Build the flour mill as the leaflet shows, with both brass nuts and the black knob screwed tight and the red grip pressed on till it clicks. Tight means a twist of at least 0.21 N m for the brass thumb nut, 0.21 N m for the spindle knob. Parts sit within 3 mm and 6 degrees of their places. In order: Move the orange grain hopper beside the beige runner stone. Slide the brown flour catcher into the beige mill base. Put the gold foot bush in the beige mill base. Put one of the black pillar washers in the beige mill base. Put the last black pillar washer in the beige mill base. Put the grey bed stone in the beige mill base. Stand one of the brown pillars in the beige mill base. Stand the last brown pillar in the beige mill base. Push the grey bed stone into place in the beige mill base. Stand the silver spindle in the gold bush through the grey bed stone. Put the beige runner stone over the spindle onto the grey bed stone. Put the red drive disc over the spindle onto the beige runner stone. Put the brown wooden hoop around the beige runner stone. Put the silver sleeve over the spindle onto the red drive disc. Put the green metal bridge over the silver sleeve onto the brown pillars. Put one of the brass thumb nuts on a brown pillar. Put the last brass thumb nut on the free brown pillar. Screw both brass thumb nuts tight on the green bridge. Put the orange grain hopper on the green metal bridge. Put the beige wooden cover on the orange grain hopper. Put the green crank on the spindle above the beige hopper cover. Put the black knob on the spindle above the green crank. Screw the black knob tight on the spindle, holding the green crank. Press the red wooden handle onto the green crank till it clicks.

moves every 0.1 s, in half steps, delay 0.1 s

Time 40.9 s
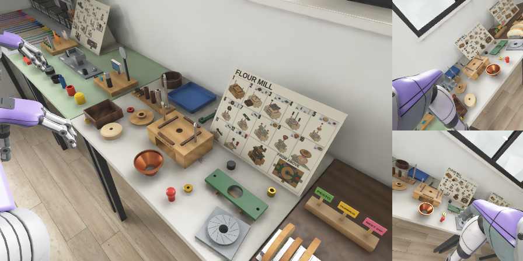C542 R417591338500600500589500545096t515488623i521606624m504606625r487607622e442567272 L367594418500600500411500455096t515512623i521394624m504394625r487393622e297601422

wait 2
L502502500498504500500
L506508502498510500500
L512514505496516500500
L500500500500500500500
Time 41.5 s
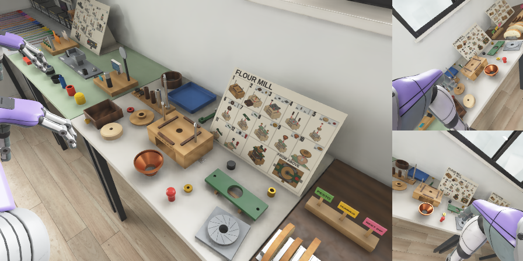C542 R417591337500600500589500545096t515488623i521606624m504606625r487607622e442567272 L368595418500600499408500460096t515512623i521394624m504394625r487393622e297602422

hold
hold
hold
hold
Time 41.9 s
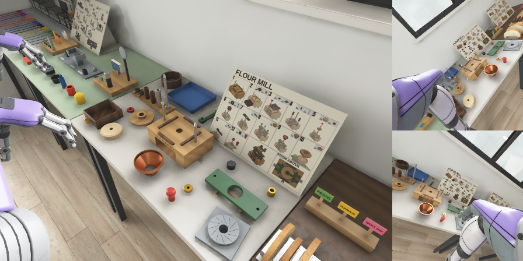C542 R417591337500600500589500545096t515488623i521606624m504606625r487607622e442567272 L367595418500600499409500458096t515512623i521394624m504394625r487393622e297602422

hold
hold
L502502500498504500500
L506508502498510500500
L512514505496516498500
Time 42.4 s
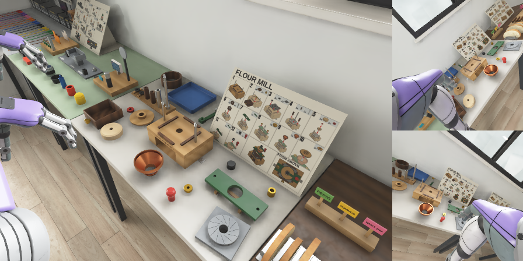C542 R417591337500600500589500545096t515488623i521606624m504606625r487607622e442567272 L367595418500600499409500459096t515512623i521394624m504394625r487393622e297602422

L500500500500500500500
hold
hold
hold
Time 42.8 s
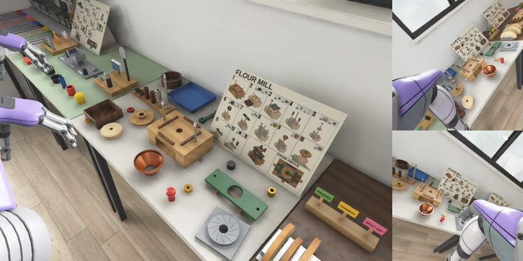C542 R417591338500600500589500545096t515488623i521606624m504606625r487607622e442567272 L368595418500600498408499461096t515512623i521394624m504394625r487393622e297602422

hold
hold
hold
L502502500498504500500
L508508503498510500500
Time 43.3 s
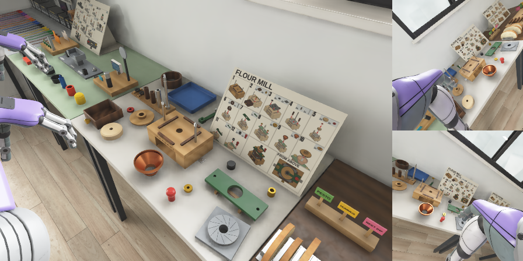C542 R417591338500600500589500545096t515488623i521606624m504606625r487607622e442567272 L368595418500600498408499461096t515512623i521394624m504394625r487393622e297602422

L512512505496516498500
L500500500500500500500
hold
hold
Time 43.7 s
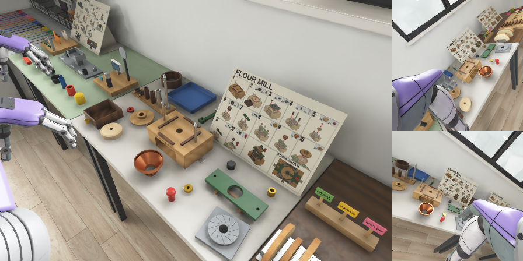C542 R417591338500600500589500545096t515488623i521606624m504606625r487607622e442567272 L369597419500600497406499466096t515512623i521394624m504394625r487393622e297603422

hold
hold
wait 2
R498504500500500504500
R492508497501500512500
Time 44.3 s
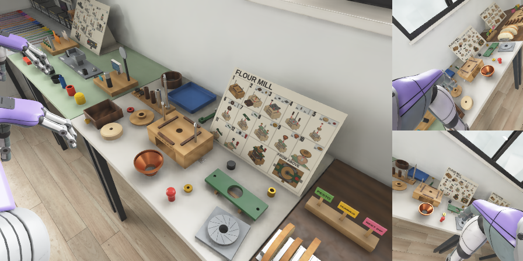C542 R417591338500600500589500545096t515488623i521606624m504606625r487607622e442567272 L368596418500600497407499465096t515512623i521394624m504394625r487393622e297603422

R488514497503498518500e507512486
R482520497502498526500e509514479
R476522494504500534500e512520475
R470520492505500542500e512524469
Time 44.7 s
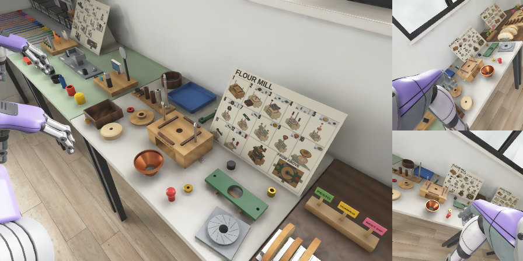C542 R414594337487599501588511546096t515488623i521606624m504606625r487607622e443569270 L368596418500600497407499465096t515512623i521394624m504394625r487393622e297603422

R463518490507502551500e514532465
R455514489506504559500e514536463
R451504487508506567500e513540455
R447492487507510573500e511542449
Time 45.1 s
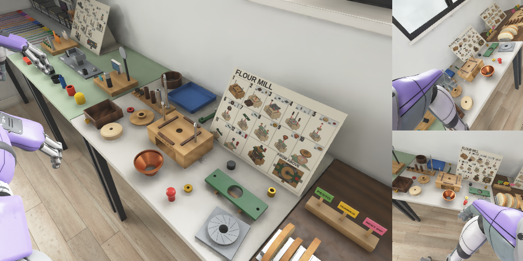C542 R405597335452588506580540546096t515488623i521606624m504606625r487607622e446576263 L368596418500600497407499465096t515512623i521394624m504394625r487393622e297603422

R447476487509516581500e507546448
R451458487508520589500e506552442
R463440488506522595500e500548438
R479420489504528602500e494550433
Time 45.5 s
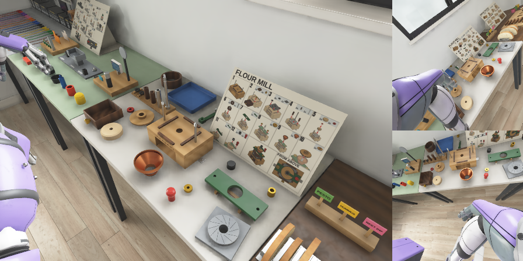C542 R392591333413546518549576542096t515488623i521606624m504606625r487607622e448585252 L368596418500600497406499465096t515512623i521394624m504394625r487393622e297603422

R503406490501534608500e488552431
R533396492499536612500e481546425
R565394494497540618500e475546424
R601402494494544622500e469546426
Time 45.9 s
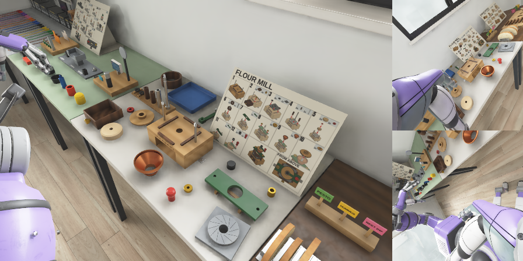C542 R391569332412474540491592538096t515488623i521606624m504606625r487607622e445595237 L368596418500600497407499465096t515512623i521394624m504394625r487393622e297603422

R633422490490544622500e463540425
R663446484488546625500e455530423
R684480476486548629500e449522425
R693516462486548629500e444518428
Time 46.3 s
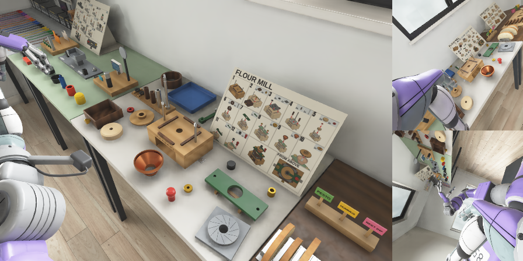C542 R421550331481425564432557547096t515488623i521606624m504606625r487607622e437603221 L369596418500600497407499465096t515512623i521394624m504394625r487393622e297603422

R696554448486550629500e440506432
R682588435486550625500
R659612424486548621500
R629626418487546615500
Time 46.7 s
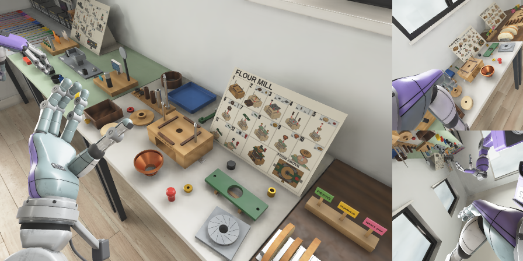C542 R465561320566457561430493571096t515488623i521606624m504606625r487607622e425604207 L368596418500600497407499465096t515512623i521394624m504394625r487393622e297603422

R600628416487542607500
R571620420488538597500
R545608429488532589500
R520594443491524582500
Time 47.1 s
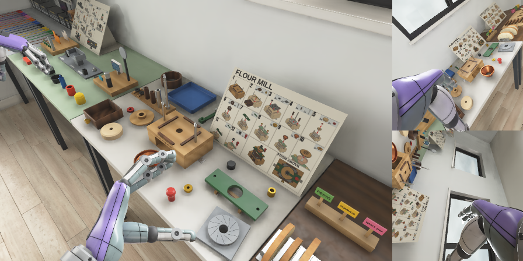C542 R489590302589528537476460589096t515488623i521606624m504606625r487607622e417602200 L368596418500600497407499465096t515512623i521394624m504394625r487393622e297603422

R501576456491516574500
R486558471494506568500
R475542484496498560500
R468526492497492552500
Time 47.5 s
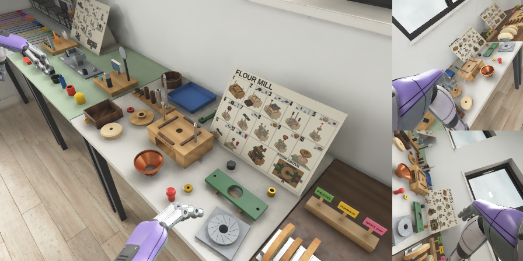C542 R489609292563574524509462592096t515488623i521606624m504606625r487607622e416601200 L368596418500600497407499465096t515512623i521394624m504394625r487393622e297603422

R462514498499486546500
R458506501501482542500
R458498503502480536500
R460492503502480530500
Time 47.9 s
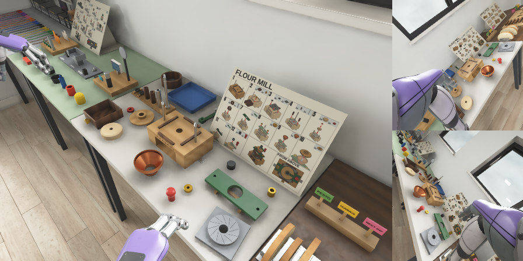C542 R480614291531591528513467594096t515488623i521606624m504606625r487607622e419602202 L368596418500600497407499465096t515512623i521394624m504394625r487393622e297603422

R464490502502480526500e513512511
R470490500505484520500e509512509
R476490500503486516500
R480490501503488512500
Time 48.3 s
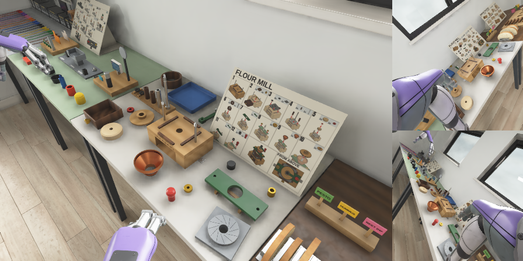C542 R471612291509594533506467594096t515488623i521606624m504606625r487607622e422604204 L368596418500600497407499465096t515512623i521394624m504394625r487393622e297603422

R488494501501492508500
R494498500
hold
hold
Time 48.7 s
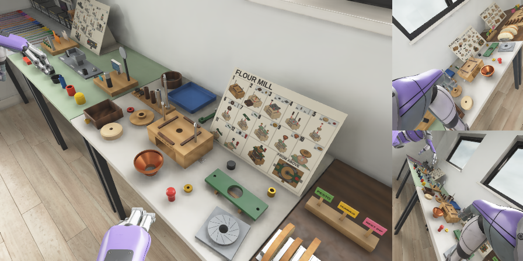C542 R468610291501594534502466594096t515488623i521606624m504606625r487607622e423605205 L369596418500600497407499465096t515512623i521394624m504394625r487393622e297603422

L508506495500506498500
L519512487502512496500
L531520480503526490500
L540526472503542484500
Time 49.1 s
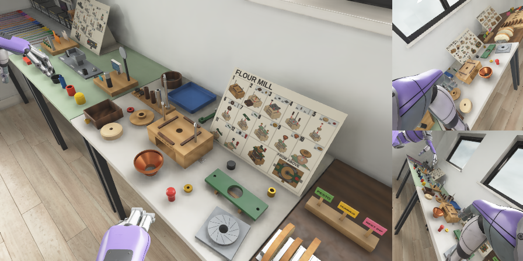C542 R468610291501594534503466594096t515488623i521606624m504606625r487607622e423605205 L371598416502600499404501471096t515512623i521394624m504394625r487393622e297603422

L542528471503558480500
L540526474502566476500
L540526476498568474500
L540526476496566474500
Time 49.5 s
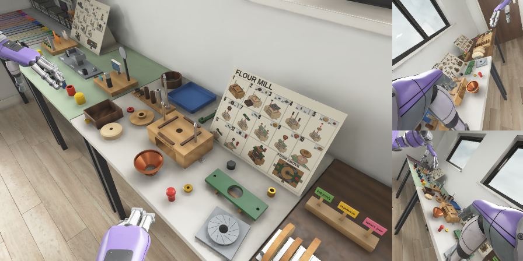C542 R468610291501594534503466594096t515488623i521606624m504606625r487607622e423605205 L381603410516599496402517514096t515512623i521394624m504394625r487393622e297611422

L542528475493560478500
L544528473493552482500
L535522480495532488500
L523514489496516494500
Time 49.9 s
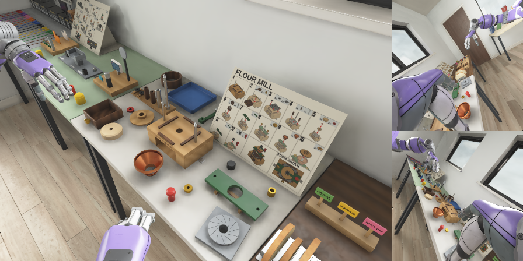C542 R468610291501594534503466594096t515488623i521606624m504606625r487607622e423605205 L390609404527595483420532551096t515512623i521394624m504394625r487393622e299612422

L510506495498508496500
L504502496
hold
hold
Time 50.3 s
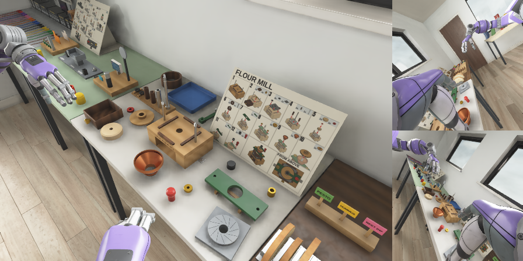C542 R468610291501594534503466594096t515488623i521606624m504606625r487607622e423605205 L392610403528594481424534555096t515512623i521394624m504394625r487393622e299610423

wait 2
L502502504
L501502508498498500500
L503502512e508512503
Re498498498 L507502516498496498500e512518503
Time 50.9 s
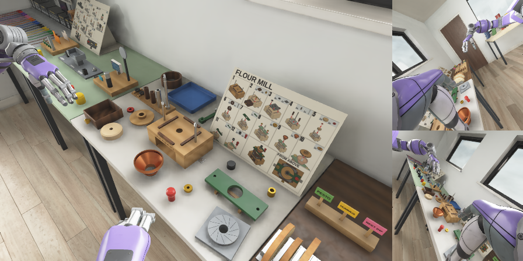C542 R468610291501594534503466594096t515488623i521606624m504606625r487607622e423605205 L393611404528594480423535554096t515512623i521394624m504394625r487393622e299610423

L509502521498496498500e516520503
L513502521496496498500e520522503
L517506519e528526506
L523504517e532526506
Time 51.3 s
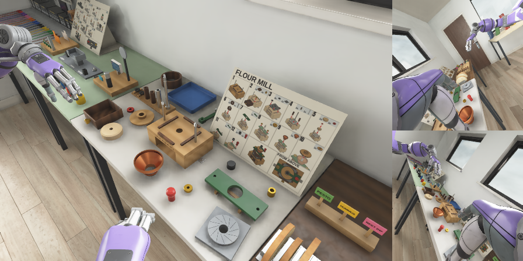C542 R468610291501594534503466594096t515488623i521606624m504606625r487607622e423605205 L395611408530593479422537551096t515512623i521394624m504394625r487393622e302615423

L525502514e540518509
L529500510e542516509
L530500506500502500500e546512509
L532496502502504500500e544508507
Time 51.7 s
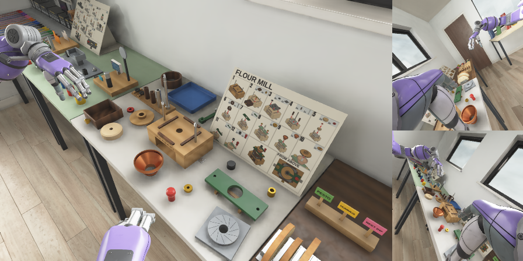C542 R468610291501594534503466594096t515488623i521606624m504606625r487607622e423605205 L401612411530593478422537551096t515512623i521394624m504394625r487393622e310619425

L530496500e540502507
L526494498502502502500e534498506
L520496497504502502500e528494506
L514494497504502500500
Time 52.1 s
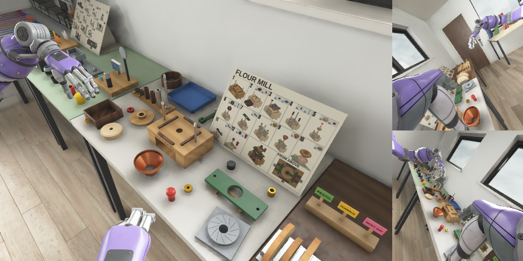C542 R468610291501594534503466594096t515488623i521606624m504606625r487607622e423605205 L407611411528594479423535554096t515512623i521394624m504394625r487393622e319620426

L508498499
hold
hold
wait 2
Ri501500500r500489501
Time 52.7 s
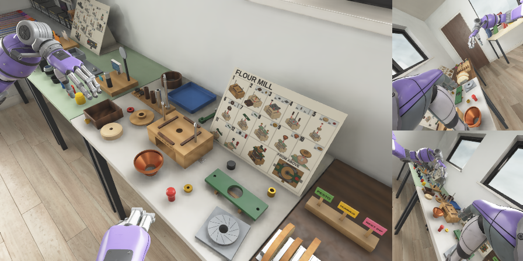C542 R468610291501594534503466594096t515488623i521606624m504606625r487607622e423605205 L408610411528594480423534554096t515512623i521394624m504394625r487393622e322619427

Ri502500500m501500500r500458494
Ri502500500m502500500r502437467
Rm502500500r503451448
Rr502479457
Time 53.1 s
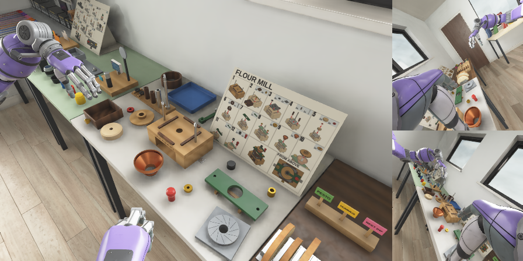C542 R468610291501594534503466594096t515488623i523606624m505606625r489548601e423605205 L408610411528594480423534554096t515512623i521394624m504394625r487393622e322619427

Rr501498478
hold
Rr500501497
R498502506
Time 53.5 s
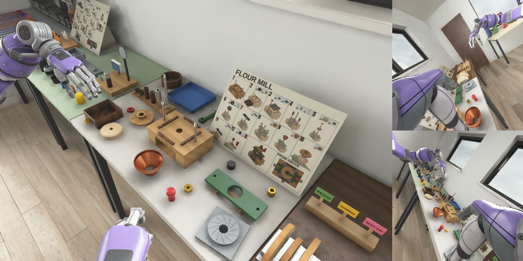C542 R468610291501594534503466594096t515488623i523606624m506606625r490540567e423605205 L408610411528594480423534554096t515512623i521394624m504394625r487393622e322619427

R497508516502500500500
R494520534
R491532554504500500500
R487542575506500498500
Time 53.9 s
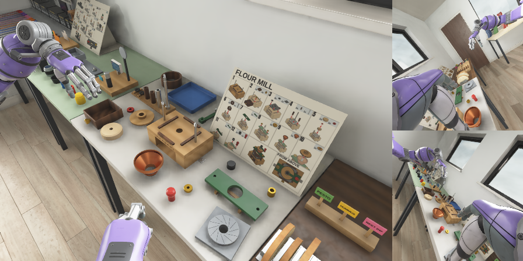C542 R467613297501594535503465594096t515488623i523606624m506606625r490540566e424606206 L408610411528594480423534554096t515512623i521394624m504394625r487393622e322619427

R484550591508502499500i500498501m500499500
R482556601510504501500t500505501i500494501m500495500
R481558603512504501500m500494500
R484556599514502499500t500508501i501491500m500490500
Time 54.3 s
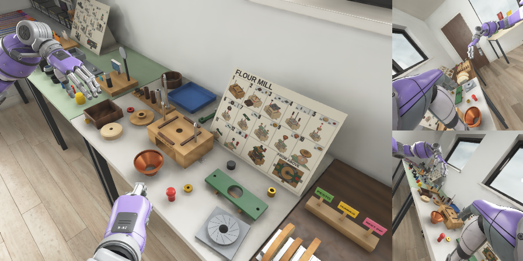C542 R463624317501591541504459591096t515491624i523601625m506603625r490540566e430612212 L408610411528594480423534554096t515512623i521394624m504394625r487393622e322619427

R484554595516502497500t500507500i501495500m500495500
R482554593516504497500t500511500i500492500m500492500e521540545
R482552589516504497500t500512500i500489500m500489500e519538547
R484550587516504499500t500513500i500488500m500488500
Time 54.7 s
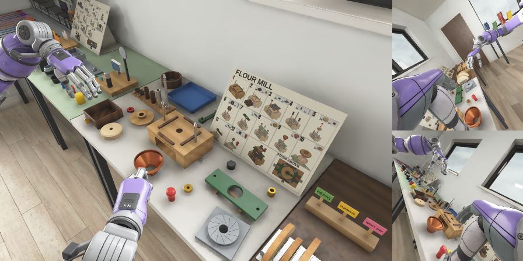C542 R460635337503586550505450586075t515502624i524591626m506593625r490540566e436621223 L408610411528594480423534554096t515512623i521394624m504394625r487393622e322619427

R484554591516504499500t500512500i500489500m500488500
R484554593516504497500t500511500i500488500m500488500
R482558599516504497500t500510500i500489500m500488500
R482558601512504499500t500508500i500495500m500495500
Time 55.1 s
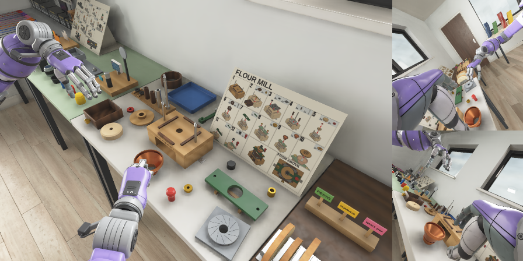C542 R456647358505580560507440580044t515517624i524575626m506577625r490540566e439632236 L408610411528594480423534554096t515512623i521394624m504394625r487393622e322619427

R481560603510504499500t500502500i500496500m500495500
R486554595508502499500t500503500i500498500
R487546581506502498500t500503499i500496499m500497499r500500499
R490534558504502498500t501513497i499493498m500494498r500500497
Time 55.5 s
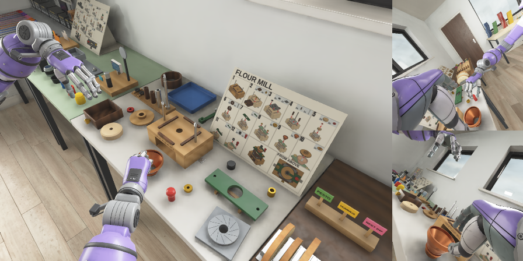C542 R452658379506575565508434575033t515523624i524570625m506570625r490540566e437645255 L408610411528594480423534554096t515512623i521394624m504394625r487393622e322619427

R496524536t500501500i500501500m501500500r500499500
R501512518t500497501i500503501m500502501r500500501
R501506508
R500502504
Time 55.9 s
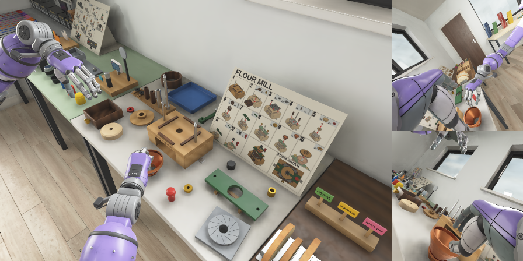C542 R451662386507574566508433574029t515525624i524569625m506570625r490540566e435649263 L408610411528594480423534554096t515512623i521394624m504394625r487393622e322619427

hold
hold
R500502500
R500510500
R500522500
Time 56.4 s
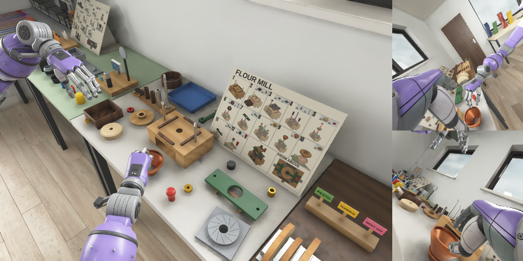C542 R451662386507575566508433574031t515524624i524570625m506570625r490540566e435650264 L408610411528594480423534554096t515512623i521394624m504394625r487393622e322619427

R502538500
R502548500
R502540498502502500500
R500528498
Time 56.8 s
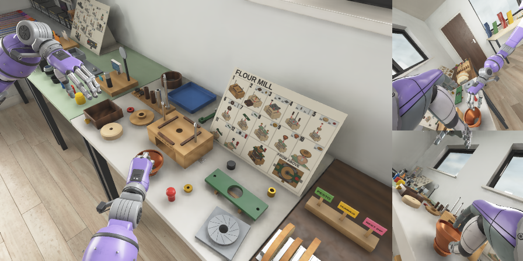C542 R451670386507575566508433574031t515524624i524570625m506570625r490540566e434650264 L408610411528594480423534554096t515512623i521394624m504394625r487393622e322619427

R500514500
hold
R500500500
Rt500503500i500497500m500497500
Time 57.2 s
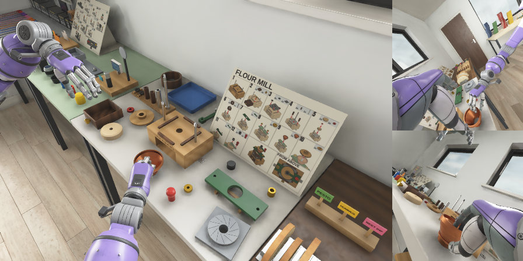C542 R451673386507574567508433573031t515524624i524570625m506570625r490540566e433651264 L408610411528594480423534554096t515512623i521394624m504394625r487393622e322619427

R500500500t500505500i500495500m500495500
Ri500495500m500495500
Rt500504500i500495500m500495500
Rt500504500i500495500m500495500
Ri500494500m500495500
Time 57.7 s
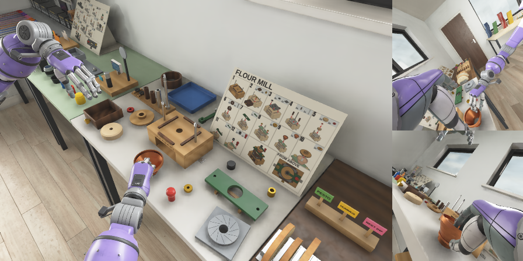C542 R451673386507574567508433574020t516529624i524564626m506564625r490540566e433651264 L408610411528594480423534554096t515512623i521394624m504394625r487393622e322619427

Rt499504500i500494500m500495500
Rt499504500i500494500m500495500
Rt500504500i500494500m500495500
Rt500504500i500494500m500495500
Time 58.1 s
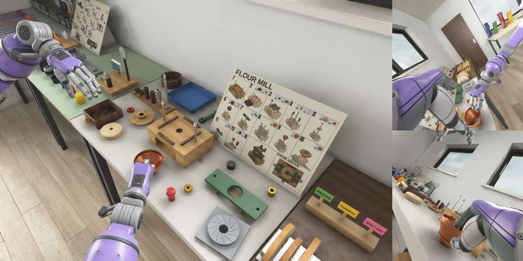C542 R451673386507574567508433574008t515534624i524557626m506558625r490540566e433651264 L408610411528594480423534554096t515512623i521394624m504394625r487393622e322619427

Rt500504500i500499499m500495500
Rt500501500i500497499m500499500
Rt501508497i499494498m500498498r500500499
Rt502514495i498491497m500494496r500500497
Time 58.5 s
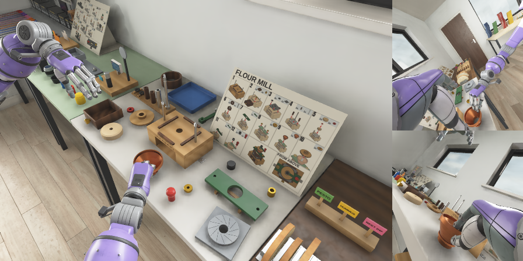C542 R451673386507574567508433573002t515536625i524554626m506554626r490540566e433651264 L408610411528594480423534554096t515512623i521394624m504394625r487393622e322619427

Rt502518493i497490496m499492495
Rr500500497
Rt503518493r500500497
hold
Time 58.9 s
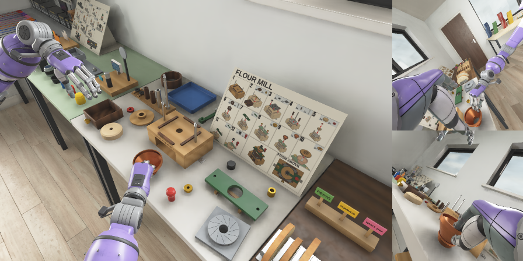C542 R451674386507574567508433574000t514538624i524552625m506553624r490540563e433651264 L408610411528594480423534554096t515512623i521394624m504394625r487393622e322619427

Rr500500497
hold
Ri498490496r500501497
R500498500
R500494500
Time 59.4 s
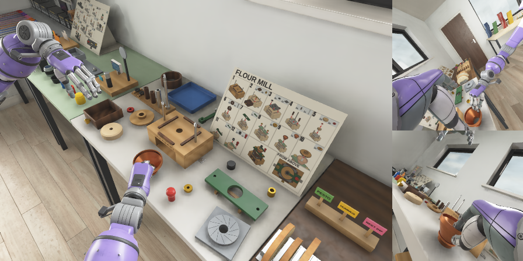C542 R451673386507574567508433574000t515538624i524552625m505553624r490541558e433651264 L408610411528594480423534554096t515512623i521394624m504394625r487393622e322619427

R500486500m500493497r500501499
R500476500
R498470500
R500472500
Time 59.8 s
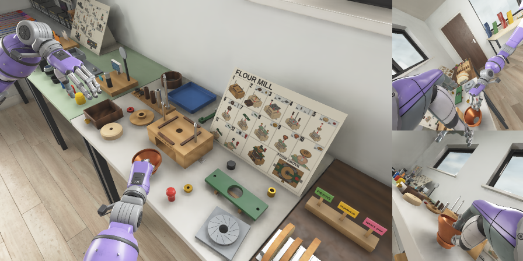C542 R451671386507574567508433574000t514538624i525551625m506553625r490542557e433651264 L408610411528594480423534554096t515512623i521394624m504394625r487393622e322619427

R500478500
R500486500
hold
hold
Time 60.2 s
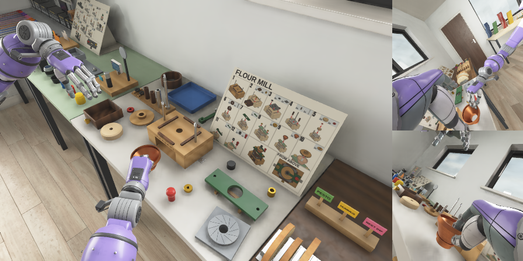C542 R451666386508574567508433574000t514538624i525551625m506553625r490542557e433651264 L408610411528594480423534554096t515512623i521394624m504394625r487393622e322619427

R500498500
hold
hold
R492500507
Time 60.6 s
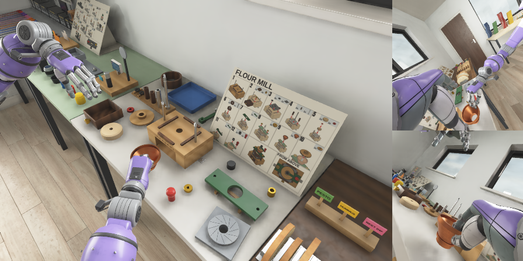C542 R451666386507574567508433574000t514538624i525551625m506553625r490542557e434651264 L408610411528594480423534554096t515512623i521394624m504394625r487393622e322619427

R483500517
R468502532t504519493m500492496r500501499
R455502545500500502500
R438504560500500504500
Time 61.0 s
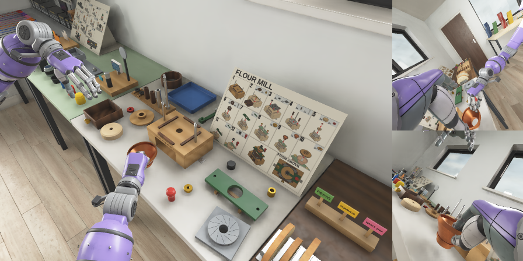C542 R446666391507574567508433574000t515538624i525551625m507553625r490543556e431654267 L408610411528594480423534554096t515512623i521394624m504394625r487393622e322619427

R427504572502500506500
R423506575502500506500
R423506575502500506500
R436504564
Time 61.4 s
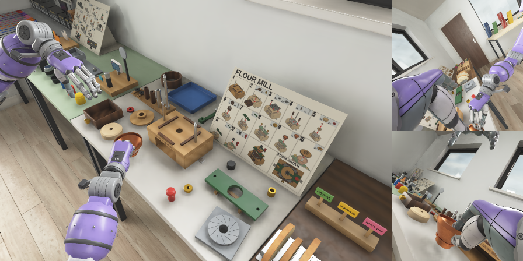C542 R431668407503574567511433574000t515538624i525551625m507553625r490543556e420662282 L408610411528594480423534554096t515512623i521394624m504394625r487393622e322619427

R451506547500500502500
R474516524t505519493
R489524509
R498524500
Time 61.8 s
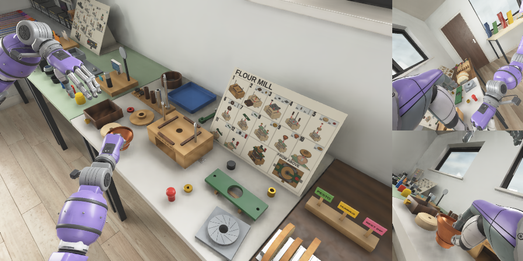C542 R422670415502575567512434574000t515537624i525551625m507553625r490543556e411664293 L408610411528594480423534554096t515512623i521394624m504394625r487393622e322619427

R500514498
hold
hold
hold
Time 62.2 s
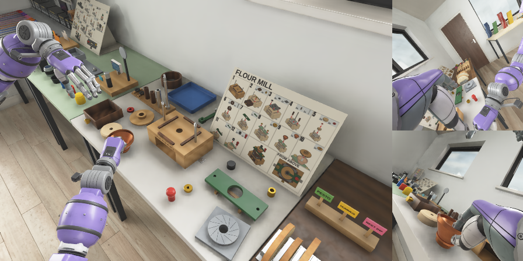C542 R422673415502574567512434574000t515537624i525551625m507553625r490543556e411665292 L408610411528594480423534554096t515512623i521394624m504394625r487393622e322619427

R500500500t503510497i498496499m499496498
Rt499500500i500499500m500499500
Rt500499500i500501500m500501500
Rt500499500m500502500
Rt501499499i500502499m500503499
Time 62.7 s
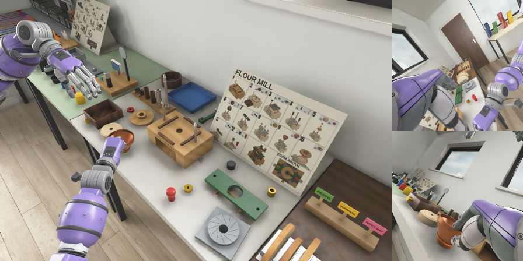C542 R422673415502574567512433574002t515535625i525552626m507554625r490543556e411665292 L408610411528594480423534554096t515512623i521394624m504394625r487393622e322619427

Rt501498500i500503500m500503500
Rt500492500i500512500m500509500r500498504
Rt500487500i500516500m500513500r500497506
Rt500491500i499513500r500497507
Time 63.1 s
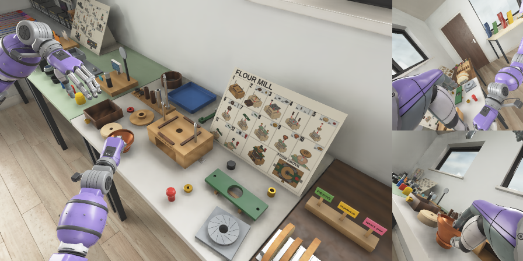C542 R422673415502574567512433574011t515532624i525557625m507559625r490543557e411665292 L408610411528594480423534554096t515512623i521394624m504394625r487393622e322619427

Rt500496500m499506500r500499506
Ri499502500
hold
R502494496r500500501
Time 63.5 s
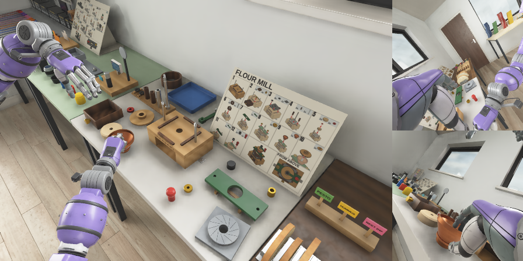C542 R422673415502574567512433574031t515524624i524570625m506570625r490540565e411665292 L408610411528594480423534554096t515512623i521394624m504394625r487393622e322619427

R505486486
R510470469498500500500
R517452449
R522434431496498500500
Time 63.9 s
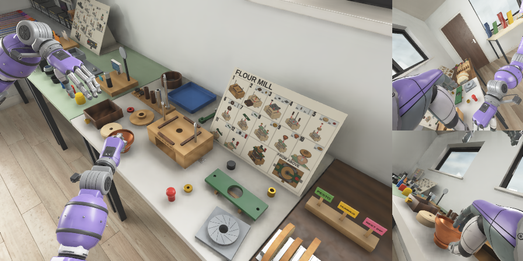C542 R423670412503575566512434574031t515524624i524570625m506570625r490540566e412665289 L408610411528594480423534554096t515512623i521394624m504394625r487393622e322619427

R527422420494498500500
R530414412492498501500
R532410408492498501500
R532412408490496499500
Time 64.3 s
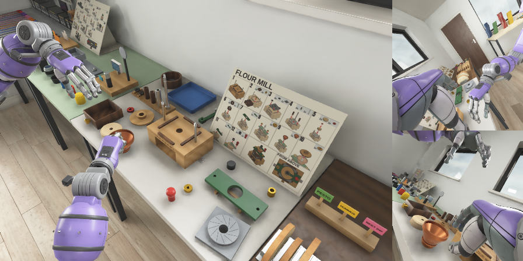C542 R429654395502577564512437576031t515524624i524570625m506570625r490540566e421662278 L408610411528594480423534554096t515512623i521394624m504394625r487393622e322619427

R532410408488496499500
R530414410488496499500e560434442
R530414406488496499500
R532420402486496501500
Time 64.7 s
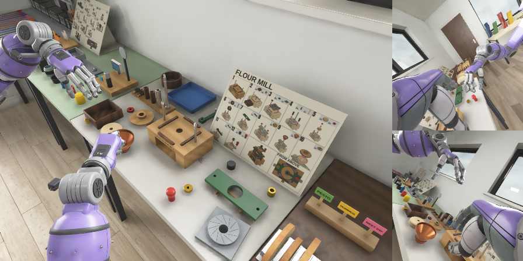C542 R435635375502582558509442581031t515524624i524570625m506570625r490540566e434651265 L408610411528594480423534554096t515512623i521394624m504394625r487393622e322619427

R533424398484496499500
R531434396486496499500
R531442390486496499500
R533450384486496499500
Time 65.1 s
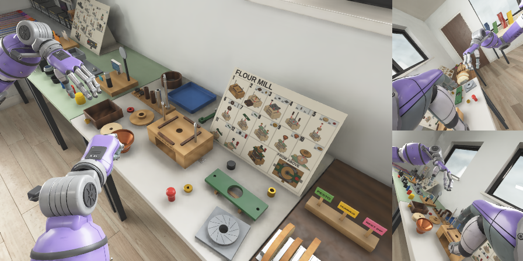C542 R442620353501587549507451587031t515524624i524570625m506570625r490540566e441637250 L408610411528594480423534554096t515512623i521394624m504394625r487393622e322619427

R534460382488496499500
R538468378488496501500
R544478379488498501500
R552486381490498499500
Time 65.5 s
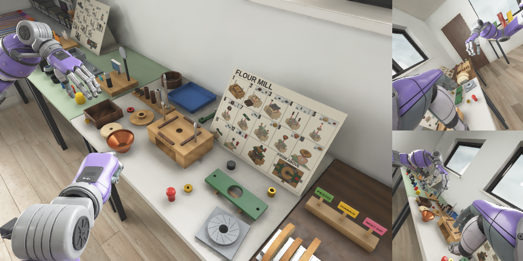C542 R449611328501591541504459591031t515524624i524570625m506570625r490540566e439627232 L408610411528594480423534554096t515512623i521394624m504394625r487393622e322619427

R555492385492498499500
R559498392494498500500
R556502405496498500500
R547504427496500500500
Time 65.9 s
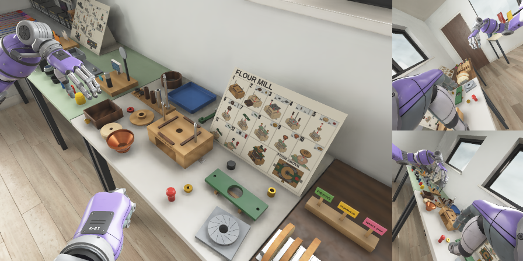C542 R460610303501593536503464593031t515524624i524570625m506570625r490540566e431623217 L408610411528594480423534554096t515512623i521394624m504394625r487393622e322619427

R531504454
R517502477
R509500489
R504500494498500500500
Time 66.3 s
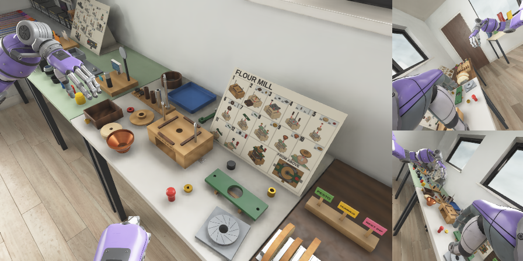C542 R467610292501594535503465594031t515524624i524570625m506570625r490540566e429621214 L408610411528594480423534554096t515512623i521394624m504394625r487393622e322619427

hold
hold
hold
B501500504
B504499517
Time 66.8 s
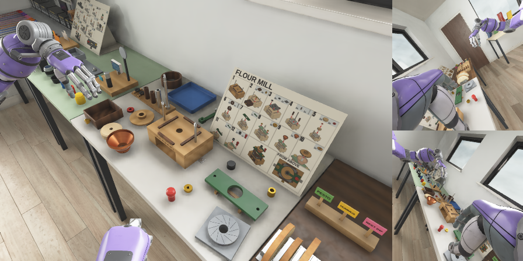C542 R468610291501594534503466594031t515524624i524570625m506570625r490540566e429621214 L408610411528594480423534554096t515512623i521394624m504394625r487393622e322619427

B508499535
B512499550
B514499560
B514499563
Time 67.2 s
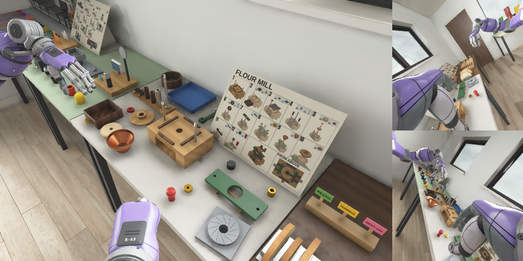C542 R471610304498594534494466594031t515524624i524570625m506570625r490540566e439621224 L400610418530594483419534547096t515512623i521394624m504394625r487393622e313619426

B514499561
B511498550
B508499537
B504500518
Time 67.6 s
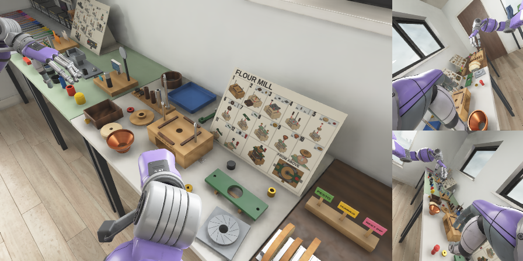C542 R474610330492594533477466591031t515524624i524570625m506570625r490540566e457621245 L384610430532594488412534532096t515512623i521394624m504394625r487393622e296619422

hold
hold
hold
hold
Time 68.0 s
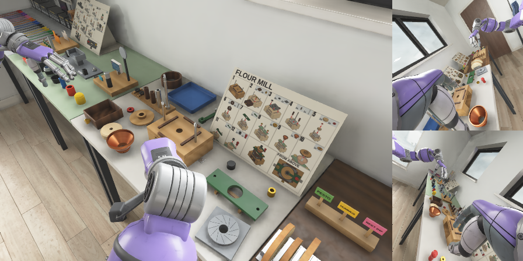C542 R473610335491594533474466590031t515524624i524570625m506570625r490540566e459621250 L381610432533594489411534529096t515512623i521394624m504394625r487393622e293619421

hold
hold
hold
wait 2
Li501500500r500513502
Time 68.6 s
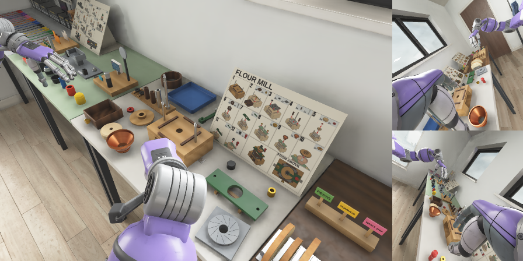C542 R473610335491594533475466590031t515524624i524570625m506570625r490540566e459621250 L381610431533594489411534529096t515512623i521394624m504394625r487393622e294619421

Li502500500m501500500r500540494
Li502500500m502500500r502560468
Lm502500500r503549450
Lr503521455
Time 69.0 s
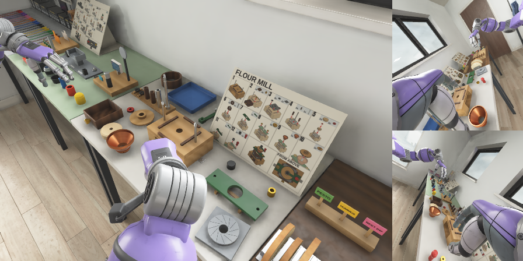C542 R473610335491594533475466590031t515524624i524570625m506570625r490540566e459621250 L381610431533594489411534529096t515512623i523395624m505394625r488450601e294619421

hold
Lr500500492
hold
L502502506r500500499
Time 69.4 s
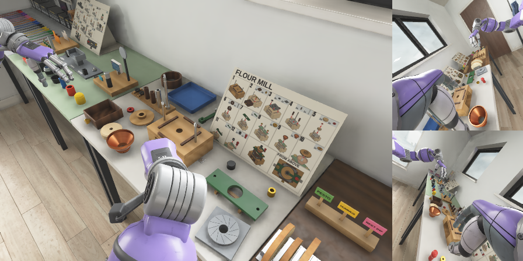C542 R473610335491594533475466590031t515524624i524570625m506570625r490540566e459621250 L381610431533594489411534529096t515512623i523394624m506394625r490460567e293619421

L507504516
L510518533500496500500
L513536545500492500500t500499500i500501500m500501500
L509558551500480502500
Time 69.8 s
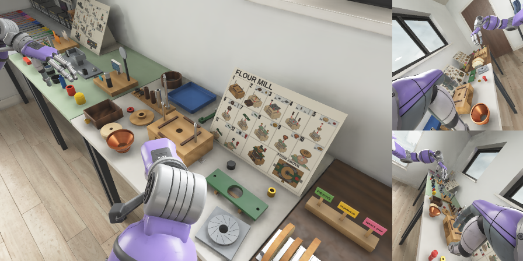C542 R473610335491594533475466590031t515524624i524570625m506570625r490540566e459621250 L383613437533594490410534527096t515512623i523395624m506394625r490460566e295620422

L503576552502466504500i500503501
L495580548502456506500t500494501i501508501m500505500
L491574542502450506500t500491501m500506500
L490568533502446506500t500487501i500511500m500510500
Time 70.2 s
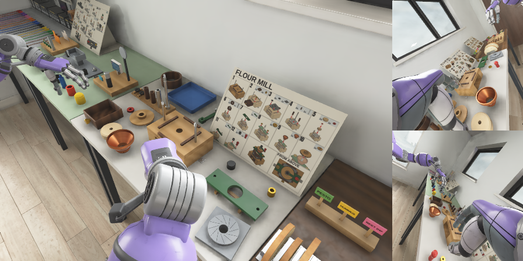C542 R473610335491594533475466590031t515524624i524570625m506570625r490540566e459621250 L383629448531595498405531503093t515508624i524402626m506398625r490460566e290623419

L490564529502446506500t500494500i500505500m500512500
L492560526500448506500t500492500i500508500m500512500
L492562528498446506500t500489500i500511500m500512500
L490568529498448504500t500487500i500511500m500512500
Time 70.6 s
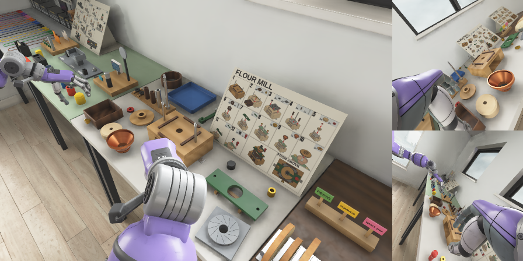C542 R473610335491594533475466590031t515524624i524570625m506570625r490540566e459621250 L380643454525597509410526466070t515496624i524412626m506412625r490460566e280619414

L488576533500450504500t500498500i499500500m500501500
L488576535500460504500t501487499i499506500m500506499r500500498
L490568533500470502500t500499500i500504500m500504500r500500499
L492554524500480502500t500497500r500500501
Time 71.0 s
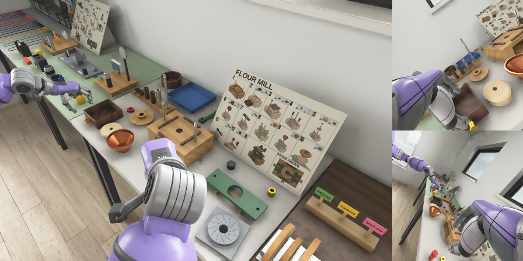C542 R473610335491594533475466590031t515524624i524570625m506570625r490540566e459621250 L378658462518597515425523438048t515483624i523420626m506420625r490460565e281624413

L495534514500490502500t500491499i500505499m500505499r499500500
L497516508t500501500i500501500m500501500r500500501
L498508504500498500500t500502500m500499500
hold
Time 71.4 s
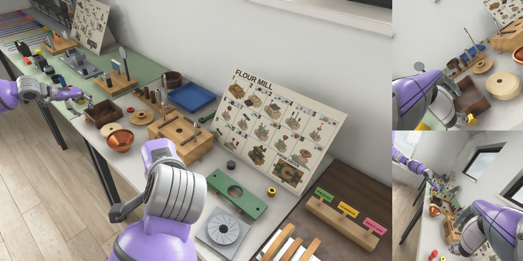C542 R473610335491594533475466590031t515524624i524570625m506570625r490540566e459621250 L377665465516597516430523433042t515481624i523424625m506425625r490460566e283630412

hold
L500500500
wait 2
L500508500
L500520500
L500538498
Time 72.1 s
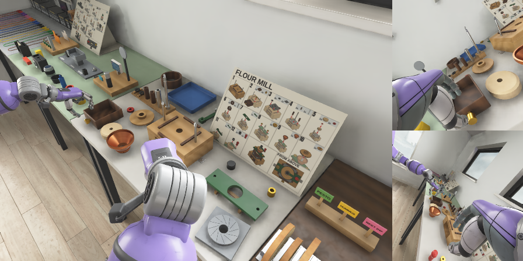C542 R473610335491594533475466590031t515524624i524570625m506570625r490540566e459621250 L377666465516597516430523432046t515483624i523423626m506423625r490460566e283630411

L500552498
L502550500
L500536500
L500518500
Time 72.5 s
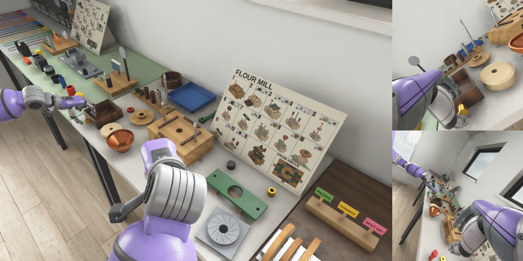C542 R473610335491594533475466590031t515524624i524570625m506570625r490540566e459621250 L377676465516597515430523432046t515483624i523423626m506423625r490460566e283635410

hold
hold
Lt500499500i500502500
Lt500495500i500506500m500504500
hold
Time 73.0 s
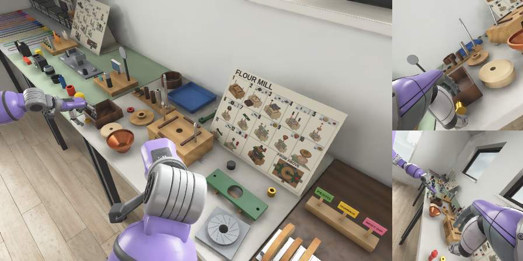C542 R473610335491594533475466590031t515524624i524570625m506570625r490540566e459621250 L377678465516597516430523432045t515483624i523424626m506423625r490460566e283636409

Lt500496500i500506500m500504500
Lt500496500i500506500m500504500
Li500506500m500504500
Lt500496500i500506499m500504500
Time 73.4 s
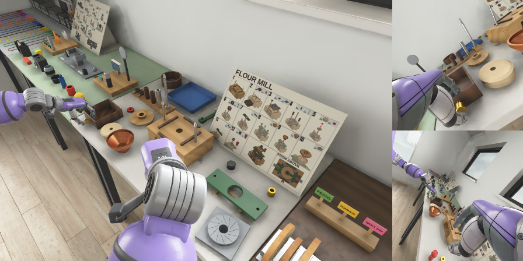C542 R473610335491594533475466590031t515524624i524570625m506570625r490540566e459621250 L377678465516597516430523432032t515477624i523432626m506429625r490460566e283636409

Lt500496500i500500499m500504500
Lt500499500i500499500m500504500
Lt500501500m500504500
Lm500504500
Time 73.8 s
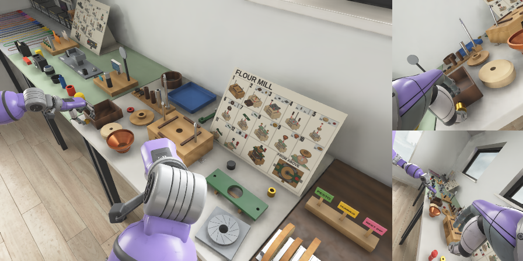C542 R473610335491594533475466590031t515524624i524570625m506570625r490540566e459621250 L377678465516597516430523432027t515476624i524433626m506434625r490460566e283636409

Lt500496499i500502499m500501499r500500499
Lt500489498i500504499m500502499r500500497
Lt501485497i499506499m500505498
Lt501486497i499506499m500506498r500500497
L500496500i499508498m500508497r500500497
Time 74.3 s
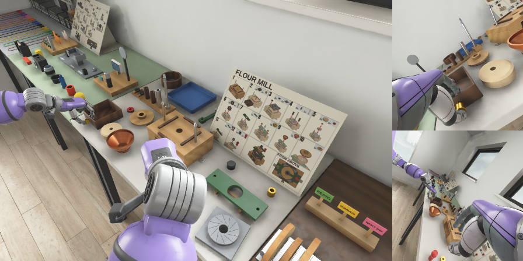C542 R473610335491594533475466590031t515524624i524570625m506570625r490540566e459621250 L377678465516597516430523432024t515473624i524435625m506434625r490460564e283636409

L500492500t501487497r500500497
L500482500r500500497
L500472500r500500497
L500462500
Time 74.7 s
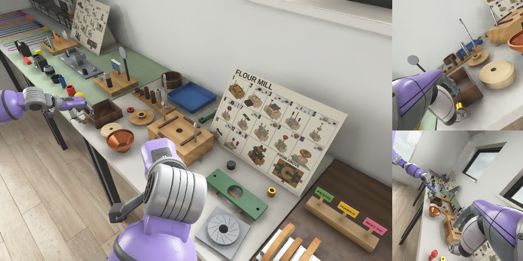C542 R473610335491594533475466590031t515524624i524570625m506570625r490540566e459621250 L377676465516597515430522432024t515473624i524435625m507435625r490460560e283635409

L500458500r500499498
L500464500
L500478500
L500486500r500499499
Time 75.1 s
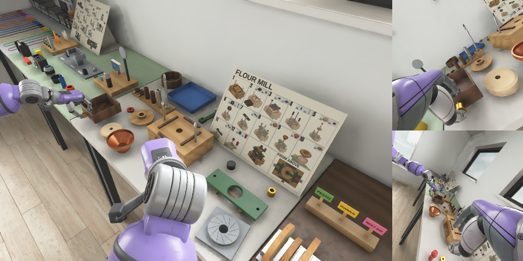C542 R473610335491594533475466590031t515524624i524570625m506570625r490540566e459621250 L377668465516597515430522432024t515473624i524435625m507435625r490459557e283632411

L500492500
hold
Lm499507498r499499499
hold
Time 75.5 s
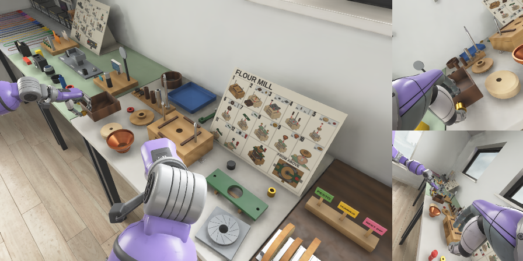C542 R473610335491594533475466590031t515524624i524570625m506570625r490540566e459621250 L377666465516597515430522432024t515473624i524435625m507435625r490458557e283631411

hold
L509496491
L519490477
L537480458
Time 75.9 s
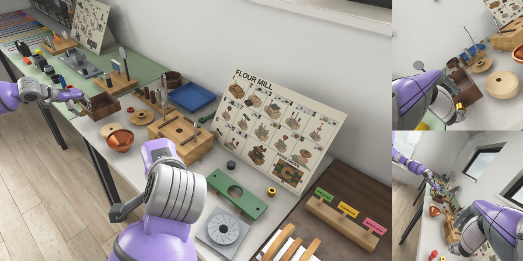C542 R473610335491594533475466590031t515524624i524570625m506570625r490540566e459621250 L377666464516597515430522432024t515473624i524435625m506435625r489457556e283631411

L552470441
L567464424
L576462411
L578466405
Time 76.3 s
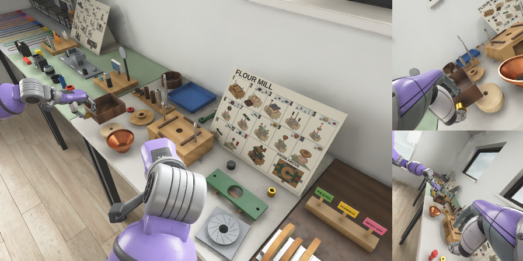C542 R473610335491594533475466590031t515524624i524570625m506570625r490540566e459621250 L388660452516597515430522432024t515473624i524435625m506435625r489457556e291637413

L580470403
L580474403
L578480403500500498500
L576488401e609524489
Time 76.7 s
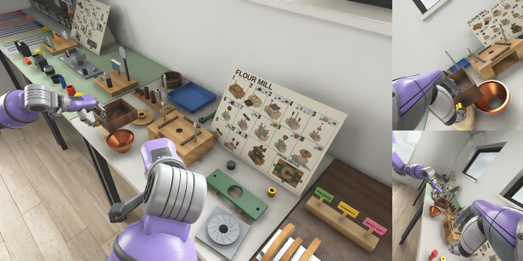C542 R473610335491594533475466590031t515524624i524570625m506570625r490540566e459621250 L405654431516597516430523432024t515473624i524435625m506435625r489457556e313647414

L575494399
L577504399
L576518401500500498500
L574540410
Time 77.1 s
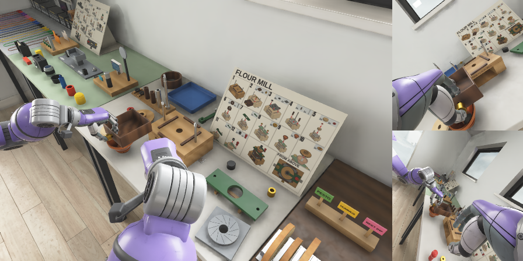C542 R473610335491594533475466590031t515524624i524570625m506570625r490540566e459621250 L422653410517597516430523432024t515473624i524435625m506435625r489457556e337652410

L565564424e551526453
L545580453e516526465
L530584476500502498500e492528473
L512562493e483520485
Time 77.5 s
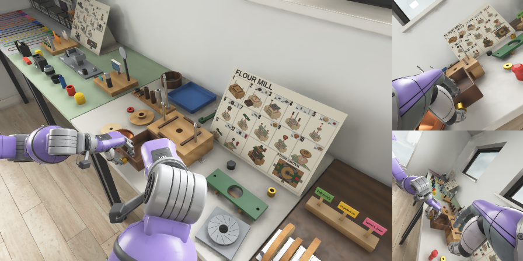C542 R473610335491594533475466590031t515524624i524570625m506570625r490540566e459621250 L435665393517597516431523432024t515473624i524435625m506435626r489457556e349657400

L504538500
L502520502
L500510502
hold
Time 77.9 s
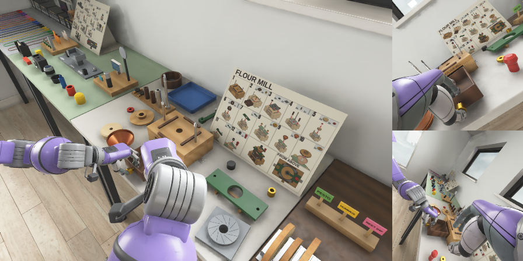C542 R473610335491594533475466590031t515524624i524570625m506570625r490540566e459621250 L437675393518597516430524432024t515473624i524435625m506435626r489457556e347660398

hold
hold
L502500504504500500500
L505502510
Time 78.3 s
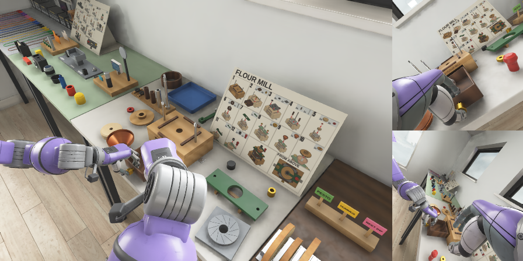C542 R473610335491594533475466590031t515524624i524570625m506570625r490540566e459621250 L437675393518597516430524432024t515473624i524435625m506435626r489457556e346661398

L509502513504500498500
L511500513
L511500511
L511500511
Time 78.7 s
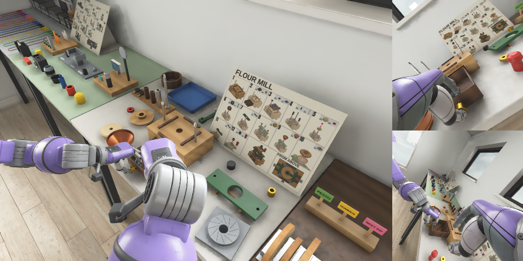C542 R473610335491594533475466590031t515524624i524570625m506570625r490540566e459621250 L439676396518597518430526433024t515473624i524435625m506435626r489457556e347660398

L513500513
L517498515
L523498521
L526498526
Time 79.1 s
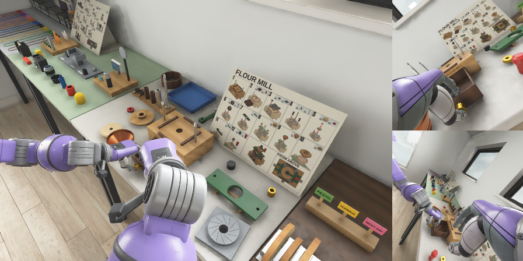C542 R473610335491594533475466590031t515524624i524570625m506570625r490540566e459621250 L443676399518597518430526433024t515473624i524435625m506435626r489457556e348659398

L528500528
L528500528e518484507
L530500528e520484507
L528502526e518488503
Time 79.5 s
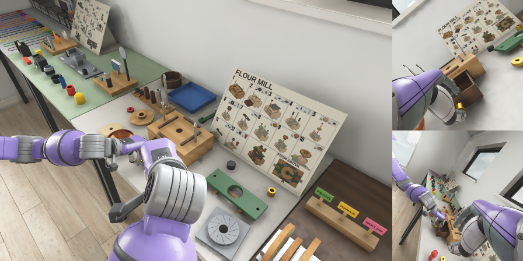C542 R473610335491594533475466590031t515524624i524570625m506570625r490540566e459621250 L449676405518597518430526433024t515473624i524435625m506435626r489457556e352657399

L523500521
L517498517
hold
L502500502
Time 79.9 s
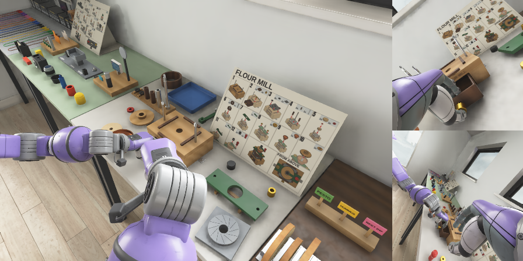C542 R473610335491594533475466590031t515524624i524570625m506570625r490540566e459621250 L454676409518597518430526433024t515473624i524435625m506435626r489457556e355654400

hold
hold
L500500500500500500500t501490498i499506498m500505498
Lt500497499i500502499m500502499
Lt500501500i500499500m500499500
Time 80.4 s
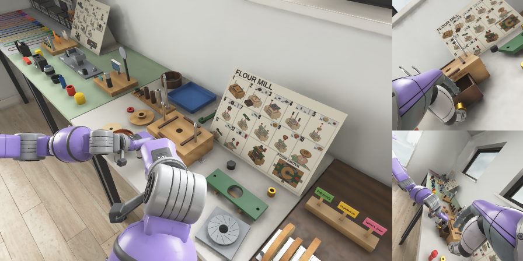C542 R473610335491594533475466590031t515524624i524570625m506570625r490540566e459621250 L454676409518597518430526433024t515474624i524435625m506435626r489457556e355654400

Lt500501500i500499500m500499500
Lt500501500i500498500m500498500
Lt500502500i500497500m500497500
Lt500505500i500494500m500493500r500501502
Lt500509500i500491500m500491500r500501505
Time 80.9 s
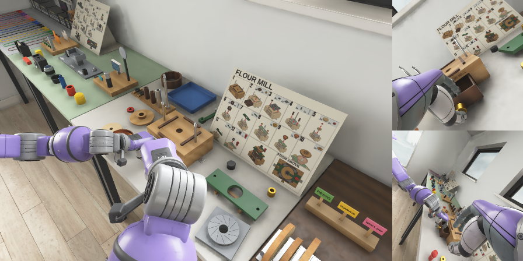C542 R473610335491594533475466590031t515524624i524570625m506570625r490540566e459621250 L454676409518597518430526433029t515476624i524432625m506432626r489457556e355654400

Lt500506500r501503506
Lr501502506
Lr500501505
hold
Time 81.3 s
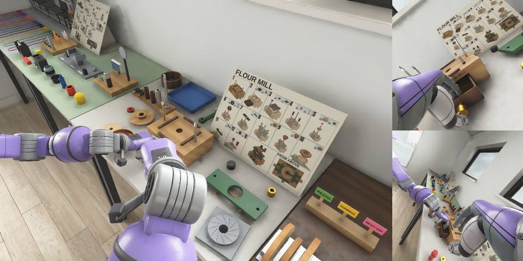C542 R473610335491594533475466590031t515524624i524570625m506570625r490540566e459621250 L454676409518597518430526433045t515483624i524424625m506424626r490460562e355654400

L500498500r500500502
L500490500
L498476500t500497500i500502500m500502500
L494456496502500498500t500495500m500503499
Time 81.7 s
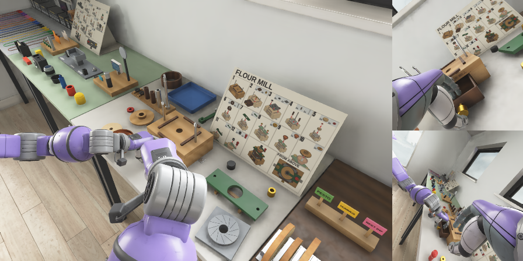C542 R473610335491594533475466590031t515524624i524570625m506570625r490540566e459621250 L454675409518597518430526433046t515484624i524424625m506423626r490460566e356654400

L489448487504500496500t500498500m500503500
L472470470511500489500t500495500i500505500m500505500
L457504457517500483500t500493500i500507500m500507500e454528497
L460532461515500485500t500489500i500512500m500511500
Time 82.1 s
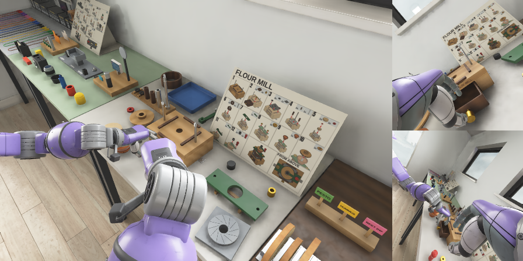C542 R473610335491594533475466590031t515524624i524570625m506570625r490540566e459621250 L451667406523595522432532434038t515480624i524427625m506427626r490460566e354654401

L475544476509500491500t500496500i500505500m500505500
L496546496504500496500t500496500i500505500m500505500
L511540509t500496500i500505500m500505500
L523522521m500505500
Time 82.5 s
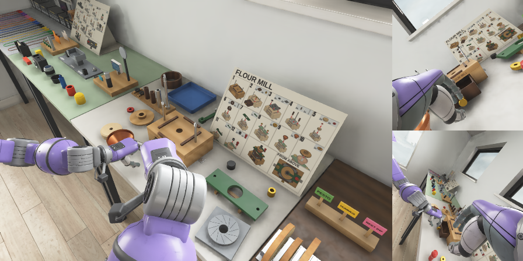C542 R473610335491594533475466590031t515524624i524570625m506570625r490540566e459621250 L445675401530591530435542437021t515472625i524436625m506436625r490460566e346660399

L530508528t500495500i500506500m500506500
L532500532t500495500i500505500m500505500
L532500532t500495500i500505500m500505500e521484509
L530500530t500495500i500506500m500505500e521484509
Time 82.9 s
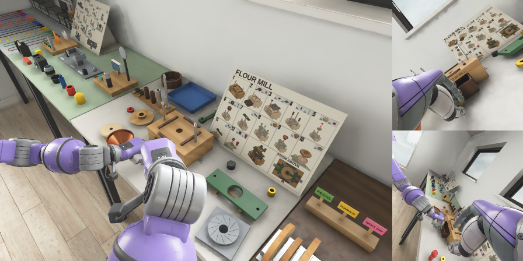C542 R473610335491594533475466590031t515524624i524570625m506570625r490540566e459621250 L451677407530591530435542437007t515465625i524443626m506444625r490460566e349659398

L530500528t500495500m500504500e520486505
L525500522t500495500
L519500517t500496499i499503499m500501500
L515500511t500491497i499504498m500502499r500500498
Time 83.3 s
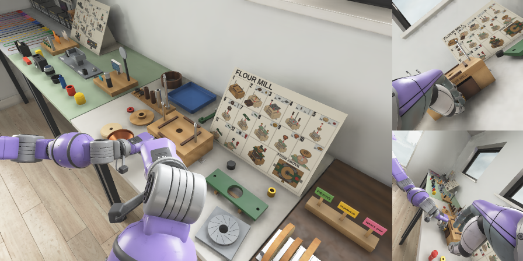C542 R473610335491594533475466590031t515524624i524570625m506570625r490540566e459621250 L457677413530591530435542437000t515460625i524449626m506451625r490460566e353656400

L513502511t501487495i499503498m500501499r500500497
Lt502484494i498505498m500504498r500500497
Li498506498r500500497
L502502500t501486495r500500497
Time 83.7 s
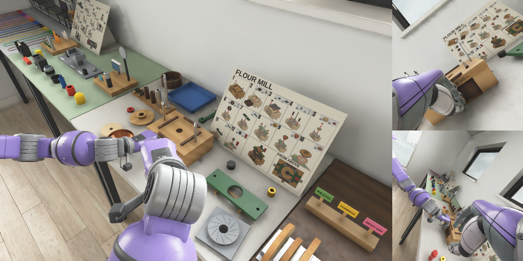C542 R473610335491594533475466590031t515524624i524570625m506570625r490540566e459621250 L459677415530591530435542437000t515458624i523451625m506453623r490460563e355655400

L502502500r500500497
L500500500r500499497
L492494501500502500500t501487495i499505498m500503499r500499497
L480484505500504500500
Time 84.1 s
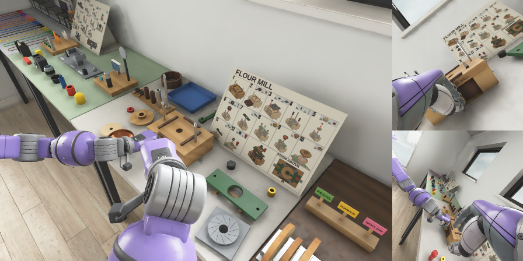C542 R473610335491594533475466590031t515524624i524570625m506570625r490540566e459621250 L459677415530591530434542437000t515458624i523451625m506453624r490459559e355655400

L459466509500508500500t501489496m500503498r500499499
L441450514498512500500i499505498r500498499
L421436519498520502500m499503498e418468559
L408426524498528504500t501488496i498505498e402452568
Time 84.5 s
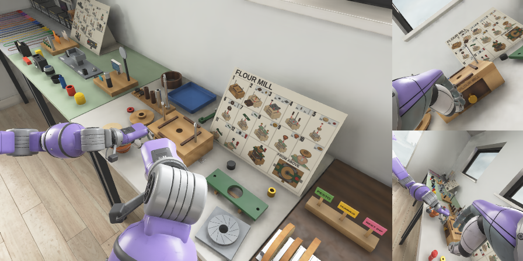C542 R473610335491594533475466590031t515524624i524570625m506570625r490540566e459621250 L450669417532591527430542442000t516458624i524451625m507452624r490457557e347654405

L404420526498536504500t501488495e388438567
L404420524498542504500t501487495m500504498e382424561
L406420524498548504500i498506498e377406550
L404418524498554506500t501487495e375396536
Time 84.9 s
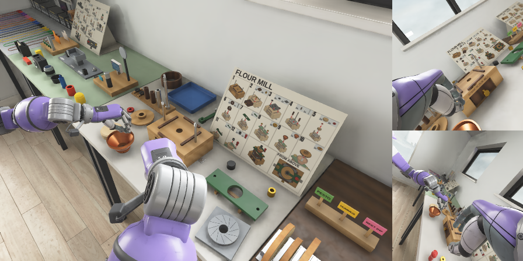C542 R473610335491594533475466590031t515524624i524570625m506570625r490540566e459621250 L430652421536592517416540463000t515457624i523450625m506452624r490457556e324641419

L404418524498554506500
L406420526496552504500t501489495e404418502
L408420526496548504500t501489496i499506497e428442493
L408418526498546504500t501488495e444456490
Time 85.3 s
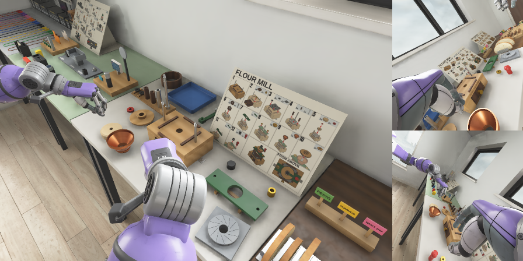C542 R473610335491594533475466590031t515524624i524570625m506570625r490540566e459621250 L410636426536593502407536496000t515458624i523450625m506452624r490457556e300622423

L406416522500542502500t501486495i498506497
L408418522500534502500r500500499
L417428521498526502500
L429438518498518502500t501487495
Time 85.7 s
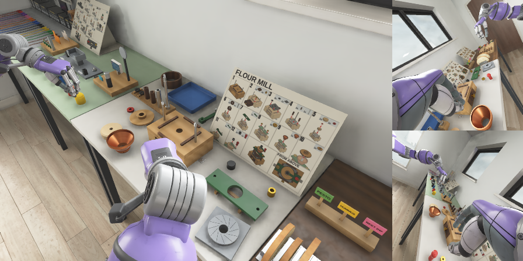C542 R473610335491594533475466590031t515524624i524570625m506570625r490540566e459621250 L390618430534594493409535522000t516457624i523450625m506452624r490457556e290613421

L451458511500512502500
L469474508500508502500
L484488505
hold
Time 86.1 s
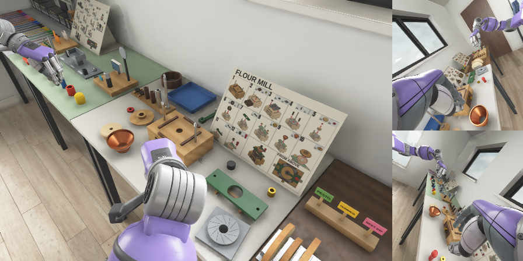C542 R473610335491594533475466590031t515524624i524570625m506570625r490540566e459621250 L381610433533594490411534529000t516457624i523450625m506452624r490457556e286609420

hold
L500500500
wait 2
B502500500
B511500500
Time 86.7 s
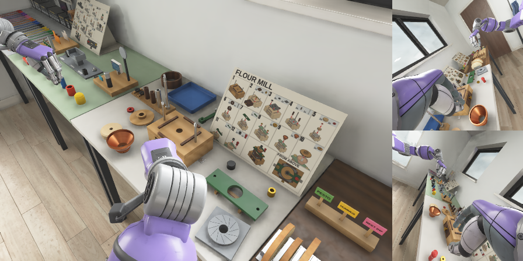C542 R473610335491594533475466590031t515524624i524570625m506570625r490540566e459621250 L380610433533594490411534529000t516457624i523450625m506452624r490457556e286609420

B524500499
B538499499
B549499499
B557499500
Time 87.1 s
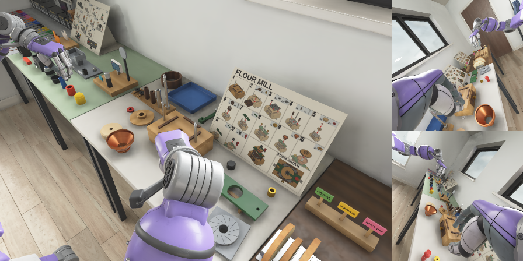C542 R482610342491594533475466590031t515524624i524570625m506570625r490540566e466621256 L389610440533594490411534529000t516457624i523450625m506452624r490457556e293609426

B560499500
B562499499
B560499499
B555499499
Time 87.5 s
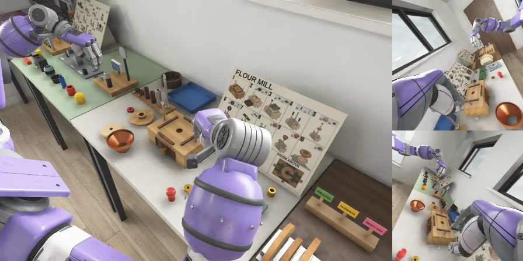C542 R502610361491594533475466591031t515524624i524570625m506570625r490540566e485621273 L409610459533594490411534529000t516457624i523450625m506452624r490457556e312609444

B547499499
B537500499
B524500500
B512500500
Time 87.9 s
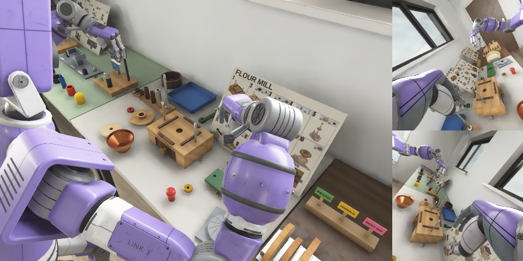C542 R516611374491594533475466591031t515524624i524570625m506570625r490540566e500621287 L424610472532594489411534530000t516457624i523450625m506452624r490457556e328609458

hold
hold
hold
hold
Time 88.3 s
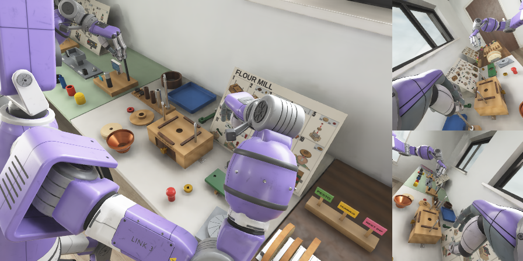C542 R517610374491594533475466591031t515524624i524570625m506570625r490540566e502621289 L424610472533594490411534530000t516457624i523450625m506452624r490457556e330609460

hold
hold
hold
R506508500
R514522499498502500500
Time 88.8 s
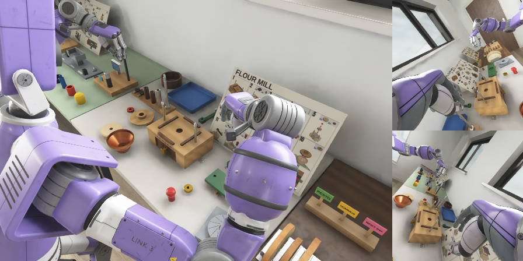C542 R517610374491594533475466591031t515524624i524570625m506570625r490540566e502621289 L424610472533594490411534530000t516457624i523450625m506452624r490457556e330609460

R526542500496504500500
R538558498494506498500t500499500i500501500m500501500
R548576499490512497500
R556590498486516497500t500497500i500503500m500503500
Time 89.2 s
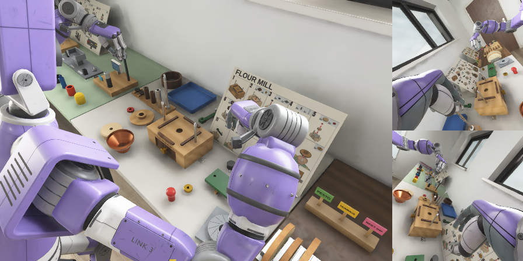C542 R522618374493595531477468592032t515523624i524570625m506570625r490540566e501623288 L424610473533594490411534530000t516457624i523450625m506452624r490457556e330609460

R560596498482520497500
R562598500478524497500t500497500i500503500m500503500
R564598500476526496500t500497500i500503500m500502500
R562596500476524498500m500502500
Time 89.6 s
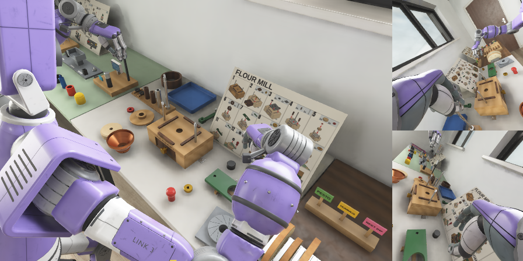C542 R535639373498598519491481598038t515521624i524573625m506573625r490540566e500627289 L424610472533594490411534530000t516457624i523450625m506452624r490457556e330609460

R562594500480522499500t500498500m500502500
R560594500484518499500
R552580499488512499500
R544566501492508497500
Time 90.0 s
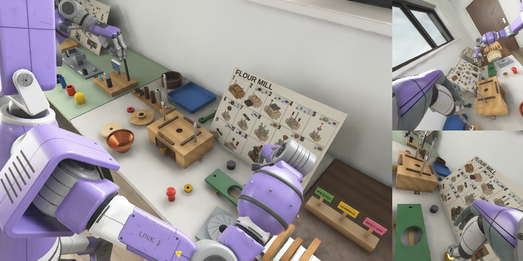C542 R549660373499600505506496600042t515518624i524575625m506576625r490540566e501632295 L424610473533594490411534530000t516457624i523450625m506452624r490457556e330609460

R532546500494506498500
R516524499
R508512501
R504506500
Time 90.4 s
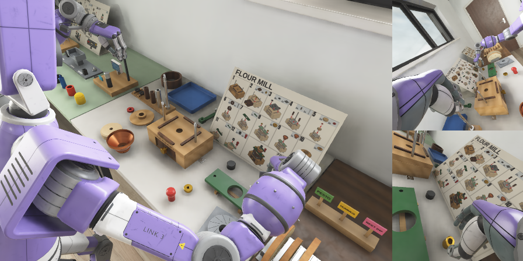C542 R555670372500600500510500599043t515518624i524575625m506576625r490540566e502634300 L424610473533594490411534530000t516457624i523450625m506452624r490457556e330609460

R502502500500502500500
hold
hold
hold
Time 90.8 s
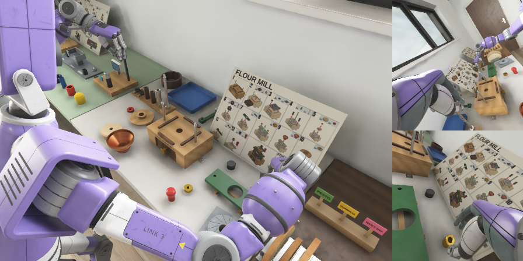C542 R556671372500600500511500599043t515518624i524575625m506576625r490540566e502635301 L424610473533594490411534530000t516457624i523450625m506452624r490457556e330609460

R500508500
R500518500
R500528500
R500532500
R500528500
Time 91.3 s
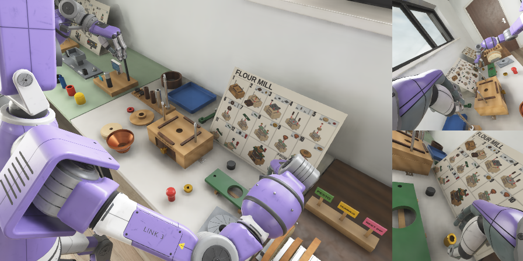C542 R556675372500600500511500599043t515518624i524575625m506576625r490540566e501636301 L424610473533594490411534530000t516457624i523450625m506452624r490457556e330609460

R500520500
R500512500
hold
hold
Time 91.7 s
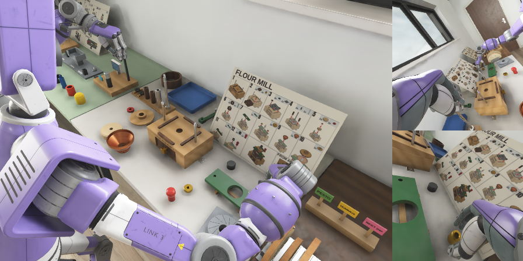C542 R556679372500600500511500599043t515518624i524575625m506576625r490540566e500637301 L424610473533594490411534530000t516457624i523450625m506452624r490457556e330609460

Rt500503500i500497500m500498500
Rt500505500i500495500m500495500
Rt500505500i500495500
Rt500504500i500495500m500495500
Rt500504500i500495500m500495500
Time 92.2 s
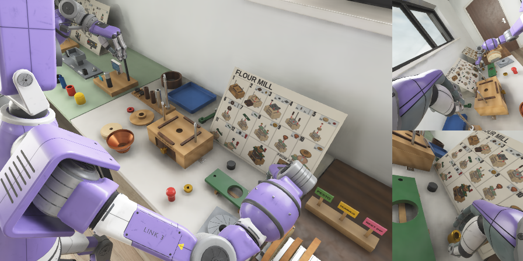C542 R556679372500600500511500599034t515522624i524571625m506572625r490540566e500637301 L424610473533594490411534530000t516457624i523450625m506452624r490457556e330609460

Rt500504500i500495500m500495500
Rt500504500i500495500m500495500
Rt500504500i500495500m500495500
Rt500504500i500495500m500495500
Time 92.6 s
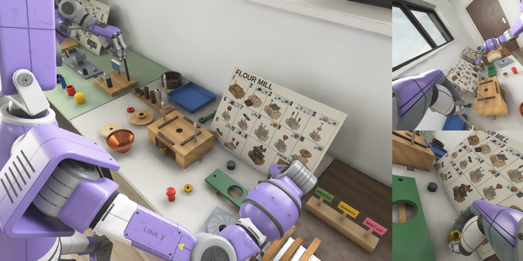C542 R556679372500600500511500599023t515527624i524565625m506566625r490540566e500637301 L424610473533594490411534530000t516457624i523450625m506452624r490457556e330609460

Rt500499500i500495500m500495500
Rt500503499i499499499m500499499
Rt501510497i499497498m500498498r500500498
Rt501516496i499496498m500496498r500500497
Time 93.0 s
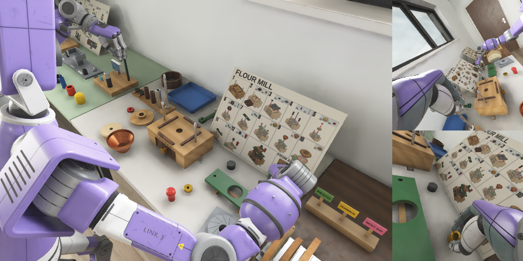C542 R556679372500600500511500599020t515527625i524560626m506562625r490540566e500637301 L424610473533594490411534530000t516457624i523450625m506452624r490457556e330609460

Rt501515496i499494498m500494498r500500497
Ri499493498r500500497
Rr500500497
Rr500500497
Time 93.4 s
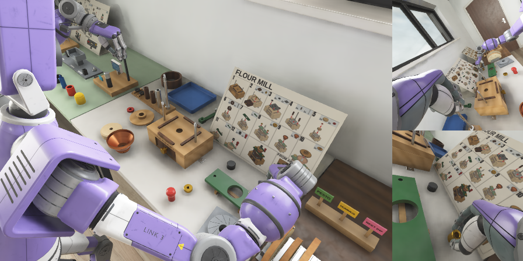C542 R556679372500600500511500599017t515530624i524562625m506563625r490540562e500637301 L424610473533594490411534530000t516457624i523450625m506452624r490457556e330609460

Rr500501497
hold
R500494500
R500488500r500501498
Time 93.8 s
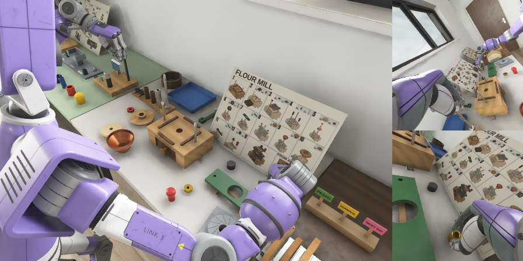C542 R556679372500600500511500599017t515530624i524561625m506563625r490541558e500637301 L424610473533594490411534530000t516457624i523450625m506452624r490457556e330609460

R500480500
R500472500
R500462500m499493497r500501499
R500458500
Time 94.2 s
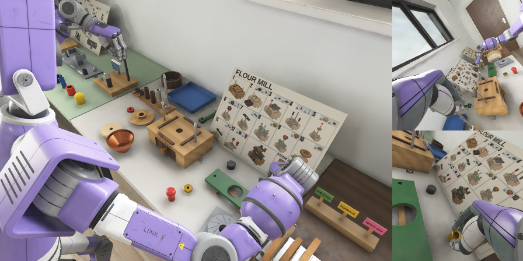C542 R556675372500600500511500599017t515530624i524561625m506563625r490542556e501636301 L424610473533594490411534530000t516457624i523450625m506452624r490457556e330609460

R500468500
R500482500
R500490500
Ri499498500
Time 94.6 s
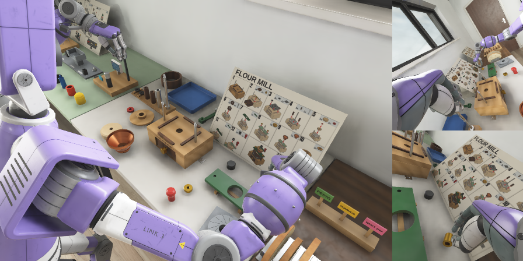C542 R556669372500600500511500599001t516540621i523556623m505557623r490543556e502634301 L424610473533594490411534530000t516457624i523450625m506452624r490457556e330609460

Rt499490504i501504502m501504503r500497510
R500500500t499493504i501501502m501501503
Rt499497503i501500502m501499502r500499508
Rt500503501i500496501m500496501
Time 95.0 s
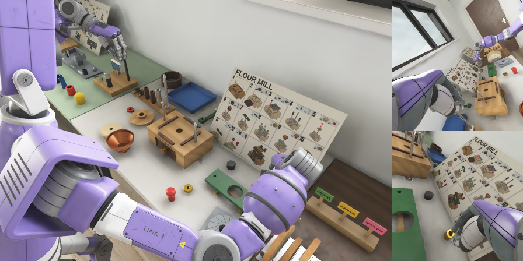C542 R556668372500600500511500599007t515536624i524557625m506559625r490540564e502634301 L424610473533594490411534530000t516457624i523450625m506452624r490457556e330609460

Rt500505500i500495500m500495500
R500502502t500499500i500502500m500501500
R501504508
R501506512i500505500m500504500
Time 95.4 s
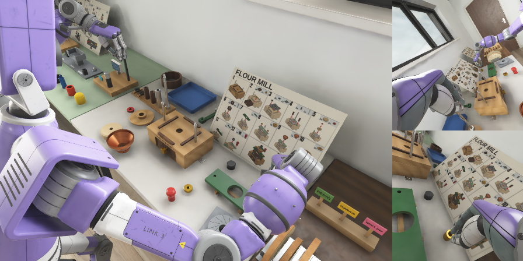C542 R556668372500600500511500599000t515539624i524554626m506554625r490540566e502634301 L424610473533594490411534530000t516457624i523450625m506452624r490457556e330609460

R501506512t500493500i500508500m500508500
R501506510t500497500i500503500m500503500
R501506508500498498500t500493500i500507500m500507500
R499506508t500497500i500502500m500502500
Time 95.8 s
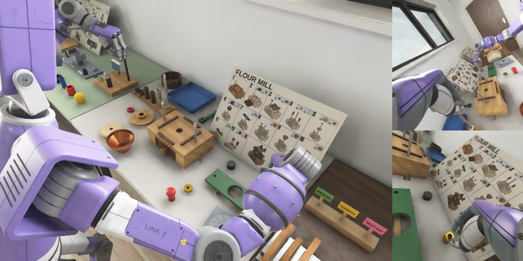C542 R556669375500600500511500599014t515533625i524562626m506562625r490540566e502634303 L424610473533594490411534530000t516457624i523450625m506452624r490457556e330609460

R499506510t500493500i500507500m500507500
R501506512t500489500i500511500m500511500
R501504508t500489500m500511500
R500502504
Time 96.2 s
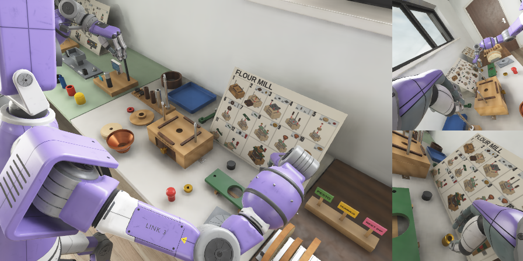C542 R557671377501600500510500599030t515525625i524569626m507569625r490540566e503635305 L424610473533594490411534530000t516457624i523450625m506452624r490457556e330609460

Rm500502500
hold
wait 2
R500508500
R500520498
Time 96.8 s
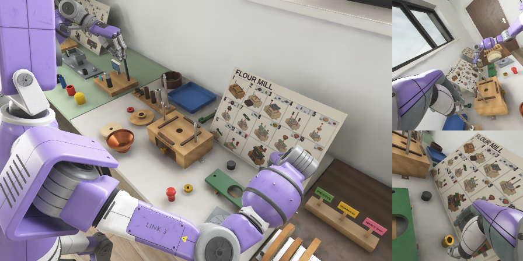C542 R557671377501600500510500599043t515518624i524575626m507576625r490540566e503635305 L424610473533594490411534530000t516457624i523450625m506452624r490457556e330609460

R500530500
R500532500
R500530500
R500520500
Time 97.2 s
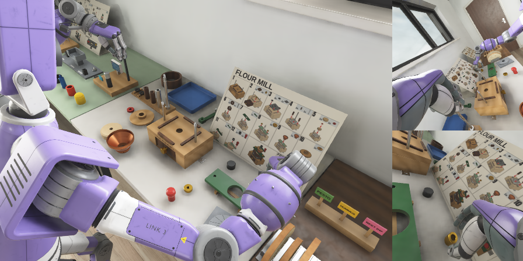C542 R557676377501600500510500599043t515518624i524575626m507576625r490540566e502637306 L424610473533594490411534530000t516457624i523450625m506452624r490457556e330609460

R500512500
hold
R500500500
Rt500504500i500496500m500497500
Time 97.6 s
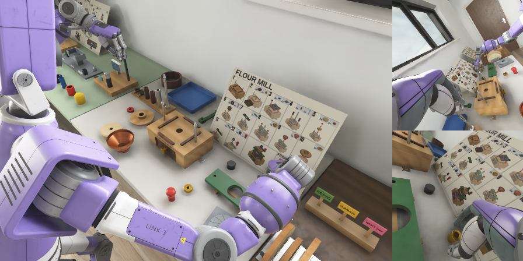C542 R557679377501600500510500599043t515518624i524575626m507576625r490540566e501638306 L424610473533594490411534530000t516457624i523450625m506452624r490457556e330609460

Rt500506500i500494500m500495500
Rt500506500i500494500m500495500
Rt500505500i500493500m500495500
Rt500504500i500493500m500495500
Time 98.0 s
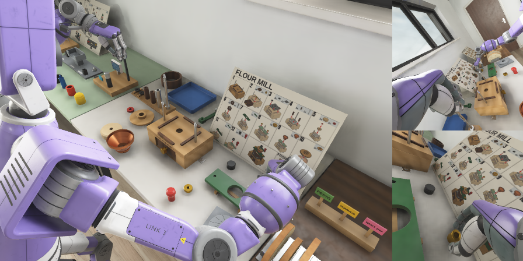C542 R557679377501600500510500599031t515524625i524569626m507571625r490540566e501638306 L424610473533594490411534530000t516457624i523450625m506452624r490457556e330609460

Rt500504500i500493500m500495500
Rt500505500i500493500m500495500
Rt500505500i500493500m500495500
Rt500500499i500498499m500495500
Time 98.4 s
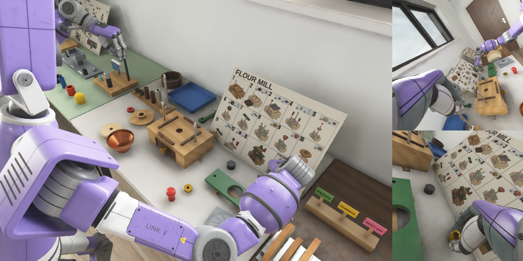C542 R557679377501600500510500599020t515528625i524561626m506564625r490540566e501638306 L424610473533594490411534530000t516457624i523450625m506452624r490457556e330609460

Rm500494500
Rt501506499i499494498m500499499
Rt501513498i499492499m500498499r500500498
Rt501515497i499492499m500498498r500500497
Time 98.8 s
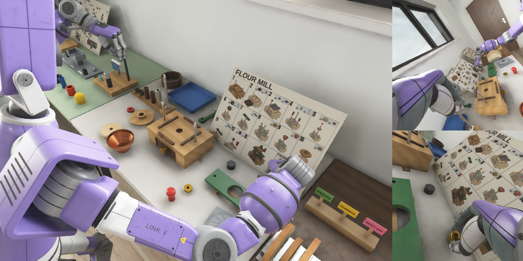C542 R557679377501600500510500599019t515527625i524559626m507561626r490540566e501638306 L424610473533594490411534530000t516457624i523450625m506452624r490457556e330609460

R500496500i498492498m499496498r500500497
R500490500r500500497
R500480500r500500497
R500470500
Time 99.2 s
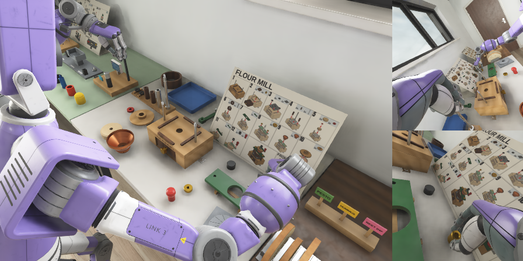C542 R557678377501600500510500599017t514529625i524559627m506562625r490540562e501638306 L424610473533594490411534530000t516457624i523450625m506452624r490457556e330609460

R500462500t503512497r500500497e508480495
R500458500t503514497i498491497m500495498
R500468500t503515496i498490497m500494498r500501497
R500480500t503517495i498489496m500494497
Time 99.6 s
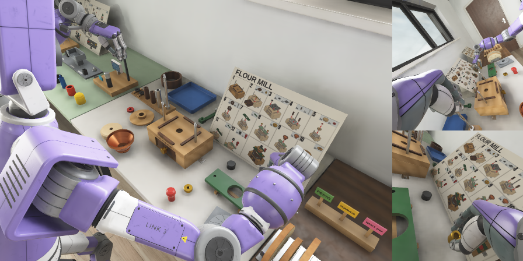C542 R557670377501600500510500599017t514529625i524559627m506562625r490541559e503634305 L424610473533594490411534530000t516457624i523450625m506452624r490457556e330609460

R500490500r500501498
R500494500r500501499
Rr500501499
hold
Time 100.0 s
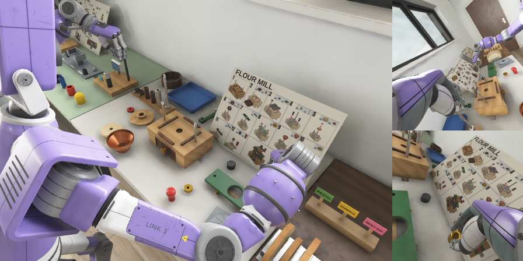C542 R557668377501600500510500599016t514529625i525559626m506561625r490542556e503633305 L424610473533594490411534530000t516457624i523450625m506452624r490457556e330609460

hold
R492494505
R477484511
R457470521
R440460532502502502500
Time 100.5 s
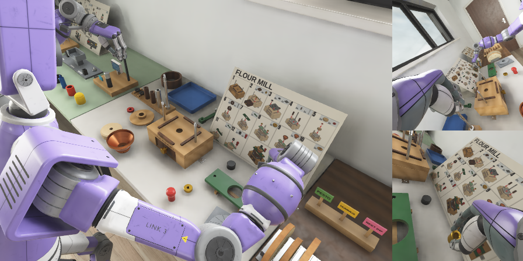C542 R554666378501600500510500599016t514529625i525559626m506561625r490542556e503633304 L424610473533594490411534530000t516457624i523450625m506452624r490457556e330609460

R423454547
R412452563500500502500
R413456575500498504500
R414464585
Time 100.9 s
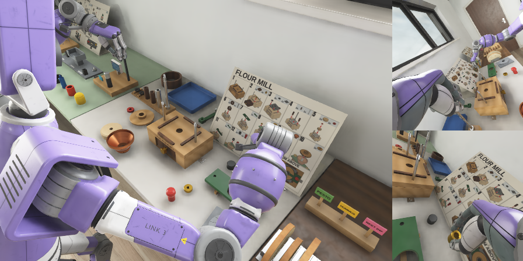C542 R539657388500600500511500599016t514529625i525559626m506561625r490542556e503633304 L424610472533594490411534530000t516457624i523450625m506452624r490457556e330609460

R420474591502500504500
R426482597502500504500
R429492602502500504500
R429500604502500504500
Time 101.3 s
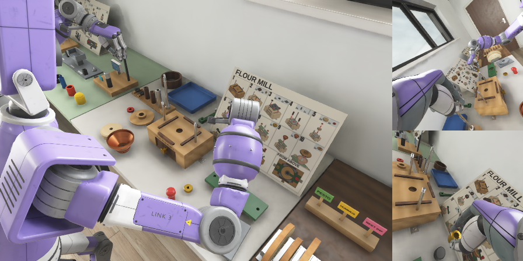C542 R522651407497600501511499599016t514529625i525559626m506561625r490542556e504635319 L424610472532594490411534530000t516457624i523450625m506452624r490457556e330609460

R424506597502500504500
R415510583
R400516566500500502500
R393520547502500502500
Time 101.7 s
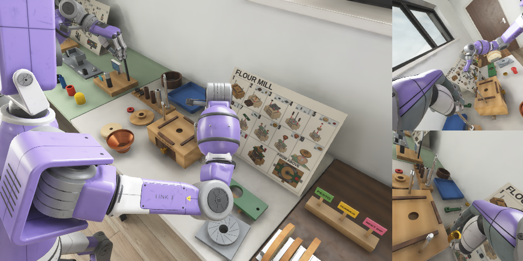C542 R505652428495600501511500599016t514529625i525559626m506561625r490542556e501638337 L424610473532594490411534530000t516457624i523450625m506452624r490457556e330609460

R398524526502500502500
R414522505
R438516496
R464508496
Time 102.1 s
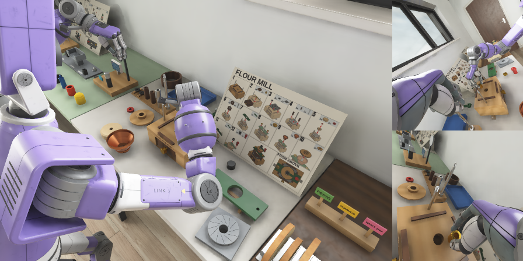C542 R483657434494600502511499599016t514529625i525559626m506561625r490542556e496644344 L424610473533594490411534530000t516457624i523450625m506452624r490457556e330609460

R484504499e502500500
R492502499
hold
hold
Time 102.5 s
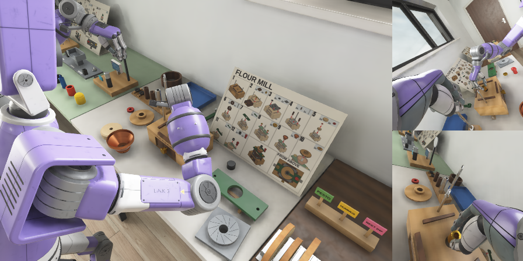C542 R478658434494600502511499599016t514529625i525559626m506561625r490542556e495645344 L424610473533594490411534530000t516457624i523450625m506452624r490457556e330609460

R500500500
Ri497489496m500495499r500501500
hold
R500504498498500502500
R500506498
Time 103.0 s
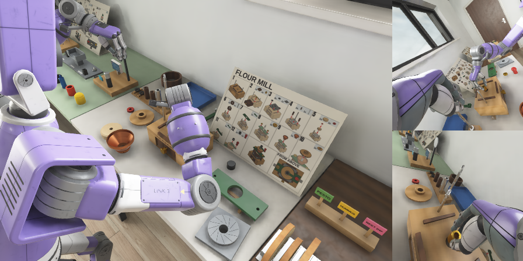C542 R478658433493600502511499599016t514529625i525559626m506562626r490543556e495645344 L424610473533594490411534530000t516457624i523450625m506452624r490457556e330609460

R500508498498500502500
R502510498498500502500
R500512500
R500514500
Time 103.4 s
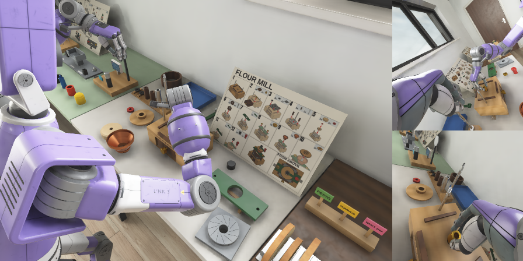C542 R478660433492600500511501599016t514529625i524559626m506562626r490543556e495645344 L424610473533594490411534530000t516457624i523450625m506452624r490457556e330609460

R500514500
R500514500
R500510500
hold
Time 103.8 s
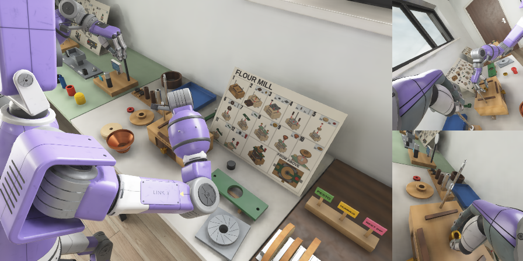C542 R478663433492600500511501599016t514529624i524559626m506562626r490543556e494647343 L424610473533594490411534530000t516457624i523450625m506452624r490457556e330609460

hold
Lt501489496i499504499
R500502498 Lt500502501i501489503m499509490r500500501
Lt499522504i499468504m498512475r500501503
Lt497546501i497455501m500508460r500503506
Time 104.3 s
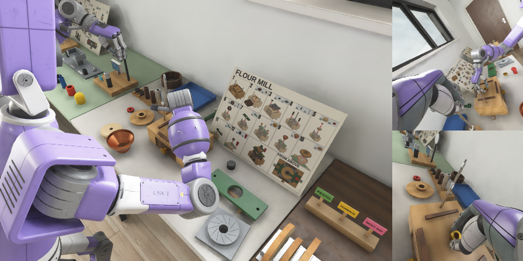C542 R478663433492600500511501599016t514529625i524559626m506562625r490543556e494647343 L424610473533594490411534530000t516458624i523448626m505453622r490457556e330609460

Lt498542499i492461496m501498465r500502508
Lt501530496i494477495r500502507
Lt501516496i495488496r500500504
Li498494498m500498497
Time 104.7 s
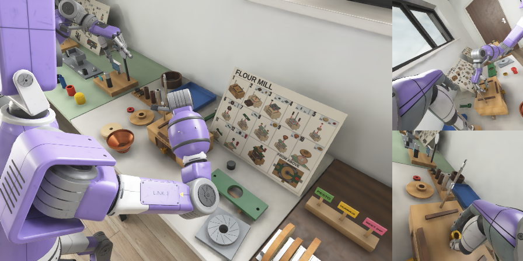C542 R478663433492600500511501599016t514529625i524559626m506562625r490543556e494647343 L424610473533594490411534530059t514504625i517400626m506459578r490460564e330609460

Lt500504499m500498497
hold
R500502500498500500500t502511497i498492497m500496498
Rt501503499i499498499m500499499
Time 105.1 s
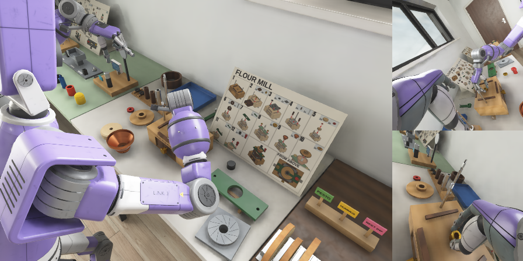C542 R478663433492600500511501599016t514529625i524559626m506562625r490543556e494647343 L424610473533594490411534530072t515512623i515395624m506456575r490460566e330609460

Rt500499500i500501500m500501500
R500502498t500499500i500502500m500502501
Rt500499500i500502500m500503501
Rt500498500i500503500
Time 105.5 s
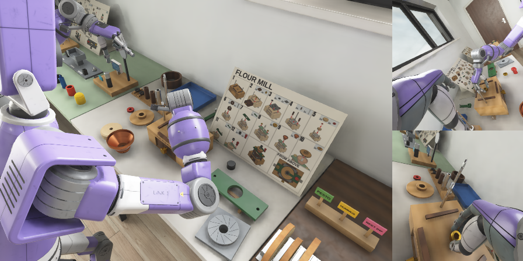C542 R478663433492600500511501599020t514526625i524561626m506563625r490543556e494647343 L424610472533594490411534530072t515512623i515395624m506456575r490460566e330609460

Rt501495500i500508500m500507501r500499502
Rt501491500i499515499m500515500r500499505
Rt501492500i500516499m500518500r500499505
Rt500496500i500509499m500516500r500499505
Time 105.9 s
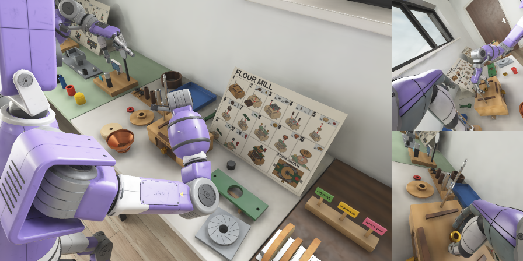C542 R478663433492600499511501599037t515520625i524573626m506571625r490542559e494647343 L424610472533594490411534530072t515512623i515395624m506456575r490460566e330609460

Ri500501500m501511500r500499504
Rr500498504
R500498500m501503501 L500502502
R502488500500498500500i500499500m500500501 L499510508500496502500
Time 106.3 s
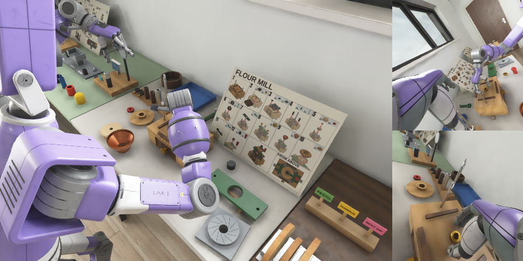C542 R478663433492600499511501599048t515517625i524577625m507583624r490540565e494647343 L424610472533594490411534530072t515512623i515395624m506456575r490460566e330609460

R504472496502498500500m500498501 L501522516498490502500
R513450485504496500500m500493501 L502538530496484504500
R524432469506494498500m500493500 L501556544494474508500t500498501i500502501
R537422450508492497500 L503570554491458509500t500495501i500504501m500500499
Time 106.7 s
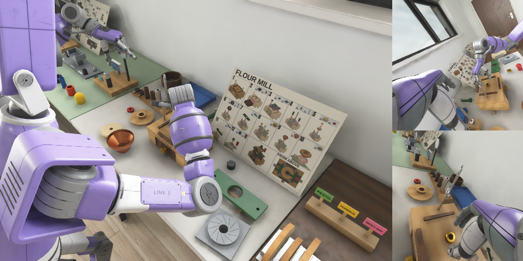C542 R480655431492600501509499600045t515517625i524576625m507579626r490540566e496644342 L425616478531595490408533521072t515512623i515395624m506456575r490460566e329609459

R548422431510488497500 L504576558489446511500t500498501i500502501
R555428417514484497500 L502572556485438511500t500494501i500505501
R560434414518482497500 L503566552481434511500t500491501i500507501
R560440412520480497500 L503560546481434509500t500488500m500500501
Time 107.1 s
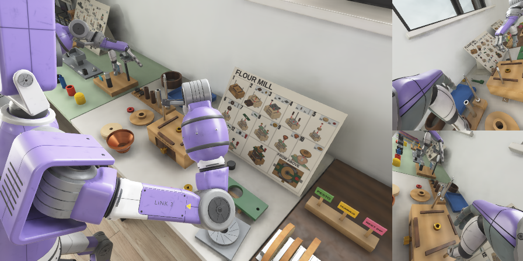C542 R491639416495599510499489599044t515517625i524576625m507576625r490540566e502638330 L425632490527596492405524479064t515507624i515401625m506456574r490460566e325609457

R562440408520478497500 L503558546482432505500i500507500
R562442408520478499500 L501556544480430501500i500510499
R562444412518482501500 L501556542480432499500t500496499i500510500
R564442410516484501500 L501560546480432497500t500491500i500511500
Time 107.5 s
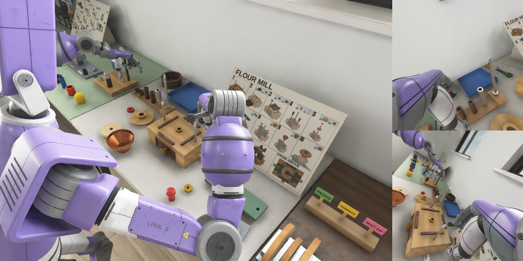C542 R504626397494597525483474595044t515517625i524576625m507576625r490540566e504634309 L425644500528595490427514433047t515496624i515413625m506456575r490460566e326610457

R560444414512488501500 L501564550480434495500t500488500i500512500
R553448425508492501500 L502572556482436493500t500490500i500506500e531536510
R542456439504494500500 L500580560485442491500t500492500i500505500
R527466460502496500500 L500574558489454491500t500499500i500504500m500500499
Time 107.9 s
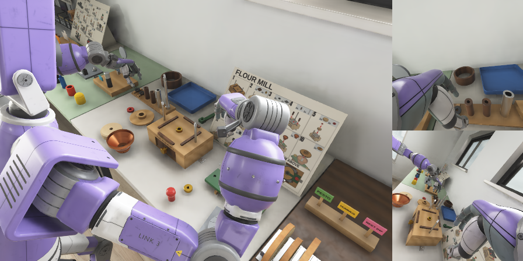C542 R515614380492594533476466591044t515517625i524576625m507576625r490540566e503629297 L426659511537593491467504406029t515483625i515424626m506456575r490460566e330617459

R513480479 L501562548492468494500t500495499i500510498m500500497r500500498
R507488490 L502542532496480496500t500501500i500501500m500500499r500500501
L501524518498488498500t500499500m500500501r500500501
L501512510
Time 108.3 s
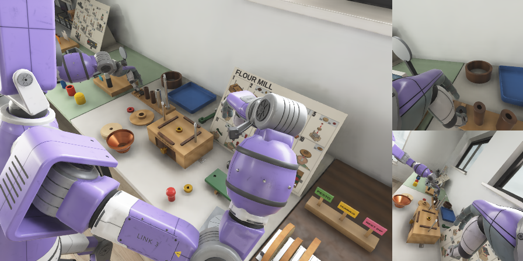C542 R518610375491594533475466590044t515517625i524576625m507576625r490540566e503626296 L426671520542591494487500401023t515481624i516429625m506457573r490460566e336624460

hold
hold
L500500500
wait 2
L500508500500498500500
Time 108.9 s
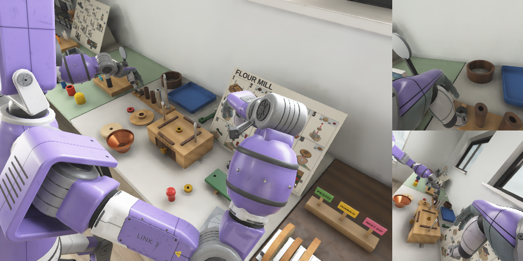C542 R518610375491594533475466591044t515517625i524576625m507576625r490540566e504625296 L426672521542590495489500401024t515480624i516427626m506456574r490460566e337626460

L500518498
L500528498
L502532498
L502528498
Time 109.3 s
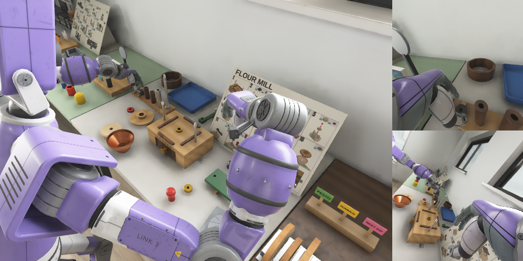C542 R518610375491594533475466591044t515517625i524576625m507576625r490540566e504625296 L426675521542590495490500401024t515480624i516427626m506456574r490460566e338627459

L500520500
L498510500
hold
L500500500
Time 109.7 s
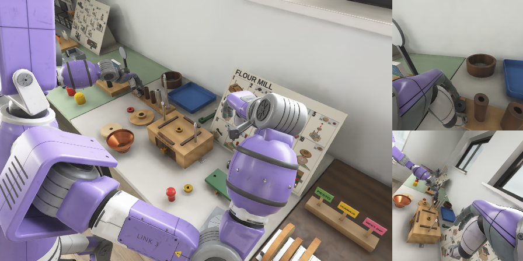C542 R518610375491594533475466591044t515517625i524576625m507576625r490540566e504625296 L426679520542590495490500401024t515480624i516427626m506456574r490460566e338629459

hold
Lt500495500i500505500
hold
Lt500495500i500505500
Lt500496500i500505500
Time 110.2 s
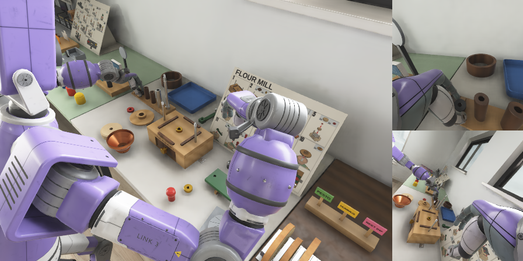C542 R518610375491594533475466591044t515517625i524576625m507576625r490540566e504625296 L426679520542590495490500401018t515476624i516431626m506456574r490460566e338629459

Lt500496500i500506500
Lt500496500i500506500
Lt500497499i500504499r500500499
Lt500492498i500508497m500500497r500500497
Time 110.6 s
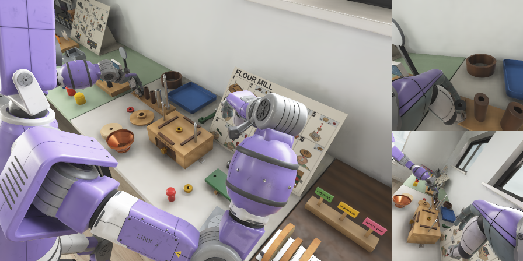C542 R518610375491594533475466591044t515517625i524576625m507576625r490540566e504625296 L426679520542590495490500401014t515474625i515434626m506456574r490460566e338629459

Li501508497
Lt500490498i501509498m500500497r500500497
L500498500t501490498m500500497r500500497
L500494500m500500497r500500497
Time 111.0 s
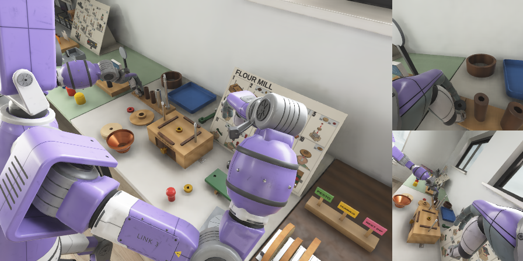C542 R518610375491594533475466591044t515517625i524576625m507576625r490540566e504625296 L426679520542590495490500401013t515474624i515435626m506456571r490460563e338629459

L500484500m500500497r500500497
L500476500
L500468500m500500497r500499497
L500460500
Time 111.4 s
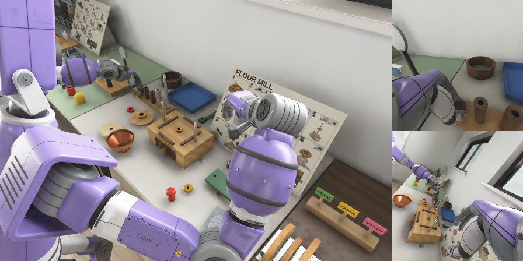C542 R518610375491594533475466591044t515517625i524576625m507576625r490540566e504625296 L426676520542590495490500401013t515473624i515435626m506456567r490460559e338628459

L500460500m500500497r500499498
L500474500
L500486500m500499498r500499499
hold
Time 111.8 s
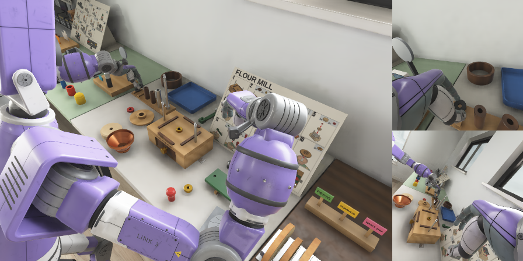C542 R518610375491594533475466591044t515517625i524576625m507576625r490540566e504625296 L426669520542590495490500401013t515473624i515435626m506456564r490458557e337625460

L500498500
hold
hold
L504490492
L507476482
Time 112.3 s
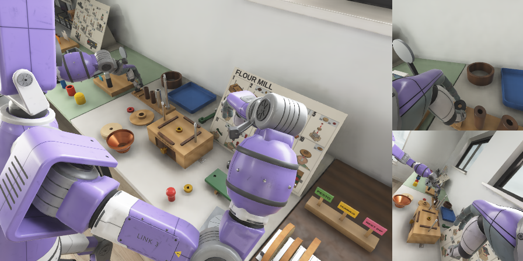C542 R518610375491594533475466591044t515517625i524576625m507576625r490540566e504625296 L426668520542590495490500401014t515473624i515435626m506455563r490458556e337625460

L512456467500502502500
L519440449500504502500e492478503
L529426430500506500500e498476506
L533422418498506500500e507482508
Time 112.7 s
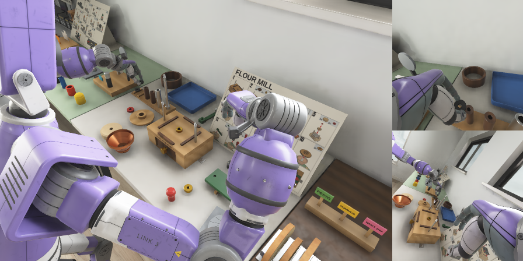C542 R518610375491594533475466591044t515517625i524576625m507576625r490540566e504625296 L429658511542591495488500401014t515473624i515435626m506455563r490458556e336622460

L540426410498508500500
L546436405498510500500
L552446399498512500500t500495499i501505499r500499500
L557458395496512502500
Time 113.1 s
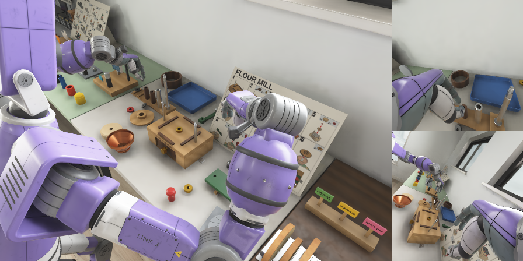C542 R518610375491594533475466591044t515517625i524576625m507576625r490540566e504626296 L438642492542591492482500402000t516465623i516443624m506455563r490458556e340620462

L561472394496514502500t499502502i499499502m500501511r500502510
L565484394498516500500t499502502i499499502r500503510e581516511
L565492394498514500500t500500501i500501501e588516508
L565496394498514502500t500496500i501505500e596516502
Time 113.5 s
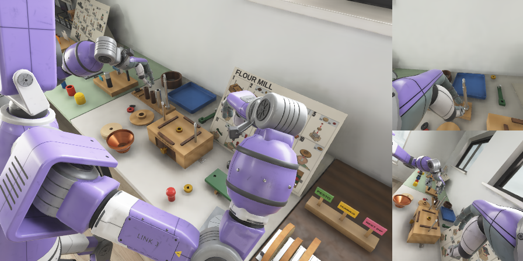C542 R518610375491594533475466591044t515517625i524576625m507576625r490540566e504625296 L451637469540591487472498404000t515465624i516443626m507457573r490460565e355624466

L569500390496514502500t500495500i501505500e604518497
L571502398498512500500e605514489
L575504399498512500500t500496500e609512481
L576504401498510500500t500496500
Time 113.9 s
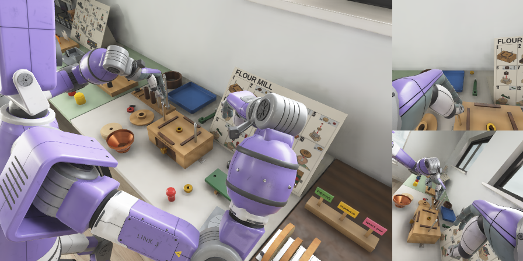C542 R518610375491594533475466591044t515517625i524576625m507576625r490540566e504625296 L466637445538591482463497407000t515461624i517448626m506456574r490460566e377627465

L580508405498508500500t500497499i500506498
L584510409498508500500t500492497i501510496m500500497r500500497
L581512421500506500500t501491497i502511496e591498454
L570510438500504500500t501491497m500500497r500500497e571492460
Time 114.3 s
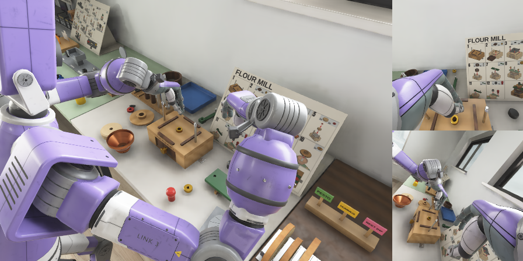C542 R518610375491594533475466591044t515517625i524576625m507576625r490540566e504625296 L484639425536591478458495410000t515460624i517449625m506456572r490460564e401629457

L547508459m500500497r500500497
L527504478m500500497r500500497
L513502491m500500497r500500497
L506502496m500500497r500499497
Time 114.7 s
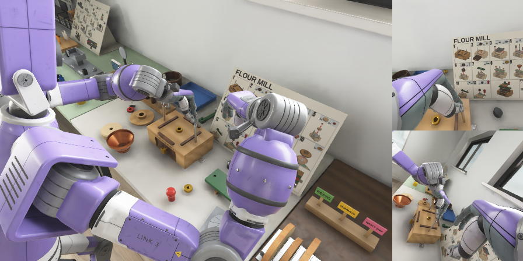C542 R518610375491594533475466591044t515517625i524576625m507576625r490540566e504625296 L493640417536591478457495410000t515459624i517449625m506456568r490460560e412628450

L502502498500502500500m500500497r500499497
Lm500500497
Lm500500497r500499498
Lm500499498
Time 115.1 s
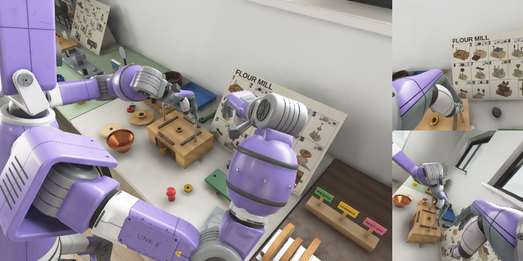C542 R518610375491594533475466591044t515517625i524576625m507576625r490540566e504626296 L493640417536591478456495410000t515459624i517449625m507456564r490459557e413628449

L500500502t501490497i502511496r500499499
L495496510500498500500t501487495i502514494r500499500
L489492521500494500500t501486495i502515494
L475486543500490502500t502486495
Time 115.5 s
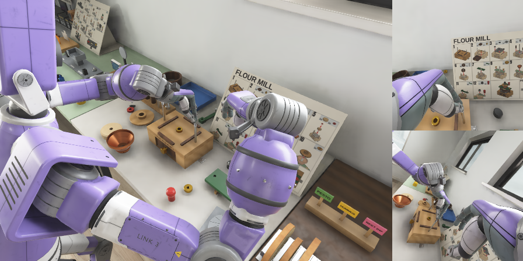C542 R518610375491594533475466591044t515517625i524576625m507576625r490540566e504626296 L493640418536591478457495410000t515459624i517450625m507455563r490457556e412628450

L464484564502482504500e466474534
L453486581504474506500e453442551
L444492591503466508500e442422554
L436500600503454510500t502490496i502510496m500500502r500501502e441416548
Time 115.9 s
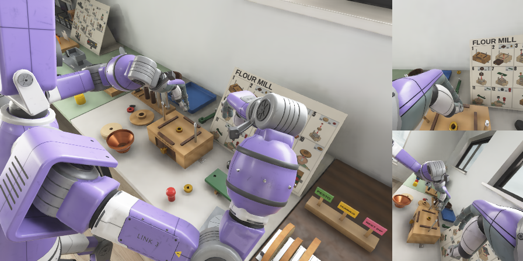C542 R518610375491594533475466591044t515517625i524576625m507576625r490540566e504626296 L484637433536592485472496404000t514459624i517450625m507455563r490457556e405622457

L434508596503446512500t501496499i500502499m500500506r500502506e452420533
L436516592501438514500t500506500i498490500m500503509r500502508e467432520
L440520588499434516500t500502500i499496500m500501508r500502507e479440511
L443526583497432518500t500507500i499492500m500500505r500501504e492450503
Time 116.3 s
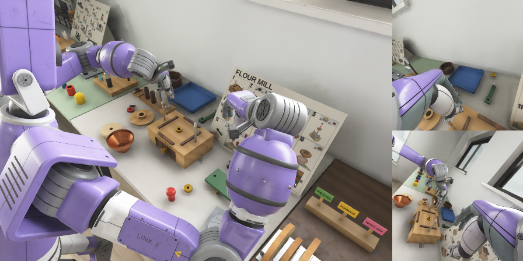C542 R518610375491594533475466591044t515517625i524576625m507576625r490540566e504625296 L470640454531595501514496401000t515461624i516445625m507457571r490459563e395606464

L445526577497432518500t501503500i500497500r500500502e500454498
L445526577495430516500t500508500i499492500e502458496
L445528577493430516500t500503500i499497500e502466496
L439534576491432513500t500507500i499493500e498472498
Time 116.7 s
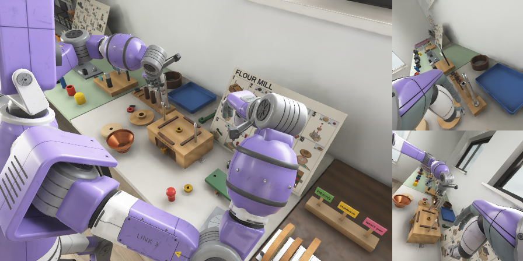C542 R518610375491594533475466591044t515517625i524576625m507576625r490540566e503625296 L458646471517598509561497421006t515468624i516438625m507456574r490460566e393596465

L435538576491434513500t500502500i500498500e496478498
L425544573489436511500t500507500i500493500e492480499
L420550565490442507500t500509500i500491500e486488503
L412558559492450505500e469516512
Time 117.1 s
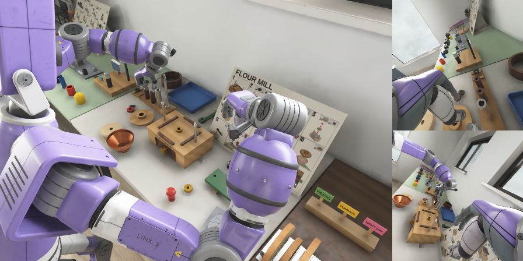C542 R518610375491594533475466591044t515517625i524576625m507576625r490540566e504625296 L442655487504600506591499459015t515474624i515432625m507456574r490460566e392591464

L413558547492460503500i500495500e459528515
L420558531492470503500t500502500
L433550520496478502500
L453536509498486502500
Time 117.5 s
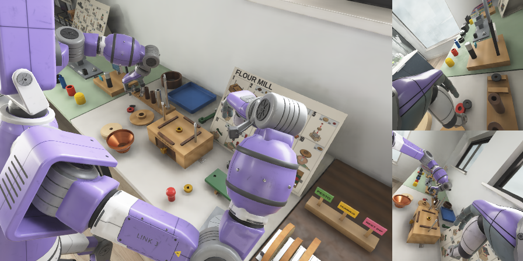C542 R518610376491594533475466591044t515517625i524576625m507576625r490540566e503625296 L424667496500600501599500486025t515480624i515426625m507456574r490460566e385595467

L472520504498492500500
L488510501
L496504500
hold
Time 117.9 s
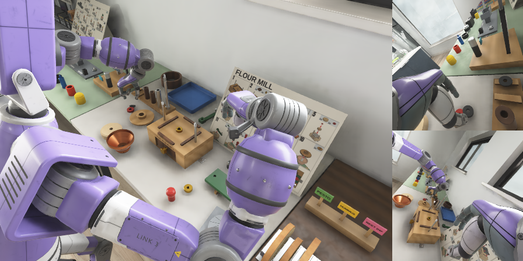C542 R518610375491594533475466591044t515517625i524576625m507576625r490540566e503625296 L419671497500600500600500491025t515480624i515426625m507456574r490460566e380598468

hold
L500510500
L500522500
L502538500
L502546500
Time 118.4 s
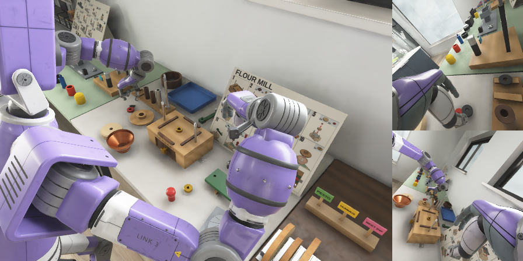C542 R518610375491594533475466591044t515517625i524576625m507576625r490540566e503625296 L418673497500600500600500491025t515480624i515426625m507456574r490460566e380599468

L500540498
L498528500
L500514500
hold
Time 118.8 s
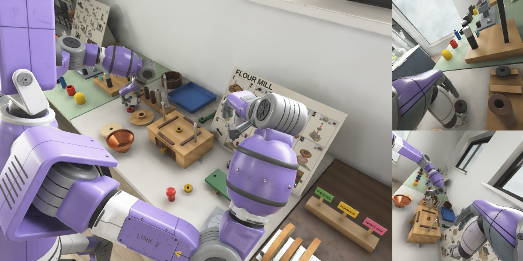C542 R518610375491594533475466591044t515517625i524576625m507576625r490540566e503625296 L419682497500600500600500491025t515480624i515426625m507456574r490460566e382604468

hold
Lt501497500i500502500
Lt501495500i500505500
Lt500495500
Lt500496500i500505500
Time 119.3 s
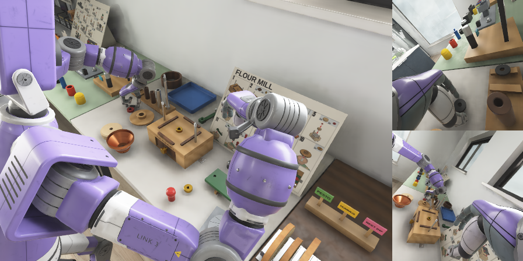C542 R518610375491594533475466591044t515517625i524576625m507576625r490540566e503625296 L419682496500600500600500491021t515478624i515427625m507456574r490460566e382604468

Lt500497500i500505500
Lt500497500i500505500
Lt500497500i500505500
Lt500499500i500502500
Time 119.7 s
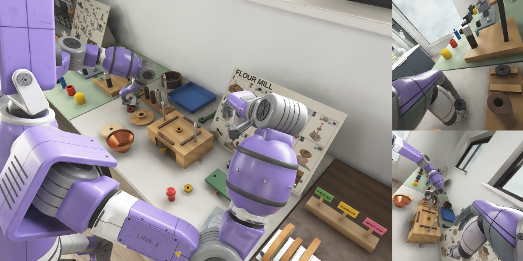C542 R518610375491594533475466591044t515517625i524576625m507576625r490540566e503625296 L419682497500600500600500491015t515474624i515433626m507456574r490460566e382604468

Lt500495499i500506498m500500499r500500498
Lt500492498i501509497m500500497r500500497
Li501508498r500500497
Lt501491498i501508498m500500497r500500497
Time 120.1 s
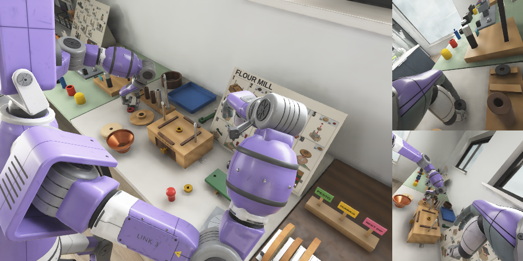C542 R518610375491594533475466591044t515517625i524576625m507576625r490540566e503625296 L419682497500600500600500491013t515473624i515435625m507456572r490460564e382604468

Lm500500497r500500497
Lm500500497r500500497
L500498500m500500497r500500497
L500492500
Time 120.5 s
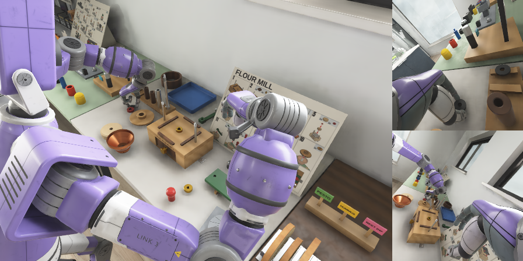C542 R518610375491594533475466591044t515517625i524576625m507576625r490540566e503625296 L419682496500600500600500491013t515473624i515435625m507456568r490460560e382604468

L500484500m500500497r500499497
L500470500
L500460500m500500497
L500464500m500499498r500499499e498478502
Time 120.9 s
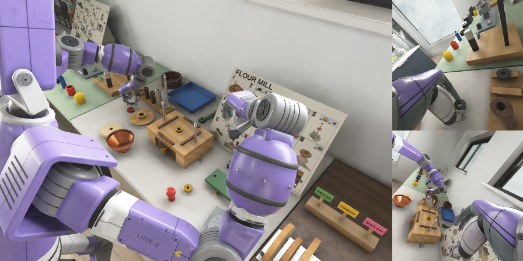C542 R518610375491594533475466591044t515517625i524576625m507576625r490540566e503625296 L419677497500600500600500491013t515473624i515435625m507456565r490459557e381602468

L500474500e498480500
L500484500
L500492500
hold
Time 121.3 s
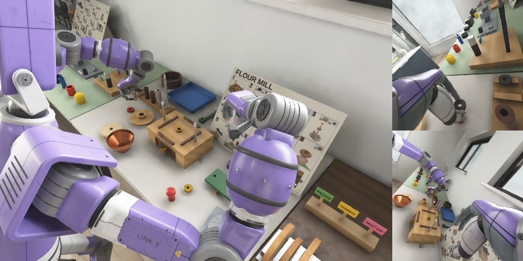C542 R518610375491594533475466591044t515517625i524576625m507576625r490540566e504625296 L419672496500600500600500491014t515473624i515434625m507455563r490458556e380598468

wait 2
L506490496502502500500
L515478491502506500500
L527458482502512500500
L540440474504518500500
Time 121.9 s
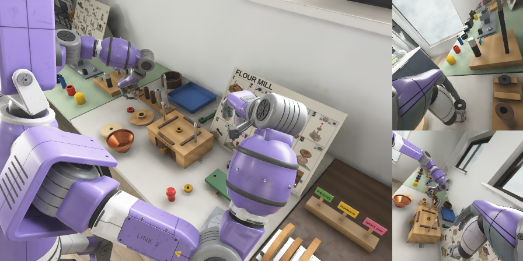C542 R518610375491594533475466591044t515517625i524576625m507576625r490540566e503625296 L420670496500600501599500489014t515473624i515434625m507455563r490458556e380597468

L550422465506526500500e523448489
L559414456506534498500e527430484
Re500504504 L564412444508544499500e525432480
L566422438510552497500e524432475
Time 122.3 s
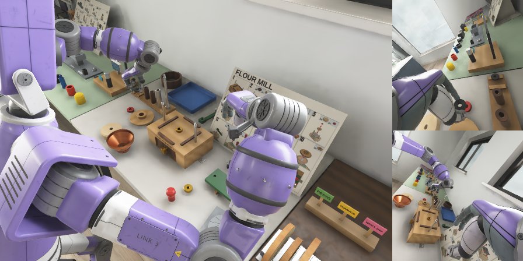C542 R518610375491594533475466591044t515517625i524576625m507576625r490540566e503625296 L431654488501600505595500470014t515473624i515435625m507455563r490458556e384587466

L567438430510560495500e520436473
L567446422510566493500e516444475
L563462418509570491500e509460481
L559474420509568489500
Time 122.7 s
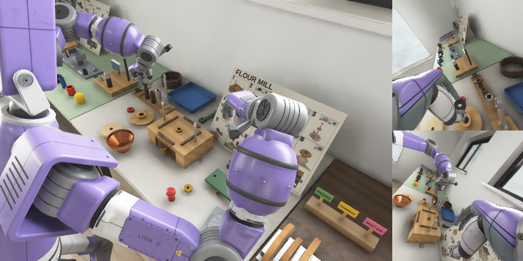C542 R518610375491594533475466591044t515517625i524576625m507576625r490540566e504626296 L445640474509599511573501432014t515473624i515435625m507455563r490458556e389573461

L555488417507570488500
L555494415505570486500
L558500411503570484500
L562504408501568484500
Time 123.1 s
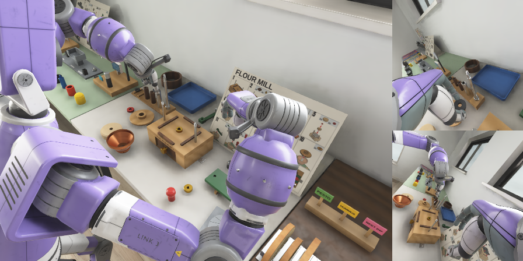C542 R518610375491594533475466591044t515517625i524576625m507576625r490540566e504626296 L458636456522597509530502405014t515473624i515435625m507455563r490458556e391569458

L568508406499564486500
L572510406499558488500
L578512409497550490500e551512481
L582514415497542492500e558510476
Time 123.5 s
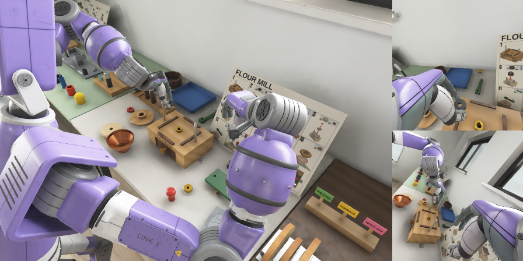C542 R518610375491594533475466591044t515517625i524576625m507576625r490540566e504626296 L473637435533594496483502401014t515473624i515435625m507455563r490458556e396571457

L578516433497530492500e556514475
L569516450496520494500
L550512471498514496500
L531506486498508498500t500491498m500500499r500499500
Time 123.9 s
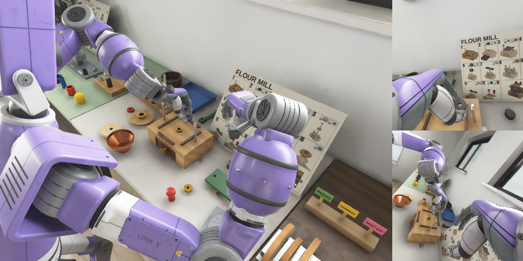C542 R518610375491594533475466591044t515517625i524576625m507576625r490540566e504626296 L489640420535593486460501408014t515473624i515435625m507455563r490458556e409574451

L514502495498502498500
L506502498
L504502500
hold
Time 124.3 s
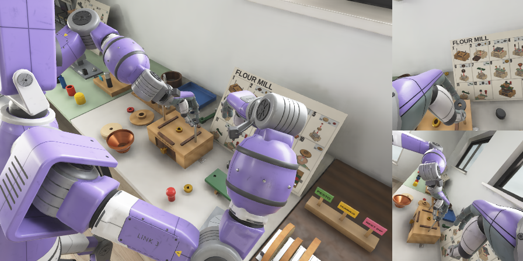C542 R518610375491594533475466591044t515517625i524576625m507576625r490540566e504626296 L493641417536592484456501410014t515473624i515434625m507455562r490457556e411576450

hold
hold
L496504500500500498500
L494508500498502496500
L496512500
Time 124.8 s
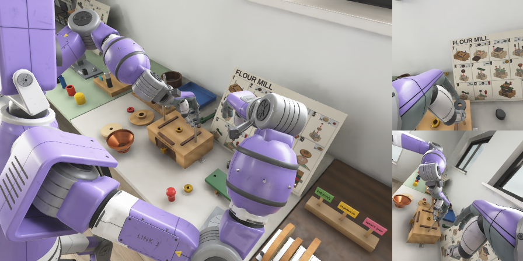C542 R518610375491594533475466591044t515517625i524576625m507576625r490540566e504626296 L493641417536592484457501410014t515473624i515434625m507455562r490457556e411576450

L500518500
L500530500
L500540500e512522499
L500550500e512526501
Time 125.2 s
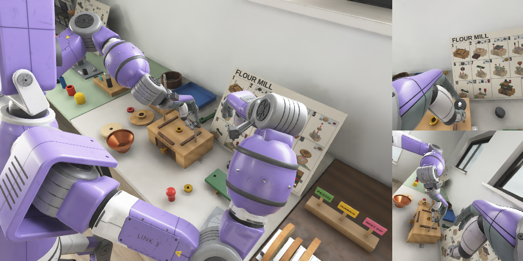C542 R518610375491594533475466591044t515517625i524576625m507576625r490540566e504626296 L493646417537591483456501410013t515473624i515435625m507455562r490457556e412579451

L500552500e514526499
L498556500e512534501
L500550500e512532499
L500544502e506534504
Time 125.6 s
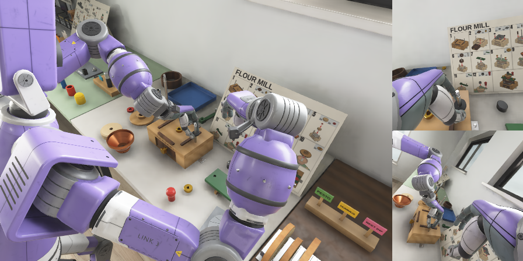C542 R518610375491594533475466591044t515517625i524576625m507576625r490540566e504626296 L493657417537591483456501410013t515473624i515435625m507455562r490457556e414585451

L500528502e504530502
L498518500
R500498500
hold
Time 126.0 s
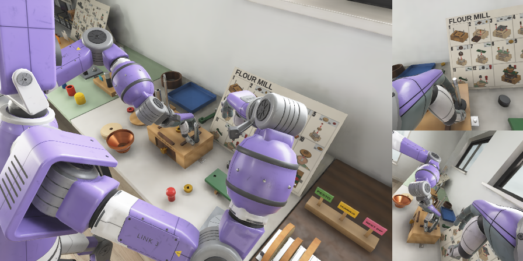C542 R518610375491594533475466591044t515517625i524576625m507576625r490540566e503626296 L493663417537591483456501410013t515473624i515435625m507455562r490457556e415591452

hold
Lt500496499i501504499
Lt500499500i500501500
Lt500501500i500499500
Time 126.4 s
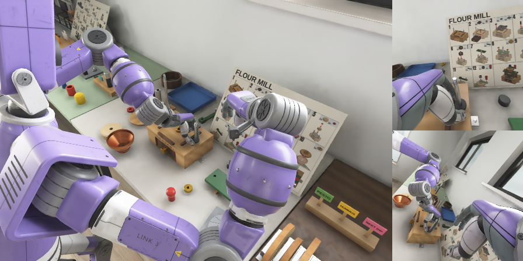C542 R518610375491594533475466591044t515517625i524576625m507576625r490540566e503626296 L493663417537591483456501410014t515473624i515434625m507455562r490457556e415591452

Lt500502500i500499500
Lt500503500i500498500
Lt500503500i500497500
Lt500507500i500494500m500501504r500501504
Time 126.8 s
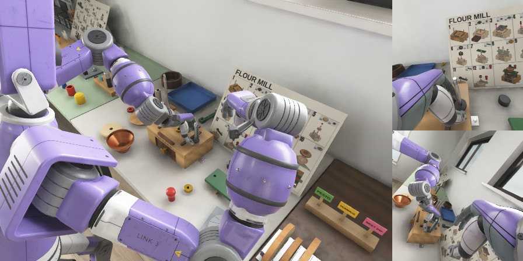C542 R518610375491594533475466591044t515517625i524576625m507576625r490540566e503626296 L493663417537591483456501410017t515475624i515432625m507455562r490457556e415591452

L500502500t499507500m500501506r500502506
Lt499506500m500500506r500502507
Lt499505500m499500506r500501505
L498496504500498500500m499500506r500501503
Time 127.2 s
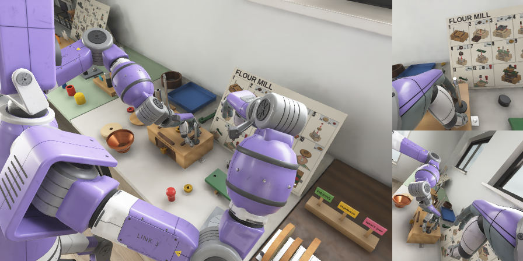C542 R518610375491594533475466591044t515517625i524576625m507576625r490540566e503626296 L493663417537591483456501410025t516481624i515426625m507456569r490459563e415591452

L491488513500496500500r500500502
L482474529500494498500t499500500m500500502
L469458548500488500500t500497500r500500501
L458444565500482500500i500499500e444458529
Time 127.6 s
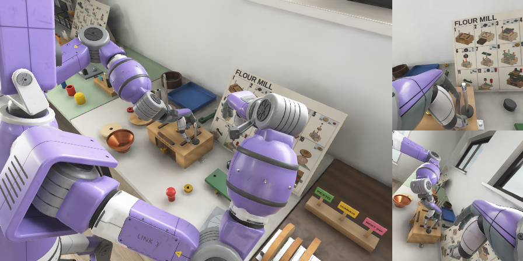C542 R518610375491594533475466591044t515517625i524576625m507576625r490540566e503626296 L490660421538591484459501409028t514484624i515426625m506456574r490459566e412590454

L449432581500476500500e430452528
L444436589500470500500e426464527
L442442595500466500500e424468523
L438452598500460502500e429476520
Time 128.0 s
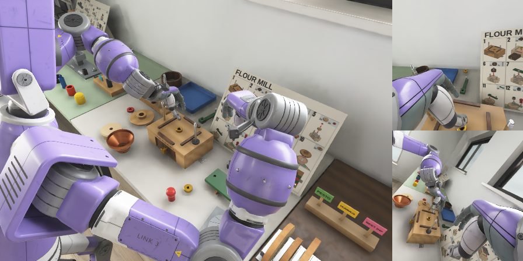C542 R518610375491594533475466591044t515517625i524576625m507576625r490540566e504626296 L479646439541591492478501402026t515481624i515425625m506456574r490460566e398581460

L436464598500454502500e439484514
L436472600500446500500e449490511
L433482604500440500500e457496509
L433490608500438500500t500498500i500502500e470502506
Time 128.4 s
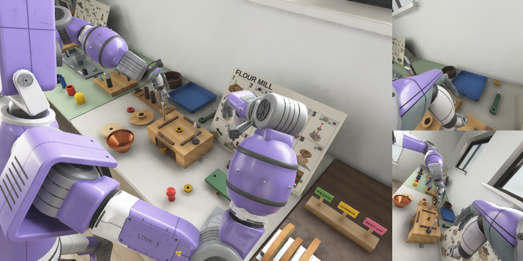C542 R518610375491594533475466591044t515517625i524576625m507576625r490540566e504626296 L465639461542591506514500401026t515481624i515425625m506456574r490460566e384577464

L435496606500436500500t500493499i500507499m500500499r500500498e476506506
L433504608502434500500t500498500i500502500m500500501r499500500e482512507
L435512604502438502500t500502500i500498500m500500501r500500501e488518507
L435522602500442502500r500500501e490520507
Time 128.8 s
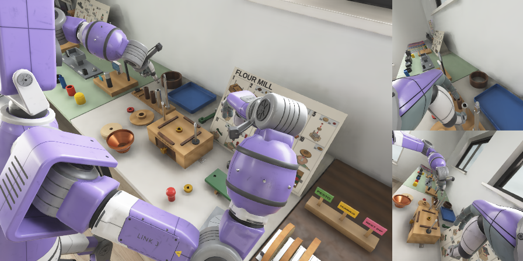C542 R518610375491594533475466591044t515517625i524576625m507576625r490540566e504626296 L450638485535591524557500418020t515478624i515429625m506457574r490460565e377579465

L436534598500444500500e494524508
L436548594502450500500e499530508
L438564590502454500500e501540510
L441574582502462500500e503544508
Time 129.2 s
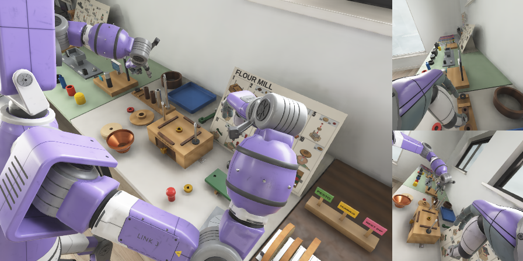C542 R518610375491594533475466591044t515517625i524576625m507576625r490540566e504626296 L436647507522591535584500446025t515481624i515426625m506456574r490460566e375584467

L445582573502470500500e504544506
L450584565502474500500e504558506
L456578557502480500500e502560504
L467560542500488500500
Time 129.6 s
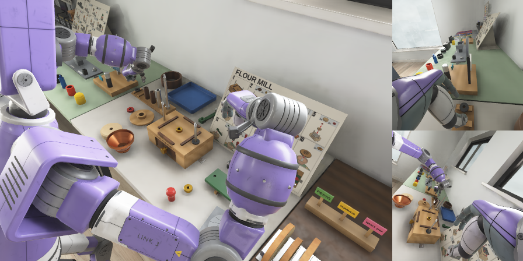C542 R518610375491594533475466591044t515517625i524576625m507576625r490540566e504626296 L424664522513591540594500467025t515481624i515426625m506456574r490460566e376595469

L480536527500492498500
L489518513
L498508506
L498504502
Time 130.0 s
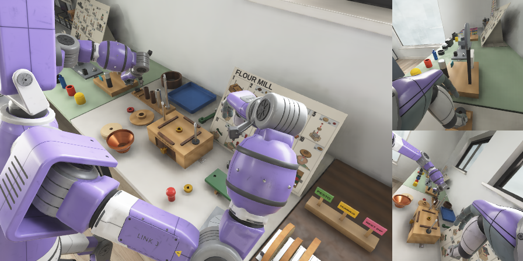C542 R518610375491594533475466591044t515517625i524576625m507576625r490540566e504626296 L419671528512591540596500472025t515481624i515426625m506456574r490460566e377601469

L500502500
hold
hold
L500508498
L502518498
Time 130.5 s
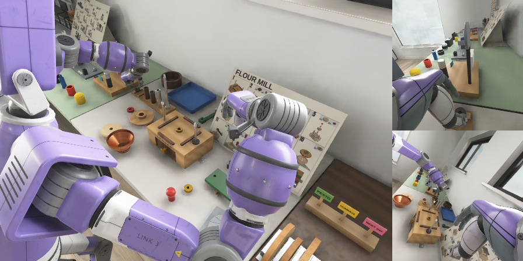C542 R518610375491594533475466591044t515517625i524576625m507576625r490540566e504626296 L419672528512591541596500472025t515481624i515426625m506456574r490460566e377602469

L502528498
L502532496502498500500
L500528496
L500518500500500500500
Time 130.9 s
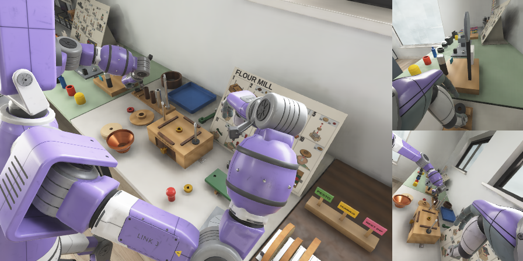C542 R518610375491594533475466591044t515517625i524576625m507576625r490540566e504626296 L420677527512590541596500472025t515481624i515426625m506456574r490460566e378605469

L500510500
hold
L500500500
Lt500497500i499502500
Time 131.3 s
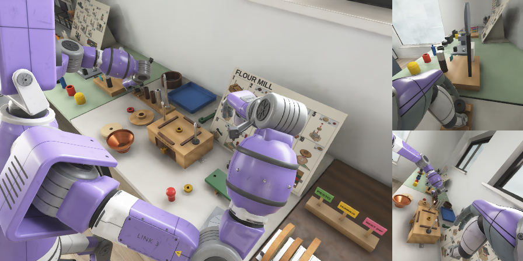C542 R518610375491594533475466591044t515517625i524576625m507576625r490540566e504626296 L420680527512590541596500472025t515481624i515426625m506456574r490460566e379606468

Lt500495500i499504500
Li500504500
Lt500496500i500505500
Lt500497500i500505500
Lt500497500i500504500
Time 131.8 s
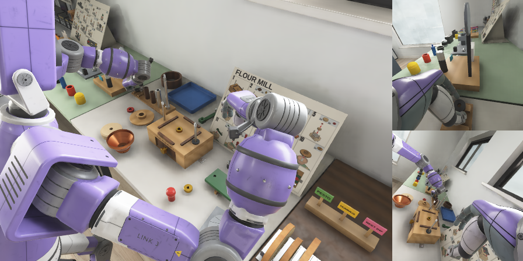C542 R518610375491594533475466591044t515517625i524576625m507576625r490540566e504626296 L420680527512590541596500472018t515476624i515430625m506457574r490460566e379606468

Lt500497500i500505500
Lt500499500i500503500
Lt501494499i501507498m500500498r500500498
Lt500492498i501508497m500500497r500500497
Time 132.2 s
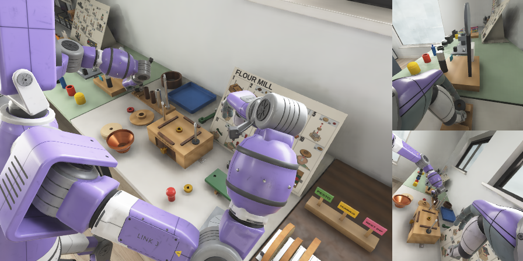C542 R518610375491594533475466591044t515517625i524576625m507576625r490540566e504626296 L420679527512590541596500472015t515474624i515433626m506457574r490460566e379606468

Lt501490498i501509498m500500497r500500497
Lm500500497r500500497
Lm500500497r500500497
Lm500500497r500500497
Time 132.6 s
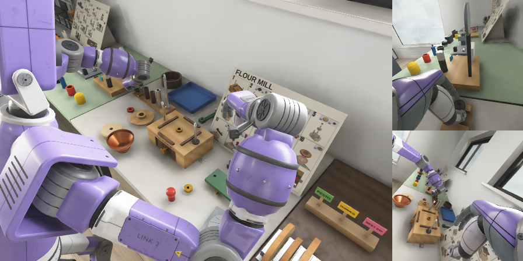C542 R518610375491594533475466591044t515517625i524576625m507576625r490540566e504626296 L420680527512590541596500472014t515473624i515434625m506456570r490460562e379606468

hold
L500496500m500500497r500499497
L500488500
L500480500m500500497r500499498
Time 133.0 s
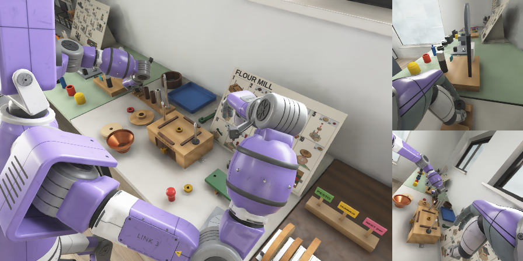C542 R518610375491594533475466591044t515517625i524576625m507576625r490540566e504626296 L420679527512590541596500472014t515473624i515434625m506456567r490459558e379606468

L500472500
L500464500t500491498m500499498r500499499
L500460500e496474502
L500470500
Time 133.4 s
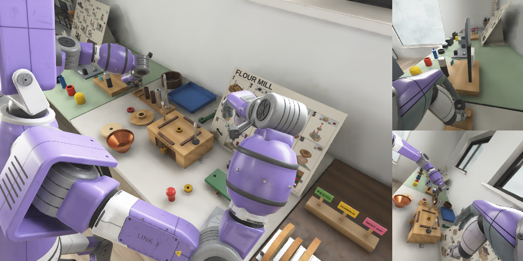C542 R518610375491594533475466591044t515517625i524576625m507576625r490540566e504626296 L420672527512590541596500472014t515473624i515434625m506456564r490458557e377603469

L500480500
L500490500
hold
hold
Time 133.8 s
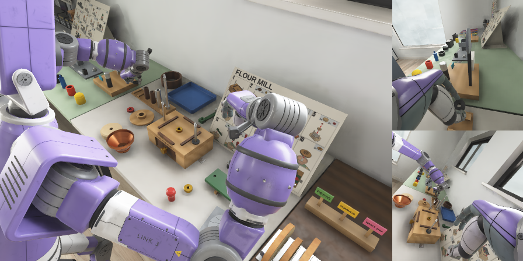C542 R518610375491594533475466591044t515517625i524576625m507576625r490540566e504626296 L420668527512590541596500472014t515473624i515434625m506455564r490458556e376600469

hold
L504492492500504502500
L511482485500508502500
L520466473500516500500
L528452462500526500500
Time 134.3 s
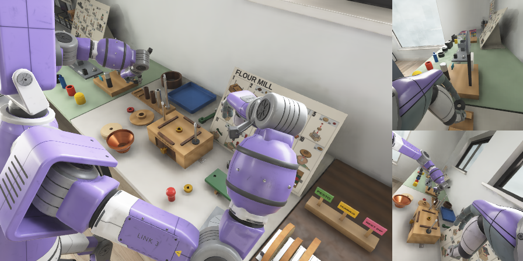C542 R518610375491594533475466591044t515517625i524576625m507576625r490540566e504626296 L421667525512591540595501470014t515473624i515434625m506455564r490458556e376599469

L537438448500540500500
L544430437500552500500e458456497
L542434435500560500500e452462497
L538444438498566500500e444474494
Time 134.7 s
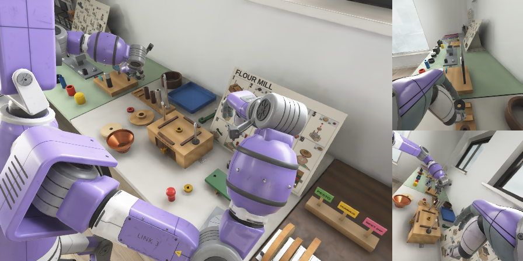C542 R518610375491594533475466591044t515517625i524576625m507576625r490540566e504626296 L429654515523590536583501444014t515473624i515434625m506455564r490458556e369592469

L534456444498568500500e444480492
L532462444500572500500
L528472444500570502500
L530474444498572500500
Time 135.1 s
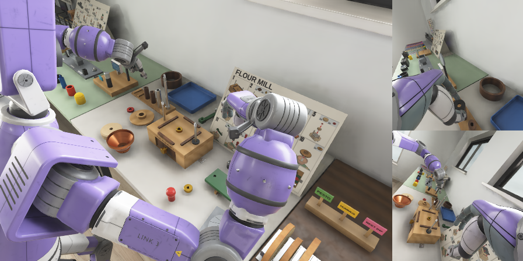C542 R518610375491594533475466591044t515517625i524576625m507576625r490540566e504626296 L437644501537591520546501411014t515473624i515434625m506455564r490458556e357587467

L528484444498572500500
L524490441498568500500e454508491
L526496438498570500500e462506492
L528502436498570498500e474506492
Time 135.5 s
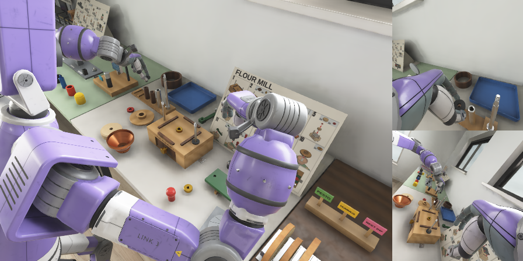C542 R518610375491594533475466591044t515517625i524576625m507576625r490540566e504626296 L443640488541591499494501400014t515473624i515434625m506455564r490458556e346589466

L533508428498572500500e486508497
L537504420500570500500e506498500
L546502411498564498500e522490505
L554504409498558498500e546486509
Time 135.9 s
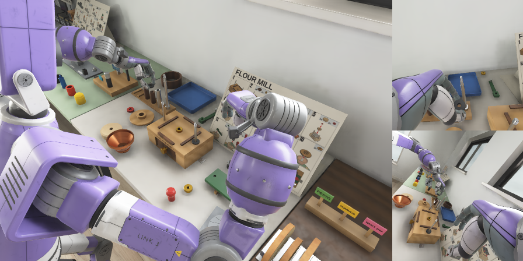C542 R518610375491594533475466591044t515517625i524576625m507576625r490540566e504626296 L450640471535591479446501416014t515473624i515434625m506455564r490458556e344589465

L553502417498546500500
L546504433498532500500
L533502454498520500500
L518502475498512500500
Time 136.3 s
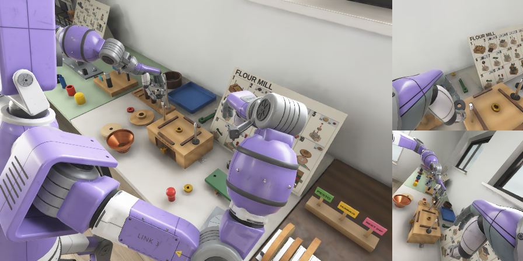C542 R518610375491594533475466591044t515517625i524576625m507576625r490540566e504626296 L460641453526591468420501440014t515473624i515434625m506455564r490458556e354586467

L509500489
L504500494
L502500498500500500500
hold
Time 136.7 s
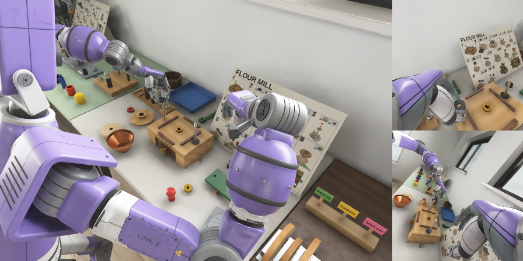C542 R518610375491594533475466591044t515517625i524576625m507576625r490540566e504626296 L463641450524591466417501444014t515473624i515434625m506455564r490458556e357586467

hold
L500504500498500500500
L498510500496500502500
L498514500
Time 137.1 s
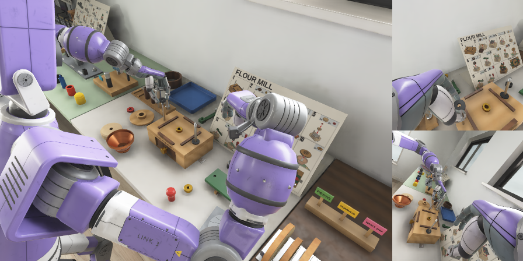C542 R518610375491594533475466591044t515517625i524576625m507576625r490540566e504626296 L463641449524591465417500444014t515473624i515434625m506455564r490458556e357586467

L500518500
L500530500
L500542500
L500550500e508516504
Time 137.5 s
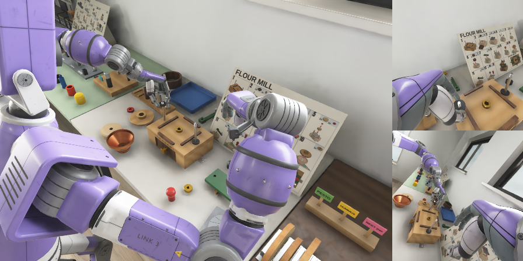C542 R518610375491594533475466591044t515517625i524576625m507576625r490540566e504626296 L462647449523590464417499444014t515473624i515434625m506455564r490458556e358588468

L500552500e508516501
L500554500
L500554500
L500542500
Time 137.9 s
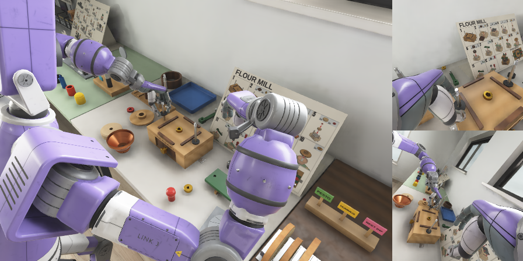C542 R518610375491594533475466591044t515517625i524576625m507576625r490540566e504626296 L462658449523590464417499444014t515473624i515434625m506455564r490458556e360592469

L498530500
L500514500
L500504500
hold
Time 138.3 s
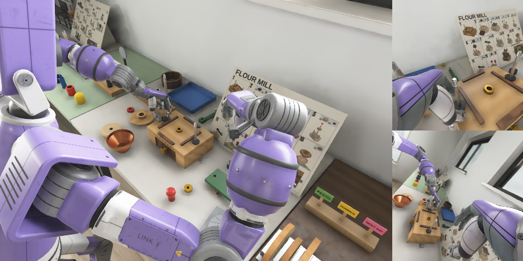C542 R518610375491594533475466591044t515517625i524576625m507576625r490540566e504626296 L462663449523590464417499444014t515473624i515434626m506455564r490458556e361596469

hold
Lt501496499i501504499
Lt500499500i500501500
Lt500501500i500499500
Lt500502500i500498500
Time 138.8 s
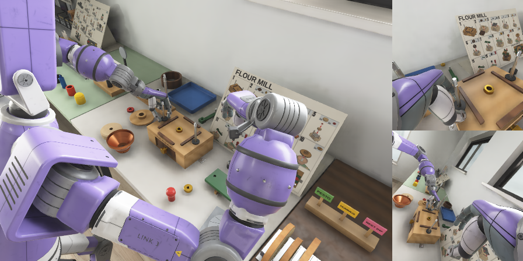C542 R518610375491594533475466591044t515517625i524576625m507576625r490540566e504626296 L462663449523590464417499444015t515474624i515433626m506455564r490458556e361596469

Lt500502500i500498500
Lt500503500i500497500
Lt500505500i500492500m500501504r500501503
Lt500504500i500492500m500500506r500501505
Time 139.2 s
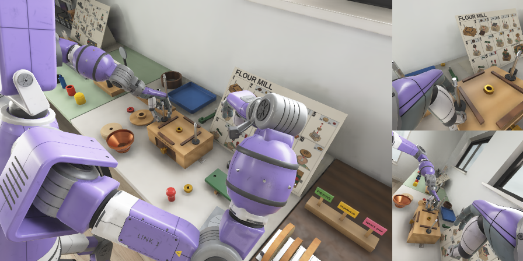C542 R518610375491594533475466591044t515517625i524576625m507576625r490540566e504626296 L462663449523590464417499444019t515477624i515431626m506455564r490458557e361596469

Li500493500m500500506r500501505
Lm500500506r500501505
R500504498 L498496504r500501504
R496514494498498500500 L492488505502502500500i499500500m500501503r500501503
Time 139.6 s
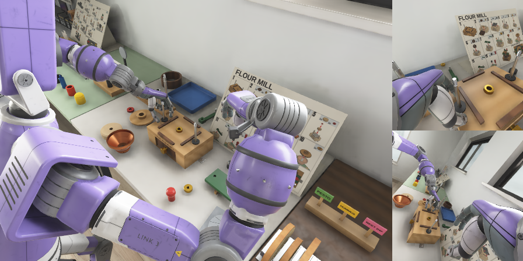C542 R518610375491594533475466591044t515517625i524576625m507576625r490540566e504626296 L462663449523590464417499444026t515480624i515423625m506456572r490459563e361596469

R493530486496494500500 L483472511504506498500i500502500r500500502
R492546475494490500500 L471456518508512499500i500503500m500500501e462468494
R488566467490484497500t500499500i500501500m500501500 L460440526512520499500
R483582459486478493500 L450424531518530497500
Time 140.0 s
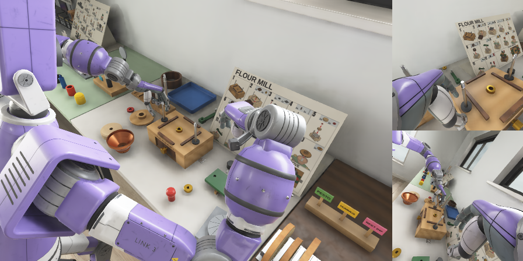C542 R517618371490595529470469590044t515517625i524576625m507576625r490540566e502628293 L457656453522592467414502450025t515480624i515425626m506457574r490460566e356593468

R479594455481468491500t500497500i500503500m500503500 L444416535524540494500i500501500
R479598453475460488500i500503500 L442414534531548488500
R479600453473456484500t500495500i500505500m500505500e488496475 L442414534533554484500
R479600453473454480500e488484467 L440414534531556482500
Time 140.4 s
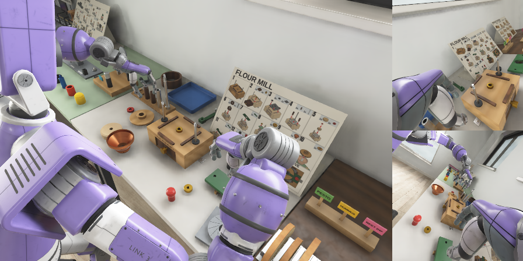C542 R513638361492599513446485583049t514515625i524579625m507579625r490540566e497633287 L446639460520596479403516479024t515480624i515426626m506456574r490460566e340590464

R477598452477456481500t501496500i500504500m500504500e486490469 L440414534527554480500
R477596452481464483500i500502500 L440414536521546479500
R481588457487472487500 L444420535515536485500
R484574461491482491500 L452432531509526489500
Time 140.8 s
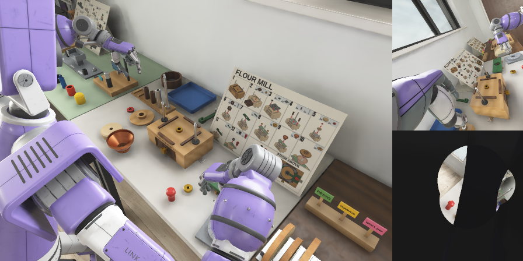C542 R508660350505600497424506565058t515510625i524583625m507584625r490540566e493632280 L433620468529595489406530518024t515480624i515426626m506456574r490460566e329594459

R488556471494488494500 L464450524504516492500
R493536482496494496500 L477468515502508496500
R497518492498498498500 L488482507502504500500
R498508496 L496492504
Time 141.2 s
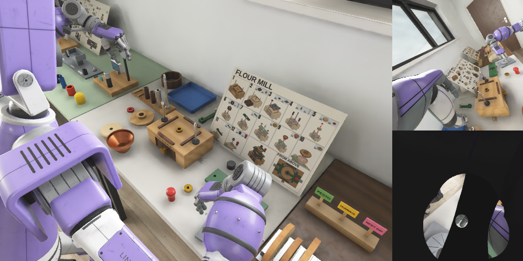C542 R506670345509599494419511558058t515510625i524583625m507584625r490540566e489633275 L426611472533594489411534529024t515480624i515426626m506456574r490460566e326595458

L500498502
L500500502
hold
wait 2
R500510500
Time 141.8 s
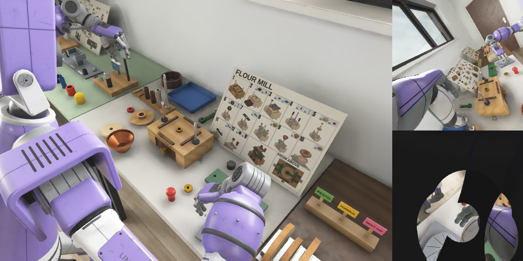C542 R506671344509599493419511558058t515510625i524583625m507584625r490540566e488633275 L426610473532594490411534529024t515480624i515426626m506456574r490460566e326594458

R500522500
R500536500
R502544500
R502538498
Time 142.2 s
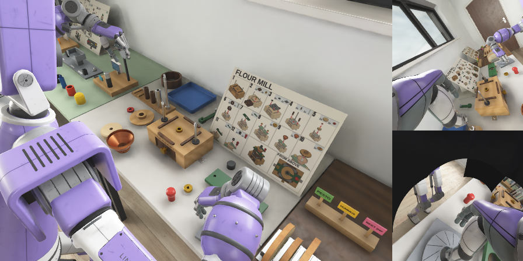C542 R506676344509599493419511558058t515510625i524583625m507584625r490540566e487635275 L426610473532594490411534529024t515480624i515426626m506456574r490460566e327594458

R500526500
R500514500
hold
hold
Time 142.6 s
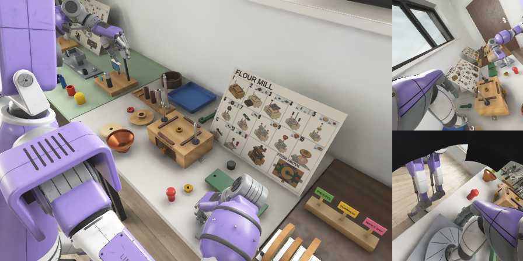C542 R506681344509599493419511558058t515510625i524583625m507584625r490540566e486637275 L426610473532594490411534529024t515480624i515426626m506456574r490460566e327594458

Rt500503500i500497500m500497500
Rt500505500i500495500m500495500
Ri500495500
Rt500504500i500495500m500495500
Rt500504500i500495500m500495500
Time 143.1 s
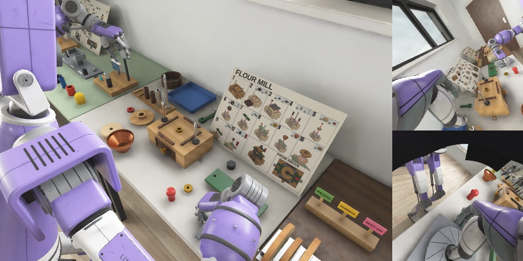C542 R506681344509599493419511558049t515515625i524579625m507579625r490540566e486637275 L426610473532594490411534529024t515480624i515426626m506456574r490460566e327594458

Rt500504500i499500500m499500500
R500500500t499504500i500501500
Rt500506499i500496499m500496499
Rt501522495i499487498m500487497r500501498
Rt503536488i498480496m500481494r500500497
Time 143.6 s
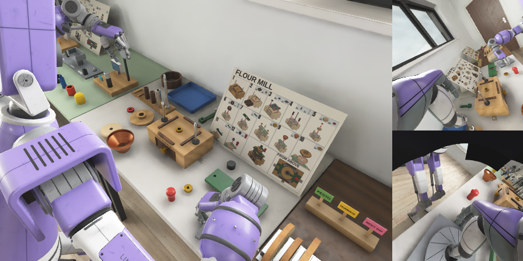C542 R506681344509599493419511558043t515519625i524577625m506577625r490540565e486637275 L426610473532594490411534529024t515480624i515426626m506456574r490460566e327594458

Rt504540485i498478495m499480493r500500497
Rt504541484i498478495m499479493r500500497
Rr500500497
Rr500500497
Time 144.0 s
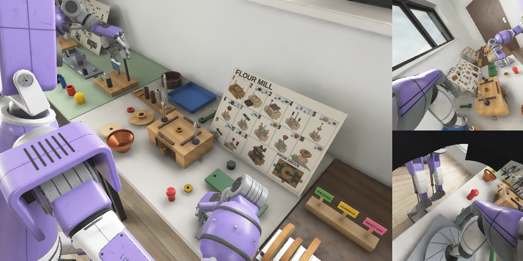C542 R506681344509599494419511558040t515520624i524576625m506576625r490540561e486637275 L426610473532594490411534529024t515480624i515426626m506456574r490460566e327594458

Ri498477494r500501497
hold
hold
R500494500r500501498
R500488500
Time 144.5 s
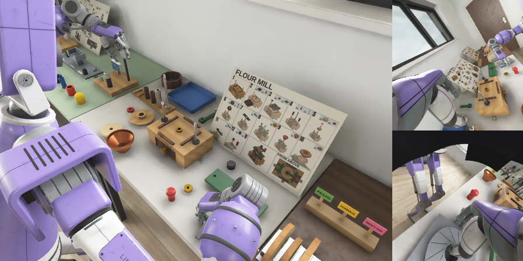C542 R506681344509599494419511558040t515520624i524575625m506576625r490541558e486637275 L426610473532594490411534529024t515480624i515426626m506456574r490460566e327594458

R500476500
R500468500
R500460500
R500452500
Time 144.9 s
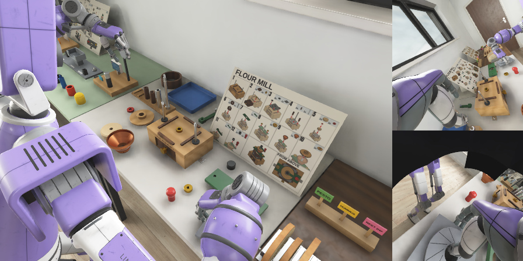C542 R506678344509599494419511558041t515520624i524575625m506576625r490542556e487636275 L426610473532594490411534529024t515480624i515426626m506456574r490460566e327594458

R500460500
R500476500
R500486500
hold
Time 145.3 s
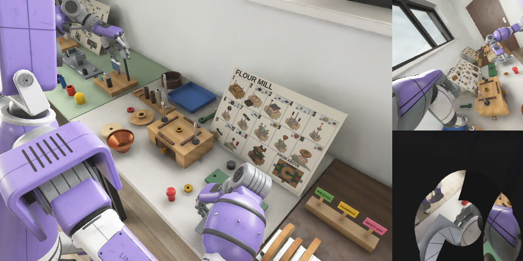C542 R506671344509599494419511558041t515520624i524575625m506576625r490542556e488633275 L426610473532594490411534529024t515480624i515426626m506456574r490460566e327594458

hold
Rt505541484r500501499
hold
hold
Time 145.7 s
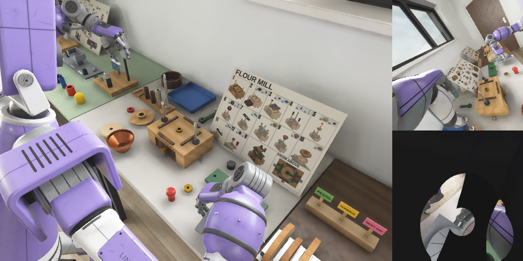C542 R507670344509599494419511558041t515520625i524575625m506576625r490543556e488633275 L426610473532594490411534529024t515480624i515426626m506456574r490460566e327594458

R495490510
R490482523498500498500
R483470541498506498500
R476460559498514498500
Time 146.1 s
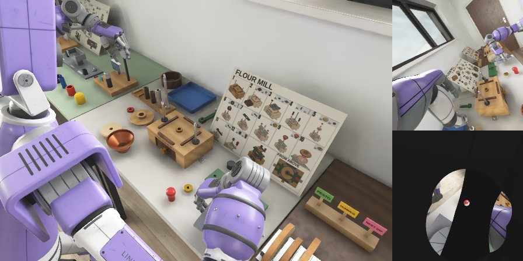C542 R505668348509599493420511558041t516520625i524575625m506575625r490543555e490633276 L426610473532594490411534529024t515480624i515426626m506456574r490460566e327594458

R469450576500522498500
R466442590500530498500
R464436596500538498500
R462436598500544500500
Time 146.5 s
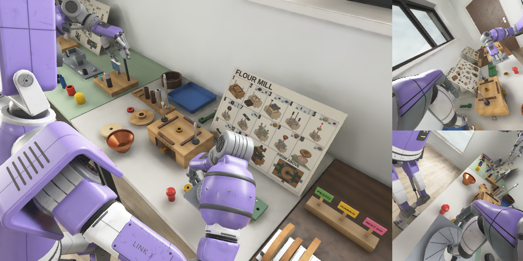C542 R499657365508599491432512572041t516520625i524575625m506575625r490543555e495636287 L426610473532594490411534529024t515480624i515426626m506456574r490460566e327594458

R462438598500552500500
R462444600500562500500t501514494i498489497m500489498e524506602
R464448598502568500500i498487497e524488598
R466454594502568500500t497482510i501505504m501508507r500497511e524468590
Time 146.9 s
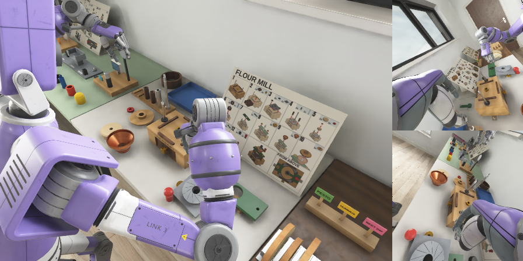C542 R490644386504599488466513593000t518553615i522558622m506553619r490543555e502637308 L426610473532594490411534529024t515480624i515426626m506456574r490460566e326594458

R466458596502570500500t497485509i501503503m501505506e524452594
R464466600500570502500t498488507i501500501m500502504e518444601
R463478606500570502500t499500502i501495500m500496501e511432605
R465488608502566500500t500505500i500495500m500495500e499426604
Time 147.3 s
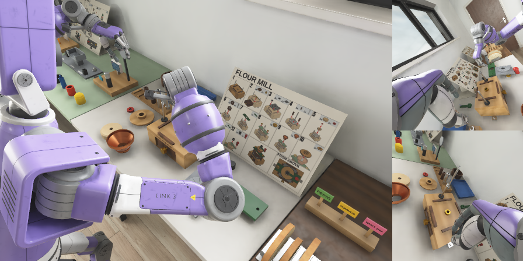C542 R482636407497599487516513598005t515538624i524560625m506557625r490540566e507628329 L426610473532594490411534529024t515480624i515426626m506456574r490460566e327594458

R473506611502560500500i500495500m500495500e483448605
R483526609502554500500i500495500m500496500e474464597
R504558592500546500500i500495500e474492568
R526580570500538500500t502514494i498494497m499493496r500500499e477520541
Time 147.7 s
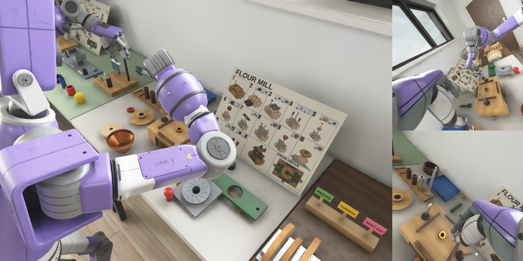C542 R477638430492599490555513582000t515542624i524553626m506552626r490540566e504615352 L426610473532594490411534529024t515480624i515426626m506456574r490460566e326594458

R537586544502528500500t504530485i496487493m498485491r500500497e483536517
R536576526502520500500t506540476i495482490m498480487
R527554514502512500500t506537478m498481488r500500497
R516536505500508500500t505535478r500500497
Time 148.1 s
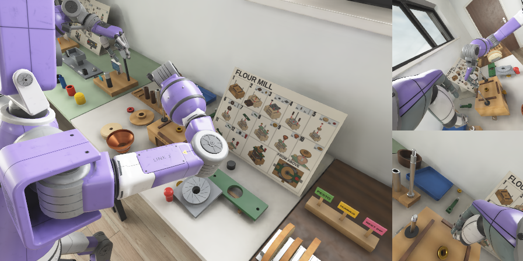C542 R484654439490599491570513570000t516549622i524552625m506549624r490540563e500620357 L426610473532594490411534529024t515480624i515426626m506456574r490460566e326594458

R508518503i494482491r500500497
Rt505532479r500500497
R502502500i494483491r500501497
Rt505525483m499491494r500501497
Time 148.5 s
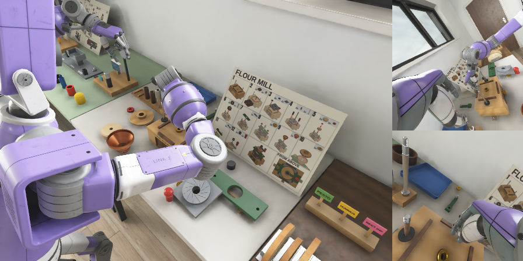C542 R486657439490599492572513569000t516557619i524549624m505541619r490540559e500622357 L426610473532594490411534529024t515480624i515426626m506456574r490460566e326594458

Rm499492495
Rr500501498
R500500498
R497496490500498500500r500501499
R493490478500494498500r500501499
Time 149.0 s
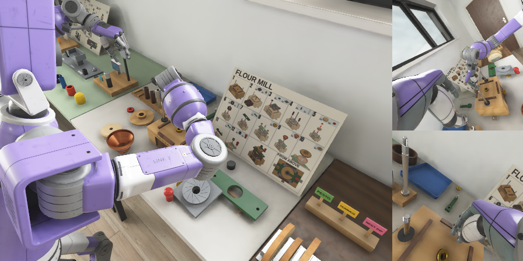C542 R486657439490599492571513569000t515557619i524549624m505541619r490542556e500623357 L426610473532594489411534529024t515480624i515426626m506456574r490460566e326594458

R491478457498484498500
R488470437498472496500t505524484r500501500
R485464419498458494500t503514491i497490496m500498499r500499502
R484464409497444492500t501497500i499498499m501506503r500499505e534478414
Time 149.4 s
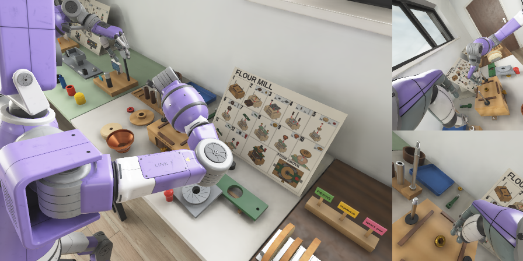C542 R484653431494599490563512577000t515557619i524549624m505541619r490543555e504622350 L426610473532594489411534529024t515480624i515426626m506456574r490460566e326594458

R486470409497436490500t500479505i500509502m501517506r500497507e530478406
R491480415499430490500t500483505i500504501m501514506r500498507e522484399
R503504426501430492500t499479506i500508501m501519507r500499505
R513522429503428490500t499482506i500504501m501516507r500500503
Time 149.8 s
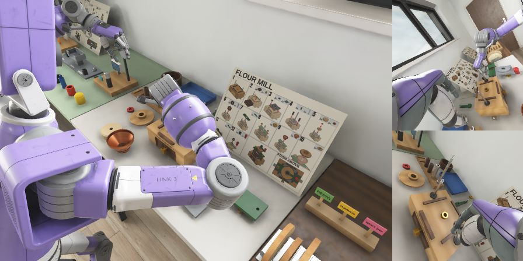C542 R481647412506599489524509597000t516554619i524553625m505542618r490540563e510618331 L426610473532594489411534529024t515480624i515426626m506456574r490460566e326594458

R515536429503428490500t499477506i500509501m501519507
R515542427504430492500t499481506i500504501m501515508
R513550419506434492500t498480504i500507500m501517506
R512552413506440494500t499486501i499510500m500513501
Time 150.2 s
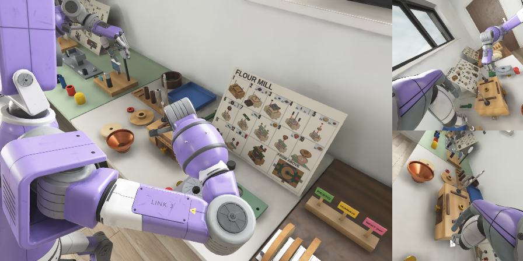C542 R485654396518598498472507596007t516537624i524560625m506558624r490540566e508618306 L426610473532594489411534529024t515480624i515426626m506456574r490460566e326594458

R509548416504452496500t500484500i499515500m500516500
R507540426504464496500t500483500i499517500m500517500
R503528448502478498500t500486500i500514500m500513500
R502518470500490500500
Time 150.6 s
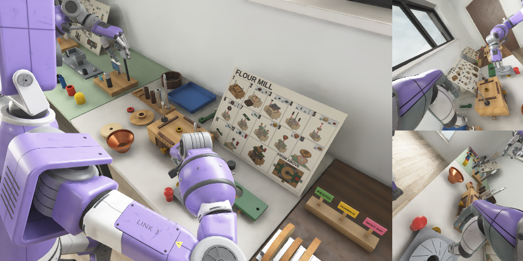C542 R486664379520597510440505580042t515519625i523576626m506576626r490540566e501614284 L426610473532594489411534529024t515480624i515426626m506456574r490460566e326594458

R503510486500496500500
R502504494500498500500 L500500500
hold
hold
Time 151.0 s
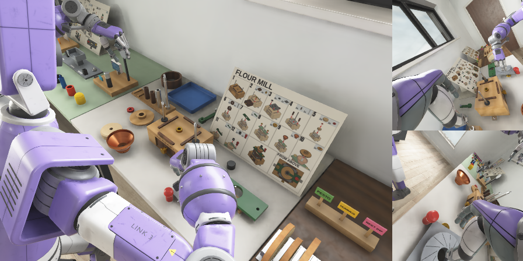C542 R487666375520597511436504577058t515510625i524584625m506583626r490540566e499612280 L426610473532594489411534529024t515480624i515426626m506456574r490460566e326594458

hold
R500508502
R502516504
R504526506
R503532508
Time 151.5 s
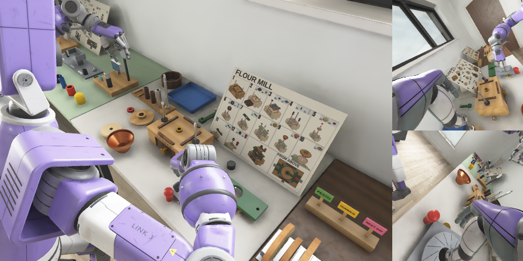C542 R487668376520597511436504577058t515510625i524584625m506583626r490540566e499613280 L426610473532594490411534529024t515480624i515426626m506456574r490460566e326594458

R503532508
R504530506
R502522504
R502514502
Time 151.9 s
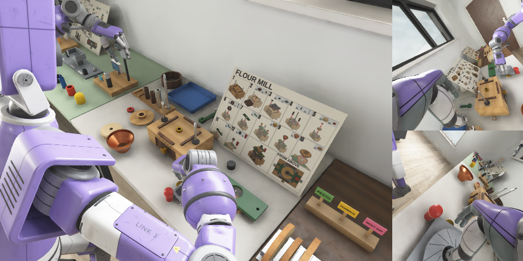C542 R488675377520597511436504577058t515510625i524584625m506583626r490540566e500616282 L426610473532594490411534529024t515480624i515426626m506456574r490460566e326594458

hold
hold
Rt500503500i500497500m500497500
Rt500505500i500495500m500495500
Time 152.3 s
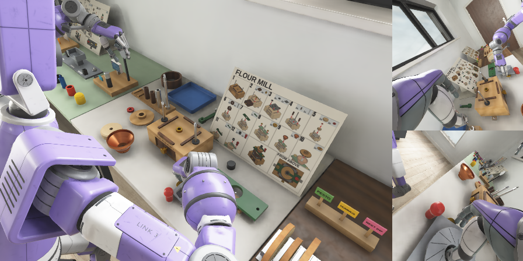C542 R488676378520597511436504577058t515510625i524584625m506583626r490540566e500617283 L426610473532594490411534529024t515480624i515426626m506456574r490460566e326594458

Rt500505500i500495500m500495500
Rt500504500i500495500m500495500
Rt500504500i500495500m500494500
Rt500504500i500495500m500498500
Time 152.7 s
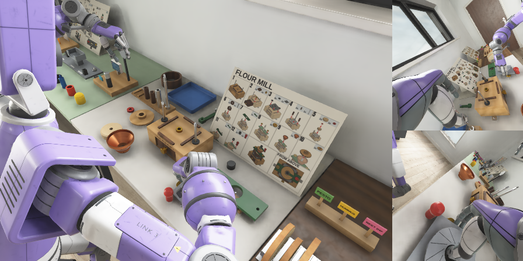C542 R488676378520597511436504577046t515516625i524577625m506577626r490540566e500617283 L426610473532594490411534529024t515480624i515426626m506456574r490460566e326594458

Rt500500499i500500499m500500499
Rt501515498i499493499m500492498r500500499
Rt503531492i498485497m500484495r500500497
Rt504541485i498479495m499478492
Rr500500497
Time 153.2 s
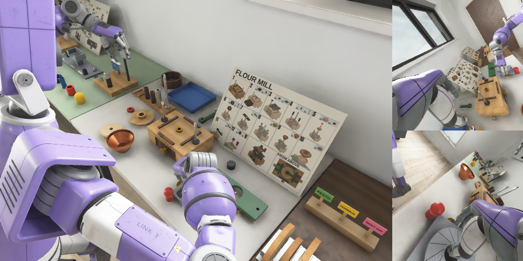C542 R488676378520597511436504577041t515519624i523575625m507575625r490540564e500617283 L426610473532594489411534529024t515480624i515426626m506456574r490460566e326594458

Rt504541484i498478494m499478492r500500497
Rt504540485
Rr500500497
hold
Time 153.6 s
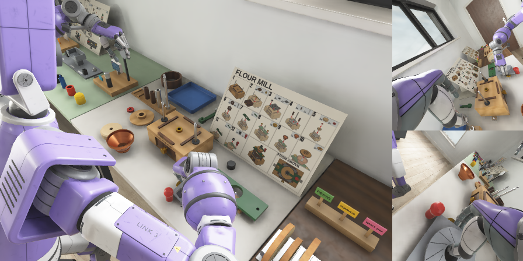C542 R488676378520597511436504577040t515520624i523575625m506575625r490540560e500617283 L426610473532594490411534529024t515480624i515426626m506456574r490460566e326594458

Rr500501497
hold
hold
R502496500r500501499
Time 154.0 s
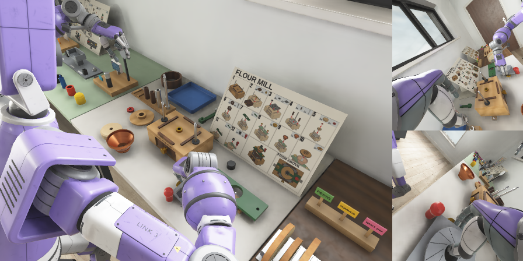C542 R488676378520597511436504577040t515520624i523575625m506575625r490541557e500617283 L426610473532594490411534529024t515480624i515426626m506456574r490460566e326594458

R502490502
R504480506
R505468508t503541484r500501499
R509458509
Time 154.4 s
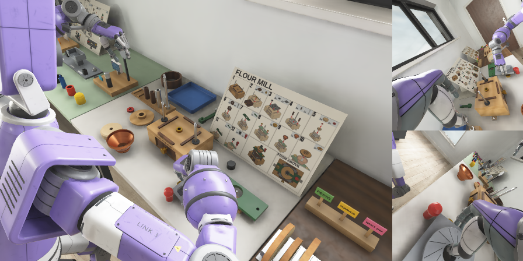C542 R489674378519597511436504577040t517519624i523575625m506574625r490542556e500617283 L426610473532594489411534529024t515480624i515426626m506456574r490460566e326594458

R509450509
R509456509e507486510
R506470506
R502486502t500541484m500479493
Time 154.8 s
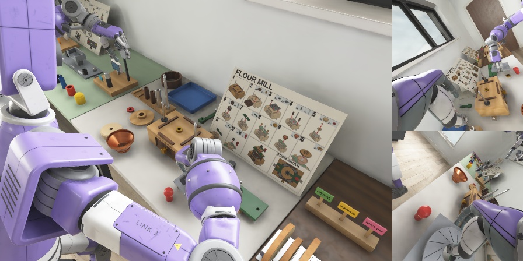C542 R491666380519597512436504577040t517519624i523575625m506574625r490543556e501615284 L426610473532594490411534529024t515480624i515426626m506456574r490460566e326594458

R502492500
R502494500498500498500
hold
hold
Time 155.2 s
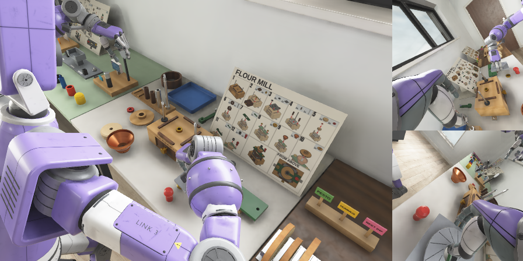C542 R491665380520597511436504577041t515519624i523575625m507575625r490543556e501614285 L426610473532594489411534529024t515480624i515426626m506456574r490460566e326594458

hold
R497486508
R497472518498502498500
R494454536496508500500
R493440548496518500500
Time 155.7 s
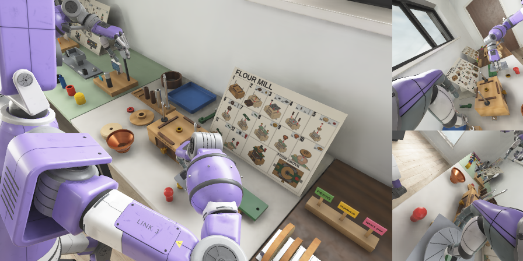C542 R491662382520597511436504577041t515519624i523575625m507575625r490543556e502615287 L426610473532594490411534529024t515480624i515426626m506456574r490460566e326594458

R492432556496526500500
R492432556496532502500
R493436552496536502500
R493444546496536502500e518482565
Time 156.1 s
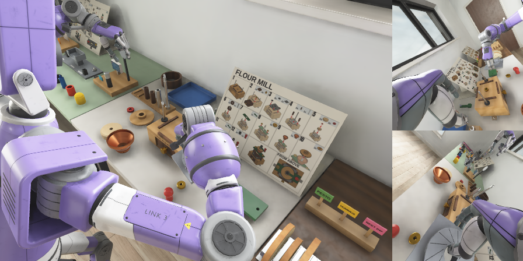C542 R489649393520598505451506587041t515519624i523575625m507575625r490543556e508615300 L426610473532594490411534529024t515480624i515426626m506456574r490460566e326594458

R493452544496536502500e516480561
R493458542496538502500e512482563
R493464542496538504500e510484561
R493468542496536504500
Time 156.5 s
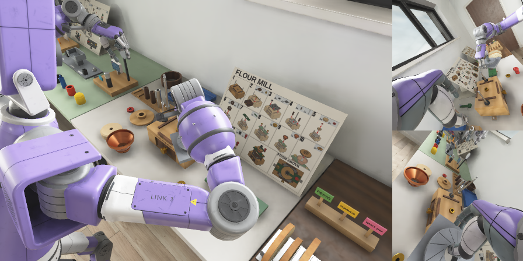C542 R488639402518598497477507597040t515519624i523575625m507575625r490543556e511612314 L426610473532594490411534529024t515480624i515426626m506456574r490460566e326594458

R493474542496538504500
R493478544498538504500
R493484544498536504500
R493488546498536504500
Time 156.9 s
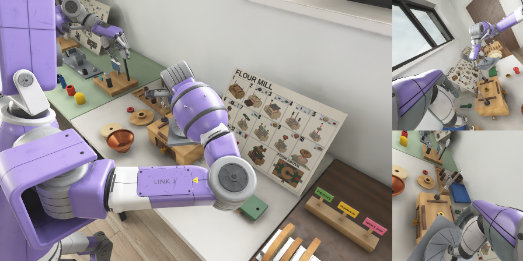C542 R487634411513599491504509600040t514519624i523574625m507575625r490543556e511609328 L426610473532594490411534529024t515480624i515426626m506456574r490460566e326594458

R491492548498538504500
R491496548498538504500
R491500550500538504500
R491506552500536504500
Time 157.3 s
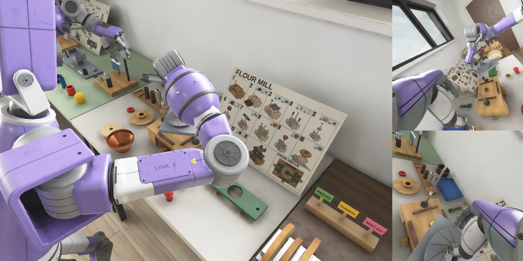C542 R485633421506599487531510594040t514519624i523574625m507575625r490543556e509607341 L426610473532594490411534529024t515480624i515426626m506456574r490460566e326594458

R490516556500536504500t505541484i498479495m498478492
R492526558500536504500
R497544554500534504500e475514551
R503562546500532504500e478524537
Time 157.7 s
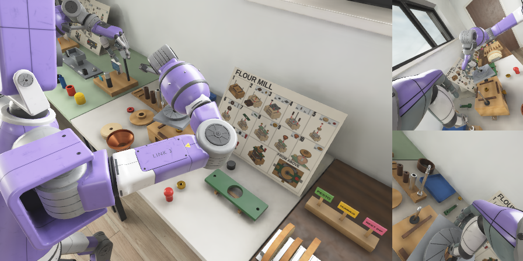C542 R483637433499599487555511583040t515519624i523575625m506575625r490543556e504608355 L426610473532594490411534529024t515480624i515426626m506456574r490460566e326594458

R510572529502526504500e487536515
R515574511502518504500e494538500
R514556499500510502500e498530494
R508530497e503516490
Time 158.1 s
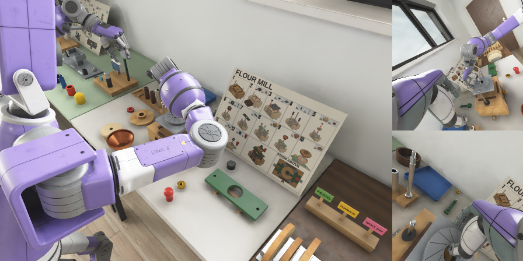C542 R485653440494599488570513570041t515519624i523575625m506575625r490543556e501615359 L426610473532594489411534529024t515480624i515426626m506456574r490460566e326594458

R502514496e503508492
R500502498e502502494
R500498500e500500498
Re500500498
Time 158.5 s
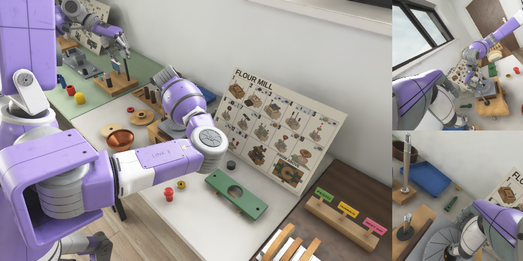C542 R486657440494599489571512569041t515519624i523575625m506575625r490543556e501617358 L426610473532594490411534529024t515480624i515426626m506456574r490460566e326594458

R500496500500500502500
hold
hold
R498496500500500504500t502541484
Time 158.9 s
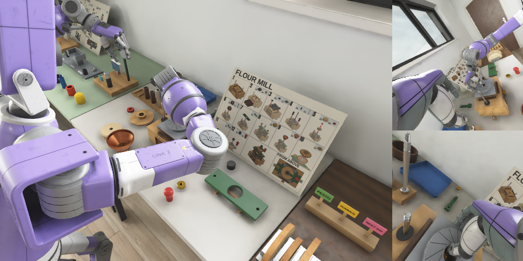C542 R486658440493599489571512569041t515519624i523575625m506575625r490543556e501618358 L426610473532594489411534529024t515480624i515426626m506456574r490460566e326594458

R494498500502500504500
R494502498502498504500
R496506498
R498508498
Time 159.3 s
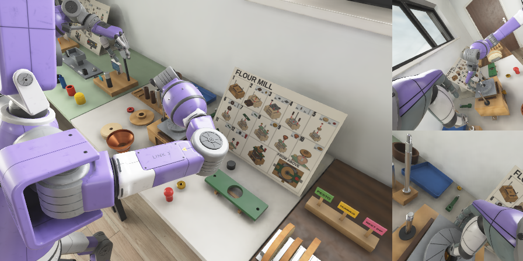C542 R485659439492599490571513570040t514519624i523575625m506575625r490543556e501618357 L426610473532594489411534529024t515480624i515426626m506456574r490460566e326594458

R500508500
hold
hold
hold
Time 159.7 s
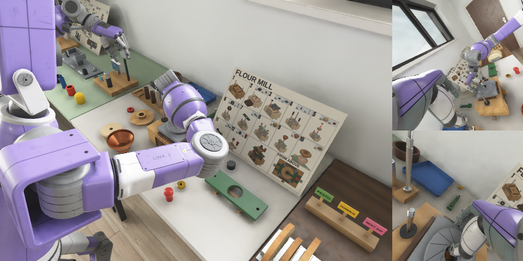C542 R485661439491599490570513570040t514519624i523575625m506575625r490543556e501620357 L426610473532594489411534529024t515480624i515426626m506456574r490460566e326594458

Lt500501500i500498500m500500501
Lt500507501i501491501m499499511
Lt500519501i502480501m498487533
Lt500526499i507474499m499456546
Lt500524498i504483499m499443536
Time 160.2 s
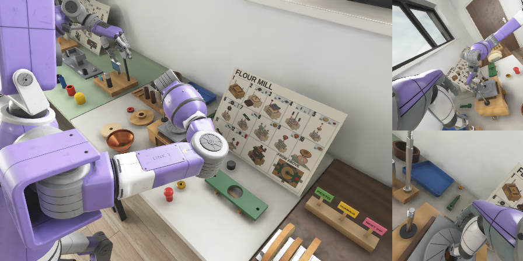C542 R485661439491599490570513570040t514519624i523575625m506575625r490543556e501620357 L426610473532594489411534529039t515489626i516415627m505455590r490460566e326594458

Li506489498m502458516
Lm502477502
Lm501491499
hold
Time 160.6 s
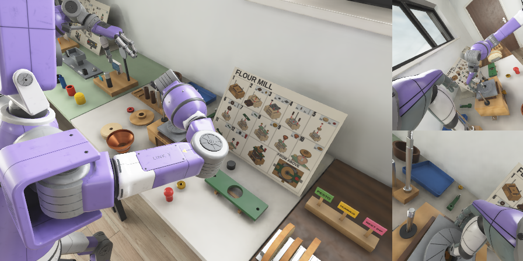C542 R485661439491599490570513570040t514519624i523575625m506575625r490543556e501620357 L426610473532594489411534529096t515512623i523396625m506398627r490460566e326594458

R500500498500500500500t502522495i500489498m500488497
Rt499500500i500499500m500499500
Rt500499500i500501500m500501500
Rt500499500i499502500m500501500
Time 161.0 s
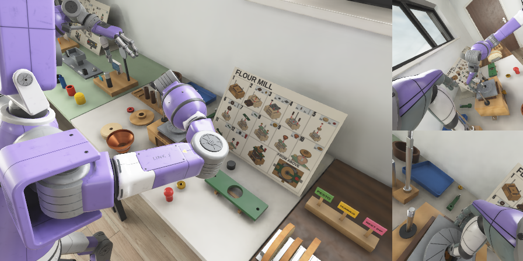C542 R485661439492599491570512570042t514518625i524575625m506575626r490543556e501620357 L426610473532594489411534529096t515512623i524395625m506394626r490460566e326594458

Rt500499500i500502500m500502500
Rt500498500i500503500m500503500
Rt500492500i500508500m500508500r500499504
Ri500508500r500497506
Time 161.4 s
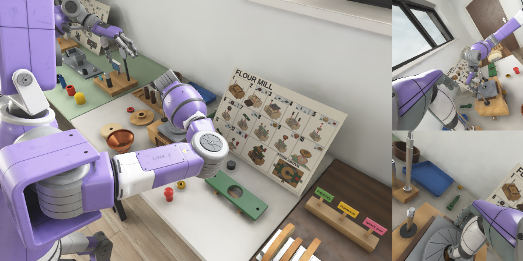C542 R485660439492599491570513570047t514516625i523578625m506578626r490543556e501620357 L426610473532594489411534529096t515512623i524395625m506394626r490460566e326594458

Rt501495500m500506500r500498507
Rt501499500i500501500r500499506
R502496496i500498500m501503500 L502504504
R505488490502498500500r500500502 L501512510
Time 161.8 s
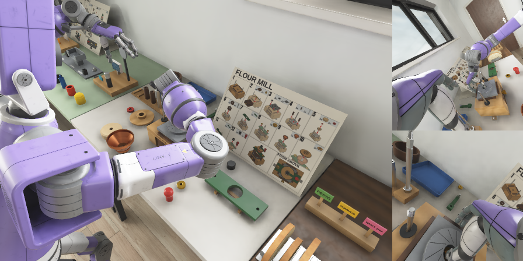C542 R485660439492599490570513570060t515509625i523585625m506584626r490540563e501620357 L426610473532594489411534529096t515512623i524395625m506394626r490460566e326594458

R509470479502494498500m500500499r500500501 L505526522502496502500
R516452463504488496500m500498500r500500501e525474459 L508544535502490506500
R525434446506482494500e534466434 L511558545501486508500t500496502i500503501m500505500
R530418434508472495500e535464416 L513566551503482512500t500491502m500502500
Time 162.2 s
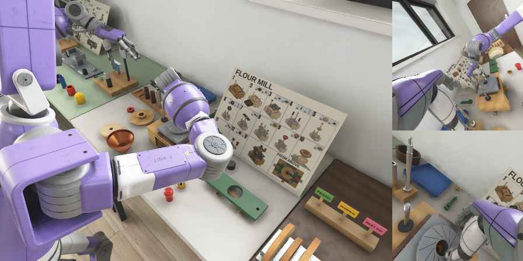C542 R487654435493599492567510573059t516510625i523584625m506585625r490540566e504617352 L427616477531595491409532527096t515512623i524395625m506394626r490460566e327594458

R533412426512462493500m500499500e533466396 L513566551503478514500t500499501
R533414422517454491500e526472377 L513558547503476514500t500496501i500506500m500504500
R538414414523446489500e513478361 L511554543503474514500t500492500i500509500m500511500
R540420412525440492500e500484348 L512550539503474514500t500489500i500509499m500511500
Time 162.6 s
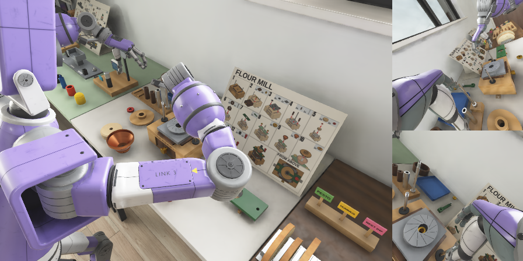C542 R494637420501600501546499589059t515510625i523584625m506584625r490540566e511610330 L429630488522597496403522513094t515508624i524401626m506397626r490460566e332595461

R544428407526438496500 L511552541503474516500i500509499m500511500e525490510
R548436403526440500500 L511552543501476516500t500493499i500511500m500512500e531488512
R554442399524448502500 L513554547501476514500t500489500i500512500m500512500e537492514
R558452401522458503500 L513564551499476514500t500488500i500512500m500512500e543496515
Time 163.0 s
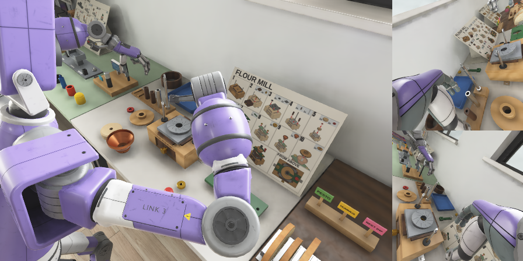C542 R503621400501598520503480598059t515510625i523584625m506584625r490540566e508607298 L431641497511599500401511494067t515495624i524414625m506413626r490460566e337593463

R558462409516466503500 L513566553499480512500t500489500i500505500m500505500e549500517
R551468421512476503500 L513562551499484510500t500497500i500504500m500505500
R540478438506484502500 L509552543500488506500t500497500m500504500
R526488462502490502500 L504534526t500501500i500501500m500501500
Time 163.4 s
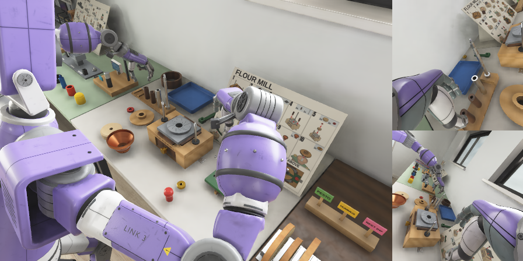C542 R514612381493594532479467592059t515510625i523584625m506584625r490540566e501604282 L434655508502600500402502479044t515483624i524425625m506423626r490460566e348593467

R513494481 L503516514502498502500t500495499i500503499m500502499
R507498490500498502500 L501508508t500498500i500501500m500501500
Lt500497500i500501500m500502500
Lt501493499i500504500m500504499r500500498
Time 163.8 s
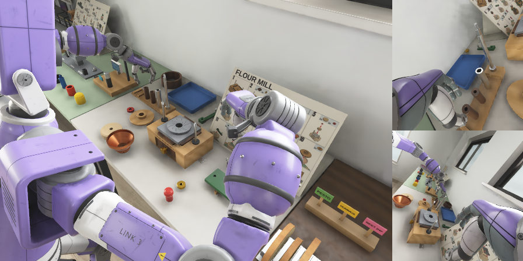C542 R518610376491594533475466591059t515510625i523584625m506584625r490540566e500604280 L434660512500600500403500477038t515480624i524428625m506427625r490460566e352595468

Lt500499500i500499500m501500500r500500501
Lt500502500i500498500m500498500r500500501
Lr500500501
L500504500m500499500
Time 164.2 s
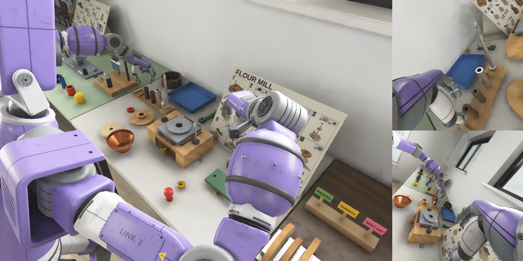C542 R518610375490594533475466591059t515510625i523584625m506584625r490540566e500604280 L434660513500600500403500477036t515478624i524427625m506428625r490460566e352595468

L500514498
L502530498
L502544498498498500500
L500544500
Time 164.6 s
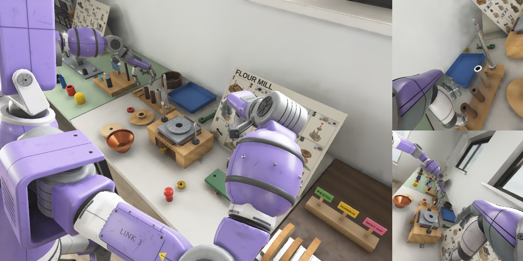C542 R518610375490594533475466591059t515510625i523584625m506584625r490540566e500604280 L435663512500600500403500477039t515480624i524426625m506426625r490460566e352596468

L500534498500500500500
L500518500
L500508500
hold
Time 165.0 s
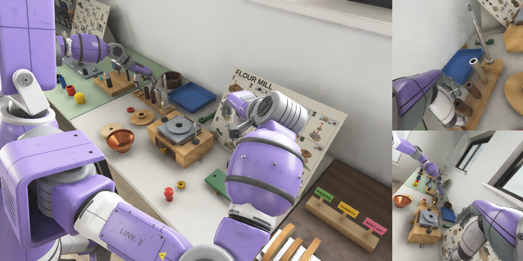C542 R518610376490594533475466591059t515510625i523584625m506584625r490540566e500604280 L435670512500600500403500476039t515480624i524426625m506426625r490460566e353599468

hold
Lt500496500i500504500m500505500
hold
Lt500496500i500504500m500505500
Lt500497500i500504500m500505500
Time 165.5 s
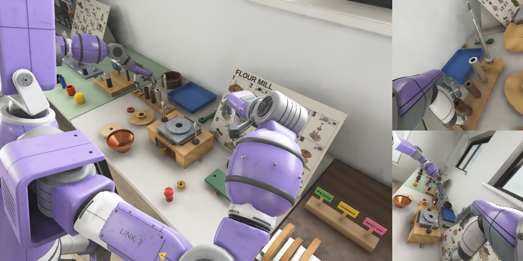C542 R518610376490594533475466591059t515510625i523584625m506584625r490540566e500604280 L435670512500600500403500476033t515477624i524429625m506430625r490460566e353599468

Lt500497500i500504500m500505500
Lt500497500i500504500m500505500
Lt500497500i500504500m500505500
Lt500497500i500504500m500505500
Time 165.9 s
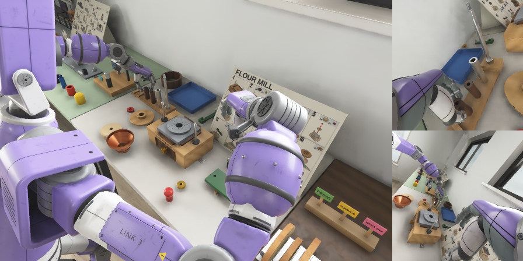C542 R518610376490594533475466591059t515510625i523584625m506584625r490540566e500604280 L435670512500600500403500476024t515473624i524434625m506436625r490460566e353599468

Lt500499500i500505500m500501500
Lt500501500i500505500m500499500
Lt500499500i500501500m500502499
Lt500492499i499502499m500505499r500500499
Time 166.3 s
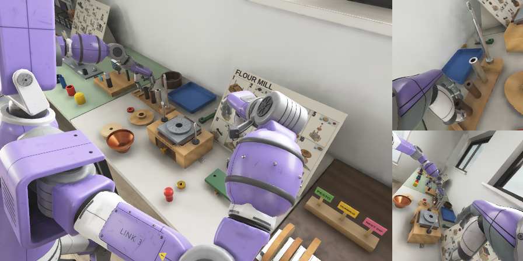C542 R518610376490594533475466591059t515510625i523584625m506584625r490540566e500604280 L435670512500600500403500476020t515473624i524439626m506438626r490460566e353599468

Lt501488497i499503498m500506498r500500497
Lt501490498
L500498500t501490498i499504499r500500497
L500492500t500491498r500500497
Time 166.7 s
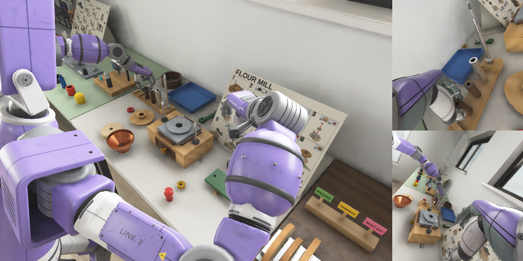C542 R518610376490594533475466591059t515510625i523584625m506584625r490540566e500604280 L435670512500600500403500476018t516471624i524438625m507439625r490460564e353599468

L500484500i499505499r500500497e500488500
L500476500t499490497m499505498r500500497e496484498
L500466500r500499497e494484498
L500460500m500506498r500499497e494484498
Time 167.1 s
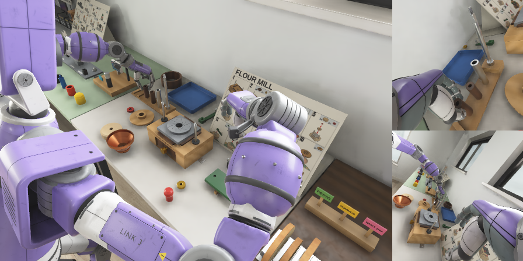C542 R518610376490594533475466591059t515510625i523584625m506584625r490540566e500604280 L435667512500600500403500476018t516471624i523439625m506439625r490460560e353597468

L500464500t500490497
L500474500t500489497r500499498
L500486500m499506497
Li499505498r500499499
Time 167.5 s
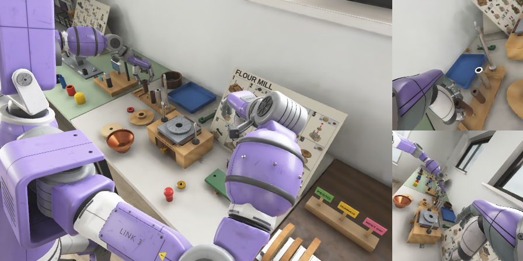C542 R518610376490594533475466591059t515510625i523584625m506584625r490540566e500604280 L435660512500600500403500476017t516471624i523439625m507439626r490458557e352594468

Li499506498
L500498500t500488497
Lr500499500
Lm500506497
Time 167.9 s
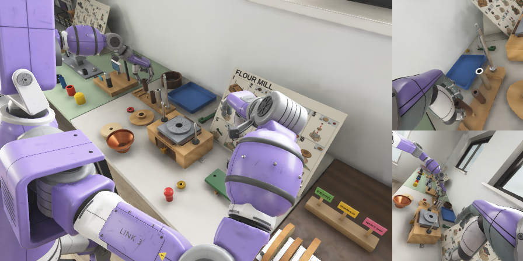C542 R518610376490594533475466591059t515510625i523584625m506584625r490540566e500604280 L435659512500600500403500476017t515471624i523439625m506440625r490457556e352594468

Lt500487496
L500494496
L503484490
L506464476
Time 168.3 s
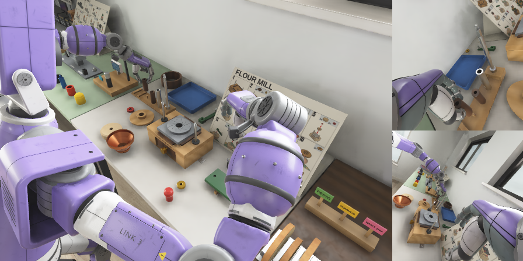C542 R518610376490594533475466591059t515510625i523584625m506584625r490540566e500604280 L435659512500600500403500476017t516471624i523439625m506440625r490457556e352594468

L507440460
L511422447e479464489
L520416435e485470491
L529422428
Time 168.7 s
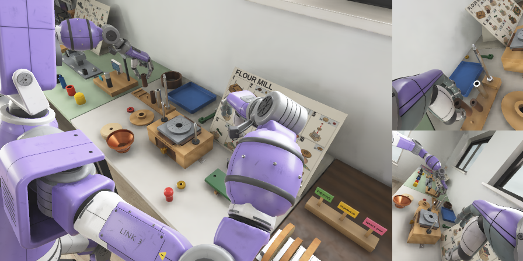C542 R518610376490594533475466591059t515510625i523584625m506584625r490540566e500604280 L436647504500600500403500476017t516470624i523439625m506440625r490457556e348589466

L537430422
L547442415
L556458409
L562474410e544464499
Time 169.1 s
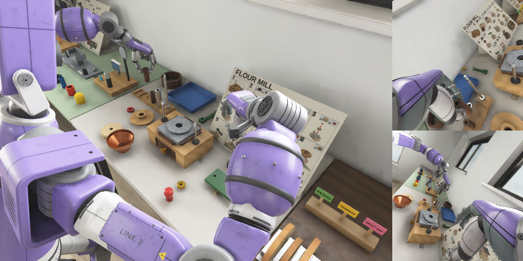C542 R518610376490594533475466591059t515510625i523584625m506584625r490540566e500604280 L444632487500600500403500476017t516470624i523439625m506440625r490457556e348583465

L568486408e556460498
L572498408498500500500t499488497e566462496
L574504408e574468495
L572508412e579472491
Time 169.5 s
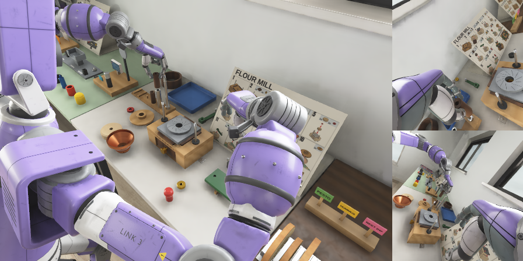C542 R518610376491594533475466591059t515510625i523584625m506584625r490540566e500604280 L458628468500600500403500476017t515470624i523439625m506440625r490457556e360575464

L572508408e583472485
L568506408e583472479
L566504408e584474473
L566500406e586480469
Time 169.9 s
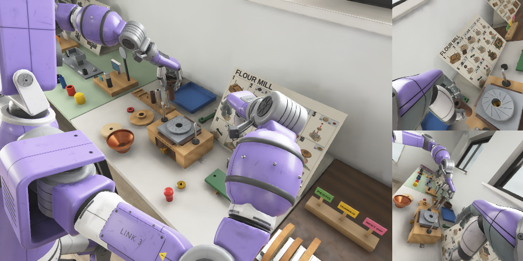C542 R518610376490594533475466591059t515510625i523584625m506584625r490540566e500604280 L474630448499600499403499476017t515471624i523439625m506440625r490457556e378569461

L562500406e584482463
L558498409e579482457
L554498413e573484455
L542496431
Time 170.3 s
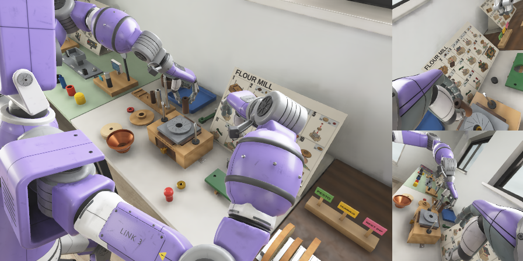C542 R518610376490594533475466591059t515510625i523584625m506584625r490540566e500604280 L487630428499600499403499476017t515471624i523439625m506439625r490457556e397564453

L527496454
L513500479
L507500490
hold
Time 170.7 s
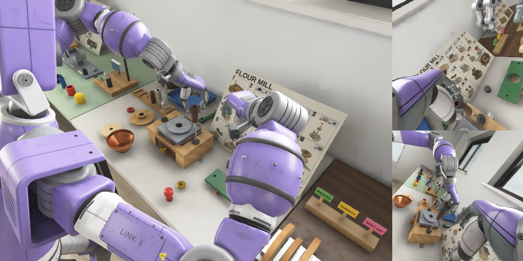C542 R518610375490594533475466591059t515510625i523584625m506584625r490540566e500604280 L494629417500600499403499476017t515471624i523439625m506439625r490457556e405563447

hold
hold
L498502500498500500500
L498506500
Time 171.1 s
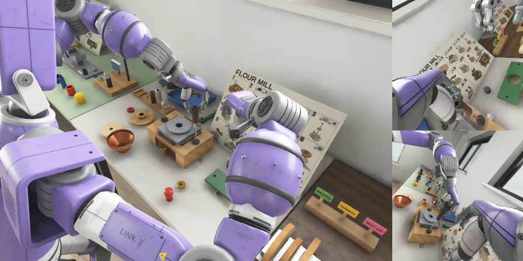C542 R518610376490594533475466591059t515510625i523584625m506584625r490540566e500604280 L494629417500600499403500476017t515471624i523439625m506439625r490457556e406563447

L500510500498500500500
L500514500
L500518500
L500522500
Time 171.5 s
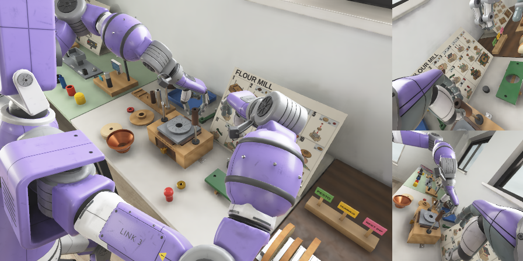C542 R518610376490594533475466591059t515510625i523584625m506584625r490540566e500604280 L494632416500600498403499476017t515471624i523439625m506439625r490457556e406564448

L500532500e508510501
L500544500e510512501
L500550500
L500548498
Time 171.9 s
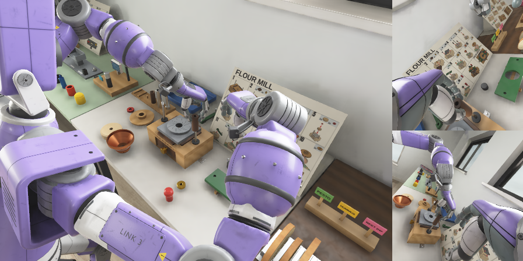C542 R518610375490594533475466591059t515510625i523584625m506584625r490540566e500604280 L494639416500600498403499476017t515471624i523439625m506439625r490457556e408567448

L500550500
L500548500
L500538500
L500526500
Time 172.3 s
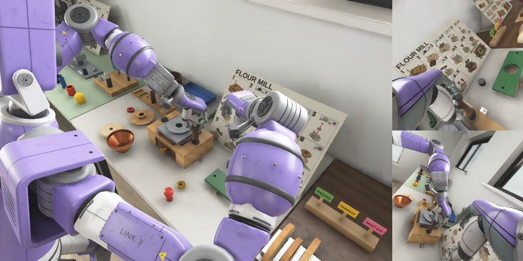C542 R518610376490594533475466591059t515510625i523584625m506584625r490540566e500604280 L494650416500600498403499476017t515471624i523439625m506439625r490457556e411572449

L500514500
hold
hold
hold
Lt500494498i500503499m500503499
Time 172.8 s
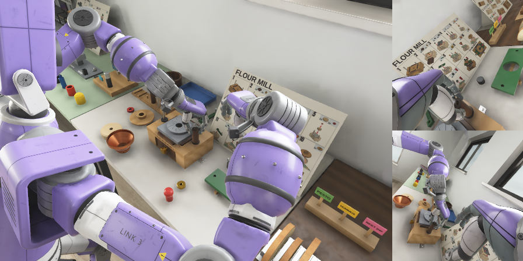C542 R518610376490594533475466591059t515510625i523584625m506584625r490540566e500604280 L494652416500600498403499476017t515471624i523439625m506439625r490457556e412575449

Lt500500499i500501500m500501500
Lt500501500i500499500m500499500
Lt500501500i500498500m500498500
Lt500501500i500497500m500498500
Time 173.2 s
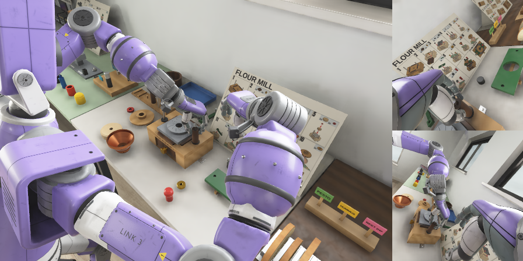C542 R518610376490594533475466591059t515510625i523584625m506584625r490540566e500604280 L494652416500600498403500476019t515473624i524438625m506439625r490457556e412574449

Lt500502500i500497500m500497500
Lt500508500i500491500m500490500r500502504
Lt500506500i500491500r500503506
Lr500503507
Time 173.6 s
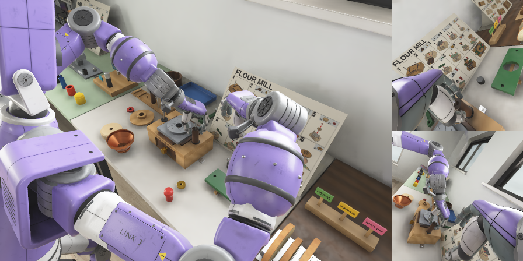C542 R518610376490594533475466591059t515510625i523584625m506584625r490540566e500604280 L494652416500600498403499476028t515476624i524433625m506433625r490457557e412574449

Lm501498500r500501505
L496496506r500500504e494494502
L491490515e486488505
R500500500 L482478531e469484514
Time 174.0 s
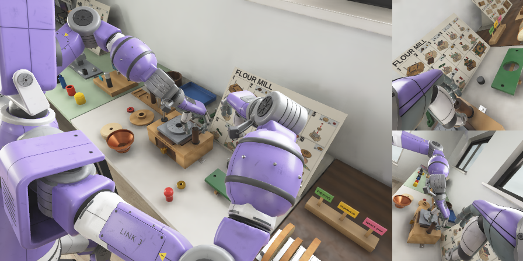C542 R518610376490594533475466591059t515510625i523584625m506584625r490540566e500604280 L494652417500600498403499476038t514480624i524427625m506427625r490460565e411574449

L467466552e448482525
L451458571e424476533
L438450586e406478536
L430454590e395490537
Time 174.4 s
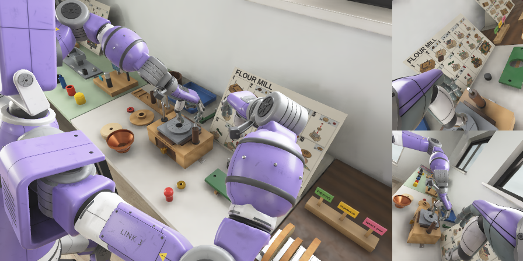C542 R518610375490594533475466591059t515510625i523584625m506584625r490540566e500604280 L487645427500600498403500476038t514480624i524427625m507427625r490460566e400570454

L426460592e389514541
L420468593e387528537
L416478591502500502500e390528525
L412482587e391538519
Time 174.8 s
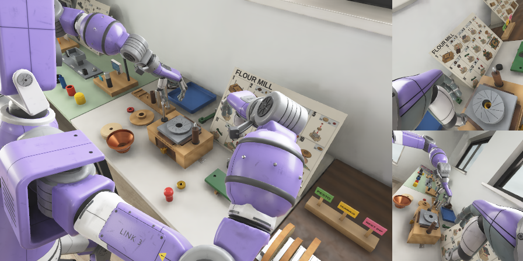C542 R518610375490594533475466591059t515510625i523584625m506584625r490540566e500604280 L471637447501600498403500476038t514480624i524427625m507427625r490460566e376572463

L410488585e393550513
L410496587e400542502
L412504591502500500500
L424514595
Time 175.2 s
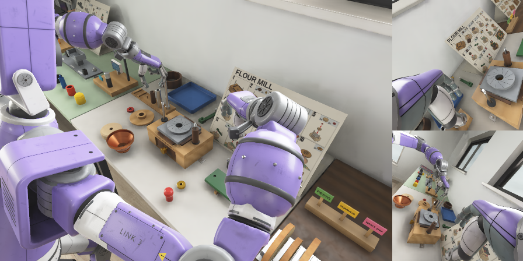C542 R518610376490594533475466591059t515510625i523584625m506584625r490540566e500604280 L452634466500600499403500476038t514480624i524427625m507427625r490460566e353581465

L438536598
L464556598
L490574596e517520509
L511578583e541514515
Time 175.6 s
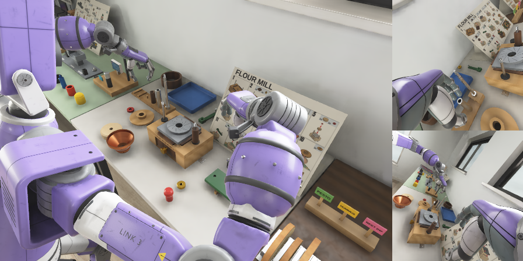C542 R518610375490594533475466591059t515510625i523584625m506584625r490540566e500604280 L438641487501600499403501476038t514480624i524427625m507427625r490460566e342590464

L524576566
L525562544
L520538525
L511518513
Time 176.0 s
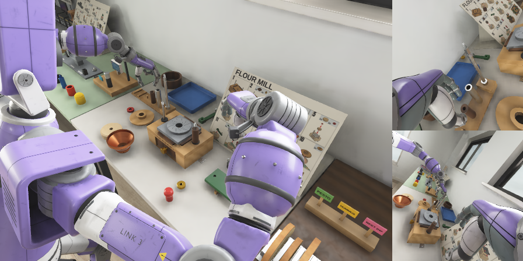C542 R518610376490594533475466591059t515510625i523584625m506584625r490540566e500604280 L442657501500600499403500476038t514480624i524427625m507427625r490460566e352594468

L506510506502500500500
L504504502
L502502500
hold
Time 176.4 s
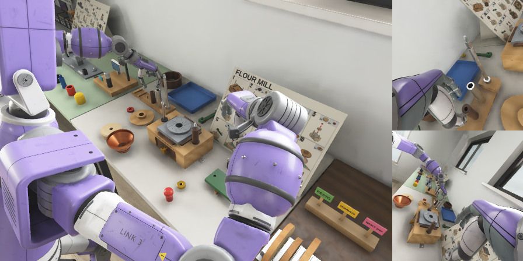C542 R518610375490594533475466591059t515510625i523584625m506584625r490540566e500604280 L443660503500600500403500476038t514480624i524427625m507427625r490460566e354595468

hold
hold
L500510500
L500522498
L500536498
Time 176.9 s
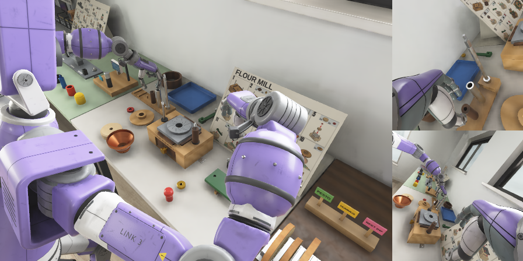C542 R518610375490594533475466591059t515510625i523584625m506584625r490540566e500604280 L443661503500600500403500476038t514480624i524427625m507427625r490460566e355595468

L500544498
L500540500
L500528500
L500512500e504498500
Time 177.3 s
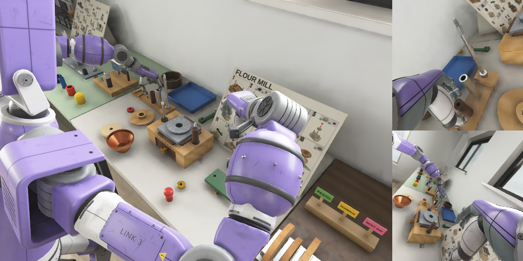C542 R518610376490594533475466591059t515510625i523584625m506584625r490540566e500604280 L443669503500600500403500476038t514480624i524427625m507427625r490460566e356598469

L500504500
hold
hold
Lt501498501i500502500m500503500
Lt501496501i500505500m500505500
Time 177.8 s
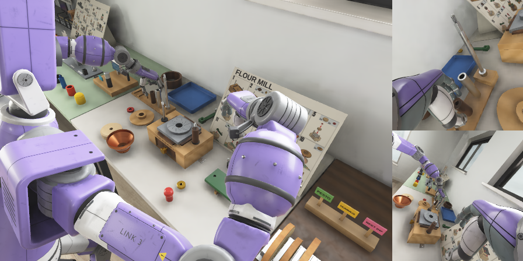C542 R518610376490594533475466591059t515510625i523584625m506584625r490540566e500604280 L443670503500600500403500476038t514480624i524427625m507427625r490460566e356598469

Lt500496500m500505500
Lt500495500i500505500m500505500
Lt500495500i500505500m500505500
Lt500496500i500505500m500505500
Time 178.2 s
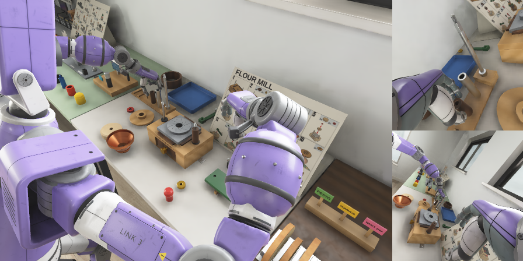C542 R518610375490594533475466591059t515510625i523584625m506584625r490540566e500604280 L443670503500600500403500476028t515475624i524432625m507433625r490460566e356598469

Lt500495500i500505500m500505500
Lt500495500i500505500m500505500
Lt500500499i500505500m500500499
Lt500494498i499502499m500503498
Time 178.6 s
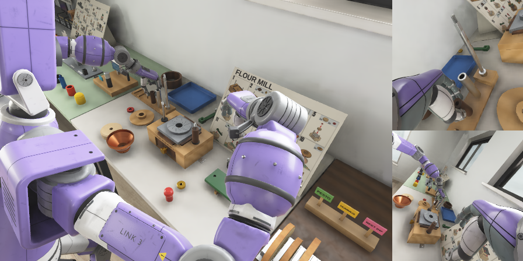C542 R518610375490594533475466591059t515510625i523584625m506584625r490540566e500604280 L443670503500600500403500476019t515472625i524438626m507438626r490460566e356598469

Lt501488497i499503499m499505498r500500497
Li499503498
Lr500500497
L500496500i499505498r500500497
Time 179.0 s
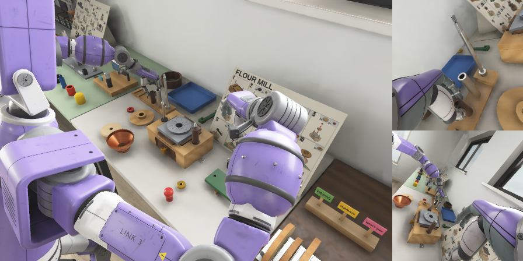C542 R518610376490594533475466591059t515510625i523584625m506584625r490540566e500604280 L443670503500600500403500476018t515470624i524438626m506438625r490460563e356598469

L500490500m500506498
L500480500r500500497
L500470500
L500462500t500490497r500499497
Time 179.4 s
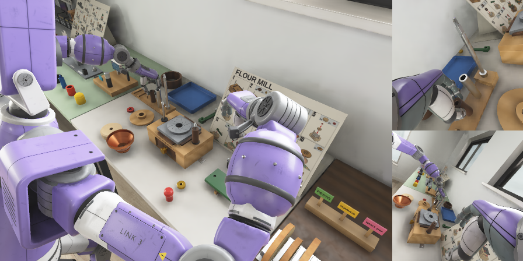C542 R518610376490594533475466591059t515510625i523584625m506584625r490540566e500604280 L443668503500600500403500476017t516470624i523438625m506438625r490460560e356597469

L500460500t499489497
L502468500r500499498
L500480500i499506499r500499498
L500490500m500506497r500499499
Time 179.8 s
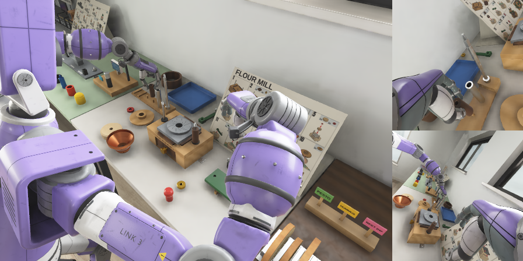C542 R518610375490594533475466591059t515510625i523584625m506584625r490540566e500604280 L443661503500600500403500476017t515470624i523438625m506438626r490459557e354595468

L500496500t500489497i499506498r500499499
Lt500488497
L500498500
Lt500487496
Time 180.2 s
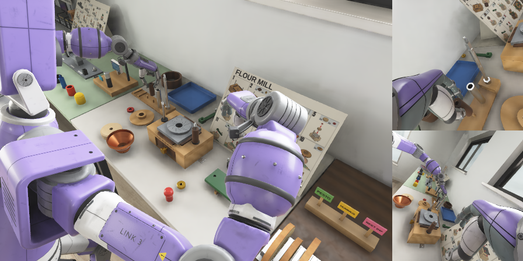C542 R518610376490594533475466591059t515510625i523584625m506584625r490540566e500604280 L443659503500600500403500476017t515470624i523438625m506439625r490457556e354595468

hold
L500498500m500507498
L500488500i499506498
L500472498
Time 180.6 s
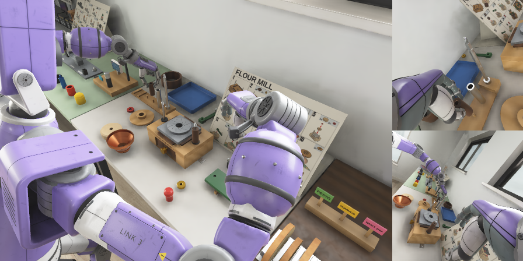C542 R518610376490594533475466591059t515510625i523584625m506584625r490540566e500604280 L443659503500600500403500476017t515470624i523438625m506438625r490457556e354595468

Re500502500 L499444492e492474496
L501420484e488468493
L508408464e489462491
L516414443
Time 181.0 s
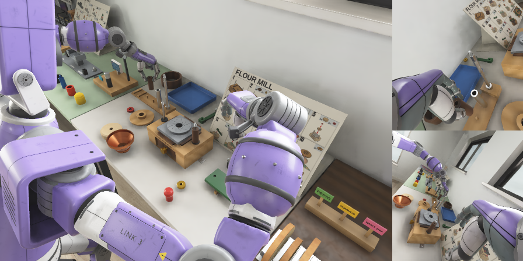C542 R518610376490594533475466591059t515510625i523584625m506584625r490540566e500604280 L443648502501600500403501476017t515470624i523438625m506438626r490457556e352590467

L525430423
L532452410
L537468398e516468495
L537482396500500502500e524462494
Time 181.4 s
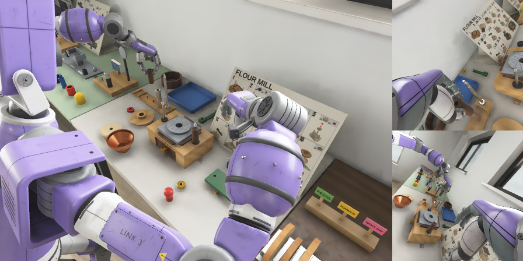C542 R518610376490594533475466591059t515510625i523584625m506584625r490540566e500604280 L448633486500600500403500476017t515470624i523438625m506438626r490457556e352583466

L539488392
L541492394
L538494404t499487496m500507496
L533498416e546488499
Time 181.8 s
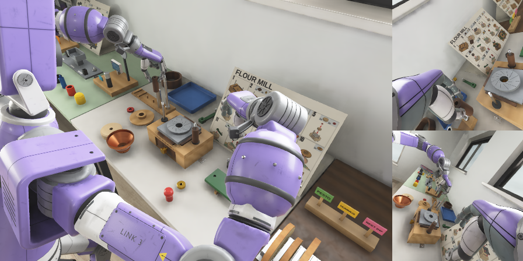C542 R518610375490594533475466591059t515510625i523584625m506584625r490540566e500604280 L457629463499600501403500476017t515470624i523438625m506439626r490457556e359576464

L526498440e536496500
L516502465
L507502484
L504500492
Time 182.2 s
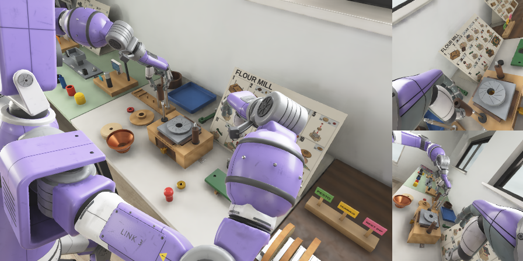C542 R518610375490594533475466591059t515510625i523584625m506584625r490540566e500604280 L462629450499600501403499476017t515470624i523438625m506438625r490457556e366574464

hold
hold
hold
L498502502502502498500
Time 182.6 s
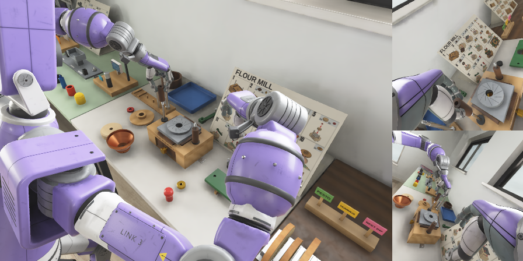C542 R518610376490594533475466591059t515510625i523584625m506584625r490540566e500604280 L463629449499600500403500476017t515470624i523438625m506438625r490457556e367574464

L498506502
L498512500
L500514500
L500518500
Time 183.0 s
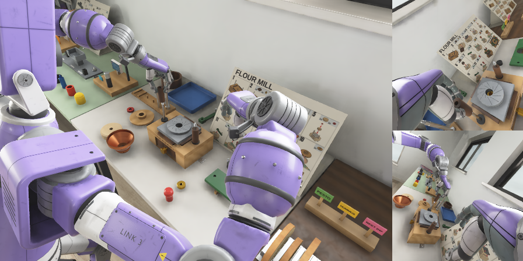C542 R518610376490594533475466591059t515510625i523584625m506584625r490540566e500604280 L463631449500600501403501477017t515470624i523438625m506438625r490457556e367574464

L500524500
L500534500
L500542500
L500548500
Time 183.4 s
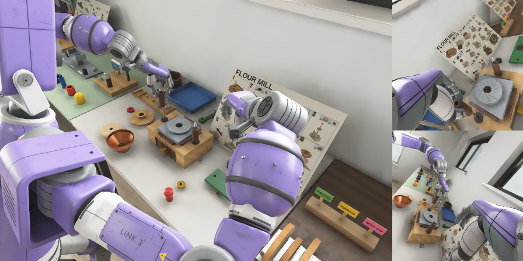C542 R518610375490594533475466591059t515510625i523584625m506584625r490540566e500604280 L463637449500600501403500477017t515470624i523438625m506438625r490457556e367577465

L500550500e508514504
L500550500
L500546500
L500538500
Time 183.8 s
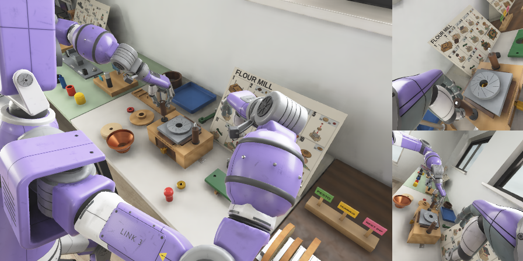C542 R518610375490594533475466591059t515510625i523584625m506584625r490540566e500604280 L463647449500600501403501477017t515470624i523438625m506438625r490457556e369581466

L500528500
hold
L500504500
hold
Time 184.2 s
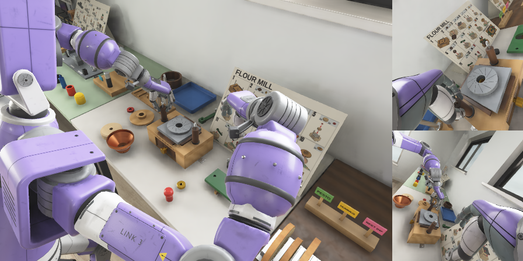C542 R518610375490594533475466591059t515510625i523584625m506584625r490540566e500604280 L463652449500600501403501477017t514470624i523438625m506438625r490457556e370584467

hold
Lt500493498i500503499m500503499
Lt501500500i500500501m500501500
Lt500501500i500499500m500499500
Lt500501500i500498500m500498500
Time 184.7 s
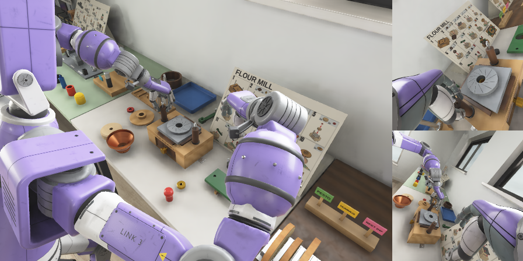C542 R518610375490594533475466591059t515510625i523584625m506584625r490540566e500604280 L463652449500600501403501477019t515471624i524438626m506438625r490457556e370584467

Lt500502500i500498500m500498500
Lt500502500i500497500m500497500
Lt500508500i500492500m500491500r500501504
Lt500507500i500492500r500503506
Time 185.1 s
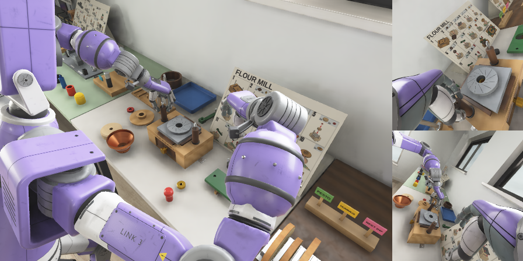C542 R518610376490594533475466591059t515510625i523584625m506584625r490540566e500604280 L463652449500600501403501477025t515474624i524434625m506434625r490457556e370584467

Lr500502508
hold
Li500499500r500500504
hold
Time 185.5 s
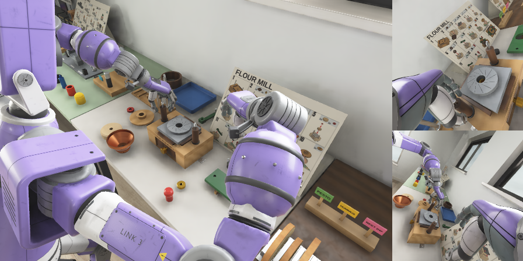C542 R518610376490594533475466591059t515510625i523584625m506584625r490540566e500604280 L463652449500600501403501477038t515480624i524427625m506427625r490460564e370584467

L500498494
L503492486500500498500
L506486474503506492500
L507482458503516484500
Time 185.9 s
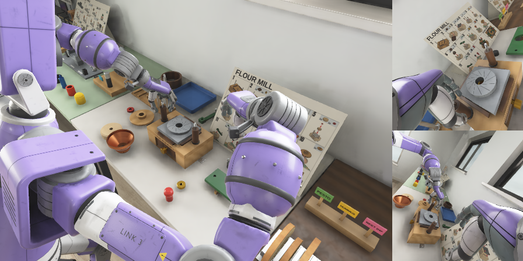C542 R518610376490594533475466591059t515510625i523584625m506584625r490540566e500604280 L463651447502600502403502477038t515480624i524427625m506427625r490460566e370584467

L503486448504526472500
L493492447502534462500
L487504449499542456500
L487518451497544452500
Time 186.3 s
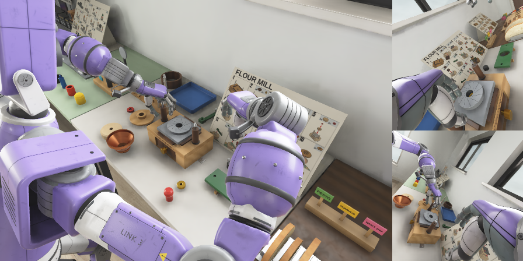C542 R518610375490594533475466591059t515510625i523584625m506584625r490540566e500604280 L464649436524597501403524498038t515480624i524427625m506427625r490460566e365588468

L489530455495540456500
L491536459492532465500
L494534466493522478500
L496524476497512488500
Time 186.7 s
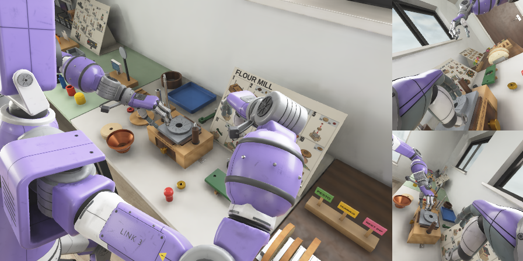C542 R518610376490594533475466591059t515510625i523584625m506584625r490540566e500604280 L463654426549586488417551521038t515480624i524427625m506427625r490460566e354605468

L499514486
L500508494498502498500
hold
L500502500
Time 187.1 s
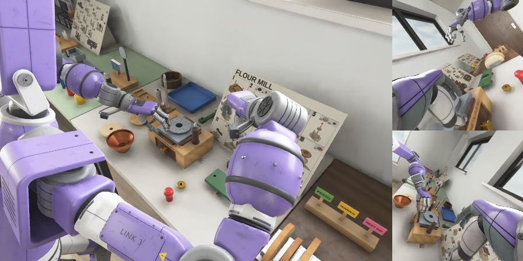C542 R518610375490594533475466591059t515510625i523584625m506584625r490540566e500604280 L463657423552584485420554524038t515480624i524427625m506427625r490460566e353612468

hold
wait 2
L502502502
L506504504
L508506506
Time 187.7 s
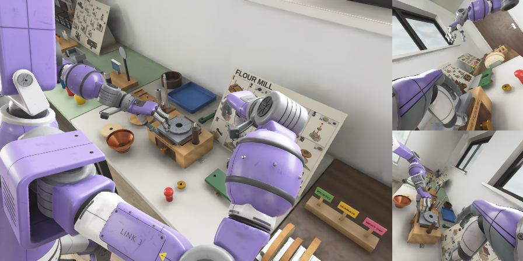C542 R518610375490594533475466591059t515510625i523584625m506584625r490540566e500604280 L463657424552584485420554524038t515480624i524427625m506427625r490460566e353612468

L507506508
L508504506
L506500506
L506500504
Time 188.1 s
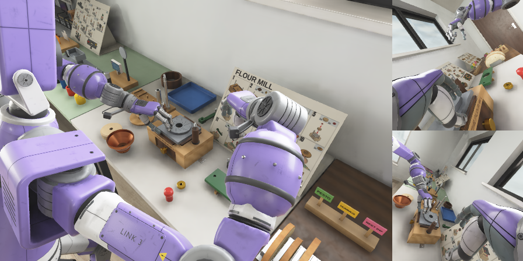C542 R518610376490594533475466591059t515510625i523584625m506584625r490540566e500604280 L465658425552584485420554524038t515480624i524427625m506427625r490460566e354613468

L504500504
hold
L502500502
hold
Lt499499500
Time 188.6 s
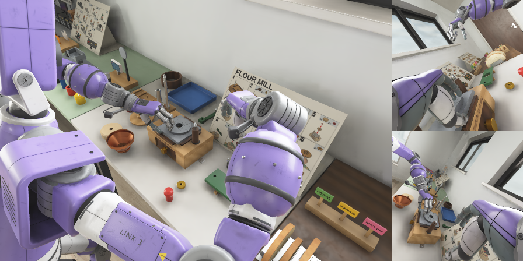C542 R518610375490594533475466591059t515510625i523584625m506584625r490540566e500604280 L465658426552584485419554524039t516480624i524427625m506427625r490460566e355612468

hold
L502500502
L504500504
Lt498498500
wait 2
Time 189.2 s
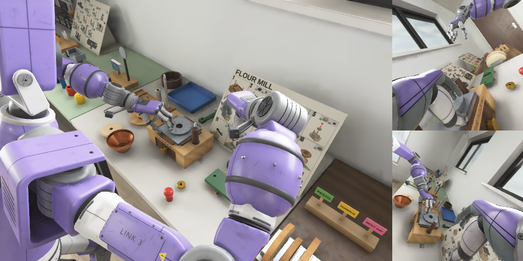C542 R518610375490594533475466591059t515510625i523584625m506584625r490540566e500604280 L466658426552584485419554524039t516480625i524427625m506427625r490460566e355612468

L502492506
L501480514500498502500t497498499
L500462526502496506500
L498446536503494508500t499499500
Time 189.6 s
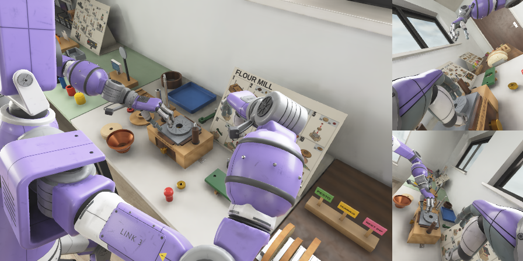C542 R518610375490594533475466591059t515510625i523584625m506584625r490540566e500604280 L466655428551585485418553523037t514479624i524427625m506427625r490460566e355609468

L497436544505492512500
L497432548503490518500t501501500
L499440544503490518500t501498500i500501500m500501500e513372477
L500460534503490514500t501493499i500504499m500503499r500500499e513408477
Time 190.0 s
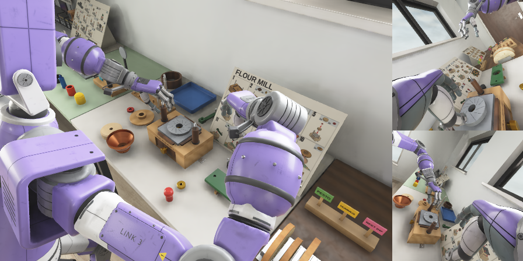C542 R518610376490594533475466591059t515510625i523584625m506584625r490540566e500604280 L465642438543590491412544519037t514479624i524427625m506427625r490460566e356587467

L500478524503494512500t501498500i500501500m500501500r500500501e515432479
L499480522503494510500t500501500r500500501
L500482524503492510500i500499501e516440475
L500480524501492510500e513452479
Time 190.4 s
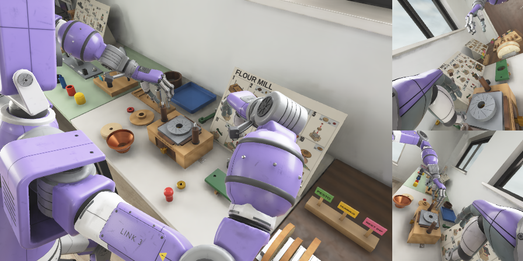C542 R518610376490594533475466591059t515510625i523584625m506584625r490540566e500604280 L464637444536593494408537514033t515476624i524428625m506428625r490460566e358571463

L501482522501494510500e503480490
L499482522501496510500
L499486542501492516500t500498500i500503499m500501500
L499490578502482528500t501494499i500505499m500503499r500500498e503534516
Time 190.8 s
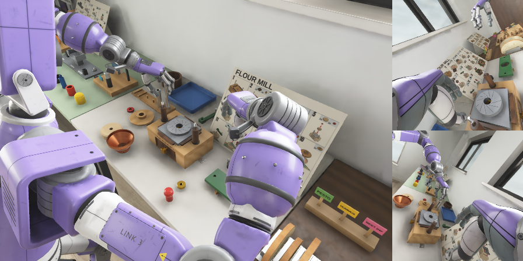C542 R518610375490594533475466591059t515510625i523584625m506584625r490540566e500604280 L464633449529596497405529510034t515477624i524428626m506428625r490460566e359566460

L500492600502480532500t500499500i500502500m500501500r500500499e515540519
L499490610502482530500t500496500i500502500m500502500e523542519
L498488600501486522500t500502501i500499501m500500501r500500501e527530514
L498488588501490516500i500499500
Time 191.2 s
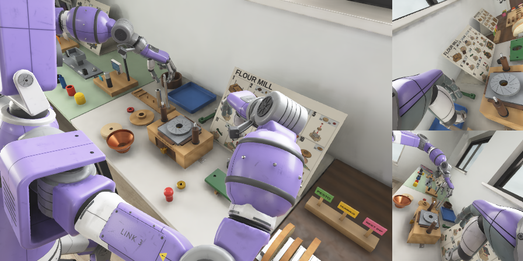C542 R518610376491594533475466591059t515510625i523584625m506584625r490540566e500604280 L463631471508600500400508498027t515473624i524432625m506431625r490460565e361574464

L500488564501494510500
L500490538502496506500
L499494522
L499498510
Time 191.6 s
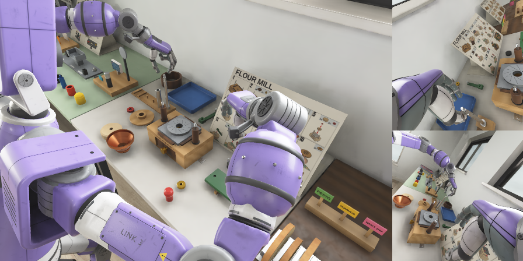C542 R518610376490594533475466591059t515510625i523584625m506584625r490540566e500605280 L462629483501600500400501494030t515475625i524431625m506430626r490460566e366577465

hold
hold
hold
L500508500500502500500
L500518500498504500500
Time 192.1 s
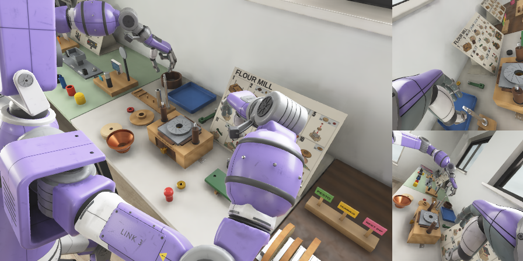C542 R518610375490594533475466591059t515510625i523584625m506584625r490540566e500605280 L462629483501600501400501494030t515475625i524431625m506430626r490460566e366577465

L500536498498504500500
L500550498
L500556500
L500550500e504514504
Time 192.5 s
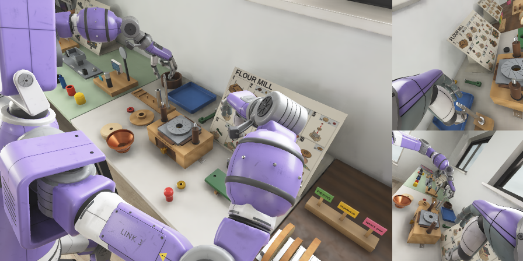C542 R518610376490594533475466591059t515510625i523584625m506584625r490540566e500605280 L462637483500600500400500496030t515475625i524431625m506430626r490460566e366580466

L500538500e508506503
L500524500e506506502
L500512500
hold
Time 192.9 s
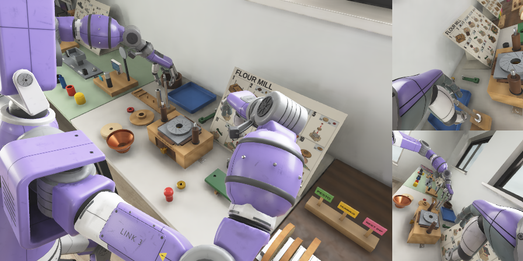C542 R518610375490594533475466591059t515510625i523584625m506584625r490540566e500604280 L462645483500600500400500496030t515475625i524431625m506430626r490460566e367583467

L500500500
Lt500496500i500503500m500503500
Lt500494500i500505500m500506500
Lt500494500i500505500
Lt500495500i500505500m500506500
Lt500495500i500505500m500506500
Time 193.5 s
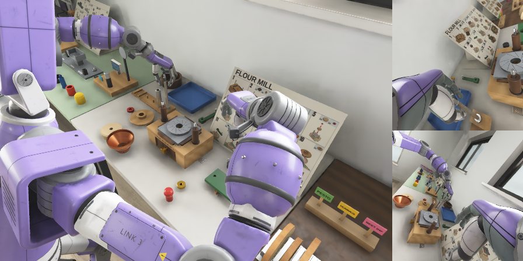C542 R518610376490594533475466591059t515510625i523584625m506584625r490540566e500604280 L462645483501600500400501496020t515470625i524435625m506435626r490460566e367583467

Lt500495500i500505500m500506500
Lt500495500i500505500m500506500
Lt500495500i500505500m500506500
Lt499498500i500505500m500506500
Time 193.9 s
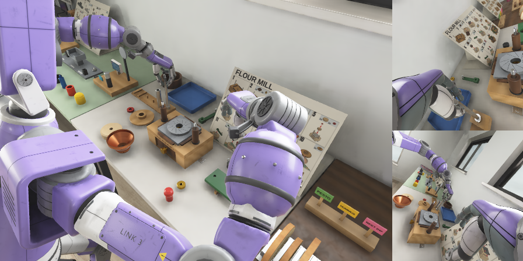C542 R518610375490594533475466591059t515510625i523584625m506584625r490540566e500604280 L462645483501600500400501496008t516465625i524441626m506442626r490460566e367583467

Lt499500499i500504500m500501499
Lt500492498i499502499m500503498r500500499
Lt501485495i499503498m500505497r500500497
Lt502482494i498505497m499507496
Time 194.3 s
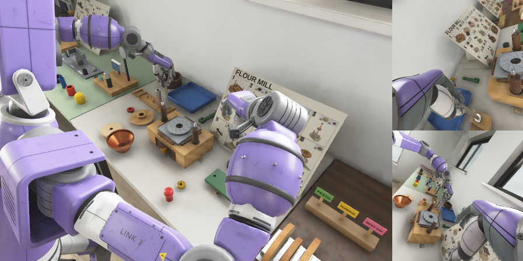C542 R518610376490594533475466591059t515510625i523584625m506584625r490540566e500604280 L462645483501600500400501496005t515464625i524444626m506445626r490460565e367583467

Lt501484494i498507497m499508496r500500497
Lt501486495r500500497
Lt501488496i499507498m500506497
Lt500491497i499506498m500505498r500500497
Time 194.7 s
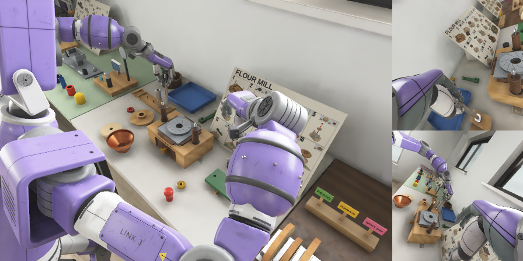C542 R518610376490594533475466591059t515510625i523584625m506584625r490540566e500604280 L462645483501600500400501496003t516462624i524444625m506445625r490460561e367583467

hold
Lr500499497
Lt500490497
L500494500
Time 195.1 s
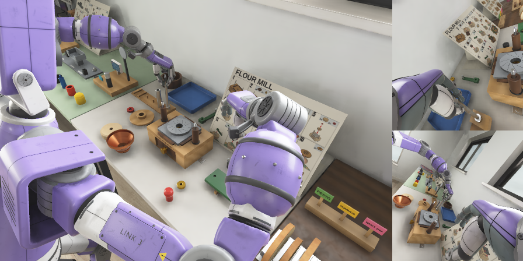C542 R518610376490594533475466591059t515510625i523584625m506584625r490540566e500604280 L462645483501600500400501496003t516462624i524444625m506445626r490459558e367583467

L500488500r500499499
L500478500
L500468500
L500458500t500488496m500506497r500499499
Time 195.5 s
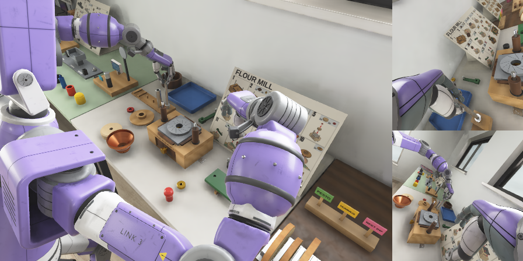C542 R518610376490594533475466591059t515510625i523584625m506584625r490540566e500604280 L462641483501600500400501496003t516462625i524444625m506445626r490458557e367582467

L500456500t500487496i498506498m500507497
L500464500t501486495i498507497m500507496
L500480500
L500490500500502502500
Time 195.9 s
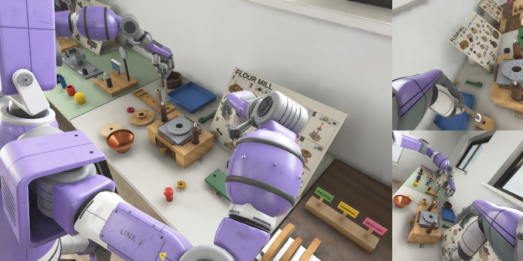C542 R518610375490594533475466591059t515510625i523584625m506584625r490540566e500604280 L462634483501600500400501496003t516462624i524444625m506445626r490457556e366580466

hold
L500498498500500500500
L500498498
hold
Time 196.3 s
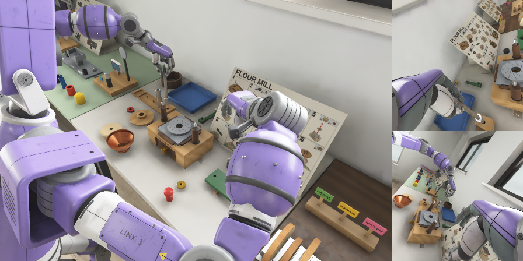C542 R518610376490594533475466591059t515510625i523584625m506584625r490540566e500604280 L462633483500600500400500496002t516461624i524444625m506445625r490457556e367579466

hold
L503490492
L507480480
L512464463e503472490
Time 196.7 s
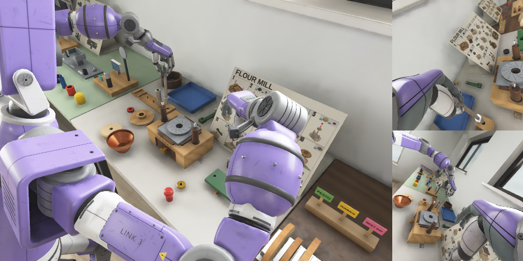C542 R518610376490594533475466591059t515510625i523584625m506584625r490540566e500604280 L463632482500600500400500496002t516461624i524444625m506445625r490457556e367579466

L518450445
L523442429502498498500e509468489
L527442420
L530452412e521474487
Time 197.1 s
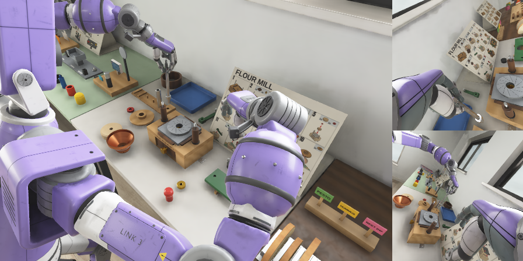C542 R518610375490594533475466591059t515510625i523584625m506584625r490540566e500604280 L467621470501600501400501495002t516461624i524444625m506445625r490457556e368573464

L532464404500500498500e529478488
L532486402500498498500
L532502402500498498500
L528518408500500498500e541488489
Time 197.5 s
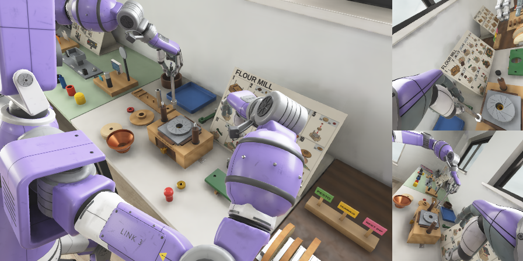C542 R518610376490594533475466591059t515510625i523584625m506584625r490540566e500604280 L474616449502600501400502494002t516461624i524444625m506445625r490457556e374567461

L521518421500500498500e535496492
L510514444e524498494
L502508466t499487495i498508497m500507497
L499504484
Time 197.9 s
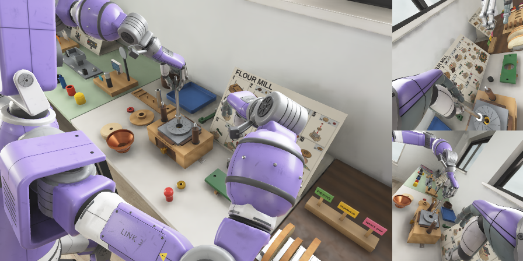C542 R518610375490594533475466591059t515510625i523584625m506584625r490540566e500604280 L478619434503600502400503494002t516461624i524444625m506445625r490457556e381565459

L500502494
L500500498
hold
hold
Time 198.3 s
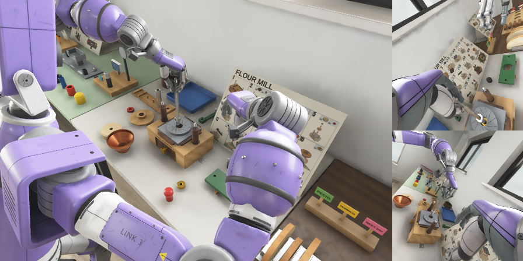C542 R518610376490594533475466591059t515510625i523584625m506584625r490540566e500605280 L478620433503600501400503494002t515461624i524444625m506445626r490457556e382565458

L500506500
L500516500500498500500
L498522498500496502500
L498524498
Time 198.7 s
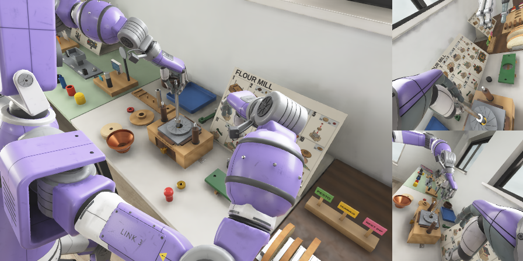C542 R518610376490594533475466591059t515510625i523584625m506584625r490540566e500605280 L477622433503600501400503493002t515461624i524444625m506445626r490457556e382565459

L500520498
L500516500
L500516500
L500522500
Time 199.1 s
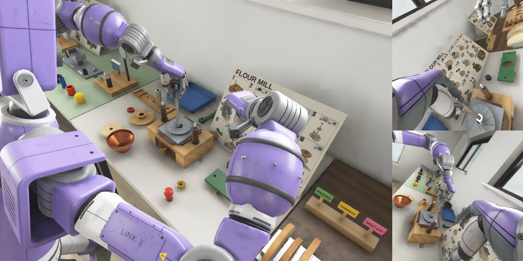C542 R518610376490594533475466591059t515510625i523584625m506584625r490540566e500605280 L478626432503600502400503493002t515461624i524444625m506445626r490457556e383567459

L498528500
L498532502e506504500
Lt503487495m500505498e504502500
L498514500t505487496m500501500
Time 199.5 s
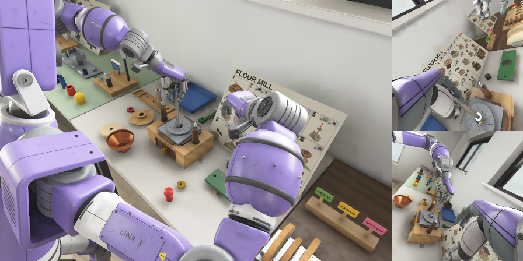C542 R518610375490594533475466591059t515510625i523584625m506584625r490540566e500604280 L478629432503600502400503493000t511460624i524443625m506450623r490457556e384568459

hold
hold
L500502502t507488496i498510496
L500496502
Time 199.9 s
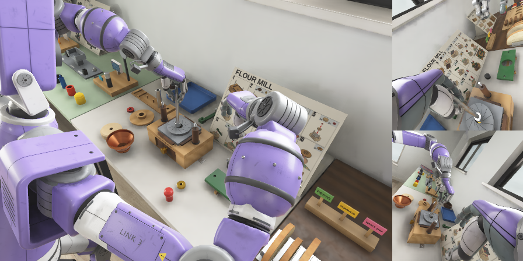C542 R518610375490594533475466591059t515510625i523584625m506584625r490540566e500604280 L478629432503600501400503493000t512460624i524442625m506449624r490457556e384568459

L500490500i497512496
L500486500i497511496m500504498
L500488500
hold
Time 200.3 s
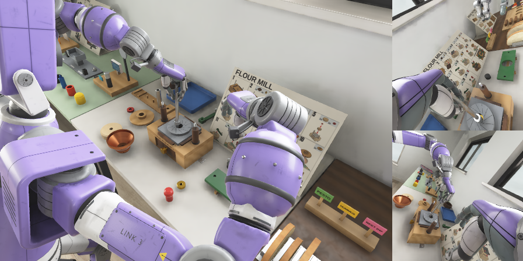C542 R518610375490594533475466591059t515510625i523584625m506584625r490540566e500604280 L478628432502600501400502493000t513460624i524442626m506450624r490457556e384567459

L500496500
hold
Lt506488496i497512495
hold
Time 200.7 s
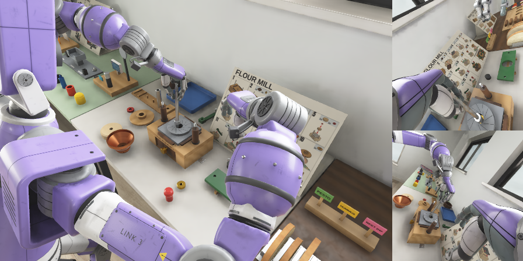C542 R518610376490594533475466591059t515510625i523584625m506584625r490540566e500604280 L478627432502600502400502493000t514461624i525442626m506451623r490457556e384567459

hold
L500500500500504498500
L500500502498510498500
L500500504498514496500
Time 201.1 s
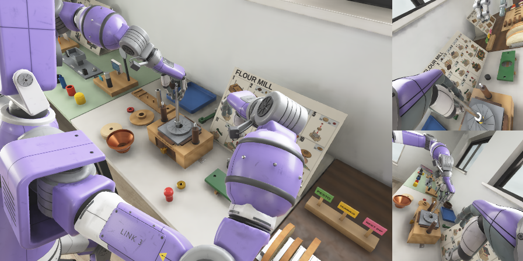C542 R518610375490594533475466591059t515510625i523584625m506584625r490540566e500604280 L478627432503600501400503495000t516461624i524441626m506452623r490457556e383567459

L500500506498516496500
L500502504498516496500
L500500502498512496500
L500500502498506498500
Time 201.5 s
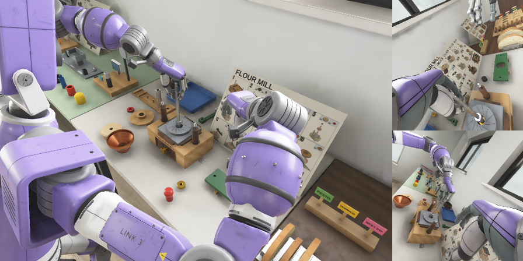C542 R518610376490594533475466591059t515510625i523584625m506584625r490540566e500604280 L478628433506600500400506506000t516461624i524441626m506452623r490457556e381571462

hold
L500498500500502500500
hold
hold
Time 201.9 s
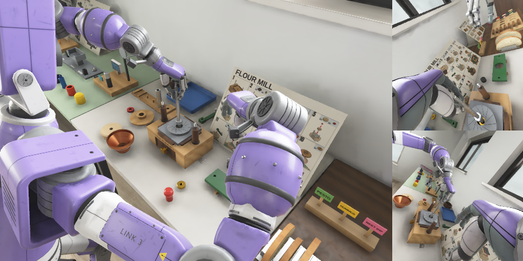C542 R518610376490594533475466591059t515510625i523584625m506584625r490540566e500604280 L478627433506600499401506508000t516461624i524441626m506452623r490457556e381572462

hold
L498504500
L498506500500502500500
L500510500
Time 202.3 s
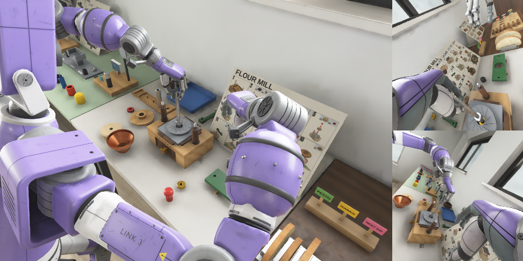C542 R518610376490594533475466591059t515510625i523584625m506584625r490540566e500604280 L477628433506600499401506509000t516461624i524441626m506452623r490457556e381572462

L500512500
L500518500e502500500
L498524500
L498528500
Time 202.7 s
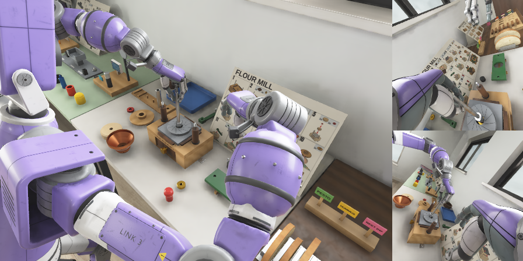C542 R518610375490594533475466591059t515510625i523584625m506584625r490540566e500604280 L478630433507600499401507509000t516461624i524442625m506452623r490457556e381573463

L498532502
L500522502
hold
hold
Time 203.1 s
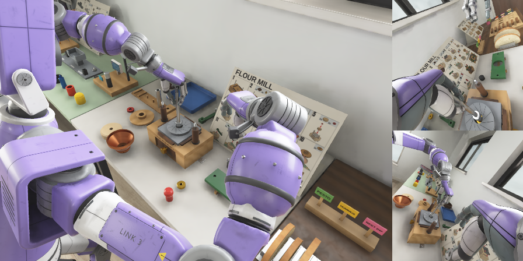C542 R518610375490594533475466591059t515510625i523584625m506584625r490540566e500604280 L478633434507600499401507509000t517461624i524442625m506453622r490457556e381574463

hold
L498506502
L498500502t502488496
L500494500
L500488500
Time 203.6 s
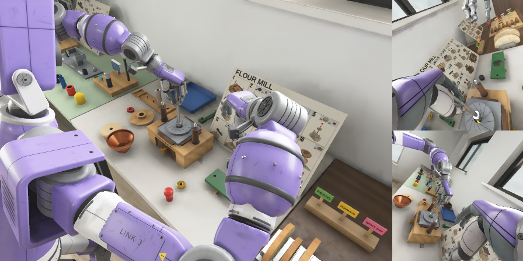C542 R518610375490594533475466591059t515510625i523584625m506584625r490540566e500604280 L477633434507600499401507509000t517461624i524442625m506453622r490457556e381574463

L500484500502500500500
L500486500
L500490500
hold
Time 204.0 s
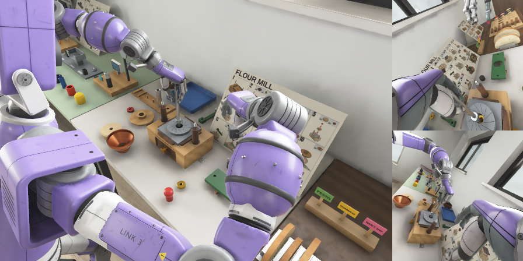C542 R518610375490594533475466591059t515510625i523584625m506584625r490540566e500604280 L477630434506600500401506509000t517461624i524442625m506453622r490457556e381573463

hold
Lt501488496i497513495
hold
hold
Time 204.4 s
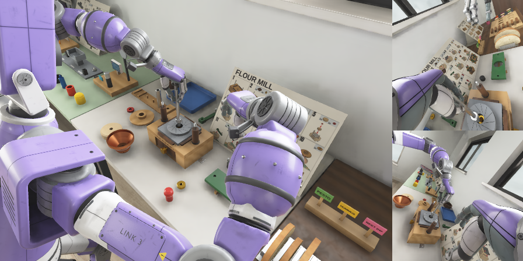C542 R518610376490594533475466591059t515510625i523584625m506584625r490540566e500604280 L477630434506600500401506509000t516461624i524442625m506453622r490457556e381573463

L500502500498498500500
L502504498496494502500
L502506498494492502500
L502508498494490502500
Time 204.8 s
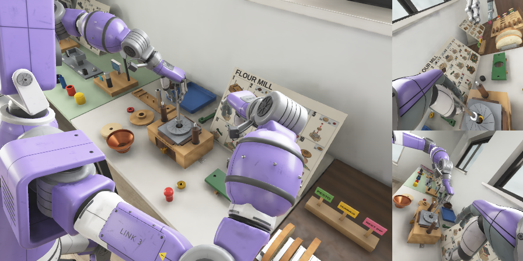C542 R518610376490594533475466591059t515510625i523584625m506584625r490540566e500604280 L478631433506600498400506507000t516461624i524442625m506453622r490457556e381573463

L500512500
L500512500
L500516500e502502500
L500520500e502502500
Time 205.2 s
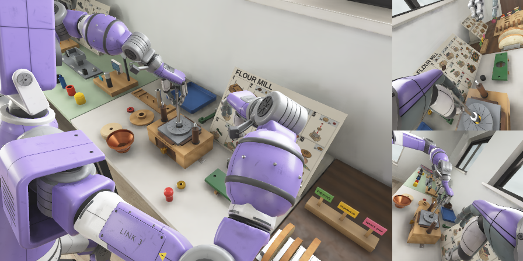C542 R518610376490594533475466591059t515510625i523584625m506584625r490540566e500604280 L478633433505600496400505503000t516461624i524442625m506453622r490457556e382574463

L500522500e504504500
L498520500
L498512498
hold
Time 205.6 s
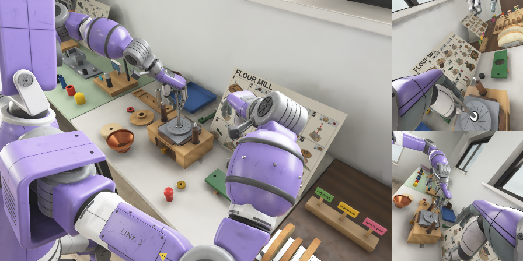C542 R518610376490594533475466591059t515510625i523584625m506584625r490540566e500604280 L478638433505600496400505503000t516461624i524442625m506453622r490457556e383575463

Lt500488496m500499500
hold
L500500500t500491497i498510497
Lt501497499i499503499m500501500
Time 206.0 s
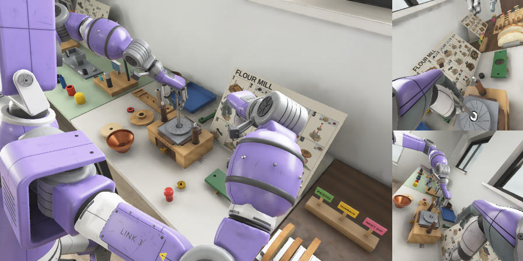C542 R518610376490594533475466591059t515510625i523584625m506584625r490540566e500604280 L478638433505600496400505503000t515461624i524442625m506452622r490457556e383575463

Lt501501500i500499500m500500501
Lt501502500i500499500m500499500
Lt500502500i500498500m500497500
Lt500502500m500496500
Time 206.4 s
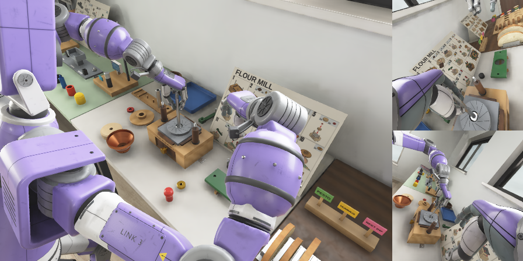C542 R518610376490594533475466591059t515510625i523584625m506584625r490540566e500604280 L478638433505600496400505503003t516463624i524440626m506452622r490457556e383575463

Lt500505500i499495499m501491501r500501502
Lt499510500i500490499m501483502r500501505
Lt499510500i500490500m500484503r500501505
Li500495500r500501506
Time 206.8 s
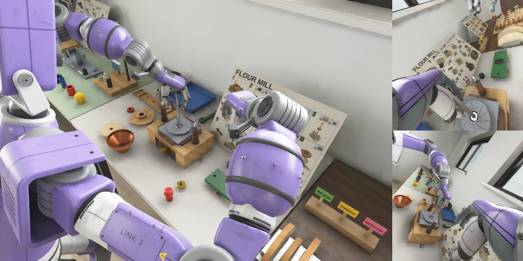C542 R518610376490594533475466591059t515510625i523584625m506584625r490540566e500604280 L478638433505600496400505503021t516471624i524432625m507438624r490458559e383575463

Li499500500m500496501r500501505
Li500501500r500501504
L500498502i500501500m500499500
L502488506
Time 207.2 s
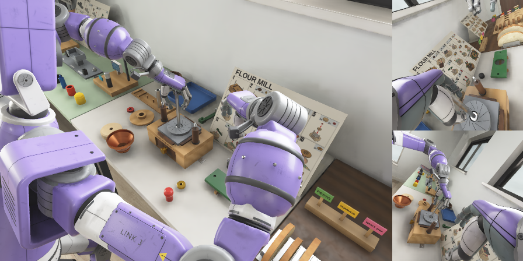C542 R518610376490594533475466591059t515510625i523584625m506584625r490540566e500604280 L478638433505600496400505503030t515475624i524430625m507431625r490460565e383575463

L503474514
L498454528
L489440541
L461448554496500500500
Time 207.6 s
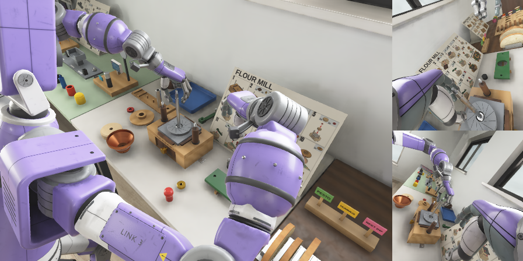C542 R518610375490594533475466591059t515510625i523584625m506584625r490540566e500604280 L477631438505600496400505503030t515476624i524431625m506431625r490460566e381574463

L428472562494502502500t500501500i500499500m500499500e415518515
L406512556490506501500e405534514
L399542544486508503500t500503500i500498500m500497500
L404556534484510505500t500508500i500493500m500492500
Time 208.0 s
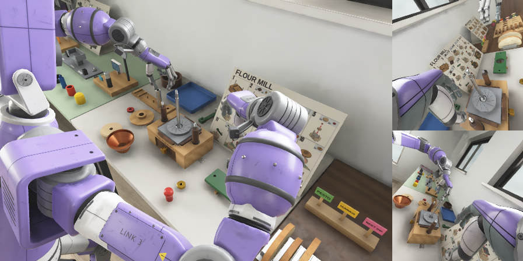C542 R518610375490594533475466591059t515510625i523584625m506584625r490540566e500604280 L461628449505599490400505505032t515476624i524430625m506430625r490460566e364578466

L414554527482510505500t500502500i500498500m500498500
L423552521480510505500t500506500i500494500m500495500
L429550516480512505500t500502500i500498500m500498500
L431550514482512507500t500508500i500493500m500493500
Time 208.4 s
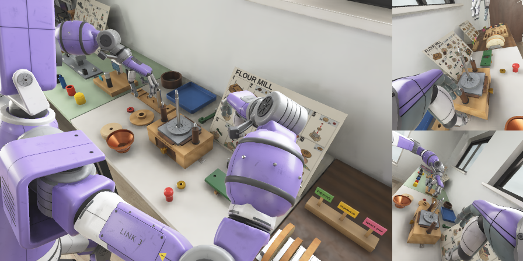C542 R518610375490594533475466591059t515510625i523584625m506584625r490540566e500604280 L443639454501597476401504512044t515482624i524424625m506424625r490460566e347590466

L433552510482512507500t500502500i500499500m500498500
L434554504482512507500t500506500i500494500m500494500
L428560499482510507500t500502500i500498500m500498500
L422568495482510507500t500507500i500493500m500493500
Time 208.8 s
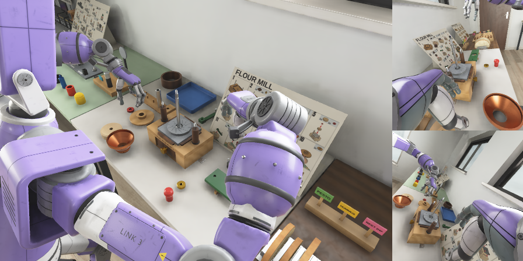C542 R518610376490594533475466591059t515510625i523584625m506584625r490540566e500604280 L428651455494593463402502521055t515488625i524418625m506418625r490460566e338598464

L417574489484510507500t500511500i500489500m500490500
L425568485488508505500t500515500i500485500m500485500
L437558486492506503500t500516499i500484500m500484500
L454542491494504504500t501513498m500486499
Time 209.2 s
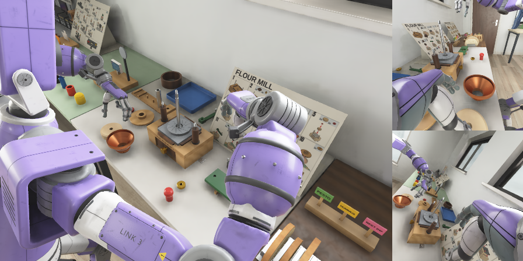C542 R518610376490594533475466591059t515510625i523584625m506584625r490540566e500604280 L411666452488588454404501526083t515502625i524404626m506404626r490460566e329603460

L472524494i500493499m500492500
L488510497
L496506498
Lt500501500
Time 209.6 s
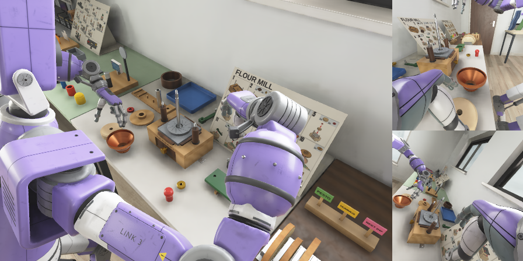C542 R518610375490594533475466591059t515510625i523584625m506584625r490540566e500604280 L405670451486587452404500528096t515512623i524395625m507394626r490460566e326605458

L500500500
hold
hold
L500510500
L502522502
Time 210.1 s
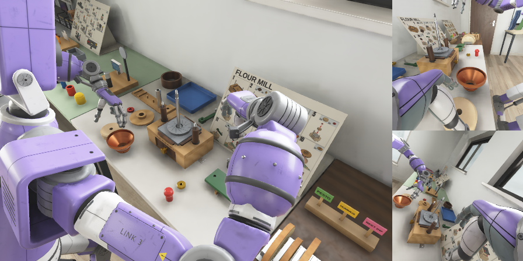C542 R518610375490594533475466591059t515510625i523584625m506584625r490540566e500604280 L405671451486587452404500528096t515513623i524395625m507394626r490460566e326605458

L502536502e517500511
L500544502
L500538502
L500528500
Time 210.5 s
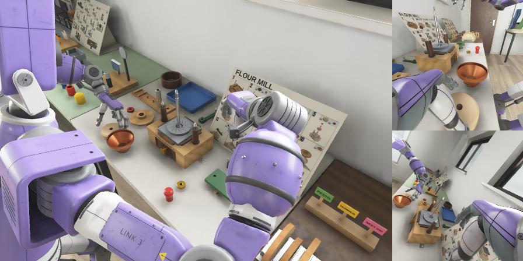C542 R518610376490594533475466591059t515510625i523584625m506584625r490540566e500604280 L406677451486587452404500528096t515513623i524395625m507394626r490460566e328605459

L500514500
hold
hold
Lt500497501i500503501m500503500
Lt500495502i500505501m500505500
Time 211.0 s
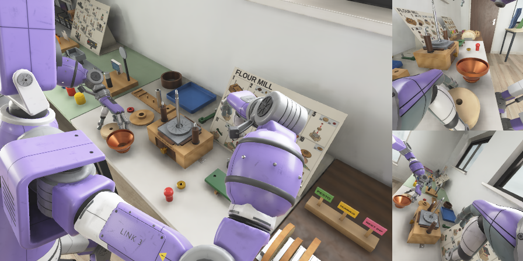C542 R518610376490594533475466591059t515510625i523584625m506584625r490540566e500604280 L406681451486587452404500528096t515512623i524396625m507394626r490460566e330606460

Li500504500
Lt500495501m500504500
Lt499495500i500495499m500504500
Lt499500500m500504500
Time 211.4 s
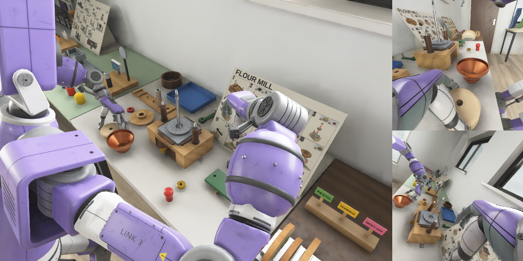C542 R518610375490594533475466591059t515510625i523584625m506584625r490540566e500604280 L406681451486587452404500528092t516507624i524402627m506400626r490460566e330606460

Lm500504500
Lm500504500
Lt500499500m500500499
Lt500485502i500504501m500506500r500500499
Lt501471503i499511503m500512500r500500497
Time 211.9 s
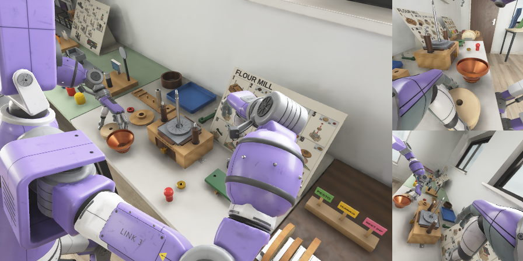C542 R518610375490594533475466591059t515510625i523584625m506584625r490540566e500604280 L406681451486587452404500528092t515507624i524398626m506403625r490460566e330606460

Lt501463500i499515503m500518499
Lm500519499r500500497
Li499515502m499520498r500500497
hold
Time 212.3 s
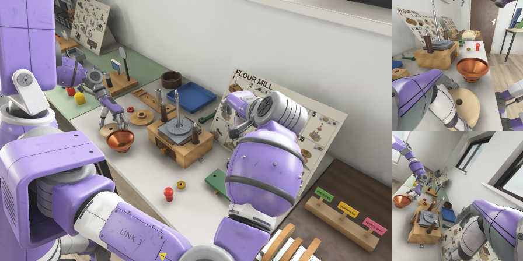C542 R518610376490594533475466591059t515510625i523584625m506584625r490540566e500604280 L405681451486587452404500528083t515501626i524402627m507404625r490460563e330606460

Lr500500497
hold
Li500513502r500499497
hold
hold
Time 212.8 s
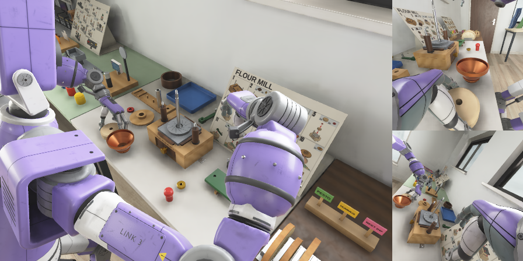C542 R518610375490594533475466591059t515510625i523584625m506584625r490540566e500604280 L405681451486587452404500528084t515502625i523403627m506404625r490459558e330606460

Lt500466499r500499499
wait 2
L500494500
L500488500
L502478500
L500470500
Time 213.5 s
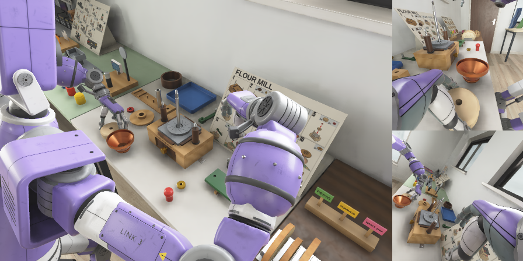C542 R518610376490594533475466591059t515510625i523584625m506584625r490540566e500604280 L406680451486587452404500528084t514502625i523403627m506404625r490458556e329606460

L500460500
L500456500
L500464500
L500478500
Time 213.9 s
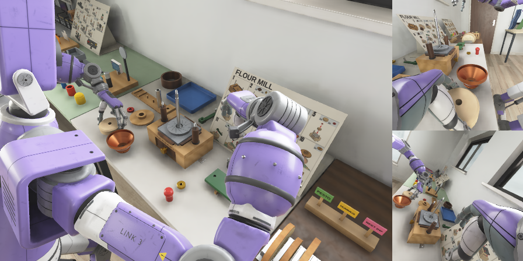C542 R518610376490594533475466591059t515510625i523584625m506584625r490540566e500604280 L406673451486587452404500528084t514502625i523403627m506404625r490458556e327605458

L502488500
L502494500
L500496500
hold
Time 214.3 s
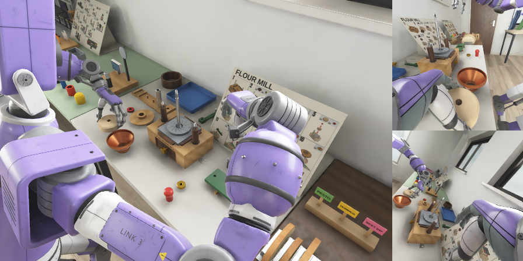C542 R518610376490594533475466591059t515510625i523584625m506584625r490540566e500604280 L406670451486587452404500528084t514502625i523403627m506404625r490458556e326604458

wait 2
L508488499
L518476495
L533456492
L547438489
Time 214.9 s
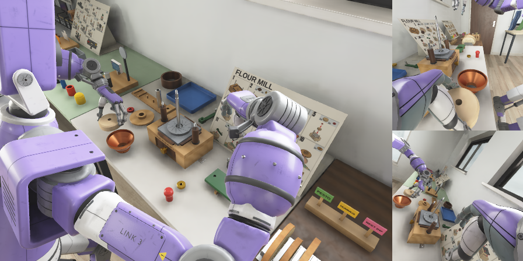C542 R518610376490594533475466591059t515510625i523584625m506584625r490540566e500604280 L407668451486587452404500528084t514502625i523403627m506404625r490458556e326604458

L555426487
L561420486498500500500e537472520
L559422486
L559422486
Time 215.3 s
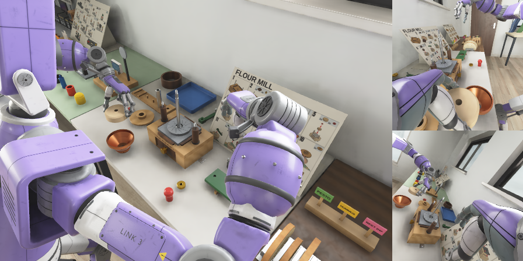C542 R518610376490594533475466591059t515510625i523584625m506584625r490540566e500604280 L419653448486587452404500528084t514502625i523403627m506404625r490458556e333600462

L561420484
L561422486
L561424486
L565424482e558460510
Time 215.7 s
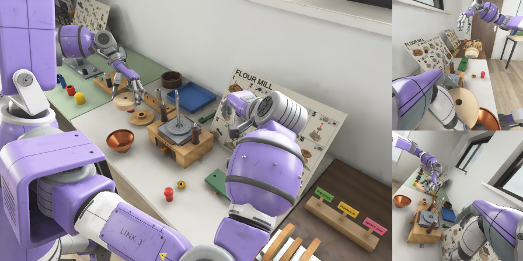C542 R518610376490594533475466591059t515510625i523584625m506584625r490540566e500604280 L432637445486586452404500528084t514502625i523403627m506404625r490458556e343594465

L567428480e566460508
L569434480e566462504
L574438477t503466500i499513502m501520499r500499499e570462500
L580446475e576464497
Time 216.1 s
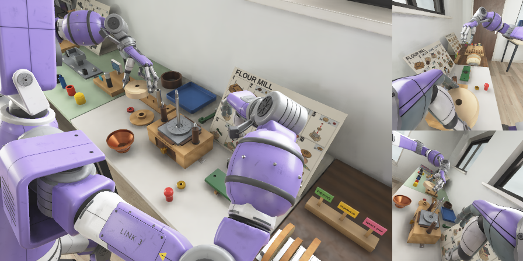C542 R518610376490594533475466591059t515510625i523584625m506584625r490540566e500604280 L446622441486586452404500528084t514502625i523403627m506404625r490458556e357586467

L586460473e585472493
L588478475498500500500e587486491
L589492480e587492487
L583502487e579504487
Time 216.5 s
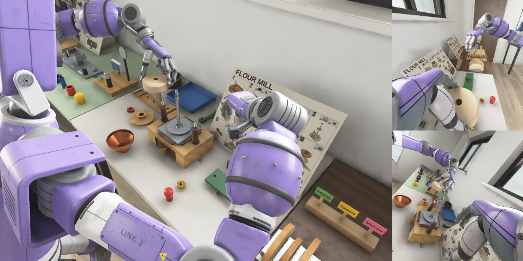C542 R518610376490594533475466591059t515510625i523584625m506584625r490540566e500605280 L464613435485586451404500528084t514501625i523402627m506403625r490457555e375580466

L561510492e559512490
L534506496e530516496
L516502499e514512499
L506498500e504500498
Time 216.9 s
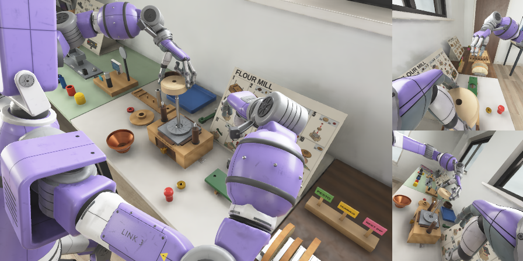C542 R518610376490594533475466591059t515510625i523584625m506584625r490540566e500605280 L478614433485586451404500528084t514501625i523402627m506403625r490457555e388582464

hold
hold
hold
hold
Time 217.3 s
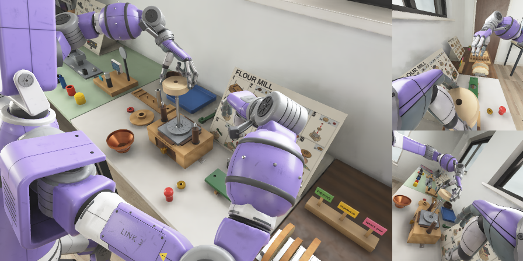C542 R518610376490594533475466591059t515510625i523584625m506584625r490540566e500605280 L478615433486586451404500528084t514501625i523402627m506403625r490457555e389582464

L500502502500500498500
L500506500502500498500
L500508500
L500510500
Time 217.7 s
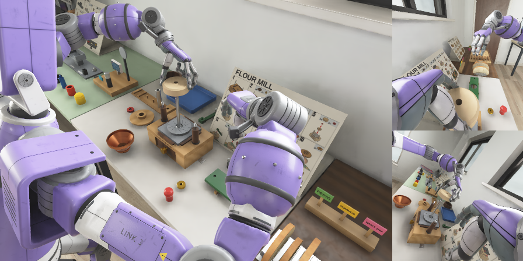C542 R518610376490594533475466591059t515510625i523584625m506584625r490540566e500605280 L478616433487586452404501528084t514501625i523402627m506403625r490457555e389583464

L500516500
L500524500
L500534500
L498544500
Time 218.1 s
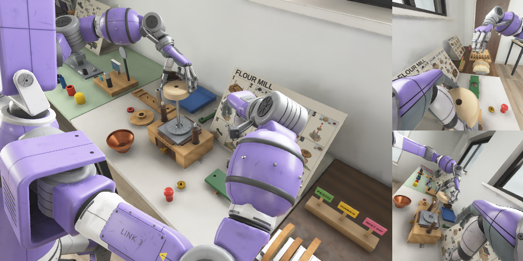C542 R518610376490594533475466591059t515510625i523584625m506584625r490540566e500605280 L478620433487586452404501528084t514501625i523402627m506403625r490457555e389585464

L500550500e494522506
Re498496498 L500548500e498518504
L500548500e498522504
L500546500e500518502
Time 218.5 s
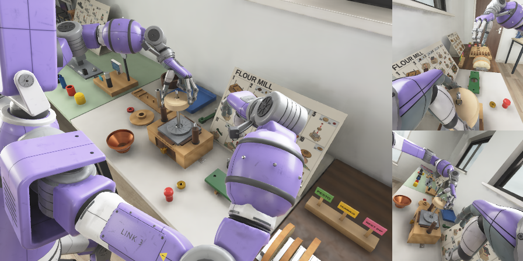C542 R518610376491594533475466591059t515510625i523584625m506584625r490540566e500605280 L478631433487586452404501528084t514501625i523402627m507403625r490457555e388590466

L498556500
L502546500
L500554500
L500550500
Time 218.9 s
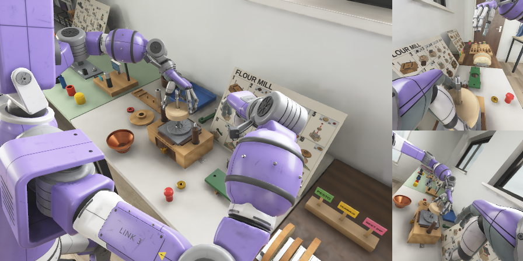C542 R518610376490594533475466591059t515510625i523584625m506584625r490540566e500603280 L478643433487586452404501528084t514501625i523402627m507403625r490457555e389595466

L500550500t503467499m499521498
L500548500e504518500
L500538500
L500524500
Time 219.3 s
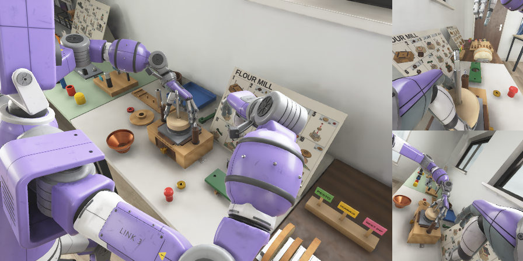C542 R518610376490594533475466591059t515510625i523584625m506584625r490540566e500604280 L478654433486586451404501528084t515501625i523402627m506403625r490457555e389600466

L500510500
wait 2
L500502500t501475501i500510502m501515500
Lt500492501i500503501m500505500
Lt500501500i499500500m500499500
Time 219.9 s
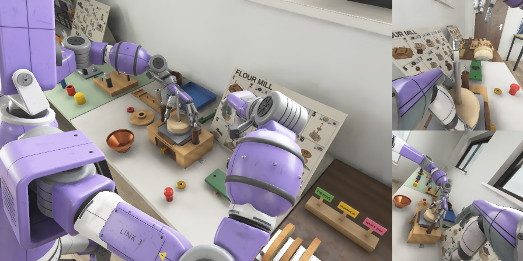C542 R518610376490594533475466591059t515510625i523584625m506584625r490540566e500604280 L479656433487586451404501528085t516502625i523402627m506403626r490457555e390602466

Lt500501500i499500500
Lt500501500i500499500m500498500
Lt500501500i500498499m500498500
Lt500505499i500498499m500493500r500501502
Lt500506499i500496499m500493500r500501505
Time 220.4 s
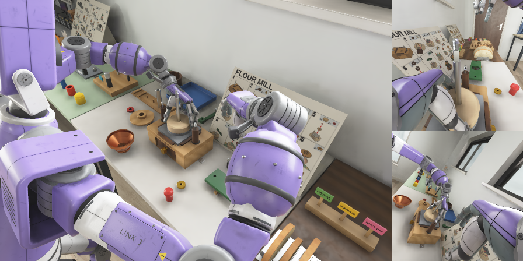C542 R518610376490594533475466591059t515510625i523584625m506584625r490540566e500604280 L478656433487586452404501528091t516505625i523400626m506400626r490457555e390602466

Lt500506499i501496499r500501505
Li501497499r500501505
Lr500501505
Lr500501504
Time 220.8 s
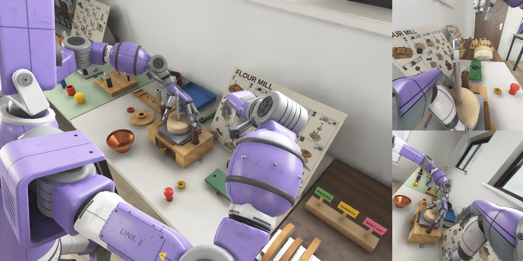C542 R518610376490594533475466591059t515510625i523584625m506584625r490540566e500604280 L478656433487586452404501528096t516512623i524396625m506394626r490459562e390602466

Lr500501503
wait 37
L500498500
L498490504
L497478508500498500500
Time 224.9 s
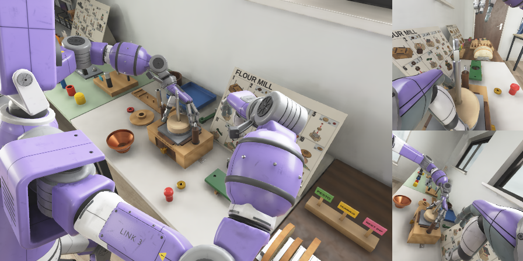C542 R518610376490594533475466591059t515510625i523584625m506584625r490540566e500604280 L478656433487586452404501528096t516512623i524397625m506394626r490460566e390602466

L497460514
L497450518500498500500
L497454516
L497474510
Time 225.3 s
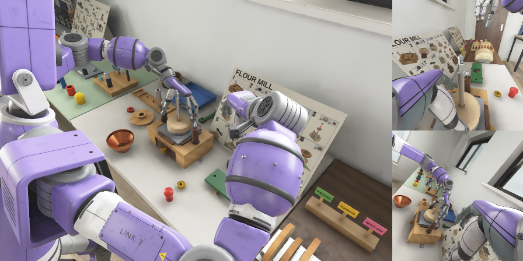C542 R518610376490594533475466591059t515510625i523584625m506584625r490540566e500604280 L478648436488587452404501527096t516512623i524397625m506394626r490460566e388599467

L500486506
L500492502
hold
L500500500
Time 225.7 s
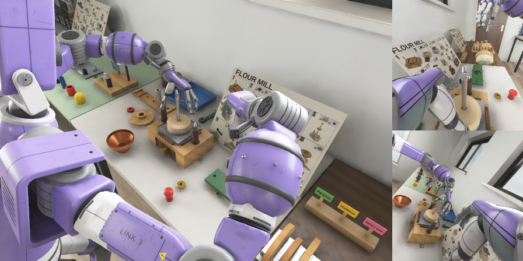C542 R518610376490594533475466591059t515510625i523584625m506584625r490540566e500604280 L478644437487587451404501526096t516512623i524397625m506394626r490460566e387597467

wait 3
Li499497499m500507500
Li496497499m499530495
Li493497499m499553475
Li493499499m500550459
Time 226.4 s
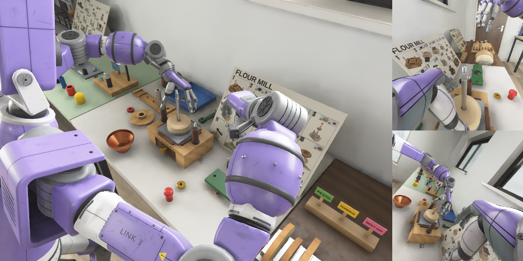C542 R518610375490594533475466591059t515510625i523584625m506584625r490540566e500604280 L478644437487586451404501526096t516512623i522395625m506407625r490460566e387597467

Lm502528458
hold
hold
Lm500500497
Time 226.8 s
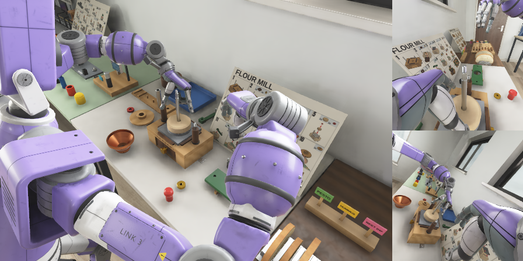C542 R518610376490594533475466591059t515510625i523584625m506584625r490540566e500604280 L478644437487586451404501526071t516512623i515396624m506456578r490460566e387597467

hold
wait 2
L490494505502498500500e488490503
L479490515e478484505
L460492536502496498500e455492509
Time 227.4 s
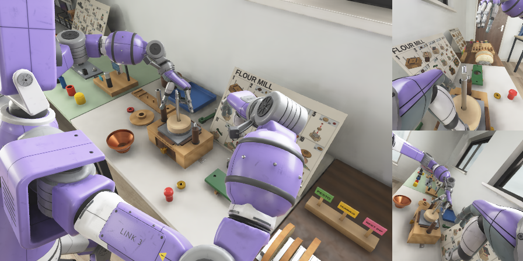C542 R518610376490594533475466591059t515510625i523584625m506584625r490540566e500604280 L477644438488587452403501526071t516512623i515396624m506456575r490460566e387597467

L444502557502492498500t499498500i500501500e437504512
L429518576502488500500e425510511
L422528585504484500500t500494501i500502500e417510507
L424532587504480500500t500492501i500503500e422514503
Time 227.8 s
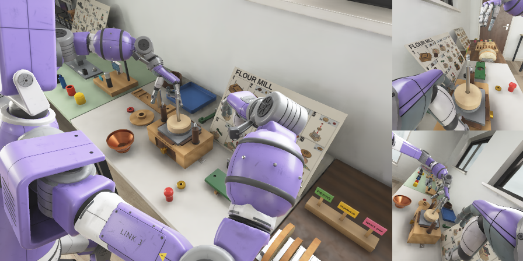C542 R518610376490594533475466591059t515510625i523584625m506584625r490540566e500604280 L465645449491588453402501520067t515510623i515400625m506456575r490460566e374597469

L426538588506476500500t500491501i500504500e426518499
L426542586508474501500t500490500i500506499e428514495
L429540580508474501500t500494499e434508492
L427546574508474503500t500493495i500502497
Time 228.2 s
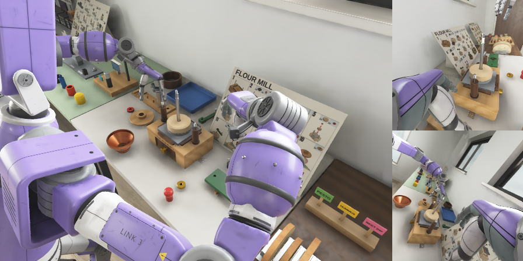C542 R518610376490594533475466591059t515510625i523584625m506584625r490540566e500604280 L450653468500590456400501503053t515499624i515408627m506456575r490460566e357600469

L423554569508474503500t501490489i500506490
L418562559506478500500t501489484i501511482
L415568551504482500500t500496491i501510485
L423566537504486500500t499497493i500502492
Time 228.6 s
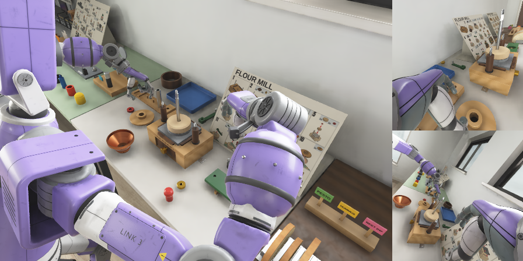C542 R518610375490594533475466591059t515510625i523584625m506584625r490540566e500604280 L433664483507592461401500484034t517486613i516419616m506456575r490460566e343604466

L434562526504490502500t499499499i499500501
L455546513502494502500t500492498i500506500m500500497r500500498
L476526504t500499500i500501499m500500499r500500501
L488512501502498500500t500495499i501505497m500500498r500500499
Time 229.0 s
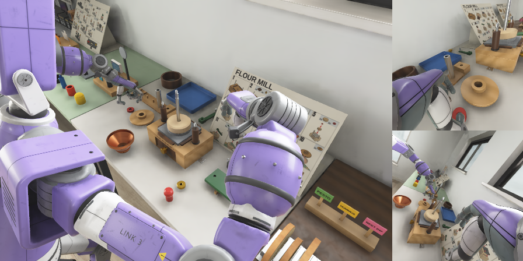C542 R518610376490594533475466591059t515510625i523584625m506584625r490540566e500604280 L419677489509592463403500477028t516483608i516424609m506456574r490460565e336607463

L496506502t500502499i500498499m500500501r500500501
L500502500500500500500i500498500
L500500500t500503500m500500502
Lm500500501
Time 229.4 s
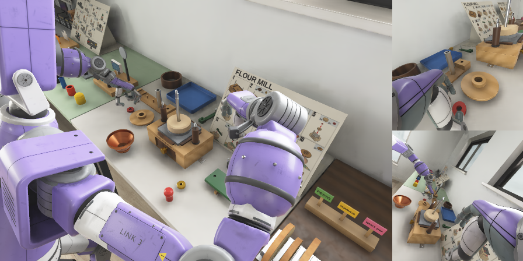C542 R518610375490594533475466591059t515510625i523584625m506584625r490540566e500604280 L418679489509593464403500476026t516481607i516425607m506456573r490460566e335608462

Lt500501500
L500502500
L500508500
L502518498
L502528498e512500505
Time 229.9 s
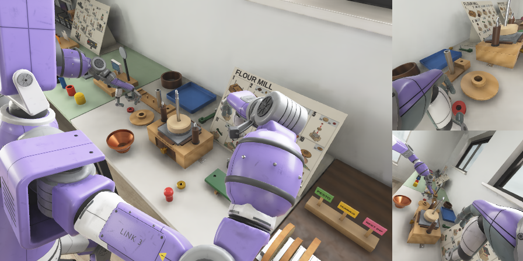C542 R518610375490594533475466591059t515510625i523584625m506584625r490540566e500604280 L417680489509593464403500476028t516483607i516423607m506456574r490460566e335608462

L500532500e512504505
L500528500
L500522500
L500510500
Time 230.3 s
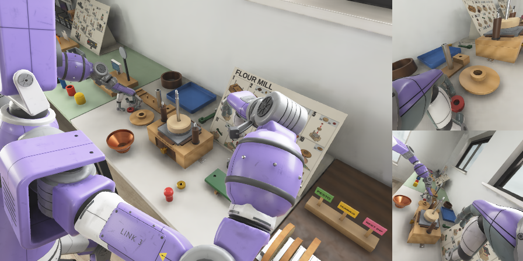C542 R518610376490594533475466591059t515510625i523584625m506584625r490540566e500604280 L418686489509593463403500476029t516483607i516423607m506456574r490460566e337609463

hold
hold
Lt500497500i500503500
Lt500495500i500505500
hold
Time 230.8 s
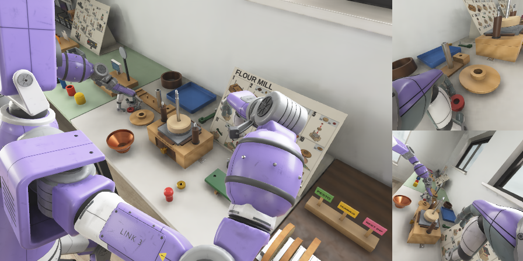C542 R518610375490594533475466591059t515510625i523584625m506584625r490540566e500604280 L418687489509593464403500476027t516482606i516425607m506456574r490460566e337610463

Lt500496500i500505500
Li500505500
Lt500498500i500505500
Lt500501500i500501500
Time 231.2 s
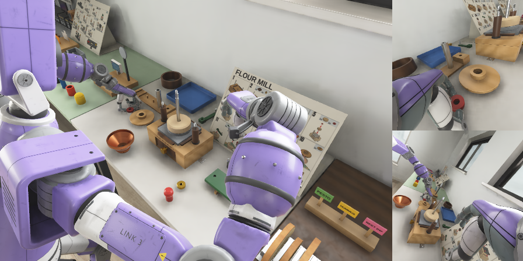C542 R518610375490594533475466591059t515510625i523584625m506584625r490540566e500604280 L418687489509593464403500476020t517478606i517431608m506456574r490460566e337610463

Li500501499m500500499r500500499
Lt500498499i501504498m500500497r500500497
hold
Lt500495499i501505499m500500497r500500497
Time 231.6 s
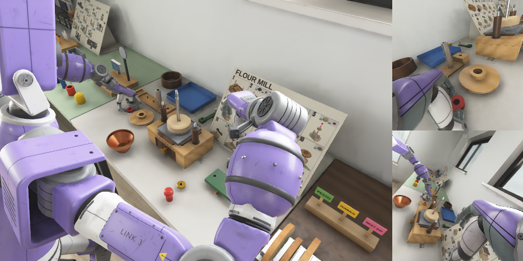C542 R518610375490594533475466591059t515510625i523584625m506584625r490540566e500604280 L418687489509593464403500476019t517478606i517433607m506456572r490460564e337610463

Lt499498500i500503500m500500497r500500497
Lt499499500i500502500m500500497
Li500503499m500500497r500499498
L500500500
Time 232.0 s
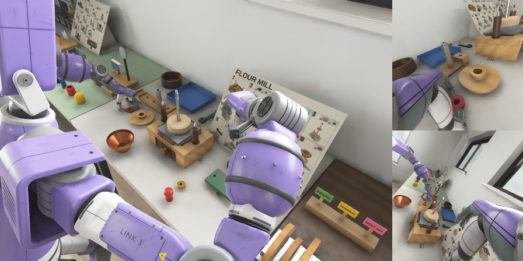C542 R518610375490594533475466591059t515510625i523584625m506584625r490540566e500604280 L418687489509593464403500476018t517477606i517432608m506456569r490460561e337610463

L500496500
L500490500
L500480500t500499500m500500501
L500472500r500500501
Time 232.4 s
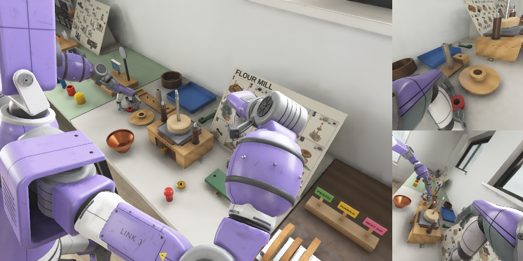C542 R518610376490594533475466591059t515510625i523584625m506584625r490540566e500604280 L418685489509593464403500476018t516477606i517432608m506456567r490459560e337609463

L500462500
L500458500
L500468502
L502482500
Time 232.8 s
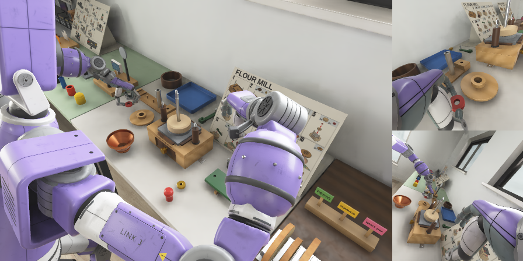C542 R518610375490594533475466591059t515510625i523584625m506584625r490540566e500604280 L418677489509593464403500476018t517477607i517432608m506456568r490459561e334607462

L500492500
L500496500
hold
hold
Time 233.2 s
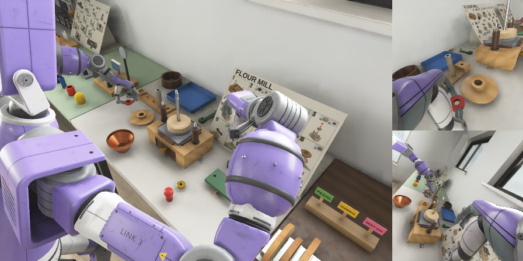C542 R518610376490594533475466591059t515510625i523584625m506584625r490540566e500604280 L418676489509593464403500476018t517477607i517432608m506456568r490459561e334606462

hold
L500488500
L502474500
L511452491
L521434479
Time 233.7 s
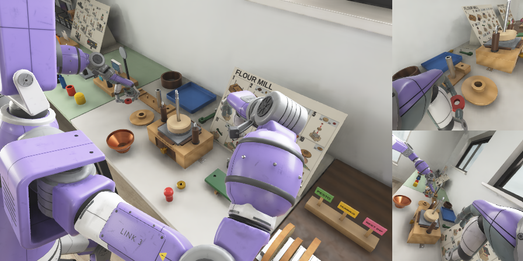C542 R518610376490594533475466591059t515510625i523584625m506584625r490540566e500604280 L418673489509593464403500476018t517477607i517432608m506456568r490459561e333606462

L536426464
L551426451t500499499e504478502
L560432442t501498499i501504499m500500499r500500499e514476507
L564438436m500500498r500499498e525476512
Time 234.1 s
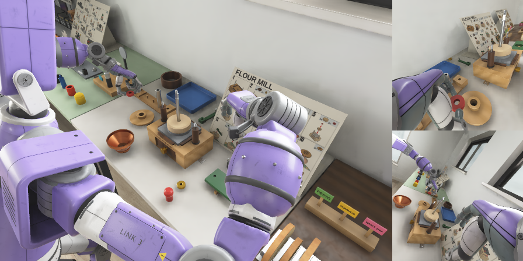C542 R518610375490594533475466591059t515510625i523584625m506584625r490540566e500604280 L425658482509593464403500476018t517477607i517432608m506456568r490459561e332602461

L562446434t500497499i501505499
L564446432498500500500i501505498m500499498r500499498
L564450432m500499498r500499498
L566448432m500499498r500499498
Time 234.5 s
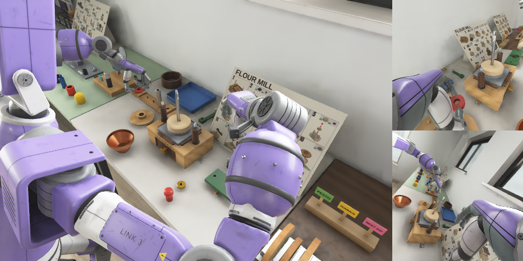C542 R518610375490594533475466591059t515510625i523584625m506584625r490540566e500604280 L439646468509593463403500476018t517476607i518432608m506456566r490458558e338597464

L566448434498500500500m500500498e555466514
L567448430i500505498e563460510
L569448430t500499499i500504499e568454506
L566450432m500500501r500501501
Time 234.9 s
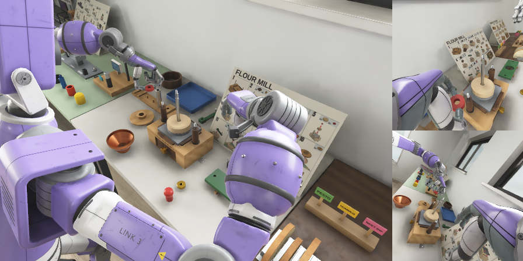C542 R518610376491594533475466591059t515510625i523584625m506584625r490540566e500603280 L453634454509592463403499476018t517476607i517432608m506455563r490457557e350590467

L566450434t500500499i501503499m500500503r500501502
L568452436t500499499
L568460442
L561470454i500503499m500501501r500501501e569466486
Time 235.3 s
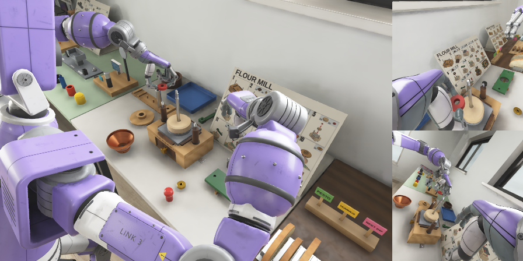C542 R518610376491594533475466591059t515510625i523584625m506584625r490540566e500604280 L468624439509592463403499476018t517477606i518432608m506455566r490458558e366582467

L546484471m500501501
L529496488t499500500m500500501r500501501
L514504499
L506502500
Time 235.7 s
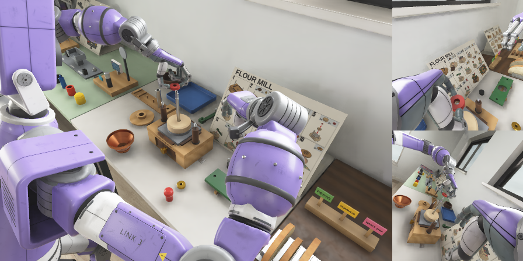C542 R518610375490594533475466591059t515510625i523584625m506584625r490540566e500604280 L478620432509592463403499476018t517477607i517432608m506456567r490459559e377577465

hold
hold
L500500500
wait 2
L500504500
L500508502
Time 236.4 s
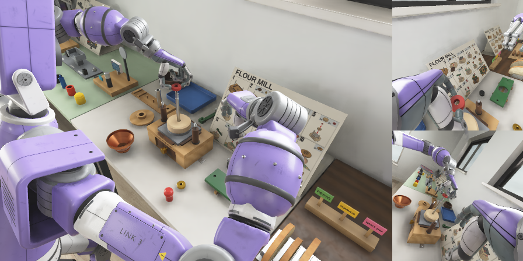C542 R518610376490594533475466591059t515510625i523584625m506584625r490540566e500604280 L479620432509592462403500476019t517477607i517432608m506456567r490459560e378577465

L500510502
L500514500
L498518500
L498524500
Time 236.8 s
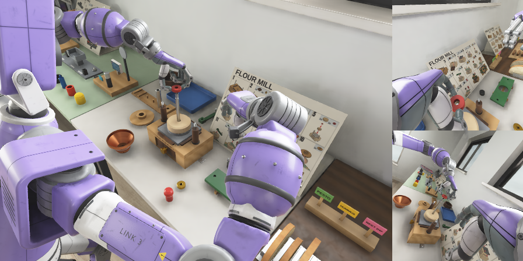C542 R518610376490594533475466591059t515510625i523584625m506584625r490540566e500604280 L479622432509592462403500476019t517477607i517432608m506456567r490459560e378578465

L500534500
L500544500
L500550500
L500552500e506514502
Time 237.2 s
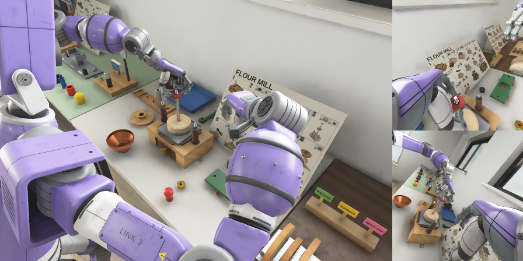C542 R518610375490594533475466591059t515510625i523584625m506584625r490540566e500604280 L479629432509592462403500476019t517477607i517432608m506456567r490459560e378581466

L500554500
L500552500
L500550500
L500550500
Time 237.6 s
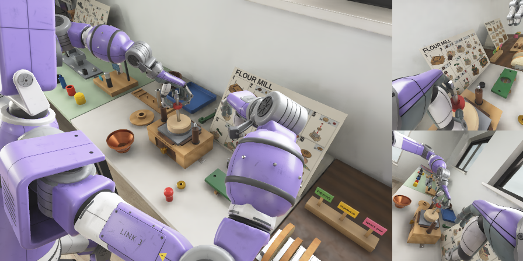C542 R518610375490594533475466591059t515510625i523584625m506584625r490540566e500604280 L479641432509592463403500476019t517477607i517432608m506456567r490459560e379585467

L500550500
L500550500t501499499m500500501r500500501e510516501
L500540500
L500526500
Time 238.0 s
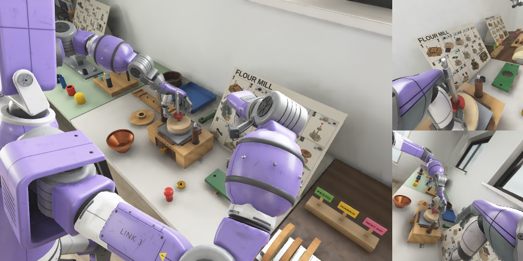C542 R518610376490594533475466591059t515510625i523584625m506584625r490540566e500604280 L479652432509592462403499476019t517477607i517432608m506456568r490459560e381590467

L498516500
hold
hold
L500500500i500502499
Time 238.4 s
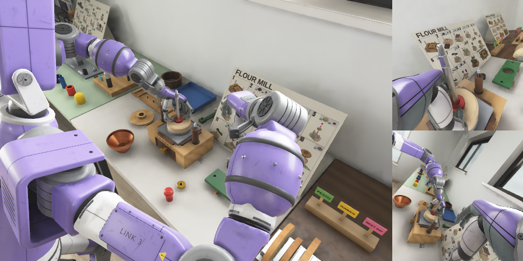C542 R518610375490594533475466591059t515510625i523584625m506584625r490540566e500604280 L479655432509592462403500476019t518477606i517432608m506456568r490459560e382592467

Li500501500
Lt500501500i500499500
Lt500502500i500499500
Lt500503500i500498500
Lt500503500i500497500
Lt499505501i499492500m500500501r500500501
Li499491500m500500503r500501503
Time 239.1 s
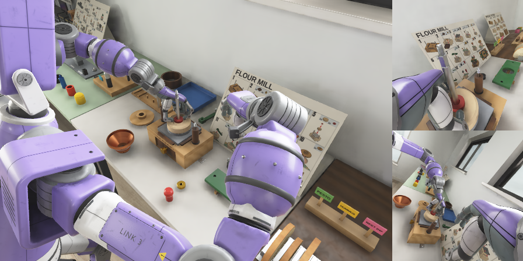C542 R518610375490594533475466591059t515510625i523584625m506584625r490540566e500604280 L479655432509592462403500476023t518480606i517430608m506456568r490459560e382592467

Lt497501500i499492499m500501504r500501504
Lm500501504r500500504
L498500502500502500500i500499500m500500503
L492494507t499500500i500502501
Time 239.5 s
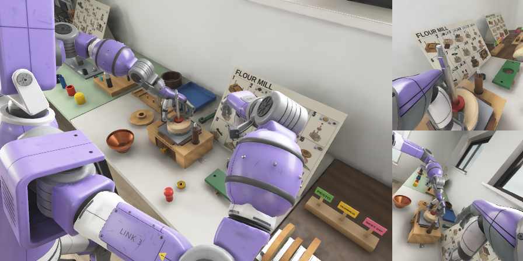C542 R518610375490594533475466591059t515510625i523584625m506584625r490540566e500604280 L479655432509592462403500476030t516483607i516420607m506457572r490460565e382592467

L483484515502502500500
L464468528504506498500t501501500i500502500
L447454539508510495500
L431440552513514491500
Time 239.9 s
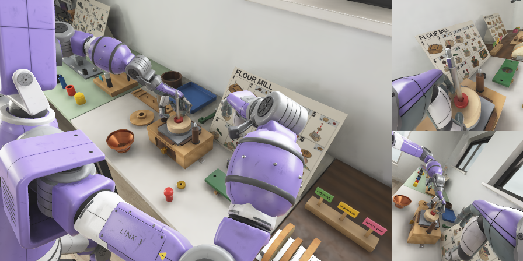C542 R518610375490594533475466591059t515510625i523584625m506584625r490540566e500604280 L475652436508593464402500478029t515483607i516422608m506456574r490459566e376591468

L420432557517520489500
Re500502500 L416430561521526485500e392502489
L416430559523530481500e395510483
L414428561525532478500e399516476
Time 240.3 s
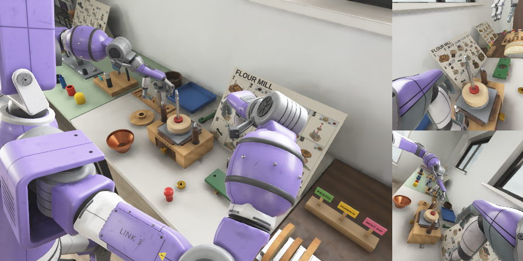C542 R518610376490594533475466591059t515510625i523584625m506584625r490540566e500604280 L459638448513596474401511493029t516484607i516423607m506456574r490459566e354590468

L412428563524534475500
L416430561517530479500
L418430563515524481500
L426438557511518485500
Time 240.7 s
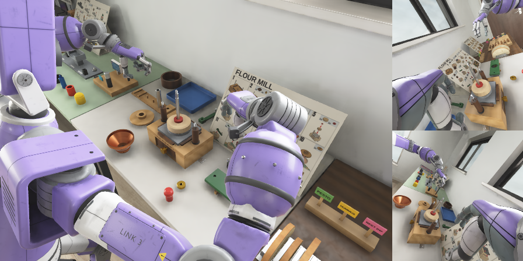C542 R518610375490594533475466591059t515510625i523584625m506584625r490540566e500604280 L441623461525596486405527518029t516484607i516423607m506456574r490459566e334594462

L439448546507512490500
L456464533502508496500
L475478520500504498500
L489490511500502500500
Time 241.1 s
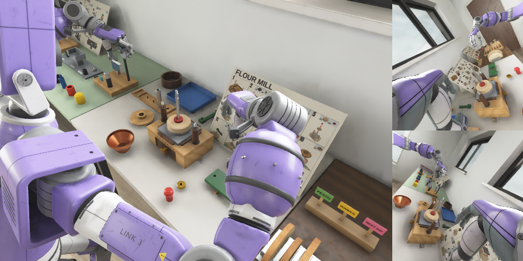C542 R518610375490594533475466591059t515510625i523584625m506584625r490540566e500604280 L427611471532594489411534529029t516484607i516423607m506456574r490459566e327596458

L496496506
hold
L500500500
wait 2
B502502500
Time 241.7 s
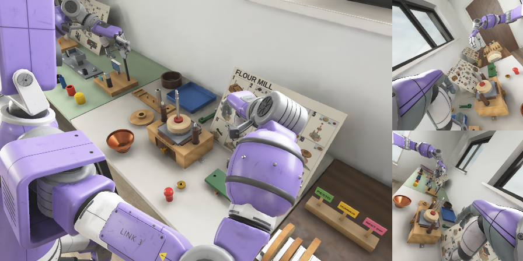C542 R518610376490594533475466591059t515510625i523584625m506584625r490540566e500604280 L426610473532594489411534530029t516484607i516423607m506456574r490459566e327596458

B508508500
B516515501
B523523501
B529528501
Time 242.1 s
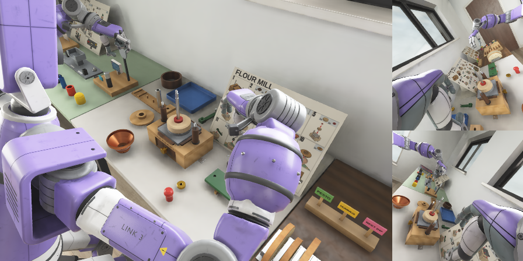C542 R518610379490594533475465590059t515510625i523584625m506584625r490540566e500604285 L426610476532594489411534530029t516484607i516423607m506456574r490459566e327596463

B532531501
B533532502
B529529502
B524523501
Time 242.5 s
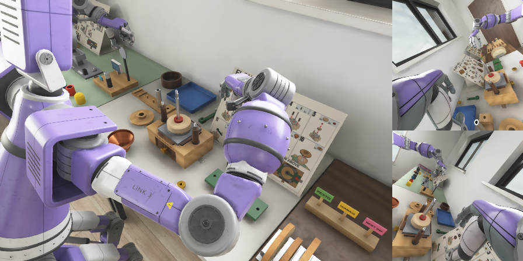C542 R519610399490594533474466590059t515510625i523584625m506584625r490540566e501604304 L426610496532594489411534529029t516484607i516423607m506456574r490459566e327596481

B517517501
B509509500
hold
hold
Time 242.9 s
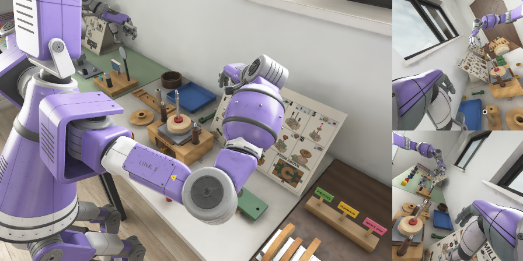C542 R519610411490594532474466590059t515510625i523584625m506584625r490540566e502604315 L426610508532594489411534529029t516484607i516423607m506456574r490459566e327596492

hold
hold
hold
hold
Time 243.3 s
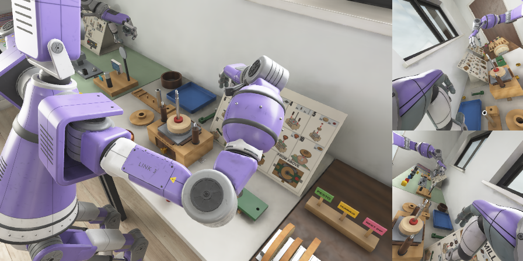C542 R519610410490594533474466590059t515510625i523584625m506584625r490540566e502604315 L426610506532594489411534529029t516484607i516423607m506456574r490459566e327596491

hold
hold
Lt500500502i500499503m500500502
Lt501505509i500492511m499499514
Lt502514515i503482516m498488534
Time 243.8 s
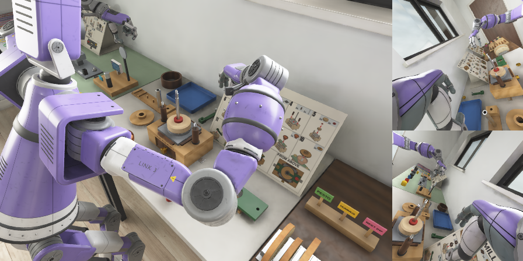C542 R519610410490594533474466590059t515510625i523584625m506584625r490540566e502604315 L426610507532594489411534529030t516484608i516422610m506456576r490459566e327596492

Lt500523514i504477512m499458546
Lt498522506i507483504m501446533
Lt499514500m502453513
Lt499506499i503497500m502475501
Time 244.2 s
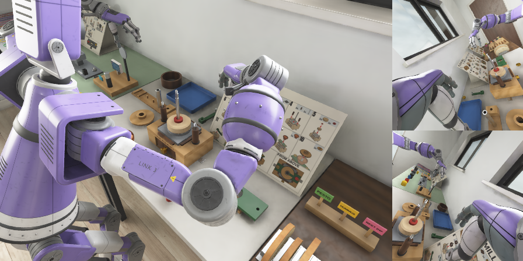C542 R519610410490594533474466590059t515510625i523584625m506584625r490540566e502604315 L426610507532594489411534529091t516509624i522396624m505410625r490459566e327596492

hold
Lm500497500
L502502502
L505508508500498502500
L513518517500494502500
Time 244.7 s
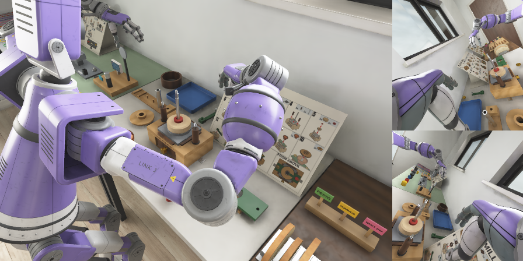C542 R519610410490594533474466590059t515510625i523584625m506584625r490540566e502604315 L426610507532594489411534529096t515512623i523394624m506394625r490459566e327596492

L524532532498486504500
L535548546496476508500t500497501i500503501m500503500
L544562559493464512500
L552570569491452515500t500493501i500505501
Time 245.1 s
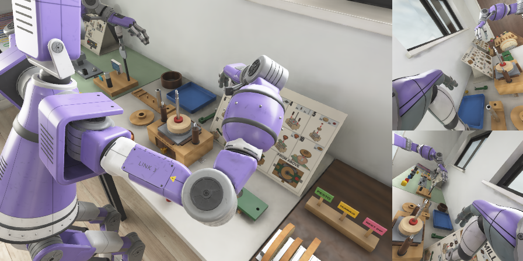C542 R519610410490594533474466590059t515510625i523584625m506584625r490540566e502604315 L431617513530595490407531519096t515512623i523395624m506394625r490459566e331596494

L550568567489444517500t500491501i500506501m500505500
L544560559487442515500t499494500i500508500m500507500e543490519
L541554555485440513500t499492500i500511500m500512500e545484517
L539550553483440513500t500489500i500510500m500512500
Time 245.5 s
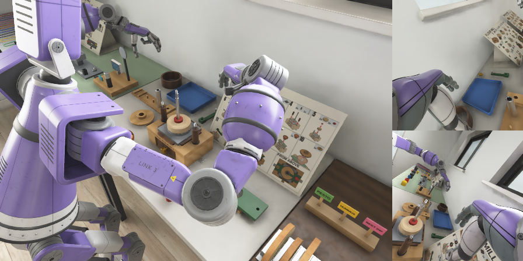C542 R519610410490594533474466590059t515510625i523584625m506584625r490540566e502604315 L441632527521597491404519480086t515502625i523403626m506401625r490459566e340595498

L539552553481438511500t500488500i501511500m500512500
L537552554482438507500t500489500i500511500m500512500
L539554557482440505500t500489500i500511500m500512500
L540558561480440503500t500490500i500512500m500512500
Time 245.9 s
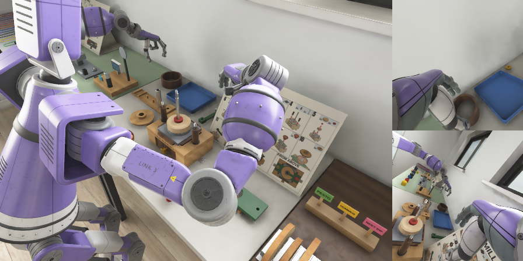C542 R519610410490594533474466590059t515510625i523584625m506584625r490540566e502604315 L449643539518597486421506439058t515489625i524418626m506416625r490459566e352594501

L546568567480440501500t500491500i500512500m500512500e590510508
L548570571482446499500t500491500i500506500m500505500e598520502
L546566567486458497500t500497500i500504500m500505500e600534498
L540560559490468497500t500496500
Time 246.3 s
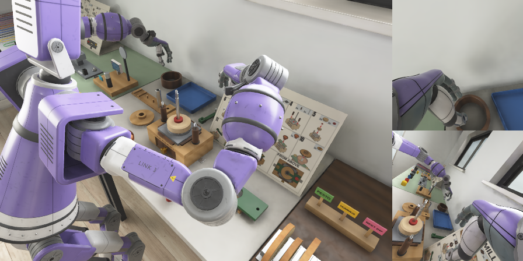C542 R519610410490594533474466590059t515510625i523584625m506584625r490540566e502604315 L458656552524595479453493412032t515477625i524432626m506430626r490459566e371596503

L528540540496480498500t500497499i500503499m500503499
L515524523498490500500t501492498i500505499m500504499r500500498
L507510512500494498500t500499500i500500499m500501500r500500501
L504504506i500498501
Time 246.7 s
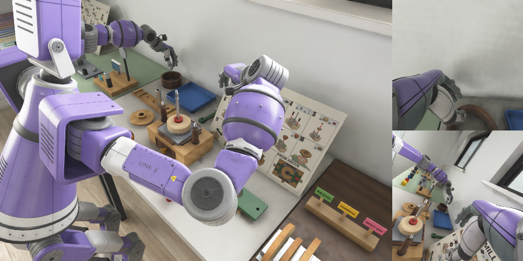C542 R519610410490594533474466590059t515510625i523584625m506584625r490540566e502604315 L465665561529593478467488406023t515472624i524435625m506434625r490459565e386604501

L502502502
Li500499500m500499500
hold
hold
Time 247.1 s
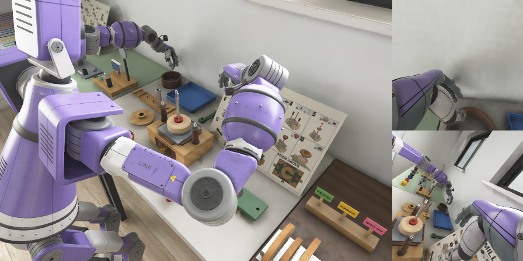C542 R519610410490594533474466590059t515510625i523584625m506584625r490540566e502604315 L465666562530593479468489406025t515473624i524433625m506434625r490459567e387604501

L498508500
L498518500
L500532498
L500538498
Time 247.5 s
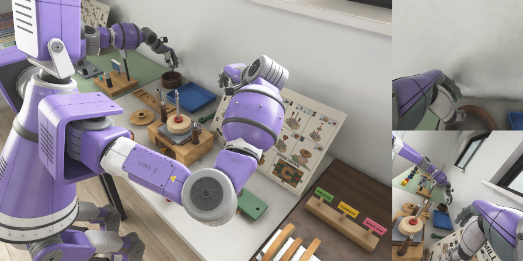C542 R519610410490594533474466590059t515510625i523584625m506584625r490540566e502604315 L465669562530593479468489406025t515473624i524433625m506434625r490459567e387605501

L500534498
L500522500
L500512500
hold
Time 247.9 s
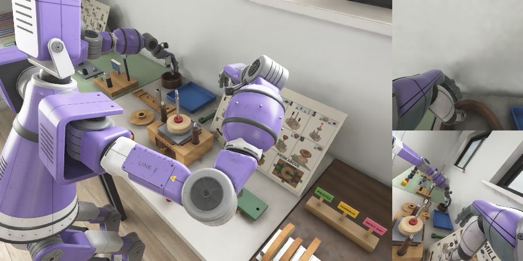C542 R519610410490594533474466590059t515510625i523584625m506584625r490540566e502604315 L465675561530593479468489406025t515473624i524433625m506434625r490459567e388609500

hold
Lt500497500i500502500m500503500
Lt500495500i500504500m500505500
Lt500495500
Lt500495500i500504500m500505500
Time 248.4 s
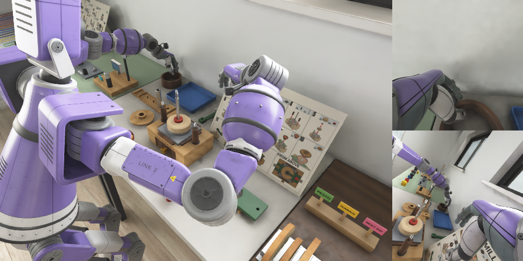C542 R519610410490594533474466590059t515510625i523584625m506584625r490540566e502604315 L465675561530593479468489406018t515470624i524436625m506437625r490459567e388610500

Lt500496500i500504500m500505500
Lt500496500i500504500m500505500
Lt500496500i500504500m500505500
Lt500495500i500504500m500505500
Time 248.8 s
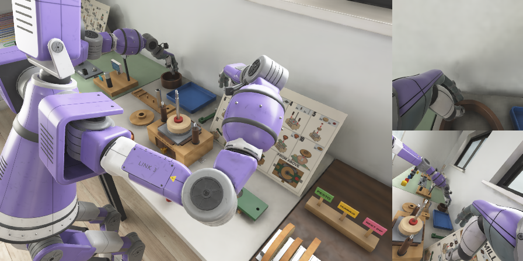C542 R519610410490594533474466590059t515510625i523584625m506584625r490540566e502604315 L465675561530593479468489406008t515465625i524441625m506443625r490459567e388610500

Lt499500500i500504500m500500499
Lt500500499i500505500m500499499
Lt500492497i499502499m500505498r500500499
Lt502481494i498505497m499509497r500500497
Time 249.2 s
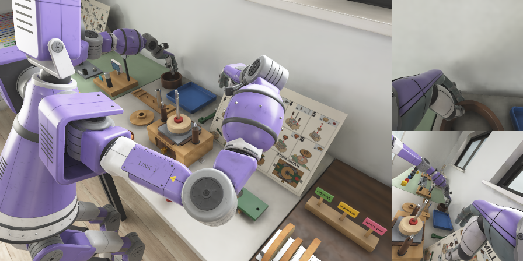C542 R519610410490594533474466590059t515510625i523584625m506584625r490540566e502604315 L465675561530593479468489406007t515465625i524444626m506443625r490459567e388610500

Lt502478492i498507496m499510496
Lt502480493r500500497
Li499508497r500500497
Lm499510495r500500497
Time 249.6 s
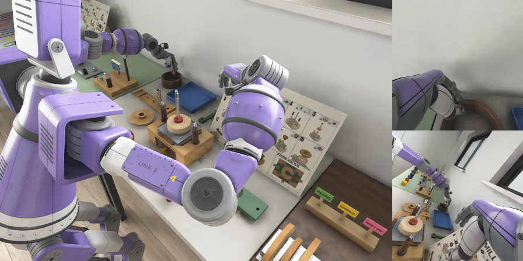C542 R519610410490594533474466590059t515510625i523584625m506584625r490540566e502604315 L465675561530593479468489406004t515462624i523444625m506445625r490459563e388610500

L500496500i498508497r500500497
L500488500
L500478500t502480492i498509497m500511495r500499497
L500472500
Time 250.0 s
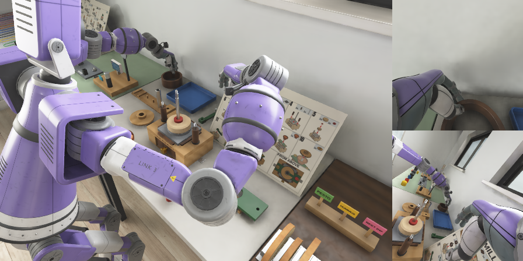C542 R519610410490594533474466590059t515510625i523584625m506584625r490540566e502604315 L465674561530593479468489406004t515462624i523444625m506445625r490459559e388609500

L500464500
L500458500t502477491i498510496m498512494r500499498
L500466500t503475490i498511496m498513494
L500480500t503474489i498511495m499513493r500499499e500482500
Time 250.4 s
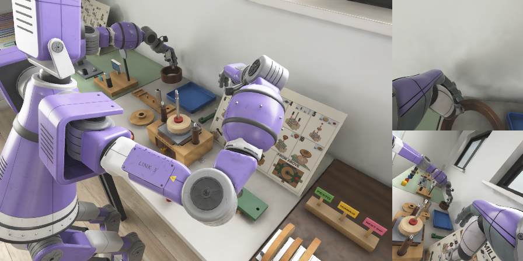C542 R519610410490594533474466590059t515510625i523584625m506584625r490540566e502604315 L465666561530593479468489406003t515463624i523444625m506445625r490458556e386605501

L500490500
hold
L500498498
hold
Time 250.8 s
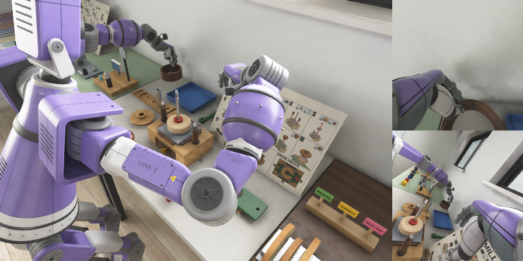C542 R519610410490594533474466590059t515510625i523584625m506584625r490540566e502604315 L465664561530593479468489406003t516463625i523444625m508445625r490457556e386603501

hold
hold
L505492490
L509482479
L517468457
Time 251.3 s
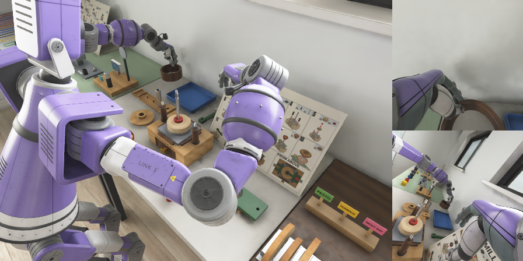C542 R519610410490594533474466590059t515510625i523584625m506584625r490540566e502604315 L466663560530593479468489406003t516463625i523444625m508445625r490457556e385602501

L520456441500500502500i498510496m497514492
L521450429
L521450423
L517452425e486456497
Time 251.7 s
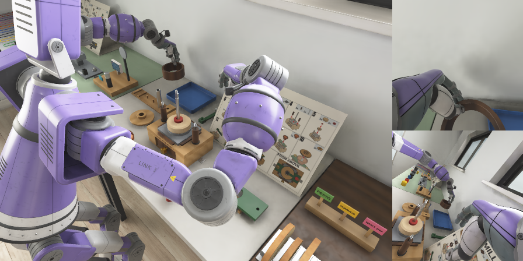C542 R519610410490594533474466590059t515510625i523584625m506584625r490540566e502604315 L470655549529593479468489406003t516463625i523444625m509445625r490457556e381594502

L517450421
L515452419
L513454423500500502500
L513454423
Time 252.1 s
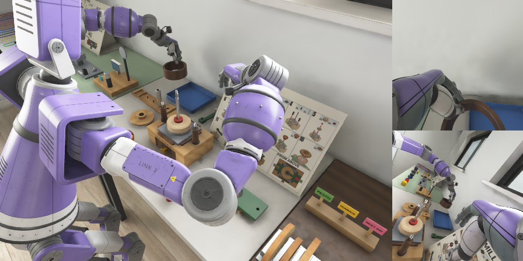C542 R519610410490594533474466590059t515510625i523584625m506584625r490540566e502604315 L473645532529593480469489406003t516463625i523444625m509445625r490457556e378586501

L513452419e507460488
L513454421498500502500
L513452421i499509497m496515492
L511454421500498502500
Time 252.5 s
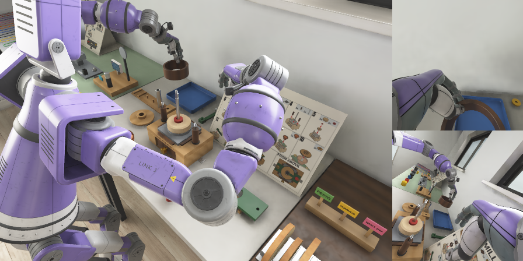C542 R519610410490594533474466590059t515510625i523584625m506584625r490540566e502604315 L476635515528594480469489405003t516463625i523444625m509445625r490457556e379578498

L511454421
L513454423500500502500e523462479
L513454421e526458476
L513452421500500504500
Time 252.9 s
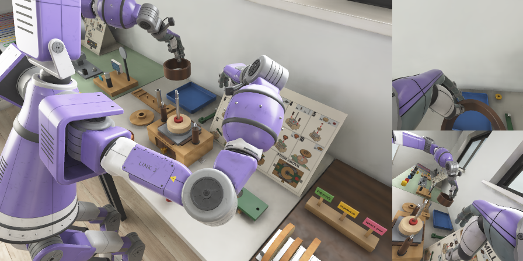C542 R519610410490594533474466590059t515510625i523584625m506584625r490540566e502604315 L478625498528594481470490405003t516463625i524444625m507445625r490457556e382571495

L511454421
L511454419
L511454419
L511456421
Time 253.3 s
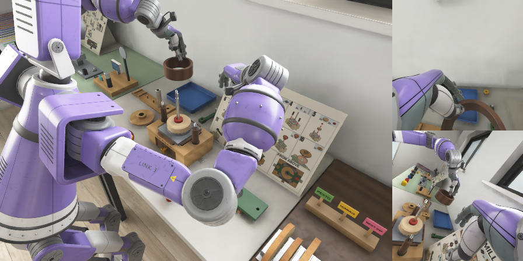C542 R519610410490594533474466590059t515510625i523584625m506584625r490540566e502604315 L481615481526595481471489405003t516463625i524444625m507445625r490457556e388563489

L511460419500500502500e536482472
L507466414e540486472
L504476412e542496477
L497492416e538496476
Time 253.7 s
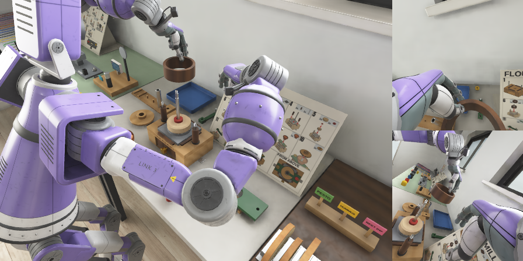C542 R519610410490594533474466590059t515510625i523584625m506584625r490540566e502604315 L483606463526595482471489405003t516463625i524444625m507445625r490457556e396558483

L491512423
L489516445
L492516469
L495512488
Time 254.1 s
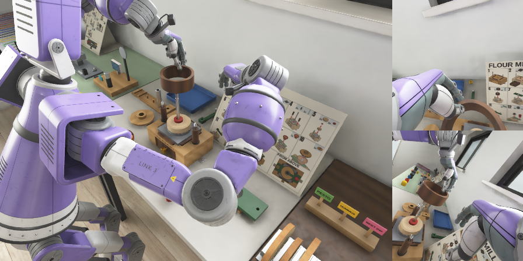C542 R519610410490594533474466590059t515510625i523584625m506584625r490540566e502604315 L482607447526595482471490405003t516463625i524444625m507445625r490457556e402557479

L498506494
L500502498
hold
hold
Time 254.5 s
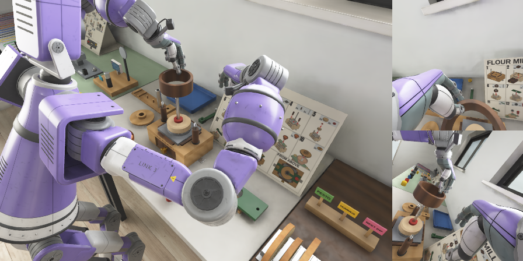C542 R519610410490594533474466590059t515510625i523584625m506584625r490540566e502604315 L481609445526595481471489405003t516463625i524444625m507446625r490457556e403557478

hold
L500508502
L500520500t503474489m497516491
L498538500
L498554500
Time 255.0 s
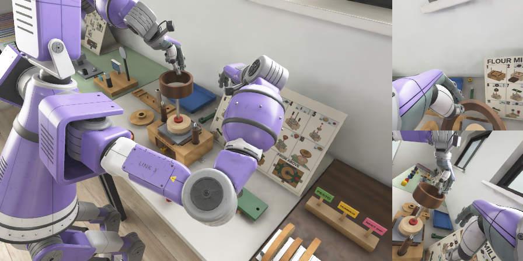C542 R519610410490594533474466590059t515510625i523584625m506584625r490540566e502604315 L481611445526595481471489405003t516463625i524444625m508446625r490457556e403558479

L498564502500498498500
L498570502m495517490e516524507
L498572500500500498500e516522505
L498570500
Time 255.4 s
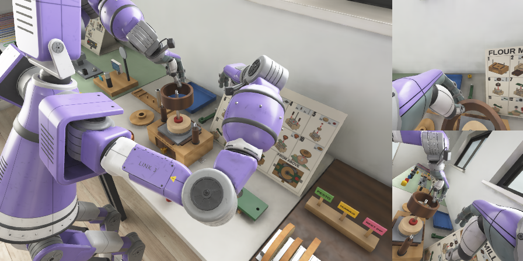C542 R519610410490594533474466590059t515510625i523584625m506584625r490540566e502604315 L481624446527595482471490405003t516463625i524445625m509446625r490457556e406563481

L498566500500500498500
L498560500t503474489m497515491
L498542502
L498524502
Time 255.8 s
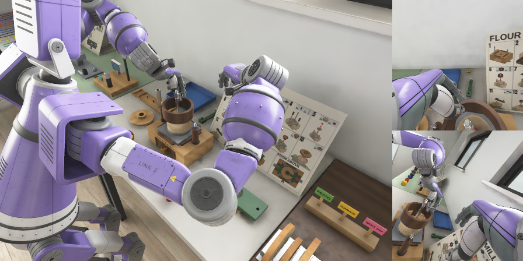C542 R519610410490594533474466590059t515510625i523584625m506584625r490540566e502604315 L480638446528594482471490405003t516463625i524444625m508446625r490457556e410569482

L500512500i498508497m496516490
hold
hold
Lm499514492
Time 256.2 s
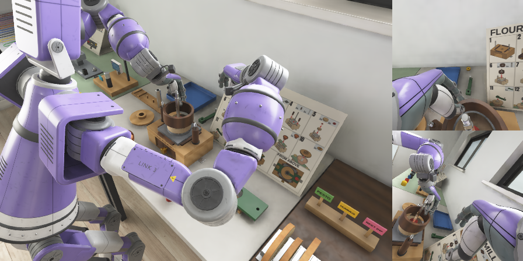C542 R519610410490594533474466590059t515510625i523584625m506584625r490540566e502604315 L480642446528594482471490405003t516463625i524444625m506446624r490457556e411571482

hold
Lt502474489i498509496m501511494
Li497511496m504507497
L496502502502500496500
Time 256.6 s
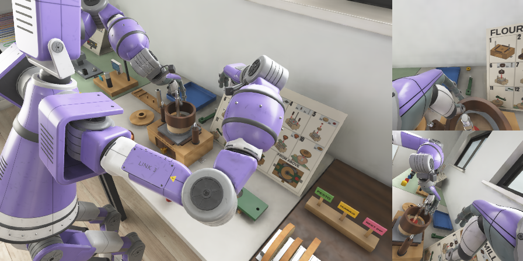C542 R519610410490594533474466590059t515510625i523584625m506584625r490540566e502604315 L480642446528594482471490405002t518463625i525443625m502449623r490457556e411571482

L494504502502500494500t499475489m501511494
L494506500500500494500
L494508500500500494500
L494512500
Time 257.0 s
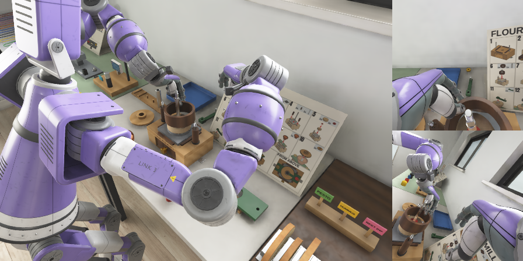C542 R519610410490594533474466590059t515510625i523584625m506584625r490540566e502604315 L480643446531594483471492405003t518462625i524443626m506447624r490457556e411572483

L498514502t498475489m499512493e502500498
L500522500
L500528500
L500530500
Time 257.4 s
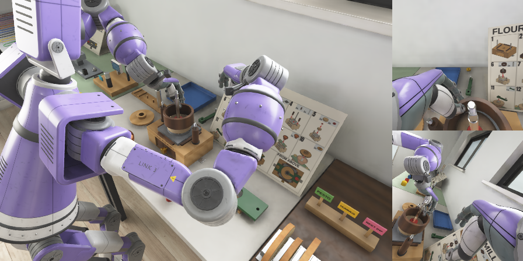C542 R519610410490594533474466590059t515510625i523584625m506584625r490540566e502604315 L479646446532593484471493405003t518462625i524443626m507447625r490457556e411573483

L500524500
L500514500
Lt497475489m497514492
L500500498
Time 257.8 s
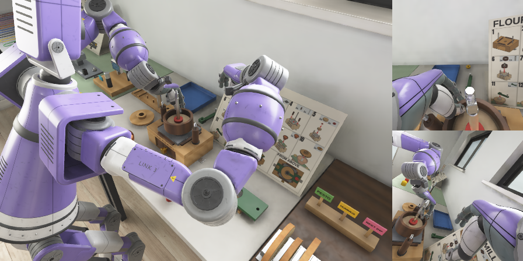C542 R519610410490594533474466590059t515510625i523584625m506584625r490540566e502604315 L479651446532593483471493405003t517462625i524443625m508446625r490457556e413576483

hold
hold
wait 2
L500500498
hold
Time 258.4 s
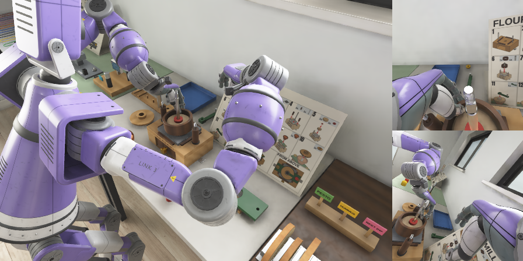C542 R519610410490594533474466590059t515510625i523584625m506584625r490540566e502604315 L479651446532593484471493405003t516463625i524444625m509446625r490457556e413576483

Lt499475489i498509496
hold
hold
L502498498502500506500
L504498496503500510500e512508493
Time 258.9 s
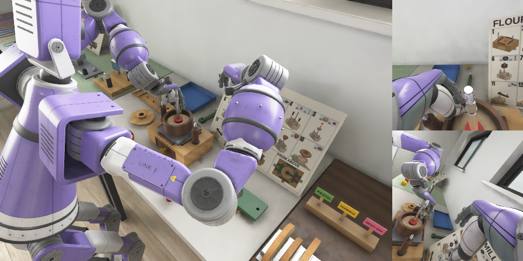C542 R519610410490594533474466590059t515510625i523584625m506584625r490540566e502604315 L479651446532593484471493405003t516463625i524444625m509446625r490457556e413576483

L506498496505500512500
L506498496505500512500e514510493
hold
Li499508497m496515491
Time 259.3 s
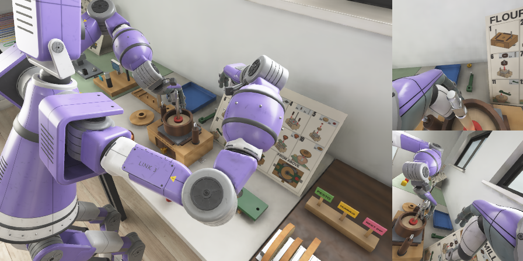C542 R519610410490594533474466590059t515510625i523584625m506584625r490540566e502604315 L480651446525596487471494404003t516463625i524445625m509446625r490457556e416577481

hold
hold
Lt501474489i498507497m498514492
hold
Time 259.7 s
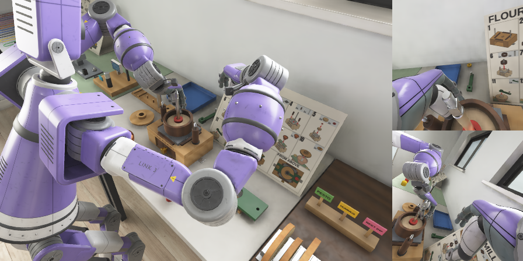C542 R519610410490594533474466590059t515510625i523584625m506584625r490540566e502604315 L480651445524596487471495404003t515463625i524445625m506446624r490457556e416578481

L500500502
L500500502m496516491
hold
Lm497515492
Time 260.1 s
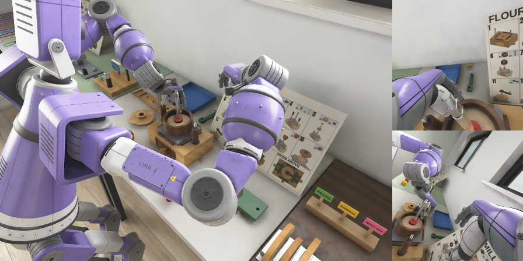C542 R519610410490594533474466590059t515510625i523584625m506584625r490540566e502604315 L480651446524596487472495404003t515463625i524445625m508446624r490457556e416578481

Lt502474489m500512494
L500500500t501480493i499506498m499509496
Lt500493498i500502500m498504498
Lt500501500i500499500m499500499
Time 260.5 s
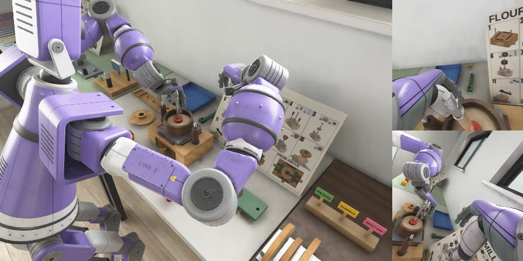C542 R519610410490594533474466590059t515510625i523584625m506584625r490540566e502604315 L480651446524596487471494404003t515463625i524444625m505446625r490457556e416578481

Lt500501500i500499500m499499500
Lt500502500i500498500m499499500
Lt500503500i500498500m500498500
Lt500507500i500494500m500494500r500501502
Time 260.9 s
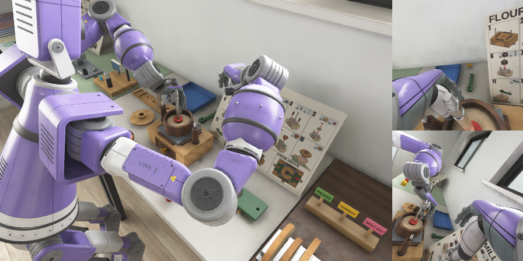C542 R519610410490594533474466590059t515510625i523584625m506584625r490540566e502604315 L480651446524596487472494404007t515464625i524442625m505444625r490457556e416578481

Lt500511500i500492500m501489500r500501505
Lt500510499i499494500m501491500r500501505
Lt500505499r500501506
L500500502t500499500r500501505
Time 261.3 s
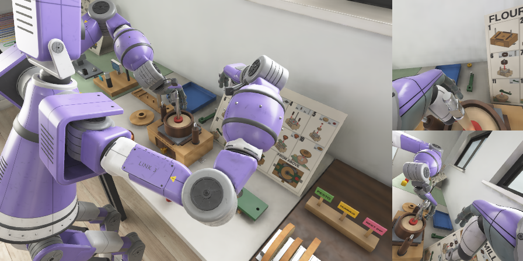C542 R519610410490594533474466590059t515510625i523584625m506584625r490540566e502604315 L480651446524596487471494404025t515474624i524435625m505434625r490458560e416578481

L496492508502504500500r500501504
L491480515502506502500
L484462531504512502500
L477448547506520500500
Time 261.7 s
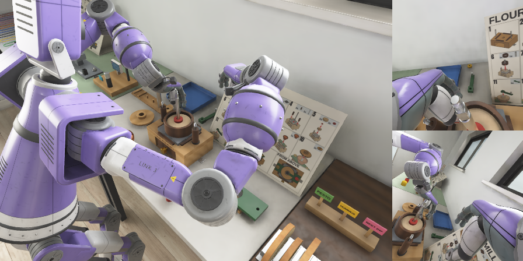C542 R519610410490594533474466590059t515510625i523584625m506584625r490540566e502604315 L479649447523597488469495405025t515473624i523434625m506433625r490460566e414577483

L466432560510532501500
L460422570512542501500e379464542
L453420573516554501500
L452428569520562499500
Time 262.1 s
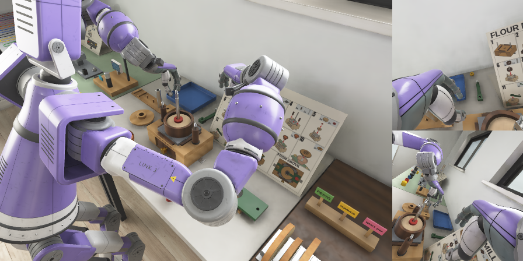C542 R519610410490594533474466590059t515510625i523584625m506584625r490540566e502604315 L472635460520597489449501414025t515473624i523434625m506433625r490460566e394570491

L450436565520566495500
L448442561518568493500
L444450559519566491500e365542505
L440454558517566489500
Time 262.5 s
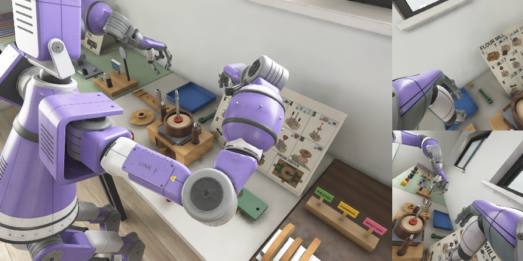C542 R519610410490594533474466590059t515510625i523584625m506584625r490540566e502604315 L461621474519598494415513448025t515473624i523434625m506433625r490460566e363573498

L436462560515562489500
L434468562513558487500e414572491
L426476567511554487500e429574487
L417484575509552489500e439556482
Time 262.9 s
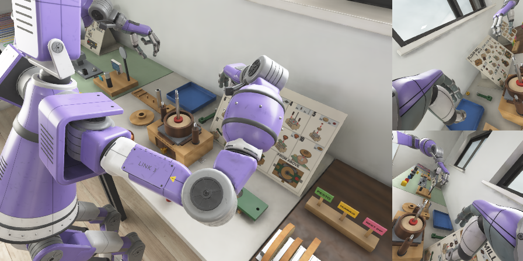C542 R519610410490594533474466590059t515510625i523584625m506584625r490540566e502604315 L448612486526597495404525492025t515473624i523434625m506433625r490460566e340586496

L417492573505544490500e451536481
L428498564503532492500e467520484
L445504547502522496500
L464504530502514498500
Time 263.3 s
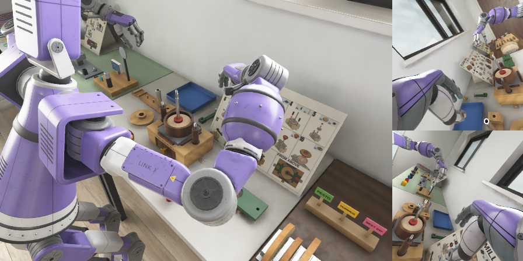C542 R519610410490594533474466590059t515510625i523584625m506584625r490540566e502604315 L431609502532594491409534523025t515473624i523434625m506433625r490460566e328595492

L483504515
L494502508500502502500
L498502502
hold
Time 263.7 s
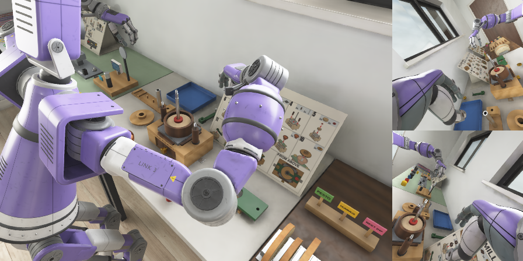C542 R519610410490594533474466590059t515510625i523584625m506584625r490540566e502604315 L426610506533594490411535529025t515473624i523434625m506433625r490460566e327596491

L500500500
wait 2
B498498500
B492492500
B484484500
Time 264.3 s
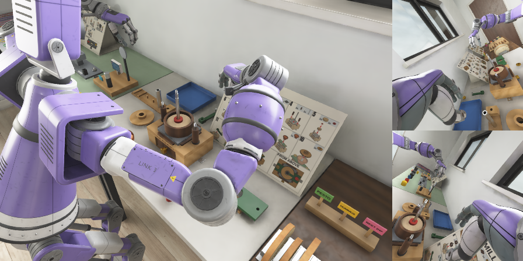C542 R519610410490594533474466590059t515510625i523584625m506584625r490540566e502604314 L426610506532594490411534529025t515473624i523434625m506433625r490460566e327596491

B476477500
B471472500
B468469501
B468469501
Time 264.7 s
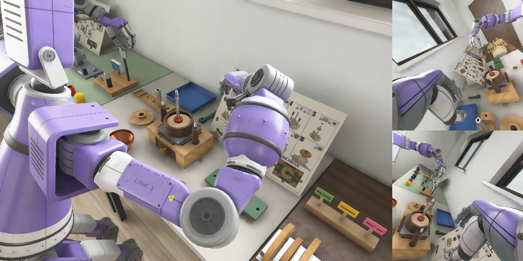C542 R518610397490594533474466590059t515510625i523584625m506584625r490540566e501604302 L426610493532594490411534529025t515473624i523434625m506433625r490460566e326596478

B472472500
B477477500
B485485500
B492493500
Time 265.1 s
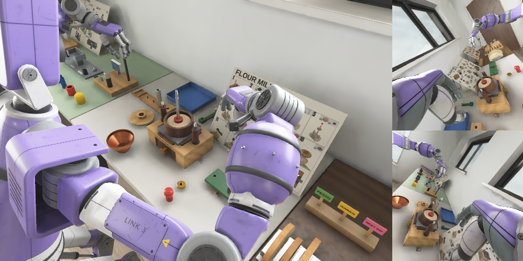C542 R518610379490594533474466590059t515510625i523584625m506584625r490540566e501604284 L425610475532594490411534529025t515473624i523434625m506433625r490460566e326596461

hold
hold
hold
hold
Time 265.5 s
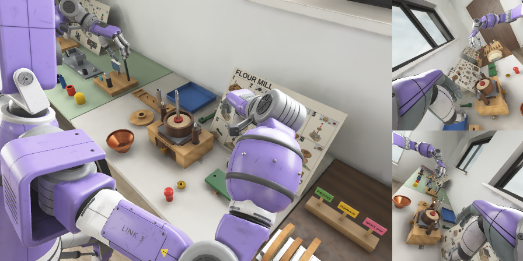C542 R518610378490594533474466590059t515510625i523584625m506584625r490540566e501604282 L425610473532594490411534529025t515473624i523434625m506433625r490460566e326596458

hold
hold
hold
hold
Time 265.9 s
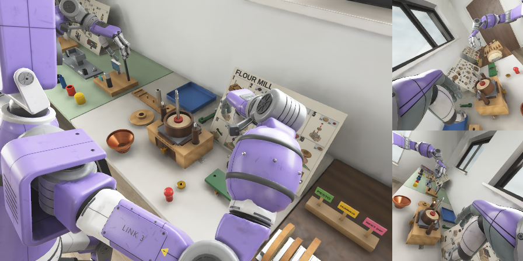C542 R518610377490594533474466590059t515510625i523584625m506584625r490540566e501604282 L425610473532594490411534529025t515473624i523434625m506433625r490460566e326596458

hold
L506508504500498500500
L511518509500496502500
L521534517502490506500
L533550524501482508500t500501500i500498500m501499500
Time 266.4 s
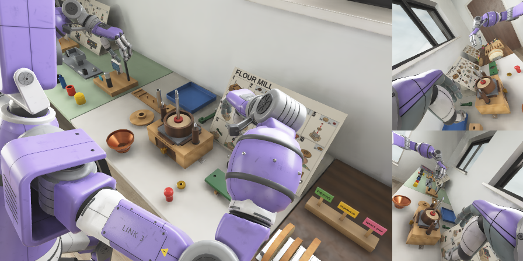C542 R518610377490594533474466590059t515510625i523584625m506584625r490540566e501604282 L426612474532594491410533527025t515473624i523434625m506433625r490460566e326596459

L544564531503470512500
L552574535503460518500t500503500i500497500m500497500
L554576535502450524500t500503500i500497500
L556576538500444526500m500498500e558484526
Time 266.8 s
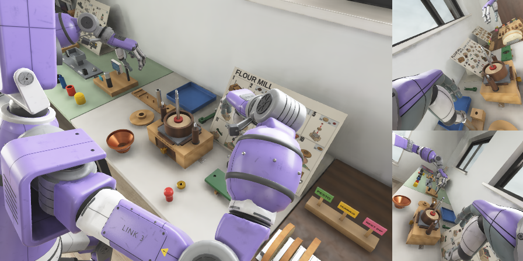C542 R518610377490594533474466590059t515510625i523584625m506584625r490540566e501604282 L436627482521598498402521504029t515475624i523431625m506431625r490460566e332596462

L556576540498446524500t500503500i500497500m500497500e572482527
L556576540499452522500e581486523
L548570535499464516500e573494519
L540558531497476510500
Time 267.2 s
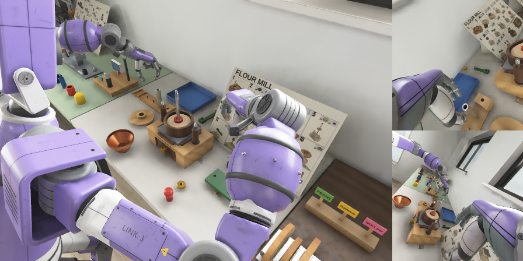C542 R518610377490594533474466590059t515510625i523584625m506584625r490540566e501604282 L447643490504600501405504468036t515478624i523428625m506428625r490460566e347593467

L525538522500486504500
L515522513500494502500
L508512506
L504504502502498500500
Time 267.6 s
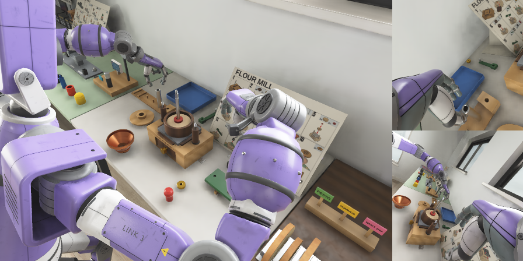C542 R518610377490594533474466590059t515510625i523584625m506584625r490540566e501604282 L452651494500600500408500460036t514478624i523428625m506427625r490460566e356594469

hold
L500500500
hold
hold
L500512500
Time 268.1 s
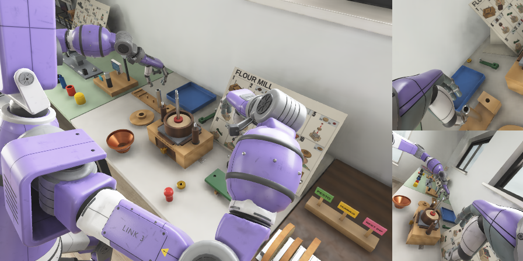C542 R518610377490594533474466590059t515510625i523584625m506584625r490540566e501604282 L452651494500600501409500459036t514478624i523428625m506427625r490460566e357594469

L500524500
L500540498498500500500
L500548498
L500542500
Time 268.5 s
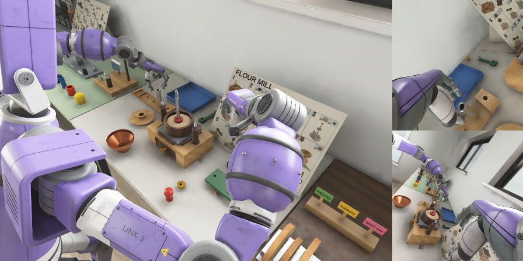C542 R518610377490594533474466590059t515510625i523584625m506584625r490540566e501604282 L452658494500600500409500459036t514478624i523428625m506427625r490460566e357596469

L500528500
L500514500
L500504500
hold
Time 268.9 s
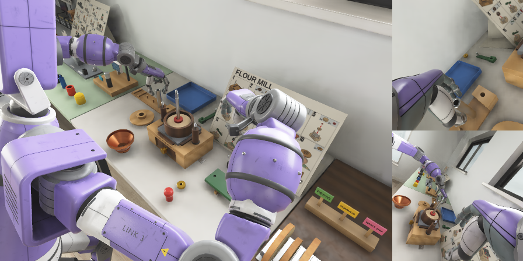C542 R518610377490594533474466590059t515510625i523584625m506584625r490540566e501604282 L452663494500600500409500459036t514478624i523428625m506427625r490460566e358598469

Lt501496500i500502500m500502500
Lt501494500i500504500m500504500
Li500504500
Lt500495500i500504500m500504500
Lt500496500i500504500m500504500
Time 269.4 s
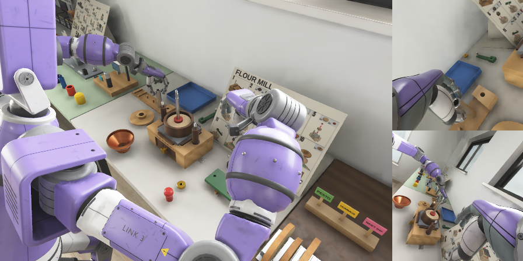C542 R518610377490594533474466590059t515510625i523584625m506584625r490540566e501604282 L452663494500600500409500459027t515473624i523432625m506431625r490460566e358598469

Lt500496500i500504500m500504500
Lt500496500i500504500m500504500
Lt500496500i500504500m500504500
Lt499500500i500505500m500504500
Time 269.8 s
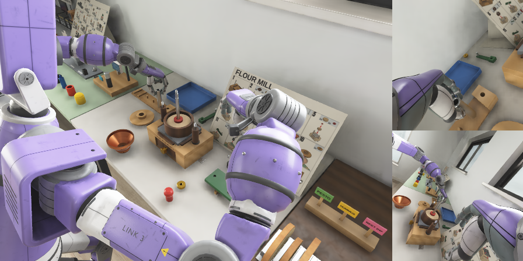C542 R518610377490594533474466590059t515510625i523584625m506584625r490540566e501604282 L452663494500600500409500459018t515469625i524436625m506436625r490460566e358598469

Lt500499499i500501500m500499500
Lt500492498i500501499m500501499r500500499
Lt501486496i499503498m500503498r500500497
Lt501487496i499505498m500505498
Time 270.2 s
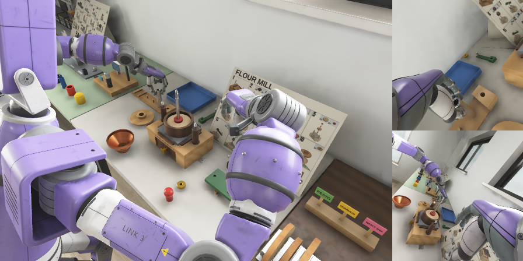C542 R518610377490594533474466590059t515510625i523584625m506584625r490540566e501604282 L452663494500600500409500459016t515468624i524437625m506437625r490460565e358598469

Li499506498r500500497
Li499507498m500506498r500500497
hold
Lr500500497
L500494500
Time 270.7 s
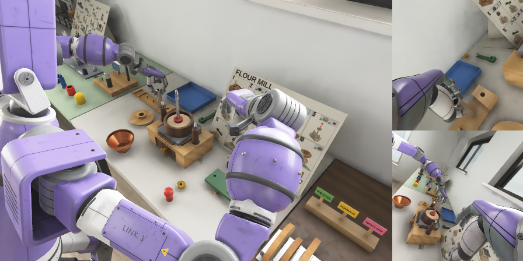C542 R518610377490594533474466590059t515510625i523584625m506584625r490540566e501604282 L452663494500600500409500459015t515467624i524437625m506437625r490460561e358598469

L500488500t501488496r500499497
L500478500e496484498
L500470500i499507498r500499498
L502460500
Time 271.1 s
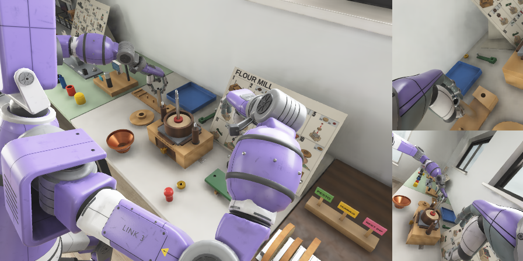C542 R518610377490594533474466590059t515510625i523584625m506584625r490540566e501604282 L452661494500600500409500459015t515466624i524437625m506437625r490459557e358597469

L500460500
L500464500r499499499
L500480500
L500490500
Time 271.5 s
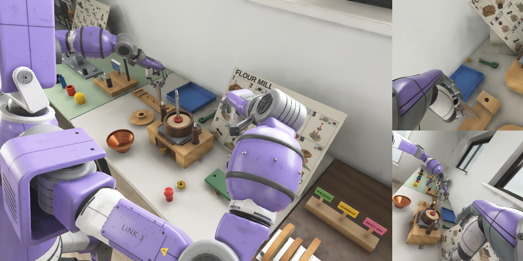C542 R518610377490594533474466590059t515510625i523584625m506584625r490540566e500604282 L452653494500600500409500459015t515466624i524437625m506437625r490458556e357594469

hold
hold
L500498500
hold
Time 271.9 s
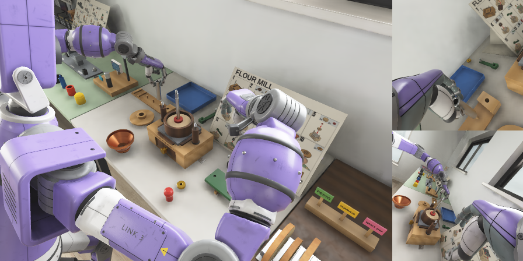C542 R518610377490594533474466590059t515510625i523584625m506584625r490540566e500604282 L452652494500600500409500459015t515466624i524438625m506437625r489457556e357594469

hold
L500488500
L500472498
L503450488
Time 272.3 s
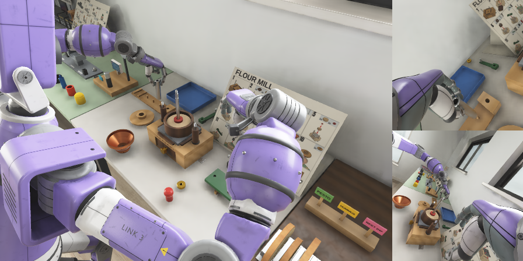C542 R518610377490594533474466590059t515510625i523584625m506584625r490540566e500604282 L452650494500600500409500459015t515466624i524438625m506437625r489457556e357594469

L508436476
Re500500498 L515426457e504466496
L522424439502500500500e510462495
L525428427e512460493
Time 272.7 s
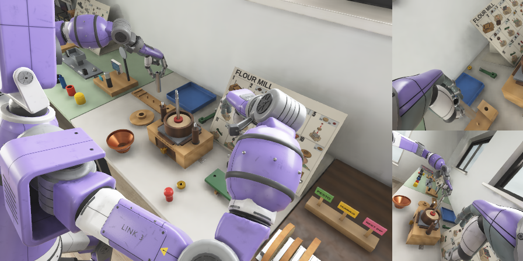C542 R518610377490594533474466590059t515510625i523584625m506584625r490540566e500604282 L454636487500600500409500459015t515466624i524438625m506437625r489457556e357589468

L525434423500500498500t502488497m500507497
L527438420
L529438418
L529444418502500500500
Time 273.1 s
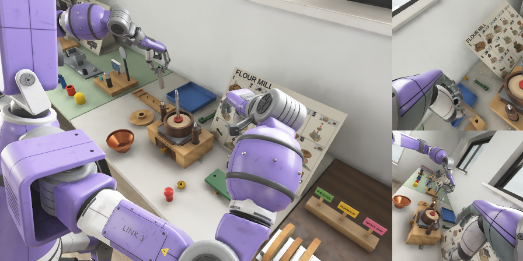C542 R518610377490594533474466590059t515510625i523584625m506584625r490540566e501604282 L460622471501600501409502459015t516467624i524438625m507438625r489457556e361581467

L529444416e539456486
L529444416500500498500e541452483
L531442416e546450477
L531446418e550456475
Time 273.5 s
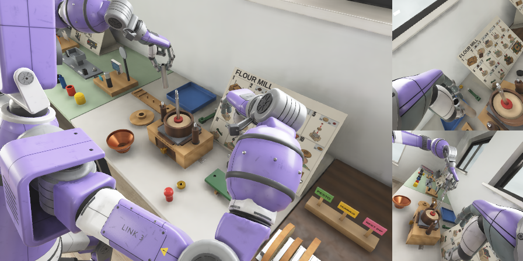C542 R518610377490594533474466590059t515510625i523584625m506584625r490540566e500603282 L466610453502600502409503459015t516467624i524438625m507438624r489457556e369572464

L533446418e552456471
L535452426e550456467
L534464436502502498500
L529480460
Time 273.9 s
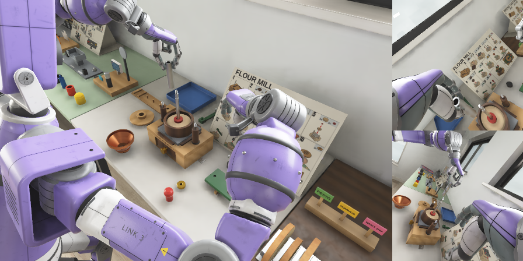C542 R518610377490594533474466590059t515510625i523584625m506584625r490540566e500604282 L474600436502600502409503459015t516467624i524438625m507438624r489457556e380562458

L521492483500500500500
L512500495
L506500498
hold
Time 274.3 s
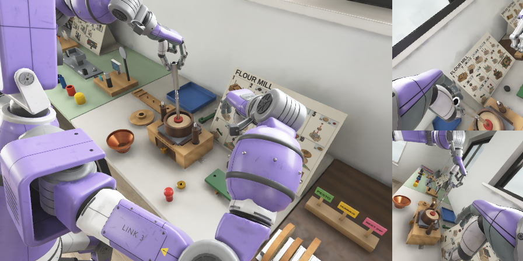C542 R518610377490594533474466590059t515510625i523584625m506584625r490540566e500604282 L478598432502600502409503460015t516467624i524438625m507438624r489457556e386560455

hold
L500500500
hold
hold
L500502502498500500500
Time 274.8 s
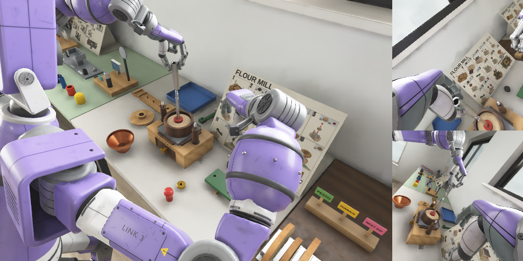C542 R518610377490594533474466590059t515510625i523584625m506584625r490540566e500604282 L478598432503600502409503460015t516467624i524438625m507438624r489457556e386560455

L500504502498500502500
L500508502498500504500
L500510500
L500514500498500502500
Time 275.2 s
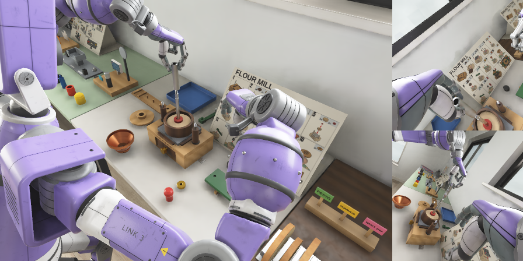C542 R518610377490594533474466590059t515510625i523584625m506584625r490540566e500604282 L478599432501600501409502460015t516467624i524438625m507438624r489457556e387560455

L500516500
L500526500
L500538500
L500546500
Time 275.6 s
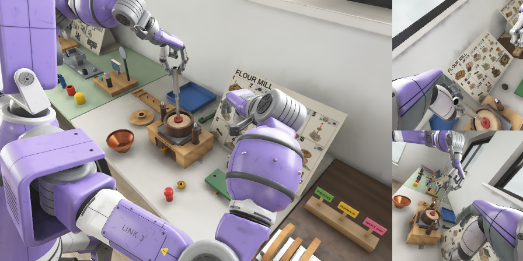C542 R518610377490594533474466590059t515510625i523584625m506584625r490540566e500604282 L478604432500600500408500460015t516467624i524438625m507438624r489457556e387562456

L500548502e501514508
L500548500e501514508
L500548500e503516508
L500552500e503518508
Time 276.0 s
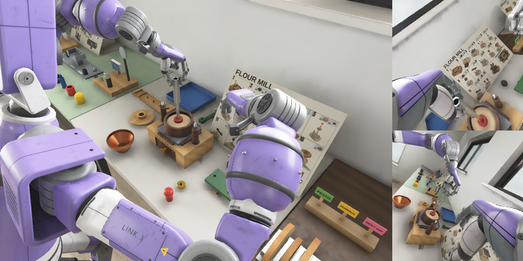C542 R518610377490594533474466590059t515510625i523584625m506584625r490540566e500604282 L478614432500600500408500460015t516467624i524438625m507438624r489457556e388566458

L500550500
L500550500
L500546500
L498538500
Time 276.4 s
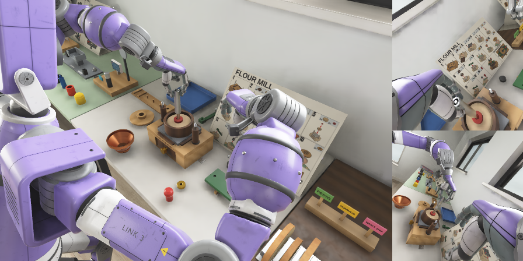C542 R518610377490594533474466590059t515510625i523584625m506584625r490540566e500604282 L478625432500600500409500460014t516467624i524438625m507438624r489457556e389570460

L500524500
L500514500
L500504498
hold
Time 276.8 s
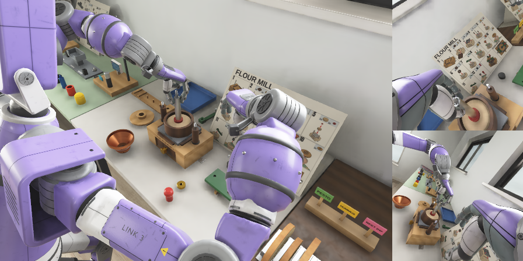C542 R518610377490594533474466590059t515510625i523584625m506584625r490540566e500604282 L478631433501600500409501460014t516467624i524438625m507438624r489457556e390573461

hold
Lt500490497i499505499m500504499
Lt500497499i500502499m500501499
Lt500501500i500499500m500499500
Lt500501500i500499500m500499500
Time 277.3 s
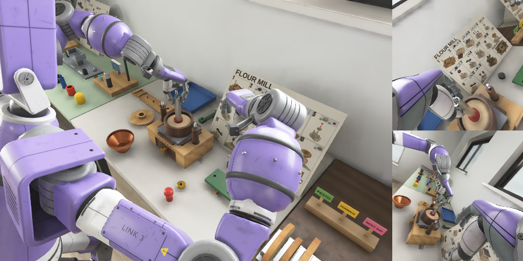C542 R518610377490594533474466590059t515510625i523584625m506584625r490540566e500604282 L478631432500600500409501460016t516468624i524437625m507437624r489457556e390573461

Lt500502500i500498500m500498500
Lt500502500i500498500m500498500
Lt500507500i500494500m500494500r500501502
Lt500509500i500492500m500492500r500501505
Li500495500r501501505
Lt499504500m500498501r501501506
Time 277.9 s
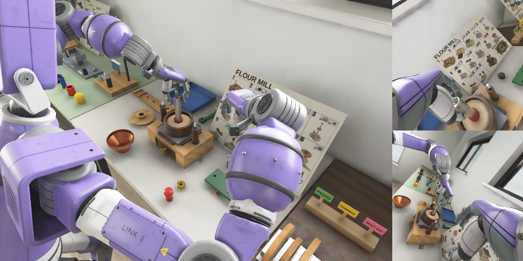C542 R518610377490594533474466590059t515510625i523584625m506584625r490540566e500604282 L478631432500600500409500460030t516475624i524430625m507430625r489458558e390573461

R500502500 L500500502r500501505
R502512498 L495496510i499499500r500501504
R504524496 L489490521
R508546495498506502500 L478480539r500500501e459494509
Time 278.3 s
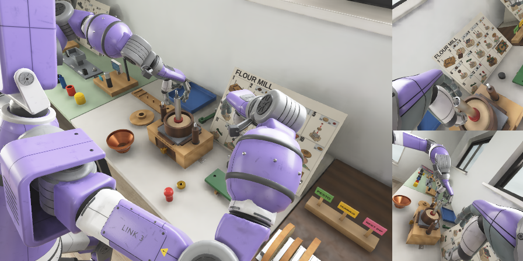C542 R518611377490594533474466590059t515510625i523584625m506584625r490540566e500604281 L478631433500600500409500460036t515479624i524428625m507428626r490460565e389573461

R510568493496514504500t500499500i500501500m500501500 L466472556500502498500e439498514
R517590491490528507500 L449464573502510494500e409508520
R520598493485542511500t500497500i500503500m500503500 L435462580503522490500e386522521
R524594496483552517500t500495500i500505500m500505500 L421468581505534486500
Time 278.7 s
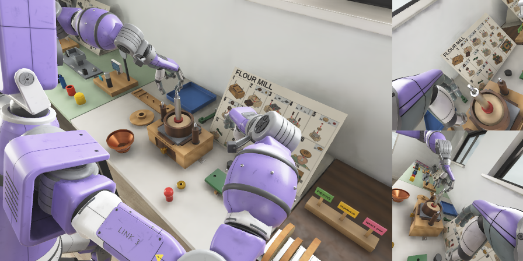C542 R521625376491595530485469594060t515509625i523584625m506584625r490540566e497604276 L471625444502600501407503463036t515479625i523427625m507428626r490460566e376573464

R524584498483558521500t500497500i500503500m500503500 L411476573505542482500
R520576497485560521500t500493500i500507500m500507500 L406482564503550478500
R516570495489558521500t500498500i500502500m500502500 L404482554502552476500
R511578491492558524500t500493500i500506500m500506500 L401478552500550476500
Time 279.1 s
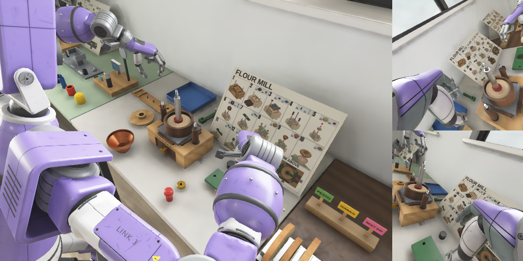C542 R525644375487597523528482594070t515504625i523590626m506590626r490540566e495604274 L453619460516599501402516492036t515479624i523427625m507428626r490460566e347585466

R507586486494556524500t500494500i500506500m500506500 L403472548497546480500
R501586482497546520500 L409470540497536484500
R497576484497534514500 L424472531497524490500
R497556486499520508500 L449480519496514496500
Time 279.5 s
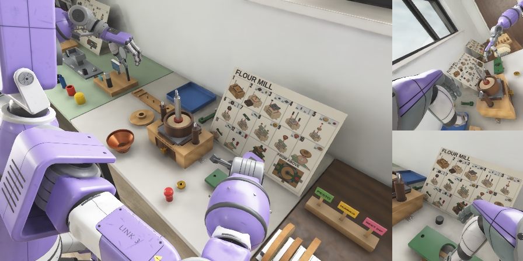C542 R527661372480595525564494576085t515497625i523597626m507597626r490540566e494605273 L432613470531595493408532523036t515479624i523427625m507428626r490460566e328595460

R499534492500510504500 L469488510498508500500
R500518496500506502500 L486494505
R500508498 L494496504500502500500
hold
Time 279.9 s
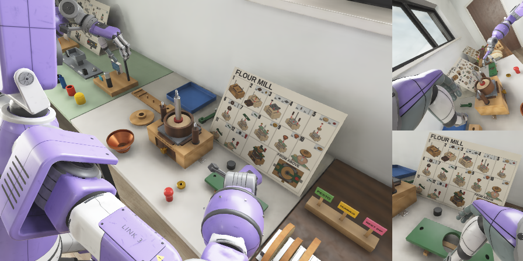C542 R526670370479594527572497569086t515496625i523597626m507597626r490540566e494606272 L424610473533594490410534528036t515479624i523427625m507428626r490460566e325597458

hold
R500500500
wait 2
R500508500
R500516500
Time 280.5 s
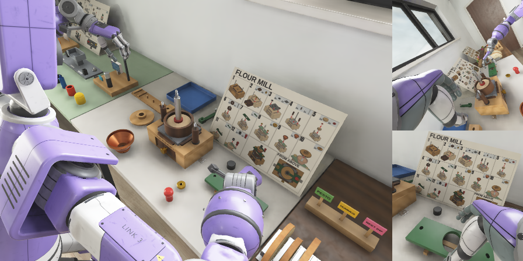C542 R526670370479594527573497569086t515496625i523597626m507597626r490540566e494606272 L424610473533594490411534529036t515479624i523427625m507428626r490460566e325597458

R500528500
R502536500
R500534500
R500524500
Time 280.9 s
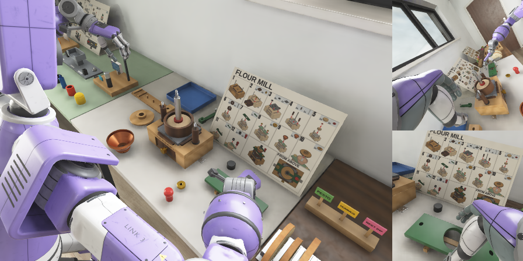C542 R526676370479594527573497569086t515496625i523597626m507597626r490540566e494608273 L424610473533594490411534529036t515479624i523427625m507428626r490460566e325597458

R500514500
hold
hold
Ri500499500m500499500
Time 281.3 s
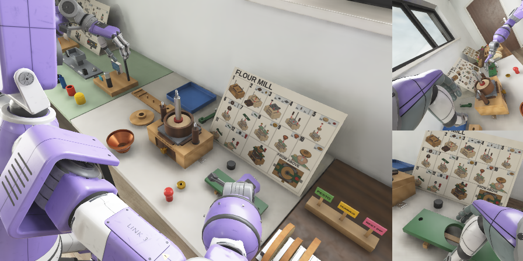C542 R526679370479594527573497569086t515496625i523597626m507597626r490540566e495609274 L424610473533594490411534529036t515479624i523427625m507428626r490460566e325597458

Rt500504500i500496500m500495500
hold
Ri500496500m500495500
Rt500503500i500496500m500495500
Rt500503500i500496500m500495500
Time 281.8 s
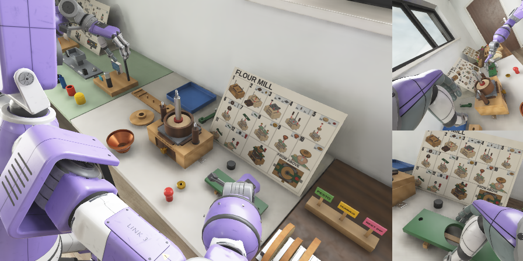C542 R526679370479594527573497569076t515500625i523592626m506591626r490540566e495609274 L424610473533594490411534529036t515479624i523427625m507428626r490460566e325597458

Rt500503500i500496500m500495500
Rt500503500i500496500m500495500
Rt500503500i500496500m500500499
Rt500503500i500496500m500501500
Rt500503500i500501500
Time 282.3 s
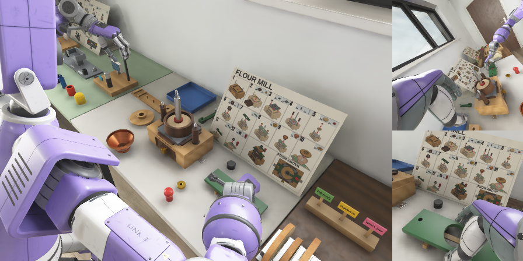C542 R526679370479594527573497569067t515505625i523587626m506587625r490540566e495609274 L424610473533594490411534529036t515479624i523427625m507428626r490460566e325597458

Rt500499500
Rt500505500i500497500m500496500r500500499
Rt500513500i500492500m500492499r500500497
Rt501520498i500489499m500489498
Rr500500497
Rt501520498i499488499m499489498r500500497
hold
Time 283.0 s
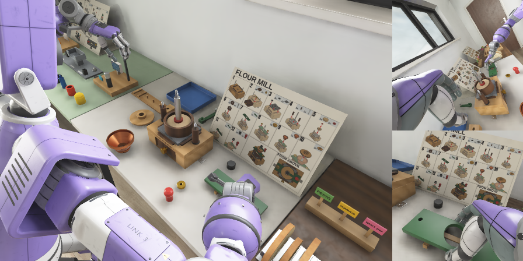C542 R526679370479594526573497569063t515508625i524586625m507586625r490540563e495609274 L424610473533594490411534529036t515479624i523427625m507428626r490460566e325597458

Rr500500497
hold
Rr500501497
hold
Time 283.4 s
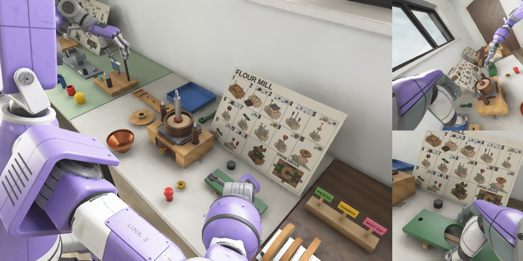C542 R526679370479594526573497569063t515508624i523585625m506585625r490540559e495609274 L424610473533594490411534529036t515479624i523427625m507428626r490460566e325597458

R500496500
R500490500m500490499r500501499
R500480500
R500470500
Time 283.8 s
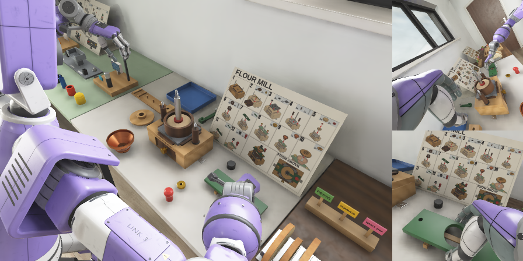C542 R526679370479594526573497569063t515507624i523585625m506585625r490541557e495609274 L424610473533594490411534529036t515479624i523427625m507428626r490460566e325597458

R500458500r500501499
R502452500
R500464500
R500476500500500502500
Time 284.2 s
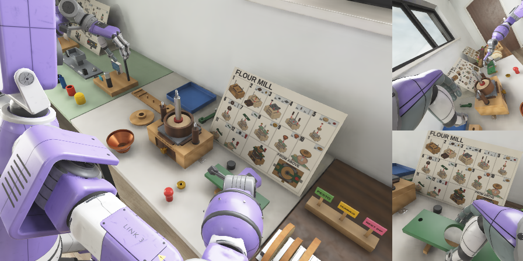C542 R526671370479594526573497569063t515507624i523585625m506585625r490543556e494606273 L424610473533594490411534529036t515479624i523427625m507428626r490460566e325597458

R500486500
hold
R500496500
hold
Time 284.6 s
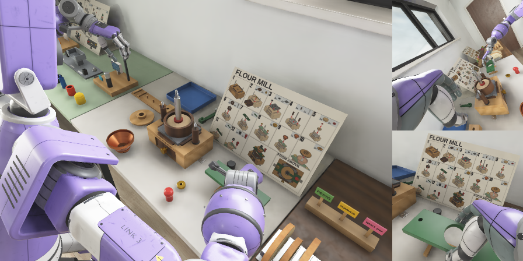C542 R526668370478594526573498569063t515507624i523585625m506585625r490543556e494605272 L424610473533594490411534529036t515479624i523427625m507428626r490460566e325597458

hold
R496488506
R491474511
R485452523
R478436535
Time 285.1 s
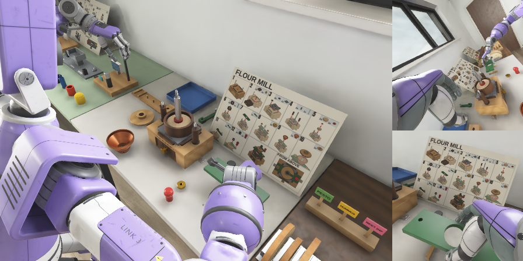C542 R525665372478594526573498569063t515507624i523585625m506585625r490543556e494605272 L424610473533594490411534529036t515479624i523427625m507428626r490460566e325597458

R473420544
R471410548
R471408548
R469406550
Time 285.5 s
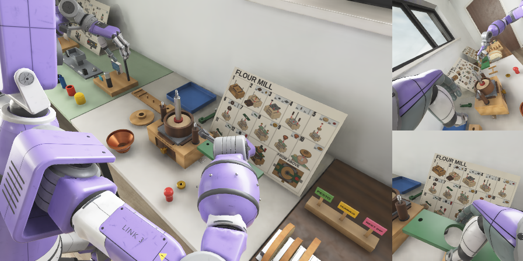C542 R519647381478594526573498569063t515507624i523585625m506585625r490543556e497607276 L424610473533594490411534529036t515479624i523427625m507428626r490460566e325597458

R467410550e534506558
R467412552
R464414558
R460420562
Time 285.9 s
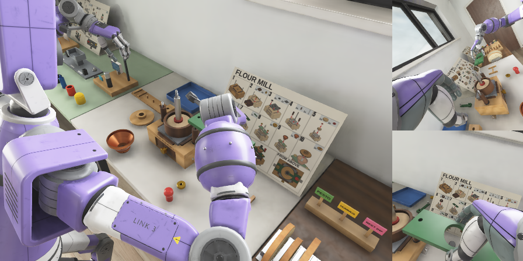C542 R512628392478594526573498569063t515507624i523585625m506585625r490543556e504609289 L424610473533594490411534529036t515479624i523427625m507428626r490460566e325597458

R456428569
R451438575500498498500
R445462579e518484603
R437482584e510484601
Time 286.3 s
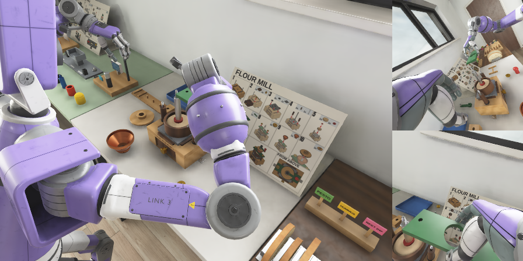C542 R502614407479594526572497569063t514507624i523585625m506585625r490543556e511607310 L424610473533594490411534529036t515479624i523427625m507428626r490460566e325597458

R433498582
R429504578
R432510568t503521498
R438510556
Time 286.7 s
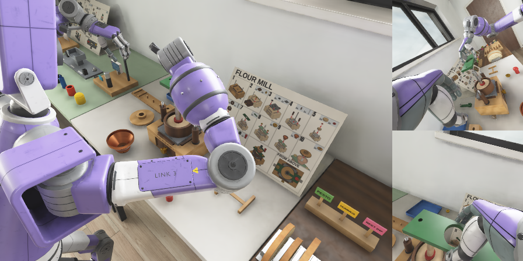C542 R488614425479594526572497569063t515507624i523585625m506585625r490543556e511605332 L424610473533594490411534529036t515479624i523427625m507428626r490460566e325597458

R455508539
R475504522
R487500509
R496498504
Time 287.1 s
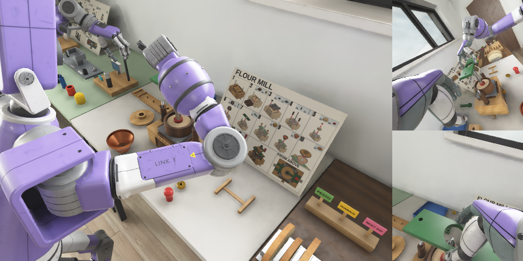C542 R479616432479594526572497569063t516507625i523585625m506585625r490543556e509605344 L424610473533594490411534529036t515479624i523427625m507428626r490460566e325597458

hold
hold
hold
R500506498
R498516498t501521498
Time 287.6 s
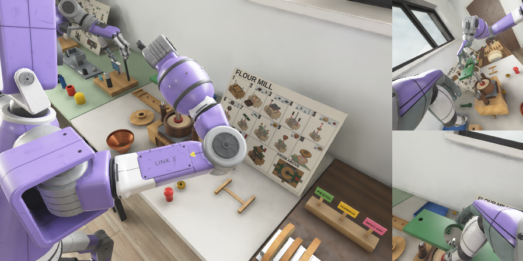C542 R479616433479594526572497569063t516507625i523585625m506585625r490543556e509605345 L424610473533594490411534529036t515479624i523427625m507428626r490460566e325597458

R498532498
R500546498e503524484
R500558498e503530480
R500564498502498502500e499536482
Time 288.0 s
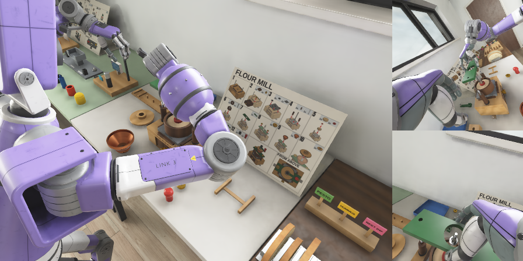C542 R479623432479594526572497569063t515507625i523585625m506585625r490543556e509609343 L424610473533594490411534529036t515479624i523427625m507428626r490460566e325597458

R500560498e499536482
R500552498e499528484
R500536498
R500520500
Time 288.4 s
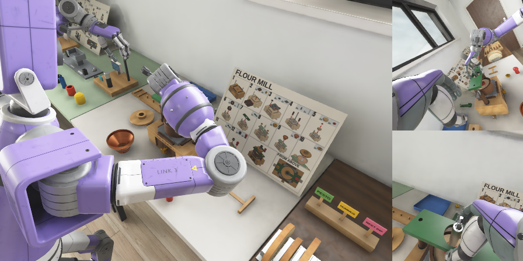C542 R479636432478594527571497570063t515507625i523585625m506585625r490543556e509616340 L424610473533594490411534529036t515479624i523427625m507428626r490460566e325597458

R500508500
hold
hold
R500498500
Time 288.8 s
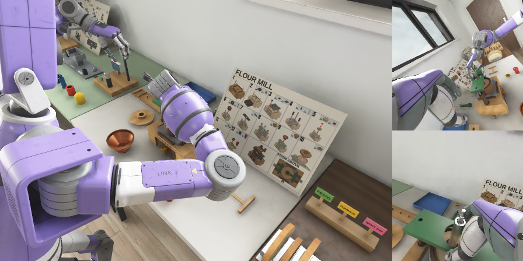C542 R479639432478594527571497570063t515507625i523585625m506585625r490543556e508618339 L424610473533594490411534529036t515479624i523427625m507428626r490460566e325597458

hold
hold
R500502500
R500506500
R500510500
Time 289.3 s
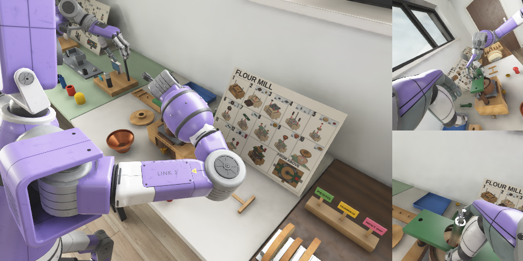C542 R479640432478594527571497570063t515507625i523585625m506585625r490543556e508618339 L424610473533594490411534529036t515479624i523427625m507428626r490460566e325597458

R500512498
R500516498
R500520500
R500524500
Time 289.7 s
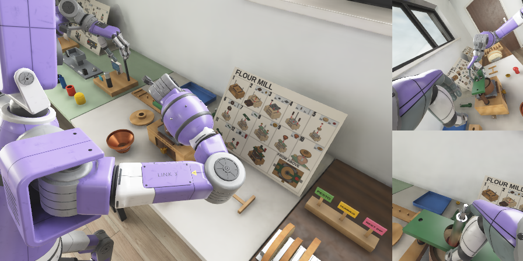C542 R479643432478594527571497570063t515507625i523585625m506585625r490543556e508620338 L424610473533594490411534529036t515479624i523427625m507428626r490460566e325597458

R500522500
R500512498t500520498
hold
hold
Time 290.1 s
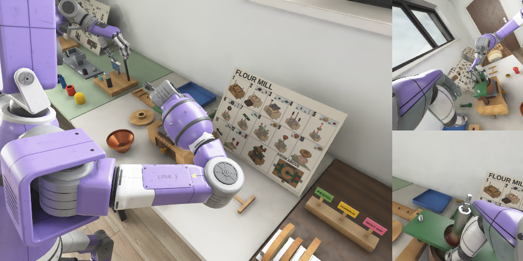C542 R479647432478594527571497570063t515507625i523585625m506585625r490543556e508623337 L424610473533594490411534529036t515479624i523427625m507428626r490460566e325597458

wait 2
R500502500t500512499i500493500m500494499
Rt500502500i500499500m500499500
Rt500499500i500501500m500501500
Rt500499500i500502500m500502500
Rt500499500i500502500m500502500
Rt500498500i500502500m500503500
Rt500493500i500507500m500507500r500499503
Rt500492500i500509500m500509500r500498506
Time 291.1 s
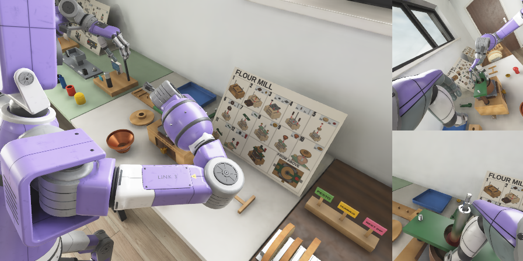C542 R479648432478594527571497570070t515504624i524589625m506589625r490543556e508623337 L424610473533594490411534529036t515479624i523427625m507428626r490460566e325597458

Rr500497507
Rr500499506
Rr500500504
hold
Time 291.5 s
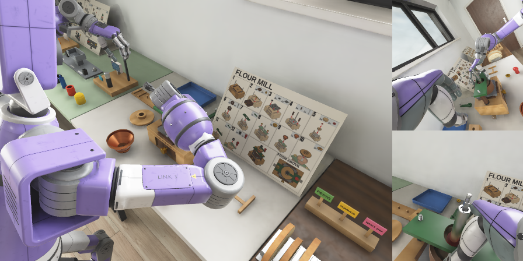C542 R479648432478594527571497570085t515496624i524597625m506597625r490540564e508623337 L424610473533594490411534529036t515479624i523427625m507428626r490460566e325597458

R502496498500500498500
R507492488500498498500r500500501
R516482475500492496500
R529470458500486494500
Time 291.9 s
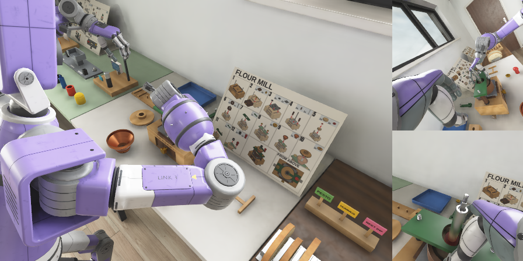C542 R480647430478594526570496571086t515496624i524597625m506597625r490540566e508622336 L424610473533594490411534529036t515479624i523427625m507428626r490460566e325597458

R542458441501478490500e515464419
R551448425501468486500e511456394
R555442415503456480500e500456380
R556440413508444476500e488458373
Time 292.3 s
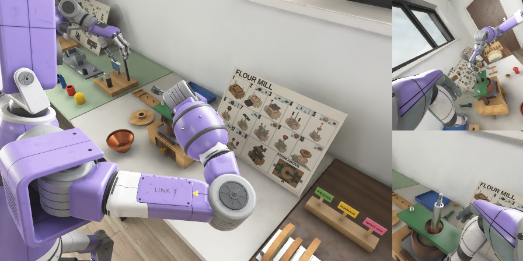C542 R489637417482596523555490583086t515496624i524597625m506597625r490540566e511616319 L424610473533594490411535529036t515479624i523427625m507428626r490460566e325597458

R558442413510436475500
R558444413512436475500
R560442414515438477500
R560440412517444481500
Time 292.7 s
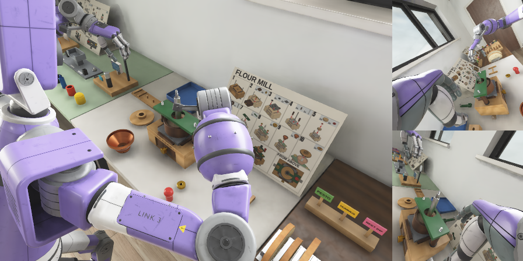C542 R502625398491596525509476597086t515496624i524597625m506597625r490540566e506608294 L424610473533594490411535529036t515479624i523427625m507428626r490460566e325597458

R557442415517456487500
R551450425510468493500
R540462440506478496500
R526476462504488498500
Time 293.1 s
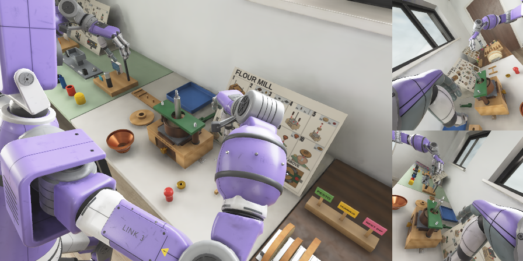C542 R513613381491594532478466592086t515496624i524597625m506597625r490540566e500604282 L424610473533594490411535529036t515479624i523427625m507428626r490460566e325597458

R515488479500494500500
R507494490
R504498498
hold
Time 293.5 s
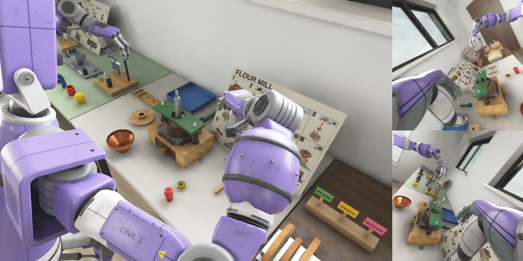C542 R516610377490594533474466590086t515496624i524597625m506597625r490540566e500604280 L424610473533594490411534529036t515479624i523427625m507428626r490460566e325597458

hold
hold
B503500500
B513500500
B528500500
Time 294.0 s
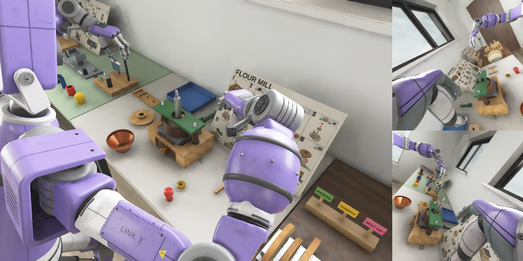C542 R517610377490594533474466590086t515496624i524597625m506597625r490540566e500604281 L424610473533594490411535529036t515479624i523427625m507428626r490460566e325597458

R506504504500500500500 B543501499
B553501499
R506504506 B555500499
B551500500
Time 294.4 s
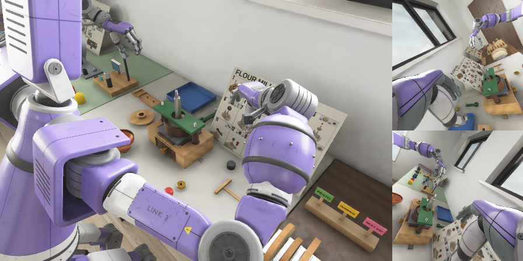C542 R528610388491594533475466590086t515496624i524597625m506597625r490540566e511603292 L436610485533594490411534529036t515479624i523427625m507428626r490460566e337597469

B541500500
B527500500
B511500499
L492496494500500500500
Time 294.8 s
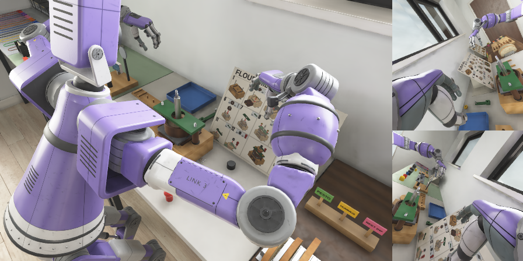C542 R542611401490594533475466591086t515496624i524597625m506597625r490540566e525604304 L450611498533594490411534529036t515479624i523427625m507428626r490460566e350597482

hold
hold
hold
L504502502
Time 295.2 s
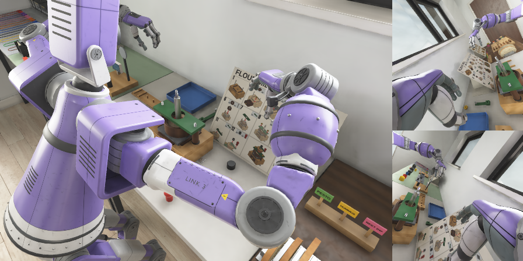C542 R541610400491594533475466590086t515496624i524597625m506597625r490540566e524604304 L449610497533594490411534529036t515479624i523427625m507428626r490460566e350597483

hold
hold
hold
hold
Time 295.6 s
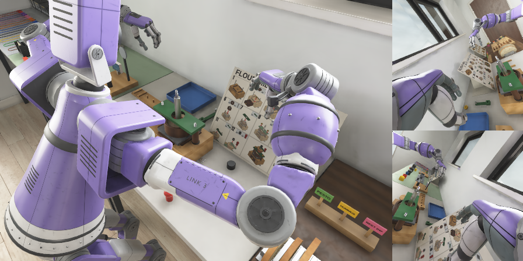C542 R542610401491594533475466590086t515496624i524597625m506597625r490540566e525604304 L450610497533594489411534529036t515479624i523427625m507428626r490460566e351597483

L508506501500498500500
L520516499500494502500
L538530500500488504500
L554544501500480504500
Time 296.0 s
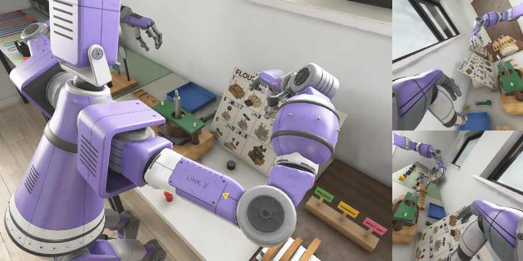C542 R542610401491594533475466590086t515496624i524597625m506597625r490540566e525604304 L452612497532594490410534527036t515479624i523427625m507428626r490460566e351597483

L572558501498470506500
L582566501497460508500t500501500m500499500
L584570499497450510500
L580566499495446510500i500499500m500498500
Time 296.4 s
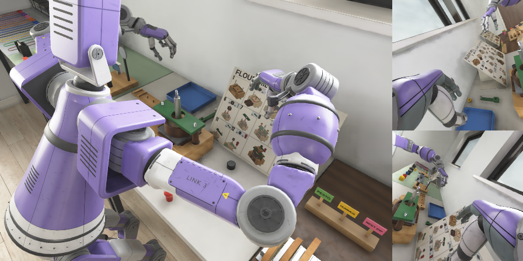C542 R542610401491594533475466590086t515496624i524597625m506597625r490540566e525604304 L466624498529596495405529507037t515479624i523427625m507428626r490460566e359596487

L576560499493442510500t500501500e573480525
L574558501491438509500
L570554500492434507500t500501500i500499500m500499500
L570556502492432505500
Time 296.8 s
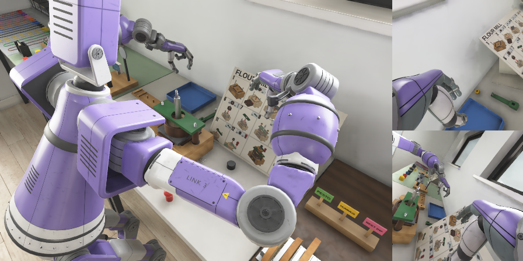C542 R542610401491594533475466590086t515496624i524597625m506597625r490540566e525603304 L483637498521598500408520465039t515480624i523427625m507426626r490460566e375593492

L572556503490432505500t500502500i500498500m500499500
L574558503488432505500t500501500i500499500e628512498
L578562503488432503500t500502500i500498500m500498500e631514486
L584566503488434501500
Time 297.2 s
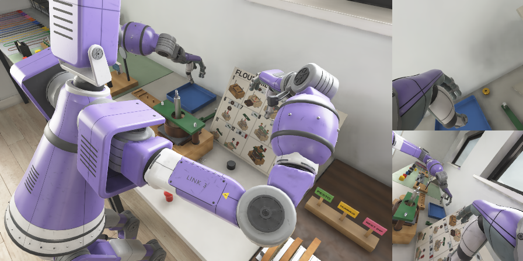C542 R542610401491594533475466591086t515496624i524597625m506597625r490540566e525604305 L498650498516599500435511424042t515481624i523425625m507425626r490460566e400595494

L590568504490440499500
L590568504492450499500
L582564501492460497500
L568552500496470498500
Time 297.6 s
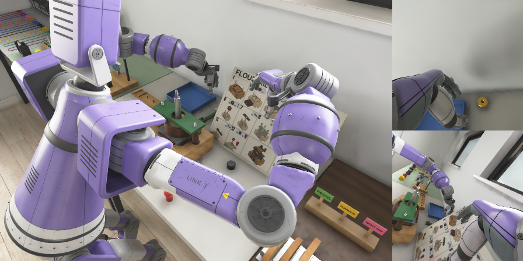C542 R542610401491594533475466591086t515496624i524597625m506597625r490540566e525604305 L516664499516599498473502404044t515483624i523424625m507423626r490460566e428603486

L550538501498480498500
L530522502500490498500
L514512503500494500500
L508506503
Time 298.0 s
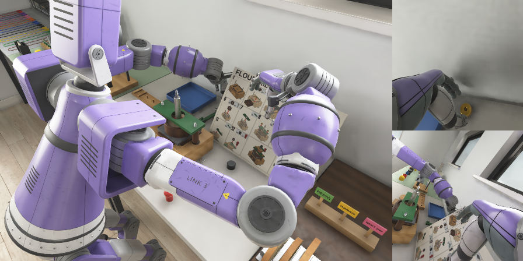C542 R542610401491594533475466590086t515496624i524597625m506597625r490540566e525604305 L528673499517598498488500401045t515483624i523424625m507423626r490460566e442610477

hold
hold
hold
L500508500
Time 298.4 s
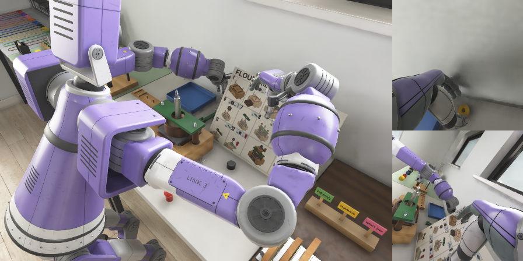C542 R542610401491594533475466590086t515496624i524597625m506597625r490540566e525604304 L529673499517599498489500401045t515483624i523424625m507423626r490460566e443611475

L500518500
L498528498e502508496
L498532500
L500528500502500498500
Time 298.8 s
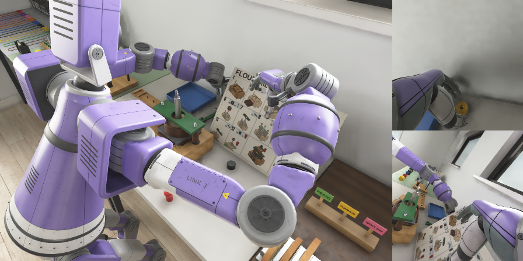C542 R542610401491594533475466590086t515496624i524597625m506597625r490540566e525604304 L528678499517599498489500401045t515483624i523424625m507423626r490460566e444612475

L500522500
L500512500500500500500
hold
hold
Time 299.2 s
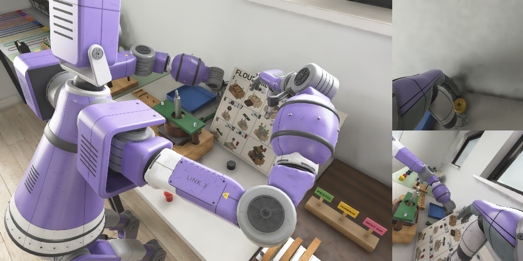C542 R542610401491594533475466590086t515496624i524597625m506597625r490540566e525603304 L528682499517598498489500401045t515483624i523424625m507423626r490460566e444614474

hold
Lt500494500i500504500m500506500
hold
Lt500495500i500504500m500506500
Lt500495500i500504500m500506500
Lt500496500i500504500m500506500
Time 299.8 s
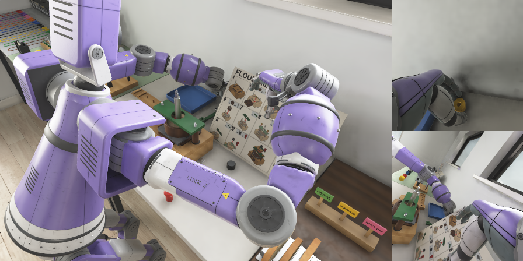C542 R542610401491594533475466590086t515496624i524597625m506597625r490540566e525603304 L528681499517598498489500401034t515477624i523427625m507429626r490460566e444615474

Lt500496500i500504500m500506499
Lt500500499i500504500m500501499
Li500504500
Li500504500
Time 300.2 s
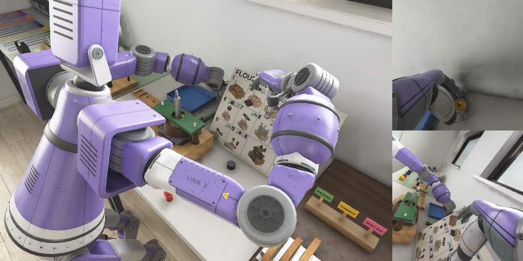C542 R542610401491594533475466590086t515496624i524597625m506597625r490540566e525603304 L528681499517598498489500401027t515475625i523433625m507434626r490460566e444614474

Lt500501500i500504500
Lt500499500i501500500
Lt501494499i500501499m499503499r500500499
L500496500t501491499i500502499m499504499r500500497
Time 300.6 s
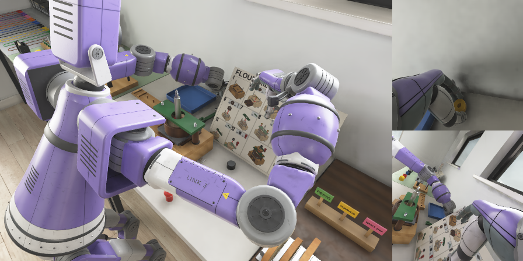C542 R542610401491594533475466590086t515496624i524597625m506597625r490540566e525603304 L528681499517598498489500401027t515476624i524436625m507434625r490460566e444614474

L500492500t501495499m500503499
L500484500t500495499i499504499m500503499r500500497
L500476500t500493499m500504499r500500497
L500468500t500492498i499504499
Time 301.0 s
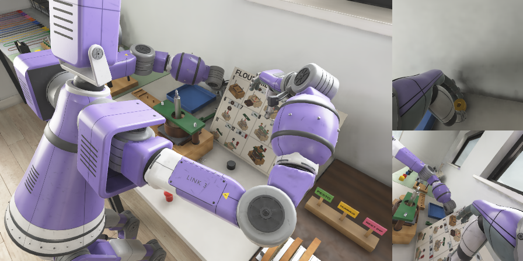C542 R542610401491594533475466590086t515496624i524597625m506597625r490540566e525603304 L528680499517598498489500401025t515474624i524435625m506434625r490460563e444614474

L500460500t501490498i499505499m500505499r500499497
L500462500t501489498i499506499m500506498
L500474500t501488497i499507498r500499497
L500486500t501487497m500507497
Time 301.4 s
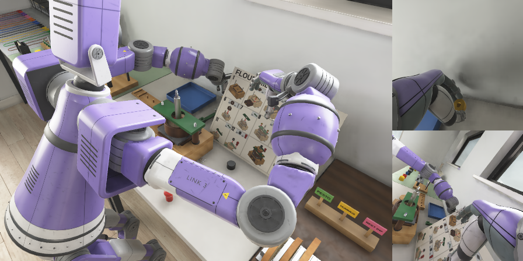C542 R542610401491594533475466590086t515496624i524597625m506597625r490540566e525603304 L528672499517598498489500401024t515474624i523436625m506435625r490459559e443610476

L500492500r500499498
hold
Lr500499499
hold
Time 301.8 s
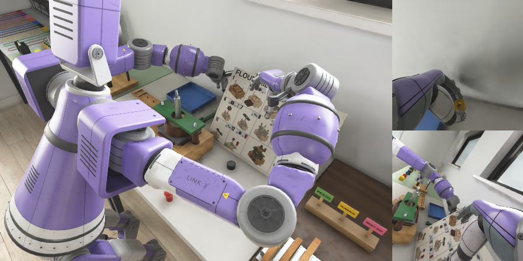C542 R542610401491594533475466590086t515496624i524597625m506597625r490540566e525603304 L528670499517598498489500401023t515474624i523437625m506435625r490457556e443609476

hold
L492496505
L477488511e479484519
L456478523e460476534
L438468530500502500500e435474546
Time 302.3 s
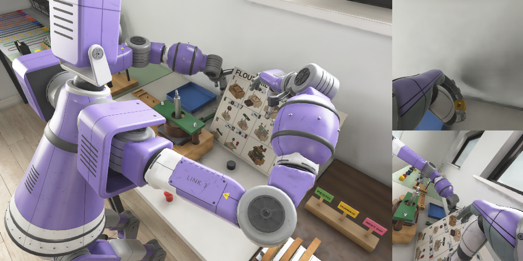C542 R542610401491594533475466590086t515496624i524597625m506597625r490540566e525603304 L525668500517598498489500401023t515474624i523437625m506435625r490457556e440608478

L422460533502508500500e416472553
L414452529504518502500e403464550
L409446516506532502500
L412442504508542503500
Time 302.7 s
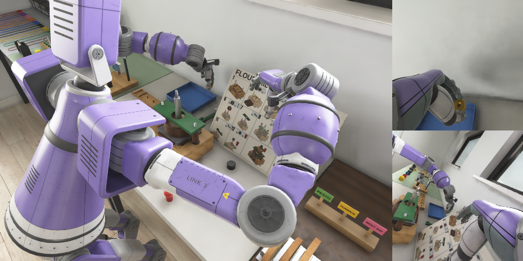C542 R542610401491594533475465590086t515496624i524597625m506597625r490540566e525604304 L508659507517599499480503402023t515474624i523437625m506435625r490457556e423601488

L422446495510548503500
L432448492510552501500
L440452490510554501500
L446454493510554499500
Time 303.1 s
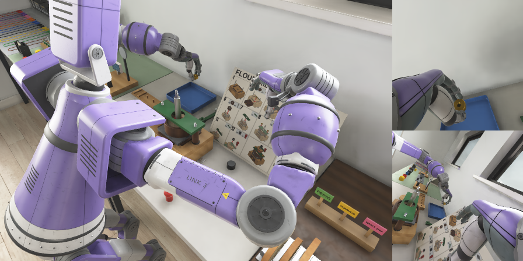C542 R542610401491594533475466590086t515496624i524597625m506597625r490540566e524603304 L492648506516599501447510416023t515474624i523437625m506435625r490457556e398596494

L450456493512554497500e406490494
L452462491510554497500e419488489
L454462491508554497500
L454460493508554495500
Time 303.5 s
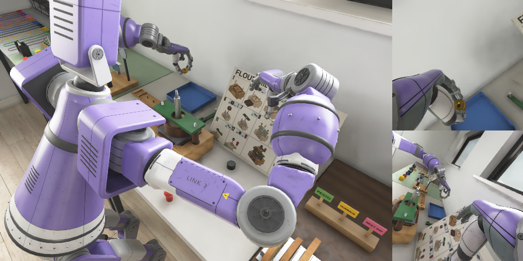C542 R542610401491594533475466590086t515496624i524597625m506597625r490540566e525604304 L481639504519598502419517444023t515474624i523437625m506435625r490457556e379594493

L454460493508554493500t500487497i500505499
L452456493509554491500
L448452491507554490500
L442450490505554490500
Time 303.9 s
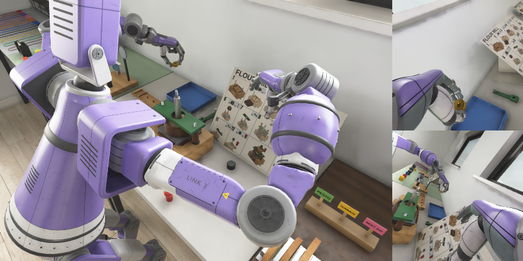C542 R542610401491594533475466590086t515496624i524597625m506597625r490540566e525604304 L471630502525597500405525481023t514474624i524437625m506435625r490457556e364595489

L437444490505552490500
L431436488503550490500
L435436488501542492500
L440444490500532494500
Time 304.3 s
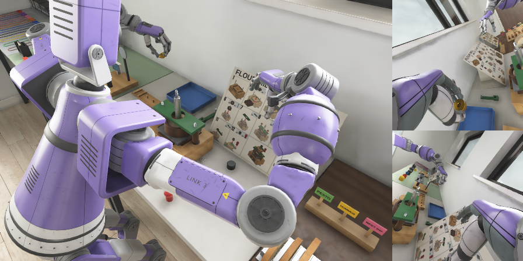C542 R542610401491594533475466590086t515496624i524597625m506597625r490540566e525604304 L458618499531595493407532517023t514473624i524437625m506435625r490457556e354597485

L460464493500518496500
L476478496498510498500t502487496
L488488497498506500500
hold
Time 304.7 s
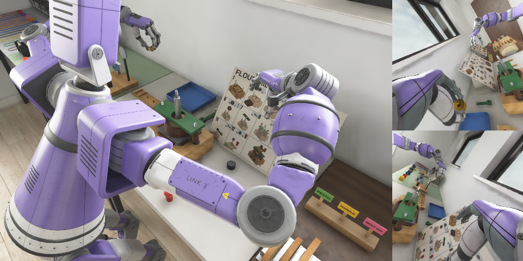C542 R542610401491594533475466590086t515496624i524597625m506597625r490540566e525604304 L450610498533594490411535529022t514473624i524437625m506435625r490457556e351597483

L500498500
hold
hold
hold
B496500500
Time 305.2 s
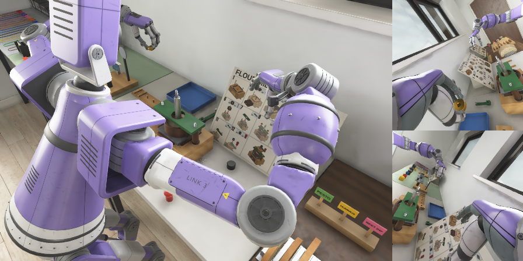C542 R542610401491594533475466590086t515496624i524597625m506597625r490540566e525604304 L450610498533594489411535529022t514473624i524436625m506435625r490457556e351597483

B484500500
B469499500
B455499500
Lt503487497i498506498 B447499501
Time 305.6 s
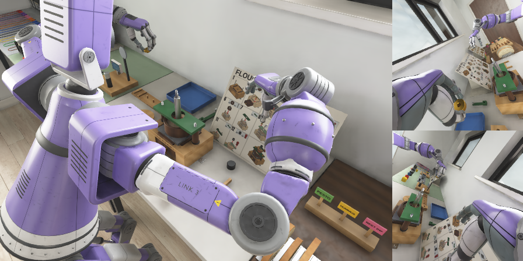C542 R536610395490594533475466591086t515496624i524597625m506597625r490540566e520604300 L444611492533594489411534529022t514473624i524436625m506435625r490457556e346597478

B444499501
B449499500
B461500500
B476500500
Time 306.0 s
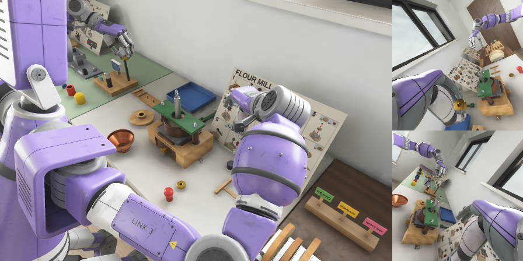C542 R519610378491594533475465590086t515496624i524597625m506597625r490540566e504604284 L427610475533594489411535529023t516473624i524436625m506436625r490457556e330597462

L506504506 B491500500
hold
hold
Lt500487497m500506498
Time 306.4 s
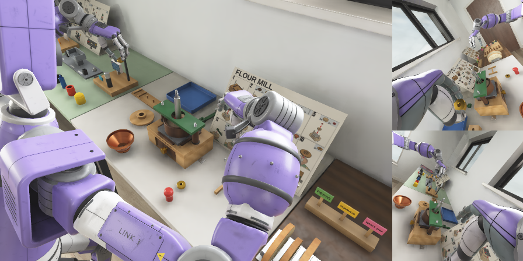C542 R517610376491594533475466590086t515496624i524597625m506597625r490540566e499604280 L425610473533594489411535529023t516473624i524436625m506436625r490457556e325597458

hold
hold
hold
L508506497500496502500
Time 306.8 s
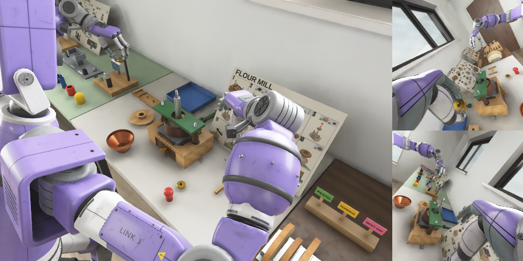C542 R517610376491594533475466590086t515496624i524597625m506597625r490540566e500604280 L424610473533594489411535529023t515473624i524436625m506436625r490457556e326597458

L517512489500488504500
L531522480500476506500
L542530473499466508500
L544530471497456510500
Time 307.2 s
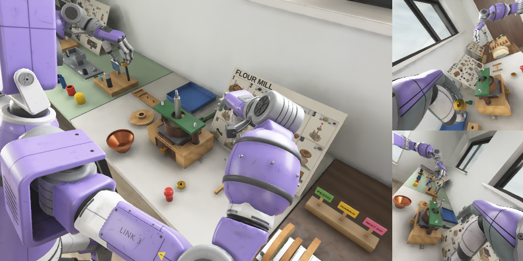C542 R517610376491594533475466590086t515496624i524597625m506597625r490540566e500604280 L429614470530595493407531517023t515473624i524436625m506436625r490457556e326597458

L542528473497450510500
L538524474495448510500
L536522476493446510500
L531520482493446510500
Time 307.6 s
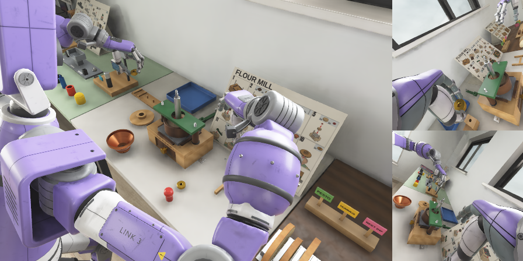C542 R517610376491594533475466590086t515496624i524597625m506597625r490540566e500604280 L438620464524597500405523481023t515473624i524436625m506436625r490457556e329596460

L529518484494446508500e553474519
L529518484492444507500
L529516484490446507500
L529518482490444505500
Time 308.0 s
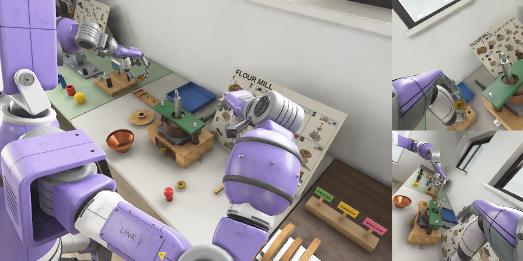C542 R517610376491594533475466590086t515496624i524597625m506597625r490540566e500604280 L444624461517599502418515444023t515473624i524436625m506436625r490457556e340591464

L529520484490444505500
L529522482488446503500
L531522482488446503500
L535524478488446503500e600480498
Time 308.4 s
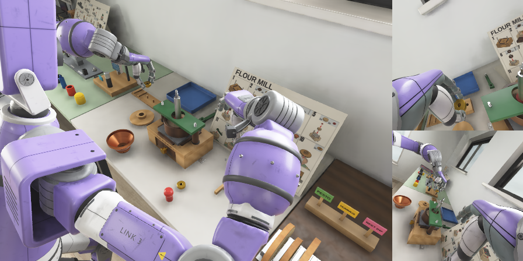C542 R517610376491594533475466590086t515496624i524597625m506597625r490540566e500604280 L450629457514599499447507416023t515473624i524436625m506436625r490457556e358587468

L540528476488448501500e603488492
L544532475490452499500e595498490
L544534473490460499500e589504486
L533524478494472500500
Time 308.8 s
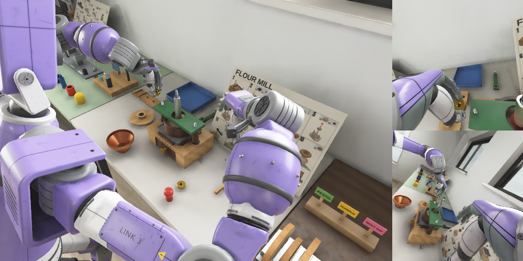C542 R517610376491594533475466590086t515496624i524597625m506597625r490540566e500603280 L459635452514599496481499402023t515473624i524436625m506436625r490457556e379585467

L521514487498484498500
L508508495
L504502498498498500500
hold
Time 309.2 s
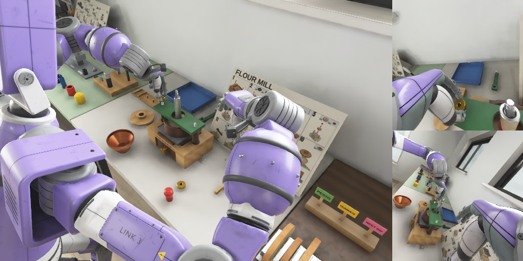C542 R517610376491594533475466590086t515496624i524597625m506597625r490540566e500603280 L463638449515599496492497400023t515473624i524436625m506436625r490457556e389586465

L500500498500500500500
hold
L500500500
hold
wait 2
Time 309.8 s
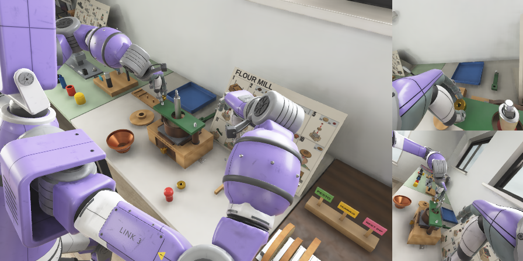C542 R517610376491594533475466590086t515496624i524597625m506597625r490540566e500603280 L463638449515599495492496400023t515473624i524436625m506436625r490457556e389586465

hold
L502500502
hold
L500500500
hold
L500500498502500502500
L500500498504502504500
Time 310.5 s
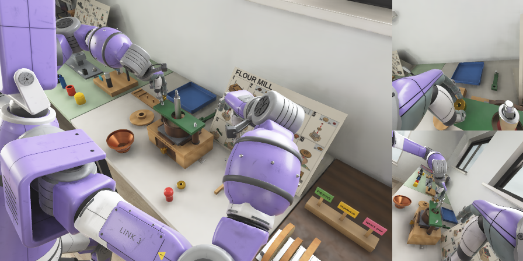C542 R517610376491594533475466590086t515496624i524597625m506597625r490540566e500603280 L463638449515599495492497400023t515473624i524436625m506436625r490457556e389586465

L500502496506504506500
L498504496508504506500
L500508496506504504500
L500512498504502502500
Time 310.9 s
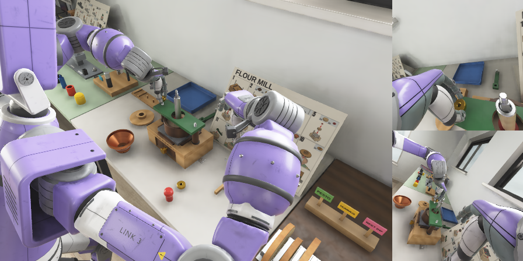C542 R517610376491594533475466590086t515496624i524597625m506597625r490540566e500603280 L463639449510599500490501401023t515473624i524436625m506436625r490457556e391586464

L500512500
L500512500
L500510500
hold
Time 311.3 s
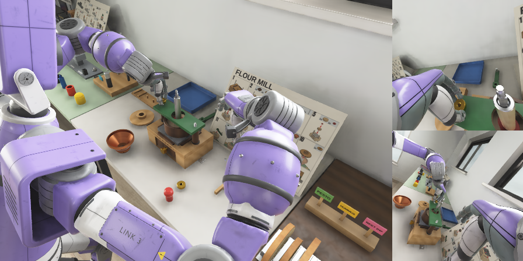C542 R517610376491594533475466590086t515496624i524597625m506597625r490540566e500603280 L463642449510600501489502401023t514473624i524436625m506435625r490457556e392587464

L500500498
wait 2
R494510500500498500500
R488522501498496500500
R478540503496494500500
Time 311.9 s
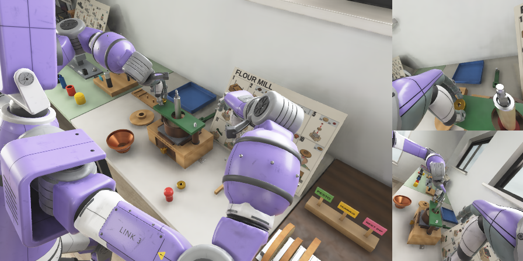C542 R516611376491594533474466590086t515496624i524597625m506597625r490540566e499603279 L463642449510600501489502401023t514473624i524436625m506435625r490457556e392587464

R466560506494490498500t500503500i500498500m500498500
R455578507490480495500t500506501i500497501
R447594509486472495500t500502500i500498500
R445598511484466493500t500504500i500495500m500495500
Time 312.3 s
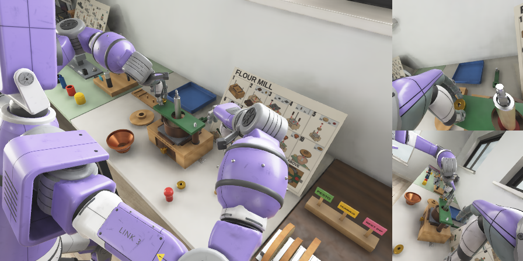C542 R509623377490596527465471589081t515499625i523595625m506596625r490540566e499605278 L463642449510600501489502401023t514473624i524436625m506435625r490457556e392587464

R441600510483460489500t500506500i500494500m500492500
R439602510481456487500t500511500i500490500m500488500
R443598510481456487500t500501500i500499500m500499500e521538547
R441600510485460487500t500507500i500496500m500497500r500500498e517536547 Lt501489497i499506498m500506498
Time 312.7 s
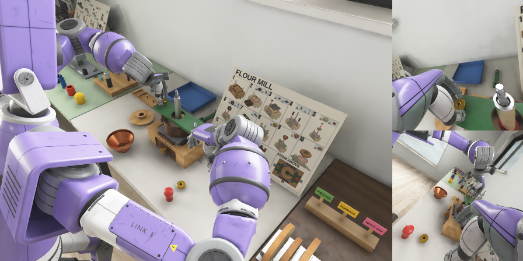C542 R497645379491599512440485579066t515507625i523587626m506587625r490540566e502612285 L463642449510600501489502401023t514473624i524436625m506435625r490457556e392587464

R443596508489468487500t500502500i500497500m500495500r500499500 Lt501488497
R450584505493478490500m500495500r500500501
R460568505494486494500t500503500i500496500m500495500r500500501 Lt501492498i499504499m500505499
R472546504i500495500m500496500
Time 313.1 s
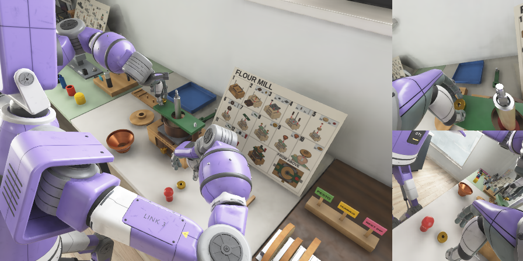C542 R485666380499600501422498562057t515511625i523583626m506582625r490540566e505620294 L463642449510600501489502401023t514473624i524436625m506435625r490457556e392587464

R484526501500496498500t500503500m500497500 Lt501491498i499505499
R494514500t500502500i500498500m500498500 Lt501492498
R498506500t500511498i500495499m500494498r500500498 Lt501491498
Rt500501500i500499500m500499500r500500499 Lt501490498i499506499m500506498
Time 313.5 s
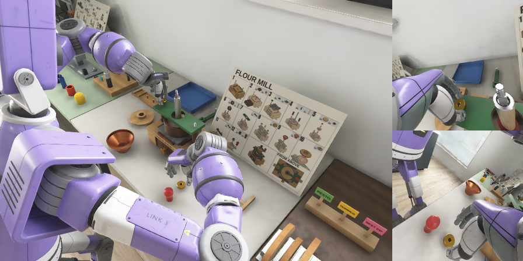C542 R481673381501600500419500559050t515514625i523579626m506578626r490540566e504623296 L463642449510600501489502401023t514473624i524435625m506435625r490457556e392587464

R500500500m500502500r500500501 Lt501488497i499507498m499507497
Rr500500501
Ri500501500
R500502500
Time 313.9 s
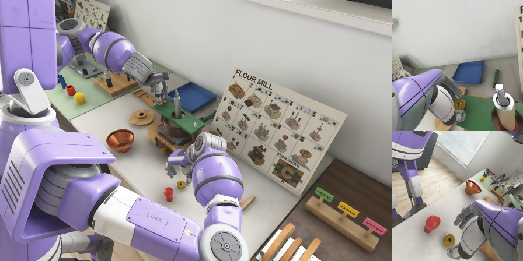C542 R481673381500600500419500559048t515515625i523578626m506578625r490540566e504623296 L463642449510600501489502401023t514473624i524436625m506435625r490457556e392587464

R500508500
R500518500
R500528500
R502536500
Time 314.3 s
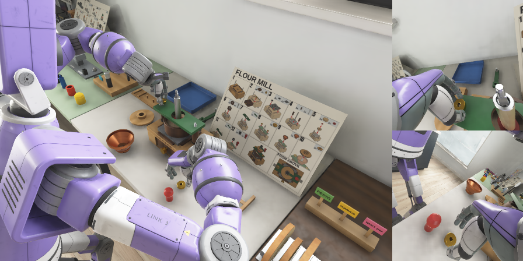C542 R481676381500600500419500559048t515515625i523578626m506578625r490540566e504624296 L463642449510600501489502401023t514473624i524436625m505435625r490457556e392587464

R502530500
R500522500
hold
hold
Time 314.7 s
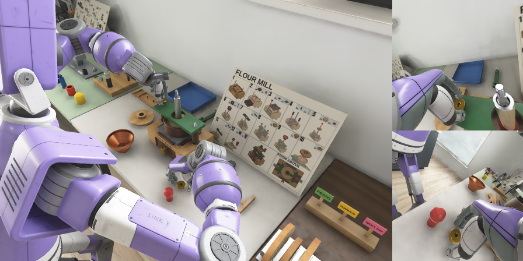C542 R481682381500600500419500559048t515515625i523578626m506578625r490540566e504626296 L463642449510600501489502401023t514473624i524436625m505435625r490457556e392587464

Rt500504500i500497500m500498500
Rt500506500i500495500m500495500
Ri500495500
Rt500505500i500495500m500495501
Rt500505500i500495500m500496501
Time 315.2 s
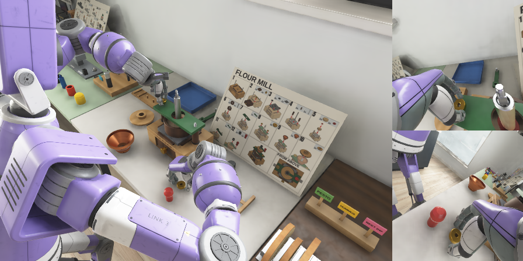C542 R481682381500600500419500559039t515520625i523574626m506574625r490540566e503626296 L463642449510600501489502401023t514473624i524436625m505435625r490457556e392587464

Rt500505500i500494500m500495500
Rt500505500i500494500m500494500
Rt500506500i500494500m500494500
Rt500503500i500494500m500494500
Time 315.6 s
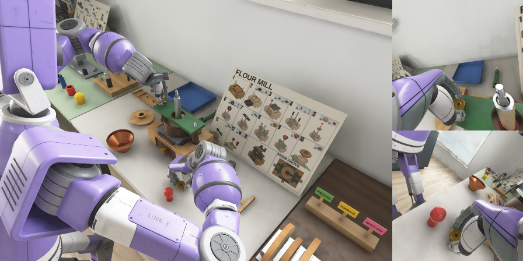C542 R481682381500600500419500559027t515525625i523567626m506568626r490540566e503626296 L463642449510600501489502401023t514473624i524436625m505435625r490457556e392587464

Rt500502499i500498499m500498499
Rt500508498i500496499m500497499r500500499
Rt501515496i499495498m500495498r500500497
Rt501518495i499493498m500493497
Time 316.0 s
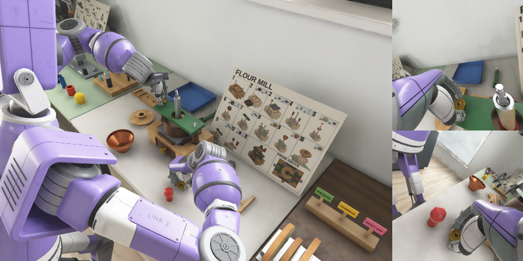C542 R481682381500600500419500559024t515526625i524565626m506565626r490540566e503626296 L463642449510600501489502401023t514473624i524436625m505435625r490457556e392587464

Rt501516496i499492498r500500497
Rm500492497r500500497
Rr500500497
Rt502516496r500500497
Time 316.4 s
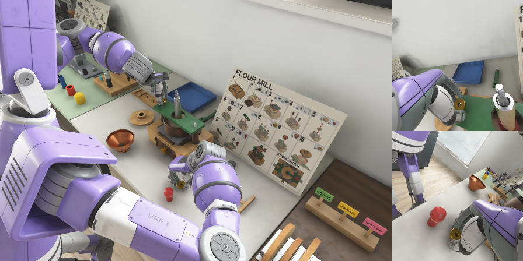C542 R481682381500600500419500559022t515528624i524564626m506565626r490540562e503626296 L463642449510600501489502401023t514473624i524436625m505435625r490457556e392587464

R500496500
R500490500r500501497
R500480500
R500472500
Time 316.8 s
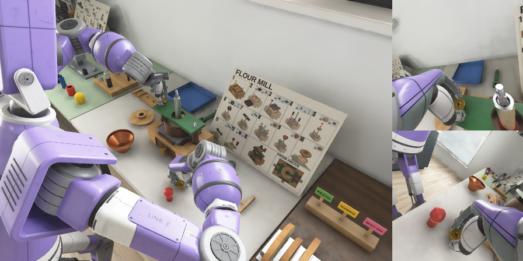C542 R481681381500600500419500559022t515528625i524565626m507565626r490541558e504626296 L463642449510600501489502401023t514473624i524436625m505435625r490457556e392587464

R500462500i498491497r500501499
R500460500
R500468500e506484502
R500480500r500501499
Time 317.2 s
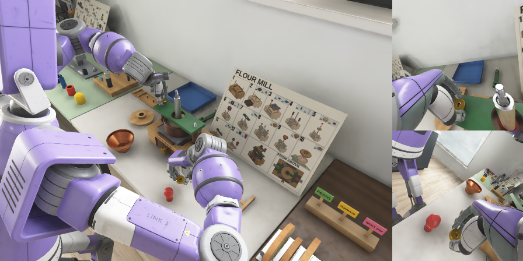C542 R481673381501600500419500559022t515528625i524564625m507565625r490542556e504624296 L463642449510600501489502401023t514473624i524436625m505435625r490457556e392587464

R500488500
hold
hold
hold
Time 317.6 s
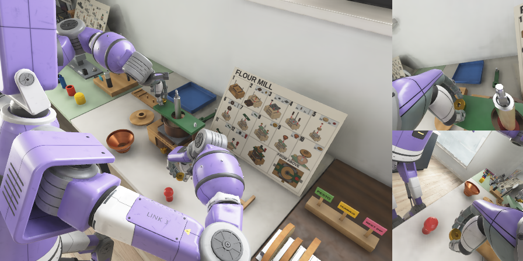C542 R481670381500600500419500559022t515527625i524564625m507565625r490543556e505622296 L463642449510600501489502401023t514473624i524436625m505435625r490457556e392587464

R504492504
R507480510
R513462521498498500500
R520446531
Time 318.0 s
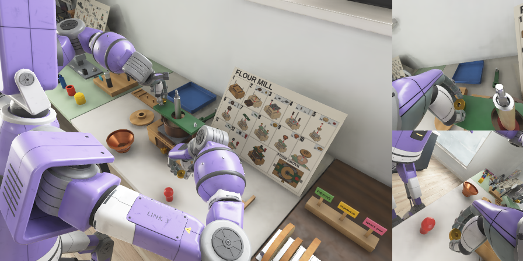C542 R482667383500600500419500559022t515527625i524564625m507565625r490543556e505622297 L463642449510600501489502401023t514473624i524436625m505435625r490457556e392587464

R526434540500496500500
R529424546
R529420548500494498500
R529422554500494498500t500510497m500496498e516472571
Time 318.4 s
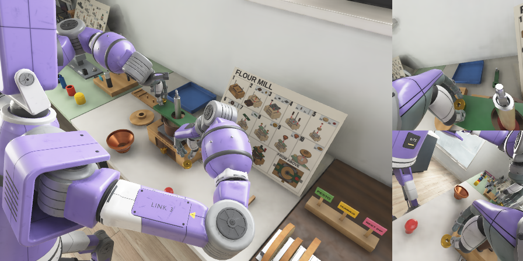C542 R488653391500600500417500557004t517539622i523557623m506559623r490543556e509620307 L463642449510600501489502401023t514473624i524436625m505435625r490457556e392587464

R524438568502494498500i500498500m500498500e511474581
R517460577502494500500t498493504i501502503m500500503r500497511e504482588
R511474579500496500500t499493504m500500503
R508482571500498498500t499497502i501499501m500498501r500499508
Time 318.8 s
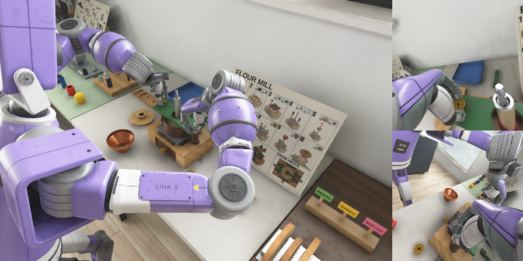C542 R492641406500600501415500552003t515540623i523557625m506557625r490540562e511615325 L463642449510600501489502401023t514473624i524436625m505435625r490457556e392587464

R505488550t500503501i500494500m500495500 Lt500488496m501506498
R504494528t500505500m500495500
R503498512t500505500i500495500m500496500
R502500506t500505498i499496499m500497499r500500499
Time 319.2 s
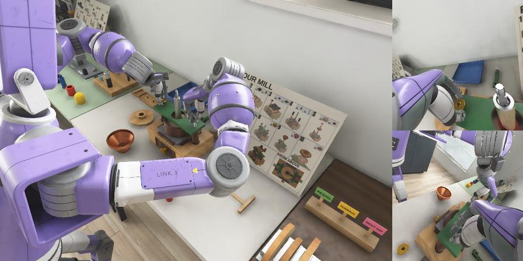C542 R493638416501600500414501552000t515541625i524553626m506552625r490540566e510613337 L463642449510600501489502401023t514473623i524436625m506435625r490457556e392587464

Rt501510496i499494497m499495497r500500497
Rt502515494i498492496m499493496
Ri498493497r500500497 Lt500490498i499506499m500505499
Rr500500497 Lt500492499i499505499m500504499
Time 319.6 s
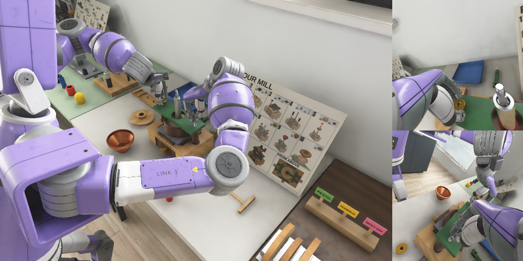C542 R494638417501600501415501552000t515544623i524550625m506551624r490540563e510613338 L463642449510600501489502401023t514473623i524436625m506435625r490457556e392587464

R500500498r500500497
R509498489500502500500r500500497 Lt501491498i499506498m500506498
R517496477500508500500r500501497 Lt501489497
R531498460498522502500r500501497 Lt501488497i499507498
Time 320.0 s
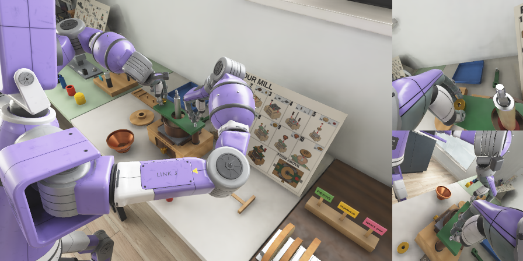C542 R495638415502600501415501553000t515544623i523551625m506551624r490541560e510613337 L463642449510600501489502401023t514473624i524436625m506435625r490457556e392587464

R542504443496536504500 Lm500506498
R540518434496554504500t501507497i499497498m500497498r500499501
R528534436496566506500t501500500i500501500m500501500r500499505e495506381
R511546447498572506500t500490501i501509500m500509501r500500507e489502389 Lt501488497m500507498
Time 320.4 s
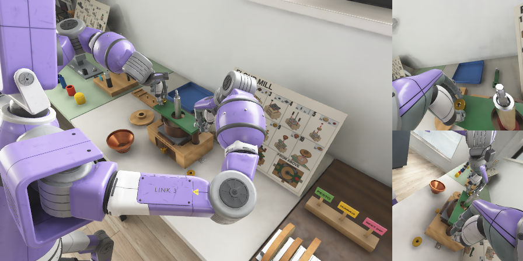C542 R502641403499600498436501577000t515544623i523551625m506551624r490541558e511614321 L463642449510600501489502401023t514473624i524436625m506435625r490457556e392587464

R499552458497574508500t500494501i500504501m500504501r500499506e482502401
R488556471497572508500t500491500i500508500m500508500r500500504
R481560479497574508500t500497500i500502500m500502500
R471566484499574508500t500493500i500507500m500507500
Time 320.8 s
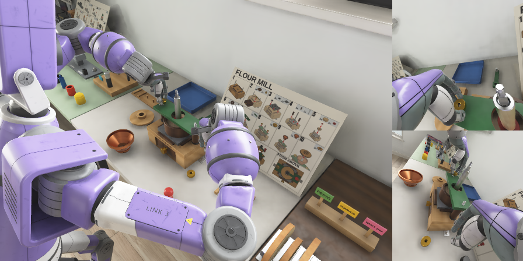C542 R502652395493600498486501599009t515535624i524559625m506559625r490540566e508615300 L463642449510600501489502401023t514473624i524436625m507435625r490457556e392587464

R463570488502572506500t500489500i500511500m500511500
R458570491504560506500t500484500i500515500m500515500
R460566495504546504500i500512500m500512500
R470548500502530502500
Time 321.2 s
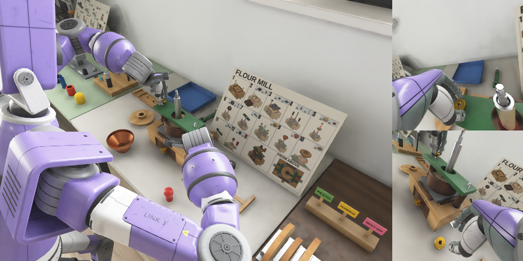C542 R493667392488599504533500594036t515522624i524572625m506573625r490540566e505618293 L463642449510600501489502401023t514473624i524436625m507435625r490457556e392587464

R482528501502516502500i500502500
R492514499
R496506500500502500500 Lt502492498i499505499m500505498
hold
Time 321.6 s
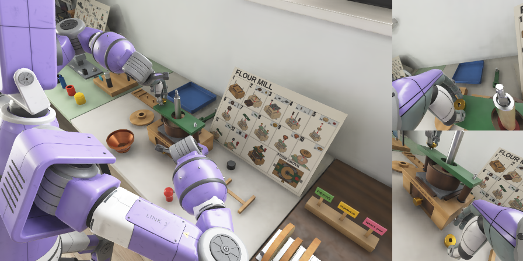C542 R490673393487599506543500590044t515518624i524576626m506577625r490540566e504623294 L463642449510600501489502401023t514473624i524436625m507435625r490457556e392587464

Lt502490497i498506498m500506498
Lt501488497i498507498m500507498
hold
R500502500
R500510500 Lt502488497
R500518500
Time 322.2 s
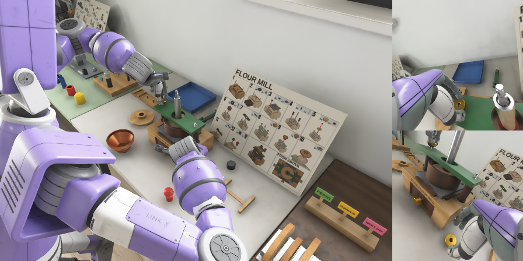C542 R490673393488599506544500590044t515517624i524576626m506577625r490540566e504623294 L463642449510600501489502401023t514473624i523436625m507435625r490457556e392587464

R502528498
R502534498
R500530498
R500522500
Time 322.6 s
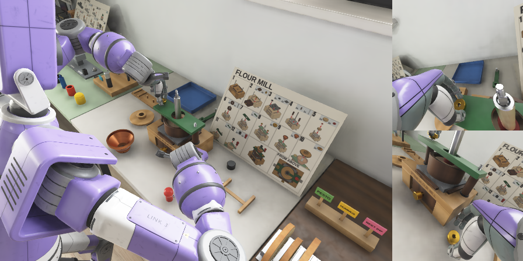C542 R490679393488599506544500590044t515517624i524576626m506577625r490540566e503626294 L463642449510600501489502401023t515473624i523436625m507435625r490457556e392587464

R500512500
hold
hold
Rt500503500i500497500m500497500
Rt500505500i500495500m500495500
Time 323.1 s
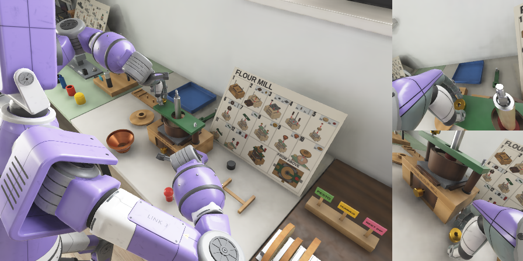C542 R490682393488599506544500590044t515517624i524576626m506577625r490540566e502627294 L463642449510600501489502401023t515473624i523436625m507435625r490457556e392587464

Rt500505500i500495500m500495500
Rt500504500i500494500m500495500
Rt500503500i500494500m500495500
Rt500503500i500494500m500495500
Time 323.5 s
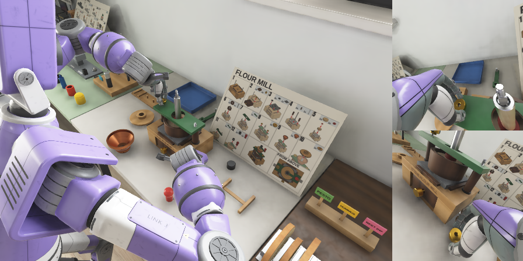C542 R490682393488599506544500590033t515523624i524570626m506571625r490540566e502627294 L463642449510600501489502401023t515473624i523436625m507435625r490457556e392587464

Rt500504500i500494500m500495500
Rt500504500i500494500m500495500
Rt500499500i500499499m500495500
Rt500501500i499497499m500499500
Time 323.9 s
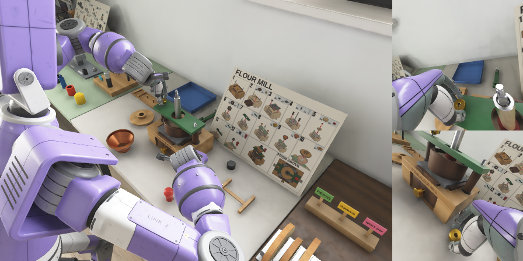C542 R490681393488599506544500590025t515525624i524565626m506565625r490540566e502627294 L463642449510600501489502401023t515473624i523436625m507435625r490457556e392587464

Rt501508499i499495499m500499499r500500499
Rt501514497i499493499m500497498r500500497
Rt501512497
R500496500t501512497i499492498m500495498r500500497
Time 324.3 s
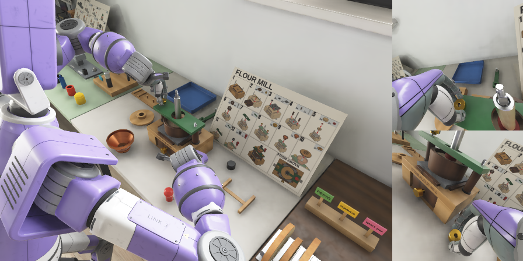C542 R490681393488599506544500590023t515526625i524564626m506564625r490540565e502627294 L463642449510600501489502401023t515473624i523436625m507435625r490457556e392587464

R500488500r500500497
R500480500r500500497
R500472500r500500497e506484500
R502462500e508478501
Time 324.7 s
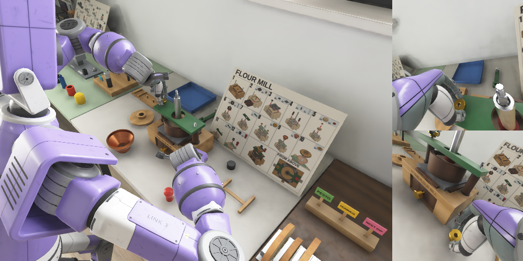C542 R490679393488599506544500590022t515526624i524563626m506564625r490540561e503626294 L463642449510600501489502401023t515473624i523436625m507435625r490457556e392587464

R502460498t501513497i498491497m500494498r500501497
R500468500t502515496 Li499507498m499508497
R498480500t502516496i498490497
R500490500m500494498r500501499
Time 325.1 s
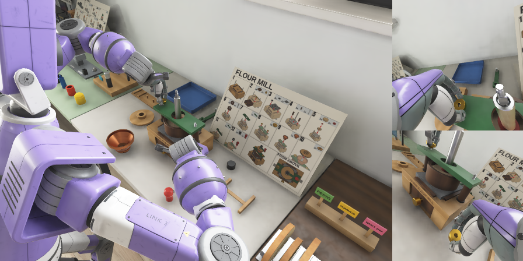C542 R490672392488599506544500590022t515526624i524563626m506563625r490541557e504622294 L463642449510600501489502401023t515473624i523436625m506435625r490457556e392587464

R502496500
Rr500501499
hold
hold
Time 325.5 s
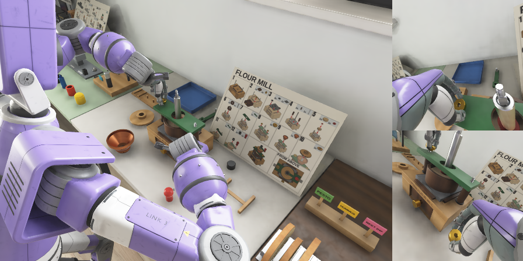C542 R490670393488599506544500590022t515526624i524563626m506563625r490543556e504622294 L463642449510600501489502401023t515473624i523436625m506435625r490457556e392587464

R504488500
R510472503
R522446507
R529422512
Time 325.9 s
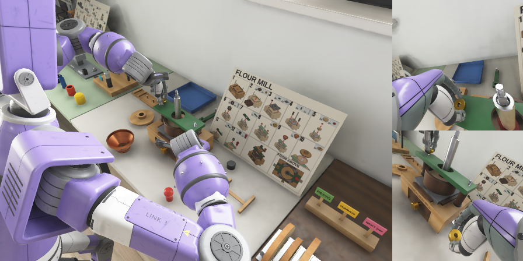C542 R491666393488599506544500590022t515526624i524563626m506563625r490543556e504621294 L463642449510600501489502401023t515473624i523436625m506435625r490457556e392587464

R533408516
R535402522500498500500
R528414528500486500500
R518436531500472502500
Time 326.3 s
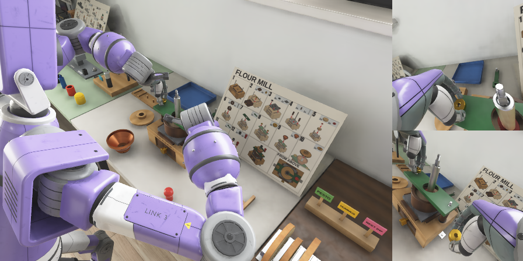C542 R499647397488599506542500591022t515526624i524563626m506563625r490543556e507615298 L463642449510600501489502401023t515473624i523436625m506435625r490457556e392587464

R504464532500458502500
R494486530500448500500e510498537
R492498526502444500500e508500539
R492498524502442502500
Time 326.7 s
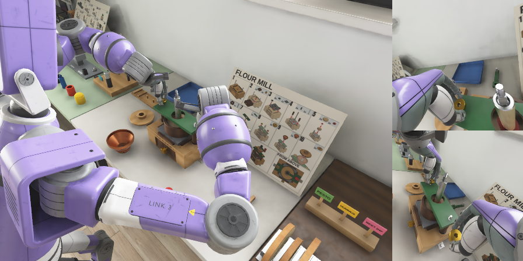C542 R499640403486599501510500599022t515526624i524563626m506563625r490543556e510613306 L463642449510600501489502401023t515473624i523436625m506435625r490457556e392587464

R493500520500442502500
R493500518500444500500
R493498518500442500500
R493496520500442502500 Lt501488497
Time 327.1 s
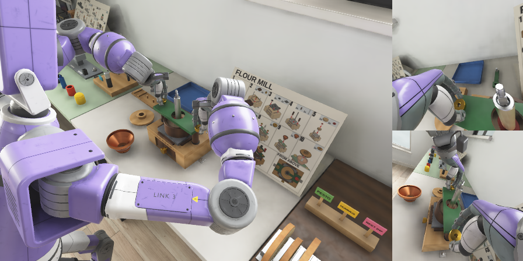C542 R497640408485599495468500595022t515526624i524563626m506563625r490543556e511615317 L463642449510600501489502401023t515473624i524436625m506435625r490457556e392587464

R491496521500442502500
R491498521500442500500
R488496525500444500500
R488496527500448500500
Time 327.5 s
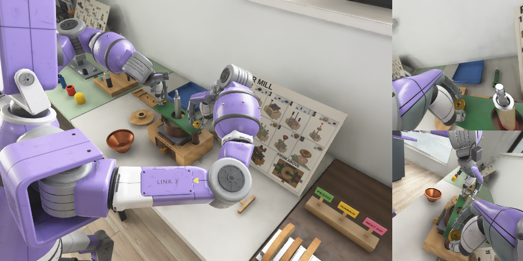C542 R495639412488599489431499572022t515526624i524563626m506563625r490543556e510616331 L463642449510600501489502401023t514473624i524436625m506435625r490457556e392587464

R490496523500462500500
R493496516498478500500
R495496510498488498500
hold
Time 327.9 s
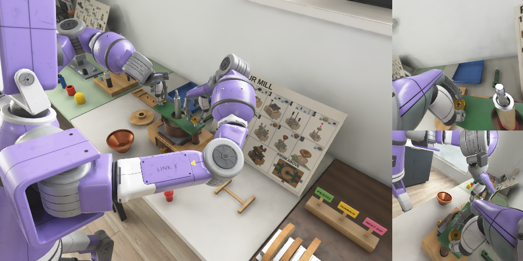C542 R494638416490598486415499553022t515526624i524563626m506563625r490543556e508614345 L463642449510600501489502401023t514473624i523436625m506435625r490457556e392587464

hold
R500500500500500500500
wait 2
R500502500502500500500
R502506500t503516496e502498496
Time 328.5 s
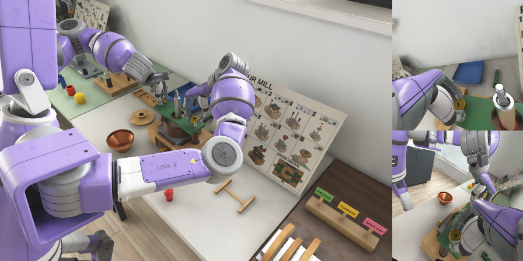C542 R493638417491599485415500552022t515526624i524563626m506563625r490543556e507614346 L463642449510600501489502401023t514473624i524436625m506435625r490457556e392587464

R502508500502500502500e502496496
R502508500e500502500
R500510500
R498512500
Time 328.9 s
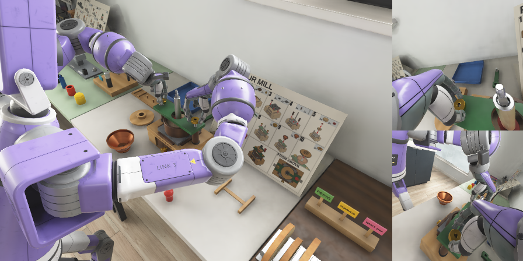C542 R494640417490599486415499552022t516526624i524563626m506563625r490543556e508614346 L463642449510600501489502401023t514473624i523436625m506435625r490457556e392587464

R500512500
R500512500500498500500
hold
hold
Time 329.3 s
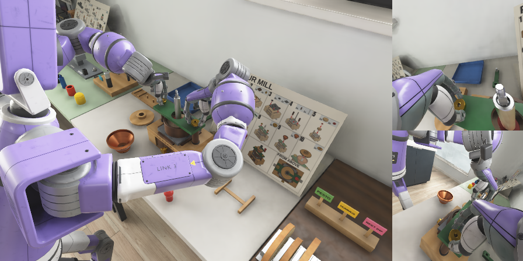C542 R494642417490599487414498551022t516526624i524563626m506563625r490543556e507615345 L463642449510600501489502401023t514473624i523436625m506435625r490457556e392587464

Rt501512497i499493498m499496498 Lt500491498i499505499m500506498
Rt500504499i500498499m500499499 Lt500497499i500502499m500502499
Rt500499500i500501500m500501500 Lt500501500i500499500m500499500
Rt500499500i500501500m501501500 Lt500501500i500499500m500499500
Rt500498500i500502500m500502500 Lt500502500i500498500m500498500
Rt500498500i500503500m500503500 Lt500502500i500498500m500498500
Rt500495500i500507500m500507500r500499502 Lt500505500i500494500m500495500r500501502
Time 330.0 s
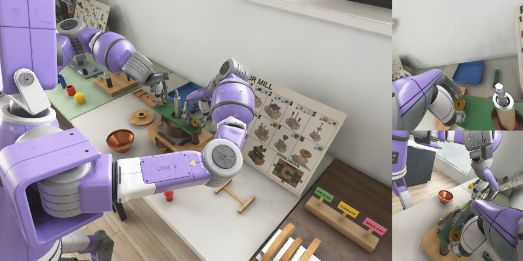C542 R494642417490599486414499551026t515524625i524565626m506565625r490543556e507616346 L463642449510600501489502401027t514474624i524434625m506433625r490457556e392587464

Rt500496500i499507500r500499505 Lt501503500r500501505
Rt500499500r500498506 Lr500501505
Rt500501500r500498506 Lr500501506
R500500500500498500500r500499505 L500500500500500502500r500501505
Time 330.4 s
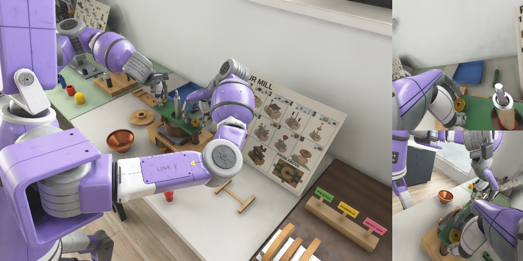C542 R494642417490599486414499551037t515520624i524572626m506571625r490541560e507616345 L463642449510600501489502401035t515478624i524428625m506428625r490458560e392587464

R500500498504486498500m500501501 L502502502499500510500r500501504
R500500498508474497500 L504502502499498518500t500501501m501500500
R500498498510466497500r500500501 L504502500499498514500
R500498498512464497500 L502500500
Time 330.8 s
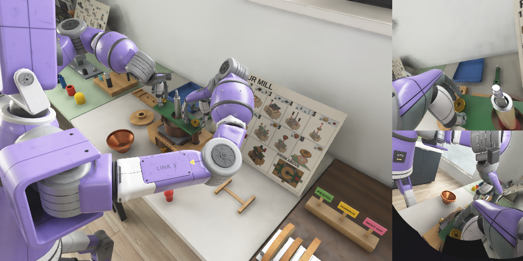C542 R494642417493599489410498543037t515521625i523573626m507572626r490540565e507616347 L463642449503600500489500401036t515478624i524428625m506428625r490460566e395587463

R500498498512466497500
R500500498510466495500
R500500496510466495500e499484510
R500500498508468497500e502474504
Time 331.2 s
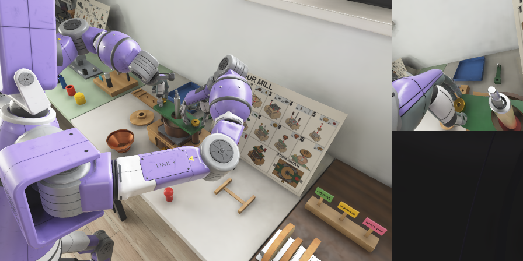C542 R494642417498600496401498517037t515521625i523573626m507573626r490540566e506615350 L463642449500600500490500401037t515479625i524428625m507428625r490460566e396586463

R500498498506480496500
hold
R500500500500500500500
hold
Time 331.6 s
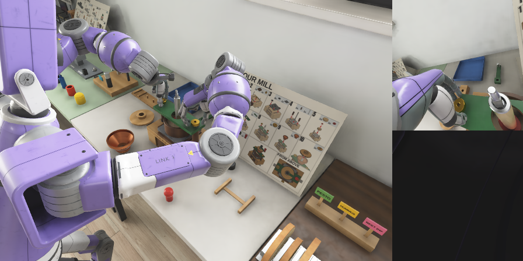C542 R494642416500600501400500501037t515521625i523573626m507573626r490540566e506612351 L463642449500600500490500401037t515479625i524428625m507428625r490460566e396587463

Rt500503500i500496500m500496500 Lt500496500i500503500m500503500
Rt500506500i500493500m500494500 Lt500494500i500505500m500505500
Ri500493500m500494500 Lt500494500i500505500m500505500
Rt500505500i500493500m500494500 Lt500494500i500506500m500505500
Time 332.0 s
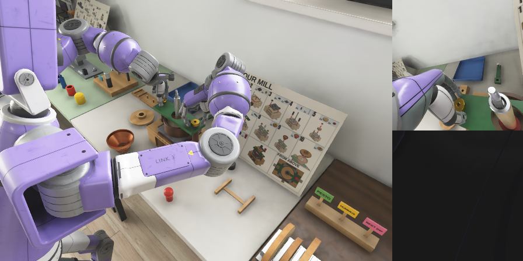C542 R494642416500600501400500502030t515524625i523569626m507569626r490540566e506612351 L463642449500600500490500401031t515476625i524430626m507431625r490460566e396587463

Rt499504500i500498499m500499499 Lt500499500i500506500m500505500
Rt500503499i500496499m500497499 Li500506500m499500500
Rt500509497i499494498m500494497r500500498 Lt500494498i499502499m499502499
Rt501515496i499490498m499491497r500500497 Lt501486496i499504498m500505498r500500498
R500500500500506500500t501517495i499490497r500500497 L500500500500508500500t501484496i499505498m500506498r500500497
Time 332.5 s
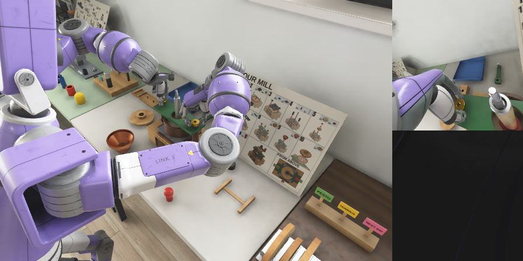C542 R494642416500600501400500502024t515527624i524565626m507566626r490540565e506612351 L463642449500600500490500401025t515474625i524436626m506434626r490460566e396587463

R500500500500542500500m499491497r500500497 L500500502500544500500t501486497r500500497e461494514
R502500500500582500500r500500497 L500500502500582500500r500500497
R502500498500602500500m500492497r500500497 L500500500500600500500t501484496i499506498m500506498r500500497
R502500500500608500500t503516495i498490497r500500497 L500500500500608500500t501483495i499507498m500507497r500500497e402514524
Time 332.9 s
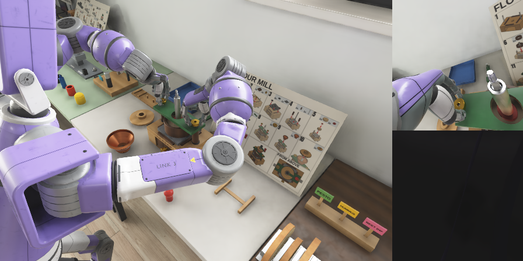C542 R494642416501600500405500531021t515528624i525564625m506565625r490540561e508613343 L463642449500600500460500408023t515473625i524436625m506435625r490460562e388586465

R502500500502608502500 L500500502500608500500t501481495i499508498m500508497r500499497
R502500498502604502500r500501498e507490426 L500500502500604498500r500499497
R502500498502598500500 L500500502498598498500
R500500500500592500500 L500500502498592498500r500499498
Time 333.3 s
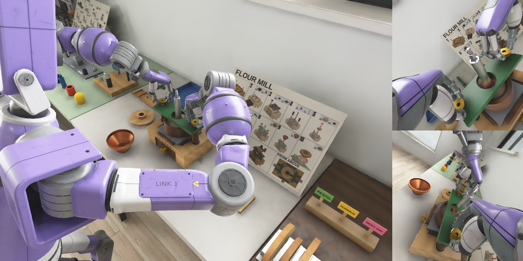C542 R494642416500600500456500590021t515528624i525564626m506565625r490540558e511614325 L463642449499600500407499464022t516472625i524436625m506435625r490459558e370590469

R500500500500590500500t502516496r500501499 L502500502498590498500
R502500500502588500500 L502500502500588498500
R502500500502590500500 L502500502500590500500e530536502
R502500500500596500500r499501499 L502500500500596500500
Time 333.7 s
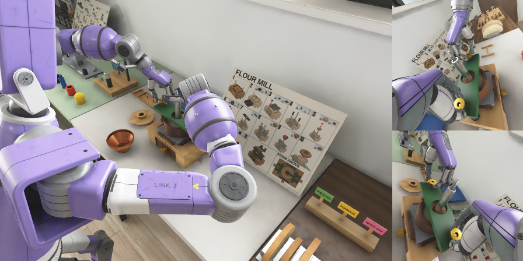C542 R494642416500600500521500598022t516528624i525564626m506565625r490542557e511612323 L463642449500600501404500529022t516472625i524435626m506435625r490458556e367595470

R502500500498602500500e495490576 L502502500498604500500t499483494i498509497r500499500
R500500500500606500500e490480590 L502502500498608500500
R500500500500608500500e486452591 L502500500500608500500
R500500500500604500500e481426585 L502500500500606500500
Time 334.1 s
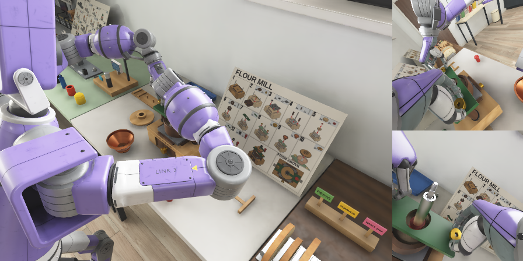C542 R494642416500600501582500558022t516528624i525564626m506564625r489543556e510610337 L463642449500600500450500586022t516471624i524435625m506435625r490457556e381601469

R502500500498594500500t501511497i498493498m500495498e475422575 L502500498500594500500t499489497i499506498m500505498e592490472
R502500498498554500500t500503500i500498500m500499500e483448541 L502500498500554502500t500497500i500502500m500501500
R500500498500500500500t501500500i500501500m500501500 L502500498502502502500t500501500i500499500m500499500
R500500498500448500500t500499500i500502500m500502500e515488455 L502500498502448502500t500501500i500499500m500499500
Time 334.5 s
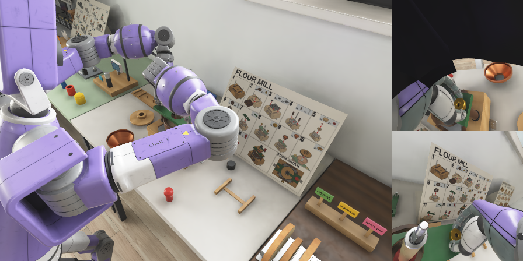C542 R494642416500600500600500500023t515527624i525564626m506564625r489543556e506596351 L463642449501600500508500600023t516472624i524435625m506434625r490457556e397600464

R500502500500410500500t500499500i500502500m500503500 L500502500500412500500t500501500i500498500m500498500
R500500500500396500500t499499500i500503500m500503500 L498500500500398498500t500502500i500498500m500497500
R500498500500394500500t499496499i500507500m500506500r500499502e518508399 L498498500500396500500t500505500i499495500m500494500r500501502e403486520
R500498500502392502500i499505500r500499505 L500498500498394500500m500496500r500502506
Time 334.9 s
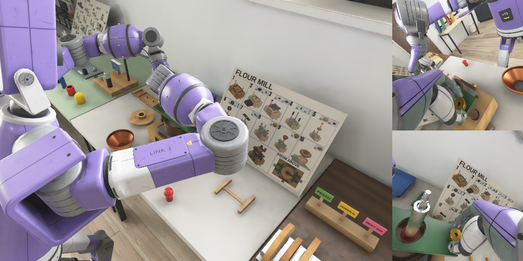C542 R494642416500600500586500551028t516524625i525567626m506568625r489543556e510596337 L463643449500600501456499590028t516475625i525432626m506432625r490457556e383601468

R498498500502394502500t499498500r501499505 L500500500498396498500t500503500r500503507
R500500500504400500500r501499506e502512438 L500500500498402498500r500501506e444470500
R500498500504410500500r500499505 L500498498498410498500r500500504
R502498500502410500500r500499504 L500498498500412498500
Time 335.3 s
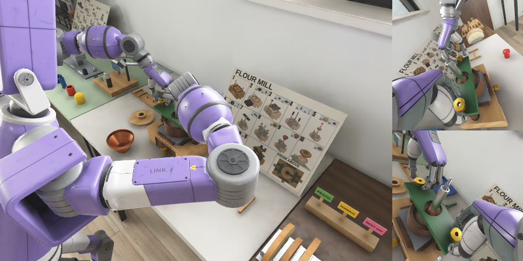C542 R494643416500600499528501596036t515521624i524572626m506572625r490541562e512598322 L463643449499600500406499535036t515479625i524428626m506428625r490460563e368595470

R502498500502412502500 L500500498500414498500e506494498
R502500502502410502500 L500500500500410500500
R500500502502400500500 L502500500500400500500
R500500502502396500500t500506500i500494500m500495500 L502498502500396500500t500494500i500506500m500505500
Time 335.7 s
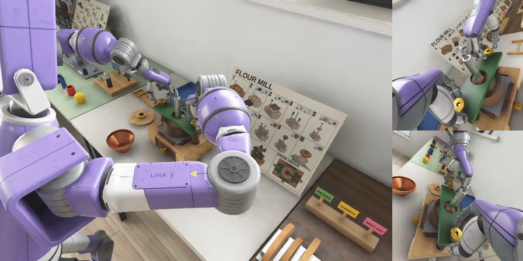C542 R494642416500600499463501593036t515521625i524572626m506572625r490540566e512601322 L463643449500600500404499471037t515479625i524428626m506428625r490459565e369592469

R500500502500394500500e491512580 L502500500500394500500
R500500502500392500500t500505500i500493500m500495500 L500500500502392500500t500494500i500506500m500505500
R500500500500392500500t500505500i500498500m500495500 L500500500502392502500t500494500i500506500m500505500e602482470
R500502500500432500500t500500499m500495500 L500502500500432502500t500500499i500506500m500505500e566470474
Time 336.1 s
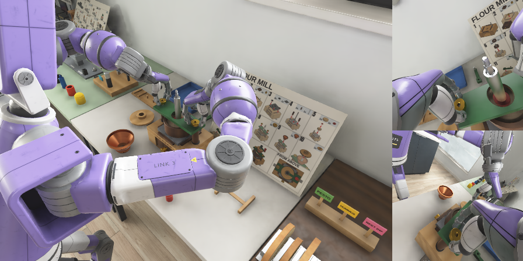C542 R494642416500600501409500540026t515527625i524567626m506568625r490540566e510604338 L463642449501600500451500413027t515475625i524434626m506433625r490459565e385589467

R500500500498518498500t500506498i499495498m500498499 L500500500502516502500t501496499i500502499m500501499
R500500498498580498500t500513497i499491498m500496498r500500497e519494425 L498500498500580502500t502488497i499503498m500503498r500500499
R500500498498604498500t502519495i499489497m500493497 L498500498500604502500t502480495i499505498m500505497r500500497
R502498500500606500500m500493497r500500497 L498500500500606500500t501480494i499508497m500507497
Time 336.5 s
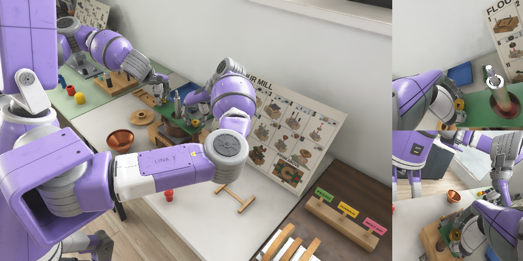C542 R494642416500600500408500539024t514527624i524566626m506566625r490540565e510604338 L463642449500600500452500412024t516474625i524436625m506435625r490459565e386586466

R502500500502608500500i498490497m500491497r500500497e507480418 L500500502500608500500t500483495i499509497m500508497r500500497
R500500500502606500500t504517495 L500500502500604498500r500500497
R500498500502598500500t504517495m500492497r500500497 L500498502498598498500
R502500500502590500500 L502498502498590500500i498509498r500499497e476512502
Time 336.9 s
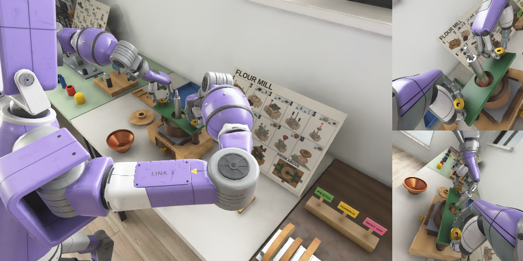C542 R494642416501600499462501593022t514528624i525565626m506566625r490540561e512600322 L463643449499600501404500471022t516472624i524436625m506435625r490459561e369591469

R500500500502588500500t504517495i498489497r500501497e500496496 L502498502500588500500
R500500500502590500500 L502500502500590498500e518514501
R500500500500594500500 L502500502498594500500t499483495r500499498
R500500500500600500500t504517495r500501499 L502500502498600500500
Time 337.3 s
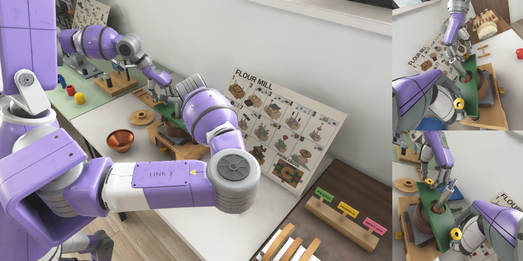C542 R494642416500600500527500596022t514529624i525565626m506566625r490541558e512598321 L463643449500600501406499535022t516472624i524435625m506435625r490458558e368594470

R502500500500606500500 L502500502498606500500
R502500500500606500500e486480593 L502498500498608500500e589514486
R500500502500606500500r500501499e476468601 L502500500500608500500
R500500500498604500500t502517495i497490497m500494498e466442594 L502500500500606500500t498484495r500499499
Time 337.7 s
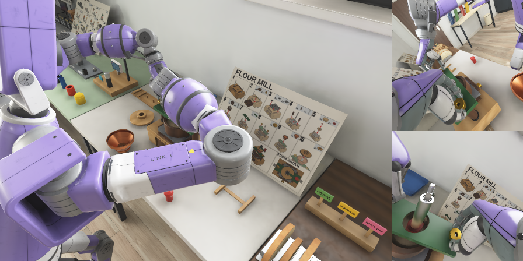C542 R494642416500600501586500551022t516528624i525565626m506565625r490542557e510596337 L463642449500600500457500590022t516472624i524435626m506435625r490457557e383599468

R502500500498578500500t501508498i499495499m500497499e468438568 L502498500498580500500t499493498i499504499m500504499
Rt501500500i501500500m500501500r500499501e480456531 L502500500t501500500i500499500m500501500r500501500
R502500500500480500500t501500500i501502500 L502500498500480500500t500501500m500499500r500501501
R500500500500430500500t501500500i500503500m500502500 L502500498502432502500t500502500i500499500m500499500
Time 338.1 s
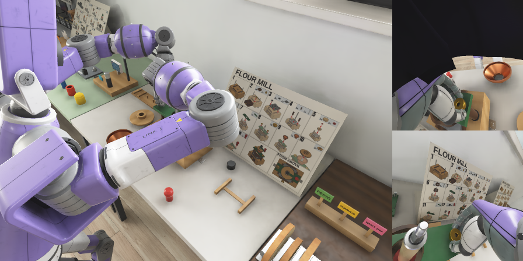C542 R494642416500600500600500500024t514526624i525564626m506565625r490543556e505585351 L463642449501600500509500600024t516472624i524434626m506434625r490457556e397599464

R500500498500402500500t501499500i500503500m500502500e528502412 L500500500500404500500t500502500i500498500m500498500e406496528
R500500498500396500500t500498500i500504500m500504500 L500500500498396498500t500503500i500497500m500497500
R500500498500392502500t500495500i499506500m500505500r500499504 L498498500498392498500t500504500i500495500m500495500r500501504
R500500500500390502500t499496500r500499505e516522409 L500498500498392500500t499503500r500501505e419472507
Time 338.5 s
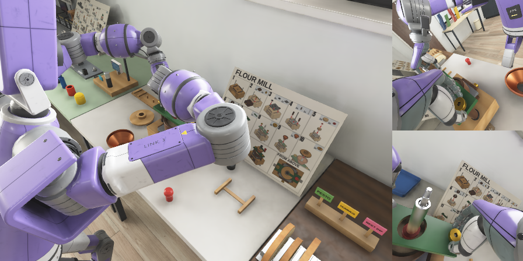C542 R494642416500600500582500557029t516524625i525568626m506568625r490542557e509586335 L463643449500600501450499586029t516475624i524431626m506432625r490458557e381599469

R500500500502396500500t499498500i499502500r500499506 L500498498498398498500r500501506
R500498500504406500500r500499505 L500498498498408498500r500501505
R500500500502408502500t500501500 L500500498498410498500
R502498502502410502500r500500502 L500500498500412498500
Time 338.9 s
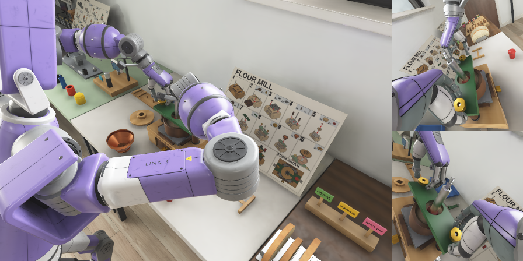C542 R494643416501600499522501598037t515521625i524573626m506572625r490540564e511590321 L463643449499600500404499529036t515478624i524428626m506428625r490459564e367593469

R502500502502410502500e502514500 L500500500500412500500r500500501e514508501
R502498502502406500500e504546528 L502500500500406500500
R500500502502400500500t500502500i500497500m500499501 L502500500500398500500t500498500i500504500m500502500
R500504500500394502500t500506500i500494500m500496501 L502500500500394500500t500495500i500507500m500505500
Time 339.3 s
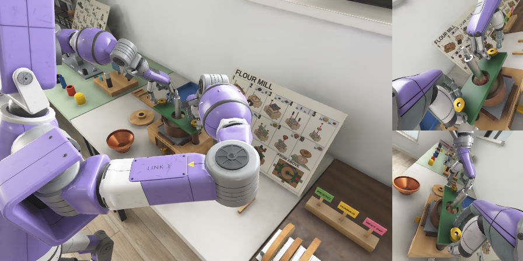C542 R494642416501600500456501590036t515521625i524573626m506572625r490540566e512596322 L463643449500600500407500464036t515478624i524427626m506428625r490460566e370592469

R500498500500394502500i500493500m500495500 L502498500500394500500i500507500m500505500
R500500502500394500500t500505500i500493500m500494500 L500500502502394502500t500495500i500507500m500505500
R500500502500398500500t500505500i500498500m500499500e476498599 L500500500502396502500t500499500i500507500m500505500e598476470
R500500500498430500500t500503499i499496499m500499499 L500502500502428502500t501500500i499502499m500505500e566468472
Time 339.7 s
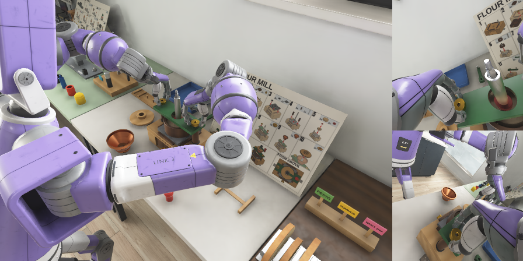C542 R494642416500600501406500533026t515527625i524567626m506568626r490540566e510603340 L463642449501600499458500409026t515475625i524435626m506433625r490460566e387590466

R500500498498472498500t500509497i499494498m500497498r500500499 L500500500502472502500t501496499i499504499m500502499
Rt500515495i498490497m500493497r500500497 L496500498500494502500t501488497i499505498m500504498r500500498
Rt501517495i498490497m500492497 L498500498t501485496i499507498m500505497r500500497
R500498500500504500500t501511497i499493498m500495499r500500497 L500500498500504502500t501485496i499508497m500506497r500500497
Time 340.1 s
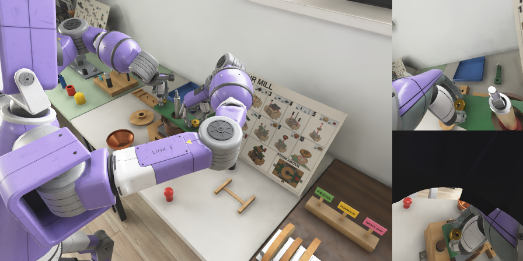C542 R494643416500600501400500502023t515528624i524565626m506566625r490540564e507602348 L463642449501600500490500401024t515474624i524437626m506435625r490460565e396586463

R500498500500536500500r500500497 L500500500500536500500t501485496i498509497r500500497
R500500500500576500500 L500500500500576500500t500488497i498507498m500505498r500500497
R500498500500600500500t501513497i499492498m500494498r500500497e522496405 L498498500500600500500t501487497r500500497e408506528
R502498500500606500500t502515496 L498500500500606500500t501485496i499508498m500506498r500499497
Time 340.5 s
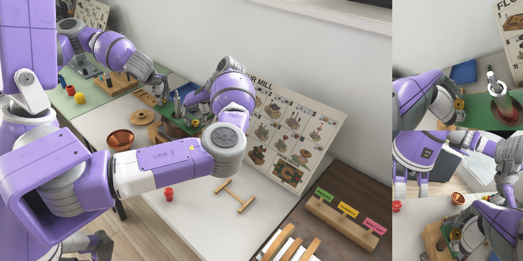C542 R494643416500600500404500528022t515528624i524565626m506566625r490540561e510603341 L463643449500600500463500407023t515473624i524437626m506435625r490459561e389587465

R502498500500606500500t502516495i498491497m500493497r500501497 L498500500500606500500t501483495i499510497m499507497r500499497
R500498500502604500500e503474426 L498500500498604500500t500483495m499508497e421518513
R502500500502600500500 L500500502498600500500r500499498
R502498500502592500500r500501499 L500498502500592498500
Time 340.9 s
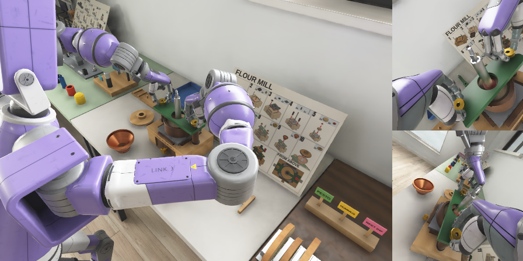C542 R494643416501600499451501587022t515529624i524565625m507566625r490541557e512599323 L463643449499600500409499459022t515472624i525437626m506435625r490458557e371590469

R502498500502590500500 L500498502500590498500
R502498500502590500500e500494502 L500500502498588498500
R502498500502588500500 L500500502498588500500e520536503
R502500500500596500500 L502500502500596500500
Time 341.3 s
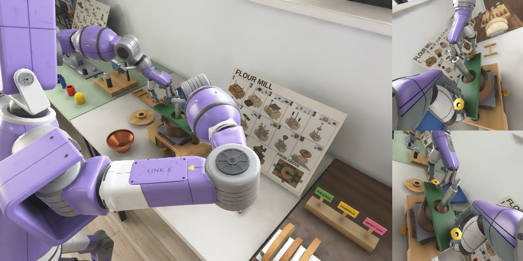C542 R494643416500600500515500599022t515529624i524565625m507566625r490542556e512595320 L463643449500600500403500524022t515472624i525437626m506435625r490458556e367594470

R502498500500602500500 L502500502500602500500
R502498500500606500500e488480587 L502500502500606500500
R502500500500604500500e480470595 L502500502498606500500
R502500500500608500500 L502500502500608502500
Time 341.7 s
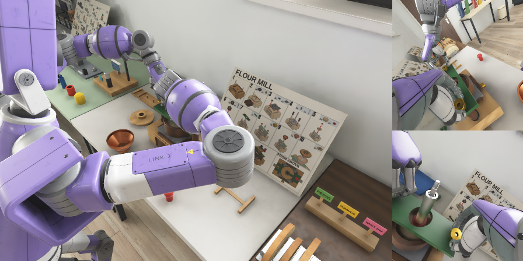C542 R494643416499600500578500563022t515529624i524565625m507566625r490542556e511593333 L463643449500600501444500583022t515472624i525437626m506435625r490458556e379601469

R502498500498604500500t501513497i499492498m499495499r500501500e466462592 L502500500500604502500t499487497i498509498m500506498r500499500e600492468
R502498498498564500500t501505499i500497500m500498500e472454556 L502500500500566500500t500495499i499503499m500502499
R502498498498518498500t501500500i500501500m500501500r500499500e483462517 L502500500500520500500t500501500i500499500m500499500r500501500
R502500498500464500500t501500500i500502500m501502500r500499500 L502500500502464502500t500501500m500499500r500501500
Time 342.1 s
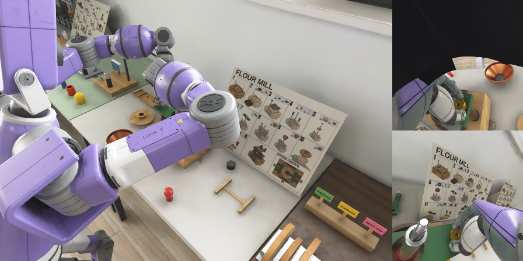C542 R494643416500600501600500501023t515527624i525564625m506565625r490543556e505585350 L463643449501600500508500600023t515473624i525436626m506435625r490457556e397600464

R500502500500420500500t500500499i500503500m500503500 L502500500500420502500t500502500i500499500m500499500
R500502498500398500500t499500499i500503500m500503500 L500500500500398500500t500502500i500498500m500498500
R500500498500394500500t499497500i500506500m500505500r500500501e522514399 L500500500500396498500t500505500i500495499m500495500r500500501e404490522
R500500498500390500500t499496500m500503500r500499505 L500500500500392498500i499493499r500501505
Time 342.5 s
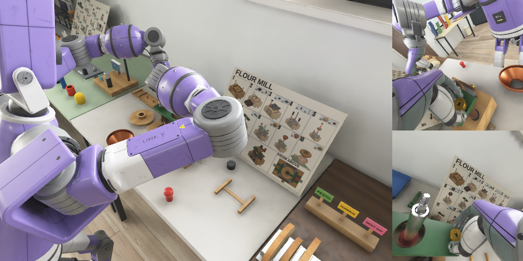C542 R494643416500600500589500545028t516525624i525568626m507568625r490542556e508585339 L463643449499600501462499593027t515475624i525433626m506433625r490458556e385601468

R498500500502392502500i499503500m500502500r500498506 L498498498498394498500t500502500i499495499r500502506
R498500500502398502500r500499506 L498498498498400498500i499498500m501499500r500502506e438468502
R500498500502406500500r500500505e503514456 L500498500498408498500m501499500r500501505
R502498500502410500500 L500498500498412498500
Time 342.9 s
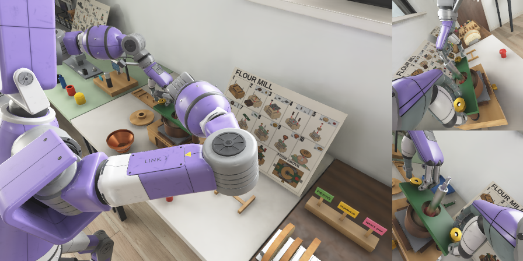C542 R494643416500600499533501595036t515521624i524572625m507572625r490540562e511589322 L463643449499600501408499540036t515478624i524427625m506428625r490460562e369596470

R502498500504410502500r500500502 L500498498498412498500e502494498
R500502500502408502500e507554514 L500502498500410500500
R500500502502404500500m500501500 L502500500500404500500
R500500502502398502500t500502500i500496500m500497500 L502498502500396500500t500497500i500503500m500503500r500500501
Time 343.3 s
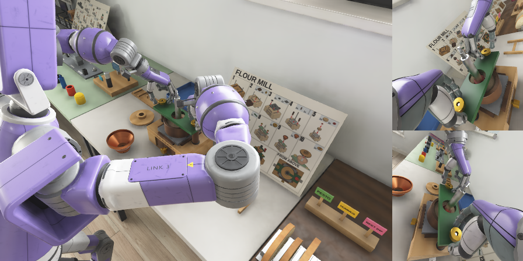C542 R494643416501600499468501595036t515521624i524572625m507572625r490540566e512595321 L463643449500600500403500476036t515478624i524427625m507428625r490460565e368592469

R500498502502396502500t500504500i500495500m500496500 L502498502500396500500t500496500i500505500m500505500
R500500500500396500500i500495500m500496500 L502500500500396500500t500496500i500505500
R500500500500394498500t500504500i500495500m500496500e480504599 L500500500502394502500t500497500i500505500m500505500e604486475
R500500502500414500500i500495500m499500500 L500500498502414502500t500501500i500505500m500505500e584472469
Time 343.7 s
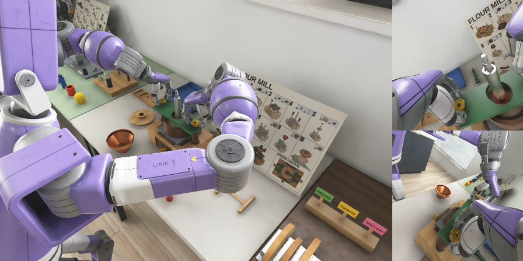C542 R494642416500600501411499545029t515524624i524568626m507569625r490540566e511602336 L463643449501600499447500415029t515475624i524432625m507432625r490460566e384590467

R500502500498490500500t500503500i500499499m500501500 L500500498502490502500i500505500m500505500e515470491
R500504498498566498500t500502500i500497499m500498500 L498502498500564502500i500505500m500499500
R500500498498600498500t501508498i499494498m500495498r500500498e520492409 L496500498500598502500i500505500m500499500
R500498500500606500500t501514496i498490497m499491497r500500497 L498500498500604500500t500495499i499503499m500503499r500500499
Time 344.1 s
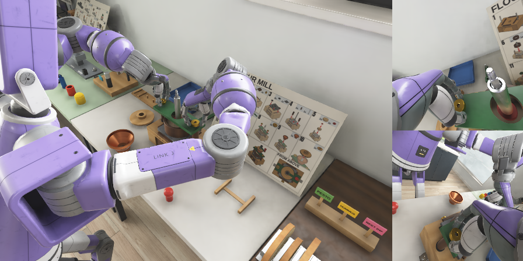C542 R494643416500600500406500534026t515526624i524567625m506568625r490540566e510602339 L463643449500600500458500409026t515477624i524437626m507435626r490460566e387586465

R502498500502606500500t502514496r500500497 L500500500500606500500t501488498i498506498m499508498r500500497
R502498500502604500500t501514496i499491498r500500497e502472430 L500500498500604500500t501483496i498509497m499510497
R502498500502596500500m500493498r500500497 L498500500498596500500i499510497r500500497
R502498500502592500500r500500497 L498500500498590500500r500500497e470514502
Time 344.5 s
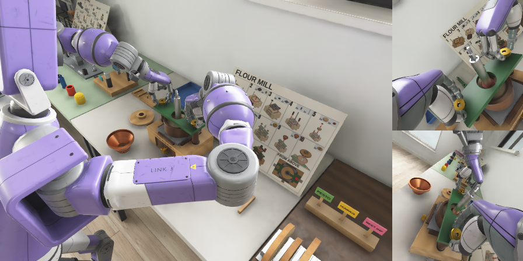C542 R494643416500600499456501590022t516528624i524565625m506566624r490540562e512598323 L463643449500600501407500464023t516474624i524436626m506436625r490460564e370591469

R502498500502590500500r500500497e497478490 L500500500498588500500t500486496m500509496r500500497
R502498498502588500500e499500508 L500500500498588500500r500500497
R502498500502590500500r500501498 L500500502498592500500
R502498500500596500500 L500500502500596500500r500499497e548522499
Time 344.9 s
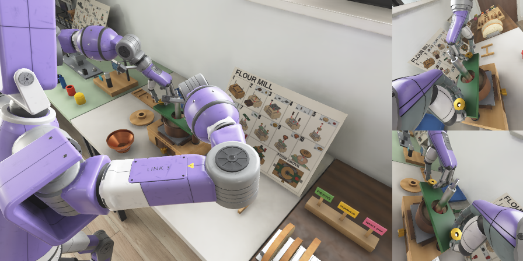C542 R494643416500600500521500598022t515529624i525565625m506566625r490540559e512594320 L463643449500600501404499529023t516473624i525436626m506436625r490460560e368594469

R502498500500604498500 L500500502500604500500
R502500500500608498500i498490497r500501499e486480593 L500500500498608500500
R502500500500606500500e480476595 L500500500498608500500r500499499
R500498500498608500500e472472598 L500498502500608500500
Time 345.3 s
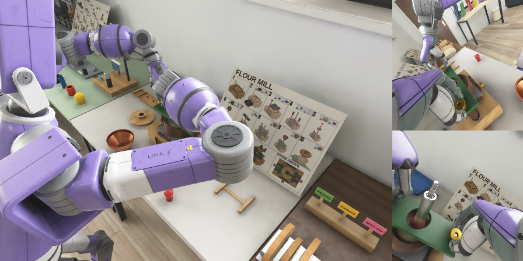C542 R494643416500600501581500558022t516528624i525564625m506565625r490542557e510591335 L463643449500600501449499586022t516473624i525436626m506436625r490459557e380599469

R500498498498592500500t501510498i498495499m500497499e467458582 L500498500500592502500t500491498i498507498m500506498
R500500498498552498500t500503500i500499500m500499500e475458543 L500500500500554502500t500498500i500502500m500502500r500501500
R502500498500500498500t501500500i500501500m500501500 L500500500500502502500t500501500i500499500m500499500
R500500498500448500500t500500499i500502500m500502500e511490453 L500500500500448500500t500501500i500499500m500499500e453498517
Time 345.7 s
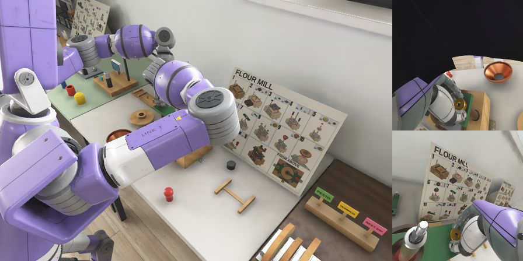C542 R494643416500600501600500500023t515526624i524564625m506565625r490542557e504584351 L463643449501600500509500600024t516473624i525435626m506435626r490459557e397600464

R500500500500410500500t500499500i500502500m500503500 L502500500500410500500t500502500i500498500m500498500
R500500500500394500500t499499500i500503500m500503500 L500500500500394500500t500502500i500498500m500498500
R498502498500394500500t499497500i500506500m500505500r500499503e522518401 L500500500498394500500t500505500i499493499m500494499r500500503e407484518
R500500498500390500500r500499505 L500498500498392498500t500503500i499494499r500501505
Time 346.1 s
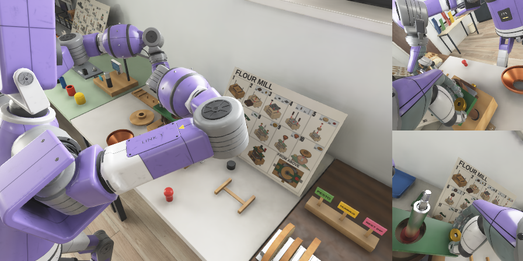C542 R494643416500600500586500550028t516524624i525567625m506568625r490542557e508584337 L463643449500600501457499590028t516476624i525433626m506433626r490459557e383600468

R498498500502394500500i499503500r500498506 L500498498498396498500r500501506
R500500500502402502500i499501500m500501500r500499505 L500498498498402498500i499500500r500500505
R500498500502406502500r500500504e504516462 L500498498498408498500r500500504
R500498500504410500500 L500498498498414498500
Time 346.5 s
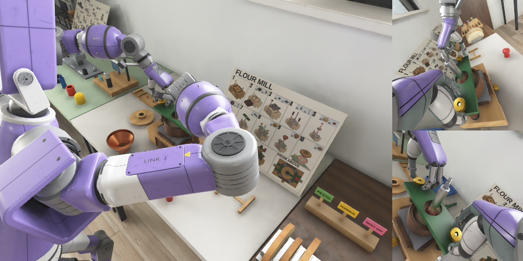C542 R494643416500600499528501596035t515521624i524572625m506571625r490540563e511588321 L463643449499600501406499535037t515478624i524427625m506427625r490460563e368594469

R502498502504414500500 L500500498498416498500e504498498
R502500502502412500500e507550520 L500500500500412498500e522514501
R500500502500406500500 L502500500500404500500
R500502500500398502500t500504500i500495500m501496500 L502500500500398500500t500497501i500505500m501503501
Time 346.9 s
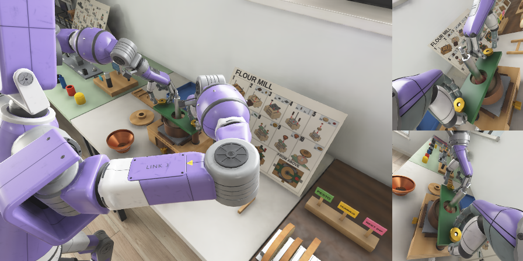C542 R494642416501600500464501593036t515521624i524572625m506572625r490541565e512594321 L463643449500600500404500472036t515479624i523428626m506427625r490460566e368592469

R500498502502394502500 L502496500502396500500t500496501m501504501
R500502502500396500500t500504501i500494500m500496501 L500500500500394500500t499496500i500506500m500505500
R500500502500394500500t500503501i500494500m500496501e478504597 L500500500500394500500t499494500i500506500m500506500e598482470
R500500500500410500500t500504500i500494500m499500500 L500502500502410502500t500494500i500506500m500506500e582468469
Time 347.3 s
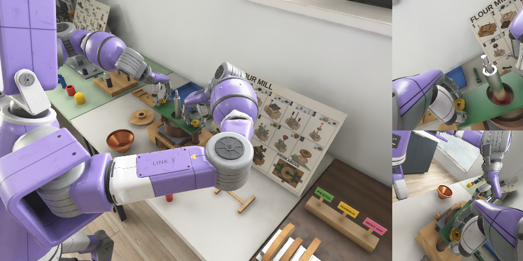C542 R494643416500600501409500542028t515525624i524567626m507568625r490541565e511601337 L463643449501600499450500413029t515475625i523433626m507431626r490460566e385591467

R500500500498452498500t500502499i500498499m500499499 L500500500502450502500t501500500i500501500m500505500
R500502500498484498500t500507498i499496498m500496498 Lt502494499i500503499m500501499
Rt501514497i499493498m500493498r500500497 Lt502487497i499506498m500504498r500499499
Rt501518495i498491497m500491497 Lt502481495i499509497m499507497r500500497
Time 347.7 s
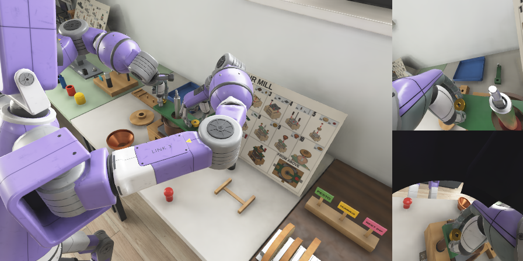C542 R494643416500600501400500501024t515527624i524565625m506566625r490541565e507601349 L463643449501600500490500401025t514475625i524435626m507435626r490460566e396587463

R502500500500518500500t501513496i499493498m500494498r500500497 L500500498500516502500t503480494i498510497m499508497r500500497
R502500500500558500500t501512497m500495498r500500497 L500500500500556502500i498510497m500509496r500500497e453498517
R500500500500592498500t501513497m500494498 L500500500500590500500r500500497
R500500500500604500500t501514496i498491498m499492498r500500497e518488401 L500500500500602500500t501481495m500508497r500500497e406508528
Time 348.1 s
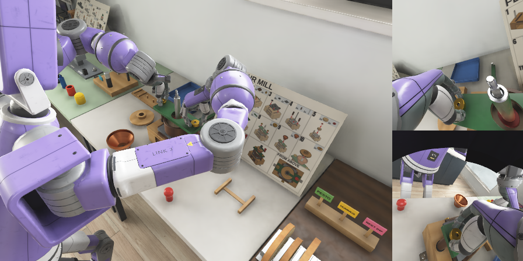C542 R494643416500600500402500520022t515528624i524565625m506566625r490541561e509601343 L463643449500600500471500404022t515473625i524436626m506436625r490460562e392587464

R502500500500606502500t501517495m499492497r500501497 L500500500498606500500
R502500500502604500500t502517495 L500500500498606500500r500499497
R502500500502600500500i498490497r500501498 L500500500500600498500e433520508
R502500500502596502500r500501498 L500500500500594498500
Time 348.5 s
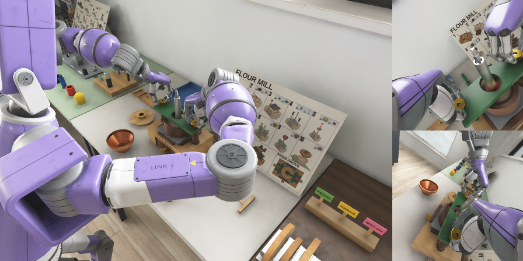C542 R494643416501600499443501582022t515528624i524565626m506565625r490542558e512598325 L463643449499600500413499451022t515472625i524436626m506436625r490460559e373590469

R502500500502590500500e495464478 L500500502498590500500i499511497r500499499
R502500498500588500500e499482492 L500500502498588500500
R502500498500588500500 L502500502498588498500
R502500500500592500500 L502500500498592500500t499482495r500499499e530546504
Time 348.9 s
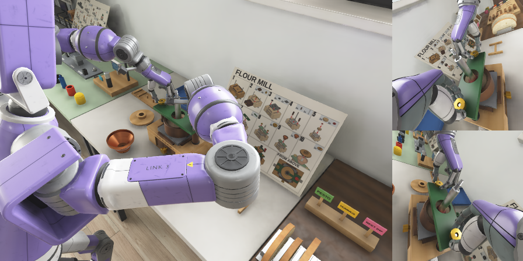C542 R494643416500600500507500600022t516528624i524565626m506565625r490543556e511593319 L463643449500600501401499516022t515472625i525436626m506436625r490458557e367593469

R502500500500600500500t500515496 L502500500500600500500
R502500500500606500500 L500500500498606500500
R502500500500606500500e484480593 L502500500498606502500
R502500500498604500500e476474599 L502500500500604502500
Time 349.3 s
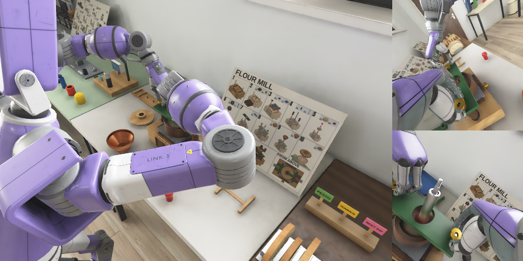C542 R494643416499600501572500569022t516528624i524565626m506565625r490543556e511591331 L463643449501600501437500578022t515472625i525436626m506435625r490457556e377601469

R502500498498606500500e472476596 L502500500500606500500e600492470
R502500498498586498500t500510498i499495499m500497499e469468576 L502500500500586500500t500490497i498506498m500505498
R502500498498542498500t500501500i500499500m500499500 L502500500500542502500t500499500i500501500m500501500
R500500498500490498500t500499500i500501500m500501500 L500502500500490502500t500501500i500499500m500499500
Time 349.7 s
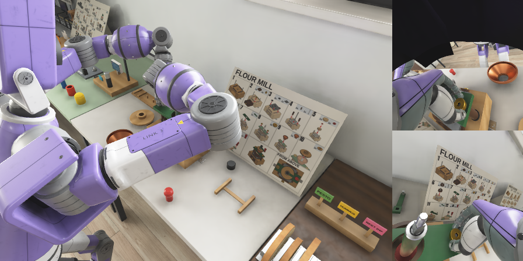C542 R494643417500600501600500504022t516527625i524564625m506565625r490543556e505585350 L463643449501600500505500600022t515472625i525435626m506435625r490457556e396601464

R500502498500438500500i500502500m500502500 L500502498502440502500t499502500i500499500m500499500
R500500498500404500500t500499500i500503500m500503500e526492413 L500502500502406502500t499502500i500499500m500498500e412498528
R500498498500392500500t500499500i500503500m500503500 L500500500500396500500t500502500i500498500m500498500
R498498498500394500500t499496499i500506500m500505500r500499503 L498498500498396498500t501506499i499493499m500493499r500501503e407486518
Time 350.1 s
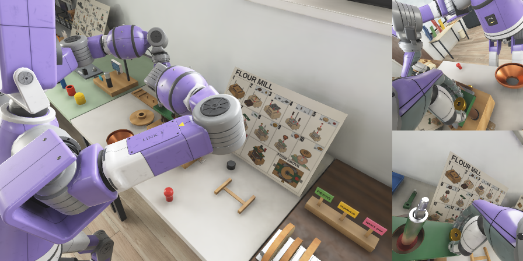C542 R494643416500600500593500537028t516524625i524567626m506567625r490543556e507584341 L463643449500600501470499595027t514475625i525433626m506433626r490457556e387601467

R500500500502390502500r500498506e516522407 L500498500498392498500t501504499m500495499r500501505
R498500500502394502500t499498500r500498506 L500498498498396498500i499497500m500497500r500501505
R500496500504400500500m501501500r500499506 L500496498498404498500r500501506
R500500500504410500500 L498502498498412498500i500501500r500501505
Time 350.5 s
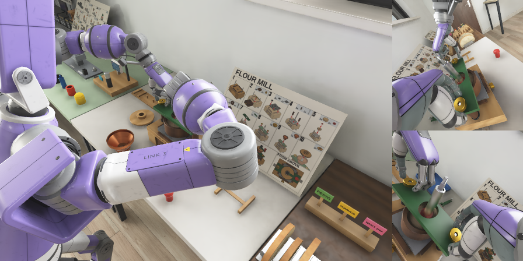C542 R494643416500600499540501591036t515521624i524572626m506572625r490541561e510587323 L463643449500600501412499547037t515479624i524427625m506427625r490458560e370595469

R502498502504412500500r500500503 L500500498498414498500
R502498502502414500500 L502500498498416498500e508502501
R502498502502410500500e506552526 L502500500500410500500r500500501
R500500502502402500500 L500500500500402500500
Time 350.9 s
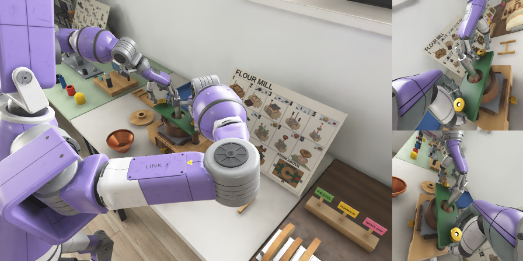C542 R494643416501600499477501597036t515521625i524573626m507572625r490540566e511592320 L463643449500600500401500486037t515479624i524428625m506427625r490459565e367592469

R502500500502396502500t500506500i500494500m500496501 L502496500500396500500t500496501i500505500m500505500
R500500500500394500500 L502498500500394500500e591480484
R500500500500392500500t500506500i500494500m500495500 L502500500502392502500t500496500i500506500m500505500
R500500502500392500500t500505500i500493500m500494500 L500500500502392502500t500495500i500506500m500505500e602486470
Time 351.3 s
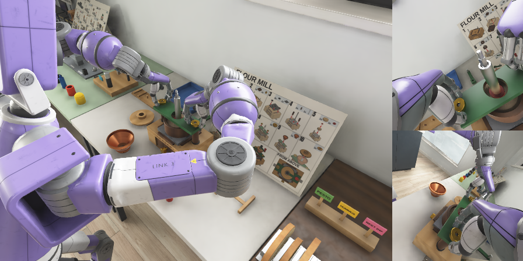C542 R494643416500600500417500556028t515525625i524568626m507569626r490540566e511601333 L463643449501600499437500423030t515476625i524432626m506431625r490459566e381590468

R500502500500442500500t500500499i500493500m500499500 L500502500502440502500t500499500i500506500m500505500e558472478
R500500500498524498500t500507498i499496499m500498499e506494476 L500500500502524502500i500506500m500503500
R500502498498584496500t500514496i498494497m499495497r500500497 L498500498500584502500t501493498i499502499m500502499r500500499
R502502500498604498500t501519495i498492497m499492497e516488403 L496500498500602502500t501485496i499504498m500504497r500500497
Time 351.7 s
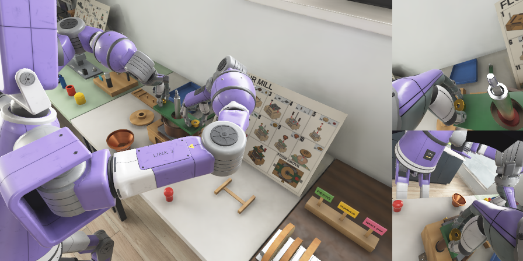C542 R494643416499600501403499524024t515527624i525565627m507567626r490540566e509601342 L463643449501600500467500405025t515476625i524437626m506435626r490459566e390586465

R502500500500608500500r500500497 L498500500500606500500t500480494i498507497m500507496
R502500500502604500500m500492497r500500497 L498500500500604500500t499483495i498509497m500508497r500500497
R502500500502602500500t502516495r500500497e500466438 L500500502498602500500r500500497
R502500502502596500500i498491497r500500497 L500500502498594500500
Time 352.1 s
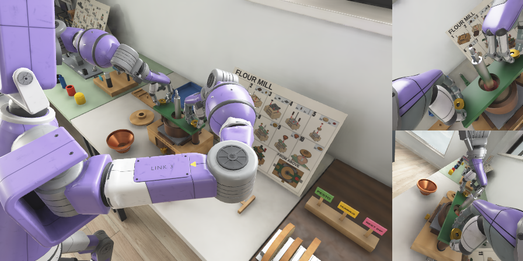C542 R494643416500600499446501584022t515529624i524565626m506567625r490540562e512598324 L463643449500600501411500454023t517472624i524436625m506435625r490459563e372590469

R502500500502592500500 L500498504498590498500m500509497r500500497
R502500500502588500500r500501497e498492500 L500500504500590498500
R502500500500586500500 L502500504500588500500r500499497
R502500500500592500500 L502500502500592500500
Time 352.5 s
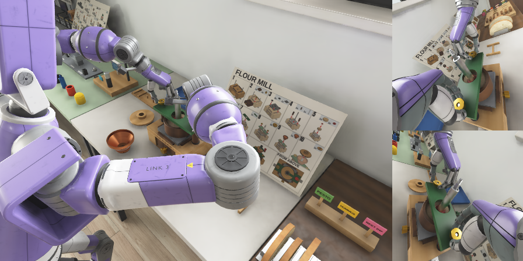C542 R494643416500600500511500599022t515529624i524566625m506567625r490541558e511593319 L463643449500600501402500520023t516472624i524436625m506435625r490459559e367594469

R504500500500600500500r500501499 L502500502498600500500e554524499
R504500500500604500500 L502500502498606500500t498484496i499510497m500508497r500499498
R502500500500604500500e482476595 L502498502498606500500
R504500500498608498500t500516496r499501499e473470603 L502500502500608500500
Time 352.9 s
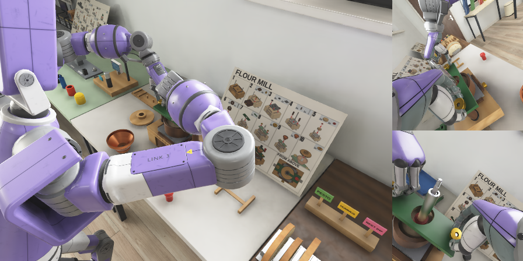C542 R494643416499600501574500568022t516529624i524566625m506566625r490542557e511592331 L462643449500600501439499579022t517472624i524436625m506435625r490458557e378599469

R502500500498606498500t500515496m500493498e468468596 L502500500500606500500t498485496i498509498r500499500
R502500498498578500500t500508498i499496499m500497499r500501500e472470568 L502500500500580502500t499493498i499505499m500504499
R502500498498532500500t501501500i500501500m500501500r501499501e486476527 Lt501500500i500500499m500501500r500501500
R502500498500480500500t501500500i500502500m500502500 L502500498500480500500t500501500i500499500m500499500r500501500
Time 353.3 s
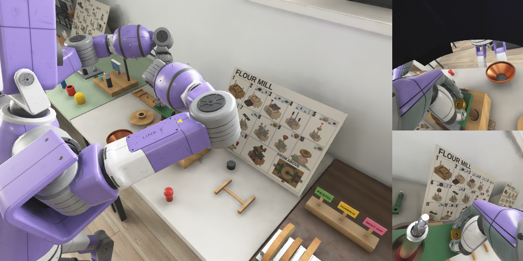C542 R494643417500600501600500503023t515528624i524565625m506566625r489543556e505585350 L463643449500600500506500600023t516472624i524435626m506434625r490457556e396600464

R502502498500430500500t501500499i500503500m500503500 L502502500500430500500t500502500i500499500
R500502498500402500500t500500499i500503500m500503500e526500411 L500500500500404500500t500502500i500498500m500498500e410500528
R500500498500392500500t499499499i500504500m500504500 L500498500498396500500t500503500i500498500m500497500
R498500500500392500500t499497500i500504500r500499504 L500498498498396498500t500504500i499494500m500495500r500501504e407486516
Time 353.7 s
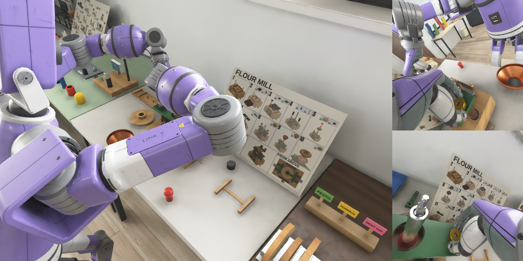C542 R494643416500600500591500541029t517524624i524568625m506568625r490542557e508584340 L463643449499600501466499594028t516475624i525433626m507432626r490458556e386600467

R498500500502392502500t499497500i500503500m500502500r500499505e514520409 L500498500498394498500t499503500i499495500r500502506e445488509
R498498500502396502500m500501500r500499506 L500498500498400498500i499497500r500501507e436468502
R500496500504404500500r500499505 L500498498500408496500r500501506
R500500500504408500500 L498498498500410498500r500500504
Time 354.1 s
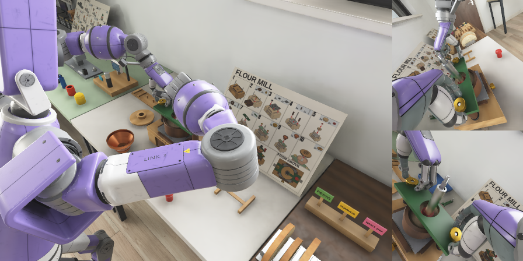C542 R494643416500600499538501593035t516522624i524572625m506571625r490541562e510587323 L463643449499600501411499545036t515478624i524427626m507427626r490460562e370596470

R500500500502412502500r500500502 L500502498498414498500
R502498502502414502500e506542506 L502500500498416498500e512512501
R502498504502408500500e506556526 L502500500500408500500
R500502502502402500500i500499500 L502500502500400500500t500499500i500502500m500502500e556502498
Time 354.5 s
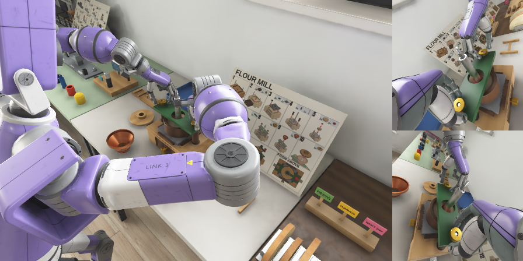C542 R494643416500600499473501596035t516522624i524572625m506572625r490540565e511593320 L463643449500600500402500482037t515479624i523427626m507427626r490460566e367592469

R500500500502394502500t499504500i500495500m500496500 L502498500500394500500t500495500i500506500m500506500
R500500500500394500500 L500502500500394500500i500506500
R500500502500394500500t500504500i500495500m500496500 L500500502502392502500t500496500i500506500m500506500e602488476
R500500502500396500500t500503500i500495500m500496500 L500500500502394502500t500499500i500506500m500506500e602474466
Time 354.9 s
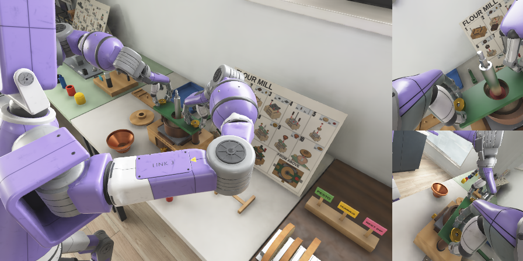C542 R494643416500600500415500552029t515524624i524568625m506569625r490540565e511601334 L463643449501600499440500420028t515475624i523432626m507432626r490460566e382592468

R500500500500424500500t500503500i500498500m500501500 L500498500502424502500t500501500i500507500m500506500e572470470
R500500500500466498500m500499500 Lt500497499i500502499m500503498
Rt501508498i499496499m500496499r500500498 L498500498500494502500t501489497i499503498m499505497r500500499
Rt501514496i499492498m500493498r500500497 Lt502482495i499505497m499507496r500500497
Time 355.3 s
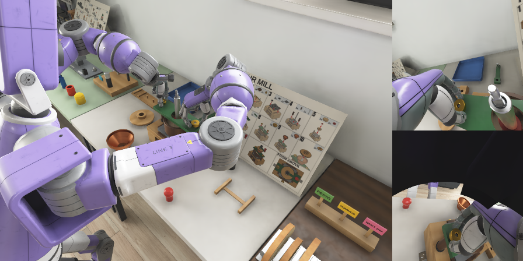C542 R494643416499600501400499501025t515527624i524566626m506568625r490540565e508602348 L463643449501600500489500401025t515476625i524437626m507436626r490460566e396587463

Lt501486497i499506498
R502500500500532498500t500511497r500500497 L500498500500530500500t501489498m500506498r500500497
R500500500500574498500r500500497e521496429 L500498500500572500500r500500497e436496522
R500500500500600500500 L498498500500598500500t501488497
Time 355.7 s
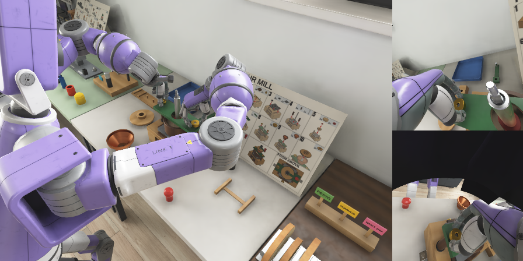C542 R494643416500600501400500510022t515528624i524565625m506566625r490540562e508602346 L463643449500600500481500402023t515474624i524437625m506436625r490460562e394588464

R502500500500606502500t502512497i498492498m500494498r500500497e516488403 L498500500500606500500t500487497m500507498r500500497
R502500500500604502500t502514497m500493498 L500500500500604500500t500485496i499508498m500508497
R502500500502602500500t502515496i498491497m500492497r500501497 L500500500498602500500t500484496i499509498r500499497e421516511
R502500500502600500500 L500500500498598500500m500509496
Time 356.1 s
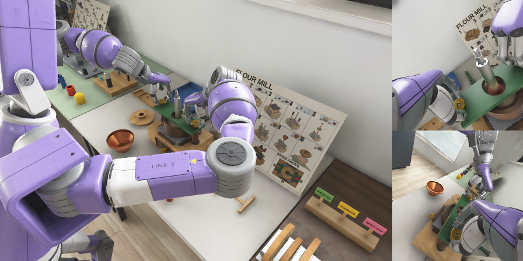C542 R494643416500600499434501575022t515528624i524565626m506566625r490540558e512599327 L463643449499600501419500441022t516473624i524436625m506436626r490460559e375590469

R502500500502594500500 L500500500498592498500
R502500500502590500500r499501499 L500500500498590498500i498509497r500499499
R502500498502590500500e498490504 L500500502498590500500
R502500498500588500500 L500500502500588500500e518534503
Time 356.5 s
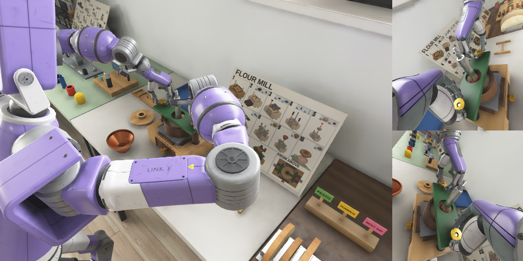C542 R494643416500600500498500600022t515528624i524565625m506565625r490542556e511593319 L463643449500600501400500507022t516473624i524436626m506436625r490458557e366593469

R502500500500594500500 L500500502500594500500
R502500500500600500500 L500500502498600500500
R502500500500606500500 L502500502498606500500t498485496r500499499
R502500500500606500500e480472597 L502500500500606502500
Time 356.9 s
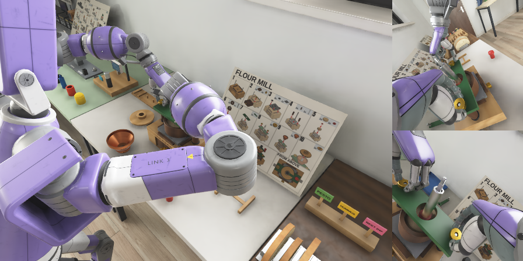C542 R494643416500600500563500578022t516528624i524565625m506565625r489542556e511592328 L463643449500600501428500570022t517472624i524436626m506436625r490458556e374600470

R502500500500606500500 L500500500500606502500
R502500500498604500500t500513496i499492498m500495498r500501500e468468594 L500500500500604502500t498487496i498509497m500507497e598490468
R500500498498568500500t500506499i500497500m500498500e474466560 L502500500500568502500t500495499i499503499m500503499
R500500498500522498500t500501500i500501500m500501500r500499500e487474517 L502500500500522502500t501500500i500499500m499500500
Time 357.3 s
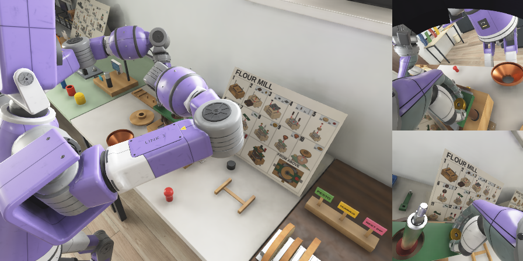C542 R494643416499600501599501511022t515527624i524564625m506565624r489542556e506587348 L463643449501600500498500600022t515472624i524436625m506435625r490457555e394602465

R500500498500468500500t501500500i500502500m500502500r500499500 L500500500500468502500t500501500i500499500m500499500
R502502500500422500500t501499500i499503500m500502500e518494431 L500500500500422500500t500502500i500499500m500498500e428498526
R500502498500398500500t500499500i500503500m500503500 L500500500500400500500t500502500i500498500
R498500498500392500500t499497500i500505500m500504500 L500500500500394500500t500504500i500496500m500495500r500500501
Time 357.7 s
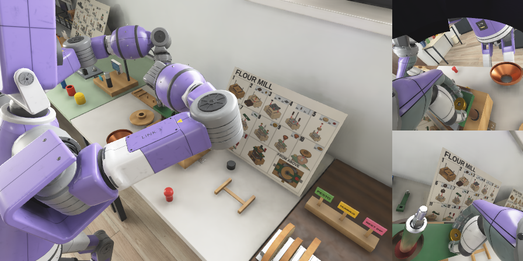C542 R494643417500600501597500525027t517525624i524566625m507567625r489542556e506583344 L463643449500600500482500598027t516474624i524433626m506433626r490457555e390601466

R498500500500392500500i500504500m500504500r500499505e518520405 L500500498498394500500i500494500m500495500r500502505e409482514
R500500500502392500500i500503500r500499506 L500498500498394498500t499503500i500496500r500501505
R500498500502398500500t499499500r500500507 L498498500498400498500r500501505
R500498500502404500500m500501501r500499505 L498500498498406498500r500501505
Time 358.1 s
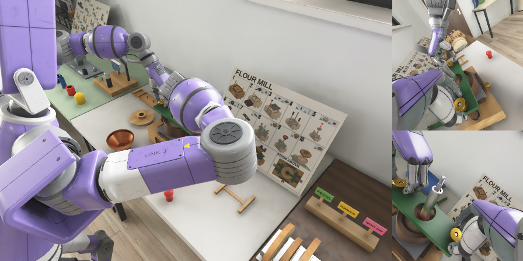C542 R494644416500600499551501586034t516522624i524571625m507571625r490541560e510587325 L463643449500600501418499558036t516478624i524427626m506428626r490458559e372598470

R500498500502408502500 L500500498498410500500r500501505
R502498502504414502500r500499502 L500500498498414500500
R502498502504414500500e505538510 L500500498500416500500e516496499
R500500502502408500500e506552534 L500500500500408500500
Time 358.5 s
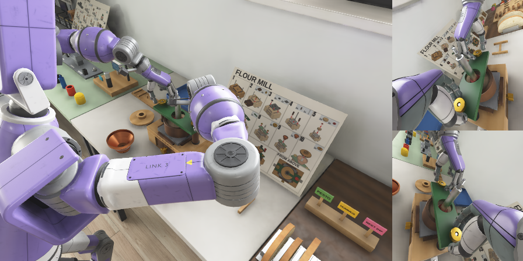C542 R494643416500600499486501599035t515522624i524572625m507572626r490540565e511592319 L463643449499600500400499494037t515479624i524427626m506428626r490459565e367593469

R500500500500398500500t500503500i500498500m500497500 L502500500500398500500t500498500i499504500m500503500
R502500500500396500500t500505500i500495500m500494500 L504498500502396500500t500495500i499507500m500506500e581478489
R500498502500396500500t500505500m500494500 L502498500502396500500i500507500
R500500502500392500500t500505500i500495500m500494500 L500500500500392500500t500496500i500507500m500506500
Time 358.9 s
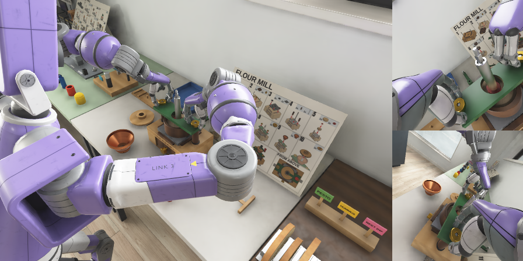C542 R494643416501600500424500565030t515524624i524570625m507569626r490540566e512600330 L463643449500600499428500431031t515477624i524431626m506431626r490459566e378591468

R500502500500402500500t500505500i500495500m500499499e478502593 L500504500500402502500t500501500i500507500m500506500e590476466
R500502500498474500500t500501500i499499500m500498499 L500500500502474502500t500501500i500502500m500503500
R500502498498556498500t500507498i499497499m500495498 L498500498502554502500t501492498i499503498m500503498
R500500498500598498500t500513496i499494498m499492497r501500497e520494409 L496500496500596502500t501484497i499505498m500505497r500500497
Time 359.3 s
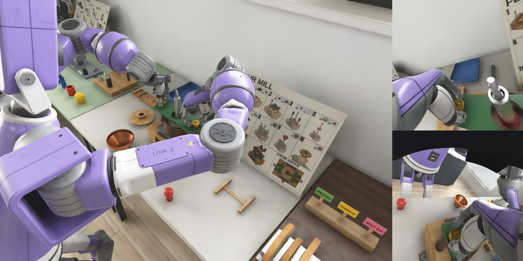C542 R494643417499600500401499515025t516527625i524566626m507567626r490540566e509602345 L463643449501600500476500403026t515477625i524437626m506436626r490459566e392587464

R500498498500604500500t502517495i499491498m499490497 L498500498500604500500t501480495i499509497m500507496
R502498500500604500500i499492498r500500497 L500500500500604500500t500484496m500508497r500500497
R502498500502604500500m500490497r500500497e503470428 L500498500500604500500t500483496i498511497m500509497r500500497
R500498500502598500500t502516495i498491497r500500497 L500498500498596500500t500483495
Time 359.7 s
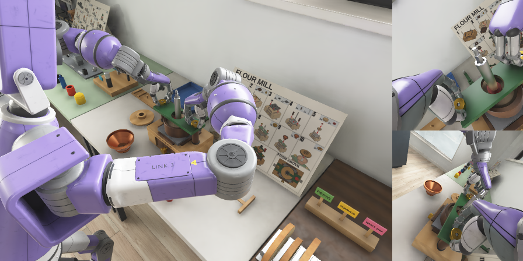C542 R494643416500600499437501578022t515529624i524565625m506566625r490540563e512600327 L463643449499600500417500444022t516473624i524436626m506436625r490459563e374590469

R500498498502592500500r500500497 L500498500498592498500r500500497
R500498500502590500500 L500500502498590498500
R500498500502590500500r500501497e500494506 L500500502498590498500t499484495r500499497e502518502
R500498500502590500500 L500500502500590500500e522514501
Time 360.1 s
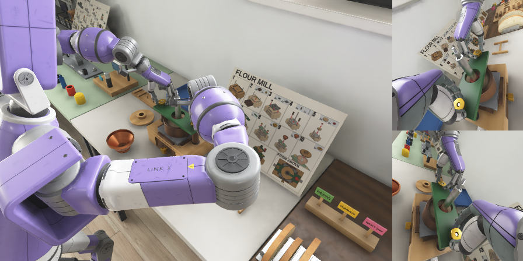C542 R494643416500600499501501600022t515529624i524565625m506565626r490540559e511593319 L463643449500600500400500510022t516472624i524436626m506435626r490459559e366594470

R502498500500594500500 L502500502500596500500
R502498500500602500500r500501499 L502500502498604500500r500499498e566522496
R500498500500606500500 L502500502498606500500
R502498500500606500500e480476597 L502500500500606500500
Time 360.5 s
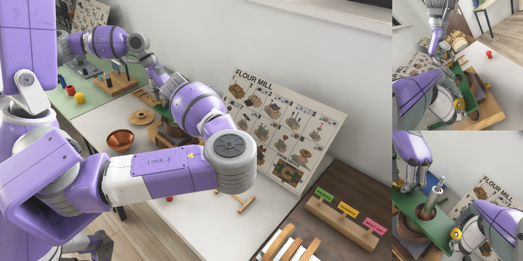C542 R494643416499600500566500575022t516529624i524566625m506565626r490541557e511592329 L463643449500600501431500572022t516472624i524436626m506435626r490458557e375598469

R502498500498606500500t500517495r500502499e472474600 L502500500500606500500
R500498500498600498500t500513497i499494499m500494498r500501500e464458594 L502498500500600500500t499488497i499509498m500507498
R502498500498560498500t500505499i500498499m500498499 L502500500500562502500t500496499i500503499m500502499
R502500498500512498500t501500500i500501500m500501500r500499501e493484512 L500500500500514502500t500501500i500499500m500499500
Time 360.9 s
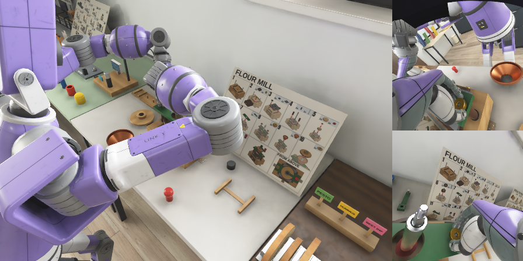C542 R494643416499600501600500509022t515528624i524565625m506564625r490543556e506586348 L463643449501600500499500600022t516472624i524435626m506435626r490457555e394600465

R500500498500458500500t501500500i500502500m500502500r500499500 L500500500500458500500t500501500
R500500500500416500500t501500499i500503500m500503500 L500500500500418500500t500502500i499498500m500499500
R500502500500396500500t500499499i500503500m500503500e528506408 L500500500500398500500t500502500i499498500m500498500e402494528
R500500498500394500500t499496499i500505500m500506500r500499502 L502498500500394500500t500505500i499493499m500494499r500501502
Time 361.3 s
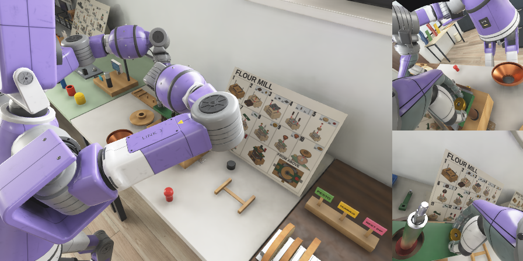C542 R494643417500600500595500530027t516525625i524567625m506567626r490542556e507584343 L463644449500600501478499598027t516474624i524433626m506433626r490457555e389601467

R500500498500392502500t499496500r500499505 L500498500498394498500t499504500i500493499r500501505
R500498498502392502500r500499505e511520415 L500498500498396498500i500496499r500501505e424472505
R500500498502400500500t499499501r500499506 L500500498498404498500m500499500r500501506
R500498500504408500500r500500505 L500498498498410498500i500501500r500501505
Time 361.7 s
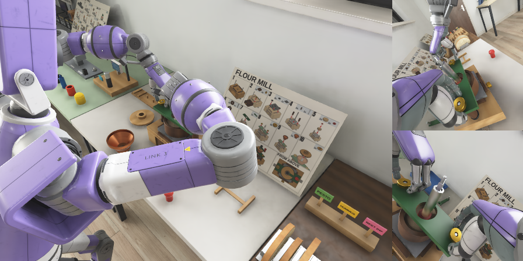C542 R494643416500600499547501589036t516521624i524571625m506572626r490541561e511588324 L463644449499600501415499553037t515479624i524426625m506427625r490459560e371596470

R500500500502410502500t500501500 L500500498498412498500r500501504
R502498502502412500500r500500502 L500498498500414498500e502492498
R502500502504414500500e505546514 L500500500500414500500r500500501e522512501
R500500502502406502500i500501500e506564538 L502500500500404500500r500500501
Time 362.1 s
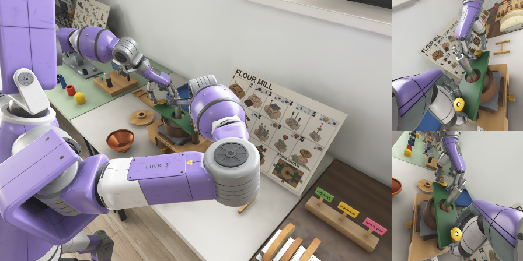C542 R494643416501600499483501599036t515521624i524572625m506573626r490540566e511592320 L463643449500600500400500492037t515479624i524427625m506427625r490460565e367592469

R500502500500398502500t500503500i500497500m500496500 L502498500500398500500t500497500i500503500m500503500
R500502500502396500500t500505500i500496500m500494500 L502498502500396500500t500495500i500505500m500505500
R500500500502394500500i500496500m500494500 L502500502502394500500m500505500
R500500500500396500500t500504500i500496500m500494499e482500597 L500502500502396500500t500496500i500505500m500505500e598490472
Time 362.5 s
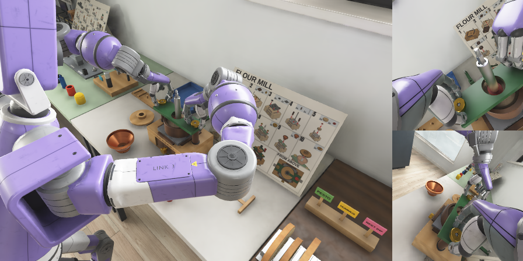C542 R494643416500600501421500561030t515524624i524569625m506569626r490540566e512602331 L463643449500600499432500427032t515476624i524430625m506430625r490460566e379591468

R500500502498406498500t500504500i500496500m500499499 L500500498500406502500t500501500i500505500m500505500e588472468
R500500500498444498500t500499500i500496500 L500500498500442502500i500505500m500505500
R500500500498480498500t500503499i499499500m500498499 Li500505500m500500499
Rt500510498i499497499m500494499r500500498 L498500498i500505500
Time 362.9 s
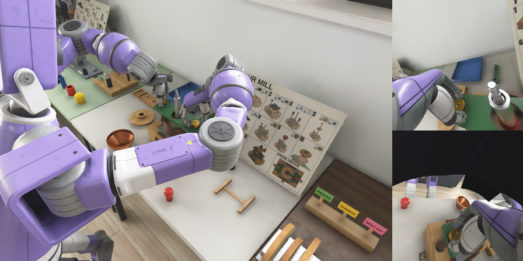C542 R494643416499600501400499503025t516526625i524566625m506567625r490540566e508602348 L463643449501600500488500401026t515476624i524436625m507435626r490460566e395588463

R502500500500500498500t501517495i499494498m500492497r500500497 Lt500494499i499502499m500504499
Rt501518495i499493498m500492497r500500497 L500500498500500502500t501488498i499505498m499508499r500500497
Ri499493498m500491497r500500497 Lt501482496i498508497m499510497
Ri499492498r500500497 Lt501487497m500508497r500500497
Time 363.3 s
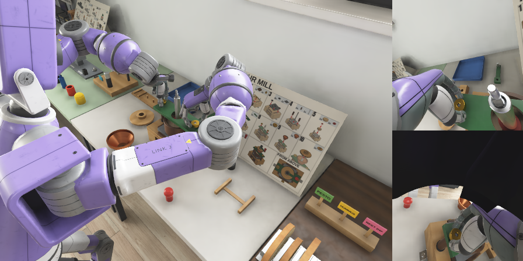C542 R494643416500600500400500501022t516528624i524565625m506566625r490540563e507602349 L463643449501600500490500401024t515474624i524436626m506435626r490460565e396588463

Rr500500497 Lt501486496m500509496r500500497
R500500498500528500500t501519494i498491497m499489496r500500497 L500502500500528500500t502482495i498510497m500511496r500500497
R500500498500570500500t502520494r500501497 L500502500500570500500t502481494i498511496r500500497e441498520
R500500500500596500500 L498500498500596500500r500499497
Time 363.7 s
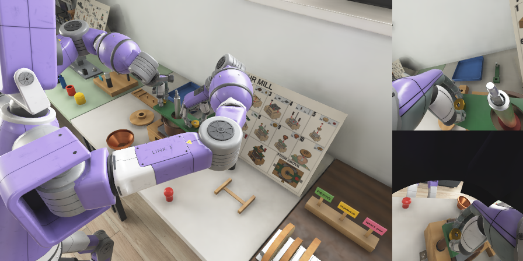C542 R494643416500600500400500509022t515528624i524565625m506565625r490540559e508602346 L463643449500600500482500402022t515473624i524437625m506436625r490460561e394588464

R502500500500606500500r500501498e518490405 L498500500500606500500i499510497e400510522
R502500500500608500500m500489496r500501499 L498500500500606500500
R502500500502604500500 L498500500500604500500t500481494m500511495r500499498
R502500500502600502500t501520494i499490497r499501499 L500502500498600500500
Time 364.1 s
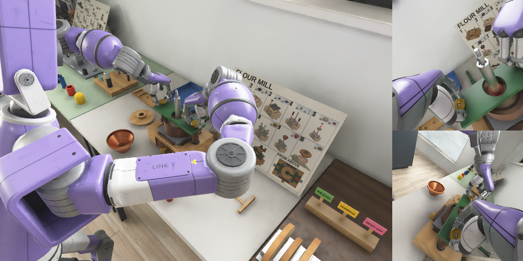C542 R494643416501600499432501574021t516529624i524565625m506565625r490542557e512600328 L463643449499600500421500439022t516473624i524436625m506436625r490459558e376589468

R500500498502594502500e499468460 L500500500498594498500e454512501
R500500498502590500500 L500500500498588498500r500499499
R500500500502588500500e500494498 L500500502498588500500
R500500500500590500500 L500500502498588500500e518538503
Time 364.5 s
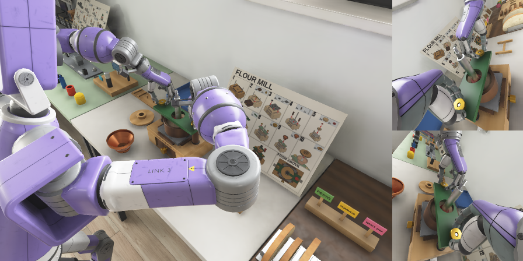C542 R494643416500600500496500600021t516529624i525565625m506565625r489543556e512595319 L463643449500600501400500505022t516473624i524437625m507436625r490458556e366593469

R500500500500594500500 L500500502500592500500
R502500500500602500500 L500502502500602500500
R502500500500606500500 L500500502500606500500
R502500500500604500500e484480593 L500500502500604502500
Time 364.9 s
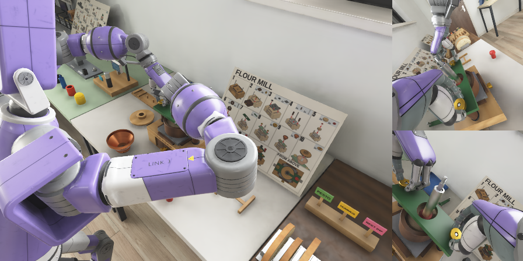C542 R494643416500600500562500579021t516529624i525565625m506565625r489543556e511593327 L463643449500600501427500568022t516473624i524437625m507436625r490457556e374600470

R502500500500606500500 L500502502500606502500
R502500500498606500500t500518494i498491498m500491496r500501500e466464598 L500500502500608502500t499484495i498510497m499510496e602492468
R502500500498576500500t500509498i499496499m500496499e470452566 L502500502500576502500t500493498i499504498m500505498
R502500498498530498500t502500500i500501500m499500500r500499500 Lt500501500i500499500m501500500
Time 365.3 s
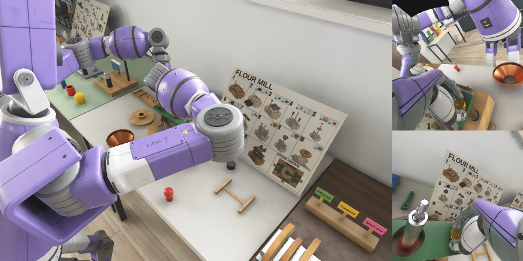C542 R494643416499600501599501514022t515528624i525564625m506565625r489543556e507589347 L463643449501600499496501600022t516473624i524437626m506436625r490457556e394602465

R502500498500474500500t503500500i500502500m500501500r500499500 L500502500502474502500m500499500
R500502498500426500500t503500500i500503500m500502500e516486437 L500502500502426502500t499502500i500499500m500498500e430496524
R500502500500400500500t502500500i500503500m500503500 L500502502502400500500t499502500i500499500m500498500
R498500500500394500500t500498500i500504500m500504500 L498498502500394500500t500503500i500497500m500496500
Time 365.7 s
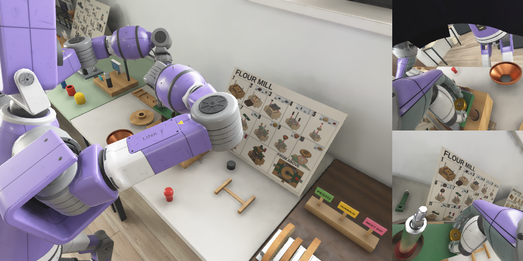C542 R494644416500600500597500524026t516525625i525566625m506566625r489542556e506584345 L463644449500600500484500599026t516475624i525434626m507434625r490457556e391601466

R500500498500394500500t499495499i500504500m500505500r500499504 L498500500498394500500t500504500i499493499m500494499r500502504e407486516
R500500500502392500500t499496499i499503500r501498506 L500498500498392500500t499502501m500495500r500503506
R500498500502396502500t499498500r501498508 L500498498498398498500t499501500i499497500m500498500r500502507
R500498500502406502500e503512452 L500498498500408498500r500500506
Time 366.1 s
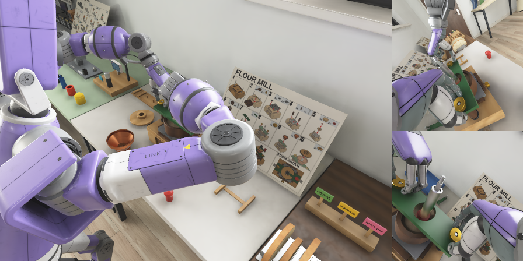C542 R494644416500600499552501586035t516521624i524571625m506571625r490541559e511588326 L463644449499600500419499558036t516479624i524428625m507428625r490459559e372598470

R500498502504410500500r500500504 L500500500500412498500r500500504
R502498502504414500500 L500500498500416498500
R502498502502414502500e505542508 L500500498500414500500e512498501
R502498502502408502500e506558532 L500500500500408500500
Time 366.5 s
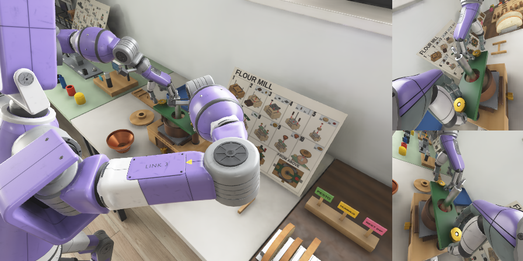C542 R494644416501600499487501599036t515521625i524572625m506572625r490540566e511591319 L463644449500600500400500496036t515478624i524427625m507428625r490460565e366593469

R500502500502398500500t500503500m500498500 L502500500500400500500i500502500m500501500
R500502500502396500500t500506500i500497501m500495500 L502498500500396500500t500496500i500505500m500505500
R500500500500394500500e490514588 L502498500500392500500i500505500e593480482
R500500502500396500500t499505500i500496500m500495500 L500502502500394500500i500505500m500505500
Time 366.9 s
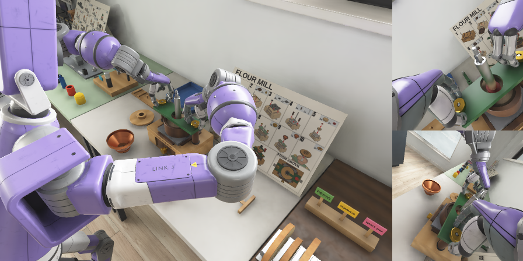C542 R494643416500600501425500566032t516524625i524571625m506570625r490540566e512601330 L463643449500600499428500431033t515478624i524430625m507430625r490460566e378592468

R500500502500398498500t499505500i500493500m501500500 L500500500502396502500t500497500i500505500m500505500e598472466
R500502500498432498500t499500500m500501500 L500502498502432502500t500502500i500505500m500505500
R500500500498472498500i500497500 L500498498502472502500i500506500m499500500e529484486
R500500500t500509498i499496499m500495499 Li500506500
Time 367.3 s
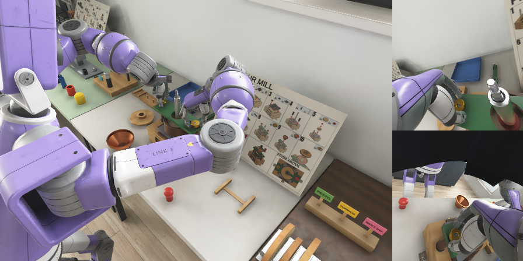C542 R494643416499600501400499505026t516526625i524566626m506568626r490540566e508602347 L463643449501600500487500401026t515476624i524436626m507434626r490460566e395587463

Rt501518495i499493497m500491497r500500497 L498500498t501493499i499503499m499505498
Rt502525492i498490496m500489496 Lt501484497i498507497m500509497r500500498
Rt502523492i498489496r500500497 Lt502478494i498510495m500512495r500500497
R500498500500510500500t502528490i498486496m499487495r500500497 L498500498500510502500t502478493i498512495m500512495r500500497
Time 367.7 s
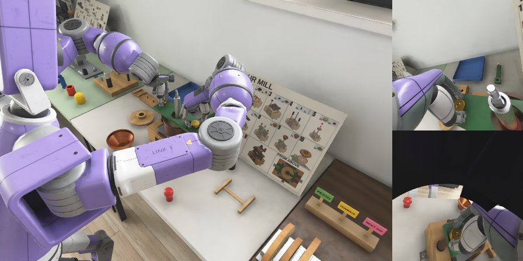C542 R494644416500600500400500502022t516528624i524566625m506566625r490540564e508602348 L463643449501600500490501401023t515474624i524437626m506436625r490460565e396586463

R500498500500534500500t502529489i498485495m499486494 L498500498500534502500t502475491i498514495m499514494r500500497
R500500500500554500500r500500497e515496447 L498500500500554500500t502474491i498515495m499515494r500500497
R500498500500562500500m500485494r500501497 L498500500498564500500t501474491r500500497
R500498502500564500500 L500500500500566500500t500474491r500499497e439500518
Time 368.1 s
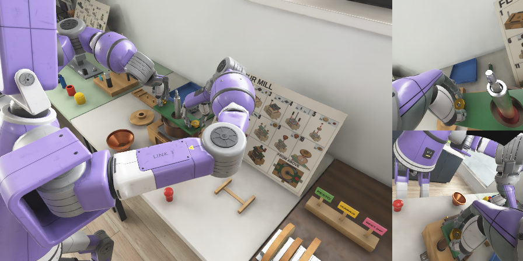C542 R494644416500600500403500524021t513529624i524565625m506566625r490540560e509602342 L463644449500600500468500405021t517473624i524437625m505436625r490460561e391587465

R500498502502566500500t508528489r500501498 L500500500500566500500
R500498500502566500500 L498500500500564500500
R502498502502564500500t511529489r500501498e503484446 L498500500498564500500t497474490r500499498
R502498502500564500500 L498500500498566500500
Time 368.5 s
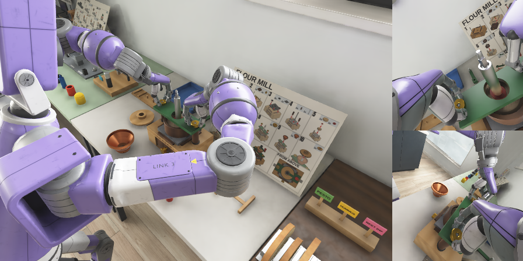C542 R494644416500600500424500565020t510530624i525564625m507566625r490542557e512601330 L463643449500600501428500430020t519472624i525438625m505437625r490459558e379588468

R502498502500564500500 L498500502500566498500t495475491
R502498500502554500500t508518495i498492498m499491497 L498500502500554498500t496485495i498509497m501508496
R502498500502528500500t502503500i500499500m500498500 Lt498498500i500502500m500501500r500500501
Rt501499500i500501500m500500499r500500501 Lt498501500i500499500m500499500
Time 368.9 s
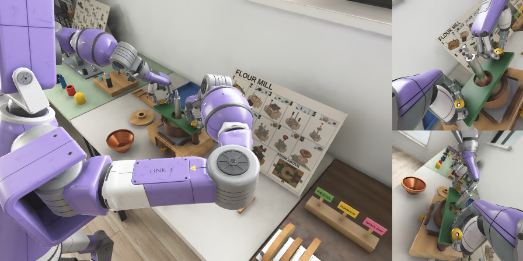C542 R494644416500600500459500591020t508530624i525564625m507567626r490542556e512598321 L463643449500600501405501468020t522472623i525437625m505437625r490458556e369591469

Rt502499500i500502500m500501500 Lt497502500m500498500
R502500500500488500500t501498500i499502500m500502500 L500500500500488500500t497502500i500499500m500498500
R500500500498458500500t501498500i499502500m500502500 L500500500500458502500t499502500i500498500m500497500
R500502500498434500500t502493500i499506500m500506500r500499502e499512540 L500502500500434502500t498505500i500492499m500493500r500501502e546484497
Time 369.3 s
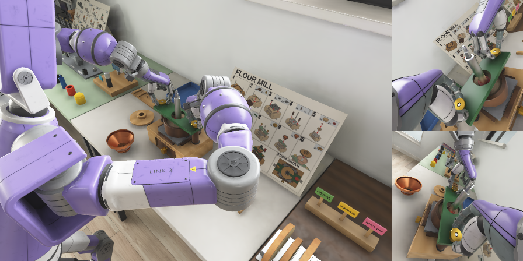C542 R494643416500600501459499591026t509527624i525567625m507569626r490542557e512598321 L463643449501600500406501467025t520475624i525435626m505435625r490458557e369591469

R500502500500422500500t504494500i499506500m499504500r500499505 L502500500500422500500t497504500i499492499m501494500r500501505
R500500500500422500500t504496500i499503500m499502500r500498506 L502500500500422500500t496502500i499495500r500501506
R500500500500420500500t503499500r500499506 L500498500500420500500r500501505e573482483
R500500502500422498500 L500500500502422500500r500501504
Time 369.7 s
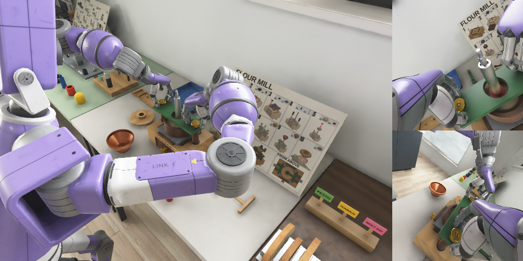C542 R494643416500600500418500558037t513521624i524573625m507573626r490541562e511601332 L463644449500600499436500424037t517479624i524427625m506428625r490459562e380588467

R500500502500422498500r500500502e481496573 L502498500502424500500r500500502
R500500500500434500500r500500501 L500500498500434502500i500501500r500500501
R500500500498462500500t501500501r500500501 L500500498500462502500
Lt499500501
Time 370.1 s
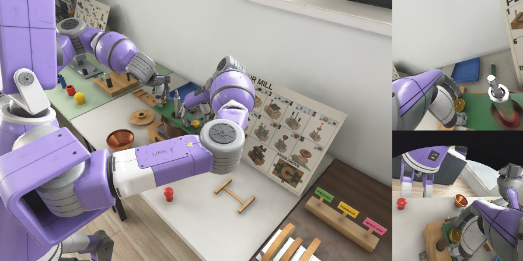C542 R494643416499600501400499506037t514521624i524572625m506573626r490540565e508602347 L463643449501600500485500401037t516479624i524427625m506428625r490460566e395587463

Rt501500500
Rt500505500i500495500m500495500 Lt499497500i500504500m500504500
Rt500506500m500494500 Lt500494500i500505500m500505500
Ri500495500m500494500 Li500505500m500505500
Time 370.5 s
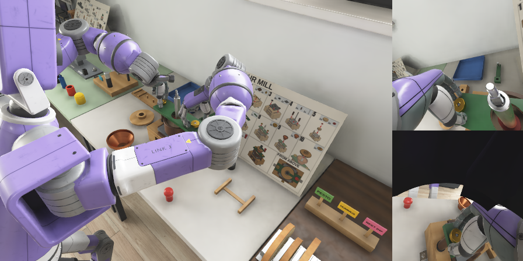C542 R494643416500600500400500501035t515522625i524571625m506572626r490540566e507602349 L463643449500600500490500401035t515478625i524429625m506429625r490460566e396587463

Rt500506500i500495500m500494500 Lt500495500i500505500m500505500
Rt500506500i500495500m500499500 Lt500500499i500505500m500505500
Rt500504499i500498500m500497499 Li500503500m501500500
Rt501515495i499493498m499492496r500500498 Lt501489498i499504499m500504498
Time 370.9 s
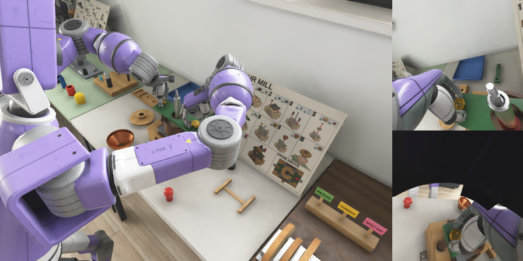C542 R494643416500600500400500502025t515527625i524566626m506567626r490540566e507602349 L463643449500600500490500401025t515474624i524435626m506434626r490460566e396587463

Rt502522492i498490496m499488495r500500497 Lt502478494i498508497m500509496r500500497
Rr500500497 L500500500t503469489i498514495m499514494
Rt502521493i499489497m500488496r500500497 Li498514495r500500497
Ri499489497r500500497 Lm500514494r500500497
Rr500500497 Li497514495m500514494
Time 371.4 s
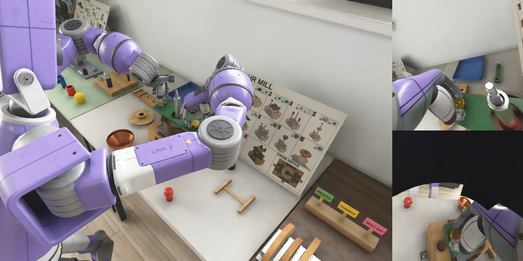C542 R494644416500600500400500502022t515529624i524565625m506566625r490540562e507602348 L463644449500600500489500401021t515471624i524436625m506435625r490460563e396587463

Lr500500497
Rt501521493r500501497
R500500500500510500500 L500500502500510500500r500499497
R500500500500534500500 L500500502500534500500
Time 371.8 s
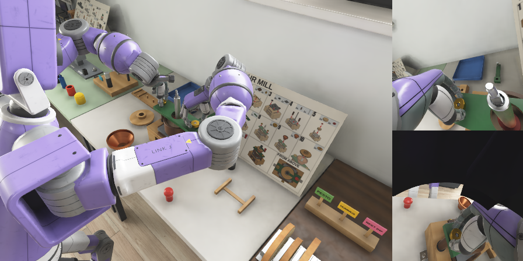C542 R494643416500600500400500502022t515529624i524565625m506566626r490541559e507602349 L463644449500600500489500401021t515472624i524436625m506435625r490460559e396587463

R500500502500556500500r500501498 L500500502500554500500e451494517
R500500502500562500500 L500500500500562500500r500499499
R500500502502562500500t506524492i498489496m499486494r500501499e514492441 L502500500500564498500t499471489m500511495
R500500502502564500500t508527490i497488496m499485493r500501500 L502500500500566498500t496471489r500499499
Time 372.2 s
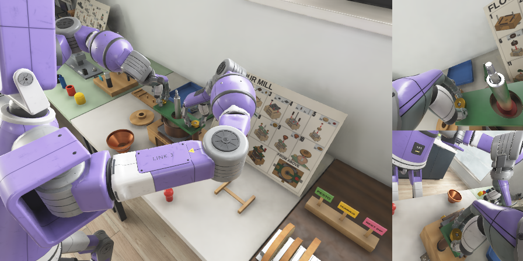C542 R494644416500600500406500535021t511529624i525564625m506566626r490542556e510602339 L462644449499600500458500409021t521471624i523435625m505437624r490459557e388586465

R502498500500566500500t510529489i497487496m499484493 L502500498500568498500t494471489r499499499
R502498502500564500500t513529489 L504500498500566500500t491472489e447506509
R502500500500564500500t516529489i497486495 L500500500500564500500
R500498498502564500500i496484494 L498500502500564500500t489473489m501512495
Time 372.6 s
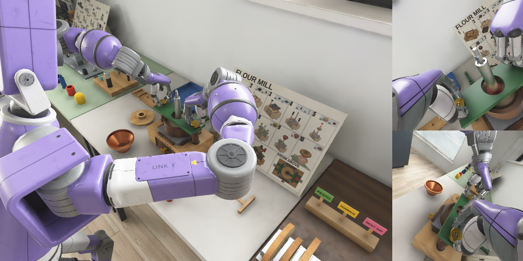C542 R494644417500600500432500574018t507531623i525564625m505564625r490543556e512600328 L463644449500600500420500439019t523470624i523437625m505437624r489457556e376589468

R498498496500554500500t511517495i497490497m500492497e500482466 L496500506500554500500t495484495i499507498m500508497
R494498496500528502500t502501500i499497499m500501500 Lt498499500i500499501m500502500
Rt501497501i500499500m500503501 Lt498503501i500497501m499500500
Rt502496501i500501500m500503501 Lt497504501i500497500m500499500
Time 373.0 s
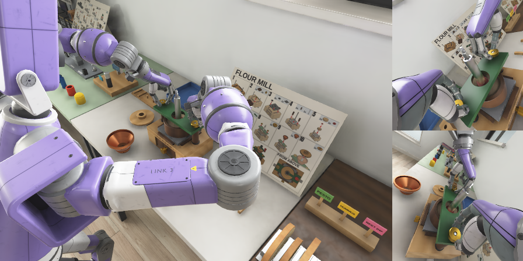C542 R495644417500600501463499593016t505533622i525566626m505562624r490543556e512597321 L463644448500600500404500471016t527468623i523438625m505436625r489457556e369591469

R496500498498486498500t503496500i500501500m500503500 L498502504500486500500t497504500i500497499m500498499
R498502498498456498500t502497500i500502500m500503500 L498502502500456500500t498502500i500497500m500498500e524488496
R500502498498432500500t504492501i500506500m500507500r500499503 L500502500498432502500t496506500i500493500m500494500r500501503
R502502500500424500500t506493501i499505500m501508500r500498506 L502500500500424500500t494506500i500493500r501502506
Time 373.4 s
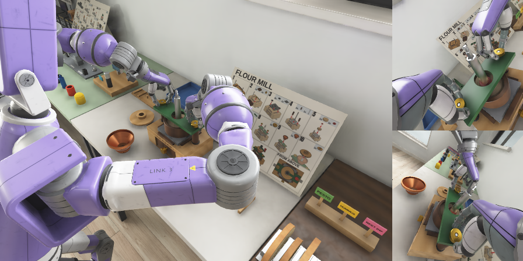C542 R494643416500600501450500586025t506527623i525568626m505567625r490543556e512598323 L463644449500600500410500457025t524473624i523433625m505434625r489457556e371590469

R500502502500420500500t506496501m501504500r500498506 L500502500500420500500t494504500i500496500m501496500r501503507e569482486
R500500502500422500500t504499500m501500500r500499505 L500500500500422500500t495501500r500501506
R500498500500422500500r500499504e487500577 L500500500500422502500r500500504
R500502500498422498500t502500500 L500500498500422502500t498500500
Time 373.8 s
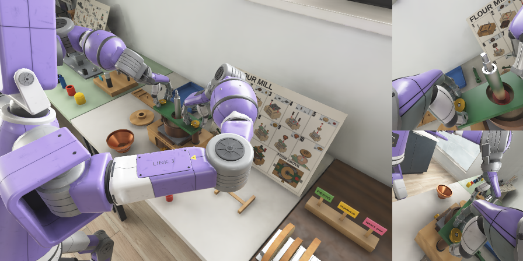C542 R494643416500600501411499545036t513521624i524572626m506573625r490541563e511602336 L463643449501600500447500415036t517479624i523427625m506428625r490460563e384587466

R500500500500434498500 L500500498502432502500
R500500500500464498500r500500501 L500500498502462502500r500500501
R500500500
hold
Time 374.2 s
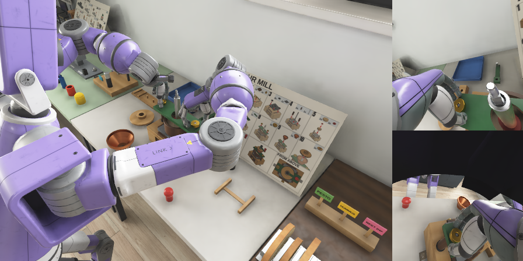C542 R494644416499600501400499502036t515521624i524572626m506572625r490540566e508602348 L463644449500600500490500401036t516479624i523428625m506428625r490460565e396587463

R500500500498500500500t500504500i500494500m500496500 Lt499496500i500503500m500503500
Rm500495500 Lt499495500m500504500
Rt500504500i500494500m500495500 Lt500496500i500503500
Rt500504500i500494499m500495500 Lt500496500i500503500m500504500
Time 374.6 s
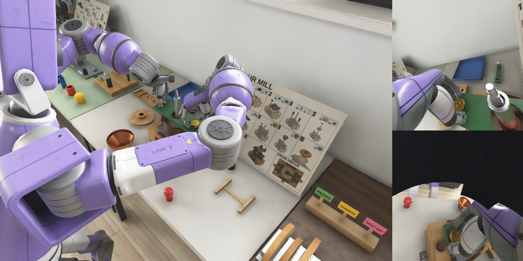C542 R494644416500600500400500501029t515524624i524568626m506569625r490540566e507602349 L463643449500600500490500401031t515476624i523430625m506431625r490460566e396587463

Ri500496499m500495500 Lt500501500i500503500m500504500
Rt500501500m500499500 Li500503501m500504501
Rt501513496i498493498m500494497r500500498 Li500503500m500499500
Rt502524492i498488496m499489495r500500497 Li500504500
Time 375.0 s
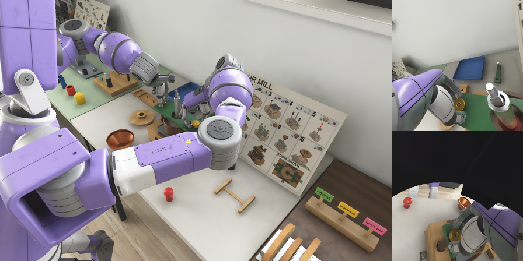C542 R494643416500600500400500502025t515526624i524565625m506566626r490540566e507602349 L463643449500600500490500401027t515476624i523434626m506434626r490460566e396587463

Rt503528490i497485495m499486494r500500497 Lt500499500i500501500m500501500
Rr500500497 Lt501491498i500504499m500506499r500500499
Ri498484495m500486494r500500497 Lt501485497i499507498m500508498r500500497
Rr500500497 Li499507498m500508497
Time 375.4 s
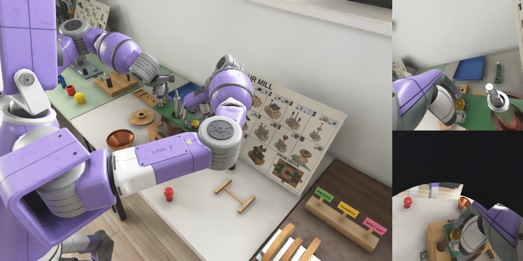C542 R494644416500600500400500502021t516529624i523564625m506566625r490540562e508602348 L463643449500600500490500401024t515474624i524435625m506435626r490460565e396587463

R500498502500512500500t502527490i498485495r500500497 L500500500500512500500t502484495i499508497m500509496r500500497
R500498502500538500500e511494461 L500500500500538500500t502481494i498510497m500511496r500500497e465494512
R500500500500560500500r500501498 L500500500500560500500t502480494
R502500502502570500500 L500500500500568500500r500500497
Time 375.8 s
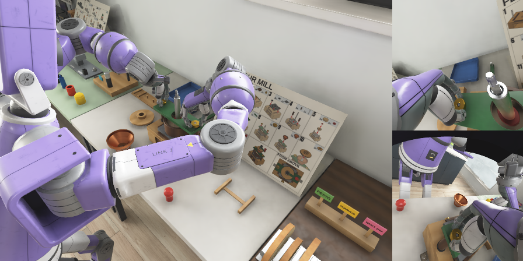C542 R494644416500600500402500519021t513529624i525563625m507566625r490540558e509601345 L463643449500600500472500404022t517473624i523436625m506436625r490460561e393586464

R502498502502572500500 L500500500498570500500t498478492i499512496m500511495
R502498502502572500500t509526490m499485494r500501499e510488435 L502500498498572498500t496475491i499514495m500511495r500499497e433508516
R502498502502560500500 L504500498500562498500t493474490i499515495
R502498502502534502500t515526491r500501499 L502500498500534500500t491474490r500499498
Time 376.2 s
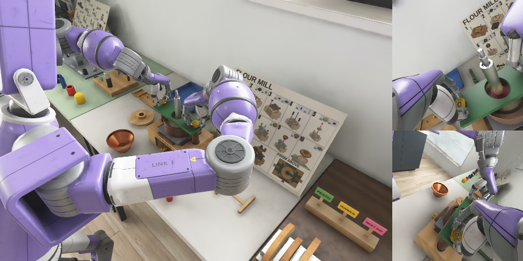C542 R494644416500600500424500565019t507530623i526562625m507566625r490542557e511600331 L463643449500600500428501430020t523471624i524436625m506437625r490459558e379588468

R504498502 Li498512496m500513495r500499499
Rt517526491i496486495r500501499 Lt490475490r500499499
hold
Rt510516495i497490497m499492497 Lt495485496i499507498m500508497
Rt501503500i500498500m500499500r500499500 Lt499497500i500501500m500502500
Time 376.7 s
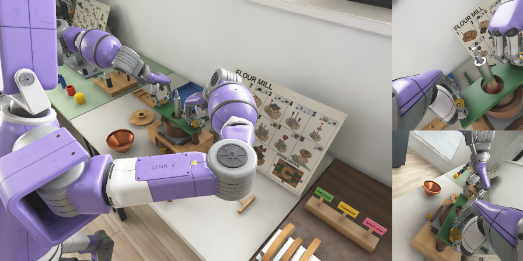C542 R494643417499600501430499571020t509529623i525564625m506564625r490543556e512600328 L463643449500600500423500437020t523472624i524437625m506437625r490458556e376589468

Rt500499500i500501500m500501500r500499501 Lt500501500i500499500m500499500
Rt500499500m500501500 Lt499501500i500499500m500498500
Rt501498500i500502500m500501500 Lt499502500i500499500
Rt501498500i500502500m500502500 L500500500t499502500i500498500m500498500
Rt503492500i500508499m500507499r500499503 Lt496507500i500492500m500491500r500501503
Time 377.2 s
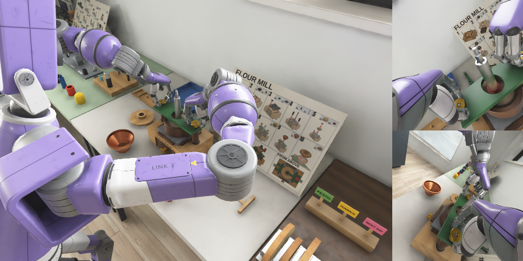C542 R494643416499600501430499572025t508527623i526567626m506567625r490542557e512600328 L463644449500600500422500437025t524474624i524435625m506435625r490458556e376589468

Rt505488500i499512499m500514499r500499505 Lt494511500i500487500m500487500r500501505
Rt505490501m500510500r500499506 Lt494509500r500501505
Ri498505501r500499505 Lt496505500i499495500m501495500r500501506
Rt502499501m500500501r500499504 Lt497501500r500501505
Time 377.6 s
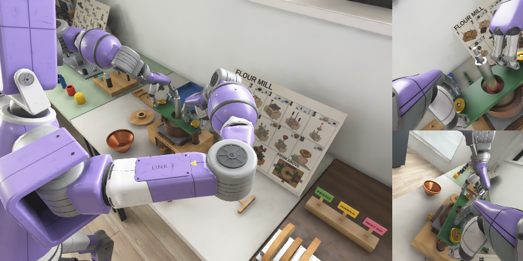C542 R494643416499600501430499572048t513516624i525578625m506579625r490541562e512600328 L463643449500600500422500437047t518484624i524422625m506422625r490459561e376589468

Ri499500500
R502496500 L498496502500502498500
R506486500500502500500 L496488506500506498500
R512472499502504500500 L487480511502512496500
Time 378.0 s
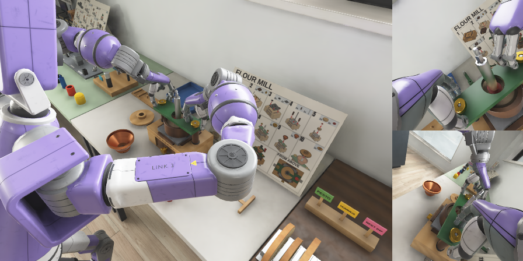C542 R494643416499600501430499572048t514515625i524578625m506579626r490540565e512600328 L463643449501600500422501438048t515485624i523422625m507422625r490460566e376589468

R521452489504508502500 L469476522506522492500
R530438470508514506500 L448482527509534487500t500499500i500501500m500501500
R538434440511522511500e497486416 L430500526509548481500
R541442416515530513500e491496387 L425520519508558476500
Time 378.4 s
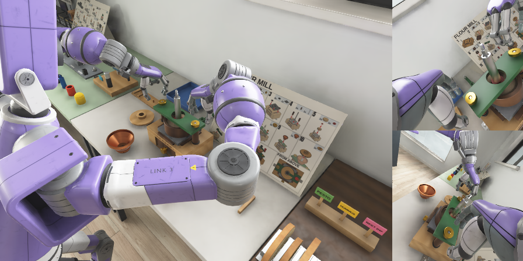C542 R500632412497600505436494577048t514516625i524579625m506579626r490540565e512597323 L455639454508600504411510455047t515484624i523422625m507422625r490460566e362590469

R540452404519534513500e478506366 L431530512506560476500t500491499i500504500m500504499r500500499
R536460406521534513500e468508372 L441530508504556476500t499497500i500503500m500504500r500500501
R533466422517528511500 L457524507501548478500t500495500r500499500
R530472438511520509500 L465522508499540482500t501488498i500506499m499506499r500500498
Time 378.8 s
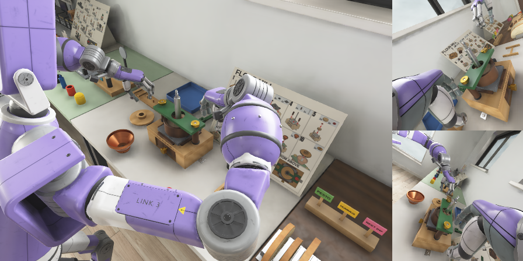C542 R508622393491597521458477588048t514516625i524579625m506578626r490540565e508597297 L442644456527596501404527496039t515479624i523426625m507426625r490460566e333599462

R525474447510516505500 L472518506497536484500t500497500i500502500m500502500r500501500
R525474453510514505500 L472520504497536484500t499503500i500499500r500501501
R523474457506510502500 L470520502497538484500t499507502i500499501
R522474465504508502500 L472518500495538484500t500504501
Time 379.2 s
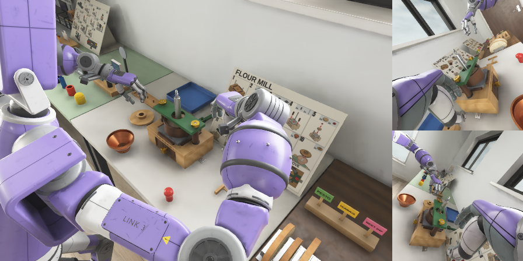C542 R513616382490595530470468590048t514516625i524579625m506578626r490540565e501599283 L436649457538592491410539521034t515476624i523427625m506428625r490460566e325603458

R522476471504506502500 L470520498493540484500t500499500i500502500m500501500
R517482477502504502500 L460526491491550481500t500495500m500502500
R511486483502502500500 L453532483487558477500t501491498i500503499m500504499r500499498
R507492490 L454532471485554479500t500498500i500501500m500501500r500499500e525524514
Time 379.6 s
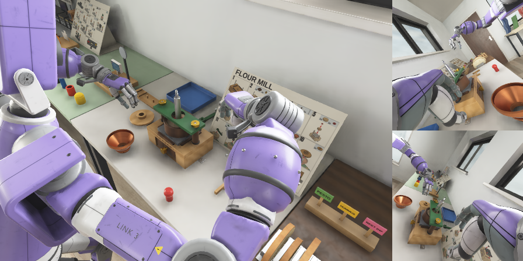C542 R517611376490594533474466590048t514516625i524579625m506578626r490540565e499599279 L428653455544586472428552546031t515475624i523429625m507430625r490460566e325605457

L456532461485548483500t500503500r500500501e521536509
R502498498500502500500 L459530453487542487500e516538505
L463528444489534491500
R500500500 L471522444492524496500
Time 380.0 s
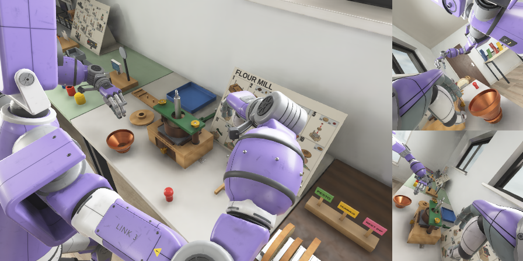C542 R518610375491594533475466590048t514516625i524579625m506578626r490540565e498599278 L419659446541576450453565560031t515476624i523430625m507430625r490460566e328611459

L483514459496512498500
L492508475
L495504488
hold
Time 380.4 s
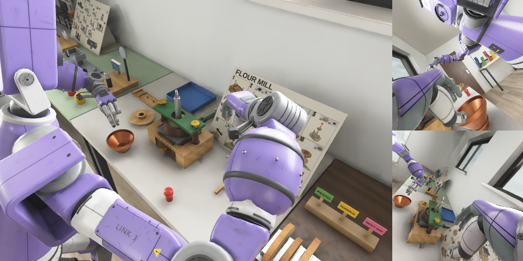C542 R518610376491594533475466590048t514516625i524579625m506578626r490540565e498599278 L415662438538574445459567561032t515476624i523430625m507430625r490460566e328613459

hold
hold
L500512500
L500524500
L502540500500502502500
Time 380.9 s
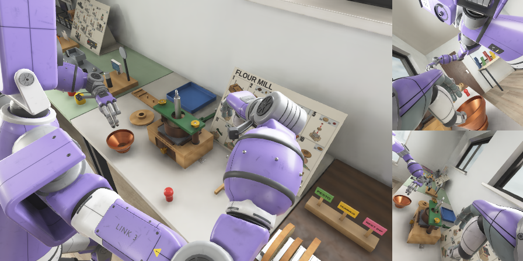C542 R518610376491594533475466590048t514516625i524579625m506578626r490540565e498599278 L415663438538574445459567561032t515476624i523430625m507430625r490460566e328613459

L502548498
L500542500
L498528500
L498514500
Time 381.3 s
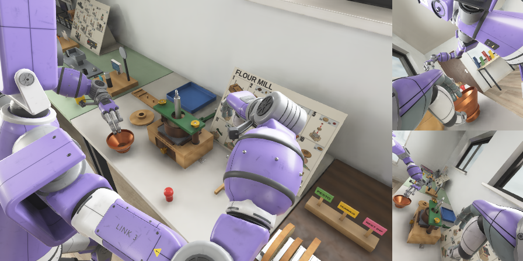C542 R518610376491594533475466590048t514516625i524579625m506578626r490540565e498599278 L415672438537574444458567561032t515476624i523430625m507430625r490460566e331617460

hold
hold
Lt500498500i500502500m500502500
Lt500496500i500504500m500504500
Li500504500m500504500
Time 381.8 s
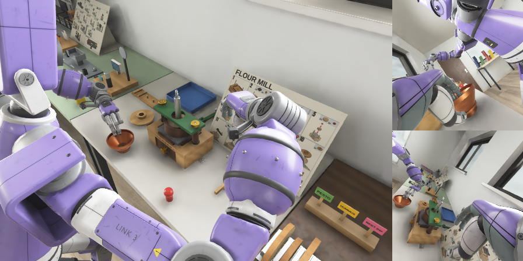C542 R518610376491594533475466590048t514516625i524579625m506578626r490540565e498599278 L415674437537574444458567562030t515475624i523431625m507431625r490460566e332618460

Lt500497500i500504500m500504500
Lt500497500i500504500m500504500
Lt500497500i500504500m500504500
Lt500497500i500505500m500504500
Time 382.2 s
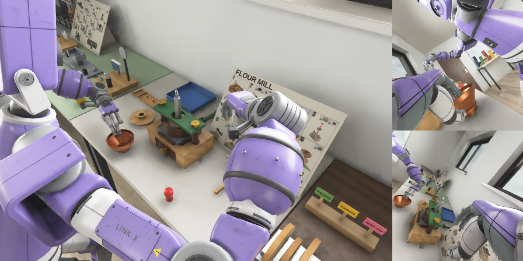C542 R518610376491594533475466590048t514516625i524579625m506578626r490540565e498599278 L415674438537574444458567562020t515471624i523436625m507437625r490460566e331618460

Lt500497500i500505500m500504500
Lt500497500i500505500m500505500
Lt500497500i500505500m500505500
Lt499497500i500505500m500505500
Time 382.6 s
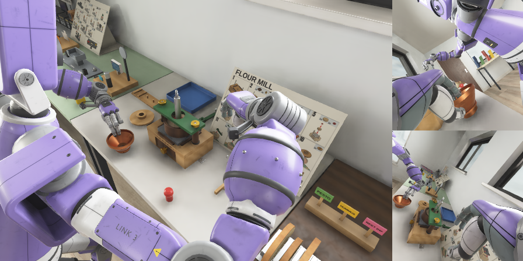C542 R518610376491594533475466590048t514516625i524579625m506578626r490540565e498599278 L415674438537574444458567562011t516468624i524442625m507443625r490460566e331618460

Lt499496500i500505500m500505500
Lt500496500i500500499m500505500
Lt500496500i500498500
Lt500498499i500503499m499502499
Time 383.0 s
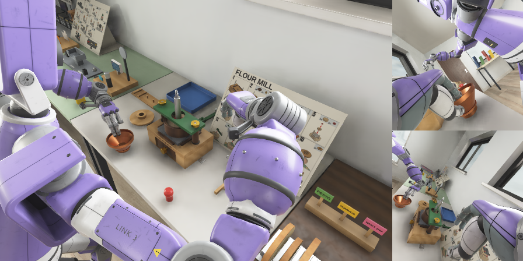C542 R518610376491594533475466590048t514516625i524579625m506578626r490540565e498599278 L415674437537574444458567562003t515464624i524446625m507447626r490460566e331618460

Lt501491497i499507499m499505497r500500498
Lt502485494i498510497m499509495r500500497
Lt502483494m499509495r500500497
Lt502482494i498509497r500500497
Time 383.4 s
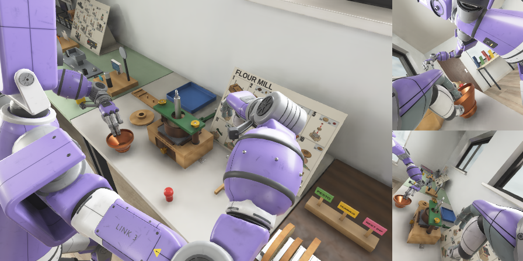C542 R518610376491594533475466590048t514516625i524579625m506578626r490540565e498599278 L415674437537574444458567562000t515463624i524448625m506448625r490460564e331618460

Lr500500497
Lr500500497
L502500500r500500497
L502494500
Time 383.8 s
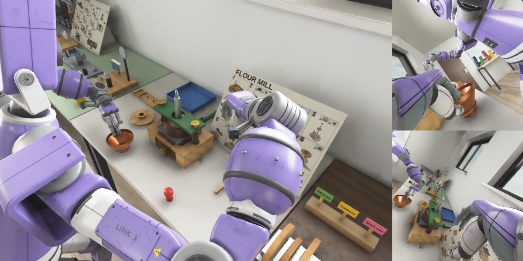C542 R518610376491594533475466590048t514516625i524579625m506578626r490540565e498599278 L415674438537574444458567562000t515463624i524448626m505448625r490460560e331618460

L502488500r500499497
L500480500
L500472500
L500462500t503482493r500499499
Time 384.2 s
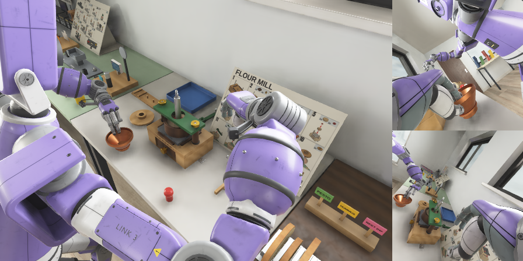C542 R518610376491594533475466590048t514516625i524579625m506578626r490540565e498599278 L415671438537575444458567562000t514463624i524449626m505448625r490459557e331617460

L500458500
L500468498
L500480500r500499499
L500488500
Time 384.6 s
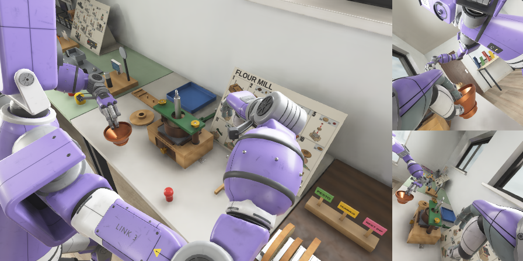C542 R518610376491594533475466590048t514516625i524579625m506578626r490540565e498599278 L415663437537575445458566562000t514463624i524449626m505448625r490458556e328614459

hold
L500498500
hold
hold
L508490499500498498500
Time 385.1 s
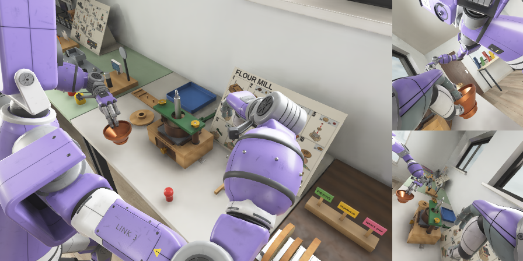C542 R518610376491594533475466590048t514516625i524579625m506578626r490540565e498599278 L415662437537575444458567562000t514463624i524449626m505448625r490457555e328613459

L516476497
L530456494500494500500
L543440493500492502500i497509496m500508496
L549430493500490502500
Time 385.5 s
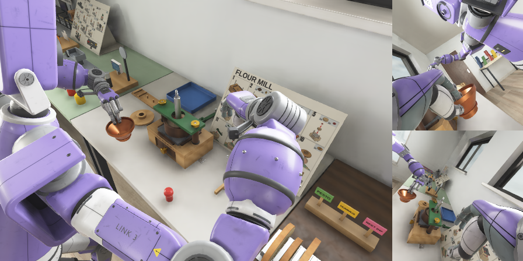C542 R518610376491594533475466590048t514516625i524579625m506578626r490540565e498599278 L420656437539575446456566561000t514463624i524449626m505448625r490457555e328613459

L548428495500486500500
L550424497498482500500e504482504
L548424499498480500500e510478507
L548426501500478500500e504482504
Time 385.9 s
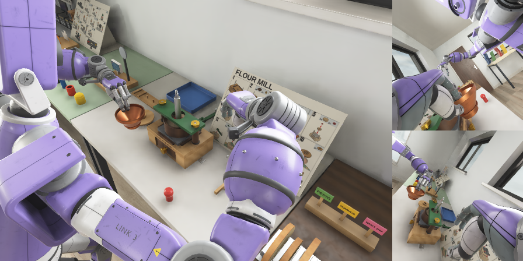C542 R518610376491594533475466590048t514516625i524579625m506578626r490540565e498599278 L431640436543575450449566556000t514463624i523449625m506448625r490457555e330610460

L548426501500476502500
L548424501500476502500
L548424501500476500500
L550424503498478500500
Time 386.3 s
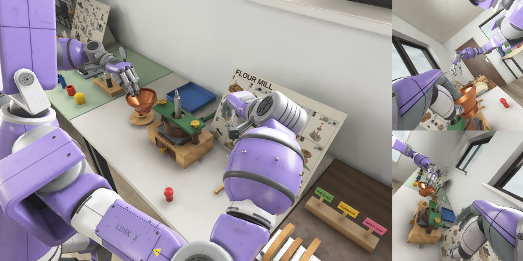C542 R518610376491594533475466590048t514516625i524579625m506578626r490540565e498599278 L442624436549576459439564546000t514463624i523449625m506448625r490457555e332606462

L554426503498478500500
L558434504500482500500
L564440502500484500500e551470519
L570458502498486500500e559466518
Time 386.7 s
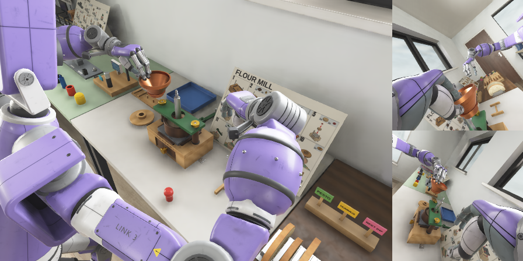C542 R518610376491594533475466590048t514516625i524579625m506578626r490540565e498599278 L454609437554577466433564537000t514463624i523449625m506448625r490457555e339603465

L570478502500490500500e561476516
L552500503500494500500
L532510502
L514510503
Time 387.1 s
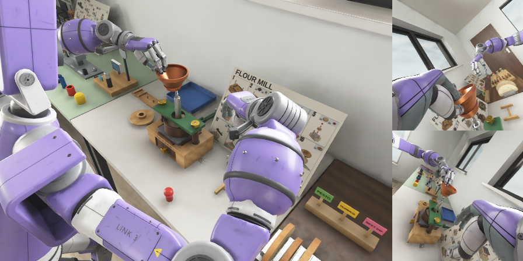C542 R518610376491594533475466590048t514516625i524579625m506578626r490540565e498599278 L467605438556577469430564533000t514463624i523449625m506448625r490457555e351598468

L504506502500498498500
L502502500
hold
hold
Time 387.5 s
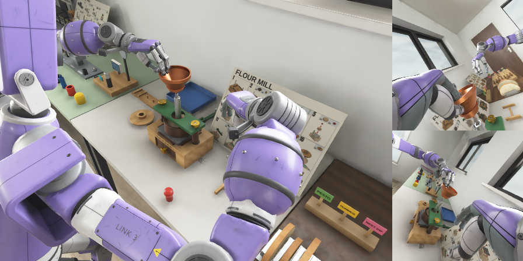C542 R518610376491594533475466590048t514516625i524579625m506578626r490540565e498599278 L468607438556577469430564532000t514463624i523449625m506448625r490457555e353598469

hold
L498508500
L498520500
L500540500
L500554502500500498500
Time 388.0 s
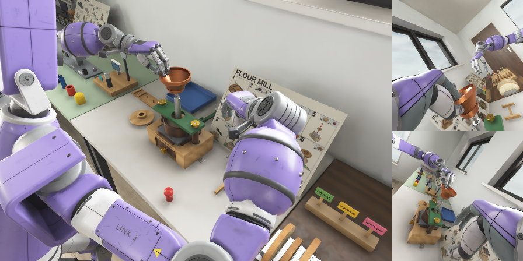C542 R518610376491594533475466590048t514516625i524579625m506578626r490540565e498599278 L468609438556577469430564532000t514463624i523449625m506448625r490457555e352599469

L500566502
L498570502500502498500e496536498
L498568502e494532498
L498562502500500498500
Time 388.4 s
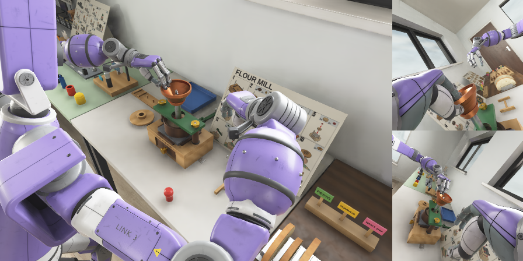C542 R518610376491594533475466590048t514516625i524579625m506578626r490540565e498599278 L468622438557576469431565532000t514463624i523449625m506448625r490457555e352606468

L500546500
L500528500
L500512500
L500504500
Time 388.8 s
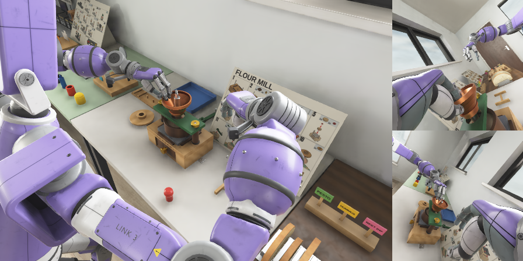C542 R518610376491594533475466590048t514516625i524579625m506578626r490540565e498599278 L468632439558576469432565533000t514463624i523449625m506448625r490457555e351612468

hold
hold
hold
L500502500498500498500
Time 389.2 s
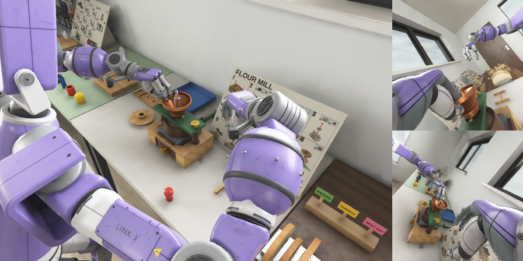C542 R518610376491594533475466590048t514516625i524579625m506578626r490540565e498599278 L468633439558576469432565533000t514463624i523449625m506448625r490457555e351612468

L500504500
L500508500
L500510500500500498500
L500510500
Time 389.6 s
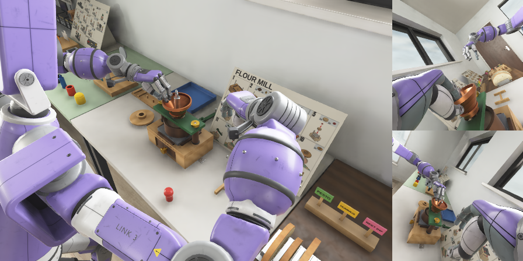C542 R518610376491594533475466590048t514516625i524579625m506578626r490540565e498599278 L468635439558575469432566532000t514463624i523449625m506448625r490457555e351614468

L500510500
L500512500
L500514500
hold
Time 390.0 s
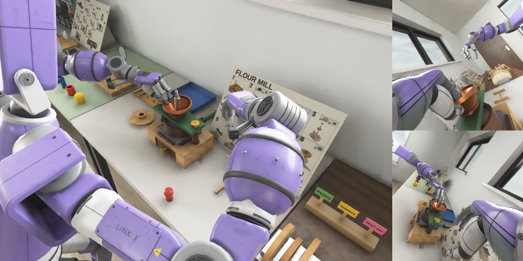C542 R518610376491594533475466590048t514516625i524579625m506578626r490540565e498599278 L468637439559575469433566532000t514463624i523449625m506448625r490457555e351615467

hold
hold
L500500500t502487495i499506497m500506497
Lt501495499i500502499m500502499
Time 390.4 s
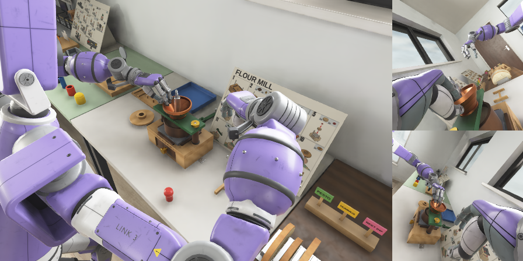C542 R518610376491594533475466590048t514516625i524579625m506578626r490540565e498599278 L468638439559575469433566532000t514463624i523449625m506448625r490457555e351616467

Lt500501500i500499500m500499500
Lt500501500i499499500
Lt500501500i500498500m500498500
Lt500502500i500497500m500498500
Lt500505500i500493500m500493500r500501502
Lt501511500i500487500m500487500r500501505
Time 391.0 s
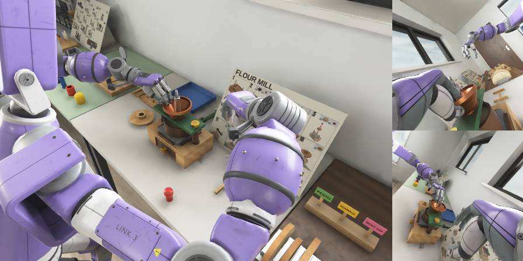C542 R518610376491594533475466590048t514516625i524579625m506578626r490540565e498599278 L468638439559575469433567532005t514466624i523446625m506446626r490457555e351616467

Lt501511500i500486500m500486500r500503506
Lt501506500m500491500r500502506
Lr500501505
Lr500500504
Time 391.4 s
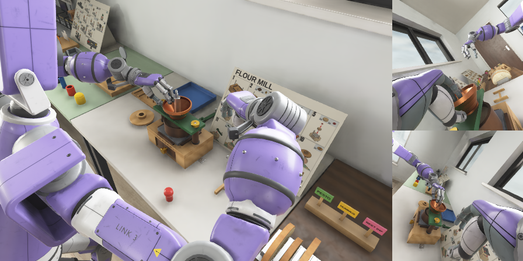C542 R518610376491594533475466590048t514516625i524579625m506578626r490540565e498599278 L468638439559575469433567532031t515476624i523432625m506431626r490460562e351616467

L500498500
L498490506
L489482515502498502500
L468484536503494508500
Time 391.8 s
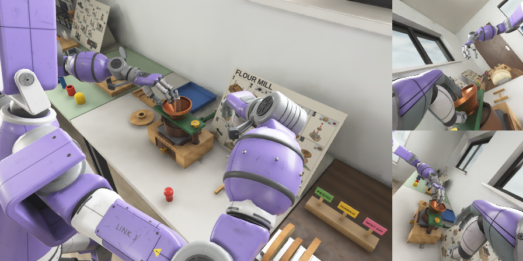C542 R518610376491594533475466590048t514516625i524579625m506578626r490540565e498599278 L468637439559575469433567532032t515477624i523430625m506430626r490460566e351616467

L447494553507488514500t500503500i501497500m500497500e448460491
L430510566510480527500e437448486
L421530569514472537500
L423552569515464547500t500506500i500494500m500494500
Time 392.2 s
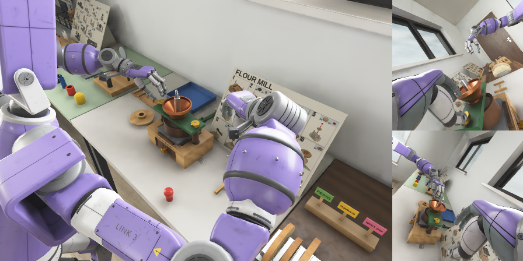C542 R518610376491594533475465590048t514516625i524579625m506578626r490540565e498599278 L457636450552582478423557529036t515478624i524428625m506428626r490460566e341608465

L432566566515460553500t500502500i500498500m500498500
L444580561511462551500t500507500i500493500m500494500
L454590557507464547500t500507500i500494500m500494500
L463590548504474536500
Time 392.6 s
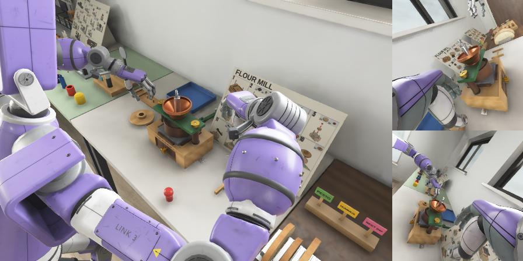C542 R518610375491594533475465590048t514516625i524579625m506578626r490540565e498599278 L441651464523597497403523509045t515483624i524423625m507423626r490460566e334603463

L472580536502482524500
L483558523501490514500
L491534513
L496516508500498502500
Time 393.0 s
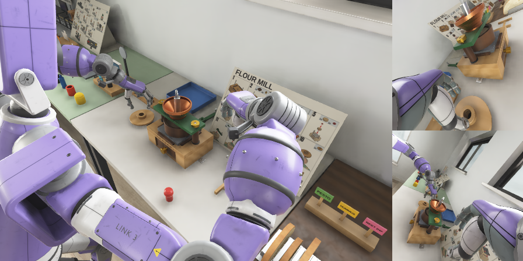C542 R518610376491594533475466590048t514516625i524579625m506578626r490540565e498599278 L434667473504600500400504494056t515489624i524418625m507418626r490460566e336605463

L498508502
hold
hold
hold
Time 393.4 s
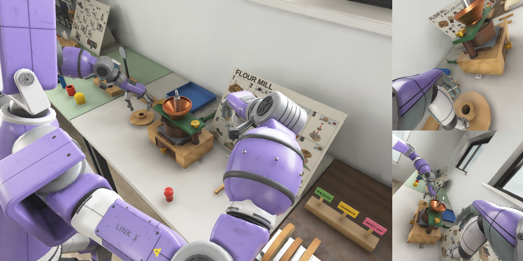C542 R518610376491594533475466590048t514516625i524579625m506578626r490540565e498599278 L434670474503600500400503493056t515489624i524418625m507418626r490460566e336606464

L500508500e506492502
L500518500e506496502
L502528500
L500536498500500502500
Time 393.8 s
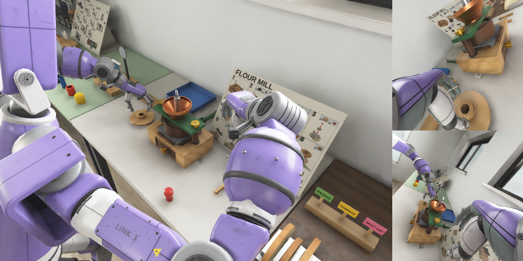C542 R518610376491594533475466590048t514516625i524579625m506578626r490540565e498599278 L434671474503600500400503493056t515489624i524418625m507418626r490460566e337605464

L500532500
L500524500
L500510500
hold
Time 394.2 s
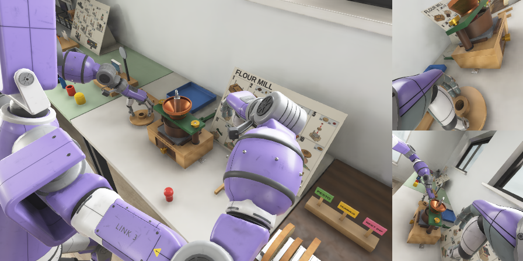C542 R518610376491594533475466590048t514516625i524579625m506578626r490540565e498599278 L434678474502600500400502493056t515489624i524418625m507418626r490460566e339607464

hold
Lt500493500i500505500m500505500
hold
Li500505500m500506500
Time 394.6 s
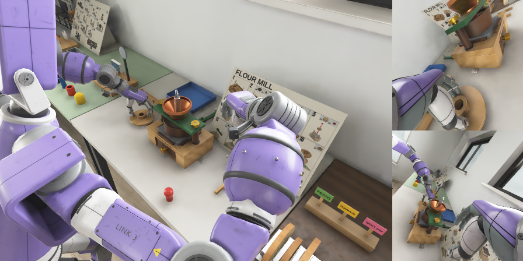C542 R518610376491594533475466590048t514516625i524579625m506578626r490540565e498599278 L434678474502600500400502493050t515485624i524421625m507421626r490460566e339607464

Lt500496500i500505500m500506500
Lt500496500i500505500m500506500
Lt500496500i500504500m500506500
Lt500496500i500504500m500506499
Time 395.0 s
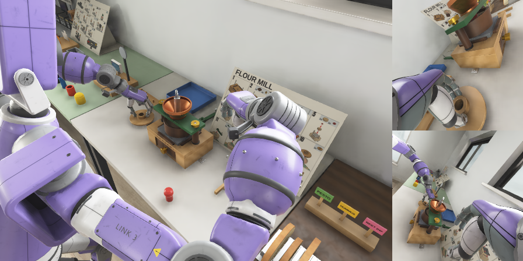C542 R518610376491594533475466590048t514516625i524579625m506578626r490540565e498599278 L434678474502600500400502493038t515480625i524427625m507428626r490460566e339607464

Lt500499500i499500500m500502499
Lt501492498i499502499m500504498r500500499
Lt501485497i499505499m500506498r500500497
Lt501482496i499508499m499508498
Lm499509497r500500497
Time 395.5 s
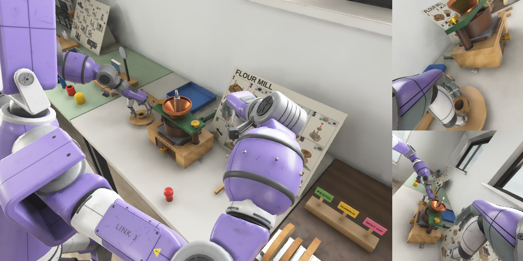C542 R518610376491594533475466590048t514516625i524579625m506578626r490540565e498599278 L434678474502600500400502493036t515479624i524428625m507429625r490460564e338607464

Lt501483496i499509498m500510497r500500497
hold
Lr500500497
hold
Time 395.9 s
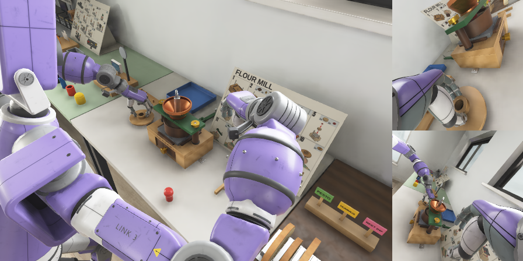C542 R518610376491594533475466590048t514516625i524579625m506578626r490540565e498599278 L434678474502600500400502493035t515479624i524429625m506430625r490460560e338607464

Lr500499497
hold
hold
L500494500r500499499
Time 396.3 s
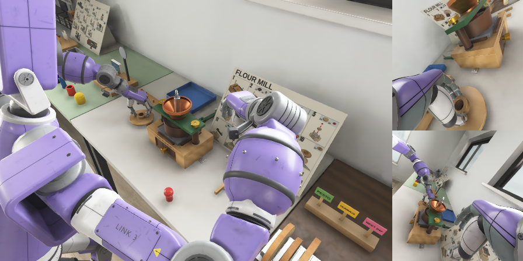C542 R518610376491594533475466590048t514516625i524579625m506578626r490540565e498599278 L434678474502600500400502493035t515479624i524429625m507430625r490459557e339607464

L500488500
L500480500
L500472500r500499499
L500462500
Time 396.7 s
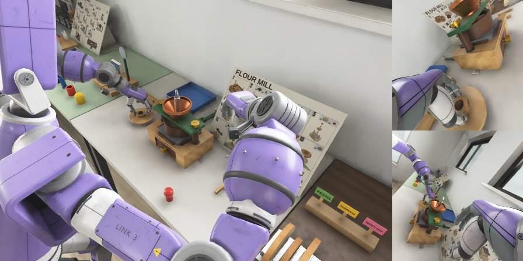C542 R518610376491594533475466590048t514516625i524579625m506578626r490540565e498599278 L434675474502600500400502493035t515479624i524429625m507430625r490458556e338606464

L500458500
L500468500
L500480500
L500490500
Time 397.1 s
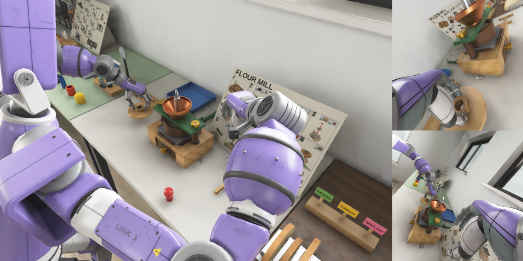C542 R518610376491594533475466590048t514516625i524579625m506578626r490540565e498599278 L434668474502600500400502493035t515479624i524429625m507430625r490457556e336605464

L500496500
hold
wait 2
L504490494
L509476489
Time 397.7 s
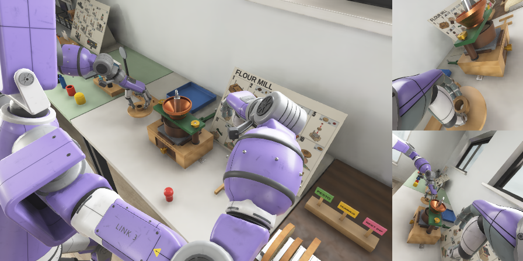C542 R518610376491594533475466590048t514516625i524579625m506578626r490540565e498599278 L434667474502600500400502493035t515479624i524429625m507430625r490457556e336604464

L515454481
L522434475
L526418466
L528408462e522468507
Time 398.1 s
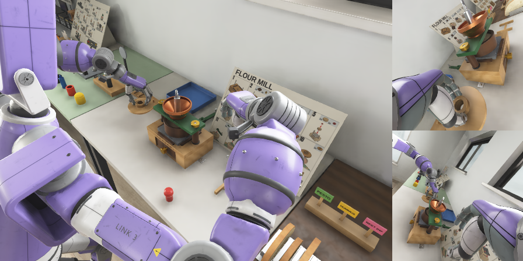C542 R518610376491594533475466590048t514516625i524579625m506578626r490540565e498599278 L436658470503600500400503493035t515479624i524429625m507430625r490457556e337602464

L528408462e527464510
Re500502500 L530408462e534464508
L533410460e537468510
L537406460e542458507
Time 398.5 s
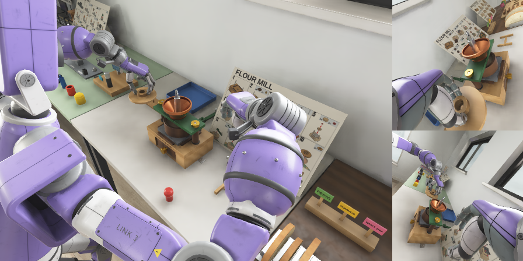C542 R518611376490594533475466590048t514516625i524579625m506578626r490540565e498599278 L443639462502600500400502493035t515479624i524429625m507430625r490457556e343596466

L539416456
L547416453
L555428447
L564440444e574452497
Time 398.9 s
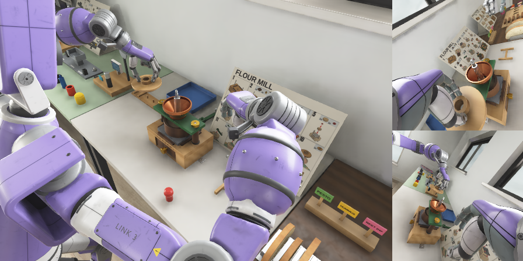C542 R518610376491594533475466590048t514516625i524579625m506578626r490540565e498598278 L451620452502600500400502493035t515479624i524429625m507430625r490457556e354587467

L574462441t500482496m499508497r500499500e585456491
L580482439e591466488
L578496447e585478485
L567502456e573486485
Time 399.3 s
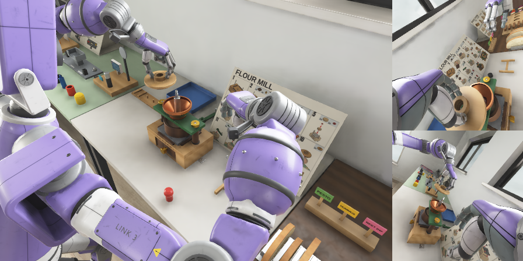C542 R518610376491594533475466590048t514516625i524579625m506578626r490540565e498599278 L467611440502600500400502493035t514479624i524429625m506430625r490457556e373577466

L548506469e549494489
L527506484498500498500e526498494
L512504495
L506500498
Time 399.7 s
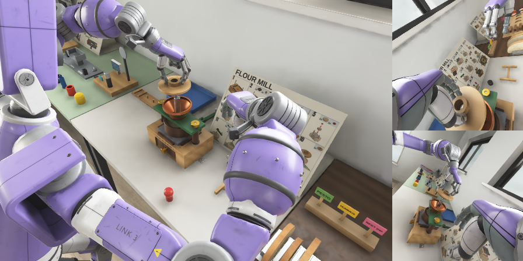C542 R518610375491594533475466590048t514516625i524579625m506578626r490540565e498599278 L478612433502600500400502493035t514479624i524429625m506430625r490456556e385576463

hold
hold
hold
L498510500
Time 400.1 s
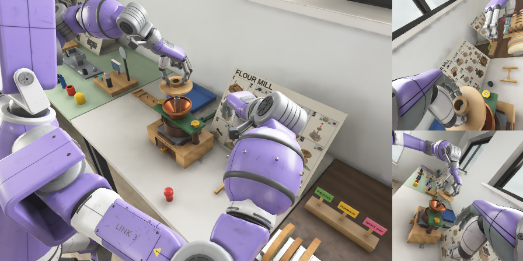C542 R518610376491594533475466590048t514516625i524579625m506578626r490540565e498598278 L479612432503600499400503493035t514479624i524429625m506430625r490456556e385576463

L498520500
L500532500
L500536500
L500534500
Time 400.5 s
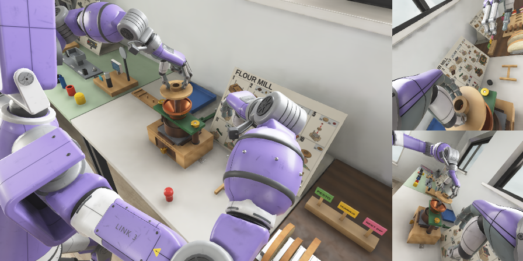C542 R518610376491594533475466590048t514516625i524579625m506578626r490540565e498598278 L478617432503600499400503493035t514479624i524429625m506430625r490456556e385577464

L500524500
L498520500
L500518500
L500524500498500500500
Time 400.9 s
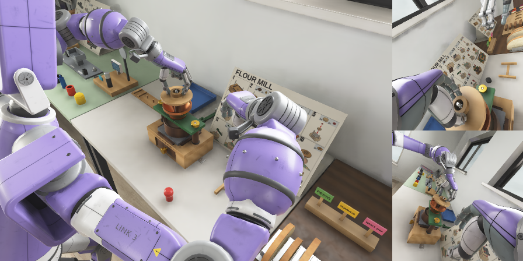C542 R518610376491594533475466590048t514516625i524579625m506578626r490540565e498598278 L478622432503600499400503493035t514479624i524429625m506430625r490456556e385580465

L500528500
L498528500e498506502
L498522500
L500514500
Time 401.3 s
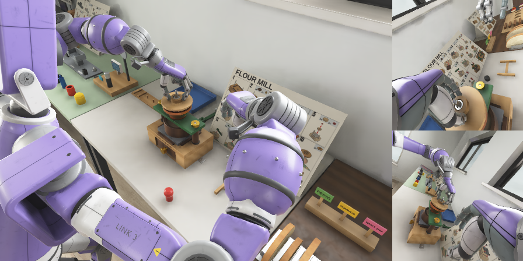C542 R518610376491594533475466590048t514516625i524579625m506578626r490540565e498599278 L478628432503600498400503493035t514479624i524429625m506430625r490456556e385583465

L500510500
L500506500
hold
hold
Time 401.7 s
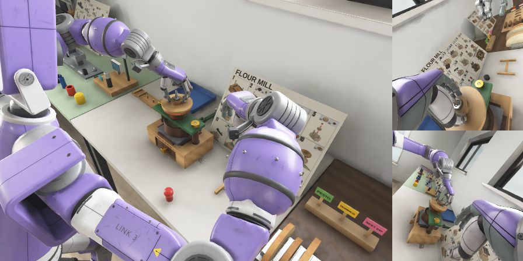C542 R518610376491594533475466590048t514516625i524579625m506578626r490540565e498599278 L478630432503600498400503493036t514480624i524429625m506429625r490456556e385584466

Lt501491498i500504499m500504499
Lt500501500i500501500m500501500
Li500499500m500499500
Lt500501500i500498500m500498500
Lt500501500i500498500m500498500
Lt500502500i500497500m500497500
Lt501508500i500492500m500491500r500502504
Lt501509500i500492500r500503506
Lt501508500r500503507
Lt501502500m501498500r500501505
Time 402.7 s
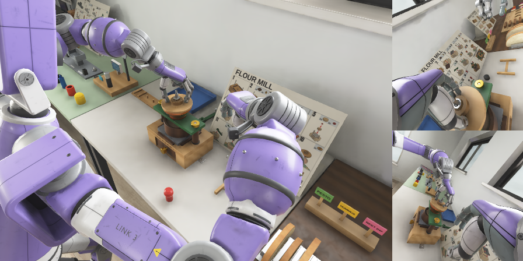C542 R518610376491594533475466590048t514516625i524579625m506578626r490540565e498599278 L478630432503600498400503493053t514487624i524420625m506420625r490459559e385584466

Lr500500504
hold
L496496504t500499500
L492488507500502500500r500500501
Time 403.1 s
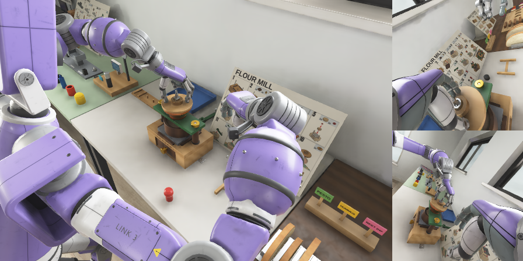C542 R518610376491594533475466590048t514516625i524579625m506578626r490540565e498599278 L478630432503600498400503493057t515489624i524418625m507418625r490460565e385584466

L481474517500504498500
L466458526500504496500
L450446537501508492500
L435438548501514488500
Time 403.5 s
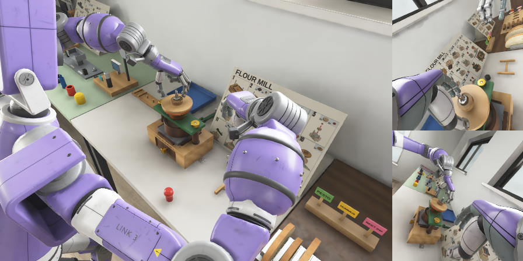C542 R518610376491594533475465590048t514516625i524579625m506578626r490540565e498599278 L474624436504600499400504495056t515489624i524418625m507418625r490460566e379583467

L420440557501518486500
L410450560499522482500e382522497
L406468560499524480500
L400484564497526480500
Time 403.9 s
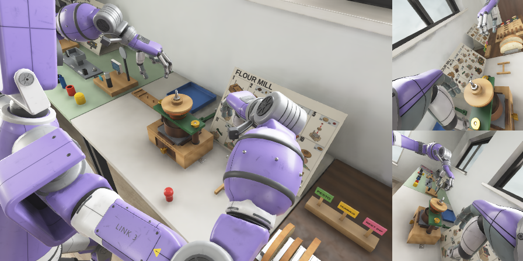C542 R518610376491594533475465590048t514516625i524579625m506578626r490540565e498599278 L458612447515599498401515508056t515489624i524418625m507418625r490460566e357586468

L398498568497524482500
L403502570497520484500
L416502567497516488500
L430502560496512494500
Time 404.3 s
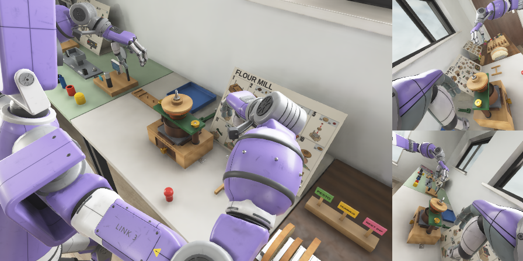C542 R518610376491594533475465590048t514516625i524579625m506578626r490540565e498599278 L437610461529595493408530524056t515489624i524418625m507418625r490460566e333596462

L449502547498508496500
L468502532
L483500517
L492500507
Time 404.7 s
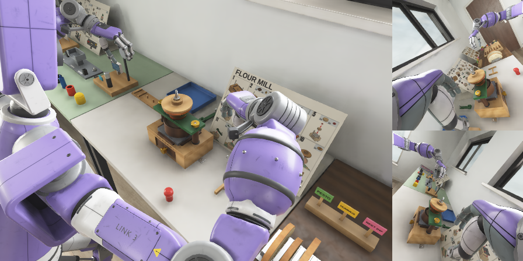C542 R518610376491594533475465590048t514516625i524579625m506578626r490540565e498599278 L426610471533594490411534529056t515489624i524418625m507418625r490460566e326598458

hold
hold
hold
B505500500
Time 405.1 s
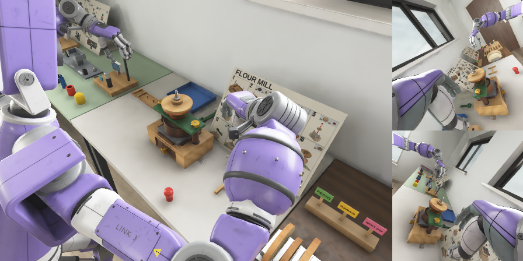C542 R518610376491594533475466590048t514516625i524579625m506578626r490540565e498599278 L425610472533594490411534529056t515489624i524418625m507418625r490460566e326599458

B517501500
B532502500
B544502501
B548502501
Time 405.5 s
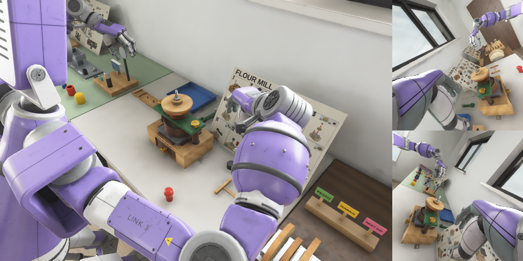C542 R523610382491594533475465590048t514516625i524579625m506578626r490540565e503599283 L430610478533594490411534529056t515489624i524418625m507418625r490460566e330598463

B544502500
B530501500
B512500500
hold
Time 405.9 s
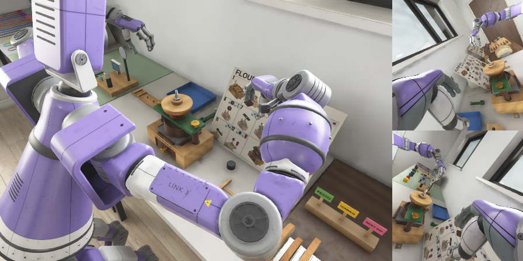C542 R536611395490594533474466590048t514516625i524579625m506578626r490540565e516599296 L443611492532594490410534529056t515489624i524418625m507418625r490460566e343598476

hold
hold
hold
hold
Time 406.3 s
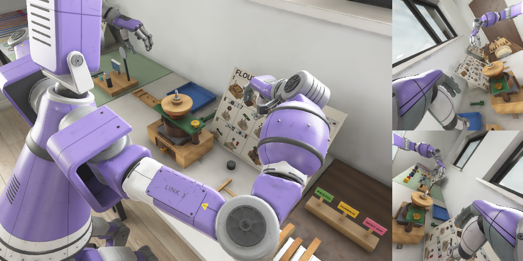C542 R535610394491594533474466590048t514516625i524579625m506578626r490540565e516599296 L441610490532594490411534529056t515489624i524418625m507418625r490460566e343598476

hold
hold
R495506510
R490516525498498500500
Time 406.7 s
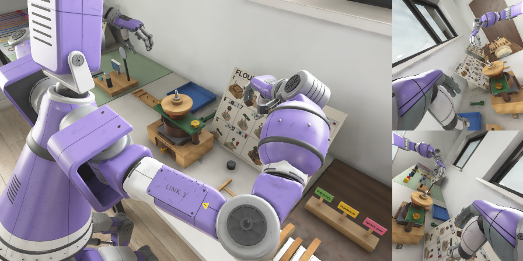C542 R535610394491594533475465590048t514516625i524579625m506578626r490540565e516599296 L442610490532594490411534529056t515489624i524418625m507418625r490460566e343598476

R479530547496496498500
R470540564494494496500i500499500
R461552584490490495500
R456558595488488493500t501501500i500498500m500498500
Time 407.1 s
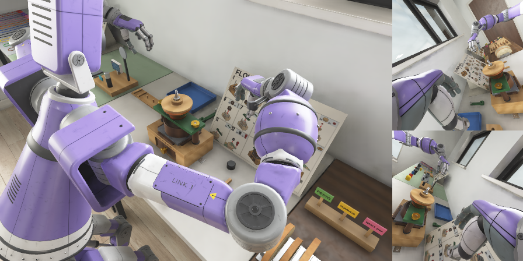C542 R530617405491595529471469591048t514516625i524578625m506578626r490540565e519599302 L442610490532594490411534529056t515489624i524418625m507418625r490460566e343598476

R454562601485484489500t501505499m500497499e538494597
R454562601483482487500t500503500m500497500
R452562601483480485500t500505499i500498500m500498499
R452564601481478485500t501511499i500494500m500495499r500501498
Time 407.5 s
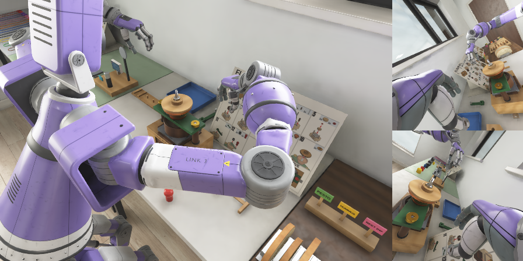C542 R520631426496599517458483589042t515519624i524577625m506575625r490540565e527599322 L442610490532594490410534529056t515489624i524418625m507418625r490460566e343598476

R451564603481478483500t500499500i500500501m501500500r500500501e505498637
R454562601485480483500t500504500i500497500m500497500r500500499e494500632
R454560601489482485500t499496501i500499500m500500501r500500501e482504627
R454562599491486487500i500499500r500500501e470512626
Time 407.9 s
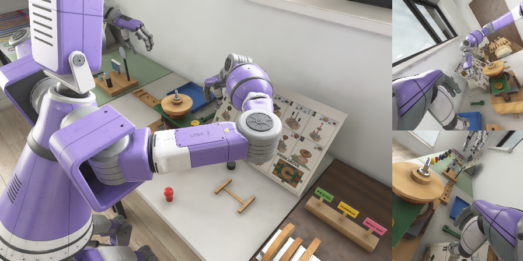C542 R510645448506600504443500582034t515524624i524573626m506572625r490540565e529599351 L442610490532594490410534529056t515489624i524418625m507418625r490460566e343599476

R460552588493490490500e465514604
R465548572494494494500t500498500e467516584
R477534551498496496500
R488516529
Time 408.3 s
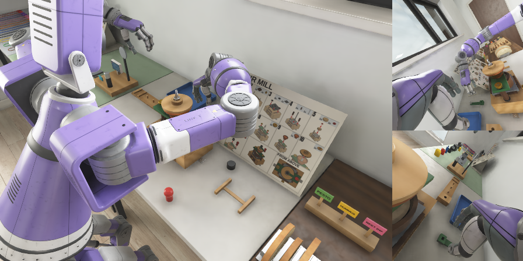C542 R501656465511599498437509577037t515521625i524573626m506573625r490540566e522602374 L442610490532594490410534529056t515489624i524418625m507418625r490460566e343599476

R495508514502500498500
R500504506
R500502504
hold
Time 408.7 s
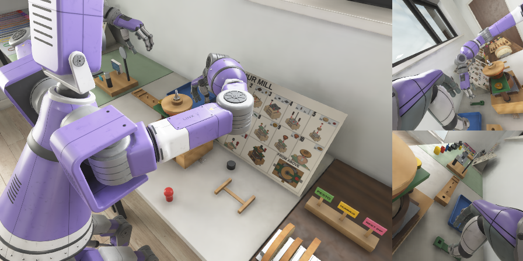C542 R501658468512599499437509577038t515520625i524573626m506573625r490540566e519603379 L442610490532594490411534529056t515489624i524418625m507418625r490460566e343599476

hold
R500500498
R500502498
R500508500
R500520500
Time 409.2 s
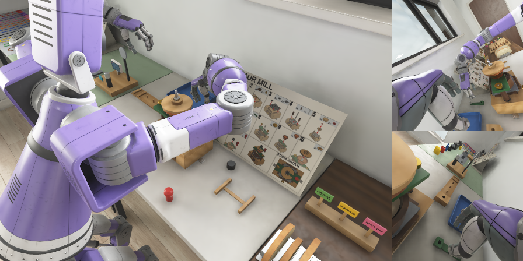C542 R500658468512599499437509577038t515520625i524573626m506573625r490540566e519604379 L442610490532594490411534529056t515489624i524418625m507418625r490460566e343599476

R502538500
R502552500
R500564500
R500566500e494530504
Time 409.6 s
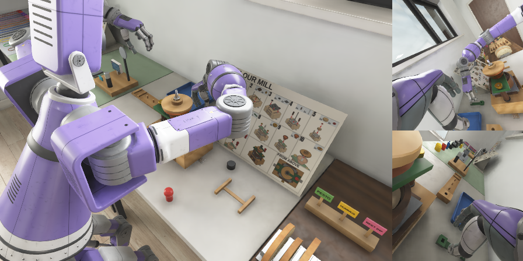C542 R501665468512599499437509577038t515520625i524573626m506573625r490540566e519608379 L442610490532594490411534529056t515489624i524418625m507418625r490460566e343599476

R500564498e494526506
R500552498
R502538498
R502522500
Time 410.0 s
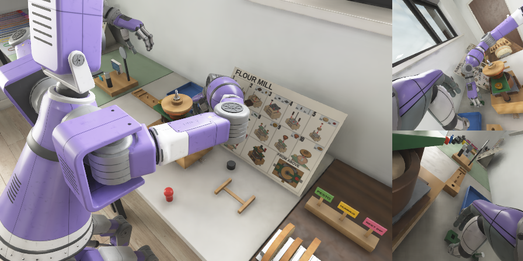C542 R501679468512599499437509577038t515520625i524573626m506573625r490540566e518614380 L442610490532594490411534529056t515489624i524418625m507418625r490460566e343598476

R500512500
hold
Ri500501500
Rt500504500i500497500m500497500
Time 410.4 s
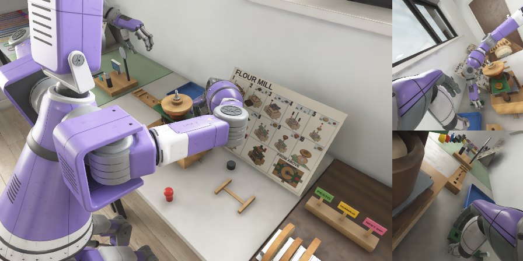C542 R501681468512599499437508577038t515520625i523572626m506573625r490540566e517616380 L442610490532594490411534529056t515489624i524418625m507418625r490460566e343598476

Rt500506500i500495500m500495500
Ri500495500m500495500
Rt500505500i500494500m500495500
Rt500505500i500494500m500495500
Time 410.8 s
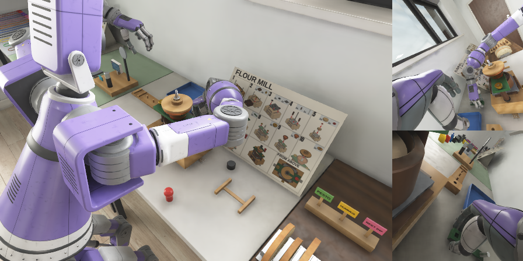C542 R501681468512599499437508577027t515526625i523568626m506568625r490540566e517616380 L442610490532594490411534529056t515489624i524418625m507418625r490460566e343598476

Rt500505500i500494500m500495500
Rt500500499i500499500m500497500
Rt501506498i500497498m500497498r500500499
Rt501514496i499494498m500495497r500500497
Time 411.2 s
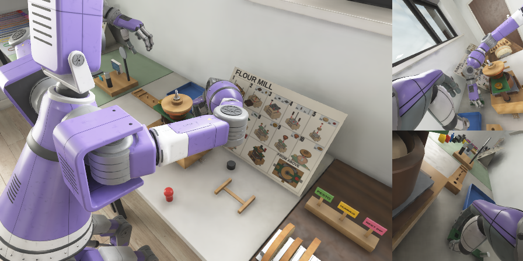C542 R501681468512599499437508577022t515527624i524564626m506564626r490540566e517616380 L442610490532594490411534529056t515489624i524418625m507418625r490460566e343598476

Rt502519495i499492498m499493497
Rt502517495i499492498r500500497
Rm500492497r500500497
Rm500492497r500500497
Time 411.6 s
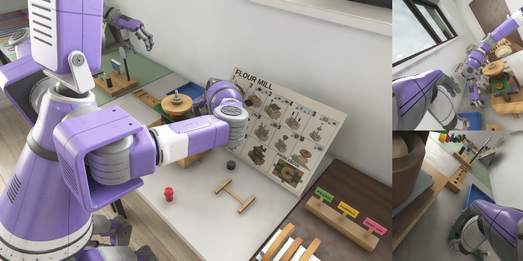C542 R501681468512599499437509577019t515530624i524564625m506564625r490540562e517616380 L442610490532594490411534529056t515489624i524418625m507418625r490460566e343598476

Rr500500497
R500500500
R500494500r500501497
R500486500
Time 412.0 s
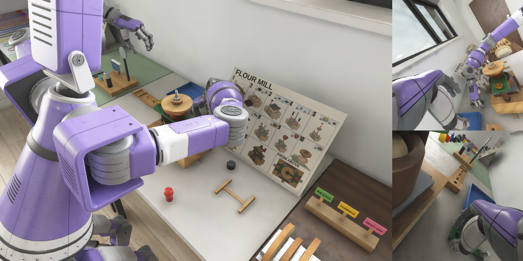C542 R501681468512599499437509577019t515530624i524564625m506564625r490540559e517616380 L442610490532594490411534529056t515489624i524418625m507418625r490460566e343598476

R500470502
R500456502r500501499
R500438500
R500428500
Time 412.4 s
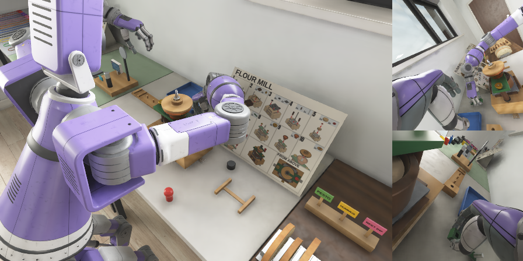C542 R501674468512599499437509577019t515530624i524564625m506564625r490542557e518613379 L442610490532594490411534529056t515489624i524418625m507418625r490460566e343598476

R500426500r499501499e506456498
R500432500
R500448500
R498472500
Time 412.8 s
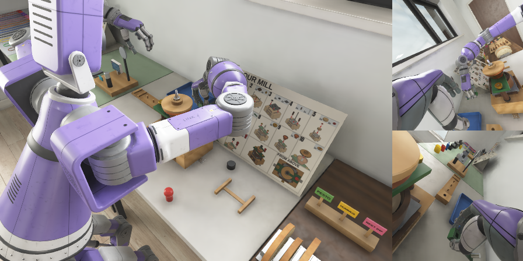C542 R501659468512599499437509577019t515530624i524564625m506564625r489543556e519605378 L442610490532594490411534529056t515489624i524418625m507418625r490460566e343599476

R500486500
R500494500
hold
R500498502
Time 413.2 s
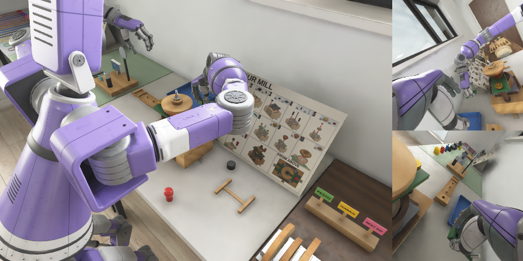C542 R501657468512599499437509577019t515530624i524564625m506564625r489543556e520603378 L442610490532594490411534529056t515489624i524418625m507418625r490460566e343599476

hold
hold
R494490494
R489476487
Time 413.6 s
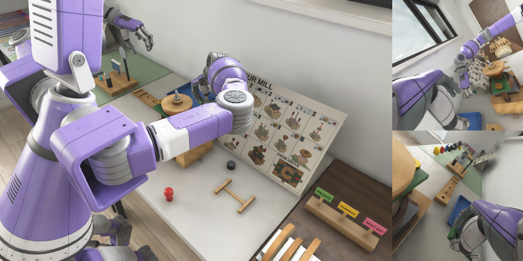C542 R501656468512599499437509577019t515530624i524564625m506564625r489543556e519603379 L442610490532594490411534529056t515489624i524418625m507418625r490460566e343599476

R481456479502510498500
R476442470504520496500
R472438468506528494500e512440463
R474446472506532494500
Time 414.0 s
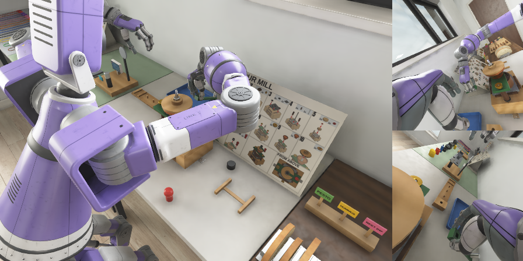C542 R496647463514599500445508583019t515530624i524564625m506564625r489543556e522597373 L442610490532594490411534529056t515489624i524418625m507418625r490460566e343599476

R475450476506534494500
R481458479504536492500
R483462481504536492500
R483466481504536492500
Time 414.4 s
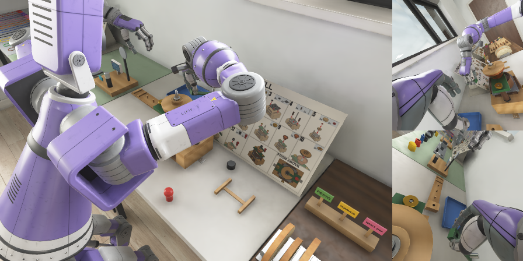C542 R492637458520598500469506595019t515530624i524564625m506564625r489543556e522586368 L442610490532594490411534529056t515489624i524418625m507418625r490460566e343599476

R483468483504536492500
R483468485505536490500e482454507
R485468485503536490500e477450511
R485468483503534490500
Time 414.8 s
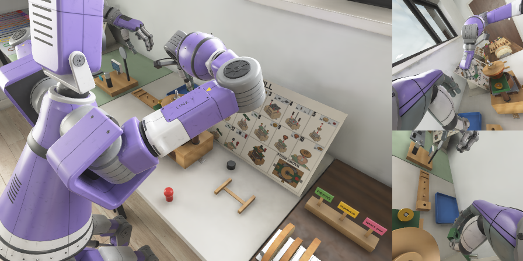C542 R489630454526597497495504600019t515530624i524564625m506564625r489543556e520577368 L442610490532594490411534529056t515489624i524418625m507418625r490460566e343599476

R485470483503534490500i498491497
R485470483501536490500i498488497m500496499
R483468481501536490500t502512497i498487496
R483466477501536490500
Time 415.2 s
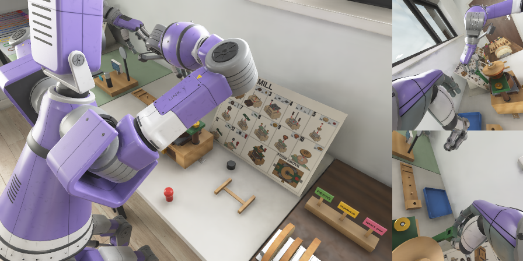C542 R486623450531595492522502598013t514533623i524565626m506556622r489543556e514568371 L442610490532594490411534529056t515489624i524418625m507418625r490460566e343598476

R482464471499536490500t503512497i498486496m500499500
R480468463497534490500
R477476450497532492500e466460506
R476482442497528492500t502515495i498488497m500498500e468462500
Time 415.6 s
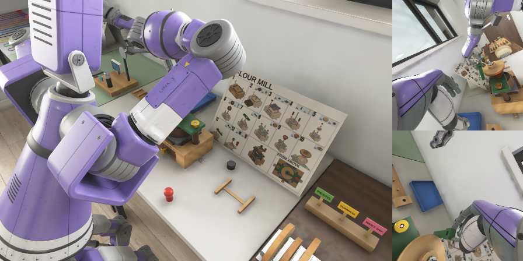C542 R482616443534592483546499589002t516539622i523557624m506555622r489543556e507560375 L442610490532594490411534529056t515489624i524418625m507418625r490460566e343598476

R483492455498520494500
R488500471498512498500t499491504i501505503m500503503r501497510
R495502486498506500500t499493504i501501502m500500503
R498502494498502500500t499496503i501499501m500498502
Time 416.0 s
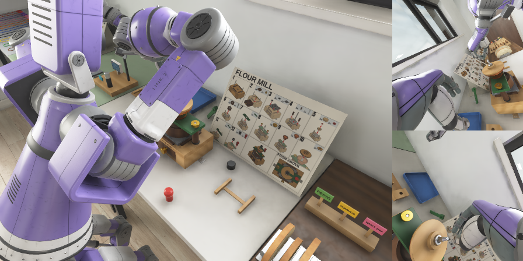C542 R479615434535591478557498582001t515540623i523557625m506556624r490540561e503554374 L442610490532594490411534529056t515489624i524418625m507418625r490460566e343599476

Rt500503501i500495500m500495500
Rt500505500i500495500
Ri500497500m500499500
Rt501507497i499496498m500496498
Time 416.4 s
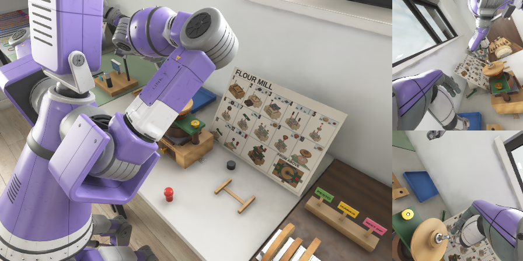C542 R479615433535591477558498582000t515541625i524552626m506552625r490540566e503554374 L442610490532594490411534529056t515489624i524418625m507418625r490460566e343599476

Rt501513495i498493497m500493496r500500497
R508494497t502517494i498492497m499491496
R521486491502496500500t502516494r500500497
R541474485506490502500r500500497
R560466474510482503500
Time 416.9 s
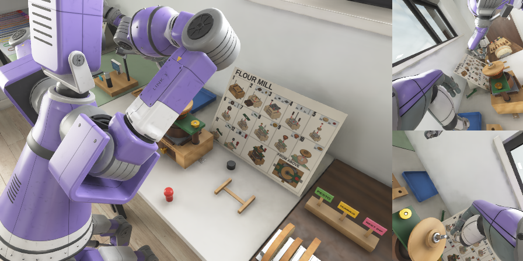C542 R481613433535591478557498582000t515544624i524551625m506549625r490540563e504554372 L442610490532594490411534529056t515489624i524418625m507418625r490460566e343599476

R579462461516470507500t501509496i498496498m500497497r500501500e580552377
R593464448519460511500t500502499i499500499m500501499r500500503
R596474438523450515500t500491501i501508500m501510501r500500505
R589484431525444518500t500495501i500503500m501504501r500500504
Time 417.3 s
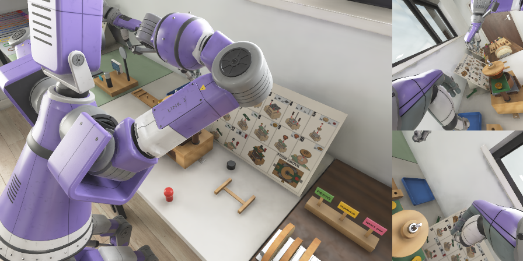C542 R496606426533594495539492592000t515544624i523551625m506551624r490540562e519564347 L442610490533594490411534529056t515489624i524418625m507418625r490460566e343598476

R585494427525442522500t500491501i500507501m501507501
R581504427523444523500t500497500i500502500m500502500
R585512425519448523500t500493500i500507500m500507500
R589516423517452523500t500489500i500510500m500511500
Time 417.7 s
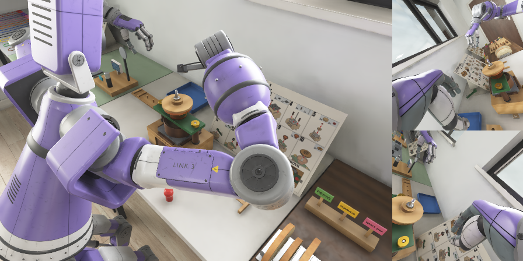C542 R514605411515596522500478597008t515535624i524558625m507558625r490540566e521589308 L442610490533594490411534529056t515489624i524418625m507418625r490460566e343598476

R585518431513462519500t500485500i500515500m500515500
R572520446507474512500t500486500i500514500m500514500
R550518465503484508500
R529512484502492504500
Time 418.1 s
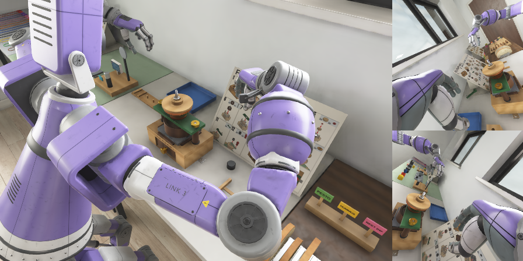C542 R531608397494594533477467592038t515521624i524573625m506574625r490540566e516597297 L442610490532594490411534529056t515489624i524418625m507418625r490460566e343598476

R514508493500496502500
R506504496
hold
hold
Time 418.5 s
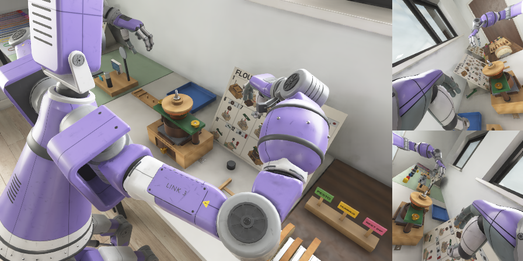C542 R535610395491594534474465590046t515517624i524577625m507578625r490540566e516598297 L442610490532594490411534529056t515489624i524418625m507418625r490460566e343598476

hold
B500500498
B501500488
B504500473
B506501457
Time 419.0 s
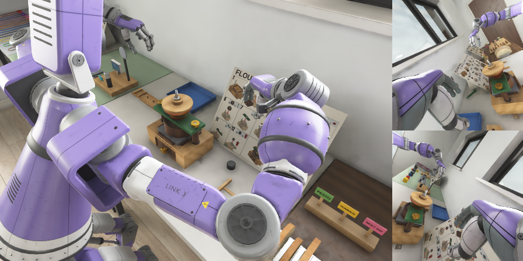C542 R535610393491594533476466591046t515517624i524577625m507578625r490540566e515598295 L443610490532594490411534530056t515489624i524418625m507418625r490460566e344598477

B508501445
B509501436
B510501431
B510501429
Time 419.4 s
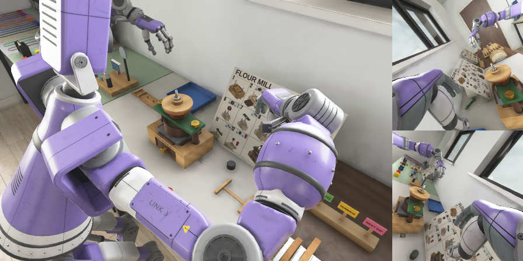C542 R540610375497594534490466593046t515517624i524577625m507578625r490540566e505598282 L465610485530594485417534544056t515489624i524418625m507418625r490460566e365598488

B510501431
B509500439
B507500451
B505501463
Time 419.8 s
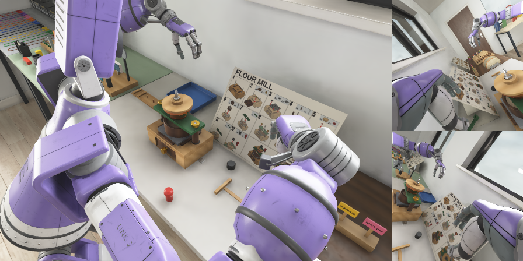C542 R543610351504594534509466593046t515517624i524577625m507578625r490540566e489598266 L491610473526594479427534560056t515489624i524418625m507418625r490460566e394598496

B503501478
hold
hold
hold
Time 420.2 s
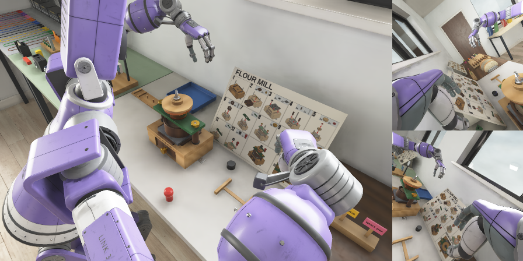C542 R542610342506594534516465592046t515517624i524577625m507578625r490540566e483598261 L500610468525594477432534565056t515489624i524418625m507418625r490460566e405598498

hold
hold
L502510506
L503524512502502500500
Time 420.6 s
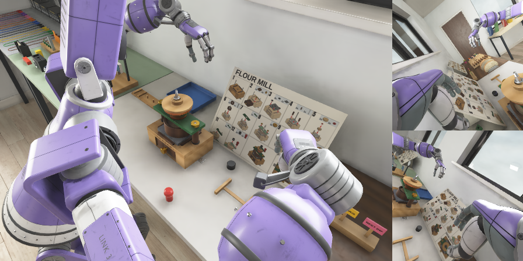C542 R542610342506594534516466593046t515517624i524577625m507578625r490540566e483598261 L500610468525594477432534565056t515489624i524418625m507418625r490460566e405598498

L511546523504504502500
L520568531506504502500t500498500i500502500m500502500
L538584538510508505500t500495500r500500499
L552592539514512505500t500498500i500502500m500502500r500501500
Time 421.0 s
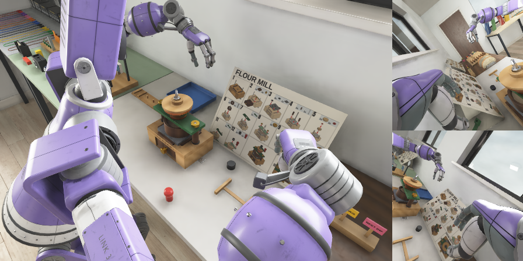C542 R542610342506594534516466593046t515517624i524577625m507578625r490540566e483598261 L502620473523595479433532567056t515489624i524418625m507418625r490460566e406600498

L564596538520514507500t500495500i500505500m500505500r500500501
L568594534524516508500t500493500i500508500m500508500r500500501e589512494
L572596531524518508500t500491500i500505500m500505500e597514486
L571592525524518506500t500495500i500505500m500505500e595516480
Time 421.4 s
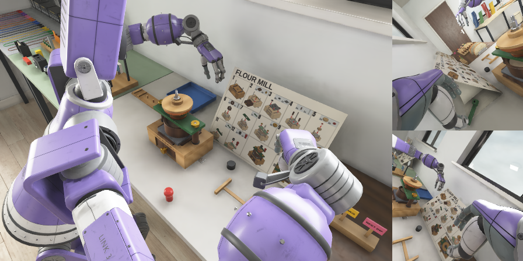C542 R542610342506594534516466593046t515517624i524577625m507578625r490540566e483598261 L515640481517598489440519577044t515483624i524424625m507424625r490460567e423603498

L571598513524516504500t500497500i500504500m500505500e596524474
L570594498520512501500t500497500i500504500m500505500e588528470
L559586482514508501500t500496500i500504500
L546570471510506501500i500501500m500502499r500500499
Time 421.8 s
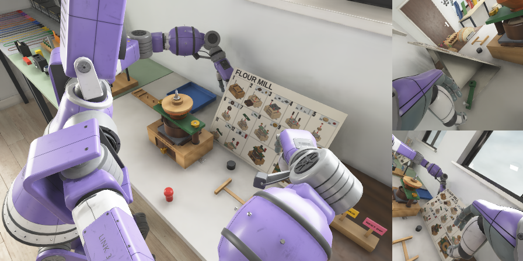C542 R542610342506594534516466593046t515517624i524577625m507578625r490540566e483598261 L529660485513599502449505586032t515477624i524430625m506431625r490460567e443608493

L528542474506504498500t500492498i499504499m500505498r500500497
L515526481504502498500t500499500i500501500m500501500r500500499
L507510488t500495499i500503500m500503500r500500499
L502504494t500503501i500499501m500498501r500500502
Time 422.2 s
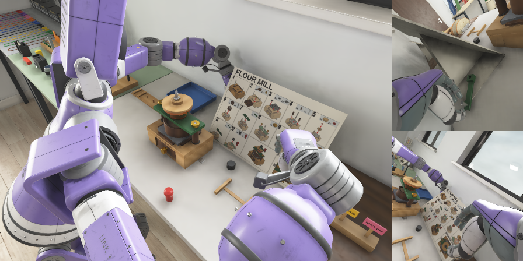C542 R542610342506594534516466593046t515517624i524577625m507578625r490540566e483598261 L536671480513599506452501588022t515471623i523434625m506435624r490460565e451613488

hold
Lr500500501
L500500500
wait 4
L498500500
hold
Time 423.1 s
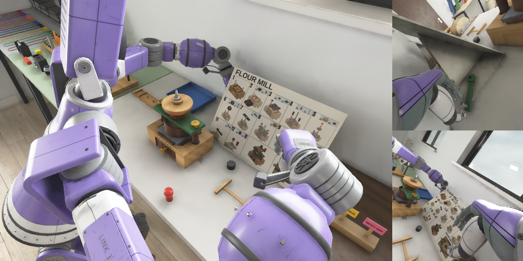C542 R542610342506594534516466593046t515517624i524577625m507578625r490540566e483598261 L537672479513599506452501588026t515473624i523433626m507433625r490460566e451613488

hold
hold
L506506496
L511514491500500502500
L509522491
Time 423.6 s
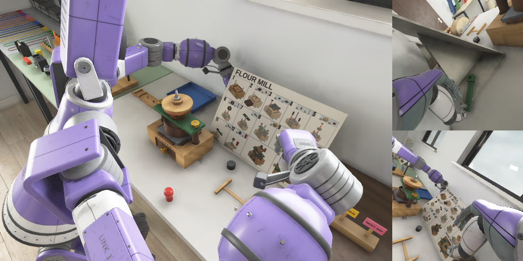C542 R542610342506594534516466593046t515517624i524577625m507578625r490540566e483598261 L537673479513599506452501588026t515473624i523433626m507433625r490460566e451613488

L504524494
L502522498
L500518500
L500510500
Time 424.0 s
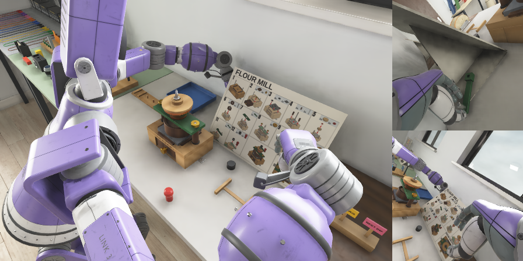C542 R542610342506594534516466593046t515517624i524577625m507578625r490540566e483598261 L538677477512599506452500588026t515473624i523433626m507433625r490460566e453616486

hold
hold
Lt500495500i500506500m500505500
hold
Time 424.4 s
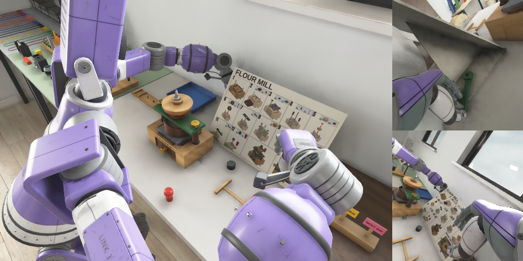C542 R542610342506594534516466593046t515517624i524577625m507578625r490540566e483598261 L538679477512599506452500588025t515473624i523433626m507433625r490460566e453616486

Lt500495500i500506500m500505500
Lt500496500i500506500m500505500
Lt500496500i500506500m500505500
Lt499496500i500507500m500505500
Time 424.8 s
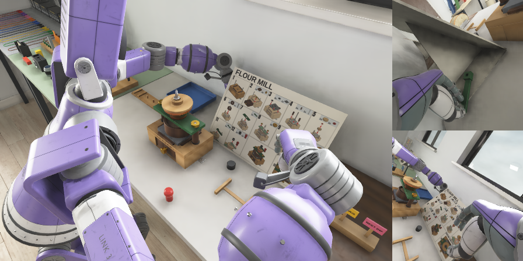C542 R542610342506594534516466593046t515517624i524577625m507578625r490540566e483598261 L538679477512599506452500588011t516467624i524442626m507440625r490460566e453616486

Lt499495500i500507500m500505500
Lt500495500m500505500
Lt500500499m500503500
Lt501492497i499506498m499503498r500500499
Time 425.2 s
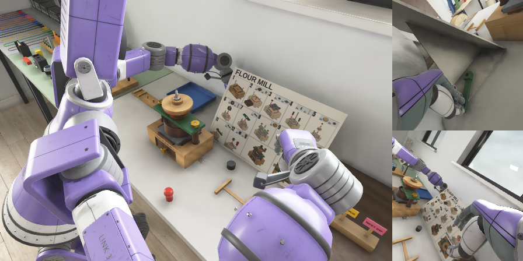C542 R542610342506594534516466593046t515517624i524577625m507578625r490540566e483598261 L538678477512599506452500588003t515464625i524447626m507445626r490460566e453616486

Lt502484494i498508496m499506496r500500497
Lt502478492i497510496m499509495
Li498507497r500500497
Lt502483493i498507497r500500497
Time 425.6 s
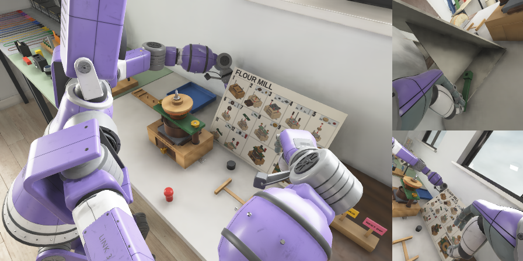C542 R542610342506594534516466593046t515517624i524577625m507578625r490540566e483598261 L538679477512599506452500588000t515458623i523454624m506445625r490460563e453616486

Lt502491496i498505498m500506497r500500497
Lt502494498i498504498m500504498r500500497
Lr500499497
Lr500499497
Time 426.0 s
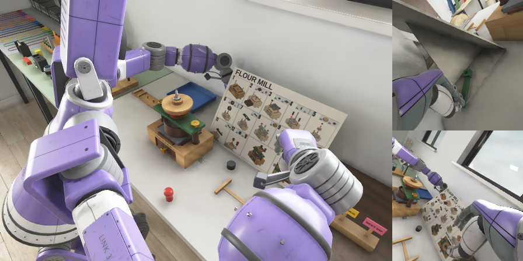C542 R542610342506594534516466593046t515517624i524577625m507578625r490540566e483598261 L538679477512599506452500588000t513455622i523453624m506448624r490460559e453616486

Li499504498
L500498502r500499498
L498496506
L498490506r500499499
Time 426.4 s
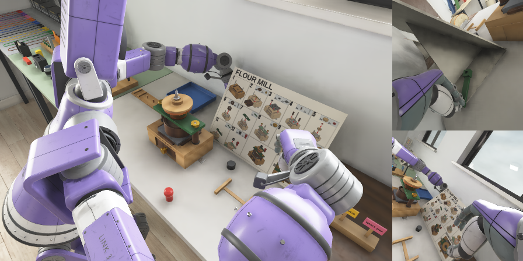C542 R542610342506594534516466593046t515517624i524577625m507578625r490540566e483598261 L538678477512599506452500588000t513454622i523452624m506448624r490458556e453616486

L498484504t503492497i498505498m500506497r500499500
L498480502t503490495i498506497m500507496
L500478502t503488495i497507497m500508496
L500478498t503491496i498506497m500506496e500482504
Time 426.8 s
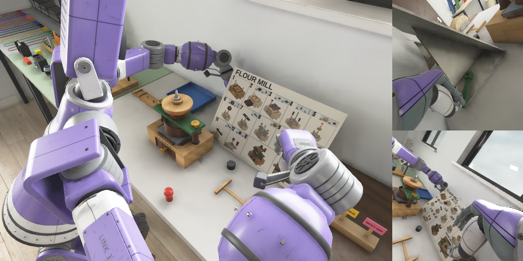C542 R542610342506594534516466593046t515517624i524577625m507578625r490540566e483598261 L538675478512599506452500588000t514454621i523452624m506448624r490457556e452615487

L502484494t502499500i500499500m500501499r500501504
L503490490t502509502i501492500m500495500r500501505
L505498488t501517503i501486501m500489501r500503507
L505500488t501512503i500491501m500494501r500502507
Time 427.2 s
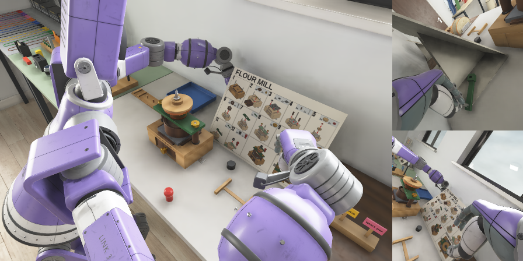C542 R542610342506594534516466593046t515517624i524577625m507578625r490540566e483598261 L538672477512599506452500588000t515458622i524447625m506444624r490458560e452612487

L505502490t500511502i500490501m500492501
L502500494t500508500i500492500m500493500
Li500494500
hold
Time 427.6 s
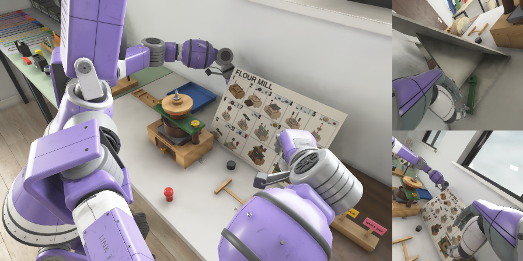C542 R542610342506594534516466593046t515517624i524577625m507578625r490540566e483598261 L539672475512599506452500588024t515472625i524434625m506433625r490460566e453612487

L500500500t500501500
hold
L500504500
L498512502502500500500
L498520502
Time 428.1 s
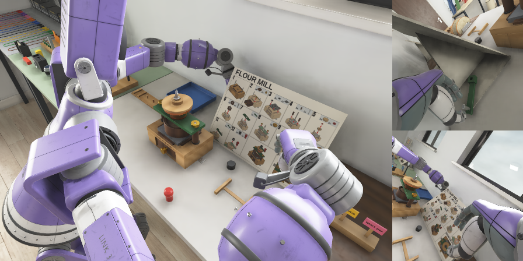C542 R542610342506594534516466593046t515517624i524577625m507578625r490540566e483598261 L539673475512599506452500588028t515474624i524432626m506432625r490460566e453613487

L498526502
L498524500
L500520500
L500512500
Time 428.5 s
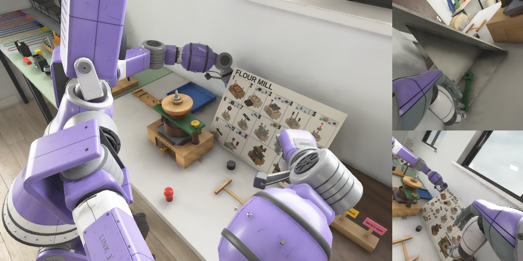C542 R542610342506594534516466593046t515517624i524577625m507578625r490540566e483598261 L538677475512599507452499588028t515474624i524432626m506432625r490460566e453615487

hold
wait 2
Lt500495500i500506500m500505500
hold
Lt500495500i500506500m500505500
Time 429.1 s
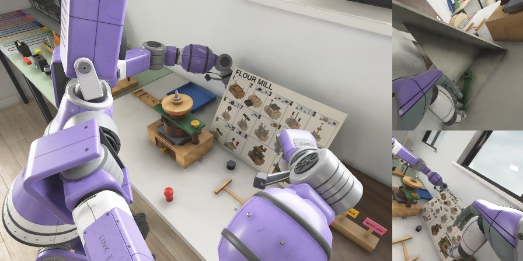C542 R542610342506594534516466593046t515517624i524577625m507578625r490540566e483598261 L538679475512599507452499588025t515473624i524434626m506433625r490460566e453616486

Lt500496500i500505500m500505500
Lt500496500i500503500m500505500
Lt500499499m500501499
Lt501494499i499504499m500503499r500499498
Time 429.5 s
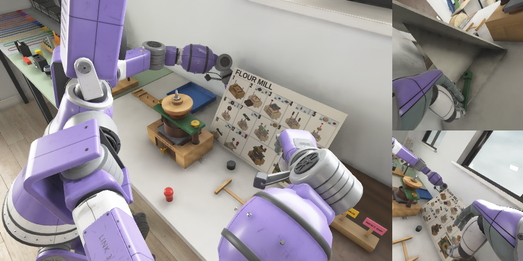C542 R542610342506594534516466593046t515517624i524577625m507578625r490540566e483598261 L538679475512599507452499588012t515467624i524441626m506440625r490460566e453616486

Lt500499500i500501500m500501500r500499500
L500500502500498500500t500496499i499502499m500502500r500500499
L498500506500496500500t500501501i500498500m500500501r500500501
L495500514500492500500
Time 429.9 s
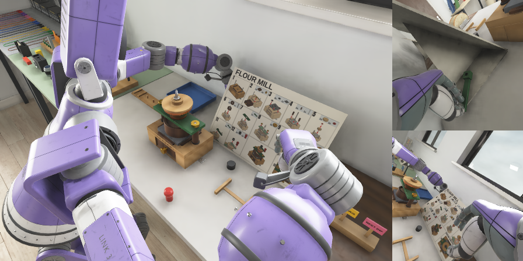C542 R542610342506594534516466593046t515517624i524577625m507578625r490540566e483598261 L538679476512599507451499587007t515464624i523443625m506442625r490459566e453616487

L493500520500486500500
L488500525500480500500
L484500527500474500500
L480500527500470500500
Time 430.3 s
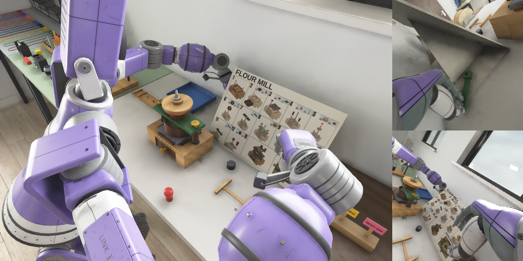C542 R542610342506594534516466593046t515517624i524577625m507578625r490540566e483598261 L537679479511599508443499582009t515465625i524441625m506441626r490459566e449615489

L478500525500466500500e459484521
L479500523500466498500e461482520
L479500521500466498500
L481500517500466500500
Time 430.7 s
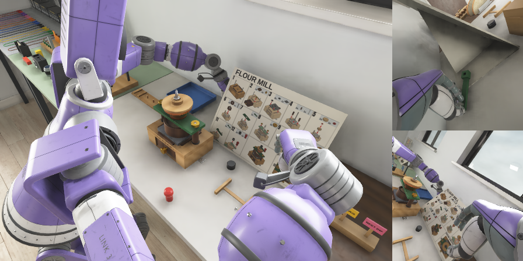C542 R542610342506594534516466593046t515517624i524577625m507578625r490540566e483598261 L532679485509599511425499566009t515465625i524441625m506442626r490459566e441612493

L481500515500464500500
L483500513500466500500
L483500513500464500500
L483500511500464500500
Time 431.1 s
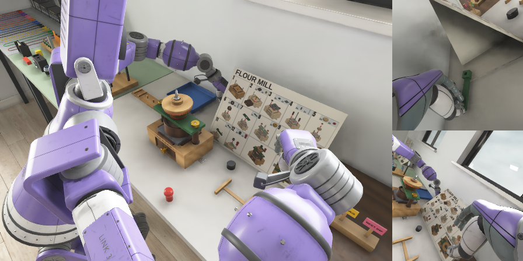C542 R542610342506594534516466593046t515517624i524577625m507578625r490540566e483598261 L528679488506599513411499545009t515465625i524441625m506442626r490459566e434610495

L482500507498464500500
L480500505498464500500e484486505
L480500503500464500500
L482500501500466500500
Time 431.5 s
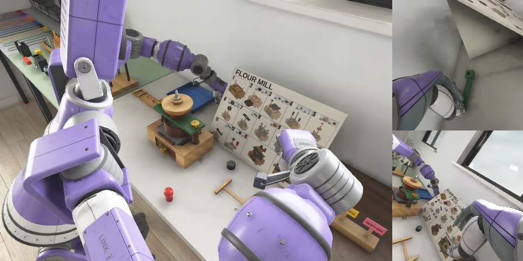C542 R542610342506594534516466593046t515517624i524577625m507578625r490540566e483598261 L524679490502599514402500519009t515465625i524441625m506442626r490459566e429607497

L480502499500464500500
L482500499500466500500
L486500499500472500500
L490500497500478500500
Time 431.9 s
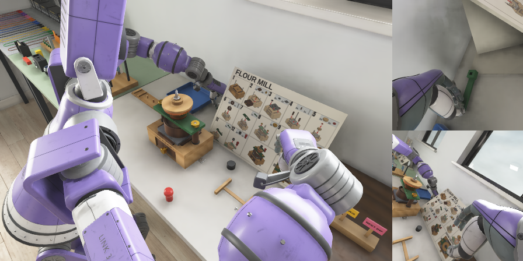C542 R542610342506594534516466593046t515517624i524577625m507578625r490540566e483598261 L520679490499599514400500494009t515465625i524441625m506442626r490459566e426607497

L492500497500484500500
L494500498500490500500
hold
L500500500500498500500
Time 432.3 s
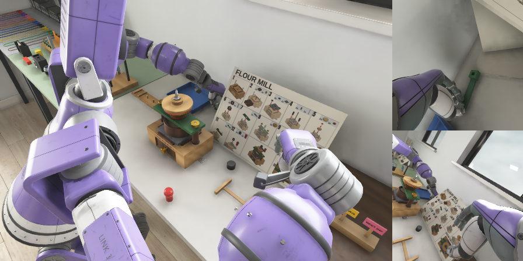C542 R542610342506594534516466593046t515517624i524577625m507578625r490540566e483598261 L518679490498599514402500481009t515465625i524441625m506442626r490459566e426608497

hold
hold
L496502502498502500500
L490502503496504500500
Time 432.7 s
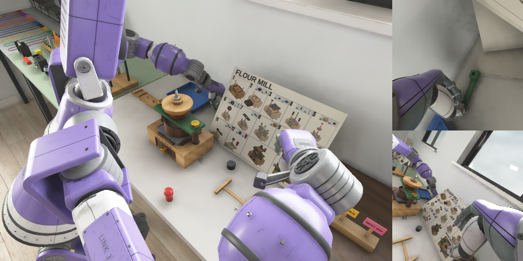C542 R542610342506594534516466593046t515517624i524577625m507578625r490540566e483598261 L518679490498599514402500480009t515465625i524441625m506442626r490459566e426608497

L480502507492502499500
L470500504490500499500
L464500500488498497500i500501500
L462500492488494497500
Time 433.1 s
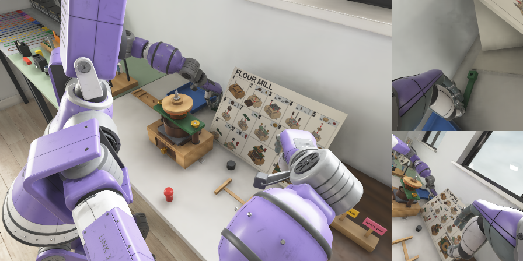C542 R542610342506594534516466593046t515517624i524577625m507578625r490540566e483598261 L513679491498600508402500481009t515465625i524441625m506442626r490459566e421607498

L467500482486486497500
L472500474486482497500
L480500469488480497500i500501500
L488500463488480497500
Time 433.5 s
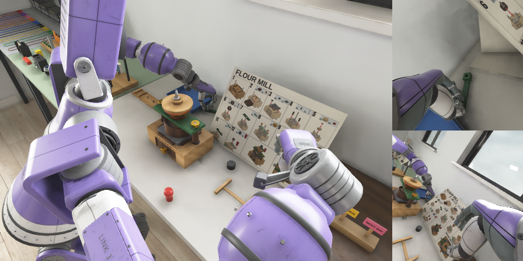C542 R542610342506594534516466593046t515517624i524577625m507578625r490540566e483598261 L506679486501600498404500471009t515465625i524441626m506442626r490459566e414607498

L498500462488480495500
L506500464490480495500
L510500467494482498500
L514500471498486500500
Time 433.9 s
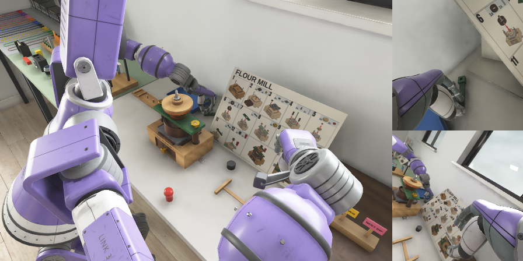C542 R542610342506594534516466593046t515517624i524577625m507578625r490540566e483598261 L507679478505600491410500457009t515465625i524442626m506442626r490459566e414608498

L511500479500492500500e524498500
L509500485500496500500
hold
hold
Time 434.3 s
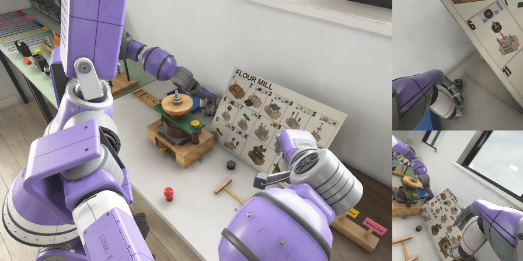C542 R542610342506594534516466593046t515517624i524577625m507578625r490540566e483598261 L509679474505599491412500452009t515465625i524442626m506442626r490459566e419609498

hold
L502496500500508500500
L506490502502518502500t500501500i500499500m500499500
L512480505506536502500
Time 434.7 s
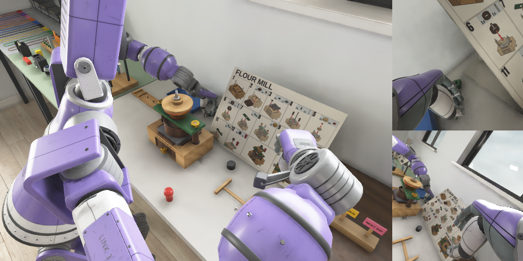C542 R542610342506594534516466593046t515517624i524577625m507578625r490540566e483598261 L509678474505599491410500455009t515465625i524442626m506442626r490459566e419609498

L518476505508552503500t500502500i500498500m500498500
L518476505508564503500t500502500i500497500m500497500
L516480505508570501500i500498500m500498500
L516484505508572499500t500504500i500496500m500496500
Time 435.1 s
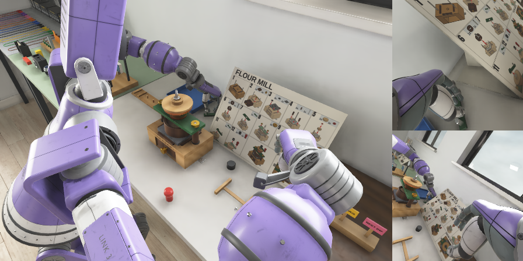C542 R542610342506594534516466593046t515517624i524577625m507578625r490540566e483598261 L512674475500600496400499494014t515467625i524439626m506439626r490459566e419606498

L516488505510570499500t500502500i500498500m500499500
L518488505510572497500t500506500i500495500m500495500
L516492505508572495500t500502500i500499500m500499500e532500496
L516496505506572494500t500506500i500494500m500494500e538504494
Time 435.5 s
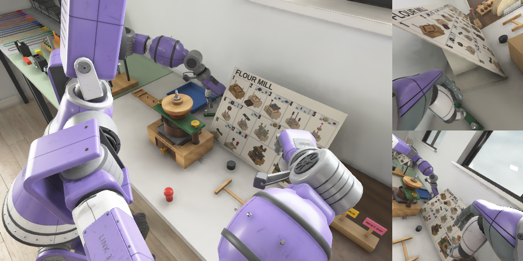C542 R542610342506594534516466593046t515517624i524577625m507578625r490540566e483598261 L516671476501600503411500545022t515472625i524435626m506435626r490459566e423606498

L518496505506572494500t500501500i500498500m500498500e545510491
L520500505506572492500t500506500i500494500m500494500e551516487
L522500507506570492500t500501500i500499500m500499500e561514482
L525502510504566492500t500505500i500496500m500495500e566514476
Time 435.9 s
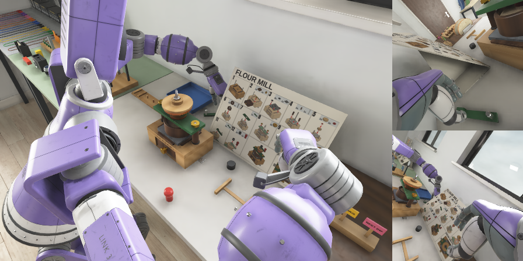C542 R542610342506594534516466593046t515517624i524577625m507578625r490540566e483598261 L520670478509600505446500584031t515476625i524430626m506430626r490459566e432607496

L527500510504558492500i500497500
L522504507502542494500
L516500507502526496500
L508500504502512498500
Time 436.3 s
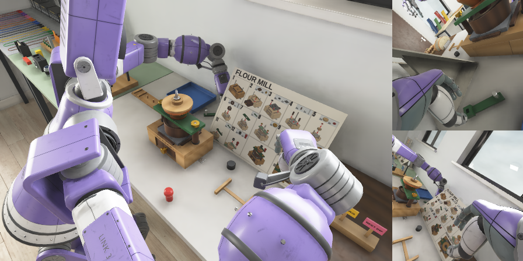C542 R542610342506594534516466593046t515517624i524577625m507578625r490540566e483598261 L525671479515599502481501598038t515479625i524427626m506426626r490459566e446610491

L502500502502506500500
hold
hold
L500510500
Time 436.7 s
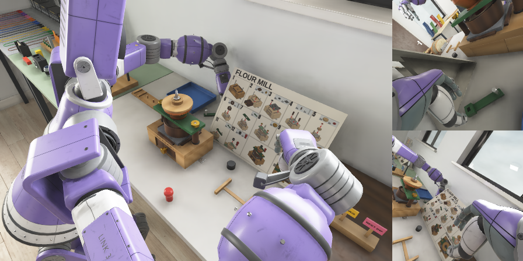C542 R542610342506594534516466593046t515517624i524577625m507578625r490540566e483598261 L526670480515599502485500599038t515480625i524427626m506426626r490459566e448611490

L502524502
L502540500
L500546500500502500500
L500540500
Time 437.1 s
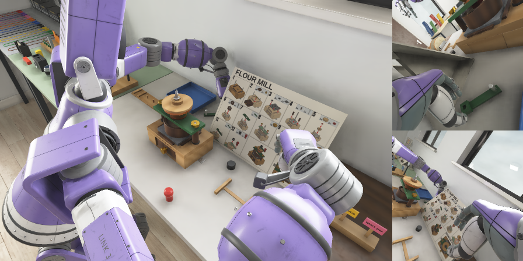C542 R542610342506594534516466593046t515517624i524577625m507578625r490540566e483598261 L526677480515599502485500599038t515480625i524427626m506426626r490459566e449613489

L500528500
L500514500
hold
hold
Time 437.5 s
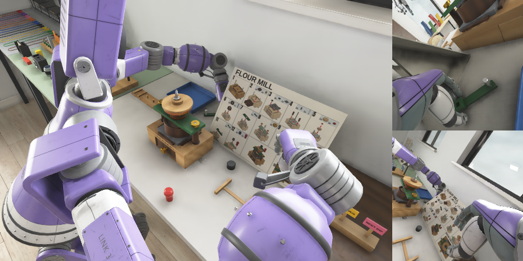C542 R542610342506594534516466593046t515517624i524577625m507578625r490540566e483598261 L526682480515599502486500599038t515480625i524427626m506426626r490459566e450616488

Lt500495500i500503500m500504500
Lt500493500i500506500m500506500
Li500506500m500506500
Lt500494500i500506500m500506500
Lt500495500i500506500m500506500
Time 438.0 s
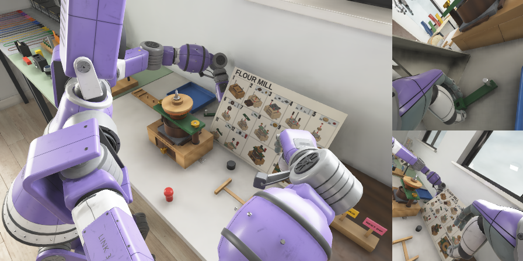C542 R542610342506594534516466593046t515517624i524577625m507578625r490540566e483598261 L526682480515599502486500599026t515473625i524433626m506433626r490459566e450616488

Lt500495500i500506500m500503500
Lt500498499i500502499m500502499
Lt501490497i499504498m500506497r500500499
Lt502482494i498508497m500509496r500500497
Lt502477492i498511497m499511496
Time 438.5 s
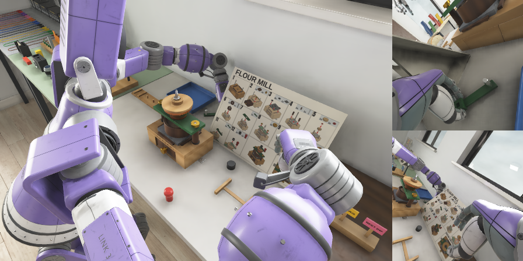C542 R542610342506594534516466593046t515517624i524577625m507578625r490540566e483598261 L526682480515599502486500599020t515471625i524437625m507435626r490459566e450616488

Lm499511496r500500497
Lr500500497
Lr500500497
L500498500r500500497
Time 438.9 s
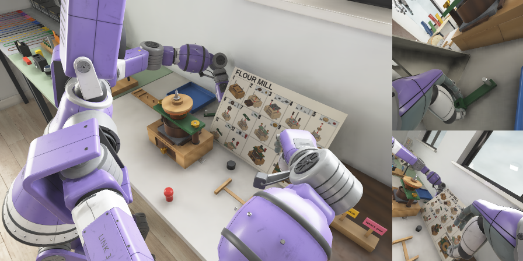C542 R542610342506594534516466593046t515517624i524577625m507578625r490540566e483598261 L526682480515599502486500599019t515470624i523437626m506436626r490459561e450616488

L500492500
L500486500r500499497
L500474500e496482506
L500462500e496476508
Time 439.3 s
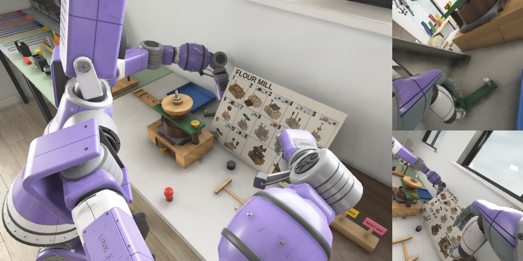C542 R542610342506594534516466593046t515517624i524577625m507578625r490540566e483598261 L526680480515599502486500599019t515470624i523436626m506436626r490459558e450616488

L500450500r500499498e494474508
L500444500
L502454500
L500472500
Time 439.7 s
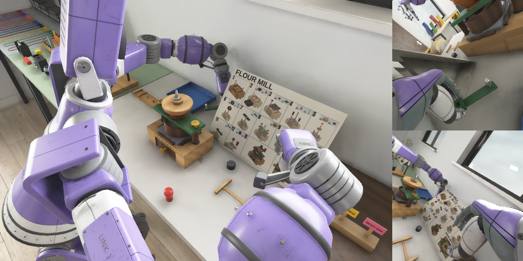C542 R542610342506594534516466593046t515517624i524577625m507578625r490540566e483598261 L526669480516599502486500599019t515470624i523436626m506436626r490458556e449610490

L500486500
L500494500
L500498500
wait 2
L494490500498498500500
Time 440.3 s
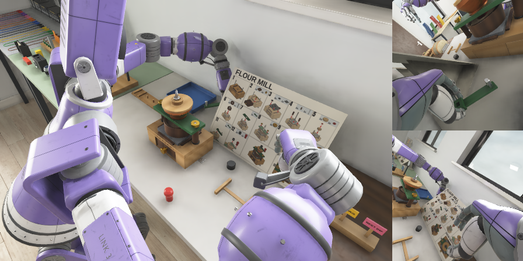C542 R542610342506594534516466593046t515517624i524577625m507578625r490540566e483598261 L526667480515599502486500599019t515470624i523436626m506436626r490457556e449609490

L488476497498496502500
L478456497496492502500
L468442494494488502500
L462430492490482501500
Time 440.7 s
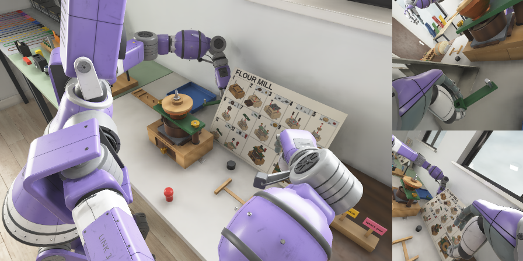C542 R542610342506594534516466593046t515517624i524577625m507578625r490540566e483598261 L524662479515599501483501599019t515470624i523436626m506436626r490457556e445607492

L461428489486478503500e443474520
L463430488484474503500t501480493i499512496r500499500e439476518
L465436486482472503500e437484514
L465438486480470501500e435490512
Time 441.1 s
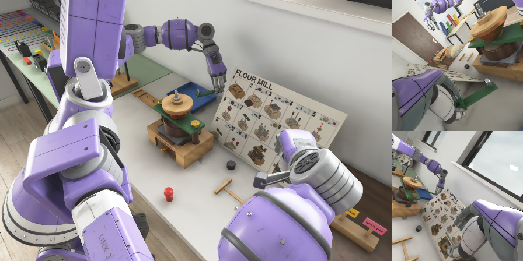C542 R542610342506594534516466592046t515517624i524577625m507578625r490540566e483598261 L516647477514599495468509594019t515470624i524436626m506436626r490457555e432602496

L465440484480472499500
L465442484482472499500
L467436484482472499500
L469430486484474497500
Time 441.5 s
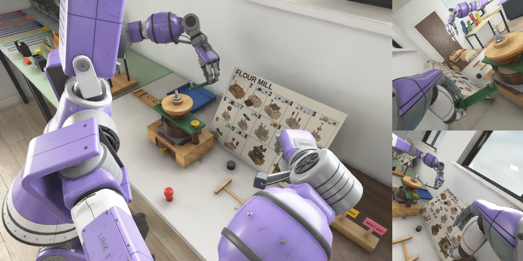C542 R542610342506594534516466593046t515517624i524577625m507578625r490540566e483597261 L508634473517597485448522582019t515470624i524437625m506436626r490457556e418600498

L471426488486476497500
L473426490488480497500
L474432492490486497500
L484450495494492498500
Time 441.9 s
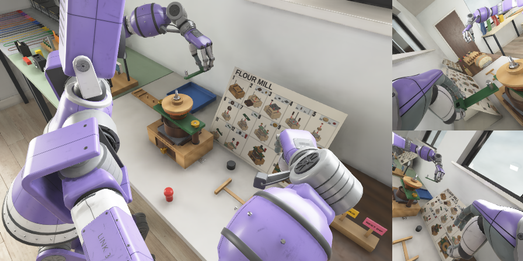C542 R542610342506594534516466593046t515517624i524577625m507578625r490540566e483597261 L502618470522595478434531569019t514470624i524437625m506436626r490457556e407598498

L490468497496496500500
L496484498498498500500
L498492500
hold
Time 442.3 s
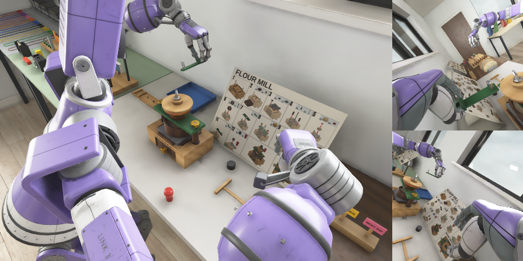C542 R542610342506594534516466593046t515517624i524577625m507578625r490540566e483597261 L499610469524594477432534565019t514470624i524437625m506436626r490457556e404598498

hold
hold
B498499504
Lt503479493 B492498515
B485496531
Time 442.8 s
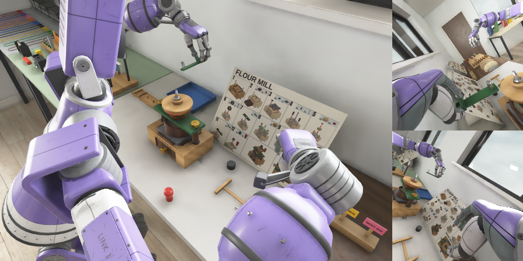C542 R542610342506594534516466593046t515517624i524577625m507578625r490540566e483597261 L499610470525594477432534565019t514470624i524437625m506436626r490457556e403598498

B477494545
B470492558
B467490565
B465489570
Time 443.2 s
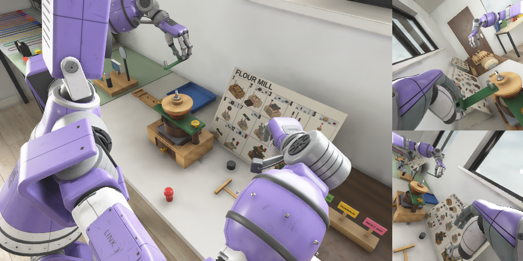C542 R537610353502594534504466594046t515517624i524577625m507578625r490540566e488597266 L478610474527594480424534556019t515470624i524437625m506436626r490457556e380598490

B464489572
B467490566
B470491560
B476493549
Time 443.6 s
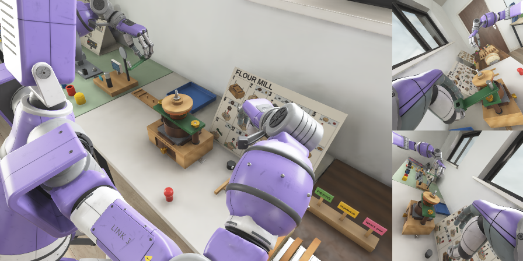C542 R525610369495594534484466593046t515517624i524577625m507578625r490540566e496597274 L442610476531594486414534539019t515470624i524437625m506436626r490457556e343598471

B483495535
B491497519
hold
hold
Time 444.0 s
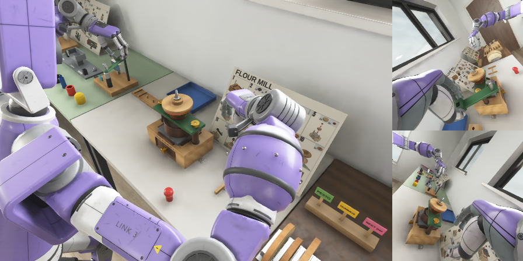C542 R517610377491594533474466590046t515517624i524577625m507578625r490540566e499597279 L423610473533594490411534529019t515470624i524437625m506436626r490457556e325598458

hold
hold
hold
hold
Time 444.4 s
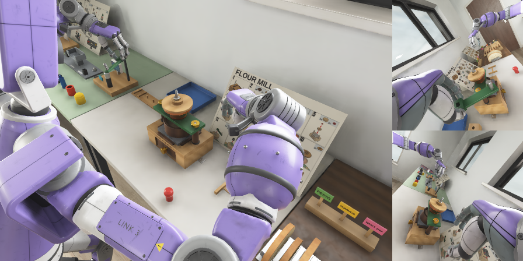C542 R518610377491594533474466590046t515517624i524577625m507578625r490540566e499597279 L424610474532594490410534529019t515470624i524437625m506436626r490457556e326598458

hold
L510500493500496500500
L523498481500492502500
L540498466502484504500
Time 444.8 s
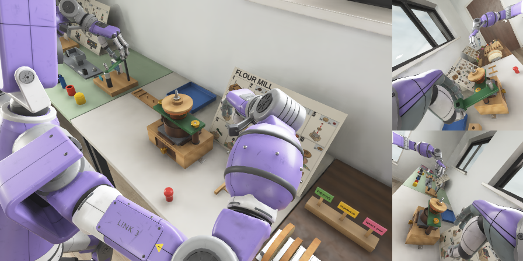C542 R518610377491594533474466590046t515517624i524577625m507578625r490540566e499597279 L424610473532594490410534528019t515470624i524437625m506436626r490457556e325598458

L557500458502476506500
L561500454501470508500
L557498456501466508500
L549498461501464508500
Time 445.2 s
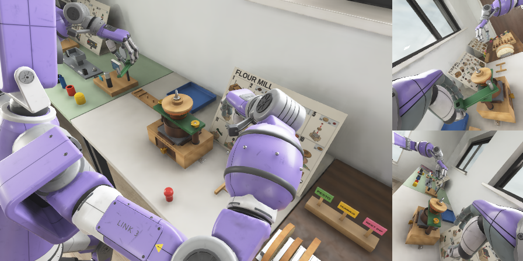C542 R518610377491594533474466590046t515517624i524577625m507578625r490540566e499597279 L435611465529596496405529513019t515470624i524437625m506436625r490457556e330596461

L544498463501462508500t504479493i497512496
L542498469499462508500e549474517
L540498470500464506500e555468516
L538498472500464506500
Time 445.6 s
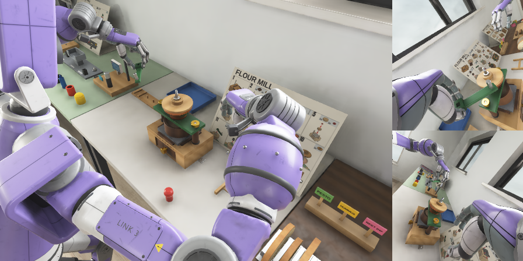C542 R518610377491594533474466590046t515517624i524577625m507578625r490540566e499597279 L445610458522597504403523487019t516470624i523437625m506437625r490457556e340592465

L536498472497462508500
L536500474497462510500
L538498474497462508500t501479493m500508497
L538500472496464508500
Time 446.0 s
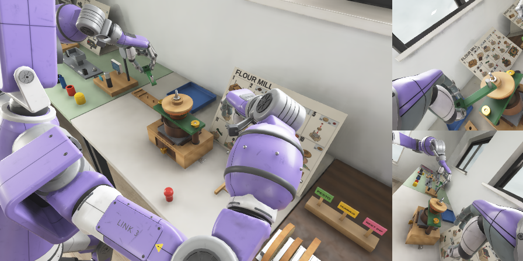C542 R518610377491594533474466590046t515517624i524577625m507578625r490540566e499597279 L452610452515599508409517461019t516470624i523437625m506437625r490457556e355585467

L538502472496464508500
L540504470496462508500e591462486
L544504469496464508500e592462478
L548506465496464508500
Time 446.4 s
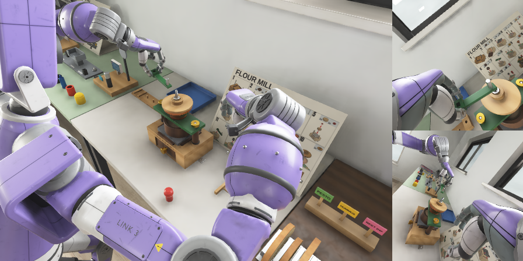C542 R518610377491594533474466590046t515517624i524577625m507578625r490540566e499597279 L460611446507599508423510437019t516470624i523437625m506437625r490457556e374578466

L553510461496464506500
L559512458496468504500t500479493i499512496
L559518456494472504500
L544514467496482504500
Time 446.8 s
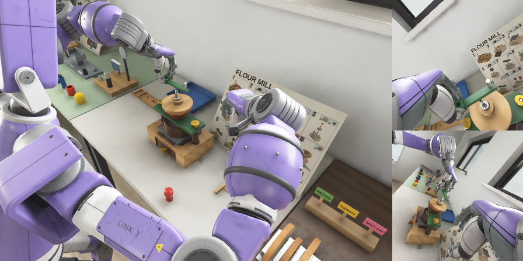C542 R518610377491594533474466590046t515517624i524577625m507578625r490540566e499597279 L472613438500600505441504419019t516470624i523437625m506437625r490457556e395573459

L527510480498490502500
L513504491
L504500496500498498500
hold
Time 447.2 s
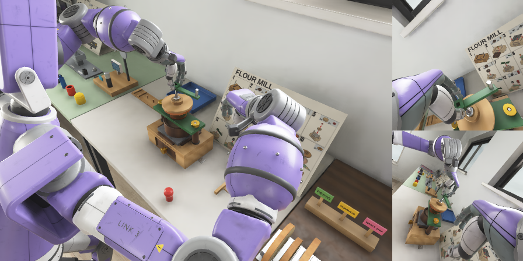C542 R518610377491594533474466590046t515517624i524577625m507578625r490540566e499597279 L478616433497600503449501414019t515470624i523437625m506436625r490457556e405573454

hold
L500500498498502494500
L498500498497502490500e485500509
L496500500497502488500
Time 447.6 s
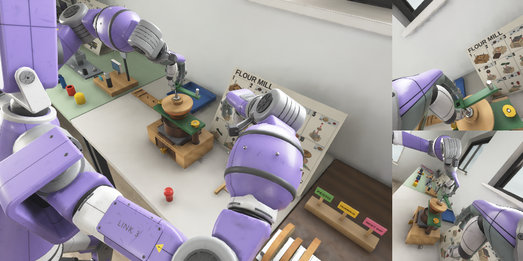C542 R518610377491594533474466590046t515517624i524577625m507578625r490540566e499597279 L479615432500600503450502414019t515470624i523437625m506436625r490457556e405573454

L498498500497500488500
L500500498499500492500
hold
L500500500
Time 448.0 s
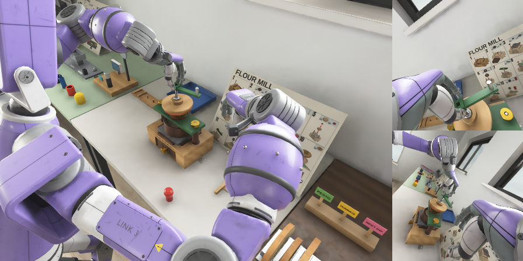C542 R518610377491594533474466590046t515517624i524577625m507578625r490540566e499597279 L479615432508600501449505414019t515470624i523437625m506436625r490457556e402574456

hold
hold
hold
L498502500
L498506500498498498500
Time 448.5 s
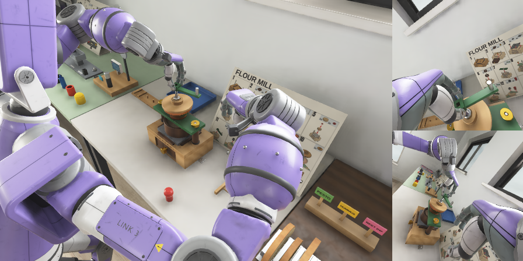C542 R518610377491594533474466590046t515517624i524577625m507578625r490540566e499597279 L479616432508600501449505414019t515470624i523437625m506436625r490457556e402574456

L498510500
L498512500500498500500
L500514500
L500514500
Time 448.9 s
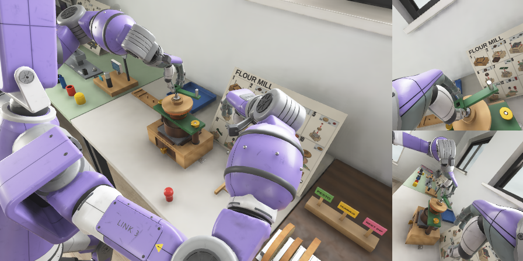C542 R518610377491594533474466590046t515517624i524577625m507578625r490540566e499597279 L478618432508600501451505413019t515470624i523437625m506436625r490457556e402575457

L500514500
L500514500
L500516500
L500516500
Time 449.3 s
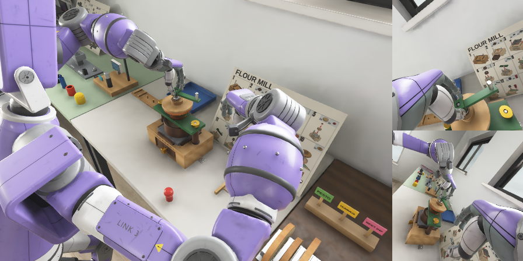C542 R518610377491594533474466590046t515517624i524577625m507578625r490540566e499597279 L478621432508600501451505413019t515470624i523437625m506436625r490457556e403577457

L500514500
L500510500
L500506500
hold
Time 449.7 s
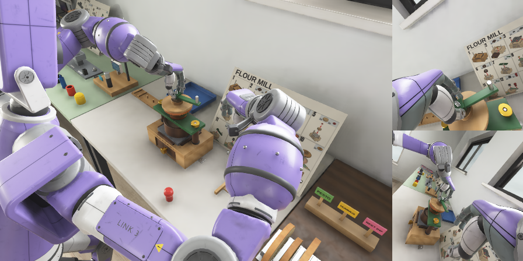C542 R518610377491594533474466590046t515517624i524577625m507578625r490540566e499597279 L478624432508600501451505413019t515470624i523437625m506436625r490457556e403578458

hold
L498500500500506500500
L498500500500514500500e486498507
L500500500500522498500
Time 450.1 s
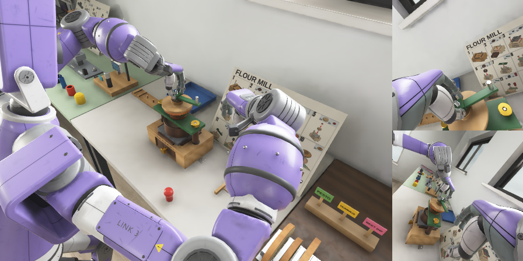C542 R518610377491594533474466590046t515517624i524577625m507578625r490540566e499597279 L478624432508600501449505414019t515470624i523437625m506436625r490457556e403579458

L500500500500528498500
L500500500500526500500
L500500500500520500500
L500500500
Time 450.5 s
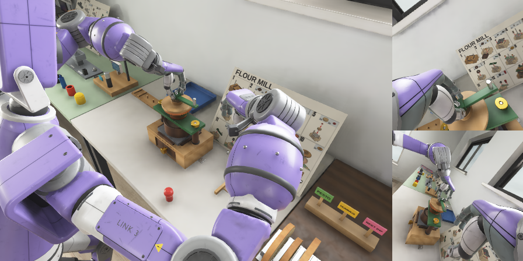C542 R518610377491594533474466590046t515517624i524577625m507578625r490540566e499597279 L478624432508600500435505424019t515470624i523437626m506436625r490457556e398580460

hold
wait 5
L500502500t500489497i499506498m500505499
Lt501500500i500501500m500501500
Lt500501500i500499500m500499500
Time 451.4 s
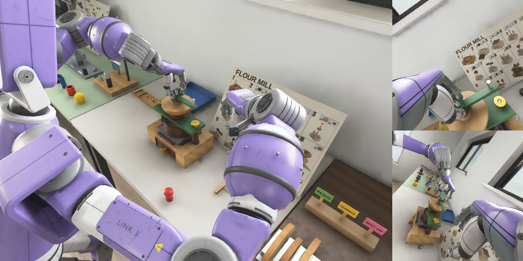C542 R518610377491594533474466590046t515517624i524577625m507578625r490540566e499597279 L478624432508600499432505427019t515470624i523437626m507436626r490457556e397580461

Lt500501500i500498500m500498500
Lt500501500i500498500m500498500
Lt500502500i500498500m500497500
Lt500508500i500492500m500493500r500502504
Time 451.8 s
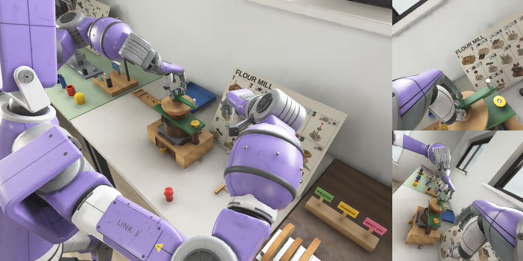C542 R518610377491594533474466590046t515517624i524577625m507578625r490540566e499597279 L478625432508600499432505427024t515472624i524434626m507434626r490457556e397580461

Lt500507500r500503506
Li500495500r500503507
Lr500501506
hold
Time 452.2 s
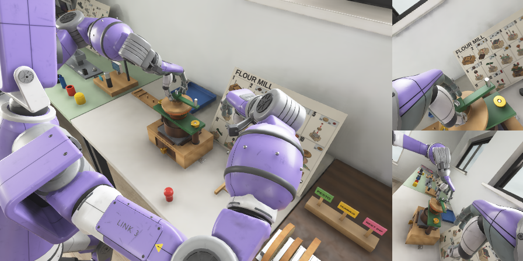C542 R518610377491594533474466590046t515517624i524577625m507578625r490540566e499597279 L478625432508600499432505427038t515479624i524427626m507427626r490460561e397580461

Lr500500502
R500506502 L496498504500502500500r500500501
R501518508498502500500 L487496511500504500500
R505538516496504500500 L473492522502510500500
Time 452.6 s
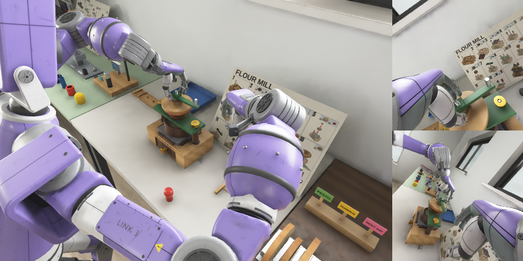C542 R518610377491594533474466590046t515517624i524577625m507578625r490540566e499597279 L478624432509600499431505428039t515480624i524426626m507427626r490460565e396580461

R506562526494506498500 L454488535504516498500e428500524
R510586537490512497500t500499500i500501500 L437484550506528494500e390510531
R511604543484520497500 L420480561508542493500e356528531
R513610549480524497500t500498500i500501500m500501500 L414478565509554491500e337538518
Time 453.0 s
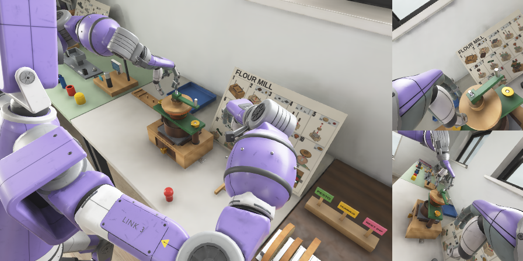C542 R520623383493595529479470593046t515516624i524577625m507578625r490540566e501599281 L469622440510599501423509437039t515480624i524426626m507427626r490460566e381581466

R513614549478528497500i500501500 L418480563509562489500e338544500
R513612547478528497500i500501500m500502500 L424480557507564486500e353544483
R513608547478526497500i500501500m500501500 L426482557505562484500
R513600543482520499500 L428482560505558484500
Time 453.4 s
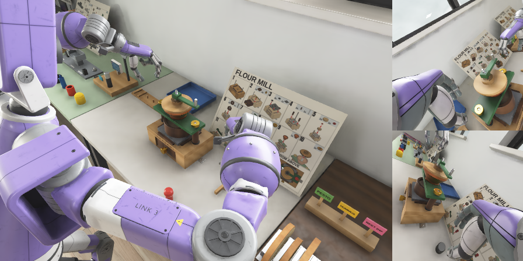C542 R523648393499599514497486599049t515515624i524579625m507579625r490540566e506601291 L451618453519598501405519477039t515480624i524426626m507427626r490460566e347590467

R514592539488516499500 L422480565503556484500
R512576531492512499500 L422478565501550486500
R509550521e508512533 L430480558499538488500
R505532512498504498500e505504520 L441484546499526492500
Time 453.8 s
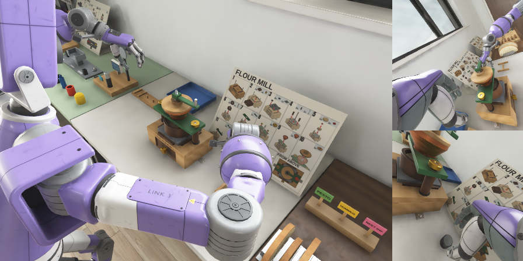C542 R525667400500600504509496600049t515515624i524579625m507579625r490540566e510606303 L435613466530595495406530516039t515480624i524426626m507427626r490460566e330597460

R504514506 L460490530498516498500
R502506502 L479494517498508500500
R502502500500500500500 L491498509
R500500500
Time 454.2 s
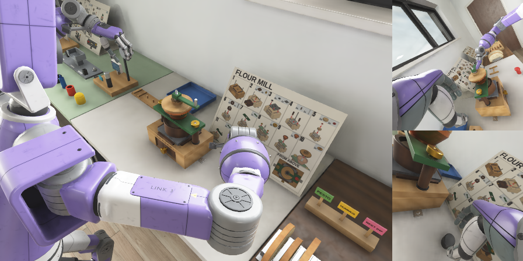C542 R526672402501600503511497599049t515515624i524579625m507579625r490540566e511606306 L426611473533594489411535529039t515480624i524426626m507427626r490460566e327598459

hold
L500498500
hold
L500500500
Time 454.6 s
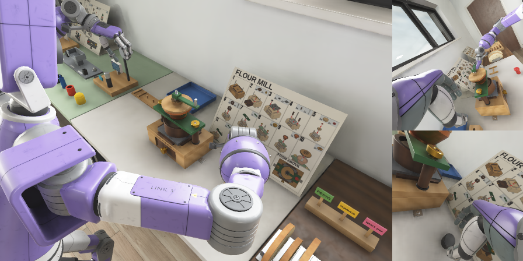C542 R526672402501600503511497599049t515515624i524579625m507579625r490540566e511606306 L426610473533594489411535529039t515480624i524426626m507427626r490460566e327598459

R500502500
R500512500
R500522500
R502536500
R502542500
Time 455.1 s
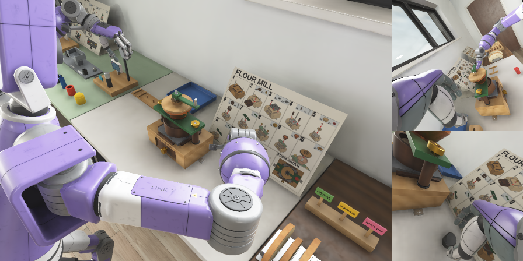C542 R526674402501600503511497599049t515515624i524579625m507579625r490540566e511607306 L426610473533594489411534529039t515480624i524426626m507427626r490460566e327598459

R500534500
R500522500
hold
hold
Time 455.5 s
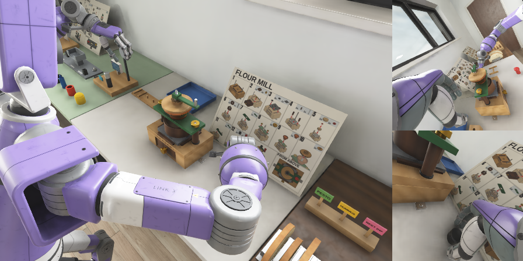C542 R526681402501600503511497599049t515515624i524579625m507579625r490540566e511610308 L426610473533594489411534529039t515480624i524426626m507427626r490460566e327598459

Rt500501500i500499500m500499500
Rt500505500i500495500m500495500
Rm500495500
Rt500505500i500495500m500495500
Rt500504500i500495500m500495500
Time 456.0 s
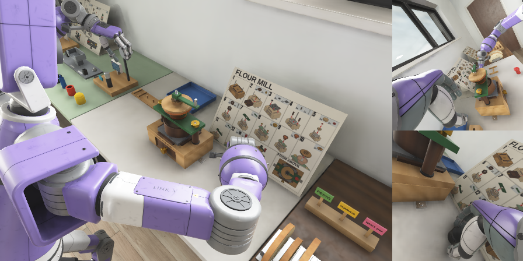C542 R526681402501600503511497599042t515518625i524575625m506575625r490540566e511610308 L426610473533594489411534529039t515480624i524426626m507427626r490460566e327598459

Rt500504500i500495500m500495500
Rt500504500i500495500m500495500
Rt500505500i500495500m500495500
Rt500505500i500495500m500495500
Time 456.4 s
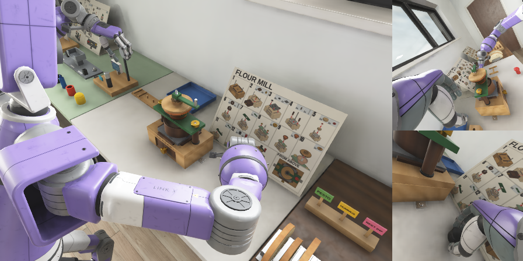C542 R526681402501600503511497599031t515523625i524569625m506569625r490540566e511610308 L426610473533594489411534529039t515480624i524426626m507427626r490460566e327598459

Rt500500499i500495500m500497500
Rt500504499i500499500m500498499
Rt501510498i499497499m500496498r500500498
Rt501516496i499495498m500494497r500500497
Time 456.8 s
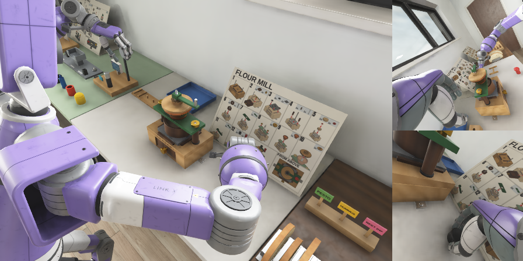C542 R526681402501600503511497599027t515524624i524565626m506566626r490540566e511610308 L426610473533594489411534529039t515480624i524426626m507427626r490460566e327598459

Rt501516496i499494498r500500497
Ri499493498m499493497r500500497
Rr500500497
Rr500500497
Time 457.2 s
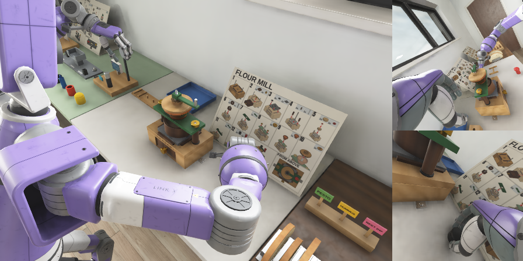C542 R526681402501600503511497599025t515526624i524566625m506566625r490540562e511610308 L426610473533594489411534529039t515480624i524426626m507427626r490460566e327598459

R500496500m500493498r500500497
R500492500
R500482500r500501498
R500474500
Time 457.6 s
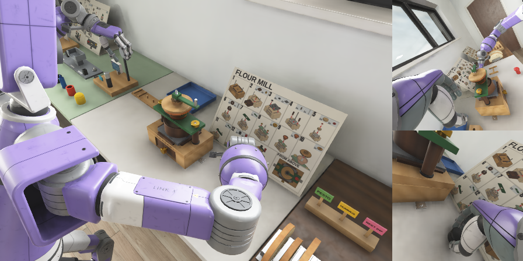C542 R526681402501600503511497599025t515526624i524566625m506566625r490540558e511610308 L426610473533594489411534529039t515480624i524426626m507427626r490460566e327598459

R500466500
R500460500500500502500r500501499
R500464500e500480494
R500476500
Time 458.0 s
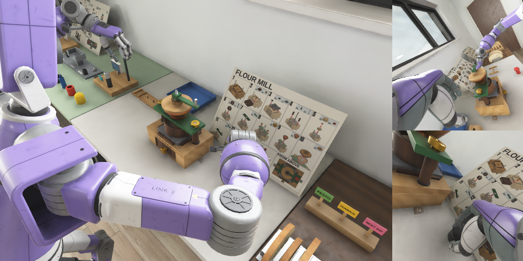C542 R526674402500600503511497599025t515526624i524566625m506566625r490542557e510608306 L426610473533594489411535529039t515480624i524426626m507427626r490460566e327598459

R500488500r499501499
R500494500
hold
hold
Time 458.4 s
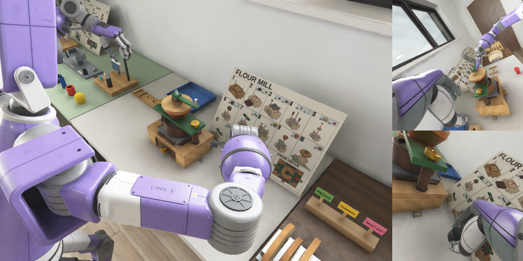C542 R526670402500600503511497599025t515526624i524566625m506566625r489543556e511606306 L426610473533594489411534529039t515480624i524426626m507427626r490460566e327598459

R496488506
R489474513
R478452527
R468434536
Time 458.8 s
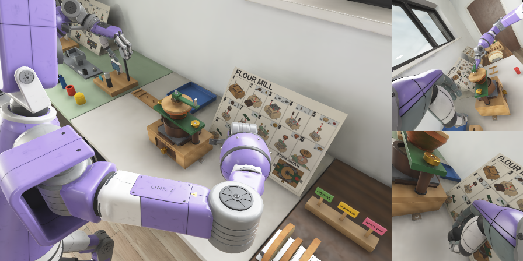C542 R525668403500600503511497599025t515526624i524566625m506566625r489543556e511605306 L426610473533594489411534529039t515480624i524426626m507427626r490460566e327598459

R461418544
R459412546e504460532
R455406549
R455406549502500500500
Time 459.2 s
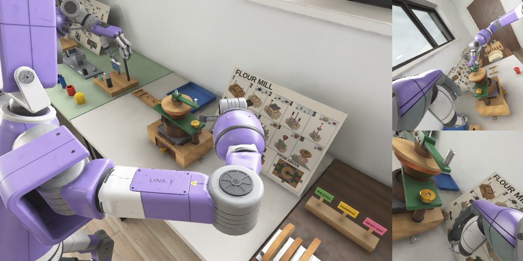C542 R517651412500600503511497599024t515526624i524566625m506566625r489543556e512599312 L426610473533594489411534529039t515480624i524426626m507427626r490460566e327598459

R453408547
R453410545
R449410547e493450552 Le500502500
R443416544e489450551
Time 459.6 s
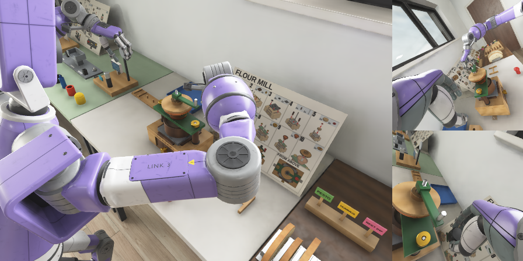C542 R507631422500600504511496599024t515526624i524566625m506566625r489543556e512590322 L426610473533594489411534529039t515480624i524426626m507427626r490460566e327597459

R431424540e485450549
R420438533502500500500 Le500498502
R414464523
R417492513
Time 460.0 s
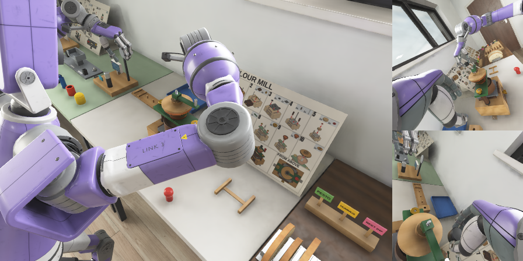C542 R492615431500600504511496599024t515526624i524566625m506566625r489543556e509579333 L426611473533594489411534529039t515480624i524426626m507427626r490460566e327598459

R437508506
R464506502
R482504501
R492504499
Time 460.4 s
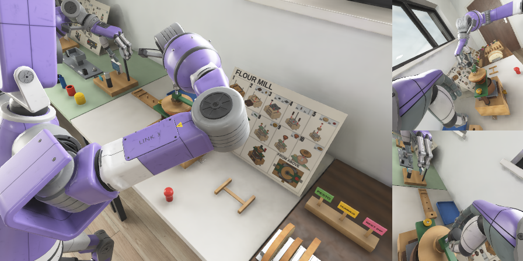C542 R479614433500600504511496599024t515526624i524566625m506566625r489543556e507576338 L426610474533594489411534529039t515480624i524426626m507427626r490460566e327598459

R496502500
hold
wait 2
R502502500
R502506498
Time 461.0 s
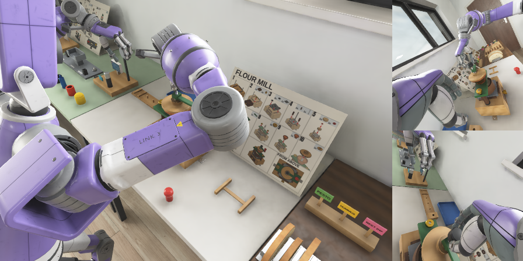C542 R478615433500600504511496599024t515526624i524566625m506566625r489543556e507576338 L426610473533594489411534529039t515480624i524426626m507427626r490460566e327598459

R502508498
R502510498
R502510500
R500512500500498498500
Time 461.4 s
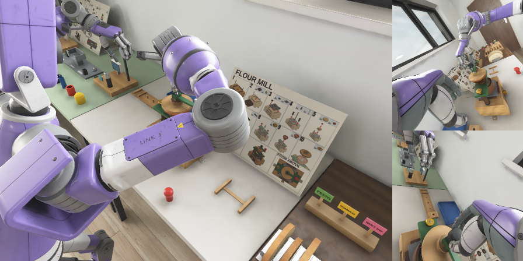C542 R478616432500600504511496599024t515526624i524566625m506566625r489543556e507577338 L426610473533594489411534529039t515480624i524426626m507427626r490460566e327598459

R500512500
R500510500
R500506500
hold
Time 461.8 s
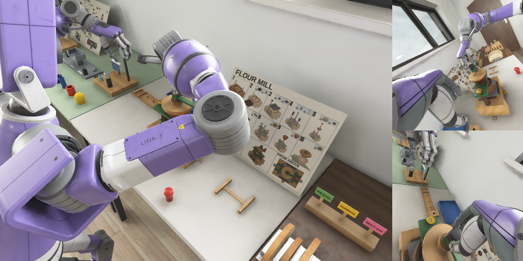C542 R478619432501600504510496599024t515526624i524566625m506566625r489543556e507578338 L426610473533594489411534529039t515480624i524426626m507427626r490460566e327598459

Ri498492498
hold
R500502500t501510498i499494499m500495499
Rt500504499i500498499m500498499
Rt500499500i501501500m500501500
Rt500499500
Rt500499500i500502500m500502500
Rt500498500i500503500m500503500
Rt500494500i500507500m500507500r500499502
Rt500489500i500511500m500511500r500499505
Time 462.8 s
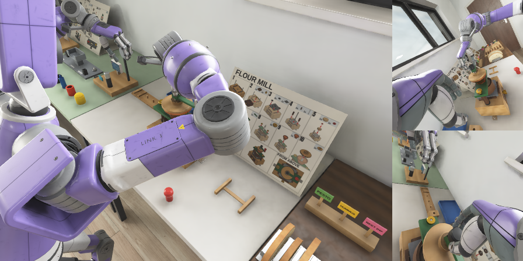C542 R478619432501600504510496599030t515524624i524568625m506569625r489543556e508578338 L426610473533594489411534529039t515480624i524426626m507427626r490460566e327598459

Rt500492500r501497506
Rr501498506
Rr500499505
hold
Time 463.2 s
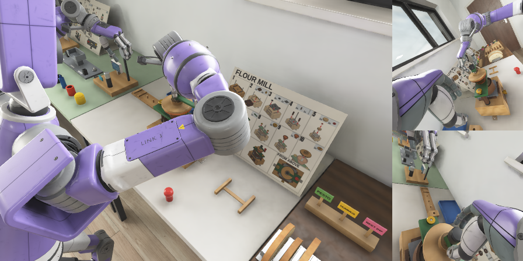C542 R478619432501600504510496599050t515515624i524579625m506579625r490540562e508578338 L426610473533594489411534529039t515480624i524426626m507427626r490460566e327598459

Rr500500502
R504498498
R506498498
hold
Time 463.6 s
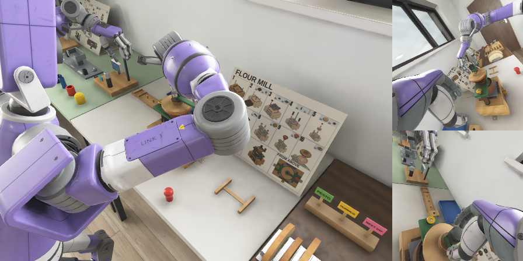C542 R479619432501600504510496599050t515514624i524579625m506580625r490540566e508579337 L426610473533594489411534529039t515480624i524426626m507427626r490460566e327598459

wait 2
Rt500499500i499501500m500499500
Rt500494501i498508501m499489495
Rt500485501i495517501m499471479
Rt500478499i494521499m500467460
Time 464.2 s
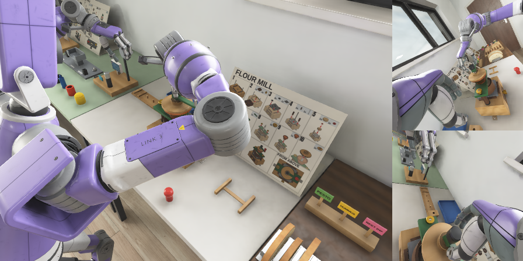C542 R479619432501600504510495599052t515512624i523582626m506576624r490540566e508579337 L426610473533594489411534529039t515480624i524426626m507427626r490460566e327598459

Rt501481498i494517497m500479459
Rm501492476
Ri498503499m501500489
Rm501500495
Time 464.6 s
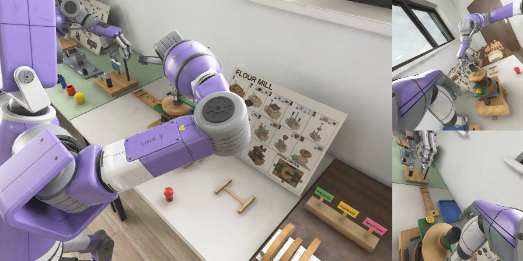C542 R479619432501600504510495599070t515489623i516605624m505543579r490540566e508579337 L426610473533594489411534529039t515480624i524426626m507427626r490460566e327598459

hold
Rm500500499
R502496494 L504500496500498500500
R507488486 L515500489502494502500
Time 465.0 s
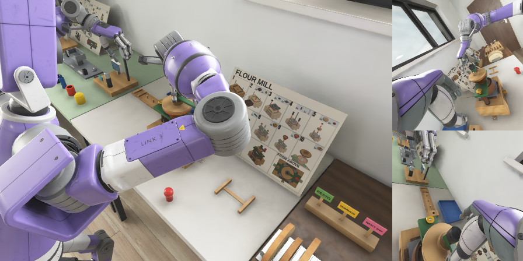C542 R479619432501600504510496599072t515488623i515605624m506544574r490540566e508579337 L426610473533594489411534528039t515480624i524426626m507427626r490460566e327598459

R518476475500504506500 L532500476502486504500
R530468462501510518500 L549500459502474506500
R539470458502514528500t500504501i500496501 L561500448501460508500
R540482464504516534500 L566500446501450510500
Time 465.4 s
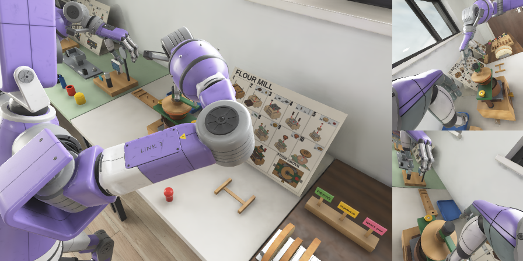C542 R483614426492600505515496599071t515488623i515605624m506544574r490540566e509579331 L434611467530595495406530515039t515480624i524426626m507427626r490460566e328597460

R536492474506518536500t500507501i500493501 L565498448499442512500t500501500i500499500m500498500
R535500480509520541500t500507501i500493501 L565498448497432514500e584450527
R533508482511520543500t499509500i499490500e505534452 L563498452497428514500t500502500i500498500
R531512482511520543500t499511500i499488500e503530450 L559498456497426512500
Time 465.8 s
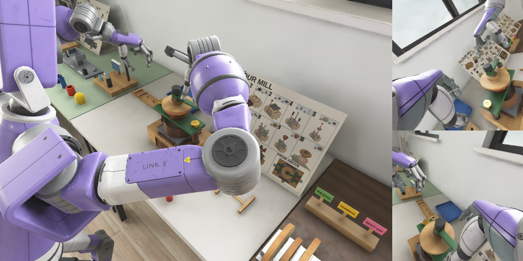C542 R490612421466593513530497596058t516497625i515596626m506544574r490540566e511585320 L447611457520598505406521472041t515481624i524426626m507425626r490460566e341591465

R529516484513522541500t500510500i500489500 L555498459493426512500t500502500i500498499m500498499
R529524484515522541500t500511500i500488500 L557500460491424511500
R531526484518522539500t500511500i500488500 L561498456491426511500t500502500
R531534484518520537500t500510500i500490500 L567500450489428511500i500499500e653448454
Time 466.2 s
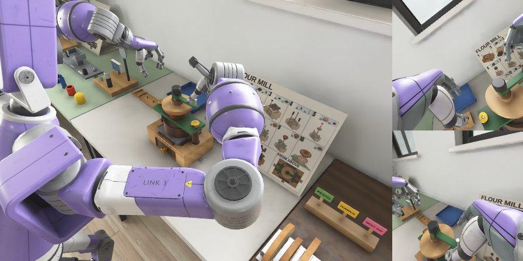C542 R496615418443577530545499589036t515510625i515580626m506544574r490540566e511593309 L459610448508599508434511426044t515482624i524424625m507423625r490460566e370577466

R529538484518518533500t500509500 L572500444489432509500e642446435
R521532487513512523500t500501499i500496499 L570502446492446505500e613444425
R512522493507508512500t500498500i500499500 L559500454494462504500e583450427
R506512498504504506500t500502500 L540500468496476502500e553472449
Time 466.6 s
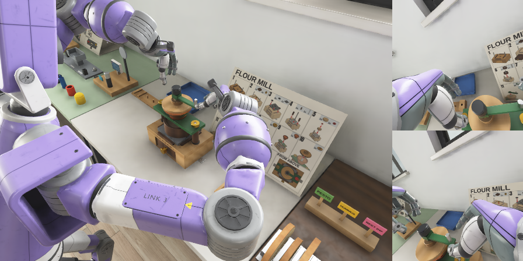C542 R501621415433559544555500584024t515518624i515572625m506544574r490540566e509601300 L474610436500600502472502404046t515484624i524423625m507423625r490460566e400566454

R502506500t500506500i500496500 L523500481498488500500
Rt500501500i500499500 L512500493498496498500
Rt500501500 L506500496
L502500498500500500500
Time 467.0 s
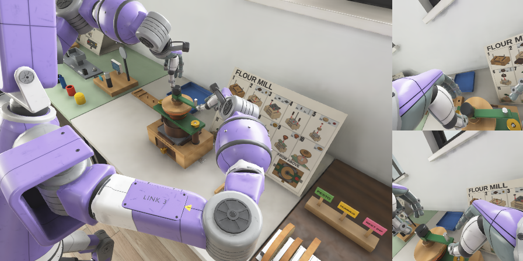C542 R501623415432558545556500583021t515521624i515571625m506544574r490540566e509602299 L478610433500600500480500402046t515484624i524423625m507423625r490460566e408562446

Rt500501500i500501500
hold
hold
R492506503 L498508500
R483512509 L498518500
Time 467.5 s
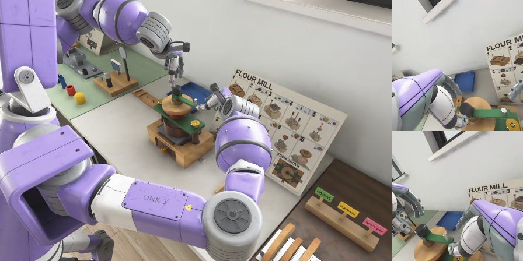C542 R501623415432558545556500583022t515521624i515572625m506544574r490540566e509602299 L478610432500600500480500402046t515484624i524423625m507423625r490460566e408562446

R477518515 L500530500
R475520516 L500536500t500497500i500502500m500502500
R479518513 L500534500i500501500m500501500
R487510509 L500522500t500492499i500503500m500503500r500500499
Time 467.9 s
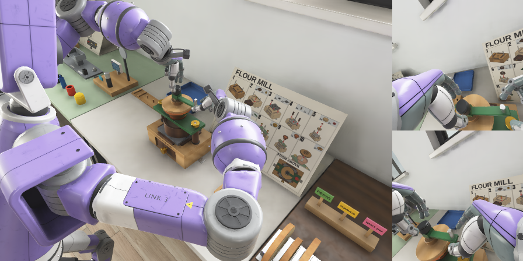C542 R497626418432558545555500583022t515521624i515572625m506544574r490540566e509603301 L478616432500600500480500402045t515483624i524423625m507423625r490460566e409565447

R494506504 L500510500t500499500i500500501m499500500r500500501
Lt500495499i500503500m500503500r500500499
Lt500502500i500501500m500501500r500500501
Rt500503500i500497500
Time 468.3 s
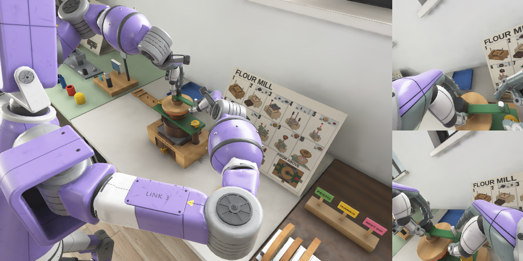C542 R495628419432558545556500583022t515521624i515572625m506544574r490540566e510603302 L478619432500600500480500402037t515477624i524426625m506426625r490460565e409566448

Rt500505500i500495500
Rt500505500i500495500
Rt500505500i500495500
Rt500504500i500495500
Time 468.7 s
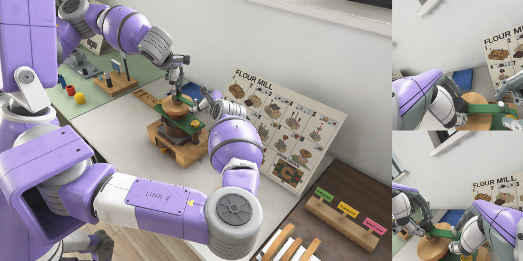C542 R495628419432558545556500583014t515526624i515567626m506544574r490540566e510603302 L478619432500600500480500402039t515480624i524426625m506426625r490460566e409566448

Rt500504500i500495500
Rt500504500i500494500
Rt500504500i501494500
Rt500501500i500498500
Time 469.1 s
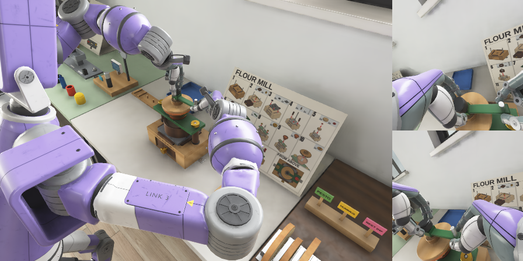C542 R495628419432558545556500583007t515530625i515561626m506544574r490540566e510603302 L478619432500600500480500402039t515480624i524426625m506426625r490460566e409566448

Rt500506498i501494498m500500499
Rt501512496i502489496m500500497r500500497
Rt501515495i502486494
Ri502486495m500500497r500500497
Rt501514496i502485495m500500497r500500497
Rm500500497
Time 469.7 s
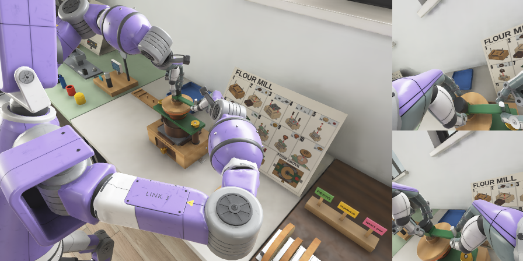C542 R495628419432558545556500583005t516532624i516560625m506544570r490540562e510603302 L478619432500600500480500402039t515480624i524426625m506426625r490460566e409566448

Rm500500497r500500497
hold
Rm500500497r500501497 Lt500498500i500502500m500502500
Lt500496500i500505500m500504500
Rm500500497r500501498 Lm500504500
Lt500497500i500505500m500504500
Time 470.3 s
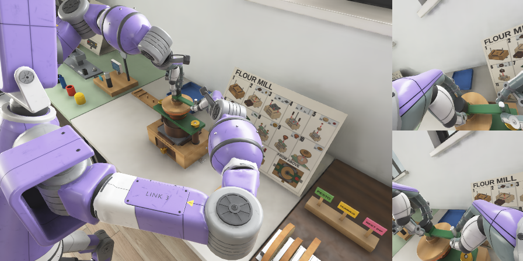C542 R495628419432558545556500583005t515532624i516560625m507544566r490541557e510603302 L478619432500600500480500402033t515477624i524430625m506429625r490460566e409566448

Rm500501498r500501499 Lt500497500i500505500m500504500
Lt500497500i500505500m500504500
L500502500500506500500t500502500i500501500m500504500
L500502500498542500500i500499500m500504500e466504526
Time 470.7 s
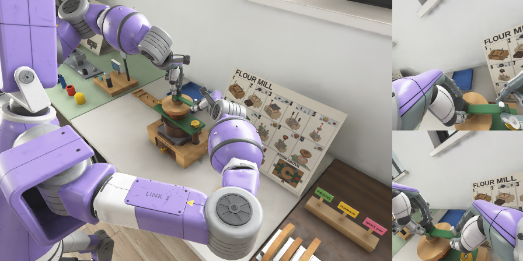C542 R495628419432558545556500583006t515532624i516560625m507545563r490542556e510603302 L478619432500600500480500402027t515476624i524434626m506434625r490460566e409566448

L500502500498582500500t500495499i500503499m500501499r500500499
L498500500500602498500t501488498i499507499m500503499r500500497e426522553
L498500500500604498500t501482496i499510497m500506497
L500498498500606500500m500507497r500500497
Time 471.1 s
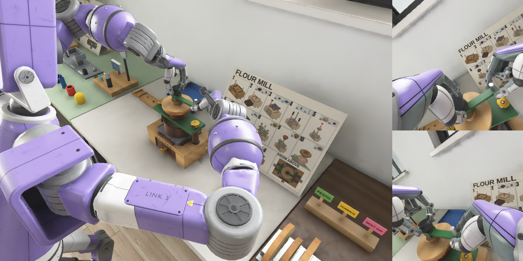C542 R495627419432558545556500583006t515532624i516560625m507545563r490542556e510603302 L478619432500600500428500430026t516475624i524434626m506435625r490460564e399569456

L500500500500606500500t501483496i499511497m500508497r500500497e443548539
L500500502498602500500r500500497
L500498502498602500500r500500497
L500500500498600500500r500499497
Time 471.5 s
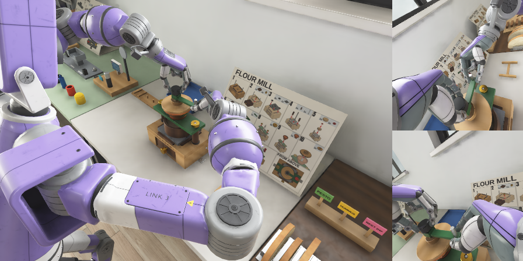C542 R495627419432558545556500583006t515532624i516559625m507545563r490542556e510603302 L478619432499600500400499501025t516474624i525434626m507436625r490460561e387579464

R500500500 L500500500498598500500
L500500500500602500500e542540495
L500500500500608500500i498511497r500499498
L500500500500608500500
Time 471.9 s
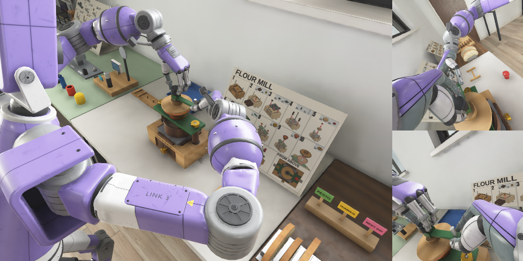C542 R495627419432558545556500583006t516532624i516559625m507545563r490542556e510603302 L478619432500600500427500568025t516474624i525434626m507436625r490459558e391589465

L500500500500606500500e585508459
L500500500500606500500t501484496r500499499
L500500500502604500500t501486497i498510498m499506498
L500500500502570500500t500494499i499504499m500503499
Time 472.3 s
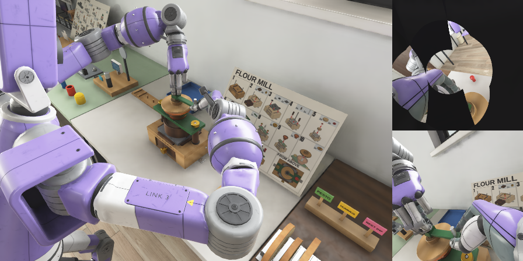C542 R495627419432558545556500583006t516532624i516559625m507545563r490542556e510603302 L478619432500600499498501600025t515474624i524434626m507436625r490457556e409592457

L500500500502522500500t500501500i500499500m501500500r500501501
L498500502502468500500m501499500e473498522
L498500504502422500500t500501500i500498500m500498500
L498500504500400500500t500502500i500498500m500498500e410504560
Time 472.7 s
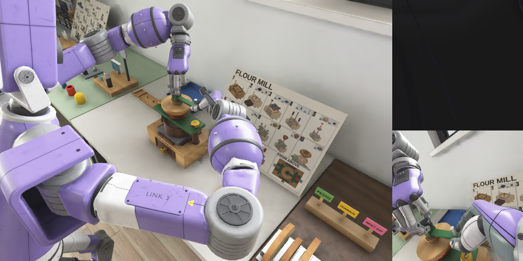C542 R495627419432558545556500583006t516532624i516559625m507545563r490542556e510603302 L479619432500600500500500600029t515476624i524433626m507433625r490458557e415591453

L498502500498394500500t501504500i500495500m500496500
L498500500498394500500t500504500i500494500m499493500r500501504e411488540
L500498500498392498500r500501505
L500498500500394498500m499497500r500501506e433456516
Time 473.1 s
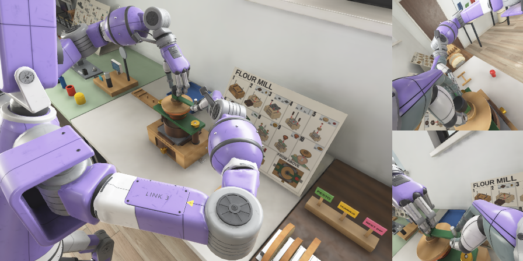C542 R495627419432558545556500583006t516532624i516559625m507545563r490542556e510603302 L478619433499600501431499572038t515480624i524427626m507427625r490459559e397591464

L500498498500396498500r500501505
L500498496498398498500i500501499m500501500
L500500498498400496500r500500502
L500500500500398498500
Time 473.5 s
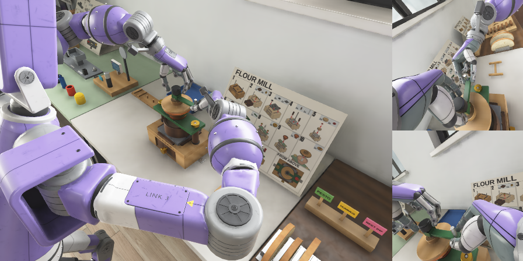C542 R495627419432558545556500583006t516532624i516559625m507545563r490542556e510603302 L478619432499600500400499504040t515480624i524426625m506426625r490460565e386581465

L500500498500396500500t500499500m500501500e540444466
L502498498500396500500t500495500i500504500m500505500
L502498500502396500500m500505500
L500500500502396500500t500495500i500504500m500505500e576462443
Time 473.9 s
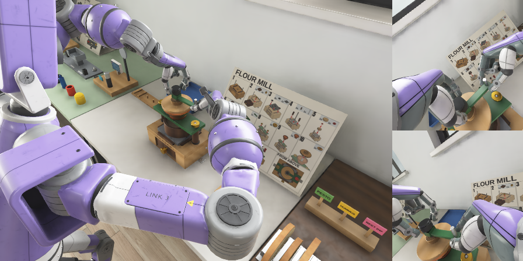C542 R495627419432558545556500583006t516532624i516559625m507545563r490542556e510603302 L478619433500600499426499433034t515478624i524429625m506429625r490460566e394570459

L500502498502396500500t500495500i500504500m500505500
L500500498502450500500t500501500i500504500m500505500
L500500498500534502500t500501500i500504501m500506500
L498500502500588502500i500504500m500500499e437518548
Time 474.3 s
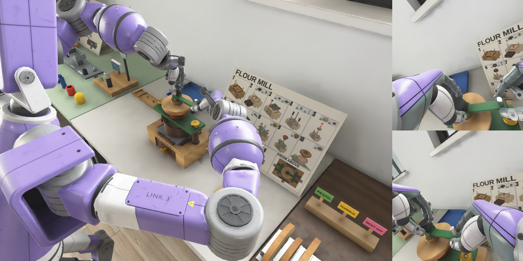C542 R495628419432558545556500583006t516532624i516559625m507545563r490542556e510603302 L479619432501600500465500406028t515476625i524434625m506434626r490460566e407565449

L496502502500604500500i500506500
L498500498500606500500t500496499i499502499m500502499e429538550
L500502498498608500500t500489498i499505499m500507499r500500499
L500500498498606500500t501483496i498508497m500509498r500500497
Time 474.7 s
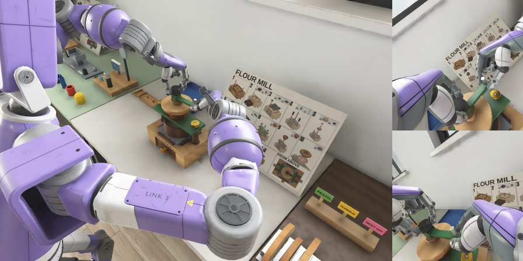C542 R495627419432558545556500583006t515532624i516559625m507545563r490542556e510603302 L478619432500600501410500456027t516477625i524435626m506436625r490460566e393571459

L500500502498604500500t501481495i498510497m500509497
L500500502498602500500r500500497e489550517
L500500500498602500500i499510497r500500497
L500500500498602500500t500483496i499511497
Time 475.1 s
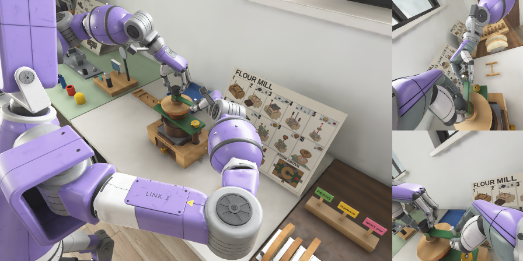C542 R495628419432558545556500583006t516532624i516559625m507545563r490542556e510603302 L478619433500600501405500530024t516475624i524435626m506437625r490460562e386582465

L500500500498604500500t499483496r500500497
L500500500498606500500e576528477
L500500500500606500500m500509496r500499497
L500500500500608500500
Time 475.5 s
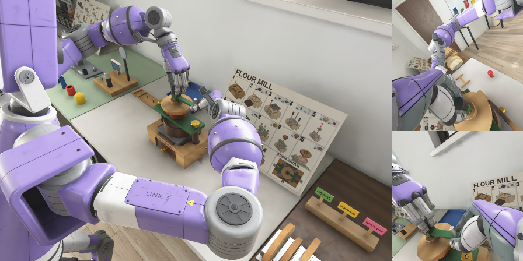C542 R495627419432558545556500583006t516532624i516559625m507545563r490542556e510603302 L478619433500600500452500588024t515474624i524435626m506436625r490460558e397591463

L500500498502608500500e598494438
L500500498502586500500t500491498i499506498m500506498
L498500500502542502500t500499500i500501500m500501500r500500501
L498500502502490502500t500501500i500499500m500499500
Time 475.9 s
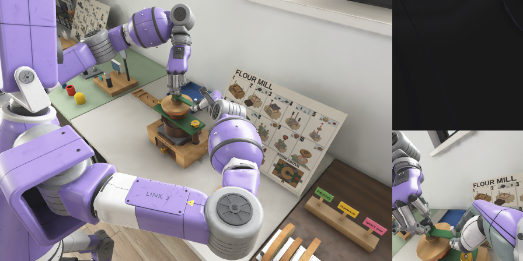C542 R495627419432558545556500583006t516532624i516559625m507545563r490542556e510603302 L479619432501600499517501598025t515475625i525436626m506436625r490459557e416591452

Rt499515495i502486495m500500499r500501500 L498502504502438500500t500501500i500498500m500498500e447502543
L498502502500406500500t501501500i500498500m500498500
L498500502500396500500t501502500i500497500m500498500
L500500500500392500500t500506499i500492499m500492499r500501503e403490546
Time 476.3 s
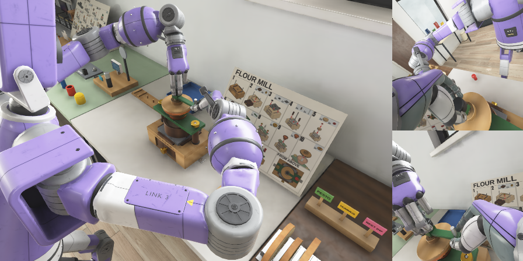C542 R495627419432558545556500583006t515532624i516560625m507545562r490543556e510603302 L478620432499600501470499596030t515477625i525433626m506432626r490459558e408591458

L500498498498394498500t500504500i499493500m500492499r500501505
L500498498498394498500t500502500i499496500m500495499r500501506e423462521
L500498498498396498500t500499500m500499500
R500500500 L500500498498398498500t500499500m500501500r500500503
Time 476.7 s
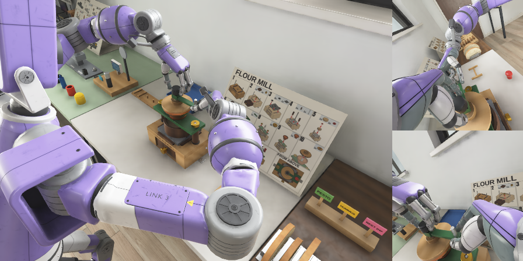C542 R495627419432558545556500583006t515532624i516560625m507545562r490543556e510603302 L478620433499600501412498547041t515481624i524426626m506425625r490460564e390586465

L500500498500400496500
L500498498500398498500m500501500
L500498498500396498500e528440470
L500500498500394498500t500496500i500505500m500503500
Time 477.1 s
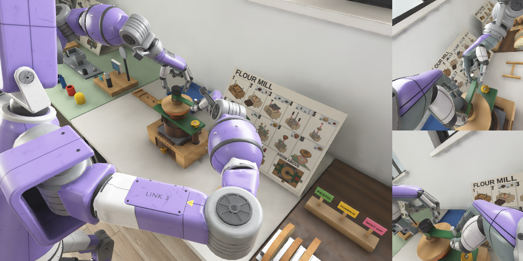C542 R495627419432558545556500583006t515532624i516560625m507545562r490543556e510603302 L478620432499600500403499474040t515480624i524426626m506426625r490460566e387576463

L500500498500396500500t500495500i500506500m500505500
Rt501515495 L500500500500396500500t500495500i500506500e574458443
L500500500502394500500t500495500i500506500m500505500
L500500498502408502500t500501500i500506500m500505500
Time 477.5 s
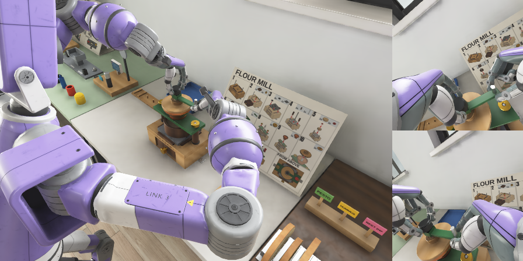C542 R495628419432558545556500583006t515532624i516560625m507545562r490543556e510603302 L478619433501600499450500414030t515476625i524432626m506431625r490460566e399565454

L500500498502446502500i500502500
Lm500505500
Lt501493499i499504499m500501500
Lt501486497i499508498m500503498r500499498
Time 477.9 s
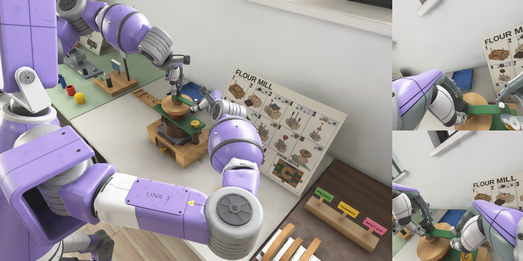C542 R495628419432558545556500583006t515532624i516560625m507545562r490543556e510603302 L478619433500600500481500402028t515478625i524435626m506435626r490460566e409563446

Lt501485497m500504498r500500497
L500500498500502500500t501486497i499508498m500505498r500500497
L500500498500532500500t501486497r500500497
L500500500498574500500r500500497e445506541
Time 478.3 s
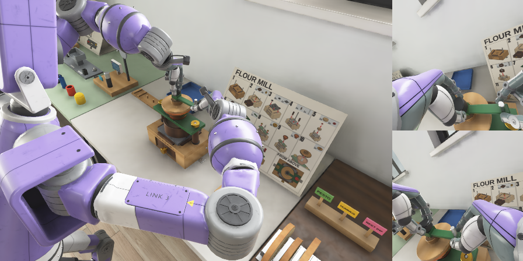C542 R495627419432558545556500583006t515532624i516560625m507545562r490543556e510603302 L478619432500600500478500403025t515475624i524436626m507435625r490460562e409563446

L498500502498598500500i498509497m499506498r500500497
L498500502500604500500t501484496r500499497
L500500500500606500500t501483496i498510497m500507498r500499497e426542553
L500500500500606500500t501482495
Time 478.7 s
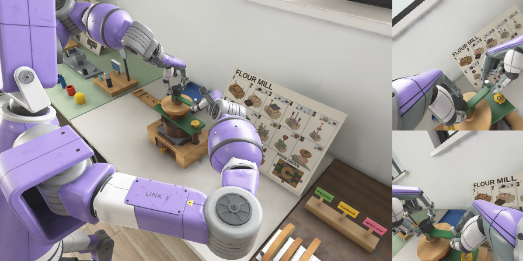C542 R495627419432558545556500583006t515532624i516560625m507545562r490543556e510603302 L478619432499600500419500441025t515475624i524436626m506435625r490459558e396568457

L498500500498604500500i499511497r500499498
L500500502498602500500
Rt502514496 L500500502498602498500m499507497r500499499
L500500502498602500500e513550511
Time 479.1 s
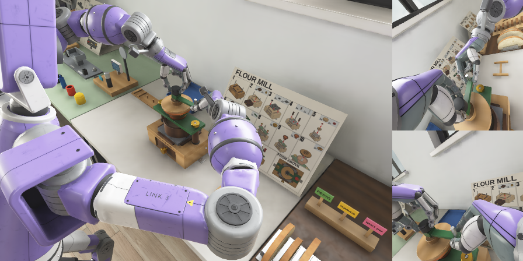C542 R495627419432558545556500583006t515532624i516560625m507545562r490543556e510603302 L478619432499600501401499513024t515474624i525436626m507435625r490458556e386578464

L500500502498602500500
L500500500498604500500
L500500500498606500500
L500500500500606500500e588512464
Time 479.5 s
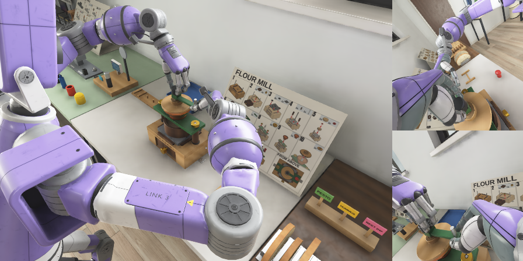C542 R495628419432558545556500583006t516532624i516560625m507545562r490543556e510603302 L478619432500600500437500578024t515474624i525436626m506435625r490457556e393589465

L500500500502608500500
L500500500502606500500
L500500498500582502500t500492498i499506498m500504498
Lt501500500i500499500m500501500
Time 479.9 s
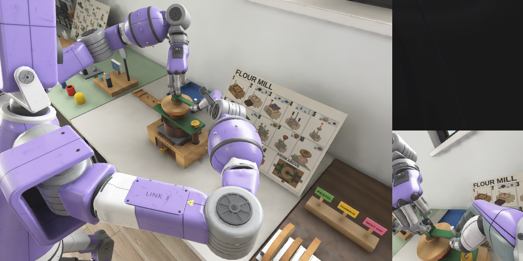C542 R495628419432558545556500583006t516532624i516560625m507545562r490543556e510603302 L478619432501600499509501600024t514474624i525436626m506435625r490457556e413591455

L500500500502484500500t500501500m500499500e485494511
L500502502502436500500t500501500i500498500m500498500
L498502502502404500500t500501500i500498500m500498500
L498500502500396500500t500502500i500497500m500497500e404496554
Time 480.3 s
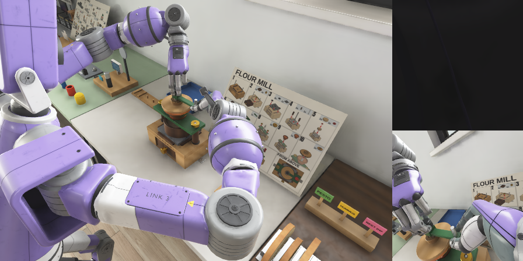C542 R495628419432558545556500583006t516532624i516560625m507545562r490543556e510603302 L478620432500600500488500599029t514476624i525433626m506433625r490457556e412591456

L500500500498392498500t501506500i499491500m500493500r500501504
L500498500498394498500t501504500i499493500r500501505
L500498498498396498500t500502500i499496499m501497500r500501505e429462518
Rt500515495 L500500498498396498500r500501505
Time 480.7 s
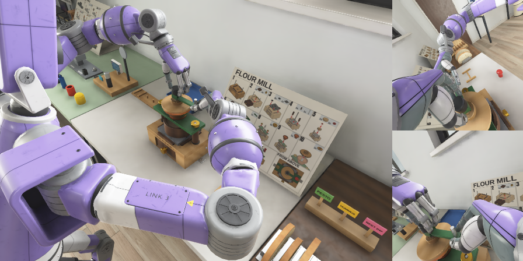C542 R495628419432558545556500583006t516532624i516560625m507545562r490543556e510603302 L478620433499600501421499561040t515481624i524426626m506426625r490458560e393588465

L500500498498400498500i500501500r500501505
L500500498500400498500e487440485
L500498498500400498500
L500498498500398498500
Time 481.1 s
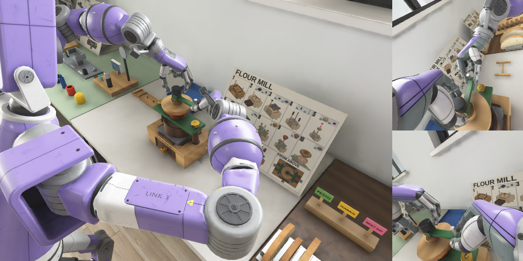C542 R495628419432558545556500583006t515532624i516560625m507545562r490543556e510603302 L478620433499600500400499491040t515481624i524426626m507426625r490460565e386577464

L500500498500396500500t500495500i500505500m500504500e553446457
L500500500500396500500i500506500m500505500
L502500500502396500500t500495500i500506500m500505500e574460443
L500500498502396502500t500496500i500506500m500505500
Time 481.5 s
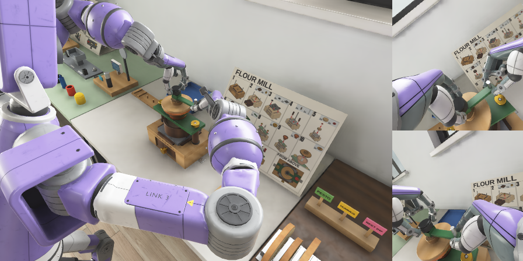C542 R495628419432558545556500583006t515532624i516560625m507545562r490543556e510603302 L478620433500600499435500424031t515477624i524431626m507430625r490460566e395566456

L500500498502426502500t500496500i500506500m500505500
L500500498502508500500t501501500i500501499m500505500e496498502
L498500500500574500500t502494499i499504499m500501499e445512541
L496500502500602500500t502487497i499506498m499503498r500500498
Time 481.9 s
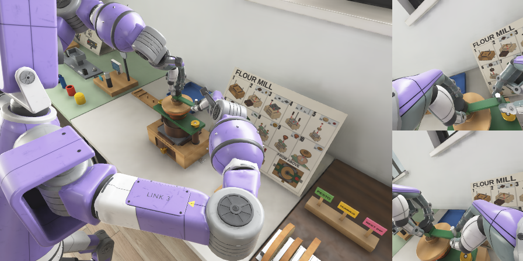C542 R495628419432558545556500583006t515532624i516560625m507545562r490543556e510603302 L479619432500600500455500411028t515477625i524434626m507435626r490460566e404562449

L498502500500606500500t501481495i499509498m499505498r500500497e426538555
L500500498500606500500t500482495i498510497m500506497r500500497
L500500498498606500500i498511497m500507497r500500497
L500500502498604500500r500500497
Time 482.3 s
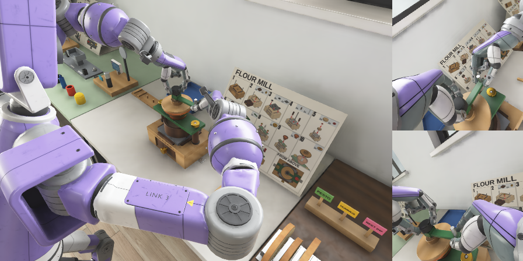C542 R495627419432558545556500583006t515532624i516560625m507545562r490543556e510603302 L478620432500600500405500468024t516474624i524435626m506435625r490460562e390569460

L500500502500604500500m500507498r500500497
L502500500500602500500t499483496r500499497e515568517
L502500500498600500500
L500500500498602500500r500499498
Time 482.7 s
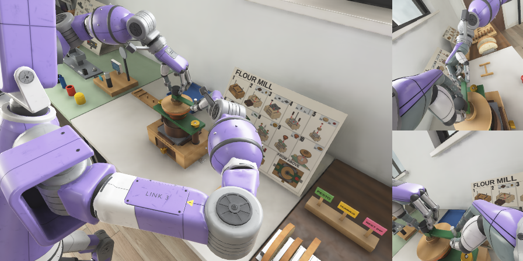C542 R495627419432558545556500583006t515532624i516560625m507545562r490543556e510603302 L478620432500600501409499542024t515474624i524435626m506435625r490459558e387583465

L500500500498606500500
L500500500498608500500r500499498
L500500500500606500500e593502456
L500500500502604500500
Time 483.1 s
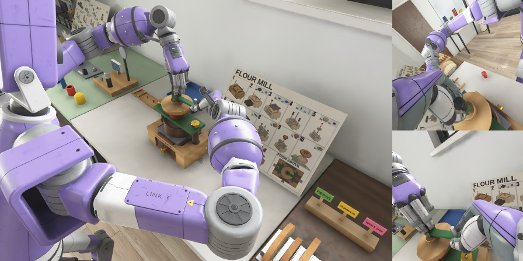C542 R495627419432558545556500583006t515532624i516560625m507545562r490543556e510603302 L478620432501600499465501594024t514473624i524435626m506435625r490458556e401592462

L500500498502596500500t501489497i499508498m500505498e584482439
L500500498500558502500t500497499i500502499m500502499
L500500500502508502500t500501500i500499500m500499500
L500500502502452500500t500501500i500498500m500498500
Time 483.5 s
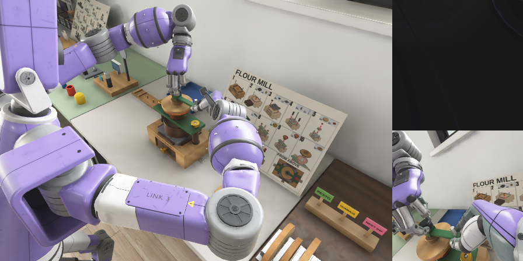C542 R495628419432558545556500583006t515532624i516560625m507545562r490543556e510603302 L478620432500600499518501598026t514475624i524434626m506434625r490457556e417590451

L500502502502414500500t500501500i500498500m500498500
L498500502500396500500t501502500i500498500m500498500e402498558
L498500500500392500500t501505500i499493500m500494500r500501502
L500500500498394498500r500501505
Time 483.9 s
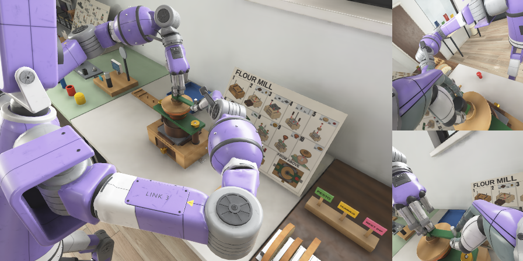C542 R495627419432558545556500583006t515532624i516560625m507545562r490543556e510603302 L478620433499600501457499590031t514477624i524431626m506431625r490457556e404590460

L500500498498394498500r500502506e422470523
L500498498498398498500i500499500r500502506
L500498498500400498500t501500500r500501505e458442497
L500500498500400498500
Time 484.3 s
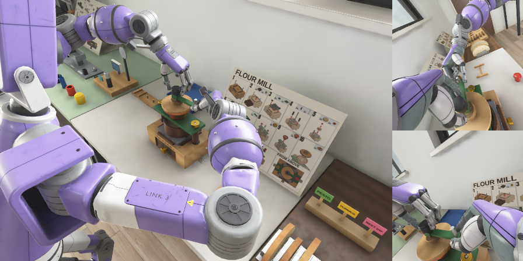C542 R495627419432558545556500583006t515532624i516560625m507545562r490543556e510603302 L478620433499600500406499535040t514481624i524426626m506426625r490460563e388584465

L500500498500400498500
L500500498500396498500r500500501e524440469
L502498500500394498500t500498500i500503500m500502500
L502498500500396500500t500495500i500506500m500505500
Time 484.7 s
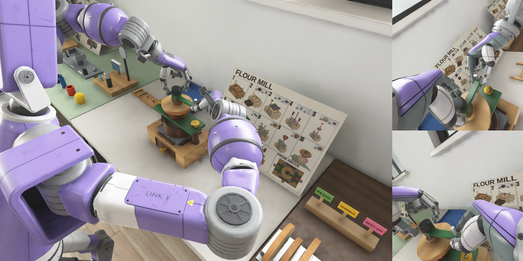C542 R495628419432558545556500583006t515532624i516560625m507545562r490543556e510603302 L478620432500600500408500461040t515480624i524426626m506426625r490460566e388571461

L500500500500396500500t500495500i500506500m500505500e572456444
L500502500502392500500t500496500i500507500m500505500
L500500498502400502500t500496500i500507500m500505500e576476437
L500500498502434502500t500501500i500507500m500505500
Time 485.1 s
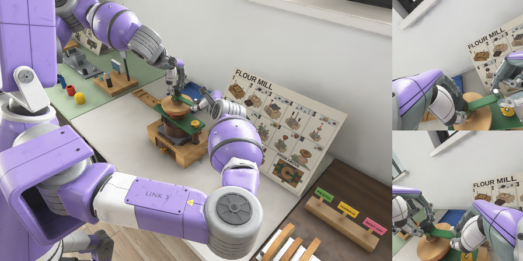C542 R495627419432558545556500583006t515532624i516560625m507545562r490543556e510603302 L478620433501600500461500408029t515476624i524433626m506432625r490460566e402562450

L500500498502474502500i500501499m500505500
L498500500t501494499i499503499m500501499
Lt502486497i499505498m500503498r500499498
Lt502484497i499507499m500504498r500500497
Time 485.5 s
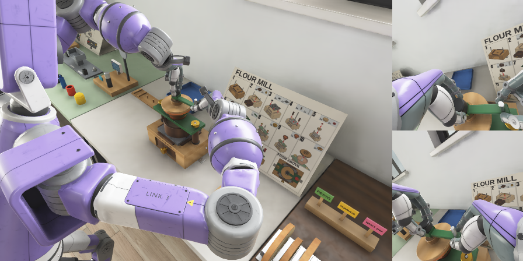C542 R495627419432558545556500583006t515532624i516560625m507545562r490543556e510603302 L478620433500600500481500402027t514476624i524436626m506435625r490460566e408561445

L500500500500528500500t502486497i499508498m500505498r500500497
L500500500498570500500r500500497
L498500500498596500500r500500497e430520556
L498500500500604500500t500485496i498509497m500506498r500500497
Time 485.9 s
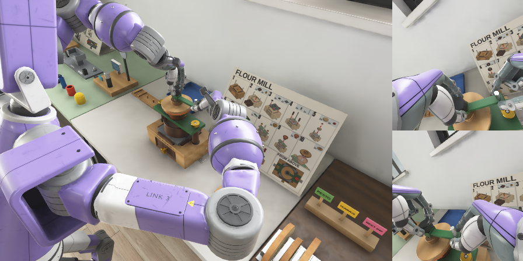C542 R495627419432558545556500583006t515532624i516560625m507545562r490543556e510603302 L478620432500600500450500413025t515475624i524436626m506435625r490460562e403562449

L500500500500608500500t501484496i498510497r500500497
L500500500498606500500t501482495m500507497r500499497e437550548
L500500500498602498500i498511497
L500500502498600498500r500499498
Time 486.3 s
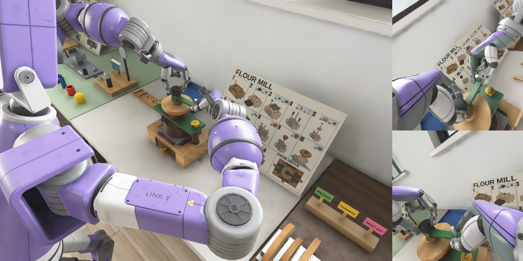C542 R495628419432558545556500583006t515532624i516560625m507545562r490543556e510603302 L478620432499600500404499473024t515474624i524436626m506435625r490459558e389570460

L500500502500600498500r500499499
L500500502500600500500e517566517
L500500500498600500500t500483495r499499499
L500500500498606500500
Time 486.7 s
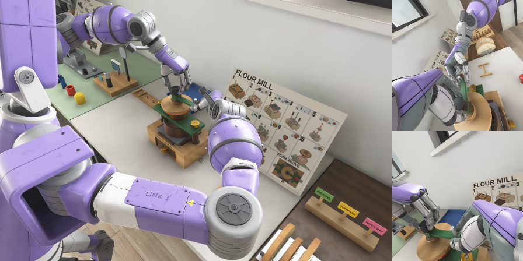C542 R495627419432558545556500583006t515532624i516560625m507545562r490543556e510603302 L478620432500600501411499545024t515474624i524435626m506435625r490458556e387583465

L500500500500608500500
L500500500500608500500
L500500500500606500500e591498454
L500500500500604500500
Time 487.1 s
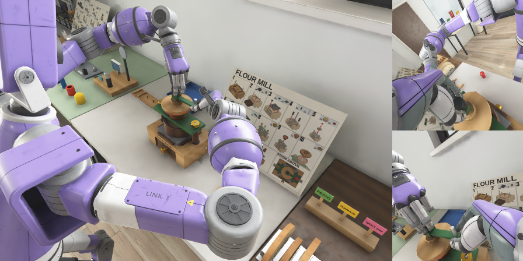C542 R495628419432558545556500583006t515532624i516560625m507545562r490543556e510603302 L478620432500600500469501595024t515474624i524435626m506434625r489457556e402592462

L500500500502588500500t501490498i499507498m500505499
L500500500502546502500t500498500i500501500m500501500
L500500500502496502500t500501500i500499500m500499500e498492500
L500500502502442500500t500501500i500498500m500498500e449498539
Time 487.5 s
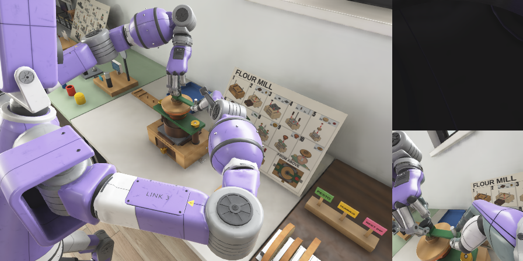C542 R495628419432558545556500583006t515532624i516560625m507545562r490543556e510603302 L478620432500600499517501598026t514475624i524435626m506434625r489457556e417590451

L500502502502408500500t500501500i500498500m500498500
L498500502500396500500t500502500i500498500m500498500e400500558
L498500500498394498500t501506500i499491499m500494499r500501503
L500500498498394498500t501504500i499492499r501502506e412474532
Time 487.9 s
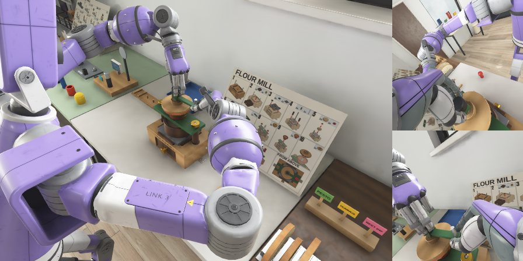C542 R495628419432558545556500583006t515532624i516560625m507545562r490543556e510603302 L478620433499600501455499589032t514477624i524431626m507430626r489457556e403590461

L500498498498394498500m500497500r501502506
L500498498498398498500i500500499r500501506
L500500498498398498500i500502500r500500504
L500498498500400498500r500500503e483436485
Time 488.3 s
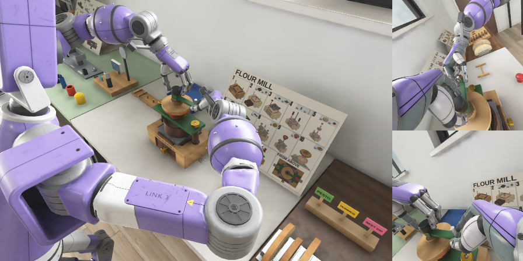C542 R495628419432558545556500583006t515532624i516560625m507545562r490543556e510603302 L478620433499600500405499532040t515480624i523425625m507426625r490460564e387583465

L500500498500400498500
L500500498500398498500
L500500498500396500500t500497500i500503500m500503500e549444457
L500500498500394500500t500495500i500505500m500505500
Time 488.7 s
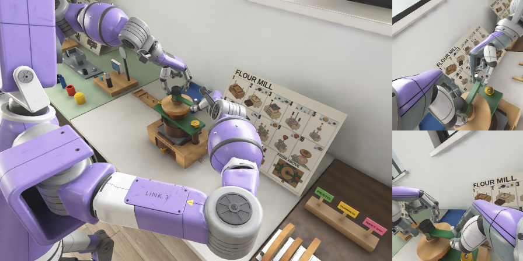C542 R495628419432558545556500583006t515532624i516560625m507545562r490543556e510603302 L478620432500600499409500458039t515480624i523426625m507426625r490460566e388570461

L500500500502394500500t500495500i500505500m500505500
L500500500502394500500t500496500i500505500m500505500e578466437
L500500498502416502500t500496500i500505500m500505500
L500500498502490502500t500501500i500505500m500505500
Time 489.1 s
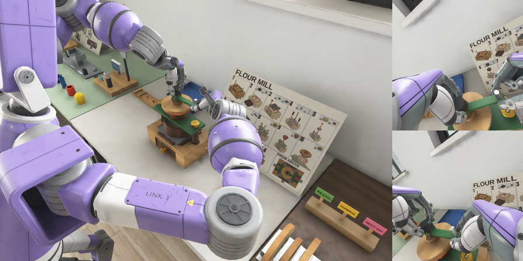C542 R495627419432558545556500583006t515532624i516560625m507545562r490543556e510603302 L478620433501600499464500407029t515476625i523433626m507433625r490460566e402561449

L500500500500566502500t501498500i500501500m500501500
L496500502500598500500t501490498i500503499m500502499r500500499e428526556
Rt502514496 L498500500500604500500t501483496i499505498m500504498r500500497
L500500498500608500500t500482495i499508497m499507497e431544552
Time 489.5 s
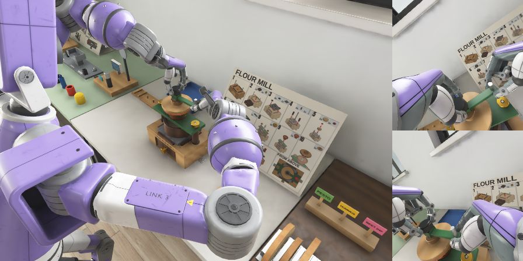C542 R495628419432558545556500583006t515532624i516560625m507545562r490543556e510603302 L478620433500600500427500432026t516475624i524434626m507434625r490460565e397563453

L500500498498606500500r500500497
L500500500498604498500t500483496i499510498m500509497r500500497
L500500502498598498500
L502498500498596498500m500508497r500500497
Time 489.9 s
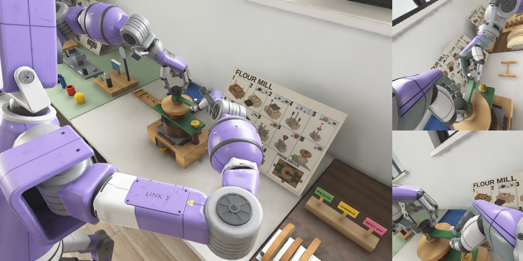C542 R495627419432558545556500583006t516532624i516560625m507545562r490543556e510603302 L478620432500600500400500501024t516473624i524434625m506435625r490460561e386574463

L502500500498596500500e527566512
L500500500500598500500t500483495r500499497
L500500500500604500500
L500500500500608500500
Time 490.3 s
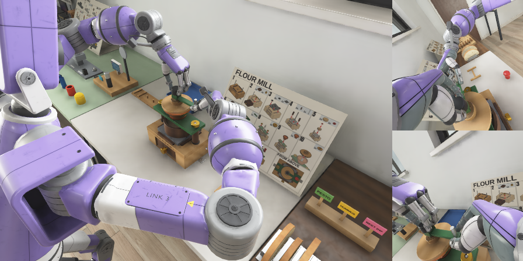C542 R495627419432558545556500583006t516532624i516560625m507545562r490543556e510604302 L478620432500600500426500567024t516473624i524434626m506435625r490459557e390587465

L500500500500606500500t499483495i498510497r500499499e585514461
L500500498500608500500e596492446
L500500498502602500500t500485496i499509497r500499499
L500500498502572500500t500493499i500504499m500504499
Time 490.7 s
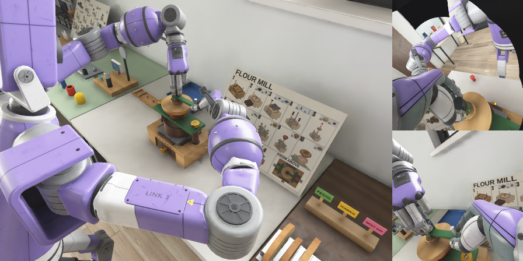C542 R495627419432558545556500583006t516532624i516560625m507545562r490543556e510603302 L478620432500600499496501600024t515473624i524435626m506435625r490458556e408591458

Lt501500500i500499500m500499500r500501501
L500500502502474500500t501501500i500498500r500501501e475496518
L500502502502426502500t500501500i500498500m500498500
L498500502502402502500t500501500i500498500m500498500
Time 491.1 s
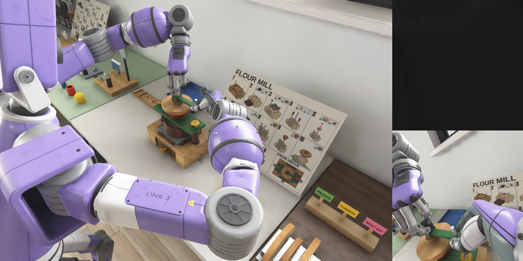C542 R495628419432558545556500583006t516532624i516560625m507545562r490543556e510603302 L478620432500600500502500600028t515476625i524433626m506433625r490458557e414590453

L498498500500394500500t500503500i500496500m500496500e403488552
L500500500498394498500t500505500i499493500m500494500r500501504
L500500500498394498500i499495500r500501505
L500500500500394498500t500502500r500501506
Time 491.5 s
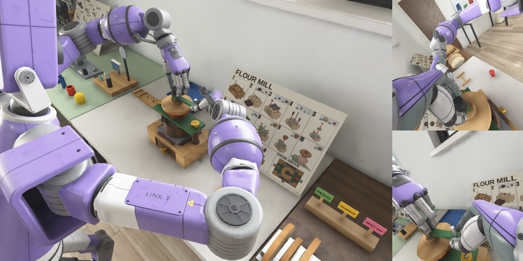C542 R495627419432558545556500583006t516532624i516560625m507545562r490543556e510603302 L478620433499600501432499573038t515479625i524427626m506427626r490459559e396588463

Rt500515495 L498500498500396498500r500500505e450444501
L500498498498400498500r500500504
L500498498498402498500
L500500500500402498500i500501500e514440473
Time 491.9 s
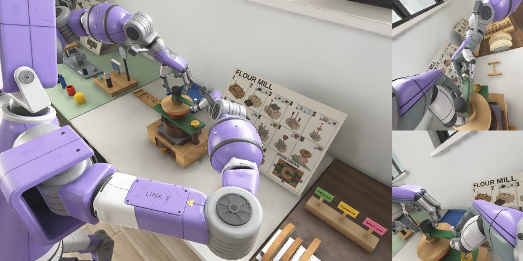C542 R495627419432558545556500583006t516532624i516560625m507545562r490543556e510603302 L478620432499600500400499507040t515480625i523426626m506426626r490460565e385578464

L500500500502398498500
L500500498502398500500t500494500i500506500m500506500
L502500498500396500500i500506500e568452446
L502498500500394500500t500494500i500506500m500506500
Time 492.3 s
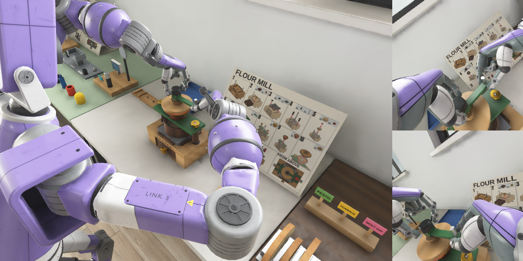C542 R495628419432558545556500583006t515532624i516560625m507545562r490543556e510603302 L478620432500600499422499437033t515477625i523429626m506429626r490460566e392566457

L500498500502394500500t500495500i500506500m500506500e578468433
L500500498502416502500t500499500i500504500m500506500
L500500498502456502500t502496499m500502499
Lt503488497i499505498m500503498r500500499
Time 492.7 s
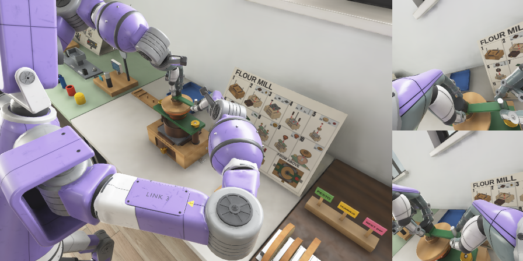C542 R495628419432558545556500583006t515532624i516560625m507545562r490543556e510603302 L478620432501600500478500402027t513476625i524434626m506435626r490460566e406560445

Lt503481495i499507497m500506497r500500497
L500500500500500500500t503480495i499509497m500508497
Lr500500497
L500500500500520500500t504482495i499510498m500509497r500500497
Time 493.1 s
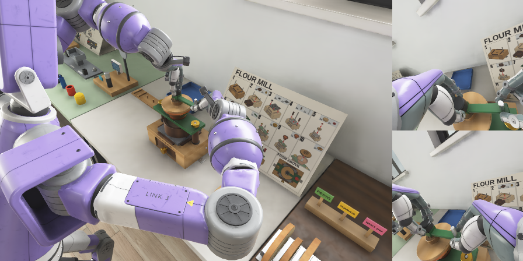C542 R495627419432558545556500583006t515532624i516560625m507545562r490543556e510603302 L478620432500600500480500402025t513473624i524434625m506434625r490460563e408560444

L500500500500560500500
L500500500500592500500i498510497r500500497e432516554
L498500500498606500500
L500500500498606500500t501482495m499507497r500499497e426540557
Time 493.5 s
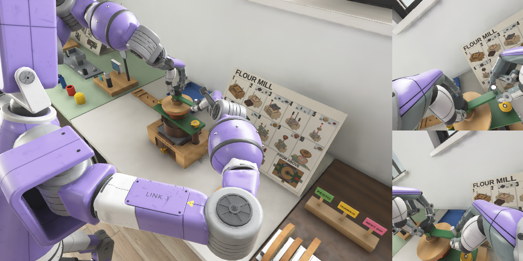C542 R495627419432558545556500583006t515532624i516560625m507545562r490543556e510603302 L478620432500600500436500423025t515474625i524434626m506435625r490460559e400562451

L500500500500604500500
L500500500500604500500
L500500500500600498500r500499499e468554532
L500500500500598498500
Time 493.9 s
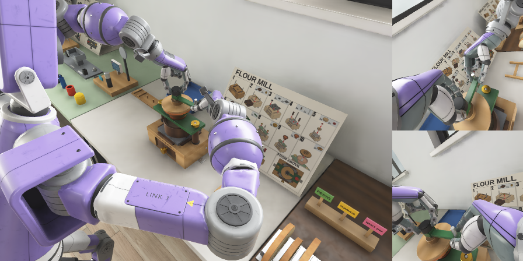C542 R495627419432558545556500583006t515532624i516560625m507545562r490543556e510603302 L478620432499600500401499489024t515474625i523434626m505435625r490459557e387572462

L500500500500596500500e515572519
L502500502500598500500
L500500502500600500500
L500500500500604500500
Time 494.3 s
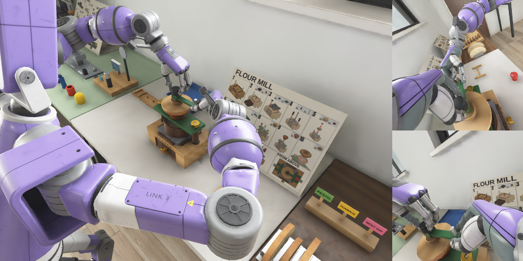C542 R495627419432558545556500583006t515532624i516560625m507545562r490543556e510603302 L478620433500600500418500557024t515473624i523434626m505435625r490458556e388585465

L500500498500604500500e578522471
L500500498500604500500
L500500500502606500500t500482495i499511497r500499499e594490444
L500500500502600500500t500486496i499508498m500505498
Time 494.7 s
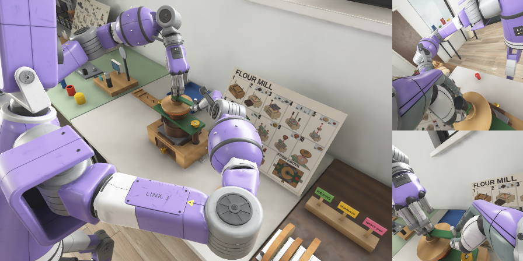C542 R495627419432558545556500583006t515532624i516560625m507545562r490543556e510603302 L478620432500600499482501598024t515473624i523433626m505435625r490458556e405591460

L500500500502560500500t500495499i500503499m500502499r500500501
L498500500502512500500t501501500i500499500m500499500r500501501
L498500502502458500500t501501500i500499500m500499500
L498500504502416500500t501502500i500498500m500499500e420500555
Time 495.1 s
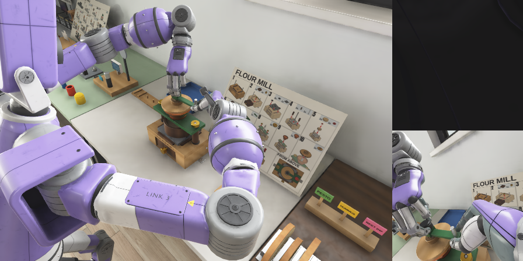C542 R495627419432558545556500583006t515532624i516560625m507545562r490543556e510603302 L478620432500600500512500599028t514475625i524432626m505433625r490458557e416590452

L498500502500398500500t501502500i500497500m500498500
L498500500498392500500t500505500i500495500m500494500r500500501e405486548
L500498500498392500500m500493500r500501505
L500500500500394498500i500497500m501496500r500502506
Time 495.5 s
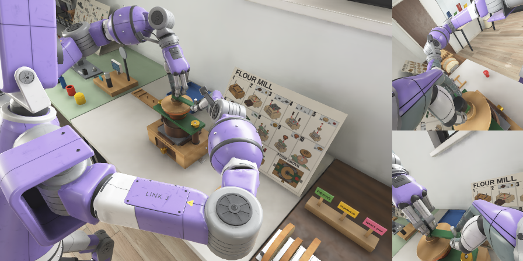C542 R495627419432558545556500583006t515532624i516560625m507545562r490543556e510603302 L478620432499600501442499581036t515478625i524428626m505429625r490458557e399589462

L500502500500398498500r500501506e435454510
L500498498498402498500r500501504
L500498498498406498500r500500503
L500500498500406498500
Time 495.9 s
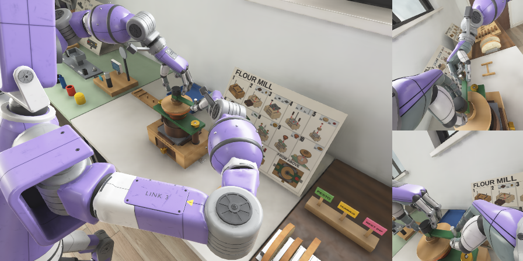C542 R495627419432558545556500583006t515532624i516560625m507545562r490543556e510603302 L478620432499600500402499521040t515480625i524426626m506426626r490460565e386579465

L500500498500402498500e516436469
L500500498500400498500t500499500i500502500m500501500
L500498500502396500500t500494500i500506500m500506500
L502498500502392500500e572452442
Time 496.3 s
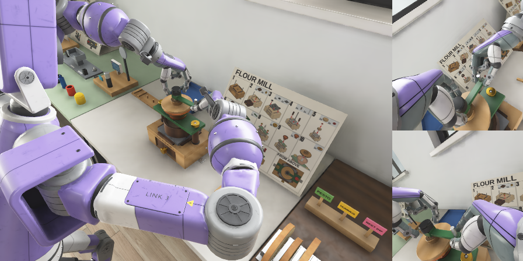C542 R495627419432558545556500583006t515532624i516560625m507545562r490543556e510603302 L478620432500600499413500450038t515480625i524427626m506427626r490460566e389567459

L502500500502394500500t500495500i500506500m500506500
L500500498500396500500t500498500i500506500m500506500e576474437
L500500498500450500500t501500500i500506500m500506500
L500500500502534502500t501498499i500502499m500501499
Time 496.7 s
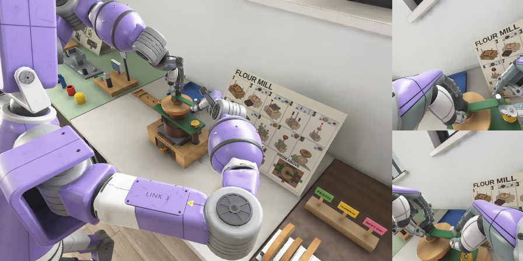C542 R495627419432558545556500583006t515532624i516560625m507545562r490543556e510603302 L478620432501600499470500405027t514476625i524434626m506434626r490460566e404560447

L498502502500588502500t501490498i499503499m500503498r500500499e439518550
L496500500500606500500t501483496i499506498m500505498r500500497
L498500498500608500500t500481495i499509497m499507497
L500500498500606500500m499508497r500500497e437550550
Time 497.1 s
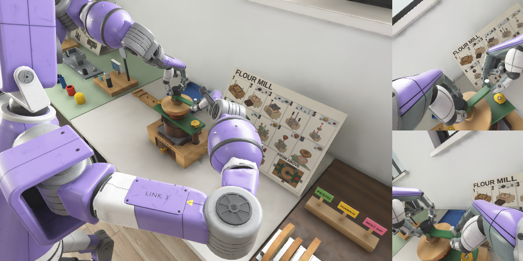C542 R495627419432558545556500583006t515532624i516560625m507545562r490543556e510603302 L478620432500600500421500439025t516474624i524435626m506434625r490460564e395563454

Rt502514496 L500500500498606500500i498510497m500509497r500500497
L500500502498598498500
L502498502498598498500t499483495m500508497r500500497
L502498500498600500500e517576519
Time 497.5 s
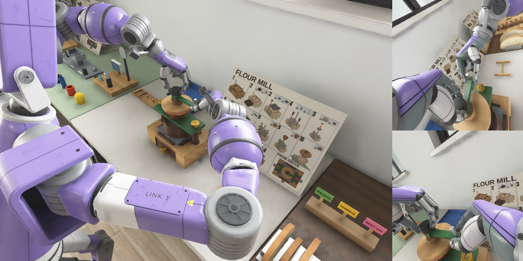C542 R495627419432558545556500583006t516532624i516560625m507545562r490543556e510603302 L478620432500600501401500510024t516474624i524435625m506435625r490460560e385574463

L500500500498600500500r500499497
L500500500498602500500
L500500500500606500500
L500500500500606500500t499483496r500499499e582518467
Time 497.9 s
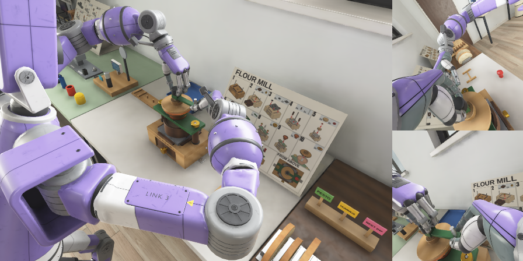C542 R495627419432558545556500583006t516532624i516559625m507545562r490543556e510603302 L478620432500600500435500576024t515473624i524435625m506435625r490459557e392588465

L500500500500606500500
L500500500500606500500e596486440
L500500500500588500500t499490497i499506498m500505498
L500500500502546500500t500498500i500501500m500501500
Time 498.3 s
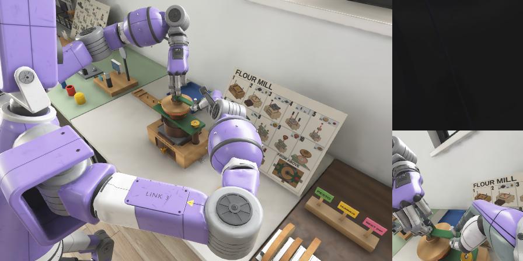C542 R495627419432558545556500583006t516532624i516559625m507545562r490543556e510603302 L478620432500600499506501600024t515474624i524435625m506435625r490458556e411590456

L500500500502496500500t500501500i500499500m500499500
Rt500515495 L500500502502444500500t500501500i500498500m500498500
L498502502502408500500t500501500i500498500m500498500e414500559
L498500502500396500500t501502500i500497500m500498500
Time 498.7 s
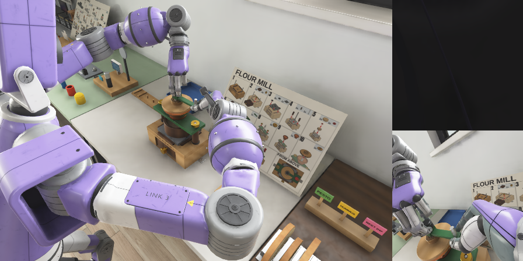C542 R495627419432558545556500583006t516532624i516559625m507545562r490543556e510603302 L478620432500600500491500600029t514476625i524433626m506432626r490458556e412590455

L498498500498394500500t501505500i500493500m500493500r500501503
L500498500498392498500t500504500i500494500r500501505e412468530
L500500500500394498500i500497500m500496500r500502506
L500500500500398498500r500501506
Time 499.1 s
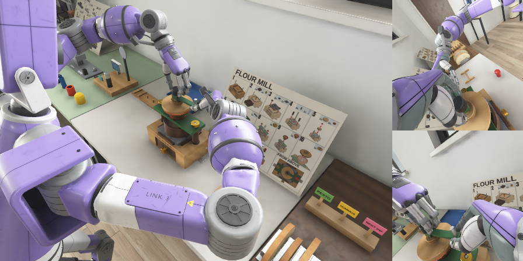C542 R495627419432558545556500583006t516532624i516560625m507545562r490543556e510603302 L478620433499600501423499564039t515480625i524426626m506426626r490459560e393586464

L500500498498404498500
L500498498498404498500m501501500
L500500500500402498500r500500501e504436474
L500500500500402500500r500500501
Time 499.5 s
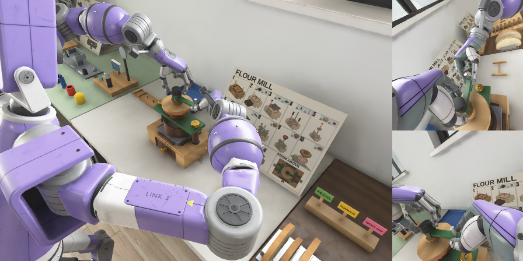C542 R495627419432558545556500583006t516532624i516559625m507545562r490543556e510603302 L478620432499600500400499497040t515480625i524426626m506426626r490460565e385575463

L500498498500398500500t500497500i500503500m500503500
L502500498500396500500t500494500i500506500m500506500e561446448
L502500500502394500500i500506500m500506500
L500500500502394500500t500495500i500506500m500506500e578464435
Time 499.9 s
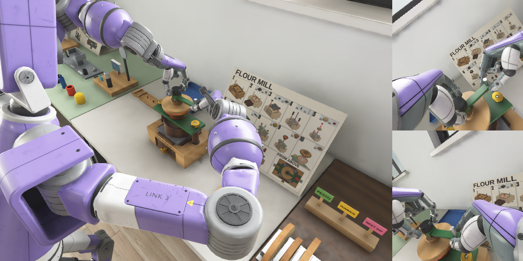C542 R495627419432558545556500583006t516532624i516560625m507545562r490543556e510603302 L478620432500600499429499429031t515476625i524430626m507431626r490460566e393563455

L500500500502400500500t500495500i500506500m500506500
L500500500502432502500t501500500i500501500m500506500
L500500498500474502500t502493498i499503499m499503498
Lt504485496i499505498m499505497r500500497
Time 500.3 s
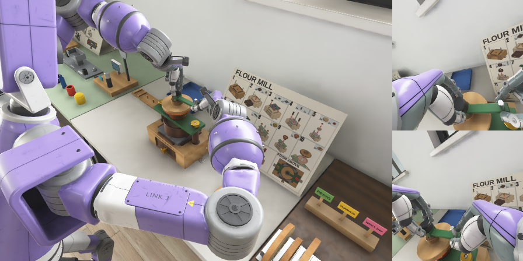C542 R495627419432558545556500583006t516532624i516560625m507545562r490543556e510603302 L478620432500600500480500402027t513476625i524434626m507435627r490460566e407559444

Lt505479494i499509497m499508496
Lt504481495r500500497
Rt500514496 Lr500500497
Lt504488497i498507498m500506498
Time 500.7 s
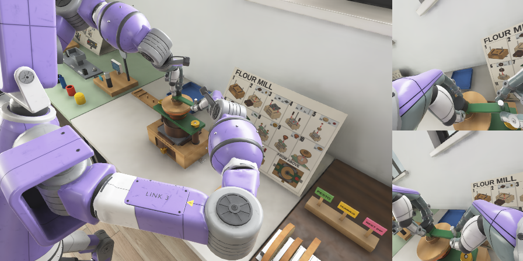C542 R495627419432558545556500583006t516532624i516560625m507545562r490543556e510603302 L478620432500600500480500402024t513473624i524434625m506435625r490460563e408559443

L502498500r500500497
Lr500499497
Lt504485497i499508498
Lt504483496i499509498m500507497r500499498
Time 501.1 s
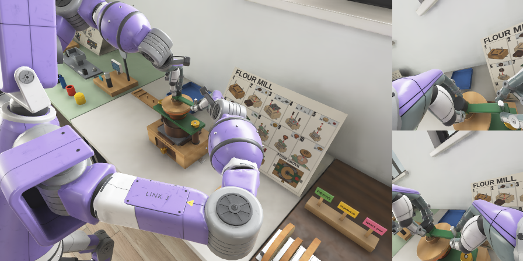C542 R495627419432558545556500583006t515532624i516559625m507545562r490543556e510603302 L478620432500600500480500402025t513474624i524434625m506435625r490459559e408559443

Lt504482496i499510498m500508497r500499498
L500498500500520500500t505479494i498512497m500510496
L500498500500560500500t505478493i498512496r500499499e456502533
L500500500500592500500t504481494i498511496m500509496
L500498500500604500500t502485496i499510497m500506498r500499499e424528561
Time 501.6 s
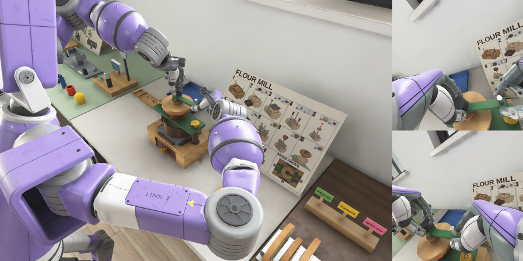C542 R495627419432558545556500583006t515532624i516559625m507545562r490543556e510603302 L478620432500600500462500408024t515473624i524434626m506436625r490458556e404559447

L500498498498604500500t501484495
L500498498498606500500e435548552
L500500500500604498500m500507497
L500498500500602498500i498510497
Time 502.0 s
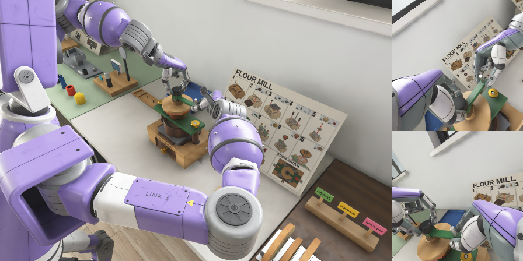C542 R495627419432558545556500583006t515532624i516559625m507545562r490543556e510603302 L478620432499600500408499461024t516474624i524434626m506436625r490457555e389567459

L500498500498598500500t500481495i498511497m500508497
L502498500498598500500t500480494i498512497e513574521
L500498500500600500500t500478493i498513496m500509496
L500500500500604500500
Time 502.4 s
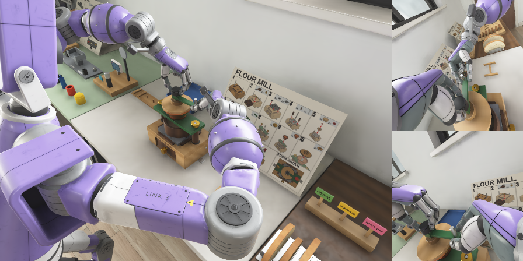C542 R495627419432558545556500583006t515532624i516559625m507545562r490543556e510603302 L478620432500600500406500533024t516473624i524434626m506436625r490457555e386581465

L500500500500606500500
L500498498500606498500
L500498498500606498500e587506457
L498498500502608500500e596486442
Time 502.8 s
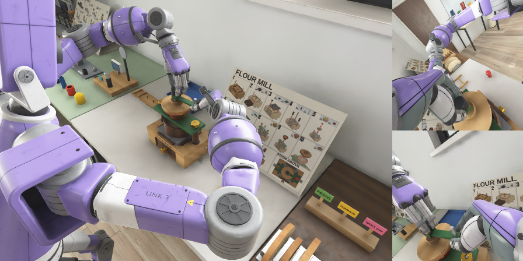C542 R495627419432558545556500583006t516531624i516559625m507545562r490543556e510603302 L479620432500600500455500590024t516473624i523433626m506436625r490457555e400591462

L498498500502596500500t499485496i499509498m500506498
L498498500502556500500t500496499i500503499m500502499
L498500502502508502500t500501500i500499500m500499500
L498500502502452502500t500501500i500499500m500499500e460496532
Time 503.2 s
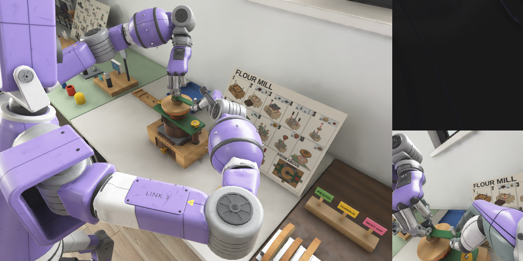C542 R495627419432558545556500583006t516531624i516559625m507545562r490543556e510603302 L479620432501600499518501598025t515474624i523433626m506435625r490457555e416590451

L498500502502412500500t500501500i500498500m500498500
L498500504500394500500t501501500i500497500m500498500
L498498502500394498500t501505500i500494500m500493500r500501502e405482546
L500500500500394498500t500505500m500493500r500502506
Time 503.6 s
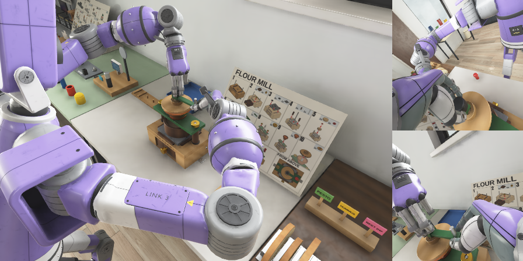C542 R495627419432558545556500583006t516531624i516559625m507545562r490543556e510603302 L478620432500600501466499594030t515476624i524431626m506432626r490457555e403589460

L500500500498396498500m500495500r500503507
L500502500496398498500r500502506e439456508
L500500500498400498500r500501504
L498500498500402498500r500500503
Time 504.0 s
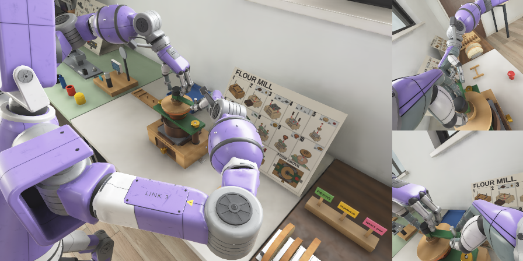C542 R495627419432558545556500583006t516531624i516559625m507545562r490543556e510603302 L479620433499600500411499545040t515481624i524426626m506426626r490460563e388581465

L500498498500406498500e498434476
L500500500500402498500
L500500500500398498500t500499500i500502500m500502500
L500502498500394500500t500495500i500506500m500506500e557446450
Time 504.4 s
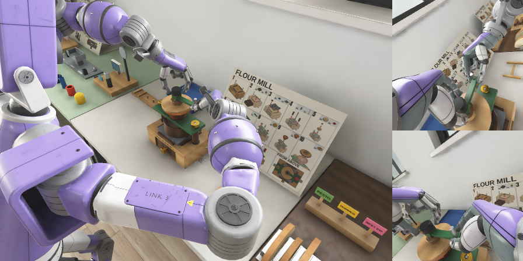C542 R495627419432558545556500583006t516531624i516559625m507545562r490543556e510603302 L478620432500600500403500474041t515481624i524426626m506426626r490460566e387568460

L502500500500394500500i500506500
L502500500502394500500t500495500i500507500m500506500e576462435
L500502500502396502500t500496500i500507500m500506500e582488441
L500500498502426502500t500501500i500507500m500506500e560508466
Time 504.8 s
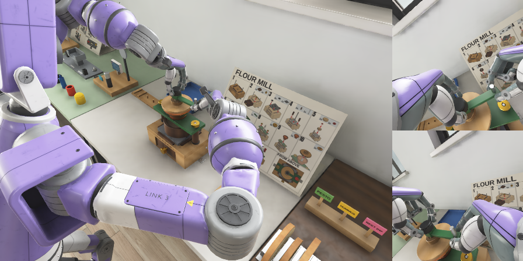C542 R495627419432558545556500583006t516531624i516559625m507545562r490543556e510603302 L478620432501600499449500414030t515477624i524432626m506432626r490460566e400559449

L500502498500468502500i500502500m500506500
L498502500t501492498i499504498m500503498
Lt502482496i499507497m500505496r500499498
L498502498500500500500t503475493i498510496m500509495r500500497
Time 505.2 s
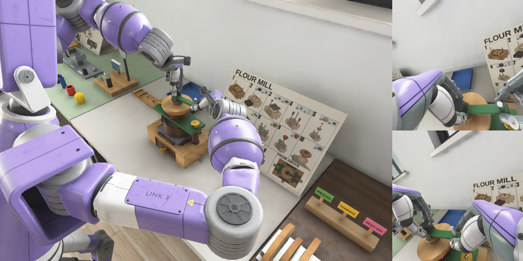C542 R495627419432558545556500583006t516531624i516559625m507545562r490543556e510603302 L478620433500600500481500402027t515477624i524437626m506436626r490460566e408560444

L500500500i498511497m500510496r500500497
L500500502500510500500t503476493i498513496m500512496r500500497
L500500500500538500500t503475492i498514496m500513495r500500497
L500500500500562500500r500500497
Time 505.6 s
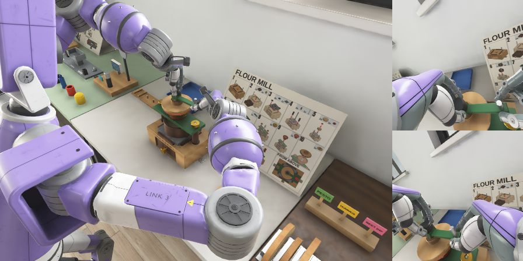C542 R495627419432558545556500583006t516531624i516559625m507545562r490543556e510603302 L478620432500600500478500402024t515474624i524436626m506435625r490459562e408560445

L500500500500572500500t501475492r500499497
L500500500500576500500e443520544
L500500500498574500500t499475492m499512495r500499498
L500500500498574500500
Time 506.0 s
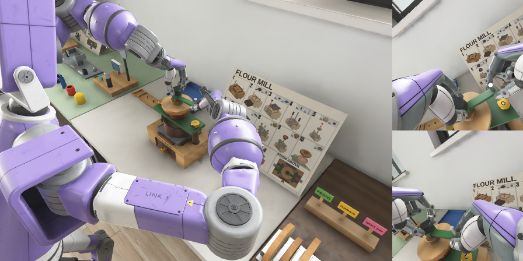C542 R495627419432558545556500583006t516531624i516559625m507545562r490543556e510603302 L478620432500600500434500425024t517474624i524436626m506436625r490459558e397563453

L500500500500576500500r500499498e450534537
L500500500500574500500
L500500500500574500500
L500500502500566498500t498484496i498510497m500508497
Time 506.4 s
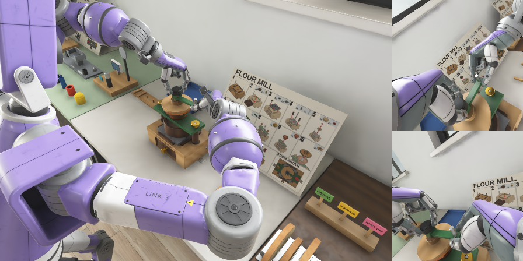C542 R495627419432558545556500583006t516531624i516559625m507545562r490543556e510603302 L478620432500600500404500471023t518474624i524436626m505436625r490457556e388570461

Rt498515495 L500500502500536498500t499496499i500502499m500502499
Lt498501500i500499500m500499500r500500501
Lt497502500m500498500
L500500500498488502500t497502500i500499500m500497500e500484494
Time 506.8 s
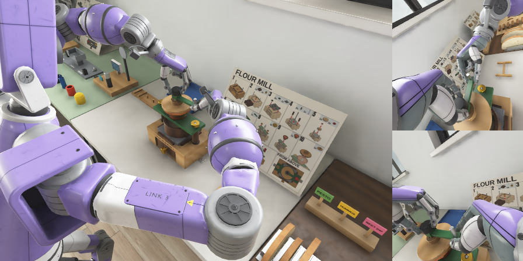C542 R495627419432558545556500583006t516531624i516559625m507545562r490543556e510603302 L479620432501600500400501500025t520475624i524434626m505436625r490457556e385576464

L498502500498454502500t498502500i500498500m500497500
L498502498500424502500t499506500i500491499m501492500r500501502
L500500498502410500500t498505500i500491499r500501505
L502498500502406500500t498502500i500495500r500501505e555456457
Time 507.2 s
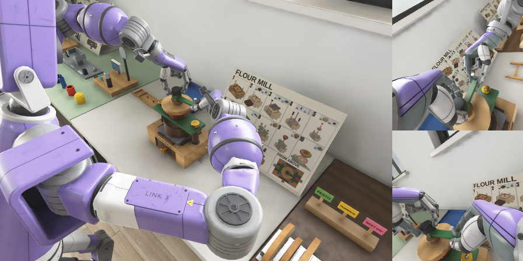C542 R495627419432558545556500583006t516531624i516559625m507545562r490543556e510603302 L478620432499600499405499470034t517478624i524430626m505431625r490458557e388570461

L502500502502408500500r500501505
L502500502502408500500i500502500r500501504e568464444
L502500500502406500500r500501503
L500500500502418500500
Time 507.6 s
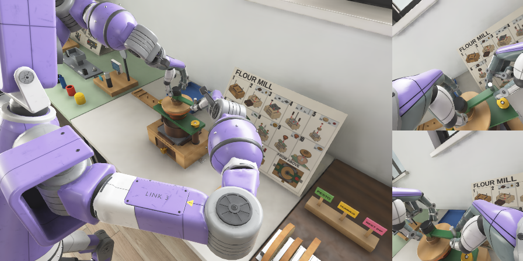C542 R495627419432558545556500583006t516531624i516559625m507545562r490543556e510603302 L478620432500600499445500416040t516481624i524425626m506426625r490459564e400562451

L500500500500454502500r500500501
L500500500500484502500
hold
Lt499496500i500504500m500504500
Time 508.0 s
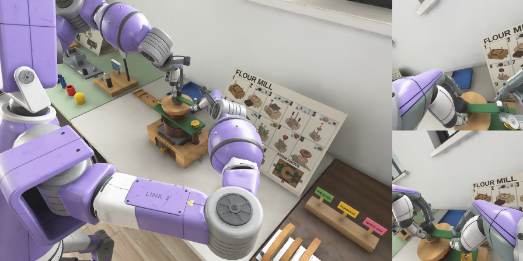C542 R495627419432558545556500583006t516531624i516559625m507545562r490543556e510603302 L478620432500600500481500402040t516481624i524426625m506426625r490460566e408560444

Lt499495500i500505500m500505500
Lt500495500i500505500m500505500
Lt500496500i500505500m500505500
Lt500496500i500505500m500505500
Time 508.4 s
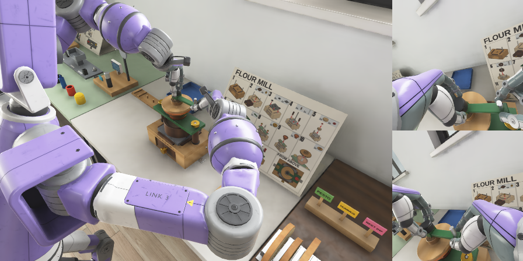C542 R495627419432558545556500583006t516531624i516559625m507545562r490543556e510603302 L478620432500600500481500402031t515476624i524431625m506431625r490460566e408560444

Lt500501500i500506500m500505500
Lt500498499i499502499m500501499
Lt501487497i499505498m500505498r500500499
Lt502476493i498509497m500508496r500500497
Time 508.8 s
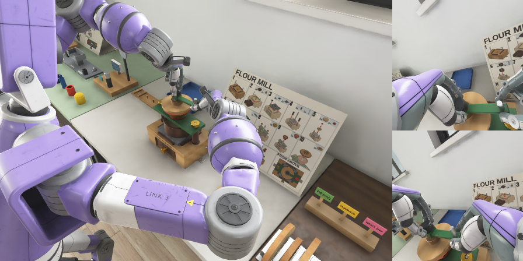C542 R495627419432558545556500583006t515531624i516559625m507545562r490543556e510603302 L478620432500600500480500402027t515476624i524434625m506434625r490460566e408560444

Lt503473491i498512496m500511495
L500500500500508500500t503475492r500500497
L500500502500536500500i498513496m500512495r500500497e471496518
L500500502500562500500
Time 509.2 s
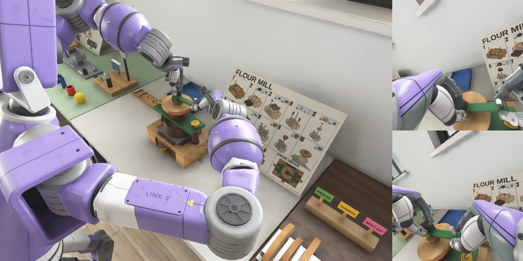C542 R495627419432558545556500583006t515531624i516559625m507545562r490543556e510603302 L478620432500600500475500403024t516473624i524434625m506435625r490460562e408560445

L500500500500572500500t500475492m500511496r500500497
L502500498498574498500
L502500498498578498500t495476492i498514496m500510496r500499497e443528544
L500500498500578500500
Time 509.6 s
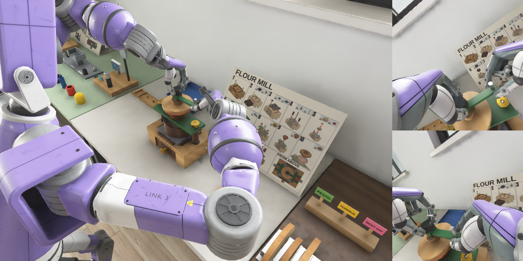C542 R495627419432558545556500583006t515531624i516559625m507545562r490543556e510603302 L478620433500600500429500429023t520472624i524433625m506436625r490460559e398563453

L500500498500576500500
L502500498498576500500t493477492i498516495r500499499e460536532
Rt499516495i502488496 L500500498498576500500t491477492
L500500496498566500500t494485496i499511498m501506498
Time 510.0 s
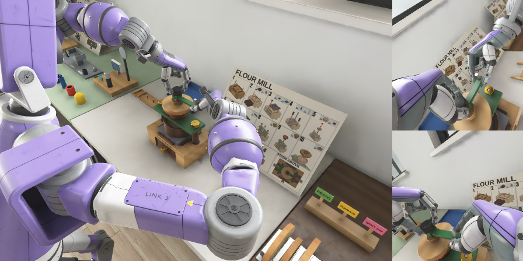C542 R495627419432558545556500583007t515530624i516558625m507545562r490543556e510603302 L478620433500600500403500477023t523472624i523433626m505436625r490458557e388570461

L500500496498538500500t498496499i500502499m500501499r500501500
Lt499501500i501500500m500498500r500501501
Lt497502500i500499500m500497500
L500500496500488500500t497502500i500499500m501497500
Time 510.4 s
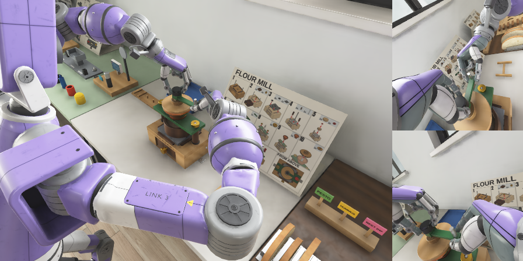C542 R495627419432558545556500583006t515530624i516558625m507545562r490543556e510603302 L478620432500600500400500500026t525474624i524431626m505435625r490459557e385575463

L500502500500454502500t499502500i500497500m500498500
L500502500500424502500t497506500i500494500m500493500r500500502e528454472
L500500500500410500500t495505500i500496499m501492500r500501505
L500500500500408500500t494504500r500501506
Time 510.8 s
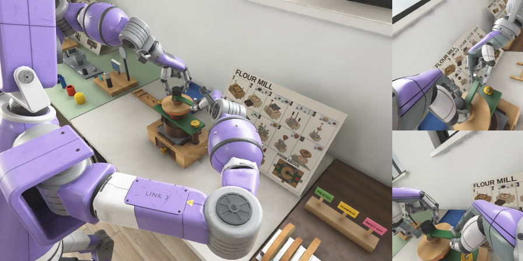C542 R495627419432558545556500583006t515531624i516559625m507545562r490543556e510603302 L478620432500600500407500462035t521478624i523427626m505429625r490459559e388570460

L500500500500406500500m501498500r500501505e561458450
L502500502502408500500t497501500r500500503
L502498500502406500500t498500500r500500502
L500500500502418502500e564482446
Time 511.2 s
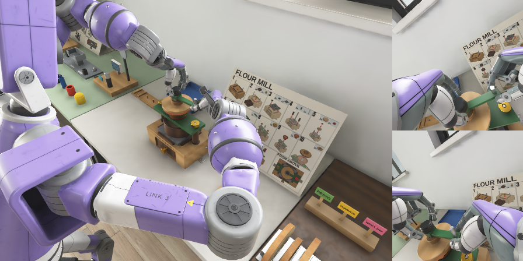C542 R495627419432558545556500583006t515531624i516559625m507545562r490543556e510603302 L478620432501600499452500412040t516480624i523426625m506425625r490460565e400562451

L500500500502452502500r500500501
hold
hold
L500500502500500500500t500497500i500503500m500503500
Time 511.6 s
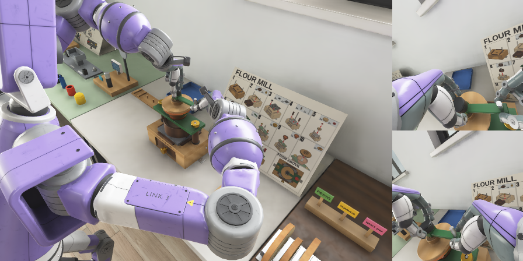C542 R495627419432558545556500583006t515531624i516559625m507545562r490543556e510603302 L478620432500600500480500402040t515480624i523426625m506425625r490460566e408559444

L500500500t500496500i500504500m500504500
Lt500496500m500504500
Lt500496500i500504500m500504500
Lt500497500m500504500
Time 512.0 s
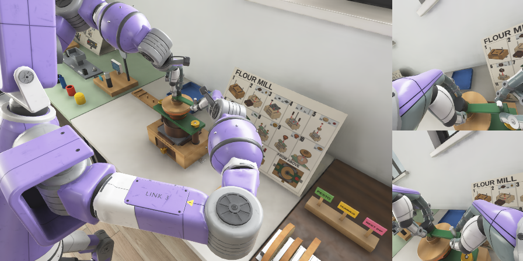C542 R495627419432558545556500583006t515531624i516559625m507545562r490543556e510603302 L478620432500600500481500402032t515476624i523430625m506430625r490460566e408559444

Rt500516495 Lt500496500i500504500m500504500
Lt500501500i500504500m500504500
Lt500499500i500499500m500500501
Lt500488497i500503499m500504498r500500499
Lt502478494i499508498m500508497r500500497
Lt502474492i499512497m500511495
Lt502476492r500500497
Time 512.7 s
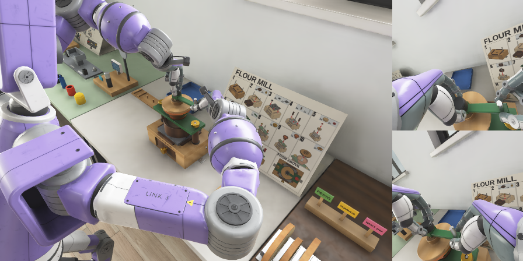C542 R495627419432558545556500583006t516531624i516559625m507545562r490543556e510603302 L478620432500600500481500402025t516473624i524433625m506433625r490460565e408559444

Lt502476492i498513496m499513495r500500497
hold
L502500500500508500500r500500497
L502500500500534500500m500511496
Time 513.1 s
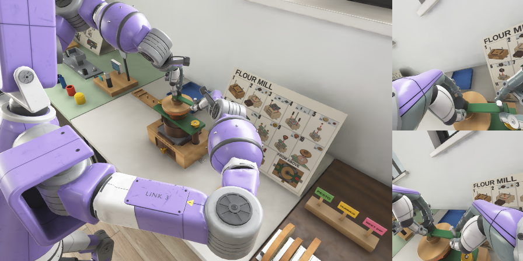C542 R495627419432558545556500583006t516531624i516559625m507545562r490543556e510603302 L478620432500600500481500402024t516472624i524434625m506434625r490460561e408559444

L500500502500560500500t501476492r500499497
L500500500500570500500
L500500498500570500500e447516541
L502500498500572500500t495476492m500509497r500499499
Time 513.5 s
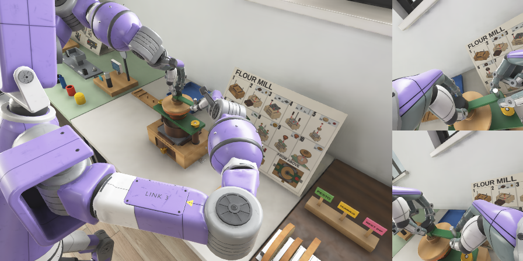C542 R495627419432558545556500583006t516531624i516559625m507545562r490543556e510603302 L478620433500600500447500415024t520472624i523432625m505436624r490459557e401562450

L502500498498564500500
L502500498498538500500t490478492i499515496r500499499
hold
Lt487478492r500499499
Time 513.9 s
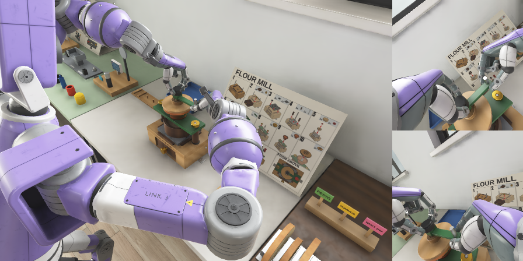C542 R495627419432558545556500583006t516531624i516558625m507545562r490543556e510603302 L478620433500600500418500443022t524471624i523432625m504437624r490458556e392566457

hold
Lt485478492m502507497
Lt494484495i499512497m501506498
Lt496494499i500504499m501502499
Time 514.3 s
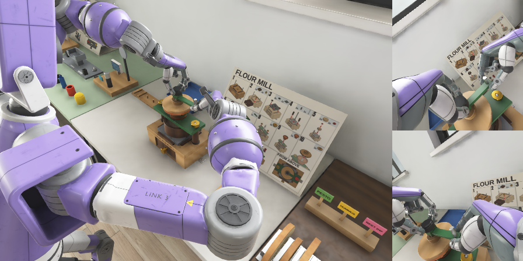C542 R495627419432558545556500583006t516531624i516558625m507545562r490543556e510603302 L478620433500600501418500443022t523471624i524431625m504437624r490457555e392566457

Lt501500500i500499500m500499500
Lt500501500i500499500
Lt499501500i500498500m500498500
Lt499502500i500498500m500498500
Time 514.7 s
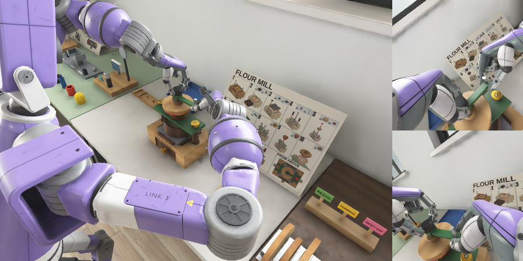C542 R495627419432558545556500583006t516531624i516559625m507545562r490543556e510603302 L478620433500600500417500444025t525473624i524430626m504436625r490457555e392566457

Lt498506500i500495500m500494500r500501502
Lt495512500i500491500m501487500r500501505
Lt493510500i500494500m502488500r500501505
Lt494505500m502494500r500501505
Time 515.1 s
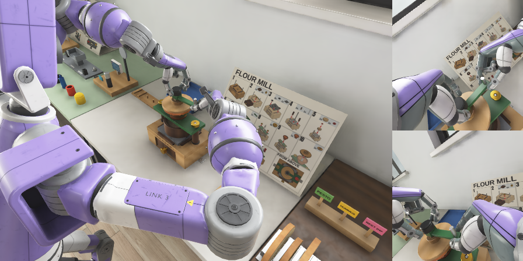C542 R495627419432558545556500583006t516531624i516559625m507545562r490543556e510603302 L478620432500600500417500444039t522479624i524424626m504428625r490458558e392566457

Lr500501505
Lt498500500r500501505
hold
R498504498500504500500
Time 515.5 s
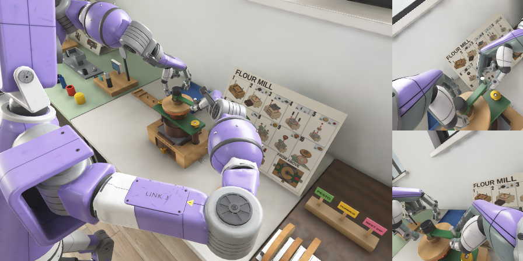C542 R495627419432558545556500583006t516531624i516559625m507545562r490543556e510603302 L478620432500600500417500444048t516485624i524422626m506422625r490459565e392566457

R496504496500508500500
R494504494500508500500
R494504494500508500500
R494504494498510500500
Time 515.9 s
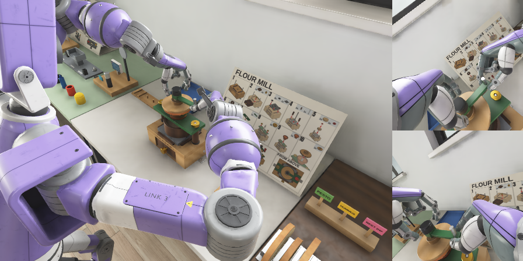C542 R494627419434557549559500581006t516532624i516560625m507545562r490543556e509602300 L478620432500600500417500444048t516485624i524422626m506422625r490460566e392566457

R492504494498510502500
R492504494500508502500
R494504494500508500500
hold
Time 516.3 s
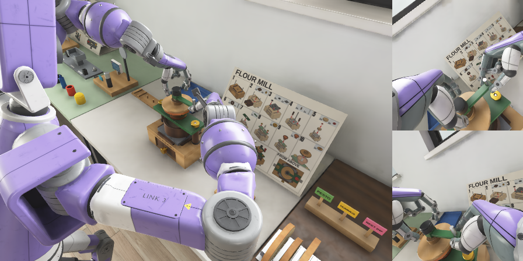C542 R494627417437557553565500576005t515532624i516560625m507545562r490543556e508601298 L478620432500600500417500444048t516485624i524422626m506422625r490460566e392566457

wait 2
Rt500507498i501493498
Rt500501500i500499500
Rt500499500i500501500
Rt500498500i500501500
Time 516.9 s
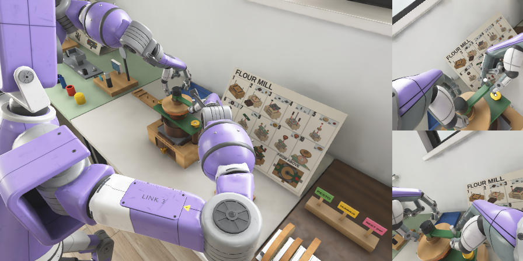C542 R493627417439557554566500575007t516531624i515561626m507545562r490543556e508601297 L478620432500600500417500444048t516485624i524422626m506422625r490460566e392566457

Rt500498500i500501500
Rt500497500i500502500
Rt500492500i500510499m500499504r500499504
Rt500490500i500513499r500498506
Ri500509499m500499508r500498507
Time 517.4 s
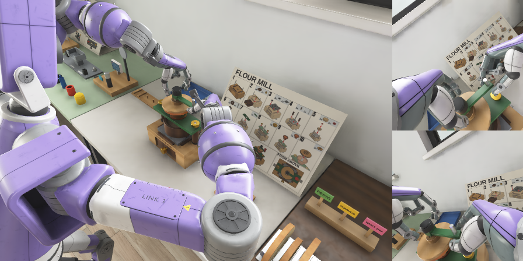C542 R493628417439557554566500575013t516527624i515566626m507545563r490543557e508601297 L478620432500600500417500444048t516485624i524422626m506422625r490460566e392566457

Ri500503500m500499507r500499505
Rm500500506r500499503
Rr500500502
R502498496498500498500m500500502 L502496496
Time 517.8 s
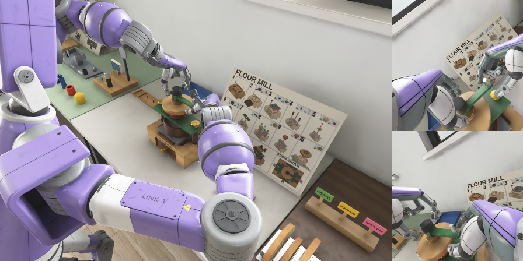C542 R493628417439557554566500575024t515520624i515575625m507543572r490540565e508601297 L478620432500600500417500444048t516485624i524422626m506422625r490460566e392566457

R507494488498498496500r500500501 L505488490
R518488475497492490500 L510476473e513480483
R527480460493484484500 L515466447e526468470
R533474448492476473500 L511474421502504498500
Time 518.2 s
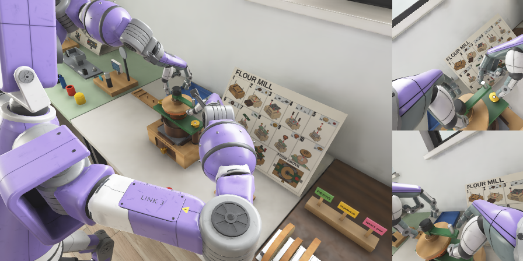C542 R495626414440561552564499577025t515519624i515574625m507543574r490540566e508600295 L480617430500600500417500444048t516485624i524422626m506422625r490460566e394564455

R536468444492466461500 L500494398504508494500
R533470446493458453500 L491524391504510492500
R529472450497456448500 L485552395505514490500e546494465
R527476454501456448500 L482574407505518488500e548506469
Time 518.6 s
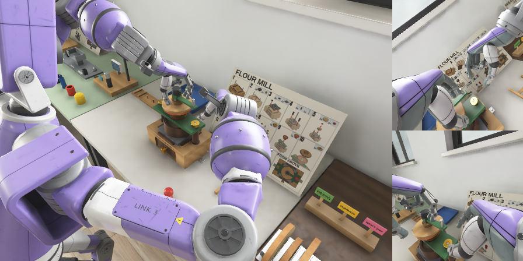C542 R502621402448578535543489590025t515519624i515574625m507543574r490540566e506599291 L480616410504600503414504448048t516485624i524422626m506422625r490460566e402559448

R527476454505456448500 L481586413507520486500e556518471
R529474450511456449500 L481594419507522484500e564530468
R532474442515456451500 L481598425505522484500e568540464
R532476440517462459500 L480596429505520486500e574562465
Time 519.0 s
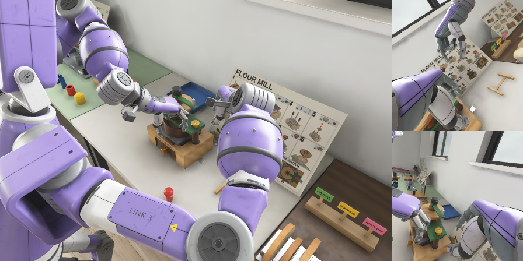C542 R509616391472593526505475597025t515519624i515574625m507543574r490540566e504598287 L477634391514599506409516462048t516485624i524422626m506422625r490460566e414562440

R534476442516472469500 L480596431505516488500e580606473
R529480454511482481500e489496479 L484592435503514490500e569636482
R518488469505488488500 L486582443501510492500e551632479
R509494485502494494500 L489562457500506496500e531604482
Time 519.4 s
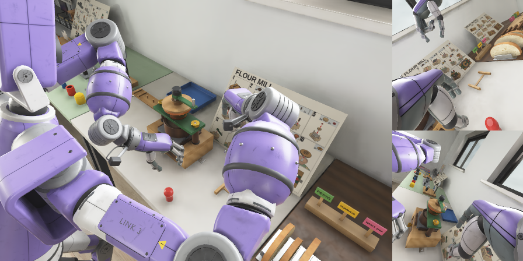C542 R517611379489594532478466591025t515519624i515574625m507543574r490540566e500597280 L473654376524597507407525474048t516485624i524422626m506422625r490460566e430583434

R504494492 L494538474e515568487
R502500496 L497520486500502498500e506538492
L498510494e502524498
Le498520504
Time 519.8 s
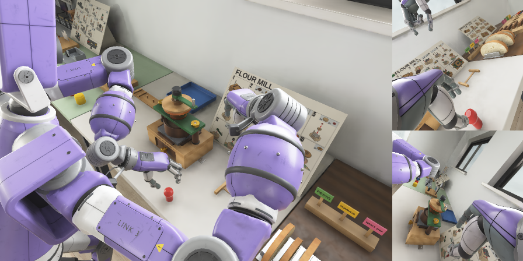C542 R518610377490594533474466590025t515519624i515574625m507543574r490540566e499598279 L472664369527596507407527477048t516485624i524422626m506422625r490460566e435599431

L500502500
hold
hold
hold
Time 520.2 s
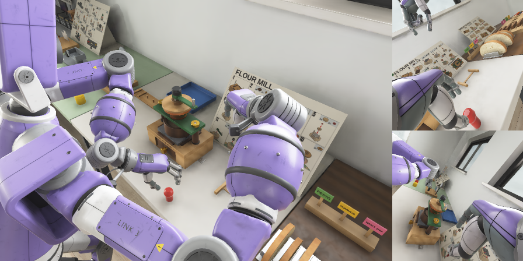C542 R518610377490594533475466590025t515519624i515574625m507543574r490540566e499598279 L472664369527596506407528477048t516485624i524422626m506422625r490460566e435601432

L500510500
L500522500e498530502
L500536500e494554506
L498546500e492564503
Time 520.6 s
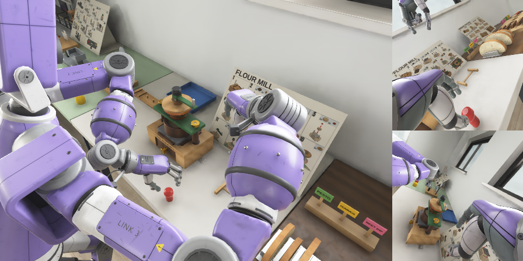C542 R518610377490594533475466590025t515519624i515574625m507543574r490540566e499598279 L472666369527596506407527477048t516485624i524422626m506422625r490460566e434604432

L498540500e492552501
L500528500e492538501
L500512500
L500504500
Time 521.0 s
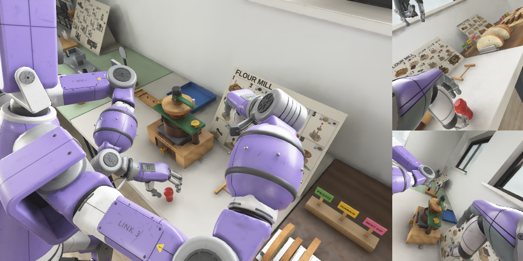C542 R518610377490594533475466590025t515519624i515574625m507543574r490540566e499598279 L472674369527596507407527477048t516485624i524422626m506422625r490460566e433615433

hold
Lt499497500i499503500m500502500
Lt499495500i499506500m500504500
Lt500495500m500504501
Lt500495500i500506500m500504501
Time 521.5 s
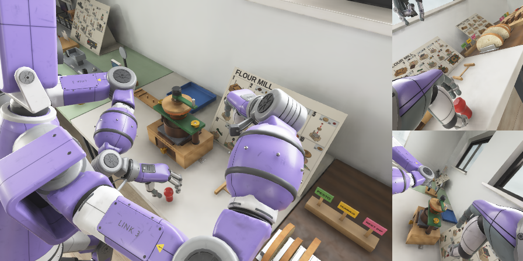C542 R518610377490594533475466590025t515519624i515574625m507543574r490540566e499598279 L472675369527596506407527477043t515482624i523425626m506424625r490460566e433616433

Lt500496500i500506500m500505500
Lt500496500i500506500m500506500
Lt500496500i500506500m500506500
Lt500496500i500506500m500506500
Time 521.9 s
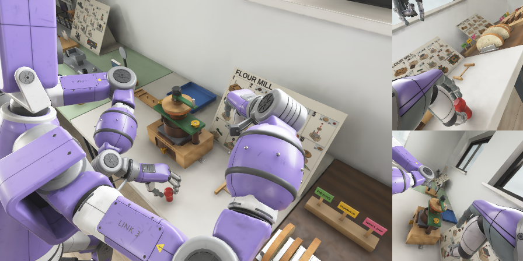C542 R518610377490594533475466590025t515519624i515574625m507543574r490540566e499598279 L472675369527596506407527477031t515477625i523432626m506430626r490460566e433616433

Lt500500499i500501500m500506500
Lt500499499i500503499m500501499
Lt501491498i500505498m500503498r500500499
Lt501484497i499507498m500505498r500500497
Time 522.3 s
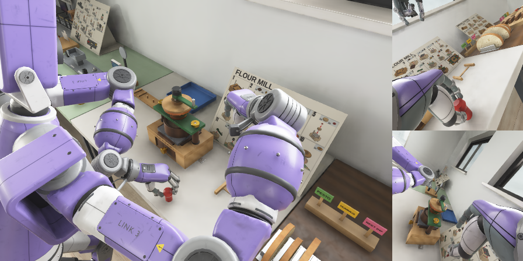C542 R518610377490594533475466590025t515519624i515574625m507543574r490540566e499598279 L472675369527596506407528477027t515477624i524435626m506435626r490460566e433616433

Lt501485497
Lm500505498r500500497
Li499508498m500506498r500500497
Lr500500497
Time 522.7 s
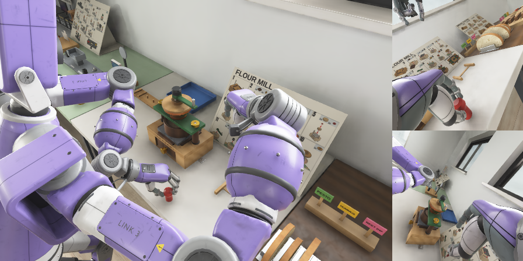C542 R518610377490594533475466590025t515519624i515574625m507543574r490540566e499598279 L472675369527596506407527477024t515474624i524436626m506435625r490459563e433616433

Lr500500497
L500496500e496508502
L500490500r500499497e494512504
L500480500e489518509
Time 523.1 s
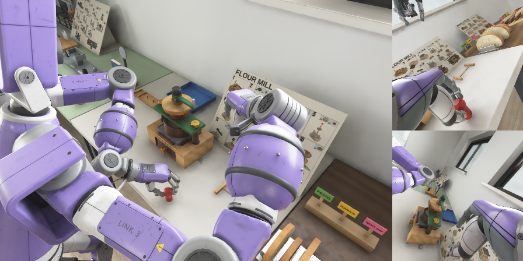C542 R518610377490594533475466590025t515519624i515574625m507543574r490540566e499598279 L472675368527596506407528477024t515474624i524436626m507435625r490459559e432616433

L500472500e487522511
L500464500r500499499e490520507
L500460500e492518505
L500468500e492516503
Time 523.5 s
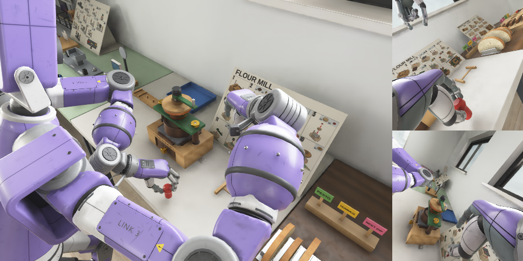C542 R518610377490594533475466590025t515519624i515574625m507543574r490540566e499598279 L472669368527596506407527477024t515474624i524436626m507435625r490458557e430620435

L500480500e494514500
L500490500e494516500
L500496500e496516498
Le496510498
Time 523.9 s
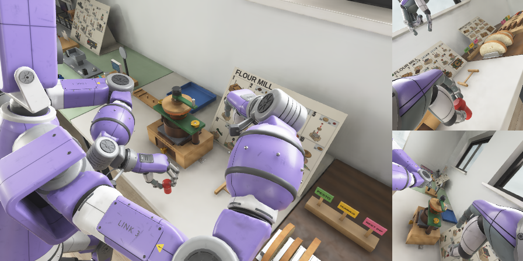C542 R518610377490594533475466590025t515519624i515574625m507543574r490540566e499598279 L471664368527596506407527477024t515474624i524436626m507435625r490458556e428623435

hold
hold
hold
hold
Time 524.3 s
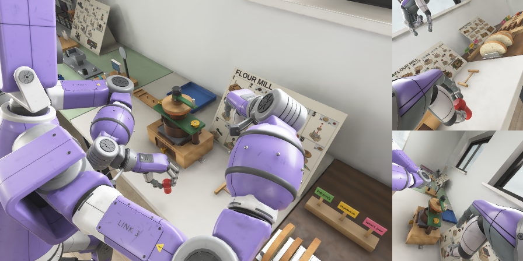C542 R518610377490594533475466590025t515519624i515574625m507543574r490540566e499598279 L472664368527596506407527477024t515474624i524436626m507435625r490458556e428625435

hold
L504490502
L510476507e498500504
L519454515
L526438526t502486497r500499499
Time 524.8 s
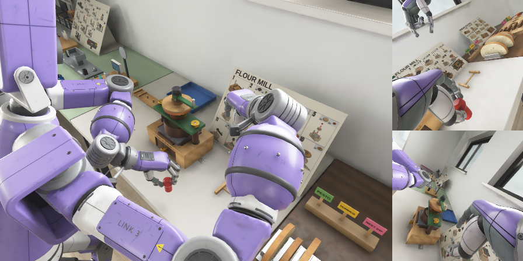C542 R518610377490594533475466590025t515519624i515574625m507543574r490540566e499598279 L473661369527596506407528477024t515474624i524436626m507435625r490458556e428624436

L532422538
L535416548e486448535
L537416554e482446537
L536416558e478452535
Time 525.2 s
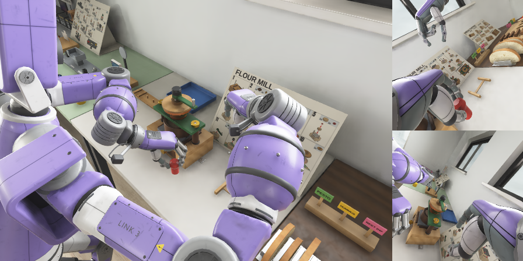C542 R518610377490594533475466590025t515519624i515574625m507543574r490540566e499598279 L479646377526596506406527477024t515474624i524436626m507435625r490457555e426617441

L534420560498498498500t502485496m499507497e474458534
L534418564i498509497e472456534
L534422566
L532422568
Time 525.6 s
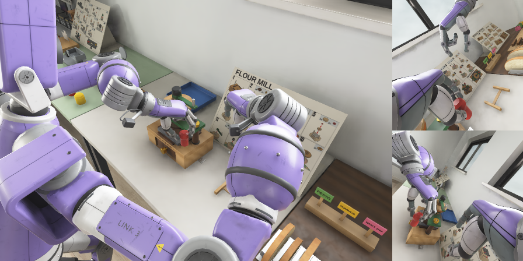C542 R518610377490594533475466590025t515519624i515574625m507543574r490540566e499598279 L487628390527596506407528476024t516474624i524436626m506435625r490457555e421607449

L530426570t502483496
L525432574t501482495i499510497
L517446575
L508462571500500498500
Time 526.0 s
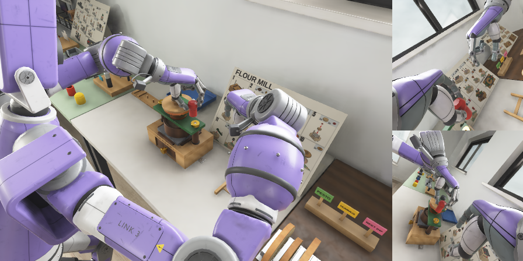C542 R518610377490594533475466590025t515519624i515574625m507543574r490540566e499598279 L493612405527596506407527476024t516474624i524436625m506435625r490457555e415599454

L499484552
L494500530
L493504514
L498502506
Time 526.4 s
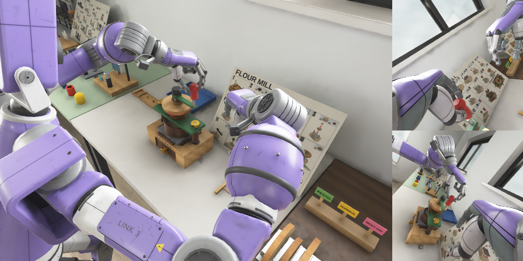C542 R518610377490594533475466590025t515519624i515574625m507543574r490540566e499598279 L493608416527596506407528476024t515474624i524436625m506435625r490457555e409599458

hold
hold
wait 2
L498504500500500502500
L498508502
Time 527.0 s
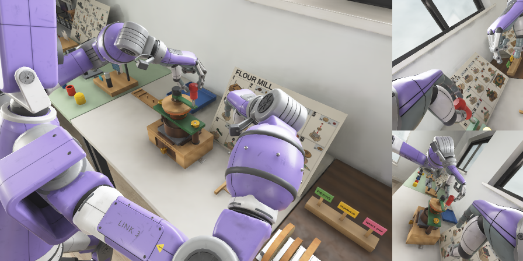C542 R518610377490594533475466590025t515519624i515574625m507543574r490540566e499598279 L493608417528596506407528476024t515474624i524436625m506435625r490457555e408599459

L500510502498502502500
L500512502
L500514502
L500518500
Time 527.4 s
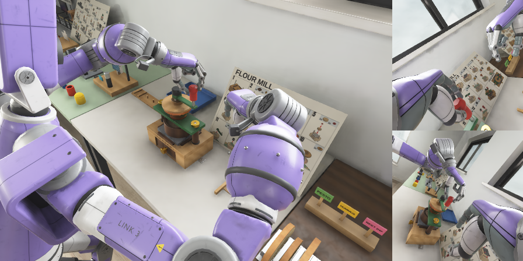C542 R518610377490594533475466590025t515519624i515574625m507543574r490540566e499598279 L493610417527596505406527477024t515474624i524436625m506435625r490457555e408601459

L500520500
L500520500
L500518500
L500514498
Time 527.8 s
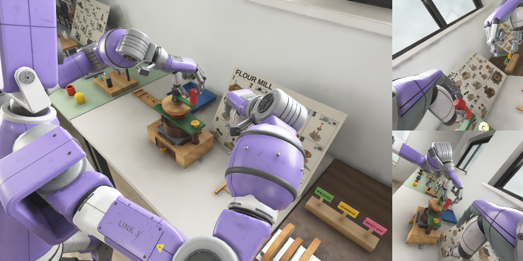C542 R518610377490594533475466590025t515519624i515574625m507543574r490540566e499598279 L493614418526596505406527477024t515474624i524436625m506435625r490457555e407603459

L500508498
hold
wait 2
L500504502
L500506502
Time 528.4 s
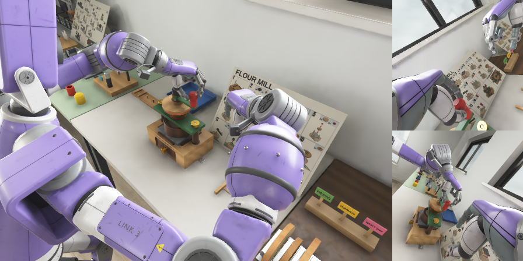C542 R518610377490594533475466590025t515519624i515574625m507543574r490540566e499598279 L493616417527596505406527477024t515474624i524436625m506435625r490457555e407605459

L498508500
L498510502
L500508502
Lt500484496i498511497
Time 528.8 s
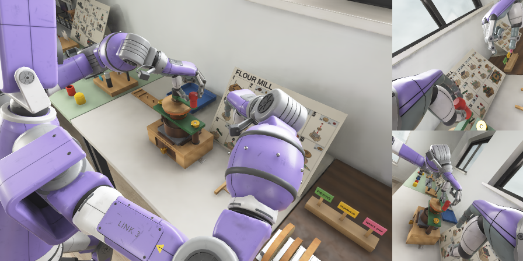C542 R518610377490594533475466590025t515519624i515574625m507543574r490540566e499598279 L493616417527596504407527477023t515473624i524435625m506435625r490457555e407605459

L500504502
L500500502
L500496502
L500494502
hold
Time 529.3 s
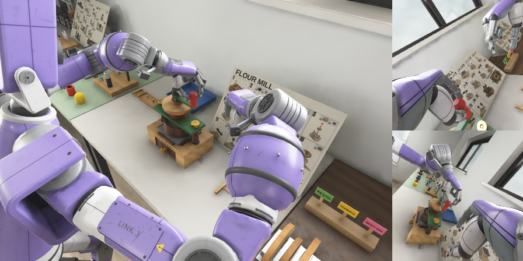C542 R518610377490594533475466590025t515519624i515574625m507543574r490540566e499598279 L493616417526596505406527477024t515474624i524436626m506435625r490457555e407605459

L500496500
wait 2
L500500498
L498502498
hold
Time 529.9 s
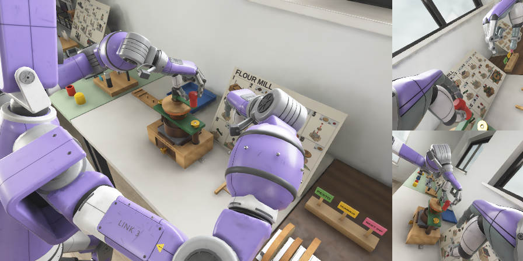C542 R518610377490594533475466590025t515519624i515574625m507543574r490540566e499598279 L493616417527596505406527477024t515474624i524436625m506435625r490457555e407605459

hold
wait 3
L498502502
Lt501482495m501506498
hold
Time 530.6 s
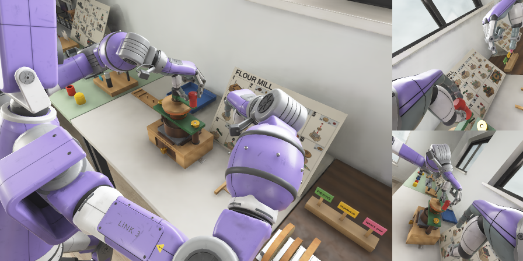C542 R518610377490594533475466590025t515519624i515574625m507543574r490540566e499598279 L492616417527596505406527477024t515474624i524436625m506435625r490457555e407605459

L500504500
hold
Lt501487497i498508498m500505499
Lt500496499i499503499m500502499
Lt500501500i500499500m500499500
Lt500501500
Lt500502500i500499500m500498500
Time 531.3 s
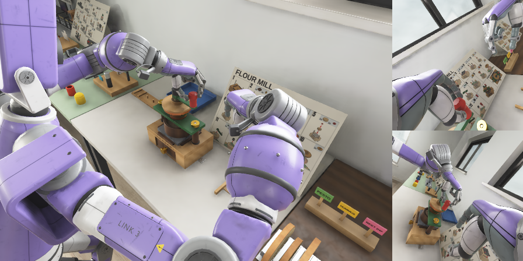C542 R518610377490594533475466590025t515519624i515574625m507543574r490540566e499598279 L492616417527596505406527477027t515475624i524434626m507433625r490457555e407605459

Lt500502500i500498500m500498500
Lt500505500i500493500m500495500r500501502
Lt500510500i500487499m500490500r500501505
Lt500508500m500491500r500501505
Li500495500r500501505
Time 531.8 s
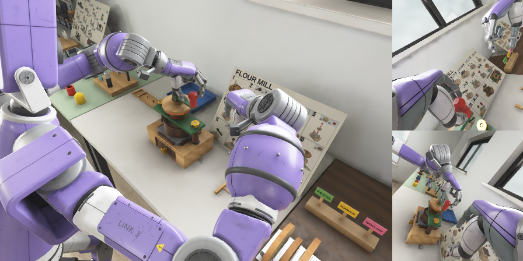C542 R518610377490594533475466590025t515519624i515574625m507543574r490540566e499598279 L492616417526596505406527477039t515481624i524426626m507427625r490458558e407605459

Lr500501505
Lm499499500r500501504
Rt500496500i500503500 L500498500r500501503
Rt500495500i500505500 L496488504
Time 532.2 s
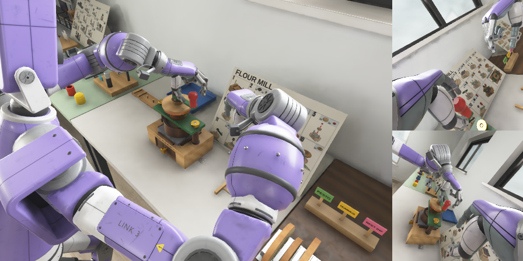C542 R518610377490594533475466590025t515519624i515574625m507543574r490540566e499598279 L492616417526596505406527477050t515486624i524421626m507422625r490459564e407605459

Rt500497500i500503500 L487478511
Rt500494500i500507500 L466476530500502500500
Rt500498500i500502500 L443478548500504500500
Rt500493500i500507500 L422484565500510500500
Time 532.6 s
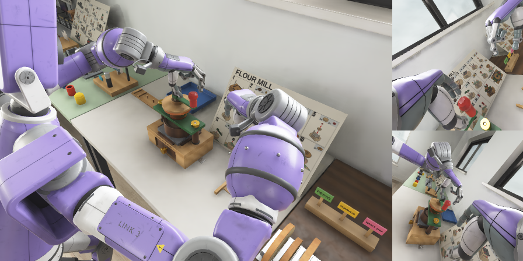C542 R518610377490594533475466590032t515514624i515580625m507543574r490540566e499598279 L489613420527596504406527478050t515486624i524421626m506421625r490460566e403604461

Rt500498500i500502500 L409490574500516498500t500502500i500497500m500497500
Rt500493500i500506500 L405498580502520498500t500507500i500492500m500493500
Rt500498500i500501500 L405500580502526498500t500502500i500498500m500498500
Rt500493500i500506500 L409500576500530496500t500505500i500495500m500495500e360512503
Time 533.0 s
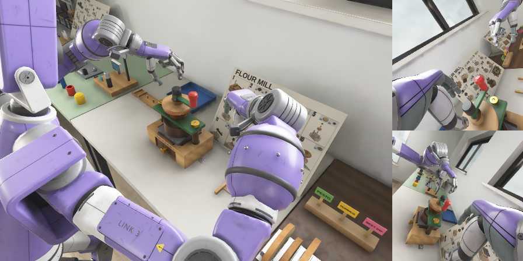C542 R518610377490594533475466590040t515509624i515585625m507543574r490540566e499598279 L471610436528596503405528487056t515488624i524418626m506418625r490460566e379607469

Rt500489500i500510500 L413500573500530496500t500502500i500498500m500498500e368506492
Rt500485500i500513500 L415502573500530498500t500508500i500492500m500492500
Rt500486498i500514498 L415502575500530498500t500502500i500498500m500498500
Rt500492498 L411500577498528496500t500506500i500494500m500494500
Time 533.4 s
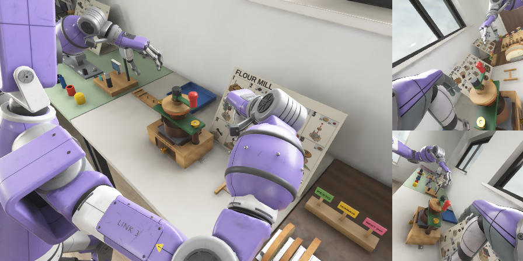C542 R518610377490594533475466590059t515496624i515597626m507543574r490540566e499598279 L451610451531595497405531509066t515493624i524413626m506413625r490460566e351609468

Rt500496499 L409500580498524496500t500510500i500491500m500490500
L415500573500518498500t501515499i500486499m500485500
L430500560500512500500t501513498i500489498m500487499
L453500541500508500500i500494499
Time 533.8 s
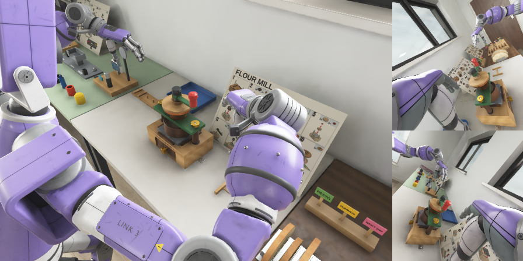C542 R518610377490594533475466590072t515487623i515606624m507543574r490540566e499598279 L432610467533594491409534525090t515505624i524401626m506401626r490460566e334608462

L475502522m500497500
L487502511500502502500t500501500
L494502506
hold
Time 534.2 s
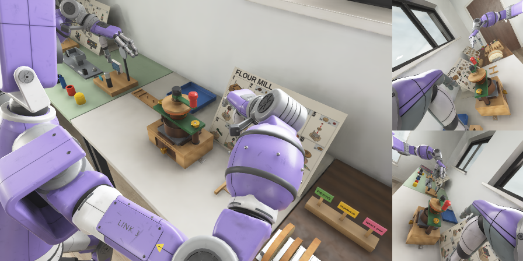C542 R518610377490594533475466590072t515487623i515606624m507543574r490540566e499598279 L425610473533594490411534529096t515513623i524394624m506393625r490460566e330607460

hold
L500500500
hold
hold
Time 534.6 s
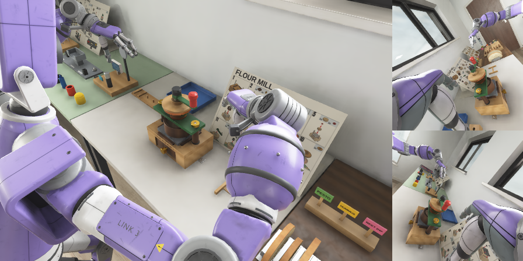C542 R518610377490594533475466590072t515487623i515606624m507543574r490540566e499598279 L425610473532594490411534529096t515513623i524395624m506393625r490460566e330607461

hold
hold
hold
hold
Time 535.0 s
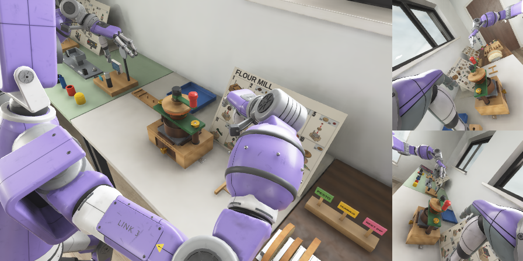C542 R518610377490594533475466590072t515487623i515606624m507543574r490540566e499598279 L425610473532594490410534529096t515513623i524395624m506393625r490460566e330607461

hold
hold
hold
hold
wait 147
done
